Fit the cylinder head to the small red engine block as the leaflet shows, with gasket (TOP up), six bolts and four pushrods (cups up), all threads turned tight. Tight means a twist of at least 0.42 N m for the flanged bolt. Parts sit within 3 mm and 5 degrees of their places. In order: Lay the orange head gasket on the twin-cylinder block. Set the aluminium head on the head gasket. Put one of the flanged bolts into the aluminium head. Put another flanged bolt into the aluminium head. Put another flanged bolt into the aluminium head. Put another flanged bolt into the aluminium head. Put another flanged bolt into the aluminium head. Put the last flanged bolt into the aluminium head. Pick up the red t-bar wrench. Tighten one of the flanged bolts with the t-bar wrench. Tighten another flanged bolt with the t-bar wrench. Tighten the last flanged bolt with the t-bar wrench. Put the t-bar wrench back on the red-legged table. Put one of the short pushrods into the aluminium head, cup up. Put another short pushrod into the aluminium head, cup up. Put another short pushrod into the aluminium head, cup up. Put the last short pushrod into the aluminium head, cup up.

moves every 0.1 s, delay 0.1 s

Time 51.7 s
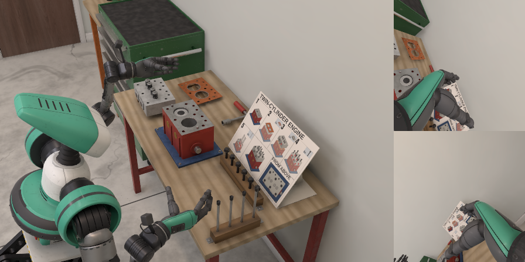C538 R493721464511492599599507489096t515488623i521606624m504606625r487607622l472604602e436805420 L476693602596495473473475407096t515512623i521394624m504394625r487393622l472396602e395765620

hold
Lm500502500
L500500500i498500500m500519499r500511501l500502501
Li496500500m500544485r500542494l502524507
Li495500500m502555462r502563467l506554496
Lm502541456r503551448l507561468
Li498500500m502517469r502523457l505538455
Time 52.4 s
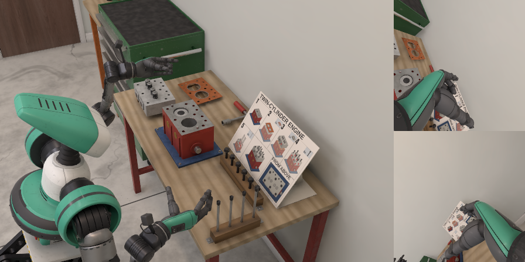C538 R493721464511492599599507489096t515488623i521606624m504606625r487607622l472604602e436805420 L476693602596495473473475407076t515512623i517395624m505448599r488450602l476438605e395765620

Ll501511465
Lm500501494l500500486
Lm500500496r500500498l500499494
Lr500500498
L500500498503501501500r500500498
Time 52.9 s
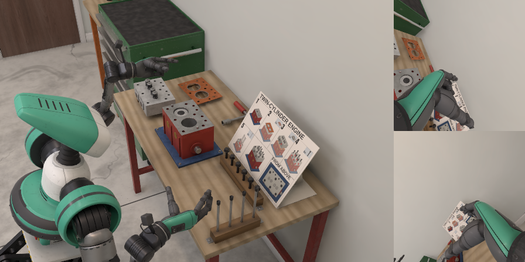C538 R493721464511492599599507489096t515488623i521606624m504606625r487607622l472604602e436805420 L476693602596495473473475407072t515512623i515395624m506456575r490461570l478461561e395765620

L501502495507502504500r500500498
L503505493511504507500
L504507491515506509500r500500498
L504510489520507511500r500499499e489490507
L503513488524508513500r500499499e486487509
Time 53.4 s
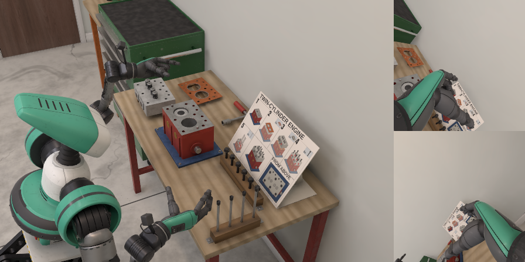C538 R493721464511492599599507489096t515488623i521606624m504606625r487607622l472604602e436805420 L478696599594511467468489406072t515512623i515394624m506456575r490461567l478461560e394763621

L502516489527510515500e484486510
L501520491529512516500e484486509
L500522493531513517500e482486509
L497525495532515518500e480484508
L494526499532516519500e478482507
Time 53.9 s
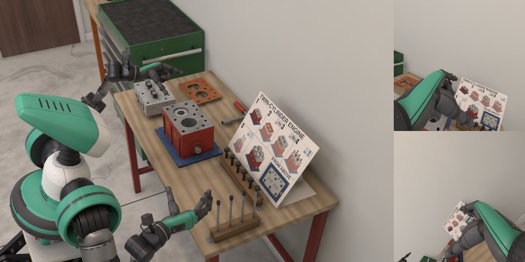C538 R493721464511492599599507489096t515488623i521606624m504606625r487607622l472604602e436805420 L478708594578553467448526419072t515512623i515394624m506456575r490460566l478461560e386756626

L490528503532517519500e477484506
L488527507532519519500e475485506
L486527510530520518500e473485505
L484525513528520516500e471487504
L481523515526521515500e472488502
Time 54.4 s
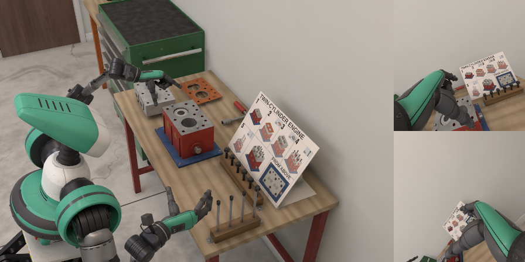C538 R493721464511492599599507489096t515488623i521606624m504606625r487607622l472604602e436805420 L471724597547588489416540462072t515512623i515394624m506456575r490460566l478461560e373748629

L480520516523521514500e473490501
L480517516520521512500e474491500
L481516516518520509500e474494499
L482513516516519507500e476494498
L483510515513517506500e478496498
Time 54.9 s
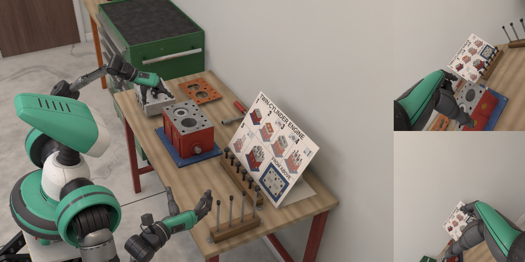C538 R493721464511492599599507489096t515488623i521606624m504606625r487607622l472604602e436805420 L461734607528595512404527510072t515512623i515394624m506456575r490460566l478461560e359743630

L484508514511516504500e481497497
L486506512509514503500e482497497
L488505510507512502500
L490504509505510501500
L493503507504507500500
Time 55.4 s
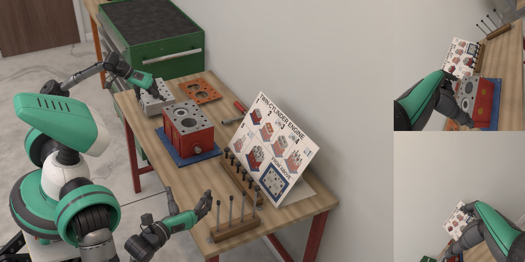C538 R493721464511492599599507489096t515488623i521606624m504606625r487607622l472604602e436805420 L453738614527594522409517538072t515512623i515394624m506456575r490460566l478461560e349741628

L496502504503505500500
L498500501
L499499501
hold
hold
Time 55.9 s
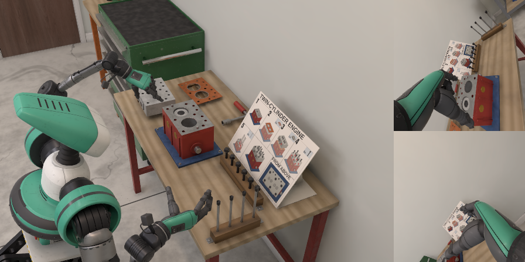C538 R493721464511492599599507489096t515488623i521606624m504606625r487607622l472604602e436805420 L452738616529593524412516544072t515512623i515394624m506456575r490460566l478461560e346741628

hold
R500499501
R500498503499499499500
R500496508498497497500e509498499
R500494513497495494500e514497501 Le498498499
R500492518496493493500e518495501
R499489523495491491500e521492501
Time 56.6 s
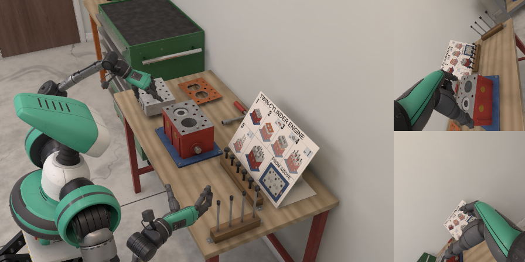C538 R493720468507495600600502493096t515488623i521606624m504606625r487607622l472604602e439804420 L452739616529593524412516544072t515512623i515394624m506456575r490460566l478461560e346741628

R497488528494490489500e524490502
R496487533492489487500e526487502
R495487536491488485500e528484502
R494488538490488484500e529481501
R492490540489488483500e530478501
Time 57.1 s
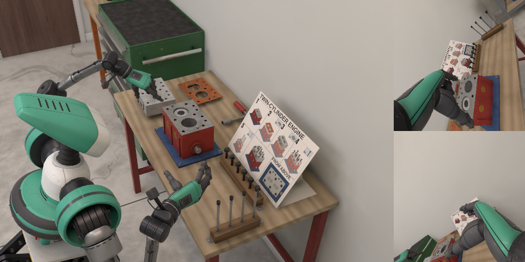C538 R491714483488508599597481514096t515488623i521606624m504606625r487607622l472604602e452798420 L452738616529593524412516544072t515512623i515394624m506456575r490460566l478461560e346741628

R491492542488488481500e529474500
R491494542487488480500e527471499
R492498541486490480500e525468499
R494502539485491480500e522467498
R496507536484493480500e518466496
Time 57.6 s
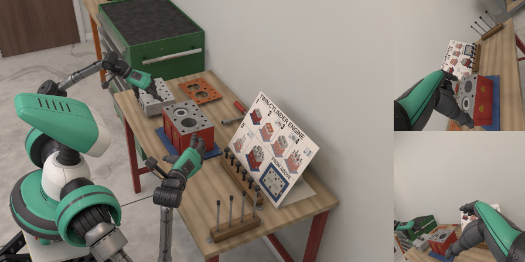C538 R486712505475538589581457541096t515488623i521606624m504606625r487607622l472604602e467783420 L452738616529593524412516544072t515512623i515394624m506456575r490460566l478461560e346741628

R500511531485494481500e513465494
R505514526485496481500e509466492
R511517521485497482500e506467491
R515518515485498483500e502468490
R519519508486500484500e498471489
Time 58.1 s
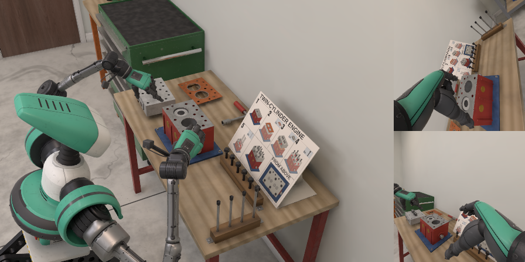C538 R488719520485569571558449563096t515488623i521606624m504606625r487607622l472604602e474765417 L452738616529593524412516544072t515512623i515394624m506456575r490460566l478461560e346741628

R523518502487501485500e494473486
R525519497488502487500e492476486
R527517492489503489500e491480487
R526516488490503490500e489482487
R525514486492503491500e488486487
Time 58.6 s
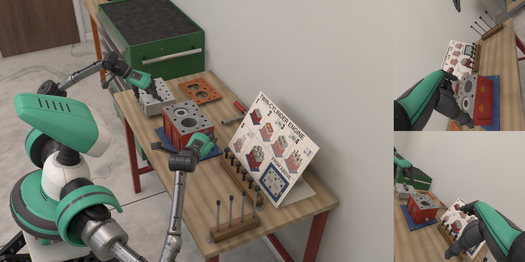C538 R501730520505586551547453574096t515488623i521606624m504606625r487607622l472604602e472751411 L452739616529593524412516544072t515512623i515394624m506456575r490460566l478461560e346741628

R523513485493503493500e489490488
R520511485494503494500e491492491
R517508486495503495500e492493493
R514507488496502497500e494495494
R510505491497502498500
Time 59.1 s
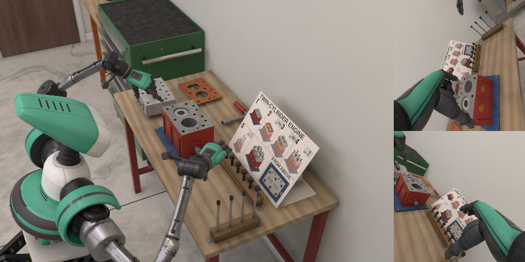C538 R513737512518590539545457578096t515488623i521606624m504606625r487607622l472604602e466746405 L452739616529593524412516544072t515512623i515394624m506456575r490460566l478461560e346741628

R505503494498501498500
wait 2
R500499500
hold
B500501500
B503506497
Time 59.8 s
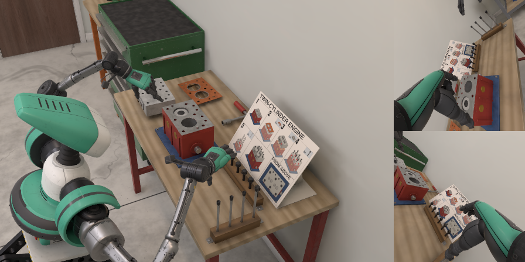C538 R516739509521591536545458579096t515488623i521606624m504606625r487607622l472604602e465745404 L452738616529593524412516544072t515512623i515394624m506456575r490460566l478461560e346741628

B506514494
B510522491
B513530488
B517537484
B519544481
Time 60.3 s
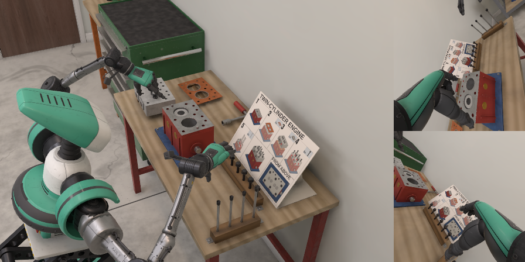C538 R516739514522591536547458577096t515488623i521606624m504606625r487607622l472604602e462745411 L454738623529593524413516546072t515512623i515394624m506456575r490460566l478461560e348741638

B522550478
B525555476
B527559475
B529562474
B530565472
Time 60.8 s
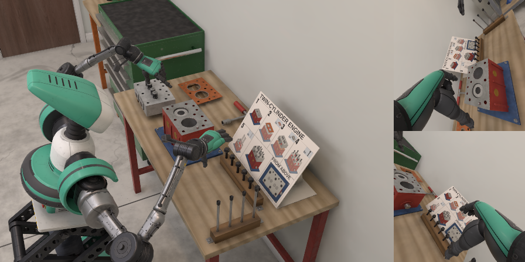C538 R514738532525591534553458573096t515488623i521606624m504606625r487607622l472604602e452745434 L461738645531593521417516553072t515512623i515394624m506456575r490460566l478461560e358741669

L500500500 B530566471
B529565472
B529564473
B528562474
B527559475
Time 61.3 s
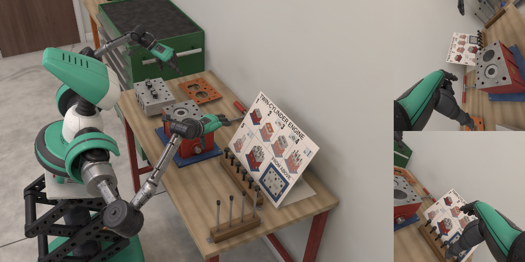C538 R514738555528591531560458568096t515488623i521606624m504606625r487607622l472604602e443745463 L473738673533593518423516561072t515512623i515394624m506456575r490460566l478461560e373741707

B525554477
B522549478
B519543481
B516536485
B513528488
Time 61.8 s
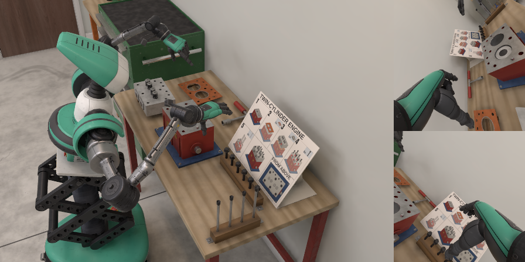C538 R517739573531591529566458562096t515488623i521606624m504606625r487607622l472604602e437745488 L486739694534593515428516568072t515512623i515394624m506456575r490460566l478461560e388741736

B509521491
B505513495
hold
hold
hold
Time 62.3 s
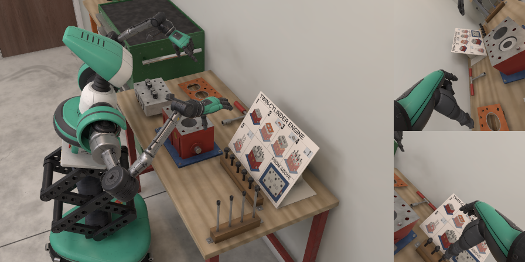C538 R518738580531591528568458561096t515488623i521606624m504606625r487607622l472604602e436745496 L490739702535593514430516570072t515512623i515394624m506456575r490460566l478461560e393741746

hold
hold
hold
hold
hold
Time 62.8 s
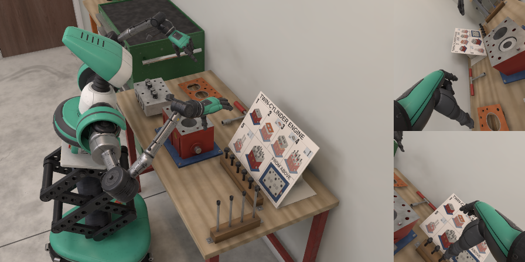C538 R518739580531591528568458561096t515488623i521606624m504606625r487607622l472604602e436745496 L490739702535593514430516570072t515512623i515394624m506456575r490460566l478461560e393741746

hold
hold
R499498500 L499498500
R498490500e500496501 L498490499e504499499
R498480499500500499500e502492502 L498480499501500499500e507497498
R498474499e507492505 L498474500e512495497
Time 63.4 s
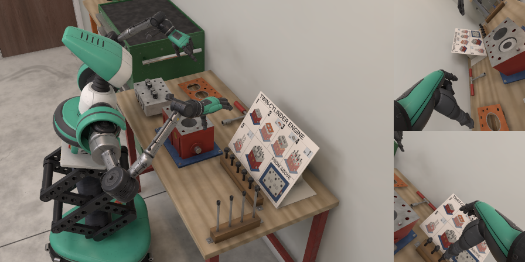C538 R517737579532591528568458560096t515488623i521606624m504606625r487607622l472604602e436744496 L490737701535593514430516570072t515512623i515394624m506456575r490460566l478461560e394741746

R499479500e506493505 L498478500e510494496
R500482500e504492505 L501482500e509493495
R502486500e501490505 L502486500e506492495
R502494500500500501500e502497505 L502494500e506499495
R502501500e503503504 L502500501e506505496
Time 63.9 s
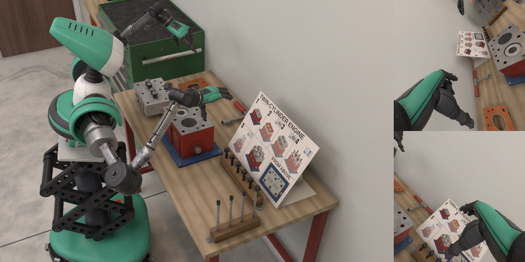C538 R517726579532590528567457561096t515488623i521606624m504606625r487607622l472604602e439740499 L489726701536592514430517570072t515512623i515394624m506456575r490460566l478461560e399737743

L502503501500500501500
hold
hold
hold
L500504503500501501500t500494501i500505501
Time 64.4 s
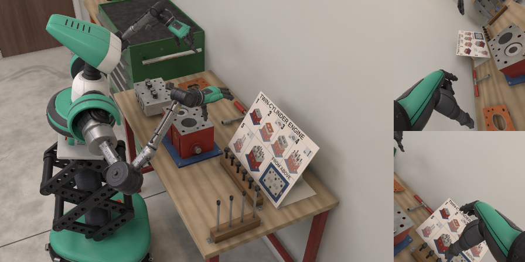C538 R518726579531591528568458561096t515488623i521606624m504606625r487607622l472604602e439741500 L490726701535593513430516570072t515512623i515394624m506456575r490460566l478461560e400739742

L502513508500502502500t500489501i500511501
L506527516500504503500t500488501i500512501
L508537523500506505500t500489499i500513495
L509545528500507506500t500490494i500514487
L510548530500507506500t500488485i500513483
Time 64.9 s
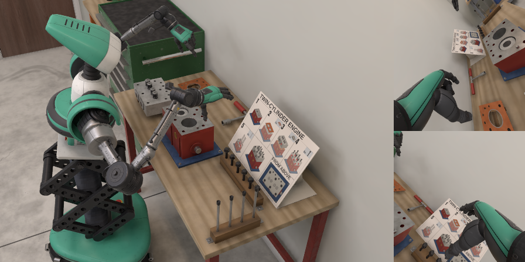C538 R518726579531591528567458561096t515488623i521606624m504606625r487607622l472604602e439740500 L492737708531594512433513573051t515499624i515409624m506456575r490460566l478461560e397741743

L511549531501507506500t501489484i501510488
L511548531501508506500t501491488i501503494
L511549530500508507500i500503499
L510549530500507507500i500501500
L510549528501506506500t500498500i500502500m500500499l501500499
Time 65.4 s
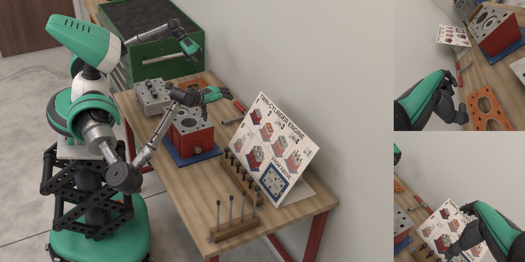C538 R518726579531591528567458561096t515488623i521606624m504606625r487607622l472604602e439740500 L498763723521597508443505582027t517482607i516424607m506456575r490460566l478461560e398748741

L510548526501506505500t500495499i501504499m500500497r500500498l501500498e515510493
L510547521500505503500t500499500i500501500m500501500r501500500l501500500
R500500500 L509545516500503502500i500499500m500500501r500500501
L508543511r500500501l500500501
L507540508501501501500
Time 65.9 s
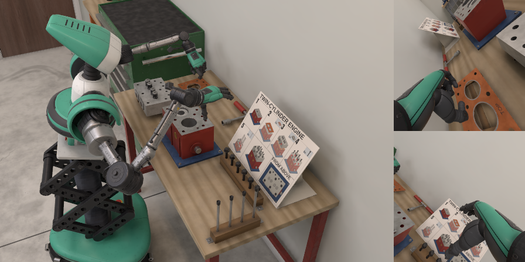C538 R518726579531591528567458561096t515488623i521606624m504606625r487607622l472604602e440741500 L503789735513599506451501587023t516480606i517427607m506457574r490460566l479461559e407754737

L505532505
L503521503
L501510501
hold
L500499500
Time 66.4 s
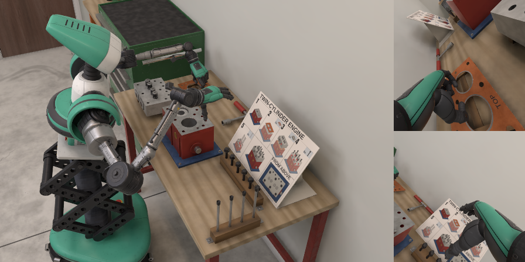C538 R518726579531591528568458561096t515488623i521606624m504606625r487607622l472604602e440741500 L505804738512599507452500588024t516480606i517426607m506456575r490460566l479461560e410758734

hold
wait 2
L500505500
L500511501500499500500
L500514501
L500514501
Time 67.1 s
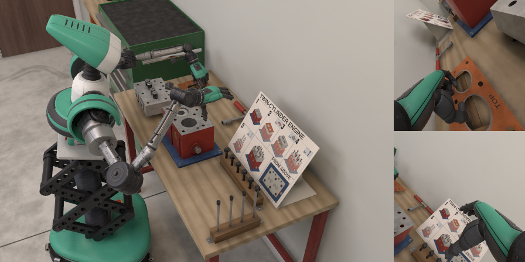C538 R518726579531591528567458561096t515488623i521606624m504606625r487607622l472604602e440741500 L505806738512599507452500588024t516480606i517426607m506456575r490460566l479461560e410759734

L500512500
L500509500
L500505500
hold
hold
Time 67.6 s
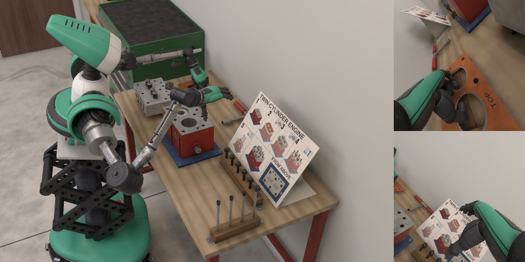C538 R518726579531591528567458561096t515488623i521606624m504606625r487607622l472604602e440741500 L505812738512599507451500587024t516480606i517426607m506456575r490460566l479461560e411761733

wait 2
Lt500498500i500502500
Lt500496500i500505500
hold
Lt501496500i501505500
Li501505500
hold
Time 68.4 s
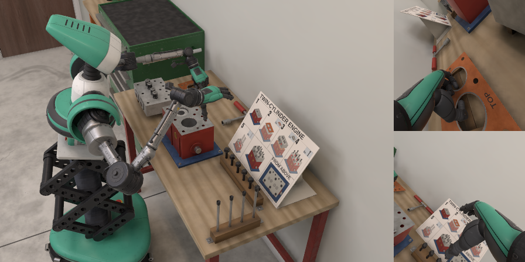C538 R518726579531591528567458561096t515488623i521606624m504606625r487607622l472604602e440741500 L505812738512599507451500587018t517476606i517431607m506456574r490460566l479461560e411761733

Lt500498500i500504500
Lt500497500i500504500
Lt500497500i500504500
Lt500497500i500500501
Lt500497500i500499500
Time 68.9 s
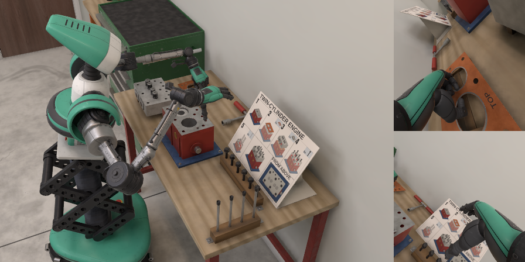C538 R518726579531591528567458561096t515488623i521606624m504606625r487607622l472604602e440741500 L505812738512599507451500587011t517472606i518436608m506456574r490460566l479461560e411761733

Lt500496500
hold
Lt501497500
Lt500499499i500503499m500500499r500500499
L500500500t501496497i501507497m500500497r500500497l500500498
Lt501492495i502510495l501500497
Lt501491496i502509496m500500497r500500497
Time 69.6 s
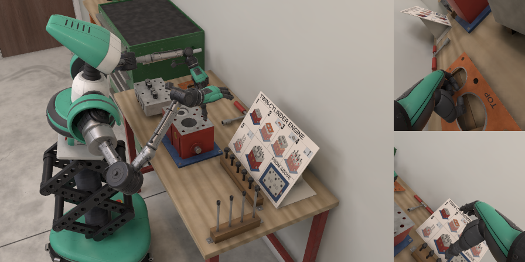C538 R518726579531591528567458561096t515488623i521606624m504606625r487607622l472604602e440741500 L505812738512599507451500587006t517468606i518437607m506456573r490460565l479461559e411761733

Lt501494498i501506498m500500497r500500497l501499497
Lt500497499i500503499m500500497r500500497
Lt500499499i500503499m500500497r500499498
Lm500500499l500500499
hold
L499499500
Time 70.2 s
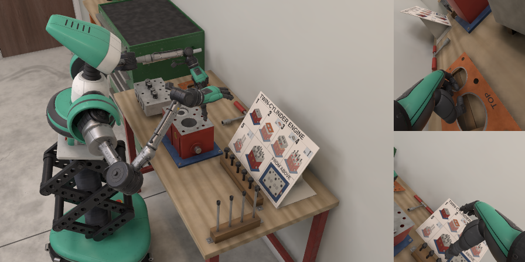C538 R518726579531591528567458561096t515488623i521606624m504606625r487607622l472604602e440741500 L505812738512599507451500587006t517467605i518438607m506456568r490459561l479460555e411761733

L499495500
L500487500
L500474500
L499464499t500497499i500504499m500500501r500500501l500500501
L498457494e496485508
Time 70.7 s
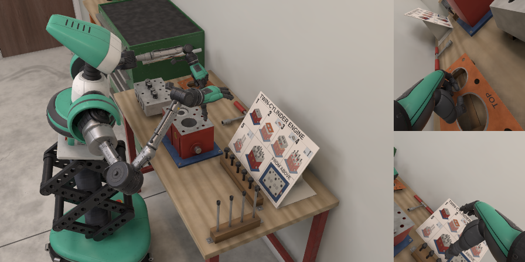C538 R518726579531591528568458561096t515488623i521606624m504606625r487607622l472604602e440741500 L505805738512599507451500587005t518467606i518438607m506456568r490459561l479460555e410760734

L495456487e493485508
L490459477500501500500e487489509
L485463467500502500500e484492509
L482467461500502501500e484493508
L482467460499502501500e487491506
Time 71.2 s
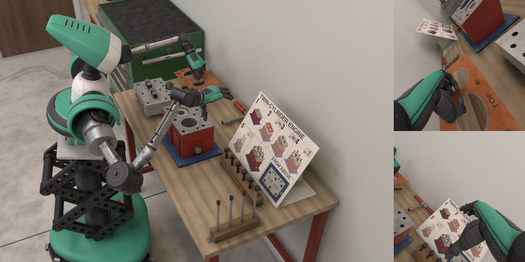C538 R518726579531591528568458561096t515488623i521606624m504606625r487607622l472604602e440741500 L500784727513599508453499588006t518468606i518438608m506456569r490459561l479460556e405753738

L482467460499502500500
L483467459499503500500
L484471457
L487475454
L490482451500501500500
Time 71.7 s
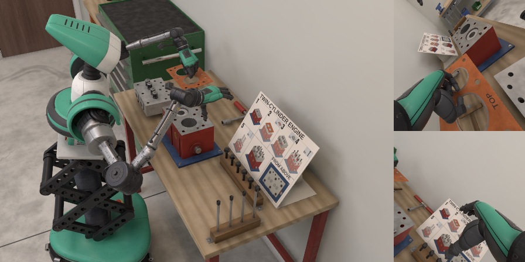C538 R518726579531591528568458561096t515488623i521606624m504606625r487607622l472604602e439740500 L491768706513599507456500590005t518468606i518438608m506456569r490459561l479460556e400749740

L494490448
L497496447499501500500
L500500447
L502502447e525506488
L504503448e528506486
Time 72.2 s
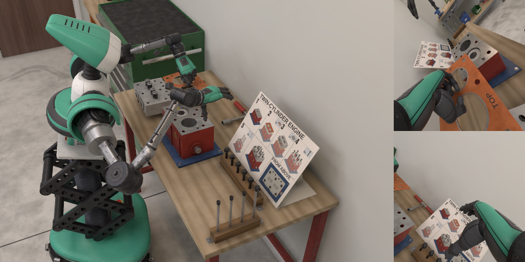C538 R518726579531591528568458561096t515488623i521606624m504606625r487607622l472604602e439740500 L489765678513599507457499590005t518468606i518438608m506456569r490459561l479460556e408752737

L508504451e530507483
L512506453
L516506455
L518507457
L518507459
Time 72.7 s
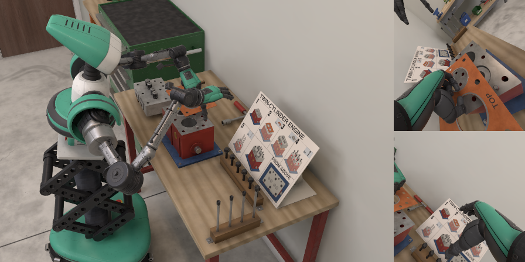C538 R518726579531591528568458561096t515488623i521606624m504606625r487607622l472604602e440741500 L495768652512599507457499590005t518468606i518438608m506456569r490459561l479460556e424756727

L517507461499500499500
L514505470
L509503481
L504501491
hold
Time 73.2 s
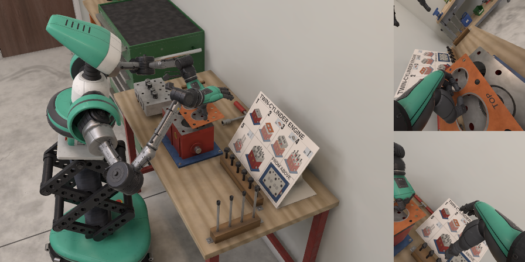C538 R518726579531591528568458561096t515488623i521606624m504606625r487607622l472604602e440741500 L501771636513599507457499590005t518468606i518438608m506456569r490459561l479460556e436757715

Lt501496499i501504498
hold
hold
L496500499499500501500
L491501497499500502500
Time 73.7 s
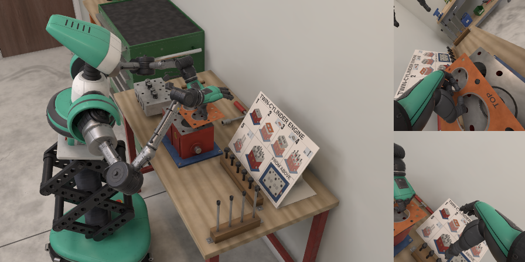C538 R518726579531591528567458561096t515488623i521606624m504606625r487607622l472604602e440741500 L502771636513599506457500590005t518467607i518438608m506456569r490459561l479460556e436757714

L488501495499500503500
L486500494499500503500
L486500494499500503500
L486501495499501503500
L486502495499501503500
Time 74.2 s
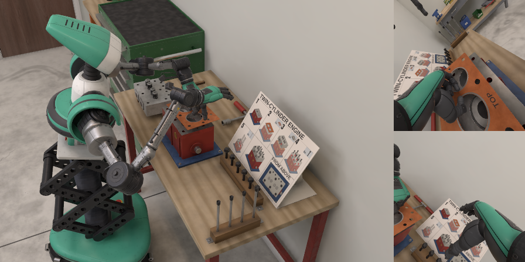C538 R518726579531591528568458561096t515488623i521606624m504606625r487607622l472604602e440741500 L495772633508600504457499590005t518468607i518438608m506456569r490459561l479460556e435759715

L486502495498500503500
L491503497499500502500
L496504499
L498505499
L499505499
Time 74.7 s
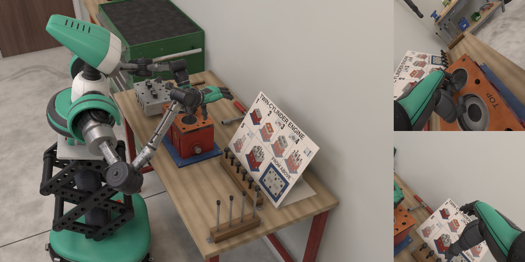C538 R518726579531591528567458561096t515488623i521606624m504606625r487607622l472604602e440741500 L490774632505600503458499591005t518467606i518438608m506456569r490459561l479460556e434760715

L500505500
L500505500
hold
hold
hold
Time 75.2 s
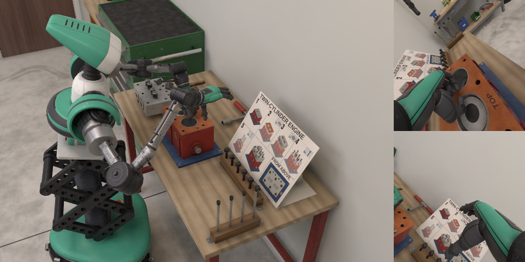C538 R518726579531591528567458561096t515488623i521606624m504606625r487607622l472604602e440741500 L490777632505600503458499591005t518467607i518438608m506456569r490459561l479460556e433762716

Lt500498500i500502499
Lt499500500i500501500
Lt500501500i500499500
L500500500t500502500i500498499
Lt500503500i500497499
Lt500504501i500496500
Lt499509500i499492500m500500502r500500502l500500501
Lt499509500m500500504l500500502
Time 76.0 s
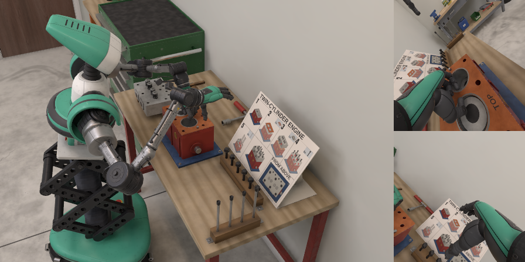C538 R518726579531591528567458561096t515488623i521606624m504606625r487607622l472604602e440741500 L490777632505600503458499591011t518471607i518434608m506456569r490459562l479460556e433762716

Lt499506500
Lt500501499m500500503r500500502l500500502
L500497500
L500492500r500500502
L500484500l500500501
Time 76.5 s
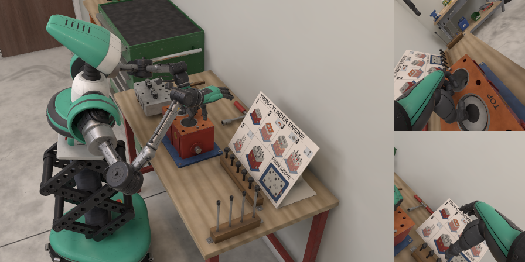C538 R518726579531591528567458561096t515488623i521606624m504606625r487607622l472604602e440741500 L490776632505600503458499591020t517478606i517429608m506456574r490459565l478460558e433762716

L499477500
L500476500l501501501e507487499
L500481499e506489499
L500489500e503493499
hold
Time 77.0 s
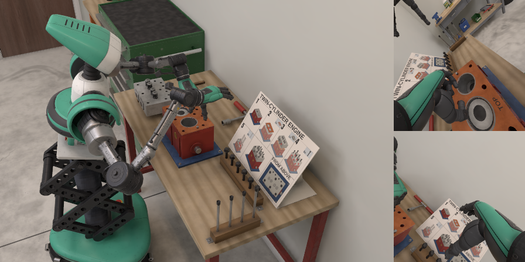C538 R518726579531591528567458561096t515488623i521606624m504606625r487607622l472604602e439741500 L490766632505600503458499591020t517478606i517428608m506456574r490459566l479461560e436757715

hold
hold
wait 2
R499497500 L499497500
R499493500e502498502 L499493500e499496498
R499487500e501494503 L499487500e497491497
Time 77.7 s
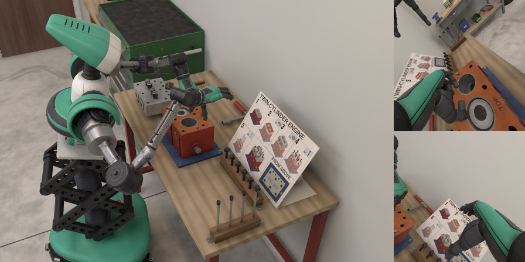C538 R518726579531591528567458561096t515488623i521606624m504606625r487607622l472604602e439740500 L490765632505600503458499591020t517478606i517428608m506456574r491459566l479461560e436756715

R498482500500500499500e499487503 L499482500e495484496
R498478500e499484503 L499478500500500499500e494480495
R498474500e501482505 L499474499e494477495
R499473500e503481506 L499473500e495475495
R500476500e501481505 L500477500e495477495
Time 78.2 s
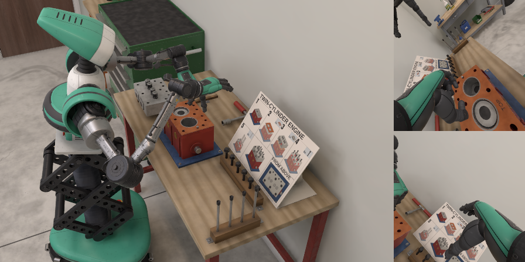C538 R517715579532590528567457561096t515488623i521606624m504606625r487607622l472604602e440734502 L490755632506600503458500591020t517478606i517428608m506456574r491459566l479461560e434747713

R501479500e499481503 L501479500e495478496
R501479499e498481503 L500479500e495479496
R500478500e499481503 L499479500e495478496
R499479500e498481502 L500480500e495478497
R500482500e497482502 L500481500e495479497
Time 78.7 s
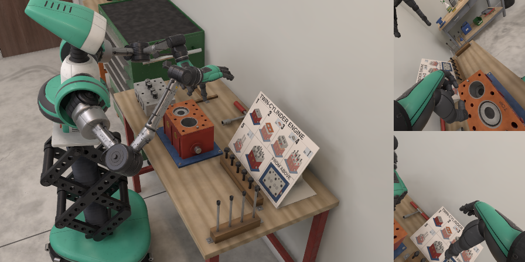C538 R517703579532590528567457561096t515488623i521606624m504606625r487607622l472604602e440724504 L490743632505600503458500591020t517478606i517428608m506456574r491459566l479461560e432735710

R500481500e498481503 L500480500e495479496
R500478500e498479503 L500478500e495477496
R500476500e499478503 L500477501e496476497
R500479501e499479503 L500479500e496478497
R500479501e499480503 L500479500e497479496
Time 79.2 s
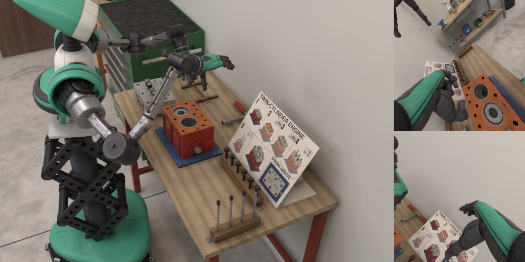C538 R517692579532590528567457561096t515488623i521606624m504606625r487607622l472604602e440713506 L490731632505600503458500591020t517478606i517428608m506456574r491459566l479461560e429723709

R501479500e499480503 L501479500e497479496
R501479499e499480503 L500479500e497478497
R501480500e499480502 L500479500e497479497
R500480500e499480502 L500480500500500501500e497480497
R500480500e499481503 L500480500e497480497
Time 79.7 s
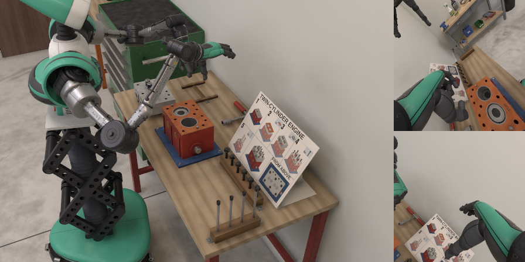C538 R517681579532590528567457561096t515488623i521606624m504606625r487607622l472604602e439702507 L490720632505600503458500591020t517478606i517428608m506456574r491459566l479461560e427712707

R500481500e499481502 L500481500e496480497
R500485501e497481501 L500485500e495482498
R500490500500500501500e498487501 L500491501e496489498
R501495500e500495502 L500495500e498497498
Re502501502
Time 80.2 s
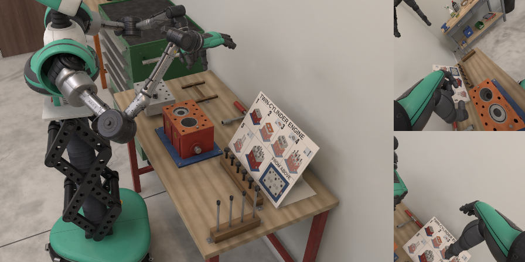C538 R517672579532591528567458561096t515488623i521606624m504606625r487607622l472604602e438693508 L490712632505600503458499591020t517478606i517428608m506456574r491459566l479461560e426702705

L501499500
hold
R499498500
hold
B496503506
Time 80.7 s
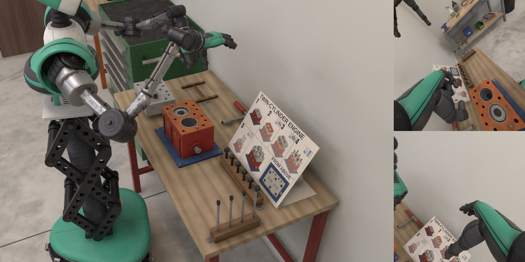C538 R518673579531591528567458561096t515488623i521606624m504606625r487607622l472604602e439693508 L490712632504600503458499591020t517478606i517428608m506456574r491459566l479461560e426703705

B486509519
B475515534
B466520546
B461523552
B461524552
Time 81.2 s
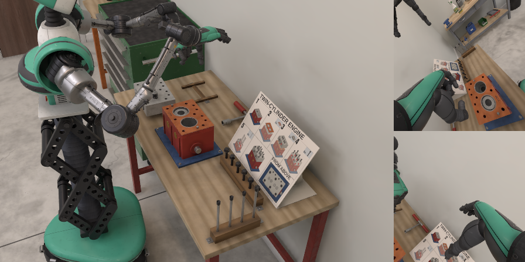C538 R511673595528591531562458566096t515488623i521606624m504606625r487607622l472604602e437693518 L479712645503600503450499587020t517478606i517428608m506456574r491459566l479461560e407703712

B466521546
B475515535
B487508519
hold
hold
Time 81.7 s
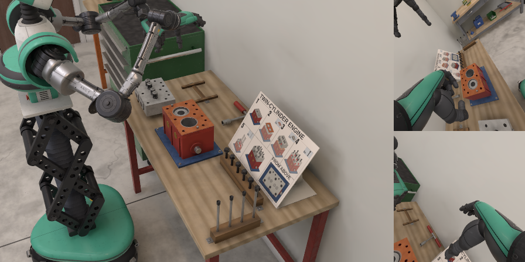C538 R493672621525591534551458575096t515488623i521606624m504606625r487607622l472604602e434693533 L454711665504600503438500579020t517478606i517428608m506456574r491459566l479461560e376703721

hold
hold
hold
hold
hold
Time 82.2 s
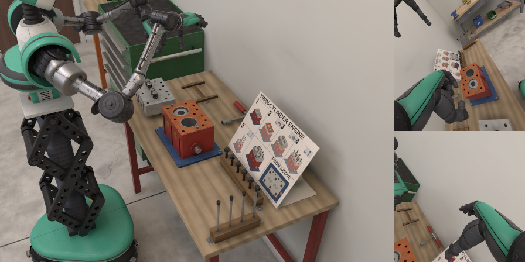C538 R494672621524591534552458575096t515488623i521606624m504606625r487607622l472604602e434693533 L455712665504600504438499579020t517478606i517428608m506456574r491459566l479461560e376703721

hold
hold
hold
Lt503504506i502503502m500503500r499502502l501501502
Lt504500506m500499505r499500504l500499504
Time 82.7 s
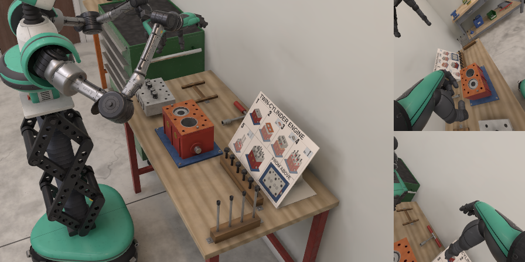C538 R495673620524591534552458575096t515488623i521606624m504606625r487607622l472604602e434693533 L456712665503600504438499579020t517478606i517428608m506456574r491459566l479461560e376703721

Lt503504505i502503502m499499505r499500504l499500504
Lt503506505i502504502m499499505r499499505l499500504
Lt502508504m499498505r499499505l499499504
Lt502507504i501504501m500498505r499499505l499499504
Lt502508503i500504501m500498505r499499505l499499504
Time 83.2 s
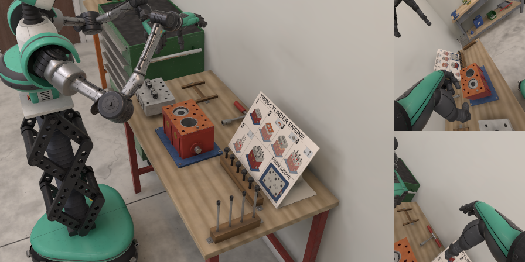C538 R494672620524591534552458575096t515488623i521606624m504606625r487607622l472604602e434693533 L456712665504600504438499579025t522485615i520434611m505456580r489460572l478461566e376703721

Lt502507503i500504501m500498505r500498505l499499504
Lt502507503m500497505r500498505l500498504
Lt502506503i500501502m500497505r500498505l500498504
Lt502506502m500497505r500498505l500498504
Lt502507502i500499502m500497505r500497505l500498504
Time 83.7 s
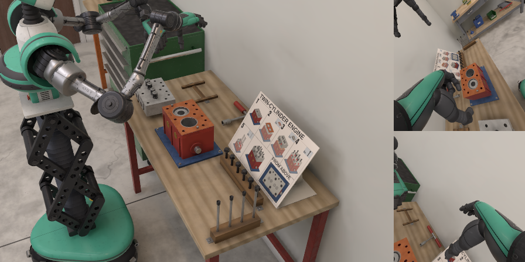C538 R494672620524591534552458575096t515488623i521606624m504606625r487607622l472604602e434693533 L455712665504600504438499579036t525496620i521438613m505452589r488457581l477459572e376703721

Rt514493497m500492500r500495500l500495503 Lt502507501i500498502m500496505r500497505l500498504
Rt514490496i501496501m500486501r500486503l499489506 Lt502507501m500496505r500497505l500497504
Rt512492497i501494502m500486501r499486502l498490505 Lt502508500i500498502m500496505r500497505l500497504
Rt509496498i500493502m500486500r500486502 Lt502507500i500498502m500496504r500496505l500497504
Rt511498498i500494501m500487499r500492500l500497501 Lt502507499i500498502m500495504r500496504l500497504
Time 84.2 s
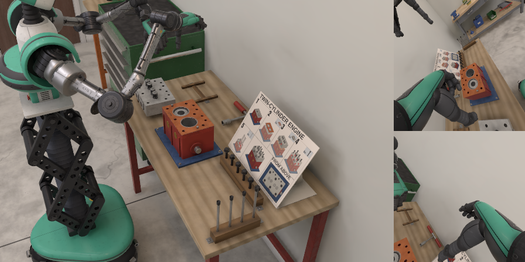C538 R494672620524591534552458575096t528480620i522602625m504594626r487595624l471595607e434693533 L455712665504600504438499579051t528507622i521436616m505447597r488453589l477455579e376703721

Rt514499497i500497500m500490499r500494499 Lt502507499i500498502m500495504r500496504l500497504
Rt514500497i500497501r500496499l501498500 Lt502506499i501498502m500495504r500496504l500496504
Rt514500496i500494500r500496499l501497501 Lt502505499i500498502m499495504r500496504l500496503
Rt512500496i500496500r500496498l501496501 Lt502505498i500497501m499495504r500495504l499496503
Rt512501496i500500499l501496501 Lt504505498i500497502r500495504l500497503
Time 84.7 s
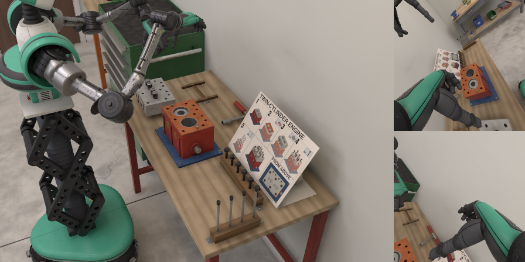C538 R494672620524591534552458575094t548478616i522594627m504580625r487584623l471591608e434693533 L456712665504600504438499579067t531517621i521432619m505439603r488446596l477450585e376703721

Ri500496500l500498500 Lt504504498m500498503r500495504
Ri500494500l500498500 Lt504502499i500498502r500496503l500499502
Rl500498500 Lt508500498i500498501m500499502r500497503l500499502
Ri500496500l501497500 Lt509500498i500497501m500499502r500498503
Ri499496499l501497500 L499501503499497501500t508500498i500497501m500499502r500498502l500499502
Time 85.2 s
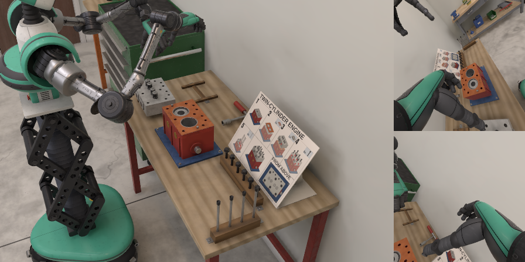C538 R494672620524591534552458575090t560479612i522587627m504580625r487581621l472586609e434693533 L456712665504600504438499579075t538522618i521428622m504435608r488439601l476447589e376703721

Ri499496499 L498503507498492502500m500499502r500498502l500499502
Ri500496499 L497506514497486504500t505499499i500498501m500499502r500498502
L496509520496481505500t505499499i500498501m500498502r500499502l500499502
L495511524495477506500t505499499i500498501m500498502r500499502
L495511525494475506500t505499499i500498501m500498502r500499502l500499502
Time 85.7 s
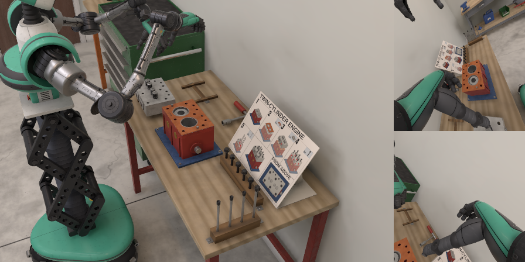C538 R494672620524591535552458575087t560479612i521581626m504580625r487581621l473583609e434693533 L454714670498600499425499566078t548521616i521424624m504433611r488437605l476445592e372705724

L494511525494475507500t505499499i500498501m500499502r500499502l500499502
L494512525494475507500t506500498i500498501m500499502r500499502
L495512526494475507500t507501497i500498501m500499502r500499502l500499502
L495512526494475507500m500499502r500499502l500499502
L494511525495475507500i500499500m500499502r500499502l500499502
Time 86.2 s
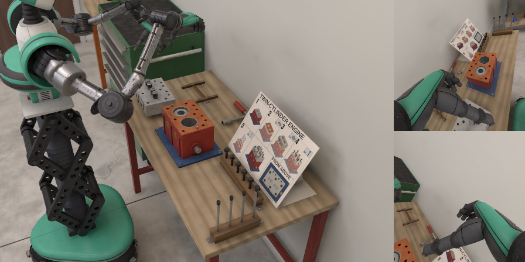C538 R494672620524591535552458575087t560479612i521581626m504580625r487581621l473583609e434693533 L451720683489598485404493526080t557521613i521421625m504431614r488435608l476444595e363708729

L494511525495475507500m500499502r500498502l500499502
L494512525494475507500m500498502r500498502l500498502
L494512526494474507500m500498502r500498502
L493511526495474507500m500498502r500498502l500498502
L493511526495475507500m500498502
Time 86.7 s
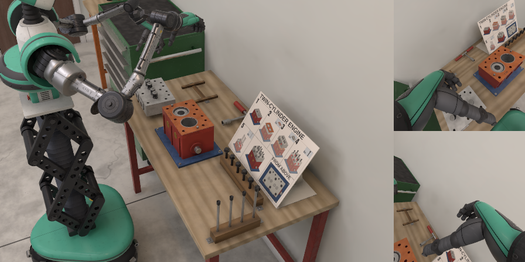C538 R494672620524591535552458575087t560479612i521581626m504580625r487581621l473583609e434693533 L449727696488594468404481481082t560521612i521420625m504428618r488432612l476441598e355710732

L494511525495475507500m500498502r499498502l500498502
L494512525494475507500m500498502
L493512525494475506500m500498502r500498502l500498501
L493512526495475506500m500498502r500498502l500498501
L493512525495475507500m500498502l500498501
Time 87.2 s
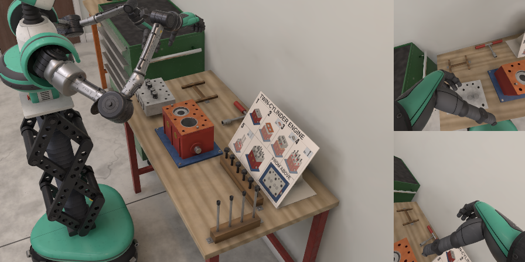C538 R494672620524591534552458575087t560479612i521581626m504580625r487581621l473583609e434693533 L445733710495588453425465443084t560521612i521420625m504425621r488429615l476439600e349712733

L493511525494475507500m500498502r500498502l500499501
L493512525494475507500m500498502r500498502l500499501
L493511525494475507500m500498502r500498502l500499501e496499502
L493511525494475507500m500497501r500498502l500499501
L492512525495475507500m500498501r500497501l500499501
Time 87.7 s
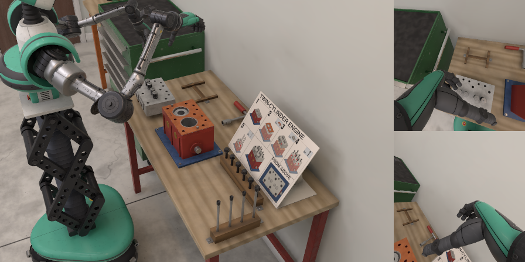C538 R494672620524591534552458575087t560479612i521581626m504580625r487581621l473583609e434693533 L442739723507583444463450422086t560521612i521420625m504421624r488426618l476436602e346712734

L492512524495475507500r500497501l500499501
L493511524494475507500r500497501l500498501
L494510523495476506500l500498501
L494510521495478506500r500498501l500498501
L495508516496483505500r500498501
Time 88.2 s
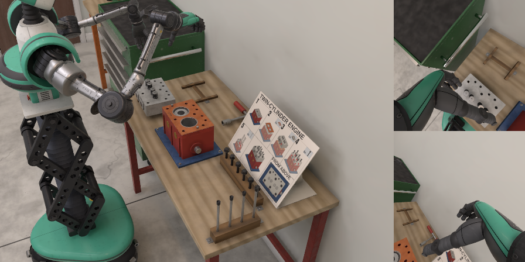C538 R494672620524591534552458575087t560479612i521581626m504580625r487581621l473583609e434693533 L439745735524578442507440421087t560521612i521420625m504419625r488422620l476434604e346713733

L497504510498489503500r500498501l500499501
L498501505l500498501
Lr500499501
Ll499498501
hold
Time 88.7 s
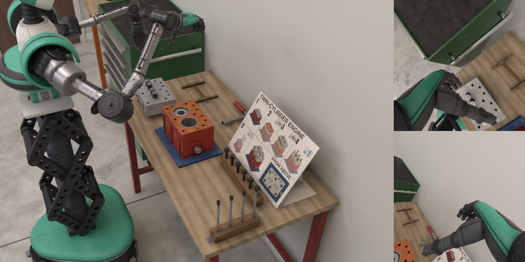C538 R494672620524591534552458575087t560479612i521581626m504580625r487581621l473583609e434693533 L438748740530577444524437426087t560521612i521420625m504419625r488419622l475431606e347713733

L500500500l500498501
R500501501500500501500 Ll500498501
R500505504501501504500
R500510508502503509500 Ll500498501
R500515513503505513500 Ll500498501
R499519517504507517500 Ll500498501
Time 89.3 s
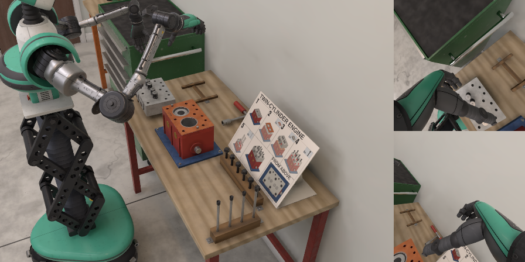C538 R494675623517592536557461572087t560479612i521581626m504580625r487581621l473583609e434694535 L438748740530578444524437426087t560521612i521420625m504419625r488419622l475427607e347713733

R498524522505509521500 Ll499498501
R497528526505511525500 Ll499497501
R495532530504513527500 Ll499497500
R494534533502515529500e507509523 Ll500497500
R491537537501517531500e507507525 Ll500497500
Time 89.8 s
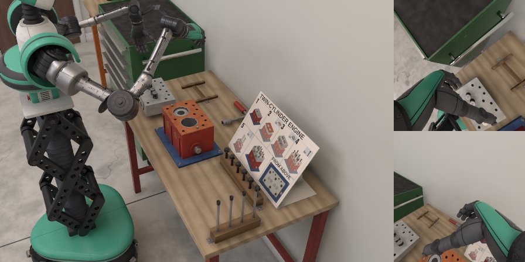C538 R491690636485589543582487556086t560479612i521581626m504580625r487581621l473583609e438698543 L438748740529578444524437426087t560521612i521420625m504419625r488419622l473423608e347713733

R488539539500519532500e507508528
R485541540498521532500e506509530
R483542541496523531500e505509532 Ll500498500
R481541541494525529500e503507533
R479541539492526526500e502506533
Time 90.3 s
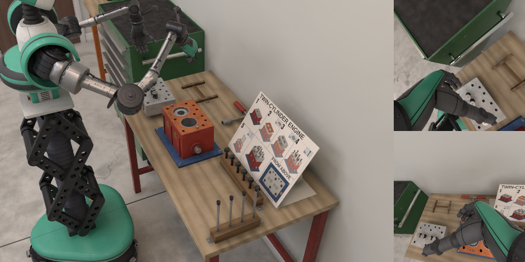C538 R483711658456572553589539522086t560479612i521581626m504580625r487581621l473583609e441703559 L438748740529578444524437426087t560521612i521420625m504419625r488419622l473420609e347714733

R478540536490526523500e501505533 Ll499499500
R477539533489527520500e499505533
R477536530488527517500e498504532
R477534526488526513500e497503530
R479531522488525510500e496502528
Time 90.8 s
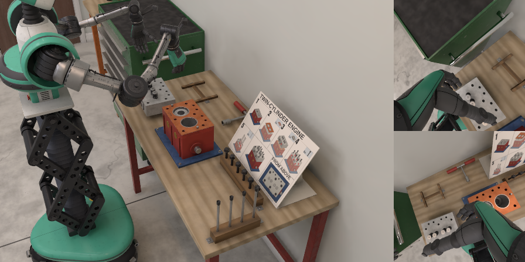C538 R471731676458566562567569472086t560479612i521581626m504580625r487581621l473583609e441705576 L438748740529578444524437426087t560521612i521420625m504419625r488419622l472419609e347713733

R481526518489523507500e495501526
R482522514490521505500e495500523
R484519511491518503500e495500519
R487515509493515501500e496500516
R491512506494512500500e496500513
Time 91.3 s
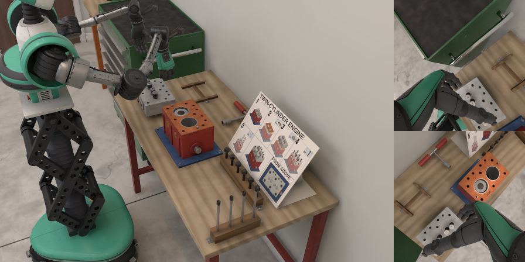C538 R463744684475574562542566438086t560479612i521581626m504580625r487581621l473583609e439706589 L438748740530577444524437426087t560521612i521420625m504419625r488419622l472419609e346713733

R493508504496509500500e497500510
R496504502497506500500e498499506
R498502500
hold
hold
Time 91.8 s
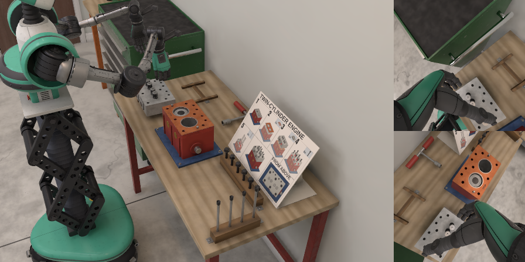C538 R460748686483578561534562430086t560479612i521581626m504580625r487581621l473583609e438706594 L438748740529577444524437426087t560521612i521420625m504419625r488419622l472419609e347713733

R500506501 L500506499
R500514501 L500514499
R499525501 L501525499
R499534502 L501534499
R498539502 L501539498
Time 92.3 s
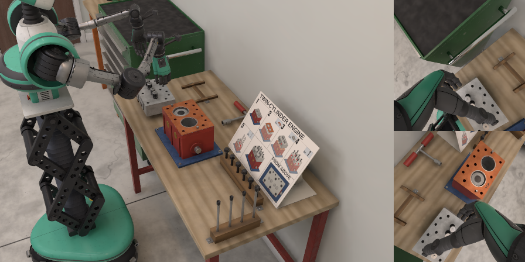C538 R460755686482578561534563430086t560479612i521581626m504580625r487581621l473583609e437708594 L438755740529577444524437426087t560521612i521420625m504419625r488419622l472419609e346715732

R499539501 L501539498500499500500
R499539501 L501538498
R499539502501501500500e492509504 L500539498
R499539502e492508505 L500539498
R499537501 L500537499
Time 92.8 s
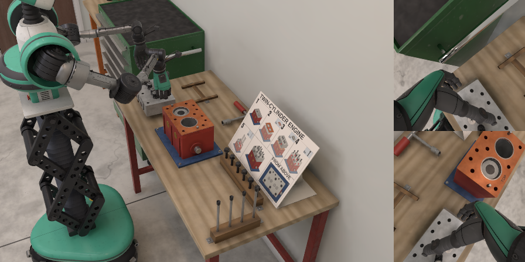C538 R460776687482577561534563430086t560479612i521581626m504580625r487581621l473583609e432715596 L439776739529577444524437426087t560521612i521420625m504419625r488419622l472419609e346721728

R499529501 L501529499
R500519501 L501518499
R500508500 L500509499
hold
hold
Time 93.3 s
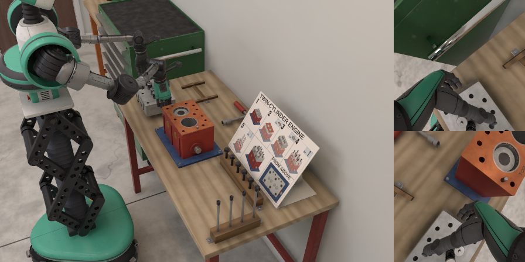C538 R460788688483577561534563430086t560479612i521581626m504580625r487581621l473583609e428718599 L439788738530577444524437426087t560521612i521420625m504419625r488419622l472419609e347724724

hold
R500500500
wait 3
R498505500 L501504497
R496511500 L502509495e502501499
R496517500 L502515494500501499500e503502498
R497521500499500499500 L502519496
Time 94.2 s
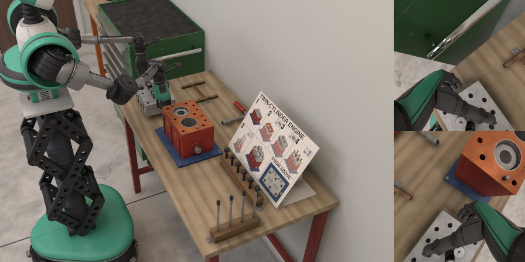C538 R459790688483577561534563430086t560479612i521581626m504580625r487581621l473583609e427718599 L439790737530578444524437426087t560521612i521420625m504419625r488419622l472419609e348724724

R497523500 L501523497
R498524500 L500524499
R499524501 L500523498
R499522503e492498515 L501520497
R497513507e494494516 L503512493
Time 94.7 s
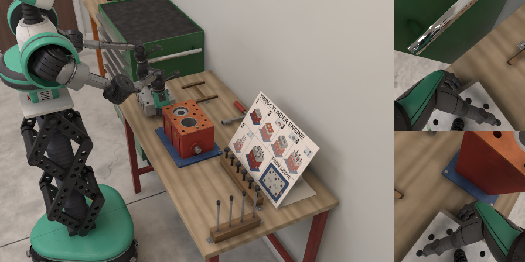C538 R458802688483578561535562430086t560479612i521581626m504580625r487581621l473583609e423721604 L440801736530577444523437426087t560521612i521420625m504419625r488419622l472419609e351726721

R496504510e495493516 L504504490
R495502510t499504502e493493516 L504501489t500498501
R495501509499500501500t498508505e493494515 L504501491t500496501
R496500506t496512507 L503500494t500494502i500502500
Rt497514507 Lt502496501i500505500l501501501
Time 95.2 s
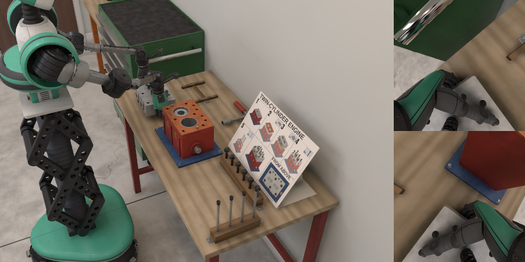C538 R456805692483577562534563430088t563478610i521581625m504580625r487581621l473583609e420718611 L442804732530577444523437426088t561521611i521417625m504419625r488419622l472418609e352728718

Rt495514507i499497500 Ll501503501
R498502501t496513506i499495500l500498500 L502501498499500501500t502497500r500501500l501503501
Rt497509504i499492499l500496501 Lt501497500
Rt500504501i500490499l501494501
R498502500t503504500i500488499l501493501 L502500498
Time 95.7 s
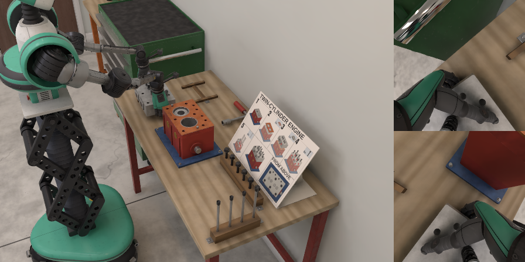C538 R456805693484576562535564431085t562481611i520583625m504580625r487581621l472585609e420718611 L442804731530577444523437426087t563520611i521417625m504419625r488419622l473417609e352728718

R498499501 L502497497
R498494503 L502493496
R498488504e505493502 L503488495
R497482505t495499502i501500500l500501500e509490499 L503482495t501496502r500502499l499501500
R497469504t492500503l501499500e514489494 L503470495t501496502i500507500m500502499r500505499l499502500
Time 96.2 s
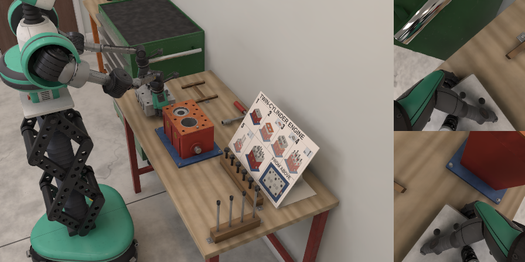C538 R456805693483577561535563431086t564480610i520582625m504580625r487581621l472584609e421718610 L442804731529577443523437426087t564518611i522413625m504418626r488416622l473416609e351728719

R496457503t490501504i501492500r501498501l502495500e515490490 L503457496t498500502m500505499l499504500
R497450502t492505504i501488500r501491500l503491501 L502450496t495501502m500508499r500506500l499506501
R497442500t502508502m500495499r501487499l502488502 L500443498t493502501m500509499l500507501
R497442501t504509502m500493499l501488502 L500443499t492502501l500506501
R498445502 L501446499t498498501m500507499l501506501
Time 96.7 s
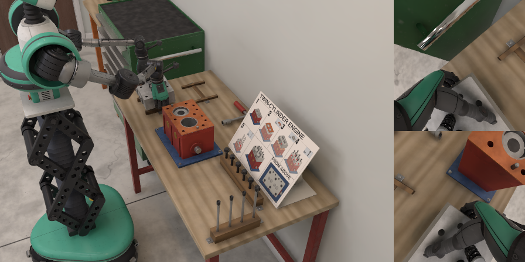C538 R456789693483577561534563430092t557478612i522588625m504583626r487587622l473588608e429714603 L442788730530576443523436427091t561520612i522412625m504416626r487412622l472415609e347726723

R499450502 L501451497t502497501l502505501e504488509
R500449501499501500500 L501450496t503496502l502504501e505488509
R500448497 L502449492e507489507
R501450491 L503452486e510491504
R506457481 L507458477e513493500
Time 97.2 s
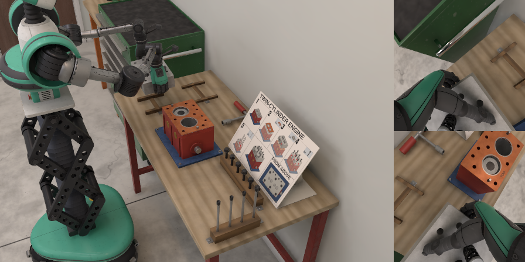C538 R456768693482577561535563431089t561480612i522588625m504581625r487585622l473587608e435708598 L442767730530576442523436427090t559520613i522412625m504417626r487412622l473415609e347721727

R510465473499501500500 L511466468502499500500e517496496
R513476466 L514477461t503503497l499503500e520501491
R514482463 L515484458t504502497i500506500l498503500e521503488
R514487462499501500500 L514489457501498501500t504500498l498504501e521503487
R514488462 L515495456t501499500l499506501e522502486
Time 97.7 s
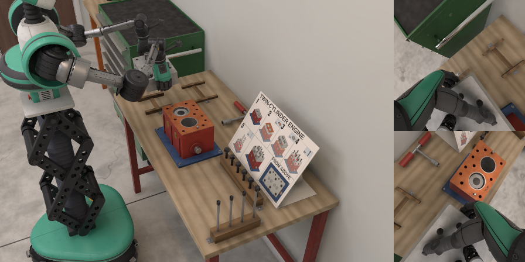C538 R462758678482577561536563431089t561480612i522587625m504581625r487585622l473586608e440706584 L448756716530577443523436427092t562521611i522412625m504417626r487412622l472415609e354721724

R514488462499501500500 L515495456t498499501m500505499r500505500l500507501
R514488463e503493472 L513486458501499500500t496498502l501508501
R513488464499500500500e502492473 L514482459t494494505i500505500
R513489463e501492475 L514486459t499492504i500506500
R513490462e500492476 L514490457501499500500t503493502
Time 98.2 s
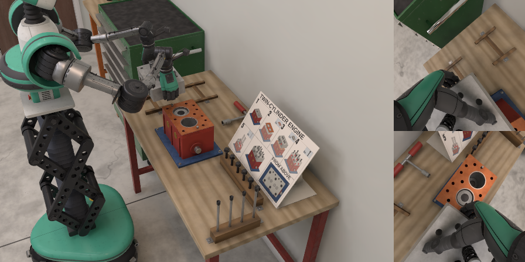C538 R471757658481576561537564432086t562482612i522587625m504580626r487584622l473586609e441705565 L456756695530577443525436427092t560520612i522411625m504415626r487411623l472415609e363723716

R514489463e498492475 L514489458501498500500t502496501m500505499l501506501
R514488463498500499500e498491476 L515488458t502497500r500505500
R513489463e497490477 L514489458501498500500e525489483
R513489463e496490478 L514489458e526483488
R513488464499500499500e495490479 L514488459e526482485
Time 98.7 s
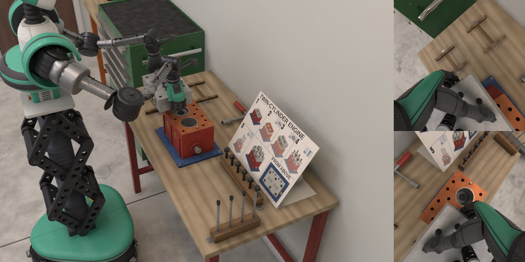C538 R479758637480577561537564432086t562483612i522587625m504580626r487584622l474585609e439702549 L463757674531576444526436427091t562518612i522410625m504414627r487410623l472414609e373723707

R512489466e496491482 L513489461501498500500e525487479
R511490469e496491485 L512489463e522490476
R508490474e497492489 L509490469e519491477
R506490479t497495499m500500499l499496501e498493492 L507490474e516491480
R504491484t497497500l499494501e499495494 L506490478e514491482
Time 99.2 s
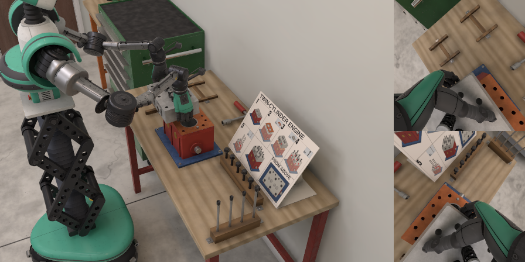C538 R486759619479576561537564433085t562483612i522587625m504580626r487584622l474585609e435698538 L470757656532577444526436428091t562517612i522409625m504414627r487410623l472414609e382718698

R504491486t501502500m500500499l499492501e499496496 L505491480e514492483
R502490488t503507501l499490501e500496496 L504491483e513490486
R502489490m500498500l500488501e500496498 L503490485e512488490
Rt503505501m500497500e501497500 L501489490e510490493
Le507493495
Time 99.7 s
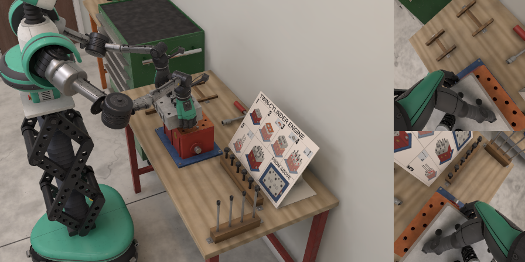C538 R489760611479576561537564433086t563482611i522586625m504581625r487584622l473584609e433697534 L473759648532577444526436427091t562518612i522409625m504414627r487410623l472414609e386716692

hold
R497487504
hold
hold
hold
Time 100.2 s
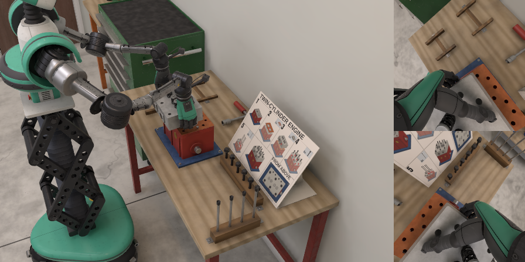C538 R489760610479576561537564433086t564482611i522585625m504580625r488583622l473584609e432697533 L473759647532577444526436427091t563517612i522409625m504414627r487410623l472414609e386716692

hold
hold
R501489505498501499500 L502489498501499501500e509490495
R506491506498500500500 L506490500501499502500e512485494
R511492509499500501500 L511491502501498502500e516480493
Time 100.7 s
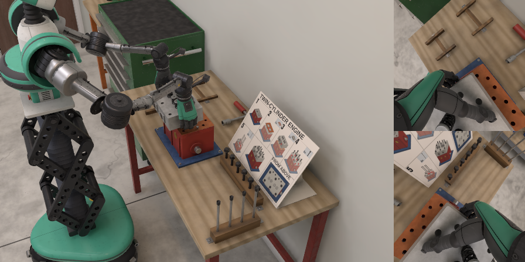C538 R490760610479577561537564433086t564482611i522585625m504580625r488583622l473584609e433697534 L474759648532577445526437427091t563517612i522409625m503414627r487410623l472414609e387715692

R515493510499500501500 L515492502501498503500e518475490
R516494510498500501500 L516493503501498503500e519473487
R514494510498500501500t495496501m500500499l500499500 L514493502501499503500e517474485
R511493509499501501500t491495501 L512493502e515477482
R509493508499501500500t488497503l501499501 L510492501501499502500e514479480
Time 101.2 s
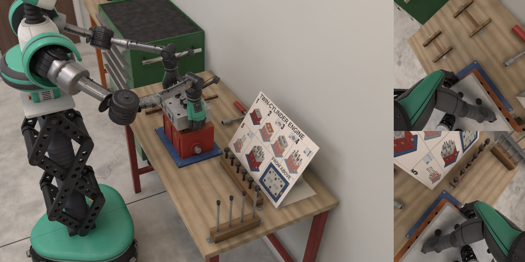C538 R498764613474576560536565433088t562480611i522585625m504581625r488583622l474584609e437699542 L482762650529578445530438428091t563518612i522409625m504414627r487410623l472414609e393706688

R506498509t494498501m500499501l501496502 L507491500501498502500e512480480
R503497508499500499500t502500500m500498501l501495502 L505491499e511483481
R501487505t503502500m500498502l500491501 L502490498e508487486
Rt504507502i500490500m500500503l498494501 Le506490490
R498493507t504505500m500501502l496497500 Le505491492
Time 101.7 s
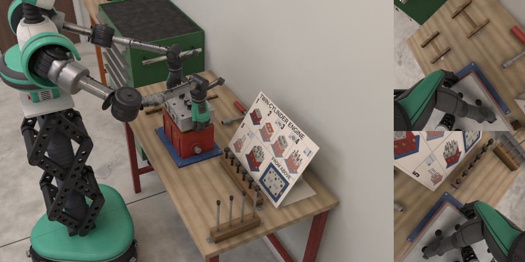C538 R502766614473575560535566433090t557478612i522585625m504580626r488583622l474584609e439700548 L486763652529578445531438428091t563518612i522410625m504414627r487409623l472414609e396701682

R497488505m501502501l495498500 Lt498501501e505491492
Rt503504500m501504500l495499500 Lt500498501i500506500m500504499e505491492
R497488505t503507501m502506499l497497500 L498487497t501497501e505492493
Rt503507501m501505497l501495500 Lt500497501i500506500e505491492
Rt503505501l504493500 Lt500497501l500506501e505492493
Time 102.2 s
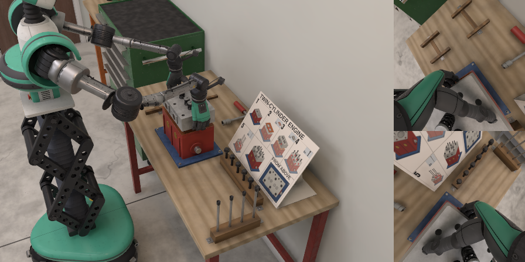C538 R502765615474575560535566433087t561482612i522586625m505581625r488584622l470586609e439700548 L486763652529579445531438428092t563519611i522409625m504413627r487409623l472413609e396701682

Rt503504500m500502499l506491501 Lr500506500e505493493
Le505493494
R497488503 Le505493494
R496490503 L497489496e505494497
R496492503 L496491496e504495498
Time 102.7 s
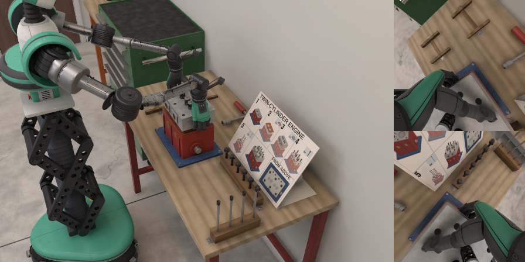C538 R502766615474575561535566434086t564484611i523586626m505583623r488584622l474585609e439700548 L486763652529579445532438428092t563518612i522409625m504413627r487409623l472413608e396700681

Rt495496501m498497503l498498501 L496491496501499501500e504494497
R496492504t492495502m497494503l497496501 L497490497t496503501e506491496
Rt494499502m497494502l497495501 L497490499t494500503i500506500e506492498
R495492505499500500500t496503502m497494502l498493501 L495491501t494498503r500505500e505493500
R495492505t502505500m498497502l500492501 L494491502t495498502e504493500
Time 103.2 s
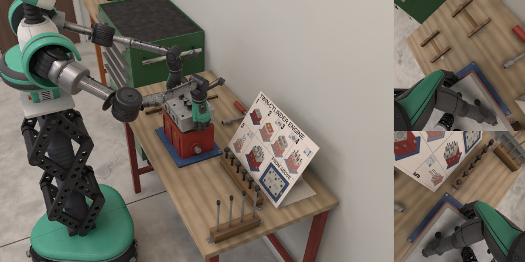C538 R502766614474575560535565433087t558479613i522583626m503578625r488582622l470583609e439700548 L485765652530578445532438428095t561521611i522409625m503413627r487409623l472413609e396700683

R495493505t503505500m499499502l503492500 L495491504t497498502e504493500
L494493504t502497500m500504499r500506500e505493500
R495494505 L494494505e504494501
R495495505 L494495506t503498500i500503500e503495501
L494497507t503495502e503496501
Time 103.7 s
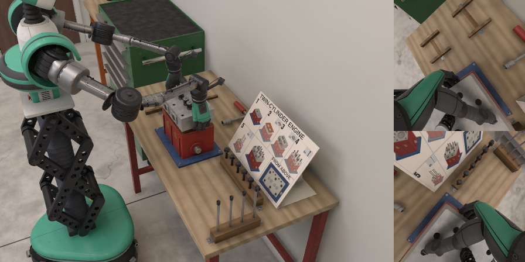C538 R502766614474576560536565433083t560482612i522582626m503577626r488581622l472580609e439700548 L485765653530578445531438428094t562520611i522410625m503413627r486409623l472416609e396699686

L493497508t503494502l500504501e503496502
R495496505 L493498509t501496501i500501500m500502499e503496503
L493498510t496498502r500502500e503496504
R495497505t502500500m502505500l501504500 L492498511t497498502m500500499e503496504
Rt504503500i500492499m503509499l501505500 L492498512e502497505
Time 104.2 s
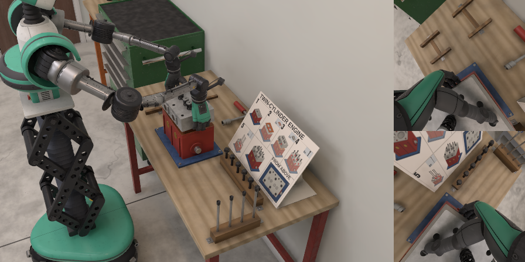C538 R502766614474576560536565433082t560481612i522581626m503577625r488581622l472579609e439700548 L484765654530578445531437428091t563520610i522413625m504415627r486412623l472419610e396699688

Rt504506501i500491499m504509499l502506499 L493498511t494498504e502498504
R496502507t499500500i500488499m503511500r500497500l500504499 L495507505t496501502e501501501
Rt497496500m502509502r500494499l499500500 L497507504t497502500e500501502
R499495504t495494500m500506503r500495499l499498501 L498503503t500502499e500501503
R498500506i500490499m498504502 L499499504
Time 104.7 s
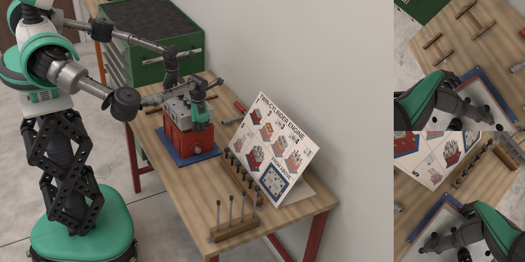C538 R501767614474576559535565432083t561481612i524580625m506578622r488579622l473585609e439701549 L482767658529579446533439428091t557520613i522413625m504415626r487413623l472420610e396698691

Rt499498499i500489499m496502502l500498500
Rt501499499m496501502
Rm497500503
Rt501500500
Rm499500502
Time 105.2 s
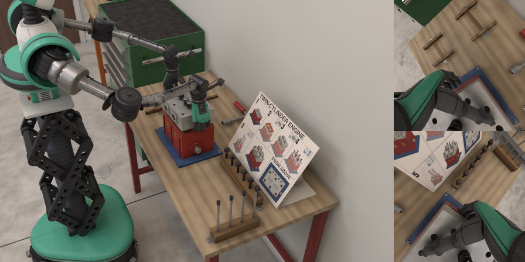C538 R502767614475576559535564432083t560478611i524577625m503576622r488577621l473583609e439701549 L482767658529579447533439428092t558521613i522413625m504415626r487413623l472420610e395698692

Rm500501502
Rm501502502
Rm502503502
Rm502504502
hold
L498499502
Rm500505502
Ri499492499m499505502
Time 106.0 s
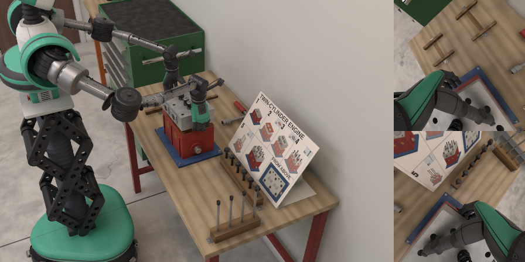C538 R502767614474576559535564432083t561479611i524577625m505576622r488577621l473583609e439701549 L481767658529579447533439428092t558521613i522413625m504415626r487413623l472420610e395698692

Rm498505502 L499499502
Rm497504502r501498500
hold
Rm497503502
R494498506
Rm499502502
R493499505m500502502
R493500504m501501502r500498499
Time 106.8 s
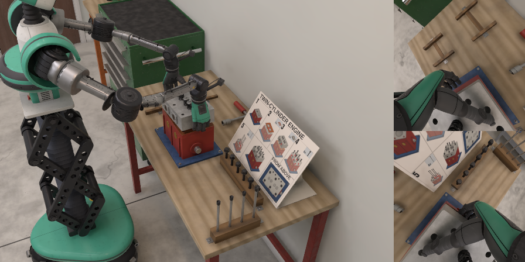C538 R502767614475576559536564432083t561479611i523578625m503576622r489577622l473583609e439701549 L482767658529579447533439428092t558521613i522413625m504415626r487413623l472420610e395698693

R494500503
R496500502
R497500500r500499500
R498501499
R498501497m498505502
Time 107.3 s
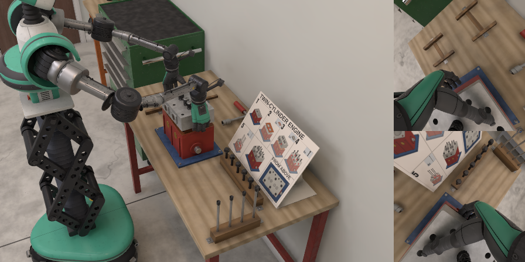C538 R502768614474576559536565433081t561479611i524576625m505574622r489576621l473583609e439701549 L481767659529579446533439428092t558521613i522413625m504415626r487413623l472420610e395698693

R499502496i500495500m497508503r500498500
R500502494m496511503
R500503493m496513503
R501503492
R502500494m500513502r500497499
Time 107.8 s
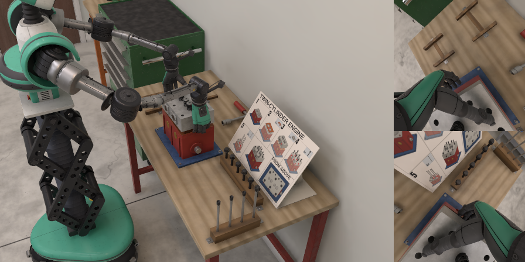C538 R502769612474576560535565433082t561478611i524574625m502577623r488576622l473583609e438701548 L481767659529579446533439428092t558521613i522413625m504415626r487413623l472420610e395698693

R502501492m503513502
R503501491m504513502
R504501490t499503501m505512502r500499500
R505501489t499505502m505510502
R505501488t499509504m503509502
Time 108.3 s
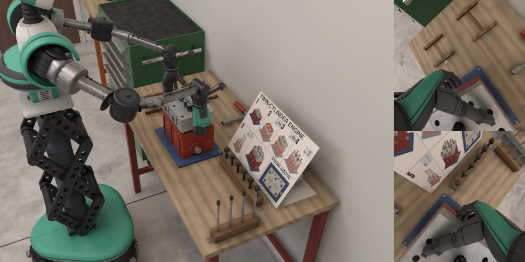C538 R502770611473575560535566434080t561478611i524570625m505577622r488574621l473583609e438702548 L481766659529579446533439428092t558521613i522413625m504415626r487413623l472420610e395698693

R505499488t504512503m498500502
R505498488m496496502
R505498487
hold
Rt495493500m499497499
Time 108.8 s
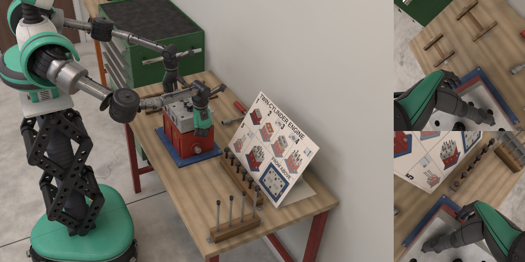C538 R504770608474575560536566434076t564485612i523569625m505583626r488574621l473583609e438702547 L481766659529579446533439428092t558521613i522413625m504415626r487413623l472420610e395698693

Rt492492500
Rt490493501
Rt498496499
Rt503499498
hold
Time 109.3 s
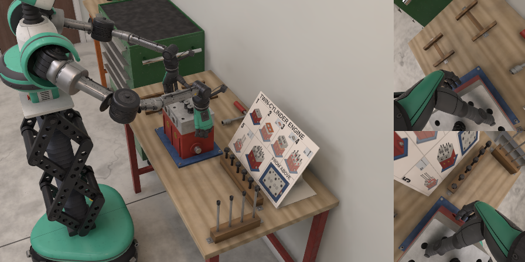C538 R504770607474576560535565433081t556479613i524570625m504580625r488574621l473583609e438701547 L481766659529579446533439428092t558521613i522413625m504415626r487413623l472420610e395698693

Rt503501499
R500496499 L500496500
R501488497 L500489500
R502475497e502488493 L500477501
R501461498 L499465500
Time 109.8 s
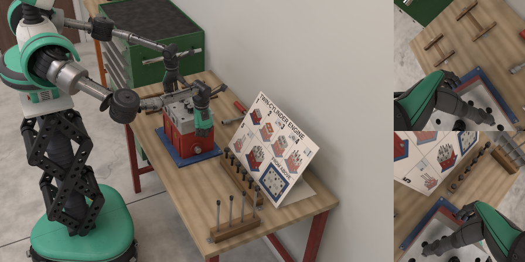C538 R504768606474576560535565433081t560479611i524570625m504580625r488574621l473583609e438701546 L481765659529579446533439428092t558521613i522413625m504415626r487413623l472420610e395697693

R500452499 L499457500
R499449500500499500500 L500453501
R497451503498495497500 L496454507502502500500
R495456508496489492500 L489458518506504499500e495479523
R492466513494484488500 L482467531509506499500e488480532
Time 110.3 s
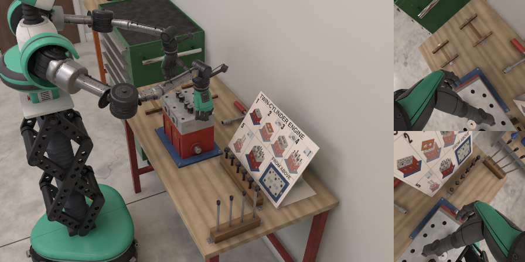C538 R504744606474577558538563433081t561479611i524570625m504580625r488574621l473583609e439692542 L481743660529580447532440427092t558521613i522413625m503415626r487413623l472420610e396689699

R490479516493480486500 L476478542512507499500
R489488516493479485500 L472486548515508499500
R489493516493478484500 L471488549516509498500
R489493515493478484500 L471489548515509498500
R488493515493479484500 L471489548515508498500e470487534
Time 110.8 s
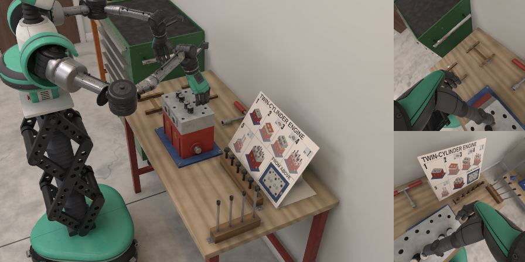C538 R500734613479589539574541446081t561479611i524570625m504580625r488573621l473583609e439689540 L469731682526589463520458411092t558521613i522413625m503415626r487413623l472420610e386682718

R488493515493479484500 L471489548515508498500e467486532
R488493516493479484500 L471489549516509499500e467488528
R488492516493479484500e499495496 L471488548516509499500e464490526
R488493515493479484500 L471489548515508498500e461491524
R488493514493479484500 L471489548515508498500e458492522
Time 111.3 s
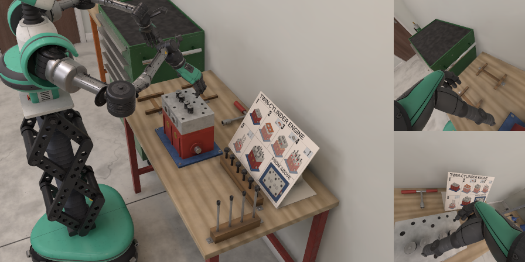C538 R494731620495598521597510477081t561479611i524570625m504580625r488573621l473583609e438688538 L454726709526595486504484401092t558521613i522413625m503415626r487413623l472420610e368676735

R488494515493479484500 L471489548515508498500e456493519
R488495515493479485500 L472490546515508498500e457496515
R489494514493480485500 L474490543514507498500e457498512
R491495511494483487500 L478492536512506499500e463499508
R493497507496488491500 L485494525508504499500
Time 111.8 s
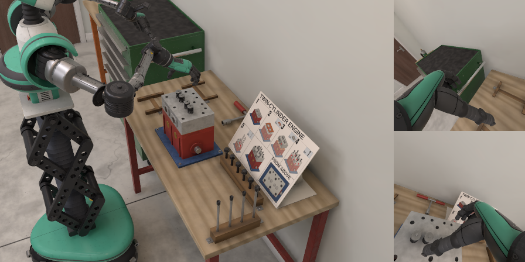C538 R489727628518598509597481516081t561479611i524570625m504580625r488573621l473583609e437687535 L439720735530595508489511401092t558521613i522413625m503415626r487413623l472420610e345673745

R496499503498494496500 L492497513504502499500
R499500501500498499500 L498500505502501500500
hold
hold
R500500500500500500500
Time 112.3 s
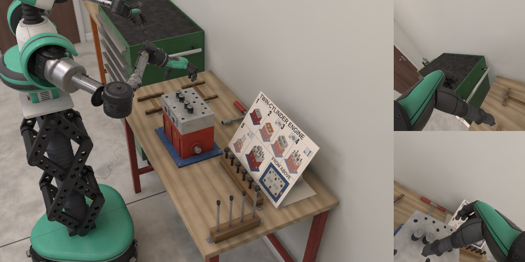C538 R488726630525597508592474528081t561479611i524570625m504580625r488573621l473583609e436687534 L435718743531594514485520403092t558521613i522413625m503415626r487413623l472420610e337673746

hold
hold
L500500499
L500500498
hold
hold
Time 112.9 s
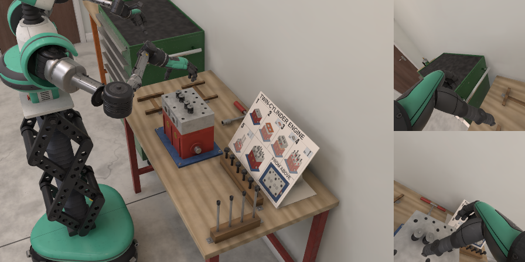C538 R488726630525597508592474528081t561479611i524570625m504580625r488573621l473583609e436687534 L435719742531594514485519403092t558521613i522413625m503415626r487413623l472420610e337673746

hold
Rt499500501i500502500m500499500
Rt490501505i499511502m500490497r500495498l500499500
Rt479504508i496520502m501471479r500481487l502484498
Rt468507510i493528500m502466460r501467464l506462483
Rt469507507i494523497m502478461r502474455l506459462
Rt480505504i495514497m501492475r501488465l502476456
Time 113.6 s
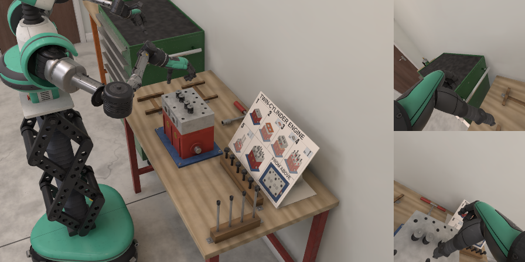C538 R488726630525597508592474528074t533483621i518597627m505547594r489545595l478553599e436687534 L435719742531594514485519403092t558521613i522413625m503415626r487413623l472420610e337673746

Rt489503501i498506498m501499489l501494470
Rt493502501m500499494r500500495l500502489
Rm500500496r500501496l500501496
Rl501500498 B499498501
Rr500500498 B498493505
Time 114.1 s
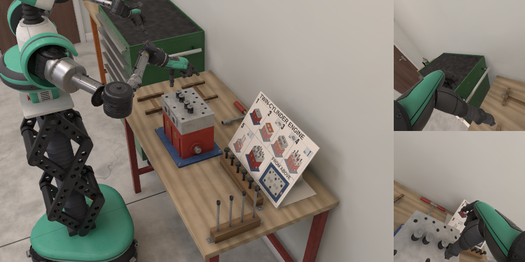C538 R488726630525597508592474528072t515488623i515606624m506544575r490540568l478539561e436687534 L435719742531594514485519403092t558521613i522413625m503415626r487413623l472420610e337673746

Rr500500498 B497485510
B495476514
Rr500500499 B493468519
B492462523
B492457526
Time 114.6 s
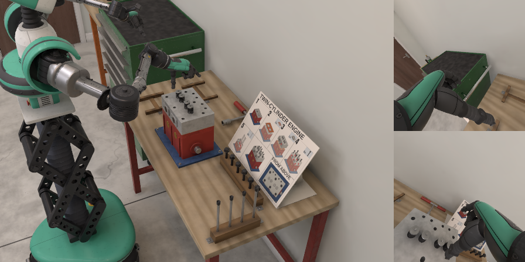C538 R490726626525597509591474532072t515488623i515606624m506544575r490540566l479539560e442687529 L432719735530594515490519402092t558521613i522413625m503415626r487413623l472420610e334673736

B491453529
B491450531
B490449531
B490449530
B491452529
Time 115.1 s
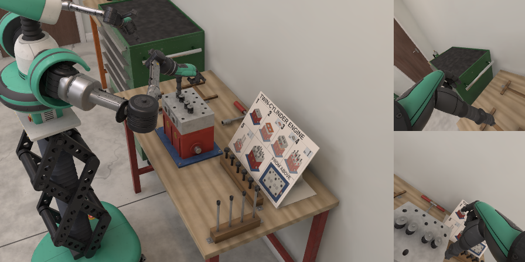C538 R496726615523597511587474542072t515488623i515606624m506544575r490540566l479539560e458687515 L426719718528594519500519402092t558521613i522413625m503415626r487413623l472420610e329673710

B492456527
B492461524
B493466520
B495474516
B496482511
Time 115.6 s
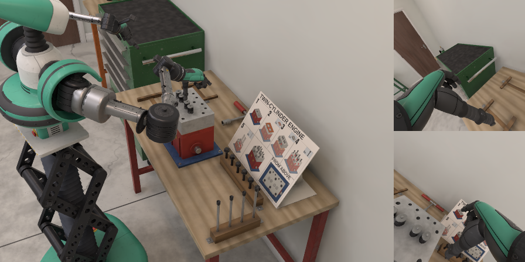C538 R501726607522597514583474549072t515488623i515606624m506544575r490540566l479539560e473687503 L423718704527594521509520402092t558521613i522413625m503415626r487413623l472420610e327673686

B498491506
hold
hold
L499501503
hold
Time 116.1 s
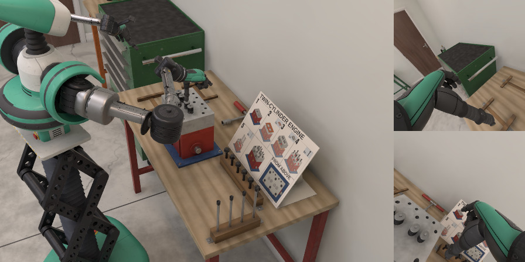C538 R502726607522597514582474551072t515488623i515606624m506544575r490540566l479539560e477687501 L422719702526594522511519402092t558521613i522413625m503415626r487413623l472420610e327673680

hold
hold
hold
hold
hold
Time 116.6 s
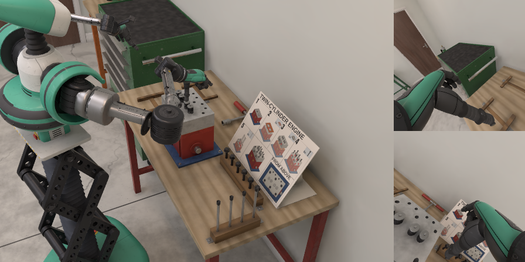C538 R502726607522597514582474551072t515488623i515606624m506544575r490540566l479539560e477687501 L423718702526594522511519402092t558521613i522413625m503415626r487413623l472420610e327673680

hold
R504506497499499501500t500503501i500497501 Lt480496507i493501495m501525487r501526491l503520496
R510513494499499502500t500508501i499491502 Lt457483512i493507486m502542454r503548460l507541475
R518526490498498504500t500511501i499489501 Lt462481510i496510484m502535451r503540444l506536451
R525536487496497505500t500512500i500488500 Lt478480504i500510489l503517456
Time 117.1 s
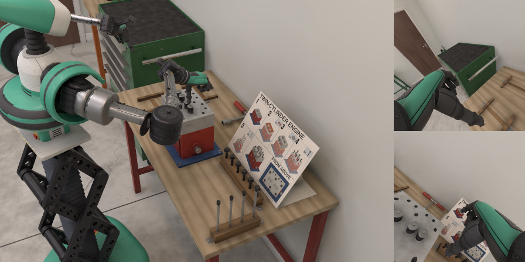C538 R505730605520597513582476552063t515494624i515599625m506544575r490540566l479539560e476687500 L422719702526594522511519402062t527512623i516419615m505452595r489454598l478454595e327673680

R529544484495496506500t500511500i500489500 Lt494486496i501510496
R532546483495496507500t500512500i500487500 Lt499489491i500503499l500499494
R533548482495496507500t500514500i500487500 Lt500489484i500504499
R532548483496496507500t500513500i500488500e500506504 Lt501489486i500502500
R529550486496496506500t500511500i500489500e501508510 Lt501489491
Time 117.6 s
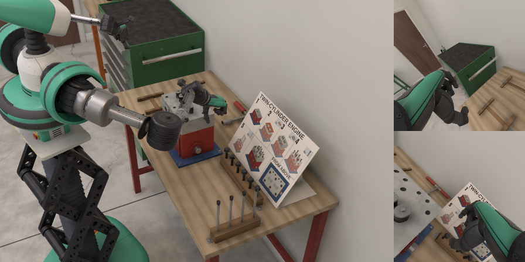C538 R520754596507600505580492559033t515513624i515579625m506544575r490540566l479539560e475691498 L423719702526594522511519402030t516487613i517429607m506456574r490460566l479461560e327673680

R525552489497497505500t500508500i500495500e502513516 Lt501490496i500501500
R519553493498498503500t500501500i500496500e501517518 Lt500499499i501503499
R514550497499499502500t500502500e500518520 Lt500501500i500501500
R508537500t501503499i501494499m500500499r500500499l500500499 Lt500499500
R504523501t500501500i500499500m501500500r501500500l500501500 Li499499500
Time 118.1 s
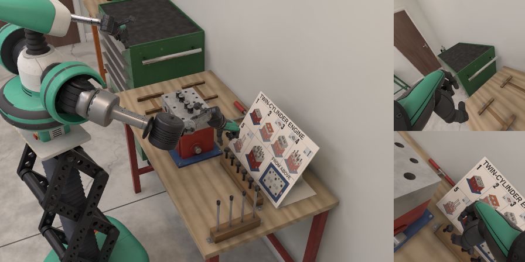C538 R531781592499600500578501563021t515521624i515571625m506544574r490540566l479539560e476697506 L423719702526594522511519402021t516480607i517432608m506456574r490460566l479461560e327673680

R501512500t500505499i500495499m500500499r500500499 Lt500499499i500500499
R500503500500500499500t500499500i500502500m500500501r500500501l500500501 Lt500498500i500499500
Ri500502500
hold
hold
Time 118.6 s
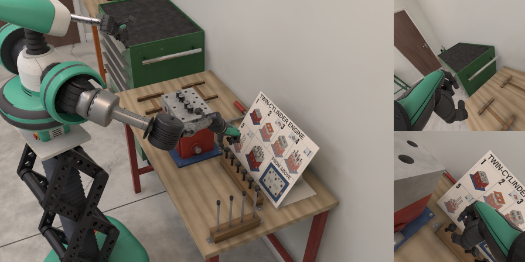C538 R531785592500600500578500563019t515523624i515571625m506544575r490540567l478539560e475700509 L422719702526594522511519402018t517476607i517430608m506456574r490460566l479461560e327673680

Rr500500499
R500500500
R500500500500502500500
R500501500500504500500
R500502501500509500500
R500503501500514500500
R500504500500515500500
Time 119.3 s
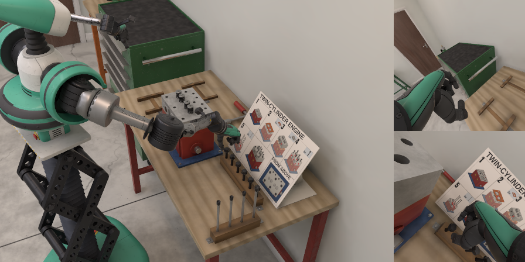C538 R532786592500600500582500557020t515522624i515571625m506544575r490540566l478539560e475701510 L423719702526594522511519402018t517476607i517430608m506456574r490460566l479461560e327673680

R501506500500513500500
R501508500500508500500
R500509500
R500507499
R500504500
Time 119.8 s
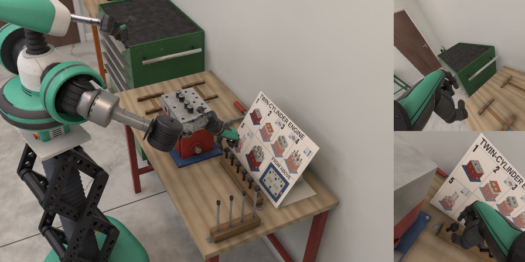C538 R532789592500600501591500541020t515522624i515571625m506544575r490540566l478539560e474704512 L422719702526594522511519402018t517476607i517430608m506456574r490460566l479461560e327673680

hold
hold
hold
Rt500504500i500497500
R500500500500501500500
Ri500497500
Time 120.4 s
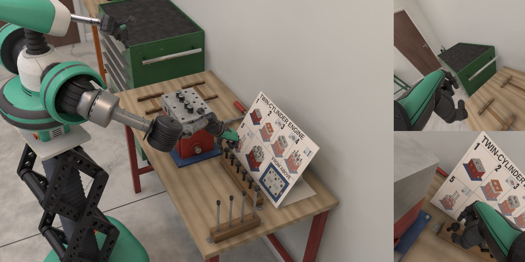C538 R532790592500600500591500541017t515524624i516570625m506544575r490540566l478539560e474705513 L423719702526594522511519402018t517476607i517430608m506456574r490460566l479461560e327673680

Rt500503500i500497500
Rt500503500i500497500
Ri500497500
Rt500503500i500497500
Rt500503500i500497500
Rt500503500i500497500
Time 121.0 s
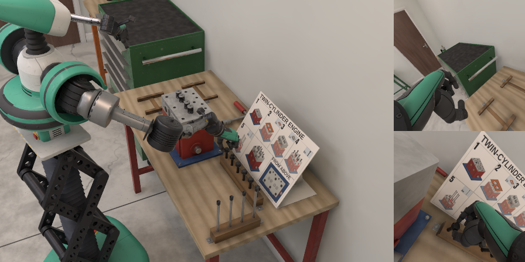C538 R532790592500600500591500541010t515529624i516565625m506544575r490540566l478539560e474705513 L423719702526594522511519402018t517476607i517430608m506456574r490460566l479461560e327673680

Rt500503500i500496500
Rt500501500
Rt500503499i500496499m500500499l500500499
Rt501512496i502489496m500500497r500501498l501500497
Rt502520493i503483493r500500497
Rt502520493i503482493m500500497r500500497l501501497
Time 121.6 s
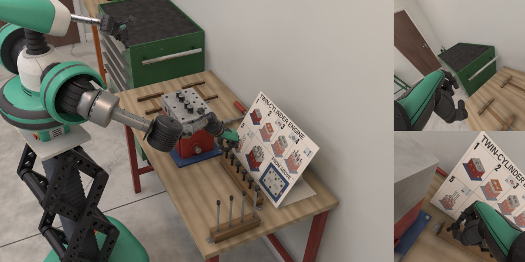C538 R532790592500600500591500541006t515531624i516561625m506544574r490540565l479539559e474705513 L423719702526594522511519402018t517476607i517430608m506456574r490460566l479461560e327673680

R499499500t502520493m500500497r500500497l501500497
Rm500500497r500500497
Rm500500497r500500497l500500498
Rm500500497r500500497l500500498
R500495500
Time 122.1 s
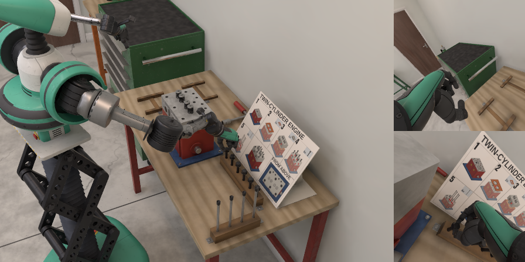C538 R532790592500600500591500541005t515533624i516561625m506544569r490540561l479539555e474705513 L423719702526594522511519402018t517476607i517430608m506456574r490460566l479461560e327673680

R500486500m500500497r500501497l500501498
R500475500
R500467500m500500497
R500460500500499500500e505481488
R498454499499498500500m500501498r499501499l500501499
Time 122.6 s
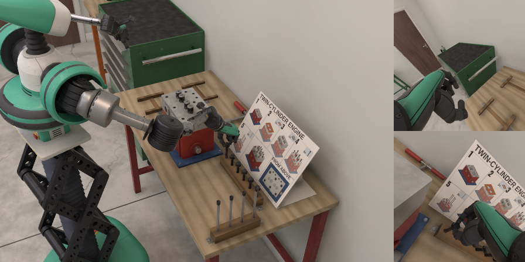C538 R532781592500600501591500541005t515533624i516561625m507544565r490541557l479541552e475702510 L423719702526594522511519402018t517476607i517430608m506456574r490460566l479461560e327673680

R496447500499495500500
R494440500500493501500
R493436500500491501500r500502499
R493434500500490500500
R491434502500490500500e501477490
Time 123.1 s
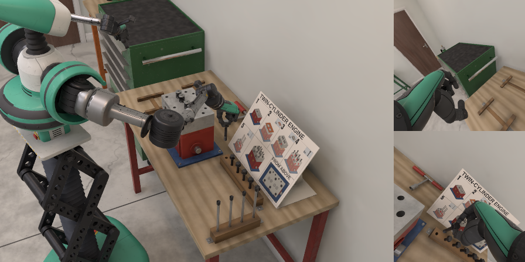C538 R530753592500600500587500549005t515533624i516561625m507545563r490542556l478542551e476691501 L423719702526594522511519402018t517476607i517430608m506456574r490460566l479461560e327673680

R490434505500489501500e502478496
R485443517499487501500e504484506
R477458533499485500500
R471475547500484500500
R469490555500484501500
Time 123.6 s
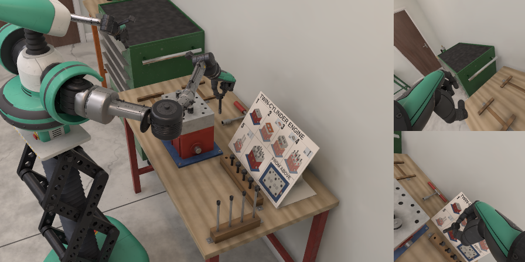C538 R522723599500600500575500567005t515533624i516561625m507545563r490543556l478542551e478682502 L422719702526594522511520402018t517476607i517430608m506456574r490460566l479461560e327673680

R469500557500484501500
R468502558501484500500e504502545
R468502557501485500500e501500546
R468501557501485500500
R468502557501485500500
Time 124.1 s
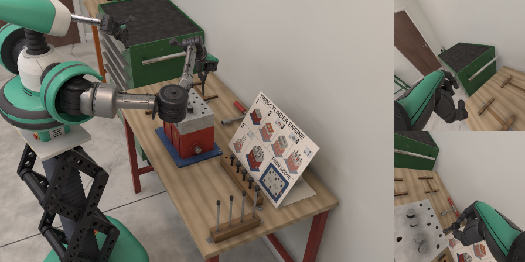C538 R506722629499600499552501585005t515533624i516561625m507545563r490543556l478542551e481683525 L423719702526594522511519402018t517476607i517430608m506456574r490460566l479461560e327673680

R469503557501485499500
R473509550501487499500
R480521537501490500500
R489528521500494500500
R496526507e496508506
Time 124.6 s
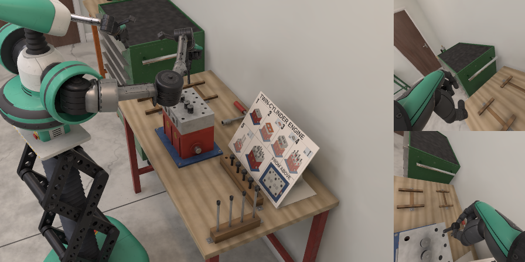C538 R491726656499600499529501596005t515533624i516561625m507545563r490543556l478542551e475686549 L422719702526594522511519402018t517476607i517430608m506456574r490460566l479461560e327673680

R500518500
hold
hold
hold
hold
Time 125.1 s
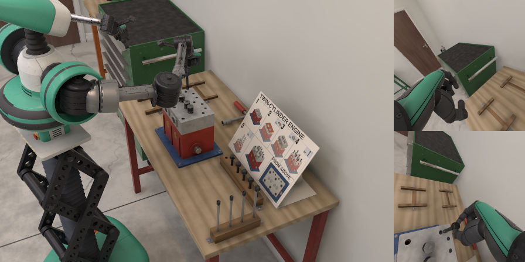C538 R491734658500600499528501596005t515533624i516561625m507545563r490543556l478542551e474688551 L423719702526594522511519402018t517476607i517430608m506456574r490460566l479461560e327673680

hold
hold
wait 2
R497501499
R495503498
R495504497
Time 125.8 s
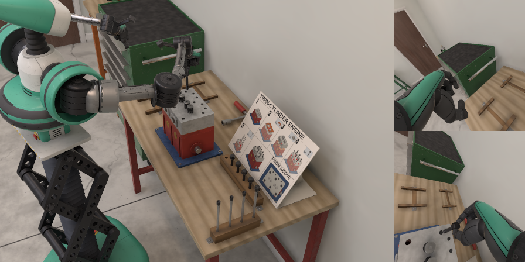C538 R490735658500600500528501596005t515533624i516561625m507545563r490543556l478542551e474688551 L423719702526594522511519402018t517476607i517430608m506456574r490460566l479461560e327673680

R497504498
R498505499
R499506500
R500506500
R500505500
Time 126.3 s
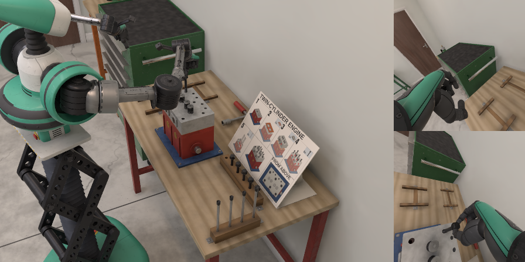C538 R489738657500600499528501596005t515533624i516561625m507545563r490543556l478542551e474690550 L423719702526594522511519402018t517476607i517430608m506456574r490460566l479461560e327673680

hold
hold
hold
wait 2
Rt503520493
hold
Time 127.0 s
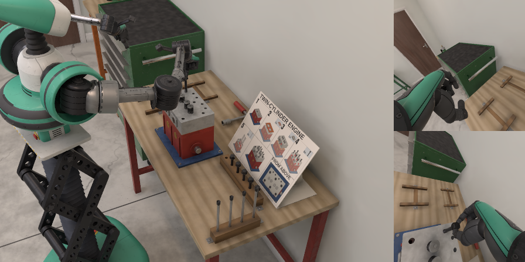C538 R489739657500600499528501596005t515533624i516561625m507545563r490543556l478542551e474690550 L423719702526594522511519402018t517476607i517430608m506456574r490460566l479461560e327673680

hold
R501505498502500501500
R502513497503500502500
R501523497
R500528499500500500500
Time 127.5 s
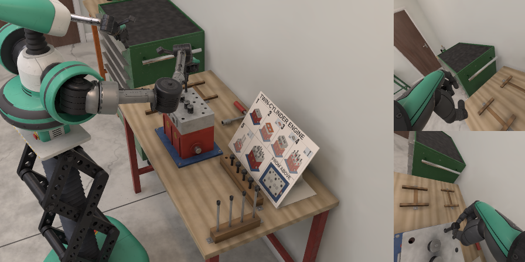C538 R489742657498600502528499596005t516533624i516561625m507545563r490543556l478542551e474692548 L422719702526594522511519402018t517476607i517430608m506456574r490460566l479461560e327673680

R500525500499500499500
R500519500
R499514500
R499510499500503500500
R500505499500519500500
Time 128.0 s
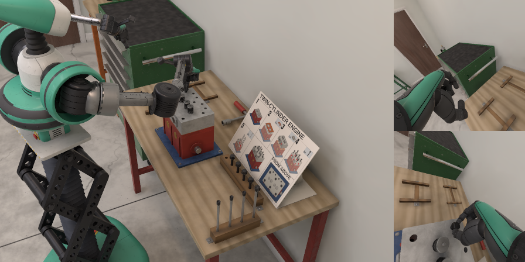C538 R489754657499600501528499596005t516533624i516561625m507545563r490543556l478542551e473697549 L422719702526594522511519402018t517476607i517430608m506456574r490460566l479461560e327673680

R500502499499535500500e498498506
R501500499499543499500
R501500499500545499500
R501500499500545500500
R502500499500545500500e481500532
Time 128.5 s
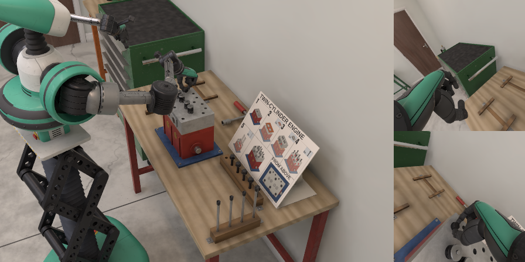C538 R489754656500600502581499559005t516533624i516561625m507545563r490543556l478542551e470698554 L422719702526594522511519402018t517476607i517430608m506456574r490460566l479461560e327673680

R502501499499546500500
R502501499499543500500
R501501499499527500500
hold
R502500499499502500500
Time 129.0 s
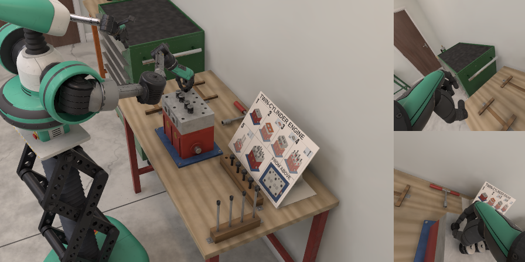C538 R488754656501600502600499499005t515532624i516560625m507545563r490543556l478542551e459698570 L422719702526594522511519402018t517476607i517430608m506456574r490460566l479461560e327673680

hold
hold
R502501499t503516495i502488496
Rt501505499i500496499
Rt500499500i500501500
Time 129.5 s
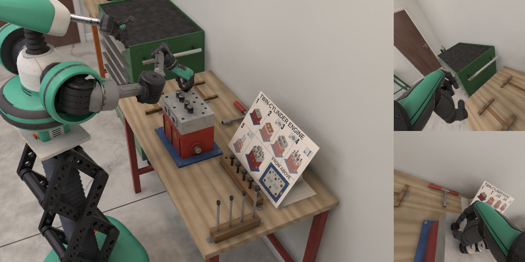C538 R488754656501600501600499498006t515531624i517560625m507545563r490543556l478542551e458698571 L422719702526594522511519402018t517476607i517430608m506456574r490460566l479461560e327673680

Rt500499500
Rt500499500i500502500
Rt500499500i500503500
Rt500495499i500506500m500500502r500499501l500499501
Rt500494499i499507500m500499506r500499502l501498503
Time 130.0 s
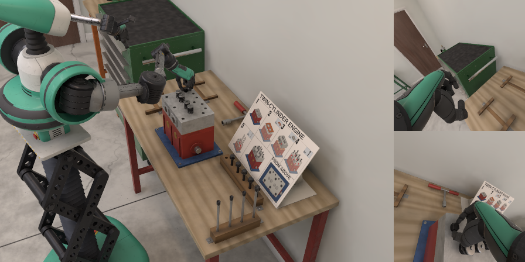C538 R489755656501600501600499498012t515527625i517563625m507545563r490543556l478542551e458698570 L423719702526594522511519402018t517476607i517430608m506456574r490460566l479461560e327673680

Ri499506501m500498507r500498506l501498505
Rt500498501m500499507r500499504l500499503
Rt500500501m500500505r500499507l500500502
Ri500501500m500500504r500499505l500500502
R500498500r500499503
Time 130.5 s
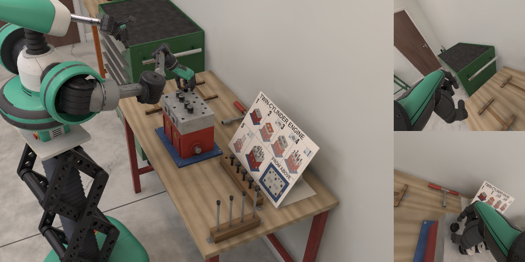C538 R489755656501600501600499498020t515522625i516570626m507543572r490541563l478539556e458698570 L423719702526594522511519402018t517476607i517430608m506456574r490460566l479461560e327673680

R500494500r500500502
R500490500r500500501l500500502
R500488500
R500489499
R500493499l501500501
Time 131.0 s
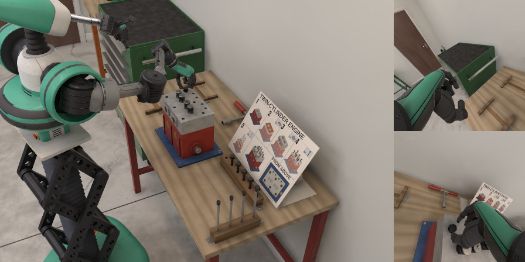C538 R489751656501600501600499498019t515522625i516571625m507543574r490540566l478539559e459697570 L422719702526594522511519402018t517476607i517430608m506456574r490460566l479461560e327673680

hold
hold
hold
R500492500
R501483497500499500500
R507476485500496500500e520489479
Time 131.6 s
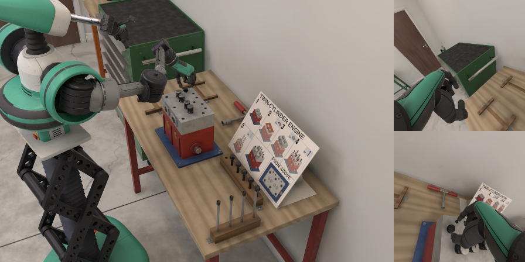C538 R489749656501600501600499498019t515522625i516571625m507543574r490540566l479539559e460696570 L423719702526594522511519402018t517476607i517430608m506456574r490460566l479461560e327673680

R513475469500491500500
R520482453500487500500
R524491444500484501500
R526497440499483501500
R525498440499483500500e519495426
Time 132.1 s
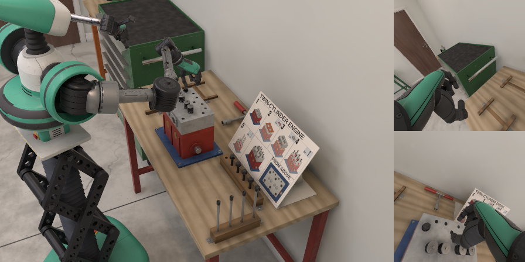C538 R496739639501600501599499516019t515522625i516571625m507543574r490540566l479539559e474694548 L423719702526594521511519402018t517476607i517430608m506456574r490460566l479461560e327673680

R524498441500483500500
R524498442500482501500
R526502443499483501500
R528508444499485500500
R531519450500488500500
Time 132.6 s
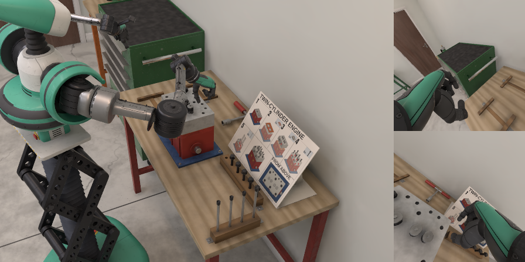C538 R509739608500600501589500546019t515522625i516571625m507543574r490540566l479539559e478690510 L422719702526594521511519402018t517476607i517430608m506456574r490460566l479461560e327673680

R533529458500492501500e490495467
R534539467500495501500
R533545473
R531551477500499500500
R528553481
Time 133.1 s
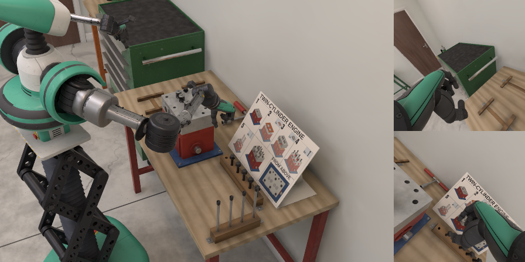C538 R526755586499600500582501558019t515522625i516571625m507543574r490540566l479539559e474690495 L422719702526594522511519402018t517476607i517430608m506456574r490460566l479461560e327673680

R522554488
R516552494500500499500
R509541499
R504527501e501509512
R501513502
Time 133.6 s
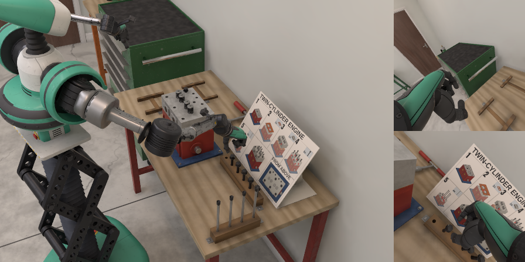C538 R537781580499600500581501559019t515522625i516571625m507543574r490540566l479539559e473699501 L423719702526594522511519402018t517476607i517430608m506456574r490460566l479461560e327673680

hold
hold
hold
hold
hold
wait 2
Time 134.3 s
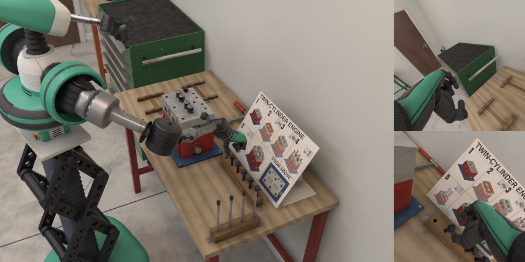C538 R537784581500600500581500558019t515522625i516571625m507543574r490540566l479539559e474700503 L423719702526594522511519402018t517476607i517430608m506456574r490460566l479461560e327673680

R500501500
hold
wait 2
R499502500500502500500
R499505500501504500500
R499509500501505500500
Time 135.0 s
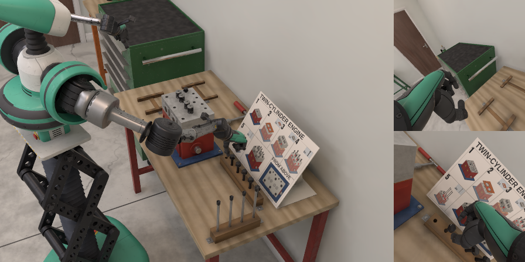C538 R537785581500600500582500558019t515522625i516571625m507543574r490540566l479539559e474700503 L423719702526594522511519402018t517476607i517430608m506456574r490460566l479461560e327673680

R500510499500504500500
R500510499
R500508500500501500500
R500505500
hold
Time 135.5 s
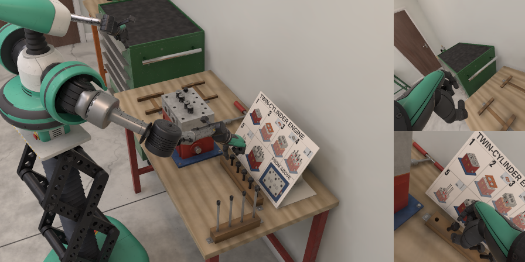C538 R537790581499600501585500553019t515522625i516571625m507543574r490540566l479539559e473703505 L423719702526594522511519402018t517476607i517430608m506456574r490460566l479461560e327673680

hold
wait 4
R501499500
hold
hold
hold
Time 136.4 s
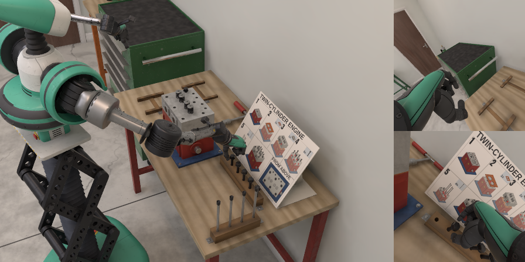C538 R537790580500600501585500553019t515522625i516571625m507543574r490540566l479539559e473703505 L423719702526594522511519402018t517476607i517430608m506456574r490460566l479461560e327673680

Rt500506500i500495500
hold
Rt500506500i500495500
Rt500505500i500495500
Rt500505500i500495500
Rt500505500i500495500
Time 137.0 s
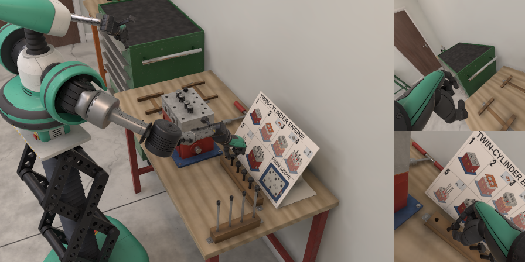C538 R537790580500600501585500553008t515530625i516564626m507543574r490540566l479539559e473703505 L423719702526594522511519402018t517476607i517430608m506456574r490460566l479461560e327673680

Rt500501500i500499500
Rt500508497i501491497m500500499r500500499
Rt501516494i502484494m500500497r500500497l500500497
Rt502522492i503479492
Rm500500497r500500497
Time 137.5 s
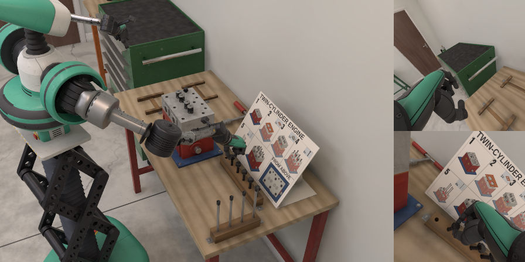C538 R537790580500600501585500553005t515532624i515561625m507543572r490540564l479539558e473703505 L423719702526594522511519402018t517476607i517430608m506456574r490460566l479461560e327673680

Rm500500497r500500497l501501498
Rm500500497r500500497l501501498
Rm500500497r500500497l501501498
Rm500500497r500500497l500500498
R500495500
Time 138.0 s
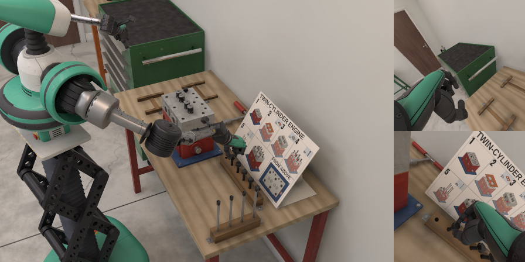C538 R537790580500600501585500553004t515533624i515561625m507543568r490540560l479540554e473703505 L423719702526594522511519402018t517476607i517430608m506456574r490460566l479461560e327673680

R499486499m500500497r500501497l500500498
R500476499
R500468500
R498460500m500501498r499501499l500501499
R495453500500498500500
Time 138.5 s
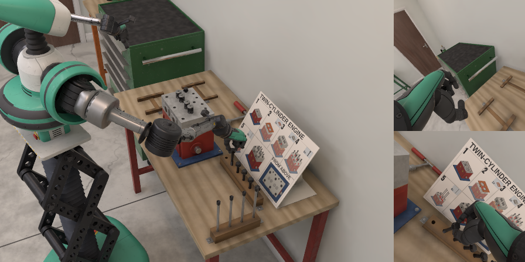C538 R537780580500600501585500553004t515533624i515561625m507543564r491541557l479540552e473700501 L423719702526594522511519402018t517476607i517430608m506456574r490460566l479461560e327673680

R491448500500496500500
R486442501500494500500r500502499
R482438501499493501500e498475482
R480437501499492501500e497476483
R480437501500492501500e496479485
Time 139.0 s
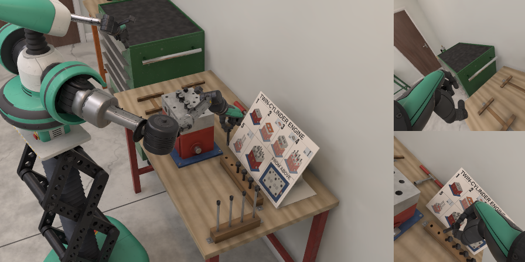C538 R530750581500600500580500560005t515533624i515561625m507544563r490543556l478541551e473689492 L423719702526594522511519402018t517476607i517430608m506456574r490460566l479461560e327673680

R479437502500492501500
R475442510500491501500
R469452522499489501500
R463466534499488500500
R460483545500488500500
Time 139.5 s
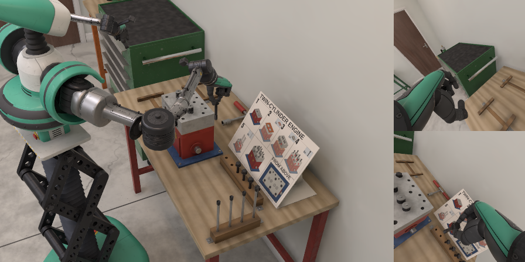C538 R517722587500600500569500572005t515533624i515561625m507544563r490543556l478541551e472681488 L422718702526594522511520402018t517476607i517430608m506456574r490460566l479461560e327673680

R459496551500488501500
R460501552500488501500e513506538
R460501552500488500500e511504540
R460501551500488500500e509504544
R460501551501489500500e506505546
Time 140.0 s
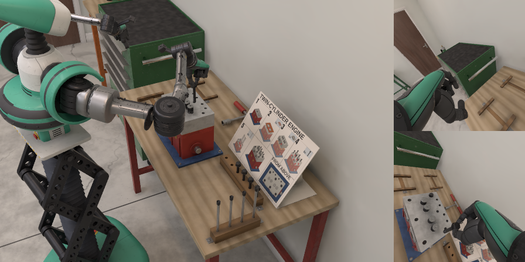C538 R496720614500600500551500586005t516533624i515561625m507544563r490543556l478541551e479683506 L423718702526594522511519402018t517476607i517430608m506456574r490460566l479461560e327673680

R460502552501489500500e503505548
R460502552501488500500e500503548
R460503551500488500500
R465509544501490500500
R474521532501493500500
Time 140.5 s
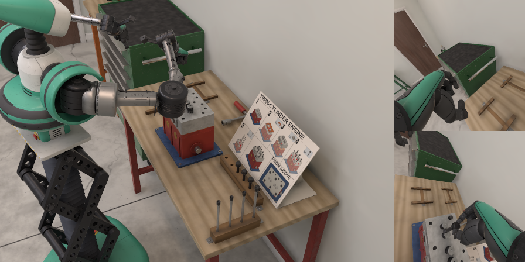C538 R475721641499600499532501595005t516533624i515561625m507544563r490543556l478541551e480685532 L423719702526594522511519402018t517476607i517430608m506456574r490460566l479461560e327673680

R485527518501496500500
R495525507
R500518500
R501508499
hold
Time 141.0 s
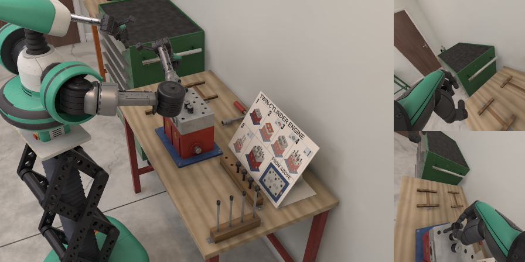C538 R470733648500600500527500596005t516533624i515561625m507544563r490543556l478541551e477691541 L423719702526594522511519402018t517476607i517430608m506456574r490460566l479461560e327673680

hold
hold
hold
hold
R497501499t501520493i504479492
R494503499
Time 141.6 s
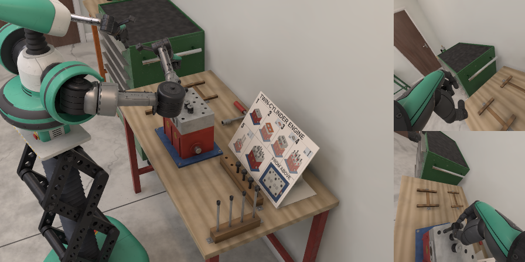C538 R470733648500600500527500596005t515533624i515561625m507544563r490543556l478541551e477691540 L423719702526594522511519402018t517476607i517430608m506456574r490460566l479461560e327673680

R493504499
R493504499
R495505499
R498505499
R499505499
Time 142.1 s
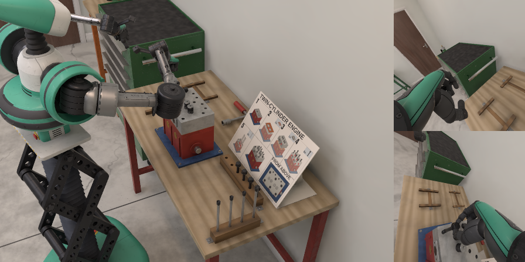C538 R467735648500600500528500596005t515533624i517561625m507544563r490543556l478541551e477692540 L422719702526594522511519402018t517476607i517430608m506456574r490460566l479461560e327673680

R500505499
R500505500
R500504500
R499502500
Rt503521492i502480492
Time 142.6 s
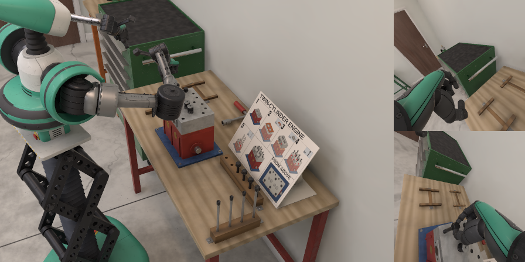C538 R467738648500600500527500596005t515533624i517561625m507544563r490543556l478541551e476694540 L423719702526594522511519402018t517476607i517430608m506456574r490460566l479461560e327673680

hold
hold
R501506498501500501500
R502514498502500502500
R501523498e499507496
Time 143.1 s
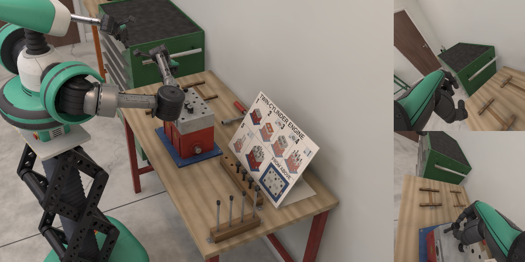C538 R467740647499600501527499596005t515533624i517561625m507544563r490543556l478541551e476694540 L422719702526594522511519402018t517476607i517430608m506456574r490460566l479461560e327673680

R501528499499500500500
R500525499
R499519500499500499500t504520493
R500513500
R500510500500503500500
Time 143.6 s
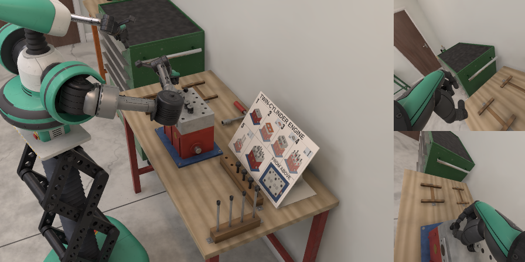C538 R467752647499600500527500596005t516533624i517561625m507544563r490543556l478541551e475698539 L423719702526594522511519402018t517476607i517430608m506456574r490460566l479461560e327673680

R500506499500518500500
R499502499500535500500
R499500499500543500500
R499499500500545500500e487508527
R500499500500546500500
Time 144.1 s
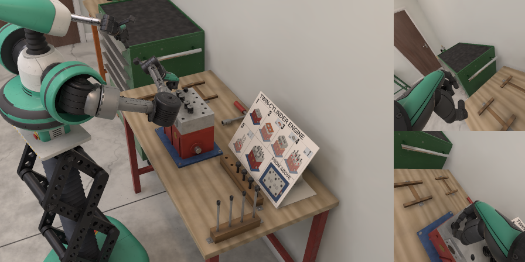C538 R467755647499600501569500572005t517533624i517561625m507544563r490543556l478541551e472703543 L423719702526594522511519402018t517476607i517430608m506456574r490460566l479461560e327673680

R500499500499546500500
R500499500499545500500
R500499500499542499500e477502535
R501499500499528499500
R501499500
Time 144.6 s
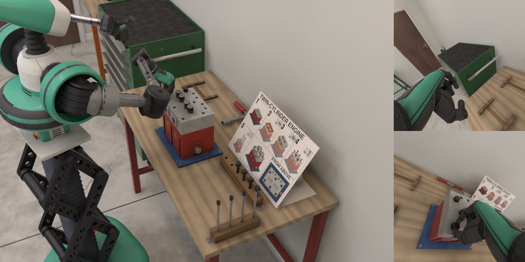C538 R467754647500600502600500503005t516533624i517561625m507544563r490543556l478541551e462707560 L422719702526594522511519402018t517476607i517430608m506456574r490460566l479461560e327673680

hold
hold
Rt502511497i500490497
Rt499500500i500501500
Rt500499500
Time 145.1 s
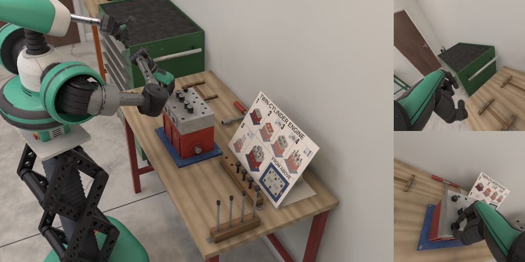C538 R467754647500600501600500499006t516532625i516561625m507544563r490543556l478541551e460706563 L422719702526594522511519402018t517476607i517430608m506456574r490460566l479461560e327673680

Rt500499500i501502500
Rt500499500i500502500
Rt500498500i500503500
Rt500493499i499507500m500499504r500498504l500500502
Rt500492499m500499506l500499503
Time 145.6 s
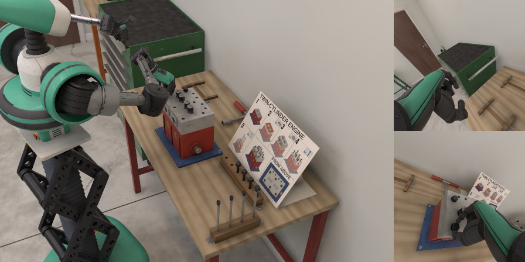C538 R467754647500600501600500499011t515528625i517564625m507544563r490543556l478541551e461706563 L423719702526594522511519402018t517476607i517430608m506456574r490460566l479461560e327673680

Rt500495500i498505500m499500506r500498507l501498506
Rt500499500m499500506
Rm500500505l500500503
Rm500499503r500500502l500500502
R500497500m500500502r500500502l500500502
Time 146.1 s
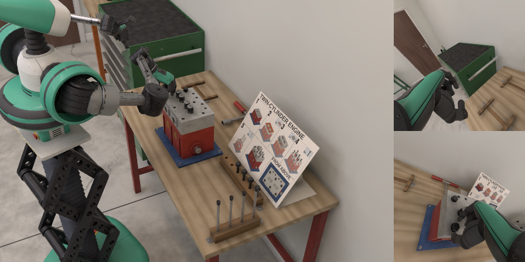C538 R467754647500600501600500499019t515522624i515570625m506543572r490541563l479540557e461706563 L422719702526594522511519402018t517476607i517430608m506456574r490460566l479461560e327673680

R500493500r500500502
R500489500m500501501
R500488499
R500490500
R500495500
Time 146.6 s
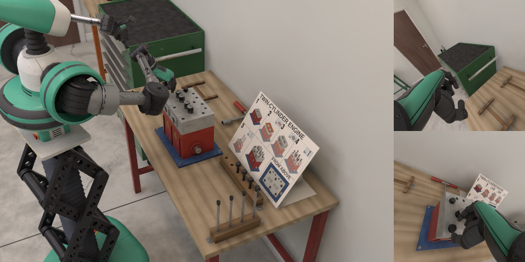C538 R467750647500600501600500499019t515523624i515571625m506544574r490541566l479539559e461705563 L423719702526594522511519402018t517476607i517430608m506456574r490460566l479461560e327673680

hold
hold
R500491500
R502482497500499500500
R510476486500496500500
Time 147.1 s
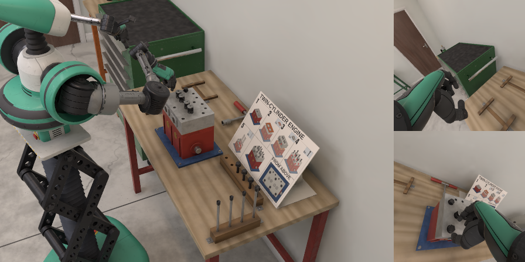C538 R467747647500600501600500499020t515523624i515571625m506544574r490541566l479539559e461704563 L423719702526594522511519402018t517476607i517430608m506456574r490460566l479461560e327673680

R519476471500491500500
R527483458500487500500e530493450
R533492449500484500500e529494436
R535497446499483500500e524492429
R535498446499483500500e516490427
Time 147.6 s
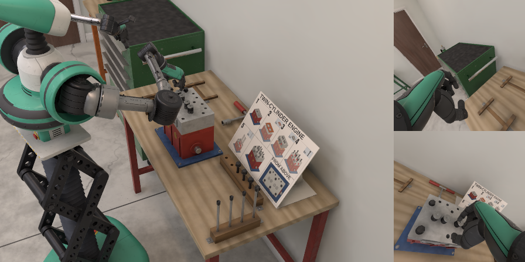C538 R480739628500600501598499519019t515523624i515571625m506544574r490541566l479539559e473701543 L423719702526594522510519402018t517476607i517430608m506456574r490460566l479461560e327673680

R534497447500484500500e509486426
R534497447500484500500
R535500448499484500500
R538504450499484500500
R540513454500486501500
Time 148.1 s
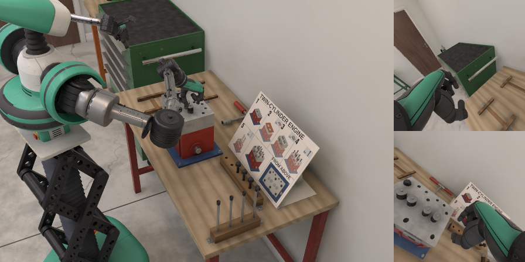C538 R498738600500600500588500548019t515523624i515571625m506544574r490541566l479539559e476694505 L422719702526594521511519402018t517476607i517430608m506456574r490460566l479461560e327673680

R543520459500488501500
R544528466500490500500
R545533471500491500500
R545537473500492500500
R544538473500492500500
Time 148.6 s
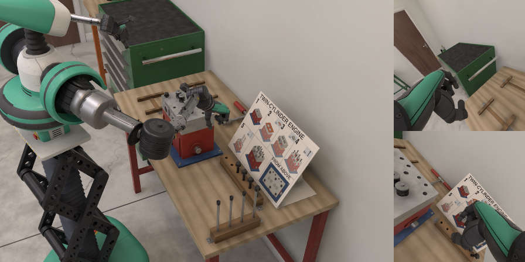C538 R520752580499600500576501565019t515523624i515571625m506544574r490541566l479539559e470689487 L422719702526594522511519402018t517476607i517430608m506456574r490460566l479461560e327673680

R541541475501493499500
R538545479501494499500e504511513
R530550486500496500500
R521550494500497500500
R511541499
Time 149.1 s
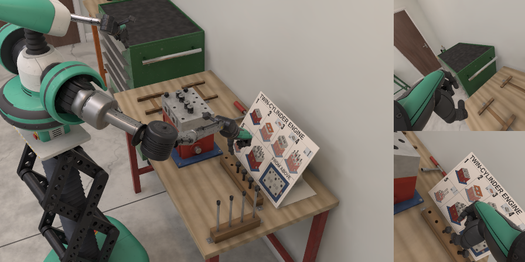C538 R540775569499600500569501573019t515523624i515571625m506544574r490541566l479539559e471694491 L423718702526594522511520402018t517476607i517430608m506456574r490460566l479461560e327673680

R505527501
R501513502
R499505501
hold
hold
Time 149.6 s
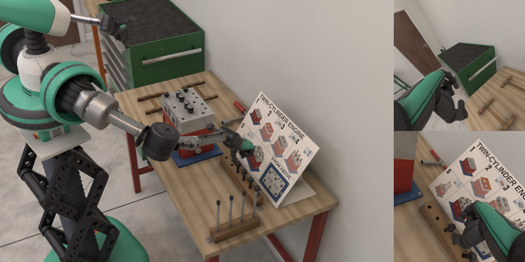C538 R542785569499600500568500573019t515523624i515571625m506544574r490541566l479539559e472701498 L422719702526594522511519402018t517476607i517430608m506456574r490460566l479461560e327673680

hold
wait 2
R499502500500496500500
R499504501500493499500
R500508501500491499500
R501510501501491500500
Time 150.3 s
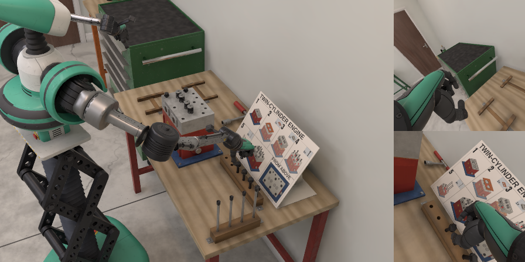C538 R542786569500600500564500577019t515523624i515571625m506544574r490541566l479539559e472701498 L422719702526594522511519402018t517476607i517430608m506456574r490460566l479461560e327673680

R500511500501493500500
R500510499
R500506500
hold
hold
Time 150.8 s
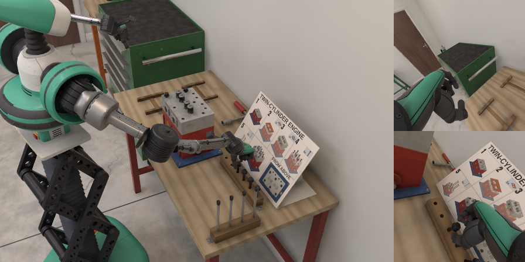C538 R542791569500600501556499583019t515523624i515571625m506544574r490541566l479539559e471705501 L423719702526594522511519402018t517476607i517430608m506456574r490460566l479461560e327673680

Rt500502500i500497500
Rt500504500i500495500
Rt500504500i500495500
Rt500504500i500495500
Rt500504500i500495500
Ri500495500
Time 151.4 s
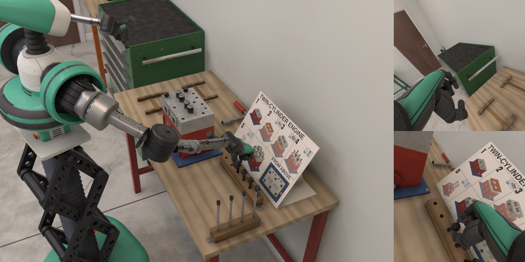C538 R542791569500600501557499582013t515527624i515566625m506544574r490541566l479539559e471705501 L423719702526594522511519402018t517476607i517430608m506456574r490460566l479461560e327673680

Rt500504500i501495500
Rt500504500i501494500
Rt500502500i501496499
Rt500510497i501489496m500500498r500500498l500500499
Rt502518494i503482493m500500497r500500497l501500497
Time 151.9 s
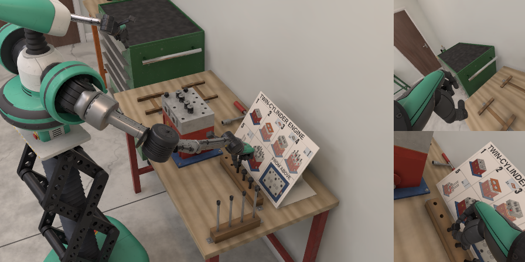C538 R542790569500600501557499582007t515530625i516561626m506544574r490541566l479539559e471705501 L422719702526594522511519402018t517476607i517430608m506456574r490460566l479461560e327673680

Rt502521492i503480492m500500497
Rt502522493i503479492m500500497r500500497l501501497
Rt502521493m500500497r500500497
Rm500500497l500500498
Rm500500497r500500497l500500498
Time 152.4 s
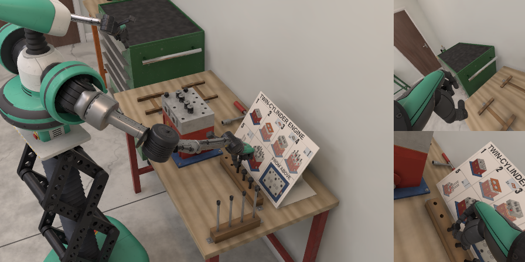C538 R542791569500600501557499582005t515531624i515559626m507544570r490541561l479540555e471705501 L423719702526594522511519402018t517476607i517430608m506456574r490460566l479461560e327673680

hold
R500499500m500500497r500501497l500501498
R500492500
R500482500
R500471499m500500497r499501499l500501498
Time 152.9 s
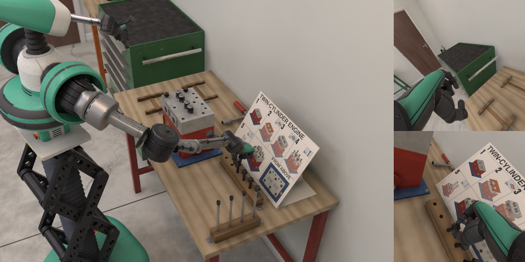C538 R542789570500600501557499582006t515531624i515559626m507544565r490541557l479541552e471705501 L423719702526594522511519402018t517476607i517430608m506456574r490460566l479461560e327673680

R499464500499500500500
R498458501
R496453503500499501500m500501499r500501499
R493446506500498501500e501477486
R490440509500497500500e501476487
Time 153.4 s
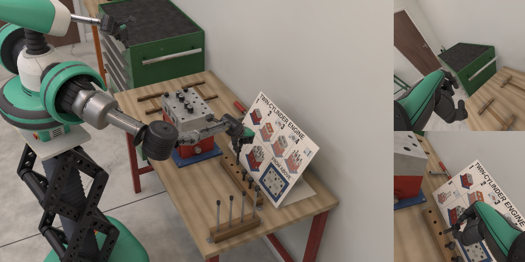C538 R541768570500600500556500583006t515531624i516559626m507545562r490542556l478542551e472696493 L423719702526594522511519402018t517476607i517430608m506456574r490460566l479461560e327673680

R488438511500497500500e500480490
R488437511500496501500e500482493
R488436512500496501500
R487439514500496501500
R482445523500495500500
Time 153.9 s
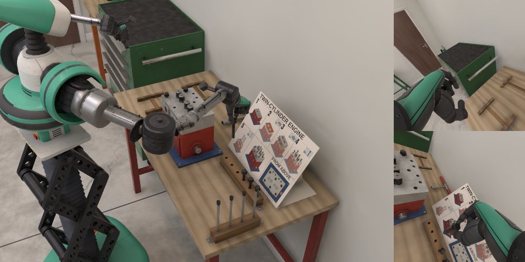C538 R535735576500600500551500586006t515531624i516559626m507545562r490543556l478542551e472685488 L422719702526594522511519402018t517476607i517430608m506456574r490460566l479461560e327673680

R477454533500494500500
R472472545500494501500
R470488553500494501500
R469498556500494500500
R469501556500494500500e510504538
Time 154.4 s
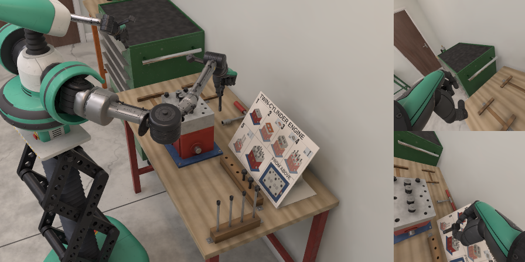C538 R522719597500600500542500591006t515531624i516559626m507545562r490543556l478542551e476684498 L422719702526594522511519402018t517476607i517430608m506456574r490460566l479461560e327673680

R469502556500493500500e508503541
R469502555500493500500e506503543
R468503555501494500500e503504544
R470506553501494500500e500504543
R477515541501495500500
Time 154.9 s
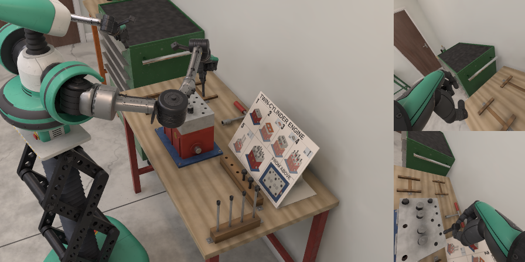C538 R506721627500600500531500595006t515531624i516559626m507545562r490543556l478542551e480686520 L423719702526594522511519402018t517476607i517430608m506456574r490460566l479461560e327673680

R485526527
R493528512
R497522503
R500511499
R500504499
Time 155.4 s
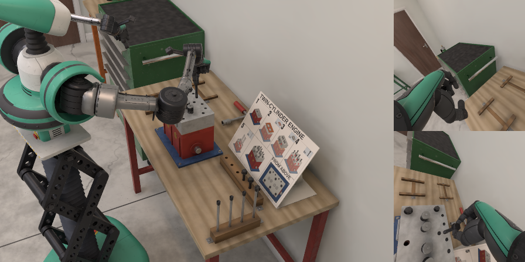C538 R500733637500600500528500596006t515531624i516559626m507545562r490543556l478542551e479691531 L423719702526594522511519402018t517476607i517430608m506456574r490460566l479461560e327673680

hold
hold
hold
hold
R497502499
R494505499
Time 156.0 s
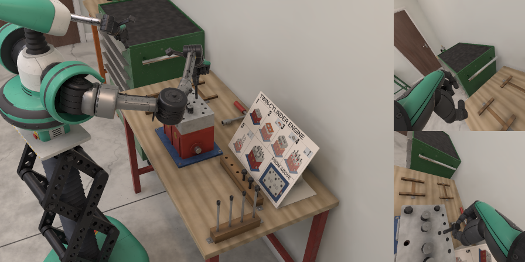C538 R500733637500600500528500596006t515531624i516559626m507545562r490543556l478542551e479691531 L423719702526594522511519402018t517476607i517430608m506456574r490460566l479461560e327673680

R494506499
R495506499
R497507499
R499507500
R501506500
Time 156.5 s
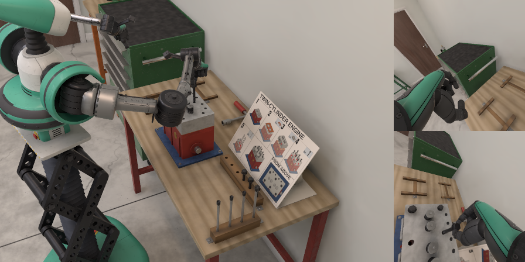C538 R498736637500600500528500596006t515531624i516559626m507545562r490543556l478542551e478693530 L422719702526594522511519402018t517476607i517430608m506456574r490460566l479461560e327673680

R500505500
hold
hold
hold
R501506499501499500500
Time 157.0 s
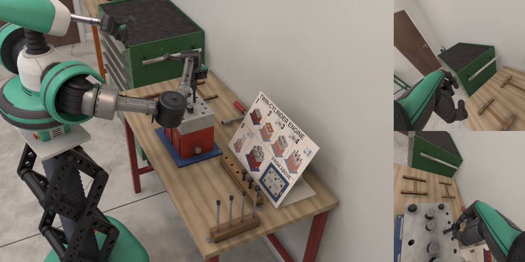C538 R498739637500600500528500596006t515531624i516559626m507545562r490543556l478542551e478694530 L423719702526594522511519402018t517476607i517430608m506456574r490460566l479461560e327673680

R501514498502499501500
R501524497501500501500
R500528499499500500500
R499525500
R500518500499500499500
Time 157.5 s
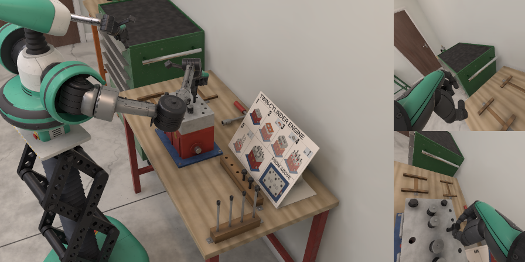C538 R498748636499600501527499596006t515531624i516559626m507545562r490543556l478542551e477697529 L423719702526594522511519402018t517476607i517430608m506456574r490460566l479461560e327673680

R500513500
R500510500500503500500
R500506499500519500500
R500502499500535500500e500500504
R501500499500543500500
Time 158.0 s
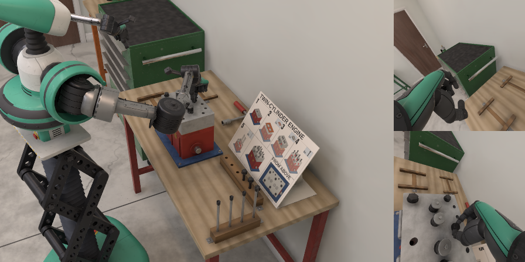C538 R498755636499600500537500593006t516531624i516559626m507545562r490543556l478542551e476700530 L422719702526594522511519402018t517476607i517430608m506456574r490460566l479461560e327673680

R502500499500545500500
R502500499500545500500
R502500499499545500500
R502500499499545500500
R502500499499543500500e486502537
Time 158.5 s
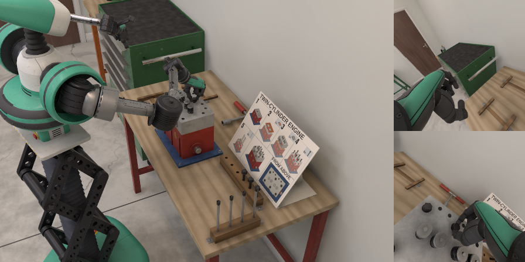C538 R498755636500600501592500538006t516530624i516558625m507545562r490543556l478542551e473703540 L422718702526594522511519402018t517476607i517430608m506456574r490460566l479461560e327673680

R502500499499527500500
R502500500499510499500
Rt504522492i503482492
R502500499500500500500
Rt503517495i502486495
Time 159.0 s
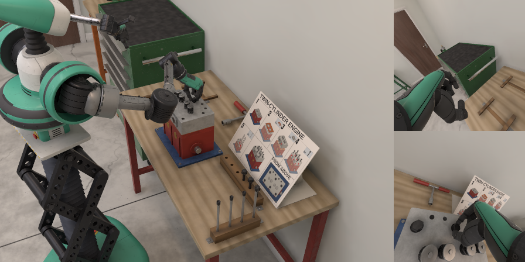C538 R498755636501600500600499499007t515530624i516558625m507545562r490543556l478542551e469704550 L422719702526594522511519402018t517476607i517430608m506456574r490460566l479461560e327673680

Rt501506499i501496499
Rt499500500i500501500
Rt499499500i500502500
Rt500499500i500502500
Rt500499499i500503500
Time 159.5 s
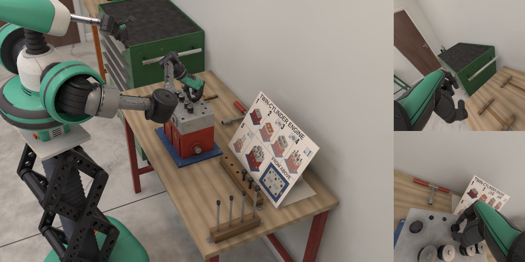C538 R499754636501600501600499498011t515526625i516559625m507545562r490543556l478542551e469704550 L422719702526594522511519402018t517476607i517430608m506456574r490460566l479461560e327673680

Rt499496499i499507500m500500502r500499501l500499501
Rt500493499i499510500m500497504r500497503l501497503
R500500500m500499505r500498506l500499504
Rt501499500i500505500m499499508r500499504l500499503
Rt500503500i500502500r500500503l500500505
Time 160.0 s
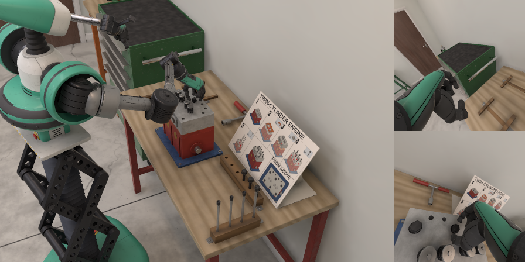C538 R499755636501600500600499499022t515519624i515569625m507544567r490540560l478540554e469704550 L423719702526594522511519402018t517476607i517430608m506456574r490460566l479461560e327673680

Rm500500506r500500502l501499504
R500499500m500500502r500500502l501500504
R500495500m500500502r500500502
R500490500r500500502
R500488500r500500502l500500501
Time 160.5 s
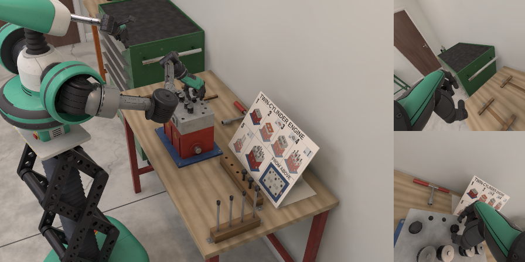C538 R499753636501600501600499499019t515523624i515571625m506543573r490540564l479539559e469704550 L423719702526594522511519402018t517476607i517430608m506456574r490460566l479461560e327673680

R500489500r500500502
R500493500
hold
hold
hold
R500492499
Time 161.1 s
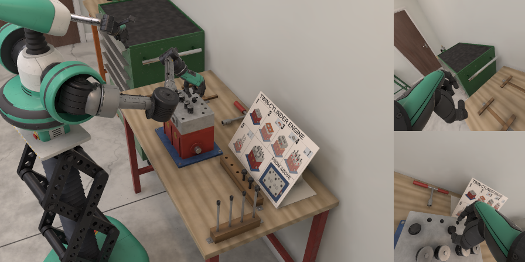C538 R499750636501600501600499499019t515523624i515571625m506543574r490540566l479539560e470702550 L422719702526594522511519402018t517476607i517430608m506456574r490460566l479461560e327673680

R501483497500499500500
R505476485500494500500
R511475471500487501500
R518482456500481501500e519490442
R521491447500477500500e515489429
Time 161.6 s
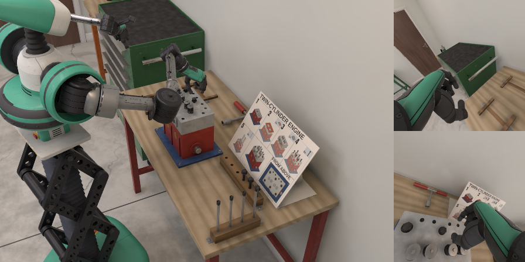C538 R501741630500600500600500508019t515523624i515571625m506543574r490540566l479539560e474700542 L422719702526594521511519402018t517476607i517430608m506456574r490460566l479461560e327673680

R523497442499476500500e507489424
R523498442499476501500e499487427
R525504445500481501500e493486435
R527510448500487500500
R530519451
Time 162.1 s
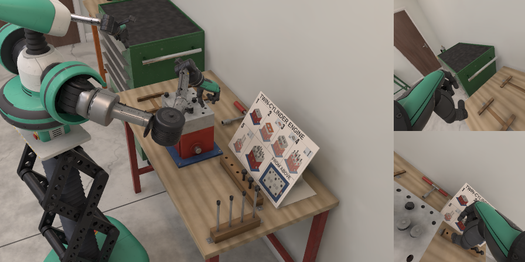C538 R513740601500600500589500546019t515523624i515571625m506543574r490540566l479539560e476693505 L423718702526594522511519402018t517476607i517430608m506456574r490460566l479461560e327673680

R532525454500500500500
R532529457500504501500
R532530458500506500500
R533531459500507500500
R533532460500507500500
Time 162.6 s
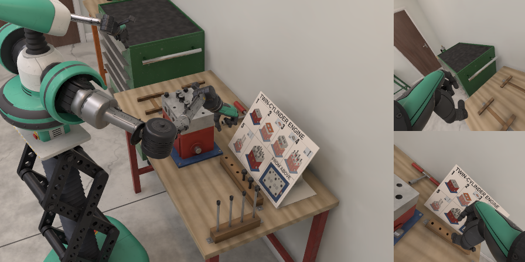C538 R529753577499600500588501547019t515523624i515571625m506543574r490540566l479539560e471691489 L423719702526594522511519402018t517476607i517430608m506456574r490460566l479461560e327673680

R531536463500507500500
R528541468500506499500
R522547478500504499500e502513510
R516548488500503500500
R509537496
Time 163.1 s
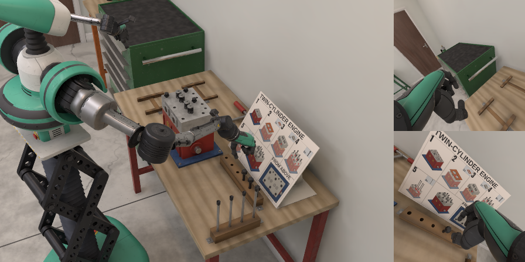C538 R544773559499600500593501537019t515523624i515571625m506543574r490540566l479539560e470695489 L423718702526594522511519402018t517476607i517430608m506456574r490460566l479461560e327673680

R504524500
R501511501
hold
R500500501
hold
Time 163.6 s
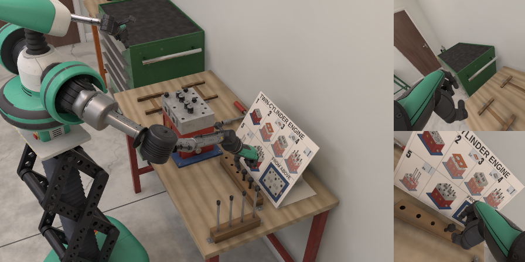C538 R547785557499600500593501536019t515523624i515571625m506543574r490540566l479539560e470700494 L423719702526594522511519402018t517476607i517430608m506456574r490460566l479461560e327673680

hold
hold
hold
R499505500501502499500
R500512499501503499500
R500515499
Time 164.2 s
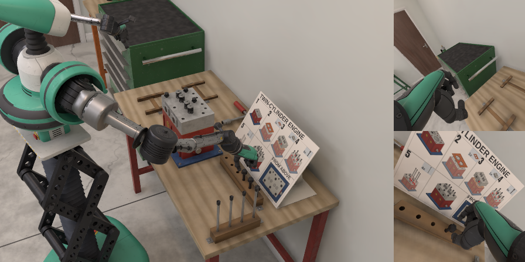C538 R547786558500600500594500534019t515523624i515571625m506543574r490540566l479539560e470700494 L422719702526594522511519402018t517476607i517430608m506456574r490460566l479461560e327673680

R500512500
R500507500
hold
hold
hold
Rt500504500i500495500
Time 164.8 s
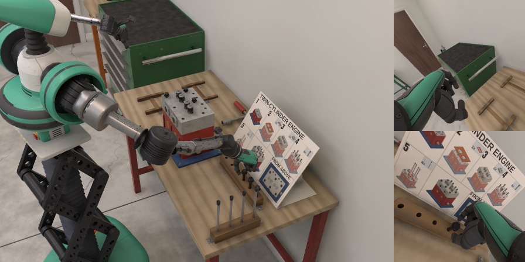C538 R547790558500600500594500533019t515523624i515571625m506543574r490540566l479539560e470703496 L422719702526594522511519402018t517476607i517430608m506456574r490460566l479461560e327673680

hold
R500500500i500495500
Rt500503500i500495500
Ri500495500
Rt500503500i500495500
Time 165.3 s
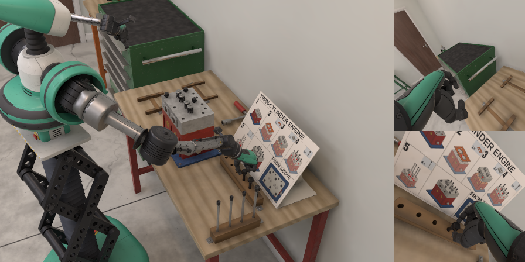C538 R547791558500600500594500533011t515527624i515565626m506543574r490540566l479539560e470703496 L423719702526594522511519402018t517476607i517430608m506456574r490460566l479461560e327673680

Rt500503500i500495500
Rt500503500i500495500
Rt500502500i500496499
Rt501510497i502489496m500500498r500500498l500500498
Rt502518494i503482493m500500497r500500497
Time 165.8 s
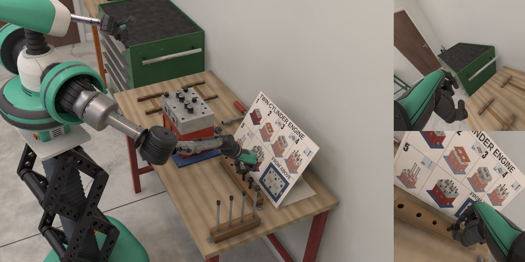C538 R547790558500600500594500533008t515529624i516560626m506543574r490540566l479539560e470703496 L422719702526594522511519402018t517476607i517430608m506456574r490460566l479461560e327673680

Rt502521493i503481492m500500497l501500497
Rt502522493i504480492m500500497r500500497
Rt502521493m500500497r500500497l501501497
Rm500500497
Rm500500497r500500497l500500498
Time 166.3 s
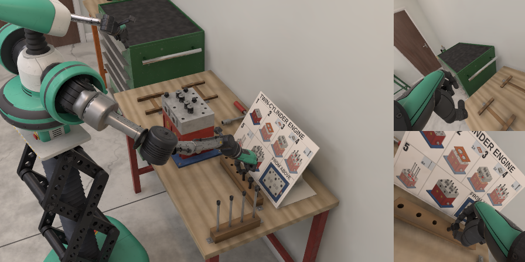C538 R547791558500600500594500533005t514531624i520559626m506544569r490540561l479540556e470703496 L423719702526594522511519402018t517476607i517430608m506456574r490460566l479461560e327673680

Rt505520493m500500497l500500498
R499495500i499479491m500500497r500501497l500500498
R499487500
R500477500t507520493m500501497r500501498l500501498
R500468500i504480492r500501499
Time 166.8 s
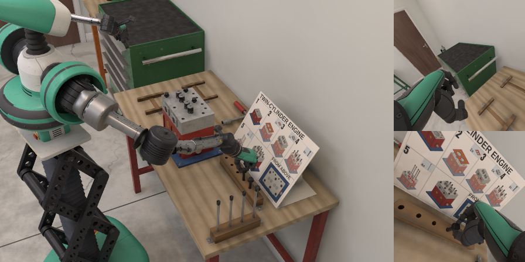C538 R547787558500600500594500533005t515531624i516559625m506544565r490541558l479540553e470702495 L423719702526594522511519402018t517476607i517430608m506456574r490460566l479461560e327673680

R499460501
R496455502500498500500t502520493m500501499r499501499l500501499
R490451504500496500500
R484445507500493500500
R479442510500491501500
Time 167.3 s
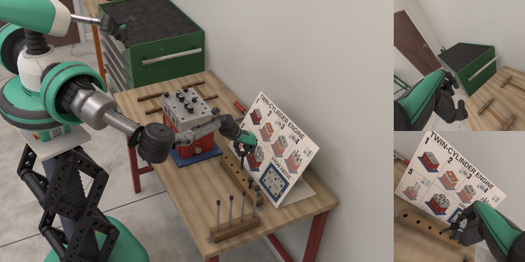C538 R544765559501600500593499537006t517531624i519559626m506545562r490542556l478542551e469693487 L423719702526594522511519402018t517476607i517430608m506456574r490460566l479461560e327673680

R477440511500491501500
R477441512500491501500
R477441512500490500500
R475443515500489500500
R471448521500488501500
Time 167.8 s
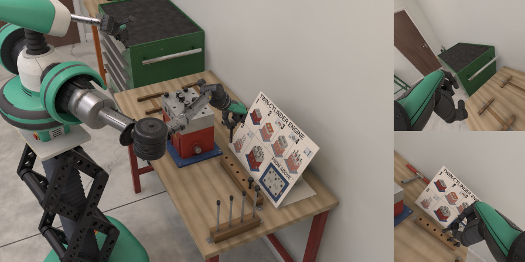C538 R532734565501600501586499552006t516531624i519559626m506545562r490542556l478542551e467683480 L423719702526594522511519402018t517476607i517430608m506456574r490460566l479461560e327673680

R466460530500486501500e505495506
R461476540500485501500e510501515
R459489547500484501500t504520493r500501500e513506521
R459498550500483501500
R460501550500483500500
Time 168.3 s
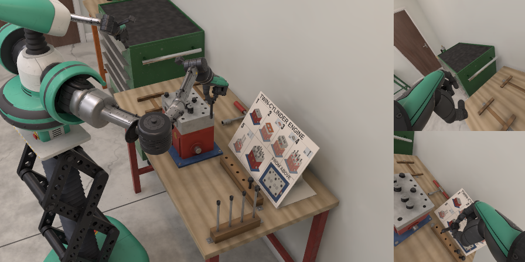C538 R513720584500600501569499572006t517531624i519559626m506545562r490542556l478542551e470682484 L422719702526594522511519402018t517476607i517430608m506456574r490460566l479461560e327673680

R460502549500484500500
R460502549501484500500
R460502549501484500500
R460502549500484500500e510508542
R460502549500484501500e508505544
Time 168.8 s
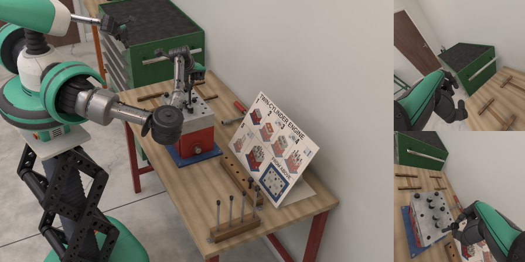C538 R492721611500600501545500589006t517531624i519559626m506545562r490543556l478542551e477689503 L423719702526594522511520402018t517476607i517430608m506456574r490460566l479461560e327673680

R465509542501487501500e503509538
R475521530501491500500e499513525
R486528516501494500500
R495526505
R500516500
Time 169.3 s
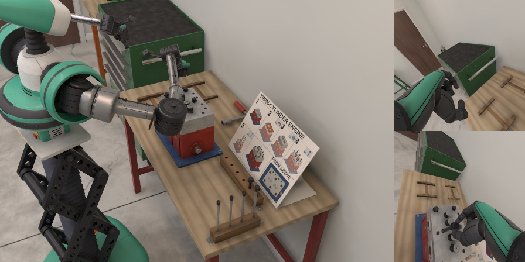C538 R479730628499600500527500596006t517531624i519559626m506545562r490543556l478542551e478694520 L422719702526594522511519402018t517476607i517430608m506456574r490460566l479461560e327673680

R500507499
hold
R500500500
hold
Rt504520493
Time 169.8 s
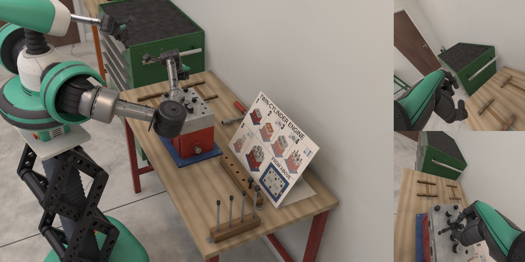C538 R479734628499600501527499596006t517531624i519559626m506545562r490543556l478542551e478696519 L422719702526594522511519402018t517476607i517430608m506456574r490460566l479461560e327673680

hold
hold
R498501498
R497504496
R497506497
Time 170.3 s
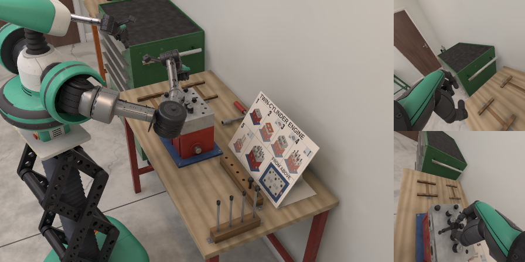C538 R479734627499600501527499596006t518531624i519559626m506545562r490543556l478542551e478696519 L423719702526594522511519402018t517476607i517430608m506456574r490460566l479461560e327673680

R498506498
R499505499
R500505500
R500505500
R499505500
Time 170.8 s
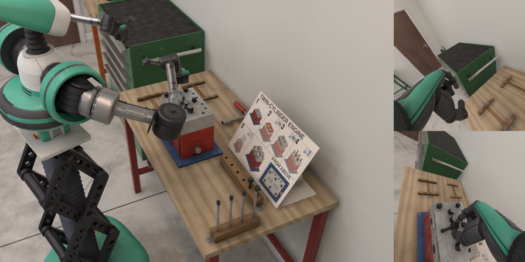C538 R478738626499600501527499596006t518531624i519559626m506545562r490543556l478542551e477697518 L423719702526594522511519402018t517476607i517430608m506456574r490460566l479461560e327673680

hold
hold
hold
R499506499500500499500
R498514499500500498500
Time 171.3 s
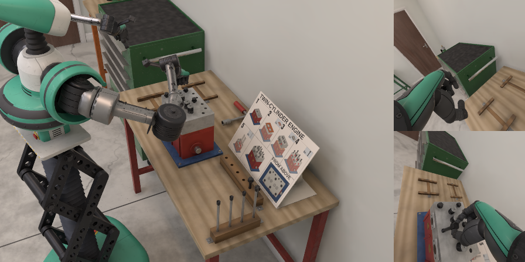C538 R478739626500600501527499596006t518531624i519559626m506545562r490543556l478542551e477698518 L423719702526594522511519402018t517476607i517430608m506456574r490460566l479461560e327673680

R498523499
R498527500500500500500
R499525500
R500519500
R500514499
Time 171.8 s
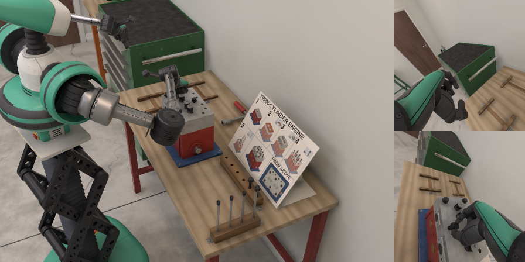C538 R477751626501600501527499596006t518531624i519559626m506545562r490543556l478542551e476702517 L423719702526594522511519402018t517476607i517430608m506456574r490460566l479461560e327673680

R500510499500503500500
R500506499499519501500e499504505
R500502499499535501500
R499500499500543500500
R499499498500545499500i501478491
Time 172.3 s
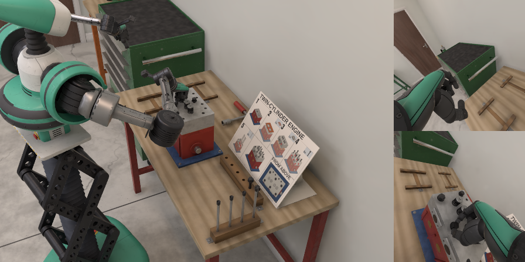C538 R477755626500600500557500582006t519532624i519560626m506545562r490543556l478542551e475705519 L423719702526594522511519402018t517476607i517430608m506456574r490460566l479461560e327673680

R500499499500546500500
R500500500500546500500e489512537
R499500500499545500500t504520493i497477490
R500499500499542500500
R500500500499528500500t508521493i498479490
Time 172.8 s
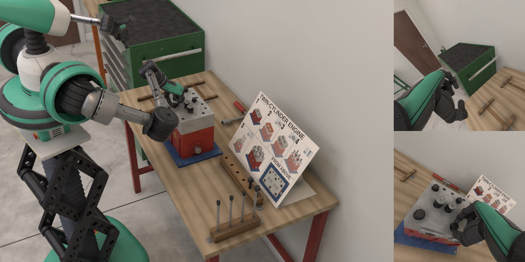C538 R477755625500600501599500515006t516530624i519558626m506545562r490543556l478542551e469712535 L422718702526594522511520402018t517476607i517430608m506456574r490460566l479461560e327673680

Ri502483493
R501499499
hold
Rt501517495i502487495
Rt499506499i500496499
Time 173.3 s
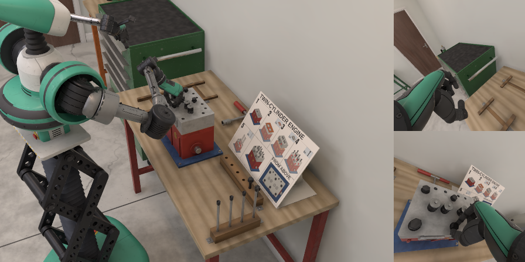C538 R476755625500600500600500498007t521530624i516557625m506545562r490543556l478542551e466714541 L422718702526594522511519402018t517476607i517430608m506456574r490460566l479461560e327673680

Rt499499500i500501500
Rt500499500i500501500
Rt500499500i500502500
Rt500499500i500502500
Rt499496500i499507500m500500502r500499501l500499501
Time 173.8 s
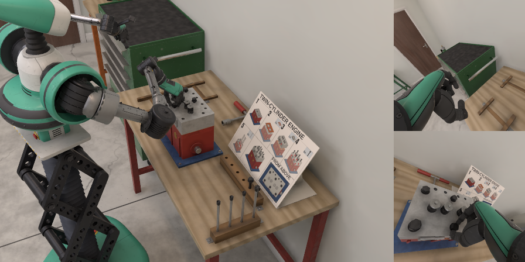C538 R477755625500600500600500498011t520526625i516560625m506545562r490543556l478542551e466714541 L422719702526594522511519402018t517476607i517430608m506456574r490460566l479461560e327673680

Rt496493499i499510500m500497504r500499504l500500503
Rt495493499m500499504l500499504
Rt497498500i500505500m500499507r500499507l501497504
Rt498502500i500505500m500501505l501498505
R501500500i500505500m500500503r500499505
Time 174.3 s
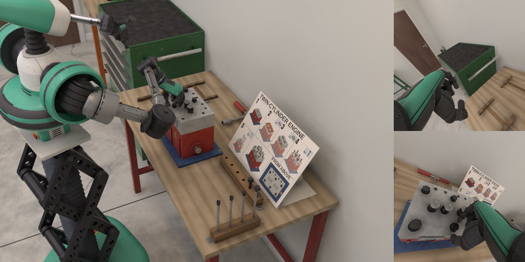C538 R477755625500600500600500499021t516520624i515567625m506543569r490541562l478539556e467714541 L422719702526594522511519402018t517476607i517430608m506456574r490460566l479461560e327673680

R501499500i499505500m500500502r500500502
R502495500t500501500i500506501m500500502r500500501l500500502
R502491500i499506501m500500502r500500501
R502488500i499506501m500500502
R501488499m500500502
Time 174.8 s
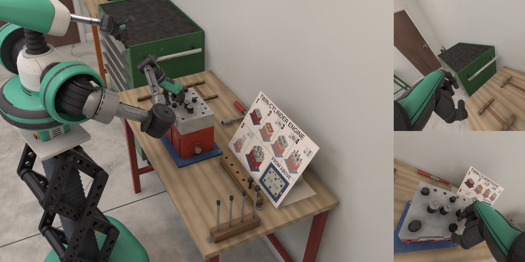C538 R477752625500600500600500499020t515523624i515571625m506544572r490540566l478539560e467714542 L422719702526594522511519402018t517476607i517430608m506456574r490460566l479461560e327673680

R500492499i500501500
R500497500i500497499
hold
hold
R500492500i500499500
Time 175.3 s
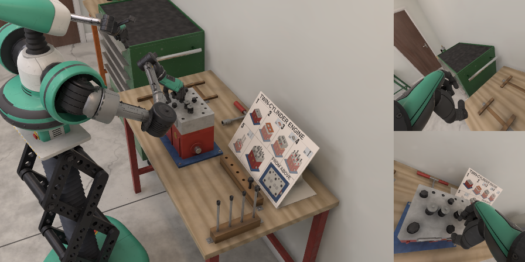C538 R477750625500600500600500499020t515523624i515572625m507544574r490540566l478539560e467713542 L422719702526594522511519402018t517476607i517430608m506456574r490460566l479461560e327673680

R501484497500499500500
R510477487500493500500e512488484
R520476474500487500500e518485464
R529482462500481500500e518484443
R535491454500477500500e512483428
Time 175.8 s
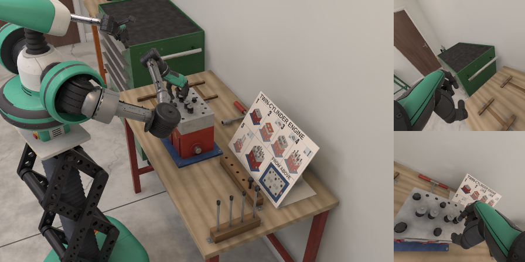C538 R482740618500600500599500511020t515522624i515571625m507544574r490540566l478539560e472709535 L422719702526594521511519402018t517476607i517430608m506456574r490460566l479461560e327673680

R538496451500475500500e505479422
R538498451500476500500e498475425
R538502453500479500500e492473433
R539507455501484500500
R541514457501490500500
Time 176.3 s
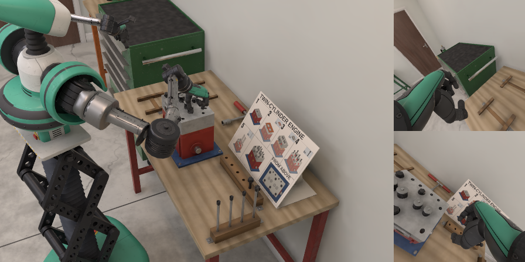C538 R502740593500600500586500550020t515522624i515571625m507544574r490540566l478539560e473697498 L422719702526594522511519402018t517476607i517430608m506456574r490460566l479461560e327673680

R541520458500495500500
R541523460500497500500
R541525461
R541525461
R540526461
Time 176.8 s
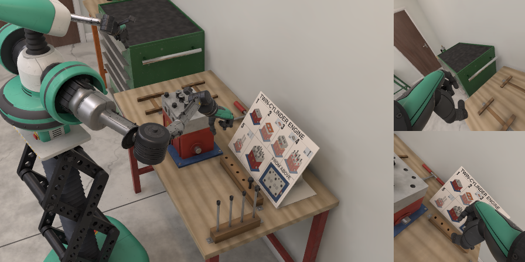C538 R524751571500600500582500557020t515522624i515571625m507544574r490540566l478539560e467689482 L423719702526594522511519402018t517476607i517430608m506456574r490460566l479461560e327673680

R540525461500500500500
R540526462
R538531465
R535537469
R528544478
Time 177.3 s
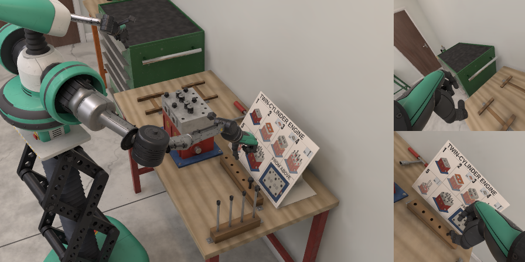C538 R544766551500600500582500558020t515522624i515571625m507544574r490540566l478539560e466691481 L422719702526594522511519402018t517476607i517430608m506456574r490460566l479461560e327673680

R519547488500499499500
R510538497e504518519
R505524501
R502511502
hold
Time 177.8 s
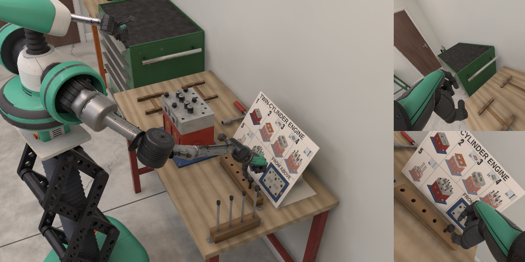C538 R552784546500600500581500558020t515522624i515571625m507544574r490540566l478539560e468700490 L423719702526594522511519402018t517476607i517430608m506456574r490460566l479461560e327673680

hold
hold
hold
hold
R500506500500500501500
R501512499
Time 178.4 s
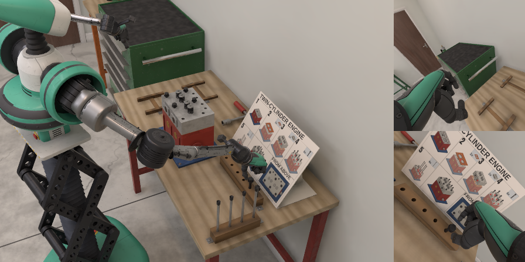C538 R552785546500600500581500558020t515522624i515571625m507544574r490540566l478539560e468701491 L423719702526594522511519402018t517476607i517430608m506456574r490460566l479461560e327673680

R501514500501500501500
R500512500
R500508500
hold
hold
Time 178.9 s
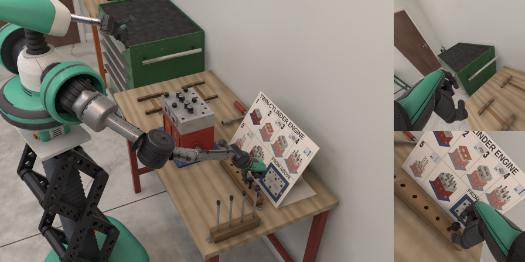C538 R552791546499600501581501558020t515522624i515571625m507544574r490540566l478539560e468705494 L423719702526594522511519402018t517476607i517430608m506456574r490460566l479461560e327673680

hold
Rt500504500i500496500
hold
Rt500504500i500496500
Rt500504500i500496500
Rt500504500i500496500
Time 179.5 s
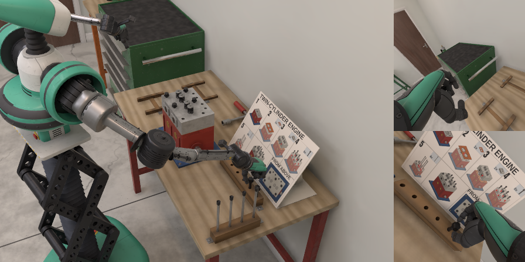C538 R552791546499600501581500558014t515526624i515568625m507544574r490540566l478539560e468705494 L423719702526594522511519402018t517476607i517430608m506456574r490460566l479461560e327673680

Ri500496500
Rt499504500i500496500
Ri500496500
Rt500504500i501495500
Rt501506498i501493498r500500499l501500499
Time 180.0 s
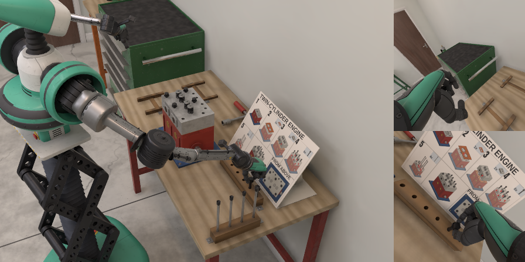C538 R552791546499600501581500558007t515531624i515563626m507544574r490540566l478539560e468705494 L423719702526594522511519402018t517476607i517430608m506456574r490460566l479461560e327673680

Rt501514495i502486495m500500497r500500497l501500497
Rt502521492i503480492
Rt502520493m500500497r500500497l501500497
Rt502520493i503480492m500500497r500500497l501500497
Rm500500497
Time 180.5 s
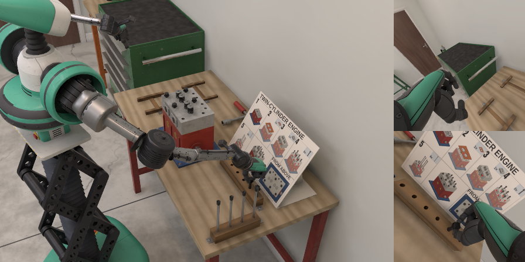C538 R552791546499600501581500558005t515532624i515561625m507544571r490540563l479539557e468705494 L423719702526594522511519402018t517476607i517430608m506456574r490460566l479461560e327673680

Rm500500497r500500497l500500498
Rm500500497l500500498
R500495500m500500497r500501497l500500498
R500487500
R500477499m500500497r500501498l500501498
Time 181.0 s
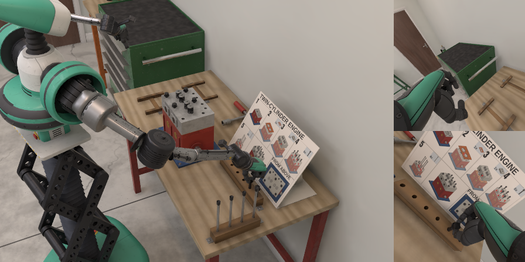C538 R552790546499600501581500558005t515532624i515561625m507544567r490540559l479539553e468705494 L423719702526594522511519402018t517476607i517430608m506456574r490460566l479461560e327673680

R499469499
R498462501
R497458504500499500500m500501498r500501499l500501499
R494453508500498500500
R490447514500496500500
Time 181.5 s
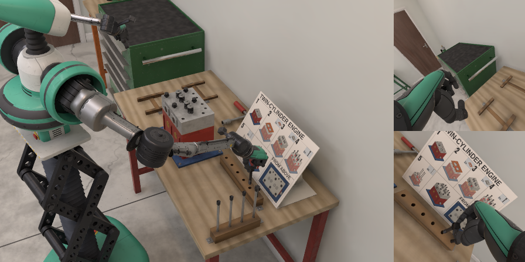C538 R552774547500600501581500559005t515532624i515561625m507544563r490541557l478540551e468696487 L423719702526594522511519402018t517476607i517430608m506456574r490460566l479461560e327673680

R486443518500494501500t503520493r499501499l500501500
R484442519500493501500
R484442520500493501500
R484442520500494501500
R483444523500493501500
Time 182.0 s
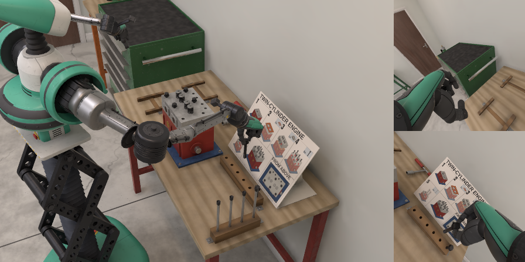C538 R545745556500600500575500566005t515532624i515561625m507545562r490543556l478542551e467687481 L422719702526594522511519402018t517476607i517430608m506456574r490460566l479461560e327673680

R481447528500491500500
R477457536500489500500e509497513
R473472544500488501500
R470486550500487501500
R469496554500486500500
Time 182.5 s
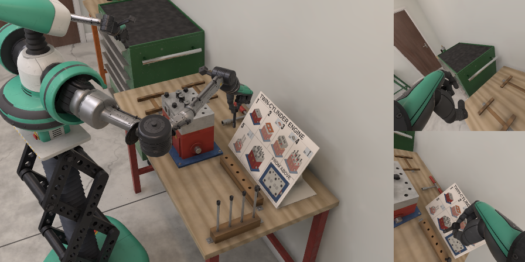C538 R534721572499600500563500578005t515532624i515561625m507545562r490543556l478542551e470684486 L422719702526594522511519402018t517476607i517430608m506456574r490460566l479461560e327673680

R469501555500485500500
R469503554500485500500
R470503553500486500500
R470503553501486500500e508508539
R474511546501488500500e505507533
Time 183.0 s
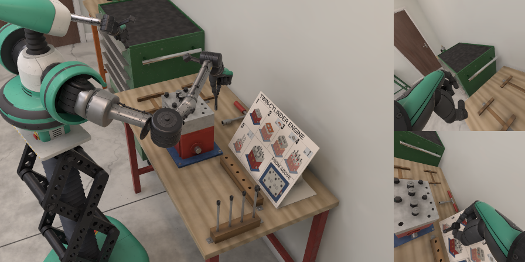C538 R518721601499600500541501591005t515532624i515561625m507545562r490543556l478542551e477691504 L423719702526594522511520402018t517476607i517430608m506456574r490460566l479461560e327673680

R481522532501491500500
R490528517500495500500
R496525506
R500516500
R500507498
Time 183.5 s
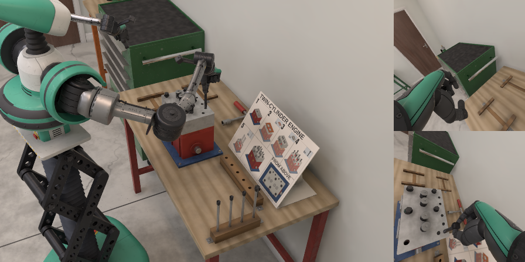C538 R510732616499600499527501596005t516532624i515561625m507545562r490543556l478542551e477696514 L423719702526594522511519402018t517476607i517430608m506456574r490460566l479461560e327673680

hold
hold
hold
hold
hold
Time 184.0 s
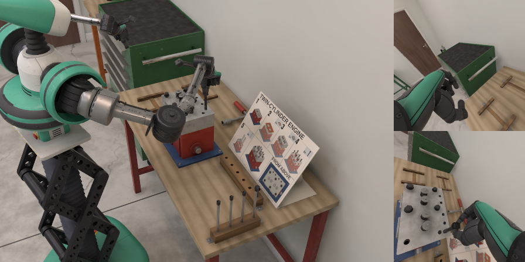C538 R510734616499600500527500596005t516532624i515561625m507545562r490543556l478542551e477696514 L423719702526594522511519402018t517476607i517430608m506456574r490460566l479461560e327673680

R497502500
R494505500
R493507499
R495507499
R497506499
R499505500
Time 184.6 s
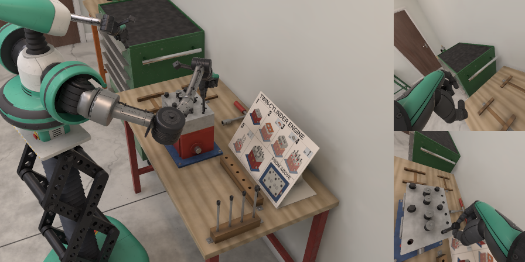C538 R508736616499600500528500596005t516532624i515561625m507545562r490543556l478542551e477698513 L422719702526594522511519402018t517476607i517430608m506456574r490460566l479461560e327673680

R500506500
R500506500
hold
hold
hold
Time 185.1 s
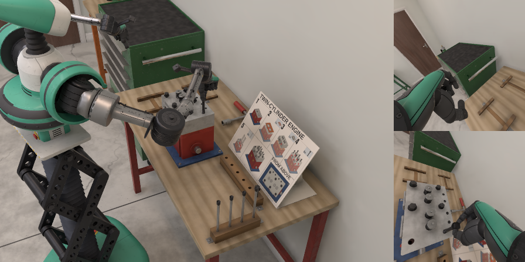C538 R508739616499600500528500596005t516532624i515561625m507545562r490543556l478542551e476698513 L423719702526594522511519402018t517476607i517430608m506456574r490460566l479461560e327673680

R500506498502500501500
R501514497503500502500
R501523497
R500528499500500499500
R500525500499500498500
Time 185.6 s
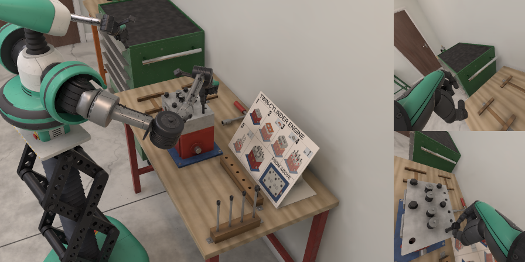C538 R508745615498600502527498596005t516532624i515561625m507545562r490543556l478542551e475701511 L423719702526594522511519402018t517476607i517430608m506456574r490460566l479461560e327673680

R500519500499500499500
R500513500
R499510500500503500500
R500505499500518500500
R500502499500535500500
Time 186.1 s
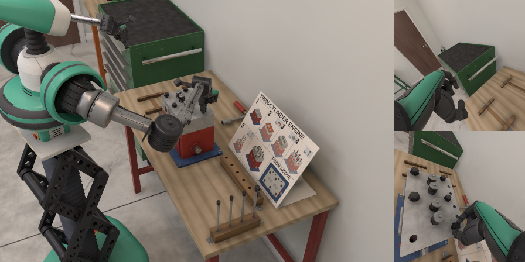C538 R508755615499600501529499596005t516532624i515561625m507545562r490543556l478542551e474704512 L423719702526594522511519402018t517476607i517430608m506456574r490460566l479461560e327673680

R500500499500543500500
R500500500500545500500
R501500500499545500500e498510522
R501500500499546500500
R501501500499546500500
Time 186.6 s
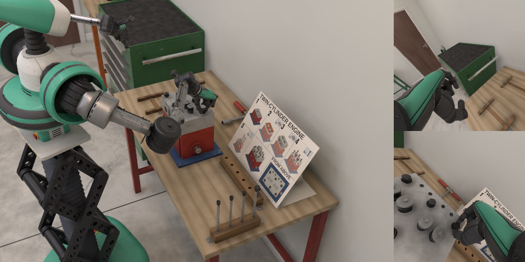C538 R507755615500600502585500553005t516532624i516560625m507545562r490543556l478542551e473708516 L422719702526594522511519402018t517476607i517430608m506456574r490460566l479461560e327673680

R501500500500542500500i503482493
R501500500499527500500
R502500500499511500500
R502500500
hold
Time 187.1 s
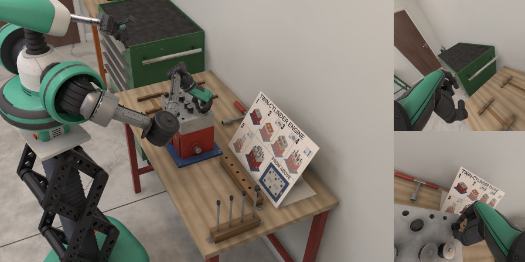C538 R507755615501600501600499498006t514531624i516559625m507545562r490543556l478542551e470713529 L422719702526594522511519402018t517476607i517430608m506456574r490460566l479461560e327673680

Rt503517495i502487495
Rt501506499i501496499
Rt500499500i500501500
Rt500499500
R501501500t500499500i499502500
Rt501499500i500503500
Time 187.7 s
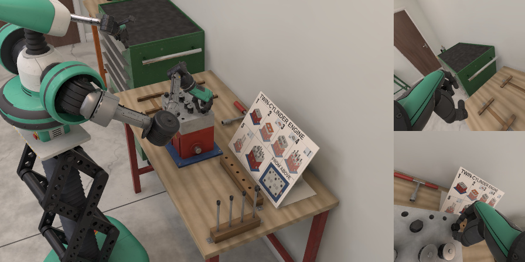C538 R507755615501600501600499498009t514528625i516560625m507545562r490543556l478542551e470712529 L422719702526594522511519402018t517476607i517430608m506456574r490460566l479461560e327673680

Rt501496499i500506500m500500502r500499501l500499501
Rt501494499i500508500m500497504r501497503
Rt501494500m499500507r500498506l501498505
Rt501498500m499500506r500499504l501499503
Ri499502500m500500506r500500503l501499506
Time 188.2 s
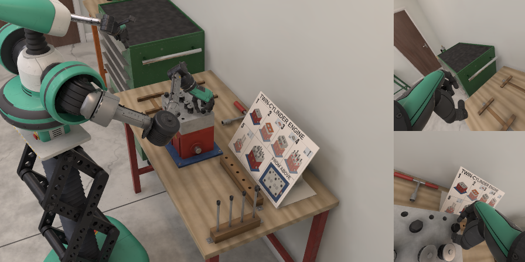C538 R508755615501600501600499498018t515522624i515569625m507543566r490540559l478540553e470712529 L423719702526594522511519402018t517476607i517430608m506456574r490460566l479461560e327673680

Rm500499505r500500502
R500499500r500500502l500499504
R500495500i500500501r500500502l500500502
R500490500m500501501r500500502
R500488500r500500502
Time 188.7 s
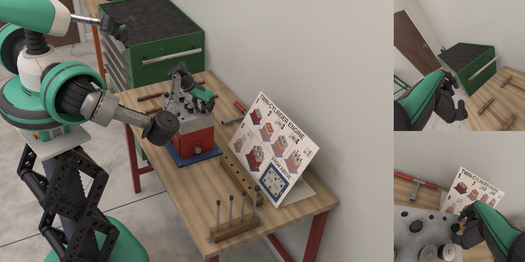C538 R508755615501600501600499498020t515522624i515571625m506543573r490540564l478539559e470712529 L423719702526594522511519402018t517476607i517430608m506456574r490460566l479461560e327673680

R500489499r500500502e504493500
R500493499
R500497500
hold
hold
R500491500
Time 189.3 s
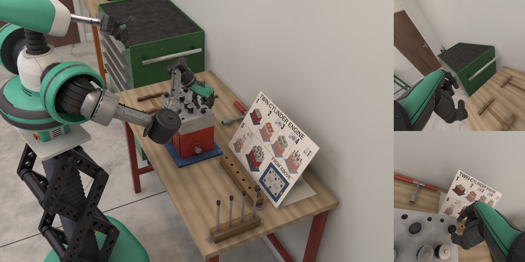C538 R508750615501600501600499498020t515522624i515571626m506544574r490540566l478539560e472710529 L423719702526594522511519402018t517476607i517430608m506456574r490460566l479461560e327673680

R500482498500498500500
R504475488500489500500
R507475477499479500500
R511482468499471500500
R514492461500467500500
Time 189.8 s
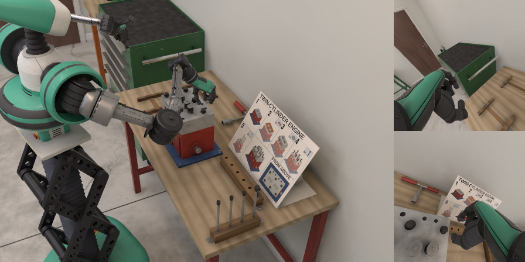C538 R509742610500600501599499513020t515522624i515571626m506544574r490540566l478539560e474707522 L422719702526594521511519402018t517476607i517430608m506456574r490460566l479461560e327673680

R520502454500469500500
R526509449500473500500
R530516448500481501500e489475451
R533520449500489501500
R534523450501493500500
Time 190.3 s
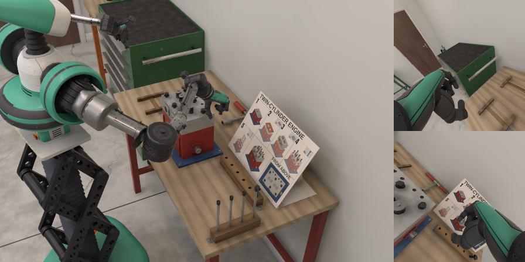C538 R520743586500600500581500559020t515522624i515571626m506544574r490540566l478539560e471696492 L422718702526594522511519402018t517476607i517430608m506456574r490460566l479461560e327673680

R534524450501494500500
R534523449500494500500
R534523450500495500500
R534524450500495500500
R533525451500494500500
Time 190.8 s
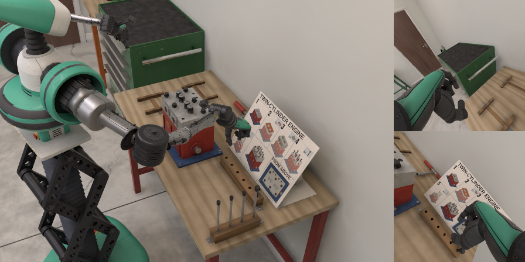C538 R538756560499600500573500568020t515522624i515571626m506544574r490540566l478539560e466690481 L422719702526594522511519402018t517476607i517430608m506456574r490460566l479461560e327673680

R533528453500494499500
R531533458500495499500
R526542469500496499500
R519548481500497500500
R510541493
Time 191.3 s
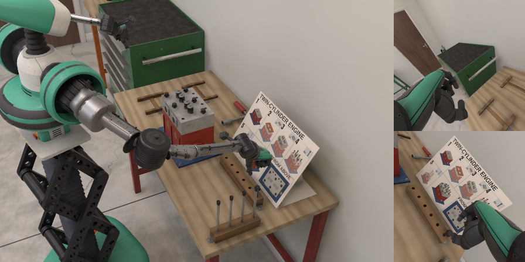C538 R554772537500600501567500575020t515522624i515571626m506544574r490540566l478539560e467698486 L422718702526594522511519402018t517476607i517430608m506456574r490460566l479461560e327673680

R504527500
R502512501
hold
hold
hold
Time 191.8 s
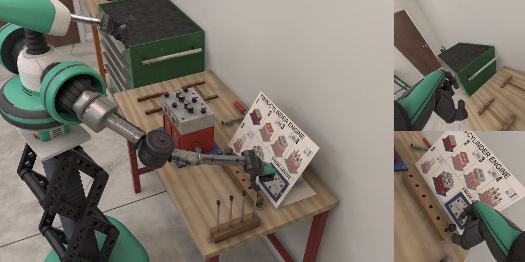C538 R557785535499600501566500575020t515522624i515571626m506544574r490540566l478539560e468706496 L423719702526594522511519402018t517476607i517430608m506456574r490460566l479461560e327673680

hold
R501504501500501500500
R502507501499503499500
R501510501
R501511500500502500500
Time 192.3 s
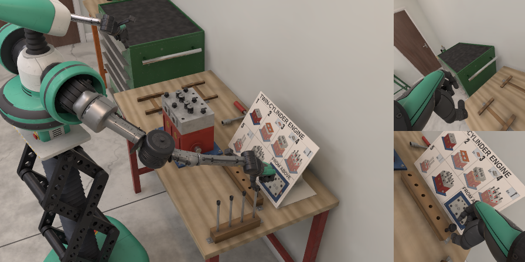C538 R557786535500600500567500574020t515522624i515571626m506544574r490540566l478539560e468707496 L423719702526594522511519402018t517476607i517430608m506456574r490460566l479461560e327673680

R501510500
R500508500
hold
R500501500
hold
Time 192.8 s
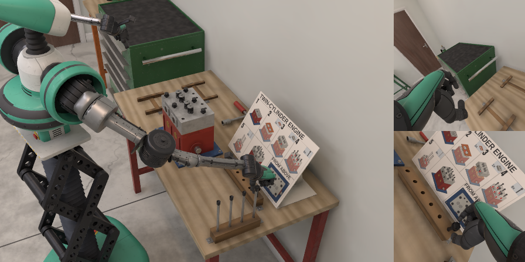C538 R558791535500600500568500573020t515522624i515571626m506544574r490540566l478539560e468709500 L423719702526594522511519402018t517476607i517430608m506456574r490460566l479461560e327673680

hold
Rt500502500i500495499
Rt500504501i500493500
Ri500494500
Rt499504500i500495500
Rt500506500i501494500
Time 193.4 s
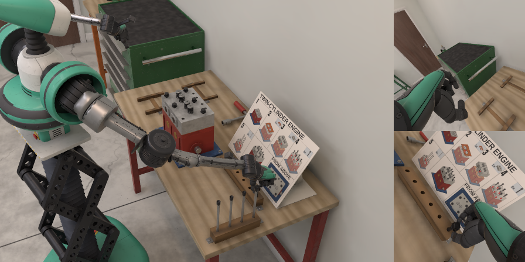C538 R558791535500600500568500573014t515525625i515565626m506544574r490540566l478539560e468709500 L423719702526594522511519402018t517476607i517430608m506456574r490460566l479461560e327673680

Rt500506500i501494500
Rt500505500i501494500
Rt500504498i500494498
Rt500507498i501492497m500500498r500500498l501500498
Rt501511497i502489497m500500497r500500497
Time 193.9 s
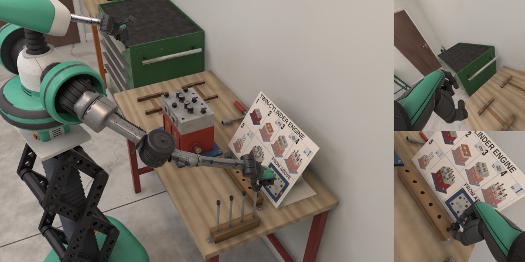C538 R558791535500600500568500573008t515529625i515560626m506544574r490540566l478539560e468709500 L422719702526594522511519402018t517476607i517430608m506456574r490460566l479461560e327673680

Rt501512497i502489497m500500497l500500497
Rt501513497i502488497m500500497r500500497
Rt501514497i502487496m500500497l500500498
R500499500t501514496i502486495m500500497r500500497l501501498
R500492500t501512497i501488496m500500497r500500497l501501498
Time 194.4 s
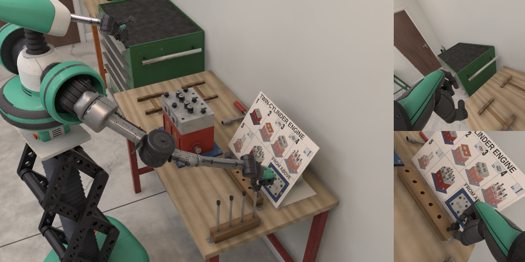C538 R558791535500600500568500573006t515531625i516560626m506544569r490540562l479539556e468709500 L422719702526594522511519402018t517476607i517430608m506456574r490460566l479461560e327673680

R500483500m500500497l501501498
R500473499m500500497r500501497l500500498e501483480
R499466500m500500497l500500498
R496459502500499500500t501514496i502486495m500500497
R492454506t502516495i503484494m500501498r500501499l500501498
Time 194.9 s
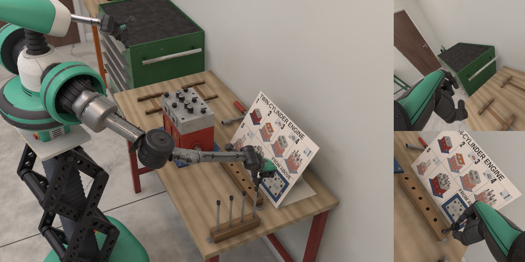C538 R558779535500600500568500573006t515530625i516559626m507544565r490541558l479540552e468703492 L423719702526594522511519402018t517476607i517430608m506456574r490460566l479461560e327673680

R486450511500498500500t502519494i503482493
R480447516500496500500t502521493i504480492r499501499
R475446519500496501500t502523492i504478491r499501499
R474445520500496501500i504477491
R474445520500495501500t503523492r500501499
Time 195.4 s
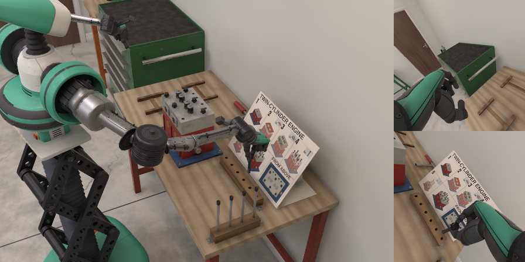C538 R548752542501600499565500576006t514531625i518559626m507545563r490542556l478541551e465689479 L423719702526594522511519402018t517476607i517430608m506456574r490460566l479461560e327673680

R474445520501495501500t504523492i503477490
R473447522501495501500
R471451525500495501500
R466461532500493500500
R462472539500492500500
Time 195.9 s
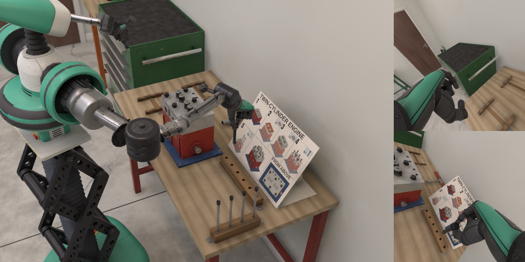C538 R534726555501600500558500582006t514531625i518559626m507545563r490543556l478541551e462679474 L423719702526594522511519402018t517476607i517430608m506456574r490460566l479461560e327673680

R460486544500492501500
R460495546500492501500
R459501547500491501500t505523492e512514518
R459502547501491500500
R459502547501491500500
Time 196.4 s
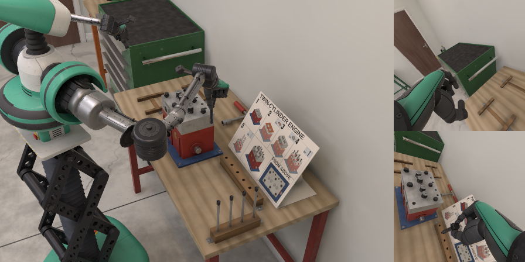C538 R513721578500600499544501590006t515531625i518559626m507545563r490543556l478541551e467684480 L423719702526594522511519402018t517476607i517430608m506456574r490460566l479461560e327673680

R458503547500491501500
R459503547500491500500
R462505545501492500500
R470516534501494500500
R481525521501496500500
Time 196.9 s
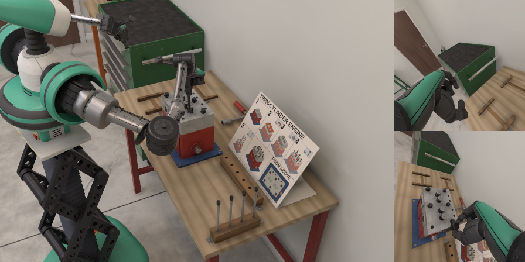C538 R492723603500600500530500595006t515531625i518559626m507545563r490543556l478541551e473694496 L423719702526594522511519402018t517476607i517430608m506456574r490460566l479461560e327673680

R491527509
R497521502500499500500
R500512500t505523491
hold
R500500500
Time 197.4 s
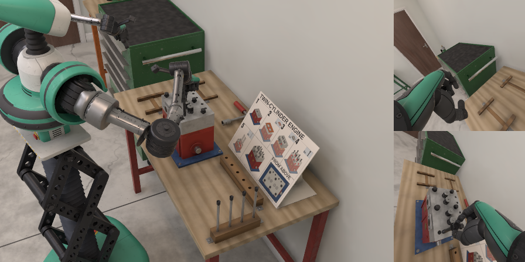C538 R489734607500600500527500596006t516531625i518559626m507545563r490543556l478541551e473699500 L423718702526594522511519402018t517476607i517430608m506456574r490460566l479461560e327673680

hold
hold
hold
R497501499
R495504499
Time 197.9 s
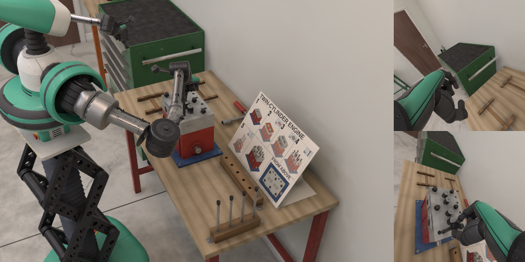C538 R488734607500600500527500596006t518531624i518559626m507545563r490543556l478541551e473699500 L423719702526594522511519402018t517476607i517430608m506456574r490460566l479461560e327673680

R496505499
R497505500
R499505500
R499506500
R500506499
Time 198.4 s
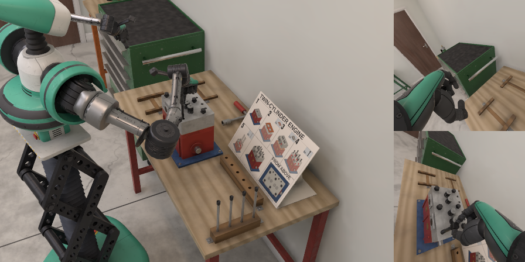C538 R487737607500600500527500596006t518531624i518559626m507545563r490543556l478541551e473700500 L422719702526594522511519402018t517476607i517430608m506456574r490460566l479461560e327673680

R500505500
R500503500
hold
hold
hold
R499505497502500500500
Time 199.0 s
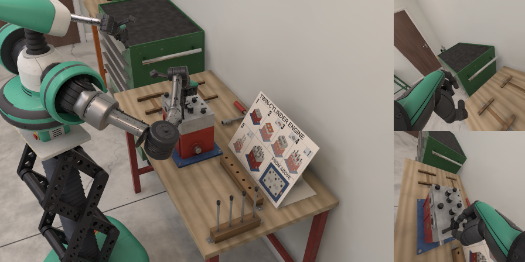C538 R487739606500600500527500596006t518531624i518559626m507545563r490543556l478541551e472701499 L423719702526594522511519402018t517476607i517430608m506456574r490460566l479461560e327673680

R499513496504500500500
R499523496
R500528498499500500500
R500525499
R500519500e499503502
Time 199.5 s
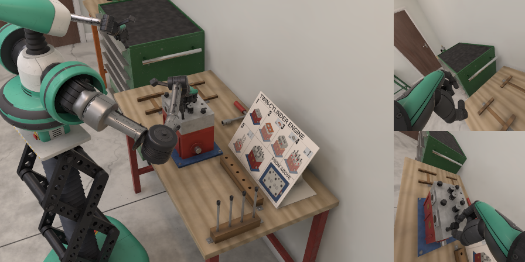C538 R487748605500600503527498596006t518531624i518559626m507545563r490543556l478541551e470703497 L422718702526594522511519402018t517476607i517430608m506456574r490460566l479461560e327673680

R499514500e500501501
R499510500499503500500
R499506499499518501500
R500502498500535501500
R499500498500543500500t502522493i502476490
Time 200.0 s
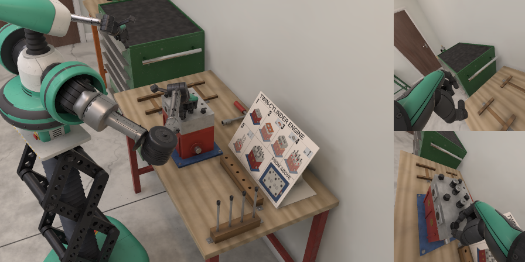C538 R487755605500600501537499593006t518532624i518560626m507545563r490543556l478541551e470705498 L423719702526594522511519402018t517476607i517430608m506456574r490460566l479461560e327673680

R499500498500545500500
R500500499500546500500
R500500499499546500500
R500500499499546500500
R500500499499543500500e493517541
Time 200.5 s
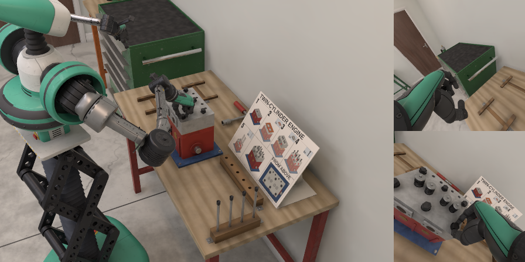C538 R486755605500600502592499539006t518531625i516558626m507545563r490543556l478541551e467716508 L422718702526594522511519402018t517476607i517430608m506456574r490460566l479461560e327673680

R500500499499528499500
R501500499499511499500
hold
hold
Rt501512497i502489496
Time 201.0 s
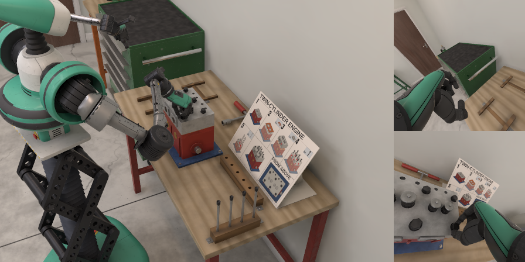C538 R486755604501600501600499499006t517530625i516558626m507545563r490543556l478541551e465720519 L422719702526594522511519402018t517476607i517430608m506456574r490460566l479461560e327673680

Rt499500500i500500501
Rt500499500i500501500
Rt500499500i499502500
Rt500499499
Rt500498499i500503499
Rt499494499i499509499m500498503r500500503l500500502
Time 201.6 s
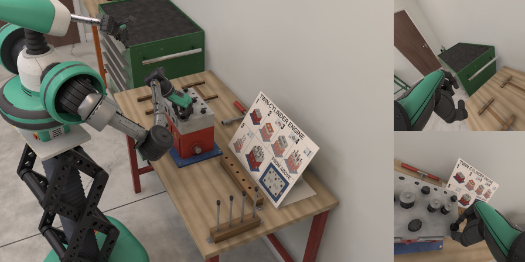C538 R486755604501600501600499499011t517526625i516560626m507545563r490543556l478541551e465720520 L422719702526594522511519402018t517476607i517430608m506456574r490460566l479461560e327673680

Rt498492499i499511499m500499503r500499504l500499503
Rt498495500i499508500m500499507r500498507l501498506
Rt499501500m500500506l500499503
Rm500500506r500500504
Rm500500502r500500502l500500502
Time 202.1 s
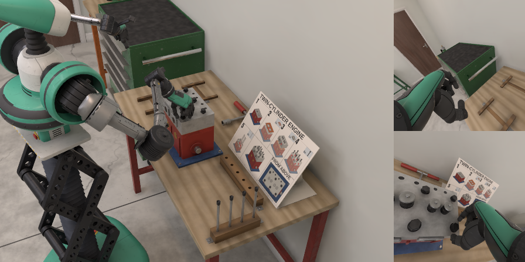C538 R486755604501600500600499499021t516521624i515571625m507543570r490541563l478540556e465720519 L423719702526594522511519402018t517476607i517430608m506456574r490460566l479461560e327673680

R500497500m500500502r500500502
R500492500m500500502
R500489500r500500502l500500502
R500488500t499500500
R500490501l501500501
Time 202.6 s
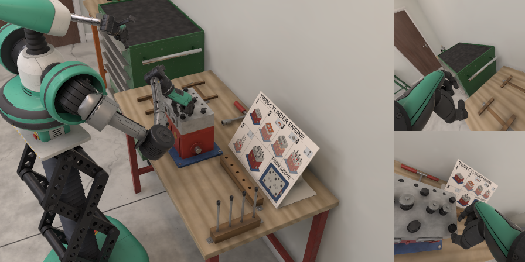C538 R486752604501600500600499499020t516522624i515571625m507543574r490541566l478540559e466720520 L422719702526594522511519402018t517476607i517430608m506456574r490460566l479461560e327673680

hold
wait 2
Rt500499500i500502500m499500501
Rt500492502i501510502m499499510r500500503l500499501
Rt500480502i501518502m498511532r499499523l501497515
Rt500472500i504526500m498540547r496527551l499509538
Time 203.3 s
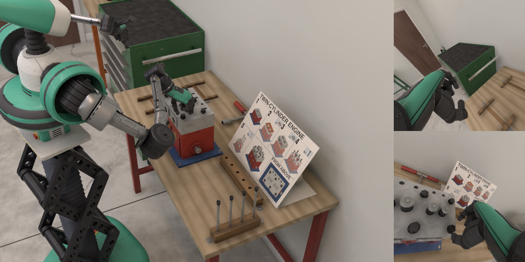C538 R486750605501600500600499499023t515520625i515574626m506543577r490541567l479539559e466719520 L423719702526594522511519402018t517476607i517430608m506456574r490460566l479461560e327673680

Rt500474497i503521498m498560538r496552551l494540546
Ri505516497m499551518r498564528l492566526
Rm500526503l492554504
Rm500509499r501519498l499526494
Rr501506499l500508496
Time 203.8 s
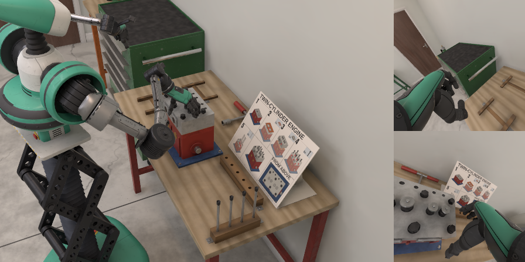C538 R486750605501600500600499499096t515489623i521604625m504603626r487601623l472596606e466719520 L423719702526594522511519402018t517476607i517430608m506456574r490460566l479461560e327673680

R500495499t500505501i500495500m500495499r500495499l502489505
R500486499t500511502i500489501m500488500r500489499l501493504
R505474495t500514501i500490500m500487500r500489499
R513463487500499499500t500513500i500494499m500487500r500489500l500495502
R522456478500498497500t500510500i500493499m500488500r500487500l500490502
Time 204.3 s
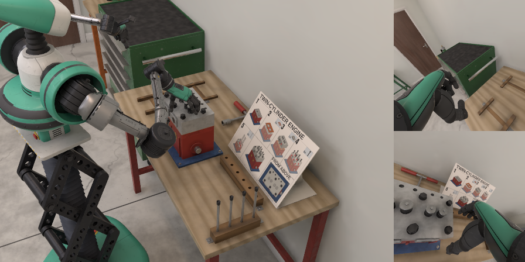C538 R487745604501600500600499499081t515498625i521593626m504595625r487596621l473594607e467718521 L422719702526594522511519402018t517476607i517430608m506456574r490460566l479461560e327673680

R530456470500497497500t500510500i500489500m500488500r500487500l500488501e512475472
R534458465500496496500t500512500i500489500m500488500r500488500l500489500
R535459464500496496500t500510500i500489500m500489500r500489500l500491500
R535459464500496496500t500509500i500490500m500495500r500495500l500495500
R536458465500497496500t500502500i500495500m500496500r500496500l500497500
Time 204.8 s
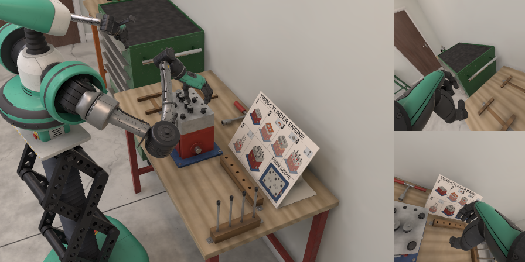C538 R502722588507600501600493504047t515515625i521579626m504576625r487577621l473578609e472706506 L423719702526594522511519402018t517476607i517430608m506456574r490460566l479461560e327673680

R535458465500497496500t500503500i500496500
R535459465500497496500i500497499
R535459464500496496500t501509499i500494499m500498500
R536459464500496496500t500502500i500500499m501500500e495474475
R535459465501497496500i500502500m500501500
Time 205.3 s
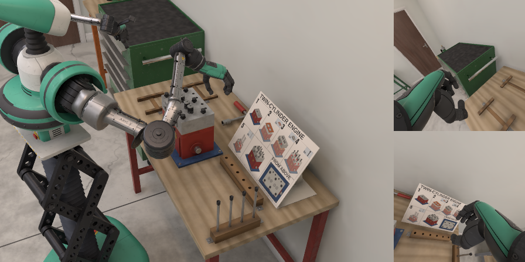C538 R521700569514599502598486511034t515522625i521570625m504572625r487573621l473575609e471693491 L422719702526594522511519402018t517476607i517430608m506456574r490460566l479461560e327673680

R533461467501497496500t500497500m500501500
R527467472500497496500i500501501
R519477480500498497500
R511487489
hold
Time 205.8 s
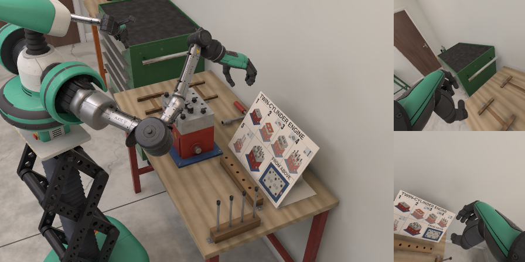C538 R537682554519598503597480516036t515521624i521572626m504572625r487573621l473575609e469684484 L423718702526594522511519402018t517476607i517430608m506456574r490460566l479461560e327673680

R501499500
hold
hold
B502500503
B507502514
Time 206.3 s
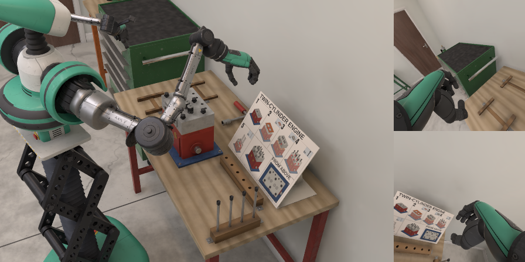C538 R538681553520598504597480516036t515521624i521572626m504572625r487573621l473575609e469684484 L422719702526594522511519402018t517476607i517430608m506456574r490460566l479461560e327673680

B514504529
B521506543
B527508554
B532510564
B535511571
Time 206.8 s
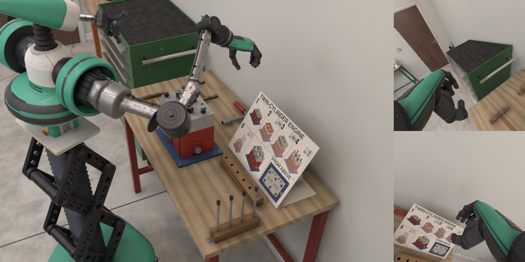C538 R544681585519598507593480530036t515521624i521572626m504572625r487573621l473575609e483684503 L408718717523594525524520405018t517476607i517430608m506456574r490460566l479461560e318673682

B537512575
B536512574
B534511570
B531510563
B526508553
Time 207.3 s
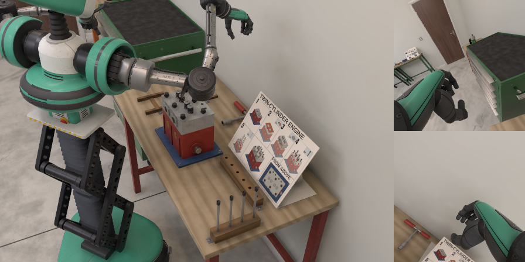C538 R541681648517598511582480553036t515521624i521572626m504572625r487573621l473575609e504684552 L376719739516594530548519415018t517476607i517430608m506456574r490460566l479461560e298673681

B520506540
B513503525
B505501511
hold
hold
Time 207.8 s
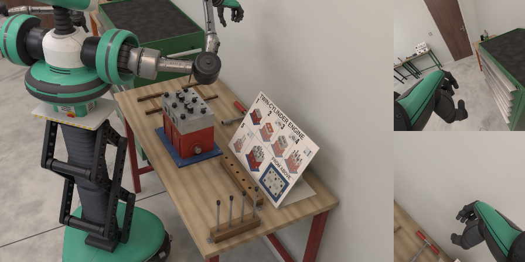C538 R535681672516598512576480561036t515521624i521572626m504572625r487573621l473575609e509684578 L362719745513594531557519420018t517476607i517430608m506456574r490460566l479461560e289673679

hold
hold
hold
hold
hold
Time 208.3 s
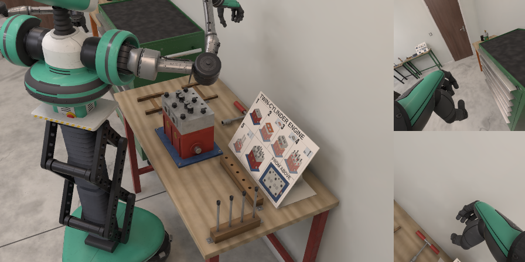C538 R535681671516598513576480561036t515521624i521572626m504572625r487573621l473575609e509684577 L362719745512594532557519420018t517476607i517430608m506456574r490460566l479461560e289673679

hold
hold
hold
R500502501e500504501 L500503501e500508500
R500508501e500512503 L500508501e499523500
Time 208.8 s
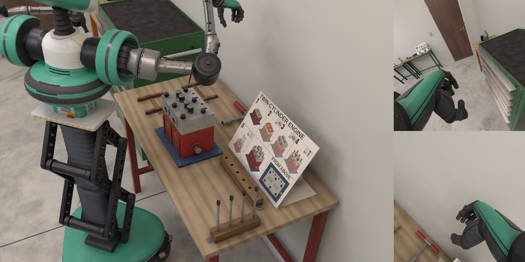C538 R535681671516598513576480561036t515521624i521572626m504572625r487573621l473575609e509684577 L362718745513594532557519420018t517476607i517430608m506456574r490460566l479461560e289673679

R500517500e500523505 L499516500e499537500
R500524500e500530505 L499522500e500545500
R500528501e500531503 L500527501500500501500e501547500
R500524501e500526502 L500524501e501539501
R501522500e501524503 L500522501e501535501
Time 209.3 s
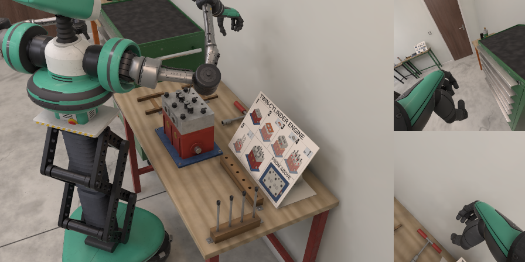C538 R535693671515598513576480561036t515521624i521572626m504572625r487573621l473575609e509696578 L362730745512594531557519420018t517476607i517430608m506456574r490460566l479461560e289692679

R500521499e501526504 L500521500e501536501
R500522499499500500500e501527505 L500522499e501537501
R500521500e501526504 L501521500501500500500e501537501
R500520500500500500500e501526504 L501520500e502537501
R500518499e501527505 L500518500e503538501
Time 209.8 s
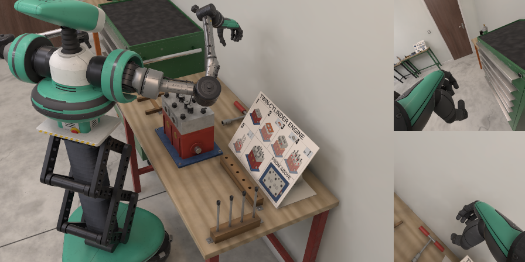C538 R536704671515598512576480561036t515521624i521572626m504572625r487573621l473575609e509709580 L362742745512594531557519420018t517476607i517430608m506456574r490460566l479461560e289711680

R500514499e501526508 L500513500e504538501
R499507499e501518508 L500506500501500500500e505532500
R499500499e500508504 Le504518499
hold
hold
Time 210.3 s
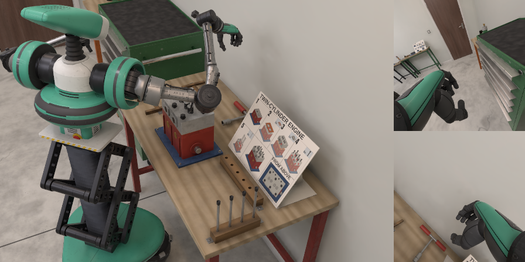C538 R535709671515598513576480561036t515521624i521572626m504572625r487573621l473575609e510720583 L362746745513594532557519420018t517476607i517430608m506456574r490460566l479461560e291727680

R500502500500500500500
L500501500
R503505502500501500500
R506512502
R513525504501503501500
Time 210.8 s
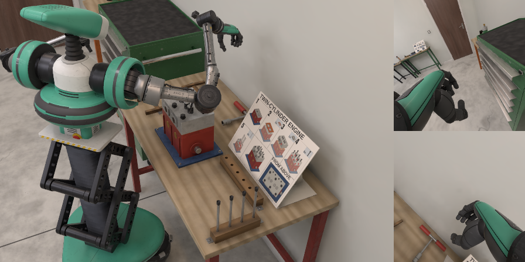C538 R536710671516598512577480561036t515521624i521572626m504572625r487573621l473575609e510720583 L362746745513594532557519420018t517476607i517430608m506456574r490460566l479461560e291727680

R521539507502505501500
R527550510502506501500
R529555510502507501500
R529556510502507502500
R529556511502507502500
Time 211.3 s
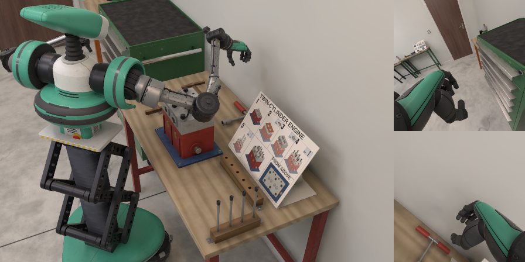C538 R548733675515598514583480553036t515521624i521572626m504572625r487573621l473575609e507727580 L362746745513594532557519420018t517476607i517430608m506456574r490460566l479461560e291727680

R529555511501507501500
R528553510501507501500
R523543508502506500500
R515529506502504500500
R508515503
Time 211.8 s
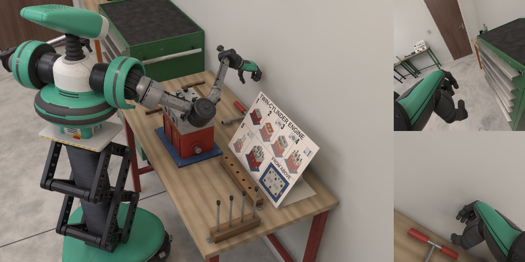C538 R562759680513598514589482543036t515521624i521572626m504572625r487573621l473575609e504737584 L362746745513594532557519420018t517476607i517430608m506456574r490460566l479461560e291727680

R503505501
hold
hold
hold
Re506490496
R500499501e511477492
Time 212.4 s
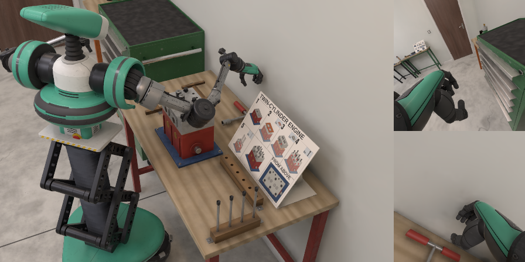C538 R563762681514598515589481542036t515521624i521572626m504572625r487573621l473575609e503738585 L362746745513594532557519420018t517476607i517430608m506456574r490460566l479461560e291727680

Re512471491
R499499500e510472491
Re509474494
Re507476496
Re505479496
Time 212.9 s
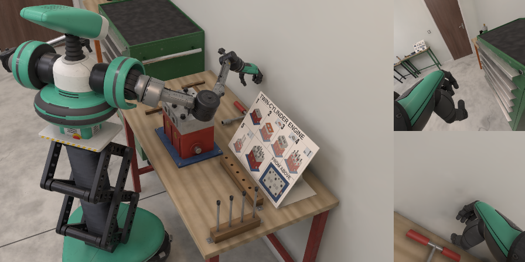C538 R563762681514598515589481542036t515521624i521572626m504572625r487573621l473575609e508725582 L362746745513594532557519420018t517476607i517430608m506456574r490460566l479461560e291728680

Re504482498
Re504482500
Re503484500
R500500500e502487500
Re502488502
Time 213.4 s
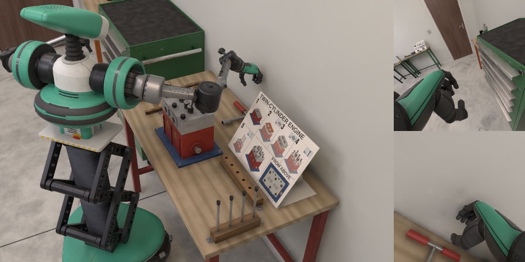C538 R563762681514598515589481541036t515521624i521572626m504572625r487573621l473575609e510715581 L362746745513594532557519420018t517476607i517430608m506456574r490460566l479461560e291727680

hold
Re501490500
Re501488500
R500499500e501488501
Re501490502
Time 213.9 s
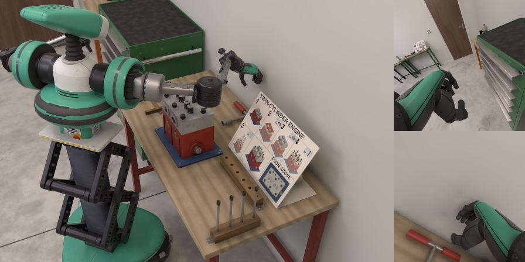C538 R563762681514598515589481541036t515521624i521572626m504572625r487573621l473575609e511709581 L362746745513594532557519420018t517476607i517430608m506456574r490460566l479461560e291727680

hold
Re501491502
Re501488503
R500499500
Re500490503 Le500500500
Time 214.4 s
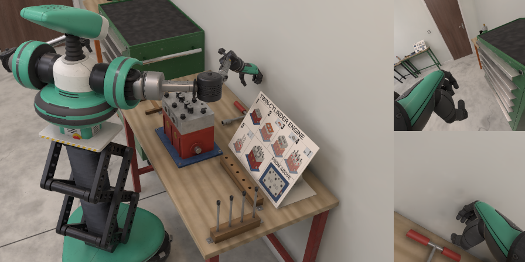C538 R564762681514598515589481541036t515521624i521572626m504572625r487573621l473575609e511704582 L362746745513594532557519420018t517476607i517430608m506456574r490460566l479461560e291727680

Re501486504
Re501486504
R499501500e499488504 Le500500500
Re498491503
hold
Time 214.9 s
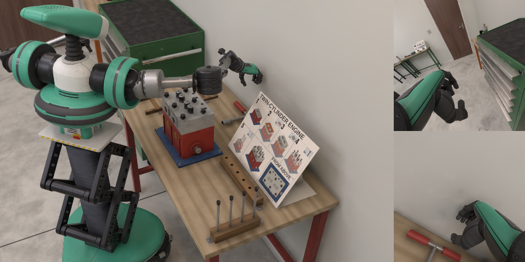C538 R563762681514598515589481541036t515521624i521572626m504572625r487573621l473575609e511698583 L362746745513594532557519420018t517476607i517430608m506456574r490460566l479461560e291727680

R500499499
R500500499
hold
hold
Re500496502 Le499500500
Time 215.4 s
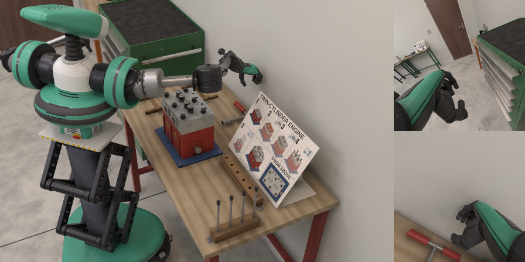C538 R563762681514598515589481541036t515521624i521572626m504572625r487573621l473575609e511697583 L362746745513594532557519420018t517476607i517430608m506456574r490460566l479461560e291727680

Re499492504
Re499491505
Re499491505
hold
hold
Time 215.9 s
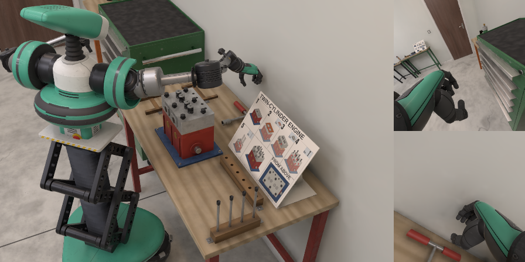C538 R563762681514598515589481541036t515521624i521572626m504572625r487573621l473575609e511694585 L362746745513594532557519420018t517476607i517430608m506456574r490460566l479461560e291727680

hold
R500506500
R499515500e501506502
R499527500499500500500e502512505
R500538499e502517508 Le500501500
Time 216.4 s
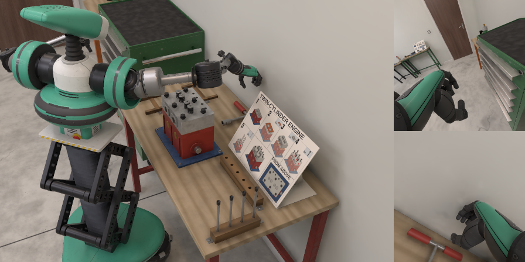C538 R563766681514598515589481541036t515521624i521572626m504572625r487573621l473575609e511694586 L362746745513594532557519420018t517476607i517430608m506456574r490460566l479461560e291727680

R500546499e501521511
R500548499e500521511
R499547499e499521512
R499542499e499522513
R499532500500500500500
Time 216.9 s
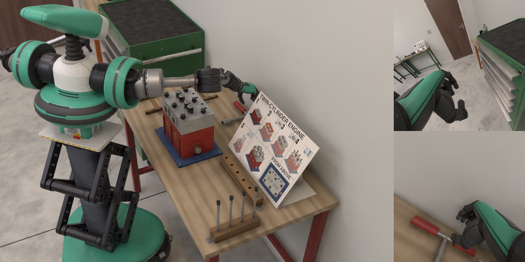C538 R563790680514598514589482542036t515521624i521572626m504572625r487573621l473575609e511705591 L362746745513594532557519420018t517476607i517430608m506456574r490460566l479461560e291727680

R500521500
R500509501
R500503499
hold
hold
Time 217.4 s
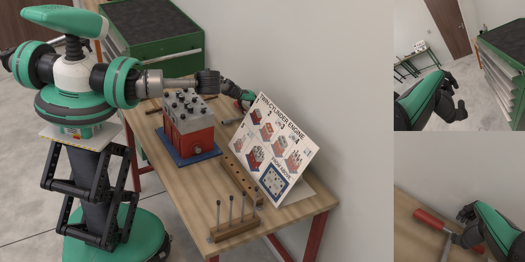C538 R563798680514598514589482542036t515521624i521572626m504572625r487573621l473575609e511709595 L362746745513594532557519420018t517476607i517430608m506456574r490460566l479461560e291727680

hold
R500505501
R500511503
R500516504501499501500
R501518503
R501517501
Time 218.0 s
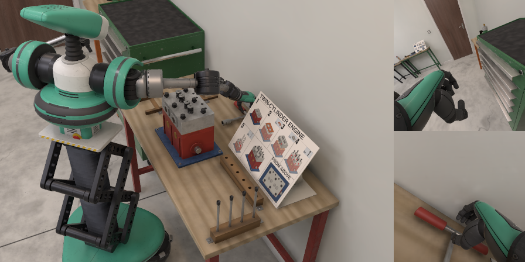C538 R563802681513598514589482542036t515521624i521572626m504572625r487573621l473575609e510711598 L362746745513594532557519420018t517476607i517430608m506456574r490460566l479461560e291727680

R500514500
R500512500
R500511499
R500506500
Rt498500500
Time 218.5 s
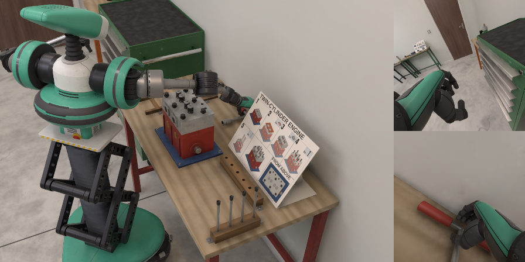C538 R563809682513598515589482542036t516521624i521572626m504572625r487573621l473575609e509715601 L362746745513594532557519420018t517476607i517430608m506456574r490460566l479461560e291727680

hold
hold
Rt499504500i500494500m500495500r500495500l500495500
hold
Ri500494500m500495500r500495500l500495500
Rt499504500i500494500m500495500r500495500l500495500
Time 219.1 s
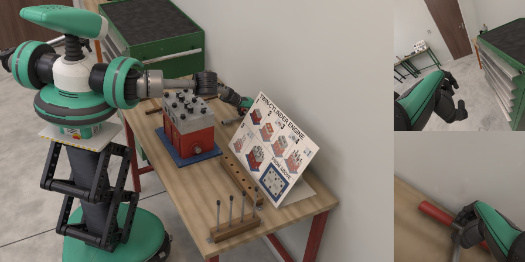C538 R563809682513598515589482542029t516524624i521567626m504568625r487568621l473571609e509715602 L361746745513594532557519420018t517476607i517430608m506456574r490460566l479461560e291727680

Ri500494500m500495500r500495500l500495500
Rt499504500i500494500m500495500r500495500l500495500
Rt499504500i500494500m500495500r500495500l500495500
Rt499505500i500498499m500495500r500495500l500495500
Rt499505500i500499499m500495500r500495500l500495500
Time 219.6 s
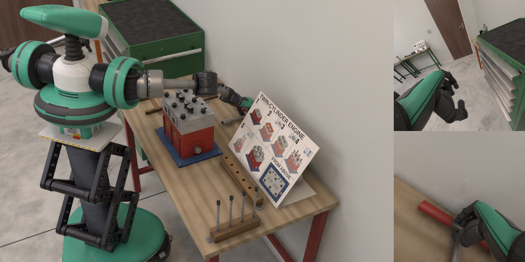C538 R563809682513598515589482542018t516527624i521560626m504561625r487561622l472563609e509715602 L362746745513594532557519420018t517476607i517430608m506456574r490460566l479461560e291727680

Rt499505500m500500499r500495500l500495500
Rt499505500m500501500r501500500l500495500
Rt499505500r500501500l500495500
Rt499501499r500499499l500498500
Rt500512496i499494498m500497499
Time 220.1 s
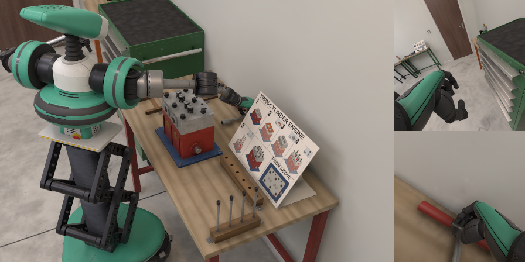C538 R563809682513598515589482543012t516533625i521560625m504560626r488560622l473556609e509716602 L362746745513594532557519420018t517476607i517430608m506456574r490460566l479461560e291727680

Rt502523491i499487496m500493497r500496499l500501500
Rt503531486i499484494m501491496r501495498
hold
Ri499484494r501495498l499498500
Ri499484493
hold
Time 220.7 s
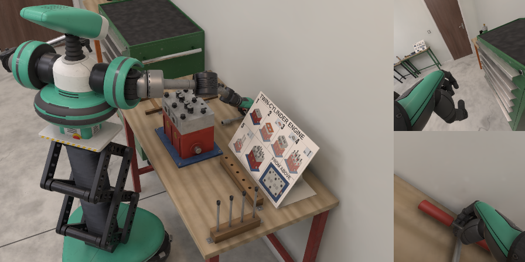C538 R563810682513598515589482543007t516536623i520558625m505558625r488559622l473556609e509716602 L362746745513594532557519420018t517476607i517430608m506456574r490460566l479461560e291727680

hold
R500494499
R499487499500501501500
R498479500
R497473499499500502500
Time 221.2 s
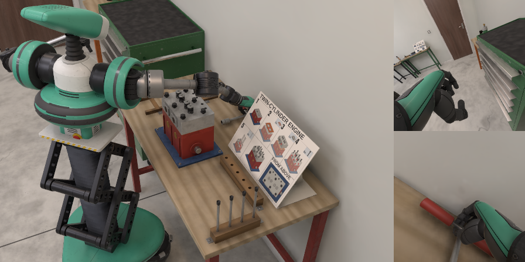C538 R563807681512598514589483542007t516536624i520558625m505558625r488558621l472555609e509715600 L362746745513594532557519420018t517476607i517430608m506456574r490460566l479461560e291727680

R497470499498500502500
R496470499498500503500
R495470498498500504500
R495468497498500504500t500522490i500485494m500491496r500497499
R494465497498499505500
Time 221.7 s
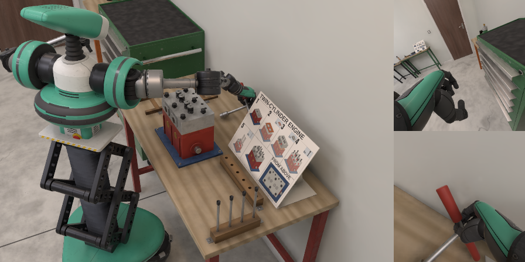C538 R561793681508599512590488542000t518543621i519554623m505557624r488556621l472554609e511708593 L362746745513594532557519420018t517476607i517430608m506456574r490460566l479461560e291727680

R493463497497499506500
R492462496497499506500
R490460496498499505500t498521490r500497499l501499499
R488456495498498502500
R486452495499497499500
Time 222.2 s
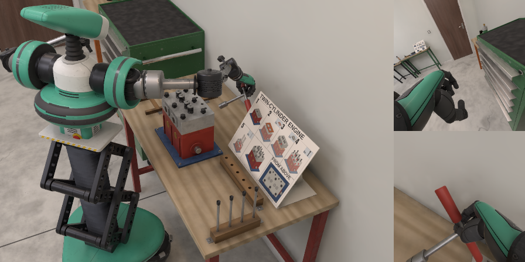C538 R557774679499600508590497544000t518543622i519553623m505555624r487555620l473554609e511704585 L362746745513594532557519420018t517476607i517430608m506456574r490460566l479461560e291727680

R484449494500496497500
R482448494501495496500
R482447494501494496500
R482447494501495495500t497521491i501487495m500493497
R482448494501495495500
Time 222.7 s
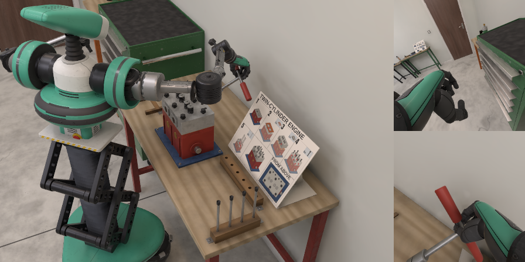C538 R548748676504599509586492551000t518543622i519553623m505555624r487555620l473553608e510702574 L362746745513594532557519420018t517476607i517430608m506456574r490460566l479461560e291727680

R482448494501495496500
R482447493501495496500t497523489m500492497
R482448494501495495500
R483450494500495495500i500487494
R484454495500495496500t496523489i500486494r501496499
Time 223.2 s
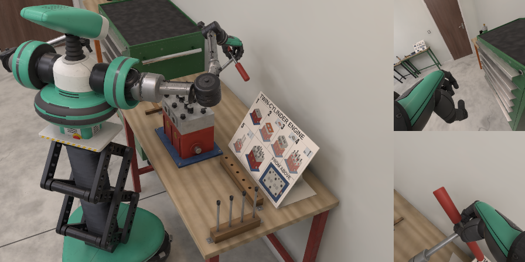C538 R539722673512598512580483558000t517542623i520553624m504554625r487555620l473553608e509701569 L362746745513594532557519420018t517476607i517430608m506456574r490460566l479461560e291727680

R487465496501496497500
R492478497
R497489499500499499500
R499494500
hold
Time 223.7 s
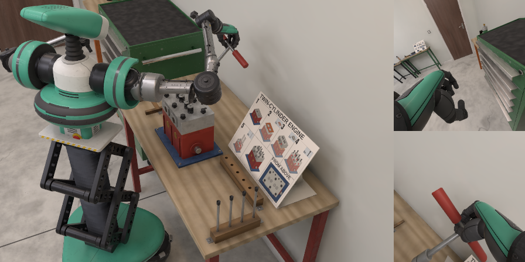C538 R535709671516598514576479562000t516542622i519553624m504553624r488556621l473553608e509699570 L362746745513594532557519420018t517476607i517430608m506456574r490460566l479461560e291727680

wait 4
R499499500
hold
hold
hold
R498495499 L499497499
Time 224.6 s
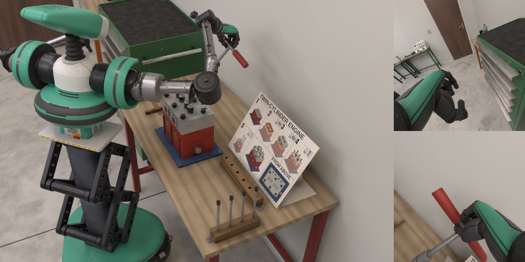C538 R535709671516598514576479562000t516542622i519553624m504553624r488556621l473553608e509699570 L362746745513594532557519420018t517476607i517430608m506456574r490460566l479461560e291727680

R498489498t497522489i501485493r501494498e500493501 L500490499e505504497
R499480498e500485501 L500481499501500500500e509504494
R499473499i500486494e500479502 L499474499e510499492
R499470499t497523489i498492497e500478504 L499472499e511497493
R499472499e500479503 L499474500e511495494
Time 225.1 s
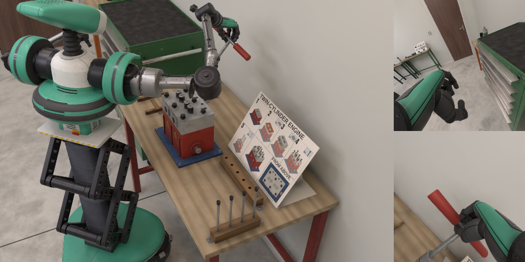C538 R534701671516598514576479562000t516541623i522551624m504553624r488557621l473553608e509694570 L362738744513594532557520420018t517476607i517430608m506456574r490460566l479461560e294728678

R500475500i499490496r500493497e500481502 L500478501e510493494
R500478500i500487495e500481502 L500480501e509492493
R500478500e500481502 L500479500e510492493
R499477500i499489495e500482503 L499479500e512495492
R499481500t499524489i498492497e500484502 L499483500e514498490
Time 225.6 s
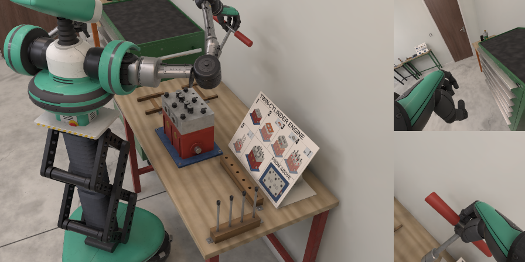C538 R535688671516598514576479562000t514541623i523551624m504552624r487556621l473554608e509684571 L362725745513594532557519420018t517476607i517430608m506456574r490460566l479461560e300724675

R500489500e500488501 L500491500e514503489
R500497500e500496500 L500498500e511507492
Ri498489495 Le506507497
hold
R499496500
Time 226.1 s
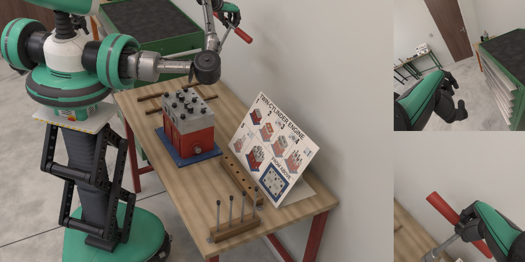C538 R535686671516598513576479562000t514542623i521552624m504552624r487556621l473554608e509679571 L362723745513594532557519420018t517476607i517430608m506456574r490460566l479461560e305726670

hold
Rt501523490i499488495r501493497 B498500497
B493498487
B486497472
Rt501524489i500486494m500495498 B479495457
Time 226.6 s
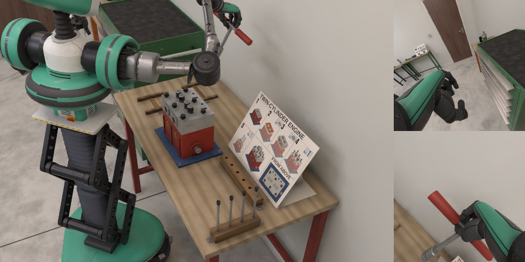C538 R536685667516598513577479560000t514542623i520552624m504552624r487555621l473554608e508679569 L365723744514594531555519419018t517476607i517430608m506456574r490460566l479461560e306726671

B472494445
B467493436
Ri499488495 B464494429
B463493426
B462493426
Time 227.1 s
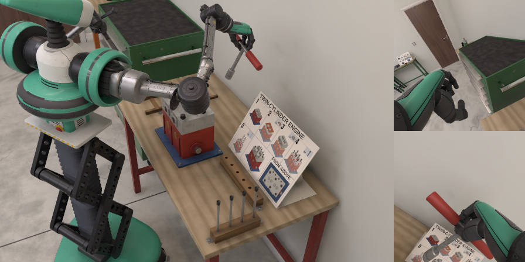C538 R544685613518598509589479541000t514542623i521552624m503552624r487555621l473554608e497679529 L395722727520594528536520409018t517476607i517430608m506456574r490460566l479461560e320726670

B464493429
Rt502524488m501496498l499500500 B468494435
B473495445
B478496458
B486497472
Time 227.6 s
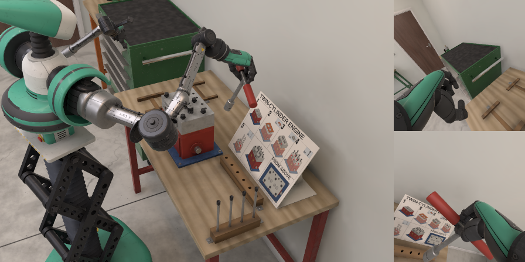C538 R539685559520598505596479519000t514542623i521552624m504552624r487555621l472554608e472679486 L420722704526594523514520403018t517476607i517430608m506456574r490460566l479461560e335726666

B494498487
hold
hold
hold
hold
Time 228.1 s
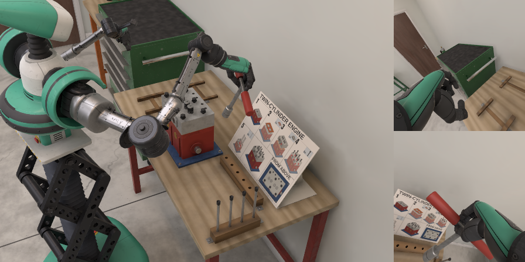C538 R538685552520598504597479516000t515542623i521552624m504552624r487555621l472554608e466679477 L424723701527594521510519402018t517476607i517430608m506456574r490460566l479461560e338726664

Rt503524489l501499500
hold
hold
hold
R498499502499497501500
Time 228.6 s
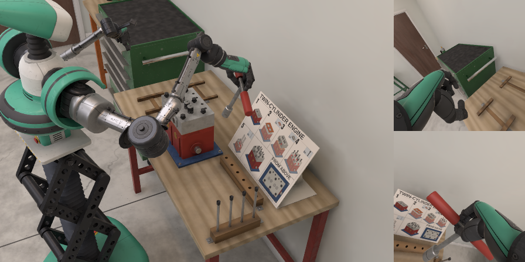C538 R537685551520598504596479516000t515542623i521552625m504552624r487555621l473553609e466679477 L424722701527594521510519402018t517476607i517430608m506456574r490460566l479461560e338726664

R494500502499492501500
R489502504499485501500
R485505506499480502500
R482508511500476502500
R481513515501475500500
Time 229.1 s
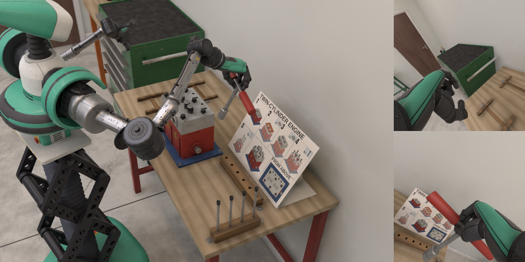C538 R533687554517598507590482539000t515542623i521552625m504552624r487554621l473553608e463678474 L424722701527594521510519402018t517476607i517430608m506456574r490460566l479461560e338726664

R479519521502475498500
R477525525505476496500
R476530529507478494500
R476532532509480492500
R476529536509483491500
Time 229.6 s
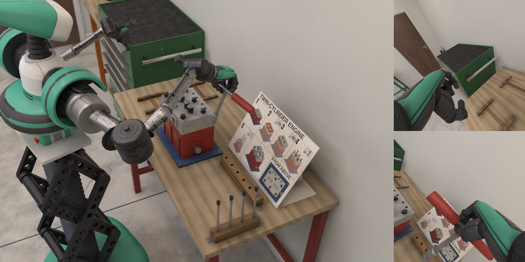C538 R522700567518596521564472571000t515542623i521552625m504552624r487554621l473553608e456675467 L424722701527594521510519402018t517476607i517430608m506456574r490460566l479461560e338726664

R477524539509486490500t503524489m500497499l499499500
R477517545507489490500
R478510548505492489500
R479502549504495489500
R480496550503497489500l501498500
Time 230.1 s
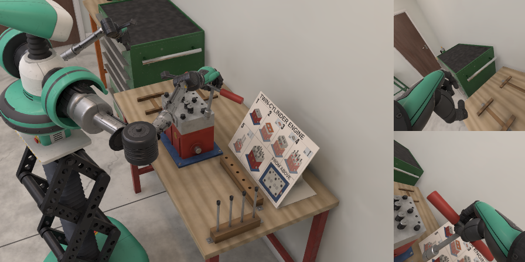C538 R511711591529588537541453578000t515542623i521552625m504551624r487554621l472552609e461680471 L424722701527594521510519402018t517476607i517430608m506456574r490460566l479461560e338726664

R480494550503499489500e524526537
R480494550503499488500e522526541
R481493550502499488500e519528545
R481494550502500489500e516527549
R481494550503500489500e512524551
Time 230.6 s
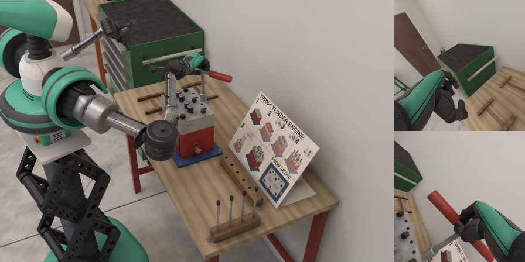C538 R502708618545579541529443577000t516542623i521552625m504551624r487554621l473551609e472694491 L424722701527594522510519402018t517476607i517430608m506456574r490460566l479461560e338726664

R482496548503499489500e507522549
R485504539502499491500e502520539
R489514527501500493500e498517527
R494519513
R498515503i498487494m500498499l501498499
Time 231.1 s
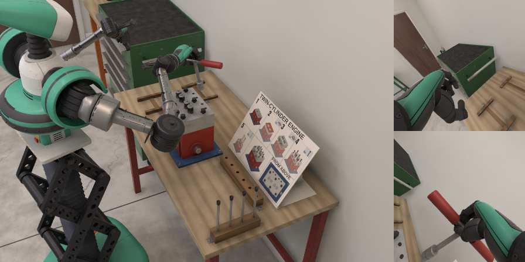C538 R495711638556570544519437575000t516542623i521552625m504551624r487553621l473551609e476705513 L424723701527594521510519402018t517476607i517430608m506456574r490460566l479461560e338725664

R499509499
hold
Ri500483492r501496498l500501501
Rt502524489m500498499
R500498499500500499500i500484493
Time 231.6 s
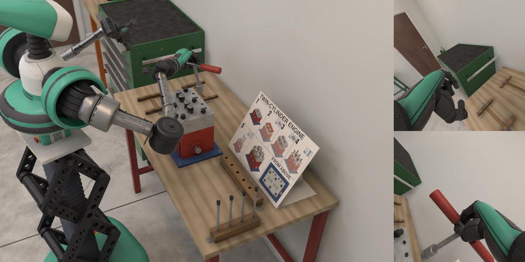C538 R495715638556570544519437575000t516542623i522551624m504551624r487553620l473550609e474708514 L424722701527594521510519402018t517476607i517430608m506456574r490460566l479461560e338725664

R500498499t501526488i497490496l500498499
Ri498489495
Ri501482491l500499500
Ri500483492
Ri499485493
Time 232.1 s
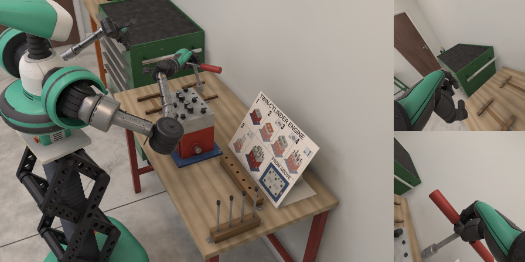C538 R495715638557569545518437575000t516542623i521551624m504551624r487553620l473550609e474708514 L424722701527594521510519402018t517476607i517430608m506456574r490460566l479461560e338725664

R499498499i499487494l500498499
Ri501483492l500499500
Ri500484492r501497499
Ri499486494
hold
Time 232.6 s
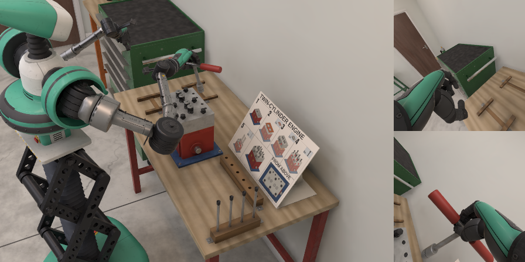C538 R495715638557569545518437575000t516542623i522551624m504551624r488553620l473550609e474708514 L424722701527594521510519402018t517476607i517430608m506456574r490460566l479461560e338725664

Ri497489496
R499498499499499500500t500526488i497491496
R499498499499499501500i497489495l500498499
R499498499498498503500t500525488i498485493
R499499500497497505500
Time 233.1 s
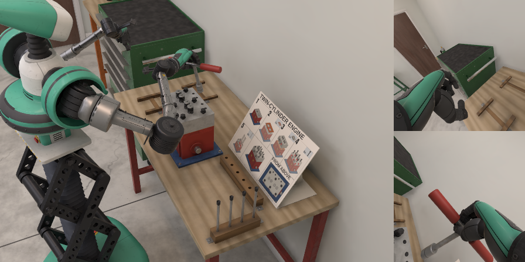C538 R495715638555571544518438576000t517542623i521552625m504552624r488553621l473550609e475707514 L424722701527594521510519402018t517476607i517430608m506456574r490460566l479461560e338725664

R499498500496497506500i499484493
R498498500496496507500i502481491
R498498499496496507500i502480490
R498498499496496507500
R499498499496496505500i500484492l499500500
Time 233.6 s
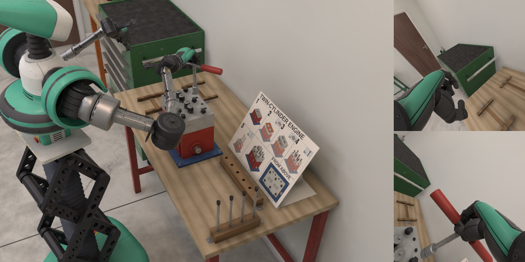C538 R494715638543580543520445581000t516542623i521551624m504551624r488553621l474549609e476703513 L424722701527594521510519402018t517476607i517430608m506456574r490460566l479461560e338725664

R499498500497497503500i498489495
R499498500499499502500
Ri499487494l500499500
Ri500484493
hold
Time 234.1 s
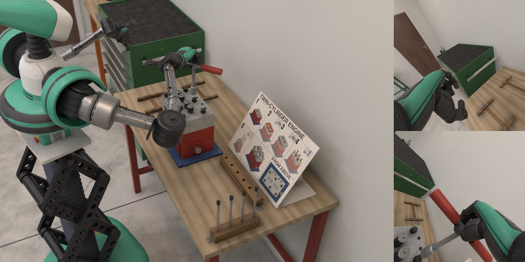C538 R494715638538583541520449583000t516542623i521552624m504552624r488553621l473549609e477701514 L424722701527594521510519402018t517476607i517430608m506456574r490460566l479461560e338725664

hold
Ri503480490l500501500
Rl499500500
Ri502481491
Ri500485493l500499500
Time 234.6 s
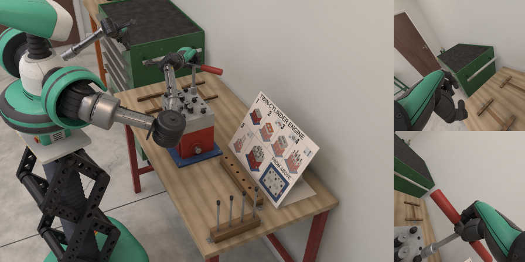C538 R494715638538583541520449583000t515542623i520551624m504551624r488553621l473549609e477701514 L424722701527594521510519402018t517476607i517430608m506456574r490460566l479461560e338725664

R499499499
R499501499499500499500i498489495
R499504500498499498500i496495498l501498499
R498507500497499497500
R498507500497499498500i499486494r500496498
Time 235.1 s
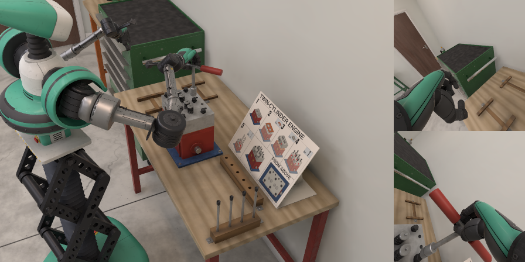C538 R494717638539583540519450585000t517543623i521553625m504552625r488553621l473549609e477701514 L424722701527594521510519402018t517476607i517430608m506456574r490460566l479461560e338725664

R499505500498499498500t499523489i499483493m501496499
R499502500i498485494
R499500499499500499500t498526488i496494497l501498499
Ri495499500m500496498
Ri496493497
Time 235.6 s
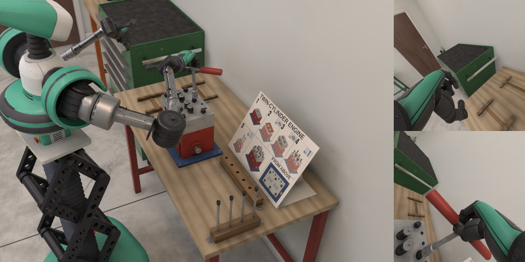C538 R494720638541583538517452586000t518542624i523552625m504552625r487553621l474549609e477702514 L424722701527594521510519402018t517476607i517430608m506456574r490460566l479461560e338725664

Rt498524489i497486494
Rt497522489i498482492l502499500
hold
Ri497486494
Rt497526488i495495498l501497499
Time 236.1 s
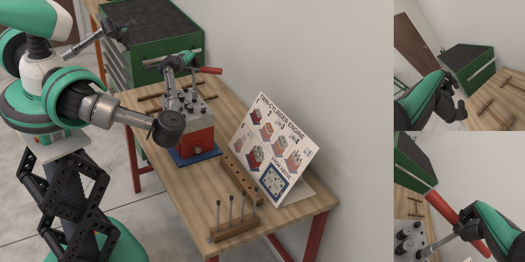C538 R494720638541583538517452586000t518541624i526549624m504552625r487554621l474550609e477702514 L424722701527594521510519402018t517476607i517430608m506456574r490460566l479461560e338725664

R500499500
R501499501i497487495
R501500502t497523489i498483492
R500501502i498481491
R500501501
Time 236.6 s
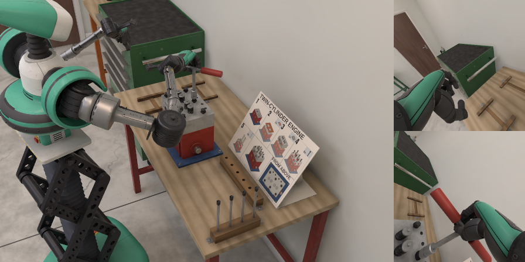C538 R495720639541583538517452586000t517543623i521553625m504551625r487553621l473548609e477702515 L424722701527594521510519402018t517476607i517430608m506456574r490460566l479461560e338725664

Ri497486494l503498499
Rt497525488i496490496
Ri497488495
Ri500482492l502499499
hold
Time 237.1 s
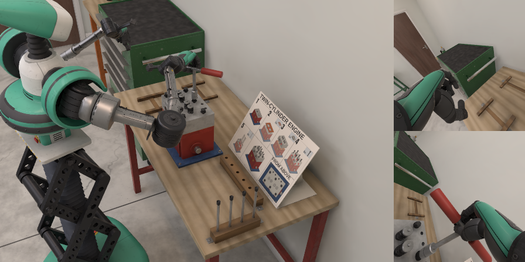C538 R495721639541583538517452586000t516543623i520553625m504551625r487553621l474548609e477702515 L424722701527594521510519402018t517476607i517430608m506456574r490460566l479461560e338725664

hold
R500499500i500481491l501500500
R500501500
R500502500i500482491
R499503499i498487494
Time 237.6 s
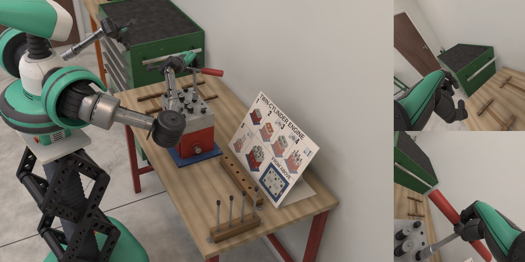C538 R495721639541583538517452586000t516542624i522551625m504551625r487553621l474549609e477702515 L424722701527594521510519402018t517476607i517430608m506456574r490460566l479461560e338725664

R499504499
R499506500i499486493r501497499l501498499
R500506500
Rt498524489i497488495
Ri496492497r500496498
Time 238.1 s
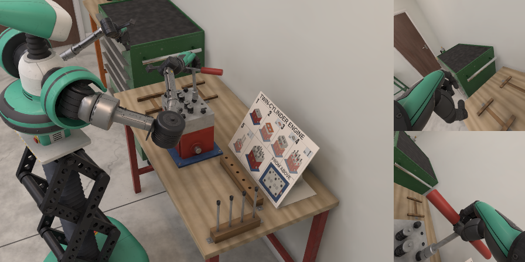C538 R494721639541582539517452586000t517542623i525550624m504551625r488554621l475551609e477703515 L423722701527594521510519402018t517476607i517430608m506456574r490460566l479461560e338725664

hold
Ri498484493m500496498
hold
R500505500t498521491i498486494
R500504500t497518492i497489495m501497499r501497499
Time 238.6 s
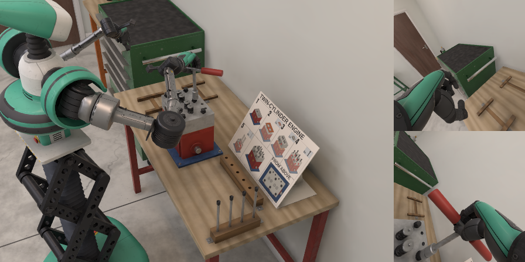C538 R495721639541582538517452586000t516543623i523552625m504551625r487553621l474550609e477703515 L423722701527594521510519402018t517476607i517430608m506456574r490460566l479461560e338725664

R501502500t497517493i498490496m501498499
R501500500t497515494r500498499l500498499
R500497500t498514494m500499499
R499496500i498491496r500498499
R498495500t497514495e502495500
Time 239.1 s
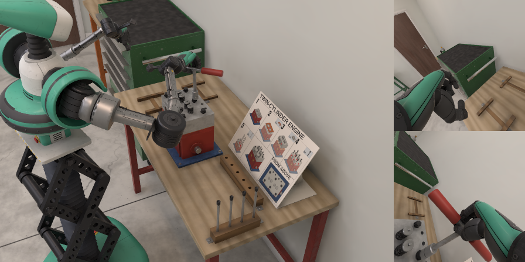C538 R495721639541583538517452586000t516542624i522552625m504552625r487553621l474550608e477702515 L424722701527594521510519402018t517476607i517430608m506456574r490460566l479461560e338725664

hold
R499496499t498513495m500499500
Ri500490496
Rr500499500
hold
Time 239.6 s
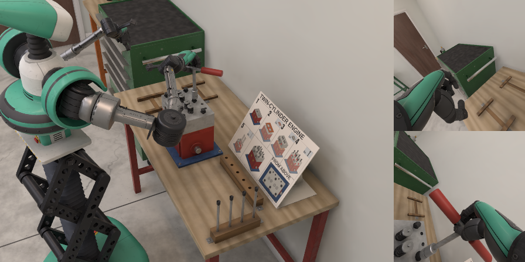C538 R495720639541583538517452586000t516542624i521552625m504552625r487553621l473549608e477701515 L424722701527594521510519402018t517476607i517430608m506456574r490460566l479461560e338726664

Ri499492497
Rt497513495r500497499
hold
hold
hold
R499498500500501500500
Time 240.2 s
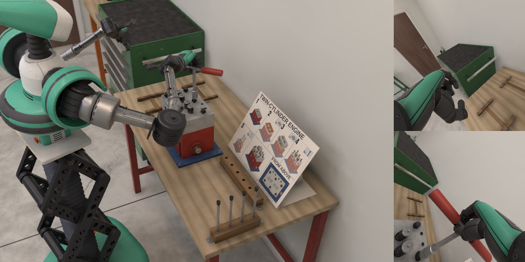C538 R495720639541583538517452586000t516542624i522552625m504552625r487553622l474549608e477701515 L424722701527594521510519402018t517476607i517430608m506456574r490460566l479461560e338726664

R499498500501503500500
R499498499501504501500
R498498499501505501500
R498498500501505500500
R498499500501503500500
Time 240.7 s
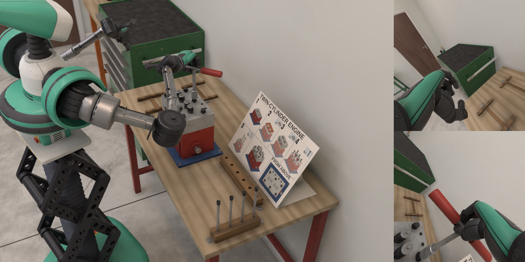C538 R494720639542583537523451584000t516542624i522552625m504552625r487553622l473549608e477703516 L424722701527594521510519402018t517476607i517430608m506456574r490460566l479461560e338726664

hold
R500499499500501500500
hold
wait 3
R499500500
R499501500
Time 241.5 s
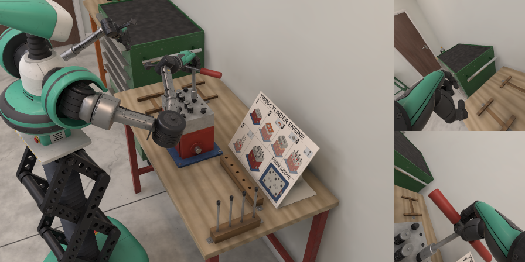C538 R494720639543583536525451583000t516542624i522552625m504552625r487553622l473549608e477704517 L424722701527594521510519402018t517476607i517430608m506456574r490460566l479461560e338726664

R499502499
R499503499
R499503499
R499502500
R499500500
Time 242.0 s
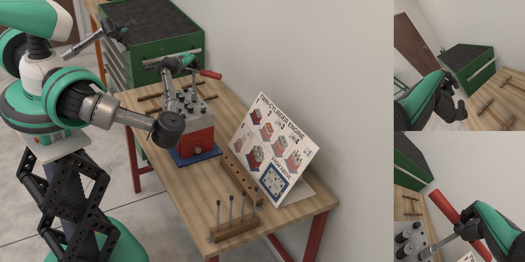C538 R494722639543583536525451583000t516542624i522552625m504552625r487553622l473549608e476705517 L424722701527594521510519402018t517476607i517430608m506456574r490460566l479461560e338726664

hold
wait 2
R500499499
R500501499
R499502499
R499502500
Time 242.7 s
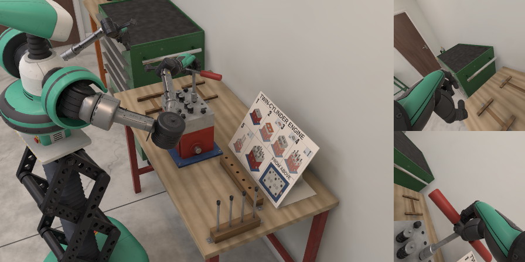C538 R495723639543583536525451583000t516542624i522552625m504552625r487553622l473549608e476705517 L424722701527594521510519402018t517476607i517430608m506456574r490460566l479461560e338726664

hold
Ri499491496m500498499r501497499l500500501
hold
hold
R500501499t498506498i499496499m500499500r500498499
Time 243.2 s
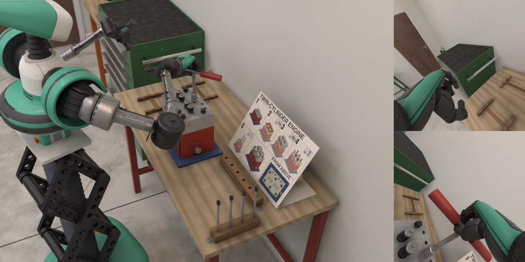C538 R494724639543583536525451583000t516542624i521552625m504552625r487553622l473550609e476705517 L424722701527594521510519402018t517476607i517430608m506456574r490460566l479461560e338726664

Rt500501500i500500501m501500500r499500500l499500500
Rt500499500i500501500m500501500r500501500l499502500
Rt500498500i500501499m500502500r500502500
R500501500t499498500i500502500m500503500r500502500
Rt499497500i500503500m500503500r500503500l500502500
Rt499489500i500509500m500510500r500508499l500512500
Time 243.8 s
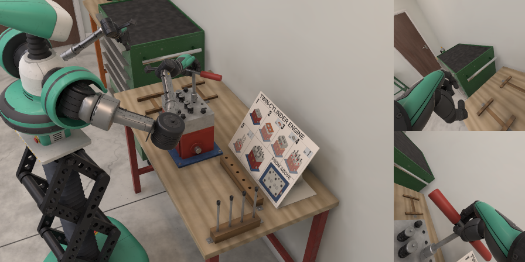C538 R494724639543583536525451583000t517540624i521555625m504554626r487555622l473552609e476705517 L424722701527594521510519402018t517476607i517430608m506456574r490460566l479461560e338726664

Rt498481500i500512499m500511499r501512500l500521499
Rt498475500i500517500m500515500r500516500l500521500
R500499500t499485500i500512500m500512500r500510500l500511500
Rt500497500i500506500r500506500l500505500
Ri500501500m500503500
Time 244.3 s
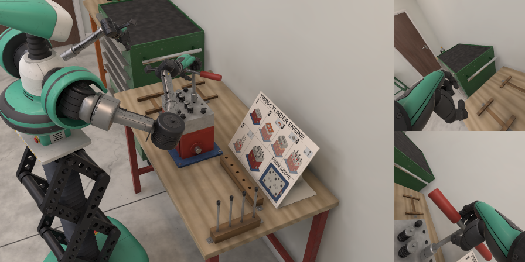C538 R494724639543583536525451583040t515517624i521572625m504571625r487572622l473574609e476705517 L424722701527594521510519402018t517476607i517430608m506456574r490460566l479461560e338726664

hold
R498500501t500502500
R495497500
R492492498
R490485495
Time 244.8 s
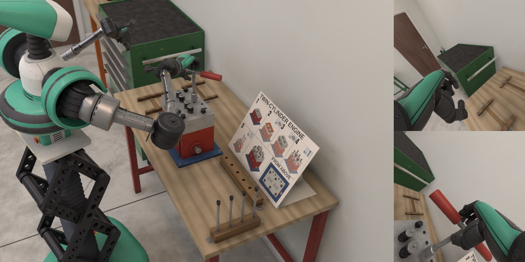C538 R493724639543583536525451583038t515520624i521573625m504573625r487574622l473576609e476706517 L424722701527594521510519402018t517476607i517430608m506456574r490460566l479461560e338726664

R489480492
R486477490498501503500
R484479490494502508500
R481484492488504515500
R479489495484505522500e506481526
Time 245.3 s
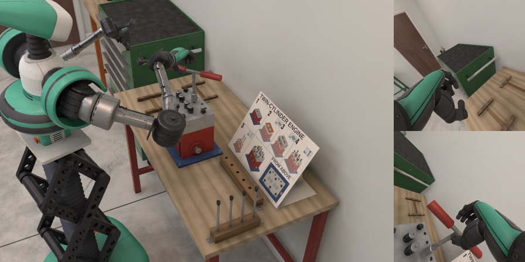C538 R487715635539586533529455584038t515520624i521573625m504573625r487574622l473576609e477702516 L424722701527594521510519402018t517476607i517430608m506456574r490460566l479461560e338726664

R478492496481506525500
R478496495480506525500
R482505496485504519500
R491519498492502510500
R498526499
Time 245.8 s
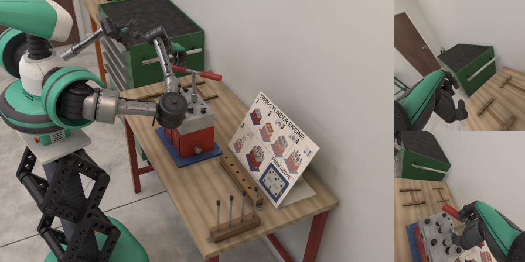C538 R475713632503600502548497588038t515520624i521573625m504573625r487574622l473576609e479695530 L424722701527594521510519402018t517476607i517430608m506456574r490460566l479461560e338726664

R500523499
R500514499
R500506500
hold
hold
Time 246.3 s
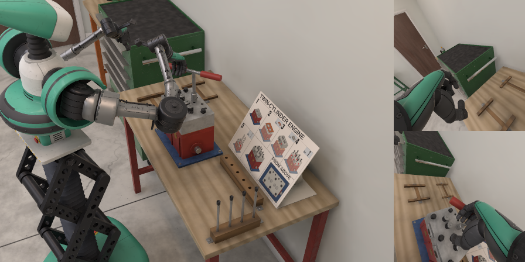C538 R474722631500600500548500588038t515520624i521573625m504573625r487574622l473576609e478699529 L424722701527594521510519402018t517476607i517430608m506456574r490460566l479461560e338726664

hold
R504500514t500504500i500496500m500495500r500495500l500495500
R507500529
R506500533t500504500i500496500
R506500531t500503500i500499500
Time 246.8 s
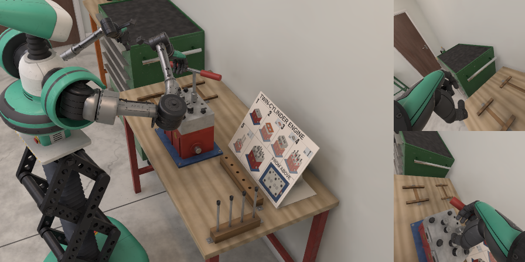C538 R476722637500600500548500588031t515523624i521570625m504569625r487570622l473572609e477698535 L424722700527594522510520402018t517476607i517430608m506456574r490460566l479461560e338726664

R513500532t501510498i500495499m500498499
R525500533t501516496i499492498m500496499e493491528
R546500526501501500500t501513497e495488521
R564500513t499492502i500503501m500502501
R566500491501500500500l499501500
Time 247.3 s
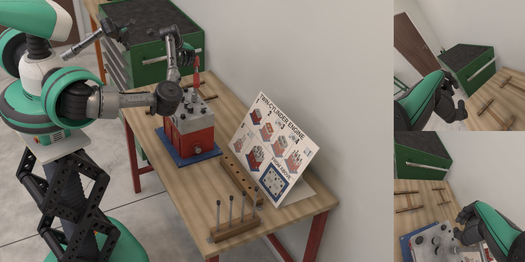C538 R487722653500600499548501588010t516538621i520562623m504565624r487568622l473570609e474695549 L423722701527594522510519402018t517476607i517430608m506456574r490460566l479461560e338726664

R557500472
R542499458
R526499452
R505499446
R485500444e507506439
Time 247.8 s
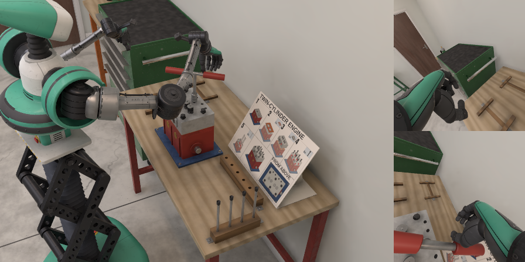C538 R512722639500600500548500588027t516526624i521568625m504568625r487568622l472571609e477694539 L424722701527594521510519402018t517476607i517430608m506456574r490460566l479461560e338726664

R461500453e503503445
R444500468
R438500488
R441501506
R450501531
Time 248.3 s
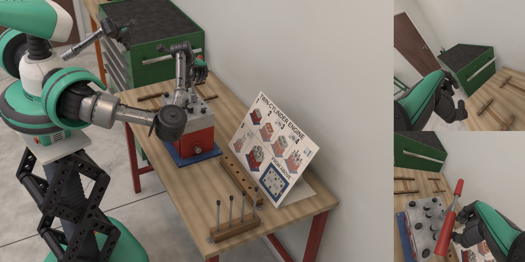C538 R493722619501600501548499587028t515525624i521568625m504568625r487568622l472571609e479697516 L424722701527594521510519402018t517476607i517430608m506456574r490460566l479461560e338726664

R461501551
R480499560
R498500559
R523500553e490489546
R544500542
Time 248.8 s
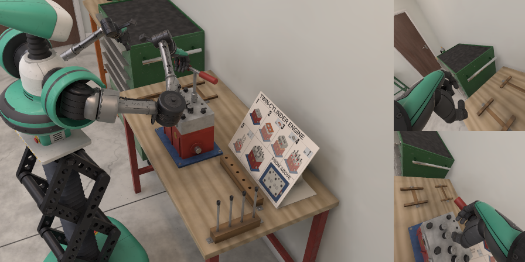C538 R478723643500600499548501588028t515525624i521568625m504568625r487568622l472571609e476698541 L423722701527594521510519402018t517476607i517430608m506456574r490460566l479461560e338726664

R563500516
R571500490
R562500473
R544499465
R524500456
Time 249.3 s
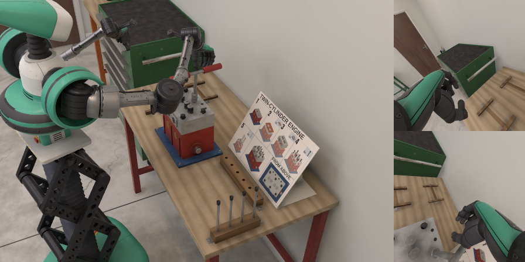C538 R506723649499600499548501588028t515525624i521568625m504568625r487568622l472571609e475694547 L424722701527594521510519402018t517476607i517430608m506456574r490460566l479461560e338726664

R510499448e511504449
R489499444t496501500
R467501447t495499500
R449501463t499500500
R441500482
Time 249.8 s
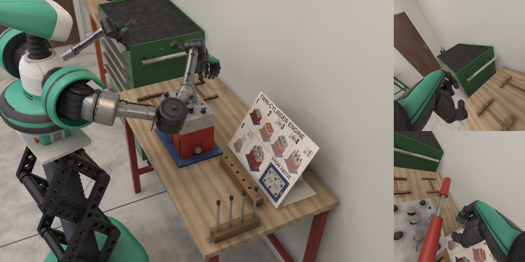C538 R506723623501600500548499587027t515526624i521568625m504568625r487568622l472571609e479697521 L424722701527594521510519402018t517476607i517430608m506456574r490460566l479461560e338726664

R440500506
R445501526
R460500547e499501549
R477500559i500501500
R497500562
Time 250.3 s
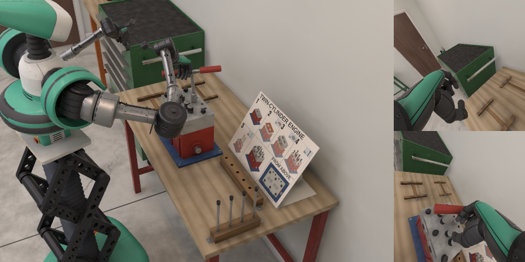C538 R479723629500600500548500587027t515525624i521567625m504568625r487568622l472571609e478699526 L423722701527594522510519402018t517476607i517430608m506456574r490460566l479461560e338726664

R516501557
R541500542
R560500524
R567500497
R562500475e508495482
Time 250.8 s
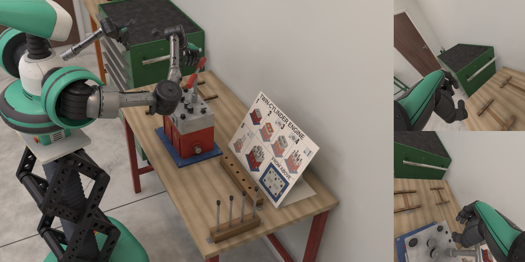C538 R492723654499600498548502588028t515525624i521568625m504568625r487568622l472571609e473695551 L423722701527594521510519402018t517476607i517430608m506456574r490460566l479461560e338726664

R549500461e512499469
R532499457e511503463
R511500450e510507451
R494499444
R469501448t496499500
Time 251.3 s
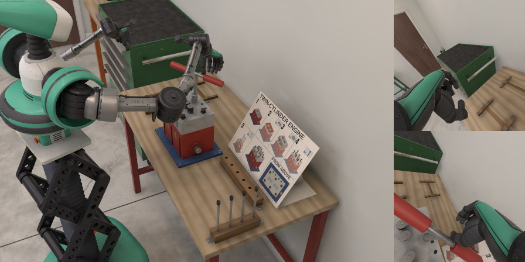C538 R512723636500600500548500588027t518526624i521568625m504568625r487569622l472571609e478695535 L423722701527594521510519402018t517476607i517430608m506456574r490460566l479461560e338726664

R448500461t499499500
R440500480
R442500499
R448501523
R457500544e499502547
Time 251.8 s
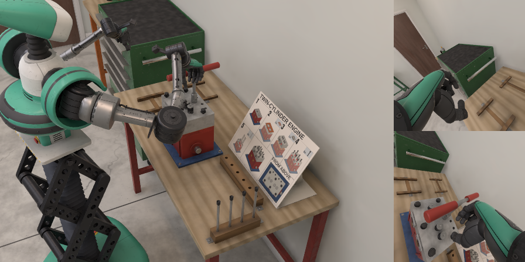C538 R489723620501600501548499588028t515525624i521568625m504568625r487569622l472571609e478699516 L423722700527594522510519402018t517476607i517430608m506456574r490460566l479461560e338726664

R473500557e496499559
R492500561e492496559
R515500557e489493552
R536499548e489490542
R557500525e494490523
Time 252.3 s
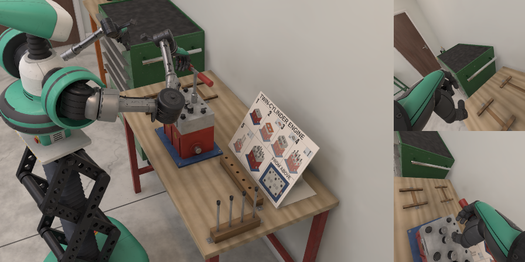C538 R479724647500600499548501588028t515525624i521568625m504568625r487568622l472571609e475698544 L423722701527594521510519402018t517476607i517430608m506456574r490460566l479461560e338726664

R570501501e500492504
R565500480
R550500467
R532500456
R517499448
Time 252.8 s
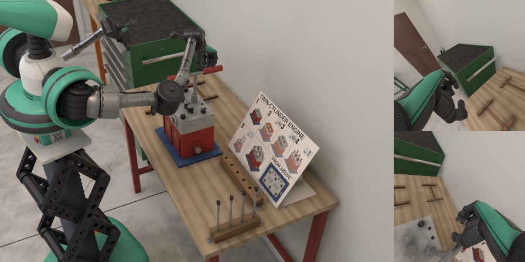C538 R509724647499600499548501588028t515525624i521568625m504568625r487568622l472571609e475694546 L424722701527594521510519402018t517476607i517430608m506456574r490460566l479461560e338726664

R497499439
R474500437t496500500e504505431
R448500449t499500500e499503440
R430500467e497501461
R428501491
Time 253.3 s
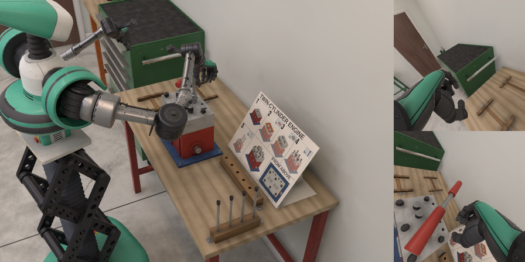C538 R502724618501600501549499587028t515525624i521568625m504568625r487569622l472571609e478698515 L424722701527594521510519402018t517476607i517430608m506456574r490460566l479461560e338725664

R436501512
R451500528499500501500
R467500533
R482500522
R493500509i501502501
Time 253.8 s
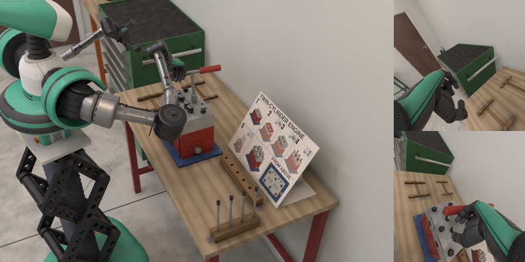C538 R473724624500600500549500587027t515525624i520567625m504568625r487569622l472571609e478700523 L424722701527594521510519402018t517476607i517430608m506456574r490460566l479461560e338726664

hold
Ri501505501
R498501504i501505501
R496501516
R494501528i502505501
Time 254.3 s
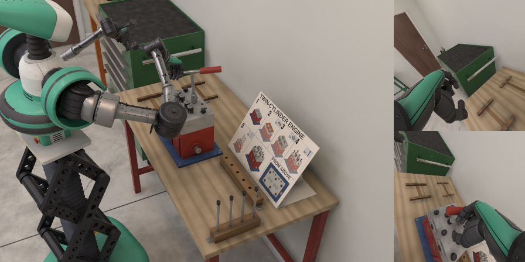C538 R471724626500600500549500587026t515525624i520566625m504568625r487569622l472571609e478701526 L424722700527594522510520402018t517476607i517430608m506456574r490460566l479461560e338726664

R495501532i502506501
R497502529
R498503520m500507502
Ri501507501m500510503
Rm500513503
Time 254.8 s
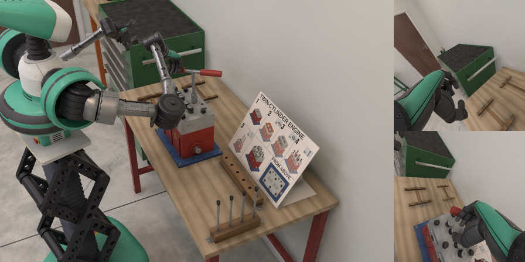C538 R470723637500600500549500587022t515525624i521566625m504560623r487569622l472571609e476700537 L423722700527594522510520402018t517476607i517430608m506456574r490460566l479461560e338726664

Ri501508501m500514504
R500503505m501516504
R499497502m501517504
R499489499i500508500m501518503
R507481499499498501500i500505500m501516503e504488498
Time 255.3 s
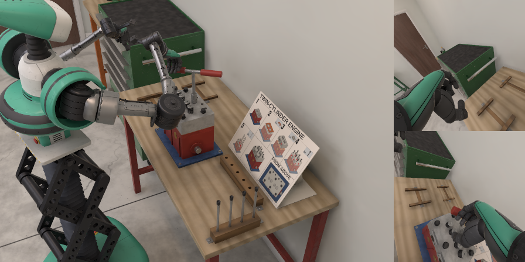C538 R469721637501600501549499587028t515526624i522571626m504567625r487569622l472571609e476700537 L423722700527594522510520402018t517476607i517430608m506456574r490460566l479461560e338726664

R520478499499497501500i499502500
R539483497500496500500i499496500m500501501
R552493496500495500500i499494500m499492499
R555502496500495500500m499490498
R549508498500495500500m499492498
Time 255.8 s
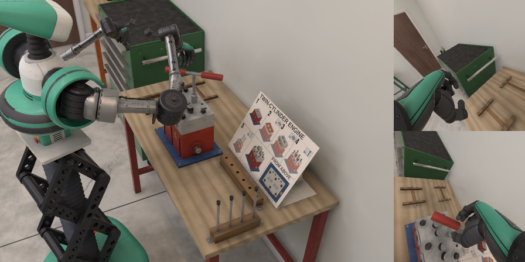C538 R486714636500600500543501590032t515525624i521570626m504575627r487569622l472571609e478695535 L423722701527594521510519402018t517476607i517430608m506456574r490460566l479461560e338726665

R530518499m500496499
R511525500
R501526500
R499520500
R499512499
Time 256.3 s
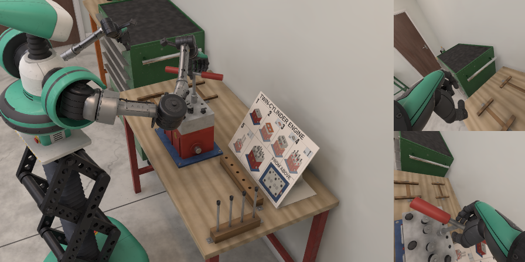C538 R497725636500600499540501592028t515525624i521569626m504569625r487569622l472571609e478699533 L424722701527594521510519402018t517476607i517430608m506456574r490460566l479461560e338726664

hold
hold
hold
Rt500505500i500493500m500495500r500494500l500495500
hold
Rt500505500i500493499m500495500r500494500l501500500
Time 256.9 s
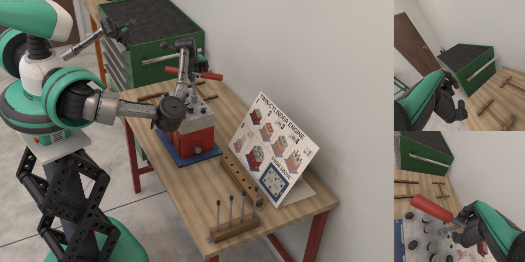C538 R497727636500600499540501592026t515526624i521567626m504568625r487567622l472570609e477700532 L424722701527594521510519402018t517476607i517430608m506456574r490460566l479461560e338726664

Rt500504500i500493499m500495500r500494500
Rt500504500i500494500m500495500r500494500
Rt500504500m500495500r500494500l500501500
Rt500505500i500502500m500495500r500494500
Rt500505500m500495500r500494500
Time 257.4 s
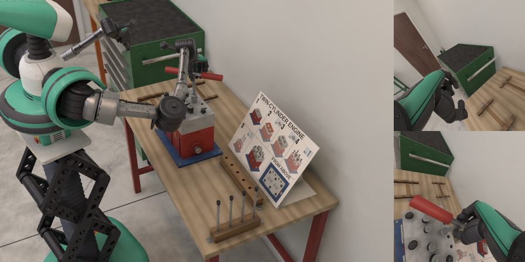C538 R497727636500600500540500592010t515533625i521558626m504559625r487557622l473570609e477700532 L424722701527594521510519402018t517476607i517430608m506456574r490460566l479461560e338726664

Rt500501500i500500499m500499500
Rt501507497i500493498m500498498
Rt501514494i500489497m500496497
Rt502519493i500488497m500494497l500499500
Rt501512496i499493498m500496498
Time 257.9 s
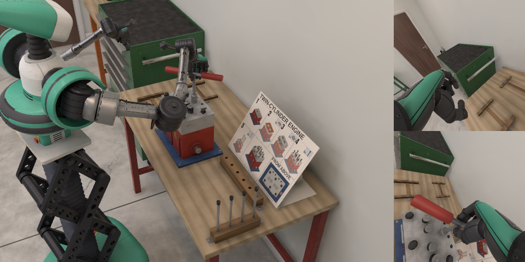C538 R497727636500600499540501592006t515536624i521557625m504557625r487552622l473571609e477700532 L424722701527594521510519402018t517476607i517430608m506456574r490460566l479461560e338726664

hold
R500499500i499494498
hold
hold
R499499498501492500500
R499499497501486500500
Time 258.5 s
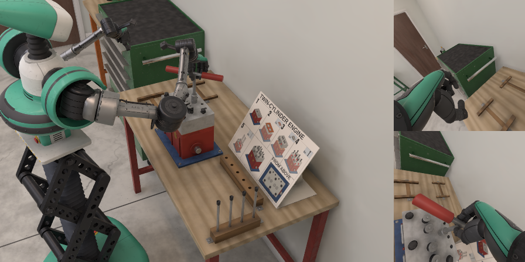C538 R497727636500600500540500592005t514537624i521556625m503558625r487551622l472570609e477700532 L424722701527594521510519402018t517476607i517430608m506456574r490460566l479461560e338726664

R499498497500489500500i499492497m501495498
Ri499493497
R500497502500502500500
R501495504500505500500
R500494502500504500500i499492497
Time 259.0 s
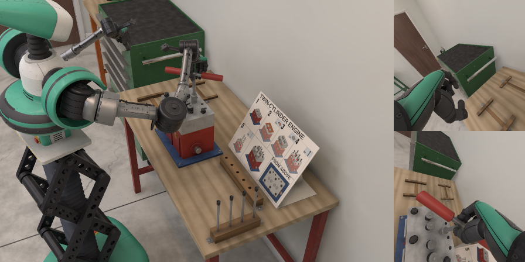C538 R497727635500600500528500596005t515537624i521556625m504557625r487551622l472570609e477700531 L424722701527594521510519402018t517476607i517430608m506456574r490460566l479461560e338726664

R499494499t501513496i499491497l500499500
R499494498t501515495i499490497m501494498
Rt501516494i499490496m501494497
hold
Rl501499500
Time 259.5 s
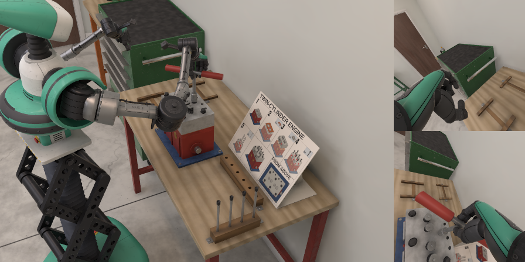C538 R497725635500600500531500595005t515537624i521556626m504558626r487551622l472569609e478699532 L424722701527594521510519402018t517476607i517430608m506456574r490460566l479461560e338726664

hold
hold
R500492499e501495500
R500484499e502491501
R499472499e503487503
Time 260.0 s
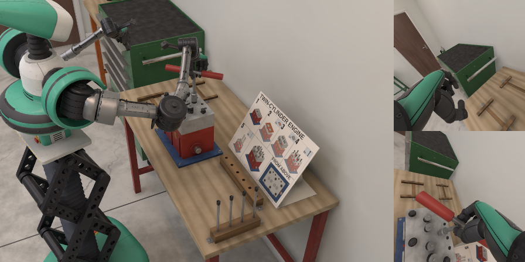C538 R497724636500600500531500595004t515537624i521556625m504558625r487551622l473569609e478699532 L424722701527594521510519402018t517476607i517430608m506456574r490460566l479461560e338726664

R496467499500502500500e503485504
R484471494501510499500e502491497
R472482488501518499500e502496490
R464492484502523500500
R463497483502524500500
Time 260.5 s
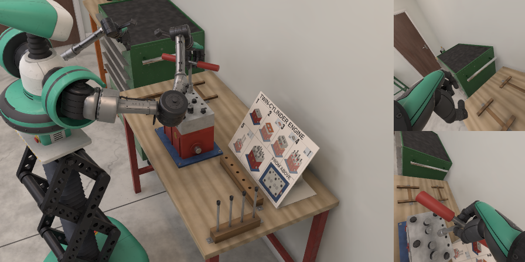C538 R491712633501600501544499590004t515538624i521556625m504558625r487551622l473569609e479694531 L424722701527594521510519402018t517476607i517430608m506456574r490460566l479461560e338725664

R465501485501522500500t500514495i499489496m500493497
R471505488501519500500
R482510493500512500500
R492513497
R498508499
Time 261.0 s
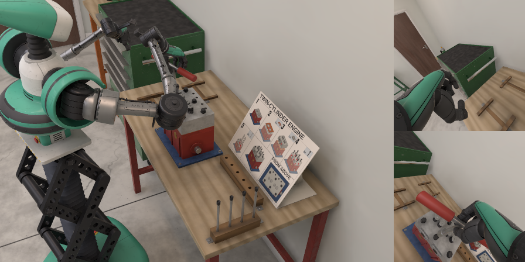C538 R475714627502600504572496569004t515537624i521556625m504557625r487551622l473569609e479696530 L424722701527594521510519402018t517476607i517430608m506456574r490460566l479461560e338726664

R500502499
hold
hold
hold
R500502499500500499500
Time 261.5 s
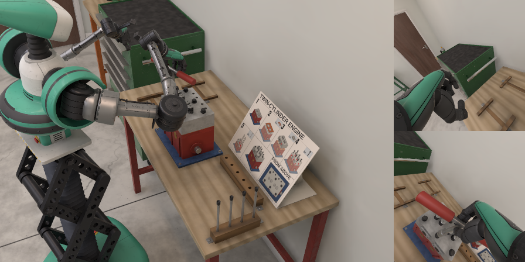C538 R475716626502600503573496569004t515537624i521556625m504558625r487551622l473569609e478697529 L424722701527594521510519402018t517476607i517430608m506456574r490460566l479461560e338726664

R500506498
R500508498500500499500
R499508499
R499507499
R500505499
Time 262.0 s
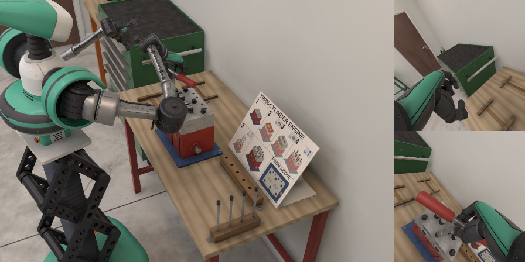C538 R475720626503600503573496569004t515537624i521556625m504558625r487551622l473569609e478699528 L424722701527594521510519402018t517476607i517430608m506456574r490460566l479461560e338726664

R500505500
R500506500
R499506500
R500504499
R500501499
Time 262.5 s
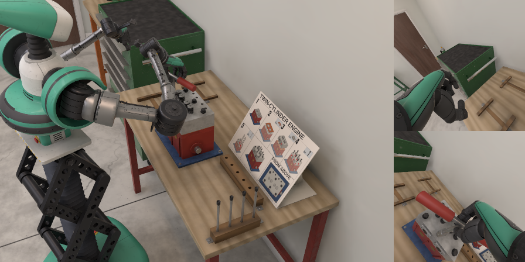C538 R475724626503600503573496569004t515537624i521556625m504558625r487551622l473569609e478700527 L424722701527594521510519402018t517476607i517430608m506456574r490460566l479461560e338726664

hold
hold
R499500500t500507498i499494498m501496498
Rt500501500i500499500m500499500
Rt500499500i500501500m500501500r500501500l500501500
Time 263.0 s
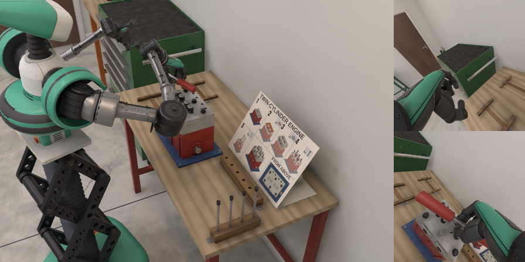C538 R475725626503600503573495569005t515537624i521556625m504558626r487551622l473569609e478701527 L424722701527594521510519402018t517476607i517430608m506456574r490460566l479461560e338726664

Rt500499500i500502500m500502500r500502500l500502500
Rt500498499i500502499m500502499r500503500l500503500
Rt500498500i500503500m500503500r500504500l500504500
Rt500492500i500510500m500508500r500510500l500508500
Rt500492500i500510500m500508500r500515500l500507500
Ri500507500r500512500l500503500
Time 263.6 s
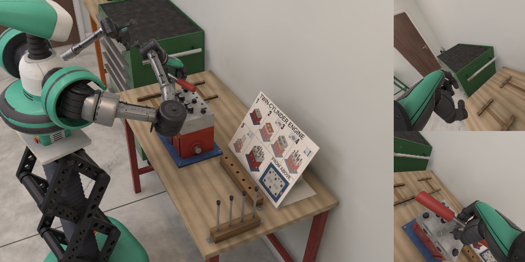C538 R475725626503600503573495569015t515532624i521561625m504563626r487556622l472574609e478701527 L424722701527594521510519402018t517476607i517430608m506456574r490460566l479461560e338726664

Rt500497500r500507500l500499500
Rl500497500
Rl500496500
R500496499l500496500
R500488499l500496500
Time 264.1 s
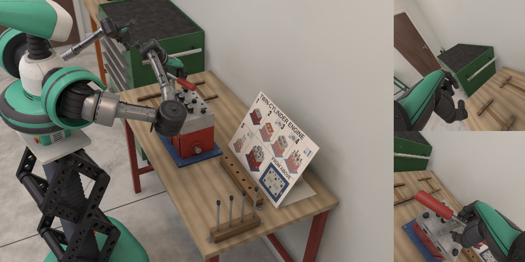C538 R475725626503600503573495569028t514526624i521568625m504569625r487569622l472575609e478701527 L424722701527594521510519402018t517476607i517430608m506456574r490460566l479461560e338726664

R499478499
R498469500e503485507
R489471501499496500500
R474482503499489501500
R461494504498484501500
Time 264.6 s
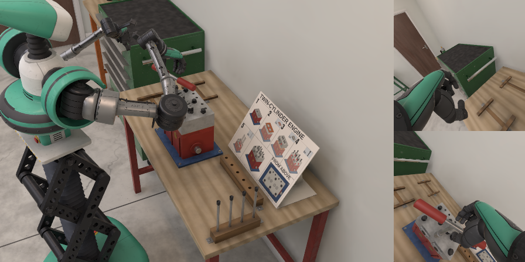C538 R473714626503600503571496570028t514526624i521568625m504569625r487569622l472571609e479696530 L424722701527594521510519402018t517476607i517430608m506456574r490460566l479461560e338725664

R456499505498482502500
R461507505498483502500
R472517504499488501500
R485523502499493501500
R494521500
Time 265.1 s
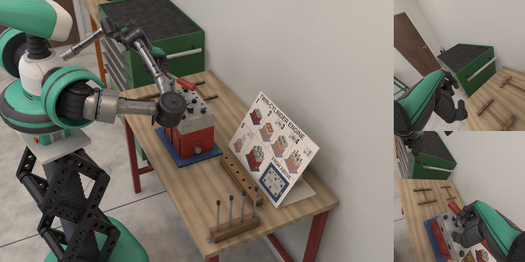C538 R454716628501600500549499587028t514526624i521568625m504569625r487569622l472571609e477698534 L423722701527594521510519402018t517476607i517430608m506456574r490460566l479461560e338725664

R502515505
R509507516
R513502524
R513500527
R520500527e498494515
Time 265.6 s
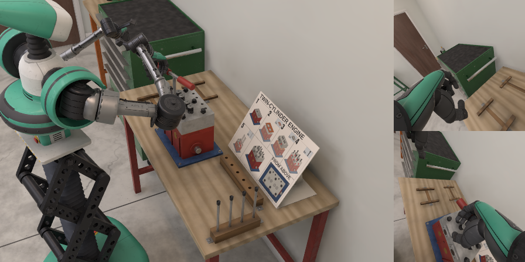C538 R456722634500600500547500588028t514526624i521568625m504569625r488568622l472571609e476701537 L423722701527594522510519402018t517476607i517430608m506456574r490460566l479461560e338725664

R532499527e499493512
R549499516e502494501
R565500496e506496482
R566500478
R551500469
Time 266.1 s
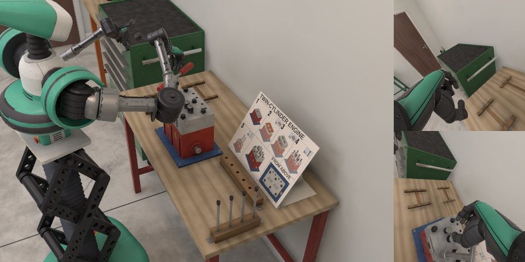C538 R476722643500600499547501588028t514526624i521568625m504569625r487569622l473571609e476698540 L423723701527594521510519402018t517476607i517430608m506456574r490460566l479461560e338726664

R531500462
R517499452
R499500446t497499500
R475500446
R455500456500500500500e495496457
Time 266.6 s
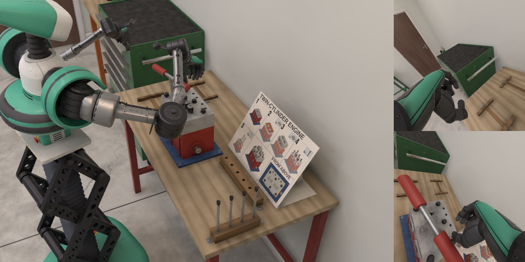C538 R491722621500600500547500588028t515526624i521568625m504569625r487569622l472571609e478698517 L424722701527594521510519402018t517476607i517430608m506456574r490460566l479461560e338725664

R443500473e497496477
R440500495t501500500e501501505
R441501516
R451500536
R467500554
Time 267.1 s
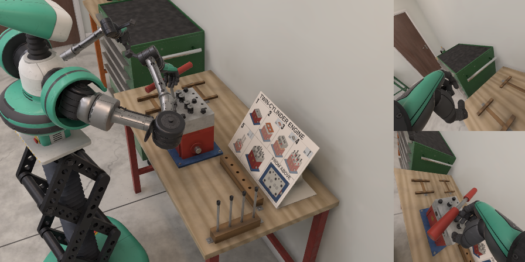C538 R464723611500600501548499588028t515525624i521568625m504569625r487569622l472571609e478698511 L423722701527594522510519402018t517476607i517430608m506456574r490460566l479461560e338726664

R487500561
R505500560
R528499549
R552499535e499491515
R566500512
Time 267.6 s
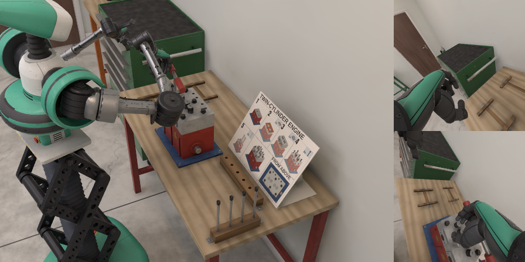C538 R461723640500600499547501588028t515525624i521568625m504569625r487569622l473570609e475700541 L423722701527594521510519402018t517476607i517430608m506456574r490460566l479461560e338726664

R567500486
R556500468
R540500460
R521499454
R505499445t496501500
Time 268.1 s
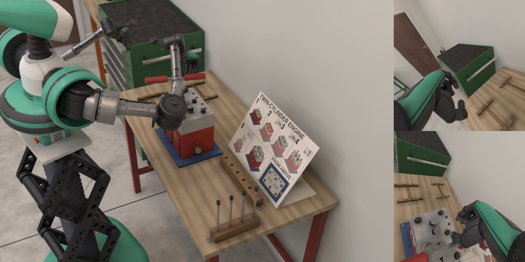C538 R489723634500600500547500588029t519525624i521568625m504569625r487569622l472571609e478698530 L424722701527594521510519402018t517476607i517430608m506456574r490460566l479461560e338726664

R482500445t495500500e498495444
R457501454e496494454
R442500470t499500500
R440500488t501500500
R445500510t501500500
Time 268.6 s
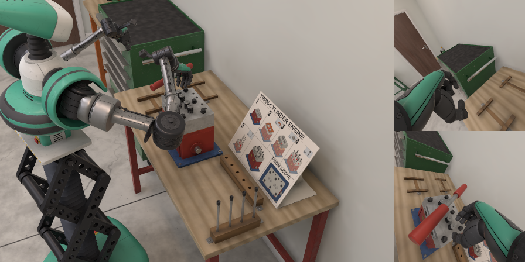C538 R477723610500600501547499588028t514525624i521568625m504569625r487569622l472571609e477697506 L424722700527594521510519402018t517476607i517430608m506456574r490460566l479461560e338726664

R451500533
R464500551
R481500560
R503500560
R524499554e494493539
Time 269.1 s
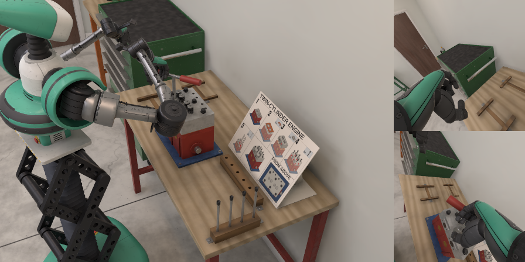C538 R456723628500600500547500588028t515525624i521568625m504568625r487569622l472571609e477701531 L424722701527594521510519402018t517476607i517430608m506456574r490460566l479461560e338726664

R546500537e498491518
R566500514
R570500491
R559500474
R541500462
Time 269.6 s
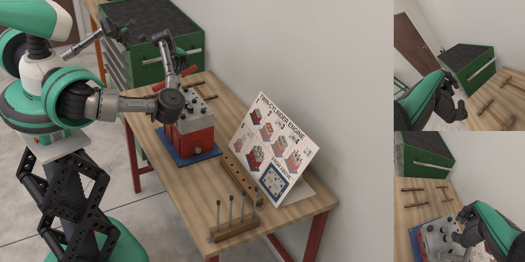C538 R480723642500600499547501588028t515525624i521568625m504569625r487569622l472571609e477698539 L423722701527594521510519402018t517476607i517430608m506456574r490460566l479461560e338726664

R526499454
R508499447t497500500
R487500443t495500500e498496442
R465500450t499500500e496493450
R448500465
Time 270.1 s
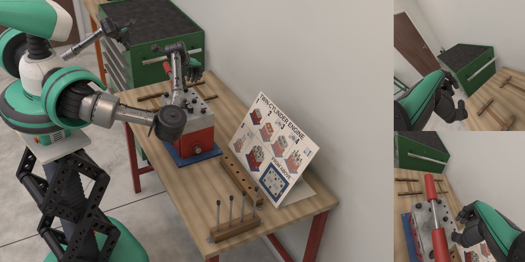C538 R489723618500600501547499588028t515526624i521568625m504569625r487569622l472571609e478698513 L424722701527594521510519402018t517476607i517430608m506456574r490460566l479461560e338726664

R439501486
R440500507
R449500528
R461500549
R478500560
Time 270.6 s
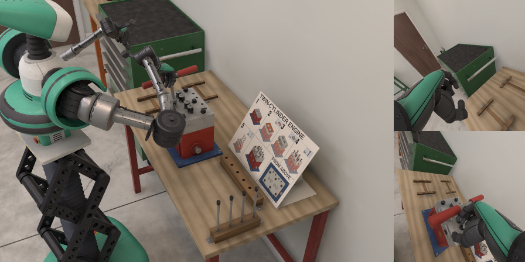C538 R461723614500600501547499588028t515526624i521568625m504569625r487569622l472571609e478700514 L423722701527594522510519402018t517476607i517430608m506456574r490460566l479461560e338726664

R496500561e494498558
R519500553e494493541
R543499542
R546500527
R528500512
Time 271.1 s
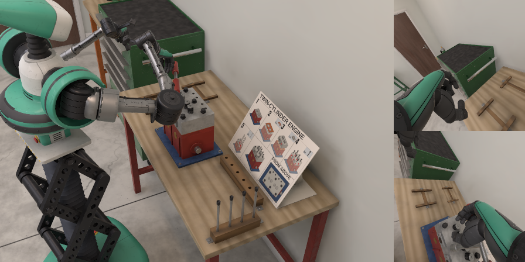C538 R464724642500600499547501588028t515526624i521568625m504569625r487569622l473570609e476699542 L423722701527594521510519402018t517476607i517430608m506456574r490460566l479461560e338726664

hold
hold
hold
hold
hold
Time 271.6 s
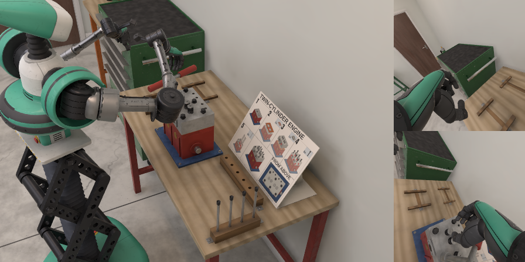C538 R471724645500600500547500588028t515526624i521568625m504569625r487569622l472571609e475699543 L423722701527594521510519402018t517476607i517430608m506456574r490460566l479461560e338726664

hold
R528499488
R553499475
R555500466
R538500462
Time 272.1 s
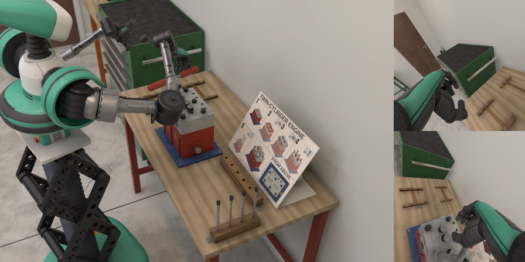C538 R481723641500600500547500588028t515526624i521568625m504569625r487569622l473571609e477698537 L423722701527594521510519402018t517476607i517430608m506456574r490460566l479461560e338726664

R519500453e504497454
R503500445e501496444
R478501440t495499500e497495439
R453500443t499499500e493494444
R436500461e494496467
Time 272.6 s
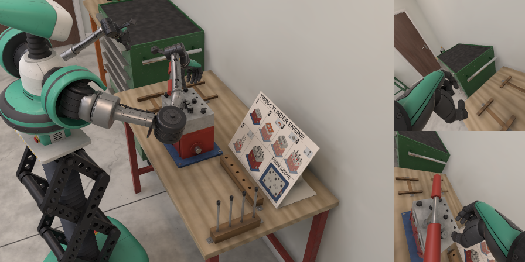C538 R488724615500600501547499588027t515526624i521568625m504569625r487569622l472571609e478697511 L424722701527594521510519402018t517476607i517430608m506456574r490460566l479461560e338726664

R431500483
R436501505
R447500521
R461500531
R474500534
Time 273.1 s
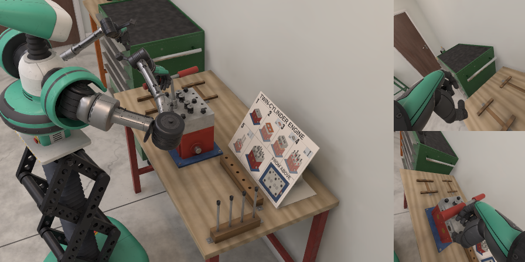C538 R457724609500600501547499588028t515525624i521568625m504569625r487569622l472571609e477699511 L423722701527594521510519402018t517476607i517430608m506456574r490460566l479461560e338726664

R484499533
R491499530
R496500527
R498501523m501503501
R500501515m501506501
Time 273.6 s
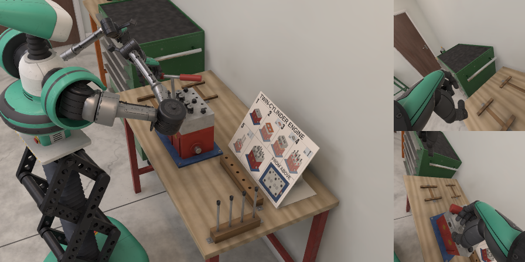C538 R449724625500600500548500588025t515525624i521568625m503564624r487569622l472571609e477702532 L424722700527594522510520402018t517476607i517430608m506456574r490460566l479461560e338726664

Rm501508502
Ri500502500m501511503
Rm501512503
R500502504m501514504
R501502506m501515504
R501501509m500516504
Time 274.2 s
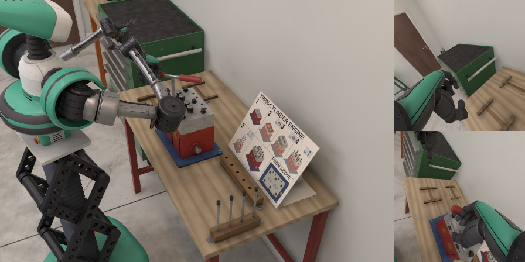C538 R448723628501600501548499588025t515525624i521568625m504562623r487569622l472571609e476702535 L423722700527594522510520402018t517476607i517430608m506456574r490460566l479461560e338726664

R502501514m500516503
R502502517i500499500m500517503
R503502516m501519503
R502503513m501520504
Rm501521504r500502500
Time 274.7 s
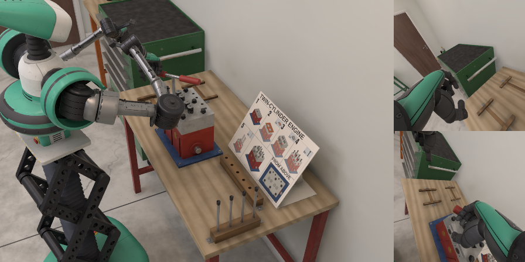C538 R449723632501600501548499588025t515525624i521569625m504563624r487567622l472571609e475701539 L423722700527594522510520402018t517476607i517430608m506456574r490460566l479461560e338726664

Rm501522504
R503504506m500523504r500503500
Rm500523504
R503503505m500524504
R501497501e502495498
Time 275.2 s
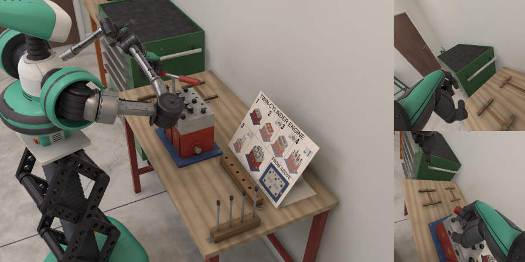C538 R449723633501600501548498588026t515525624i521568625m504565624r488569621l472571609e475701540 L423722700527594522510520402018t517476607i517430608m506456574r490460566l479461560e338726664

R501490498m500524503
R509482496499501501500r500499500
R521479494499503501500m500510501
R539484490499506501500m500504500
R551494487500508500500m500487499
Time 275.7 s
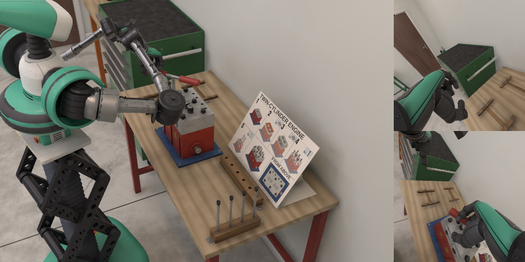C538 R452716632500600500550499587038t515525624i521568625m504587628r488569621l472571609e477698538 L423722701527594521510519402018t517476607i517430608m506456574r490460566l479461560e338726664

R554502486500509500500m500482498
R547508488500508500500m500485498
R529517494500505500500m500492498
R511525498
R501525500e499506492
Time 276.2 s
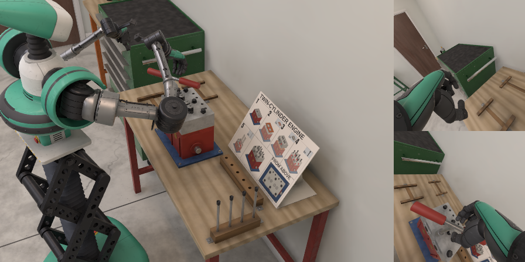C538 R476718626499600500561500580029t515525624i521568625m504570626r488569621l472571609e478698527 L424722701527594521510519402018t517476607i517430608m506456574r490460566l479461560e338726664

R499521500
R500511500
hold
hold
hold
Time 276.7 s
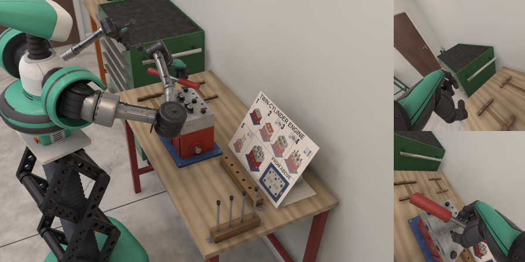C538 R476727626500600500561500579028t515525624i521568625m504569625r488569621l472571609e478700525 L424722701527594521510519402018t517476607i517430608m506456574r490460566l479461560e338726664

hold
R498500500500499500500
R498500501500497500500
R498500501500496500500
R498499501500496500500
hold
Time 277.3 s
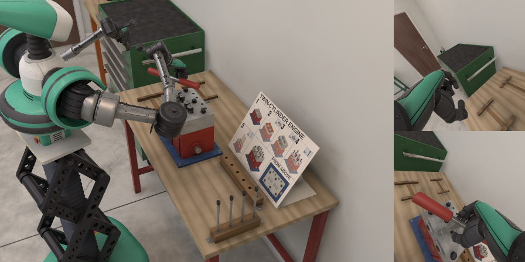C538 R475727626500600500558500581028t515525624i521568625m504569625r488569621l472571609e478700525 L424722701527594521510519402018t517476607i517430608m506456574r490460566l479461560e338726664

hold
hold
R500500500t500504500i500495500m500496500r500496500l500495500
hold
Rt500504500i500495500m500496500r500496500l500495500
Rt500504500i500495500m500495500r500496500l501500500
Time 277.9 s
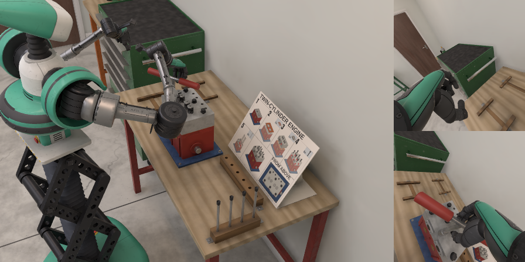C538 R475727626500600500556500583022t515528624i521565625m504566625r488566621l472568609e478700525 L424722701527594521510519402018t517476607i517430608m506456574r490460566l479461560e338726664

Rt500504500i500495500r500496500
Rt500504500i500495500m500495500r500496500
Rt500504500i500495500m500495500r500495500
Rt500504500i500494500m500495500r500496500
Rt500504500i500499500m500495500r500495500
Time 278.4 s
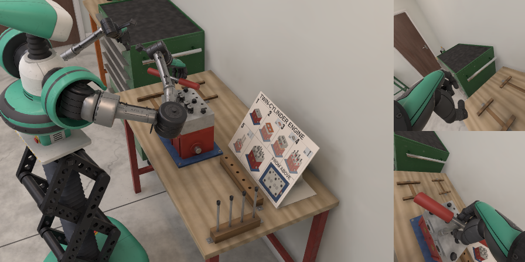C538 R475727626500600500556500583010t515533624i521558626m504559625r488560621l473568609e478700525 L424722701527594521510519402018t517476607i517430608m506456574r490460566l479461560e338726664

Rt500503499i500497499m500499500r500493500
Rt501510496i499494497m500499498
Rt502516494i499490496m500497497l500499500
Rt501512496i499493497m500497498
Rm500496499
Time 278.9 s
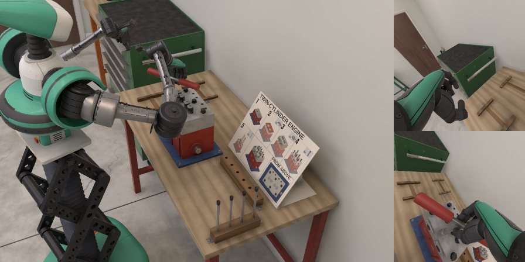C538 R475727626500600500556500583006t515536624i521556625m504558625r488552621l473568609e478700525 L424722701527594521510519402018t517476607i517430608m506456574r490460566l479461560e338726664

hold
hold
R499499498500492500500
R498499497500485500500
R499498498501489500500t501511496i500493498m500496498l500499500
Rt501512496
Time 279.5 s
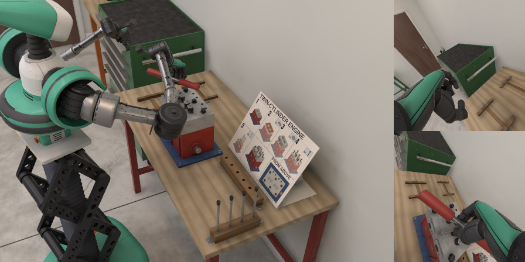C538 R475727626500600500545500589005t515536624i521556625m504557625r488551621l472567609e478700523 L424722701527594521510519402018t517476607i517430608m506456574r490460566l479461560e338726664

R500497502500502500500i500492497
R501496503500505500500t501512496i499492497m501495498l500499500
R501495502500504500500t501513496i499492497
R500494499t501515495i499491497m501494497l500499500
Rl501498500
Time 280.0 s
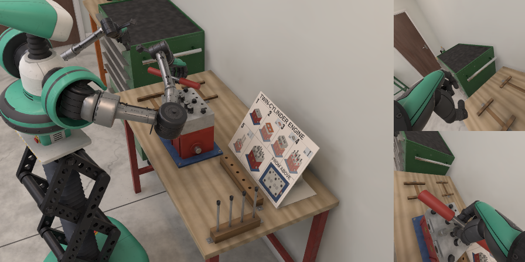C538 R475726627500600500549500587004t515537624i521555625m504558625r488551621l472566609e478700523 L424722701527594521510519402018t517476607i517430608m506456574r490460566l479461560e338726664

R499496499m500493497
R499496500t501515494
R499496500
hold
hold
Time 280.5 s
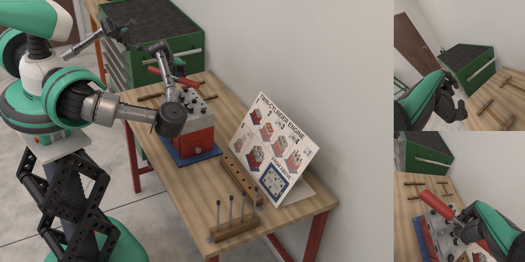C538 R475725626500600500548500587004t515537624i522555625m503557625r488551621l473564609e478700523 L424722701527594521510519402018t517476607i517430608m506456574r490460566l479461560e338726664

R500492499
R500484500
R500471501i499490496m501492496r500499500l500499500
R501464506
R508472521500499500500
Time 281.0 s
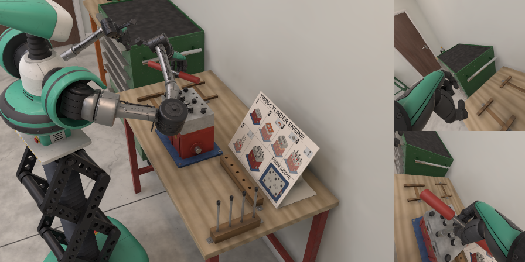C538 R475717627500600501548500587003t516537623i522554625m503557625r488551621l472564609e479698525 L424722701527594521510519402018t517476607i517430608m506456574r490460566l479461560e338726664

R514485537501498500500
R518495547502497500500t500516495i498492497l500498500
R519498549502497499500
R518500546502498499500
R515503540502498499500e490492531
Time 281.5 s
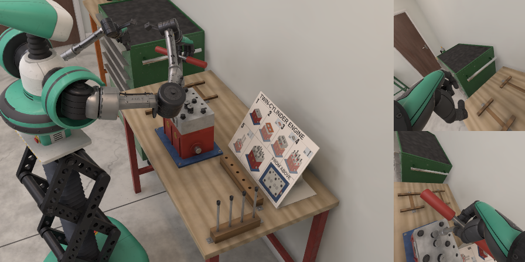C538 R484712648500600502545499589003t515537624i521554625m503557625r488550621l472562610e477693542 L424722701527594521510519402018t517476607i517430608m506456574r490460566l479461560e338726664

R509509524
R504512509t500516494i499491496m501492496l501498500
R501509501
hold
hold
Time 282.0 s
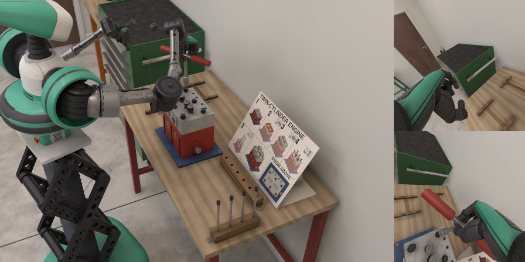C538 R487716656500600503543497590003t515537624i521554625m503557625r488550621l472561610e474693551 L424722701527594521510519402018t517476607i517430608m506456574r490460566l479461560e338726664

hold
hold
hold
R500497499500499500500
R500496499499497501500
R500495500498496502500
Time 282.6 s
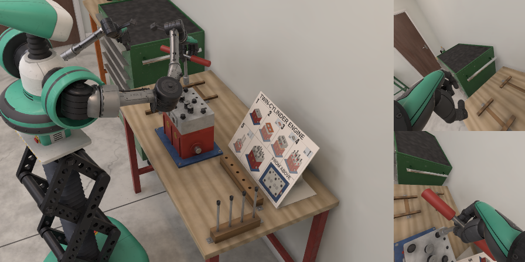C538 R487716656500600503543497590003t515537624i521554625m503557625r488550621l472560610e474693551 L424722701527594521510519402018t517476607i517430608m506456574r490460566l479461560e338726664

hold
R499497500499498501500
hold
Rm501491496l499499499
hold
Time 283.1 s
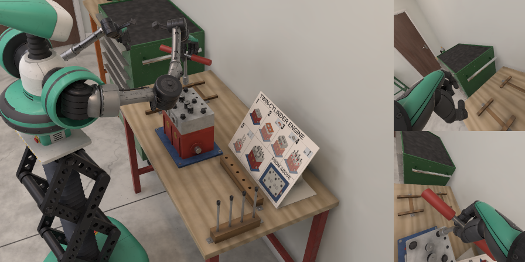C538 R487715656498600501539500592003t515537624i521554625m503557625r488550621l472560610e473692552 L424722701527594521510519402018t517476607i517430608m506456574r490460566l479461560e338726664

hold
hold
R500502500
R500507500499499500500
R500510500
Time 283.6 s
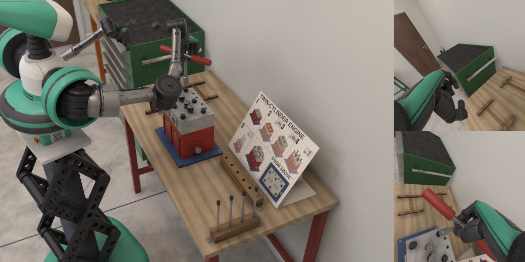C538 R487716656498600501539500592003t515537624i521554625m503557625r488550621l471560609e473692552 L424722701527594521510519402018t517476607i517430608m506456574r490460566l479461560e338726664

R499508500
R500507499
R500505499t499516494i500492497l501500500
R499505499
R499506500
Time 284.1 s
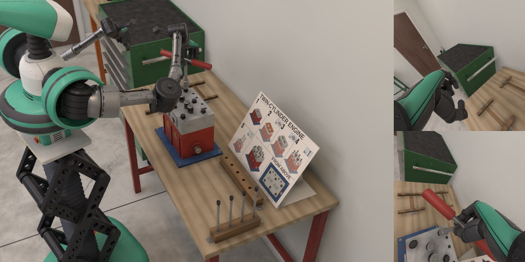C538 R487721656498600500538501592003t515537624i521554625m503557625r488550621l472560609e473694552 L424722701527594521510519402018t517476607i517430608m506456574r490460566l479461560e338726664

R499506500
R500504500
R500501499500500500500
R500499499
hold
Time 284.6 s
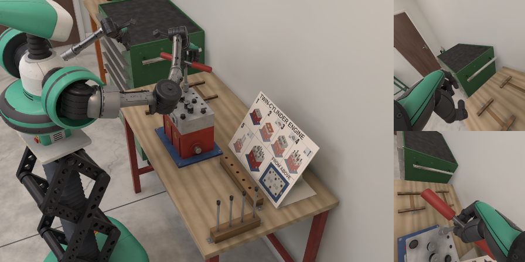C538 R487725656497600500538501592003t515537624i522554625m503557625r488550621l472561609e473696551 L424722701527594521510519402018t517476607i517430608m506456574r490460566l479461560e338726664

R499498500
R499499500t499512496i499494498m501493497
Rt499504499i500498500m500498499
Rt500499500i500501500m500501500l500501500
Rt500499500m500501500r500502500l500502500
Rt500499500i500502500m500502500r500503500l500503500
Rt500498500i500502500m500502500r500504500l500503500
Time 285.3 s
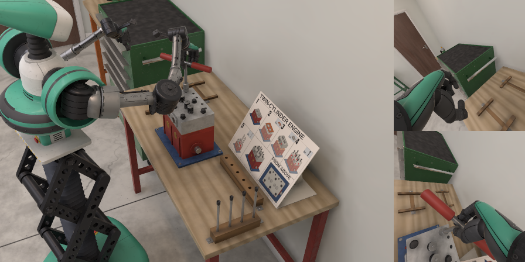C538 R487724656497600500538501592007t515535625i522555625m503559626r488551621l472562609e473696552 L424722701527594521510519402018t517476607i517430608m506456574r490460566l479461560e338726664

Rt500495500i500507500m500505500r500507500l500505500
Rt500491499i499513499m501510499r500512500l500509500
Rt500492500i499511500m501507500l500506500
Ri499506500r500509500
Rr500506500
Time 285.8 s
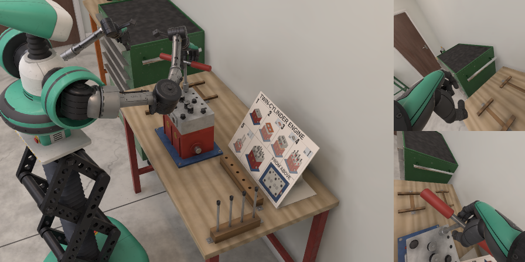C538 R487724656498600500538501592025t515527624i521567625m504568625r488563621l472571609e473696552 L424722701527594521510519402018t517476607i517430608m506456574r490460566l479461560e338726664

hold
R500499500
R500493500
R500486500
R500476500
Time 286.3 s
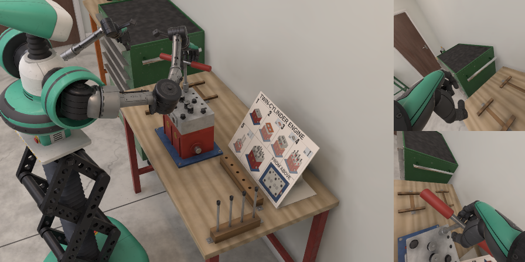C538 R487723656497600500538501592028t515525625i521568625m504568626r488569621l472571609e473695552 L424722701527594521510519402018t517476607i517430608m506456574r490460566l479461560e338726664

R498471499
R485475498500502500500
R469485496500505499500e502493499
R456494494500506498500
R453502494500506498500
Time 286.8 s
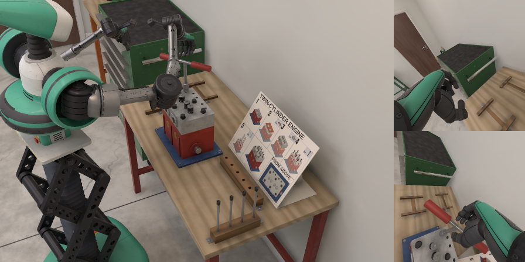C538 R481712656498600500541501591028t515525625i521568625m504568626r488569621l472571609e473691553 L424722701527594521510519402018t517476607i517430608m506456574r490460566l479461560e338726664

R464514496500505499500
R480523498
R493524499
R499519502
R503510512
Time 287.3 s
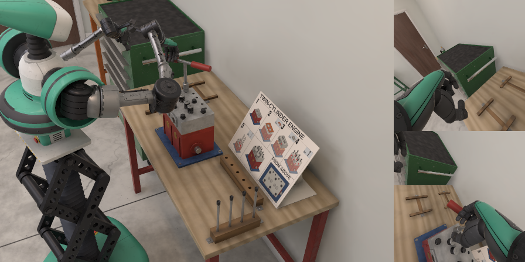C538 R466719654500600500547499588028t515525625i521568625m504568626r488569621l472571609e473695552 L423722701527594521510519402018t517476607i517430608m506456574r490460566l479461560e338726664

R505503523
R505500528
R506500529
R515500531
R528499533
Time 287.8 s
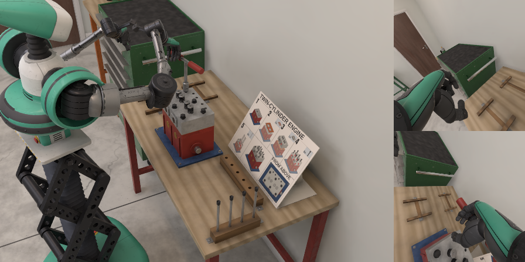C538 R468722665500600500547500588028t515525625i521568625m504568626r488569621l472571609e468694561 L423722701527594521510519402018t517476607i517430608m506456574r490460566l479461560e338726664

R549500524
R565500510501501500500l500501500
R565500488
R554499471e518498479
R540500458
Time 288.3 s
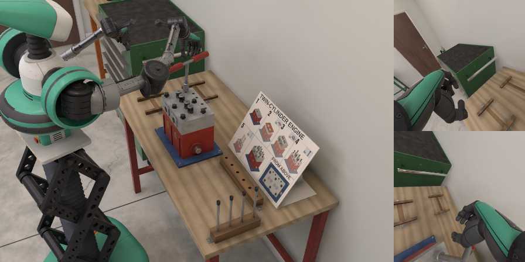C538 R493722673499600499547501588028t515525625i521568625m504568626r488569621l473571609e463688570 L423722701527594521510519402018t517476607i517430608m506456574r490460566l479461560e338726664

R525499452
R505500445
R483499444
R459500454e514514449
R443500469e507508467
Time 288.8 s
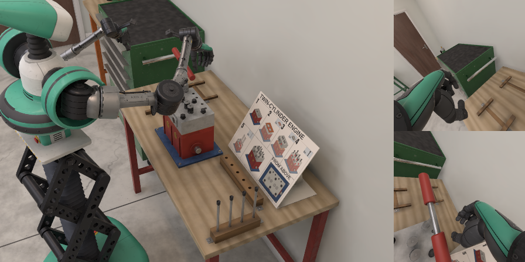C538 R501722648500600501548499588028t515525625i521568625m504568626r488569621l473571609e476695544 L424722701527594521510519402018t517476607i517430608m506456574r490460566l479461560e338726664

R438500489
R442500508
R451500534
R462500553
R481500560
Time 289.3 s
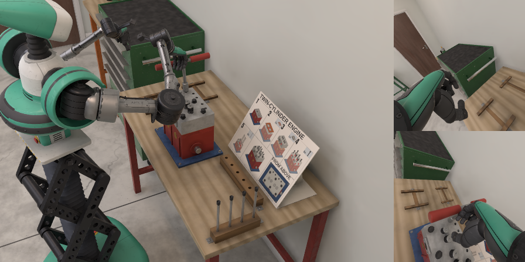C538 R473722646500600501548499588028t515525625i521568625m504568626r488569621l473571609e475698543 L424722701527594522510519402018t517476607i517430608m506456574r490460566l479461560e338726664

R500500559
R523500550
R541500540
R559500516
R570500491e505488497
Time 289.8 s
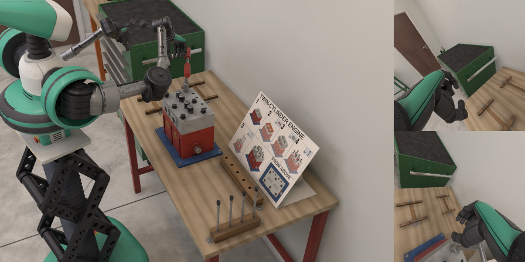C538 R477722674499600499548501588028t515525625i521568625m504568626r488569621l473571609e463691569 L423722701527594521510519402018t517476607i517430608m506456574r490460566l479461560e338726664

R564500474
R546499467
R526500459
R512499449
R489500445
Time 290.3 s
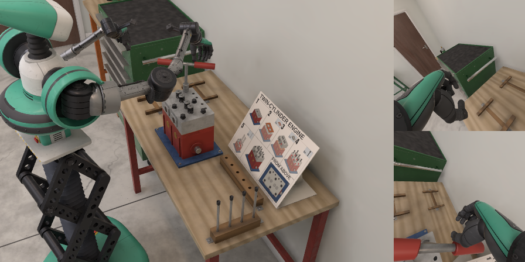C538 R503722661500600500548500588027t516526625i521568625m504568626r488569621l473571609e470691560 L424722701527594521510519402018t517476607i517430608m506456574r490460566l479461560e338725664

R466499447e518514443
R449500462
R441500480
R440500504
R444500525
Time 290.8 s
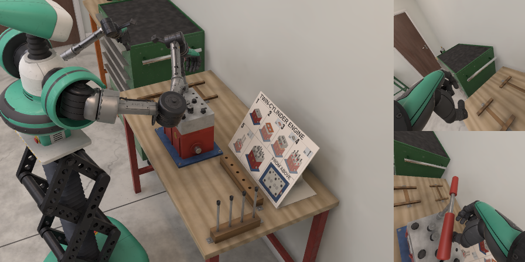C538 R486723640500600501548499588028t515526625i521568625m504568626r488569621l473571609e477698536 L424722700527594521510519402018t517476607i517430608m506456574r490460566l479461560e338726664

R456501545
R474500559
R495500562e477485555
R514499558
R539499544
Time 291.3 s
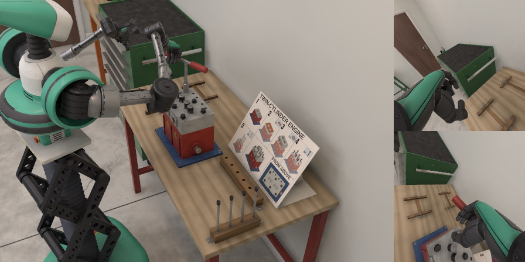C538 R469723663499600500548501588028t515525625i521568625m504568626r488568621l473571609e469696559 L423722701527594521510519402018t517476607i517430608m506456574r490460566l479461560e338726664

R559499527
R567500502
R562500479
R550500463
R534500457e526509461
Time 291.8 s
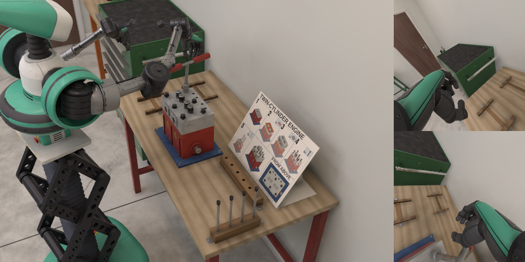C538 R495723671499600499548501588028t515525625i521568625m504568626r488569621l473571609e464689569 L423722701527594521510519402018t517476607i517430608m506456574r490460566l479461560e338726664

R514499450e528512449
R497500443t496500499
R470501448t499500500
R449499460
R439499479
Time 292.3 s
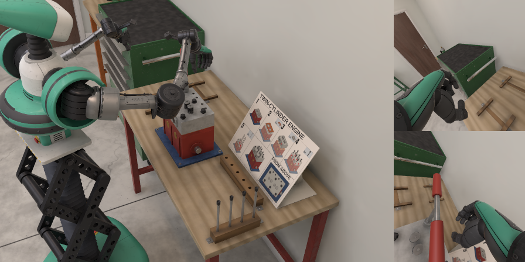C538 R499723645500600501548499588028t515525624i521568625m504568626r488569621l473571609e476696542 L424722701527594521510519402018t517476607i517430608m506456574r490460566l479461560e338726664

R441500497
R447501521
R455501543e487495546
R470500557
R489499561
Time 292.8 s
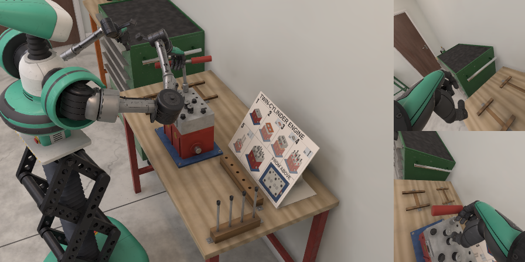C538 R471723648500600501548500588028t515525625i521568625m504568626r488569621l473571609e474699546 L424722701527594522510519402018t517476607i517430608m506456574r490460566l479461560e338726664

R512500557
R531500550
R530499532
R515500514
hold
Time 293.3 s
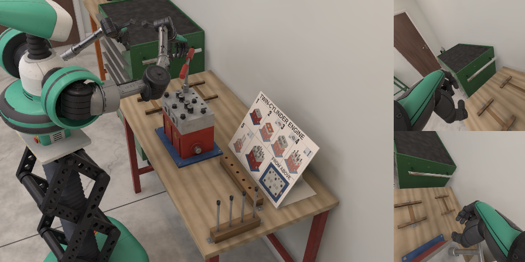C538 R477724675499600499548501588028t515525625i521568625m504568626r488569621l473571609e462692570 L423722701527594521510519402018t517476607i517430608m506456574r490460566l479461560e338726664

R501499499
hold
hold
hold
R501500501
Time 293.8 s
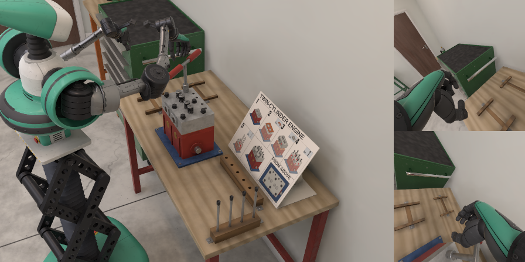C538 R478723675500600500548500588028t515525625i521568625m504568626r488569621l473571609e462692570 L423722701527594521510519402018t517476607i517430608m506456574r490460566l479461560e338726664

hold
hold
hold
R532500494
R561500488
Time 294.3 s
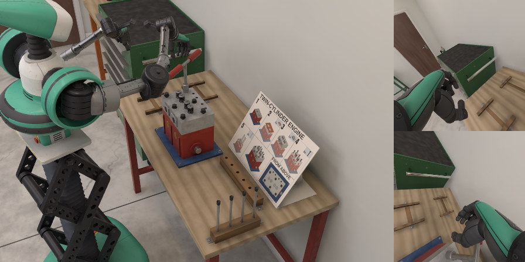C538 R479723676500600500547500588028t515525625i521568625m504568626r488569621l473571609e462691570 L423722701527594521510519402018t517476607i517430608m506456574r490460566l479461560e338726664

R564501477
R547501469
R530500457e526508460
R515499448
R496499442
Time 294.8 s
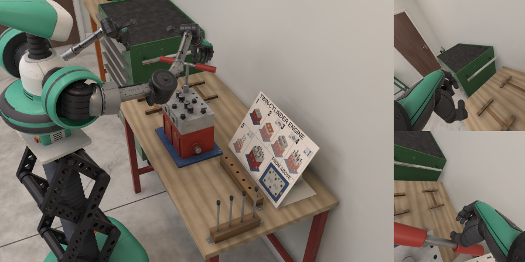C538 R504724660500600500548500588028t518526625i521568625m504568626r488569621l473571609e469692561 L424722701527594521510519402018t517476607i517430608m506456574r490460566l479461560e338726664

R476500442
R454500452
R434500466e505510466
R427500488e500506493
R433500507e496503516
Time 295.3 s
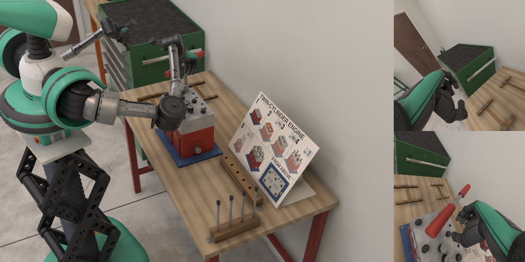C538 R483723636501600501548498588028t515526625i521568625m504568626r488569621l473571609e477700533 L424722701527594521510519402018t517476607i517430608m506456574r490460566l479461560e338725664

R447501524
R463500534
R477500536
R486500534
R493500530
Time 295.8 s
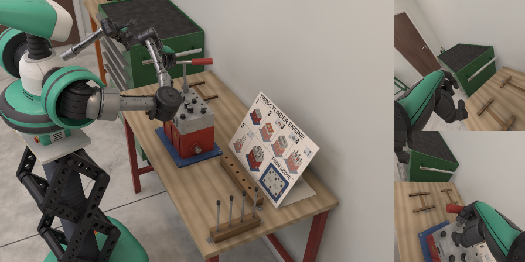C538 R462724650500600500548500588027t515526625i521567625m504568626r488569621l473571609e473700548 L424722701527594521510519402018t517476607i517430608m506456574r490460566l479461560e338725664

R497499527
R499500520m500504501
Rm500508501
Rm500510502
Ri501502501m501512503
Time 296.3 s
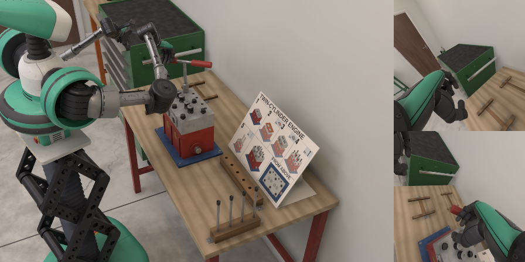C538 R461723659500600500548500588023t515526625i521567625m504561623r488569621l473571609e469698558 L423722700527594522510520402018t517476607i517430608m506456574r490460566l479461560e338725664

Rm501514503
R501502505m501515504r500500501
R501502508i500501500m501516503
R501502512m501517504
R502502516i499499500m501518504
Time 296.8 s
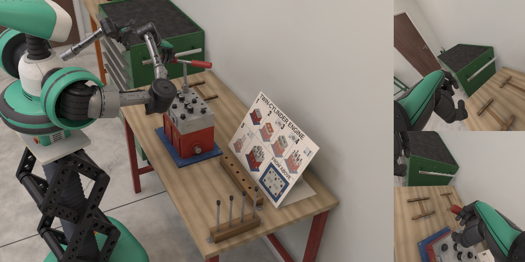C538 R461723660500600501549499587025t515525625i522569626m504562623r488569622l473571609e468698558 L423722700527594522510520402018t517476607i517430608m506456574r490460566l479461560e338725664

R502503516m500519504
R502504513m500520504r500501499
R502505510m500521504
Rm500522504r500502500
Rm500524504
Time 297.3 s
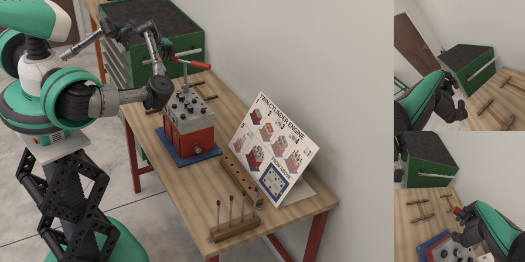C538 R461722664501600501548499587025t515525625i521568626m504562624r488568621l473571609e466697562 L423722700527594522510520402018t517476607i517430608m506456574r490460566l479461560e338725664

Rm501524504r500502500
Rm501525504
R502501502m501525504
R500494498m501525504r500499500
R507485496499500501500
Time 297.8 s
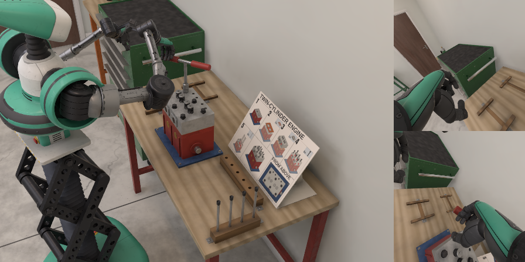C538 R461721664501600502548498588029t515525625i521568626m505572626r488570621l473571609e467697562 L423722700527594522510520402018t517476607i517430608m506456574r490460566l479461560e338725664

R517479495499502501500
R534481492499505500500m499507501e508486493
R548491488499508500500m499492500
R554500486500510500500m499483498
R551506487500509500500m500483497
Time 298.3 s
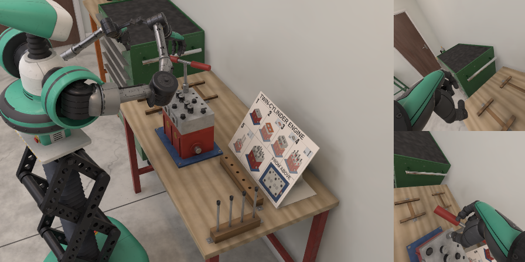C538 R476714660500600500556500583035t515525625i521568626m504583628r488569621l473571609e470692559 L423722701527594521510519402018t517476607i517430608m506456574r490460566l479461560e338726664

R535515492500506500500
R516524497500503500500
R503527499
R499523500m500499500
R499513500
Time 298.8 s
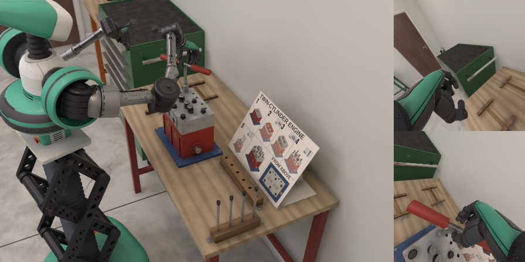C538 R489724657500600500562500579028t515525625i521568626m504569625r488569621l473571609e471696554 L424722701527594521510519402018t517476607i517430608m506456574r490460566l479461560e338726664

R499505500
hold
hold
hold
hold
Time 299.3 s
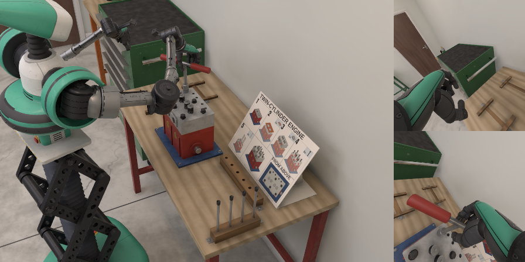C538 R488727657500600500562500579028t515525625i521568626m504568625r488569621l473571609e471698554 L424722701527594521510519402018t517476607i517430608m506456574r490460566l479461560e338725664

hold
hold
hold
hold
hold
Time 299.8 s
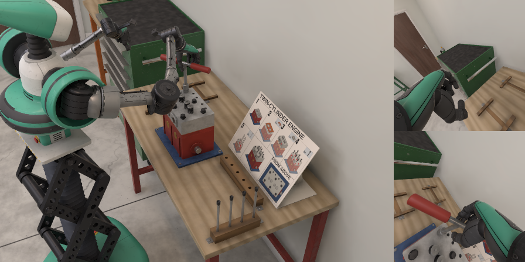C538 R488727657500600500562500579028t515525625i521568626m504568625r488569621l473571609e471698554 L424722701527594521510519402018t517476607i517430608m506456574r490460566l479461560e338725664

hold
hold
hold
R499500500500498500500
R498500500500495500500
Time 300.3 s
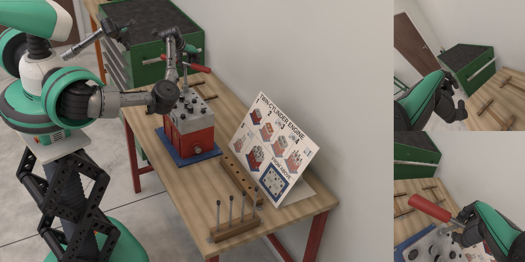C538 R488727657500600500562500579028t515525625i521568626m504568625r488569621l473571609e471698554 L424722701527594521510519402018t517476607i517430608m506456574r490460566l479461560e338725664

R497500501500494500500
R497499501500494500500
R498499501500496500500
hold
R500500500
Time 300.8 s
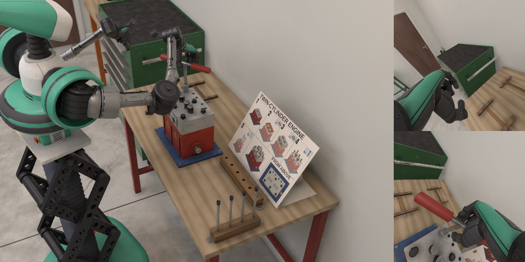C538 R487727657500600500554500584028t515525625i521568626m504568625r488569621l473571609e471698554 L424722701527594521510519402018t517476607i517430608m506456574r490460566l479461560e338725664

hold
Rt500503500i500495500m500497500r500498500l500497500
Rt500506500i500493500m500495500r500496500l500495500
Ri500493500m500495500l500495500
Rt500505500i500493500m500495500r500496500l500495500
Rt500505500i500493500m500495500r500496500l500495500
Rt500505500i500493500m500495500r500496500l500495500
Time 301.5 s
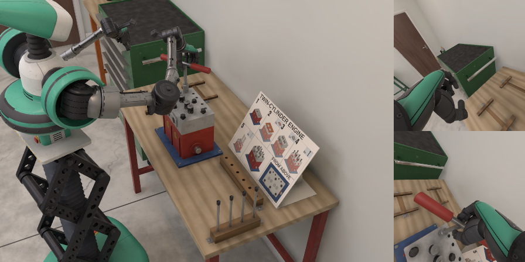C538 R487727657500600500554500584015t515531625i521560626m504563625r488565621l473566609e471698554 L424722701527594521510519402018t517476607i517430608m506456574r490460566l479461560e338725664

Rt500503500i500492499m500495500r500496500l500497500
Rt500500499i500498499m500495500r500496500l500501500
Rm500495500r500496500
Rm500494500r500496500
Rt500507499i500495499m500499499r500493500l500499500
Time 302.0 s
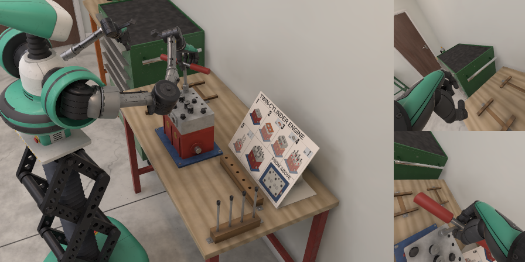C538 R487727657500600500554500584009t515532625i521555626m504555626r488558621l472564609e471698554 L424722701527594521510519402018t517476607i517430608m506456574r490460566l479461560e338726664

Rt501514496i500491497m500499498r500491500l500499500
Rt501517496i499490497m500499498
Rt501514496m500496498l500499500
Ri499491497
Rm500495497
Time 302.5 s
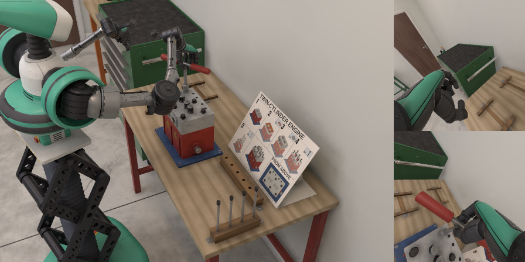C538 R487727657500600500554500584005t515535624i521554626m504556626r488548621l472563609e471698554 L424722701527594521510519402018t517476607i517430608m506456574r490460566l479461560e338725664

Rl501498500
R500499499500499500500
R499499498500492500500
R498499497501486500500e505498491
R499498498501489500500
R500498499500497500500t501513495l500499500
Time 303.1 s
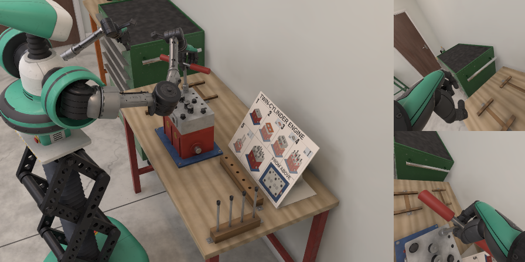C538 R487727657500600500543500590005t515535624i521553626m503555625r488548621l472562609e472698552 L424722701527594521510519402018t517476607i517430608m506456574r490460566l479461560e338726664

R501497502500502500500t502514495i499490496m501495498
R501496503500505500500t501513496i499491496l500499500
R500494502500504500500t501515495i499490496l501498499
R499494499t502517494i498489495m501494497
Rt502518493
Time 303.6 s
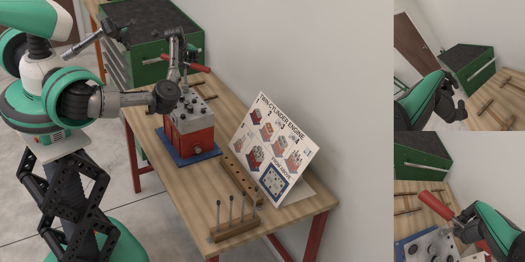C538 R487726658500600500547500588004t515535624i522553626m504555625r488548621l472560609e472697553 L424722701527594521510519402018t517476607i517430608m506456574r490460566l479461560e338726664

R500495498l500499500
Rt501518494l500501500
hold
hold
hold
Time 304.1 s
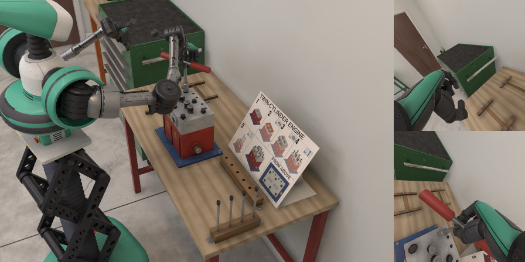C538 R487725657500600500547500588004t515535624i521553626m504556625r488548621l472561609e472696552 L424722701527594521510519402018t517476607i517430608m506456574r490460566l479461560e338726664

hold
hold
R499497499
hold
hold
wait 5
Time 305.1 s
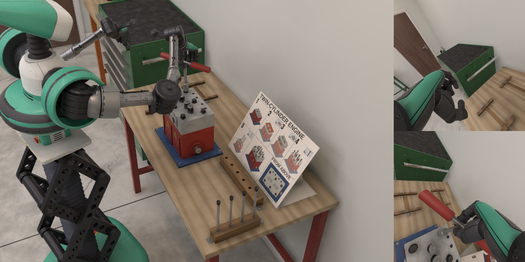C538 R487725657500600500547500588004t515535624i521553626m504556625r488548621l472561609e472696552 L424722701527594521510519402018t517476607i517430608m506456574r490460566l479461560e338726664

hold
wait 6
R499492499
R499484499
R499472499
R499465495
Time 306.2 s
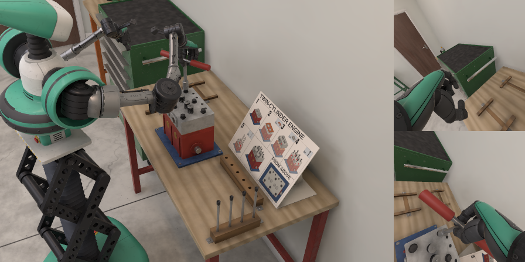C538 R487721657500600500547500588004t515535624i521554626m504556625r488548621l472561609e472695553 L424722701527594521510519402018t517476607i517430608m506456574r490460566l479461560e338726664

R499472478
R499484460501499499500
R499494450
R499496448501499500500
R499498448
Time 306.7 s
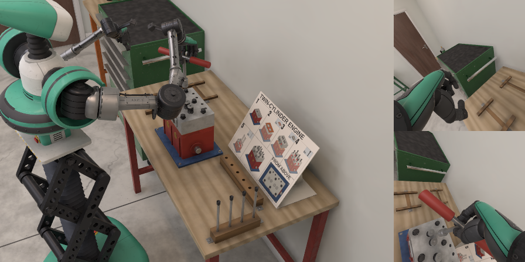C538 R486711641501600502546498589004t515535624i521554626m504556625r488548621l472561609e477694541 L424722701527594521510519402018t517476607i517430608m506456574r490460566l479461560e338726664

R498499448500499500500e505503450
R498499449500498500500e502500447
R498499449e499497447
R498501452500499500500
R498505457500499501500
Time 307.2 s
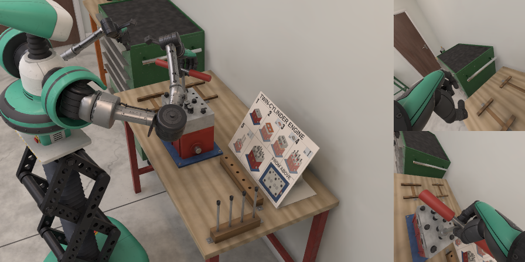C538 R486711614501600504544496590004t515535624i521554626m504556625r488548621l472561609e479696514 L424722701527594521510519402018t517476607i517430608m506456574r490460566l479461560e338726664

R499509474
R500512490
R500509499
hold
hold
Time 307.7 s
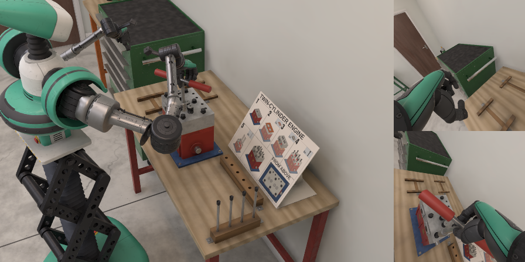C538 R485716605500600504543497590004t515535624i521554626m504556625r488548621l472561609e476696500 L424722701527594521510519402018t517476607i517430608m506456574r490460566l479461560e338726664

hold
hold
R499503500499500500500
R498508501499500501500
R498510501499499501500
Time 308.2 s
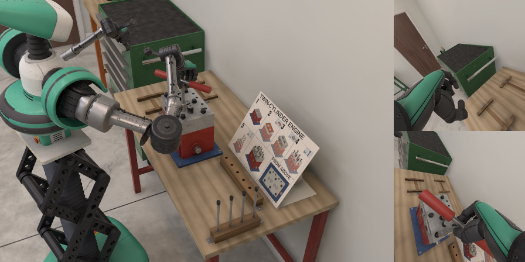C538 R485717605500600503543498590004t515535624i521554626m504556625r488548621l472561609e476696501 L424722701527594521510519402018t517476607i517430608m506456574r490460566l479461560e338726664

R499508501
R500507500499500500500
R500506499
R500506499t501517494i500489496m500493496
R499505500
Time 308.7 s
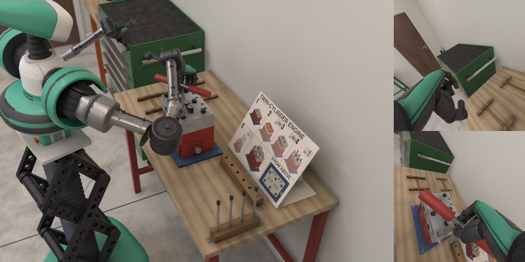C538 R485722605499600501543499590004t515535624i521554626m504556625r488548621l472561609e475697500 L424722701527594521510519402018t517476607i517430608m506456574r490460566l479461560e338726664

R499505500
R500504500
R500502500
hold
R499499500
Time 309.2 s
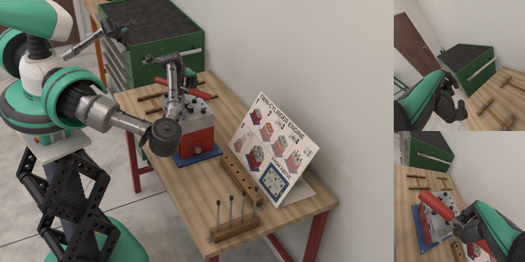C538 R485725605499600501543499590004t515535624i522552625m504556625r488548621l472561609e475698500 L424722701527594521510519402018t517476607i517430608m506456574r490460566l479461560e338726664

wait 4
R500499500
hold
hold
R500501500t501513496i498493498m501495498
Rt500504499i499498499m500498499
Rt500499500i500500499m500501500l500501500
Rt500499500i501501500m500501500r500502500l500502500
Rt500498500i501502500m500502500r500503500l500503500
Rt500498500i500502500m500502500r500504500l500503500
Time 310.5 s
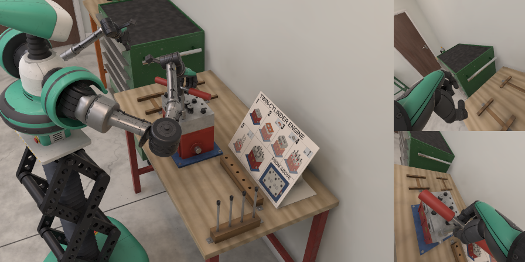C538 R485725605499600502543499590007t515533625i522554626m504557625r488548621l472562609e475698500 L423722701527594521510519402018t517476607i517430608m506456574r490460566l479461560e338726664

Rt500495500i500507500m500506500r500508500l500505500
Rt500491500i500516500m500511500r500518500l500510500
Rt500494500i499513500m500509500l501507500
Ri499507500r500509500l501503500
Rr500503500l500499500
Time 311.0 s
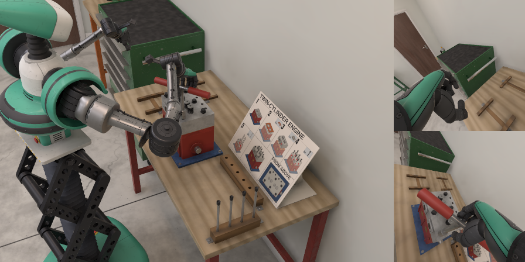C538 R485725605499600502543499590027t515526625i522568626m504567625r488565621l472572609e475699500 L424722701527594521510519402018t517476607i517430608m506456574r490460566l479461560e338726664

hold
R500498500l500499500
R500492500
R500485500
R500476499
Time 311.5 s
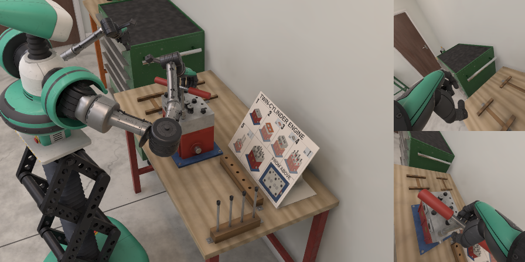C538 R485724605499600502543499590029t515525625i522569626m504568625r488568621l472571609e475698500 L424722701527594521510519402018t517476607i517430608m506456574r490460566l479461560e338726664

R497470499
R483475497500501500500
R467486496499502500500
R456495495499503499500
R453502495499503499500
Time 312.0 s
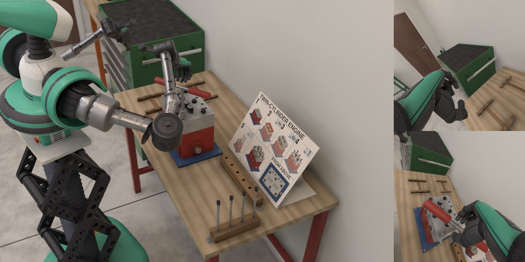C538 R478713604499600501544499590028t515525625i522569626m504569625r488568621l472571609e476695502 L424722701527594521510519402018t517476607i517430608m506456574r490460566l479461560e338726664

R464513497
R480523499499501500500e498506500
R492524499e497505495
R499518501
R503510512
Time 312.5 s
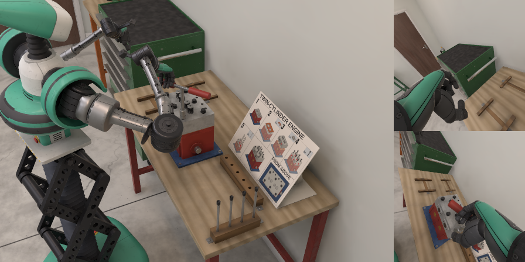C538 R463720603500600500547500588028t515525625i522569626m504569625r488568621l472571609e476698503 L423722701527594521510519402018t517476607i517430608m506456574r490460566l479461560e338725664

R505503523
R506500528
R507500529m501500500
R516500532r500501501
R528500532
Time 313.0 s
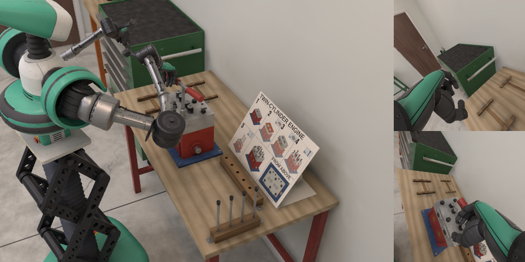C538 R466723614500600500547500588028t515525625i522569626m504568625r488568621l472571609e477701514 L423722701527594521510519402018t517476607i517430608m506456574r490460566l479461560e338725664

R549500523
R565500508m499500500
R565499488
R554499470e501491469
R538499458
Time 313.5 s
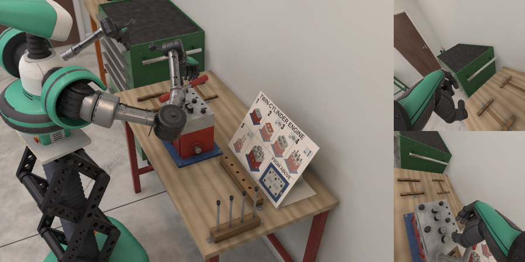C538 R491723622500600499547501588028t515525625i522569626m504568625r488569622l473571609e478700519 L424722701527594521510519402018t517476607i517430608m506456574r490460566l479461560e338725664

R522499452
R502500445
R481501444
R459500455
R443500471
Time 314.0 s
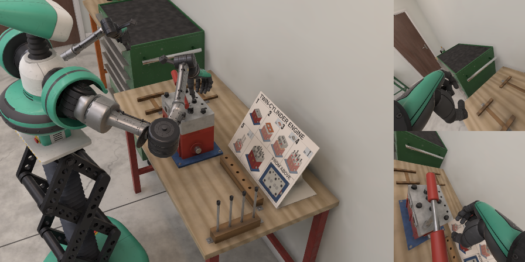C538 R498723596501600501547499588028t515525625i522569626m504568625r488569622l473571609e473694492 L424722701527594521510519402018t517476607i517430608m506456574r490460566l479461560e338726664

R438500491
R442500510
R453500534i500499500e518522544
R465501553e523527569
R483500561e518523574
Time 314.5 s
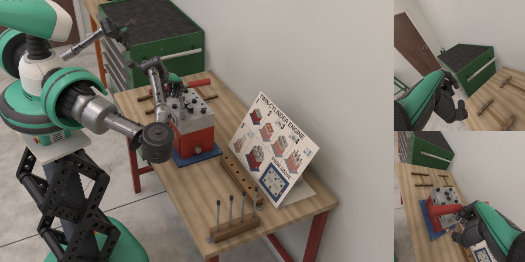C538 R470723595501600501548499588028t515525625i521569626m504568625r488569622l473571609e472694491 L423722701527594522510519402018t517476607i517430608m506456574r490460566l479461560e338726664

R501500559
R526499551
R547499538
R564500511
R570500486
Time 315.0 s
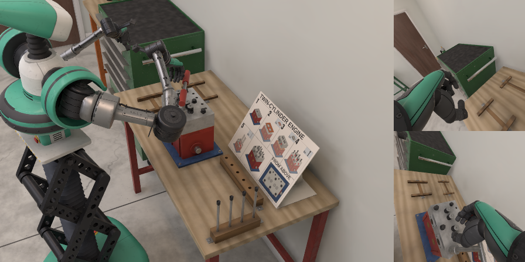C538 R475723623500600499547501588028t515525625i521568626m504568625r488569622l473571609e478701521 L423722701527594521510519402018t517476607i517430608m506456574r490460566l479461560e338726664

R560500471
R541499465
R522499456
R507499447
R485499445e485481441
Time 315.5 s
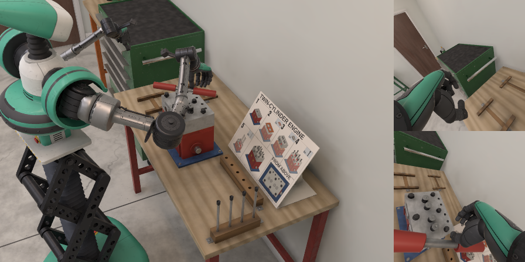C538 R500723609500600500547500588028t519525625i521568626m504568625r488569622l473571609e477699507 L424722701527594521510519402018t517476607i517430608m506456574r490460566l479461560e338726664

R463501450e480477441
R447501465e482479458
R440500485
R440501509
R447501529
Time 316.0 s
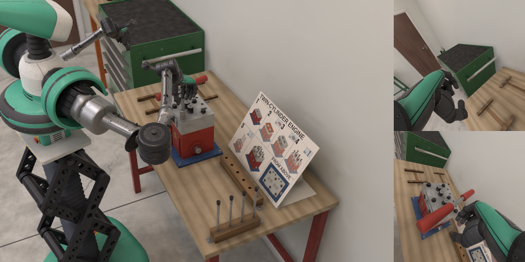C538 R482723588501600501547499588028t515525625i521568626m504568625r488569622l473571609e469689483 L424722700527594522510520402018t517476607i517430608m506456574r490460566l479461560e338725664

R463500548
R480500560
R500500562e512516569
R518500556e506505554
R543499539e503499530
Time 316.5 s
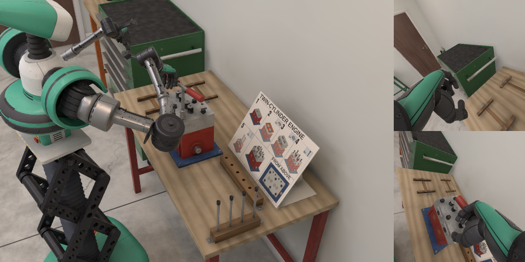C538 R466724613500600500547500588027t515525625i521568626m504568625r488569622l473571609e477702512 L424722701527594521510519402018t517476607i517430608m506456574r490460566l479461560e338725664

R562499520e502496510
R567499495e502493488
R561500474
R546500460
R529500455
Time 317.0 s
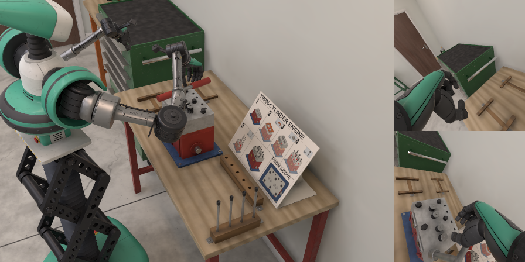C538 R494724619500600499547501588028t515525625i521568626m504568625r488569622l473571609e478699516 L424722701527594521510519402018t517476607i517430608m506456574r490460566l479461560e338726664

R509499448
R491499444
R466500451
R446500464
R438501482
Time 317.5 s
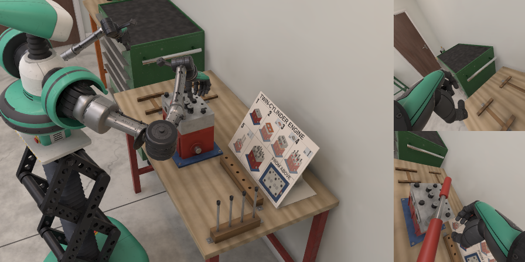C538 R495724593501600501547499588027t515525625i521568626m504568625r488569622l473571609e472693489 L424722701527594521510519402018t517476607i517430608m506456574r490460566l479461560e338726664

R441501501
R450500526e514518533
R459500547e522529562
R476500559
R495500561
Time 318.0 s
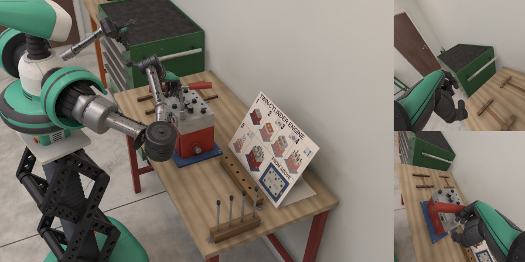C538 R467724599501600501547499588027t515525625i521568626m504568625r488569622l473571609e474697496 L423722701527594522510520402018t517476607i517430608m506456574r490460566l479461560e338725664

R518499556
R533499546
R527500526
R512500509
hold
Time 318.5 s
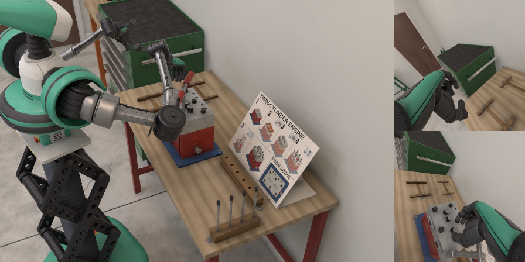C538 R475724624500600499547501588028t515525625i521568626m504568625r488569622l473571609e477702523 L424722701527594521510519402018t517476607i517430608m506456574r490460566l479461560e338725664

hold
hold
hold
hold
hold
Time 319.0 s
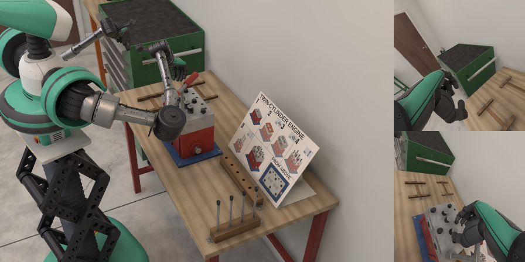C538 R475724624501600500547500588028t515525625i521568626m504568625r488569622l473571609e477702522 L423722701527594521510519402018t517476607i517430608m506456574r490460566l479461560e338726664

hold
R531500494
R561500487
R564500476
R547500468e500491468
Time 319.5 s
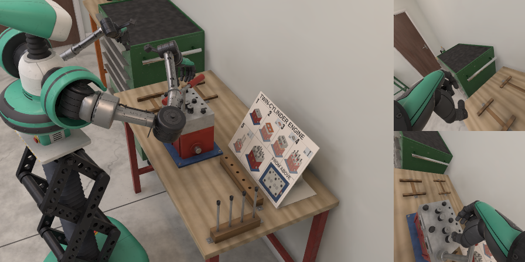C538 R487724622501600500547500588028t515525625i521568626m504568625r488569622l473571609e477701519 L423722701527594521510519402018t517476607i517430608m506456574r490460566l479461560e338726664

R528500457
R513499448
R492499440
R470501438t496500499
R445501451t499500500
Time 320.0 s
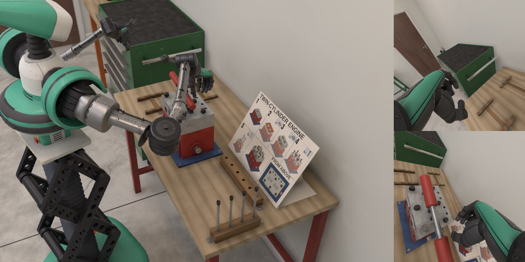C538 R499724599501600500547499588027t516526625i521568626m504568625r488569622l473571609e474696495 L423722701527594521510519402018t517476607i517430608m506456574r490460566l479461560e338726664

R429500471
R428500495
R438501514
R454501528e520527541
R469500535e521528552
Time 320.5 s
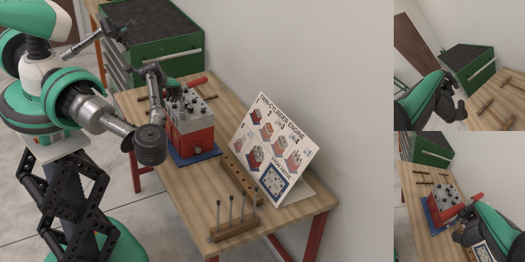C538 R468724587501600501547499588027t514525625i521568626m504568625r488569622l473571609e468690482 L423722701527594522510519402018t517476607i517430608m506456574r490460566l479461560e338726664

R481499536
R488499533
R494500530i500502500
R497500526m501504501
R499501518i500503500m501507502
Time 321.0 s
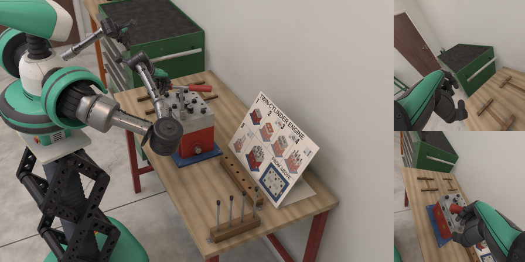C538 R458724604500600500548500588024t514525625i521567625m503563624r488569622l473571609e476701506 L424722700527594522510520402018t517476607i517430608m506456574r490460566l479461560e338725664

Rm501510503
Ri500504500m501512503
Rm501513504
R500501504i500504500m501515504r500501499
R499495501m501516504
R499488497i500504501m501517504
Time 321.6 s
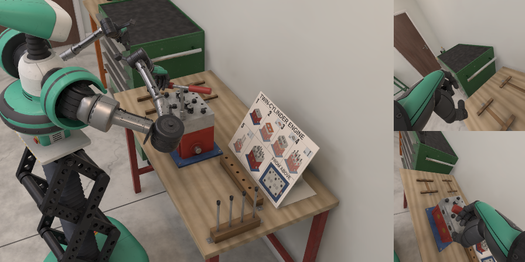C538 R458724607501600501548499588024t514525625i521568625m504562624r488569622l473571609e476702510 L423722700527594522510520402018t517476607i517430608m506456574r490460566l479461560e338725664

R508480497i500500501m501515503
R520477498499498500500i500498500r500500501
R538483498500496500500m499498499
R552494497500495501500m499491498
R556503497500495501500m499491498
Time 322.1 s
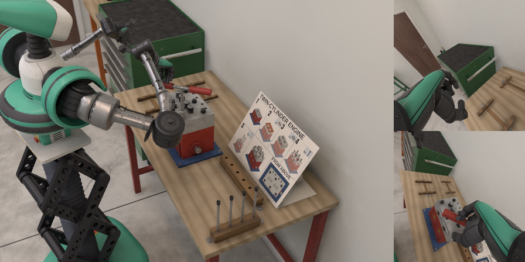C538 R465715607501600500545500589033t514525625i521569625m505578627r488569622l473571609e477698508 L423722701527594521510519402018t517476607i517430608m506456574r490460566l479461560e338725664

R549508498500496500500m500494499
R530517500
R511525500501499499500
R501526500
R498520499
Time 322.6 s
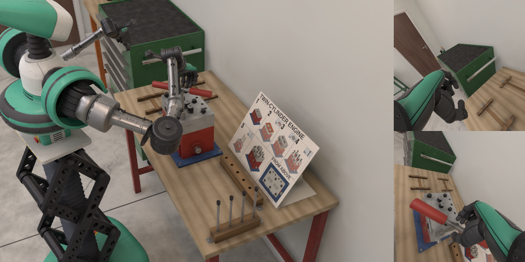C538 R486722605500600500540500592028t514525625i521569625m504569626r488569622l473571609e475699502 L424722701527594521510519402018t517476607i517430608m506456574r490460566l479461560e338725664

R499511499
hold
hold
hold
hold
Rt501506500i500496500m500494500r500494500l500495500
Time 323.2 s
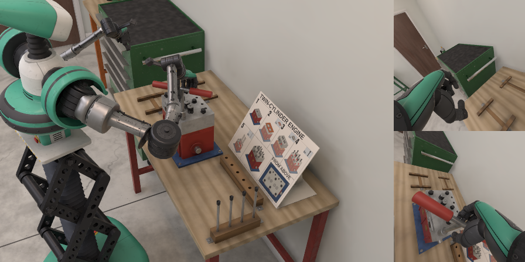C538 R485727605500600500539499592028t514525625i521569625m504569626r488569622l473571609e474700500 L424722701527594521510519402018t517476607i517430608m506456574r490460566l479461560e338725664

hold
Ri500496500m500494500r500494500l500495500
Rt500505500i500496500m500494500r500494500l500502500
Rt500505500i500496500m500494500r500494500
Rt500505500i500495500m500494500r500494500
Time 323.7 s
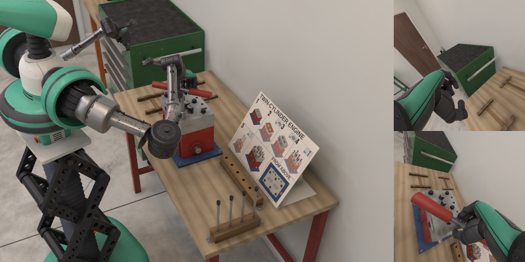C538 R485727605500600500539499592014t515533625i521563625m504560626r488560622l473568609e474700500 L424722701527594521510519402018t517476607i517430608m506456574r490460566l479461560e338725664

Rt500505500i500495500m500494500r500494499
Rt500501500i500499500m500494500r500494499
Rt500505498i500498499m500499499r500497500
Rt501512496i500495498m500498498
Rt501519493i500491497m500497497r500498499l500499500
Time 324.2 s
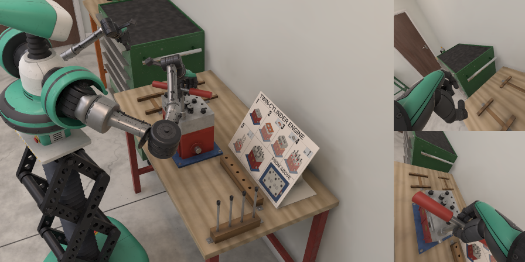C538 R485727605500600500539499592007t515535625i521560625m504555626r488553622l472569609e474700500 L424722701527594521510519402018t517476607i517430608m506456574r490460566l479461560e338725664

Rt502519493i499490497m500495497r500497499
Rt501518493
Rl500499500
Rt500511496i500492497m500497498
Rt501513495i500491497m501496498
Rt501515494i500490496l501499500
Rt501513496i499492498m501497499
Rm500497499
R500498501
Rt501515494i500491496m500496498
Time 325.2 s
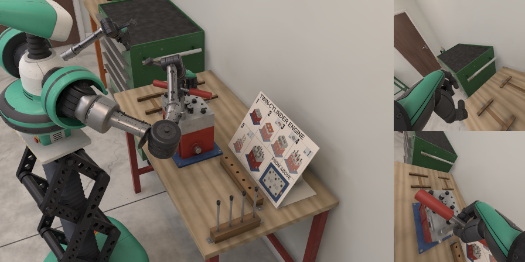C538 R485727605500600500539499592005t516537624i521560626m504555625r487551621l473568609e474700500 L424722701527594521510519402018t517476607i517430608m506456574r490460566l479461560e338725664

Rt501517494i500490496
Rt501518493m500495498l500499500
Rm500496498
R500499499500499500500
R499498498500493500500
R499498497500487500500
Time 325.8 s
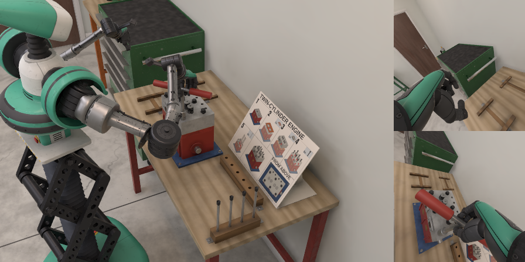C538 R485727605500600500538500593004t516538624i522560625m504554625r487551621l472567609e474700500 L424722701527594521510519402018t517476607i517430608m506456574r490460566l479461560e338725664

R499498498500489500500t501514495m501497499l500499500
R500497499500496500500
R500496502500502500500t500515495
R501495504500505500500t500515494l501499500
R500495502500504500500
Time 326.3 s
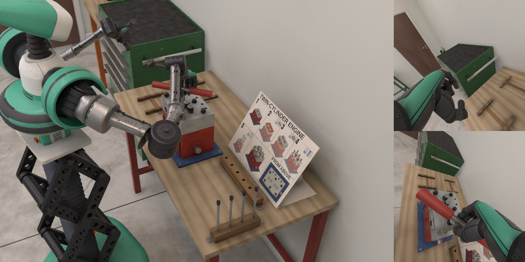C538 R485727605500600500529500596004t516538624i522560625m504555625r488551621l472566609e474700499 L424722701527594521510519402018t517476607i517430608m506456574r490460566l479461560e338725664

R499495499t500516494i499489496
R499494498m500496498l500499500
hold
hold
R499498500
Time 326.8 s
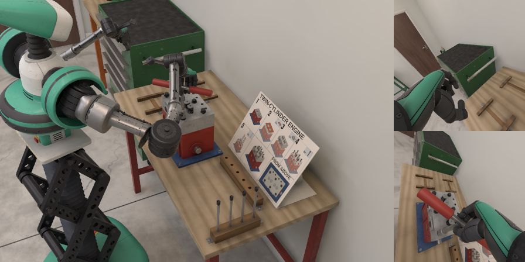C538 R485725605500600500531500595004t516538624i522560625m504554625r488551621l472566609e474700500 L424722701527594521510519402018t517476607i517430608m506456574r490460566l479461560e338725664

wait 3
Ri498488496l501498500
hold
R500498500
hold
R500497500
R499492500
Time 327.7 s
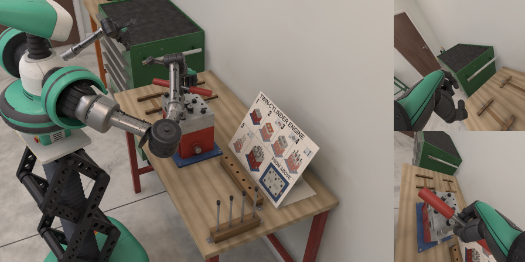C538 R485725605500600500531500595004t516538624i520560625m504554625r488550621l472564610e474700500 L424722701527594521510519402018t517476607i517430608m506456574r490460566l479461560e338725664

R499484500e503493501
R498472501
R497464505500501500500
R490471521501501500500
R483486538501501501500
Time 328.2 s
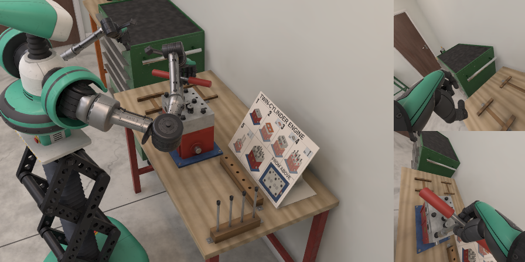C538 R485713607500600501532499595004t516538624i520561626m504554625r488550621l472564610e476697503 L424722701527594522510519402018t517476607i517430608m506456574r490460566l479461560e338725664

R478496548501501501500
R478498550
R477498549502501500500t499515494m501497499l500498500
R477498547502502500500
R478500545502502501500
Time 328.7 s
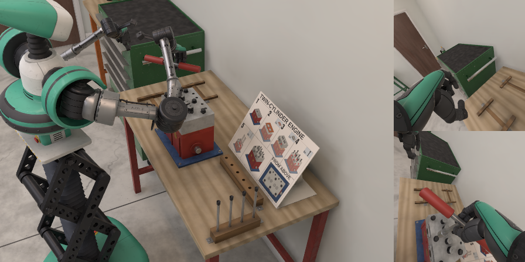C538 R474712632499600502534499594004t516538624i520561626m504554625r488550621l472564610e478698528 L424722701527594521510519402018t517476607i517430608m506456574r490460566l479461560e338725664

R480502542502501501500e492497537
R487508528
R495512511
R499511501t498515494l501498499
hold
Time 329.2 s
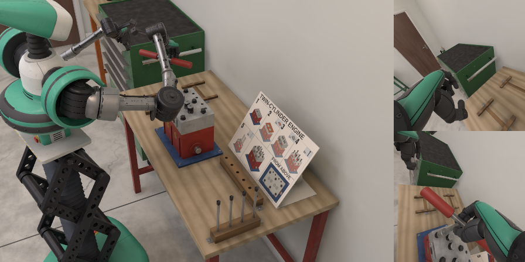C538 R467716647498600503535498594004t516538624i520561626m504554626r488550621l472563610e475698544 L424723701527594521510519402018t517476607i517430608m506456574r490460566l479461560e338725664

hold
Rl501500500
hold
hold
hold
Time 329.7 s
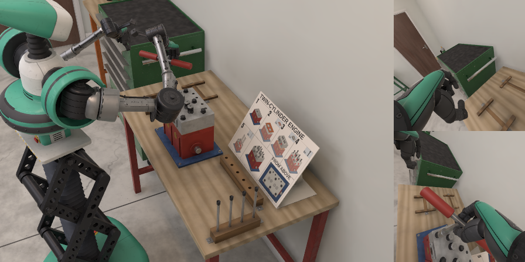C538 R467717647498600504535497594004t516538624i520561626m504554625r488550621l473563609e475699543 L424722701527594521510519402018t517476607i517430608m506456574r490460566l479461560e338725664

hold
R499501498502498500500
R499503498502496500500
R499506497502495500500
R499506498502496499500l499500500
R499507498502497499500
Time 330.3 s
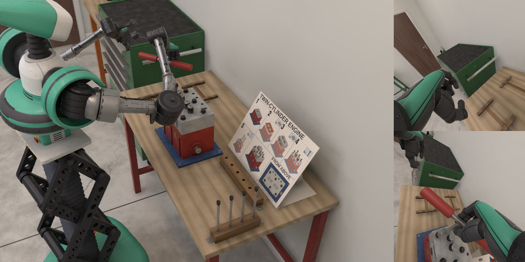C538 R467719646498600506531495595004t516538624i520561626m504554625r488550621l473563609e475701541 L424722701527594521510519402018t517476607i517430608m506456574r490460566l479461560e338725664

R499507499501499500500
R499507500
R499506500t498515494i500487495l501499500
R499506500
R500505500
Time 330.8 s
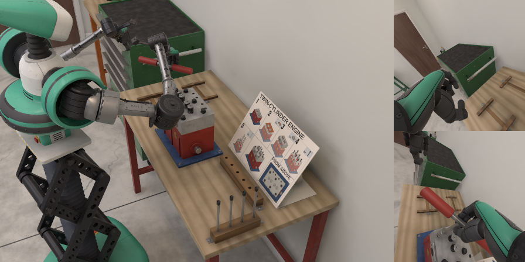C538 R467723646498600507528494596004t516538624i521560626m504554626r488550621l472563609e475703539 L424722701527594521510519402018t517476607i517430608m506456574r490460566l479461560e338725664

R500503499
hold
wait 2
R499499500t499508497i499494498m500499499
Rt499500500i500499500m500499500l500501500
Rt500499500i500501500m500501500r500501500
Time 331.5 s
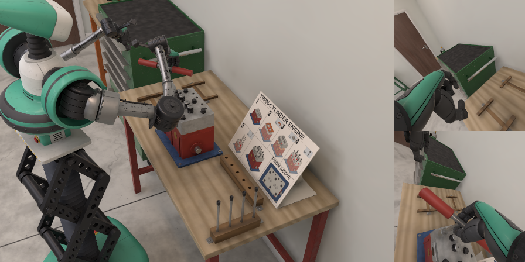C538 R467726646498600507528494596004t516537624i521560625m504554625r488550621l472563609e474704539 L424722701527594521510519402018t517476607i517430608m506456574r490460566l479461560e338725664

Rt500499500i500501500m500502500r500502500l500502500
Rt500498500i500502500m500503500r500503500l500503500
Rt500498500i500502500m500503500r500504500l500503500
Rt500492500i500509500m500511500r500511500l500508500
Rt500491500i500509500m500511500r500515501
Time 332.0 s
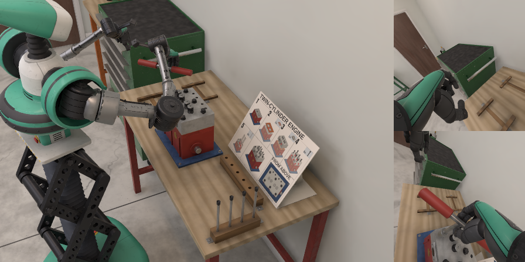C538 R466725646498600507528493596011t515535624i521563626m504557626r488553621l472566609e474704539 L424722701527594521510519402018t517476607i517430608m506456574r490460566l479461560e338725664

Rl500503500
Ri500501500
Ri500498500
Ri500496500
R501496500
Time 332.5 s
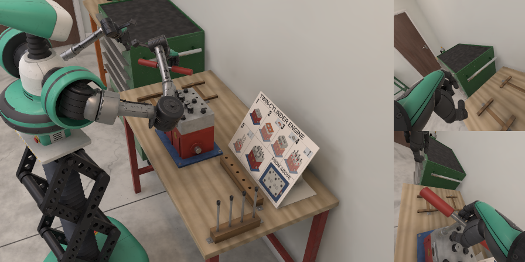C538 R466725646498600507528494596028t515526624i521571626m504568626r488568622l472571610e474704539 L424722701527594521510519402018t517476607i517430608m506456574r490460566l479461560e338725664

R501489499
R500480499
R500472498
R491472497499502500500
R475479495498507500500
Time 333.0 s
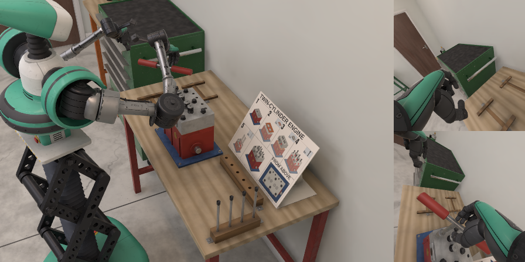C538 R467718645498600507528494596027t515526624i521568626m504568626r488568622l472571610e475701540 L424722701527594521510519402018t517476607i517430608m506456574r490460566l479461560e338725664

R460489494496510499500
R452497494495513499500e495491523
R457506496496512499500e493496522
R472518498497508499500
R487523499
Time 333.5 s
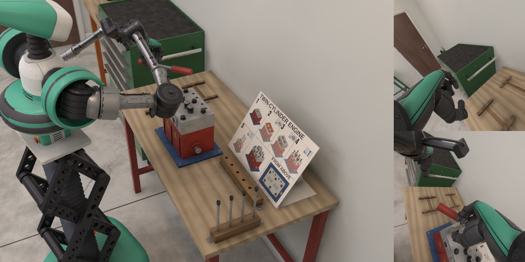C538 R448713643500600502545498589027t515526624i521568626m504568626r488568622l472571610e473697549 L423722701527594521510519402018t517476607i517430608m506456574r490460566l479461560e338726664

R496522499
R501514506
R503506518
R503501527
R502500530
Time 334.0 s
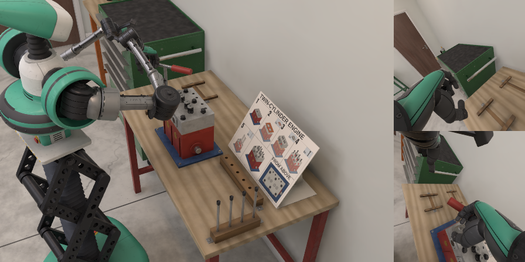C538 R445722646500600501547499588027t515526624i521568626m504568625r488568622l472571610e471701552 L424722701527594522510519402018t517476607i517430608m506456574r490460566l479461560e338726664

R507500531
R516500535r500501500
R533500532
R554500524
R566500506e509492490
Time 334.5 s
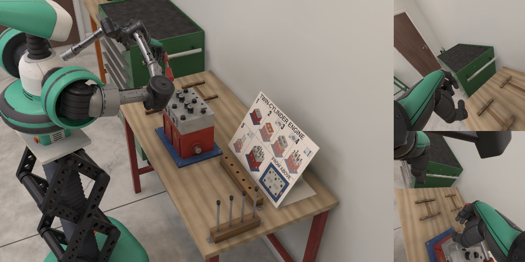C538 R453722663500600500547500588027t515526624i521568626m504568626r488569622l472570609e466698562 L423722701527594521510519402018t517476607i517430608m506456574r490460566l479461560e338726664

R565500484e517496475
R553499466
R537499457
R518499451
R499500444t496499500
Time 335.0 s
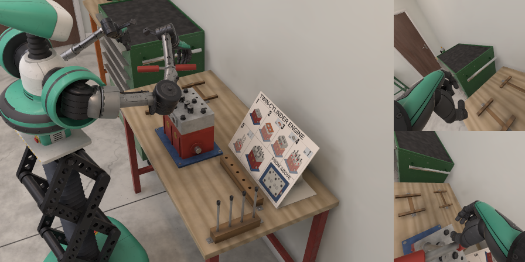C538 R481722654500600501547499588027t518526624i521568626m504568626r488569622l472571610e473697550 L424722701527594521510519402018t517476607i517430608m506456574r490460566l479461560e338726664

R475500447t499499500
R453500458e505505468
R441500475e501503490
R440500492e497503511
R445500515499500501500e492503534
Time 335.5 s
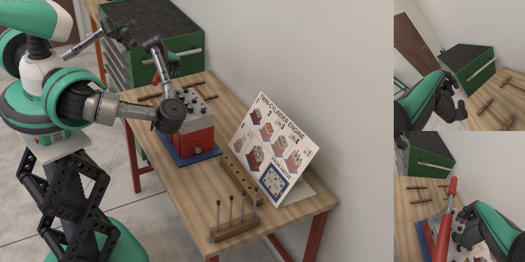C538 R466722631501600502547498588028t515525624i521568626m504568626r488569622l472571610e477701530 L424722701527594521510519402018t517476607i517430608m506456574r490460566l479461560e338726664

R452501539e486500553
R466500554i500500499e482496559
R484499560
R507500558
R530500552
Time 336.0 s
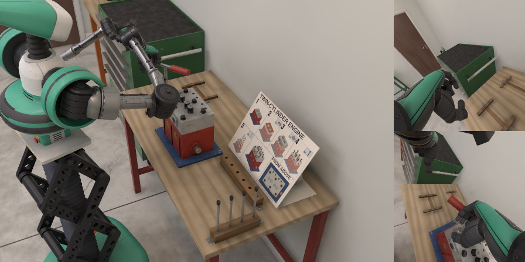C538 R446723650500600500547500588028t515525624i521568625m504568625r488569622l472571610e470700554 L423722701527594521510519402018t517476607i517430608m506456574r490460566l479461560e338726664

R552500533
R568500507
R569499485e517497475
R555499472e519499468
R536499462
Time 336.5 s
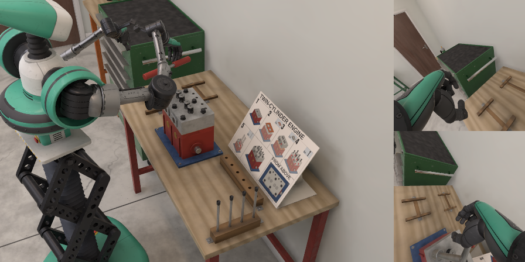C538 R472723662500600500547500588028t515525624i521568625m504568626r488569622l472571610e469696558 L424722701527594521510519402018t517476607i517430608m506456574r490460566l479461560e338726664

R520499453
R502500446
R479500445t499500500
R459501454
R445500470e501503484
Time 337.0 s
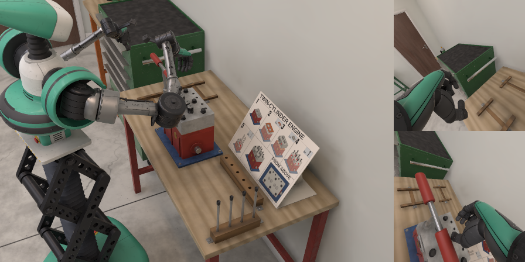C538 R479723638501600501548499588028t515525624i521568625m504568626r488569622l472571610e477700534 L424722701527594521510519402018t517476607i517430608m506456574r490460566l479461560e338726664

R440500492
R440500513
R449501534
R464500552i500500501
R484500561
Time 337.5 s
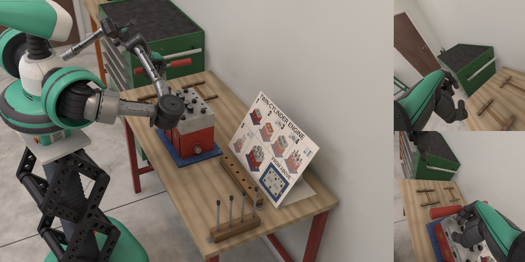C538 R451723637500600501548499588027t515526624i521568625m504568626r488569622l472571610e474702541 L424722701527594521510519402018t517476607i517430608m506456574r490460566l479461560e338726664

R502500560
R526500551e486487531
R550499538e494487516
R565500515e505492497
R567500489e515498478
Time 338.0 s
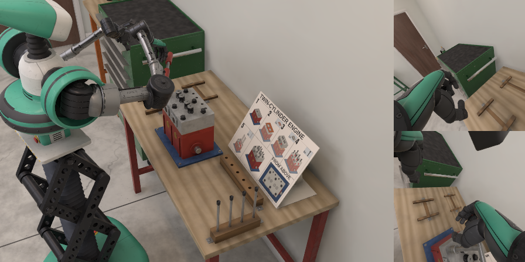C538 R457723664500600499547500588028t515526624i521569626m504568626r488569622l473571609e466697563 L423722701527594521510519402018t517476607i517430608m506456574r490460566l479461560e338725664

R559499470
R543499461
R523500455
R506500446
R482500446
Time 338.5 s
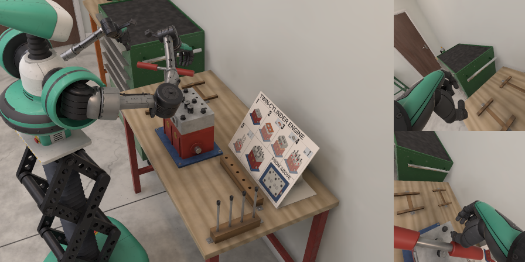C538 R482723650500600501547499588027t516526624i521569626m504568626r488569622l472571610e474698546 L424722701527594521510519402018t517476607i517430608m506456574r490460566l479461560e338726664

R458500453e506505462
R444500468e502502481
R441500486
R444501509
R449501532
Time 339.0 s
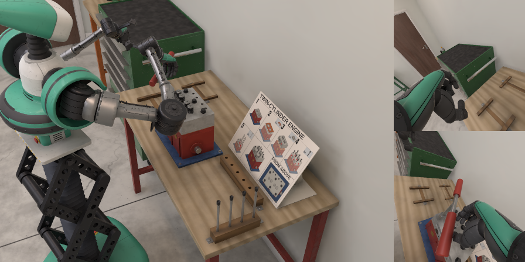C538 R462723630501600502548498588027t515526624i521569626m504568626r488569622l472571610e477701531 L424722701527594521510519402018t517476607i517430608m506456574r490460566l479461560e338726664

R461500550i501499499
R479499560
R501500560
R523500555
R528500540
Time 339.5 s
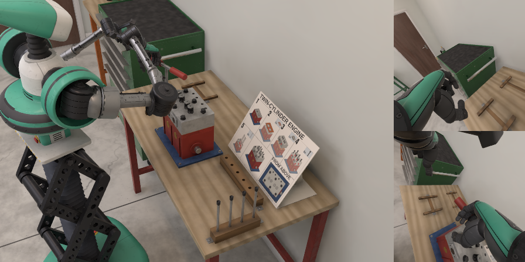C538 R447723655500600500547500588027t515526624i521568625m504568626r488568622l472571610e468700558 L423722701527594521510519402018t517476607i517430608m506456574r490460566l479461560e338726664

R517500519
hold
hold
hold
hold
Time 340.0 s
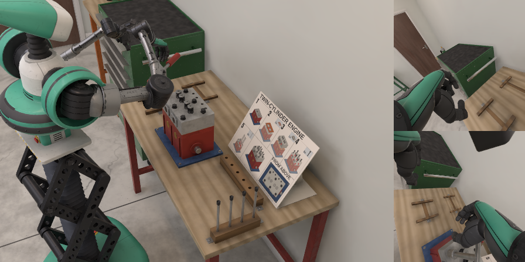C538 R455723665500600500547500588027t515526624i521568625m504568626r488569622l472571610e465698564 L424722701527594521510519402018t517476607i517430608m506456574r490460566l479461560e338726664

hold
hold
R532500499e508494491
R562500495
R567499482
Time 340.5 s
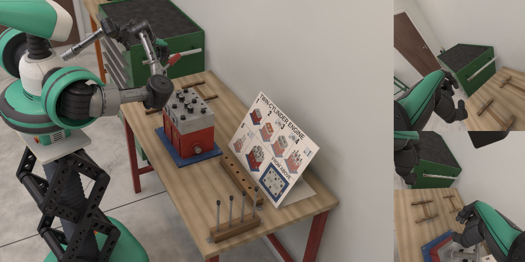C538 R459724665501600501547499588027t515526624i521568625m504568626r488569622l473571609e466697562 L423722701527594521510519402018t517476607i517430608m506456574r490460566l479461560e338726664

R551500469
R534500458
R519499450
R498499441
R475500438e511506444
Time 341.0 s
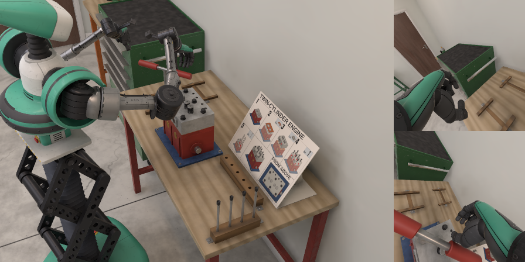C538 R483723648500600501548499588027t515526624i521568625m504568626r488569622l472571610e475699544 L424722701527594521510519402018t517476607i517430608m506456574r490460566l479461560e338726664

R449501448e505504460
R431501465e500505485
R428500489e496505514
R435500509
R449500526
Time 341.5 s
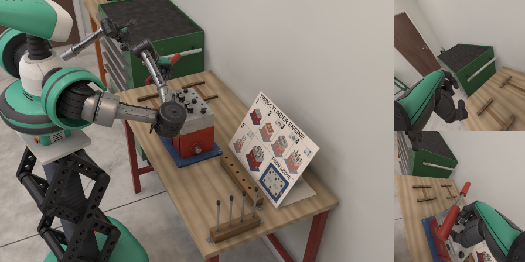C538 R457724626501600502548498588027t515526624i521568625m504568626r488569622l472571610e477702529 L424722700527594522510519402018t517476607i517430608m506456574r490460566l479461560e338726664

R463500534
R477500536
R487499535i500501501
R494500531
R498500527m500503500
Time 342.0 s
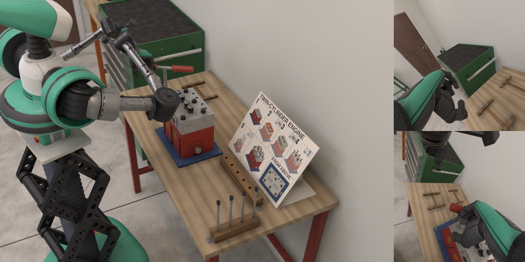C538 R440724643500600500548500588026t515526624i521568625m504565625r488569622l472571610e471703552 L424722701527594521510519402018t517476607i517430608m506456574r490460566l479461560e338725664

R500501517m500507501
R501501509m500510502
Ri500500499m500512503
Rm500514504r500502500
R501501503m500515504
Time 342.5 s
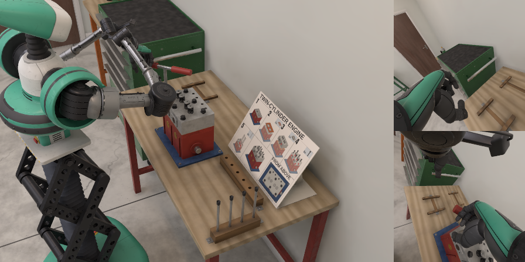C538 R439723649501600501548499588024t515526624i521568625m504561623r488567622l472571610e468702557 L423722700527594522510520402018t517476607i517430608m506456574r490460566l479461560e338725664

R499496499m500516504r500503500
R499488496m500517504
R508480497i500500501m500515503r500501500e506488497
R521476498500498500500r500499500
R539483497500496500500m500498500
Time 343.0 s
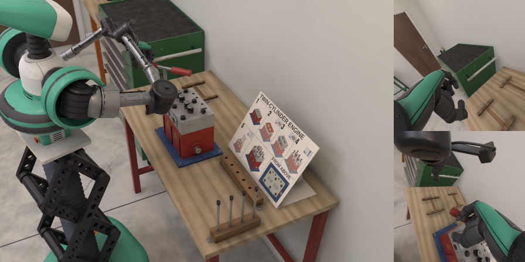C538 R441717649501600501547499588033t515526624i521568625m504578627r488570622l472571610e469699557 L423722701527594521510519402018t517476607i517430608m506456574r490460566l479461560e338725664

R552494497500495501500m500491499
R555503497500495501500m500490498
R549509498500496500500
R530517499
R511524500
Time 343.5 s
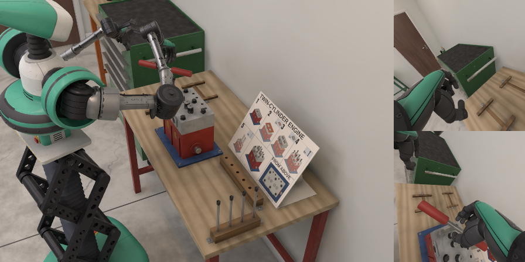C538 R466717647500600501540500591028t515525624i521568626m504569625r488569622l472571610e474698547 L424722701527594521510519402018t517476607i517430608m506456574r490460566l479461560e338725664

R500525500
R499520500
R499512500
hold
R500500500500499500500
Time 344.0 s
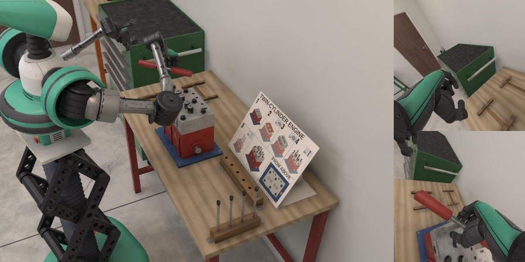C538 R466727647500600501540499591028t515525624i521568626m504569625r488569622l472571610e474703544 L424722701527594521510519402018t517476607i517430608m506456574r490460566l479461560e338726664

hold
hold
hold
R499500500500501500500
R499500500500502500500
R498500500500502500500
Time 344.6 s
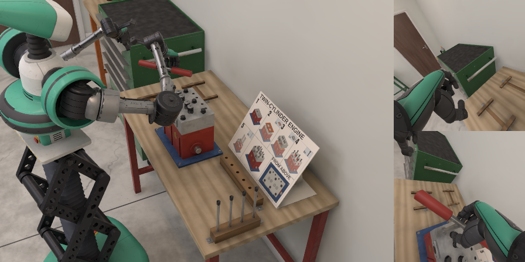C538 R466727647500600501540499591028t515525624i521568626m504569625r488569622l472571610e474703544 L424722701527594521510519402018t517476607i517430608m506456574r490460566l479461560e338725664

R498500500500502500500
hold
R500499500500501500500
hold
hold
Rt500502500i500496500m500497500r500497500l500497500
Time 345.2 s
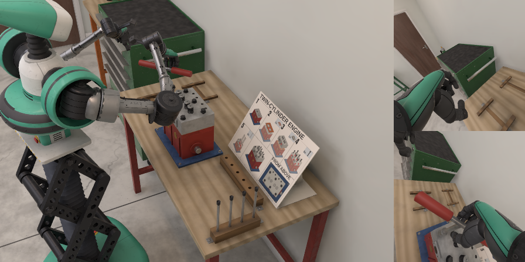C538 R466727647500600501543499590028t515525624i521568626m504569625r488569622l472571610e473703545 L424722701527594521510519402018t517476607i517430608m506456574r490460566l479461560e338725664

Rt500504500i500493500m500495500r500495500l500494500
Rt500504500m500495500r500495500
Rt500504500i500493499m500495500r500495500l500494500
Rt500504500i500493499m500495500r500495500l500501500
Rt500504500i500494500m500495500r500495500
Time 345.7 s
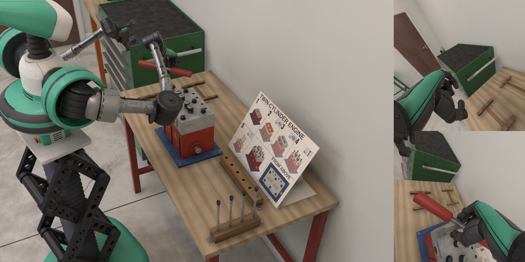C538 R466727647500600501543499590016t515530624i521559625m504562625r488563622l472565610e473703545 L424722701527594521510519402018t517476607i517430608m506456574r490460566l479461560e338725664

Rt500504500i500496500m500495500r500495500
Rt500504500i500501500m500495500r500495500
Rt501500500m500495500r500495500
Rt500499500m500497500r500495500
Rt500507498i499493498m500498499r500495500l500498500
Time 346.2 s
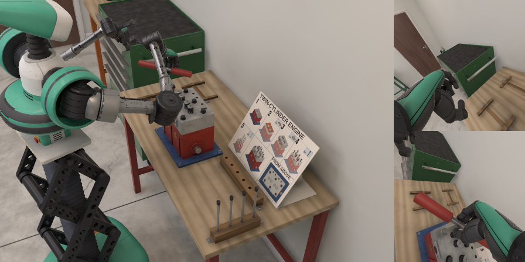C538 R466727647500600501543499590009t515533625i521558626m504556626r488555622l472567610e473703545 L424722701527594521510519402018t517476607i517430608m506456574r490460566l479461560e338725664

Rt501514496i499491498m500498498
Rt501513496
Rt501513496i500492497m501497498l501498499
Rt501512496i500491497
hold
Rl500499500
R500500499500499500500
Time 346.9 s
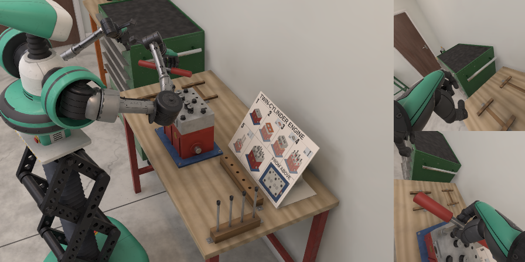C538 R466727647500600501543499590005t516535624i522556626m505555625r488550622l473565609e473703545 L424722701527594521510519402018t517476607i517430608m506456574r490460566l479461560e338725664

R499500498500492500500
R499500497500486500500
R499499498500489500500
R500498499t500513495i499490496m500496498
R501497501500502500500
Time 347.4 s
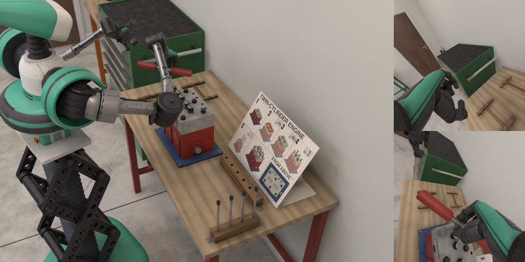C538 R466727647500600500530500595005t516536624i522556626m505555625r488550622l472564609e474703543 L424722701527594521510519402018t517476607i517430608m506456574r490460566l479461560e338725664

R501496503500506500500t500513496
R500495502t501515495i498490496e501495503
R499494500t501517494i498489496m500495498
R499495498
R499495499
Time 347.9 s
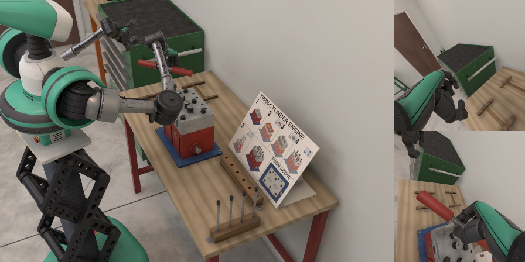C538 R466726647500600500535500594005t515536624i521556626m504556625r488550622l472565609e474702544 L424722701527594521510519402018t517476607i517430608m506456574r490460566l479461560e338726664

hold
R500496500
hold
hold
hold
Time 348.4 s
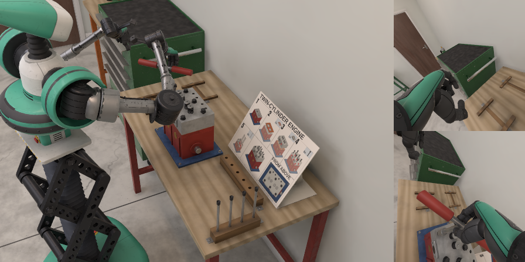C538 R466725647500600500535500594005t515536624i521556626m504555625r488550622l472565609e474701544 L424722701527594521510519402018t517476607i517430608m506456574r490460566l479461560e338726664

R499492499
R499484499
R500472499
R503466497
R516472487
R530485476501501500500
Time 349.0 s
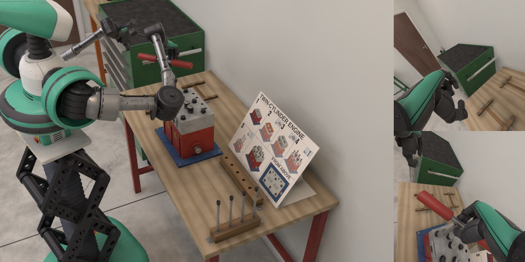C538 R466715647500600501535499594004t515536624i521556626m504556625r488550622l472565609e475697545 L424722701527594521510519402018t517476607i517430608m506456574r490460566l479461560e338726664

R539493469
R541497467501501500500
R540498468501501500500e506498465
R539498469e504497466
R539497469501501500500t502515495i499488495l500499500e502498469
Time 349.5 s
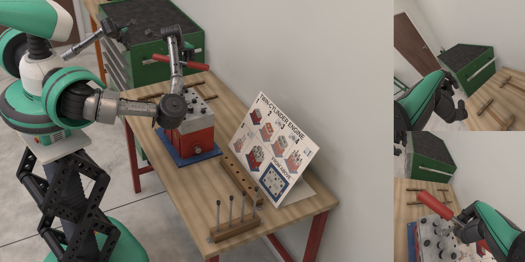C538 R485711632500600503536498593004t515536624i521556626m504556625r488550622l472565609e479697530 L424722701527594521510519402018t517476607i517430608m506456574r490460566l479461560e338726664

R539497469e501498471
R537500470e500498475
R532504474500501500500e499500479
R519509485e498502486
R507512495
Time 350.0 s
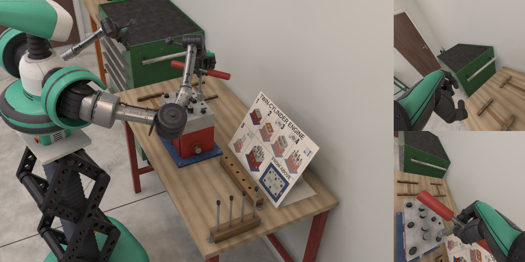C538 R505712616499600504537497593004t516536624i522555626m504555625r488550622l472564609e479696515 L424722701527594521510519402018t517476607i517430608m506456574r490460566l479461560e338726664

R500507500500500500500
hold
hold
hold
hold
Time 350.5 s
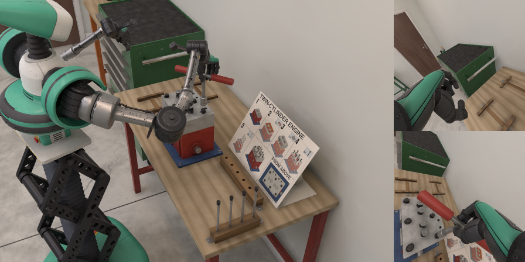C538 R507716615499600504538497593004t516536624i522555626m504555625r488550622l472564609e478697513 L424722701527594521510519402018t517476607i517430608m506456574r490460566l479461560e338726664

R499503499501499500500
R499507499t501516494m501496498l501499500
R499509498
R499508499
R499507499500499501500
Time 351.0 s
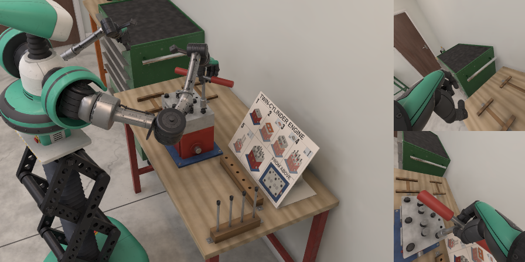C538 R507719615499600505537496593004t516536624i522555626m504555625r488550622l472564609e478698512 L424722701527594521510519402018t517476607i517430608m506456574r490460566l479461560e338726664

R499506500
R500505500500500500500
R500505500
R499505499
R499504499
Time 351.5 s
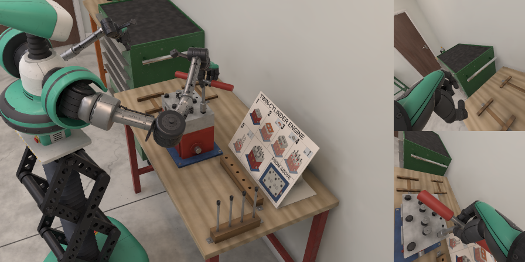C538 R507723615498600505536496593004t516536624i522555626m504556625r488550622l472564609e477700512 L424722701527594521510519402018t517476607i517430608m506456574r490460566l479461560e338726664

R499502500
hold
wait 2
R500500500t500508498i499494498m500498499
Rt500501500i500499500m500499500
R499499499t500499500i500501500m500501500r500501500l500501500
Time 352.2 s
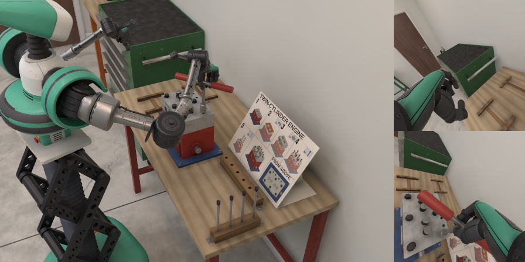C538 R507725615499600505536496593005t516536624i522556626m504556625r488550622l472564609e477700511 L424722701527594521510519402018t517476607i517430608m506456574r490460566l479461560e338726664

Rt500499500i500501500m500502500r500502500l500502500
Rt500498499i500502499m500503499r500503500l500503500
Rt500498500i500503500m500503500r500504500l500504500
Rt500492500i500511500m500510500r500510500l500508500
R500500500t500492500i499510500r500515500l500507500
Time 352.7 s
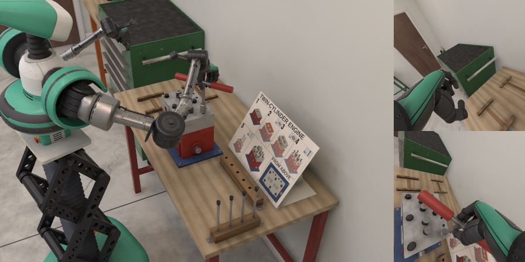C538 R506725614499600505536496593012t516532624i522560626m504560625r488554621l472568609e477700511 L424722701527594521510519402018t517476607i517430608m506456574r490460566l479461560e338726664

Rl500504500
Rl500499500
Rr500503500
hold
R500496499
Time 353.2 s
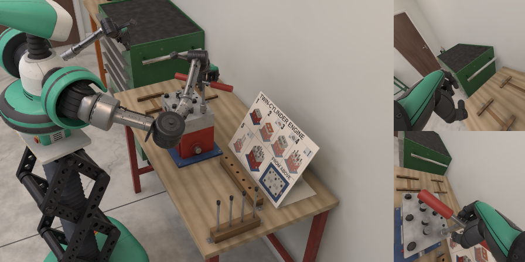C538 R507725614499600505536496593028t515525624i521569626m504568625r488569622l472572609e477700511 L424722701527594521510519402018t517476607i517430608m506456574r490460566l479461560e338726664

R500490499
R500481499
R500472499
R491471497500501500500
R475480495499504500500
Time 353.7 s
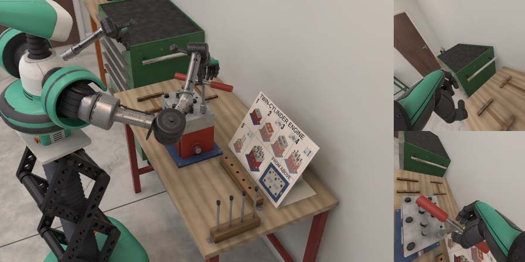C538 R506716614499600505537496593028t515525624i521569626m504568625r488569622l472571609e478698512 L424722701527594521510519402018t517476607i517430608m506456574r490460566l479461560e338726664

R461491493497507499500
R453499493497508499500
R458508494497507500500
R473519496e498503493
R487524498499502501500
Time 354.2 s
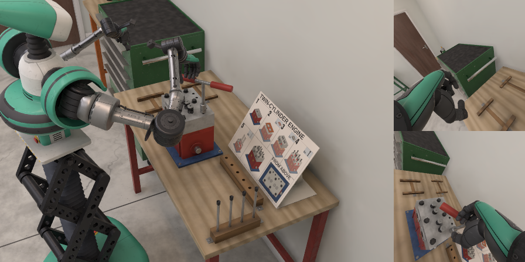C538 R487714611500600501547499588028t515525624i521569626m504568625r488569622l472571609e478697510 L423722701527594521510519402018t517476607i517430608m506456574r490460566l479461560e338725664

R496522499
R500515506
R504506519
R504501528
R503500530m500501500
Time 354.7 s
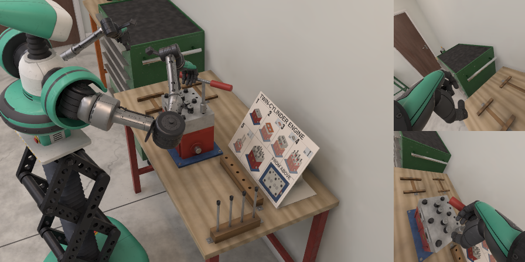C538 R486722615499600501548500588028t515525624i521569626m504568625r488569622l472571609e477700511 L424722701527594522510519402018t517476607i517430608m506456574r490460566l479461560e338725664

R508499531
R516500534
R533499532
R555500523
R566500505
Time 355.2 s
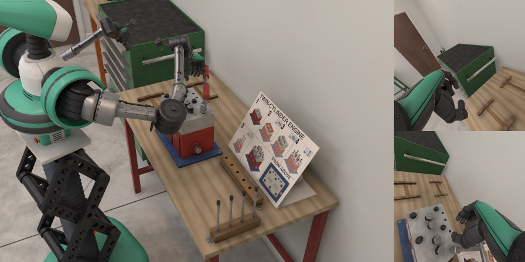C538 R496722632499600500548501588029t515525624i521569626m504569625r488569621l473571609e478700528 L423722701527594522510519402018t517476607i517430608m506456574r490460566l479461560e338725664

R563500483
R551500465501500499500
R537499456e504496468
R517499450
R499499443t495500501
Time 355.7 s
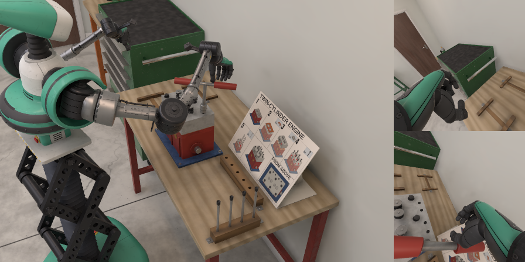C538 R522722619500600500548500588028t518525624i521569626m504569625r488569621l472571609e479697525 L423722701527594521510519402018t517476607i517430608m506456574r490460566l479461560e338726664

R475500447
R453500458t499500500
R440500475
R439500493
R445500516
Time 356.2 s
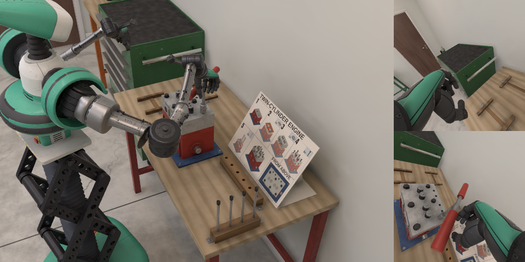C538 R503723598501600501548499588029t514525624i521569626m504569625r488569621l472571609e475697497 L424722701527594521510519402018t517476607i517430608m506456574r490460566l479461560e338726664

R454501539i500499500e509508536
R468501555
R486500561
R508500558
R531499551
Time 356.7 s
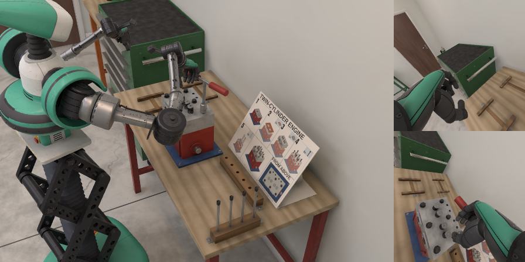C538 R487723622499600500547500588028t514525624i521568626m504569625r488569621l472571609e478700515 L424722701527594521510519402018t517476607i517430608m506456574r490460566l479461560e338726664

R552499532
R568500506
R568500483
R555500470
R536499461
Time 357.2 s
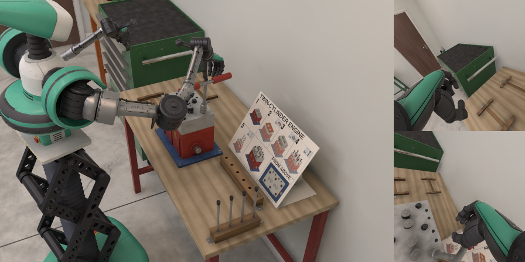C538 R515723628499600500547501588028t514525624i521568626m504569625r488569621l472571609e478698531 L424722701527594521510519402018t517476607i517430608m506456574r490460566l479461560e338726664

R521499451e502498458
R503500445
R479501444t499500500
R458500453
R445499470
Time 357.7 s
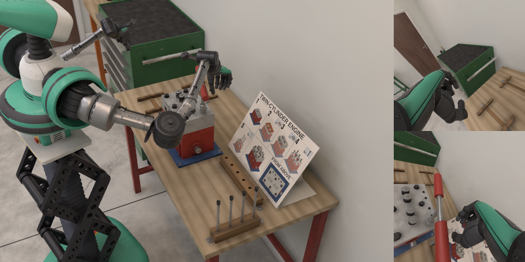C538 R517723603500600501548499588028t515525624i521568626m504569625r488569621l472571609e477698508 L424722701527594521510519402018t517476607i517430608m506456574r490460566l479461560e338726664

R439500493
R440501514
R451501534e507508529
R466500552i501500500e510511552
R486500561e508510563
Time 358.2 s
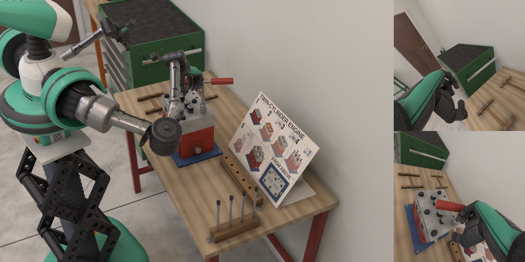C538 R489723608500600501548499588028t515525624i521568626m504569625r488569621l472571609e475698501 L423722701527594522510519402018t517476607i517430608m506456574r490460566l479461560e338726664

R504500561e504505562
R526500551
R550500537
R564500514
R567500487
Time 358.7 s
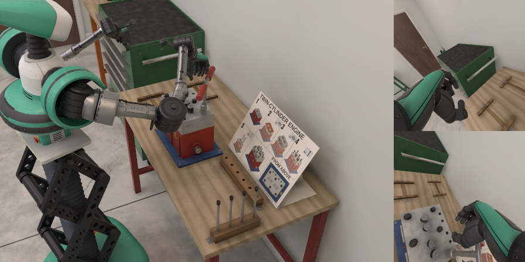C538 R501723633499600499547501588028t515525624i521568626m504569625r488569621l472571609e477700530 L423722701527594521510519402018t517476607i517430608m506456574r490460566l479461560e338725664

R558500468
R543500459
R523500453
R506499445e499499447
R484500445t496500500e495497439
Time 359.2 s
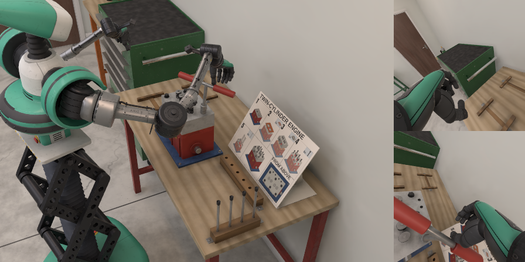C538 R522723616500600501548500588028t518526624i521568626m504569625r488569621l472571609e478698522 L423722701527594521510519402018t517476607i517430608m506456574r490460566l479461560e338725664

R459501452
R444500468
R440500486
R444500509
R450501532
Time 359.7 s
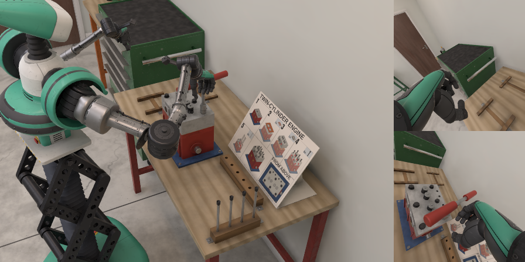C538 R499724598501600501548499588028t515525624i521568626m504569625r488569621l472571609e474697496 L423722700527594522510519402018t517476607i517430608m506456574r490460566l479461560e338726664

R463501550
R481500560
R503499561
R523499555e502497555
R527500539
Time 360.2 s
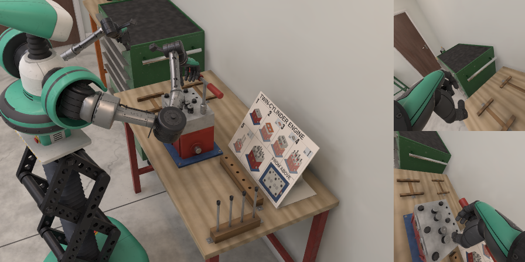C538 R489724626499600500547500588028t515525624i521568626m504569625r488569621l472571609e477702520 L424722701527594521510519402018t517476607i517430608m506456574r490460566l479461560e338726664

R516500518
hold
hold
hold
hold
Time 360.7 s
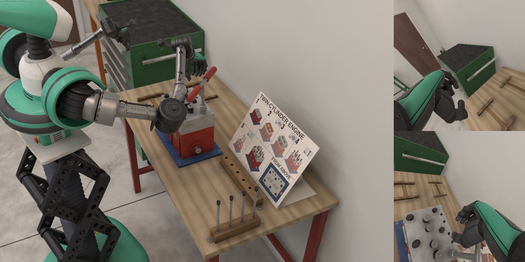C538 R495724633500600500547500588028t515525624i521568626m504569625r488569621l472571609e477701530 L424722701527594521510519402018t517476607i517430608m506456574r490460566l479461560e338726664

R501500501
R501501501
hold
hold
hold
R532499498
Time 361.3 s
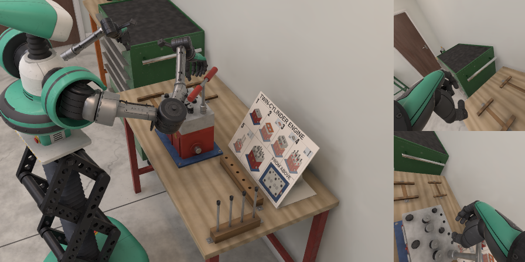C538 R495724633500600500548500588028t515525624i521568626m504569625r488569621l472571609e477701530 L424722701527594521510519402018t517476607i517430608m506456574r490460566l479461560e338726664

R562500494
R565500482
R550501469
R534500457
R519499449
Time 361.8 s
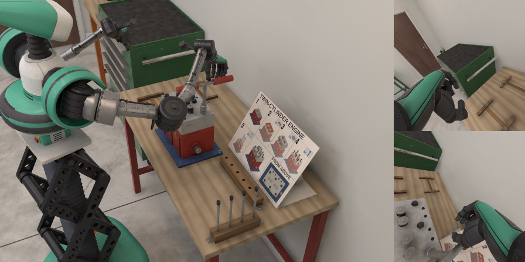C538 R518724626499600500547500588028t515525624i521568626m504569625r488569621l472571609e478699529 L424723701527594521510519402018t517476607i517430608m506456574r490460566l479461560e338726664

R498499440t497501500e497498441
R476500436t497500500e491494429
R450500448e486491432
R431500466t501500500
R427501490t501500500
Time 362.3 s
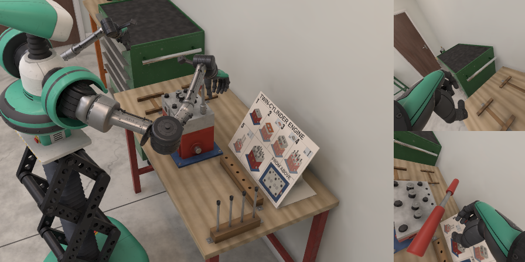C538 R513724598500600501548499588028t514525624i521568626m504569625r488569621l472571609e475697498 L424722701527594521510519402018t517476607i517430608m506456574r490460566l479461560e338726664

R435500510
R450500526
R465500535
R478500537
R487500535
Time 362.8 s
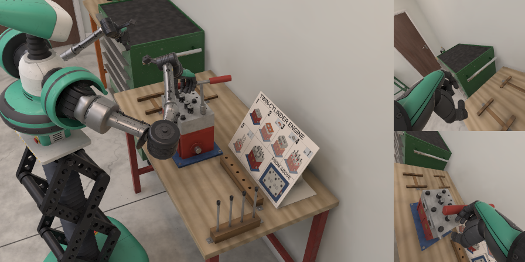C538 R483724604500600501548499588028t515525624i521568625m504569625r488569621l472571609e475699499 L423722701527594521510519402018t517476607i517430608m506456574r490460566l479461560e338726664

R494499531i500501500
R497500527
R499501518
Ri500502500m500509502
Rm501511503
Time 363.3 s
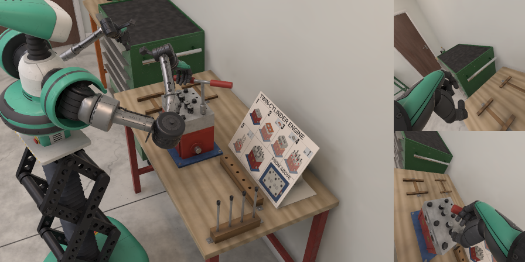C538 R479724617500600501548500588023t515525624i521567625m504561623r488569621l472571609e477703515 L423722700527594522510520402018t517476607i517430608m506456574r490460566l479461560e338726664

Rm501513503
R500501503t500498500i500505501m501516504r500503500l500502500
R498496500t500496500i500508500m501520503r500506500l500504500
R497489496500499500500m501522503r500504500
R500479495501498498500i500503500m501520502
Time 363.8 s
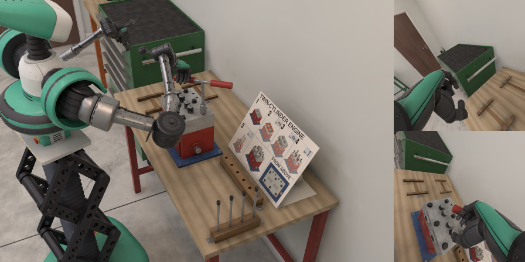C538 R479722616500600501548499588033t515523624i521573625m505569625r488573621l472574609e477703515 L423722700527594522510520402018t517476607i517430608m506456574r490460566l479461560e338726664

R505474494504497495500i500499500m500513501
R516482493511495487500i500498500m499496500e498491471
R525495491518492479500i500498500m499489499e490498453
R530503490521491476500m499489499e484500445
R530506491521491476500
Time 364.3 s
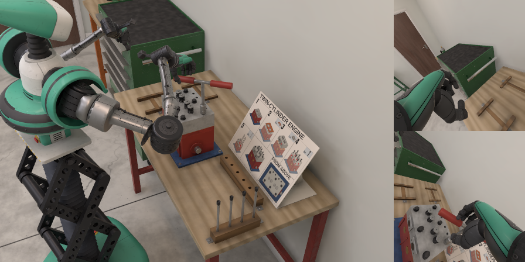C538 R487714614521596520537473589038t515522624i521573625m504576626r488573621l472575609e476699504 L424722701527594521510519402018t517476607i517430608m506456574r490460566l479461560e338726664

R527509496518492479500
R523514502514494484500
R519519507507496491500
R514521510
R510519510501500500500
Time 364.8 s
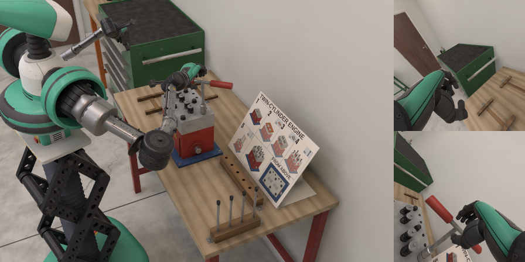C538 R500721615543579544516445582036t515521624i521572625m504573625r488573621l472575609e469701489 L423722701527594521510519402018t517476607i517430608m506456574r490460566l479461560e338725664

R508515508
R504508505
hold
R500500500
hold
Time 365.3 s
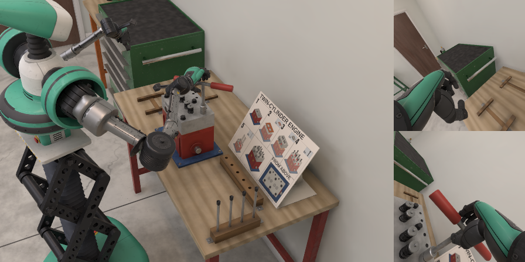C538 R503726618542579545516445582036t515521624i521572625m504573625r488573621l472575609e469706492 L424722701527594521510519402018t517476607i517430608m506456574r490460566l479461560e338725664

hold
hold
hold
hold
hold
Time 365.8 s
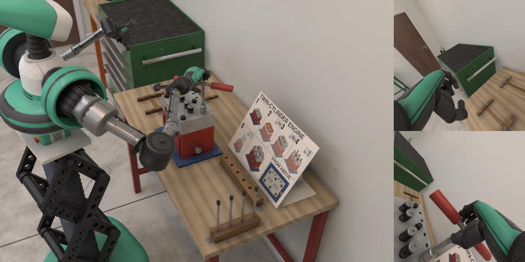C538 R503726618542579545516445582036t515521624i521572625m504573625r488573621l472575609e469706492 L424722701527594521510519402018t517476607i517430608m506456574r490460566l479461560e338725664

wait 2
Rt500505500i500495500m500495500r500495500l500495500
R501499500
R502499500i500495500m500495500r500495500l500495500
Rt500504500i500495500m500495500r500495500l500495500
R502500500t500504500i500495500m500495500r500495500l500495500
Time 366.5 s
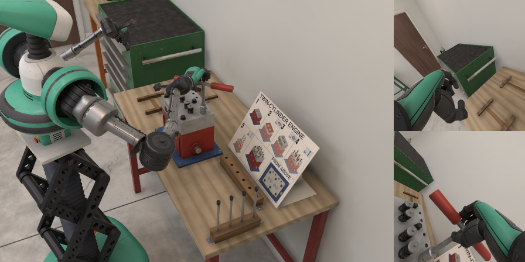C538 R503726618542579545516445582027t515526624i521567625m504568625r488568621l472570609e469705492 L424722701527594521510519402018t517476607i517430608m506456574r490460566l479461560e338725664

Rt500505500i500495500m500495500r500495500l500494500
Rt499499500i500495500m500495500r500495500l500494500
Ri500495500m500495500r500495500l500494500
Ri500495500m500495500r500495500l500494500
Ri500494500m500494500r500495500l500494500
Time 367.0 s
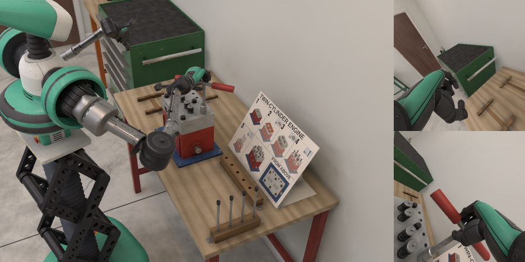C538 R504726618542579545516445582017t515528625i521560626m504560625r488561622l472561609e469705492 L424722701527594521510519402018t517476607i517430608m506456574r490460566l479461560e338725664

Ri500496500m500494500r500495500l500494500
Ri500500499m500494500r500495500l500495500
Rt500507499i500496499m500499499r500494500l500496500
Rt501516496i500492497m500499498r500495500
Rt501523493i499488496m501498497r501496498
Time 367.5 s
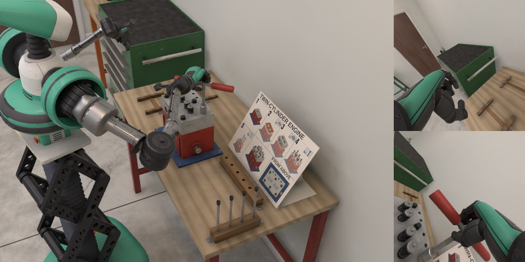C538 R504726618542579545516445582012t516527625i521556625m504552625r487554622l472553610e469705492 L423722701527594521510519402018t517476607i517430608m506456574r490460566l479461560e338725664

Rt501520493i499489496m501497498r501496498
Rt500508498i499495499m500498500r500498499l500498500
Rr500499500
Rt501508498i500493498m500498501l500497500
Rt501510497i500492497m500497500r500499499
Rt501511496i500491497m500497499l501498499
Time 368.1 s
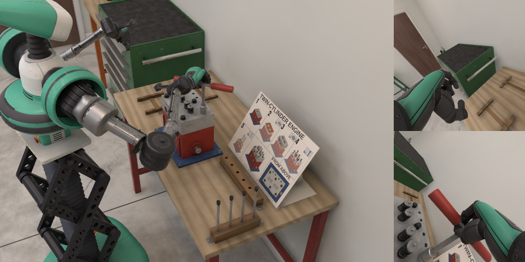C538 R504726618542579545516445582000t516539622i521550625m504549624r488550621l472550610e469705492 L424722701527594521510519402018t517476607i517430608m506456574r490460566l479461560e338725664

R499498499i499492497
hold
Rm500499500
hold
hold
R499499500500495500500t500512496
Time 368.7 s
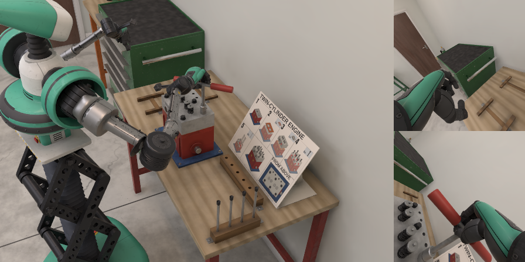C538 R504726618542579545516445582000t516539623i521549625m504547624r487550621l472549609e469705492 L424722701527594521510519402018t517476607i517430608m506456574r490460566l479461560e338725664

R499499499500491500500r500500501
R500498498500493500500t500513495i499491496
R500496498t500512496i499491497r500499500l500501500
R499495499t501514494i500490496m500498499r500498499l501500500
R498494500t501516493i500488495
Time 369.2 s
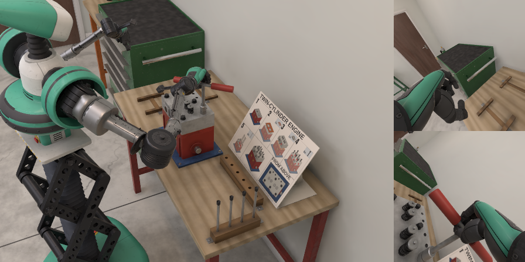C538 R504726618538579548509445583000t516539623i520551626m504547624r487549621l472549609e470702491 L424722701527594521510519402018t517476607i517430608m506456574r490460566l479461560e338725664

R498493500t501519492i499486494m501497499
R498492499t500519492i498488495r501499500
R498493499
Rm500498499
hold
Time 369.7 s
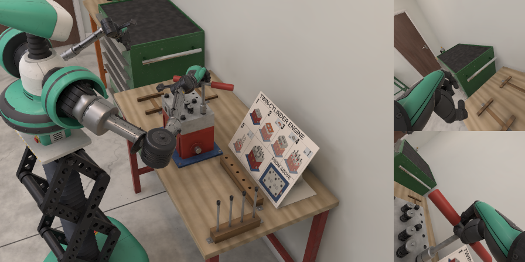C538 R504724618538579548509445583000t516539623i520550625m505546624r488548621l473549609e470701491 L424722701527594521510519402018t517476607i517430608m506456574r490460566l479461560e338725664

hold
R499491499
R498483499
R498472499
R499464496
R503461486498501503500
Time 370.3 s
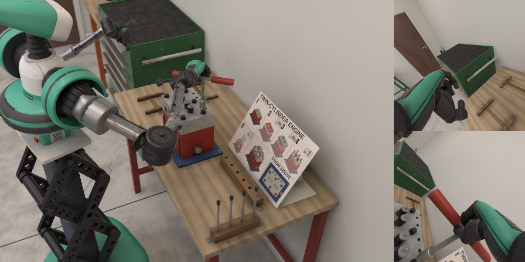C538 R504716618538579549509444583000t516539623i520549625m505546624r488548621l473549609e471699491 L424722701527594521510519402018t517476607i517430608m506456574r490460566l479461560e338725664

R508467474497503506500
R512479460496505510500
R515490451496507512500
R517495447496508513500
R518495447495509513500
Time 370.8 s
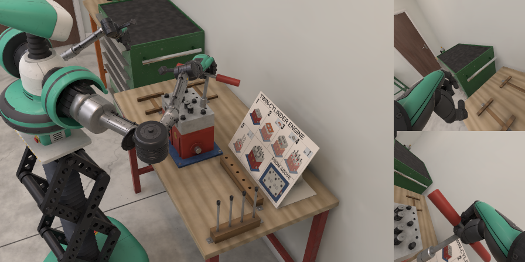C538 R509705599529586542524451584000t516539623i520549625m505546624r488548621l473549609e467686480 L424722701527594521510519402018t517476607i517430608m506456574r490460566l479461560e338725664

R520492448495512513500
R522489451495517512500
R524485456496522510500
R525481461496526508500
R526480466496528506500
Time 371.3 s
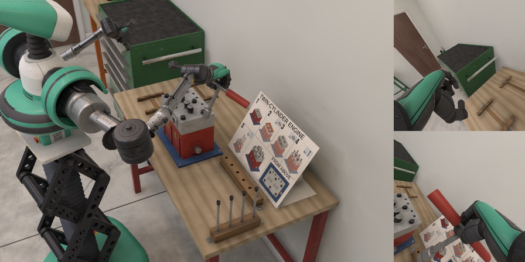C538 R520700573520594529557465574000t516539623i520549625m505546624r488549621l473549609e457675468 L424722701527594521510519402018t517476607i517430608m506456574r490460566l479461560e338725664

R526479470496528505500
R525479472496528504500
R524478473496529504500
R524479474496528504500
R523481476496526503500
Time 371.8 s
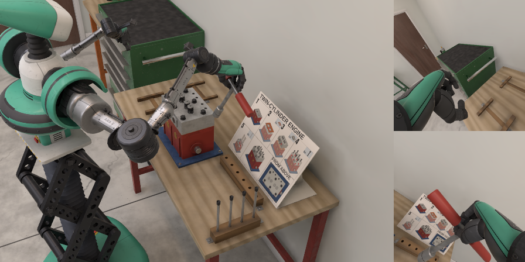C538 R533690557522597512589475538000t516539623i520549625m505546624r488549621l473549609e459677470 L424722701527594521510519402018t517476607i517430608m506456574r490460566l479461560e338725664

R517486482497520502500
R511490489498513501500
R505494494498506501500
R501497498
hold
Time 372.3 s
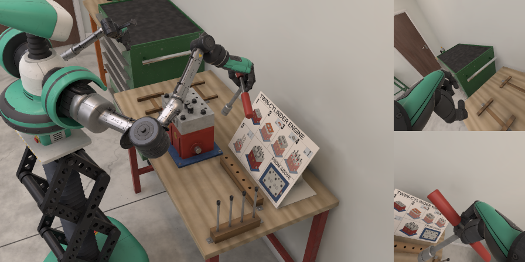C538 R539685550520598504597480516000t516539623i520549625m505546624r488549621l473549609e466681478 L424722701527594521510519402018t517476607i517430608m506456574r490460566l479461560e338725664

hold
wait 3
R499499500
hold
R499498500500501500500t501520492m500499499r500498499
hold
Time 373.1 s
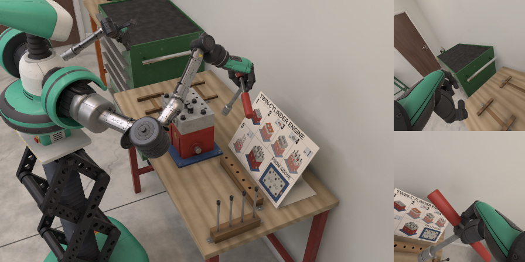C538 R539685550520598503597480516000t516539623i520549625m505546624r488549621l473549609e467681478 L424722701527594521510519402018t517476607i517430608m506456574r490460566l479461560e338725664

hold
B501500503
B506502513
B514504528
B521507543
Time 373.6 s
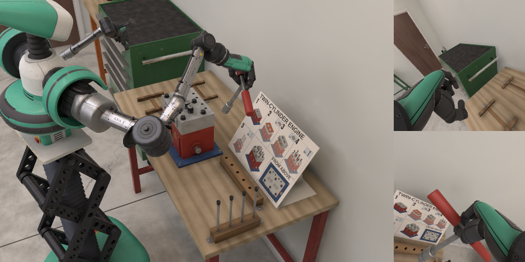C538 R540685555520598504596479517000t516539623i520549625m504547624r488549621l473549609e468681481 L421722703526594523513520403018t517476607i517430608m506456574r490460566l479461560e337725665

B527509555
B532511564
B535512571
R498498500 B535513574
B535513574
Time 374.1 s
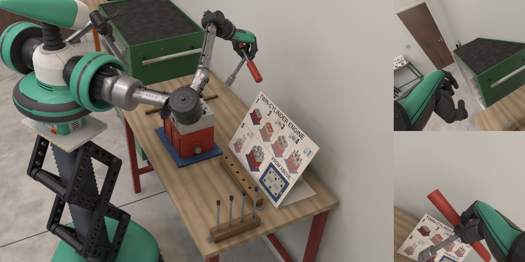C538 R546685609519598508590480538000t516539623i520549625m504547624r488549621l473549609e491681516 L397722726520594527534519408018t517476607i517430608m506456574r490460566l479461560e324725669

B534513571
B531511565
B527509555
Rt502520492i499486494l501500500 B521507542
B514504528
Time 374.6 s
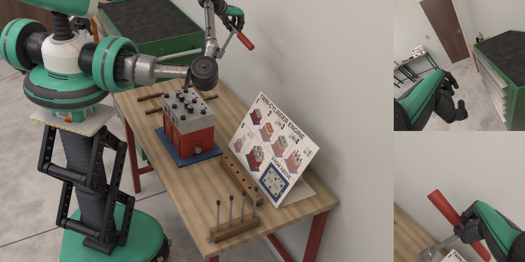C538 R538685664516598512579480558000t516539623i520550625m504547624r488549621l473549609e506681563 L366723744514594531554519418018t517476607i517430608m506456574r490460566l479461560e308725671

B506502513
hold
hold
hold
hold
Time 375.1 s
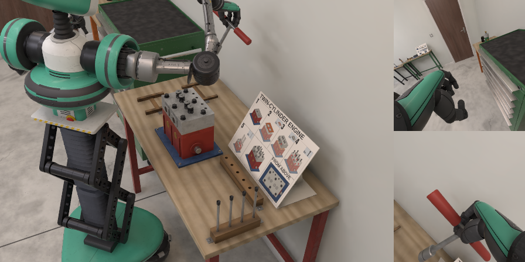C538 R536685671516598513577479561000t516539623i521549625m504547624r488549621l474549609e508681573 L361722744513594532557519420018t517476607i517430608m506456574r490460566l479461560e304725671

hold
hold
hold
hold
R499500499 L499501499e503504499
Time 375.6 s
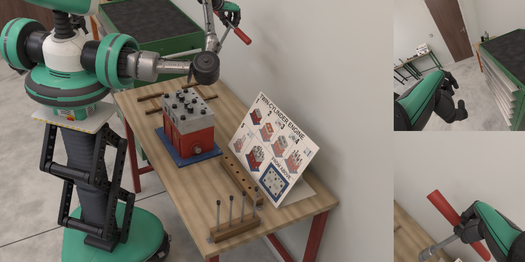C538 R536685671516598513577479561000t516539623i521549625m504547624r488549621l474549609e508681573 L361722745513594532557519420018t517476607i517430608m506456574r490460566l479461560e304725671

R499506500e500511503 L500507500e509517496
R500514501e501521505 L500516501e515530495
R500522501e501528505 L500523501e517539494
R500526500e501530503 L500527500e518541493
R499526500e501528502 L499526500e516539493
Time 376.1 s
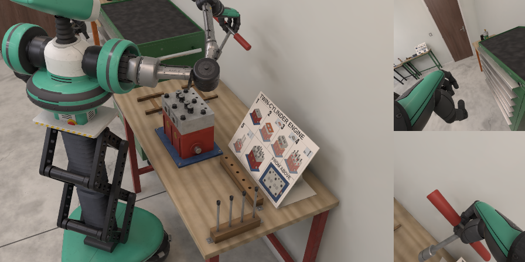C538 R536693671516598513577480561000t516539623i521549625m504547624r488549621l474549609e508688574 L361730745513594531557519420018t517476607i517430608m506456574r490460566l479461560e309736669

R499522499499500500500e501526502 L499524500e514535495
R499518499e501525504 L499521499e514532497
R499518499e501525503 L499520499e515531497
R499519499t502520491m500499500r500497499e501524502 L499519500e516531497
R500515499500500500500e501525504 L500516500e519531498
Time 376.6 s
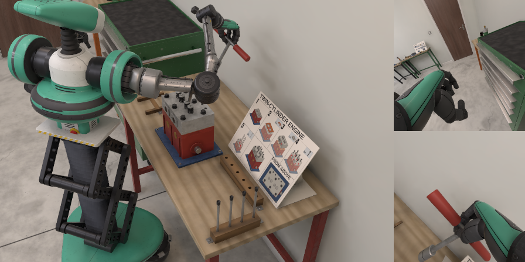C538 R536706671516598512577480561000t516539623i521549625m504547624r488549621l474549609e509702574 L361743745513594531557519420018t517476607i517430608m506456574r490460566l479461560e317755666

R499508499e502524507 L499510499e521527500
R499501498e501515505 L499502499e518516498
Rr501496498e500505502 Le510505498
hold
hold
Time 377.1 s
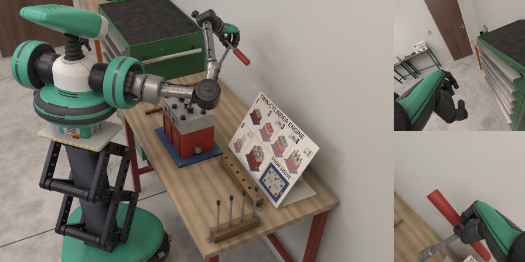C538 R536709671516598513577480561000t516539623i521549625m504547624r487548622l474549609e509710576 L361746745513594532557519420018t517476607i517430608m506456574r490460566l479461560e326766665

R499499500500500500500
R500501501
R501508500499501500500l499500500
R502517500498501501500
R504529500497502502500
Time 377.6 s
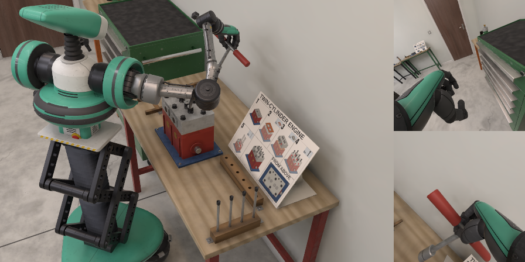C538 R536712671516598512577480561000t516539623i521549625m504547624r487548621l473549609e509710575 L361746745513594531557519420018t517476607i517430608m506456574r490460566l479461560e326766665

R506538501496502502500
R508543502496502502500
R508543502496502502500
R508543501496503502500
R507543501496503502500l501500500
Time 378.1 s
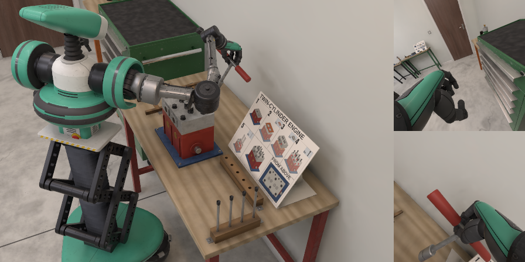C538 R540733672512599505580487559000t516539623i521549625m504547624r487548621l473549609e509710572 L361746745513594531557519420018t517476607i517430608m506456574r490460566l479461560e326766665

R507543502496503502500
R507543502496503502500
R507543502496503502500
R507543502496502502500
R507542501496502502500
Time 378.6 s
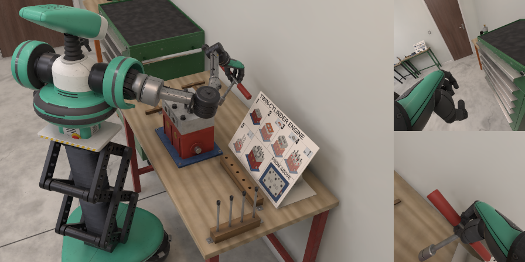C538 R544757673508600497583495555000t516539623i521549625m504547624r487548621l473550609e508718575 L361746745513594531557519420018t517476607i517430608m506456574r490460566l479461560e326766665

R507538501496502502500
R505528501497502501500
R503517501
R501507500499501500500
hold
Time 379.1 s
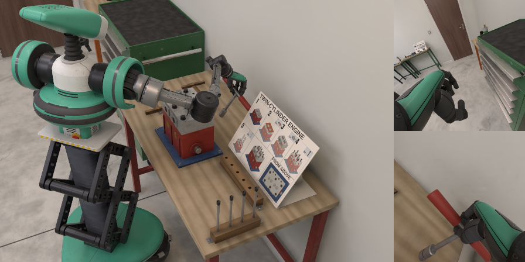C538 R547773673506600492585499553000t516539623i521549625m504547624r487548621l473550609e507726579 L361746745513594531557519420018t517476607i517430608m506456574r490460566l479461560e326766665

hold
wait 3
R500497500
hold
hold
R499498500
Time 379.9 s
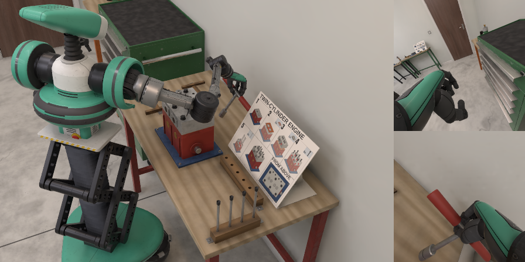C538 R547773673505599491585500553000t516539623i521549625m504547624r487548621l473550609e506726580 L361746745513594531557519420018t517476607i517430608m506456574r490460566l479461560e326766665

R499498501e502493500
Re505483500
Re505481499
R499498499e504482499
Re503485499
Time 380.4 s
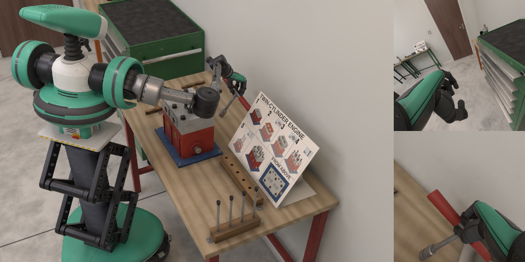C538 R547773673506599492585500553000t516539623i521549625m504547624r487548621l473550609e508721580 L361746745513594531557519420018t517476607i517430608m506456574r490460566l479461560e326766665

Re503485500
Re503485501
hold
Re501491500
Re501489500
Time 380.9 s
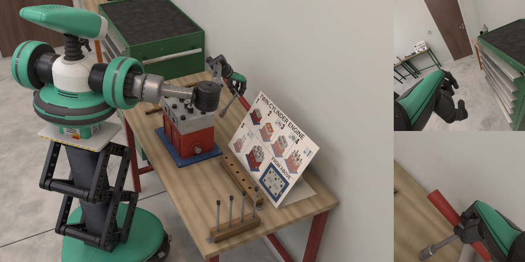C538 R547773673506599491585500553000t516539623i521549625m504547624r487548621l473550609e509714580 L361746745513594531557519420018t517476607i517430608m506456574r490460566l479461560e326766665

Re501489500
Re501490501
Re501489501
R499498500
Re501491502
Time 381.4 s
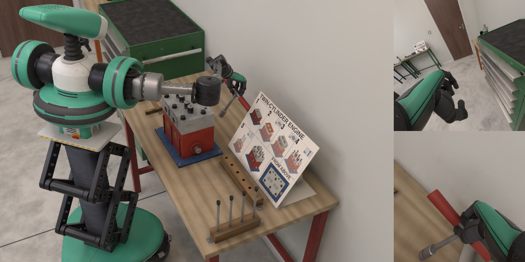C538 R547773673506599492585500552000t516539623i521549625m504547624r487548621l473550609e510709580 L361746745513594531557519420018t517476607i517430608m506456574r490460566l479461560e326766664

Re501489503
Re501489504
Re501490504
Re500491502
Re500490503 Le499499499
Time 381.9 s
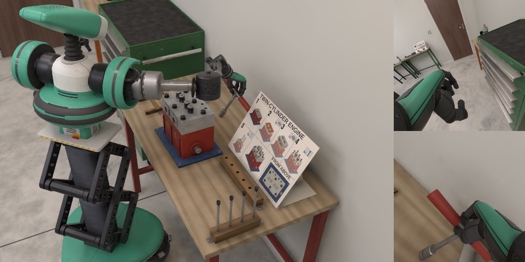C538 R547773673506599491585500552000t516539623i521549625m504547624r487548621l473550609e510704582 L361747745513594531557519420018t517476607i517430608m506456574r490460566l479461560e326766665

hold
hold
hold
hold
R499505500498499499500
R499512501496499498500
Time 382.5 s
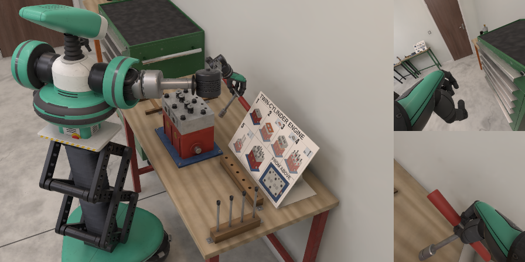C538 R547773673506599492585500552000t516539623i521549625m504547624r487548621l473550609e510702582 L361746745513594531557519420018t517476607i517430608m506456574r490460566l479461560e326766664

R499519501494500498500
R501522502493500497500
R504523503495500498500
R508520505498500499500
R513516506
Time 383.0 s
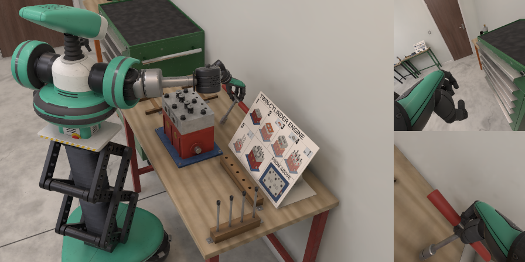C538 R548784674509598483585501553000t516539623i521549625m504547624r487548621l473550609e510703590 L361746745513594531557519420018t517476607i517430608m506456574r490460566l479461560e326766664

R515514507t500519492i499485493m500496498l498499500
R515515507500500499500
R515516507501500498500
R514516506501500497500l501499499
R512516506502500497500
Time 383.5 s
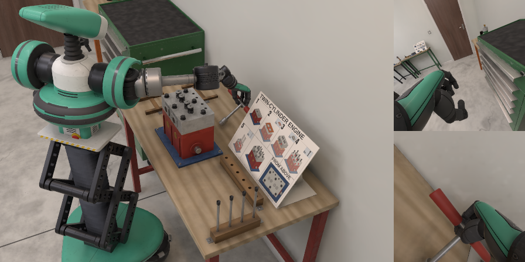C538 R555793677510598482585501553000t515540622i518549625m504546624r488547621l471550610e509706599 L361746745513594531557519420018t517476607i517430608m506456574r490460566l479461560e326766664

R510515505502500497500
R508514504501500496500
R506512503501500496500
R504510502r500499499
R504509501501500498500
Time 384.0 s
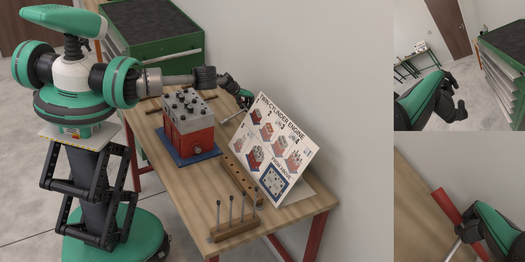C538 R561801680515598484585495553000t514541622i518549625m504546624r488547621l472550609e507711605 L361746745513594531557519420018t517476607i517430608m506456574r490460566l479461560e326766664

R503510501502500497500
R503511501
R503511501501500497500
R503509502501500497500
R501508501501500497500
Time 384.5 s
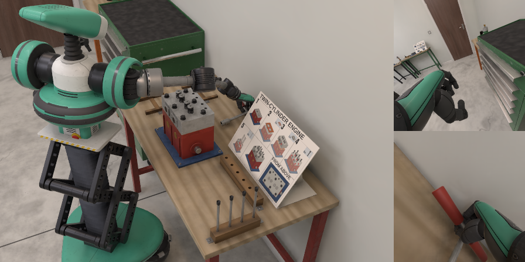C538 R563808681519597487584491553000t514541622i518550625m504546624r487548621l472549609e506715608 L361746745513594531557519420018t517476607i517430608m506456574r490460566l479461560e326766664

R501504500
Ri502484493l499501500
R500499500l498501500
L500500500
R500500500t501514495i501487495r500499500l501500500
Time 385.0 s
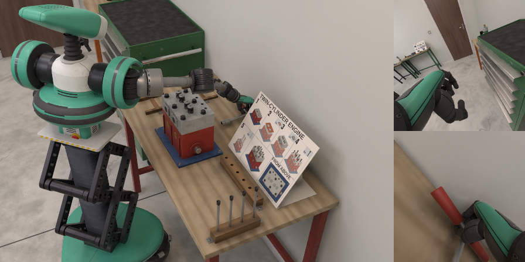C538 R564810681522597487584488553000t515541622i519549625m504546624r487547621l472550609e505716610 L361746745513594531557519420018t517476607i517430608m506456574r490460566l479461560e326766664

Rt500505499i500496499m500499500
Rt499500500i499501500m500501500r500501500l501500500
Rt499500499i498502500m500502500l500501500
Rt500499500i499504501m500503500r500502500l500502500
Rt500498500i499503500m500503500r500502500l500503500
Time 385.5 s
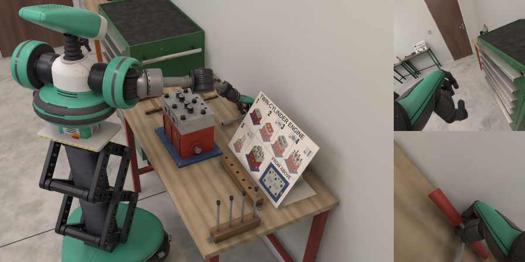C538 R564810681522597488584488553000t515539623i519551625m504547624r487550622l472550609e505716610 L361747745513594531557519420018t517476607i517430608m506456574r490460566l479461560e326766664

R500500500500500500500t500494500i499509500m500508500r501503498l498507500
Rt500485501i500516500m500517501r499519500l500516500
Rt500477501i501520499m500516501r500520498
Rt501476501i502513500m500511500r501515499l501513500
Rt501479500i502505500m500508500r501505500l501508500
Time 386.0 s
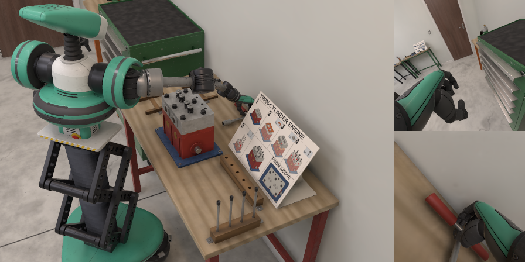C538 R564810681522597488584488553021t515528623i519566625m504563625r486567622l472565609e505716610 L361747745513594531557519420018t517476607i517430608m506456574r490460566l479461560e326766664

Rt501484501r500500501
Ri501499500m500503501r500499501
Rm500503501
Rt500493501m500503501
R500504498t500494501
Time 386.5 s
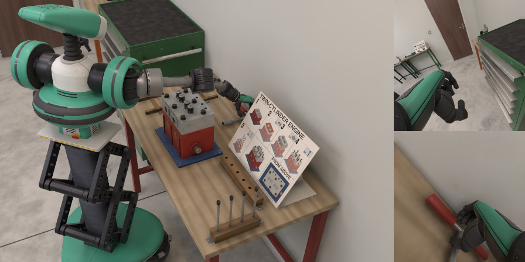C538 R563809682521597488584488553040t515515624i521571625m504570625r488571622l472573609e505716610 L360747745513594531557519420018t517476607i517430608m506456574r490460566l479461560e326766664

Rt500495501m500503500
Rt500495501
Rt500496501m500503500
Rt500496501
Rt500497501
Rt500497501
Rt500498501
hold
Rt500498500
Rt500499500
Rm500501501
Rt501500500
Rt500501500
Rm500499500
hold
Rt500502500m500499499
Rm500499499
Rt500503499
hold
Rt500504499
Rt500504500
Rt500504500
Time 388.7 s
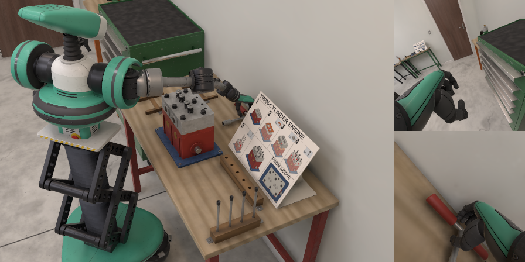C538 R563809681521597488584489553039t515517624i521571625m504571625r488571622l473573609e505716610 L360746745513594531557519420018t517476607i517430608m506456574r490460566l479461560e326766664

Rt500505500
hold
hold
hold
Rt501505500
hold
Rt501506500
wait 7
R502497499
R503488499
R502476500
R501466500t499499500e506481488
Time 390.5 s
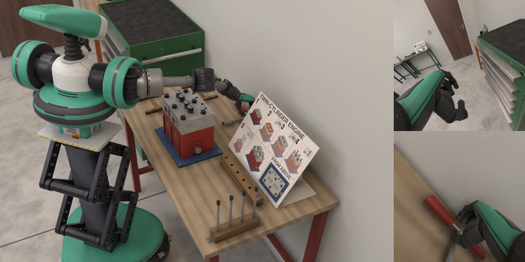C538 R564806681521597487584489553032t517523624i521571625m504569625r488571622l473573609e506715608 L361747745513594531557519420018t517476607i517430608m506456574r490460566l479461560e326766664

R500457500t499498500
R500452500
R501449500t499500500
R501449500t500502500m500501500
R500448500t500502500e502482484
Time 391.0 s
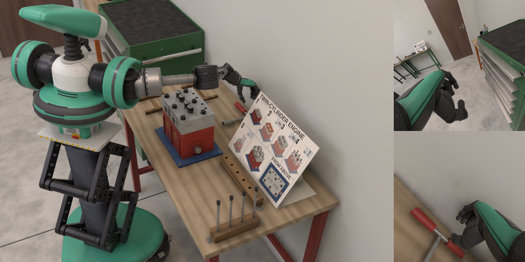C538 R564783681522597488584488553033t515522624i521571625m504569625r488571622l473573609e509706600 L361746745513594531557519420018t517476607i517430608m506456574r490460566l479461560e326766665

R499447500m500503501
R494446497501499500500
R486446494503498501500
R477446489506496502500m500499500
R470447485507495502500
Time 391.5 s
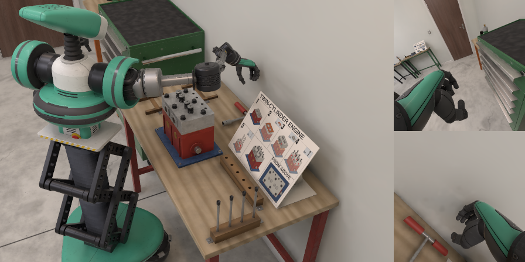C538 R560756680521597492583486554033t515523624i521571625m504572626r488571622l472573609e510699589 L361747745513594531557519420018t517476607i517430608m506456574r490460566l479461560e326766664

R465448483508495502500
R464449484508494502500
R465451484508494503500
R468455485507495503500
R476466489505496502500
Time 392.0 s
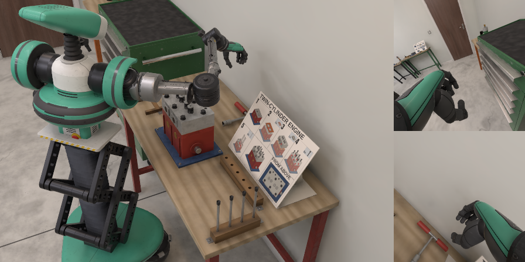C538 R542729672518598509578480559032t515523624i521571625m504571626r488571622l472573609e508701570 L361746745513594531557519420018t517476607i517430608m506456574r490460566l479461560e326766664

R484478493503498501500
R492490497501499501500
hold
R500499500
hold
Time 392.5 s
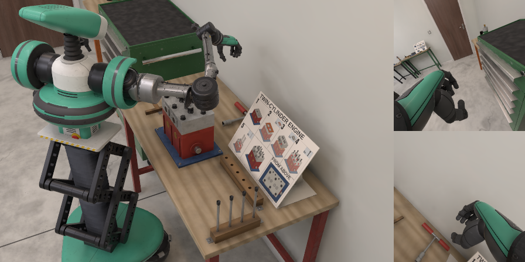C538 R536722670517598513577479561032t515523624i521571625m504571626r488571622l472573609e507702566 L361747745513594531557519420018t517476607i517430608m506456574r490460566l479461560e326766664

hold
hold
R500498500 L500497500e504500498
R500491499501500500500e499492498 L500491500501500500500e512496495
R500482499e499483498 L499482499e517489491
R500476498e499477499 L499476499e519482491
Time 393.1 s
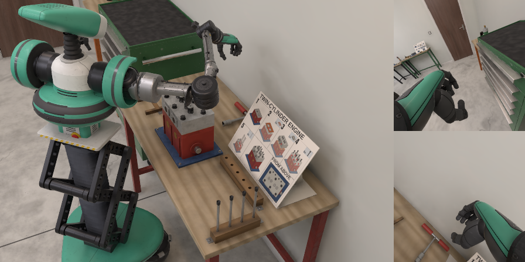C538 R536719670517598514577478561032t515523624i521571625m504571626r488571622l472573609e507701565 L361744745513594532557519420018t517476607i517430608m506456574r490460566l479461560e328765664

R499471499e500475500 L499472499500499500500e520478493
R499475500e500476500 L500476500e516479493
R500479501e500478500 L500478500e512479493
R500481501e500480500 L500481501e511480492
R500481500e500481500 L499481501e511480492
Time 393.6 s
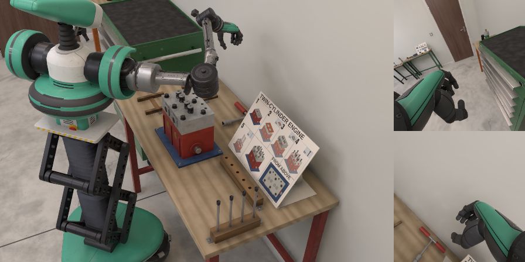C538 R536705670517598514577478561032t515523624i521571625m504571626r488571622l472573609e507689565 L360730745513594532557519420018t517476607i517430608m506456574r490460566l479461560e337755660

R500481500e500481501 L500481500e512480491
R500483500e500481501 L500483499e513480490
R500488501e499482499 L500488500e513482487
Le512490489
L499500501
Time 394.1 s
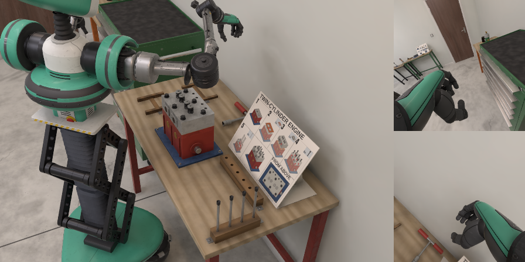C538 R536697670517598514577478561032t515523624i521571625m504571626r488571622l472573609e507679565 L361722745513594532557519420018t517476607i517430608m506456574r490460566l479461560e344744655

R500502500499500500500
L500499500
R500499500
B500500499
B496499492
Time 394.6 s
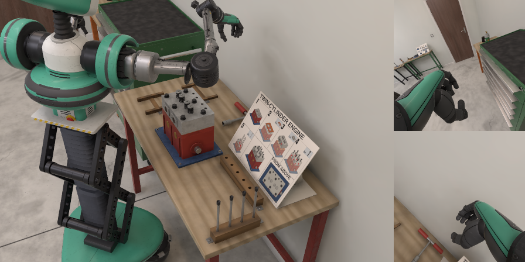C538 R536698670517598513577479561032t515523624i521571625m504571626r488571622l472573609e507678566 L361723745513594532557519420018t517476607i517430608m506456574r490460566l479461560e345744654

L500499500 B490497479
B483496464
B476494451
B470493440
B467493432
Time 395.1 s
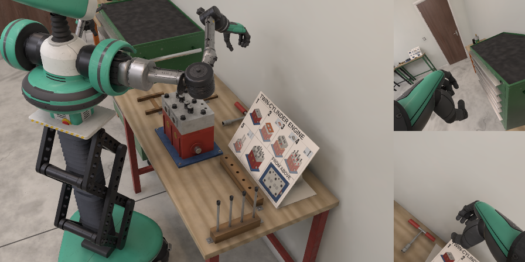C538 R543698643518598511583479551032t515523624i521571625m504571626r488571622l473573609e502678547 L377723739516594530547519414018t517476607i517430608m506456574r490460566l479461560e350744650

B465493426
B464492425
B465493427
B467493431
B471493439
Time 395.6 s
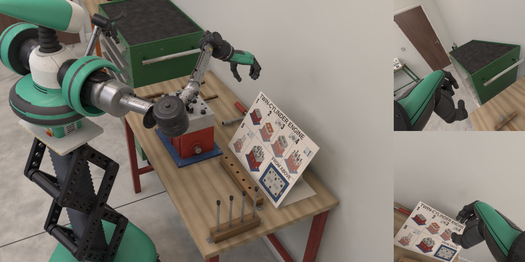C538 R544698580520598506594479527032t515523624i521571625m504571626r488571622l472573609e481678499 L410723716524594525523520405018t517476607i517430608m506456574r490460566l479461560e360744639

B476494450
B482496462
B489497477
hold
hold
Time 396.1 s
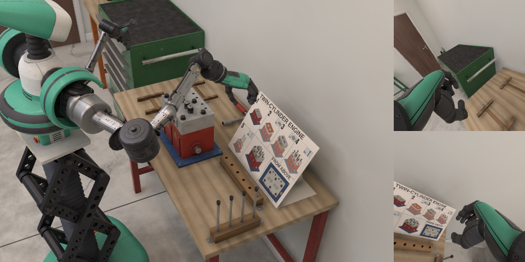C538 R538697547521598504597478514032t515523624i521571625m504571626r488571622l472573609e461678473 L425722700527594522509520402018t517476607i517430608m506456574r490460566l479461560e366744630

hold
hold
hold
hold
Rt500498501i500503501m500498499
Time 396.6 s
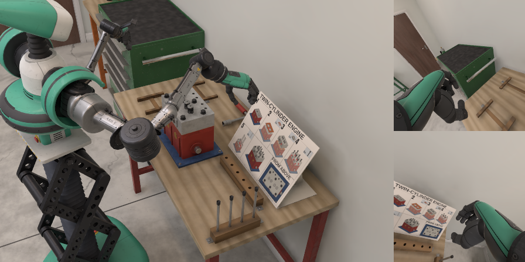C538 R539698548521598503597479514032t515523624i521571625m504571626r488571622l472573609e461678473 L425723701527594521509520402018t517476607i517430608m506456574r490460566l479461560e366744630

Rt500489502i499512503m500487491r500492496l501497500
Rt499477501i496525501m501478475r501475481l503483494
Rt500471498i495526498m502476460r502471464l506468477
Rt500475497i495521496m502487461r503480452l505471460
Rm501497476r501493468l502485461
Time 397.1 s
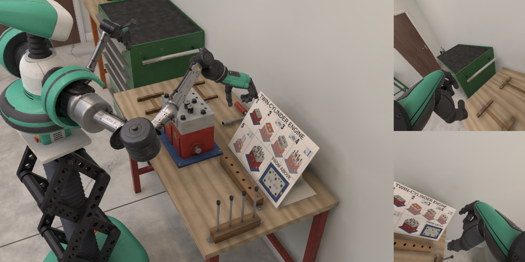C538 R539698548521598503597479514058t515498625i517598626m506544591r489543593l478546594e461678473 L425723701527594521509519402018t517476607i517430608m506456574r490460566l479461560e366744630

Rm500500490l500498477
Rm500500497l501500493
Rt500505501i500499500r500501496l501500496
R501505497500499501500t500511502i500494502
R502512491t500515501i500489501
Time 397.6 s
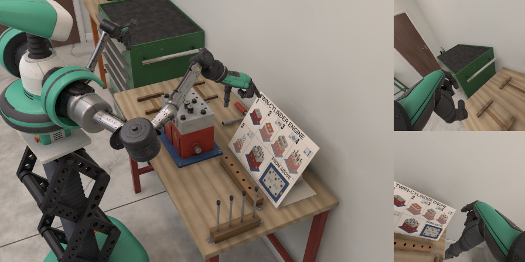C538 R539698548521598503597479514068t515491624i515604624m506544575r490540568l479539561e461678473 L425723701527594521509519402018t517476607i517430608m506456574r490460566l479461560e366744630

R504525482499498503500t500513500i500485501r500500499
R507537473499496505500t500510500i500489500
R509547466499495506500t500510500i500490500
R510550464499494506500t500513500i500489500
R510551463499494506500t500512500i500489500
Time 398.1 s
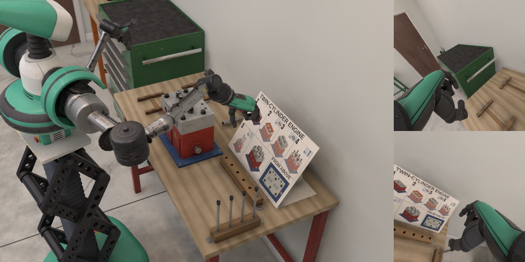C538 R542716535513599502597487521039t515510625i515585626m506544575r490540566l479539560e455676467 L425723701527594521509519402018t517476607i517430608m506456574r490460566l479461560e366744630

R510551463499495506500t500510500i500489500
R510552464498495506500t500501500i500496500
R510552464498495506500t500503499i500493499m500500499r500500499l500500499
R510552466499496504500t500501500i500496500r500499500
R510550469500498502500t500504500i500495500r500500501 L500500500
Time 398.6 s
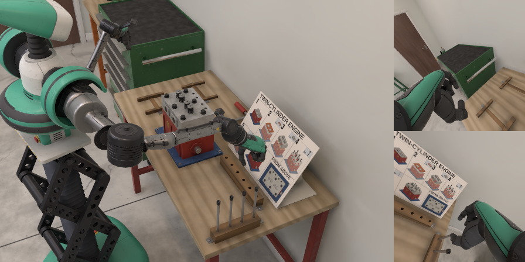C538 R546744516502600500595498530022t515521624i515572625m506544574r490540566l479539559e452676465 L425723701527594521509519402018t517476607i517430608m506456574r490460566l479461560e366744630

R509540477500499501500t500501500i500498500r500500501
R506527485t500509498i501491498m500500499r500501499l500501499
R503514493t500500499i500499500m500500501r500500499l500500501
R501505497t500505499i500495499m501500500r500500499l501500500
Rt500498501i499504501m500500501r500500501l500500501
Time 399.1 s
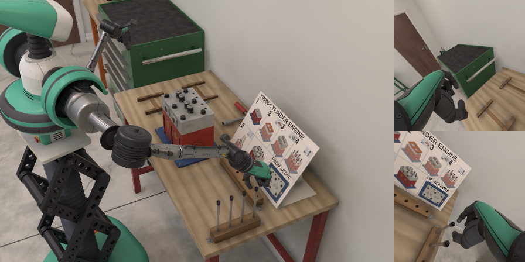C538 R550759507500600500595500532014t515526623i516567625m506543574r490540565l478539559e455679467 L425723701527594521509520402018t517476607i517430608m506456574r490460566l479461560e366744630

hold
hold
Ri500501500
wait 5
R499500499
hold
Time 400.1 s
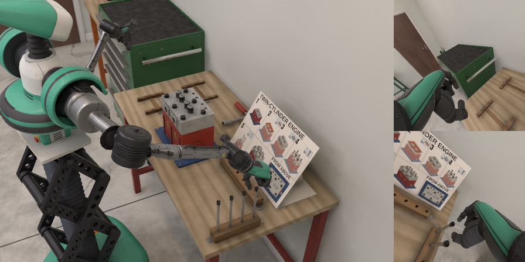C538 R550759507500600500595500532016t515525624i515569625m506543574r490540566l478539560e455679467 L425723701527594521509520402018t517476607i517430608m506456574r490460566l479461560e366744630

hold
R500500500
hold
R501501501
R502503503
R503506505
R503509505500499501500
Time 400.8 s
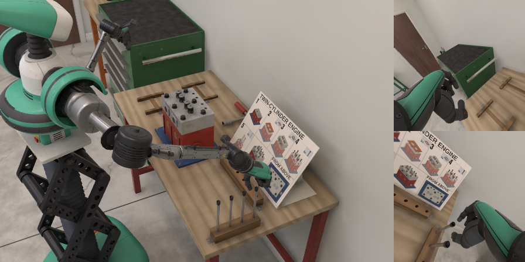C538 R550760507500600500595500532016t515525624i515569625m506543574r490540566l478539560e456679467 L425723701527594521509520402018t517476607i517430608m506456574r490460566l479461560e366744630

R502511504
R501510502
R501508500
hold
hold
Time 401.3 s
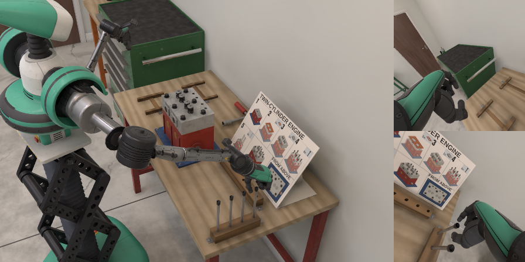C538 R551765508499600500595501533016t515525624i515569625m506543574r490540566l478539560e458682470 L425723701527594521509520402018t517476607i517430608m506456574r490460566l479461560e366744630

hold
Rt500504500i500496500
Rt500505500i500495500
Rt500505500i500495500
Rt500504500i500495500
Rt500504500i500495500
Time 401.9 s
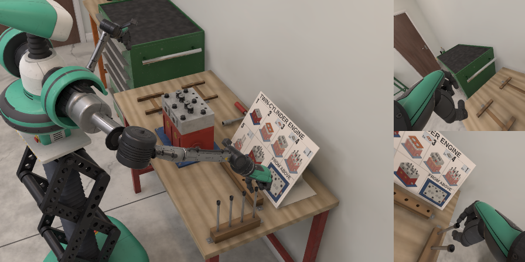C538 R551765508499600500595501533009t515530624i515564625m506543574r490540566l478539560e458682470 L425723701527594521509520402018t517476607i517430608m506456574r490460566l479461560e366744630

Rt500504500i501495500
Rt500504500i501495500
Rt500504500i501495500
Rt500501499i500498499
Rt501507498i501493497m500500499r500500498l501500499
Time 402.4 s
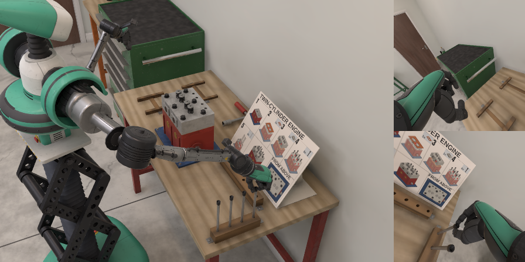C538 R551765508499600500595500533003t515533624i516559626m506543574r490540566l478539560e458682470 L425723701527594521509520402018t517476607i517430608m506456574r490460566l479461560e366744630

Rt501512496i502488495m500500497r500500497l501500497
Rt501515495i502486495
Rt501515495m500500497r500500497l501500497
Rt501515495i502486495m500500497r500500497l501500497
Rm500500497
Ri503485494m500500497r500500497l500500498
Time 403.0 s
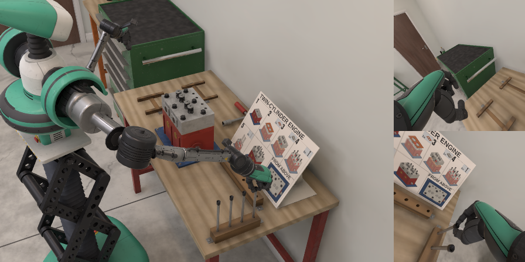C538 R551765508499600500595500533001t515535624i516557625m506544570r490540561l479539555e458682470 L425723701527594521509520402018t517476607i517430608m506456574r490460566l479461560e366744630

Rt502516494m500500497l500500498
R499497500m500500497r500501497l500500498
R499490500m500500497l500501498
R500481501
R500472501m500501498r500501498l500501499
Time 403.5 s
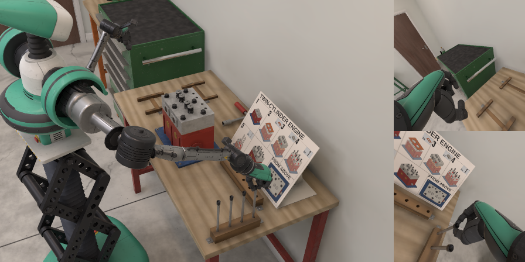C538 R551763509499600500595500533000t516535624i517557625m506544565r490541558l479540552e458681469 L425723701527594521509520402018t517476607i517430608m506456574r490460566l479461560e366744630

R498465505
R494461516500498500500
R490460528500495500500m500500499r499501499l500501499
R487460539500494500500
R485462546499494500500
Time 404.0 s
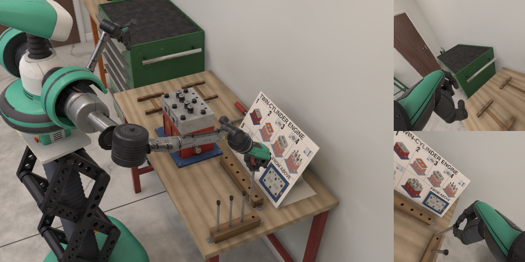C538 R548744517500600500593500537001t516535624i517557625m506545563r490542556l478541551e454677466 L425723701527594521509520402018t517476607i517430608m506456574r490460566l479461560e366744630

R484463549500493500500
R484464549500493501500
R484463548500493501500
R484464549500493500500
R484464549500493500500
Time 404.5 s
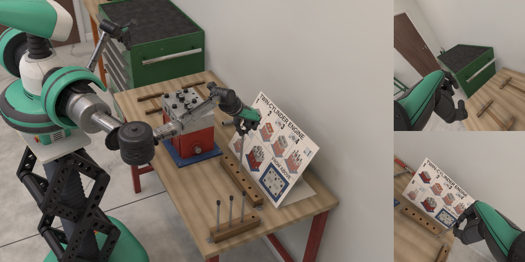C538 R540725543500600500588500547001t516535624i517557625m506545563r490542556l478542551e458679470 L425723701527594521509520402018t517476607i517430608m506456574r490460566l479461560e366744630

R483466550500493500500e521505523
R483471552500492500500e521503527
R482475555500492500500e522504532
R481482557500492501500e522504536
R481485557500492500500
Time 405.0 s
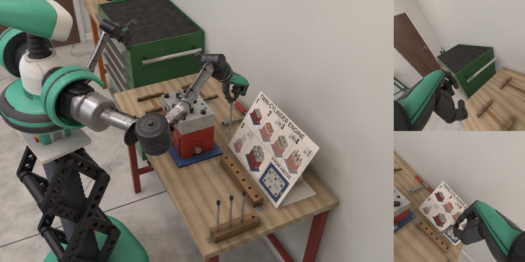C538 R531709571500600500581500559001t516535624i517557625m506545563r490542556l478542551e469682483 L425723701527594521509520402018t517476607i517430608m506456574r490460566l479461560e366744630

R480487558500492500500
R479489558501493500500
R478492558501493500500
R476494558501493500500e510498544
R475497557500493500500e507497544
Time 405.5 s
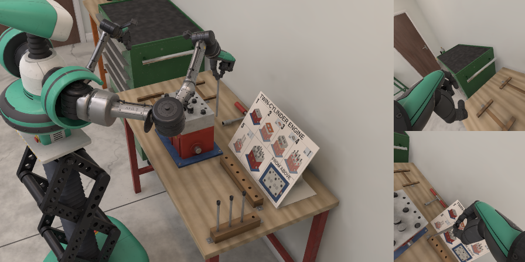C538 R521704602499600500572501570001t516535624i517557625m506545563r490542556l478542551e478683505 L425723701527594521509520402018t517476607i517430608m506456574r490460566l479461560e366744630

R474498557500494499500e504497545
R474499557500494500500
R474499557501494500500
R474500556501494500500t503515495r500501500
R475502551501494500500
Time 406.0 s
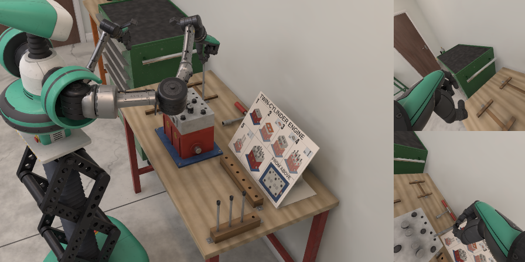C538 R508703632499600499563501578001t516535624i517557625m506545563r490542556l478542551e480682531 L425723701527594521509520402018t517476607i517430608m506456574r490460566l479461560e366744630

R479507540
R484511528501498499500
R490512517
R494510509e498502505
Re500499501
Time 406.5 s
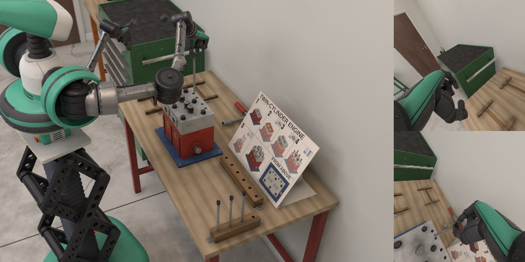C538 R499708649500600500559500581001t517535624i517557625m506545563r490543556l478542551e476682547 L425723701527594521509520402018t517476607i517430608m506456574r490460566l479461560e366744630

hold
hold
hold
hold
hold
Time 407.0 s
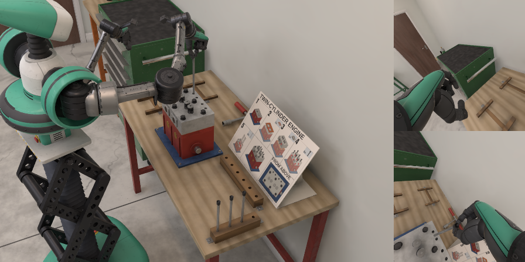C538 R499709649500600500559500581001t517535624i517557625m506545563r490543556l478542551e476682547 L425723701527594521509519402018t517476607i517430608m506456574r490460566l479461560e366744630

hold
R499501503
R498502507
R497503510
R497503511
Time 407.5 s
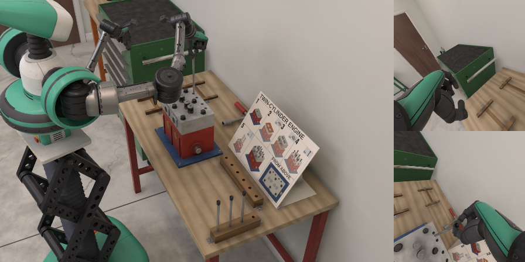C538 R498709651500600500559500581001t517535624i517557625m506545563r490543556l478542551e476682548 L425723701527594521509520402018t517476607i517430608m506456574r490460566l479461560e366744630

R498504508
R499505503
R500505500
R500505500
R500505500
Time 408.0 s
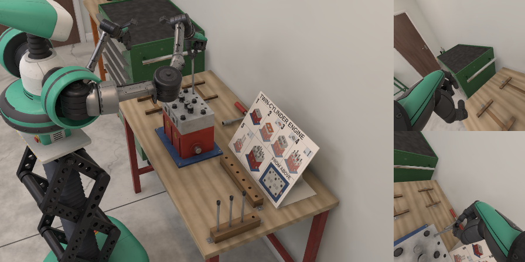C538 R498712654500600500559500581001t517535624i517557625m506545563r490543556l478542551e475683551 L425723701527594521509520402018t517476607i517430608m506456574r490460566l479461560e366744630

R499504500
R499502500
hold
hold
hold
R500506499
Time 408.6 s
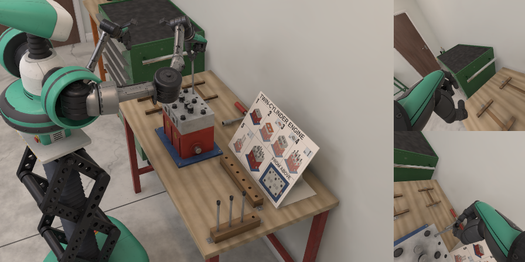C538 R497714654500600500559500581001t517535624i517557625m506545563r490543556l478542551e475684551 L425723701527594521509519402018t517476607i517430608m506456574r490460566l479461560e366744630

R500513497
R500523495
R500529495
R500530496
R500527498
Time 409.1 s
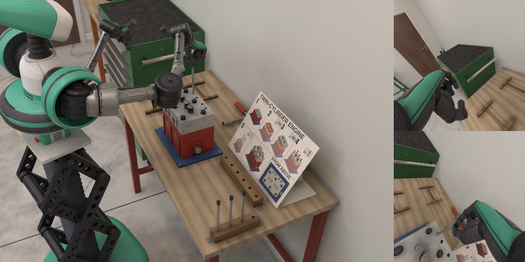C538 R497723653500600500559500581001t517535624i517557625m506545563r490543556l478542551e475689549 L425723701527594521509519402018t517476607i517430608m506456574r490460566l479461560e366744630

R499527499e499510498
R499530500e499509498
R500533500
R500535499
R500531500
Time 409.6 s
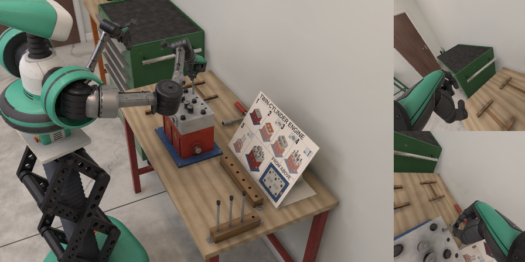C538 R497739652500600500559500581001t517535624i517557625m506545563r490543556l478542551e475695547 L425723701527594521509519402018t517476607i517430608m506456574r490460566l479461560e366744630

R500526500
R499518500
R499511500
R500505500
hold
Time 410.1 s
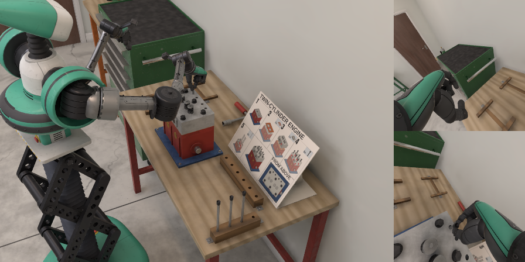C538 R497751652500600500559500581001t517535624i517557625m506545563r490543556l478542551e473700547 L425723701527594521509519402018t517476607i517430608m506456574r490460566l479461560e366744630

hold
Rt500512496i501488496
Rt500504499i500496499
Rt500499500i500501500
Rt500499500
R500500499t500498500i500501500
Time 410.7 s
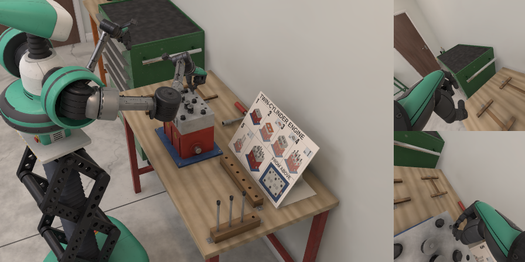C538 R497751652500600500559500581003t517533624i517559625m506545563r490543556l478542551e473700547 L425723701527594521509519402018t517476607i517430608m506456574r490460566l479461560e366744630

Rt500498500i500502500
Rt500496500i500504500
Rt500497500
Ri500503500m500499503r500498502l500499502
Rt499499500i499502500m500499507r500499504l500499503
Rt499499500m500498507r500497504l501497504
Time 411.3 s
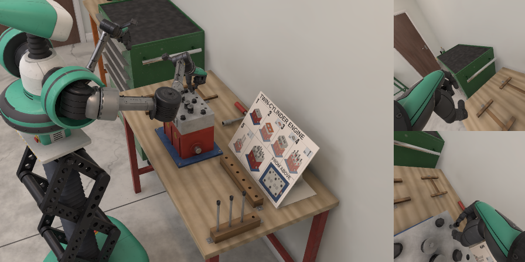C538 R497752652500600500559500581009t516530624i517564625m506544565r490542557l478541552e473700547 L425723701527594521509520402018t517476607i517430608m506456574r490460566l479461560e366744630

Ri499501500m500500505r500499506l501499505
Rm500501504r500500504
Rm500501503r500500504l500500503
hold
R499498500t499497500i499503500m500500502r500500502l500500502
R500491500t499495500i499504500
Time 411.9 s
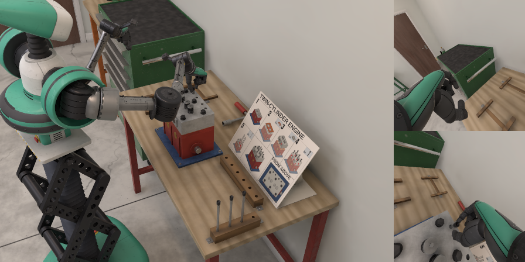C538 R497752652500600500559500581010t516529624i516565625m507544573r490540564l478539558e473700547 L425723701527594521509520402018t517476607i517430608m506456574r490460566l479461560e366744630

R501482498500501500500r500500501
R504473487500503500500t500498500i500502500
R509470473500505500500l501500500e512485476
R516479456500507501500
R520490444499509501500
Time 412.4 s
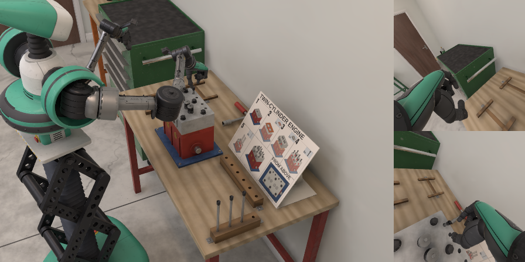C538 R499742647500600500562499578017t515524624i515569625m507544574r490540566l478539559e476696542 L425723701527594521509519402018t517476607i517430608m506456574r490460566l479461560e366744630

R522497438499511501500
R522497438499511500500
R521498438499511500500
R521497438499511500500e496491448
R521499438499510501500e492489448
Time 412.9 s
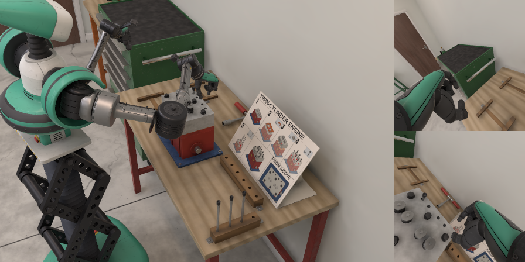C538 R510738616500600500576500566017t515524624i515569626m507544574r490540566l479539559e479695515 L425723701527594521509519402018t517476607i517430608m506456574r490460566l479461560e366744630

R520500437500509501500e488489450
R518503437500508501500e484488450
R517504437499507500500
R515505437499506500500
R515505438499506500500
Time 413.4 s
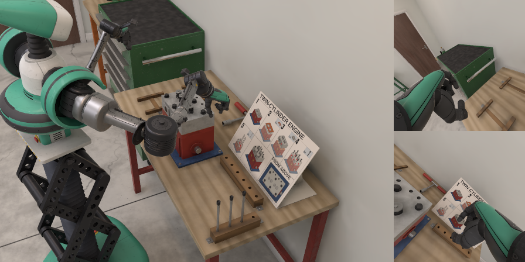C538 R520739583500600501585500553017t515524624i515569626m507544574r490540566l479539559e471689488 L425723701527594521509519402018t517476607i517430608m506456574r490460566l479461560e365744630

R515506438500506501500
R515506438500505500500
R515506438500505500500
R515506438499505500500
R515505438499506500500
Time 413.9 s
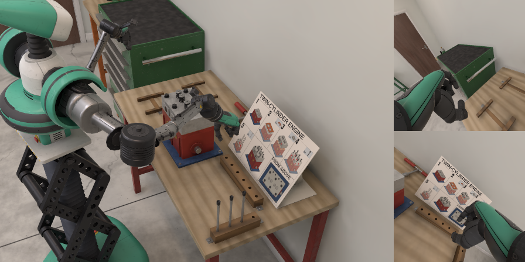C538 R527742550500600501590500544017t515524624i515569626m507544574r490540566l479539559e458679469 L425723701527594521509519402018t517476607i517430608m506456574r490460566l479461560e366744630

R515506438500506500500
R515509439500505500500e480490486
R515514440500505500500
R515523447500504500500
R514532457
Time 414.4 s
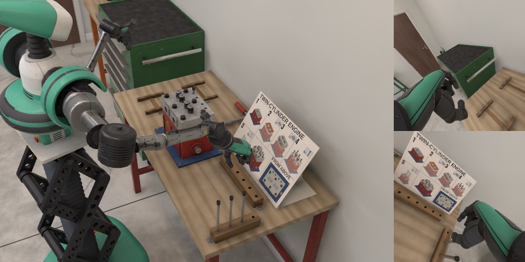C538 R535747517500600500594500535017t515524624i515569626m507544574r490540566l479539559e447673461 L425723701527594521509519402018t517476607i517430608m506456574r490460566l479461560e365744630

R511529472500501500500
R506521484
R502510494
hold
hold
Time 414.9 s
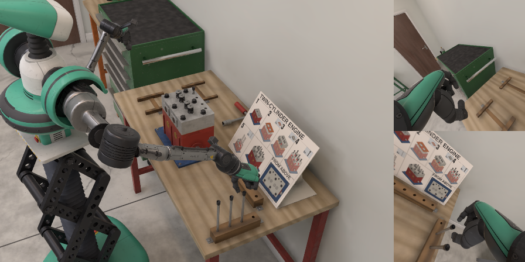C538 R539759503499600501595500533017t515524624i515569626m507544574r490540566l479539559e448674462 L425723701527594521509520402018t517476607i517430608m506456574r490460566l479461560e366744630

hold
R500500500
hold
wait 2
R501503500
R501507501
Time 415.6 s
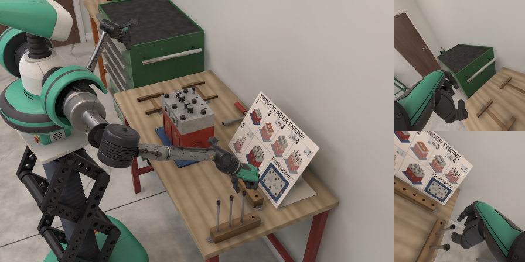C538 R539759503500600500595500533017t515524624i515569626m507544574r490540566l479539559e448674462 L425723701527594521509520402018t517476607i517430608m506456574r490460566l479461560e365744630

R501510501
R501511500
R501510500
R500508500
hold
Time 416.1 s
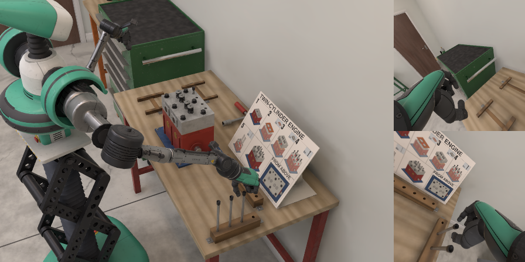C538 R540764504500600500595500533017t515524624i515569626m507544574r490540566l479539559e450676463 L425723701527594521509520402018t517476607i517430608m506456574r490460566l479461560e365744630

hold
R500500500
hold
Rt500502500i500497500
Rt500504500i500495500
Rt500504500i500495500
Rt500504500i500494500
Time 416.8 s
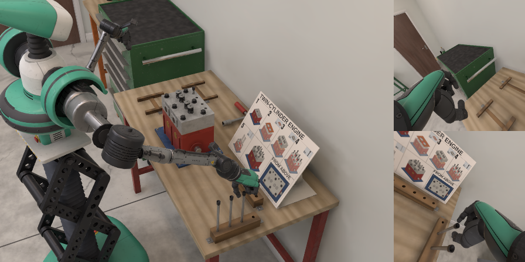C538 R540765503500600500595500533013t515527624i515566626m507544574r490540566l479539559e450676463 L425723701527594521509520402018t517476607i517430608m506456574r490460566l479461560e365744630

Rt500503500i500494500
Rt500503500i501494500
Rt500503500i501494500
Rt500504500i501494500
Rt500504500i501494500
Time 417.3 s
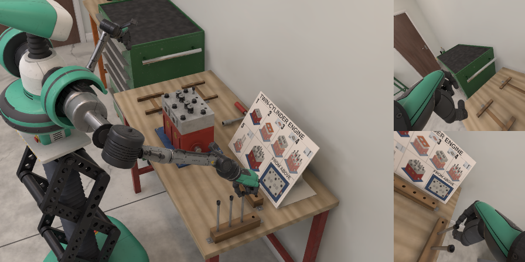C538 R540765503500600500595500533004t515531624i516558626m507544574r490540566l479539559e450676463 L425723701527594521509520402018t517476607i517430608m506456574r490460566l479461560e365744630

Rt500503499i500495498
Rt501509497i502491496m500500497r500500498l500500498
Rt501515495i502486494r500500497
Rt501516495i502486494m500500497l501500497
Ri502484494m500500497r500500497
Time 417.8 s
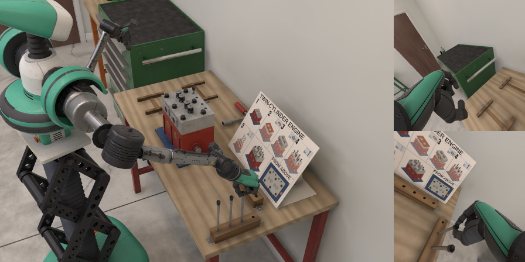C538 R540765503500600500595500533002t515533624i516555625m507544572r490540564l479539558e450676463 L425723701527594521509520402018t517476607i517430608m506456574r490460566l479461560e365744630

Rt502516495i503484494m500500497r500500497l501501498
Rm500500497l500500498
Rm500500497r500500497l500500498
R500498500t502517494i503484493m500500497l500500498
R500491500m500500497r500501497l500501498
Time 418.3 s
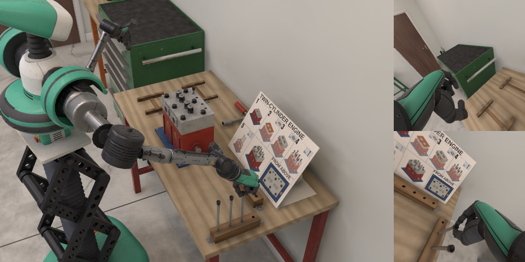C538 R540765503500600500595500533002t515533624i517555626m507544567r490540560l479540554e450676463 L425723701527594521509520402018t517476607i517430608m506456574r490460566l479461560e365744630

R500482500m500500497l500501498
R499472500
R498465504t502516495m500501498r500501498l500501499
R496460516500498500500
R494459531500496500500
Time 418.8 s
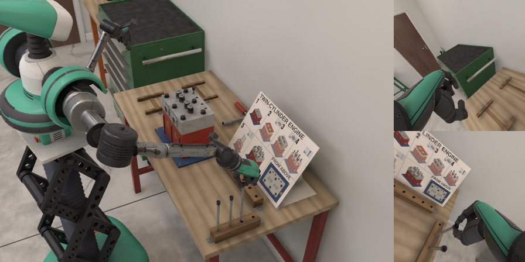C538 R539753505500600500594500533001t515533624i519555626m507545563r490541557l478541552e447673461 L425723701527594521509520402018t517476607i517430608m506456574r490460566l479461560e365744630

R493460543500494500500t503516495i500483493r499502499l500501499
R491462550500493501500
R490462552500493501500
R491462552500493500500
R491462552500493500500
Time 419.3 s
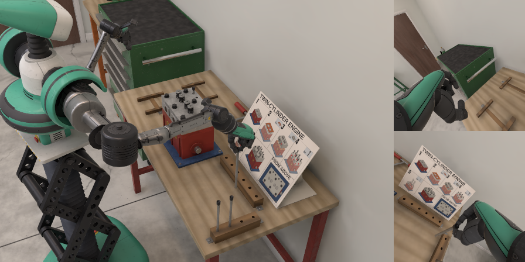C538 R535732529500600500590500543002t516533624i516555625m507545563r490543556l478542551e449673462 L425723701527594521509520402018t517476607i517430608m506456574r490460566l479461560e365744630

R490463552500493500500
R490464552500493500500
R490466554500492500500
R489470556500492500500
R488475559500492500500e529510537
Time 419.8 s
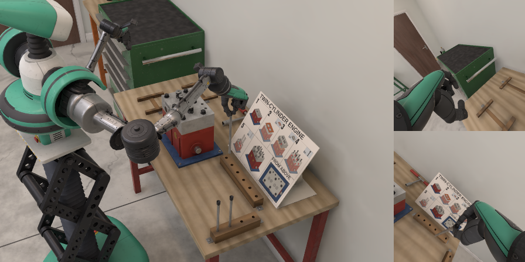C538 R531713557500600500584500555002t516533624i516555626m507545563r490543556l478542551e461679473 L425723701527594521509520402018t517476607i517430608m506456574r490460566l479461560e365744630

R488481561500492500500e528506542
R488485562500492500500
R486488562500492500500
R485489561500492500500
R482492561501492500500
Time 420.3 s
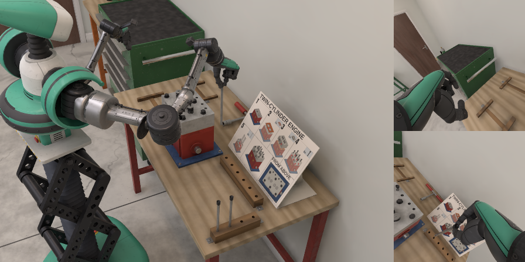C538 R524705589499600499575501567002t516533624i516555626m507545563r490543556l478542551e475683496 L425723701527594521509520402018t517476607i517430608m506456574r490460566l479461560e366744630

R478495560501492500500
R475497560501493499500
R474498559500493499500e503496546
R473499558500492500500e500494547
R473500555501493500500
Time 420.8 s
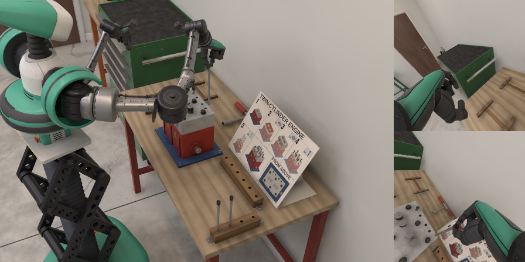C538 R512703621499600499565501576002t516533624i516555626m507545563r490543556l478542551e481683522 L425723701527594521509520402018t517476607i517430608m506456574r490460566l479461560e366744630

R477506545501495500500
R482511533501497500500
R488513520
R492511511
R496506504
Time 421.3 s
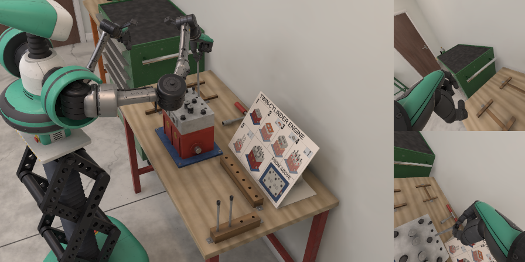C538 R503707640499600500559501581002t516533624i516555626m507545563r490543556l478542551e479684539 L425723701527594521509519402018t517476607i517430608m506456574r490460566l479461560e366744630

hold
hold
R500499500
hold
hold
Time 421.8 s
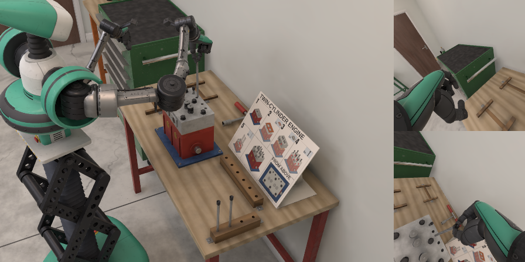C538 R502708641499600500559500581002t516533624i516555626m507545563r490543556l478542551e478684540 L425723701527594521509520402018t517476607i517430608m506456574r490460566l479461560e366744630

hold
R499501503
R498502507
R497503510
R497503510
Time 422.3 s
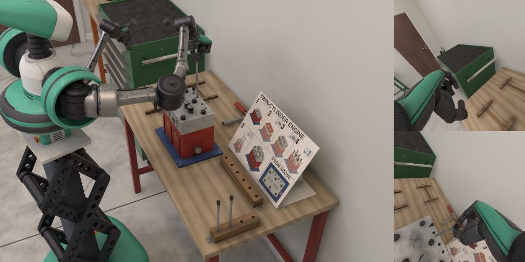C538 R502709643499600500559500581002t516533624i516555626m507545563r490543556l478542551e478685541 L425723701527594521509520402018t517476607i517430608m506456574r490460566l479461560e366744630

R498504508
R499505504500500499500
R499506501
R499506500
R500505500
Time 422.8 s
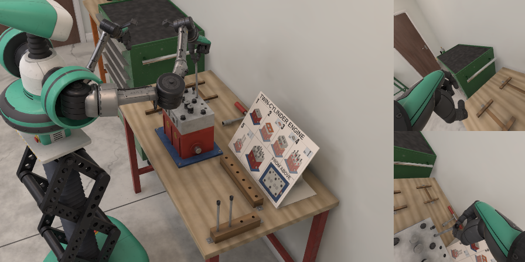C538 R501712646500600500559500581002t516533624i516555626m507545563r490543556l478542551e477685544 L425723701527594521509520402018t517476607i517430608m506456574r490460566l479461560e366744630

R500505500t501516494
hold
hold
hold
hold
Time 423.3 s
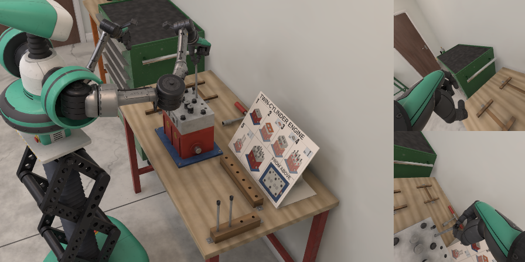C538 R501714646500600500559500581002t516534624i516555626m507545563r490543556l478542551e477686544 L425723701527594521509520402018t517476607i517430608m506456574r490460566l479461560e366744630

hold
hold
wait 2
R500506499
R500513498
R500523497
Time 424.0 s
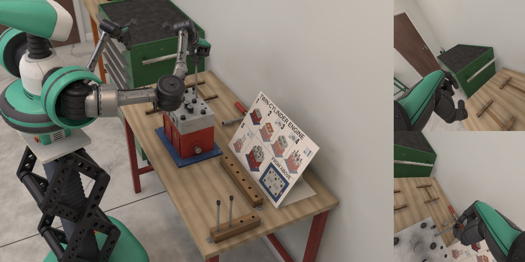C538 R501715646500600500559500581002t516534624i516555626m507545563r490543556l478542551e477687544 L425723701527594521509519402018t517476607i517430608m506456574r490460566l479461560e366744630

R500529496e501510492
R500531497
R500527499
R499527500
R499530499
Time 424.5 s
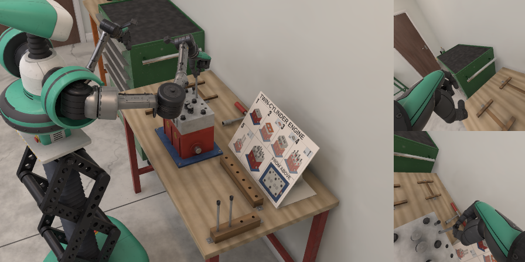C538 R501730645500600500559500581002t516533624i516555626m507545563r490543556l478542551e477692541 L425723701527594521509520402018t517476607i517430608m506456574r490460566l479461560e366744630

R500533499
R500535500
R500532500
R500526500
R499518500
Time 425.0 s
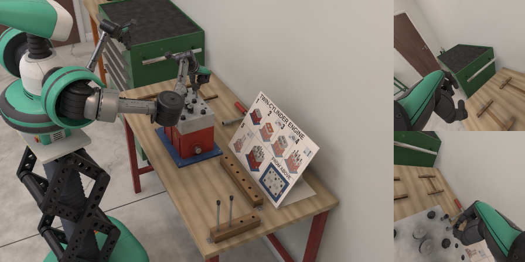C538 R501747644500600500559500581002t516533624i516555626m507545563r490543556l478542551e475700540 L425723701527594521509519402018t517476607i517430608m506456574r490460566l479461560e366744630

R499511500
R500505499
Re501497500
hold
Rt500515495
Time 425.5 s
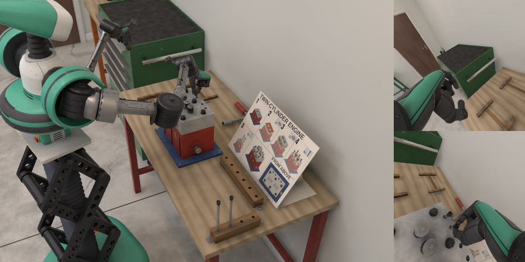C538 R501751644500600500559500581002t516534624i516556626m507545563r490543556l478542551e475702540 L425723701527594521509520402018t517476607i517430608m506456574r490460566l479461560e366744630

Rt500512497i502487495
R499499500t500504499i501495499
Rt501500500i500501500
Rt501499500i500501500
Rt501498499i500501499
Rt500498500i500502500
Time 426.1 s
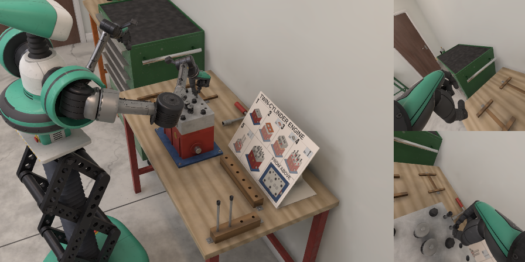C538 R501751644500600500559500581004t515532624i516558626m507545563r490543556l478542551e475701540 L425723701527594521509520402018t517476607i517430608m506456574r490460566l479461560e365744630

Rt500495500i499507500m500500502r500499501l500499501
Ri499508500r500499502l501497503
Rt499498500i499506499m500499507r500498506l501497504
Ri500502500m500497506r500499504l500499504
Rm499499506r500499507l500500503
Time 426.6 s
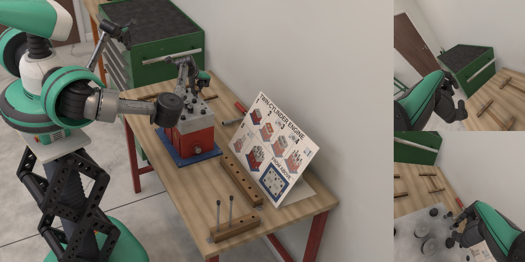C538 R501751644500600500559500581013t515527624i515565625m507545566r490542558l478540553e475701540 L425723701527594521509520402018t517476607i517430608m506456574r490460566l479461560e365744630

Rm499500505
Rt500501501r500499504l501500502
hold
Rr500500501l501500502
R500498500t500498500i499502500
R500492500t500496500i499503500l500500502
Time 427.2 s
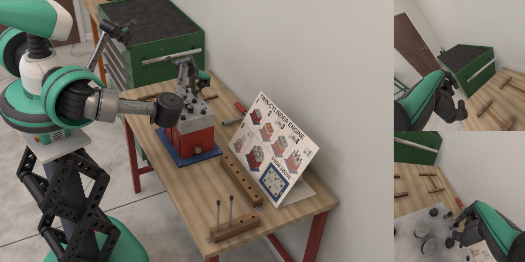C538 R501751644500600500559500581011t515528625i515566626m506543574r490540566l479540558e475701540 L425723701527594521509520402018t517476607i517430608m506456574r490460566l479461560e365744630

R501483498m500500501
R504474488500502500500
R508470475500505500500
R514477458500509500500
R518489446500511500500
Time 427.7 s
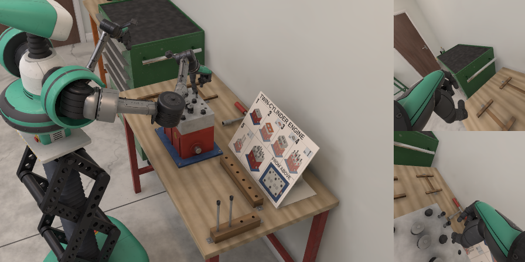C538 R503742640500600500562500579016t515525625i515568626m506543575r490540566l478540560e477698535 L425723701527594521509519402018t517476607i517430608m506456574r490460566l479461560e365743630

R520497440499512501500e503495449
R520498439499512501500e500492449
R519498439499512500500e496492449
R518498440499512500500e493489451
R515499439499510500500
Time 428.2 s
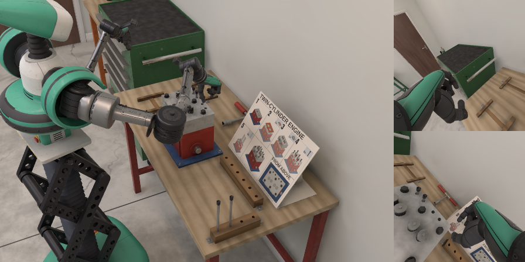C538 R512738609501600500577499564016t515524625i515568626m506543575r490540566l478540560e478695509 L425723701527594521509519402018t517476607i517430608m506456574r490460566l479461560e366744630

R513502438500508501500
R510504437500507501500
R508505437499506500500
R507505438499505500500
R506505439499505501500
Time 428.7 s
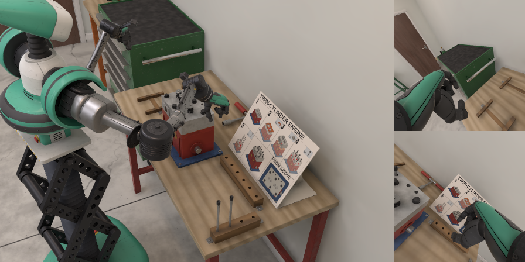C538 R519739577501600500586499552016t515524625i515568626m506543575r490540566l478540560e468688483 L425723701527594521509519402018t517476607i517430608m506456574r490460566l479461560e366744630

R506505438500505501500
R506505438500505500500
R506505438500505500500
R506505439500505500500
R507506438499505501500e470482481
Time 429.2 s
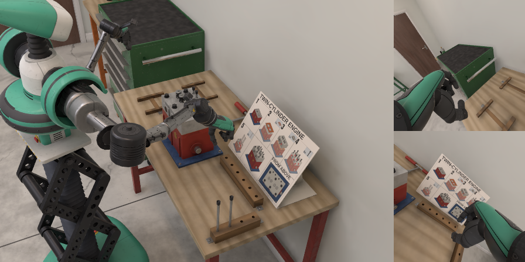C538 R522742544501600500590499543016t515524625i515568626m506543575r490540566l478540560e452675464 L425723701527594521509519402018t517476607i517430608m506456574r490460566l479461560e366744630

R507506438499505501500
R507509440500505500500
R508515441500505500500
R510523449500504500500
R510531458
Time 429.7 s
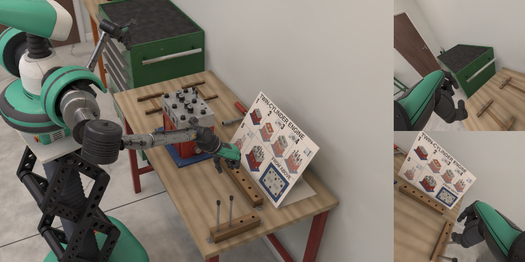C538 R525747511500600500594500535016t515524625i515568626m506543575r490540566l478540560e438666457 L425723701527594521509519402018t517476607i517430608m506456574r490460566l479461560e365743630

R508529473500501500500
R506520485
R502510495
hold
hold
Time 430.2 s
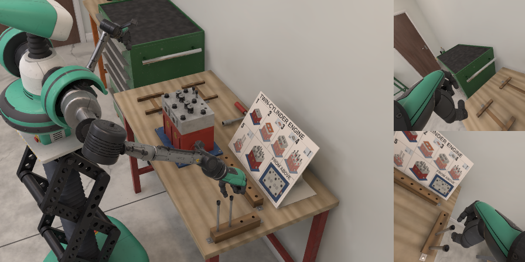C538 R528759498500600500594500533016t515524625i515568626m506543575r490540566l478540560e440667458 L425723701527594521509520402018t517476607i517430608m506456574r490460566l479461560e365743630

R500499500
hold
hold
hold
R500503500
R501507501500501500500
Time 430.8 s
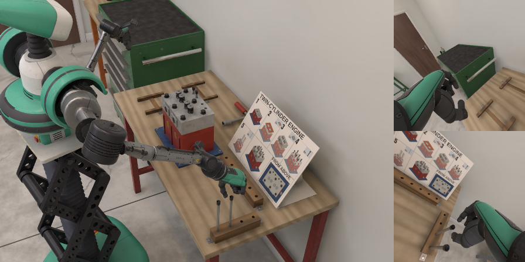C538 R528759498500600500594500533016t515524625i515568626m506543575r490540566l478540560e440667458 L425723701527594521509520402018t517476607i517430608m506456574r490460566l479461560e365743630

R501510501
R500511500
R500510499
R500508500
R500504500
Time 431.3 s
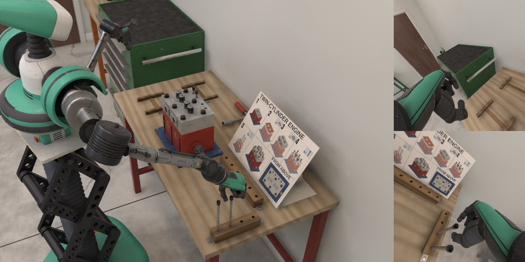C538 R529764498500600500595500532016t515524625i515568626m506543575r490540566l478540560e442669459 L425723701527594521509520402018t517476607i517430608m506456574r490460566l479461560e365743630

hold
R500500500
hold
Rt500505500i500495500
Rt500507500i500493500
Rt500507500i500493500
Rt500506500i501492500
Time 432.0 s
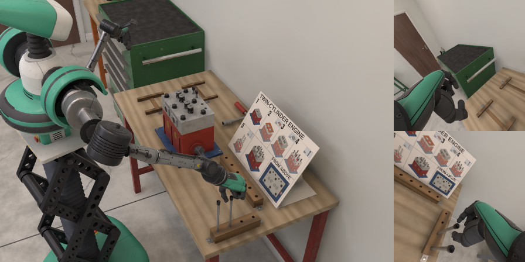C538 R529765498500600500595500532011t515528625i515565626m506543574r490540566l478540560e443669459 L425723701527594521509520402018t517476607i517430608m506456574r490460566l479461560e365743630

Rt500505500i501493500
Rt500505500i501492500
Rt501504499i501495499
Rt501509497i502490496m500500498r500500498l501500499
Rt502515494i503485493m500500497r500500497l501500497
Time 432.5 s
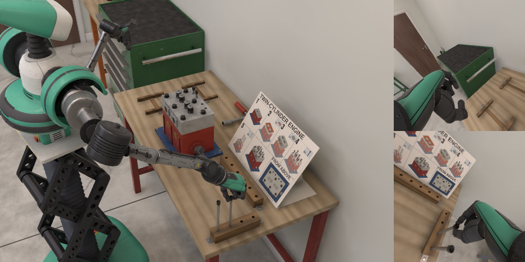C538 R529765498500600500595500532002t515533625i516558627m506543574r490540566l478540560e443669459 L425723701527594521509520402018t517476607i517430608m506456574r490460566l479461560e365743630

Rt502518494i503485493m500500497
Rt501519494i502483493m500500497r500500497l501500497
Ri502482493m500500497r500500497
Rm500500497l500500498
Rt502517494i504481493m500500497r500500497l500500498
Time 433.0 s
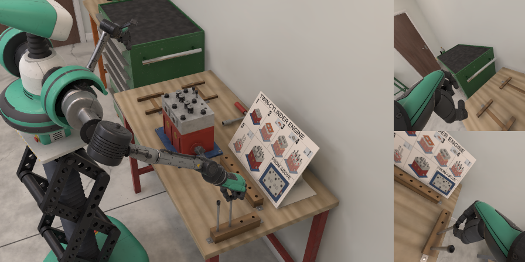C538 R529765498500600500595500532000t515535624i516557626m506543570r490540562l479540556e443669459 L425723701527594521509520402018t517476607i517430608m506456574r490460566l479461560e365743630

Rm500500497l500500498
R500499500t502518494i503480492m500500497r500501497l500501498
R500495500m500500497l500501498
R499492500t505518494m500500497r500501498l500501498
R499490500
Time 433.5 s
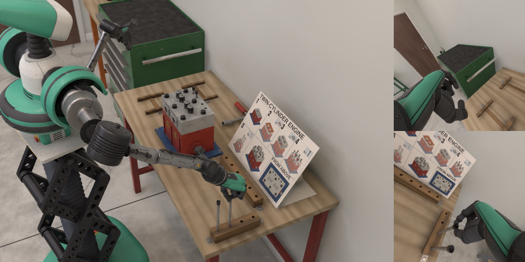C538 R529765498500600500595500532000t512536624i522556626m506544565r490541558l478541553e443669459 L425723701527594521509520402018t517476607i517430608m506456574r490460566l479461560e365743630

R500490501t508517494m500501498r500501499l500501499
R500493500
hold
Rt508518493i498480491r499501499
hold
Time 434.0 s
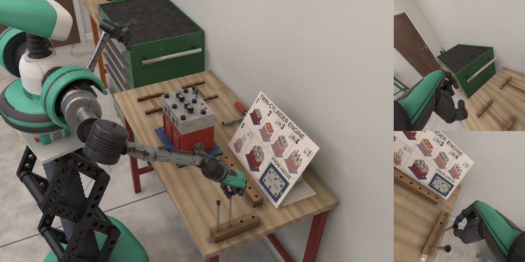C538 R529761498500600500595500532000t514536624i522556626m506545562r490542557l478542551e441668459 L425723701527594521509520402018t517476607i517430608m506456574r490460566l479461560e365743630

hold
R500504500i500481492r500501500
R500507500
R500509500t497515494
R500509500t496512496i502488495m500501500
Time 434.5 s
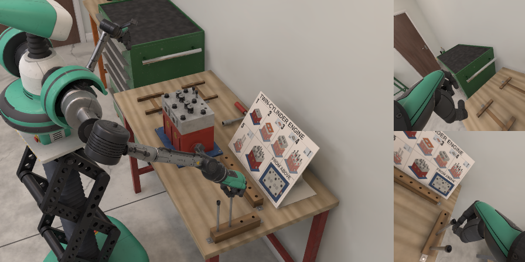C538 R529763498500600500595500532000t521541623i517550624m506545562r490543556l478542551e442668459 L425723701527594521509520402018t517476607i517430608m506456574r490460566l479461560e365743630

R499506501t494496502i499503502m500499512r500497510l501497509
Rt496499502i500500501
Rt496501501
Rt498504500
Rt499502499
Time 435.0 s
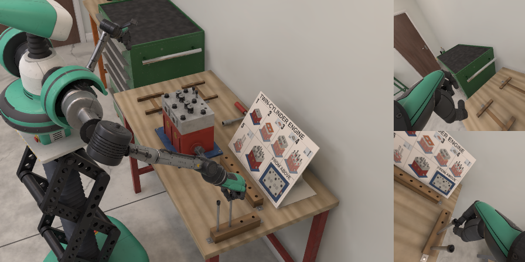C538 R528765498500600500595500532000t516539625i516552626m506543574r490540566l479539559e443669459 L425723701527594521509520402018t517476607i517430608m506456574r490460566l479461560e365743630

Rt500498500i500502500
Rt500492500i499509500
Rt500489500i498516501
Rt500490500i499513500
Ri499508499
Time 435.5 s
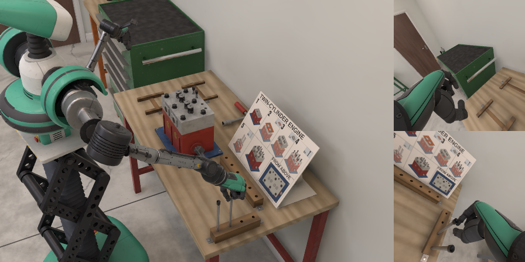C538 R528765498500600500595500532003t515533625i516560626m506544574r490540566l479539560e443669459 L425723701527594521509520402018t517476607i517430608m506456574r490460566l479461560e365743630

Ri500501499
hold
hold
hold
hold
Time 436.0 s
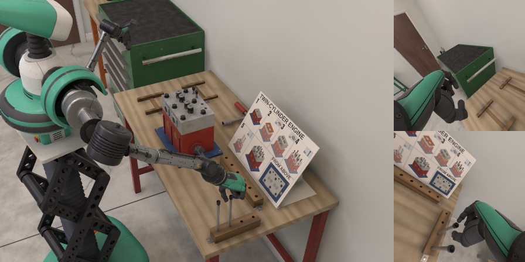C538 R528765498500600500595500532012t515527625i515566625m506544574r490540566l479539560e443669459 L425723701527594521509520402018t517476607i517430608m506456574r490460566l479461560e365743630

hold
hold
hold
hold
hold
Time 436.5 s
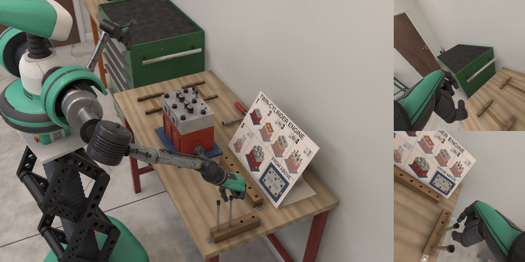C538 R528765498500600500595500532013t515527625i515566625m506544574r490540566l479539560e443669459 L425723701527594521509520402018t517476607i517430608m506456574r490460566l479461560e365743630

R501500499
R501500498
hold
hold
hold
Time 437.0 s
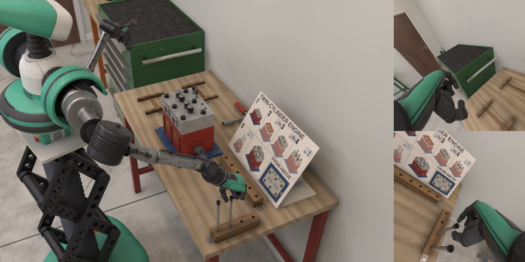C538 R529765498500600500595500532013t515527625i515566625m506544574r490540566l479539560e443669459 L425723701527594521509520402018t517476607i517430608m506456574r490460566l479461560e365743630

hold
Rt500506500i500496500
hold
Rt499506500i500495500
Rt499505500i500495500
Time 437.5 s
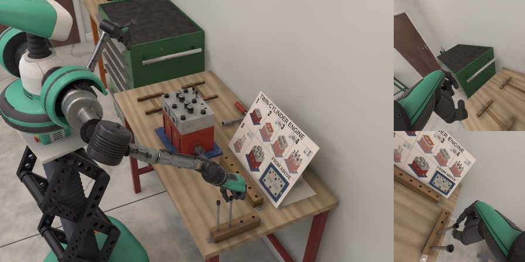C538 R529765498500600500595500532006t515532625i515563625m506544574r490540566l479539560e443669459 L425723701527594521509520402018t517476607i517430608m506456574r490460566l479461560e365743630

Rt500505500i501495500
Rt500505500i500495500
Rt500503499i500498499
Rt501506497i501493497m500500498r500500499l500500498
Rt501511496i502490496m500500497r500500497l501500497
hold
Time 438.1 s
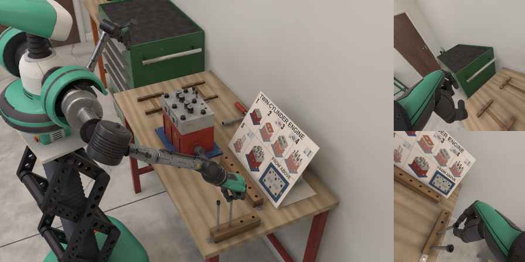C538 R529765498500600500595500532001t515536625i516559625m506544574r490540566l479539560e443669459 L425723701527594521509520402018t517476607i517430608m506456574r490460566l479461560e365743630

Rm500500497r500500497l501501497
Rt501508498i501493498m500500497r500500497
Rt501502500m500500497l500500498
Rt500499500i499501500m500500497r500500497l500500498
Rt500500501i500501502m500500505r500500505l500499504
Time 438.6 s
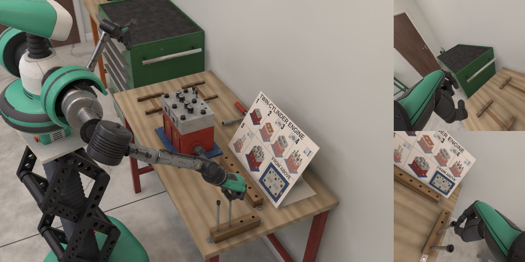C538 R529765498500600500595500532000t515542623i517554624m506544569r490540561l479540555e443669459 L425723701527594521509520402018t517476607i517430608m506456574r490460566l479461560e365743630

Rt500489501i499510502r500501504
Rt500486501i499511501r500501504
Rr500500502
hold
Rt500498500
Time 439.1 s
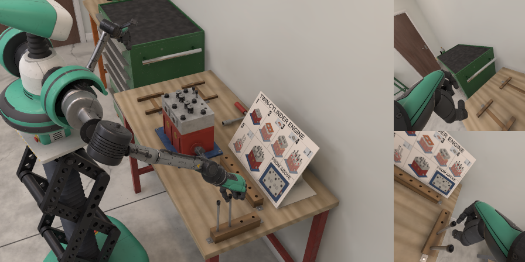C538 R529765498500600500595500532010t515529624i516564625m506544574r490540565l479539559e443669459 L425723701527594521509520402018t517476607i517430608m506456574r490460566l479461560e365743630

hold
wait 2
R499499503
R497499505
R496499507
R496500506
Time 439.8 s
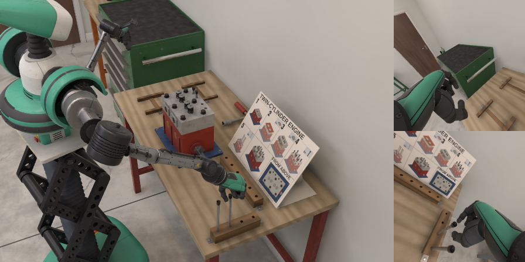C538 R528765499500600500595500532013t515527624i515566625m506544574r490540566l479539559e443669459 L425723701527594521509520402018t517476607i517430608m506456574r490460566l479461560e365743630

R498500504
hold
hold
hold
R499500502
R498500504
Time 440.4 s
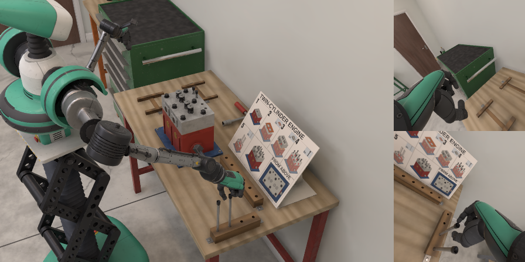C538 R527765501500600500595500532013t515527624i515566625m506544574r490540566l479539559e443669459 L425723701527594521509520402018t517476607i517430608m506456574r490460566l479461560e365743630

hold
hold
hold
R500499501
hold
R499500501
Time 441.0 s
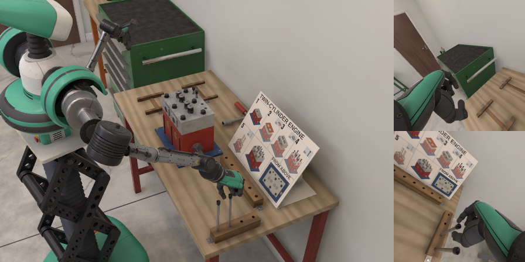C538 R527765502500600500595500532013t515527624i515566625m506544574r490540566l479539559e443669459 L425723701527594521509520402018t517476607i517430608m506456574r490460566l479461560e365743630

R499500501
hold
hold
Rt500503500i500498500
Rt500506500i500495500
hold
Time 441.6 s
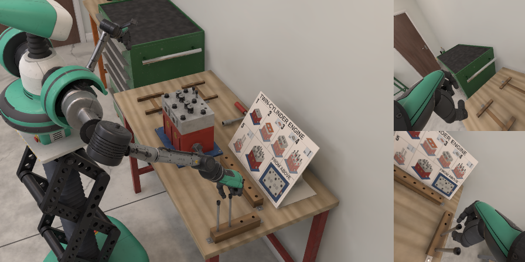C538 R527765502500600500595500532011t515528624i516565625m506544574r490540566l479539559e443669459 L425723701527594521509520402018t517476607i517430608m506456574r490460566l479461560e365743630

Rt500505500i500495500
Rt500504500i501495500
Rt500504500i501495500
Rt500504500i501495500
Rt499505500i500495500
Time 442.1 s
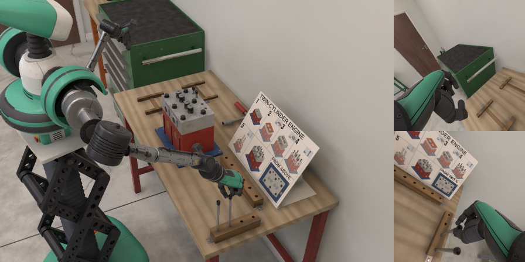C538 R527765502500600500595500532000t515536624i516557626m506544574r490540566l479539559e443669459 L425723701527594521509520402018t517476607i517430608m506456574r490460566l479461560e365743630

Rt499504500i500495500
Rt500505500i500496500
Rt501503499i501496499
Rt501508497i502491497m500500499r500501499l500501499
Rt501513495i502486495m500500497r500500497l501500497
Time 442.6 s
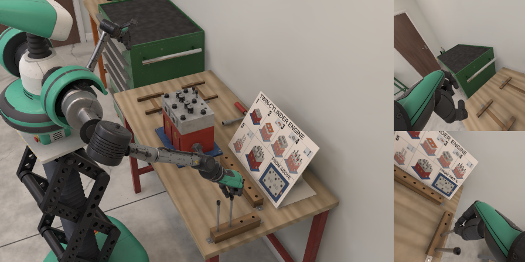C538 R527765502500600500595500532000t515540625i517552626m506544574r490540566l479539559e443669459 L425723701527594521509520402018t517476607i517430608m506456574r490460566l479461560e365743630

Rt501514495i502485494r500500497l501500497
Rm500500497r500500497l501500497
Rm500500497r500500497l501500497
Rt502510497i502491497m500500497r500500497
Rt501504499i501497499m500500497r500500497l500500498
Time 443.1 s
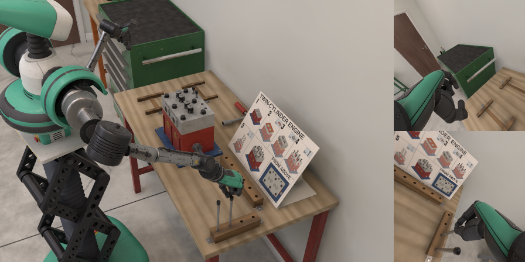C538 R527765502500600500595500532000t514541624i517550625m506544569r490540561l480539555e443669459 L425723701527594521509520402018t517476607i517430608m506456574r490460566l479461560e365743630

Rt501503499m500500497r500501498l500501499
Ri501497499l500501500
Rt501499499i500503500m500500501r500501501l500500501
Rt500491499i498515502m500499505r500500504l500500502
Rt500486500i498518501m500500506r500499504l500500504
Rt500488500i498518501m500500506r500498503
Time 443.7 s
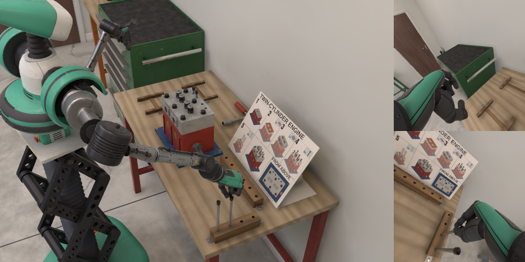C538 R527765502500600500595500532000t515537624i517552626m506544568r491541561l479539554e443669459 L425723701527594521509520402018t517476607i517430608m506456574r490460566l479461560e365743630

Ri498512499r500500502l500500503
Rt500498500i499504499r500500502
Rl500500502
Rr499500502
hold
Rt500501500
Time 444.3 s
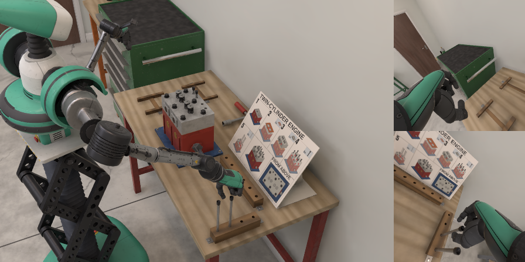C538 R527765502500600500595500532016t515525624i515569626m506544574r490540566l479540560e443669459 L425723701527594521509520402018t517476607i517430608m506456574r490460566l479461560e365743630

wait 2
R501500496
R503500493
R503499492
R503499493
hold
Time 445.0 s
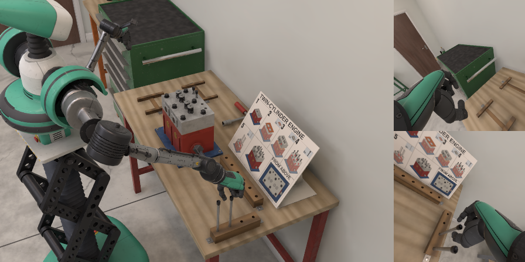C538 R527765500500600500595500532015t515526624i515569626m506544574r490540566l479540560e443669459 L425723701527594521509520402018t517476607i517430608m506456574r490460566l479461560e365743630

R500500498
hold
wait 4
Rt500504500i500494500
hold
Rt500504500i500494500
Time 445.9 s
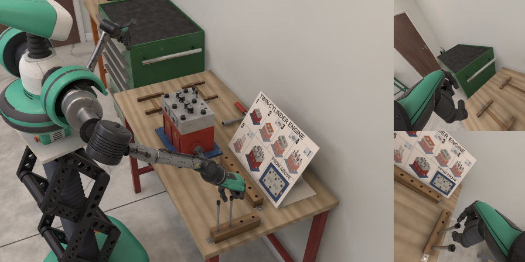C538 R528765499500600500595500532012t515528624i515566626m506544574r490540566l479540560e443669459 L425723701527594521509520402018t517476607i517430608m506456574r490460566l479461560e365743630

Rt500504500i501493500
Ri501494500
Rt500504500i501493500
Rt500504500i500494499
Rt501504499i501494498r500501499
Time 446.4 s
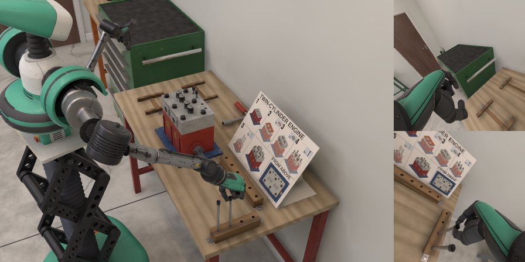C538 R528765499500600500595500532004t515532625i516558627m506544574r490540566l479540560e443669459 L425723701527594521509520402018t517476607i517430608m506456574r490460566l479461560e365743630

R500500500t501510497i502489496m500500497r500500497l500500498
Rt502515495i503485494l501500497
Rm500500497r500500497
Rt501515495i502484494m500500497r500500497l501501498
Rm500500497r500500497l501500498
Rm500500497r500500497l500500498
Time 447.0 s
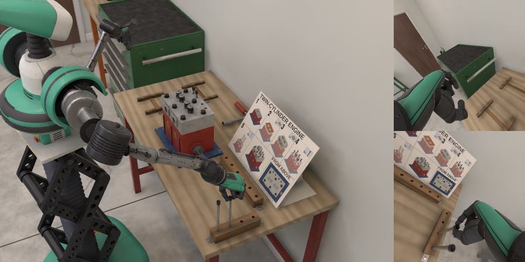C538 R528765498500600500595500532002t515533624i516556626m506544571r490540562l479540557e443669459 L425723701527594521509520402018t517476607i517430608m506456574r490460566l479461560e365743630

hold
R500497500m500500497r500501497l500500498
R500494500
R500491500m500500497r500501498l500501498
R499490500
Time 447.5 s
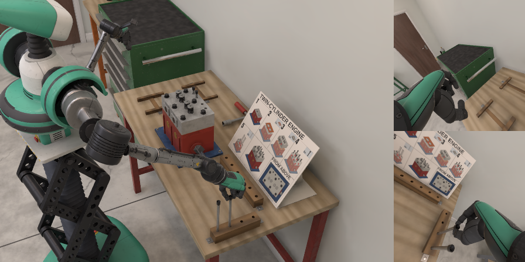C538 R528764499500600500595500532002t515533624i516556626m506544566r490540558l478540553e442668459 L425723701527594521509520402018t517476607i517430608m506456574r490460566l479461560e365743630

R499491500m500501497r500501499l500501498
Re496501498
hold
Rr500501499l500501499
hold
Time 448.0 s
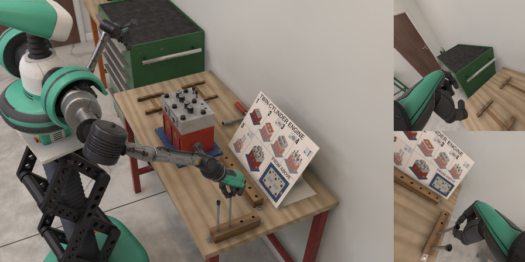C538 R528761499500600500595500532002t515533624i516556626m506545563r490541557l478541551e441668458 L425723701527594521509519402018t517476607i517430608m506456574r490460566l479461560e366744630

hold
R500491500
R500482500
R500472501
R499466504
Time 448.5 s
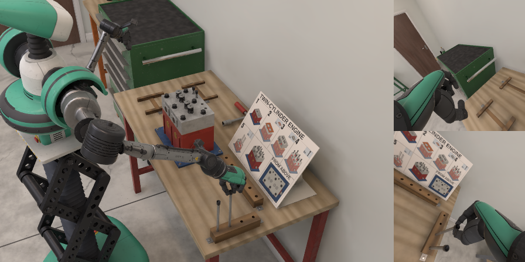C538 R528756499500600500595500532002t515533624i516556626m506545563r490542556l478542551e439667458 L425723701527594521509520402018t517476607i517430608m506456574r490460566l479461560e366744630

R499461518500498500500
R498460533500495501500
R497463546500494501500
R497465553500493500500
R498466555500493500500
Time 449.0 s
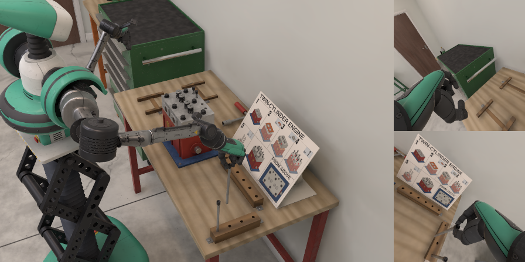C538 R527737514500600500592500538002t515533624i516556626m506545563r490542556l478542551e437664457 L425723701527594521509520402018t517476607i517430608m506456574r490460566l479461560e366744630

R497466555500493500500
R497466555500493500500
R497466555500492500500
R497468556500492500500
R497470557501493500500
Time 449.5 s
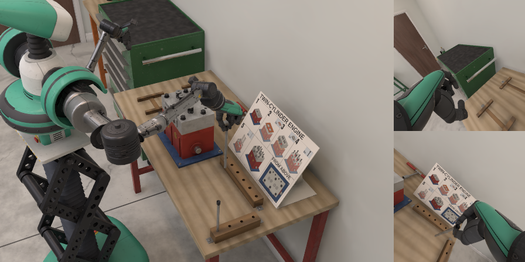C538 R526719543500600500586500551002t515533624i516556626m506545563r490542556l478542551e450672463 L425723701527594521509520402018t517476607i517430608m506456574r490460566l479461560e366744630

R497474559501493500500
R496478561500492500500e537523543
R495482562500492500500e534517548
R495485563500492500500
R493489563500492500500
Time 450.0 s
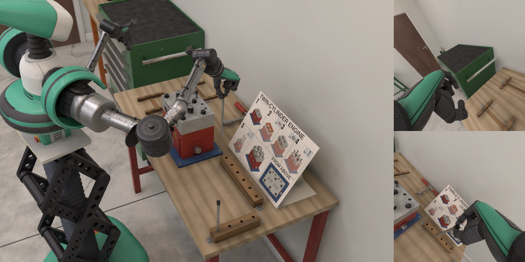C538 R524707575499600500578501562002t515533624i516556626m506545563r490542556l478542551e469684484 L425723701527594521509520402018t517476607i517430608m506456574r490460566l479461560e366744630

R491490564500492500500
R487492563500491499500
R482494561501490499500
R477497559501490499500
R474500556501490500500e503497544
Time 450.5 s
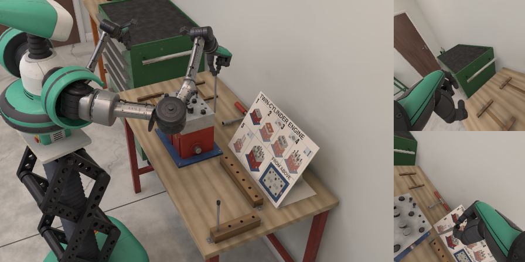C538 R518703608499600500567501574002t515533624i516556626m506545563r490542556l478542551e479687513 L425723701527594521509520402018t517476607i517430608m506456574r490460566l479461560e366744630

R477505546501492500500
R482510533501495499500
R488513520
R492511511
R497506504
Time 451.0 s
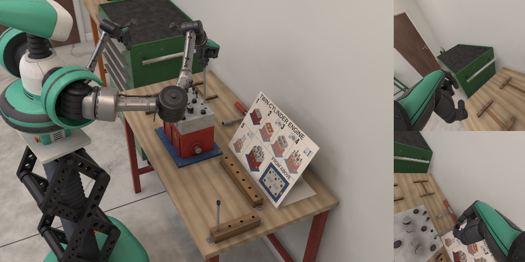C538 R509707628500600500559500581002t515533624i516556626m506545563r490542556l478542551e480688529 L425723701527594521509519402018t517476607i517430608m506456574r490460566l479461560e366744630

hold
hold
hold
hold
hold
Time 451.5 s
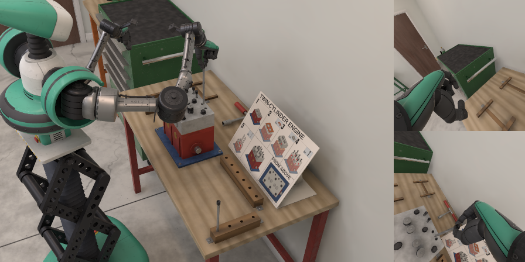C538 R508708628500600500559500581002t515533624i516556626m506545563r490542556l478542551e480689530 L425723701527594521509520402018t517476607i517430608m506456574r490460566l479461560e366744630

hold
R498501504
R496502508
R496503511
R496504511
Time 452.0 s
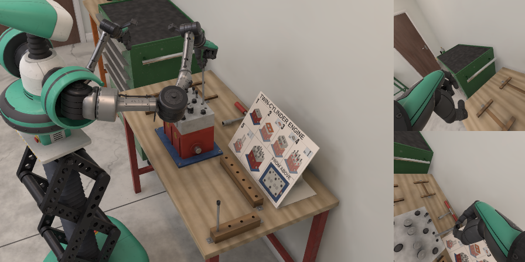C538 R507709630500600500559500581002t515533624i516556626m506545563r490542556l478542551e479689531 L425723701527594521509520402018t517476607i517430608m506456574r490460566l479461560e366744630

R496505508
R498505505
R499505502
R500506501
R500506500
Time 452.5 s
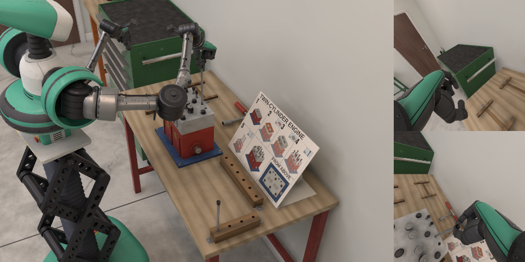C538 R506712634500600500559500581002t515533624i516556626m506545563r490542556l478542551e479690534 L425723701527594521509520402018t517476607i517430608m506456574r490460566l479461560e366744630

R500505500
hold
hold
hold
R500506498
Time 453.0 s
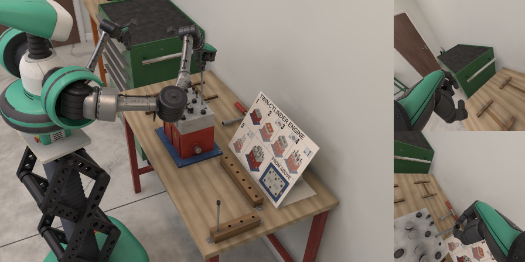C538 R506714634500600500559500581002t515533624i516556626m506545563r490542556l478542551e479691534 L425723701527594521509519402018t517476607i517430608m506456574r490460566l479461560e366744630

R500514497
R501524496
R501529496
R501529497
R500527499
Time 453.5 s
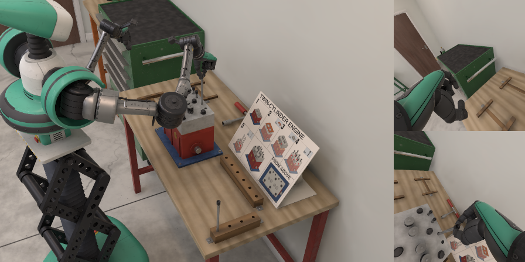C538 R506725632500600500559500581002t515533624i516556626m506545563r490542556l478542551e478695531 L425723701527594521509519402018t517476607i517430608m506456574r490460566l479461560e366744630

R500528499e498508496
R500530500e498508496
R500533500
R500535500
R500531500
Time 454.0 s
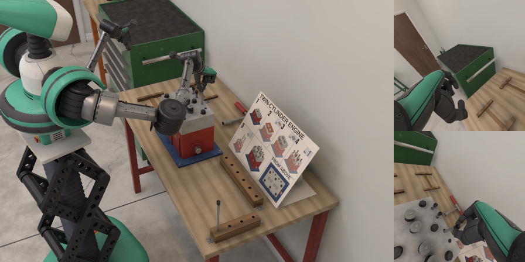C538 R507741632500600500559500581002t515533624i516556626m506545563r490542556l478542551e477701529 L425723701527594521509519402018t517476607i517430608m506456574r490460566l479461560e366744630

R500526500
R500518499
R499511499
R500504499500500500500
hold
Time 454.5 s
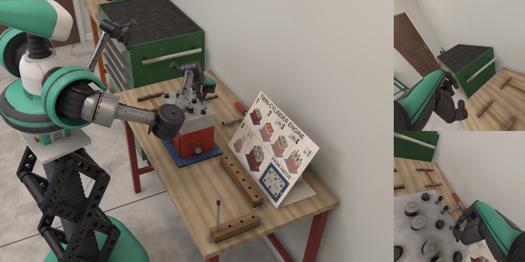C538 R507751632500600500559500581002t515533624i516556626m506545563r490542556l478542551e475706529 L425723701527594521509519402018t517476607i517430608m506456574r490460566l479461560e366744630

R500501500
hold
Rt501511497i502488496r500501500
Rt501504499i501496499
Rt500499500i500501500r500499500
Rt500499500i500501500r500499500
Rt500498500i500502500
Rt500498500i500502500
Rt500494500i499507499m500500502r500500501l500499501
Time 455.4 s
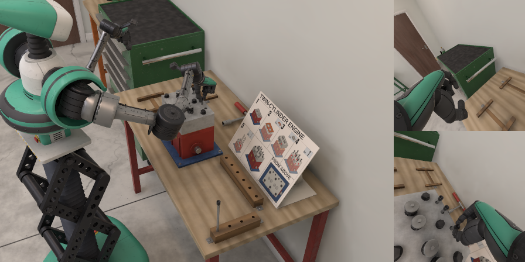C538 R507752632500600500559500581005t515531624i516559626m506545563r490542556l478542551e475706529 L425723701527594521509519402018t517476607i517430608m506456574r490460566l479461560e366744630

Rt500495500i499507499r500498503l501497503
Rt500498500m500499507r500499506l500499504
Rt500501500i500502500m500497506r500499504l501498504
Rt500502500m500499506r500500503l501499505
Ri500499500m500500505r500500502
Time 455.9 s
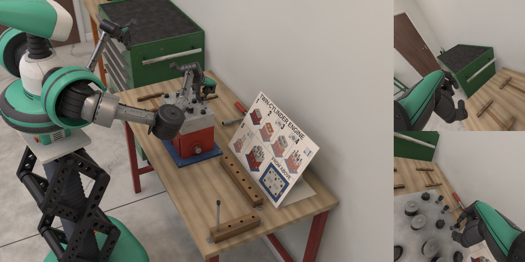C538 R507752632500600500559500581013t515527624i515566625m507543569r490540561l478540555e475706529 L425723701527594521509520402018t517476607i517430608m506456574r490460566l479461560e366744630

Rl500500503
Rr500500502
Rr500500502
R500498500t500498500i500502500l500500501
R500491500r500500502
R501482498t500498500
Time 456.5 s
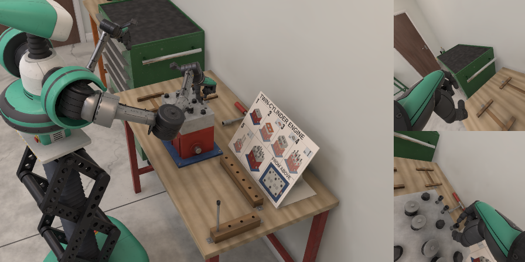C538 R507752632500600500559500581011t515528624i515566625m507543574r491540565l478539559e475706529 L425723701527594521509520402018t517476607i517430608m506456574r490460566l479461560e366744630

R504473486500503500500
R508470472500508500500
R512478456500512500500e504488464
R515489444500515501500e501489454
R516496437499516501500e496491449
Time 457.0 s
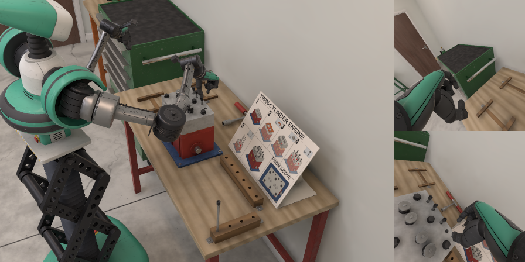C538 R510740622500600501567499574014t515526624i515567625m507543574r491540566l478539560e477701519 L425723701527594521509519402018t517476607i517430608m506456574r490460566l479461560e366744630

R514498436499515501500e492490449
R511499436499513500500e488486448
R507502436499511500500e484482447
R502504435499508501500
R500505435500506501500
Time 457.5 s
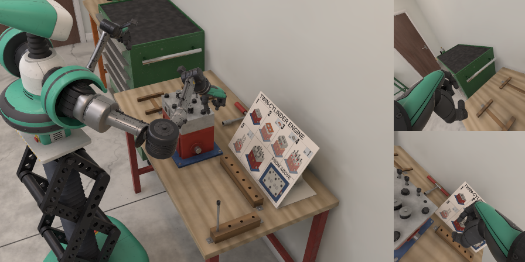C538 R516739588500600501583499555014t515526624i515567625m507543574r491540566l478539560e472694492 L425723701527594521509519402018t517476607i517430608m506456574r490460566l479461560e365743630

R499505436500505501500
R499505436499505500500
R498505436499505500500
R498505436500505501500
R498505436500505501500e461464475
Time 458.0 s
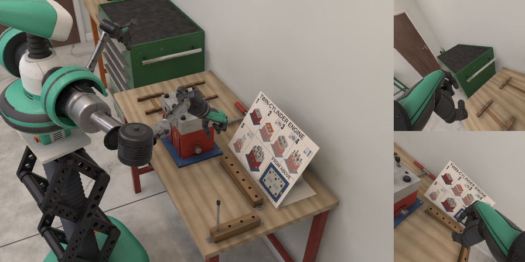C538 R515741554500600500589499546014t515526624i515567625m507543574r491540566l478539560e456677467 L425723701527594521509519402018t517476607i517430608m506456574r490460566l479461560e365743630

R499505436500505501500
R499505436499505501500
R500506436499505500500
R500509437500505500500
R501513439500505500500
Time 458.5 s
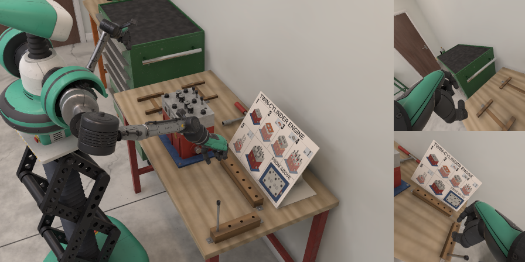C538 R514744520500600500592500538014t515526624i515567625m507543574r491540566l478539560e436659458 L425723701527594521509519402018t517476607i517430608m506456574r490460566l479461560e366744630

R504523446500504500500
R507531456e504504500
R507529471e509510500
R505521484
R502511493
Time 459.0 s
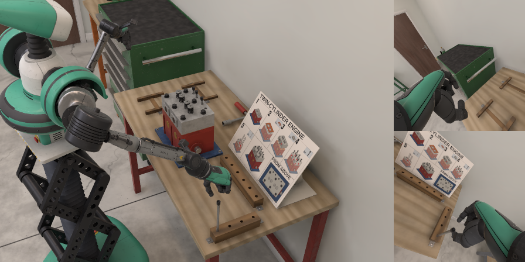C538 R516756495500600501594500533014t515526624i515567625m507543574r491540566l478539560e433657458 L425723701527594521509520402018t517476607i517430608m506456574r490460566l479461560e366744630

hold
hold
hold
hold
hold
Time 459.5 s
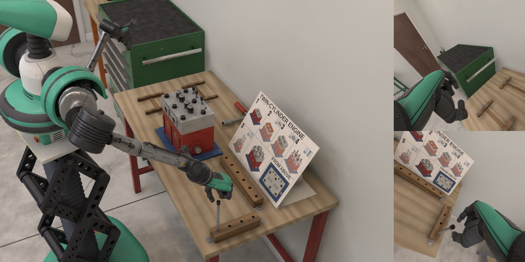C538 R517759493500600500594500533014t515526624i515567625m507543574r491540566l478539560e434658458 L425723701527594521509520402018t517476607i517430608m506456574r490460566l479461560e366744630

hold
R501504501500501500500
R501508501500502500500
R501511501
R502512500500501500500
R501511500
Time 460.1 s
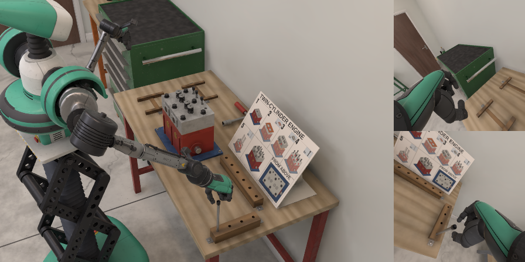C538 R517762493500600500595500531014t515526624i515567625m507543574r491540566l478539560e435660458 L425723701527594521509520402018t517476607i517430608m506456574r490460566l479461560e366744630

R500509500
R500505500
hold
hold
hold
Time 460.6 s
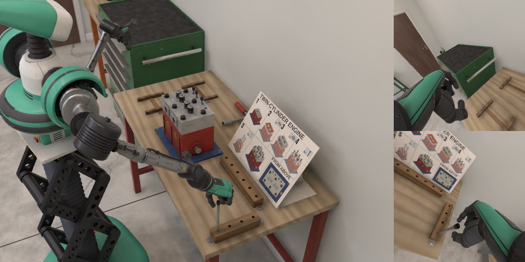C538 R517766493500600500595500531014t515526624i515567625m507543574r491540566l478539560e437663458 L425723701527594521509520402018t517476607i517430608m506456574r490460566l479461560e366744630

hold
hold
R499499501
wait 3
Rt500506500i500495500
hold
R500500500i500495500
Rt500505500i500495500
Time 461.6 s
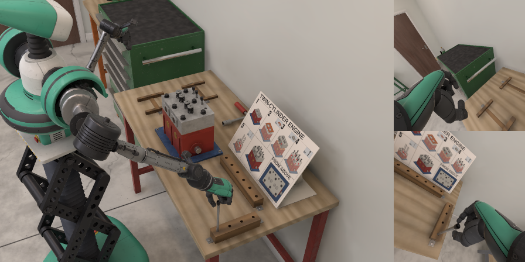C538 R517766493500600500595500531008t515530624i515564626m507543574r491540566l478539560e437663457 L425723701527594521509520402018t517476607i517430608m506456574r490460566l479461560e366744630

Rt500504500i500495500
Rt500504500i500495500
Rt500502499i500497499
Rt500507498i501493498m500500499r499500499l501500499
Rt501511496i502489496m500500497r500500497l501500497
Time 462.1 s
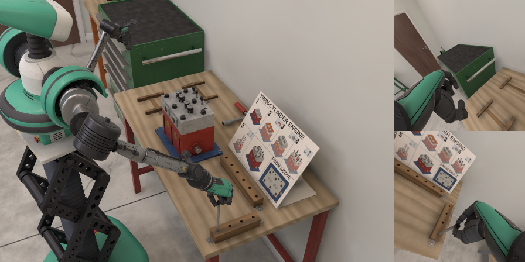C538 R517766493500600500595500531003t515534625i516559626m507543574r491540566l478539560e437663457 L425723701527594521509520402018t517476607i517430608m506456574r490460566l479461560e366744630

Rt501513496i502488496r500500497
Rt501514495i502487495m500500497r500500497l501500497
Rm500500497r500500497l501500497
Ri502486495m500500497r500500497
Rm500500497r500500497l500500498
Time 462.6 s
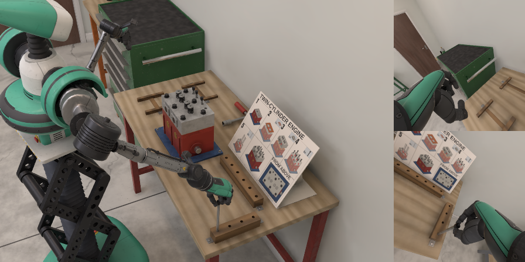C538 R517766493500600500595500531001t515535624i516558625m507544569r490540561l479539555e437663457 L425723701527594521509520402018t517476607i517430608m506456574r490460566l479461560e366744630

Rm500500497r500500497l500500498
R500497500
R500494500t502514496m500500497r500501498l500501498
R500491500
R499490500
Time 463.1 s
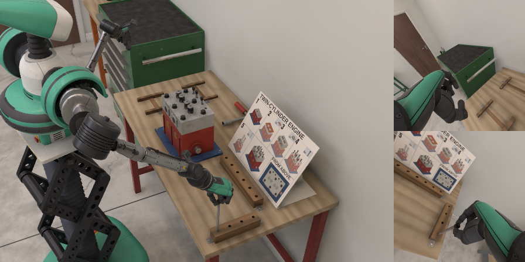C538 R517764493500600501595500531001t515535624i516558625m507544565r491540558l479540552e436662457 L425723701527594521509520402018t517476607i517430608m506456574r490460566l479461560e366744630

R499492500m500501498r499501499l500501499
R500495500
Rr499501499
Rr500502499l500501500
hold
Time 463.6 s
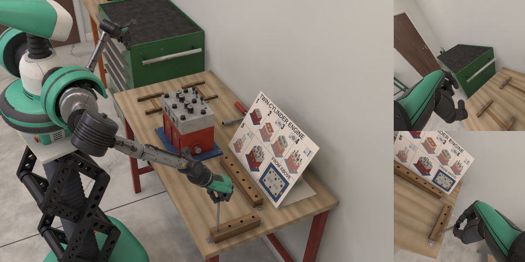C538 R517762493500600500595500531001t515535624i516558625m507545563r490542556l478541551e435660458 L425723701527594521509520402018t517476607i517430608m506456574r490460566l479461560e366744630

hold
R499492501
R499483501
R500473501
R500467503
R500463516499498501500
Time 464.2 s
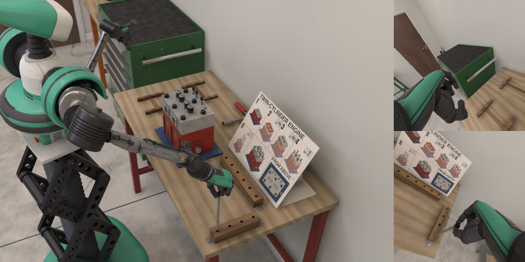C538 R517754494500600500595500531001t515535624i516558625m507545563r490543556l478542551e433656458 L425723701527594521509520402018t517476607i517430608m506456574r490460566l479461560e366744630

R501462531499496500500
R502464544500494500500
R503466552500493500500
R503468555500493501500
R503468555500493500500
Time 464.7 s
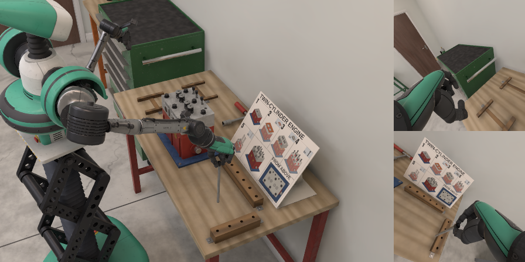C538 R519735514500600499592500539001t515535624i516558625m507545563r490543556l478542551e432653459 L425723701527594521509520402018t517476607i517430608m506456574r490460566l479461560e366744630

R502468554501493500500
R502467554501493500500
R503468554500492500500
R503469555500492500500
R503472557500493500500
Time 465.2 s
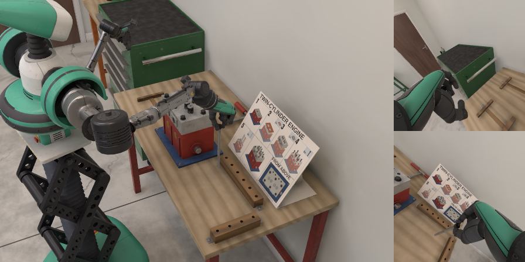C538 R520718543499600499586501551001t515535624i516558625m507545563r490543556l478542551e445662462 L425723701527594521509520402018t517476607i517430608m506456574r490460566l479461560e366744630

R503476558501493499500
R503481559501493499500e545557550
R502484561500493500500
R501486563500493500500
R500489564500492500500
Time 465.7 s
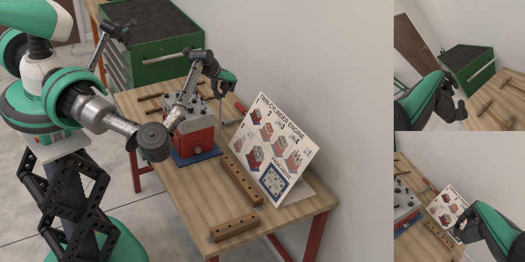C538 R522707574499600500579501562001t515535624i516558625m507545563r490543556l478542551e469690484 L425723701527594521509520402018t517476607i517430608m506456574r490460566l479461560e366744630

R497490563500491499500
R493491562500490499500
R486495560501488499500
R480499557501487499500
R479506545501490499500
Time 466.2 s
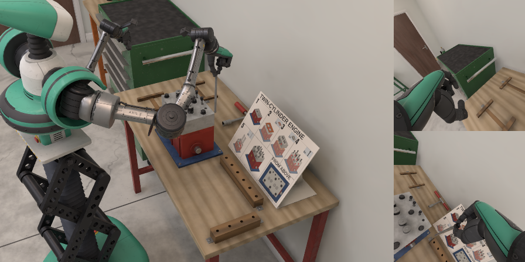C538 R518703607499600499566501575001t515535624i516558625m507545563r490543556l478542551e479695516 L425723701527594521509520402018t517476607i517430608m506456574r490460566l479461560e366744630

R482511532501493500500
R488513519
R493511510
R496506504
hold
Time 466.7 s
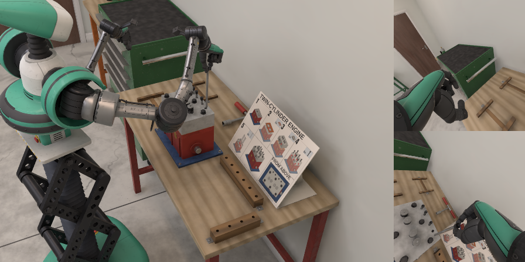C538 R512708620499600500559501581001t515535624i516558625m507545563r490543556l478542551e478697527 L425723701527594521509520402018t517476607i517430608m506456574r490460566l479461560e366744630

hold
R500500500
hold
hold
hold
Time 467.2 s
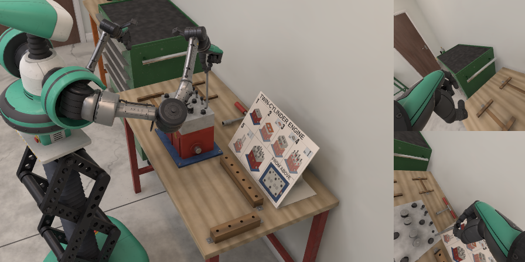C538 R511709620499600500559500581001t515535624i516558625m507545563r490543556l478542551e478698527 L425723701527594521509519402018t517476607i517430608m506456574r490460566l479461560e366744630

R499501503
R498503507
R497504510
R497504510
R498505507
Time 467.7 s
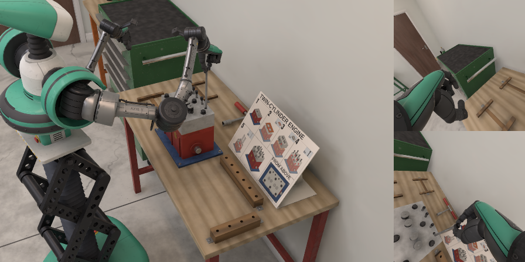C538 R511710623499600500559500581001t515535624i516558625m507545563r490543556l478542551e478698528 L425723701527594521509520402018t517476607i517430608m506456574r490460566l479461560e366744630

R499505504
R499506501
R499505500
R500505500
R500504500
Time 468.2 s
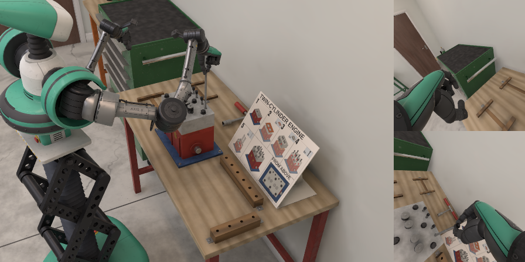C538 R510713625499600500559500581001t515535624i516558625m507545563r490543556l478542551e478699530 L425723701527594521509520402018t517476607i517430608m506456574r490460566l479461560e366744630

R500503500
hold
hold
hold
R500505499
R500513498e500501494
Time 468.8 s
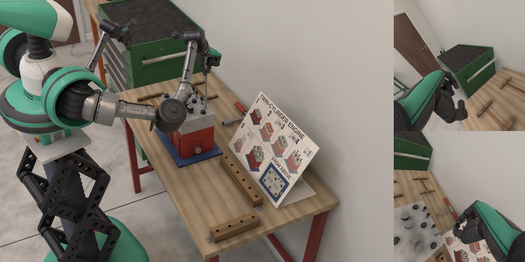C538 R510714625499600500559500581001t515535624i516558625m507545563r490543556l478542551e477700529 L425723701527594521509520402018t517476607i517430608m506456574r490460566l479461560e366744630

R500524497e498507490
R500530496
R500530497
R500526498
R500527499
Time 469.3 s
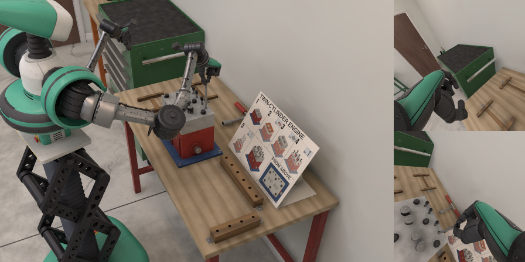C538 R510727623499600500559500581001t515535624i516558625m507545563r490543556l478542551e476704525 L425723701527594521509520402018t517476607i517430608m506456574r490460566l479461560e366744630

R500530500
R500533500
R499534500
R499532500
R500526500
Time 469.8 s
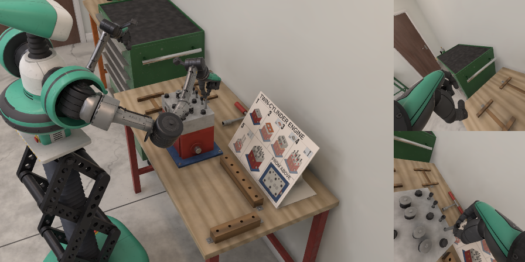C538 R510743623499600500559500581001t516535624i516558625m507545563r490543556l478542551e474710523 L425723701527594521509519402018t517476607i517430608m506456574r490460566l479461560e366744630

R500518500
R500512499t500509497i502490497
Rt500508497i502491497
Rt499506498i501493498m500500501
Rr500500501l500500501
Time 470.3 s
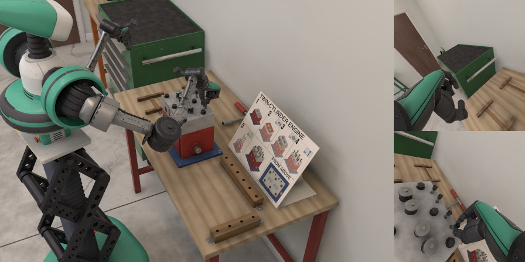C538 R510752623499600500559500581002t516535624i516559626m507545563r490543556l478542551e472714522 L425723701527594521509519402018t517476607i517430608m506456574r490460566l479461560e366744630

Rm500500502
R500500499t500505499i501494498m500500501
Rt500502500i500498500m500500499
Rt500499500i500501500m500500499r500500499l500500499
Rt500498500i500501500
R500500500t500498500i500502500
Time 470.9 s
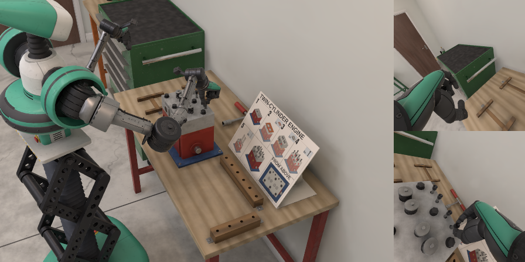C538 R510752623500600500559500581003t515535624i516560626m507545563r490543557l478542552e472714522 L425723701527594521509519402018t517476607i517430608m506456574r490460566l479461560e366744630

Rt500497500i500502500
Rt500495500i499505500m500500502r500500501l501500501
Rt500496500m500498504r500499504l501499504
Rm500499504l501497504
Rm499498505r500498506l500499503
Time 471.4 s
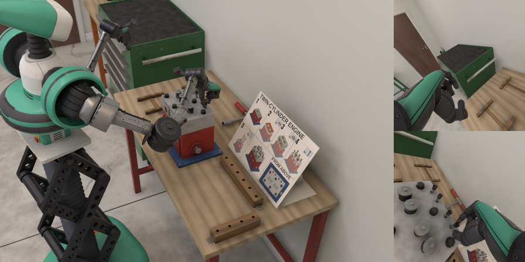C538 R510752623499600500559500581010t515529624i515564626m507544565r490542558l478541552e472714522 L425723701527594521509519402018t517476607i517430608m506456574r490460566l479461560e366744630

Rm499498504l501498503
Rm500499504r500499505l501499503
Rm500500502r500500502
Rm500501502r500500502l500500502
hold
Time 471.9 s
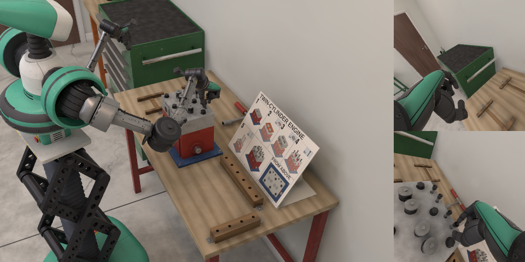C538 R510752623500600500559500581010t515529624i515566626m506542572r490540565l479539558e472714522 L425723701527594521509520402018t517476607i517430608m506456574r490460566l479461560e366744630

R500498500t500498500i500501499m500501502
R500492500t500492500i500507499l500500501
R500484499t500487500i500512500
R499472493501501498500t500488500i500512500m500501501
R498463484503503497500e506487481
R497464467506506495500
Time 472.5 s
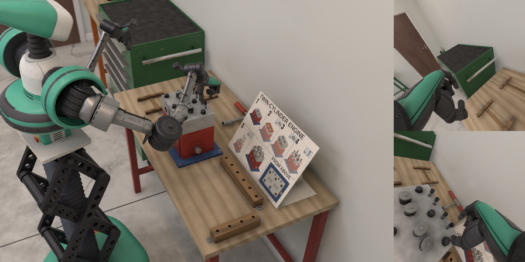C538 R510743621501600501560498580029t515516624i515578625m507543574r490540566l479539559e473712521 L425723701527594521509519402018t517476607i517430608m506456574r490460566l479461560e366744630

R497470452508509493500
R496474444509510491500
R496475444510510491500
R495477447509509491500
R495479453508508492500
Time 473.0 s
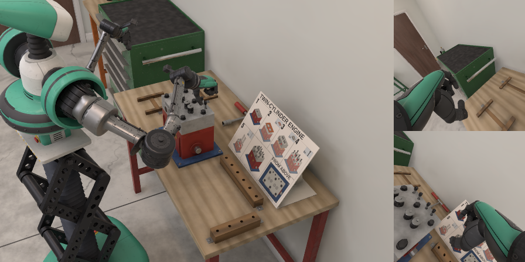C538 R509728596518597516570476567032t515514624i515579625m507544574r490540566l479539559e470703493 L425723701527594521509519402018t517476607i517430608m506456574r490460566l479461560e366744630

R496484466506506495500
R498490479504504497500
R500495490
R500499497
hold
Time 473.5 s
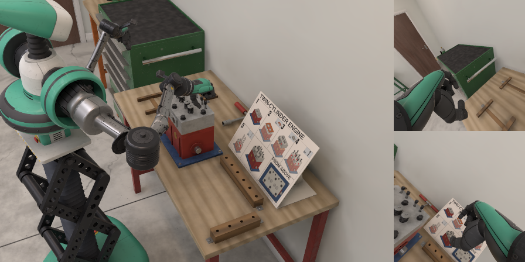C538 R508722583527594522573465559032t515514624i515579625m507544574r490540566l479539559e462687474 L425723701527594521509519402018t517476607i517430608m506456574r490460566l479461560e366744630

hold
hold
hold
hold
hold
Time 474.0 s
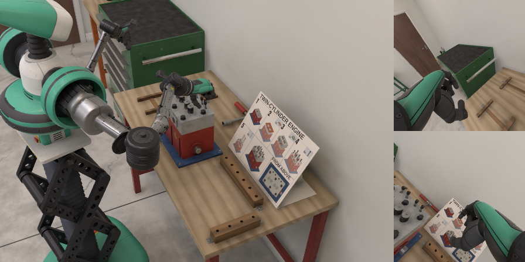C538 R508722583526594522573466559032t515514624i515579625m507544574r490540566l479539559e462687474 L425723701527594521509520402018t517476607i517430608m506456574r490460566l479461560e366744630

hold
hold
hold
hold
hold
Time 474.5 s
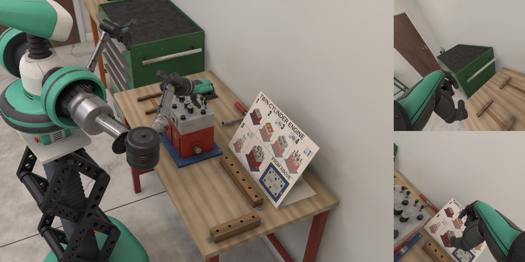C538 R508722583526594521573466559032t515514624i515579625m507544574r490540566l479539559e462687474 L425723701527594521509520402018t517476607i517430608m506456574r490460566l479461560e366744630

done
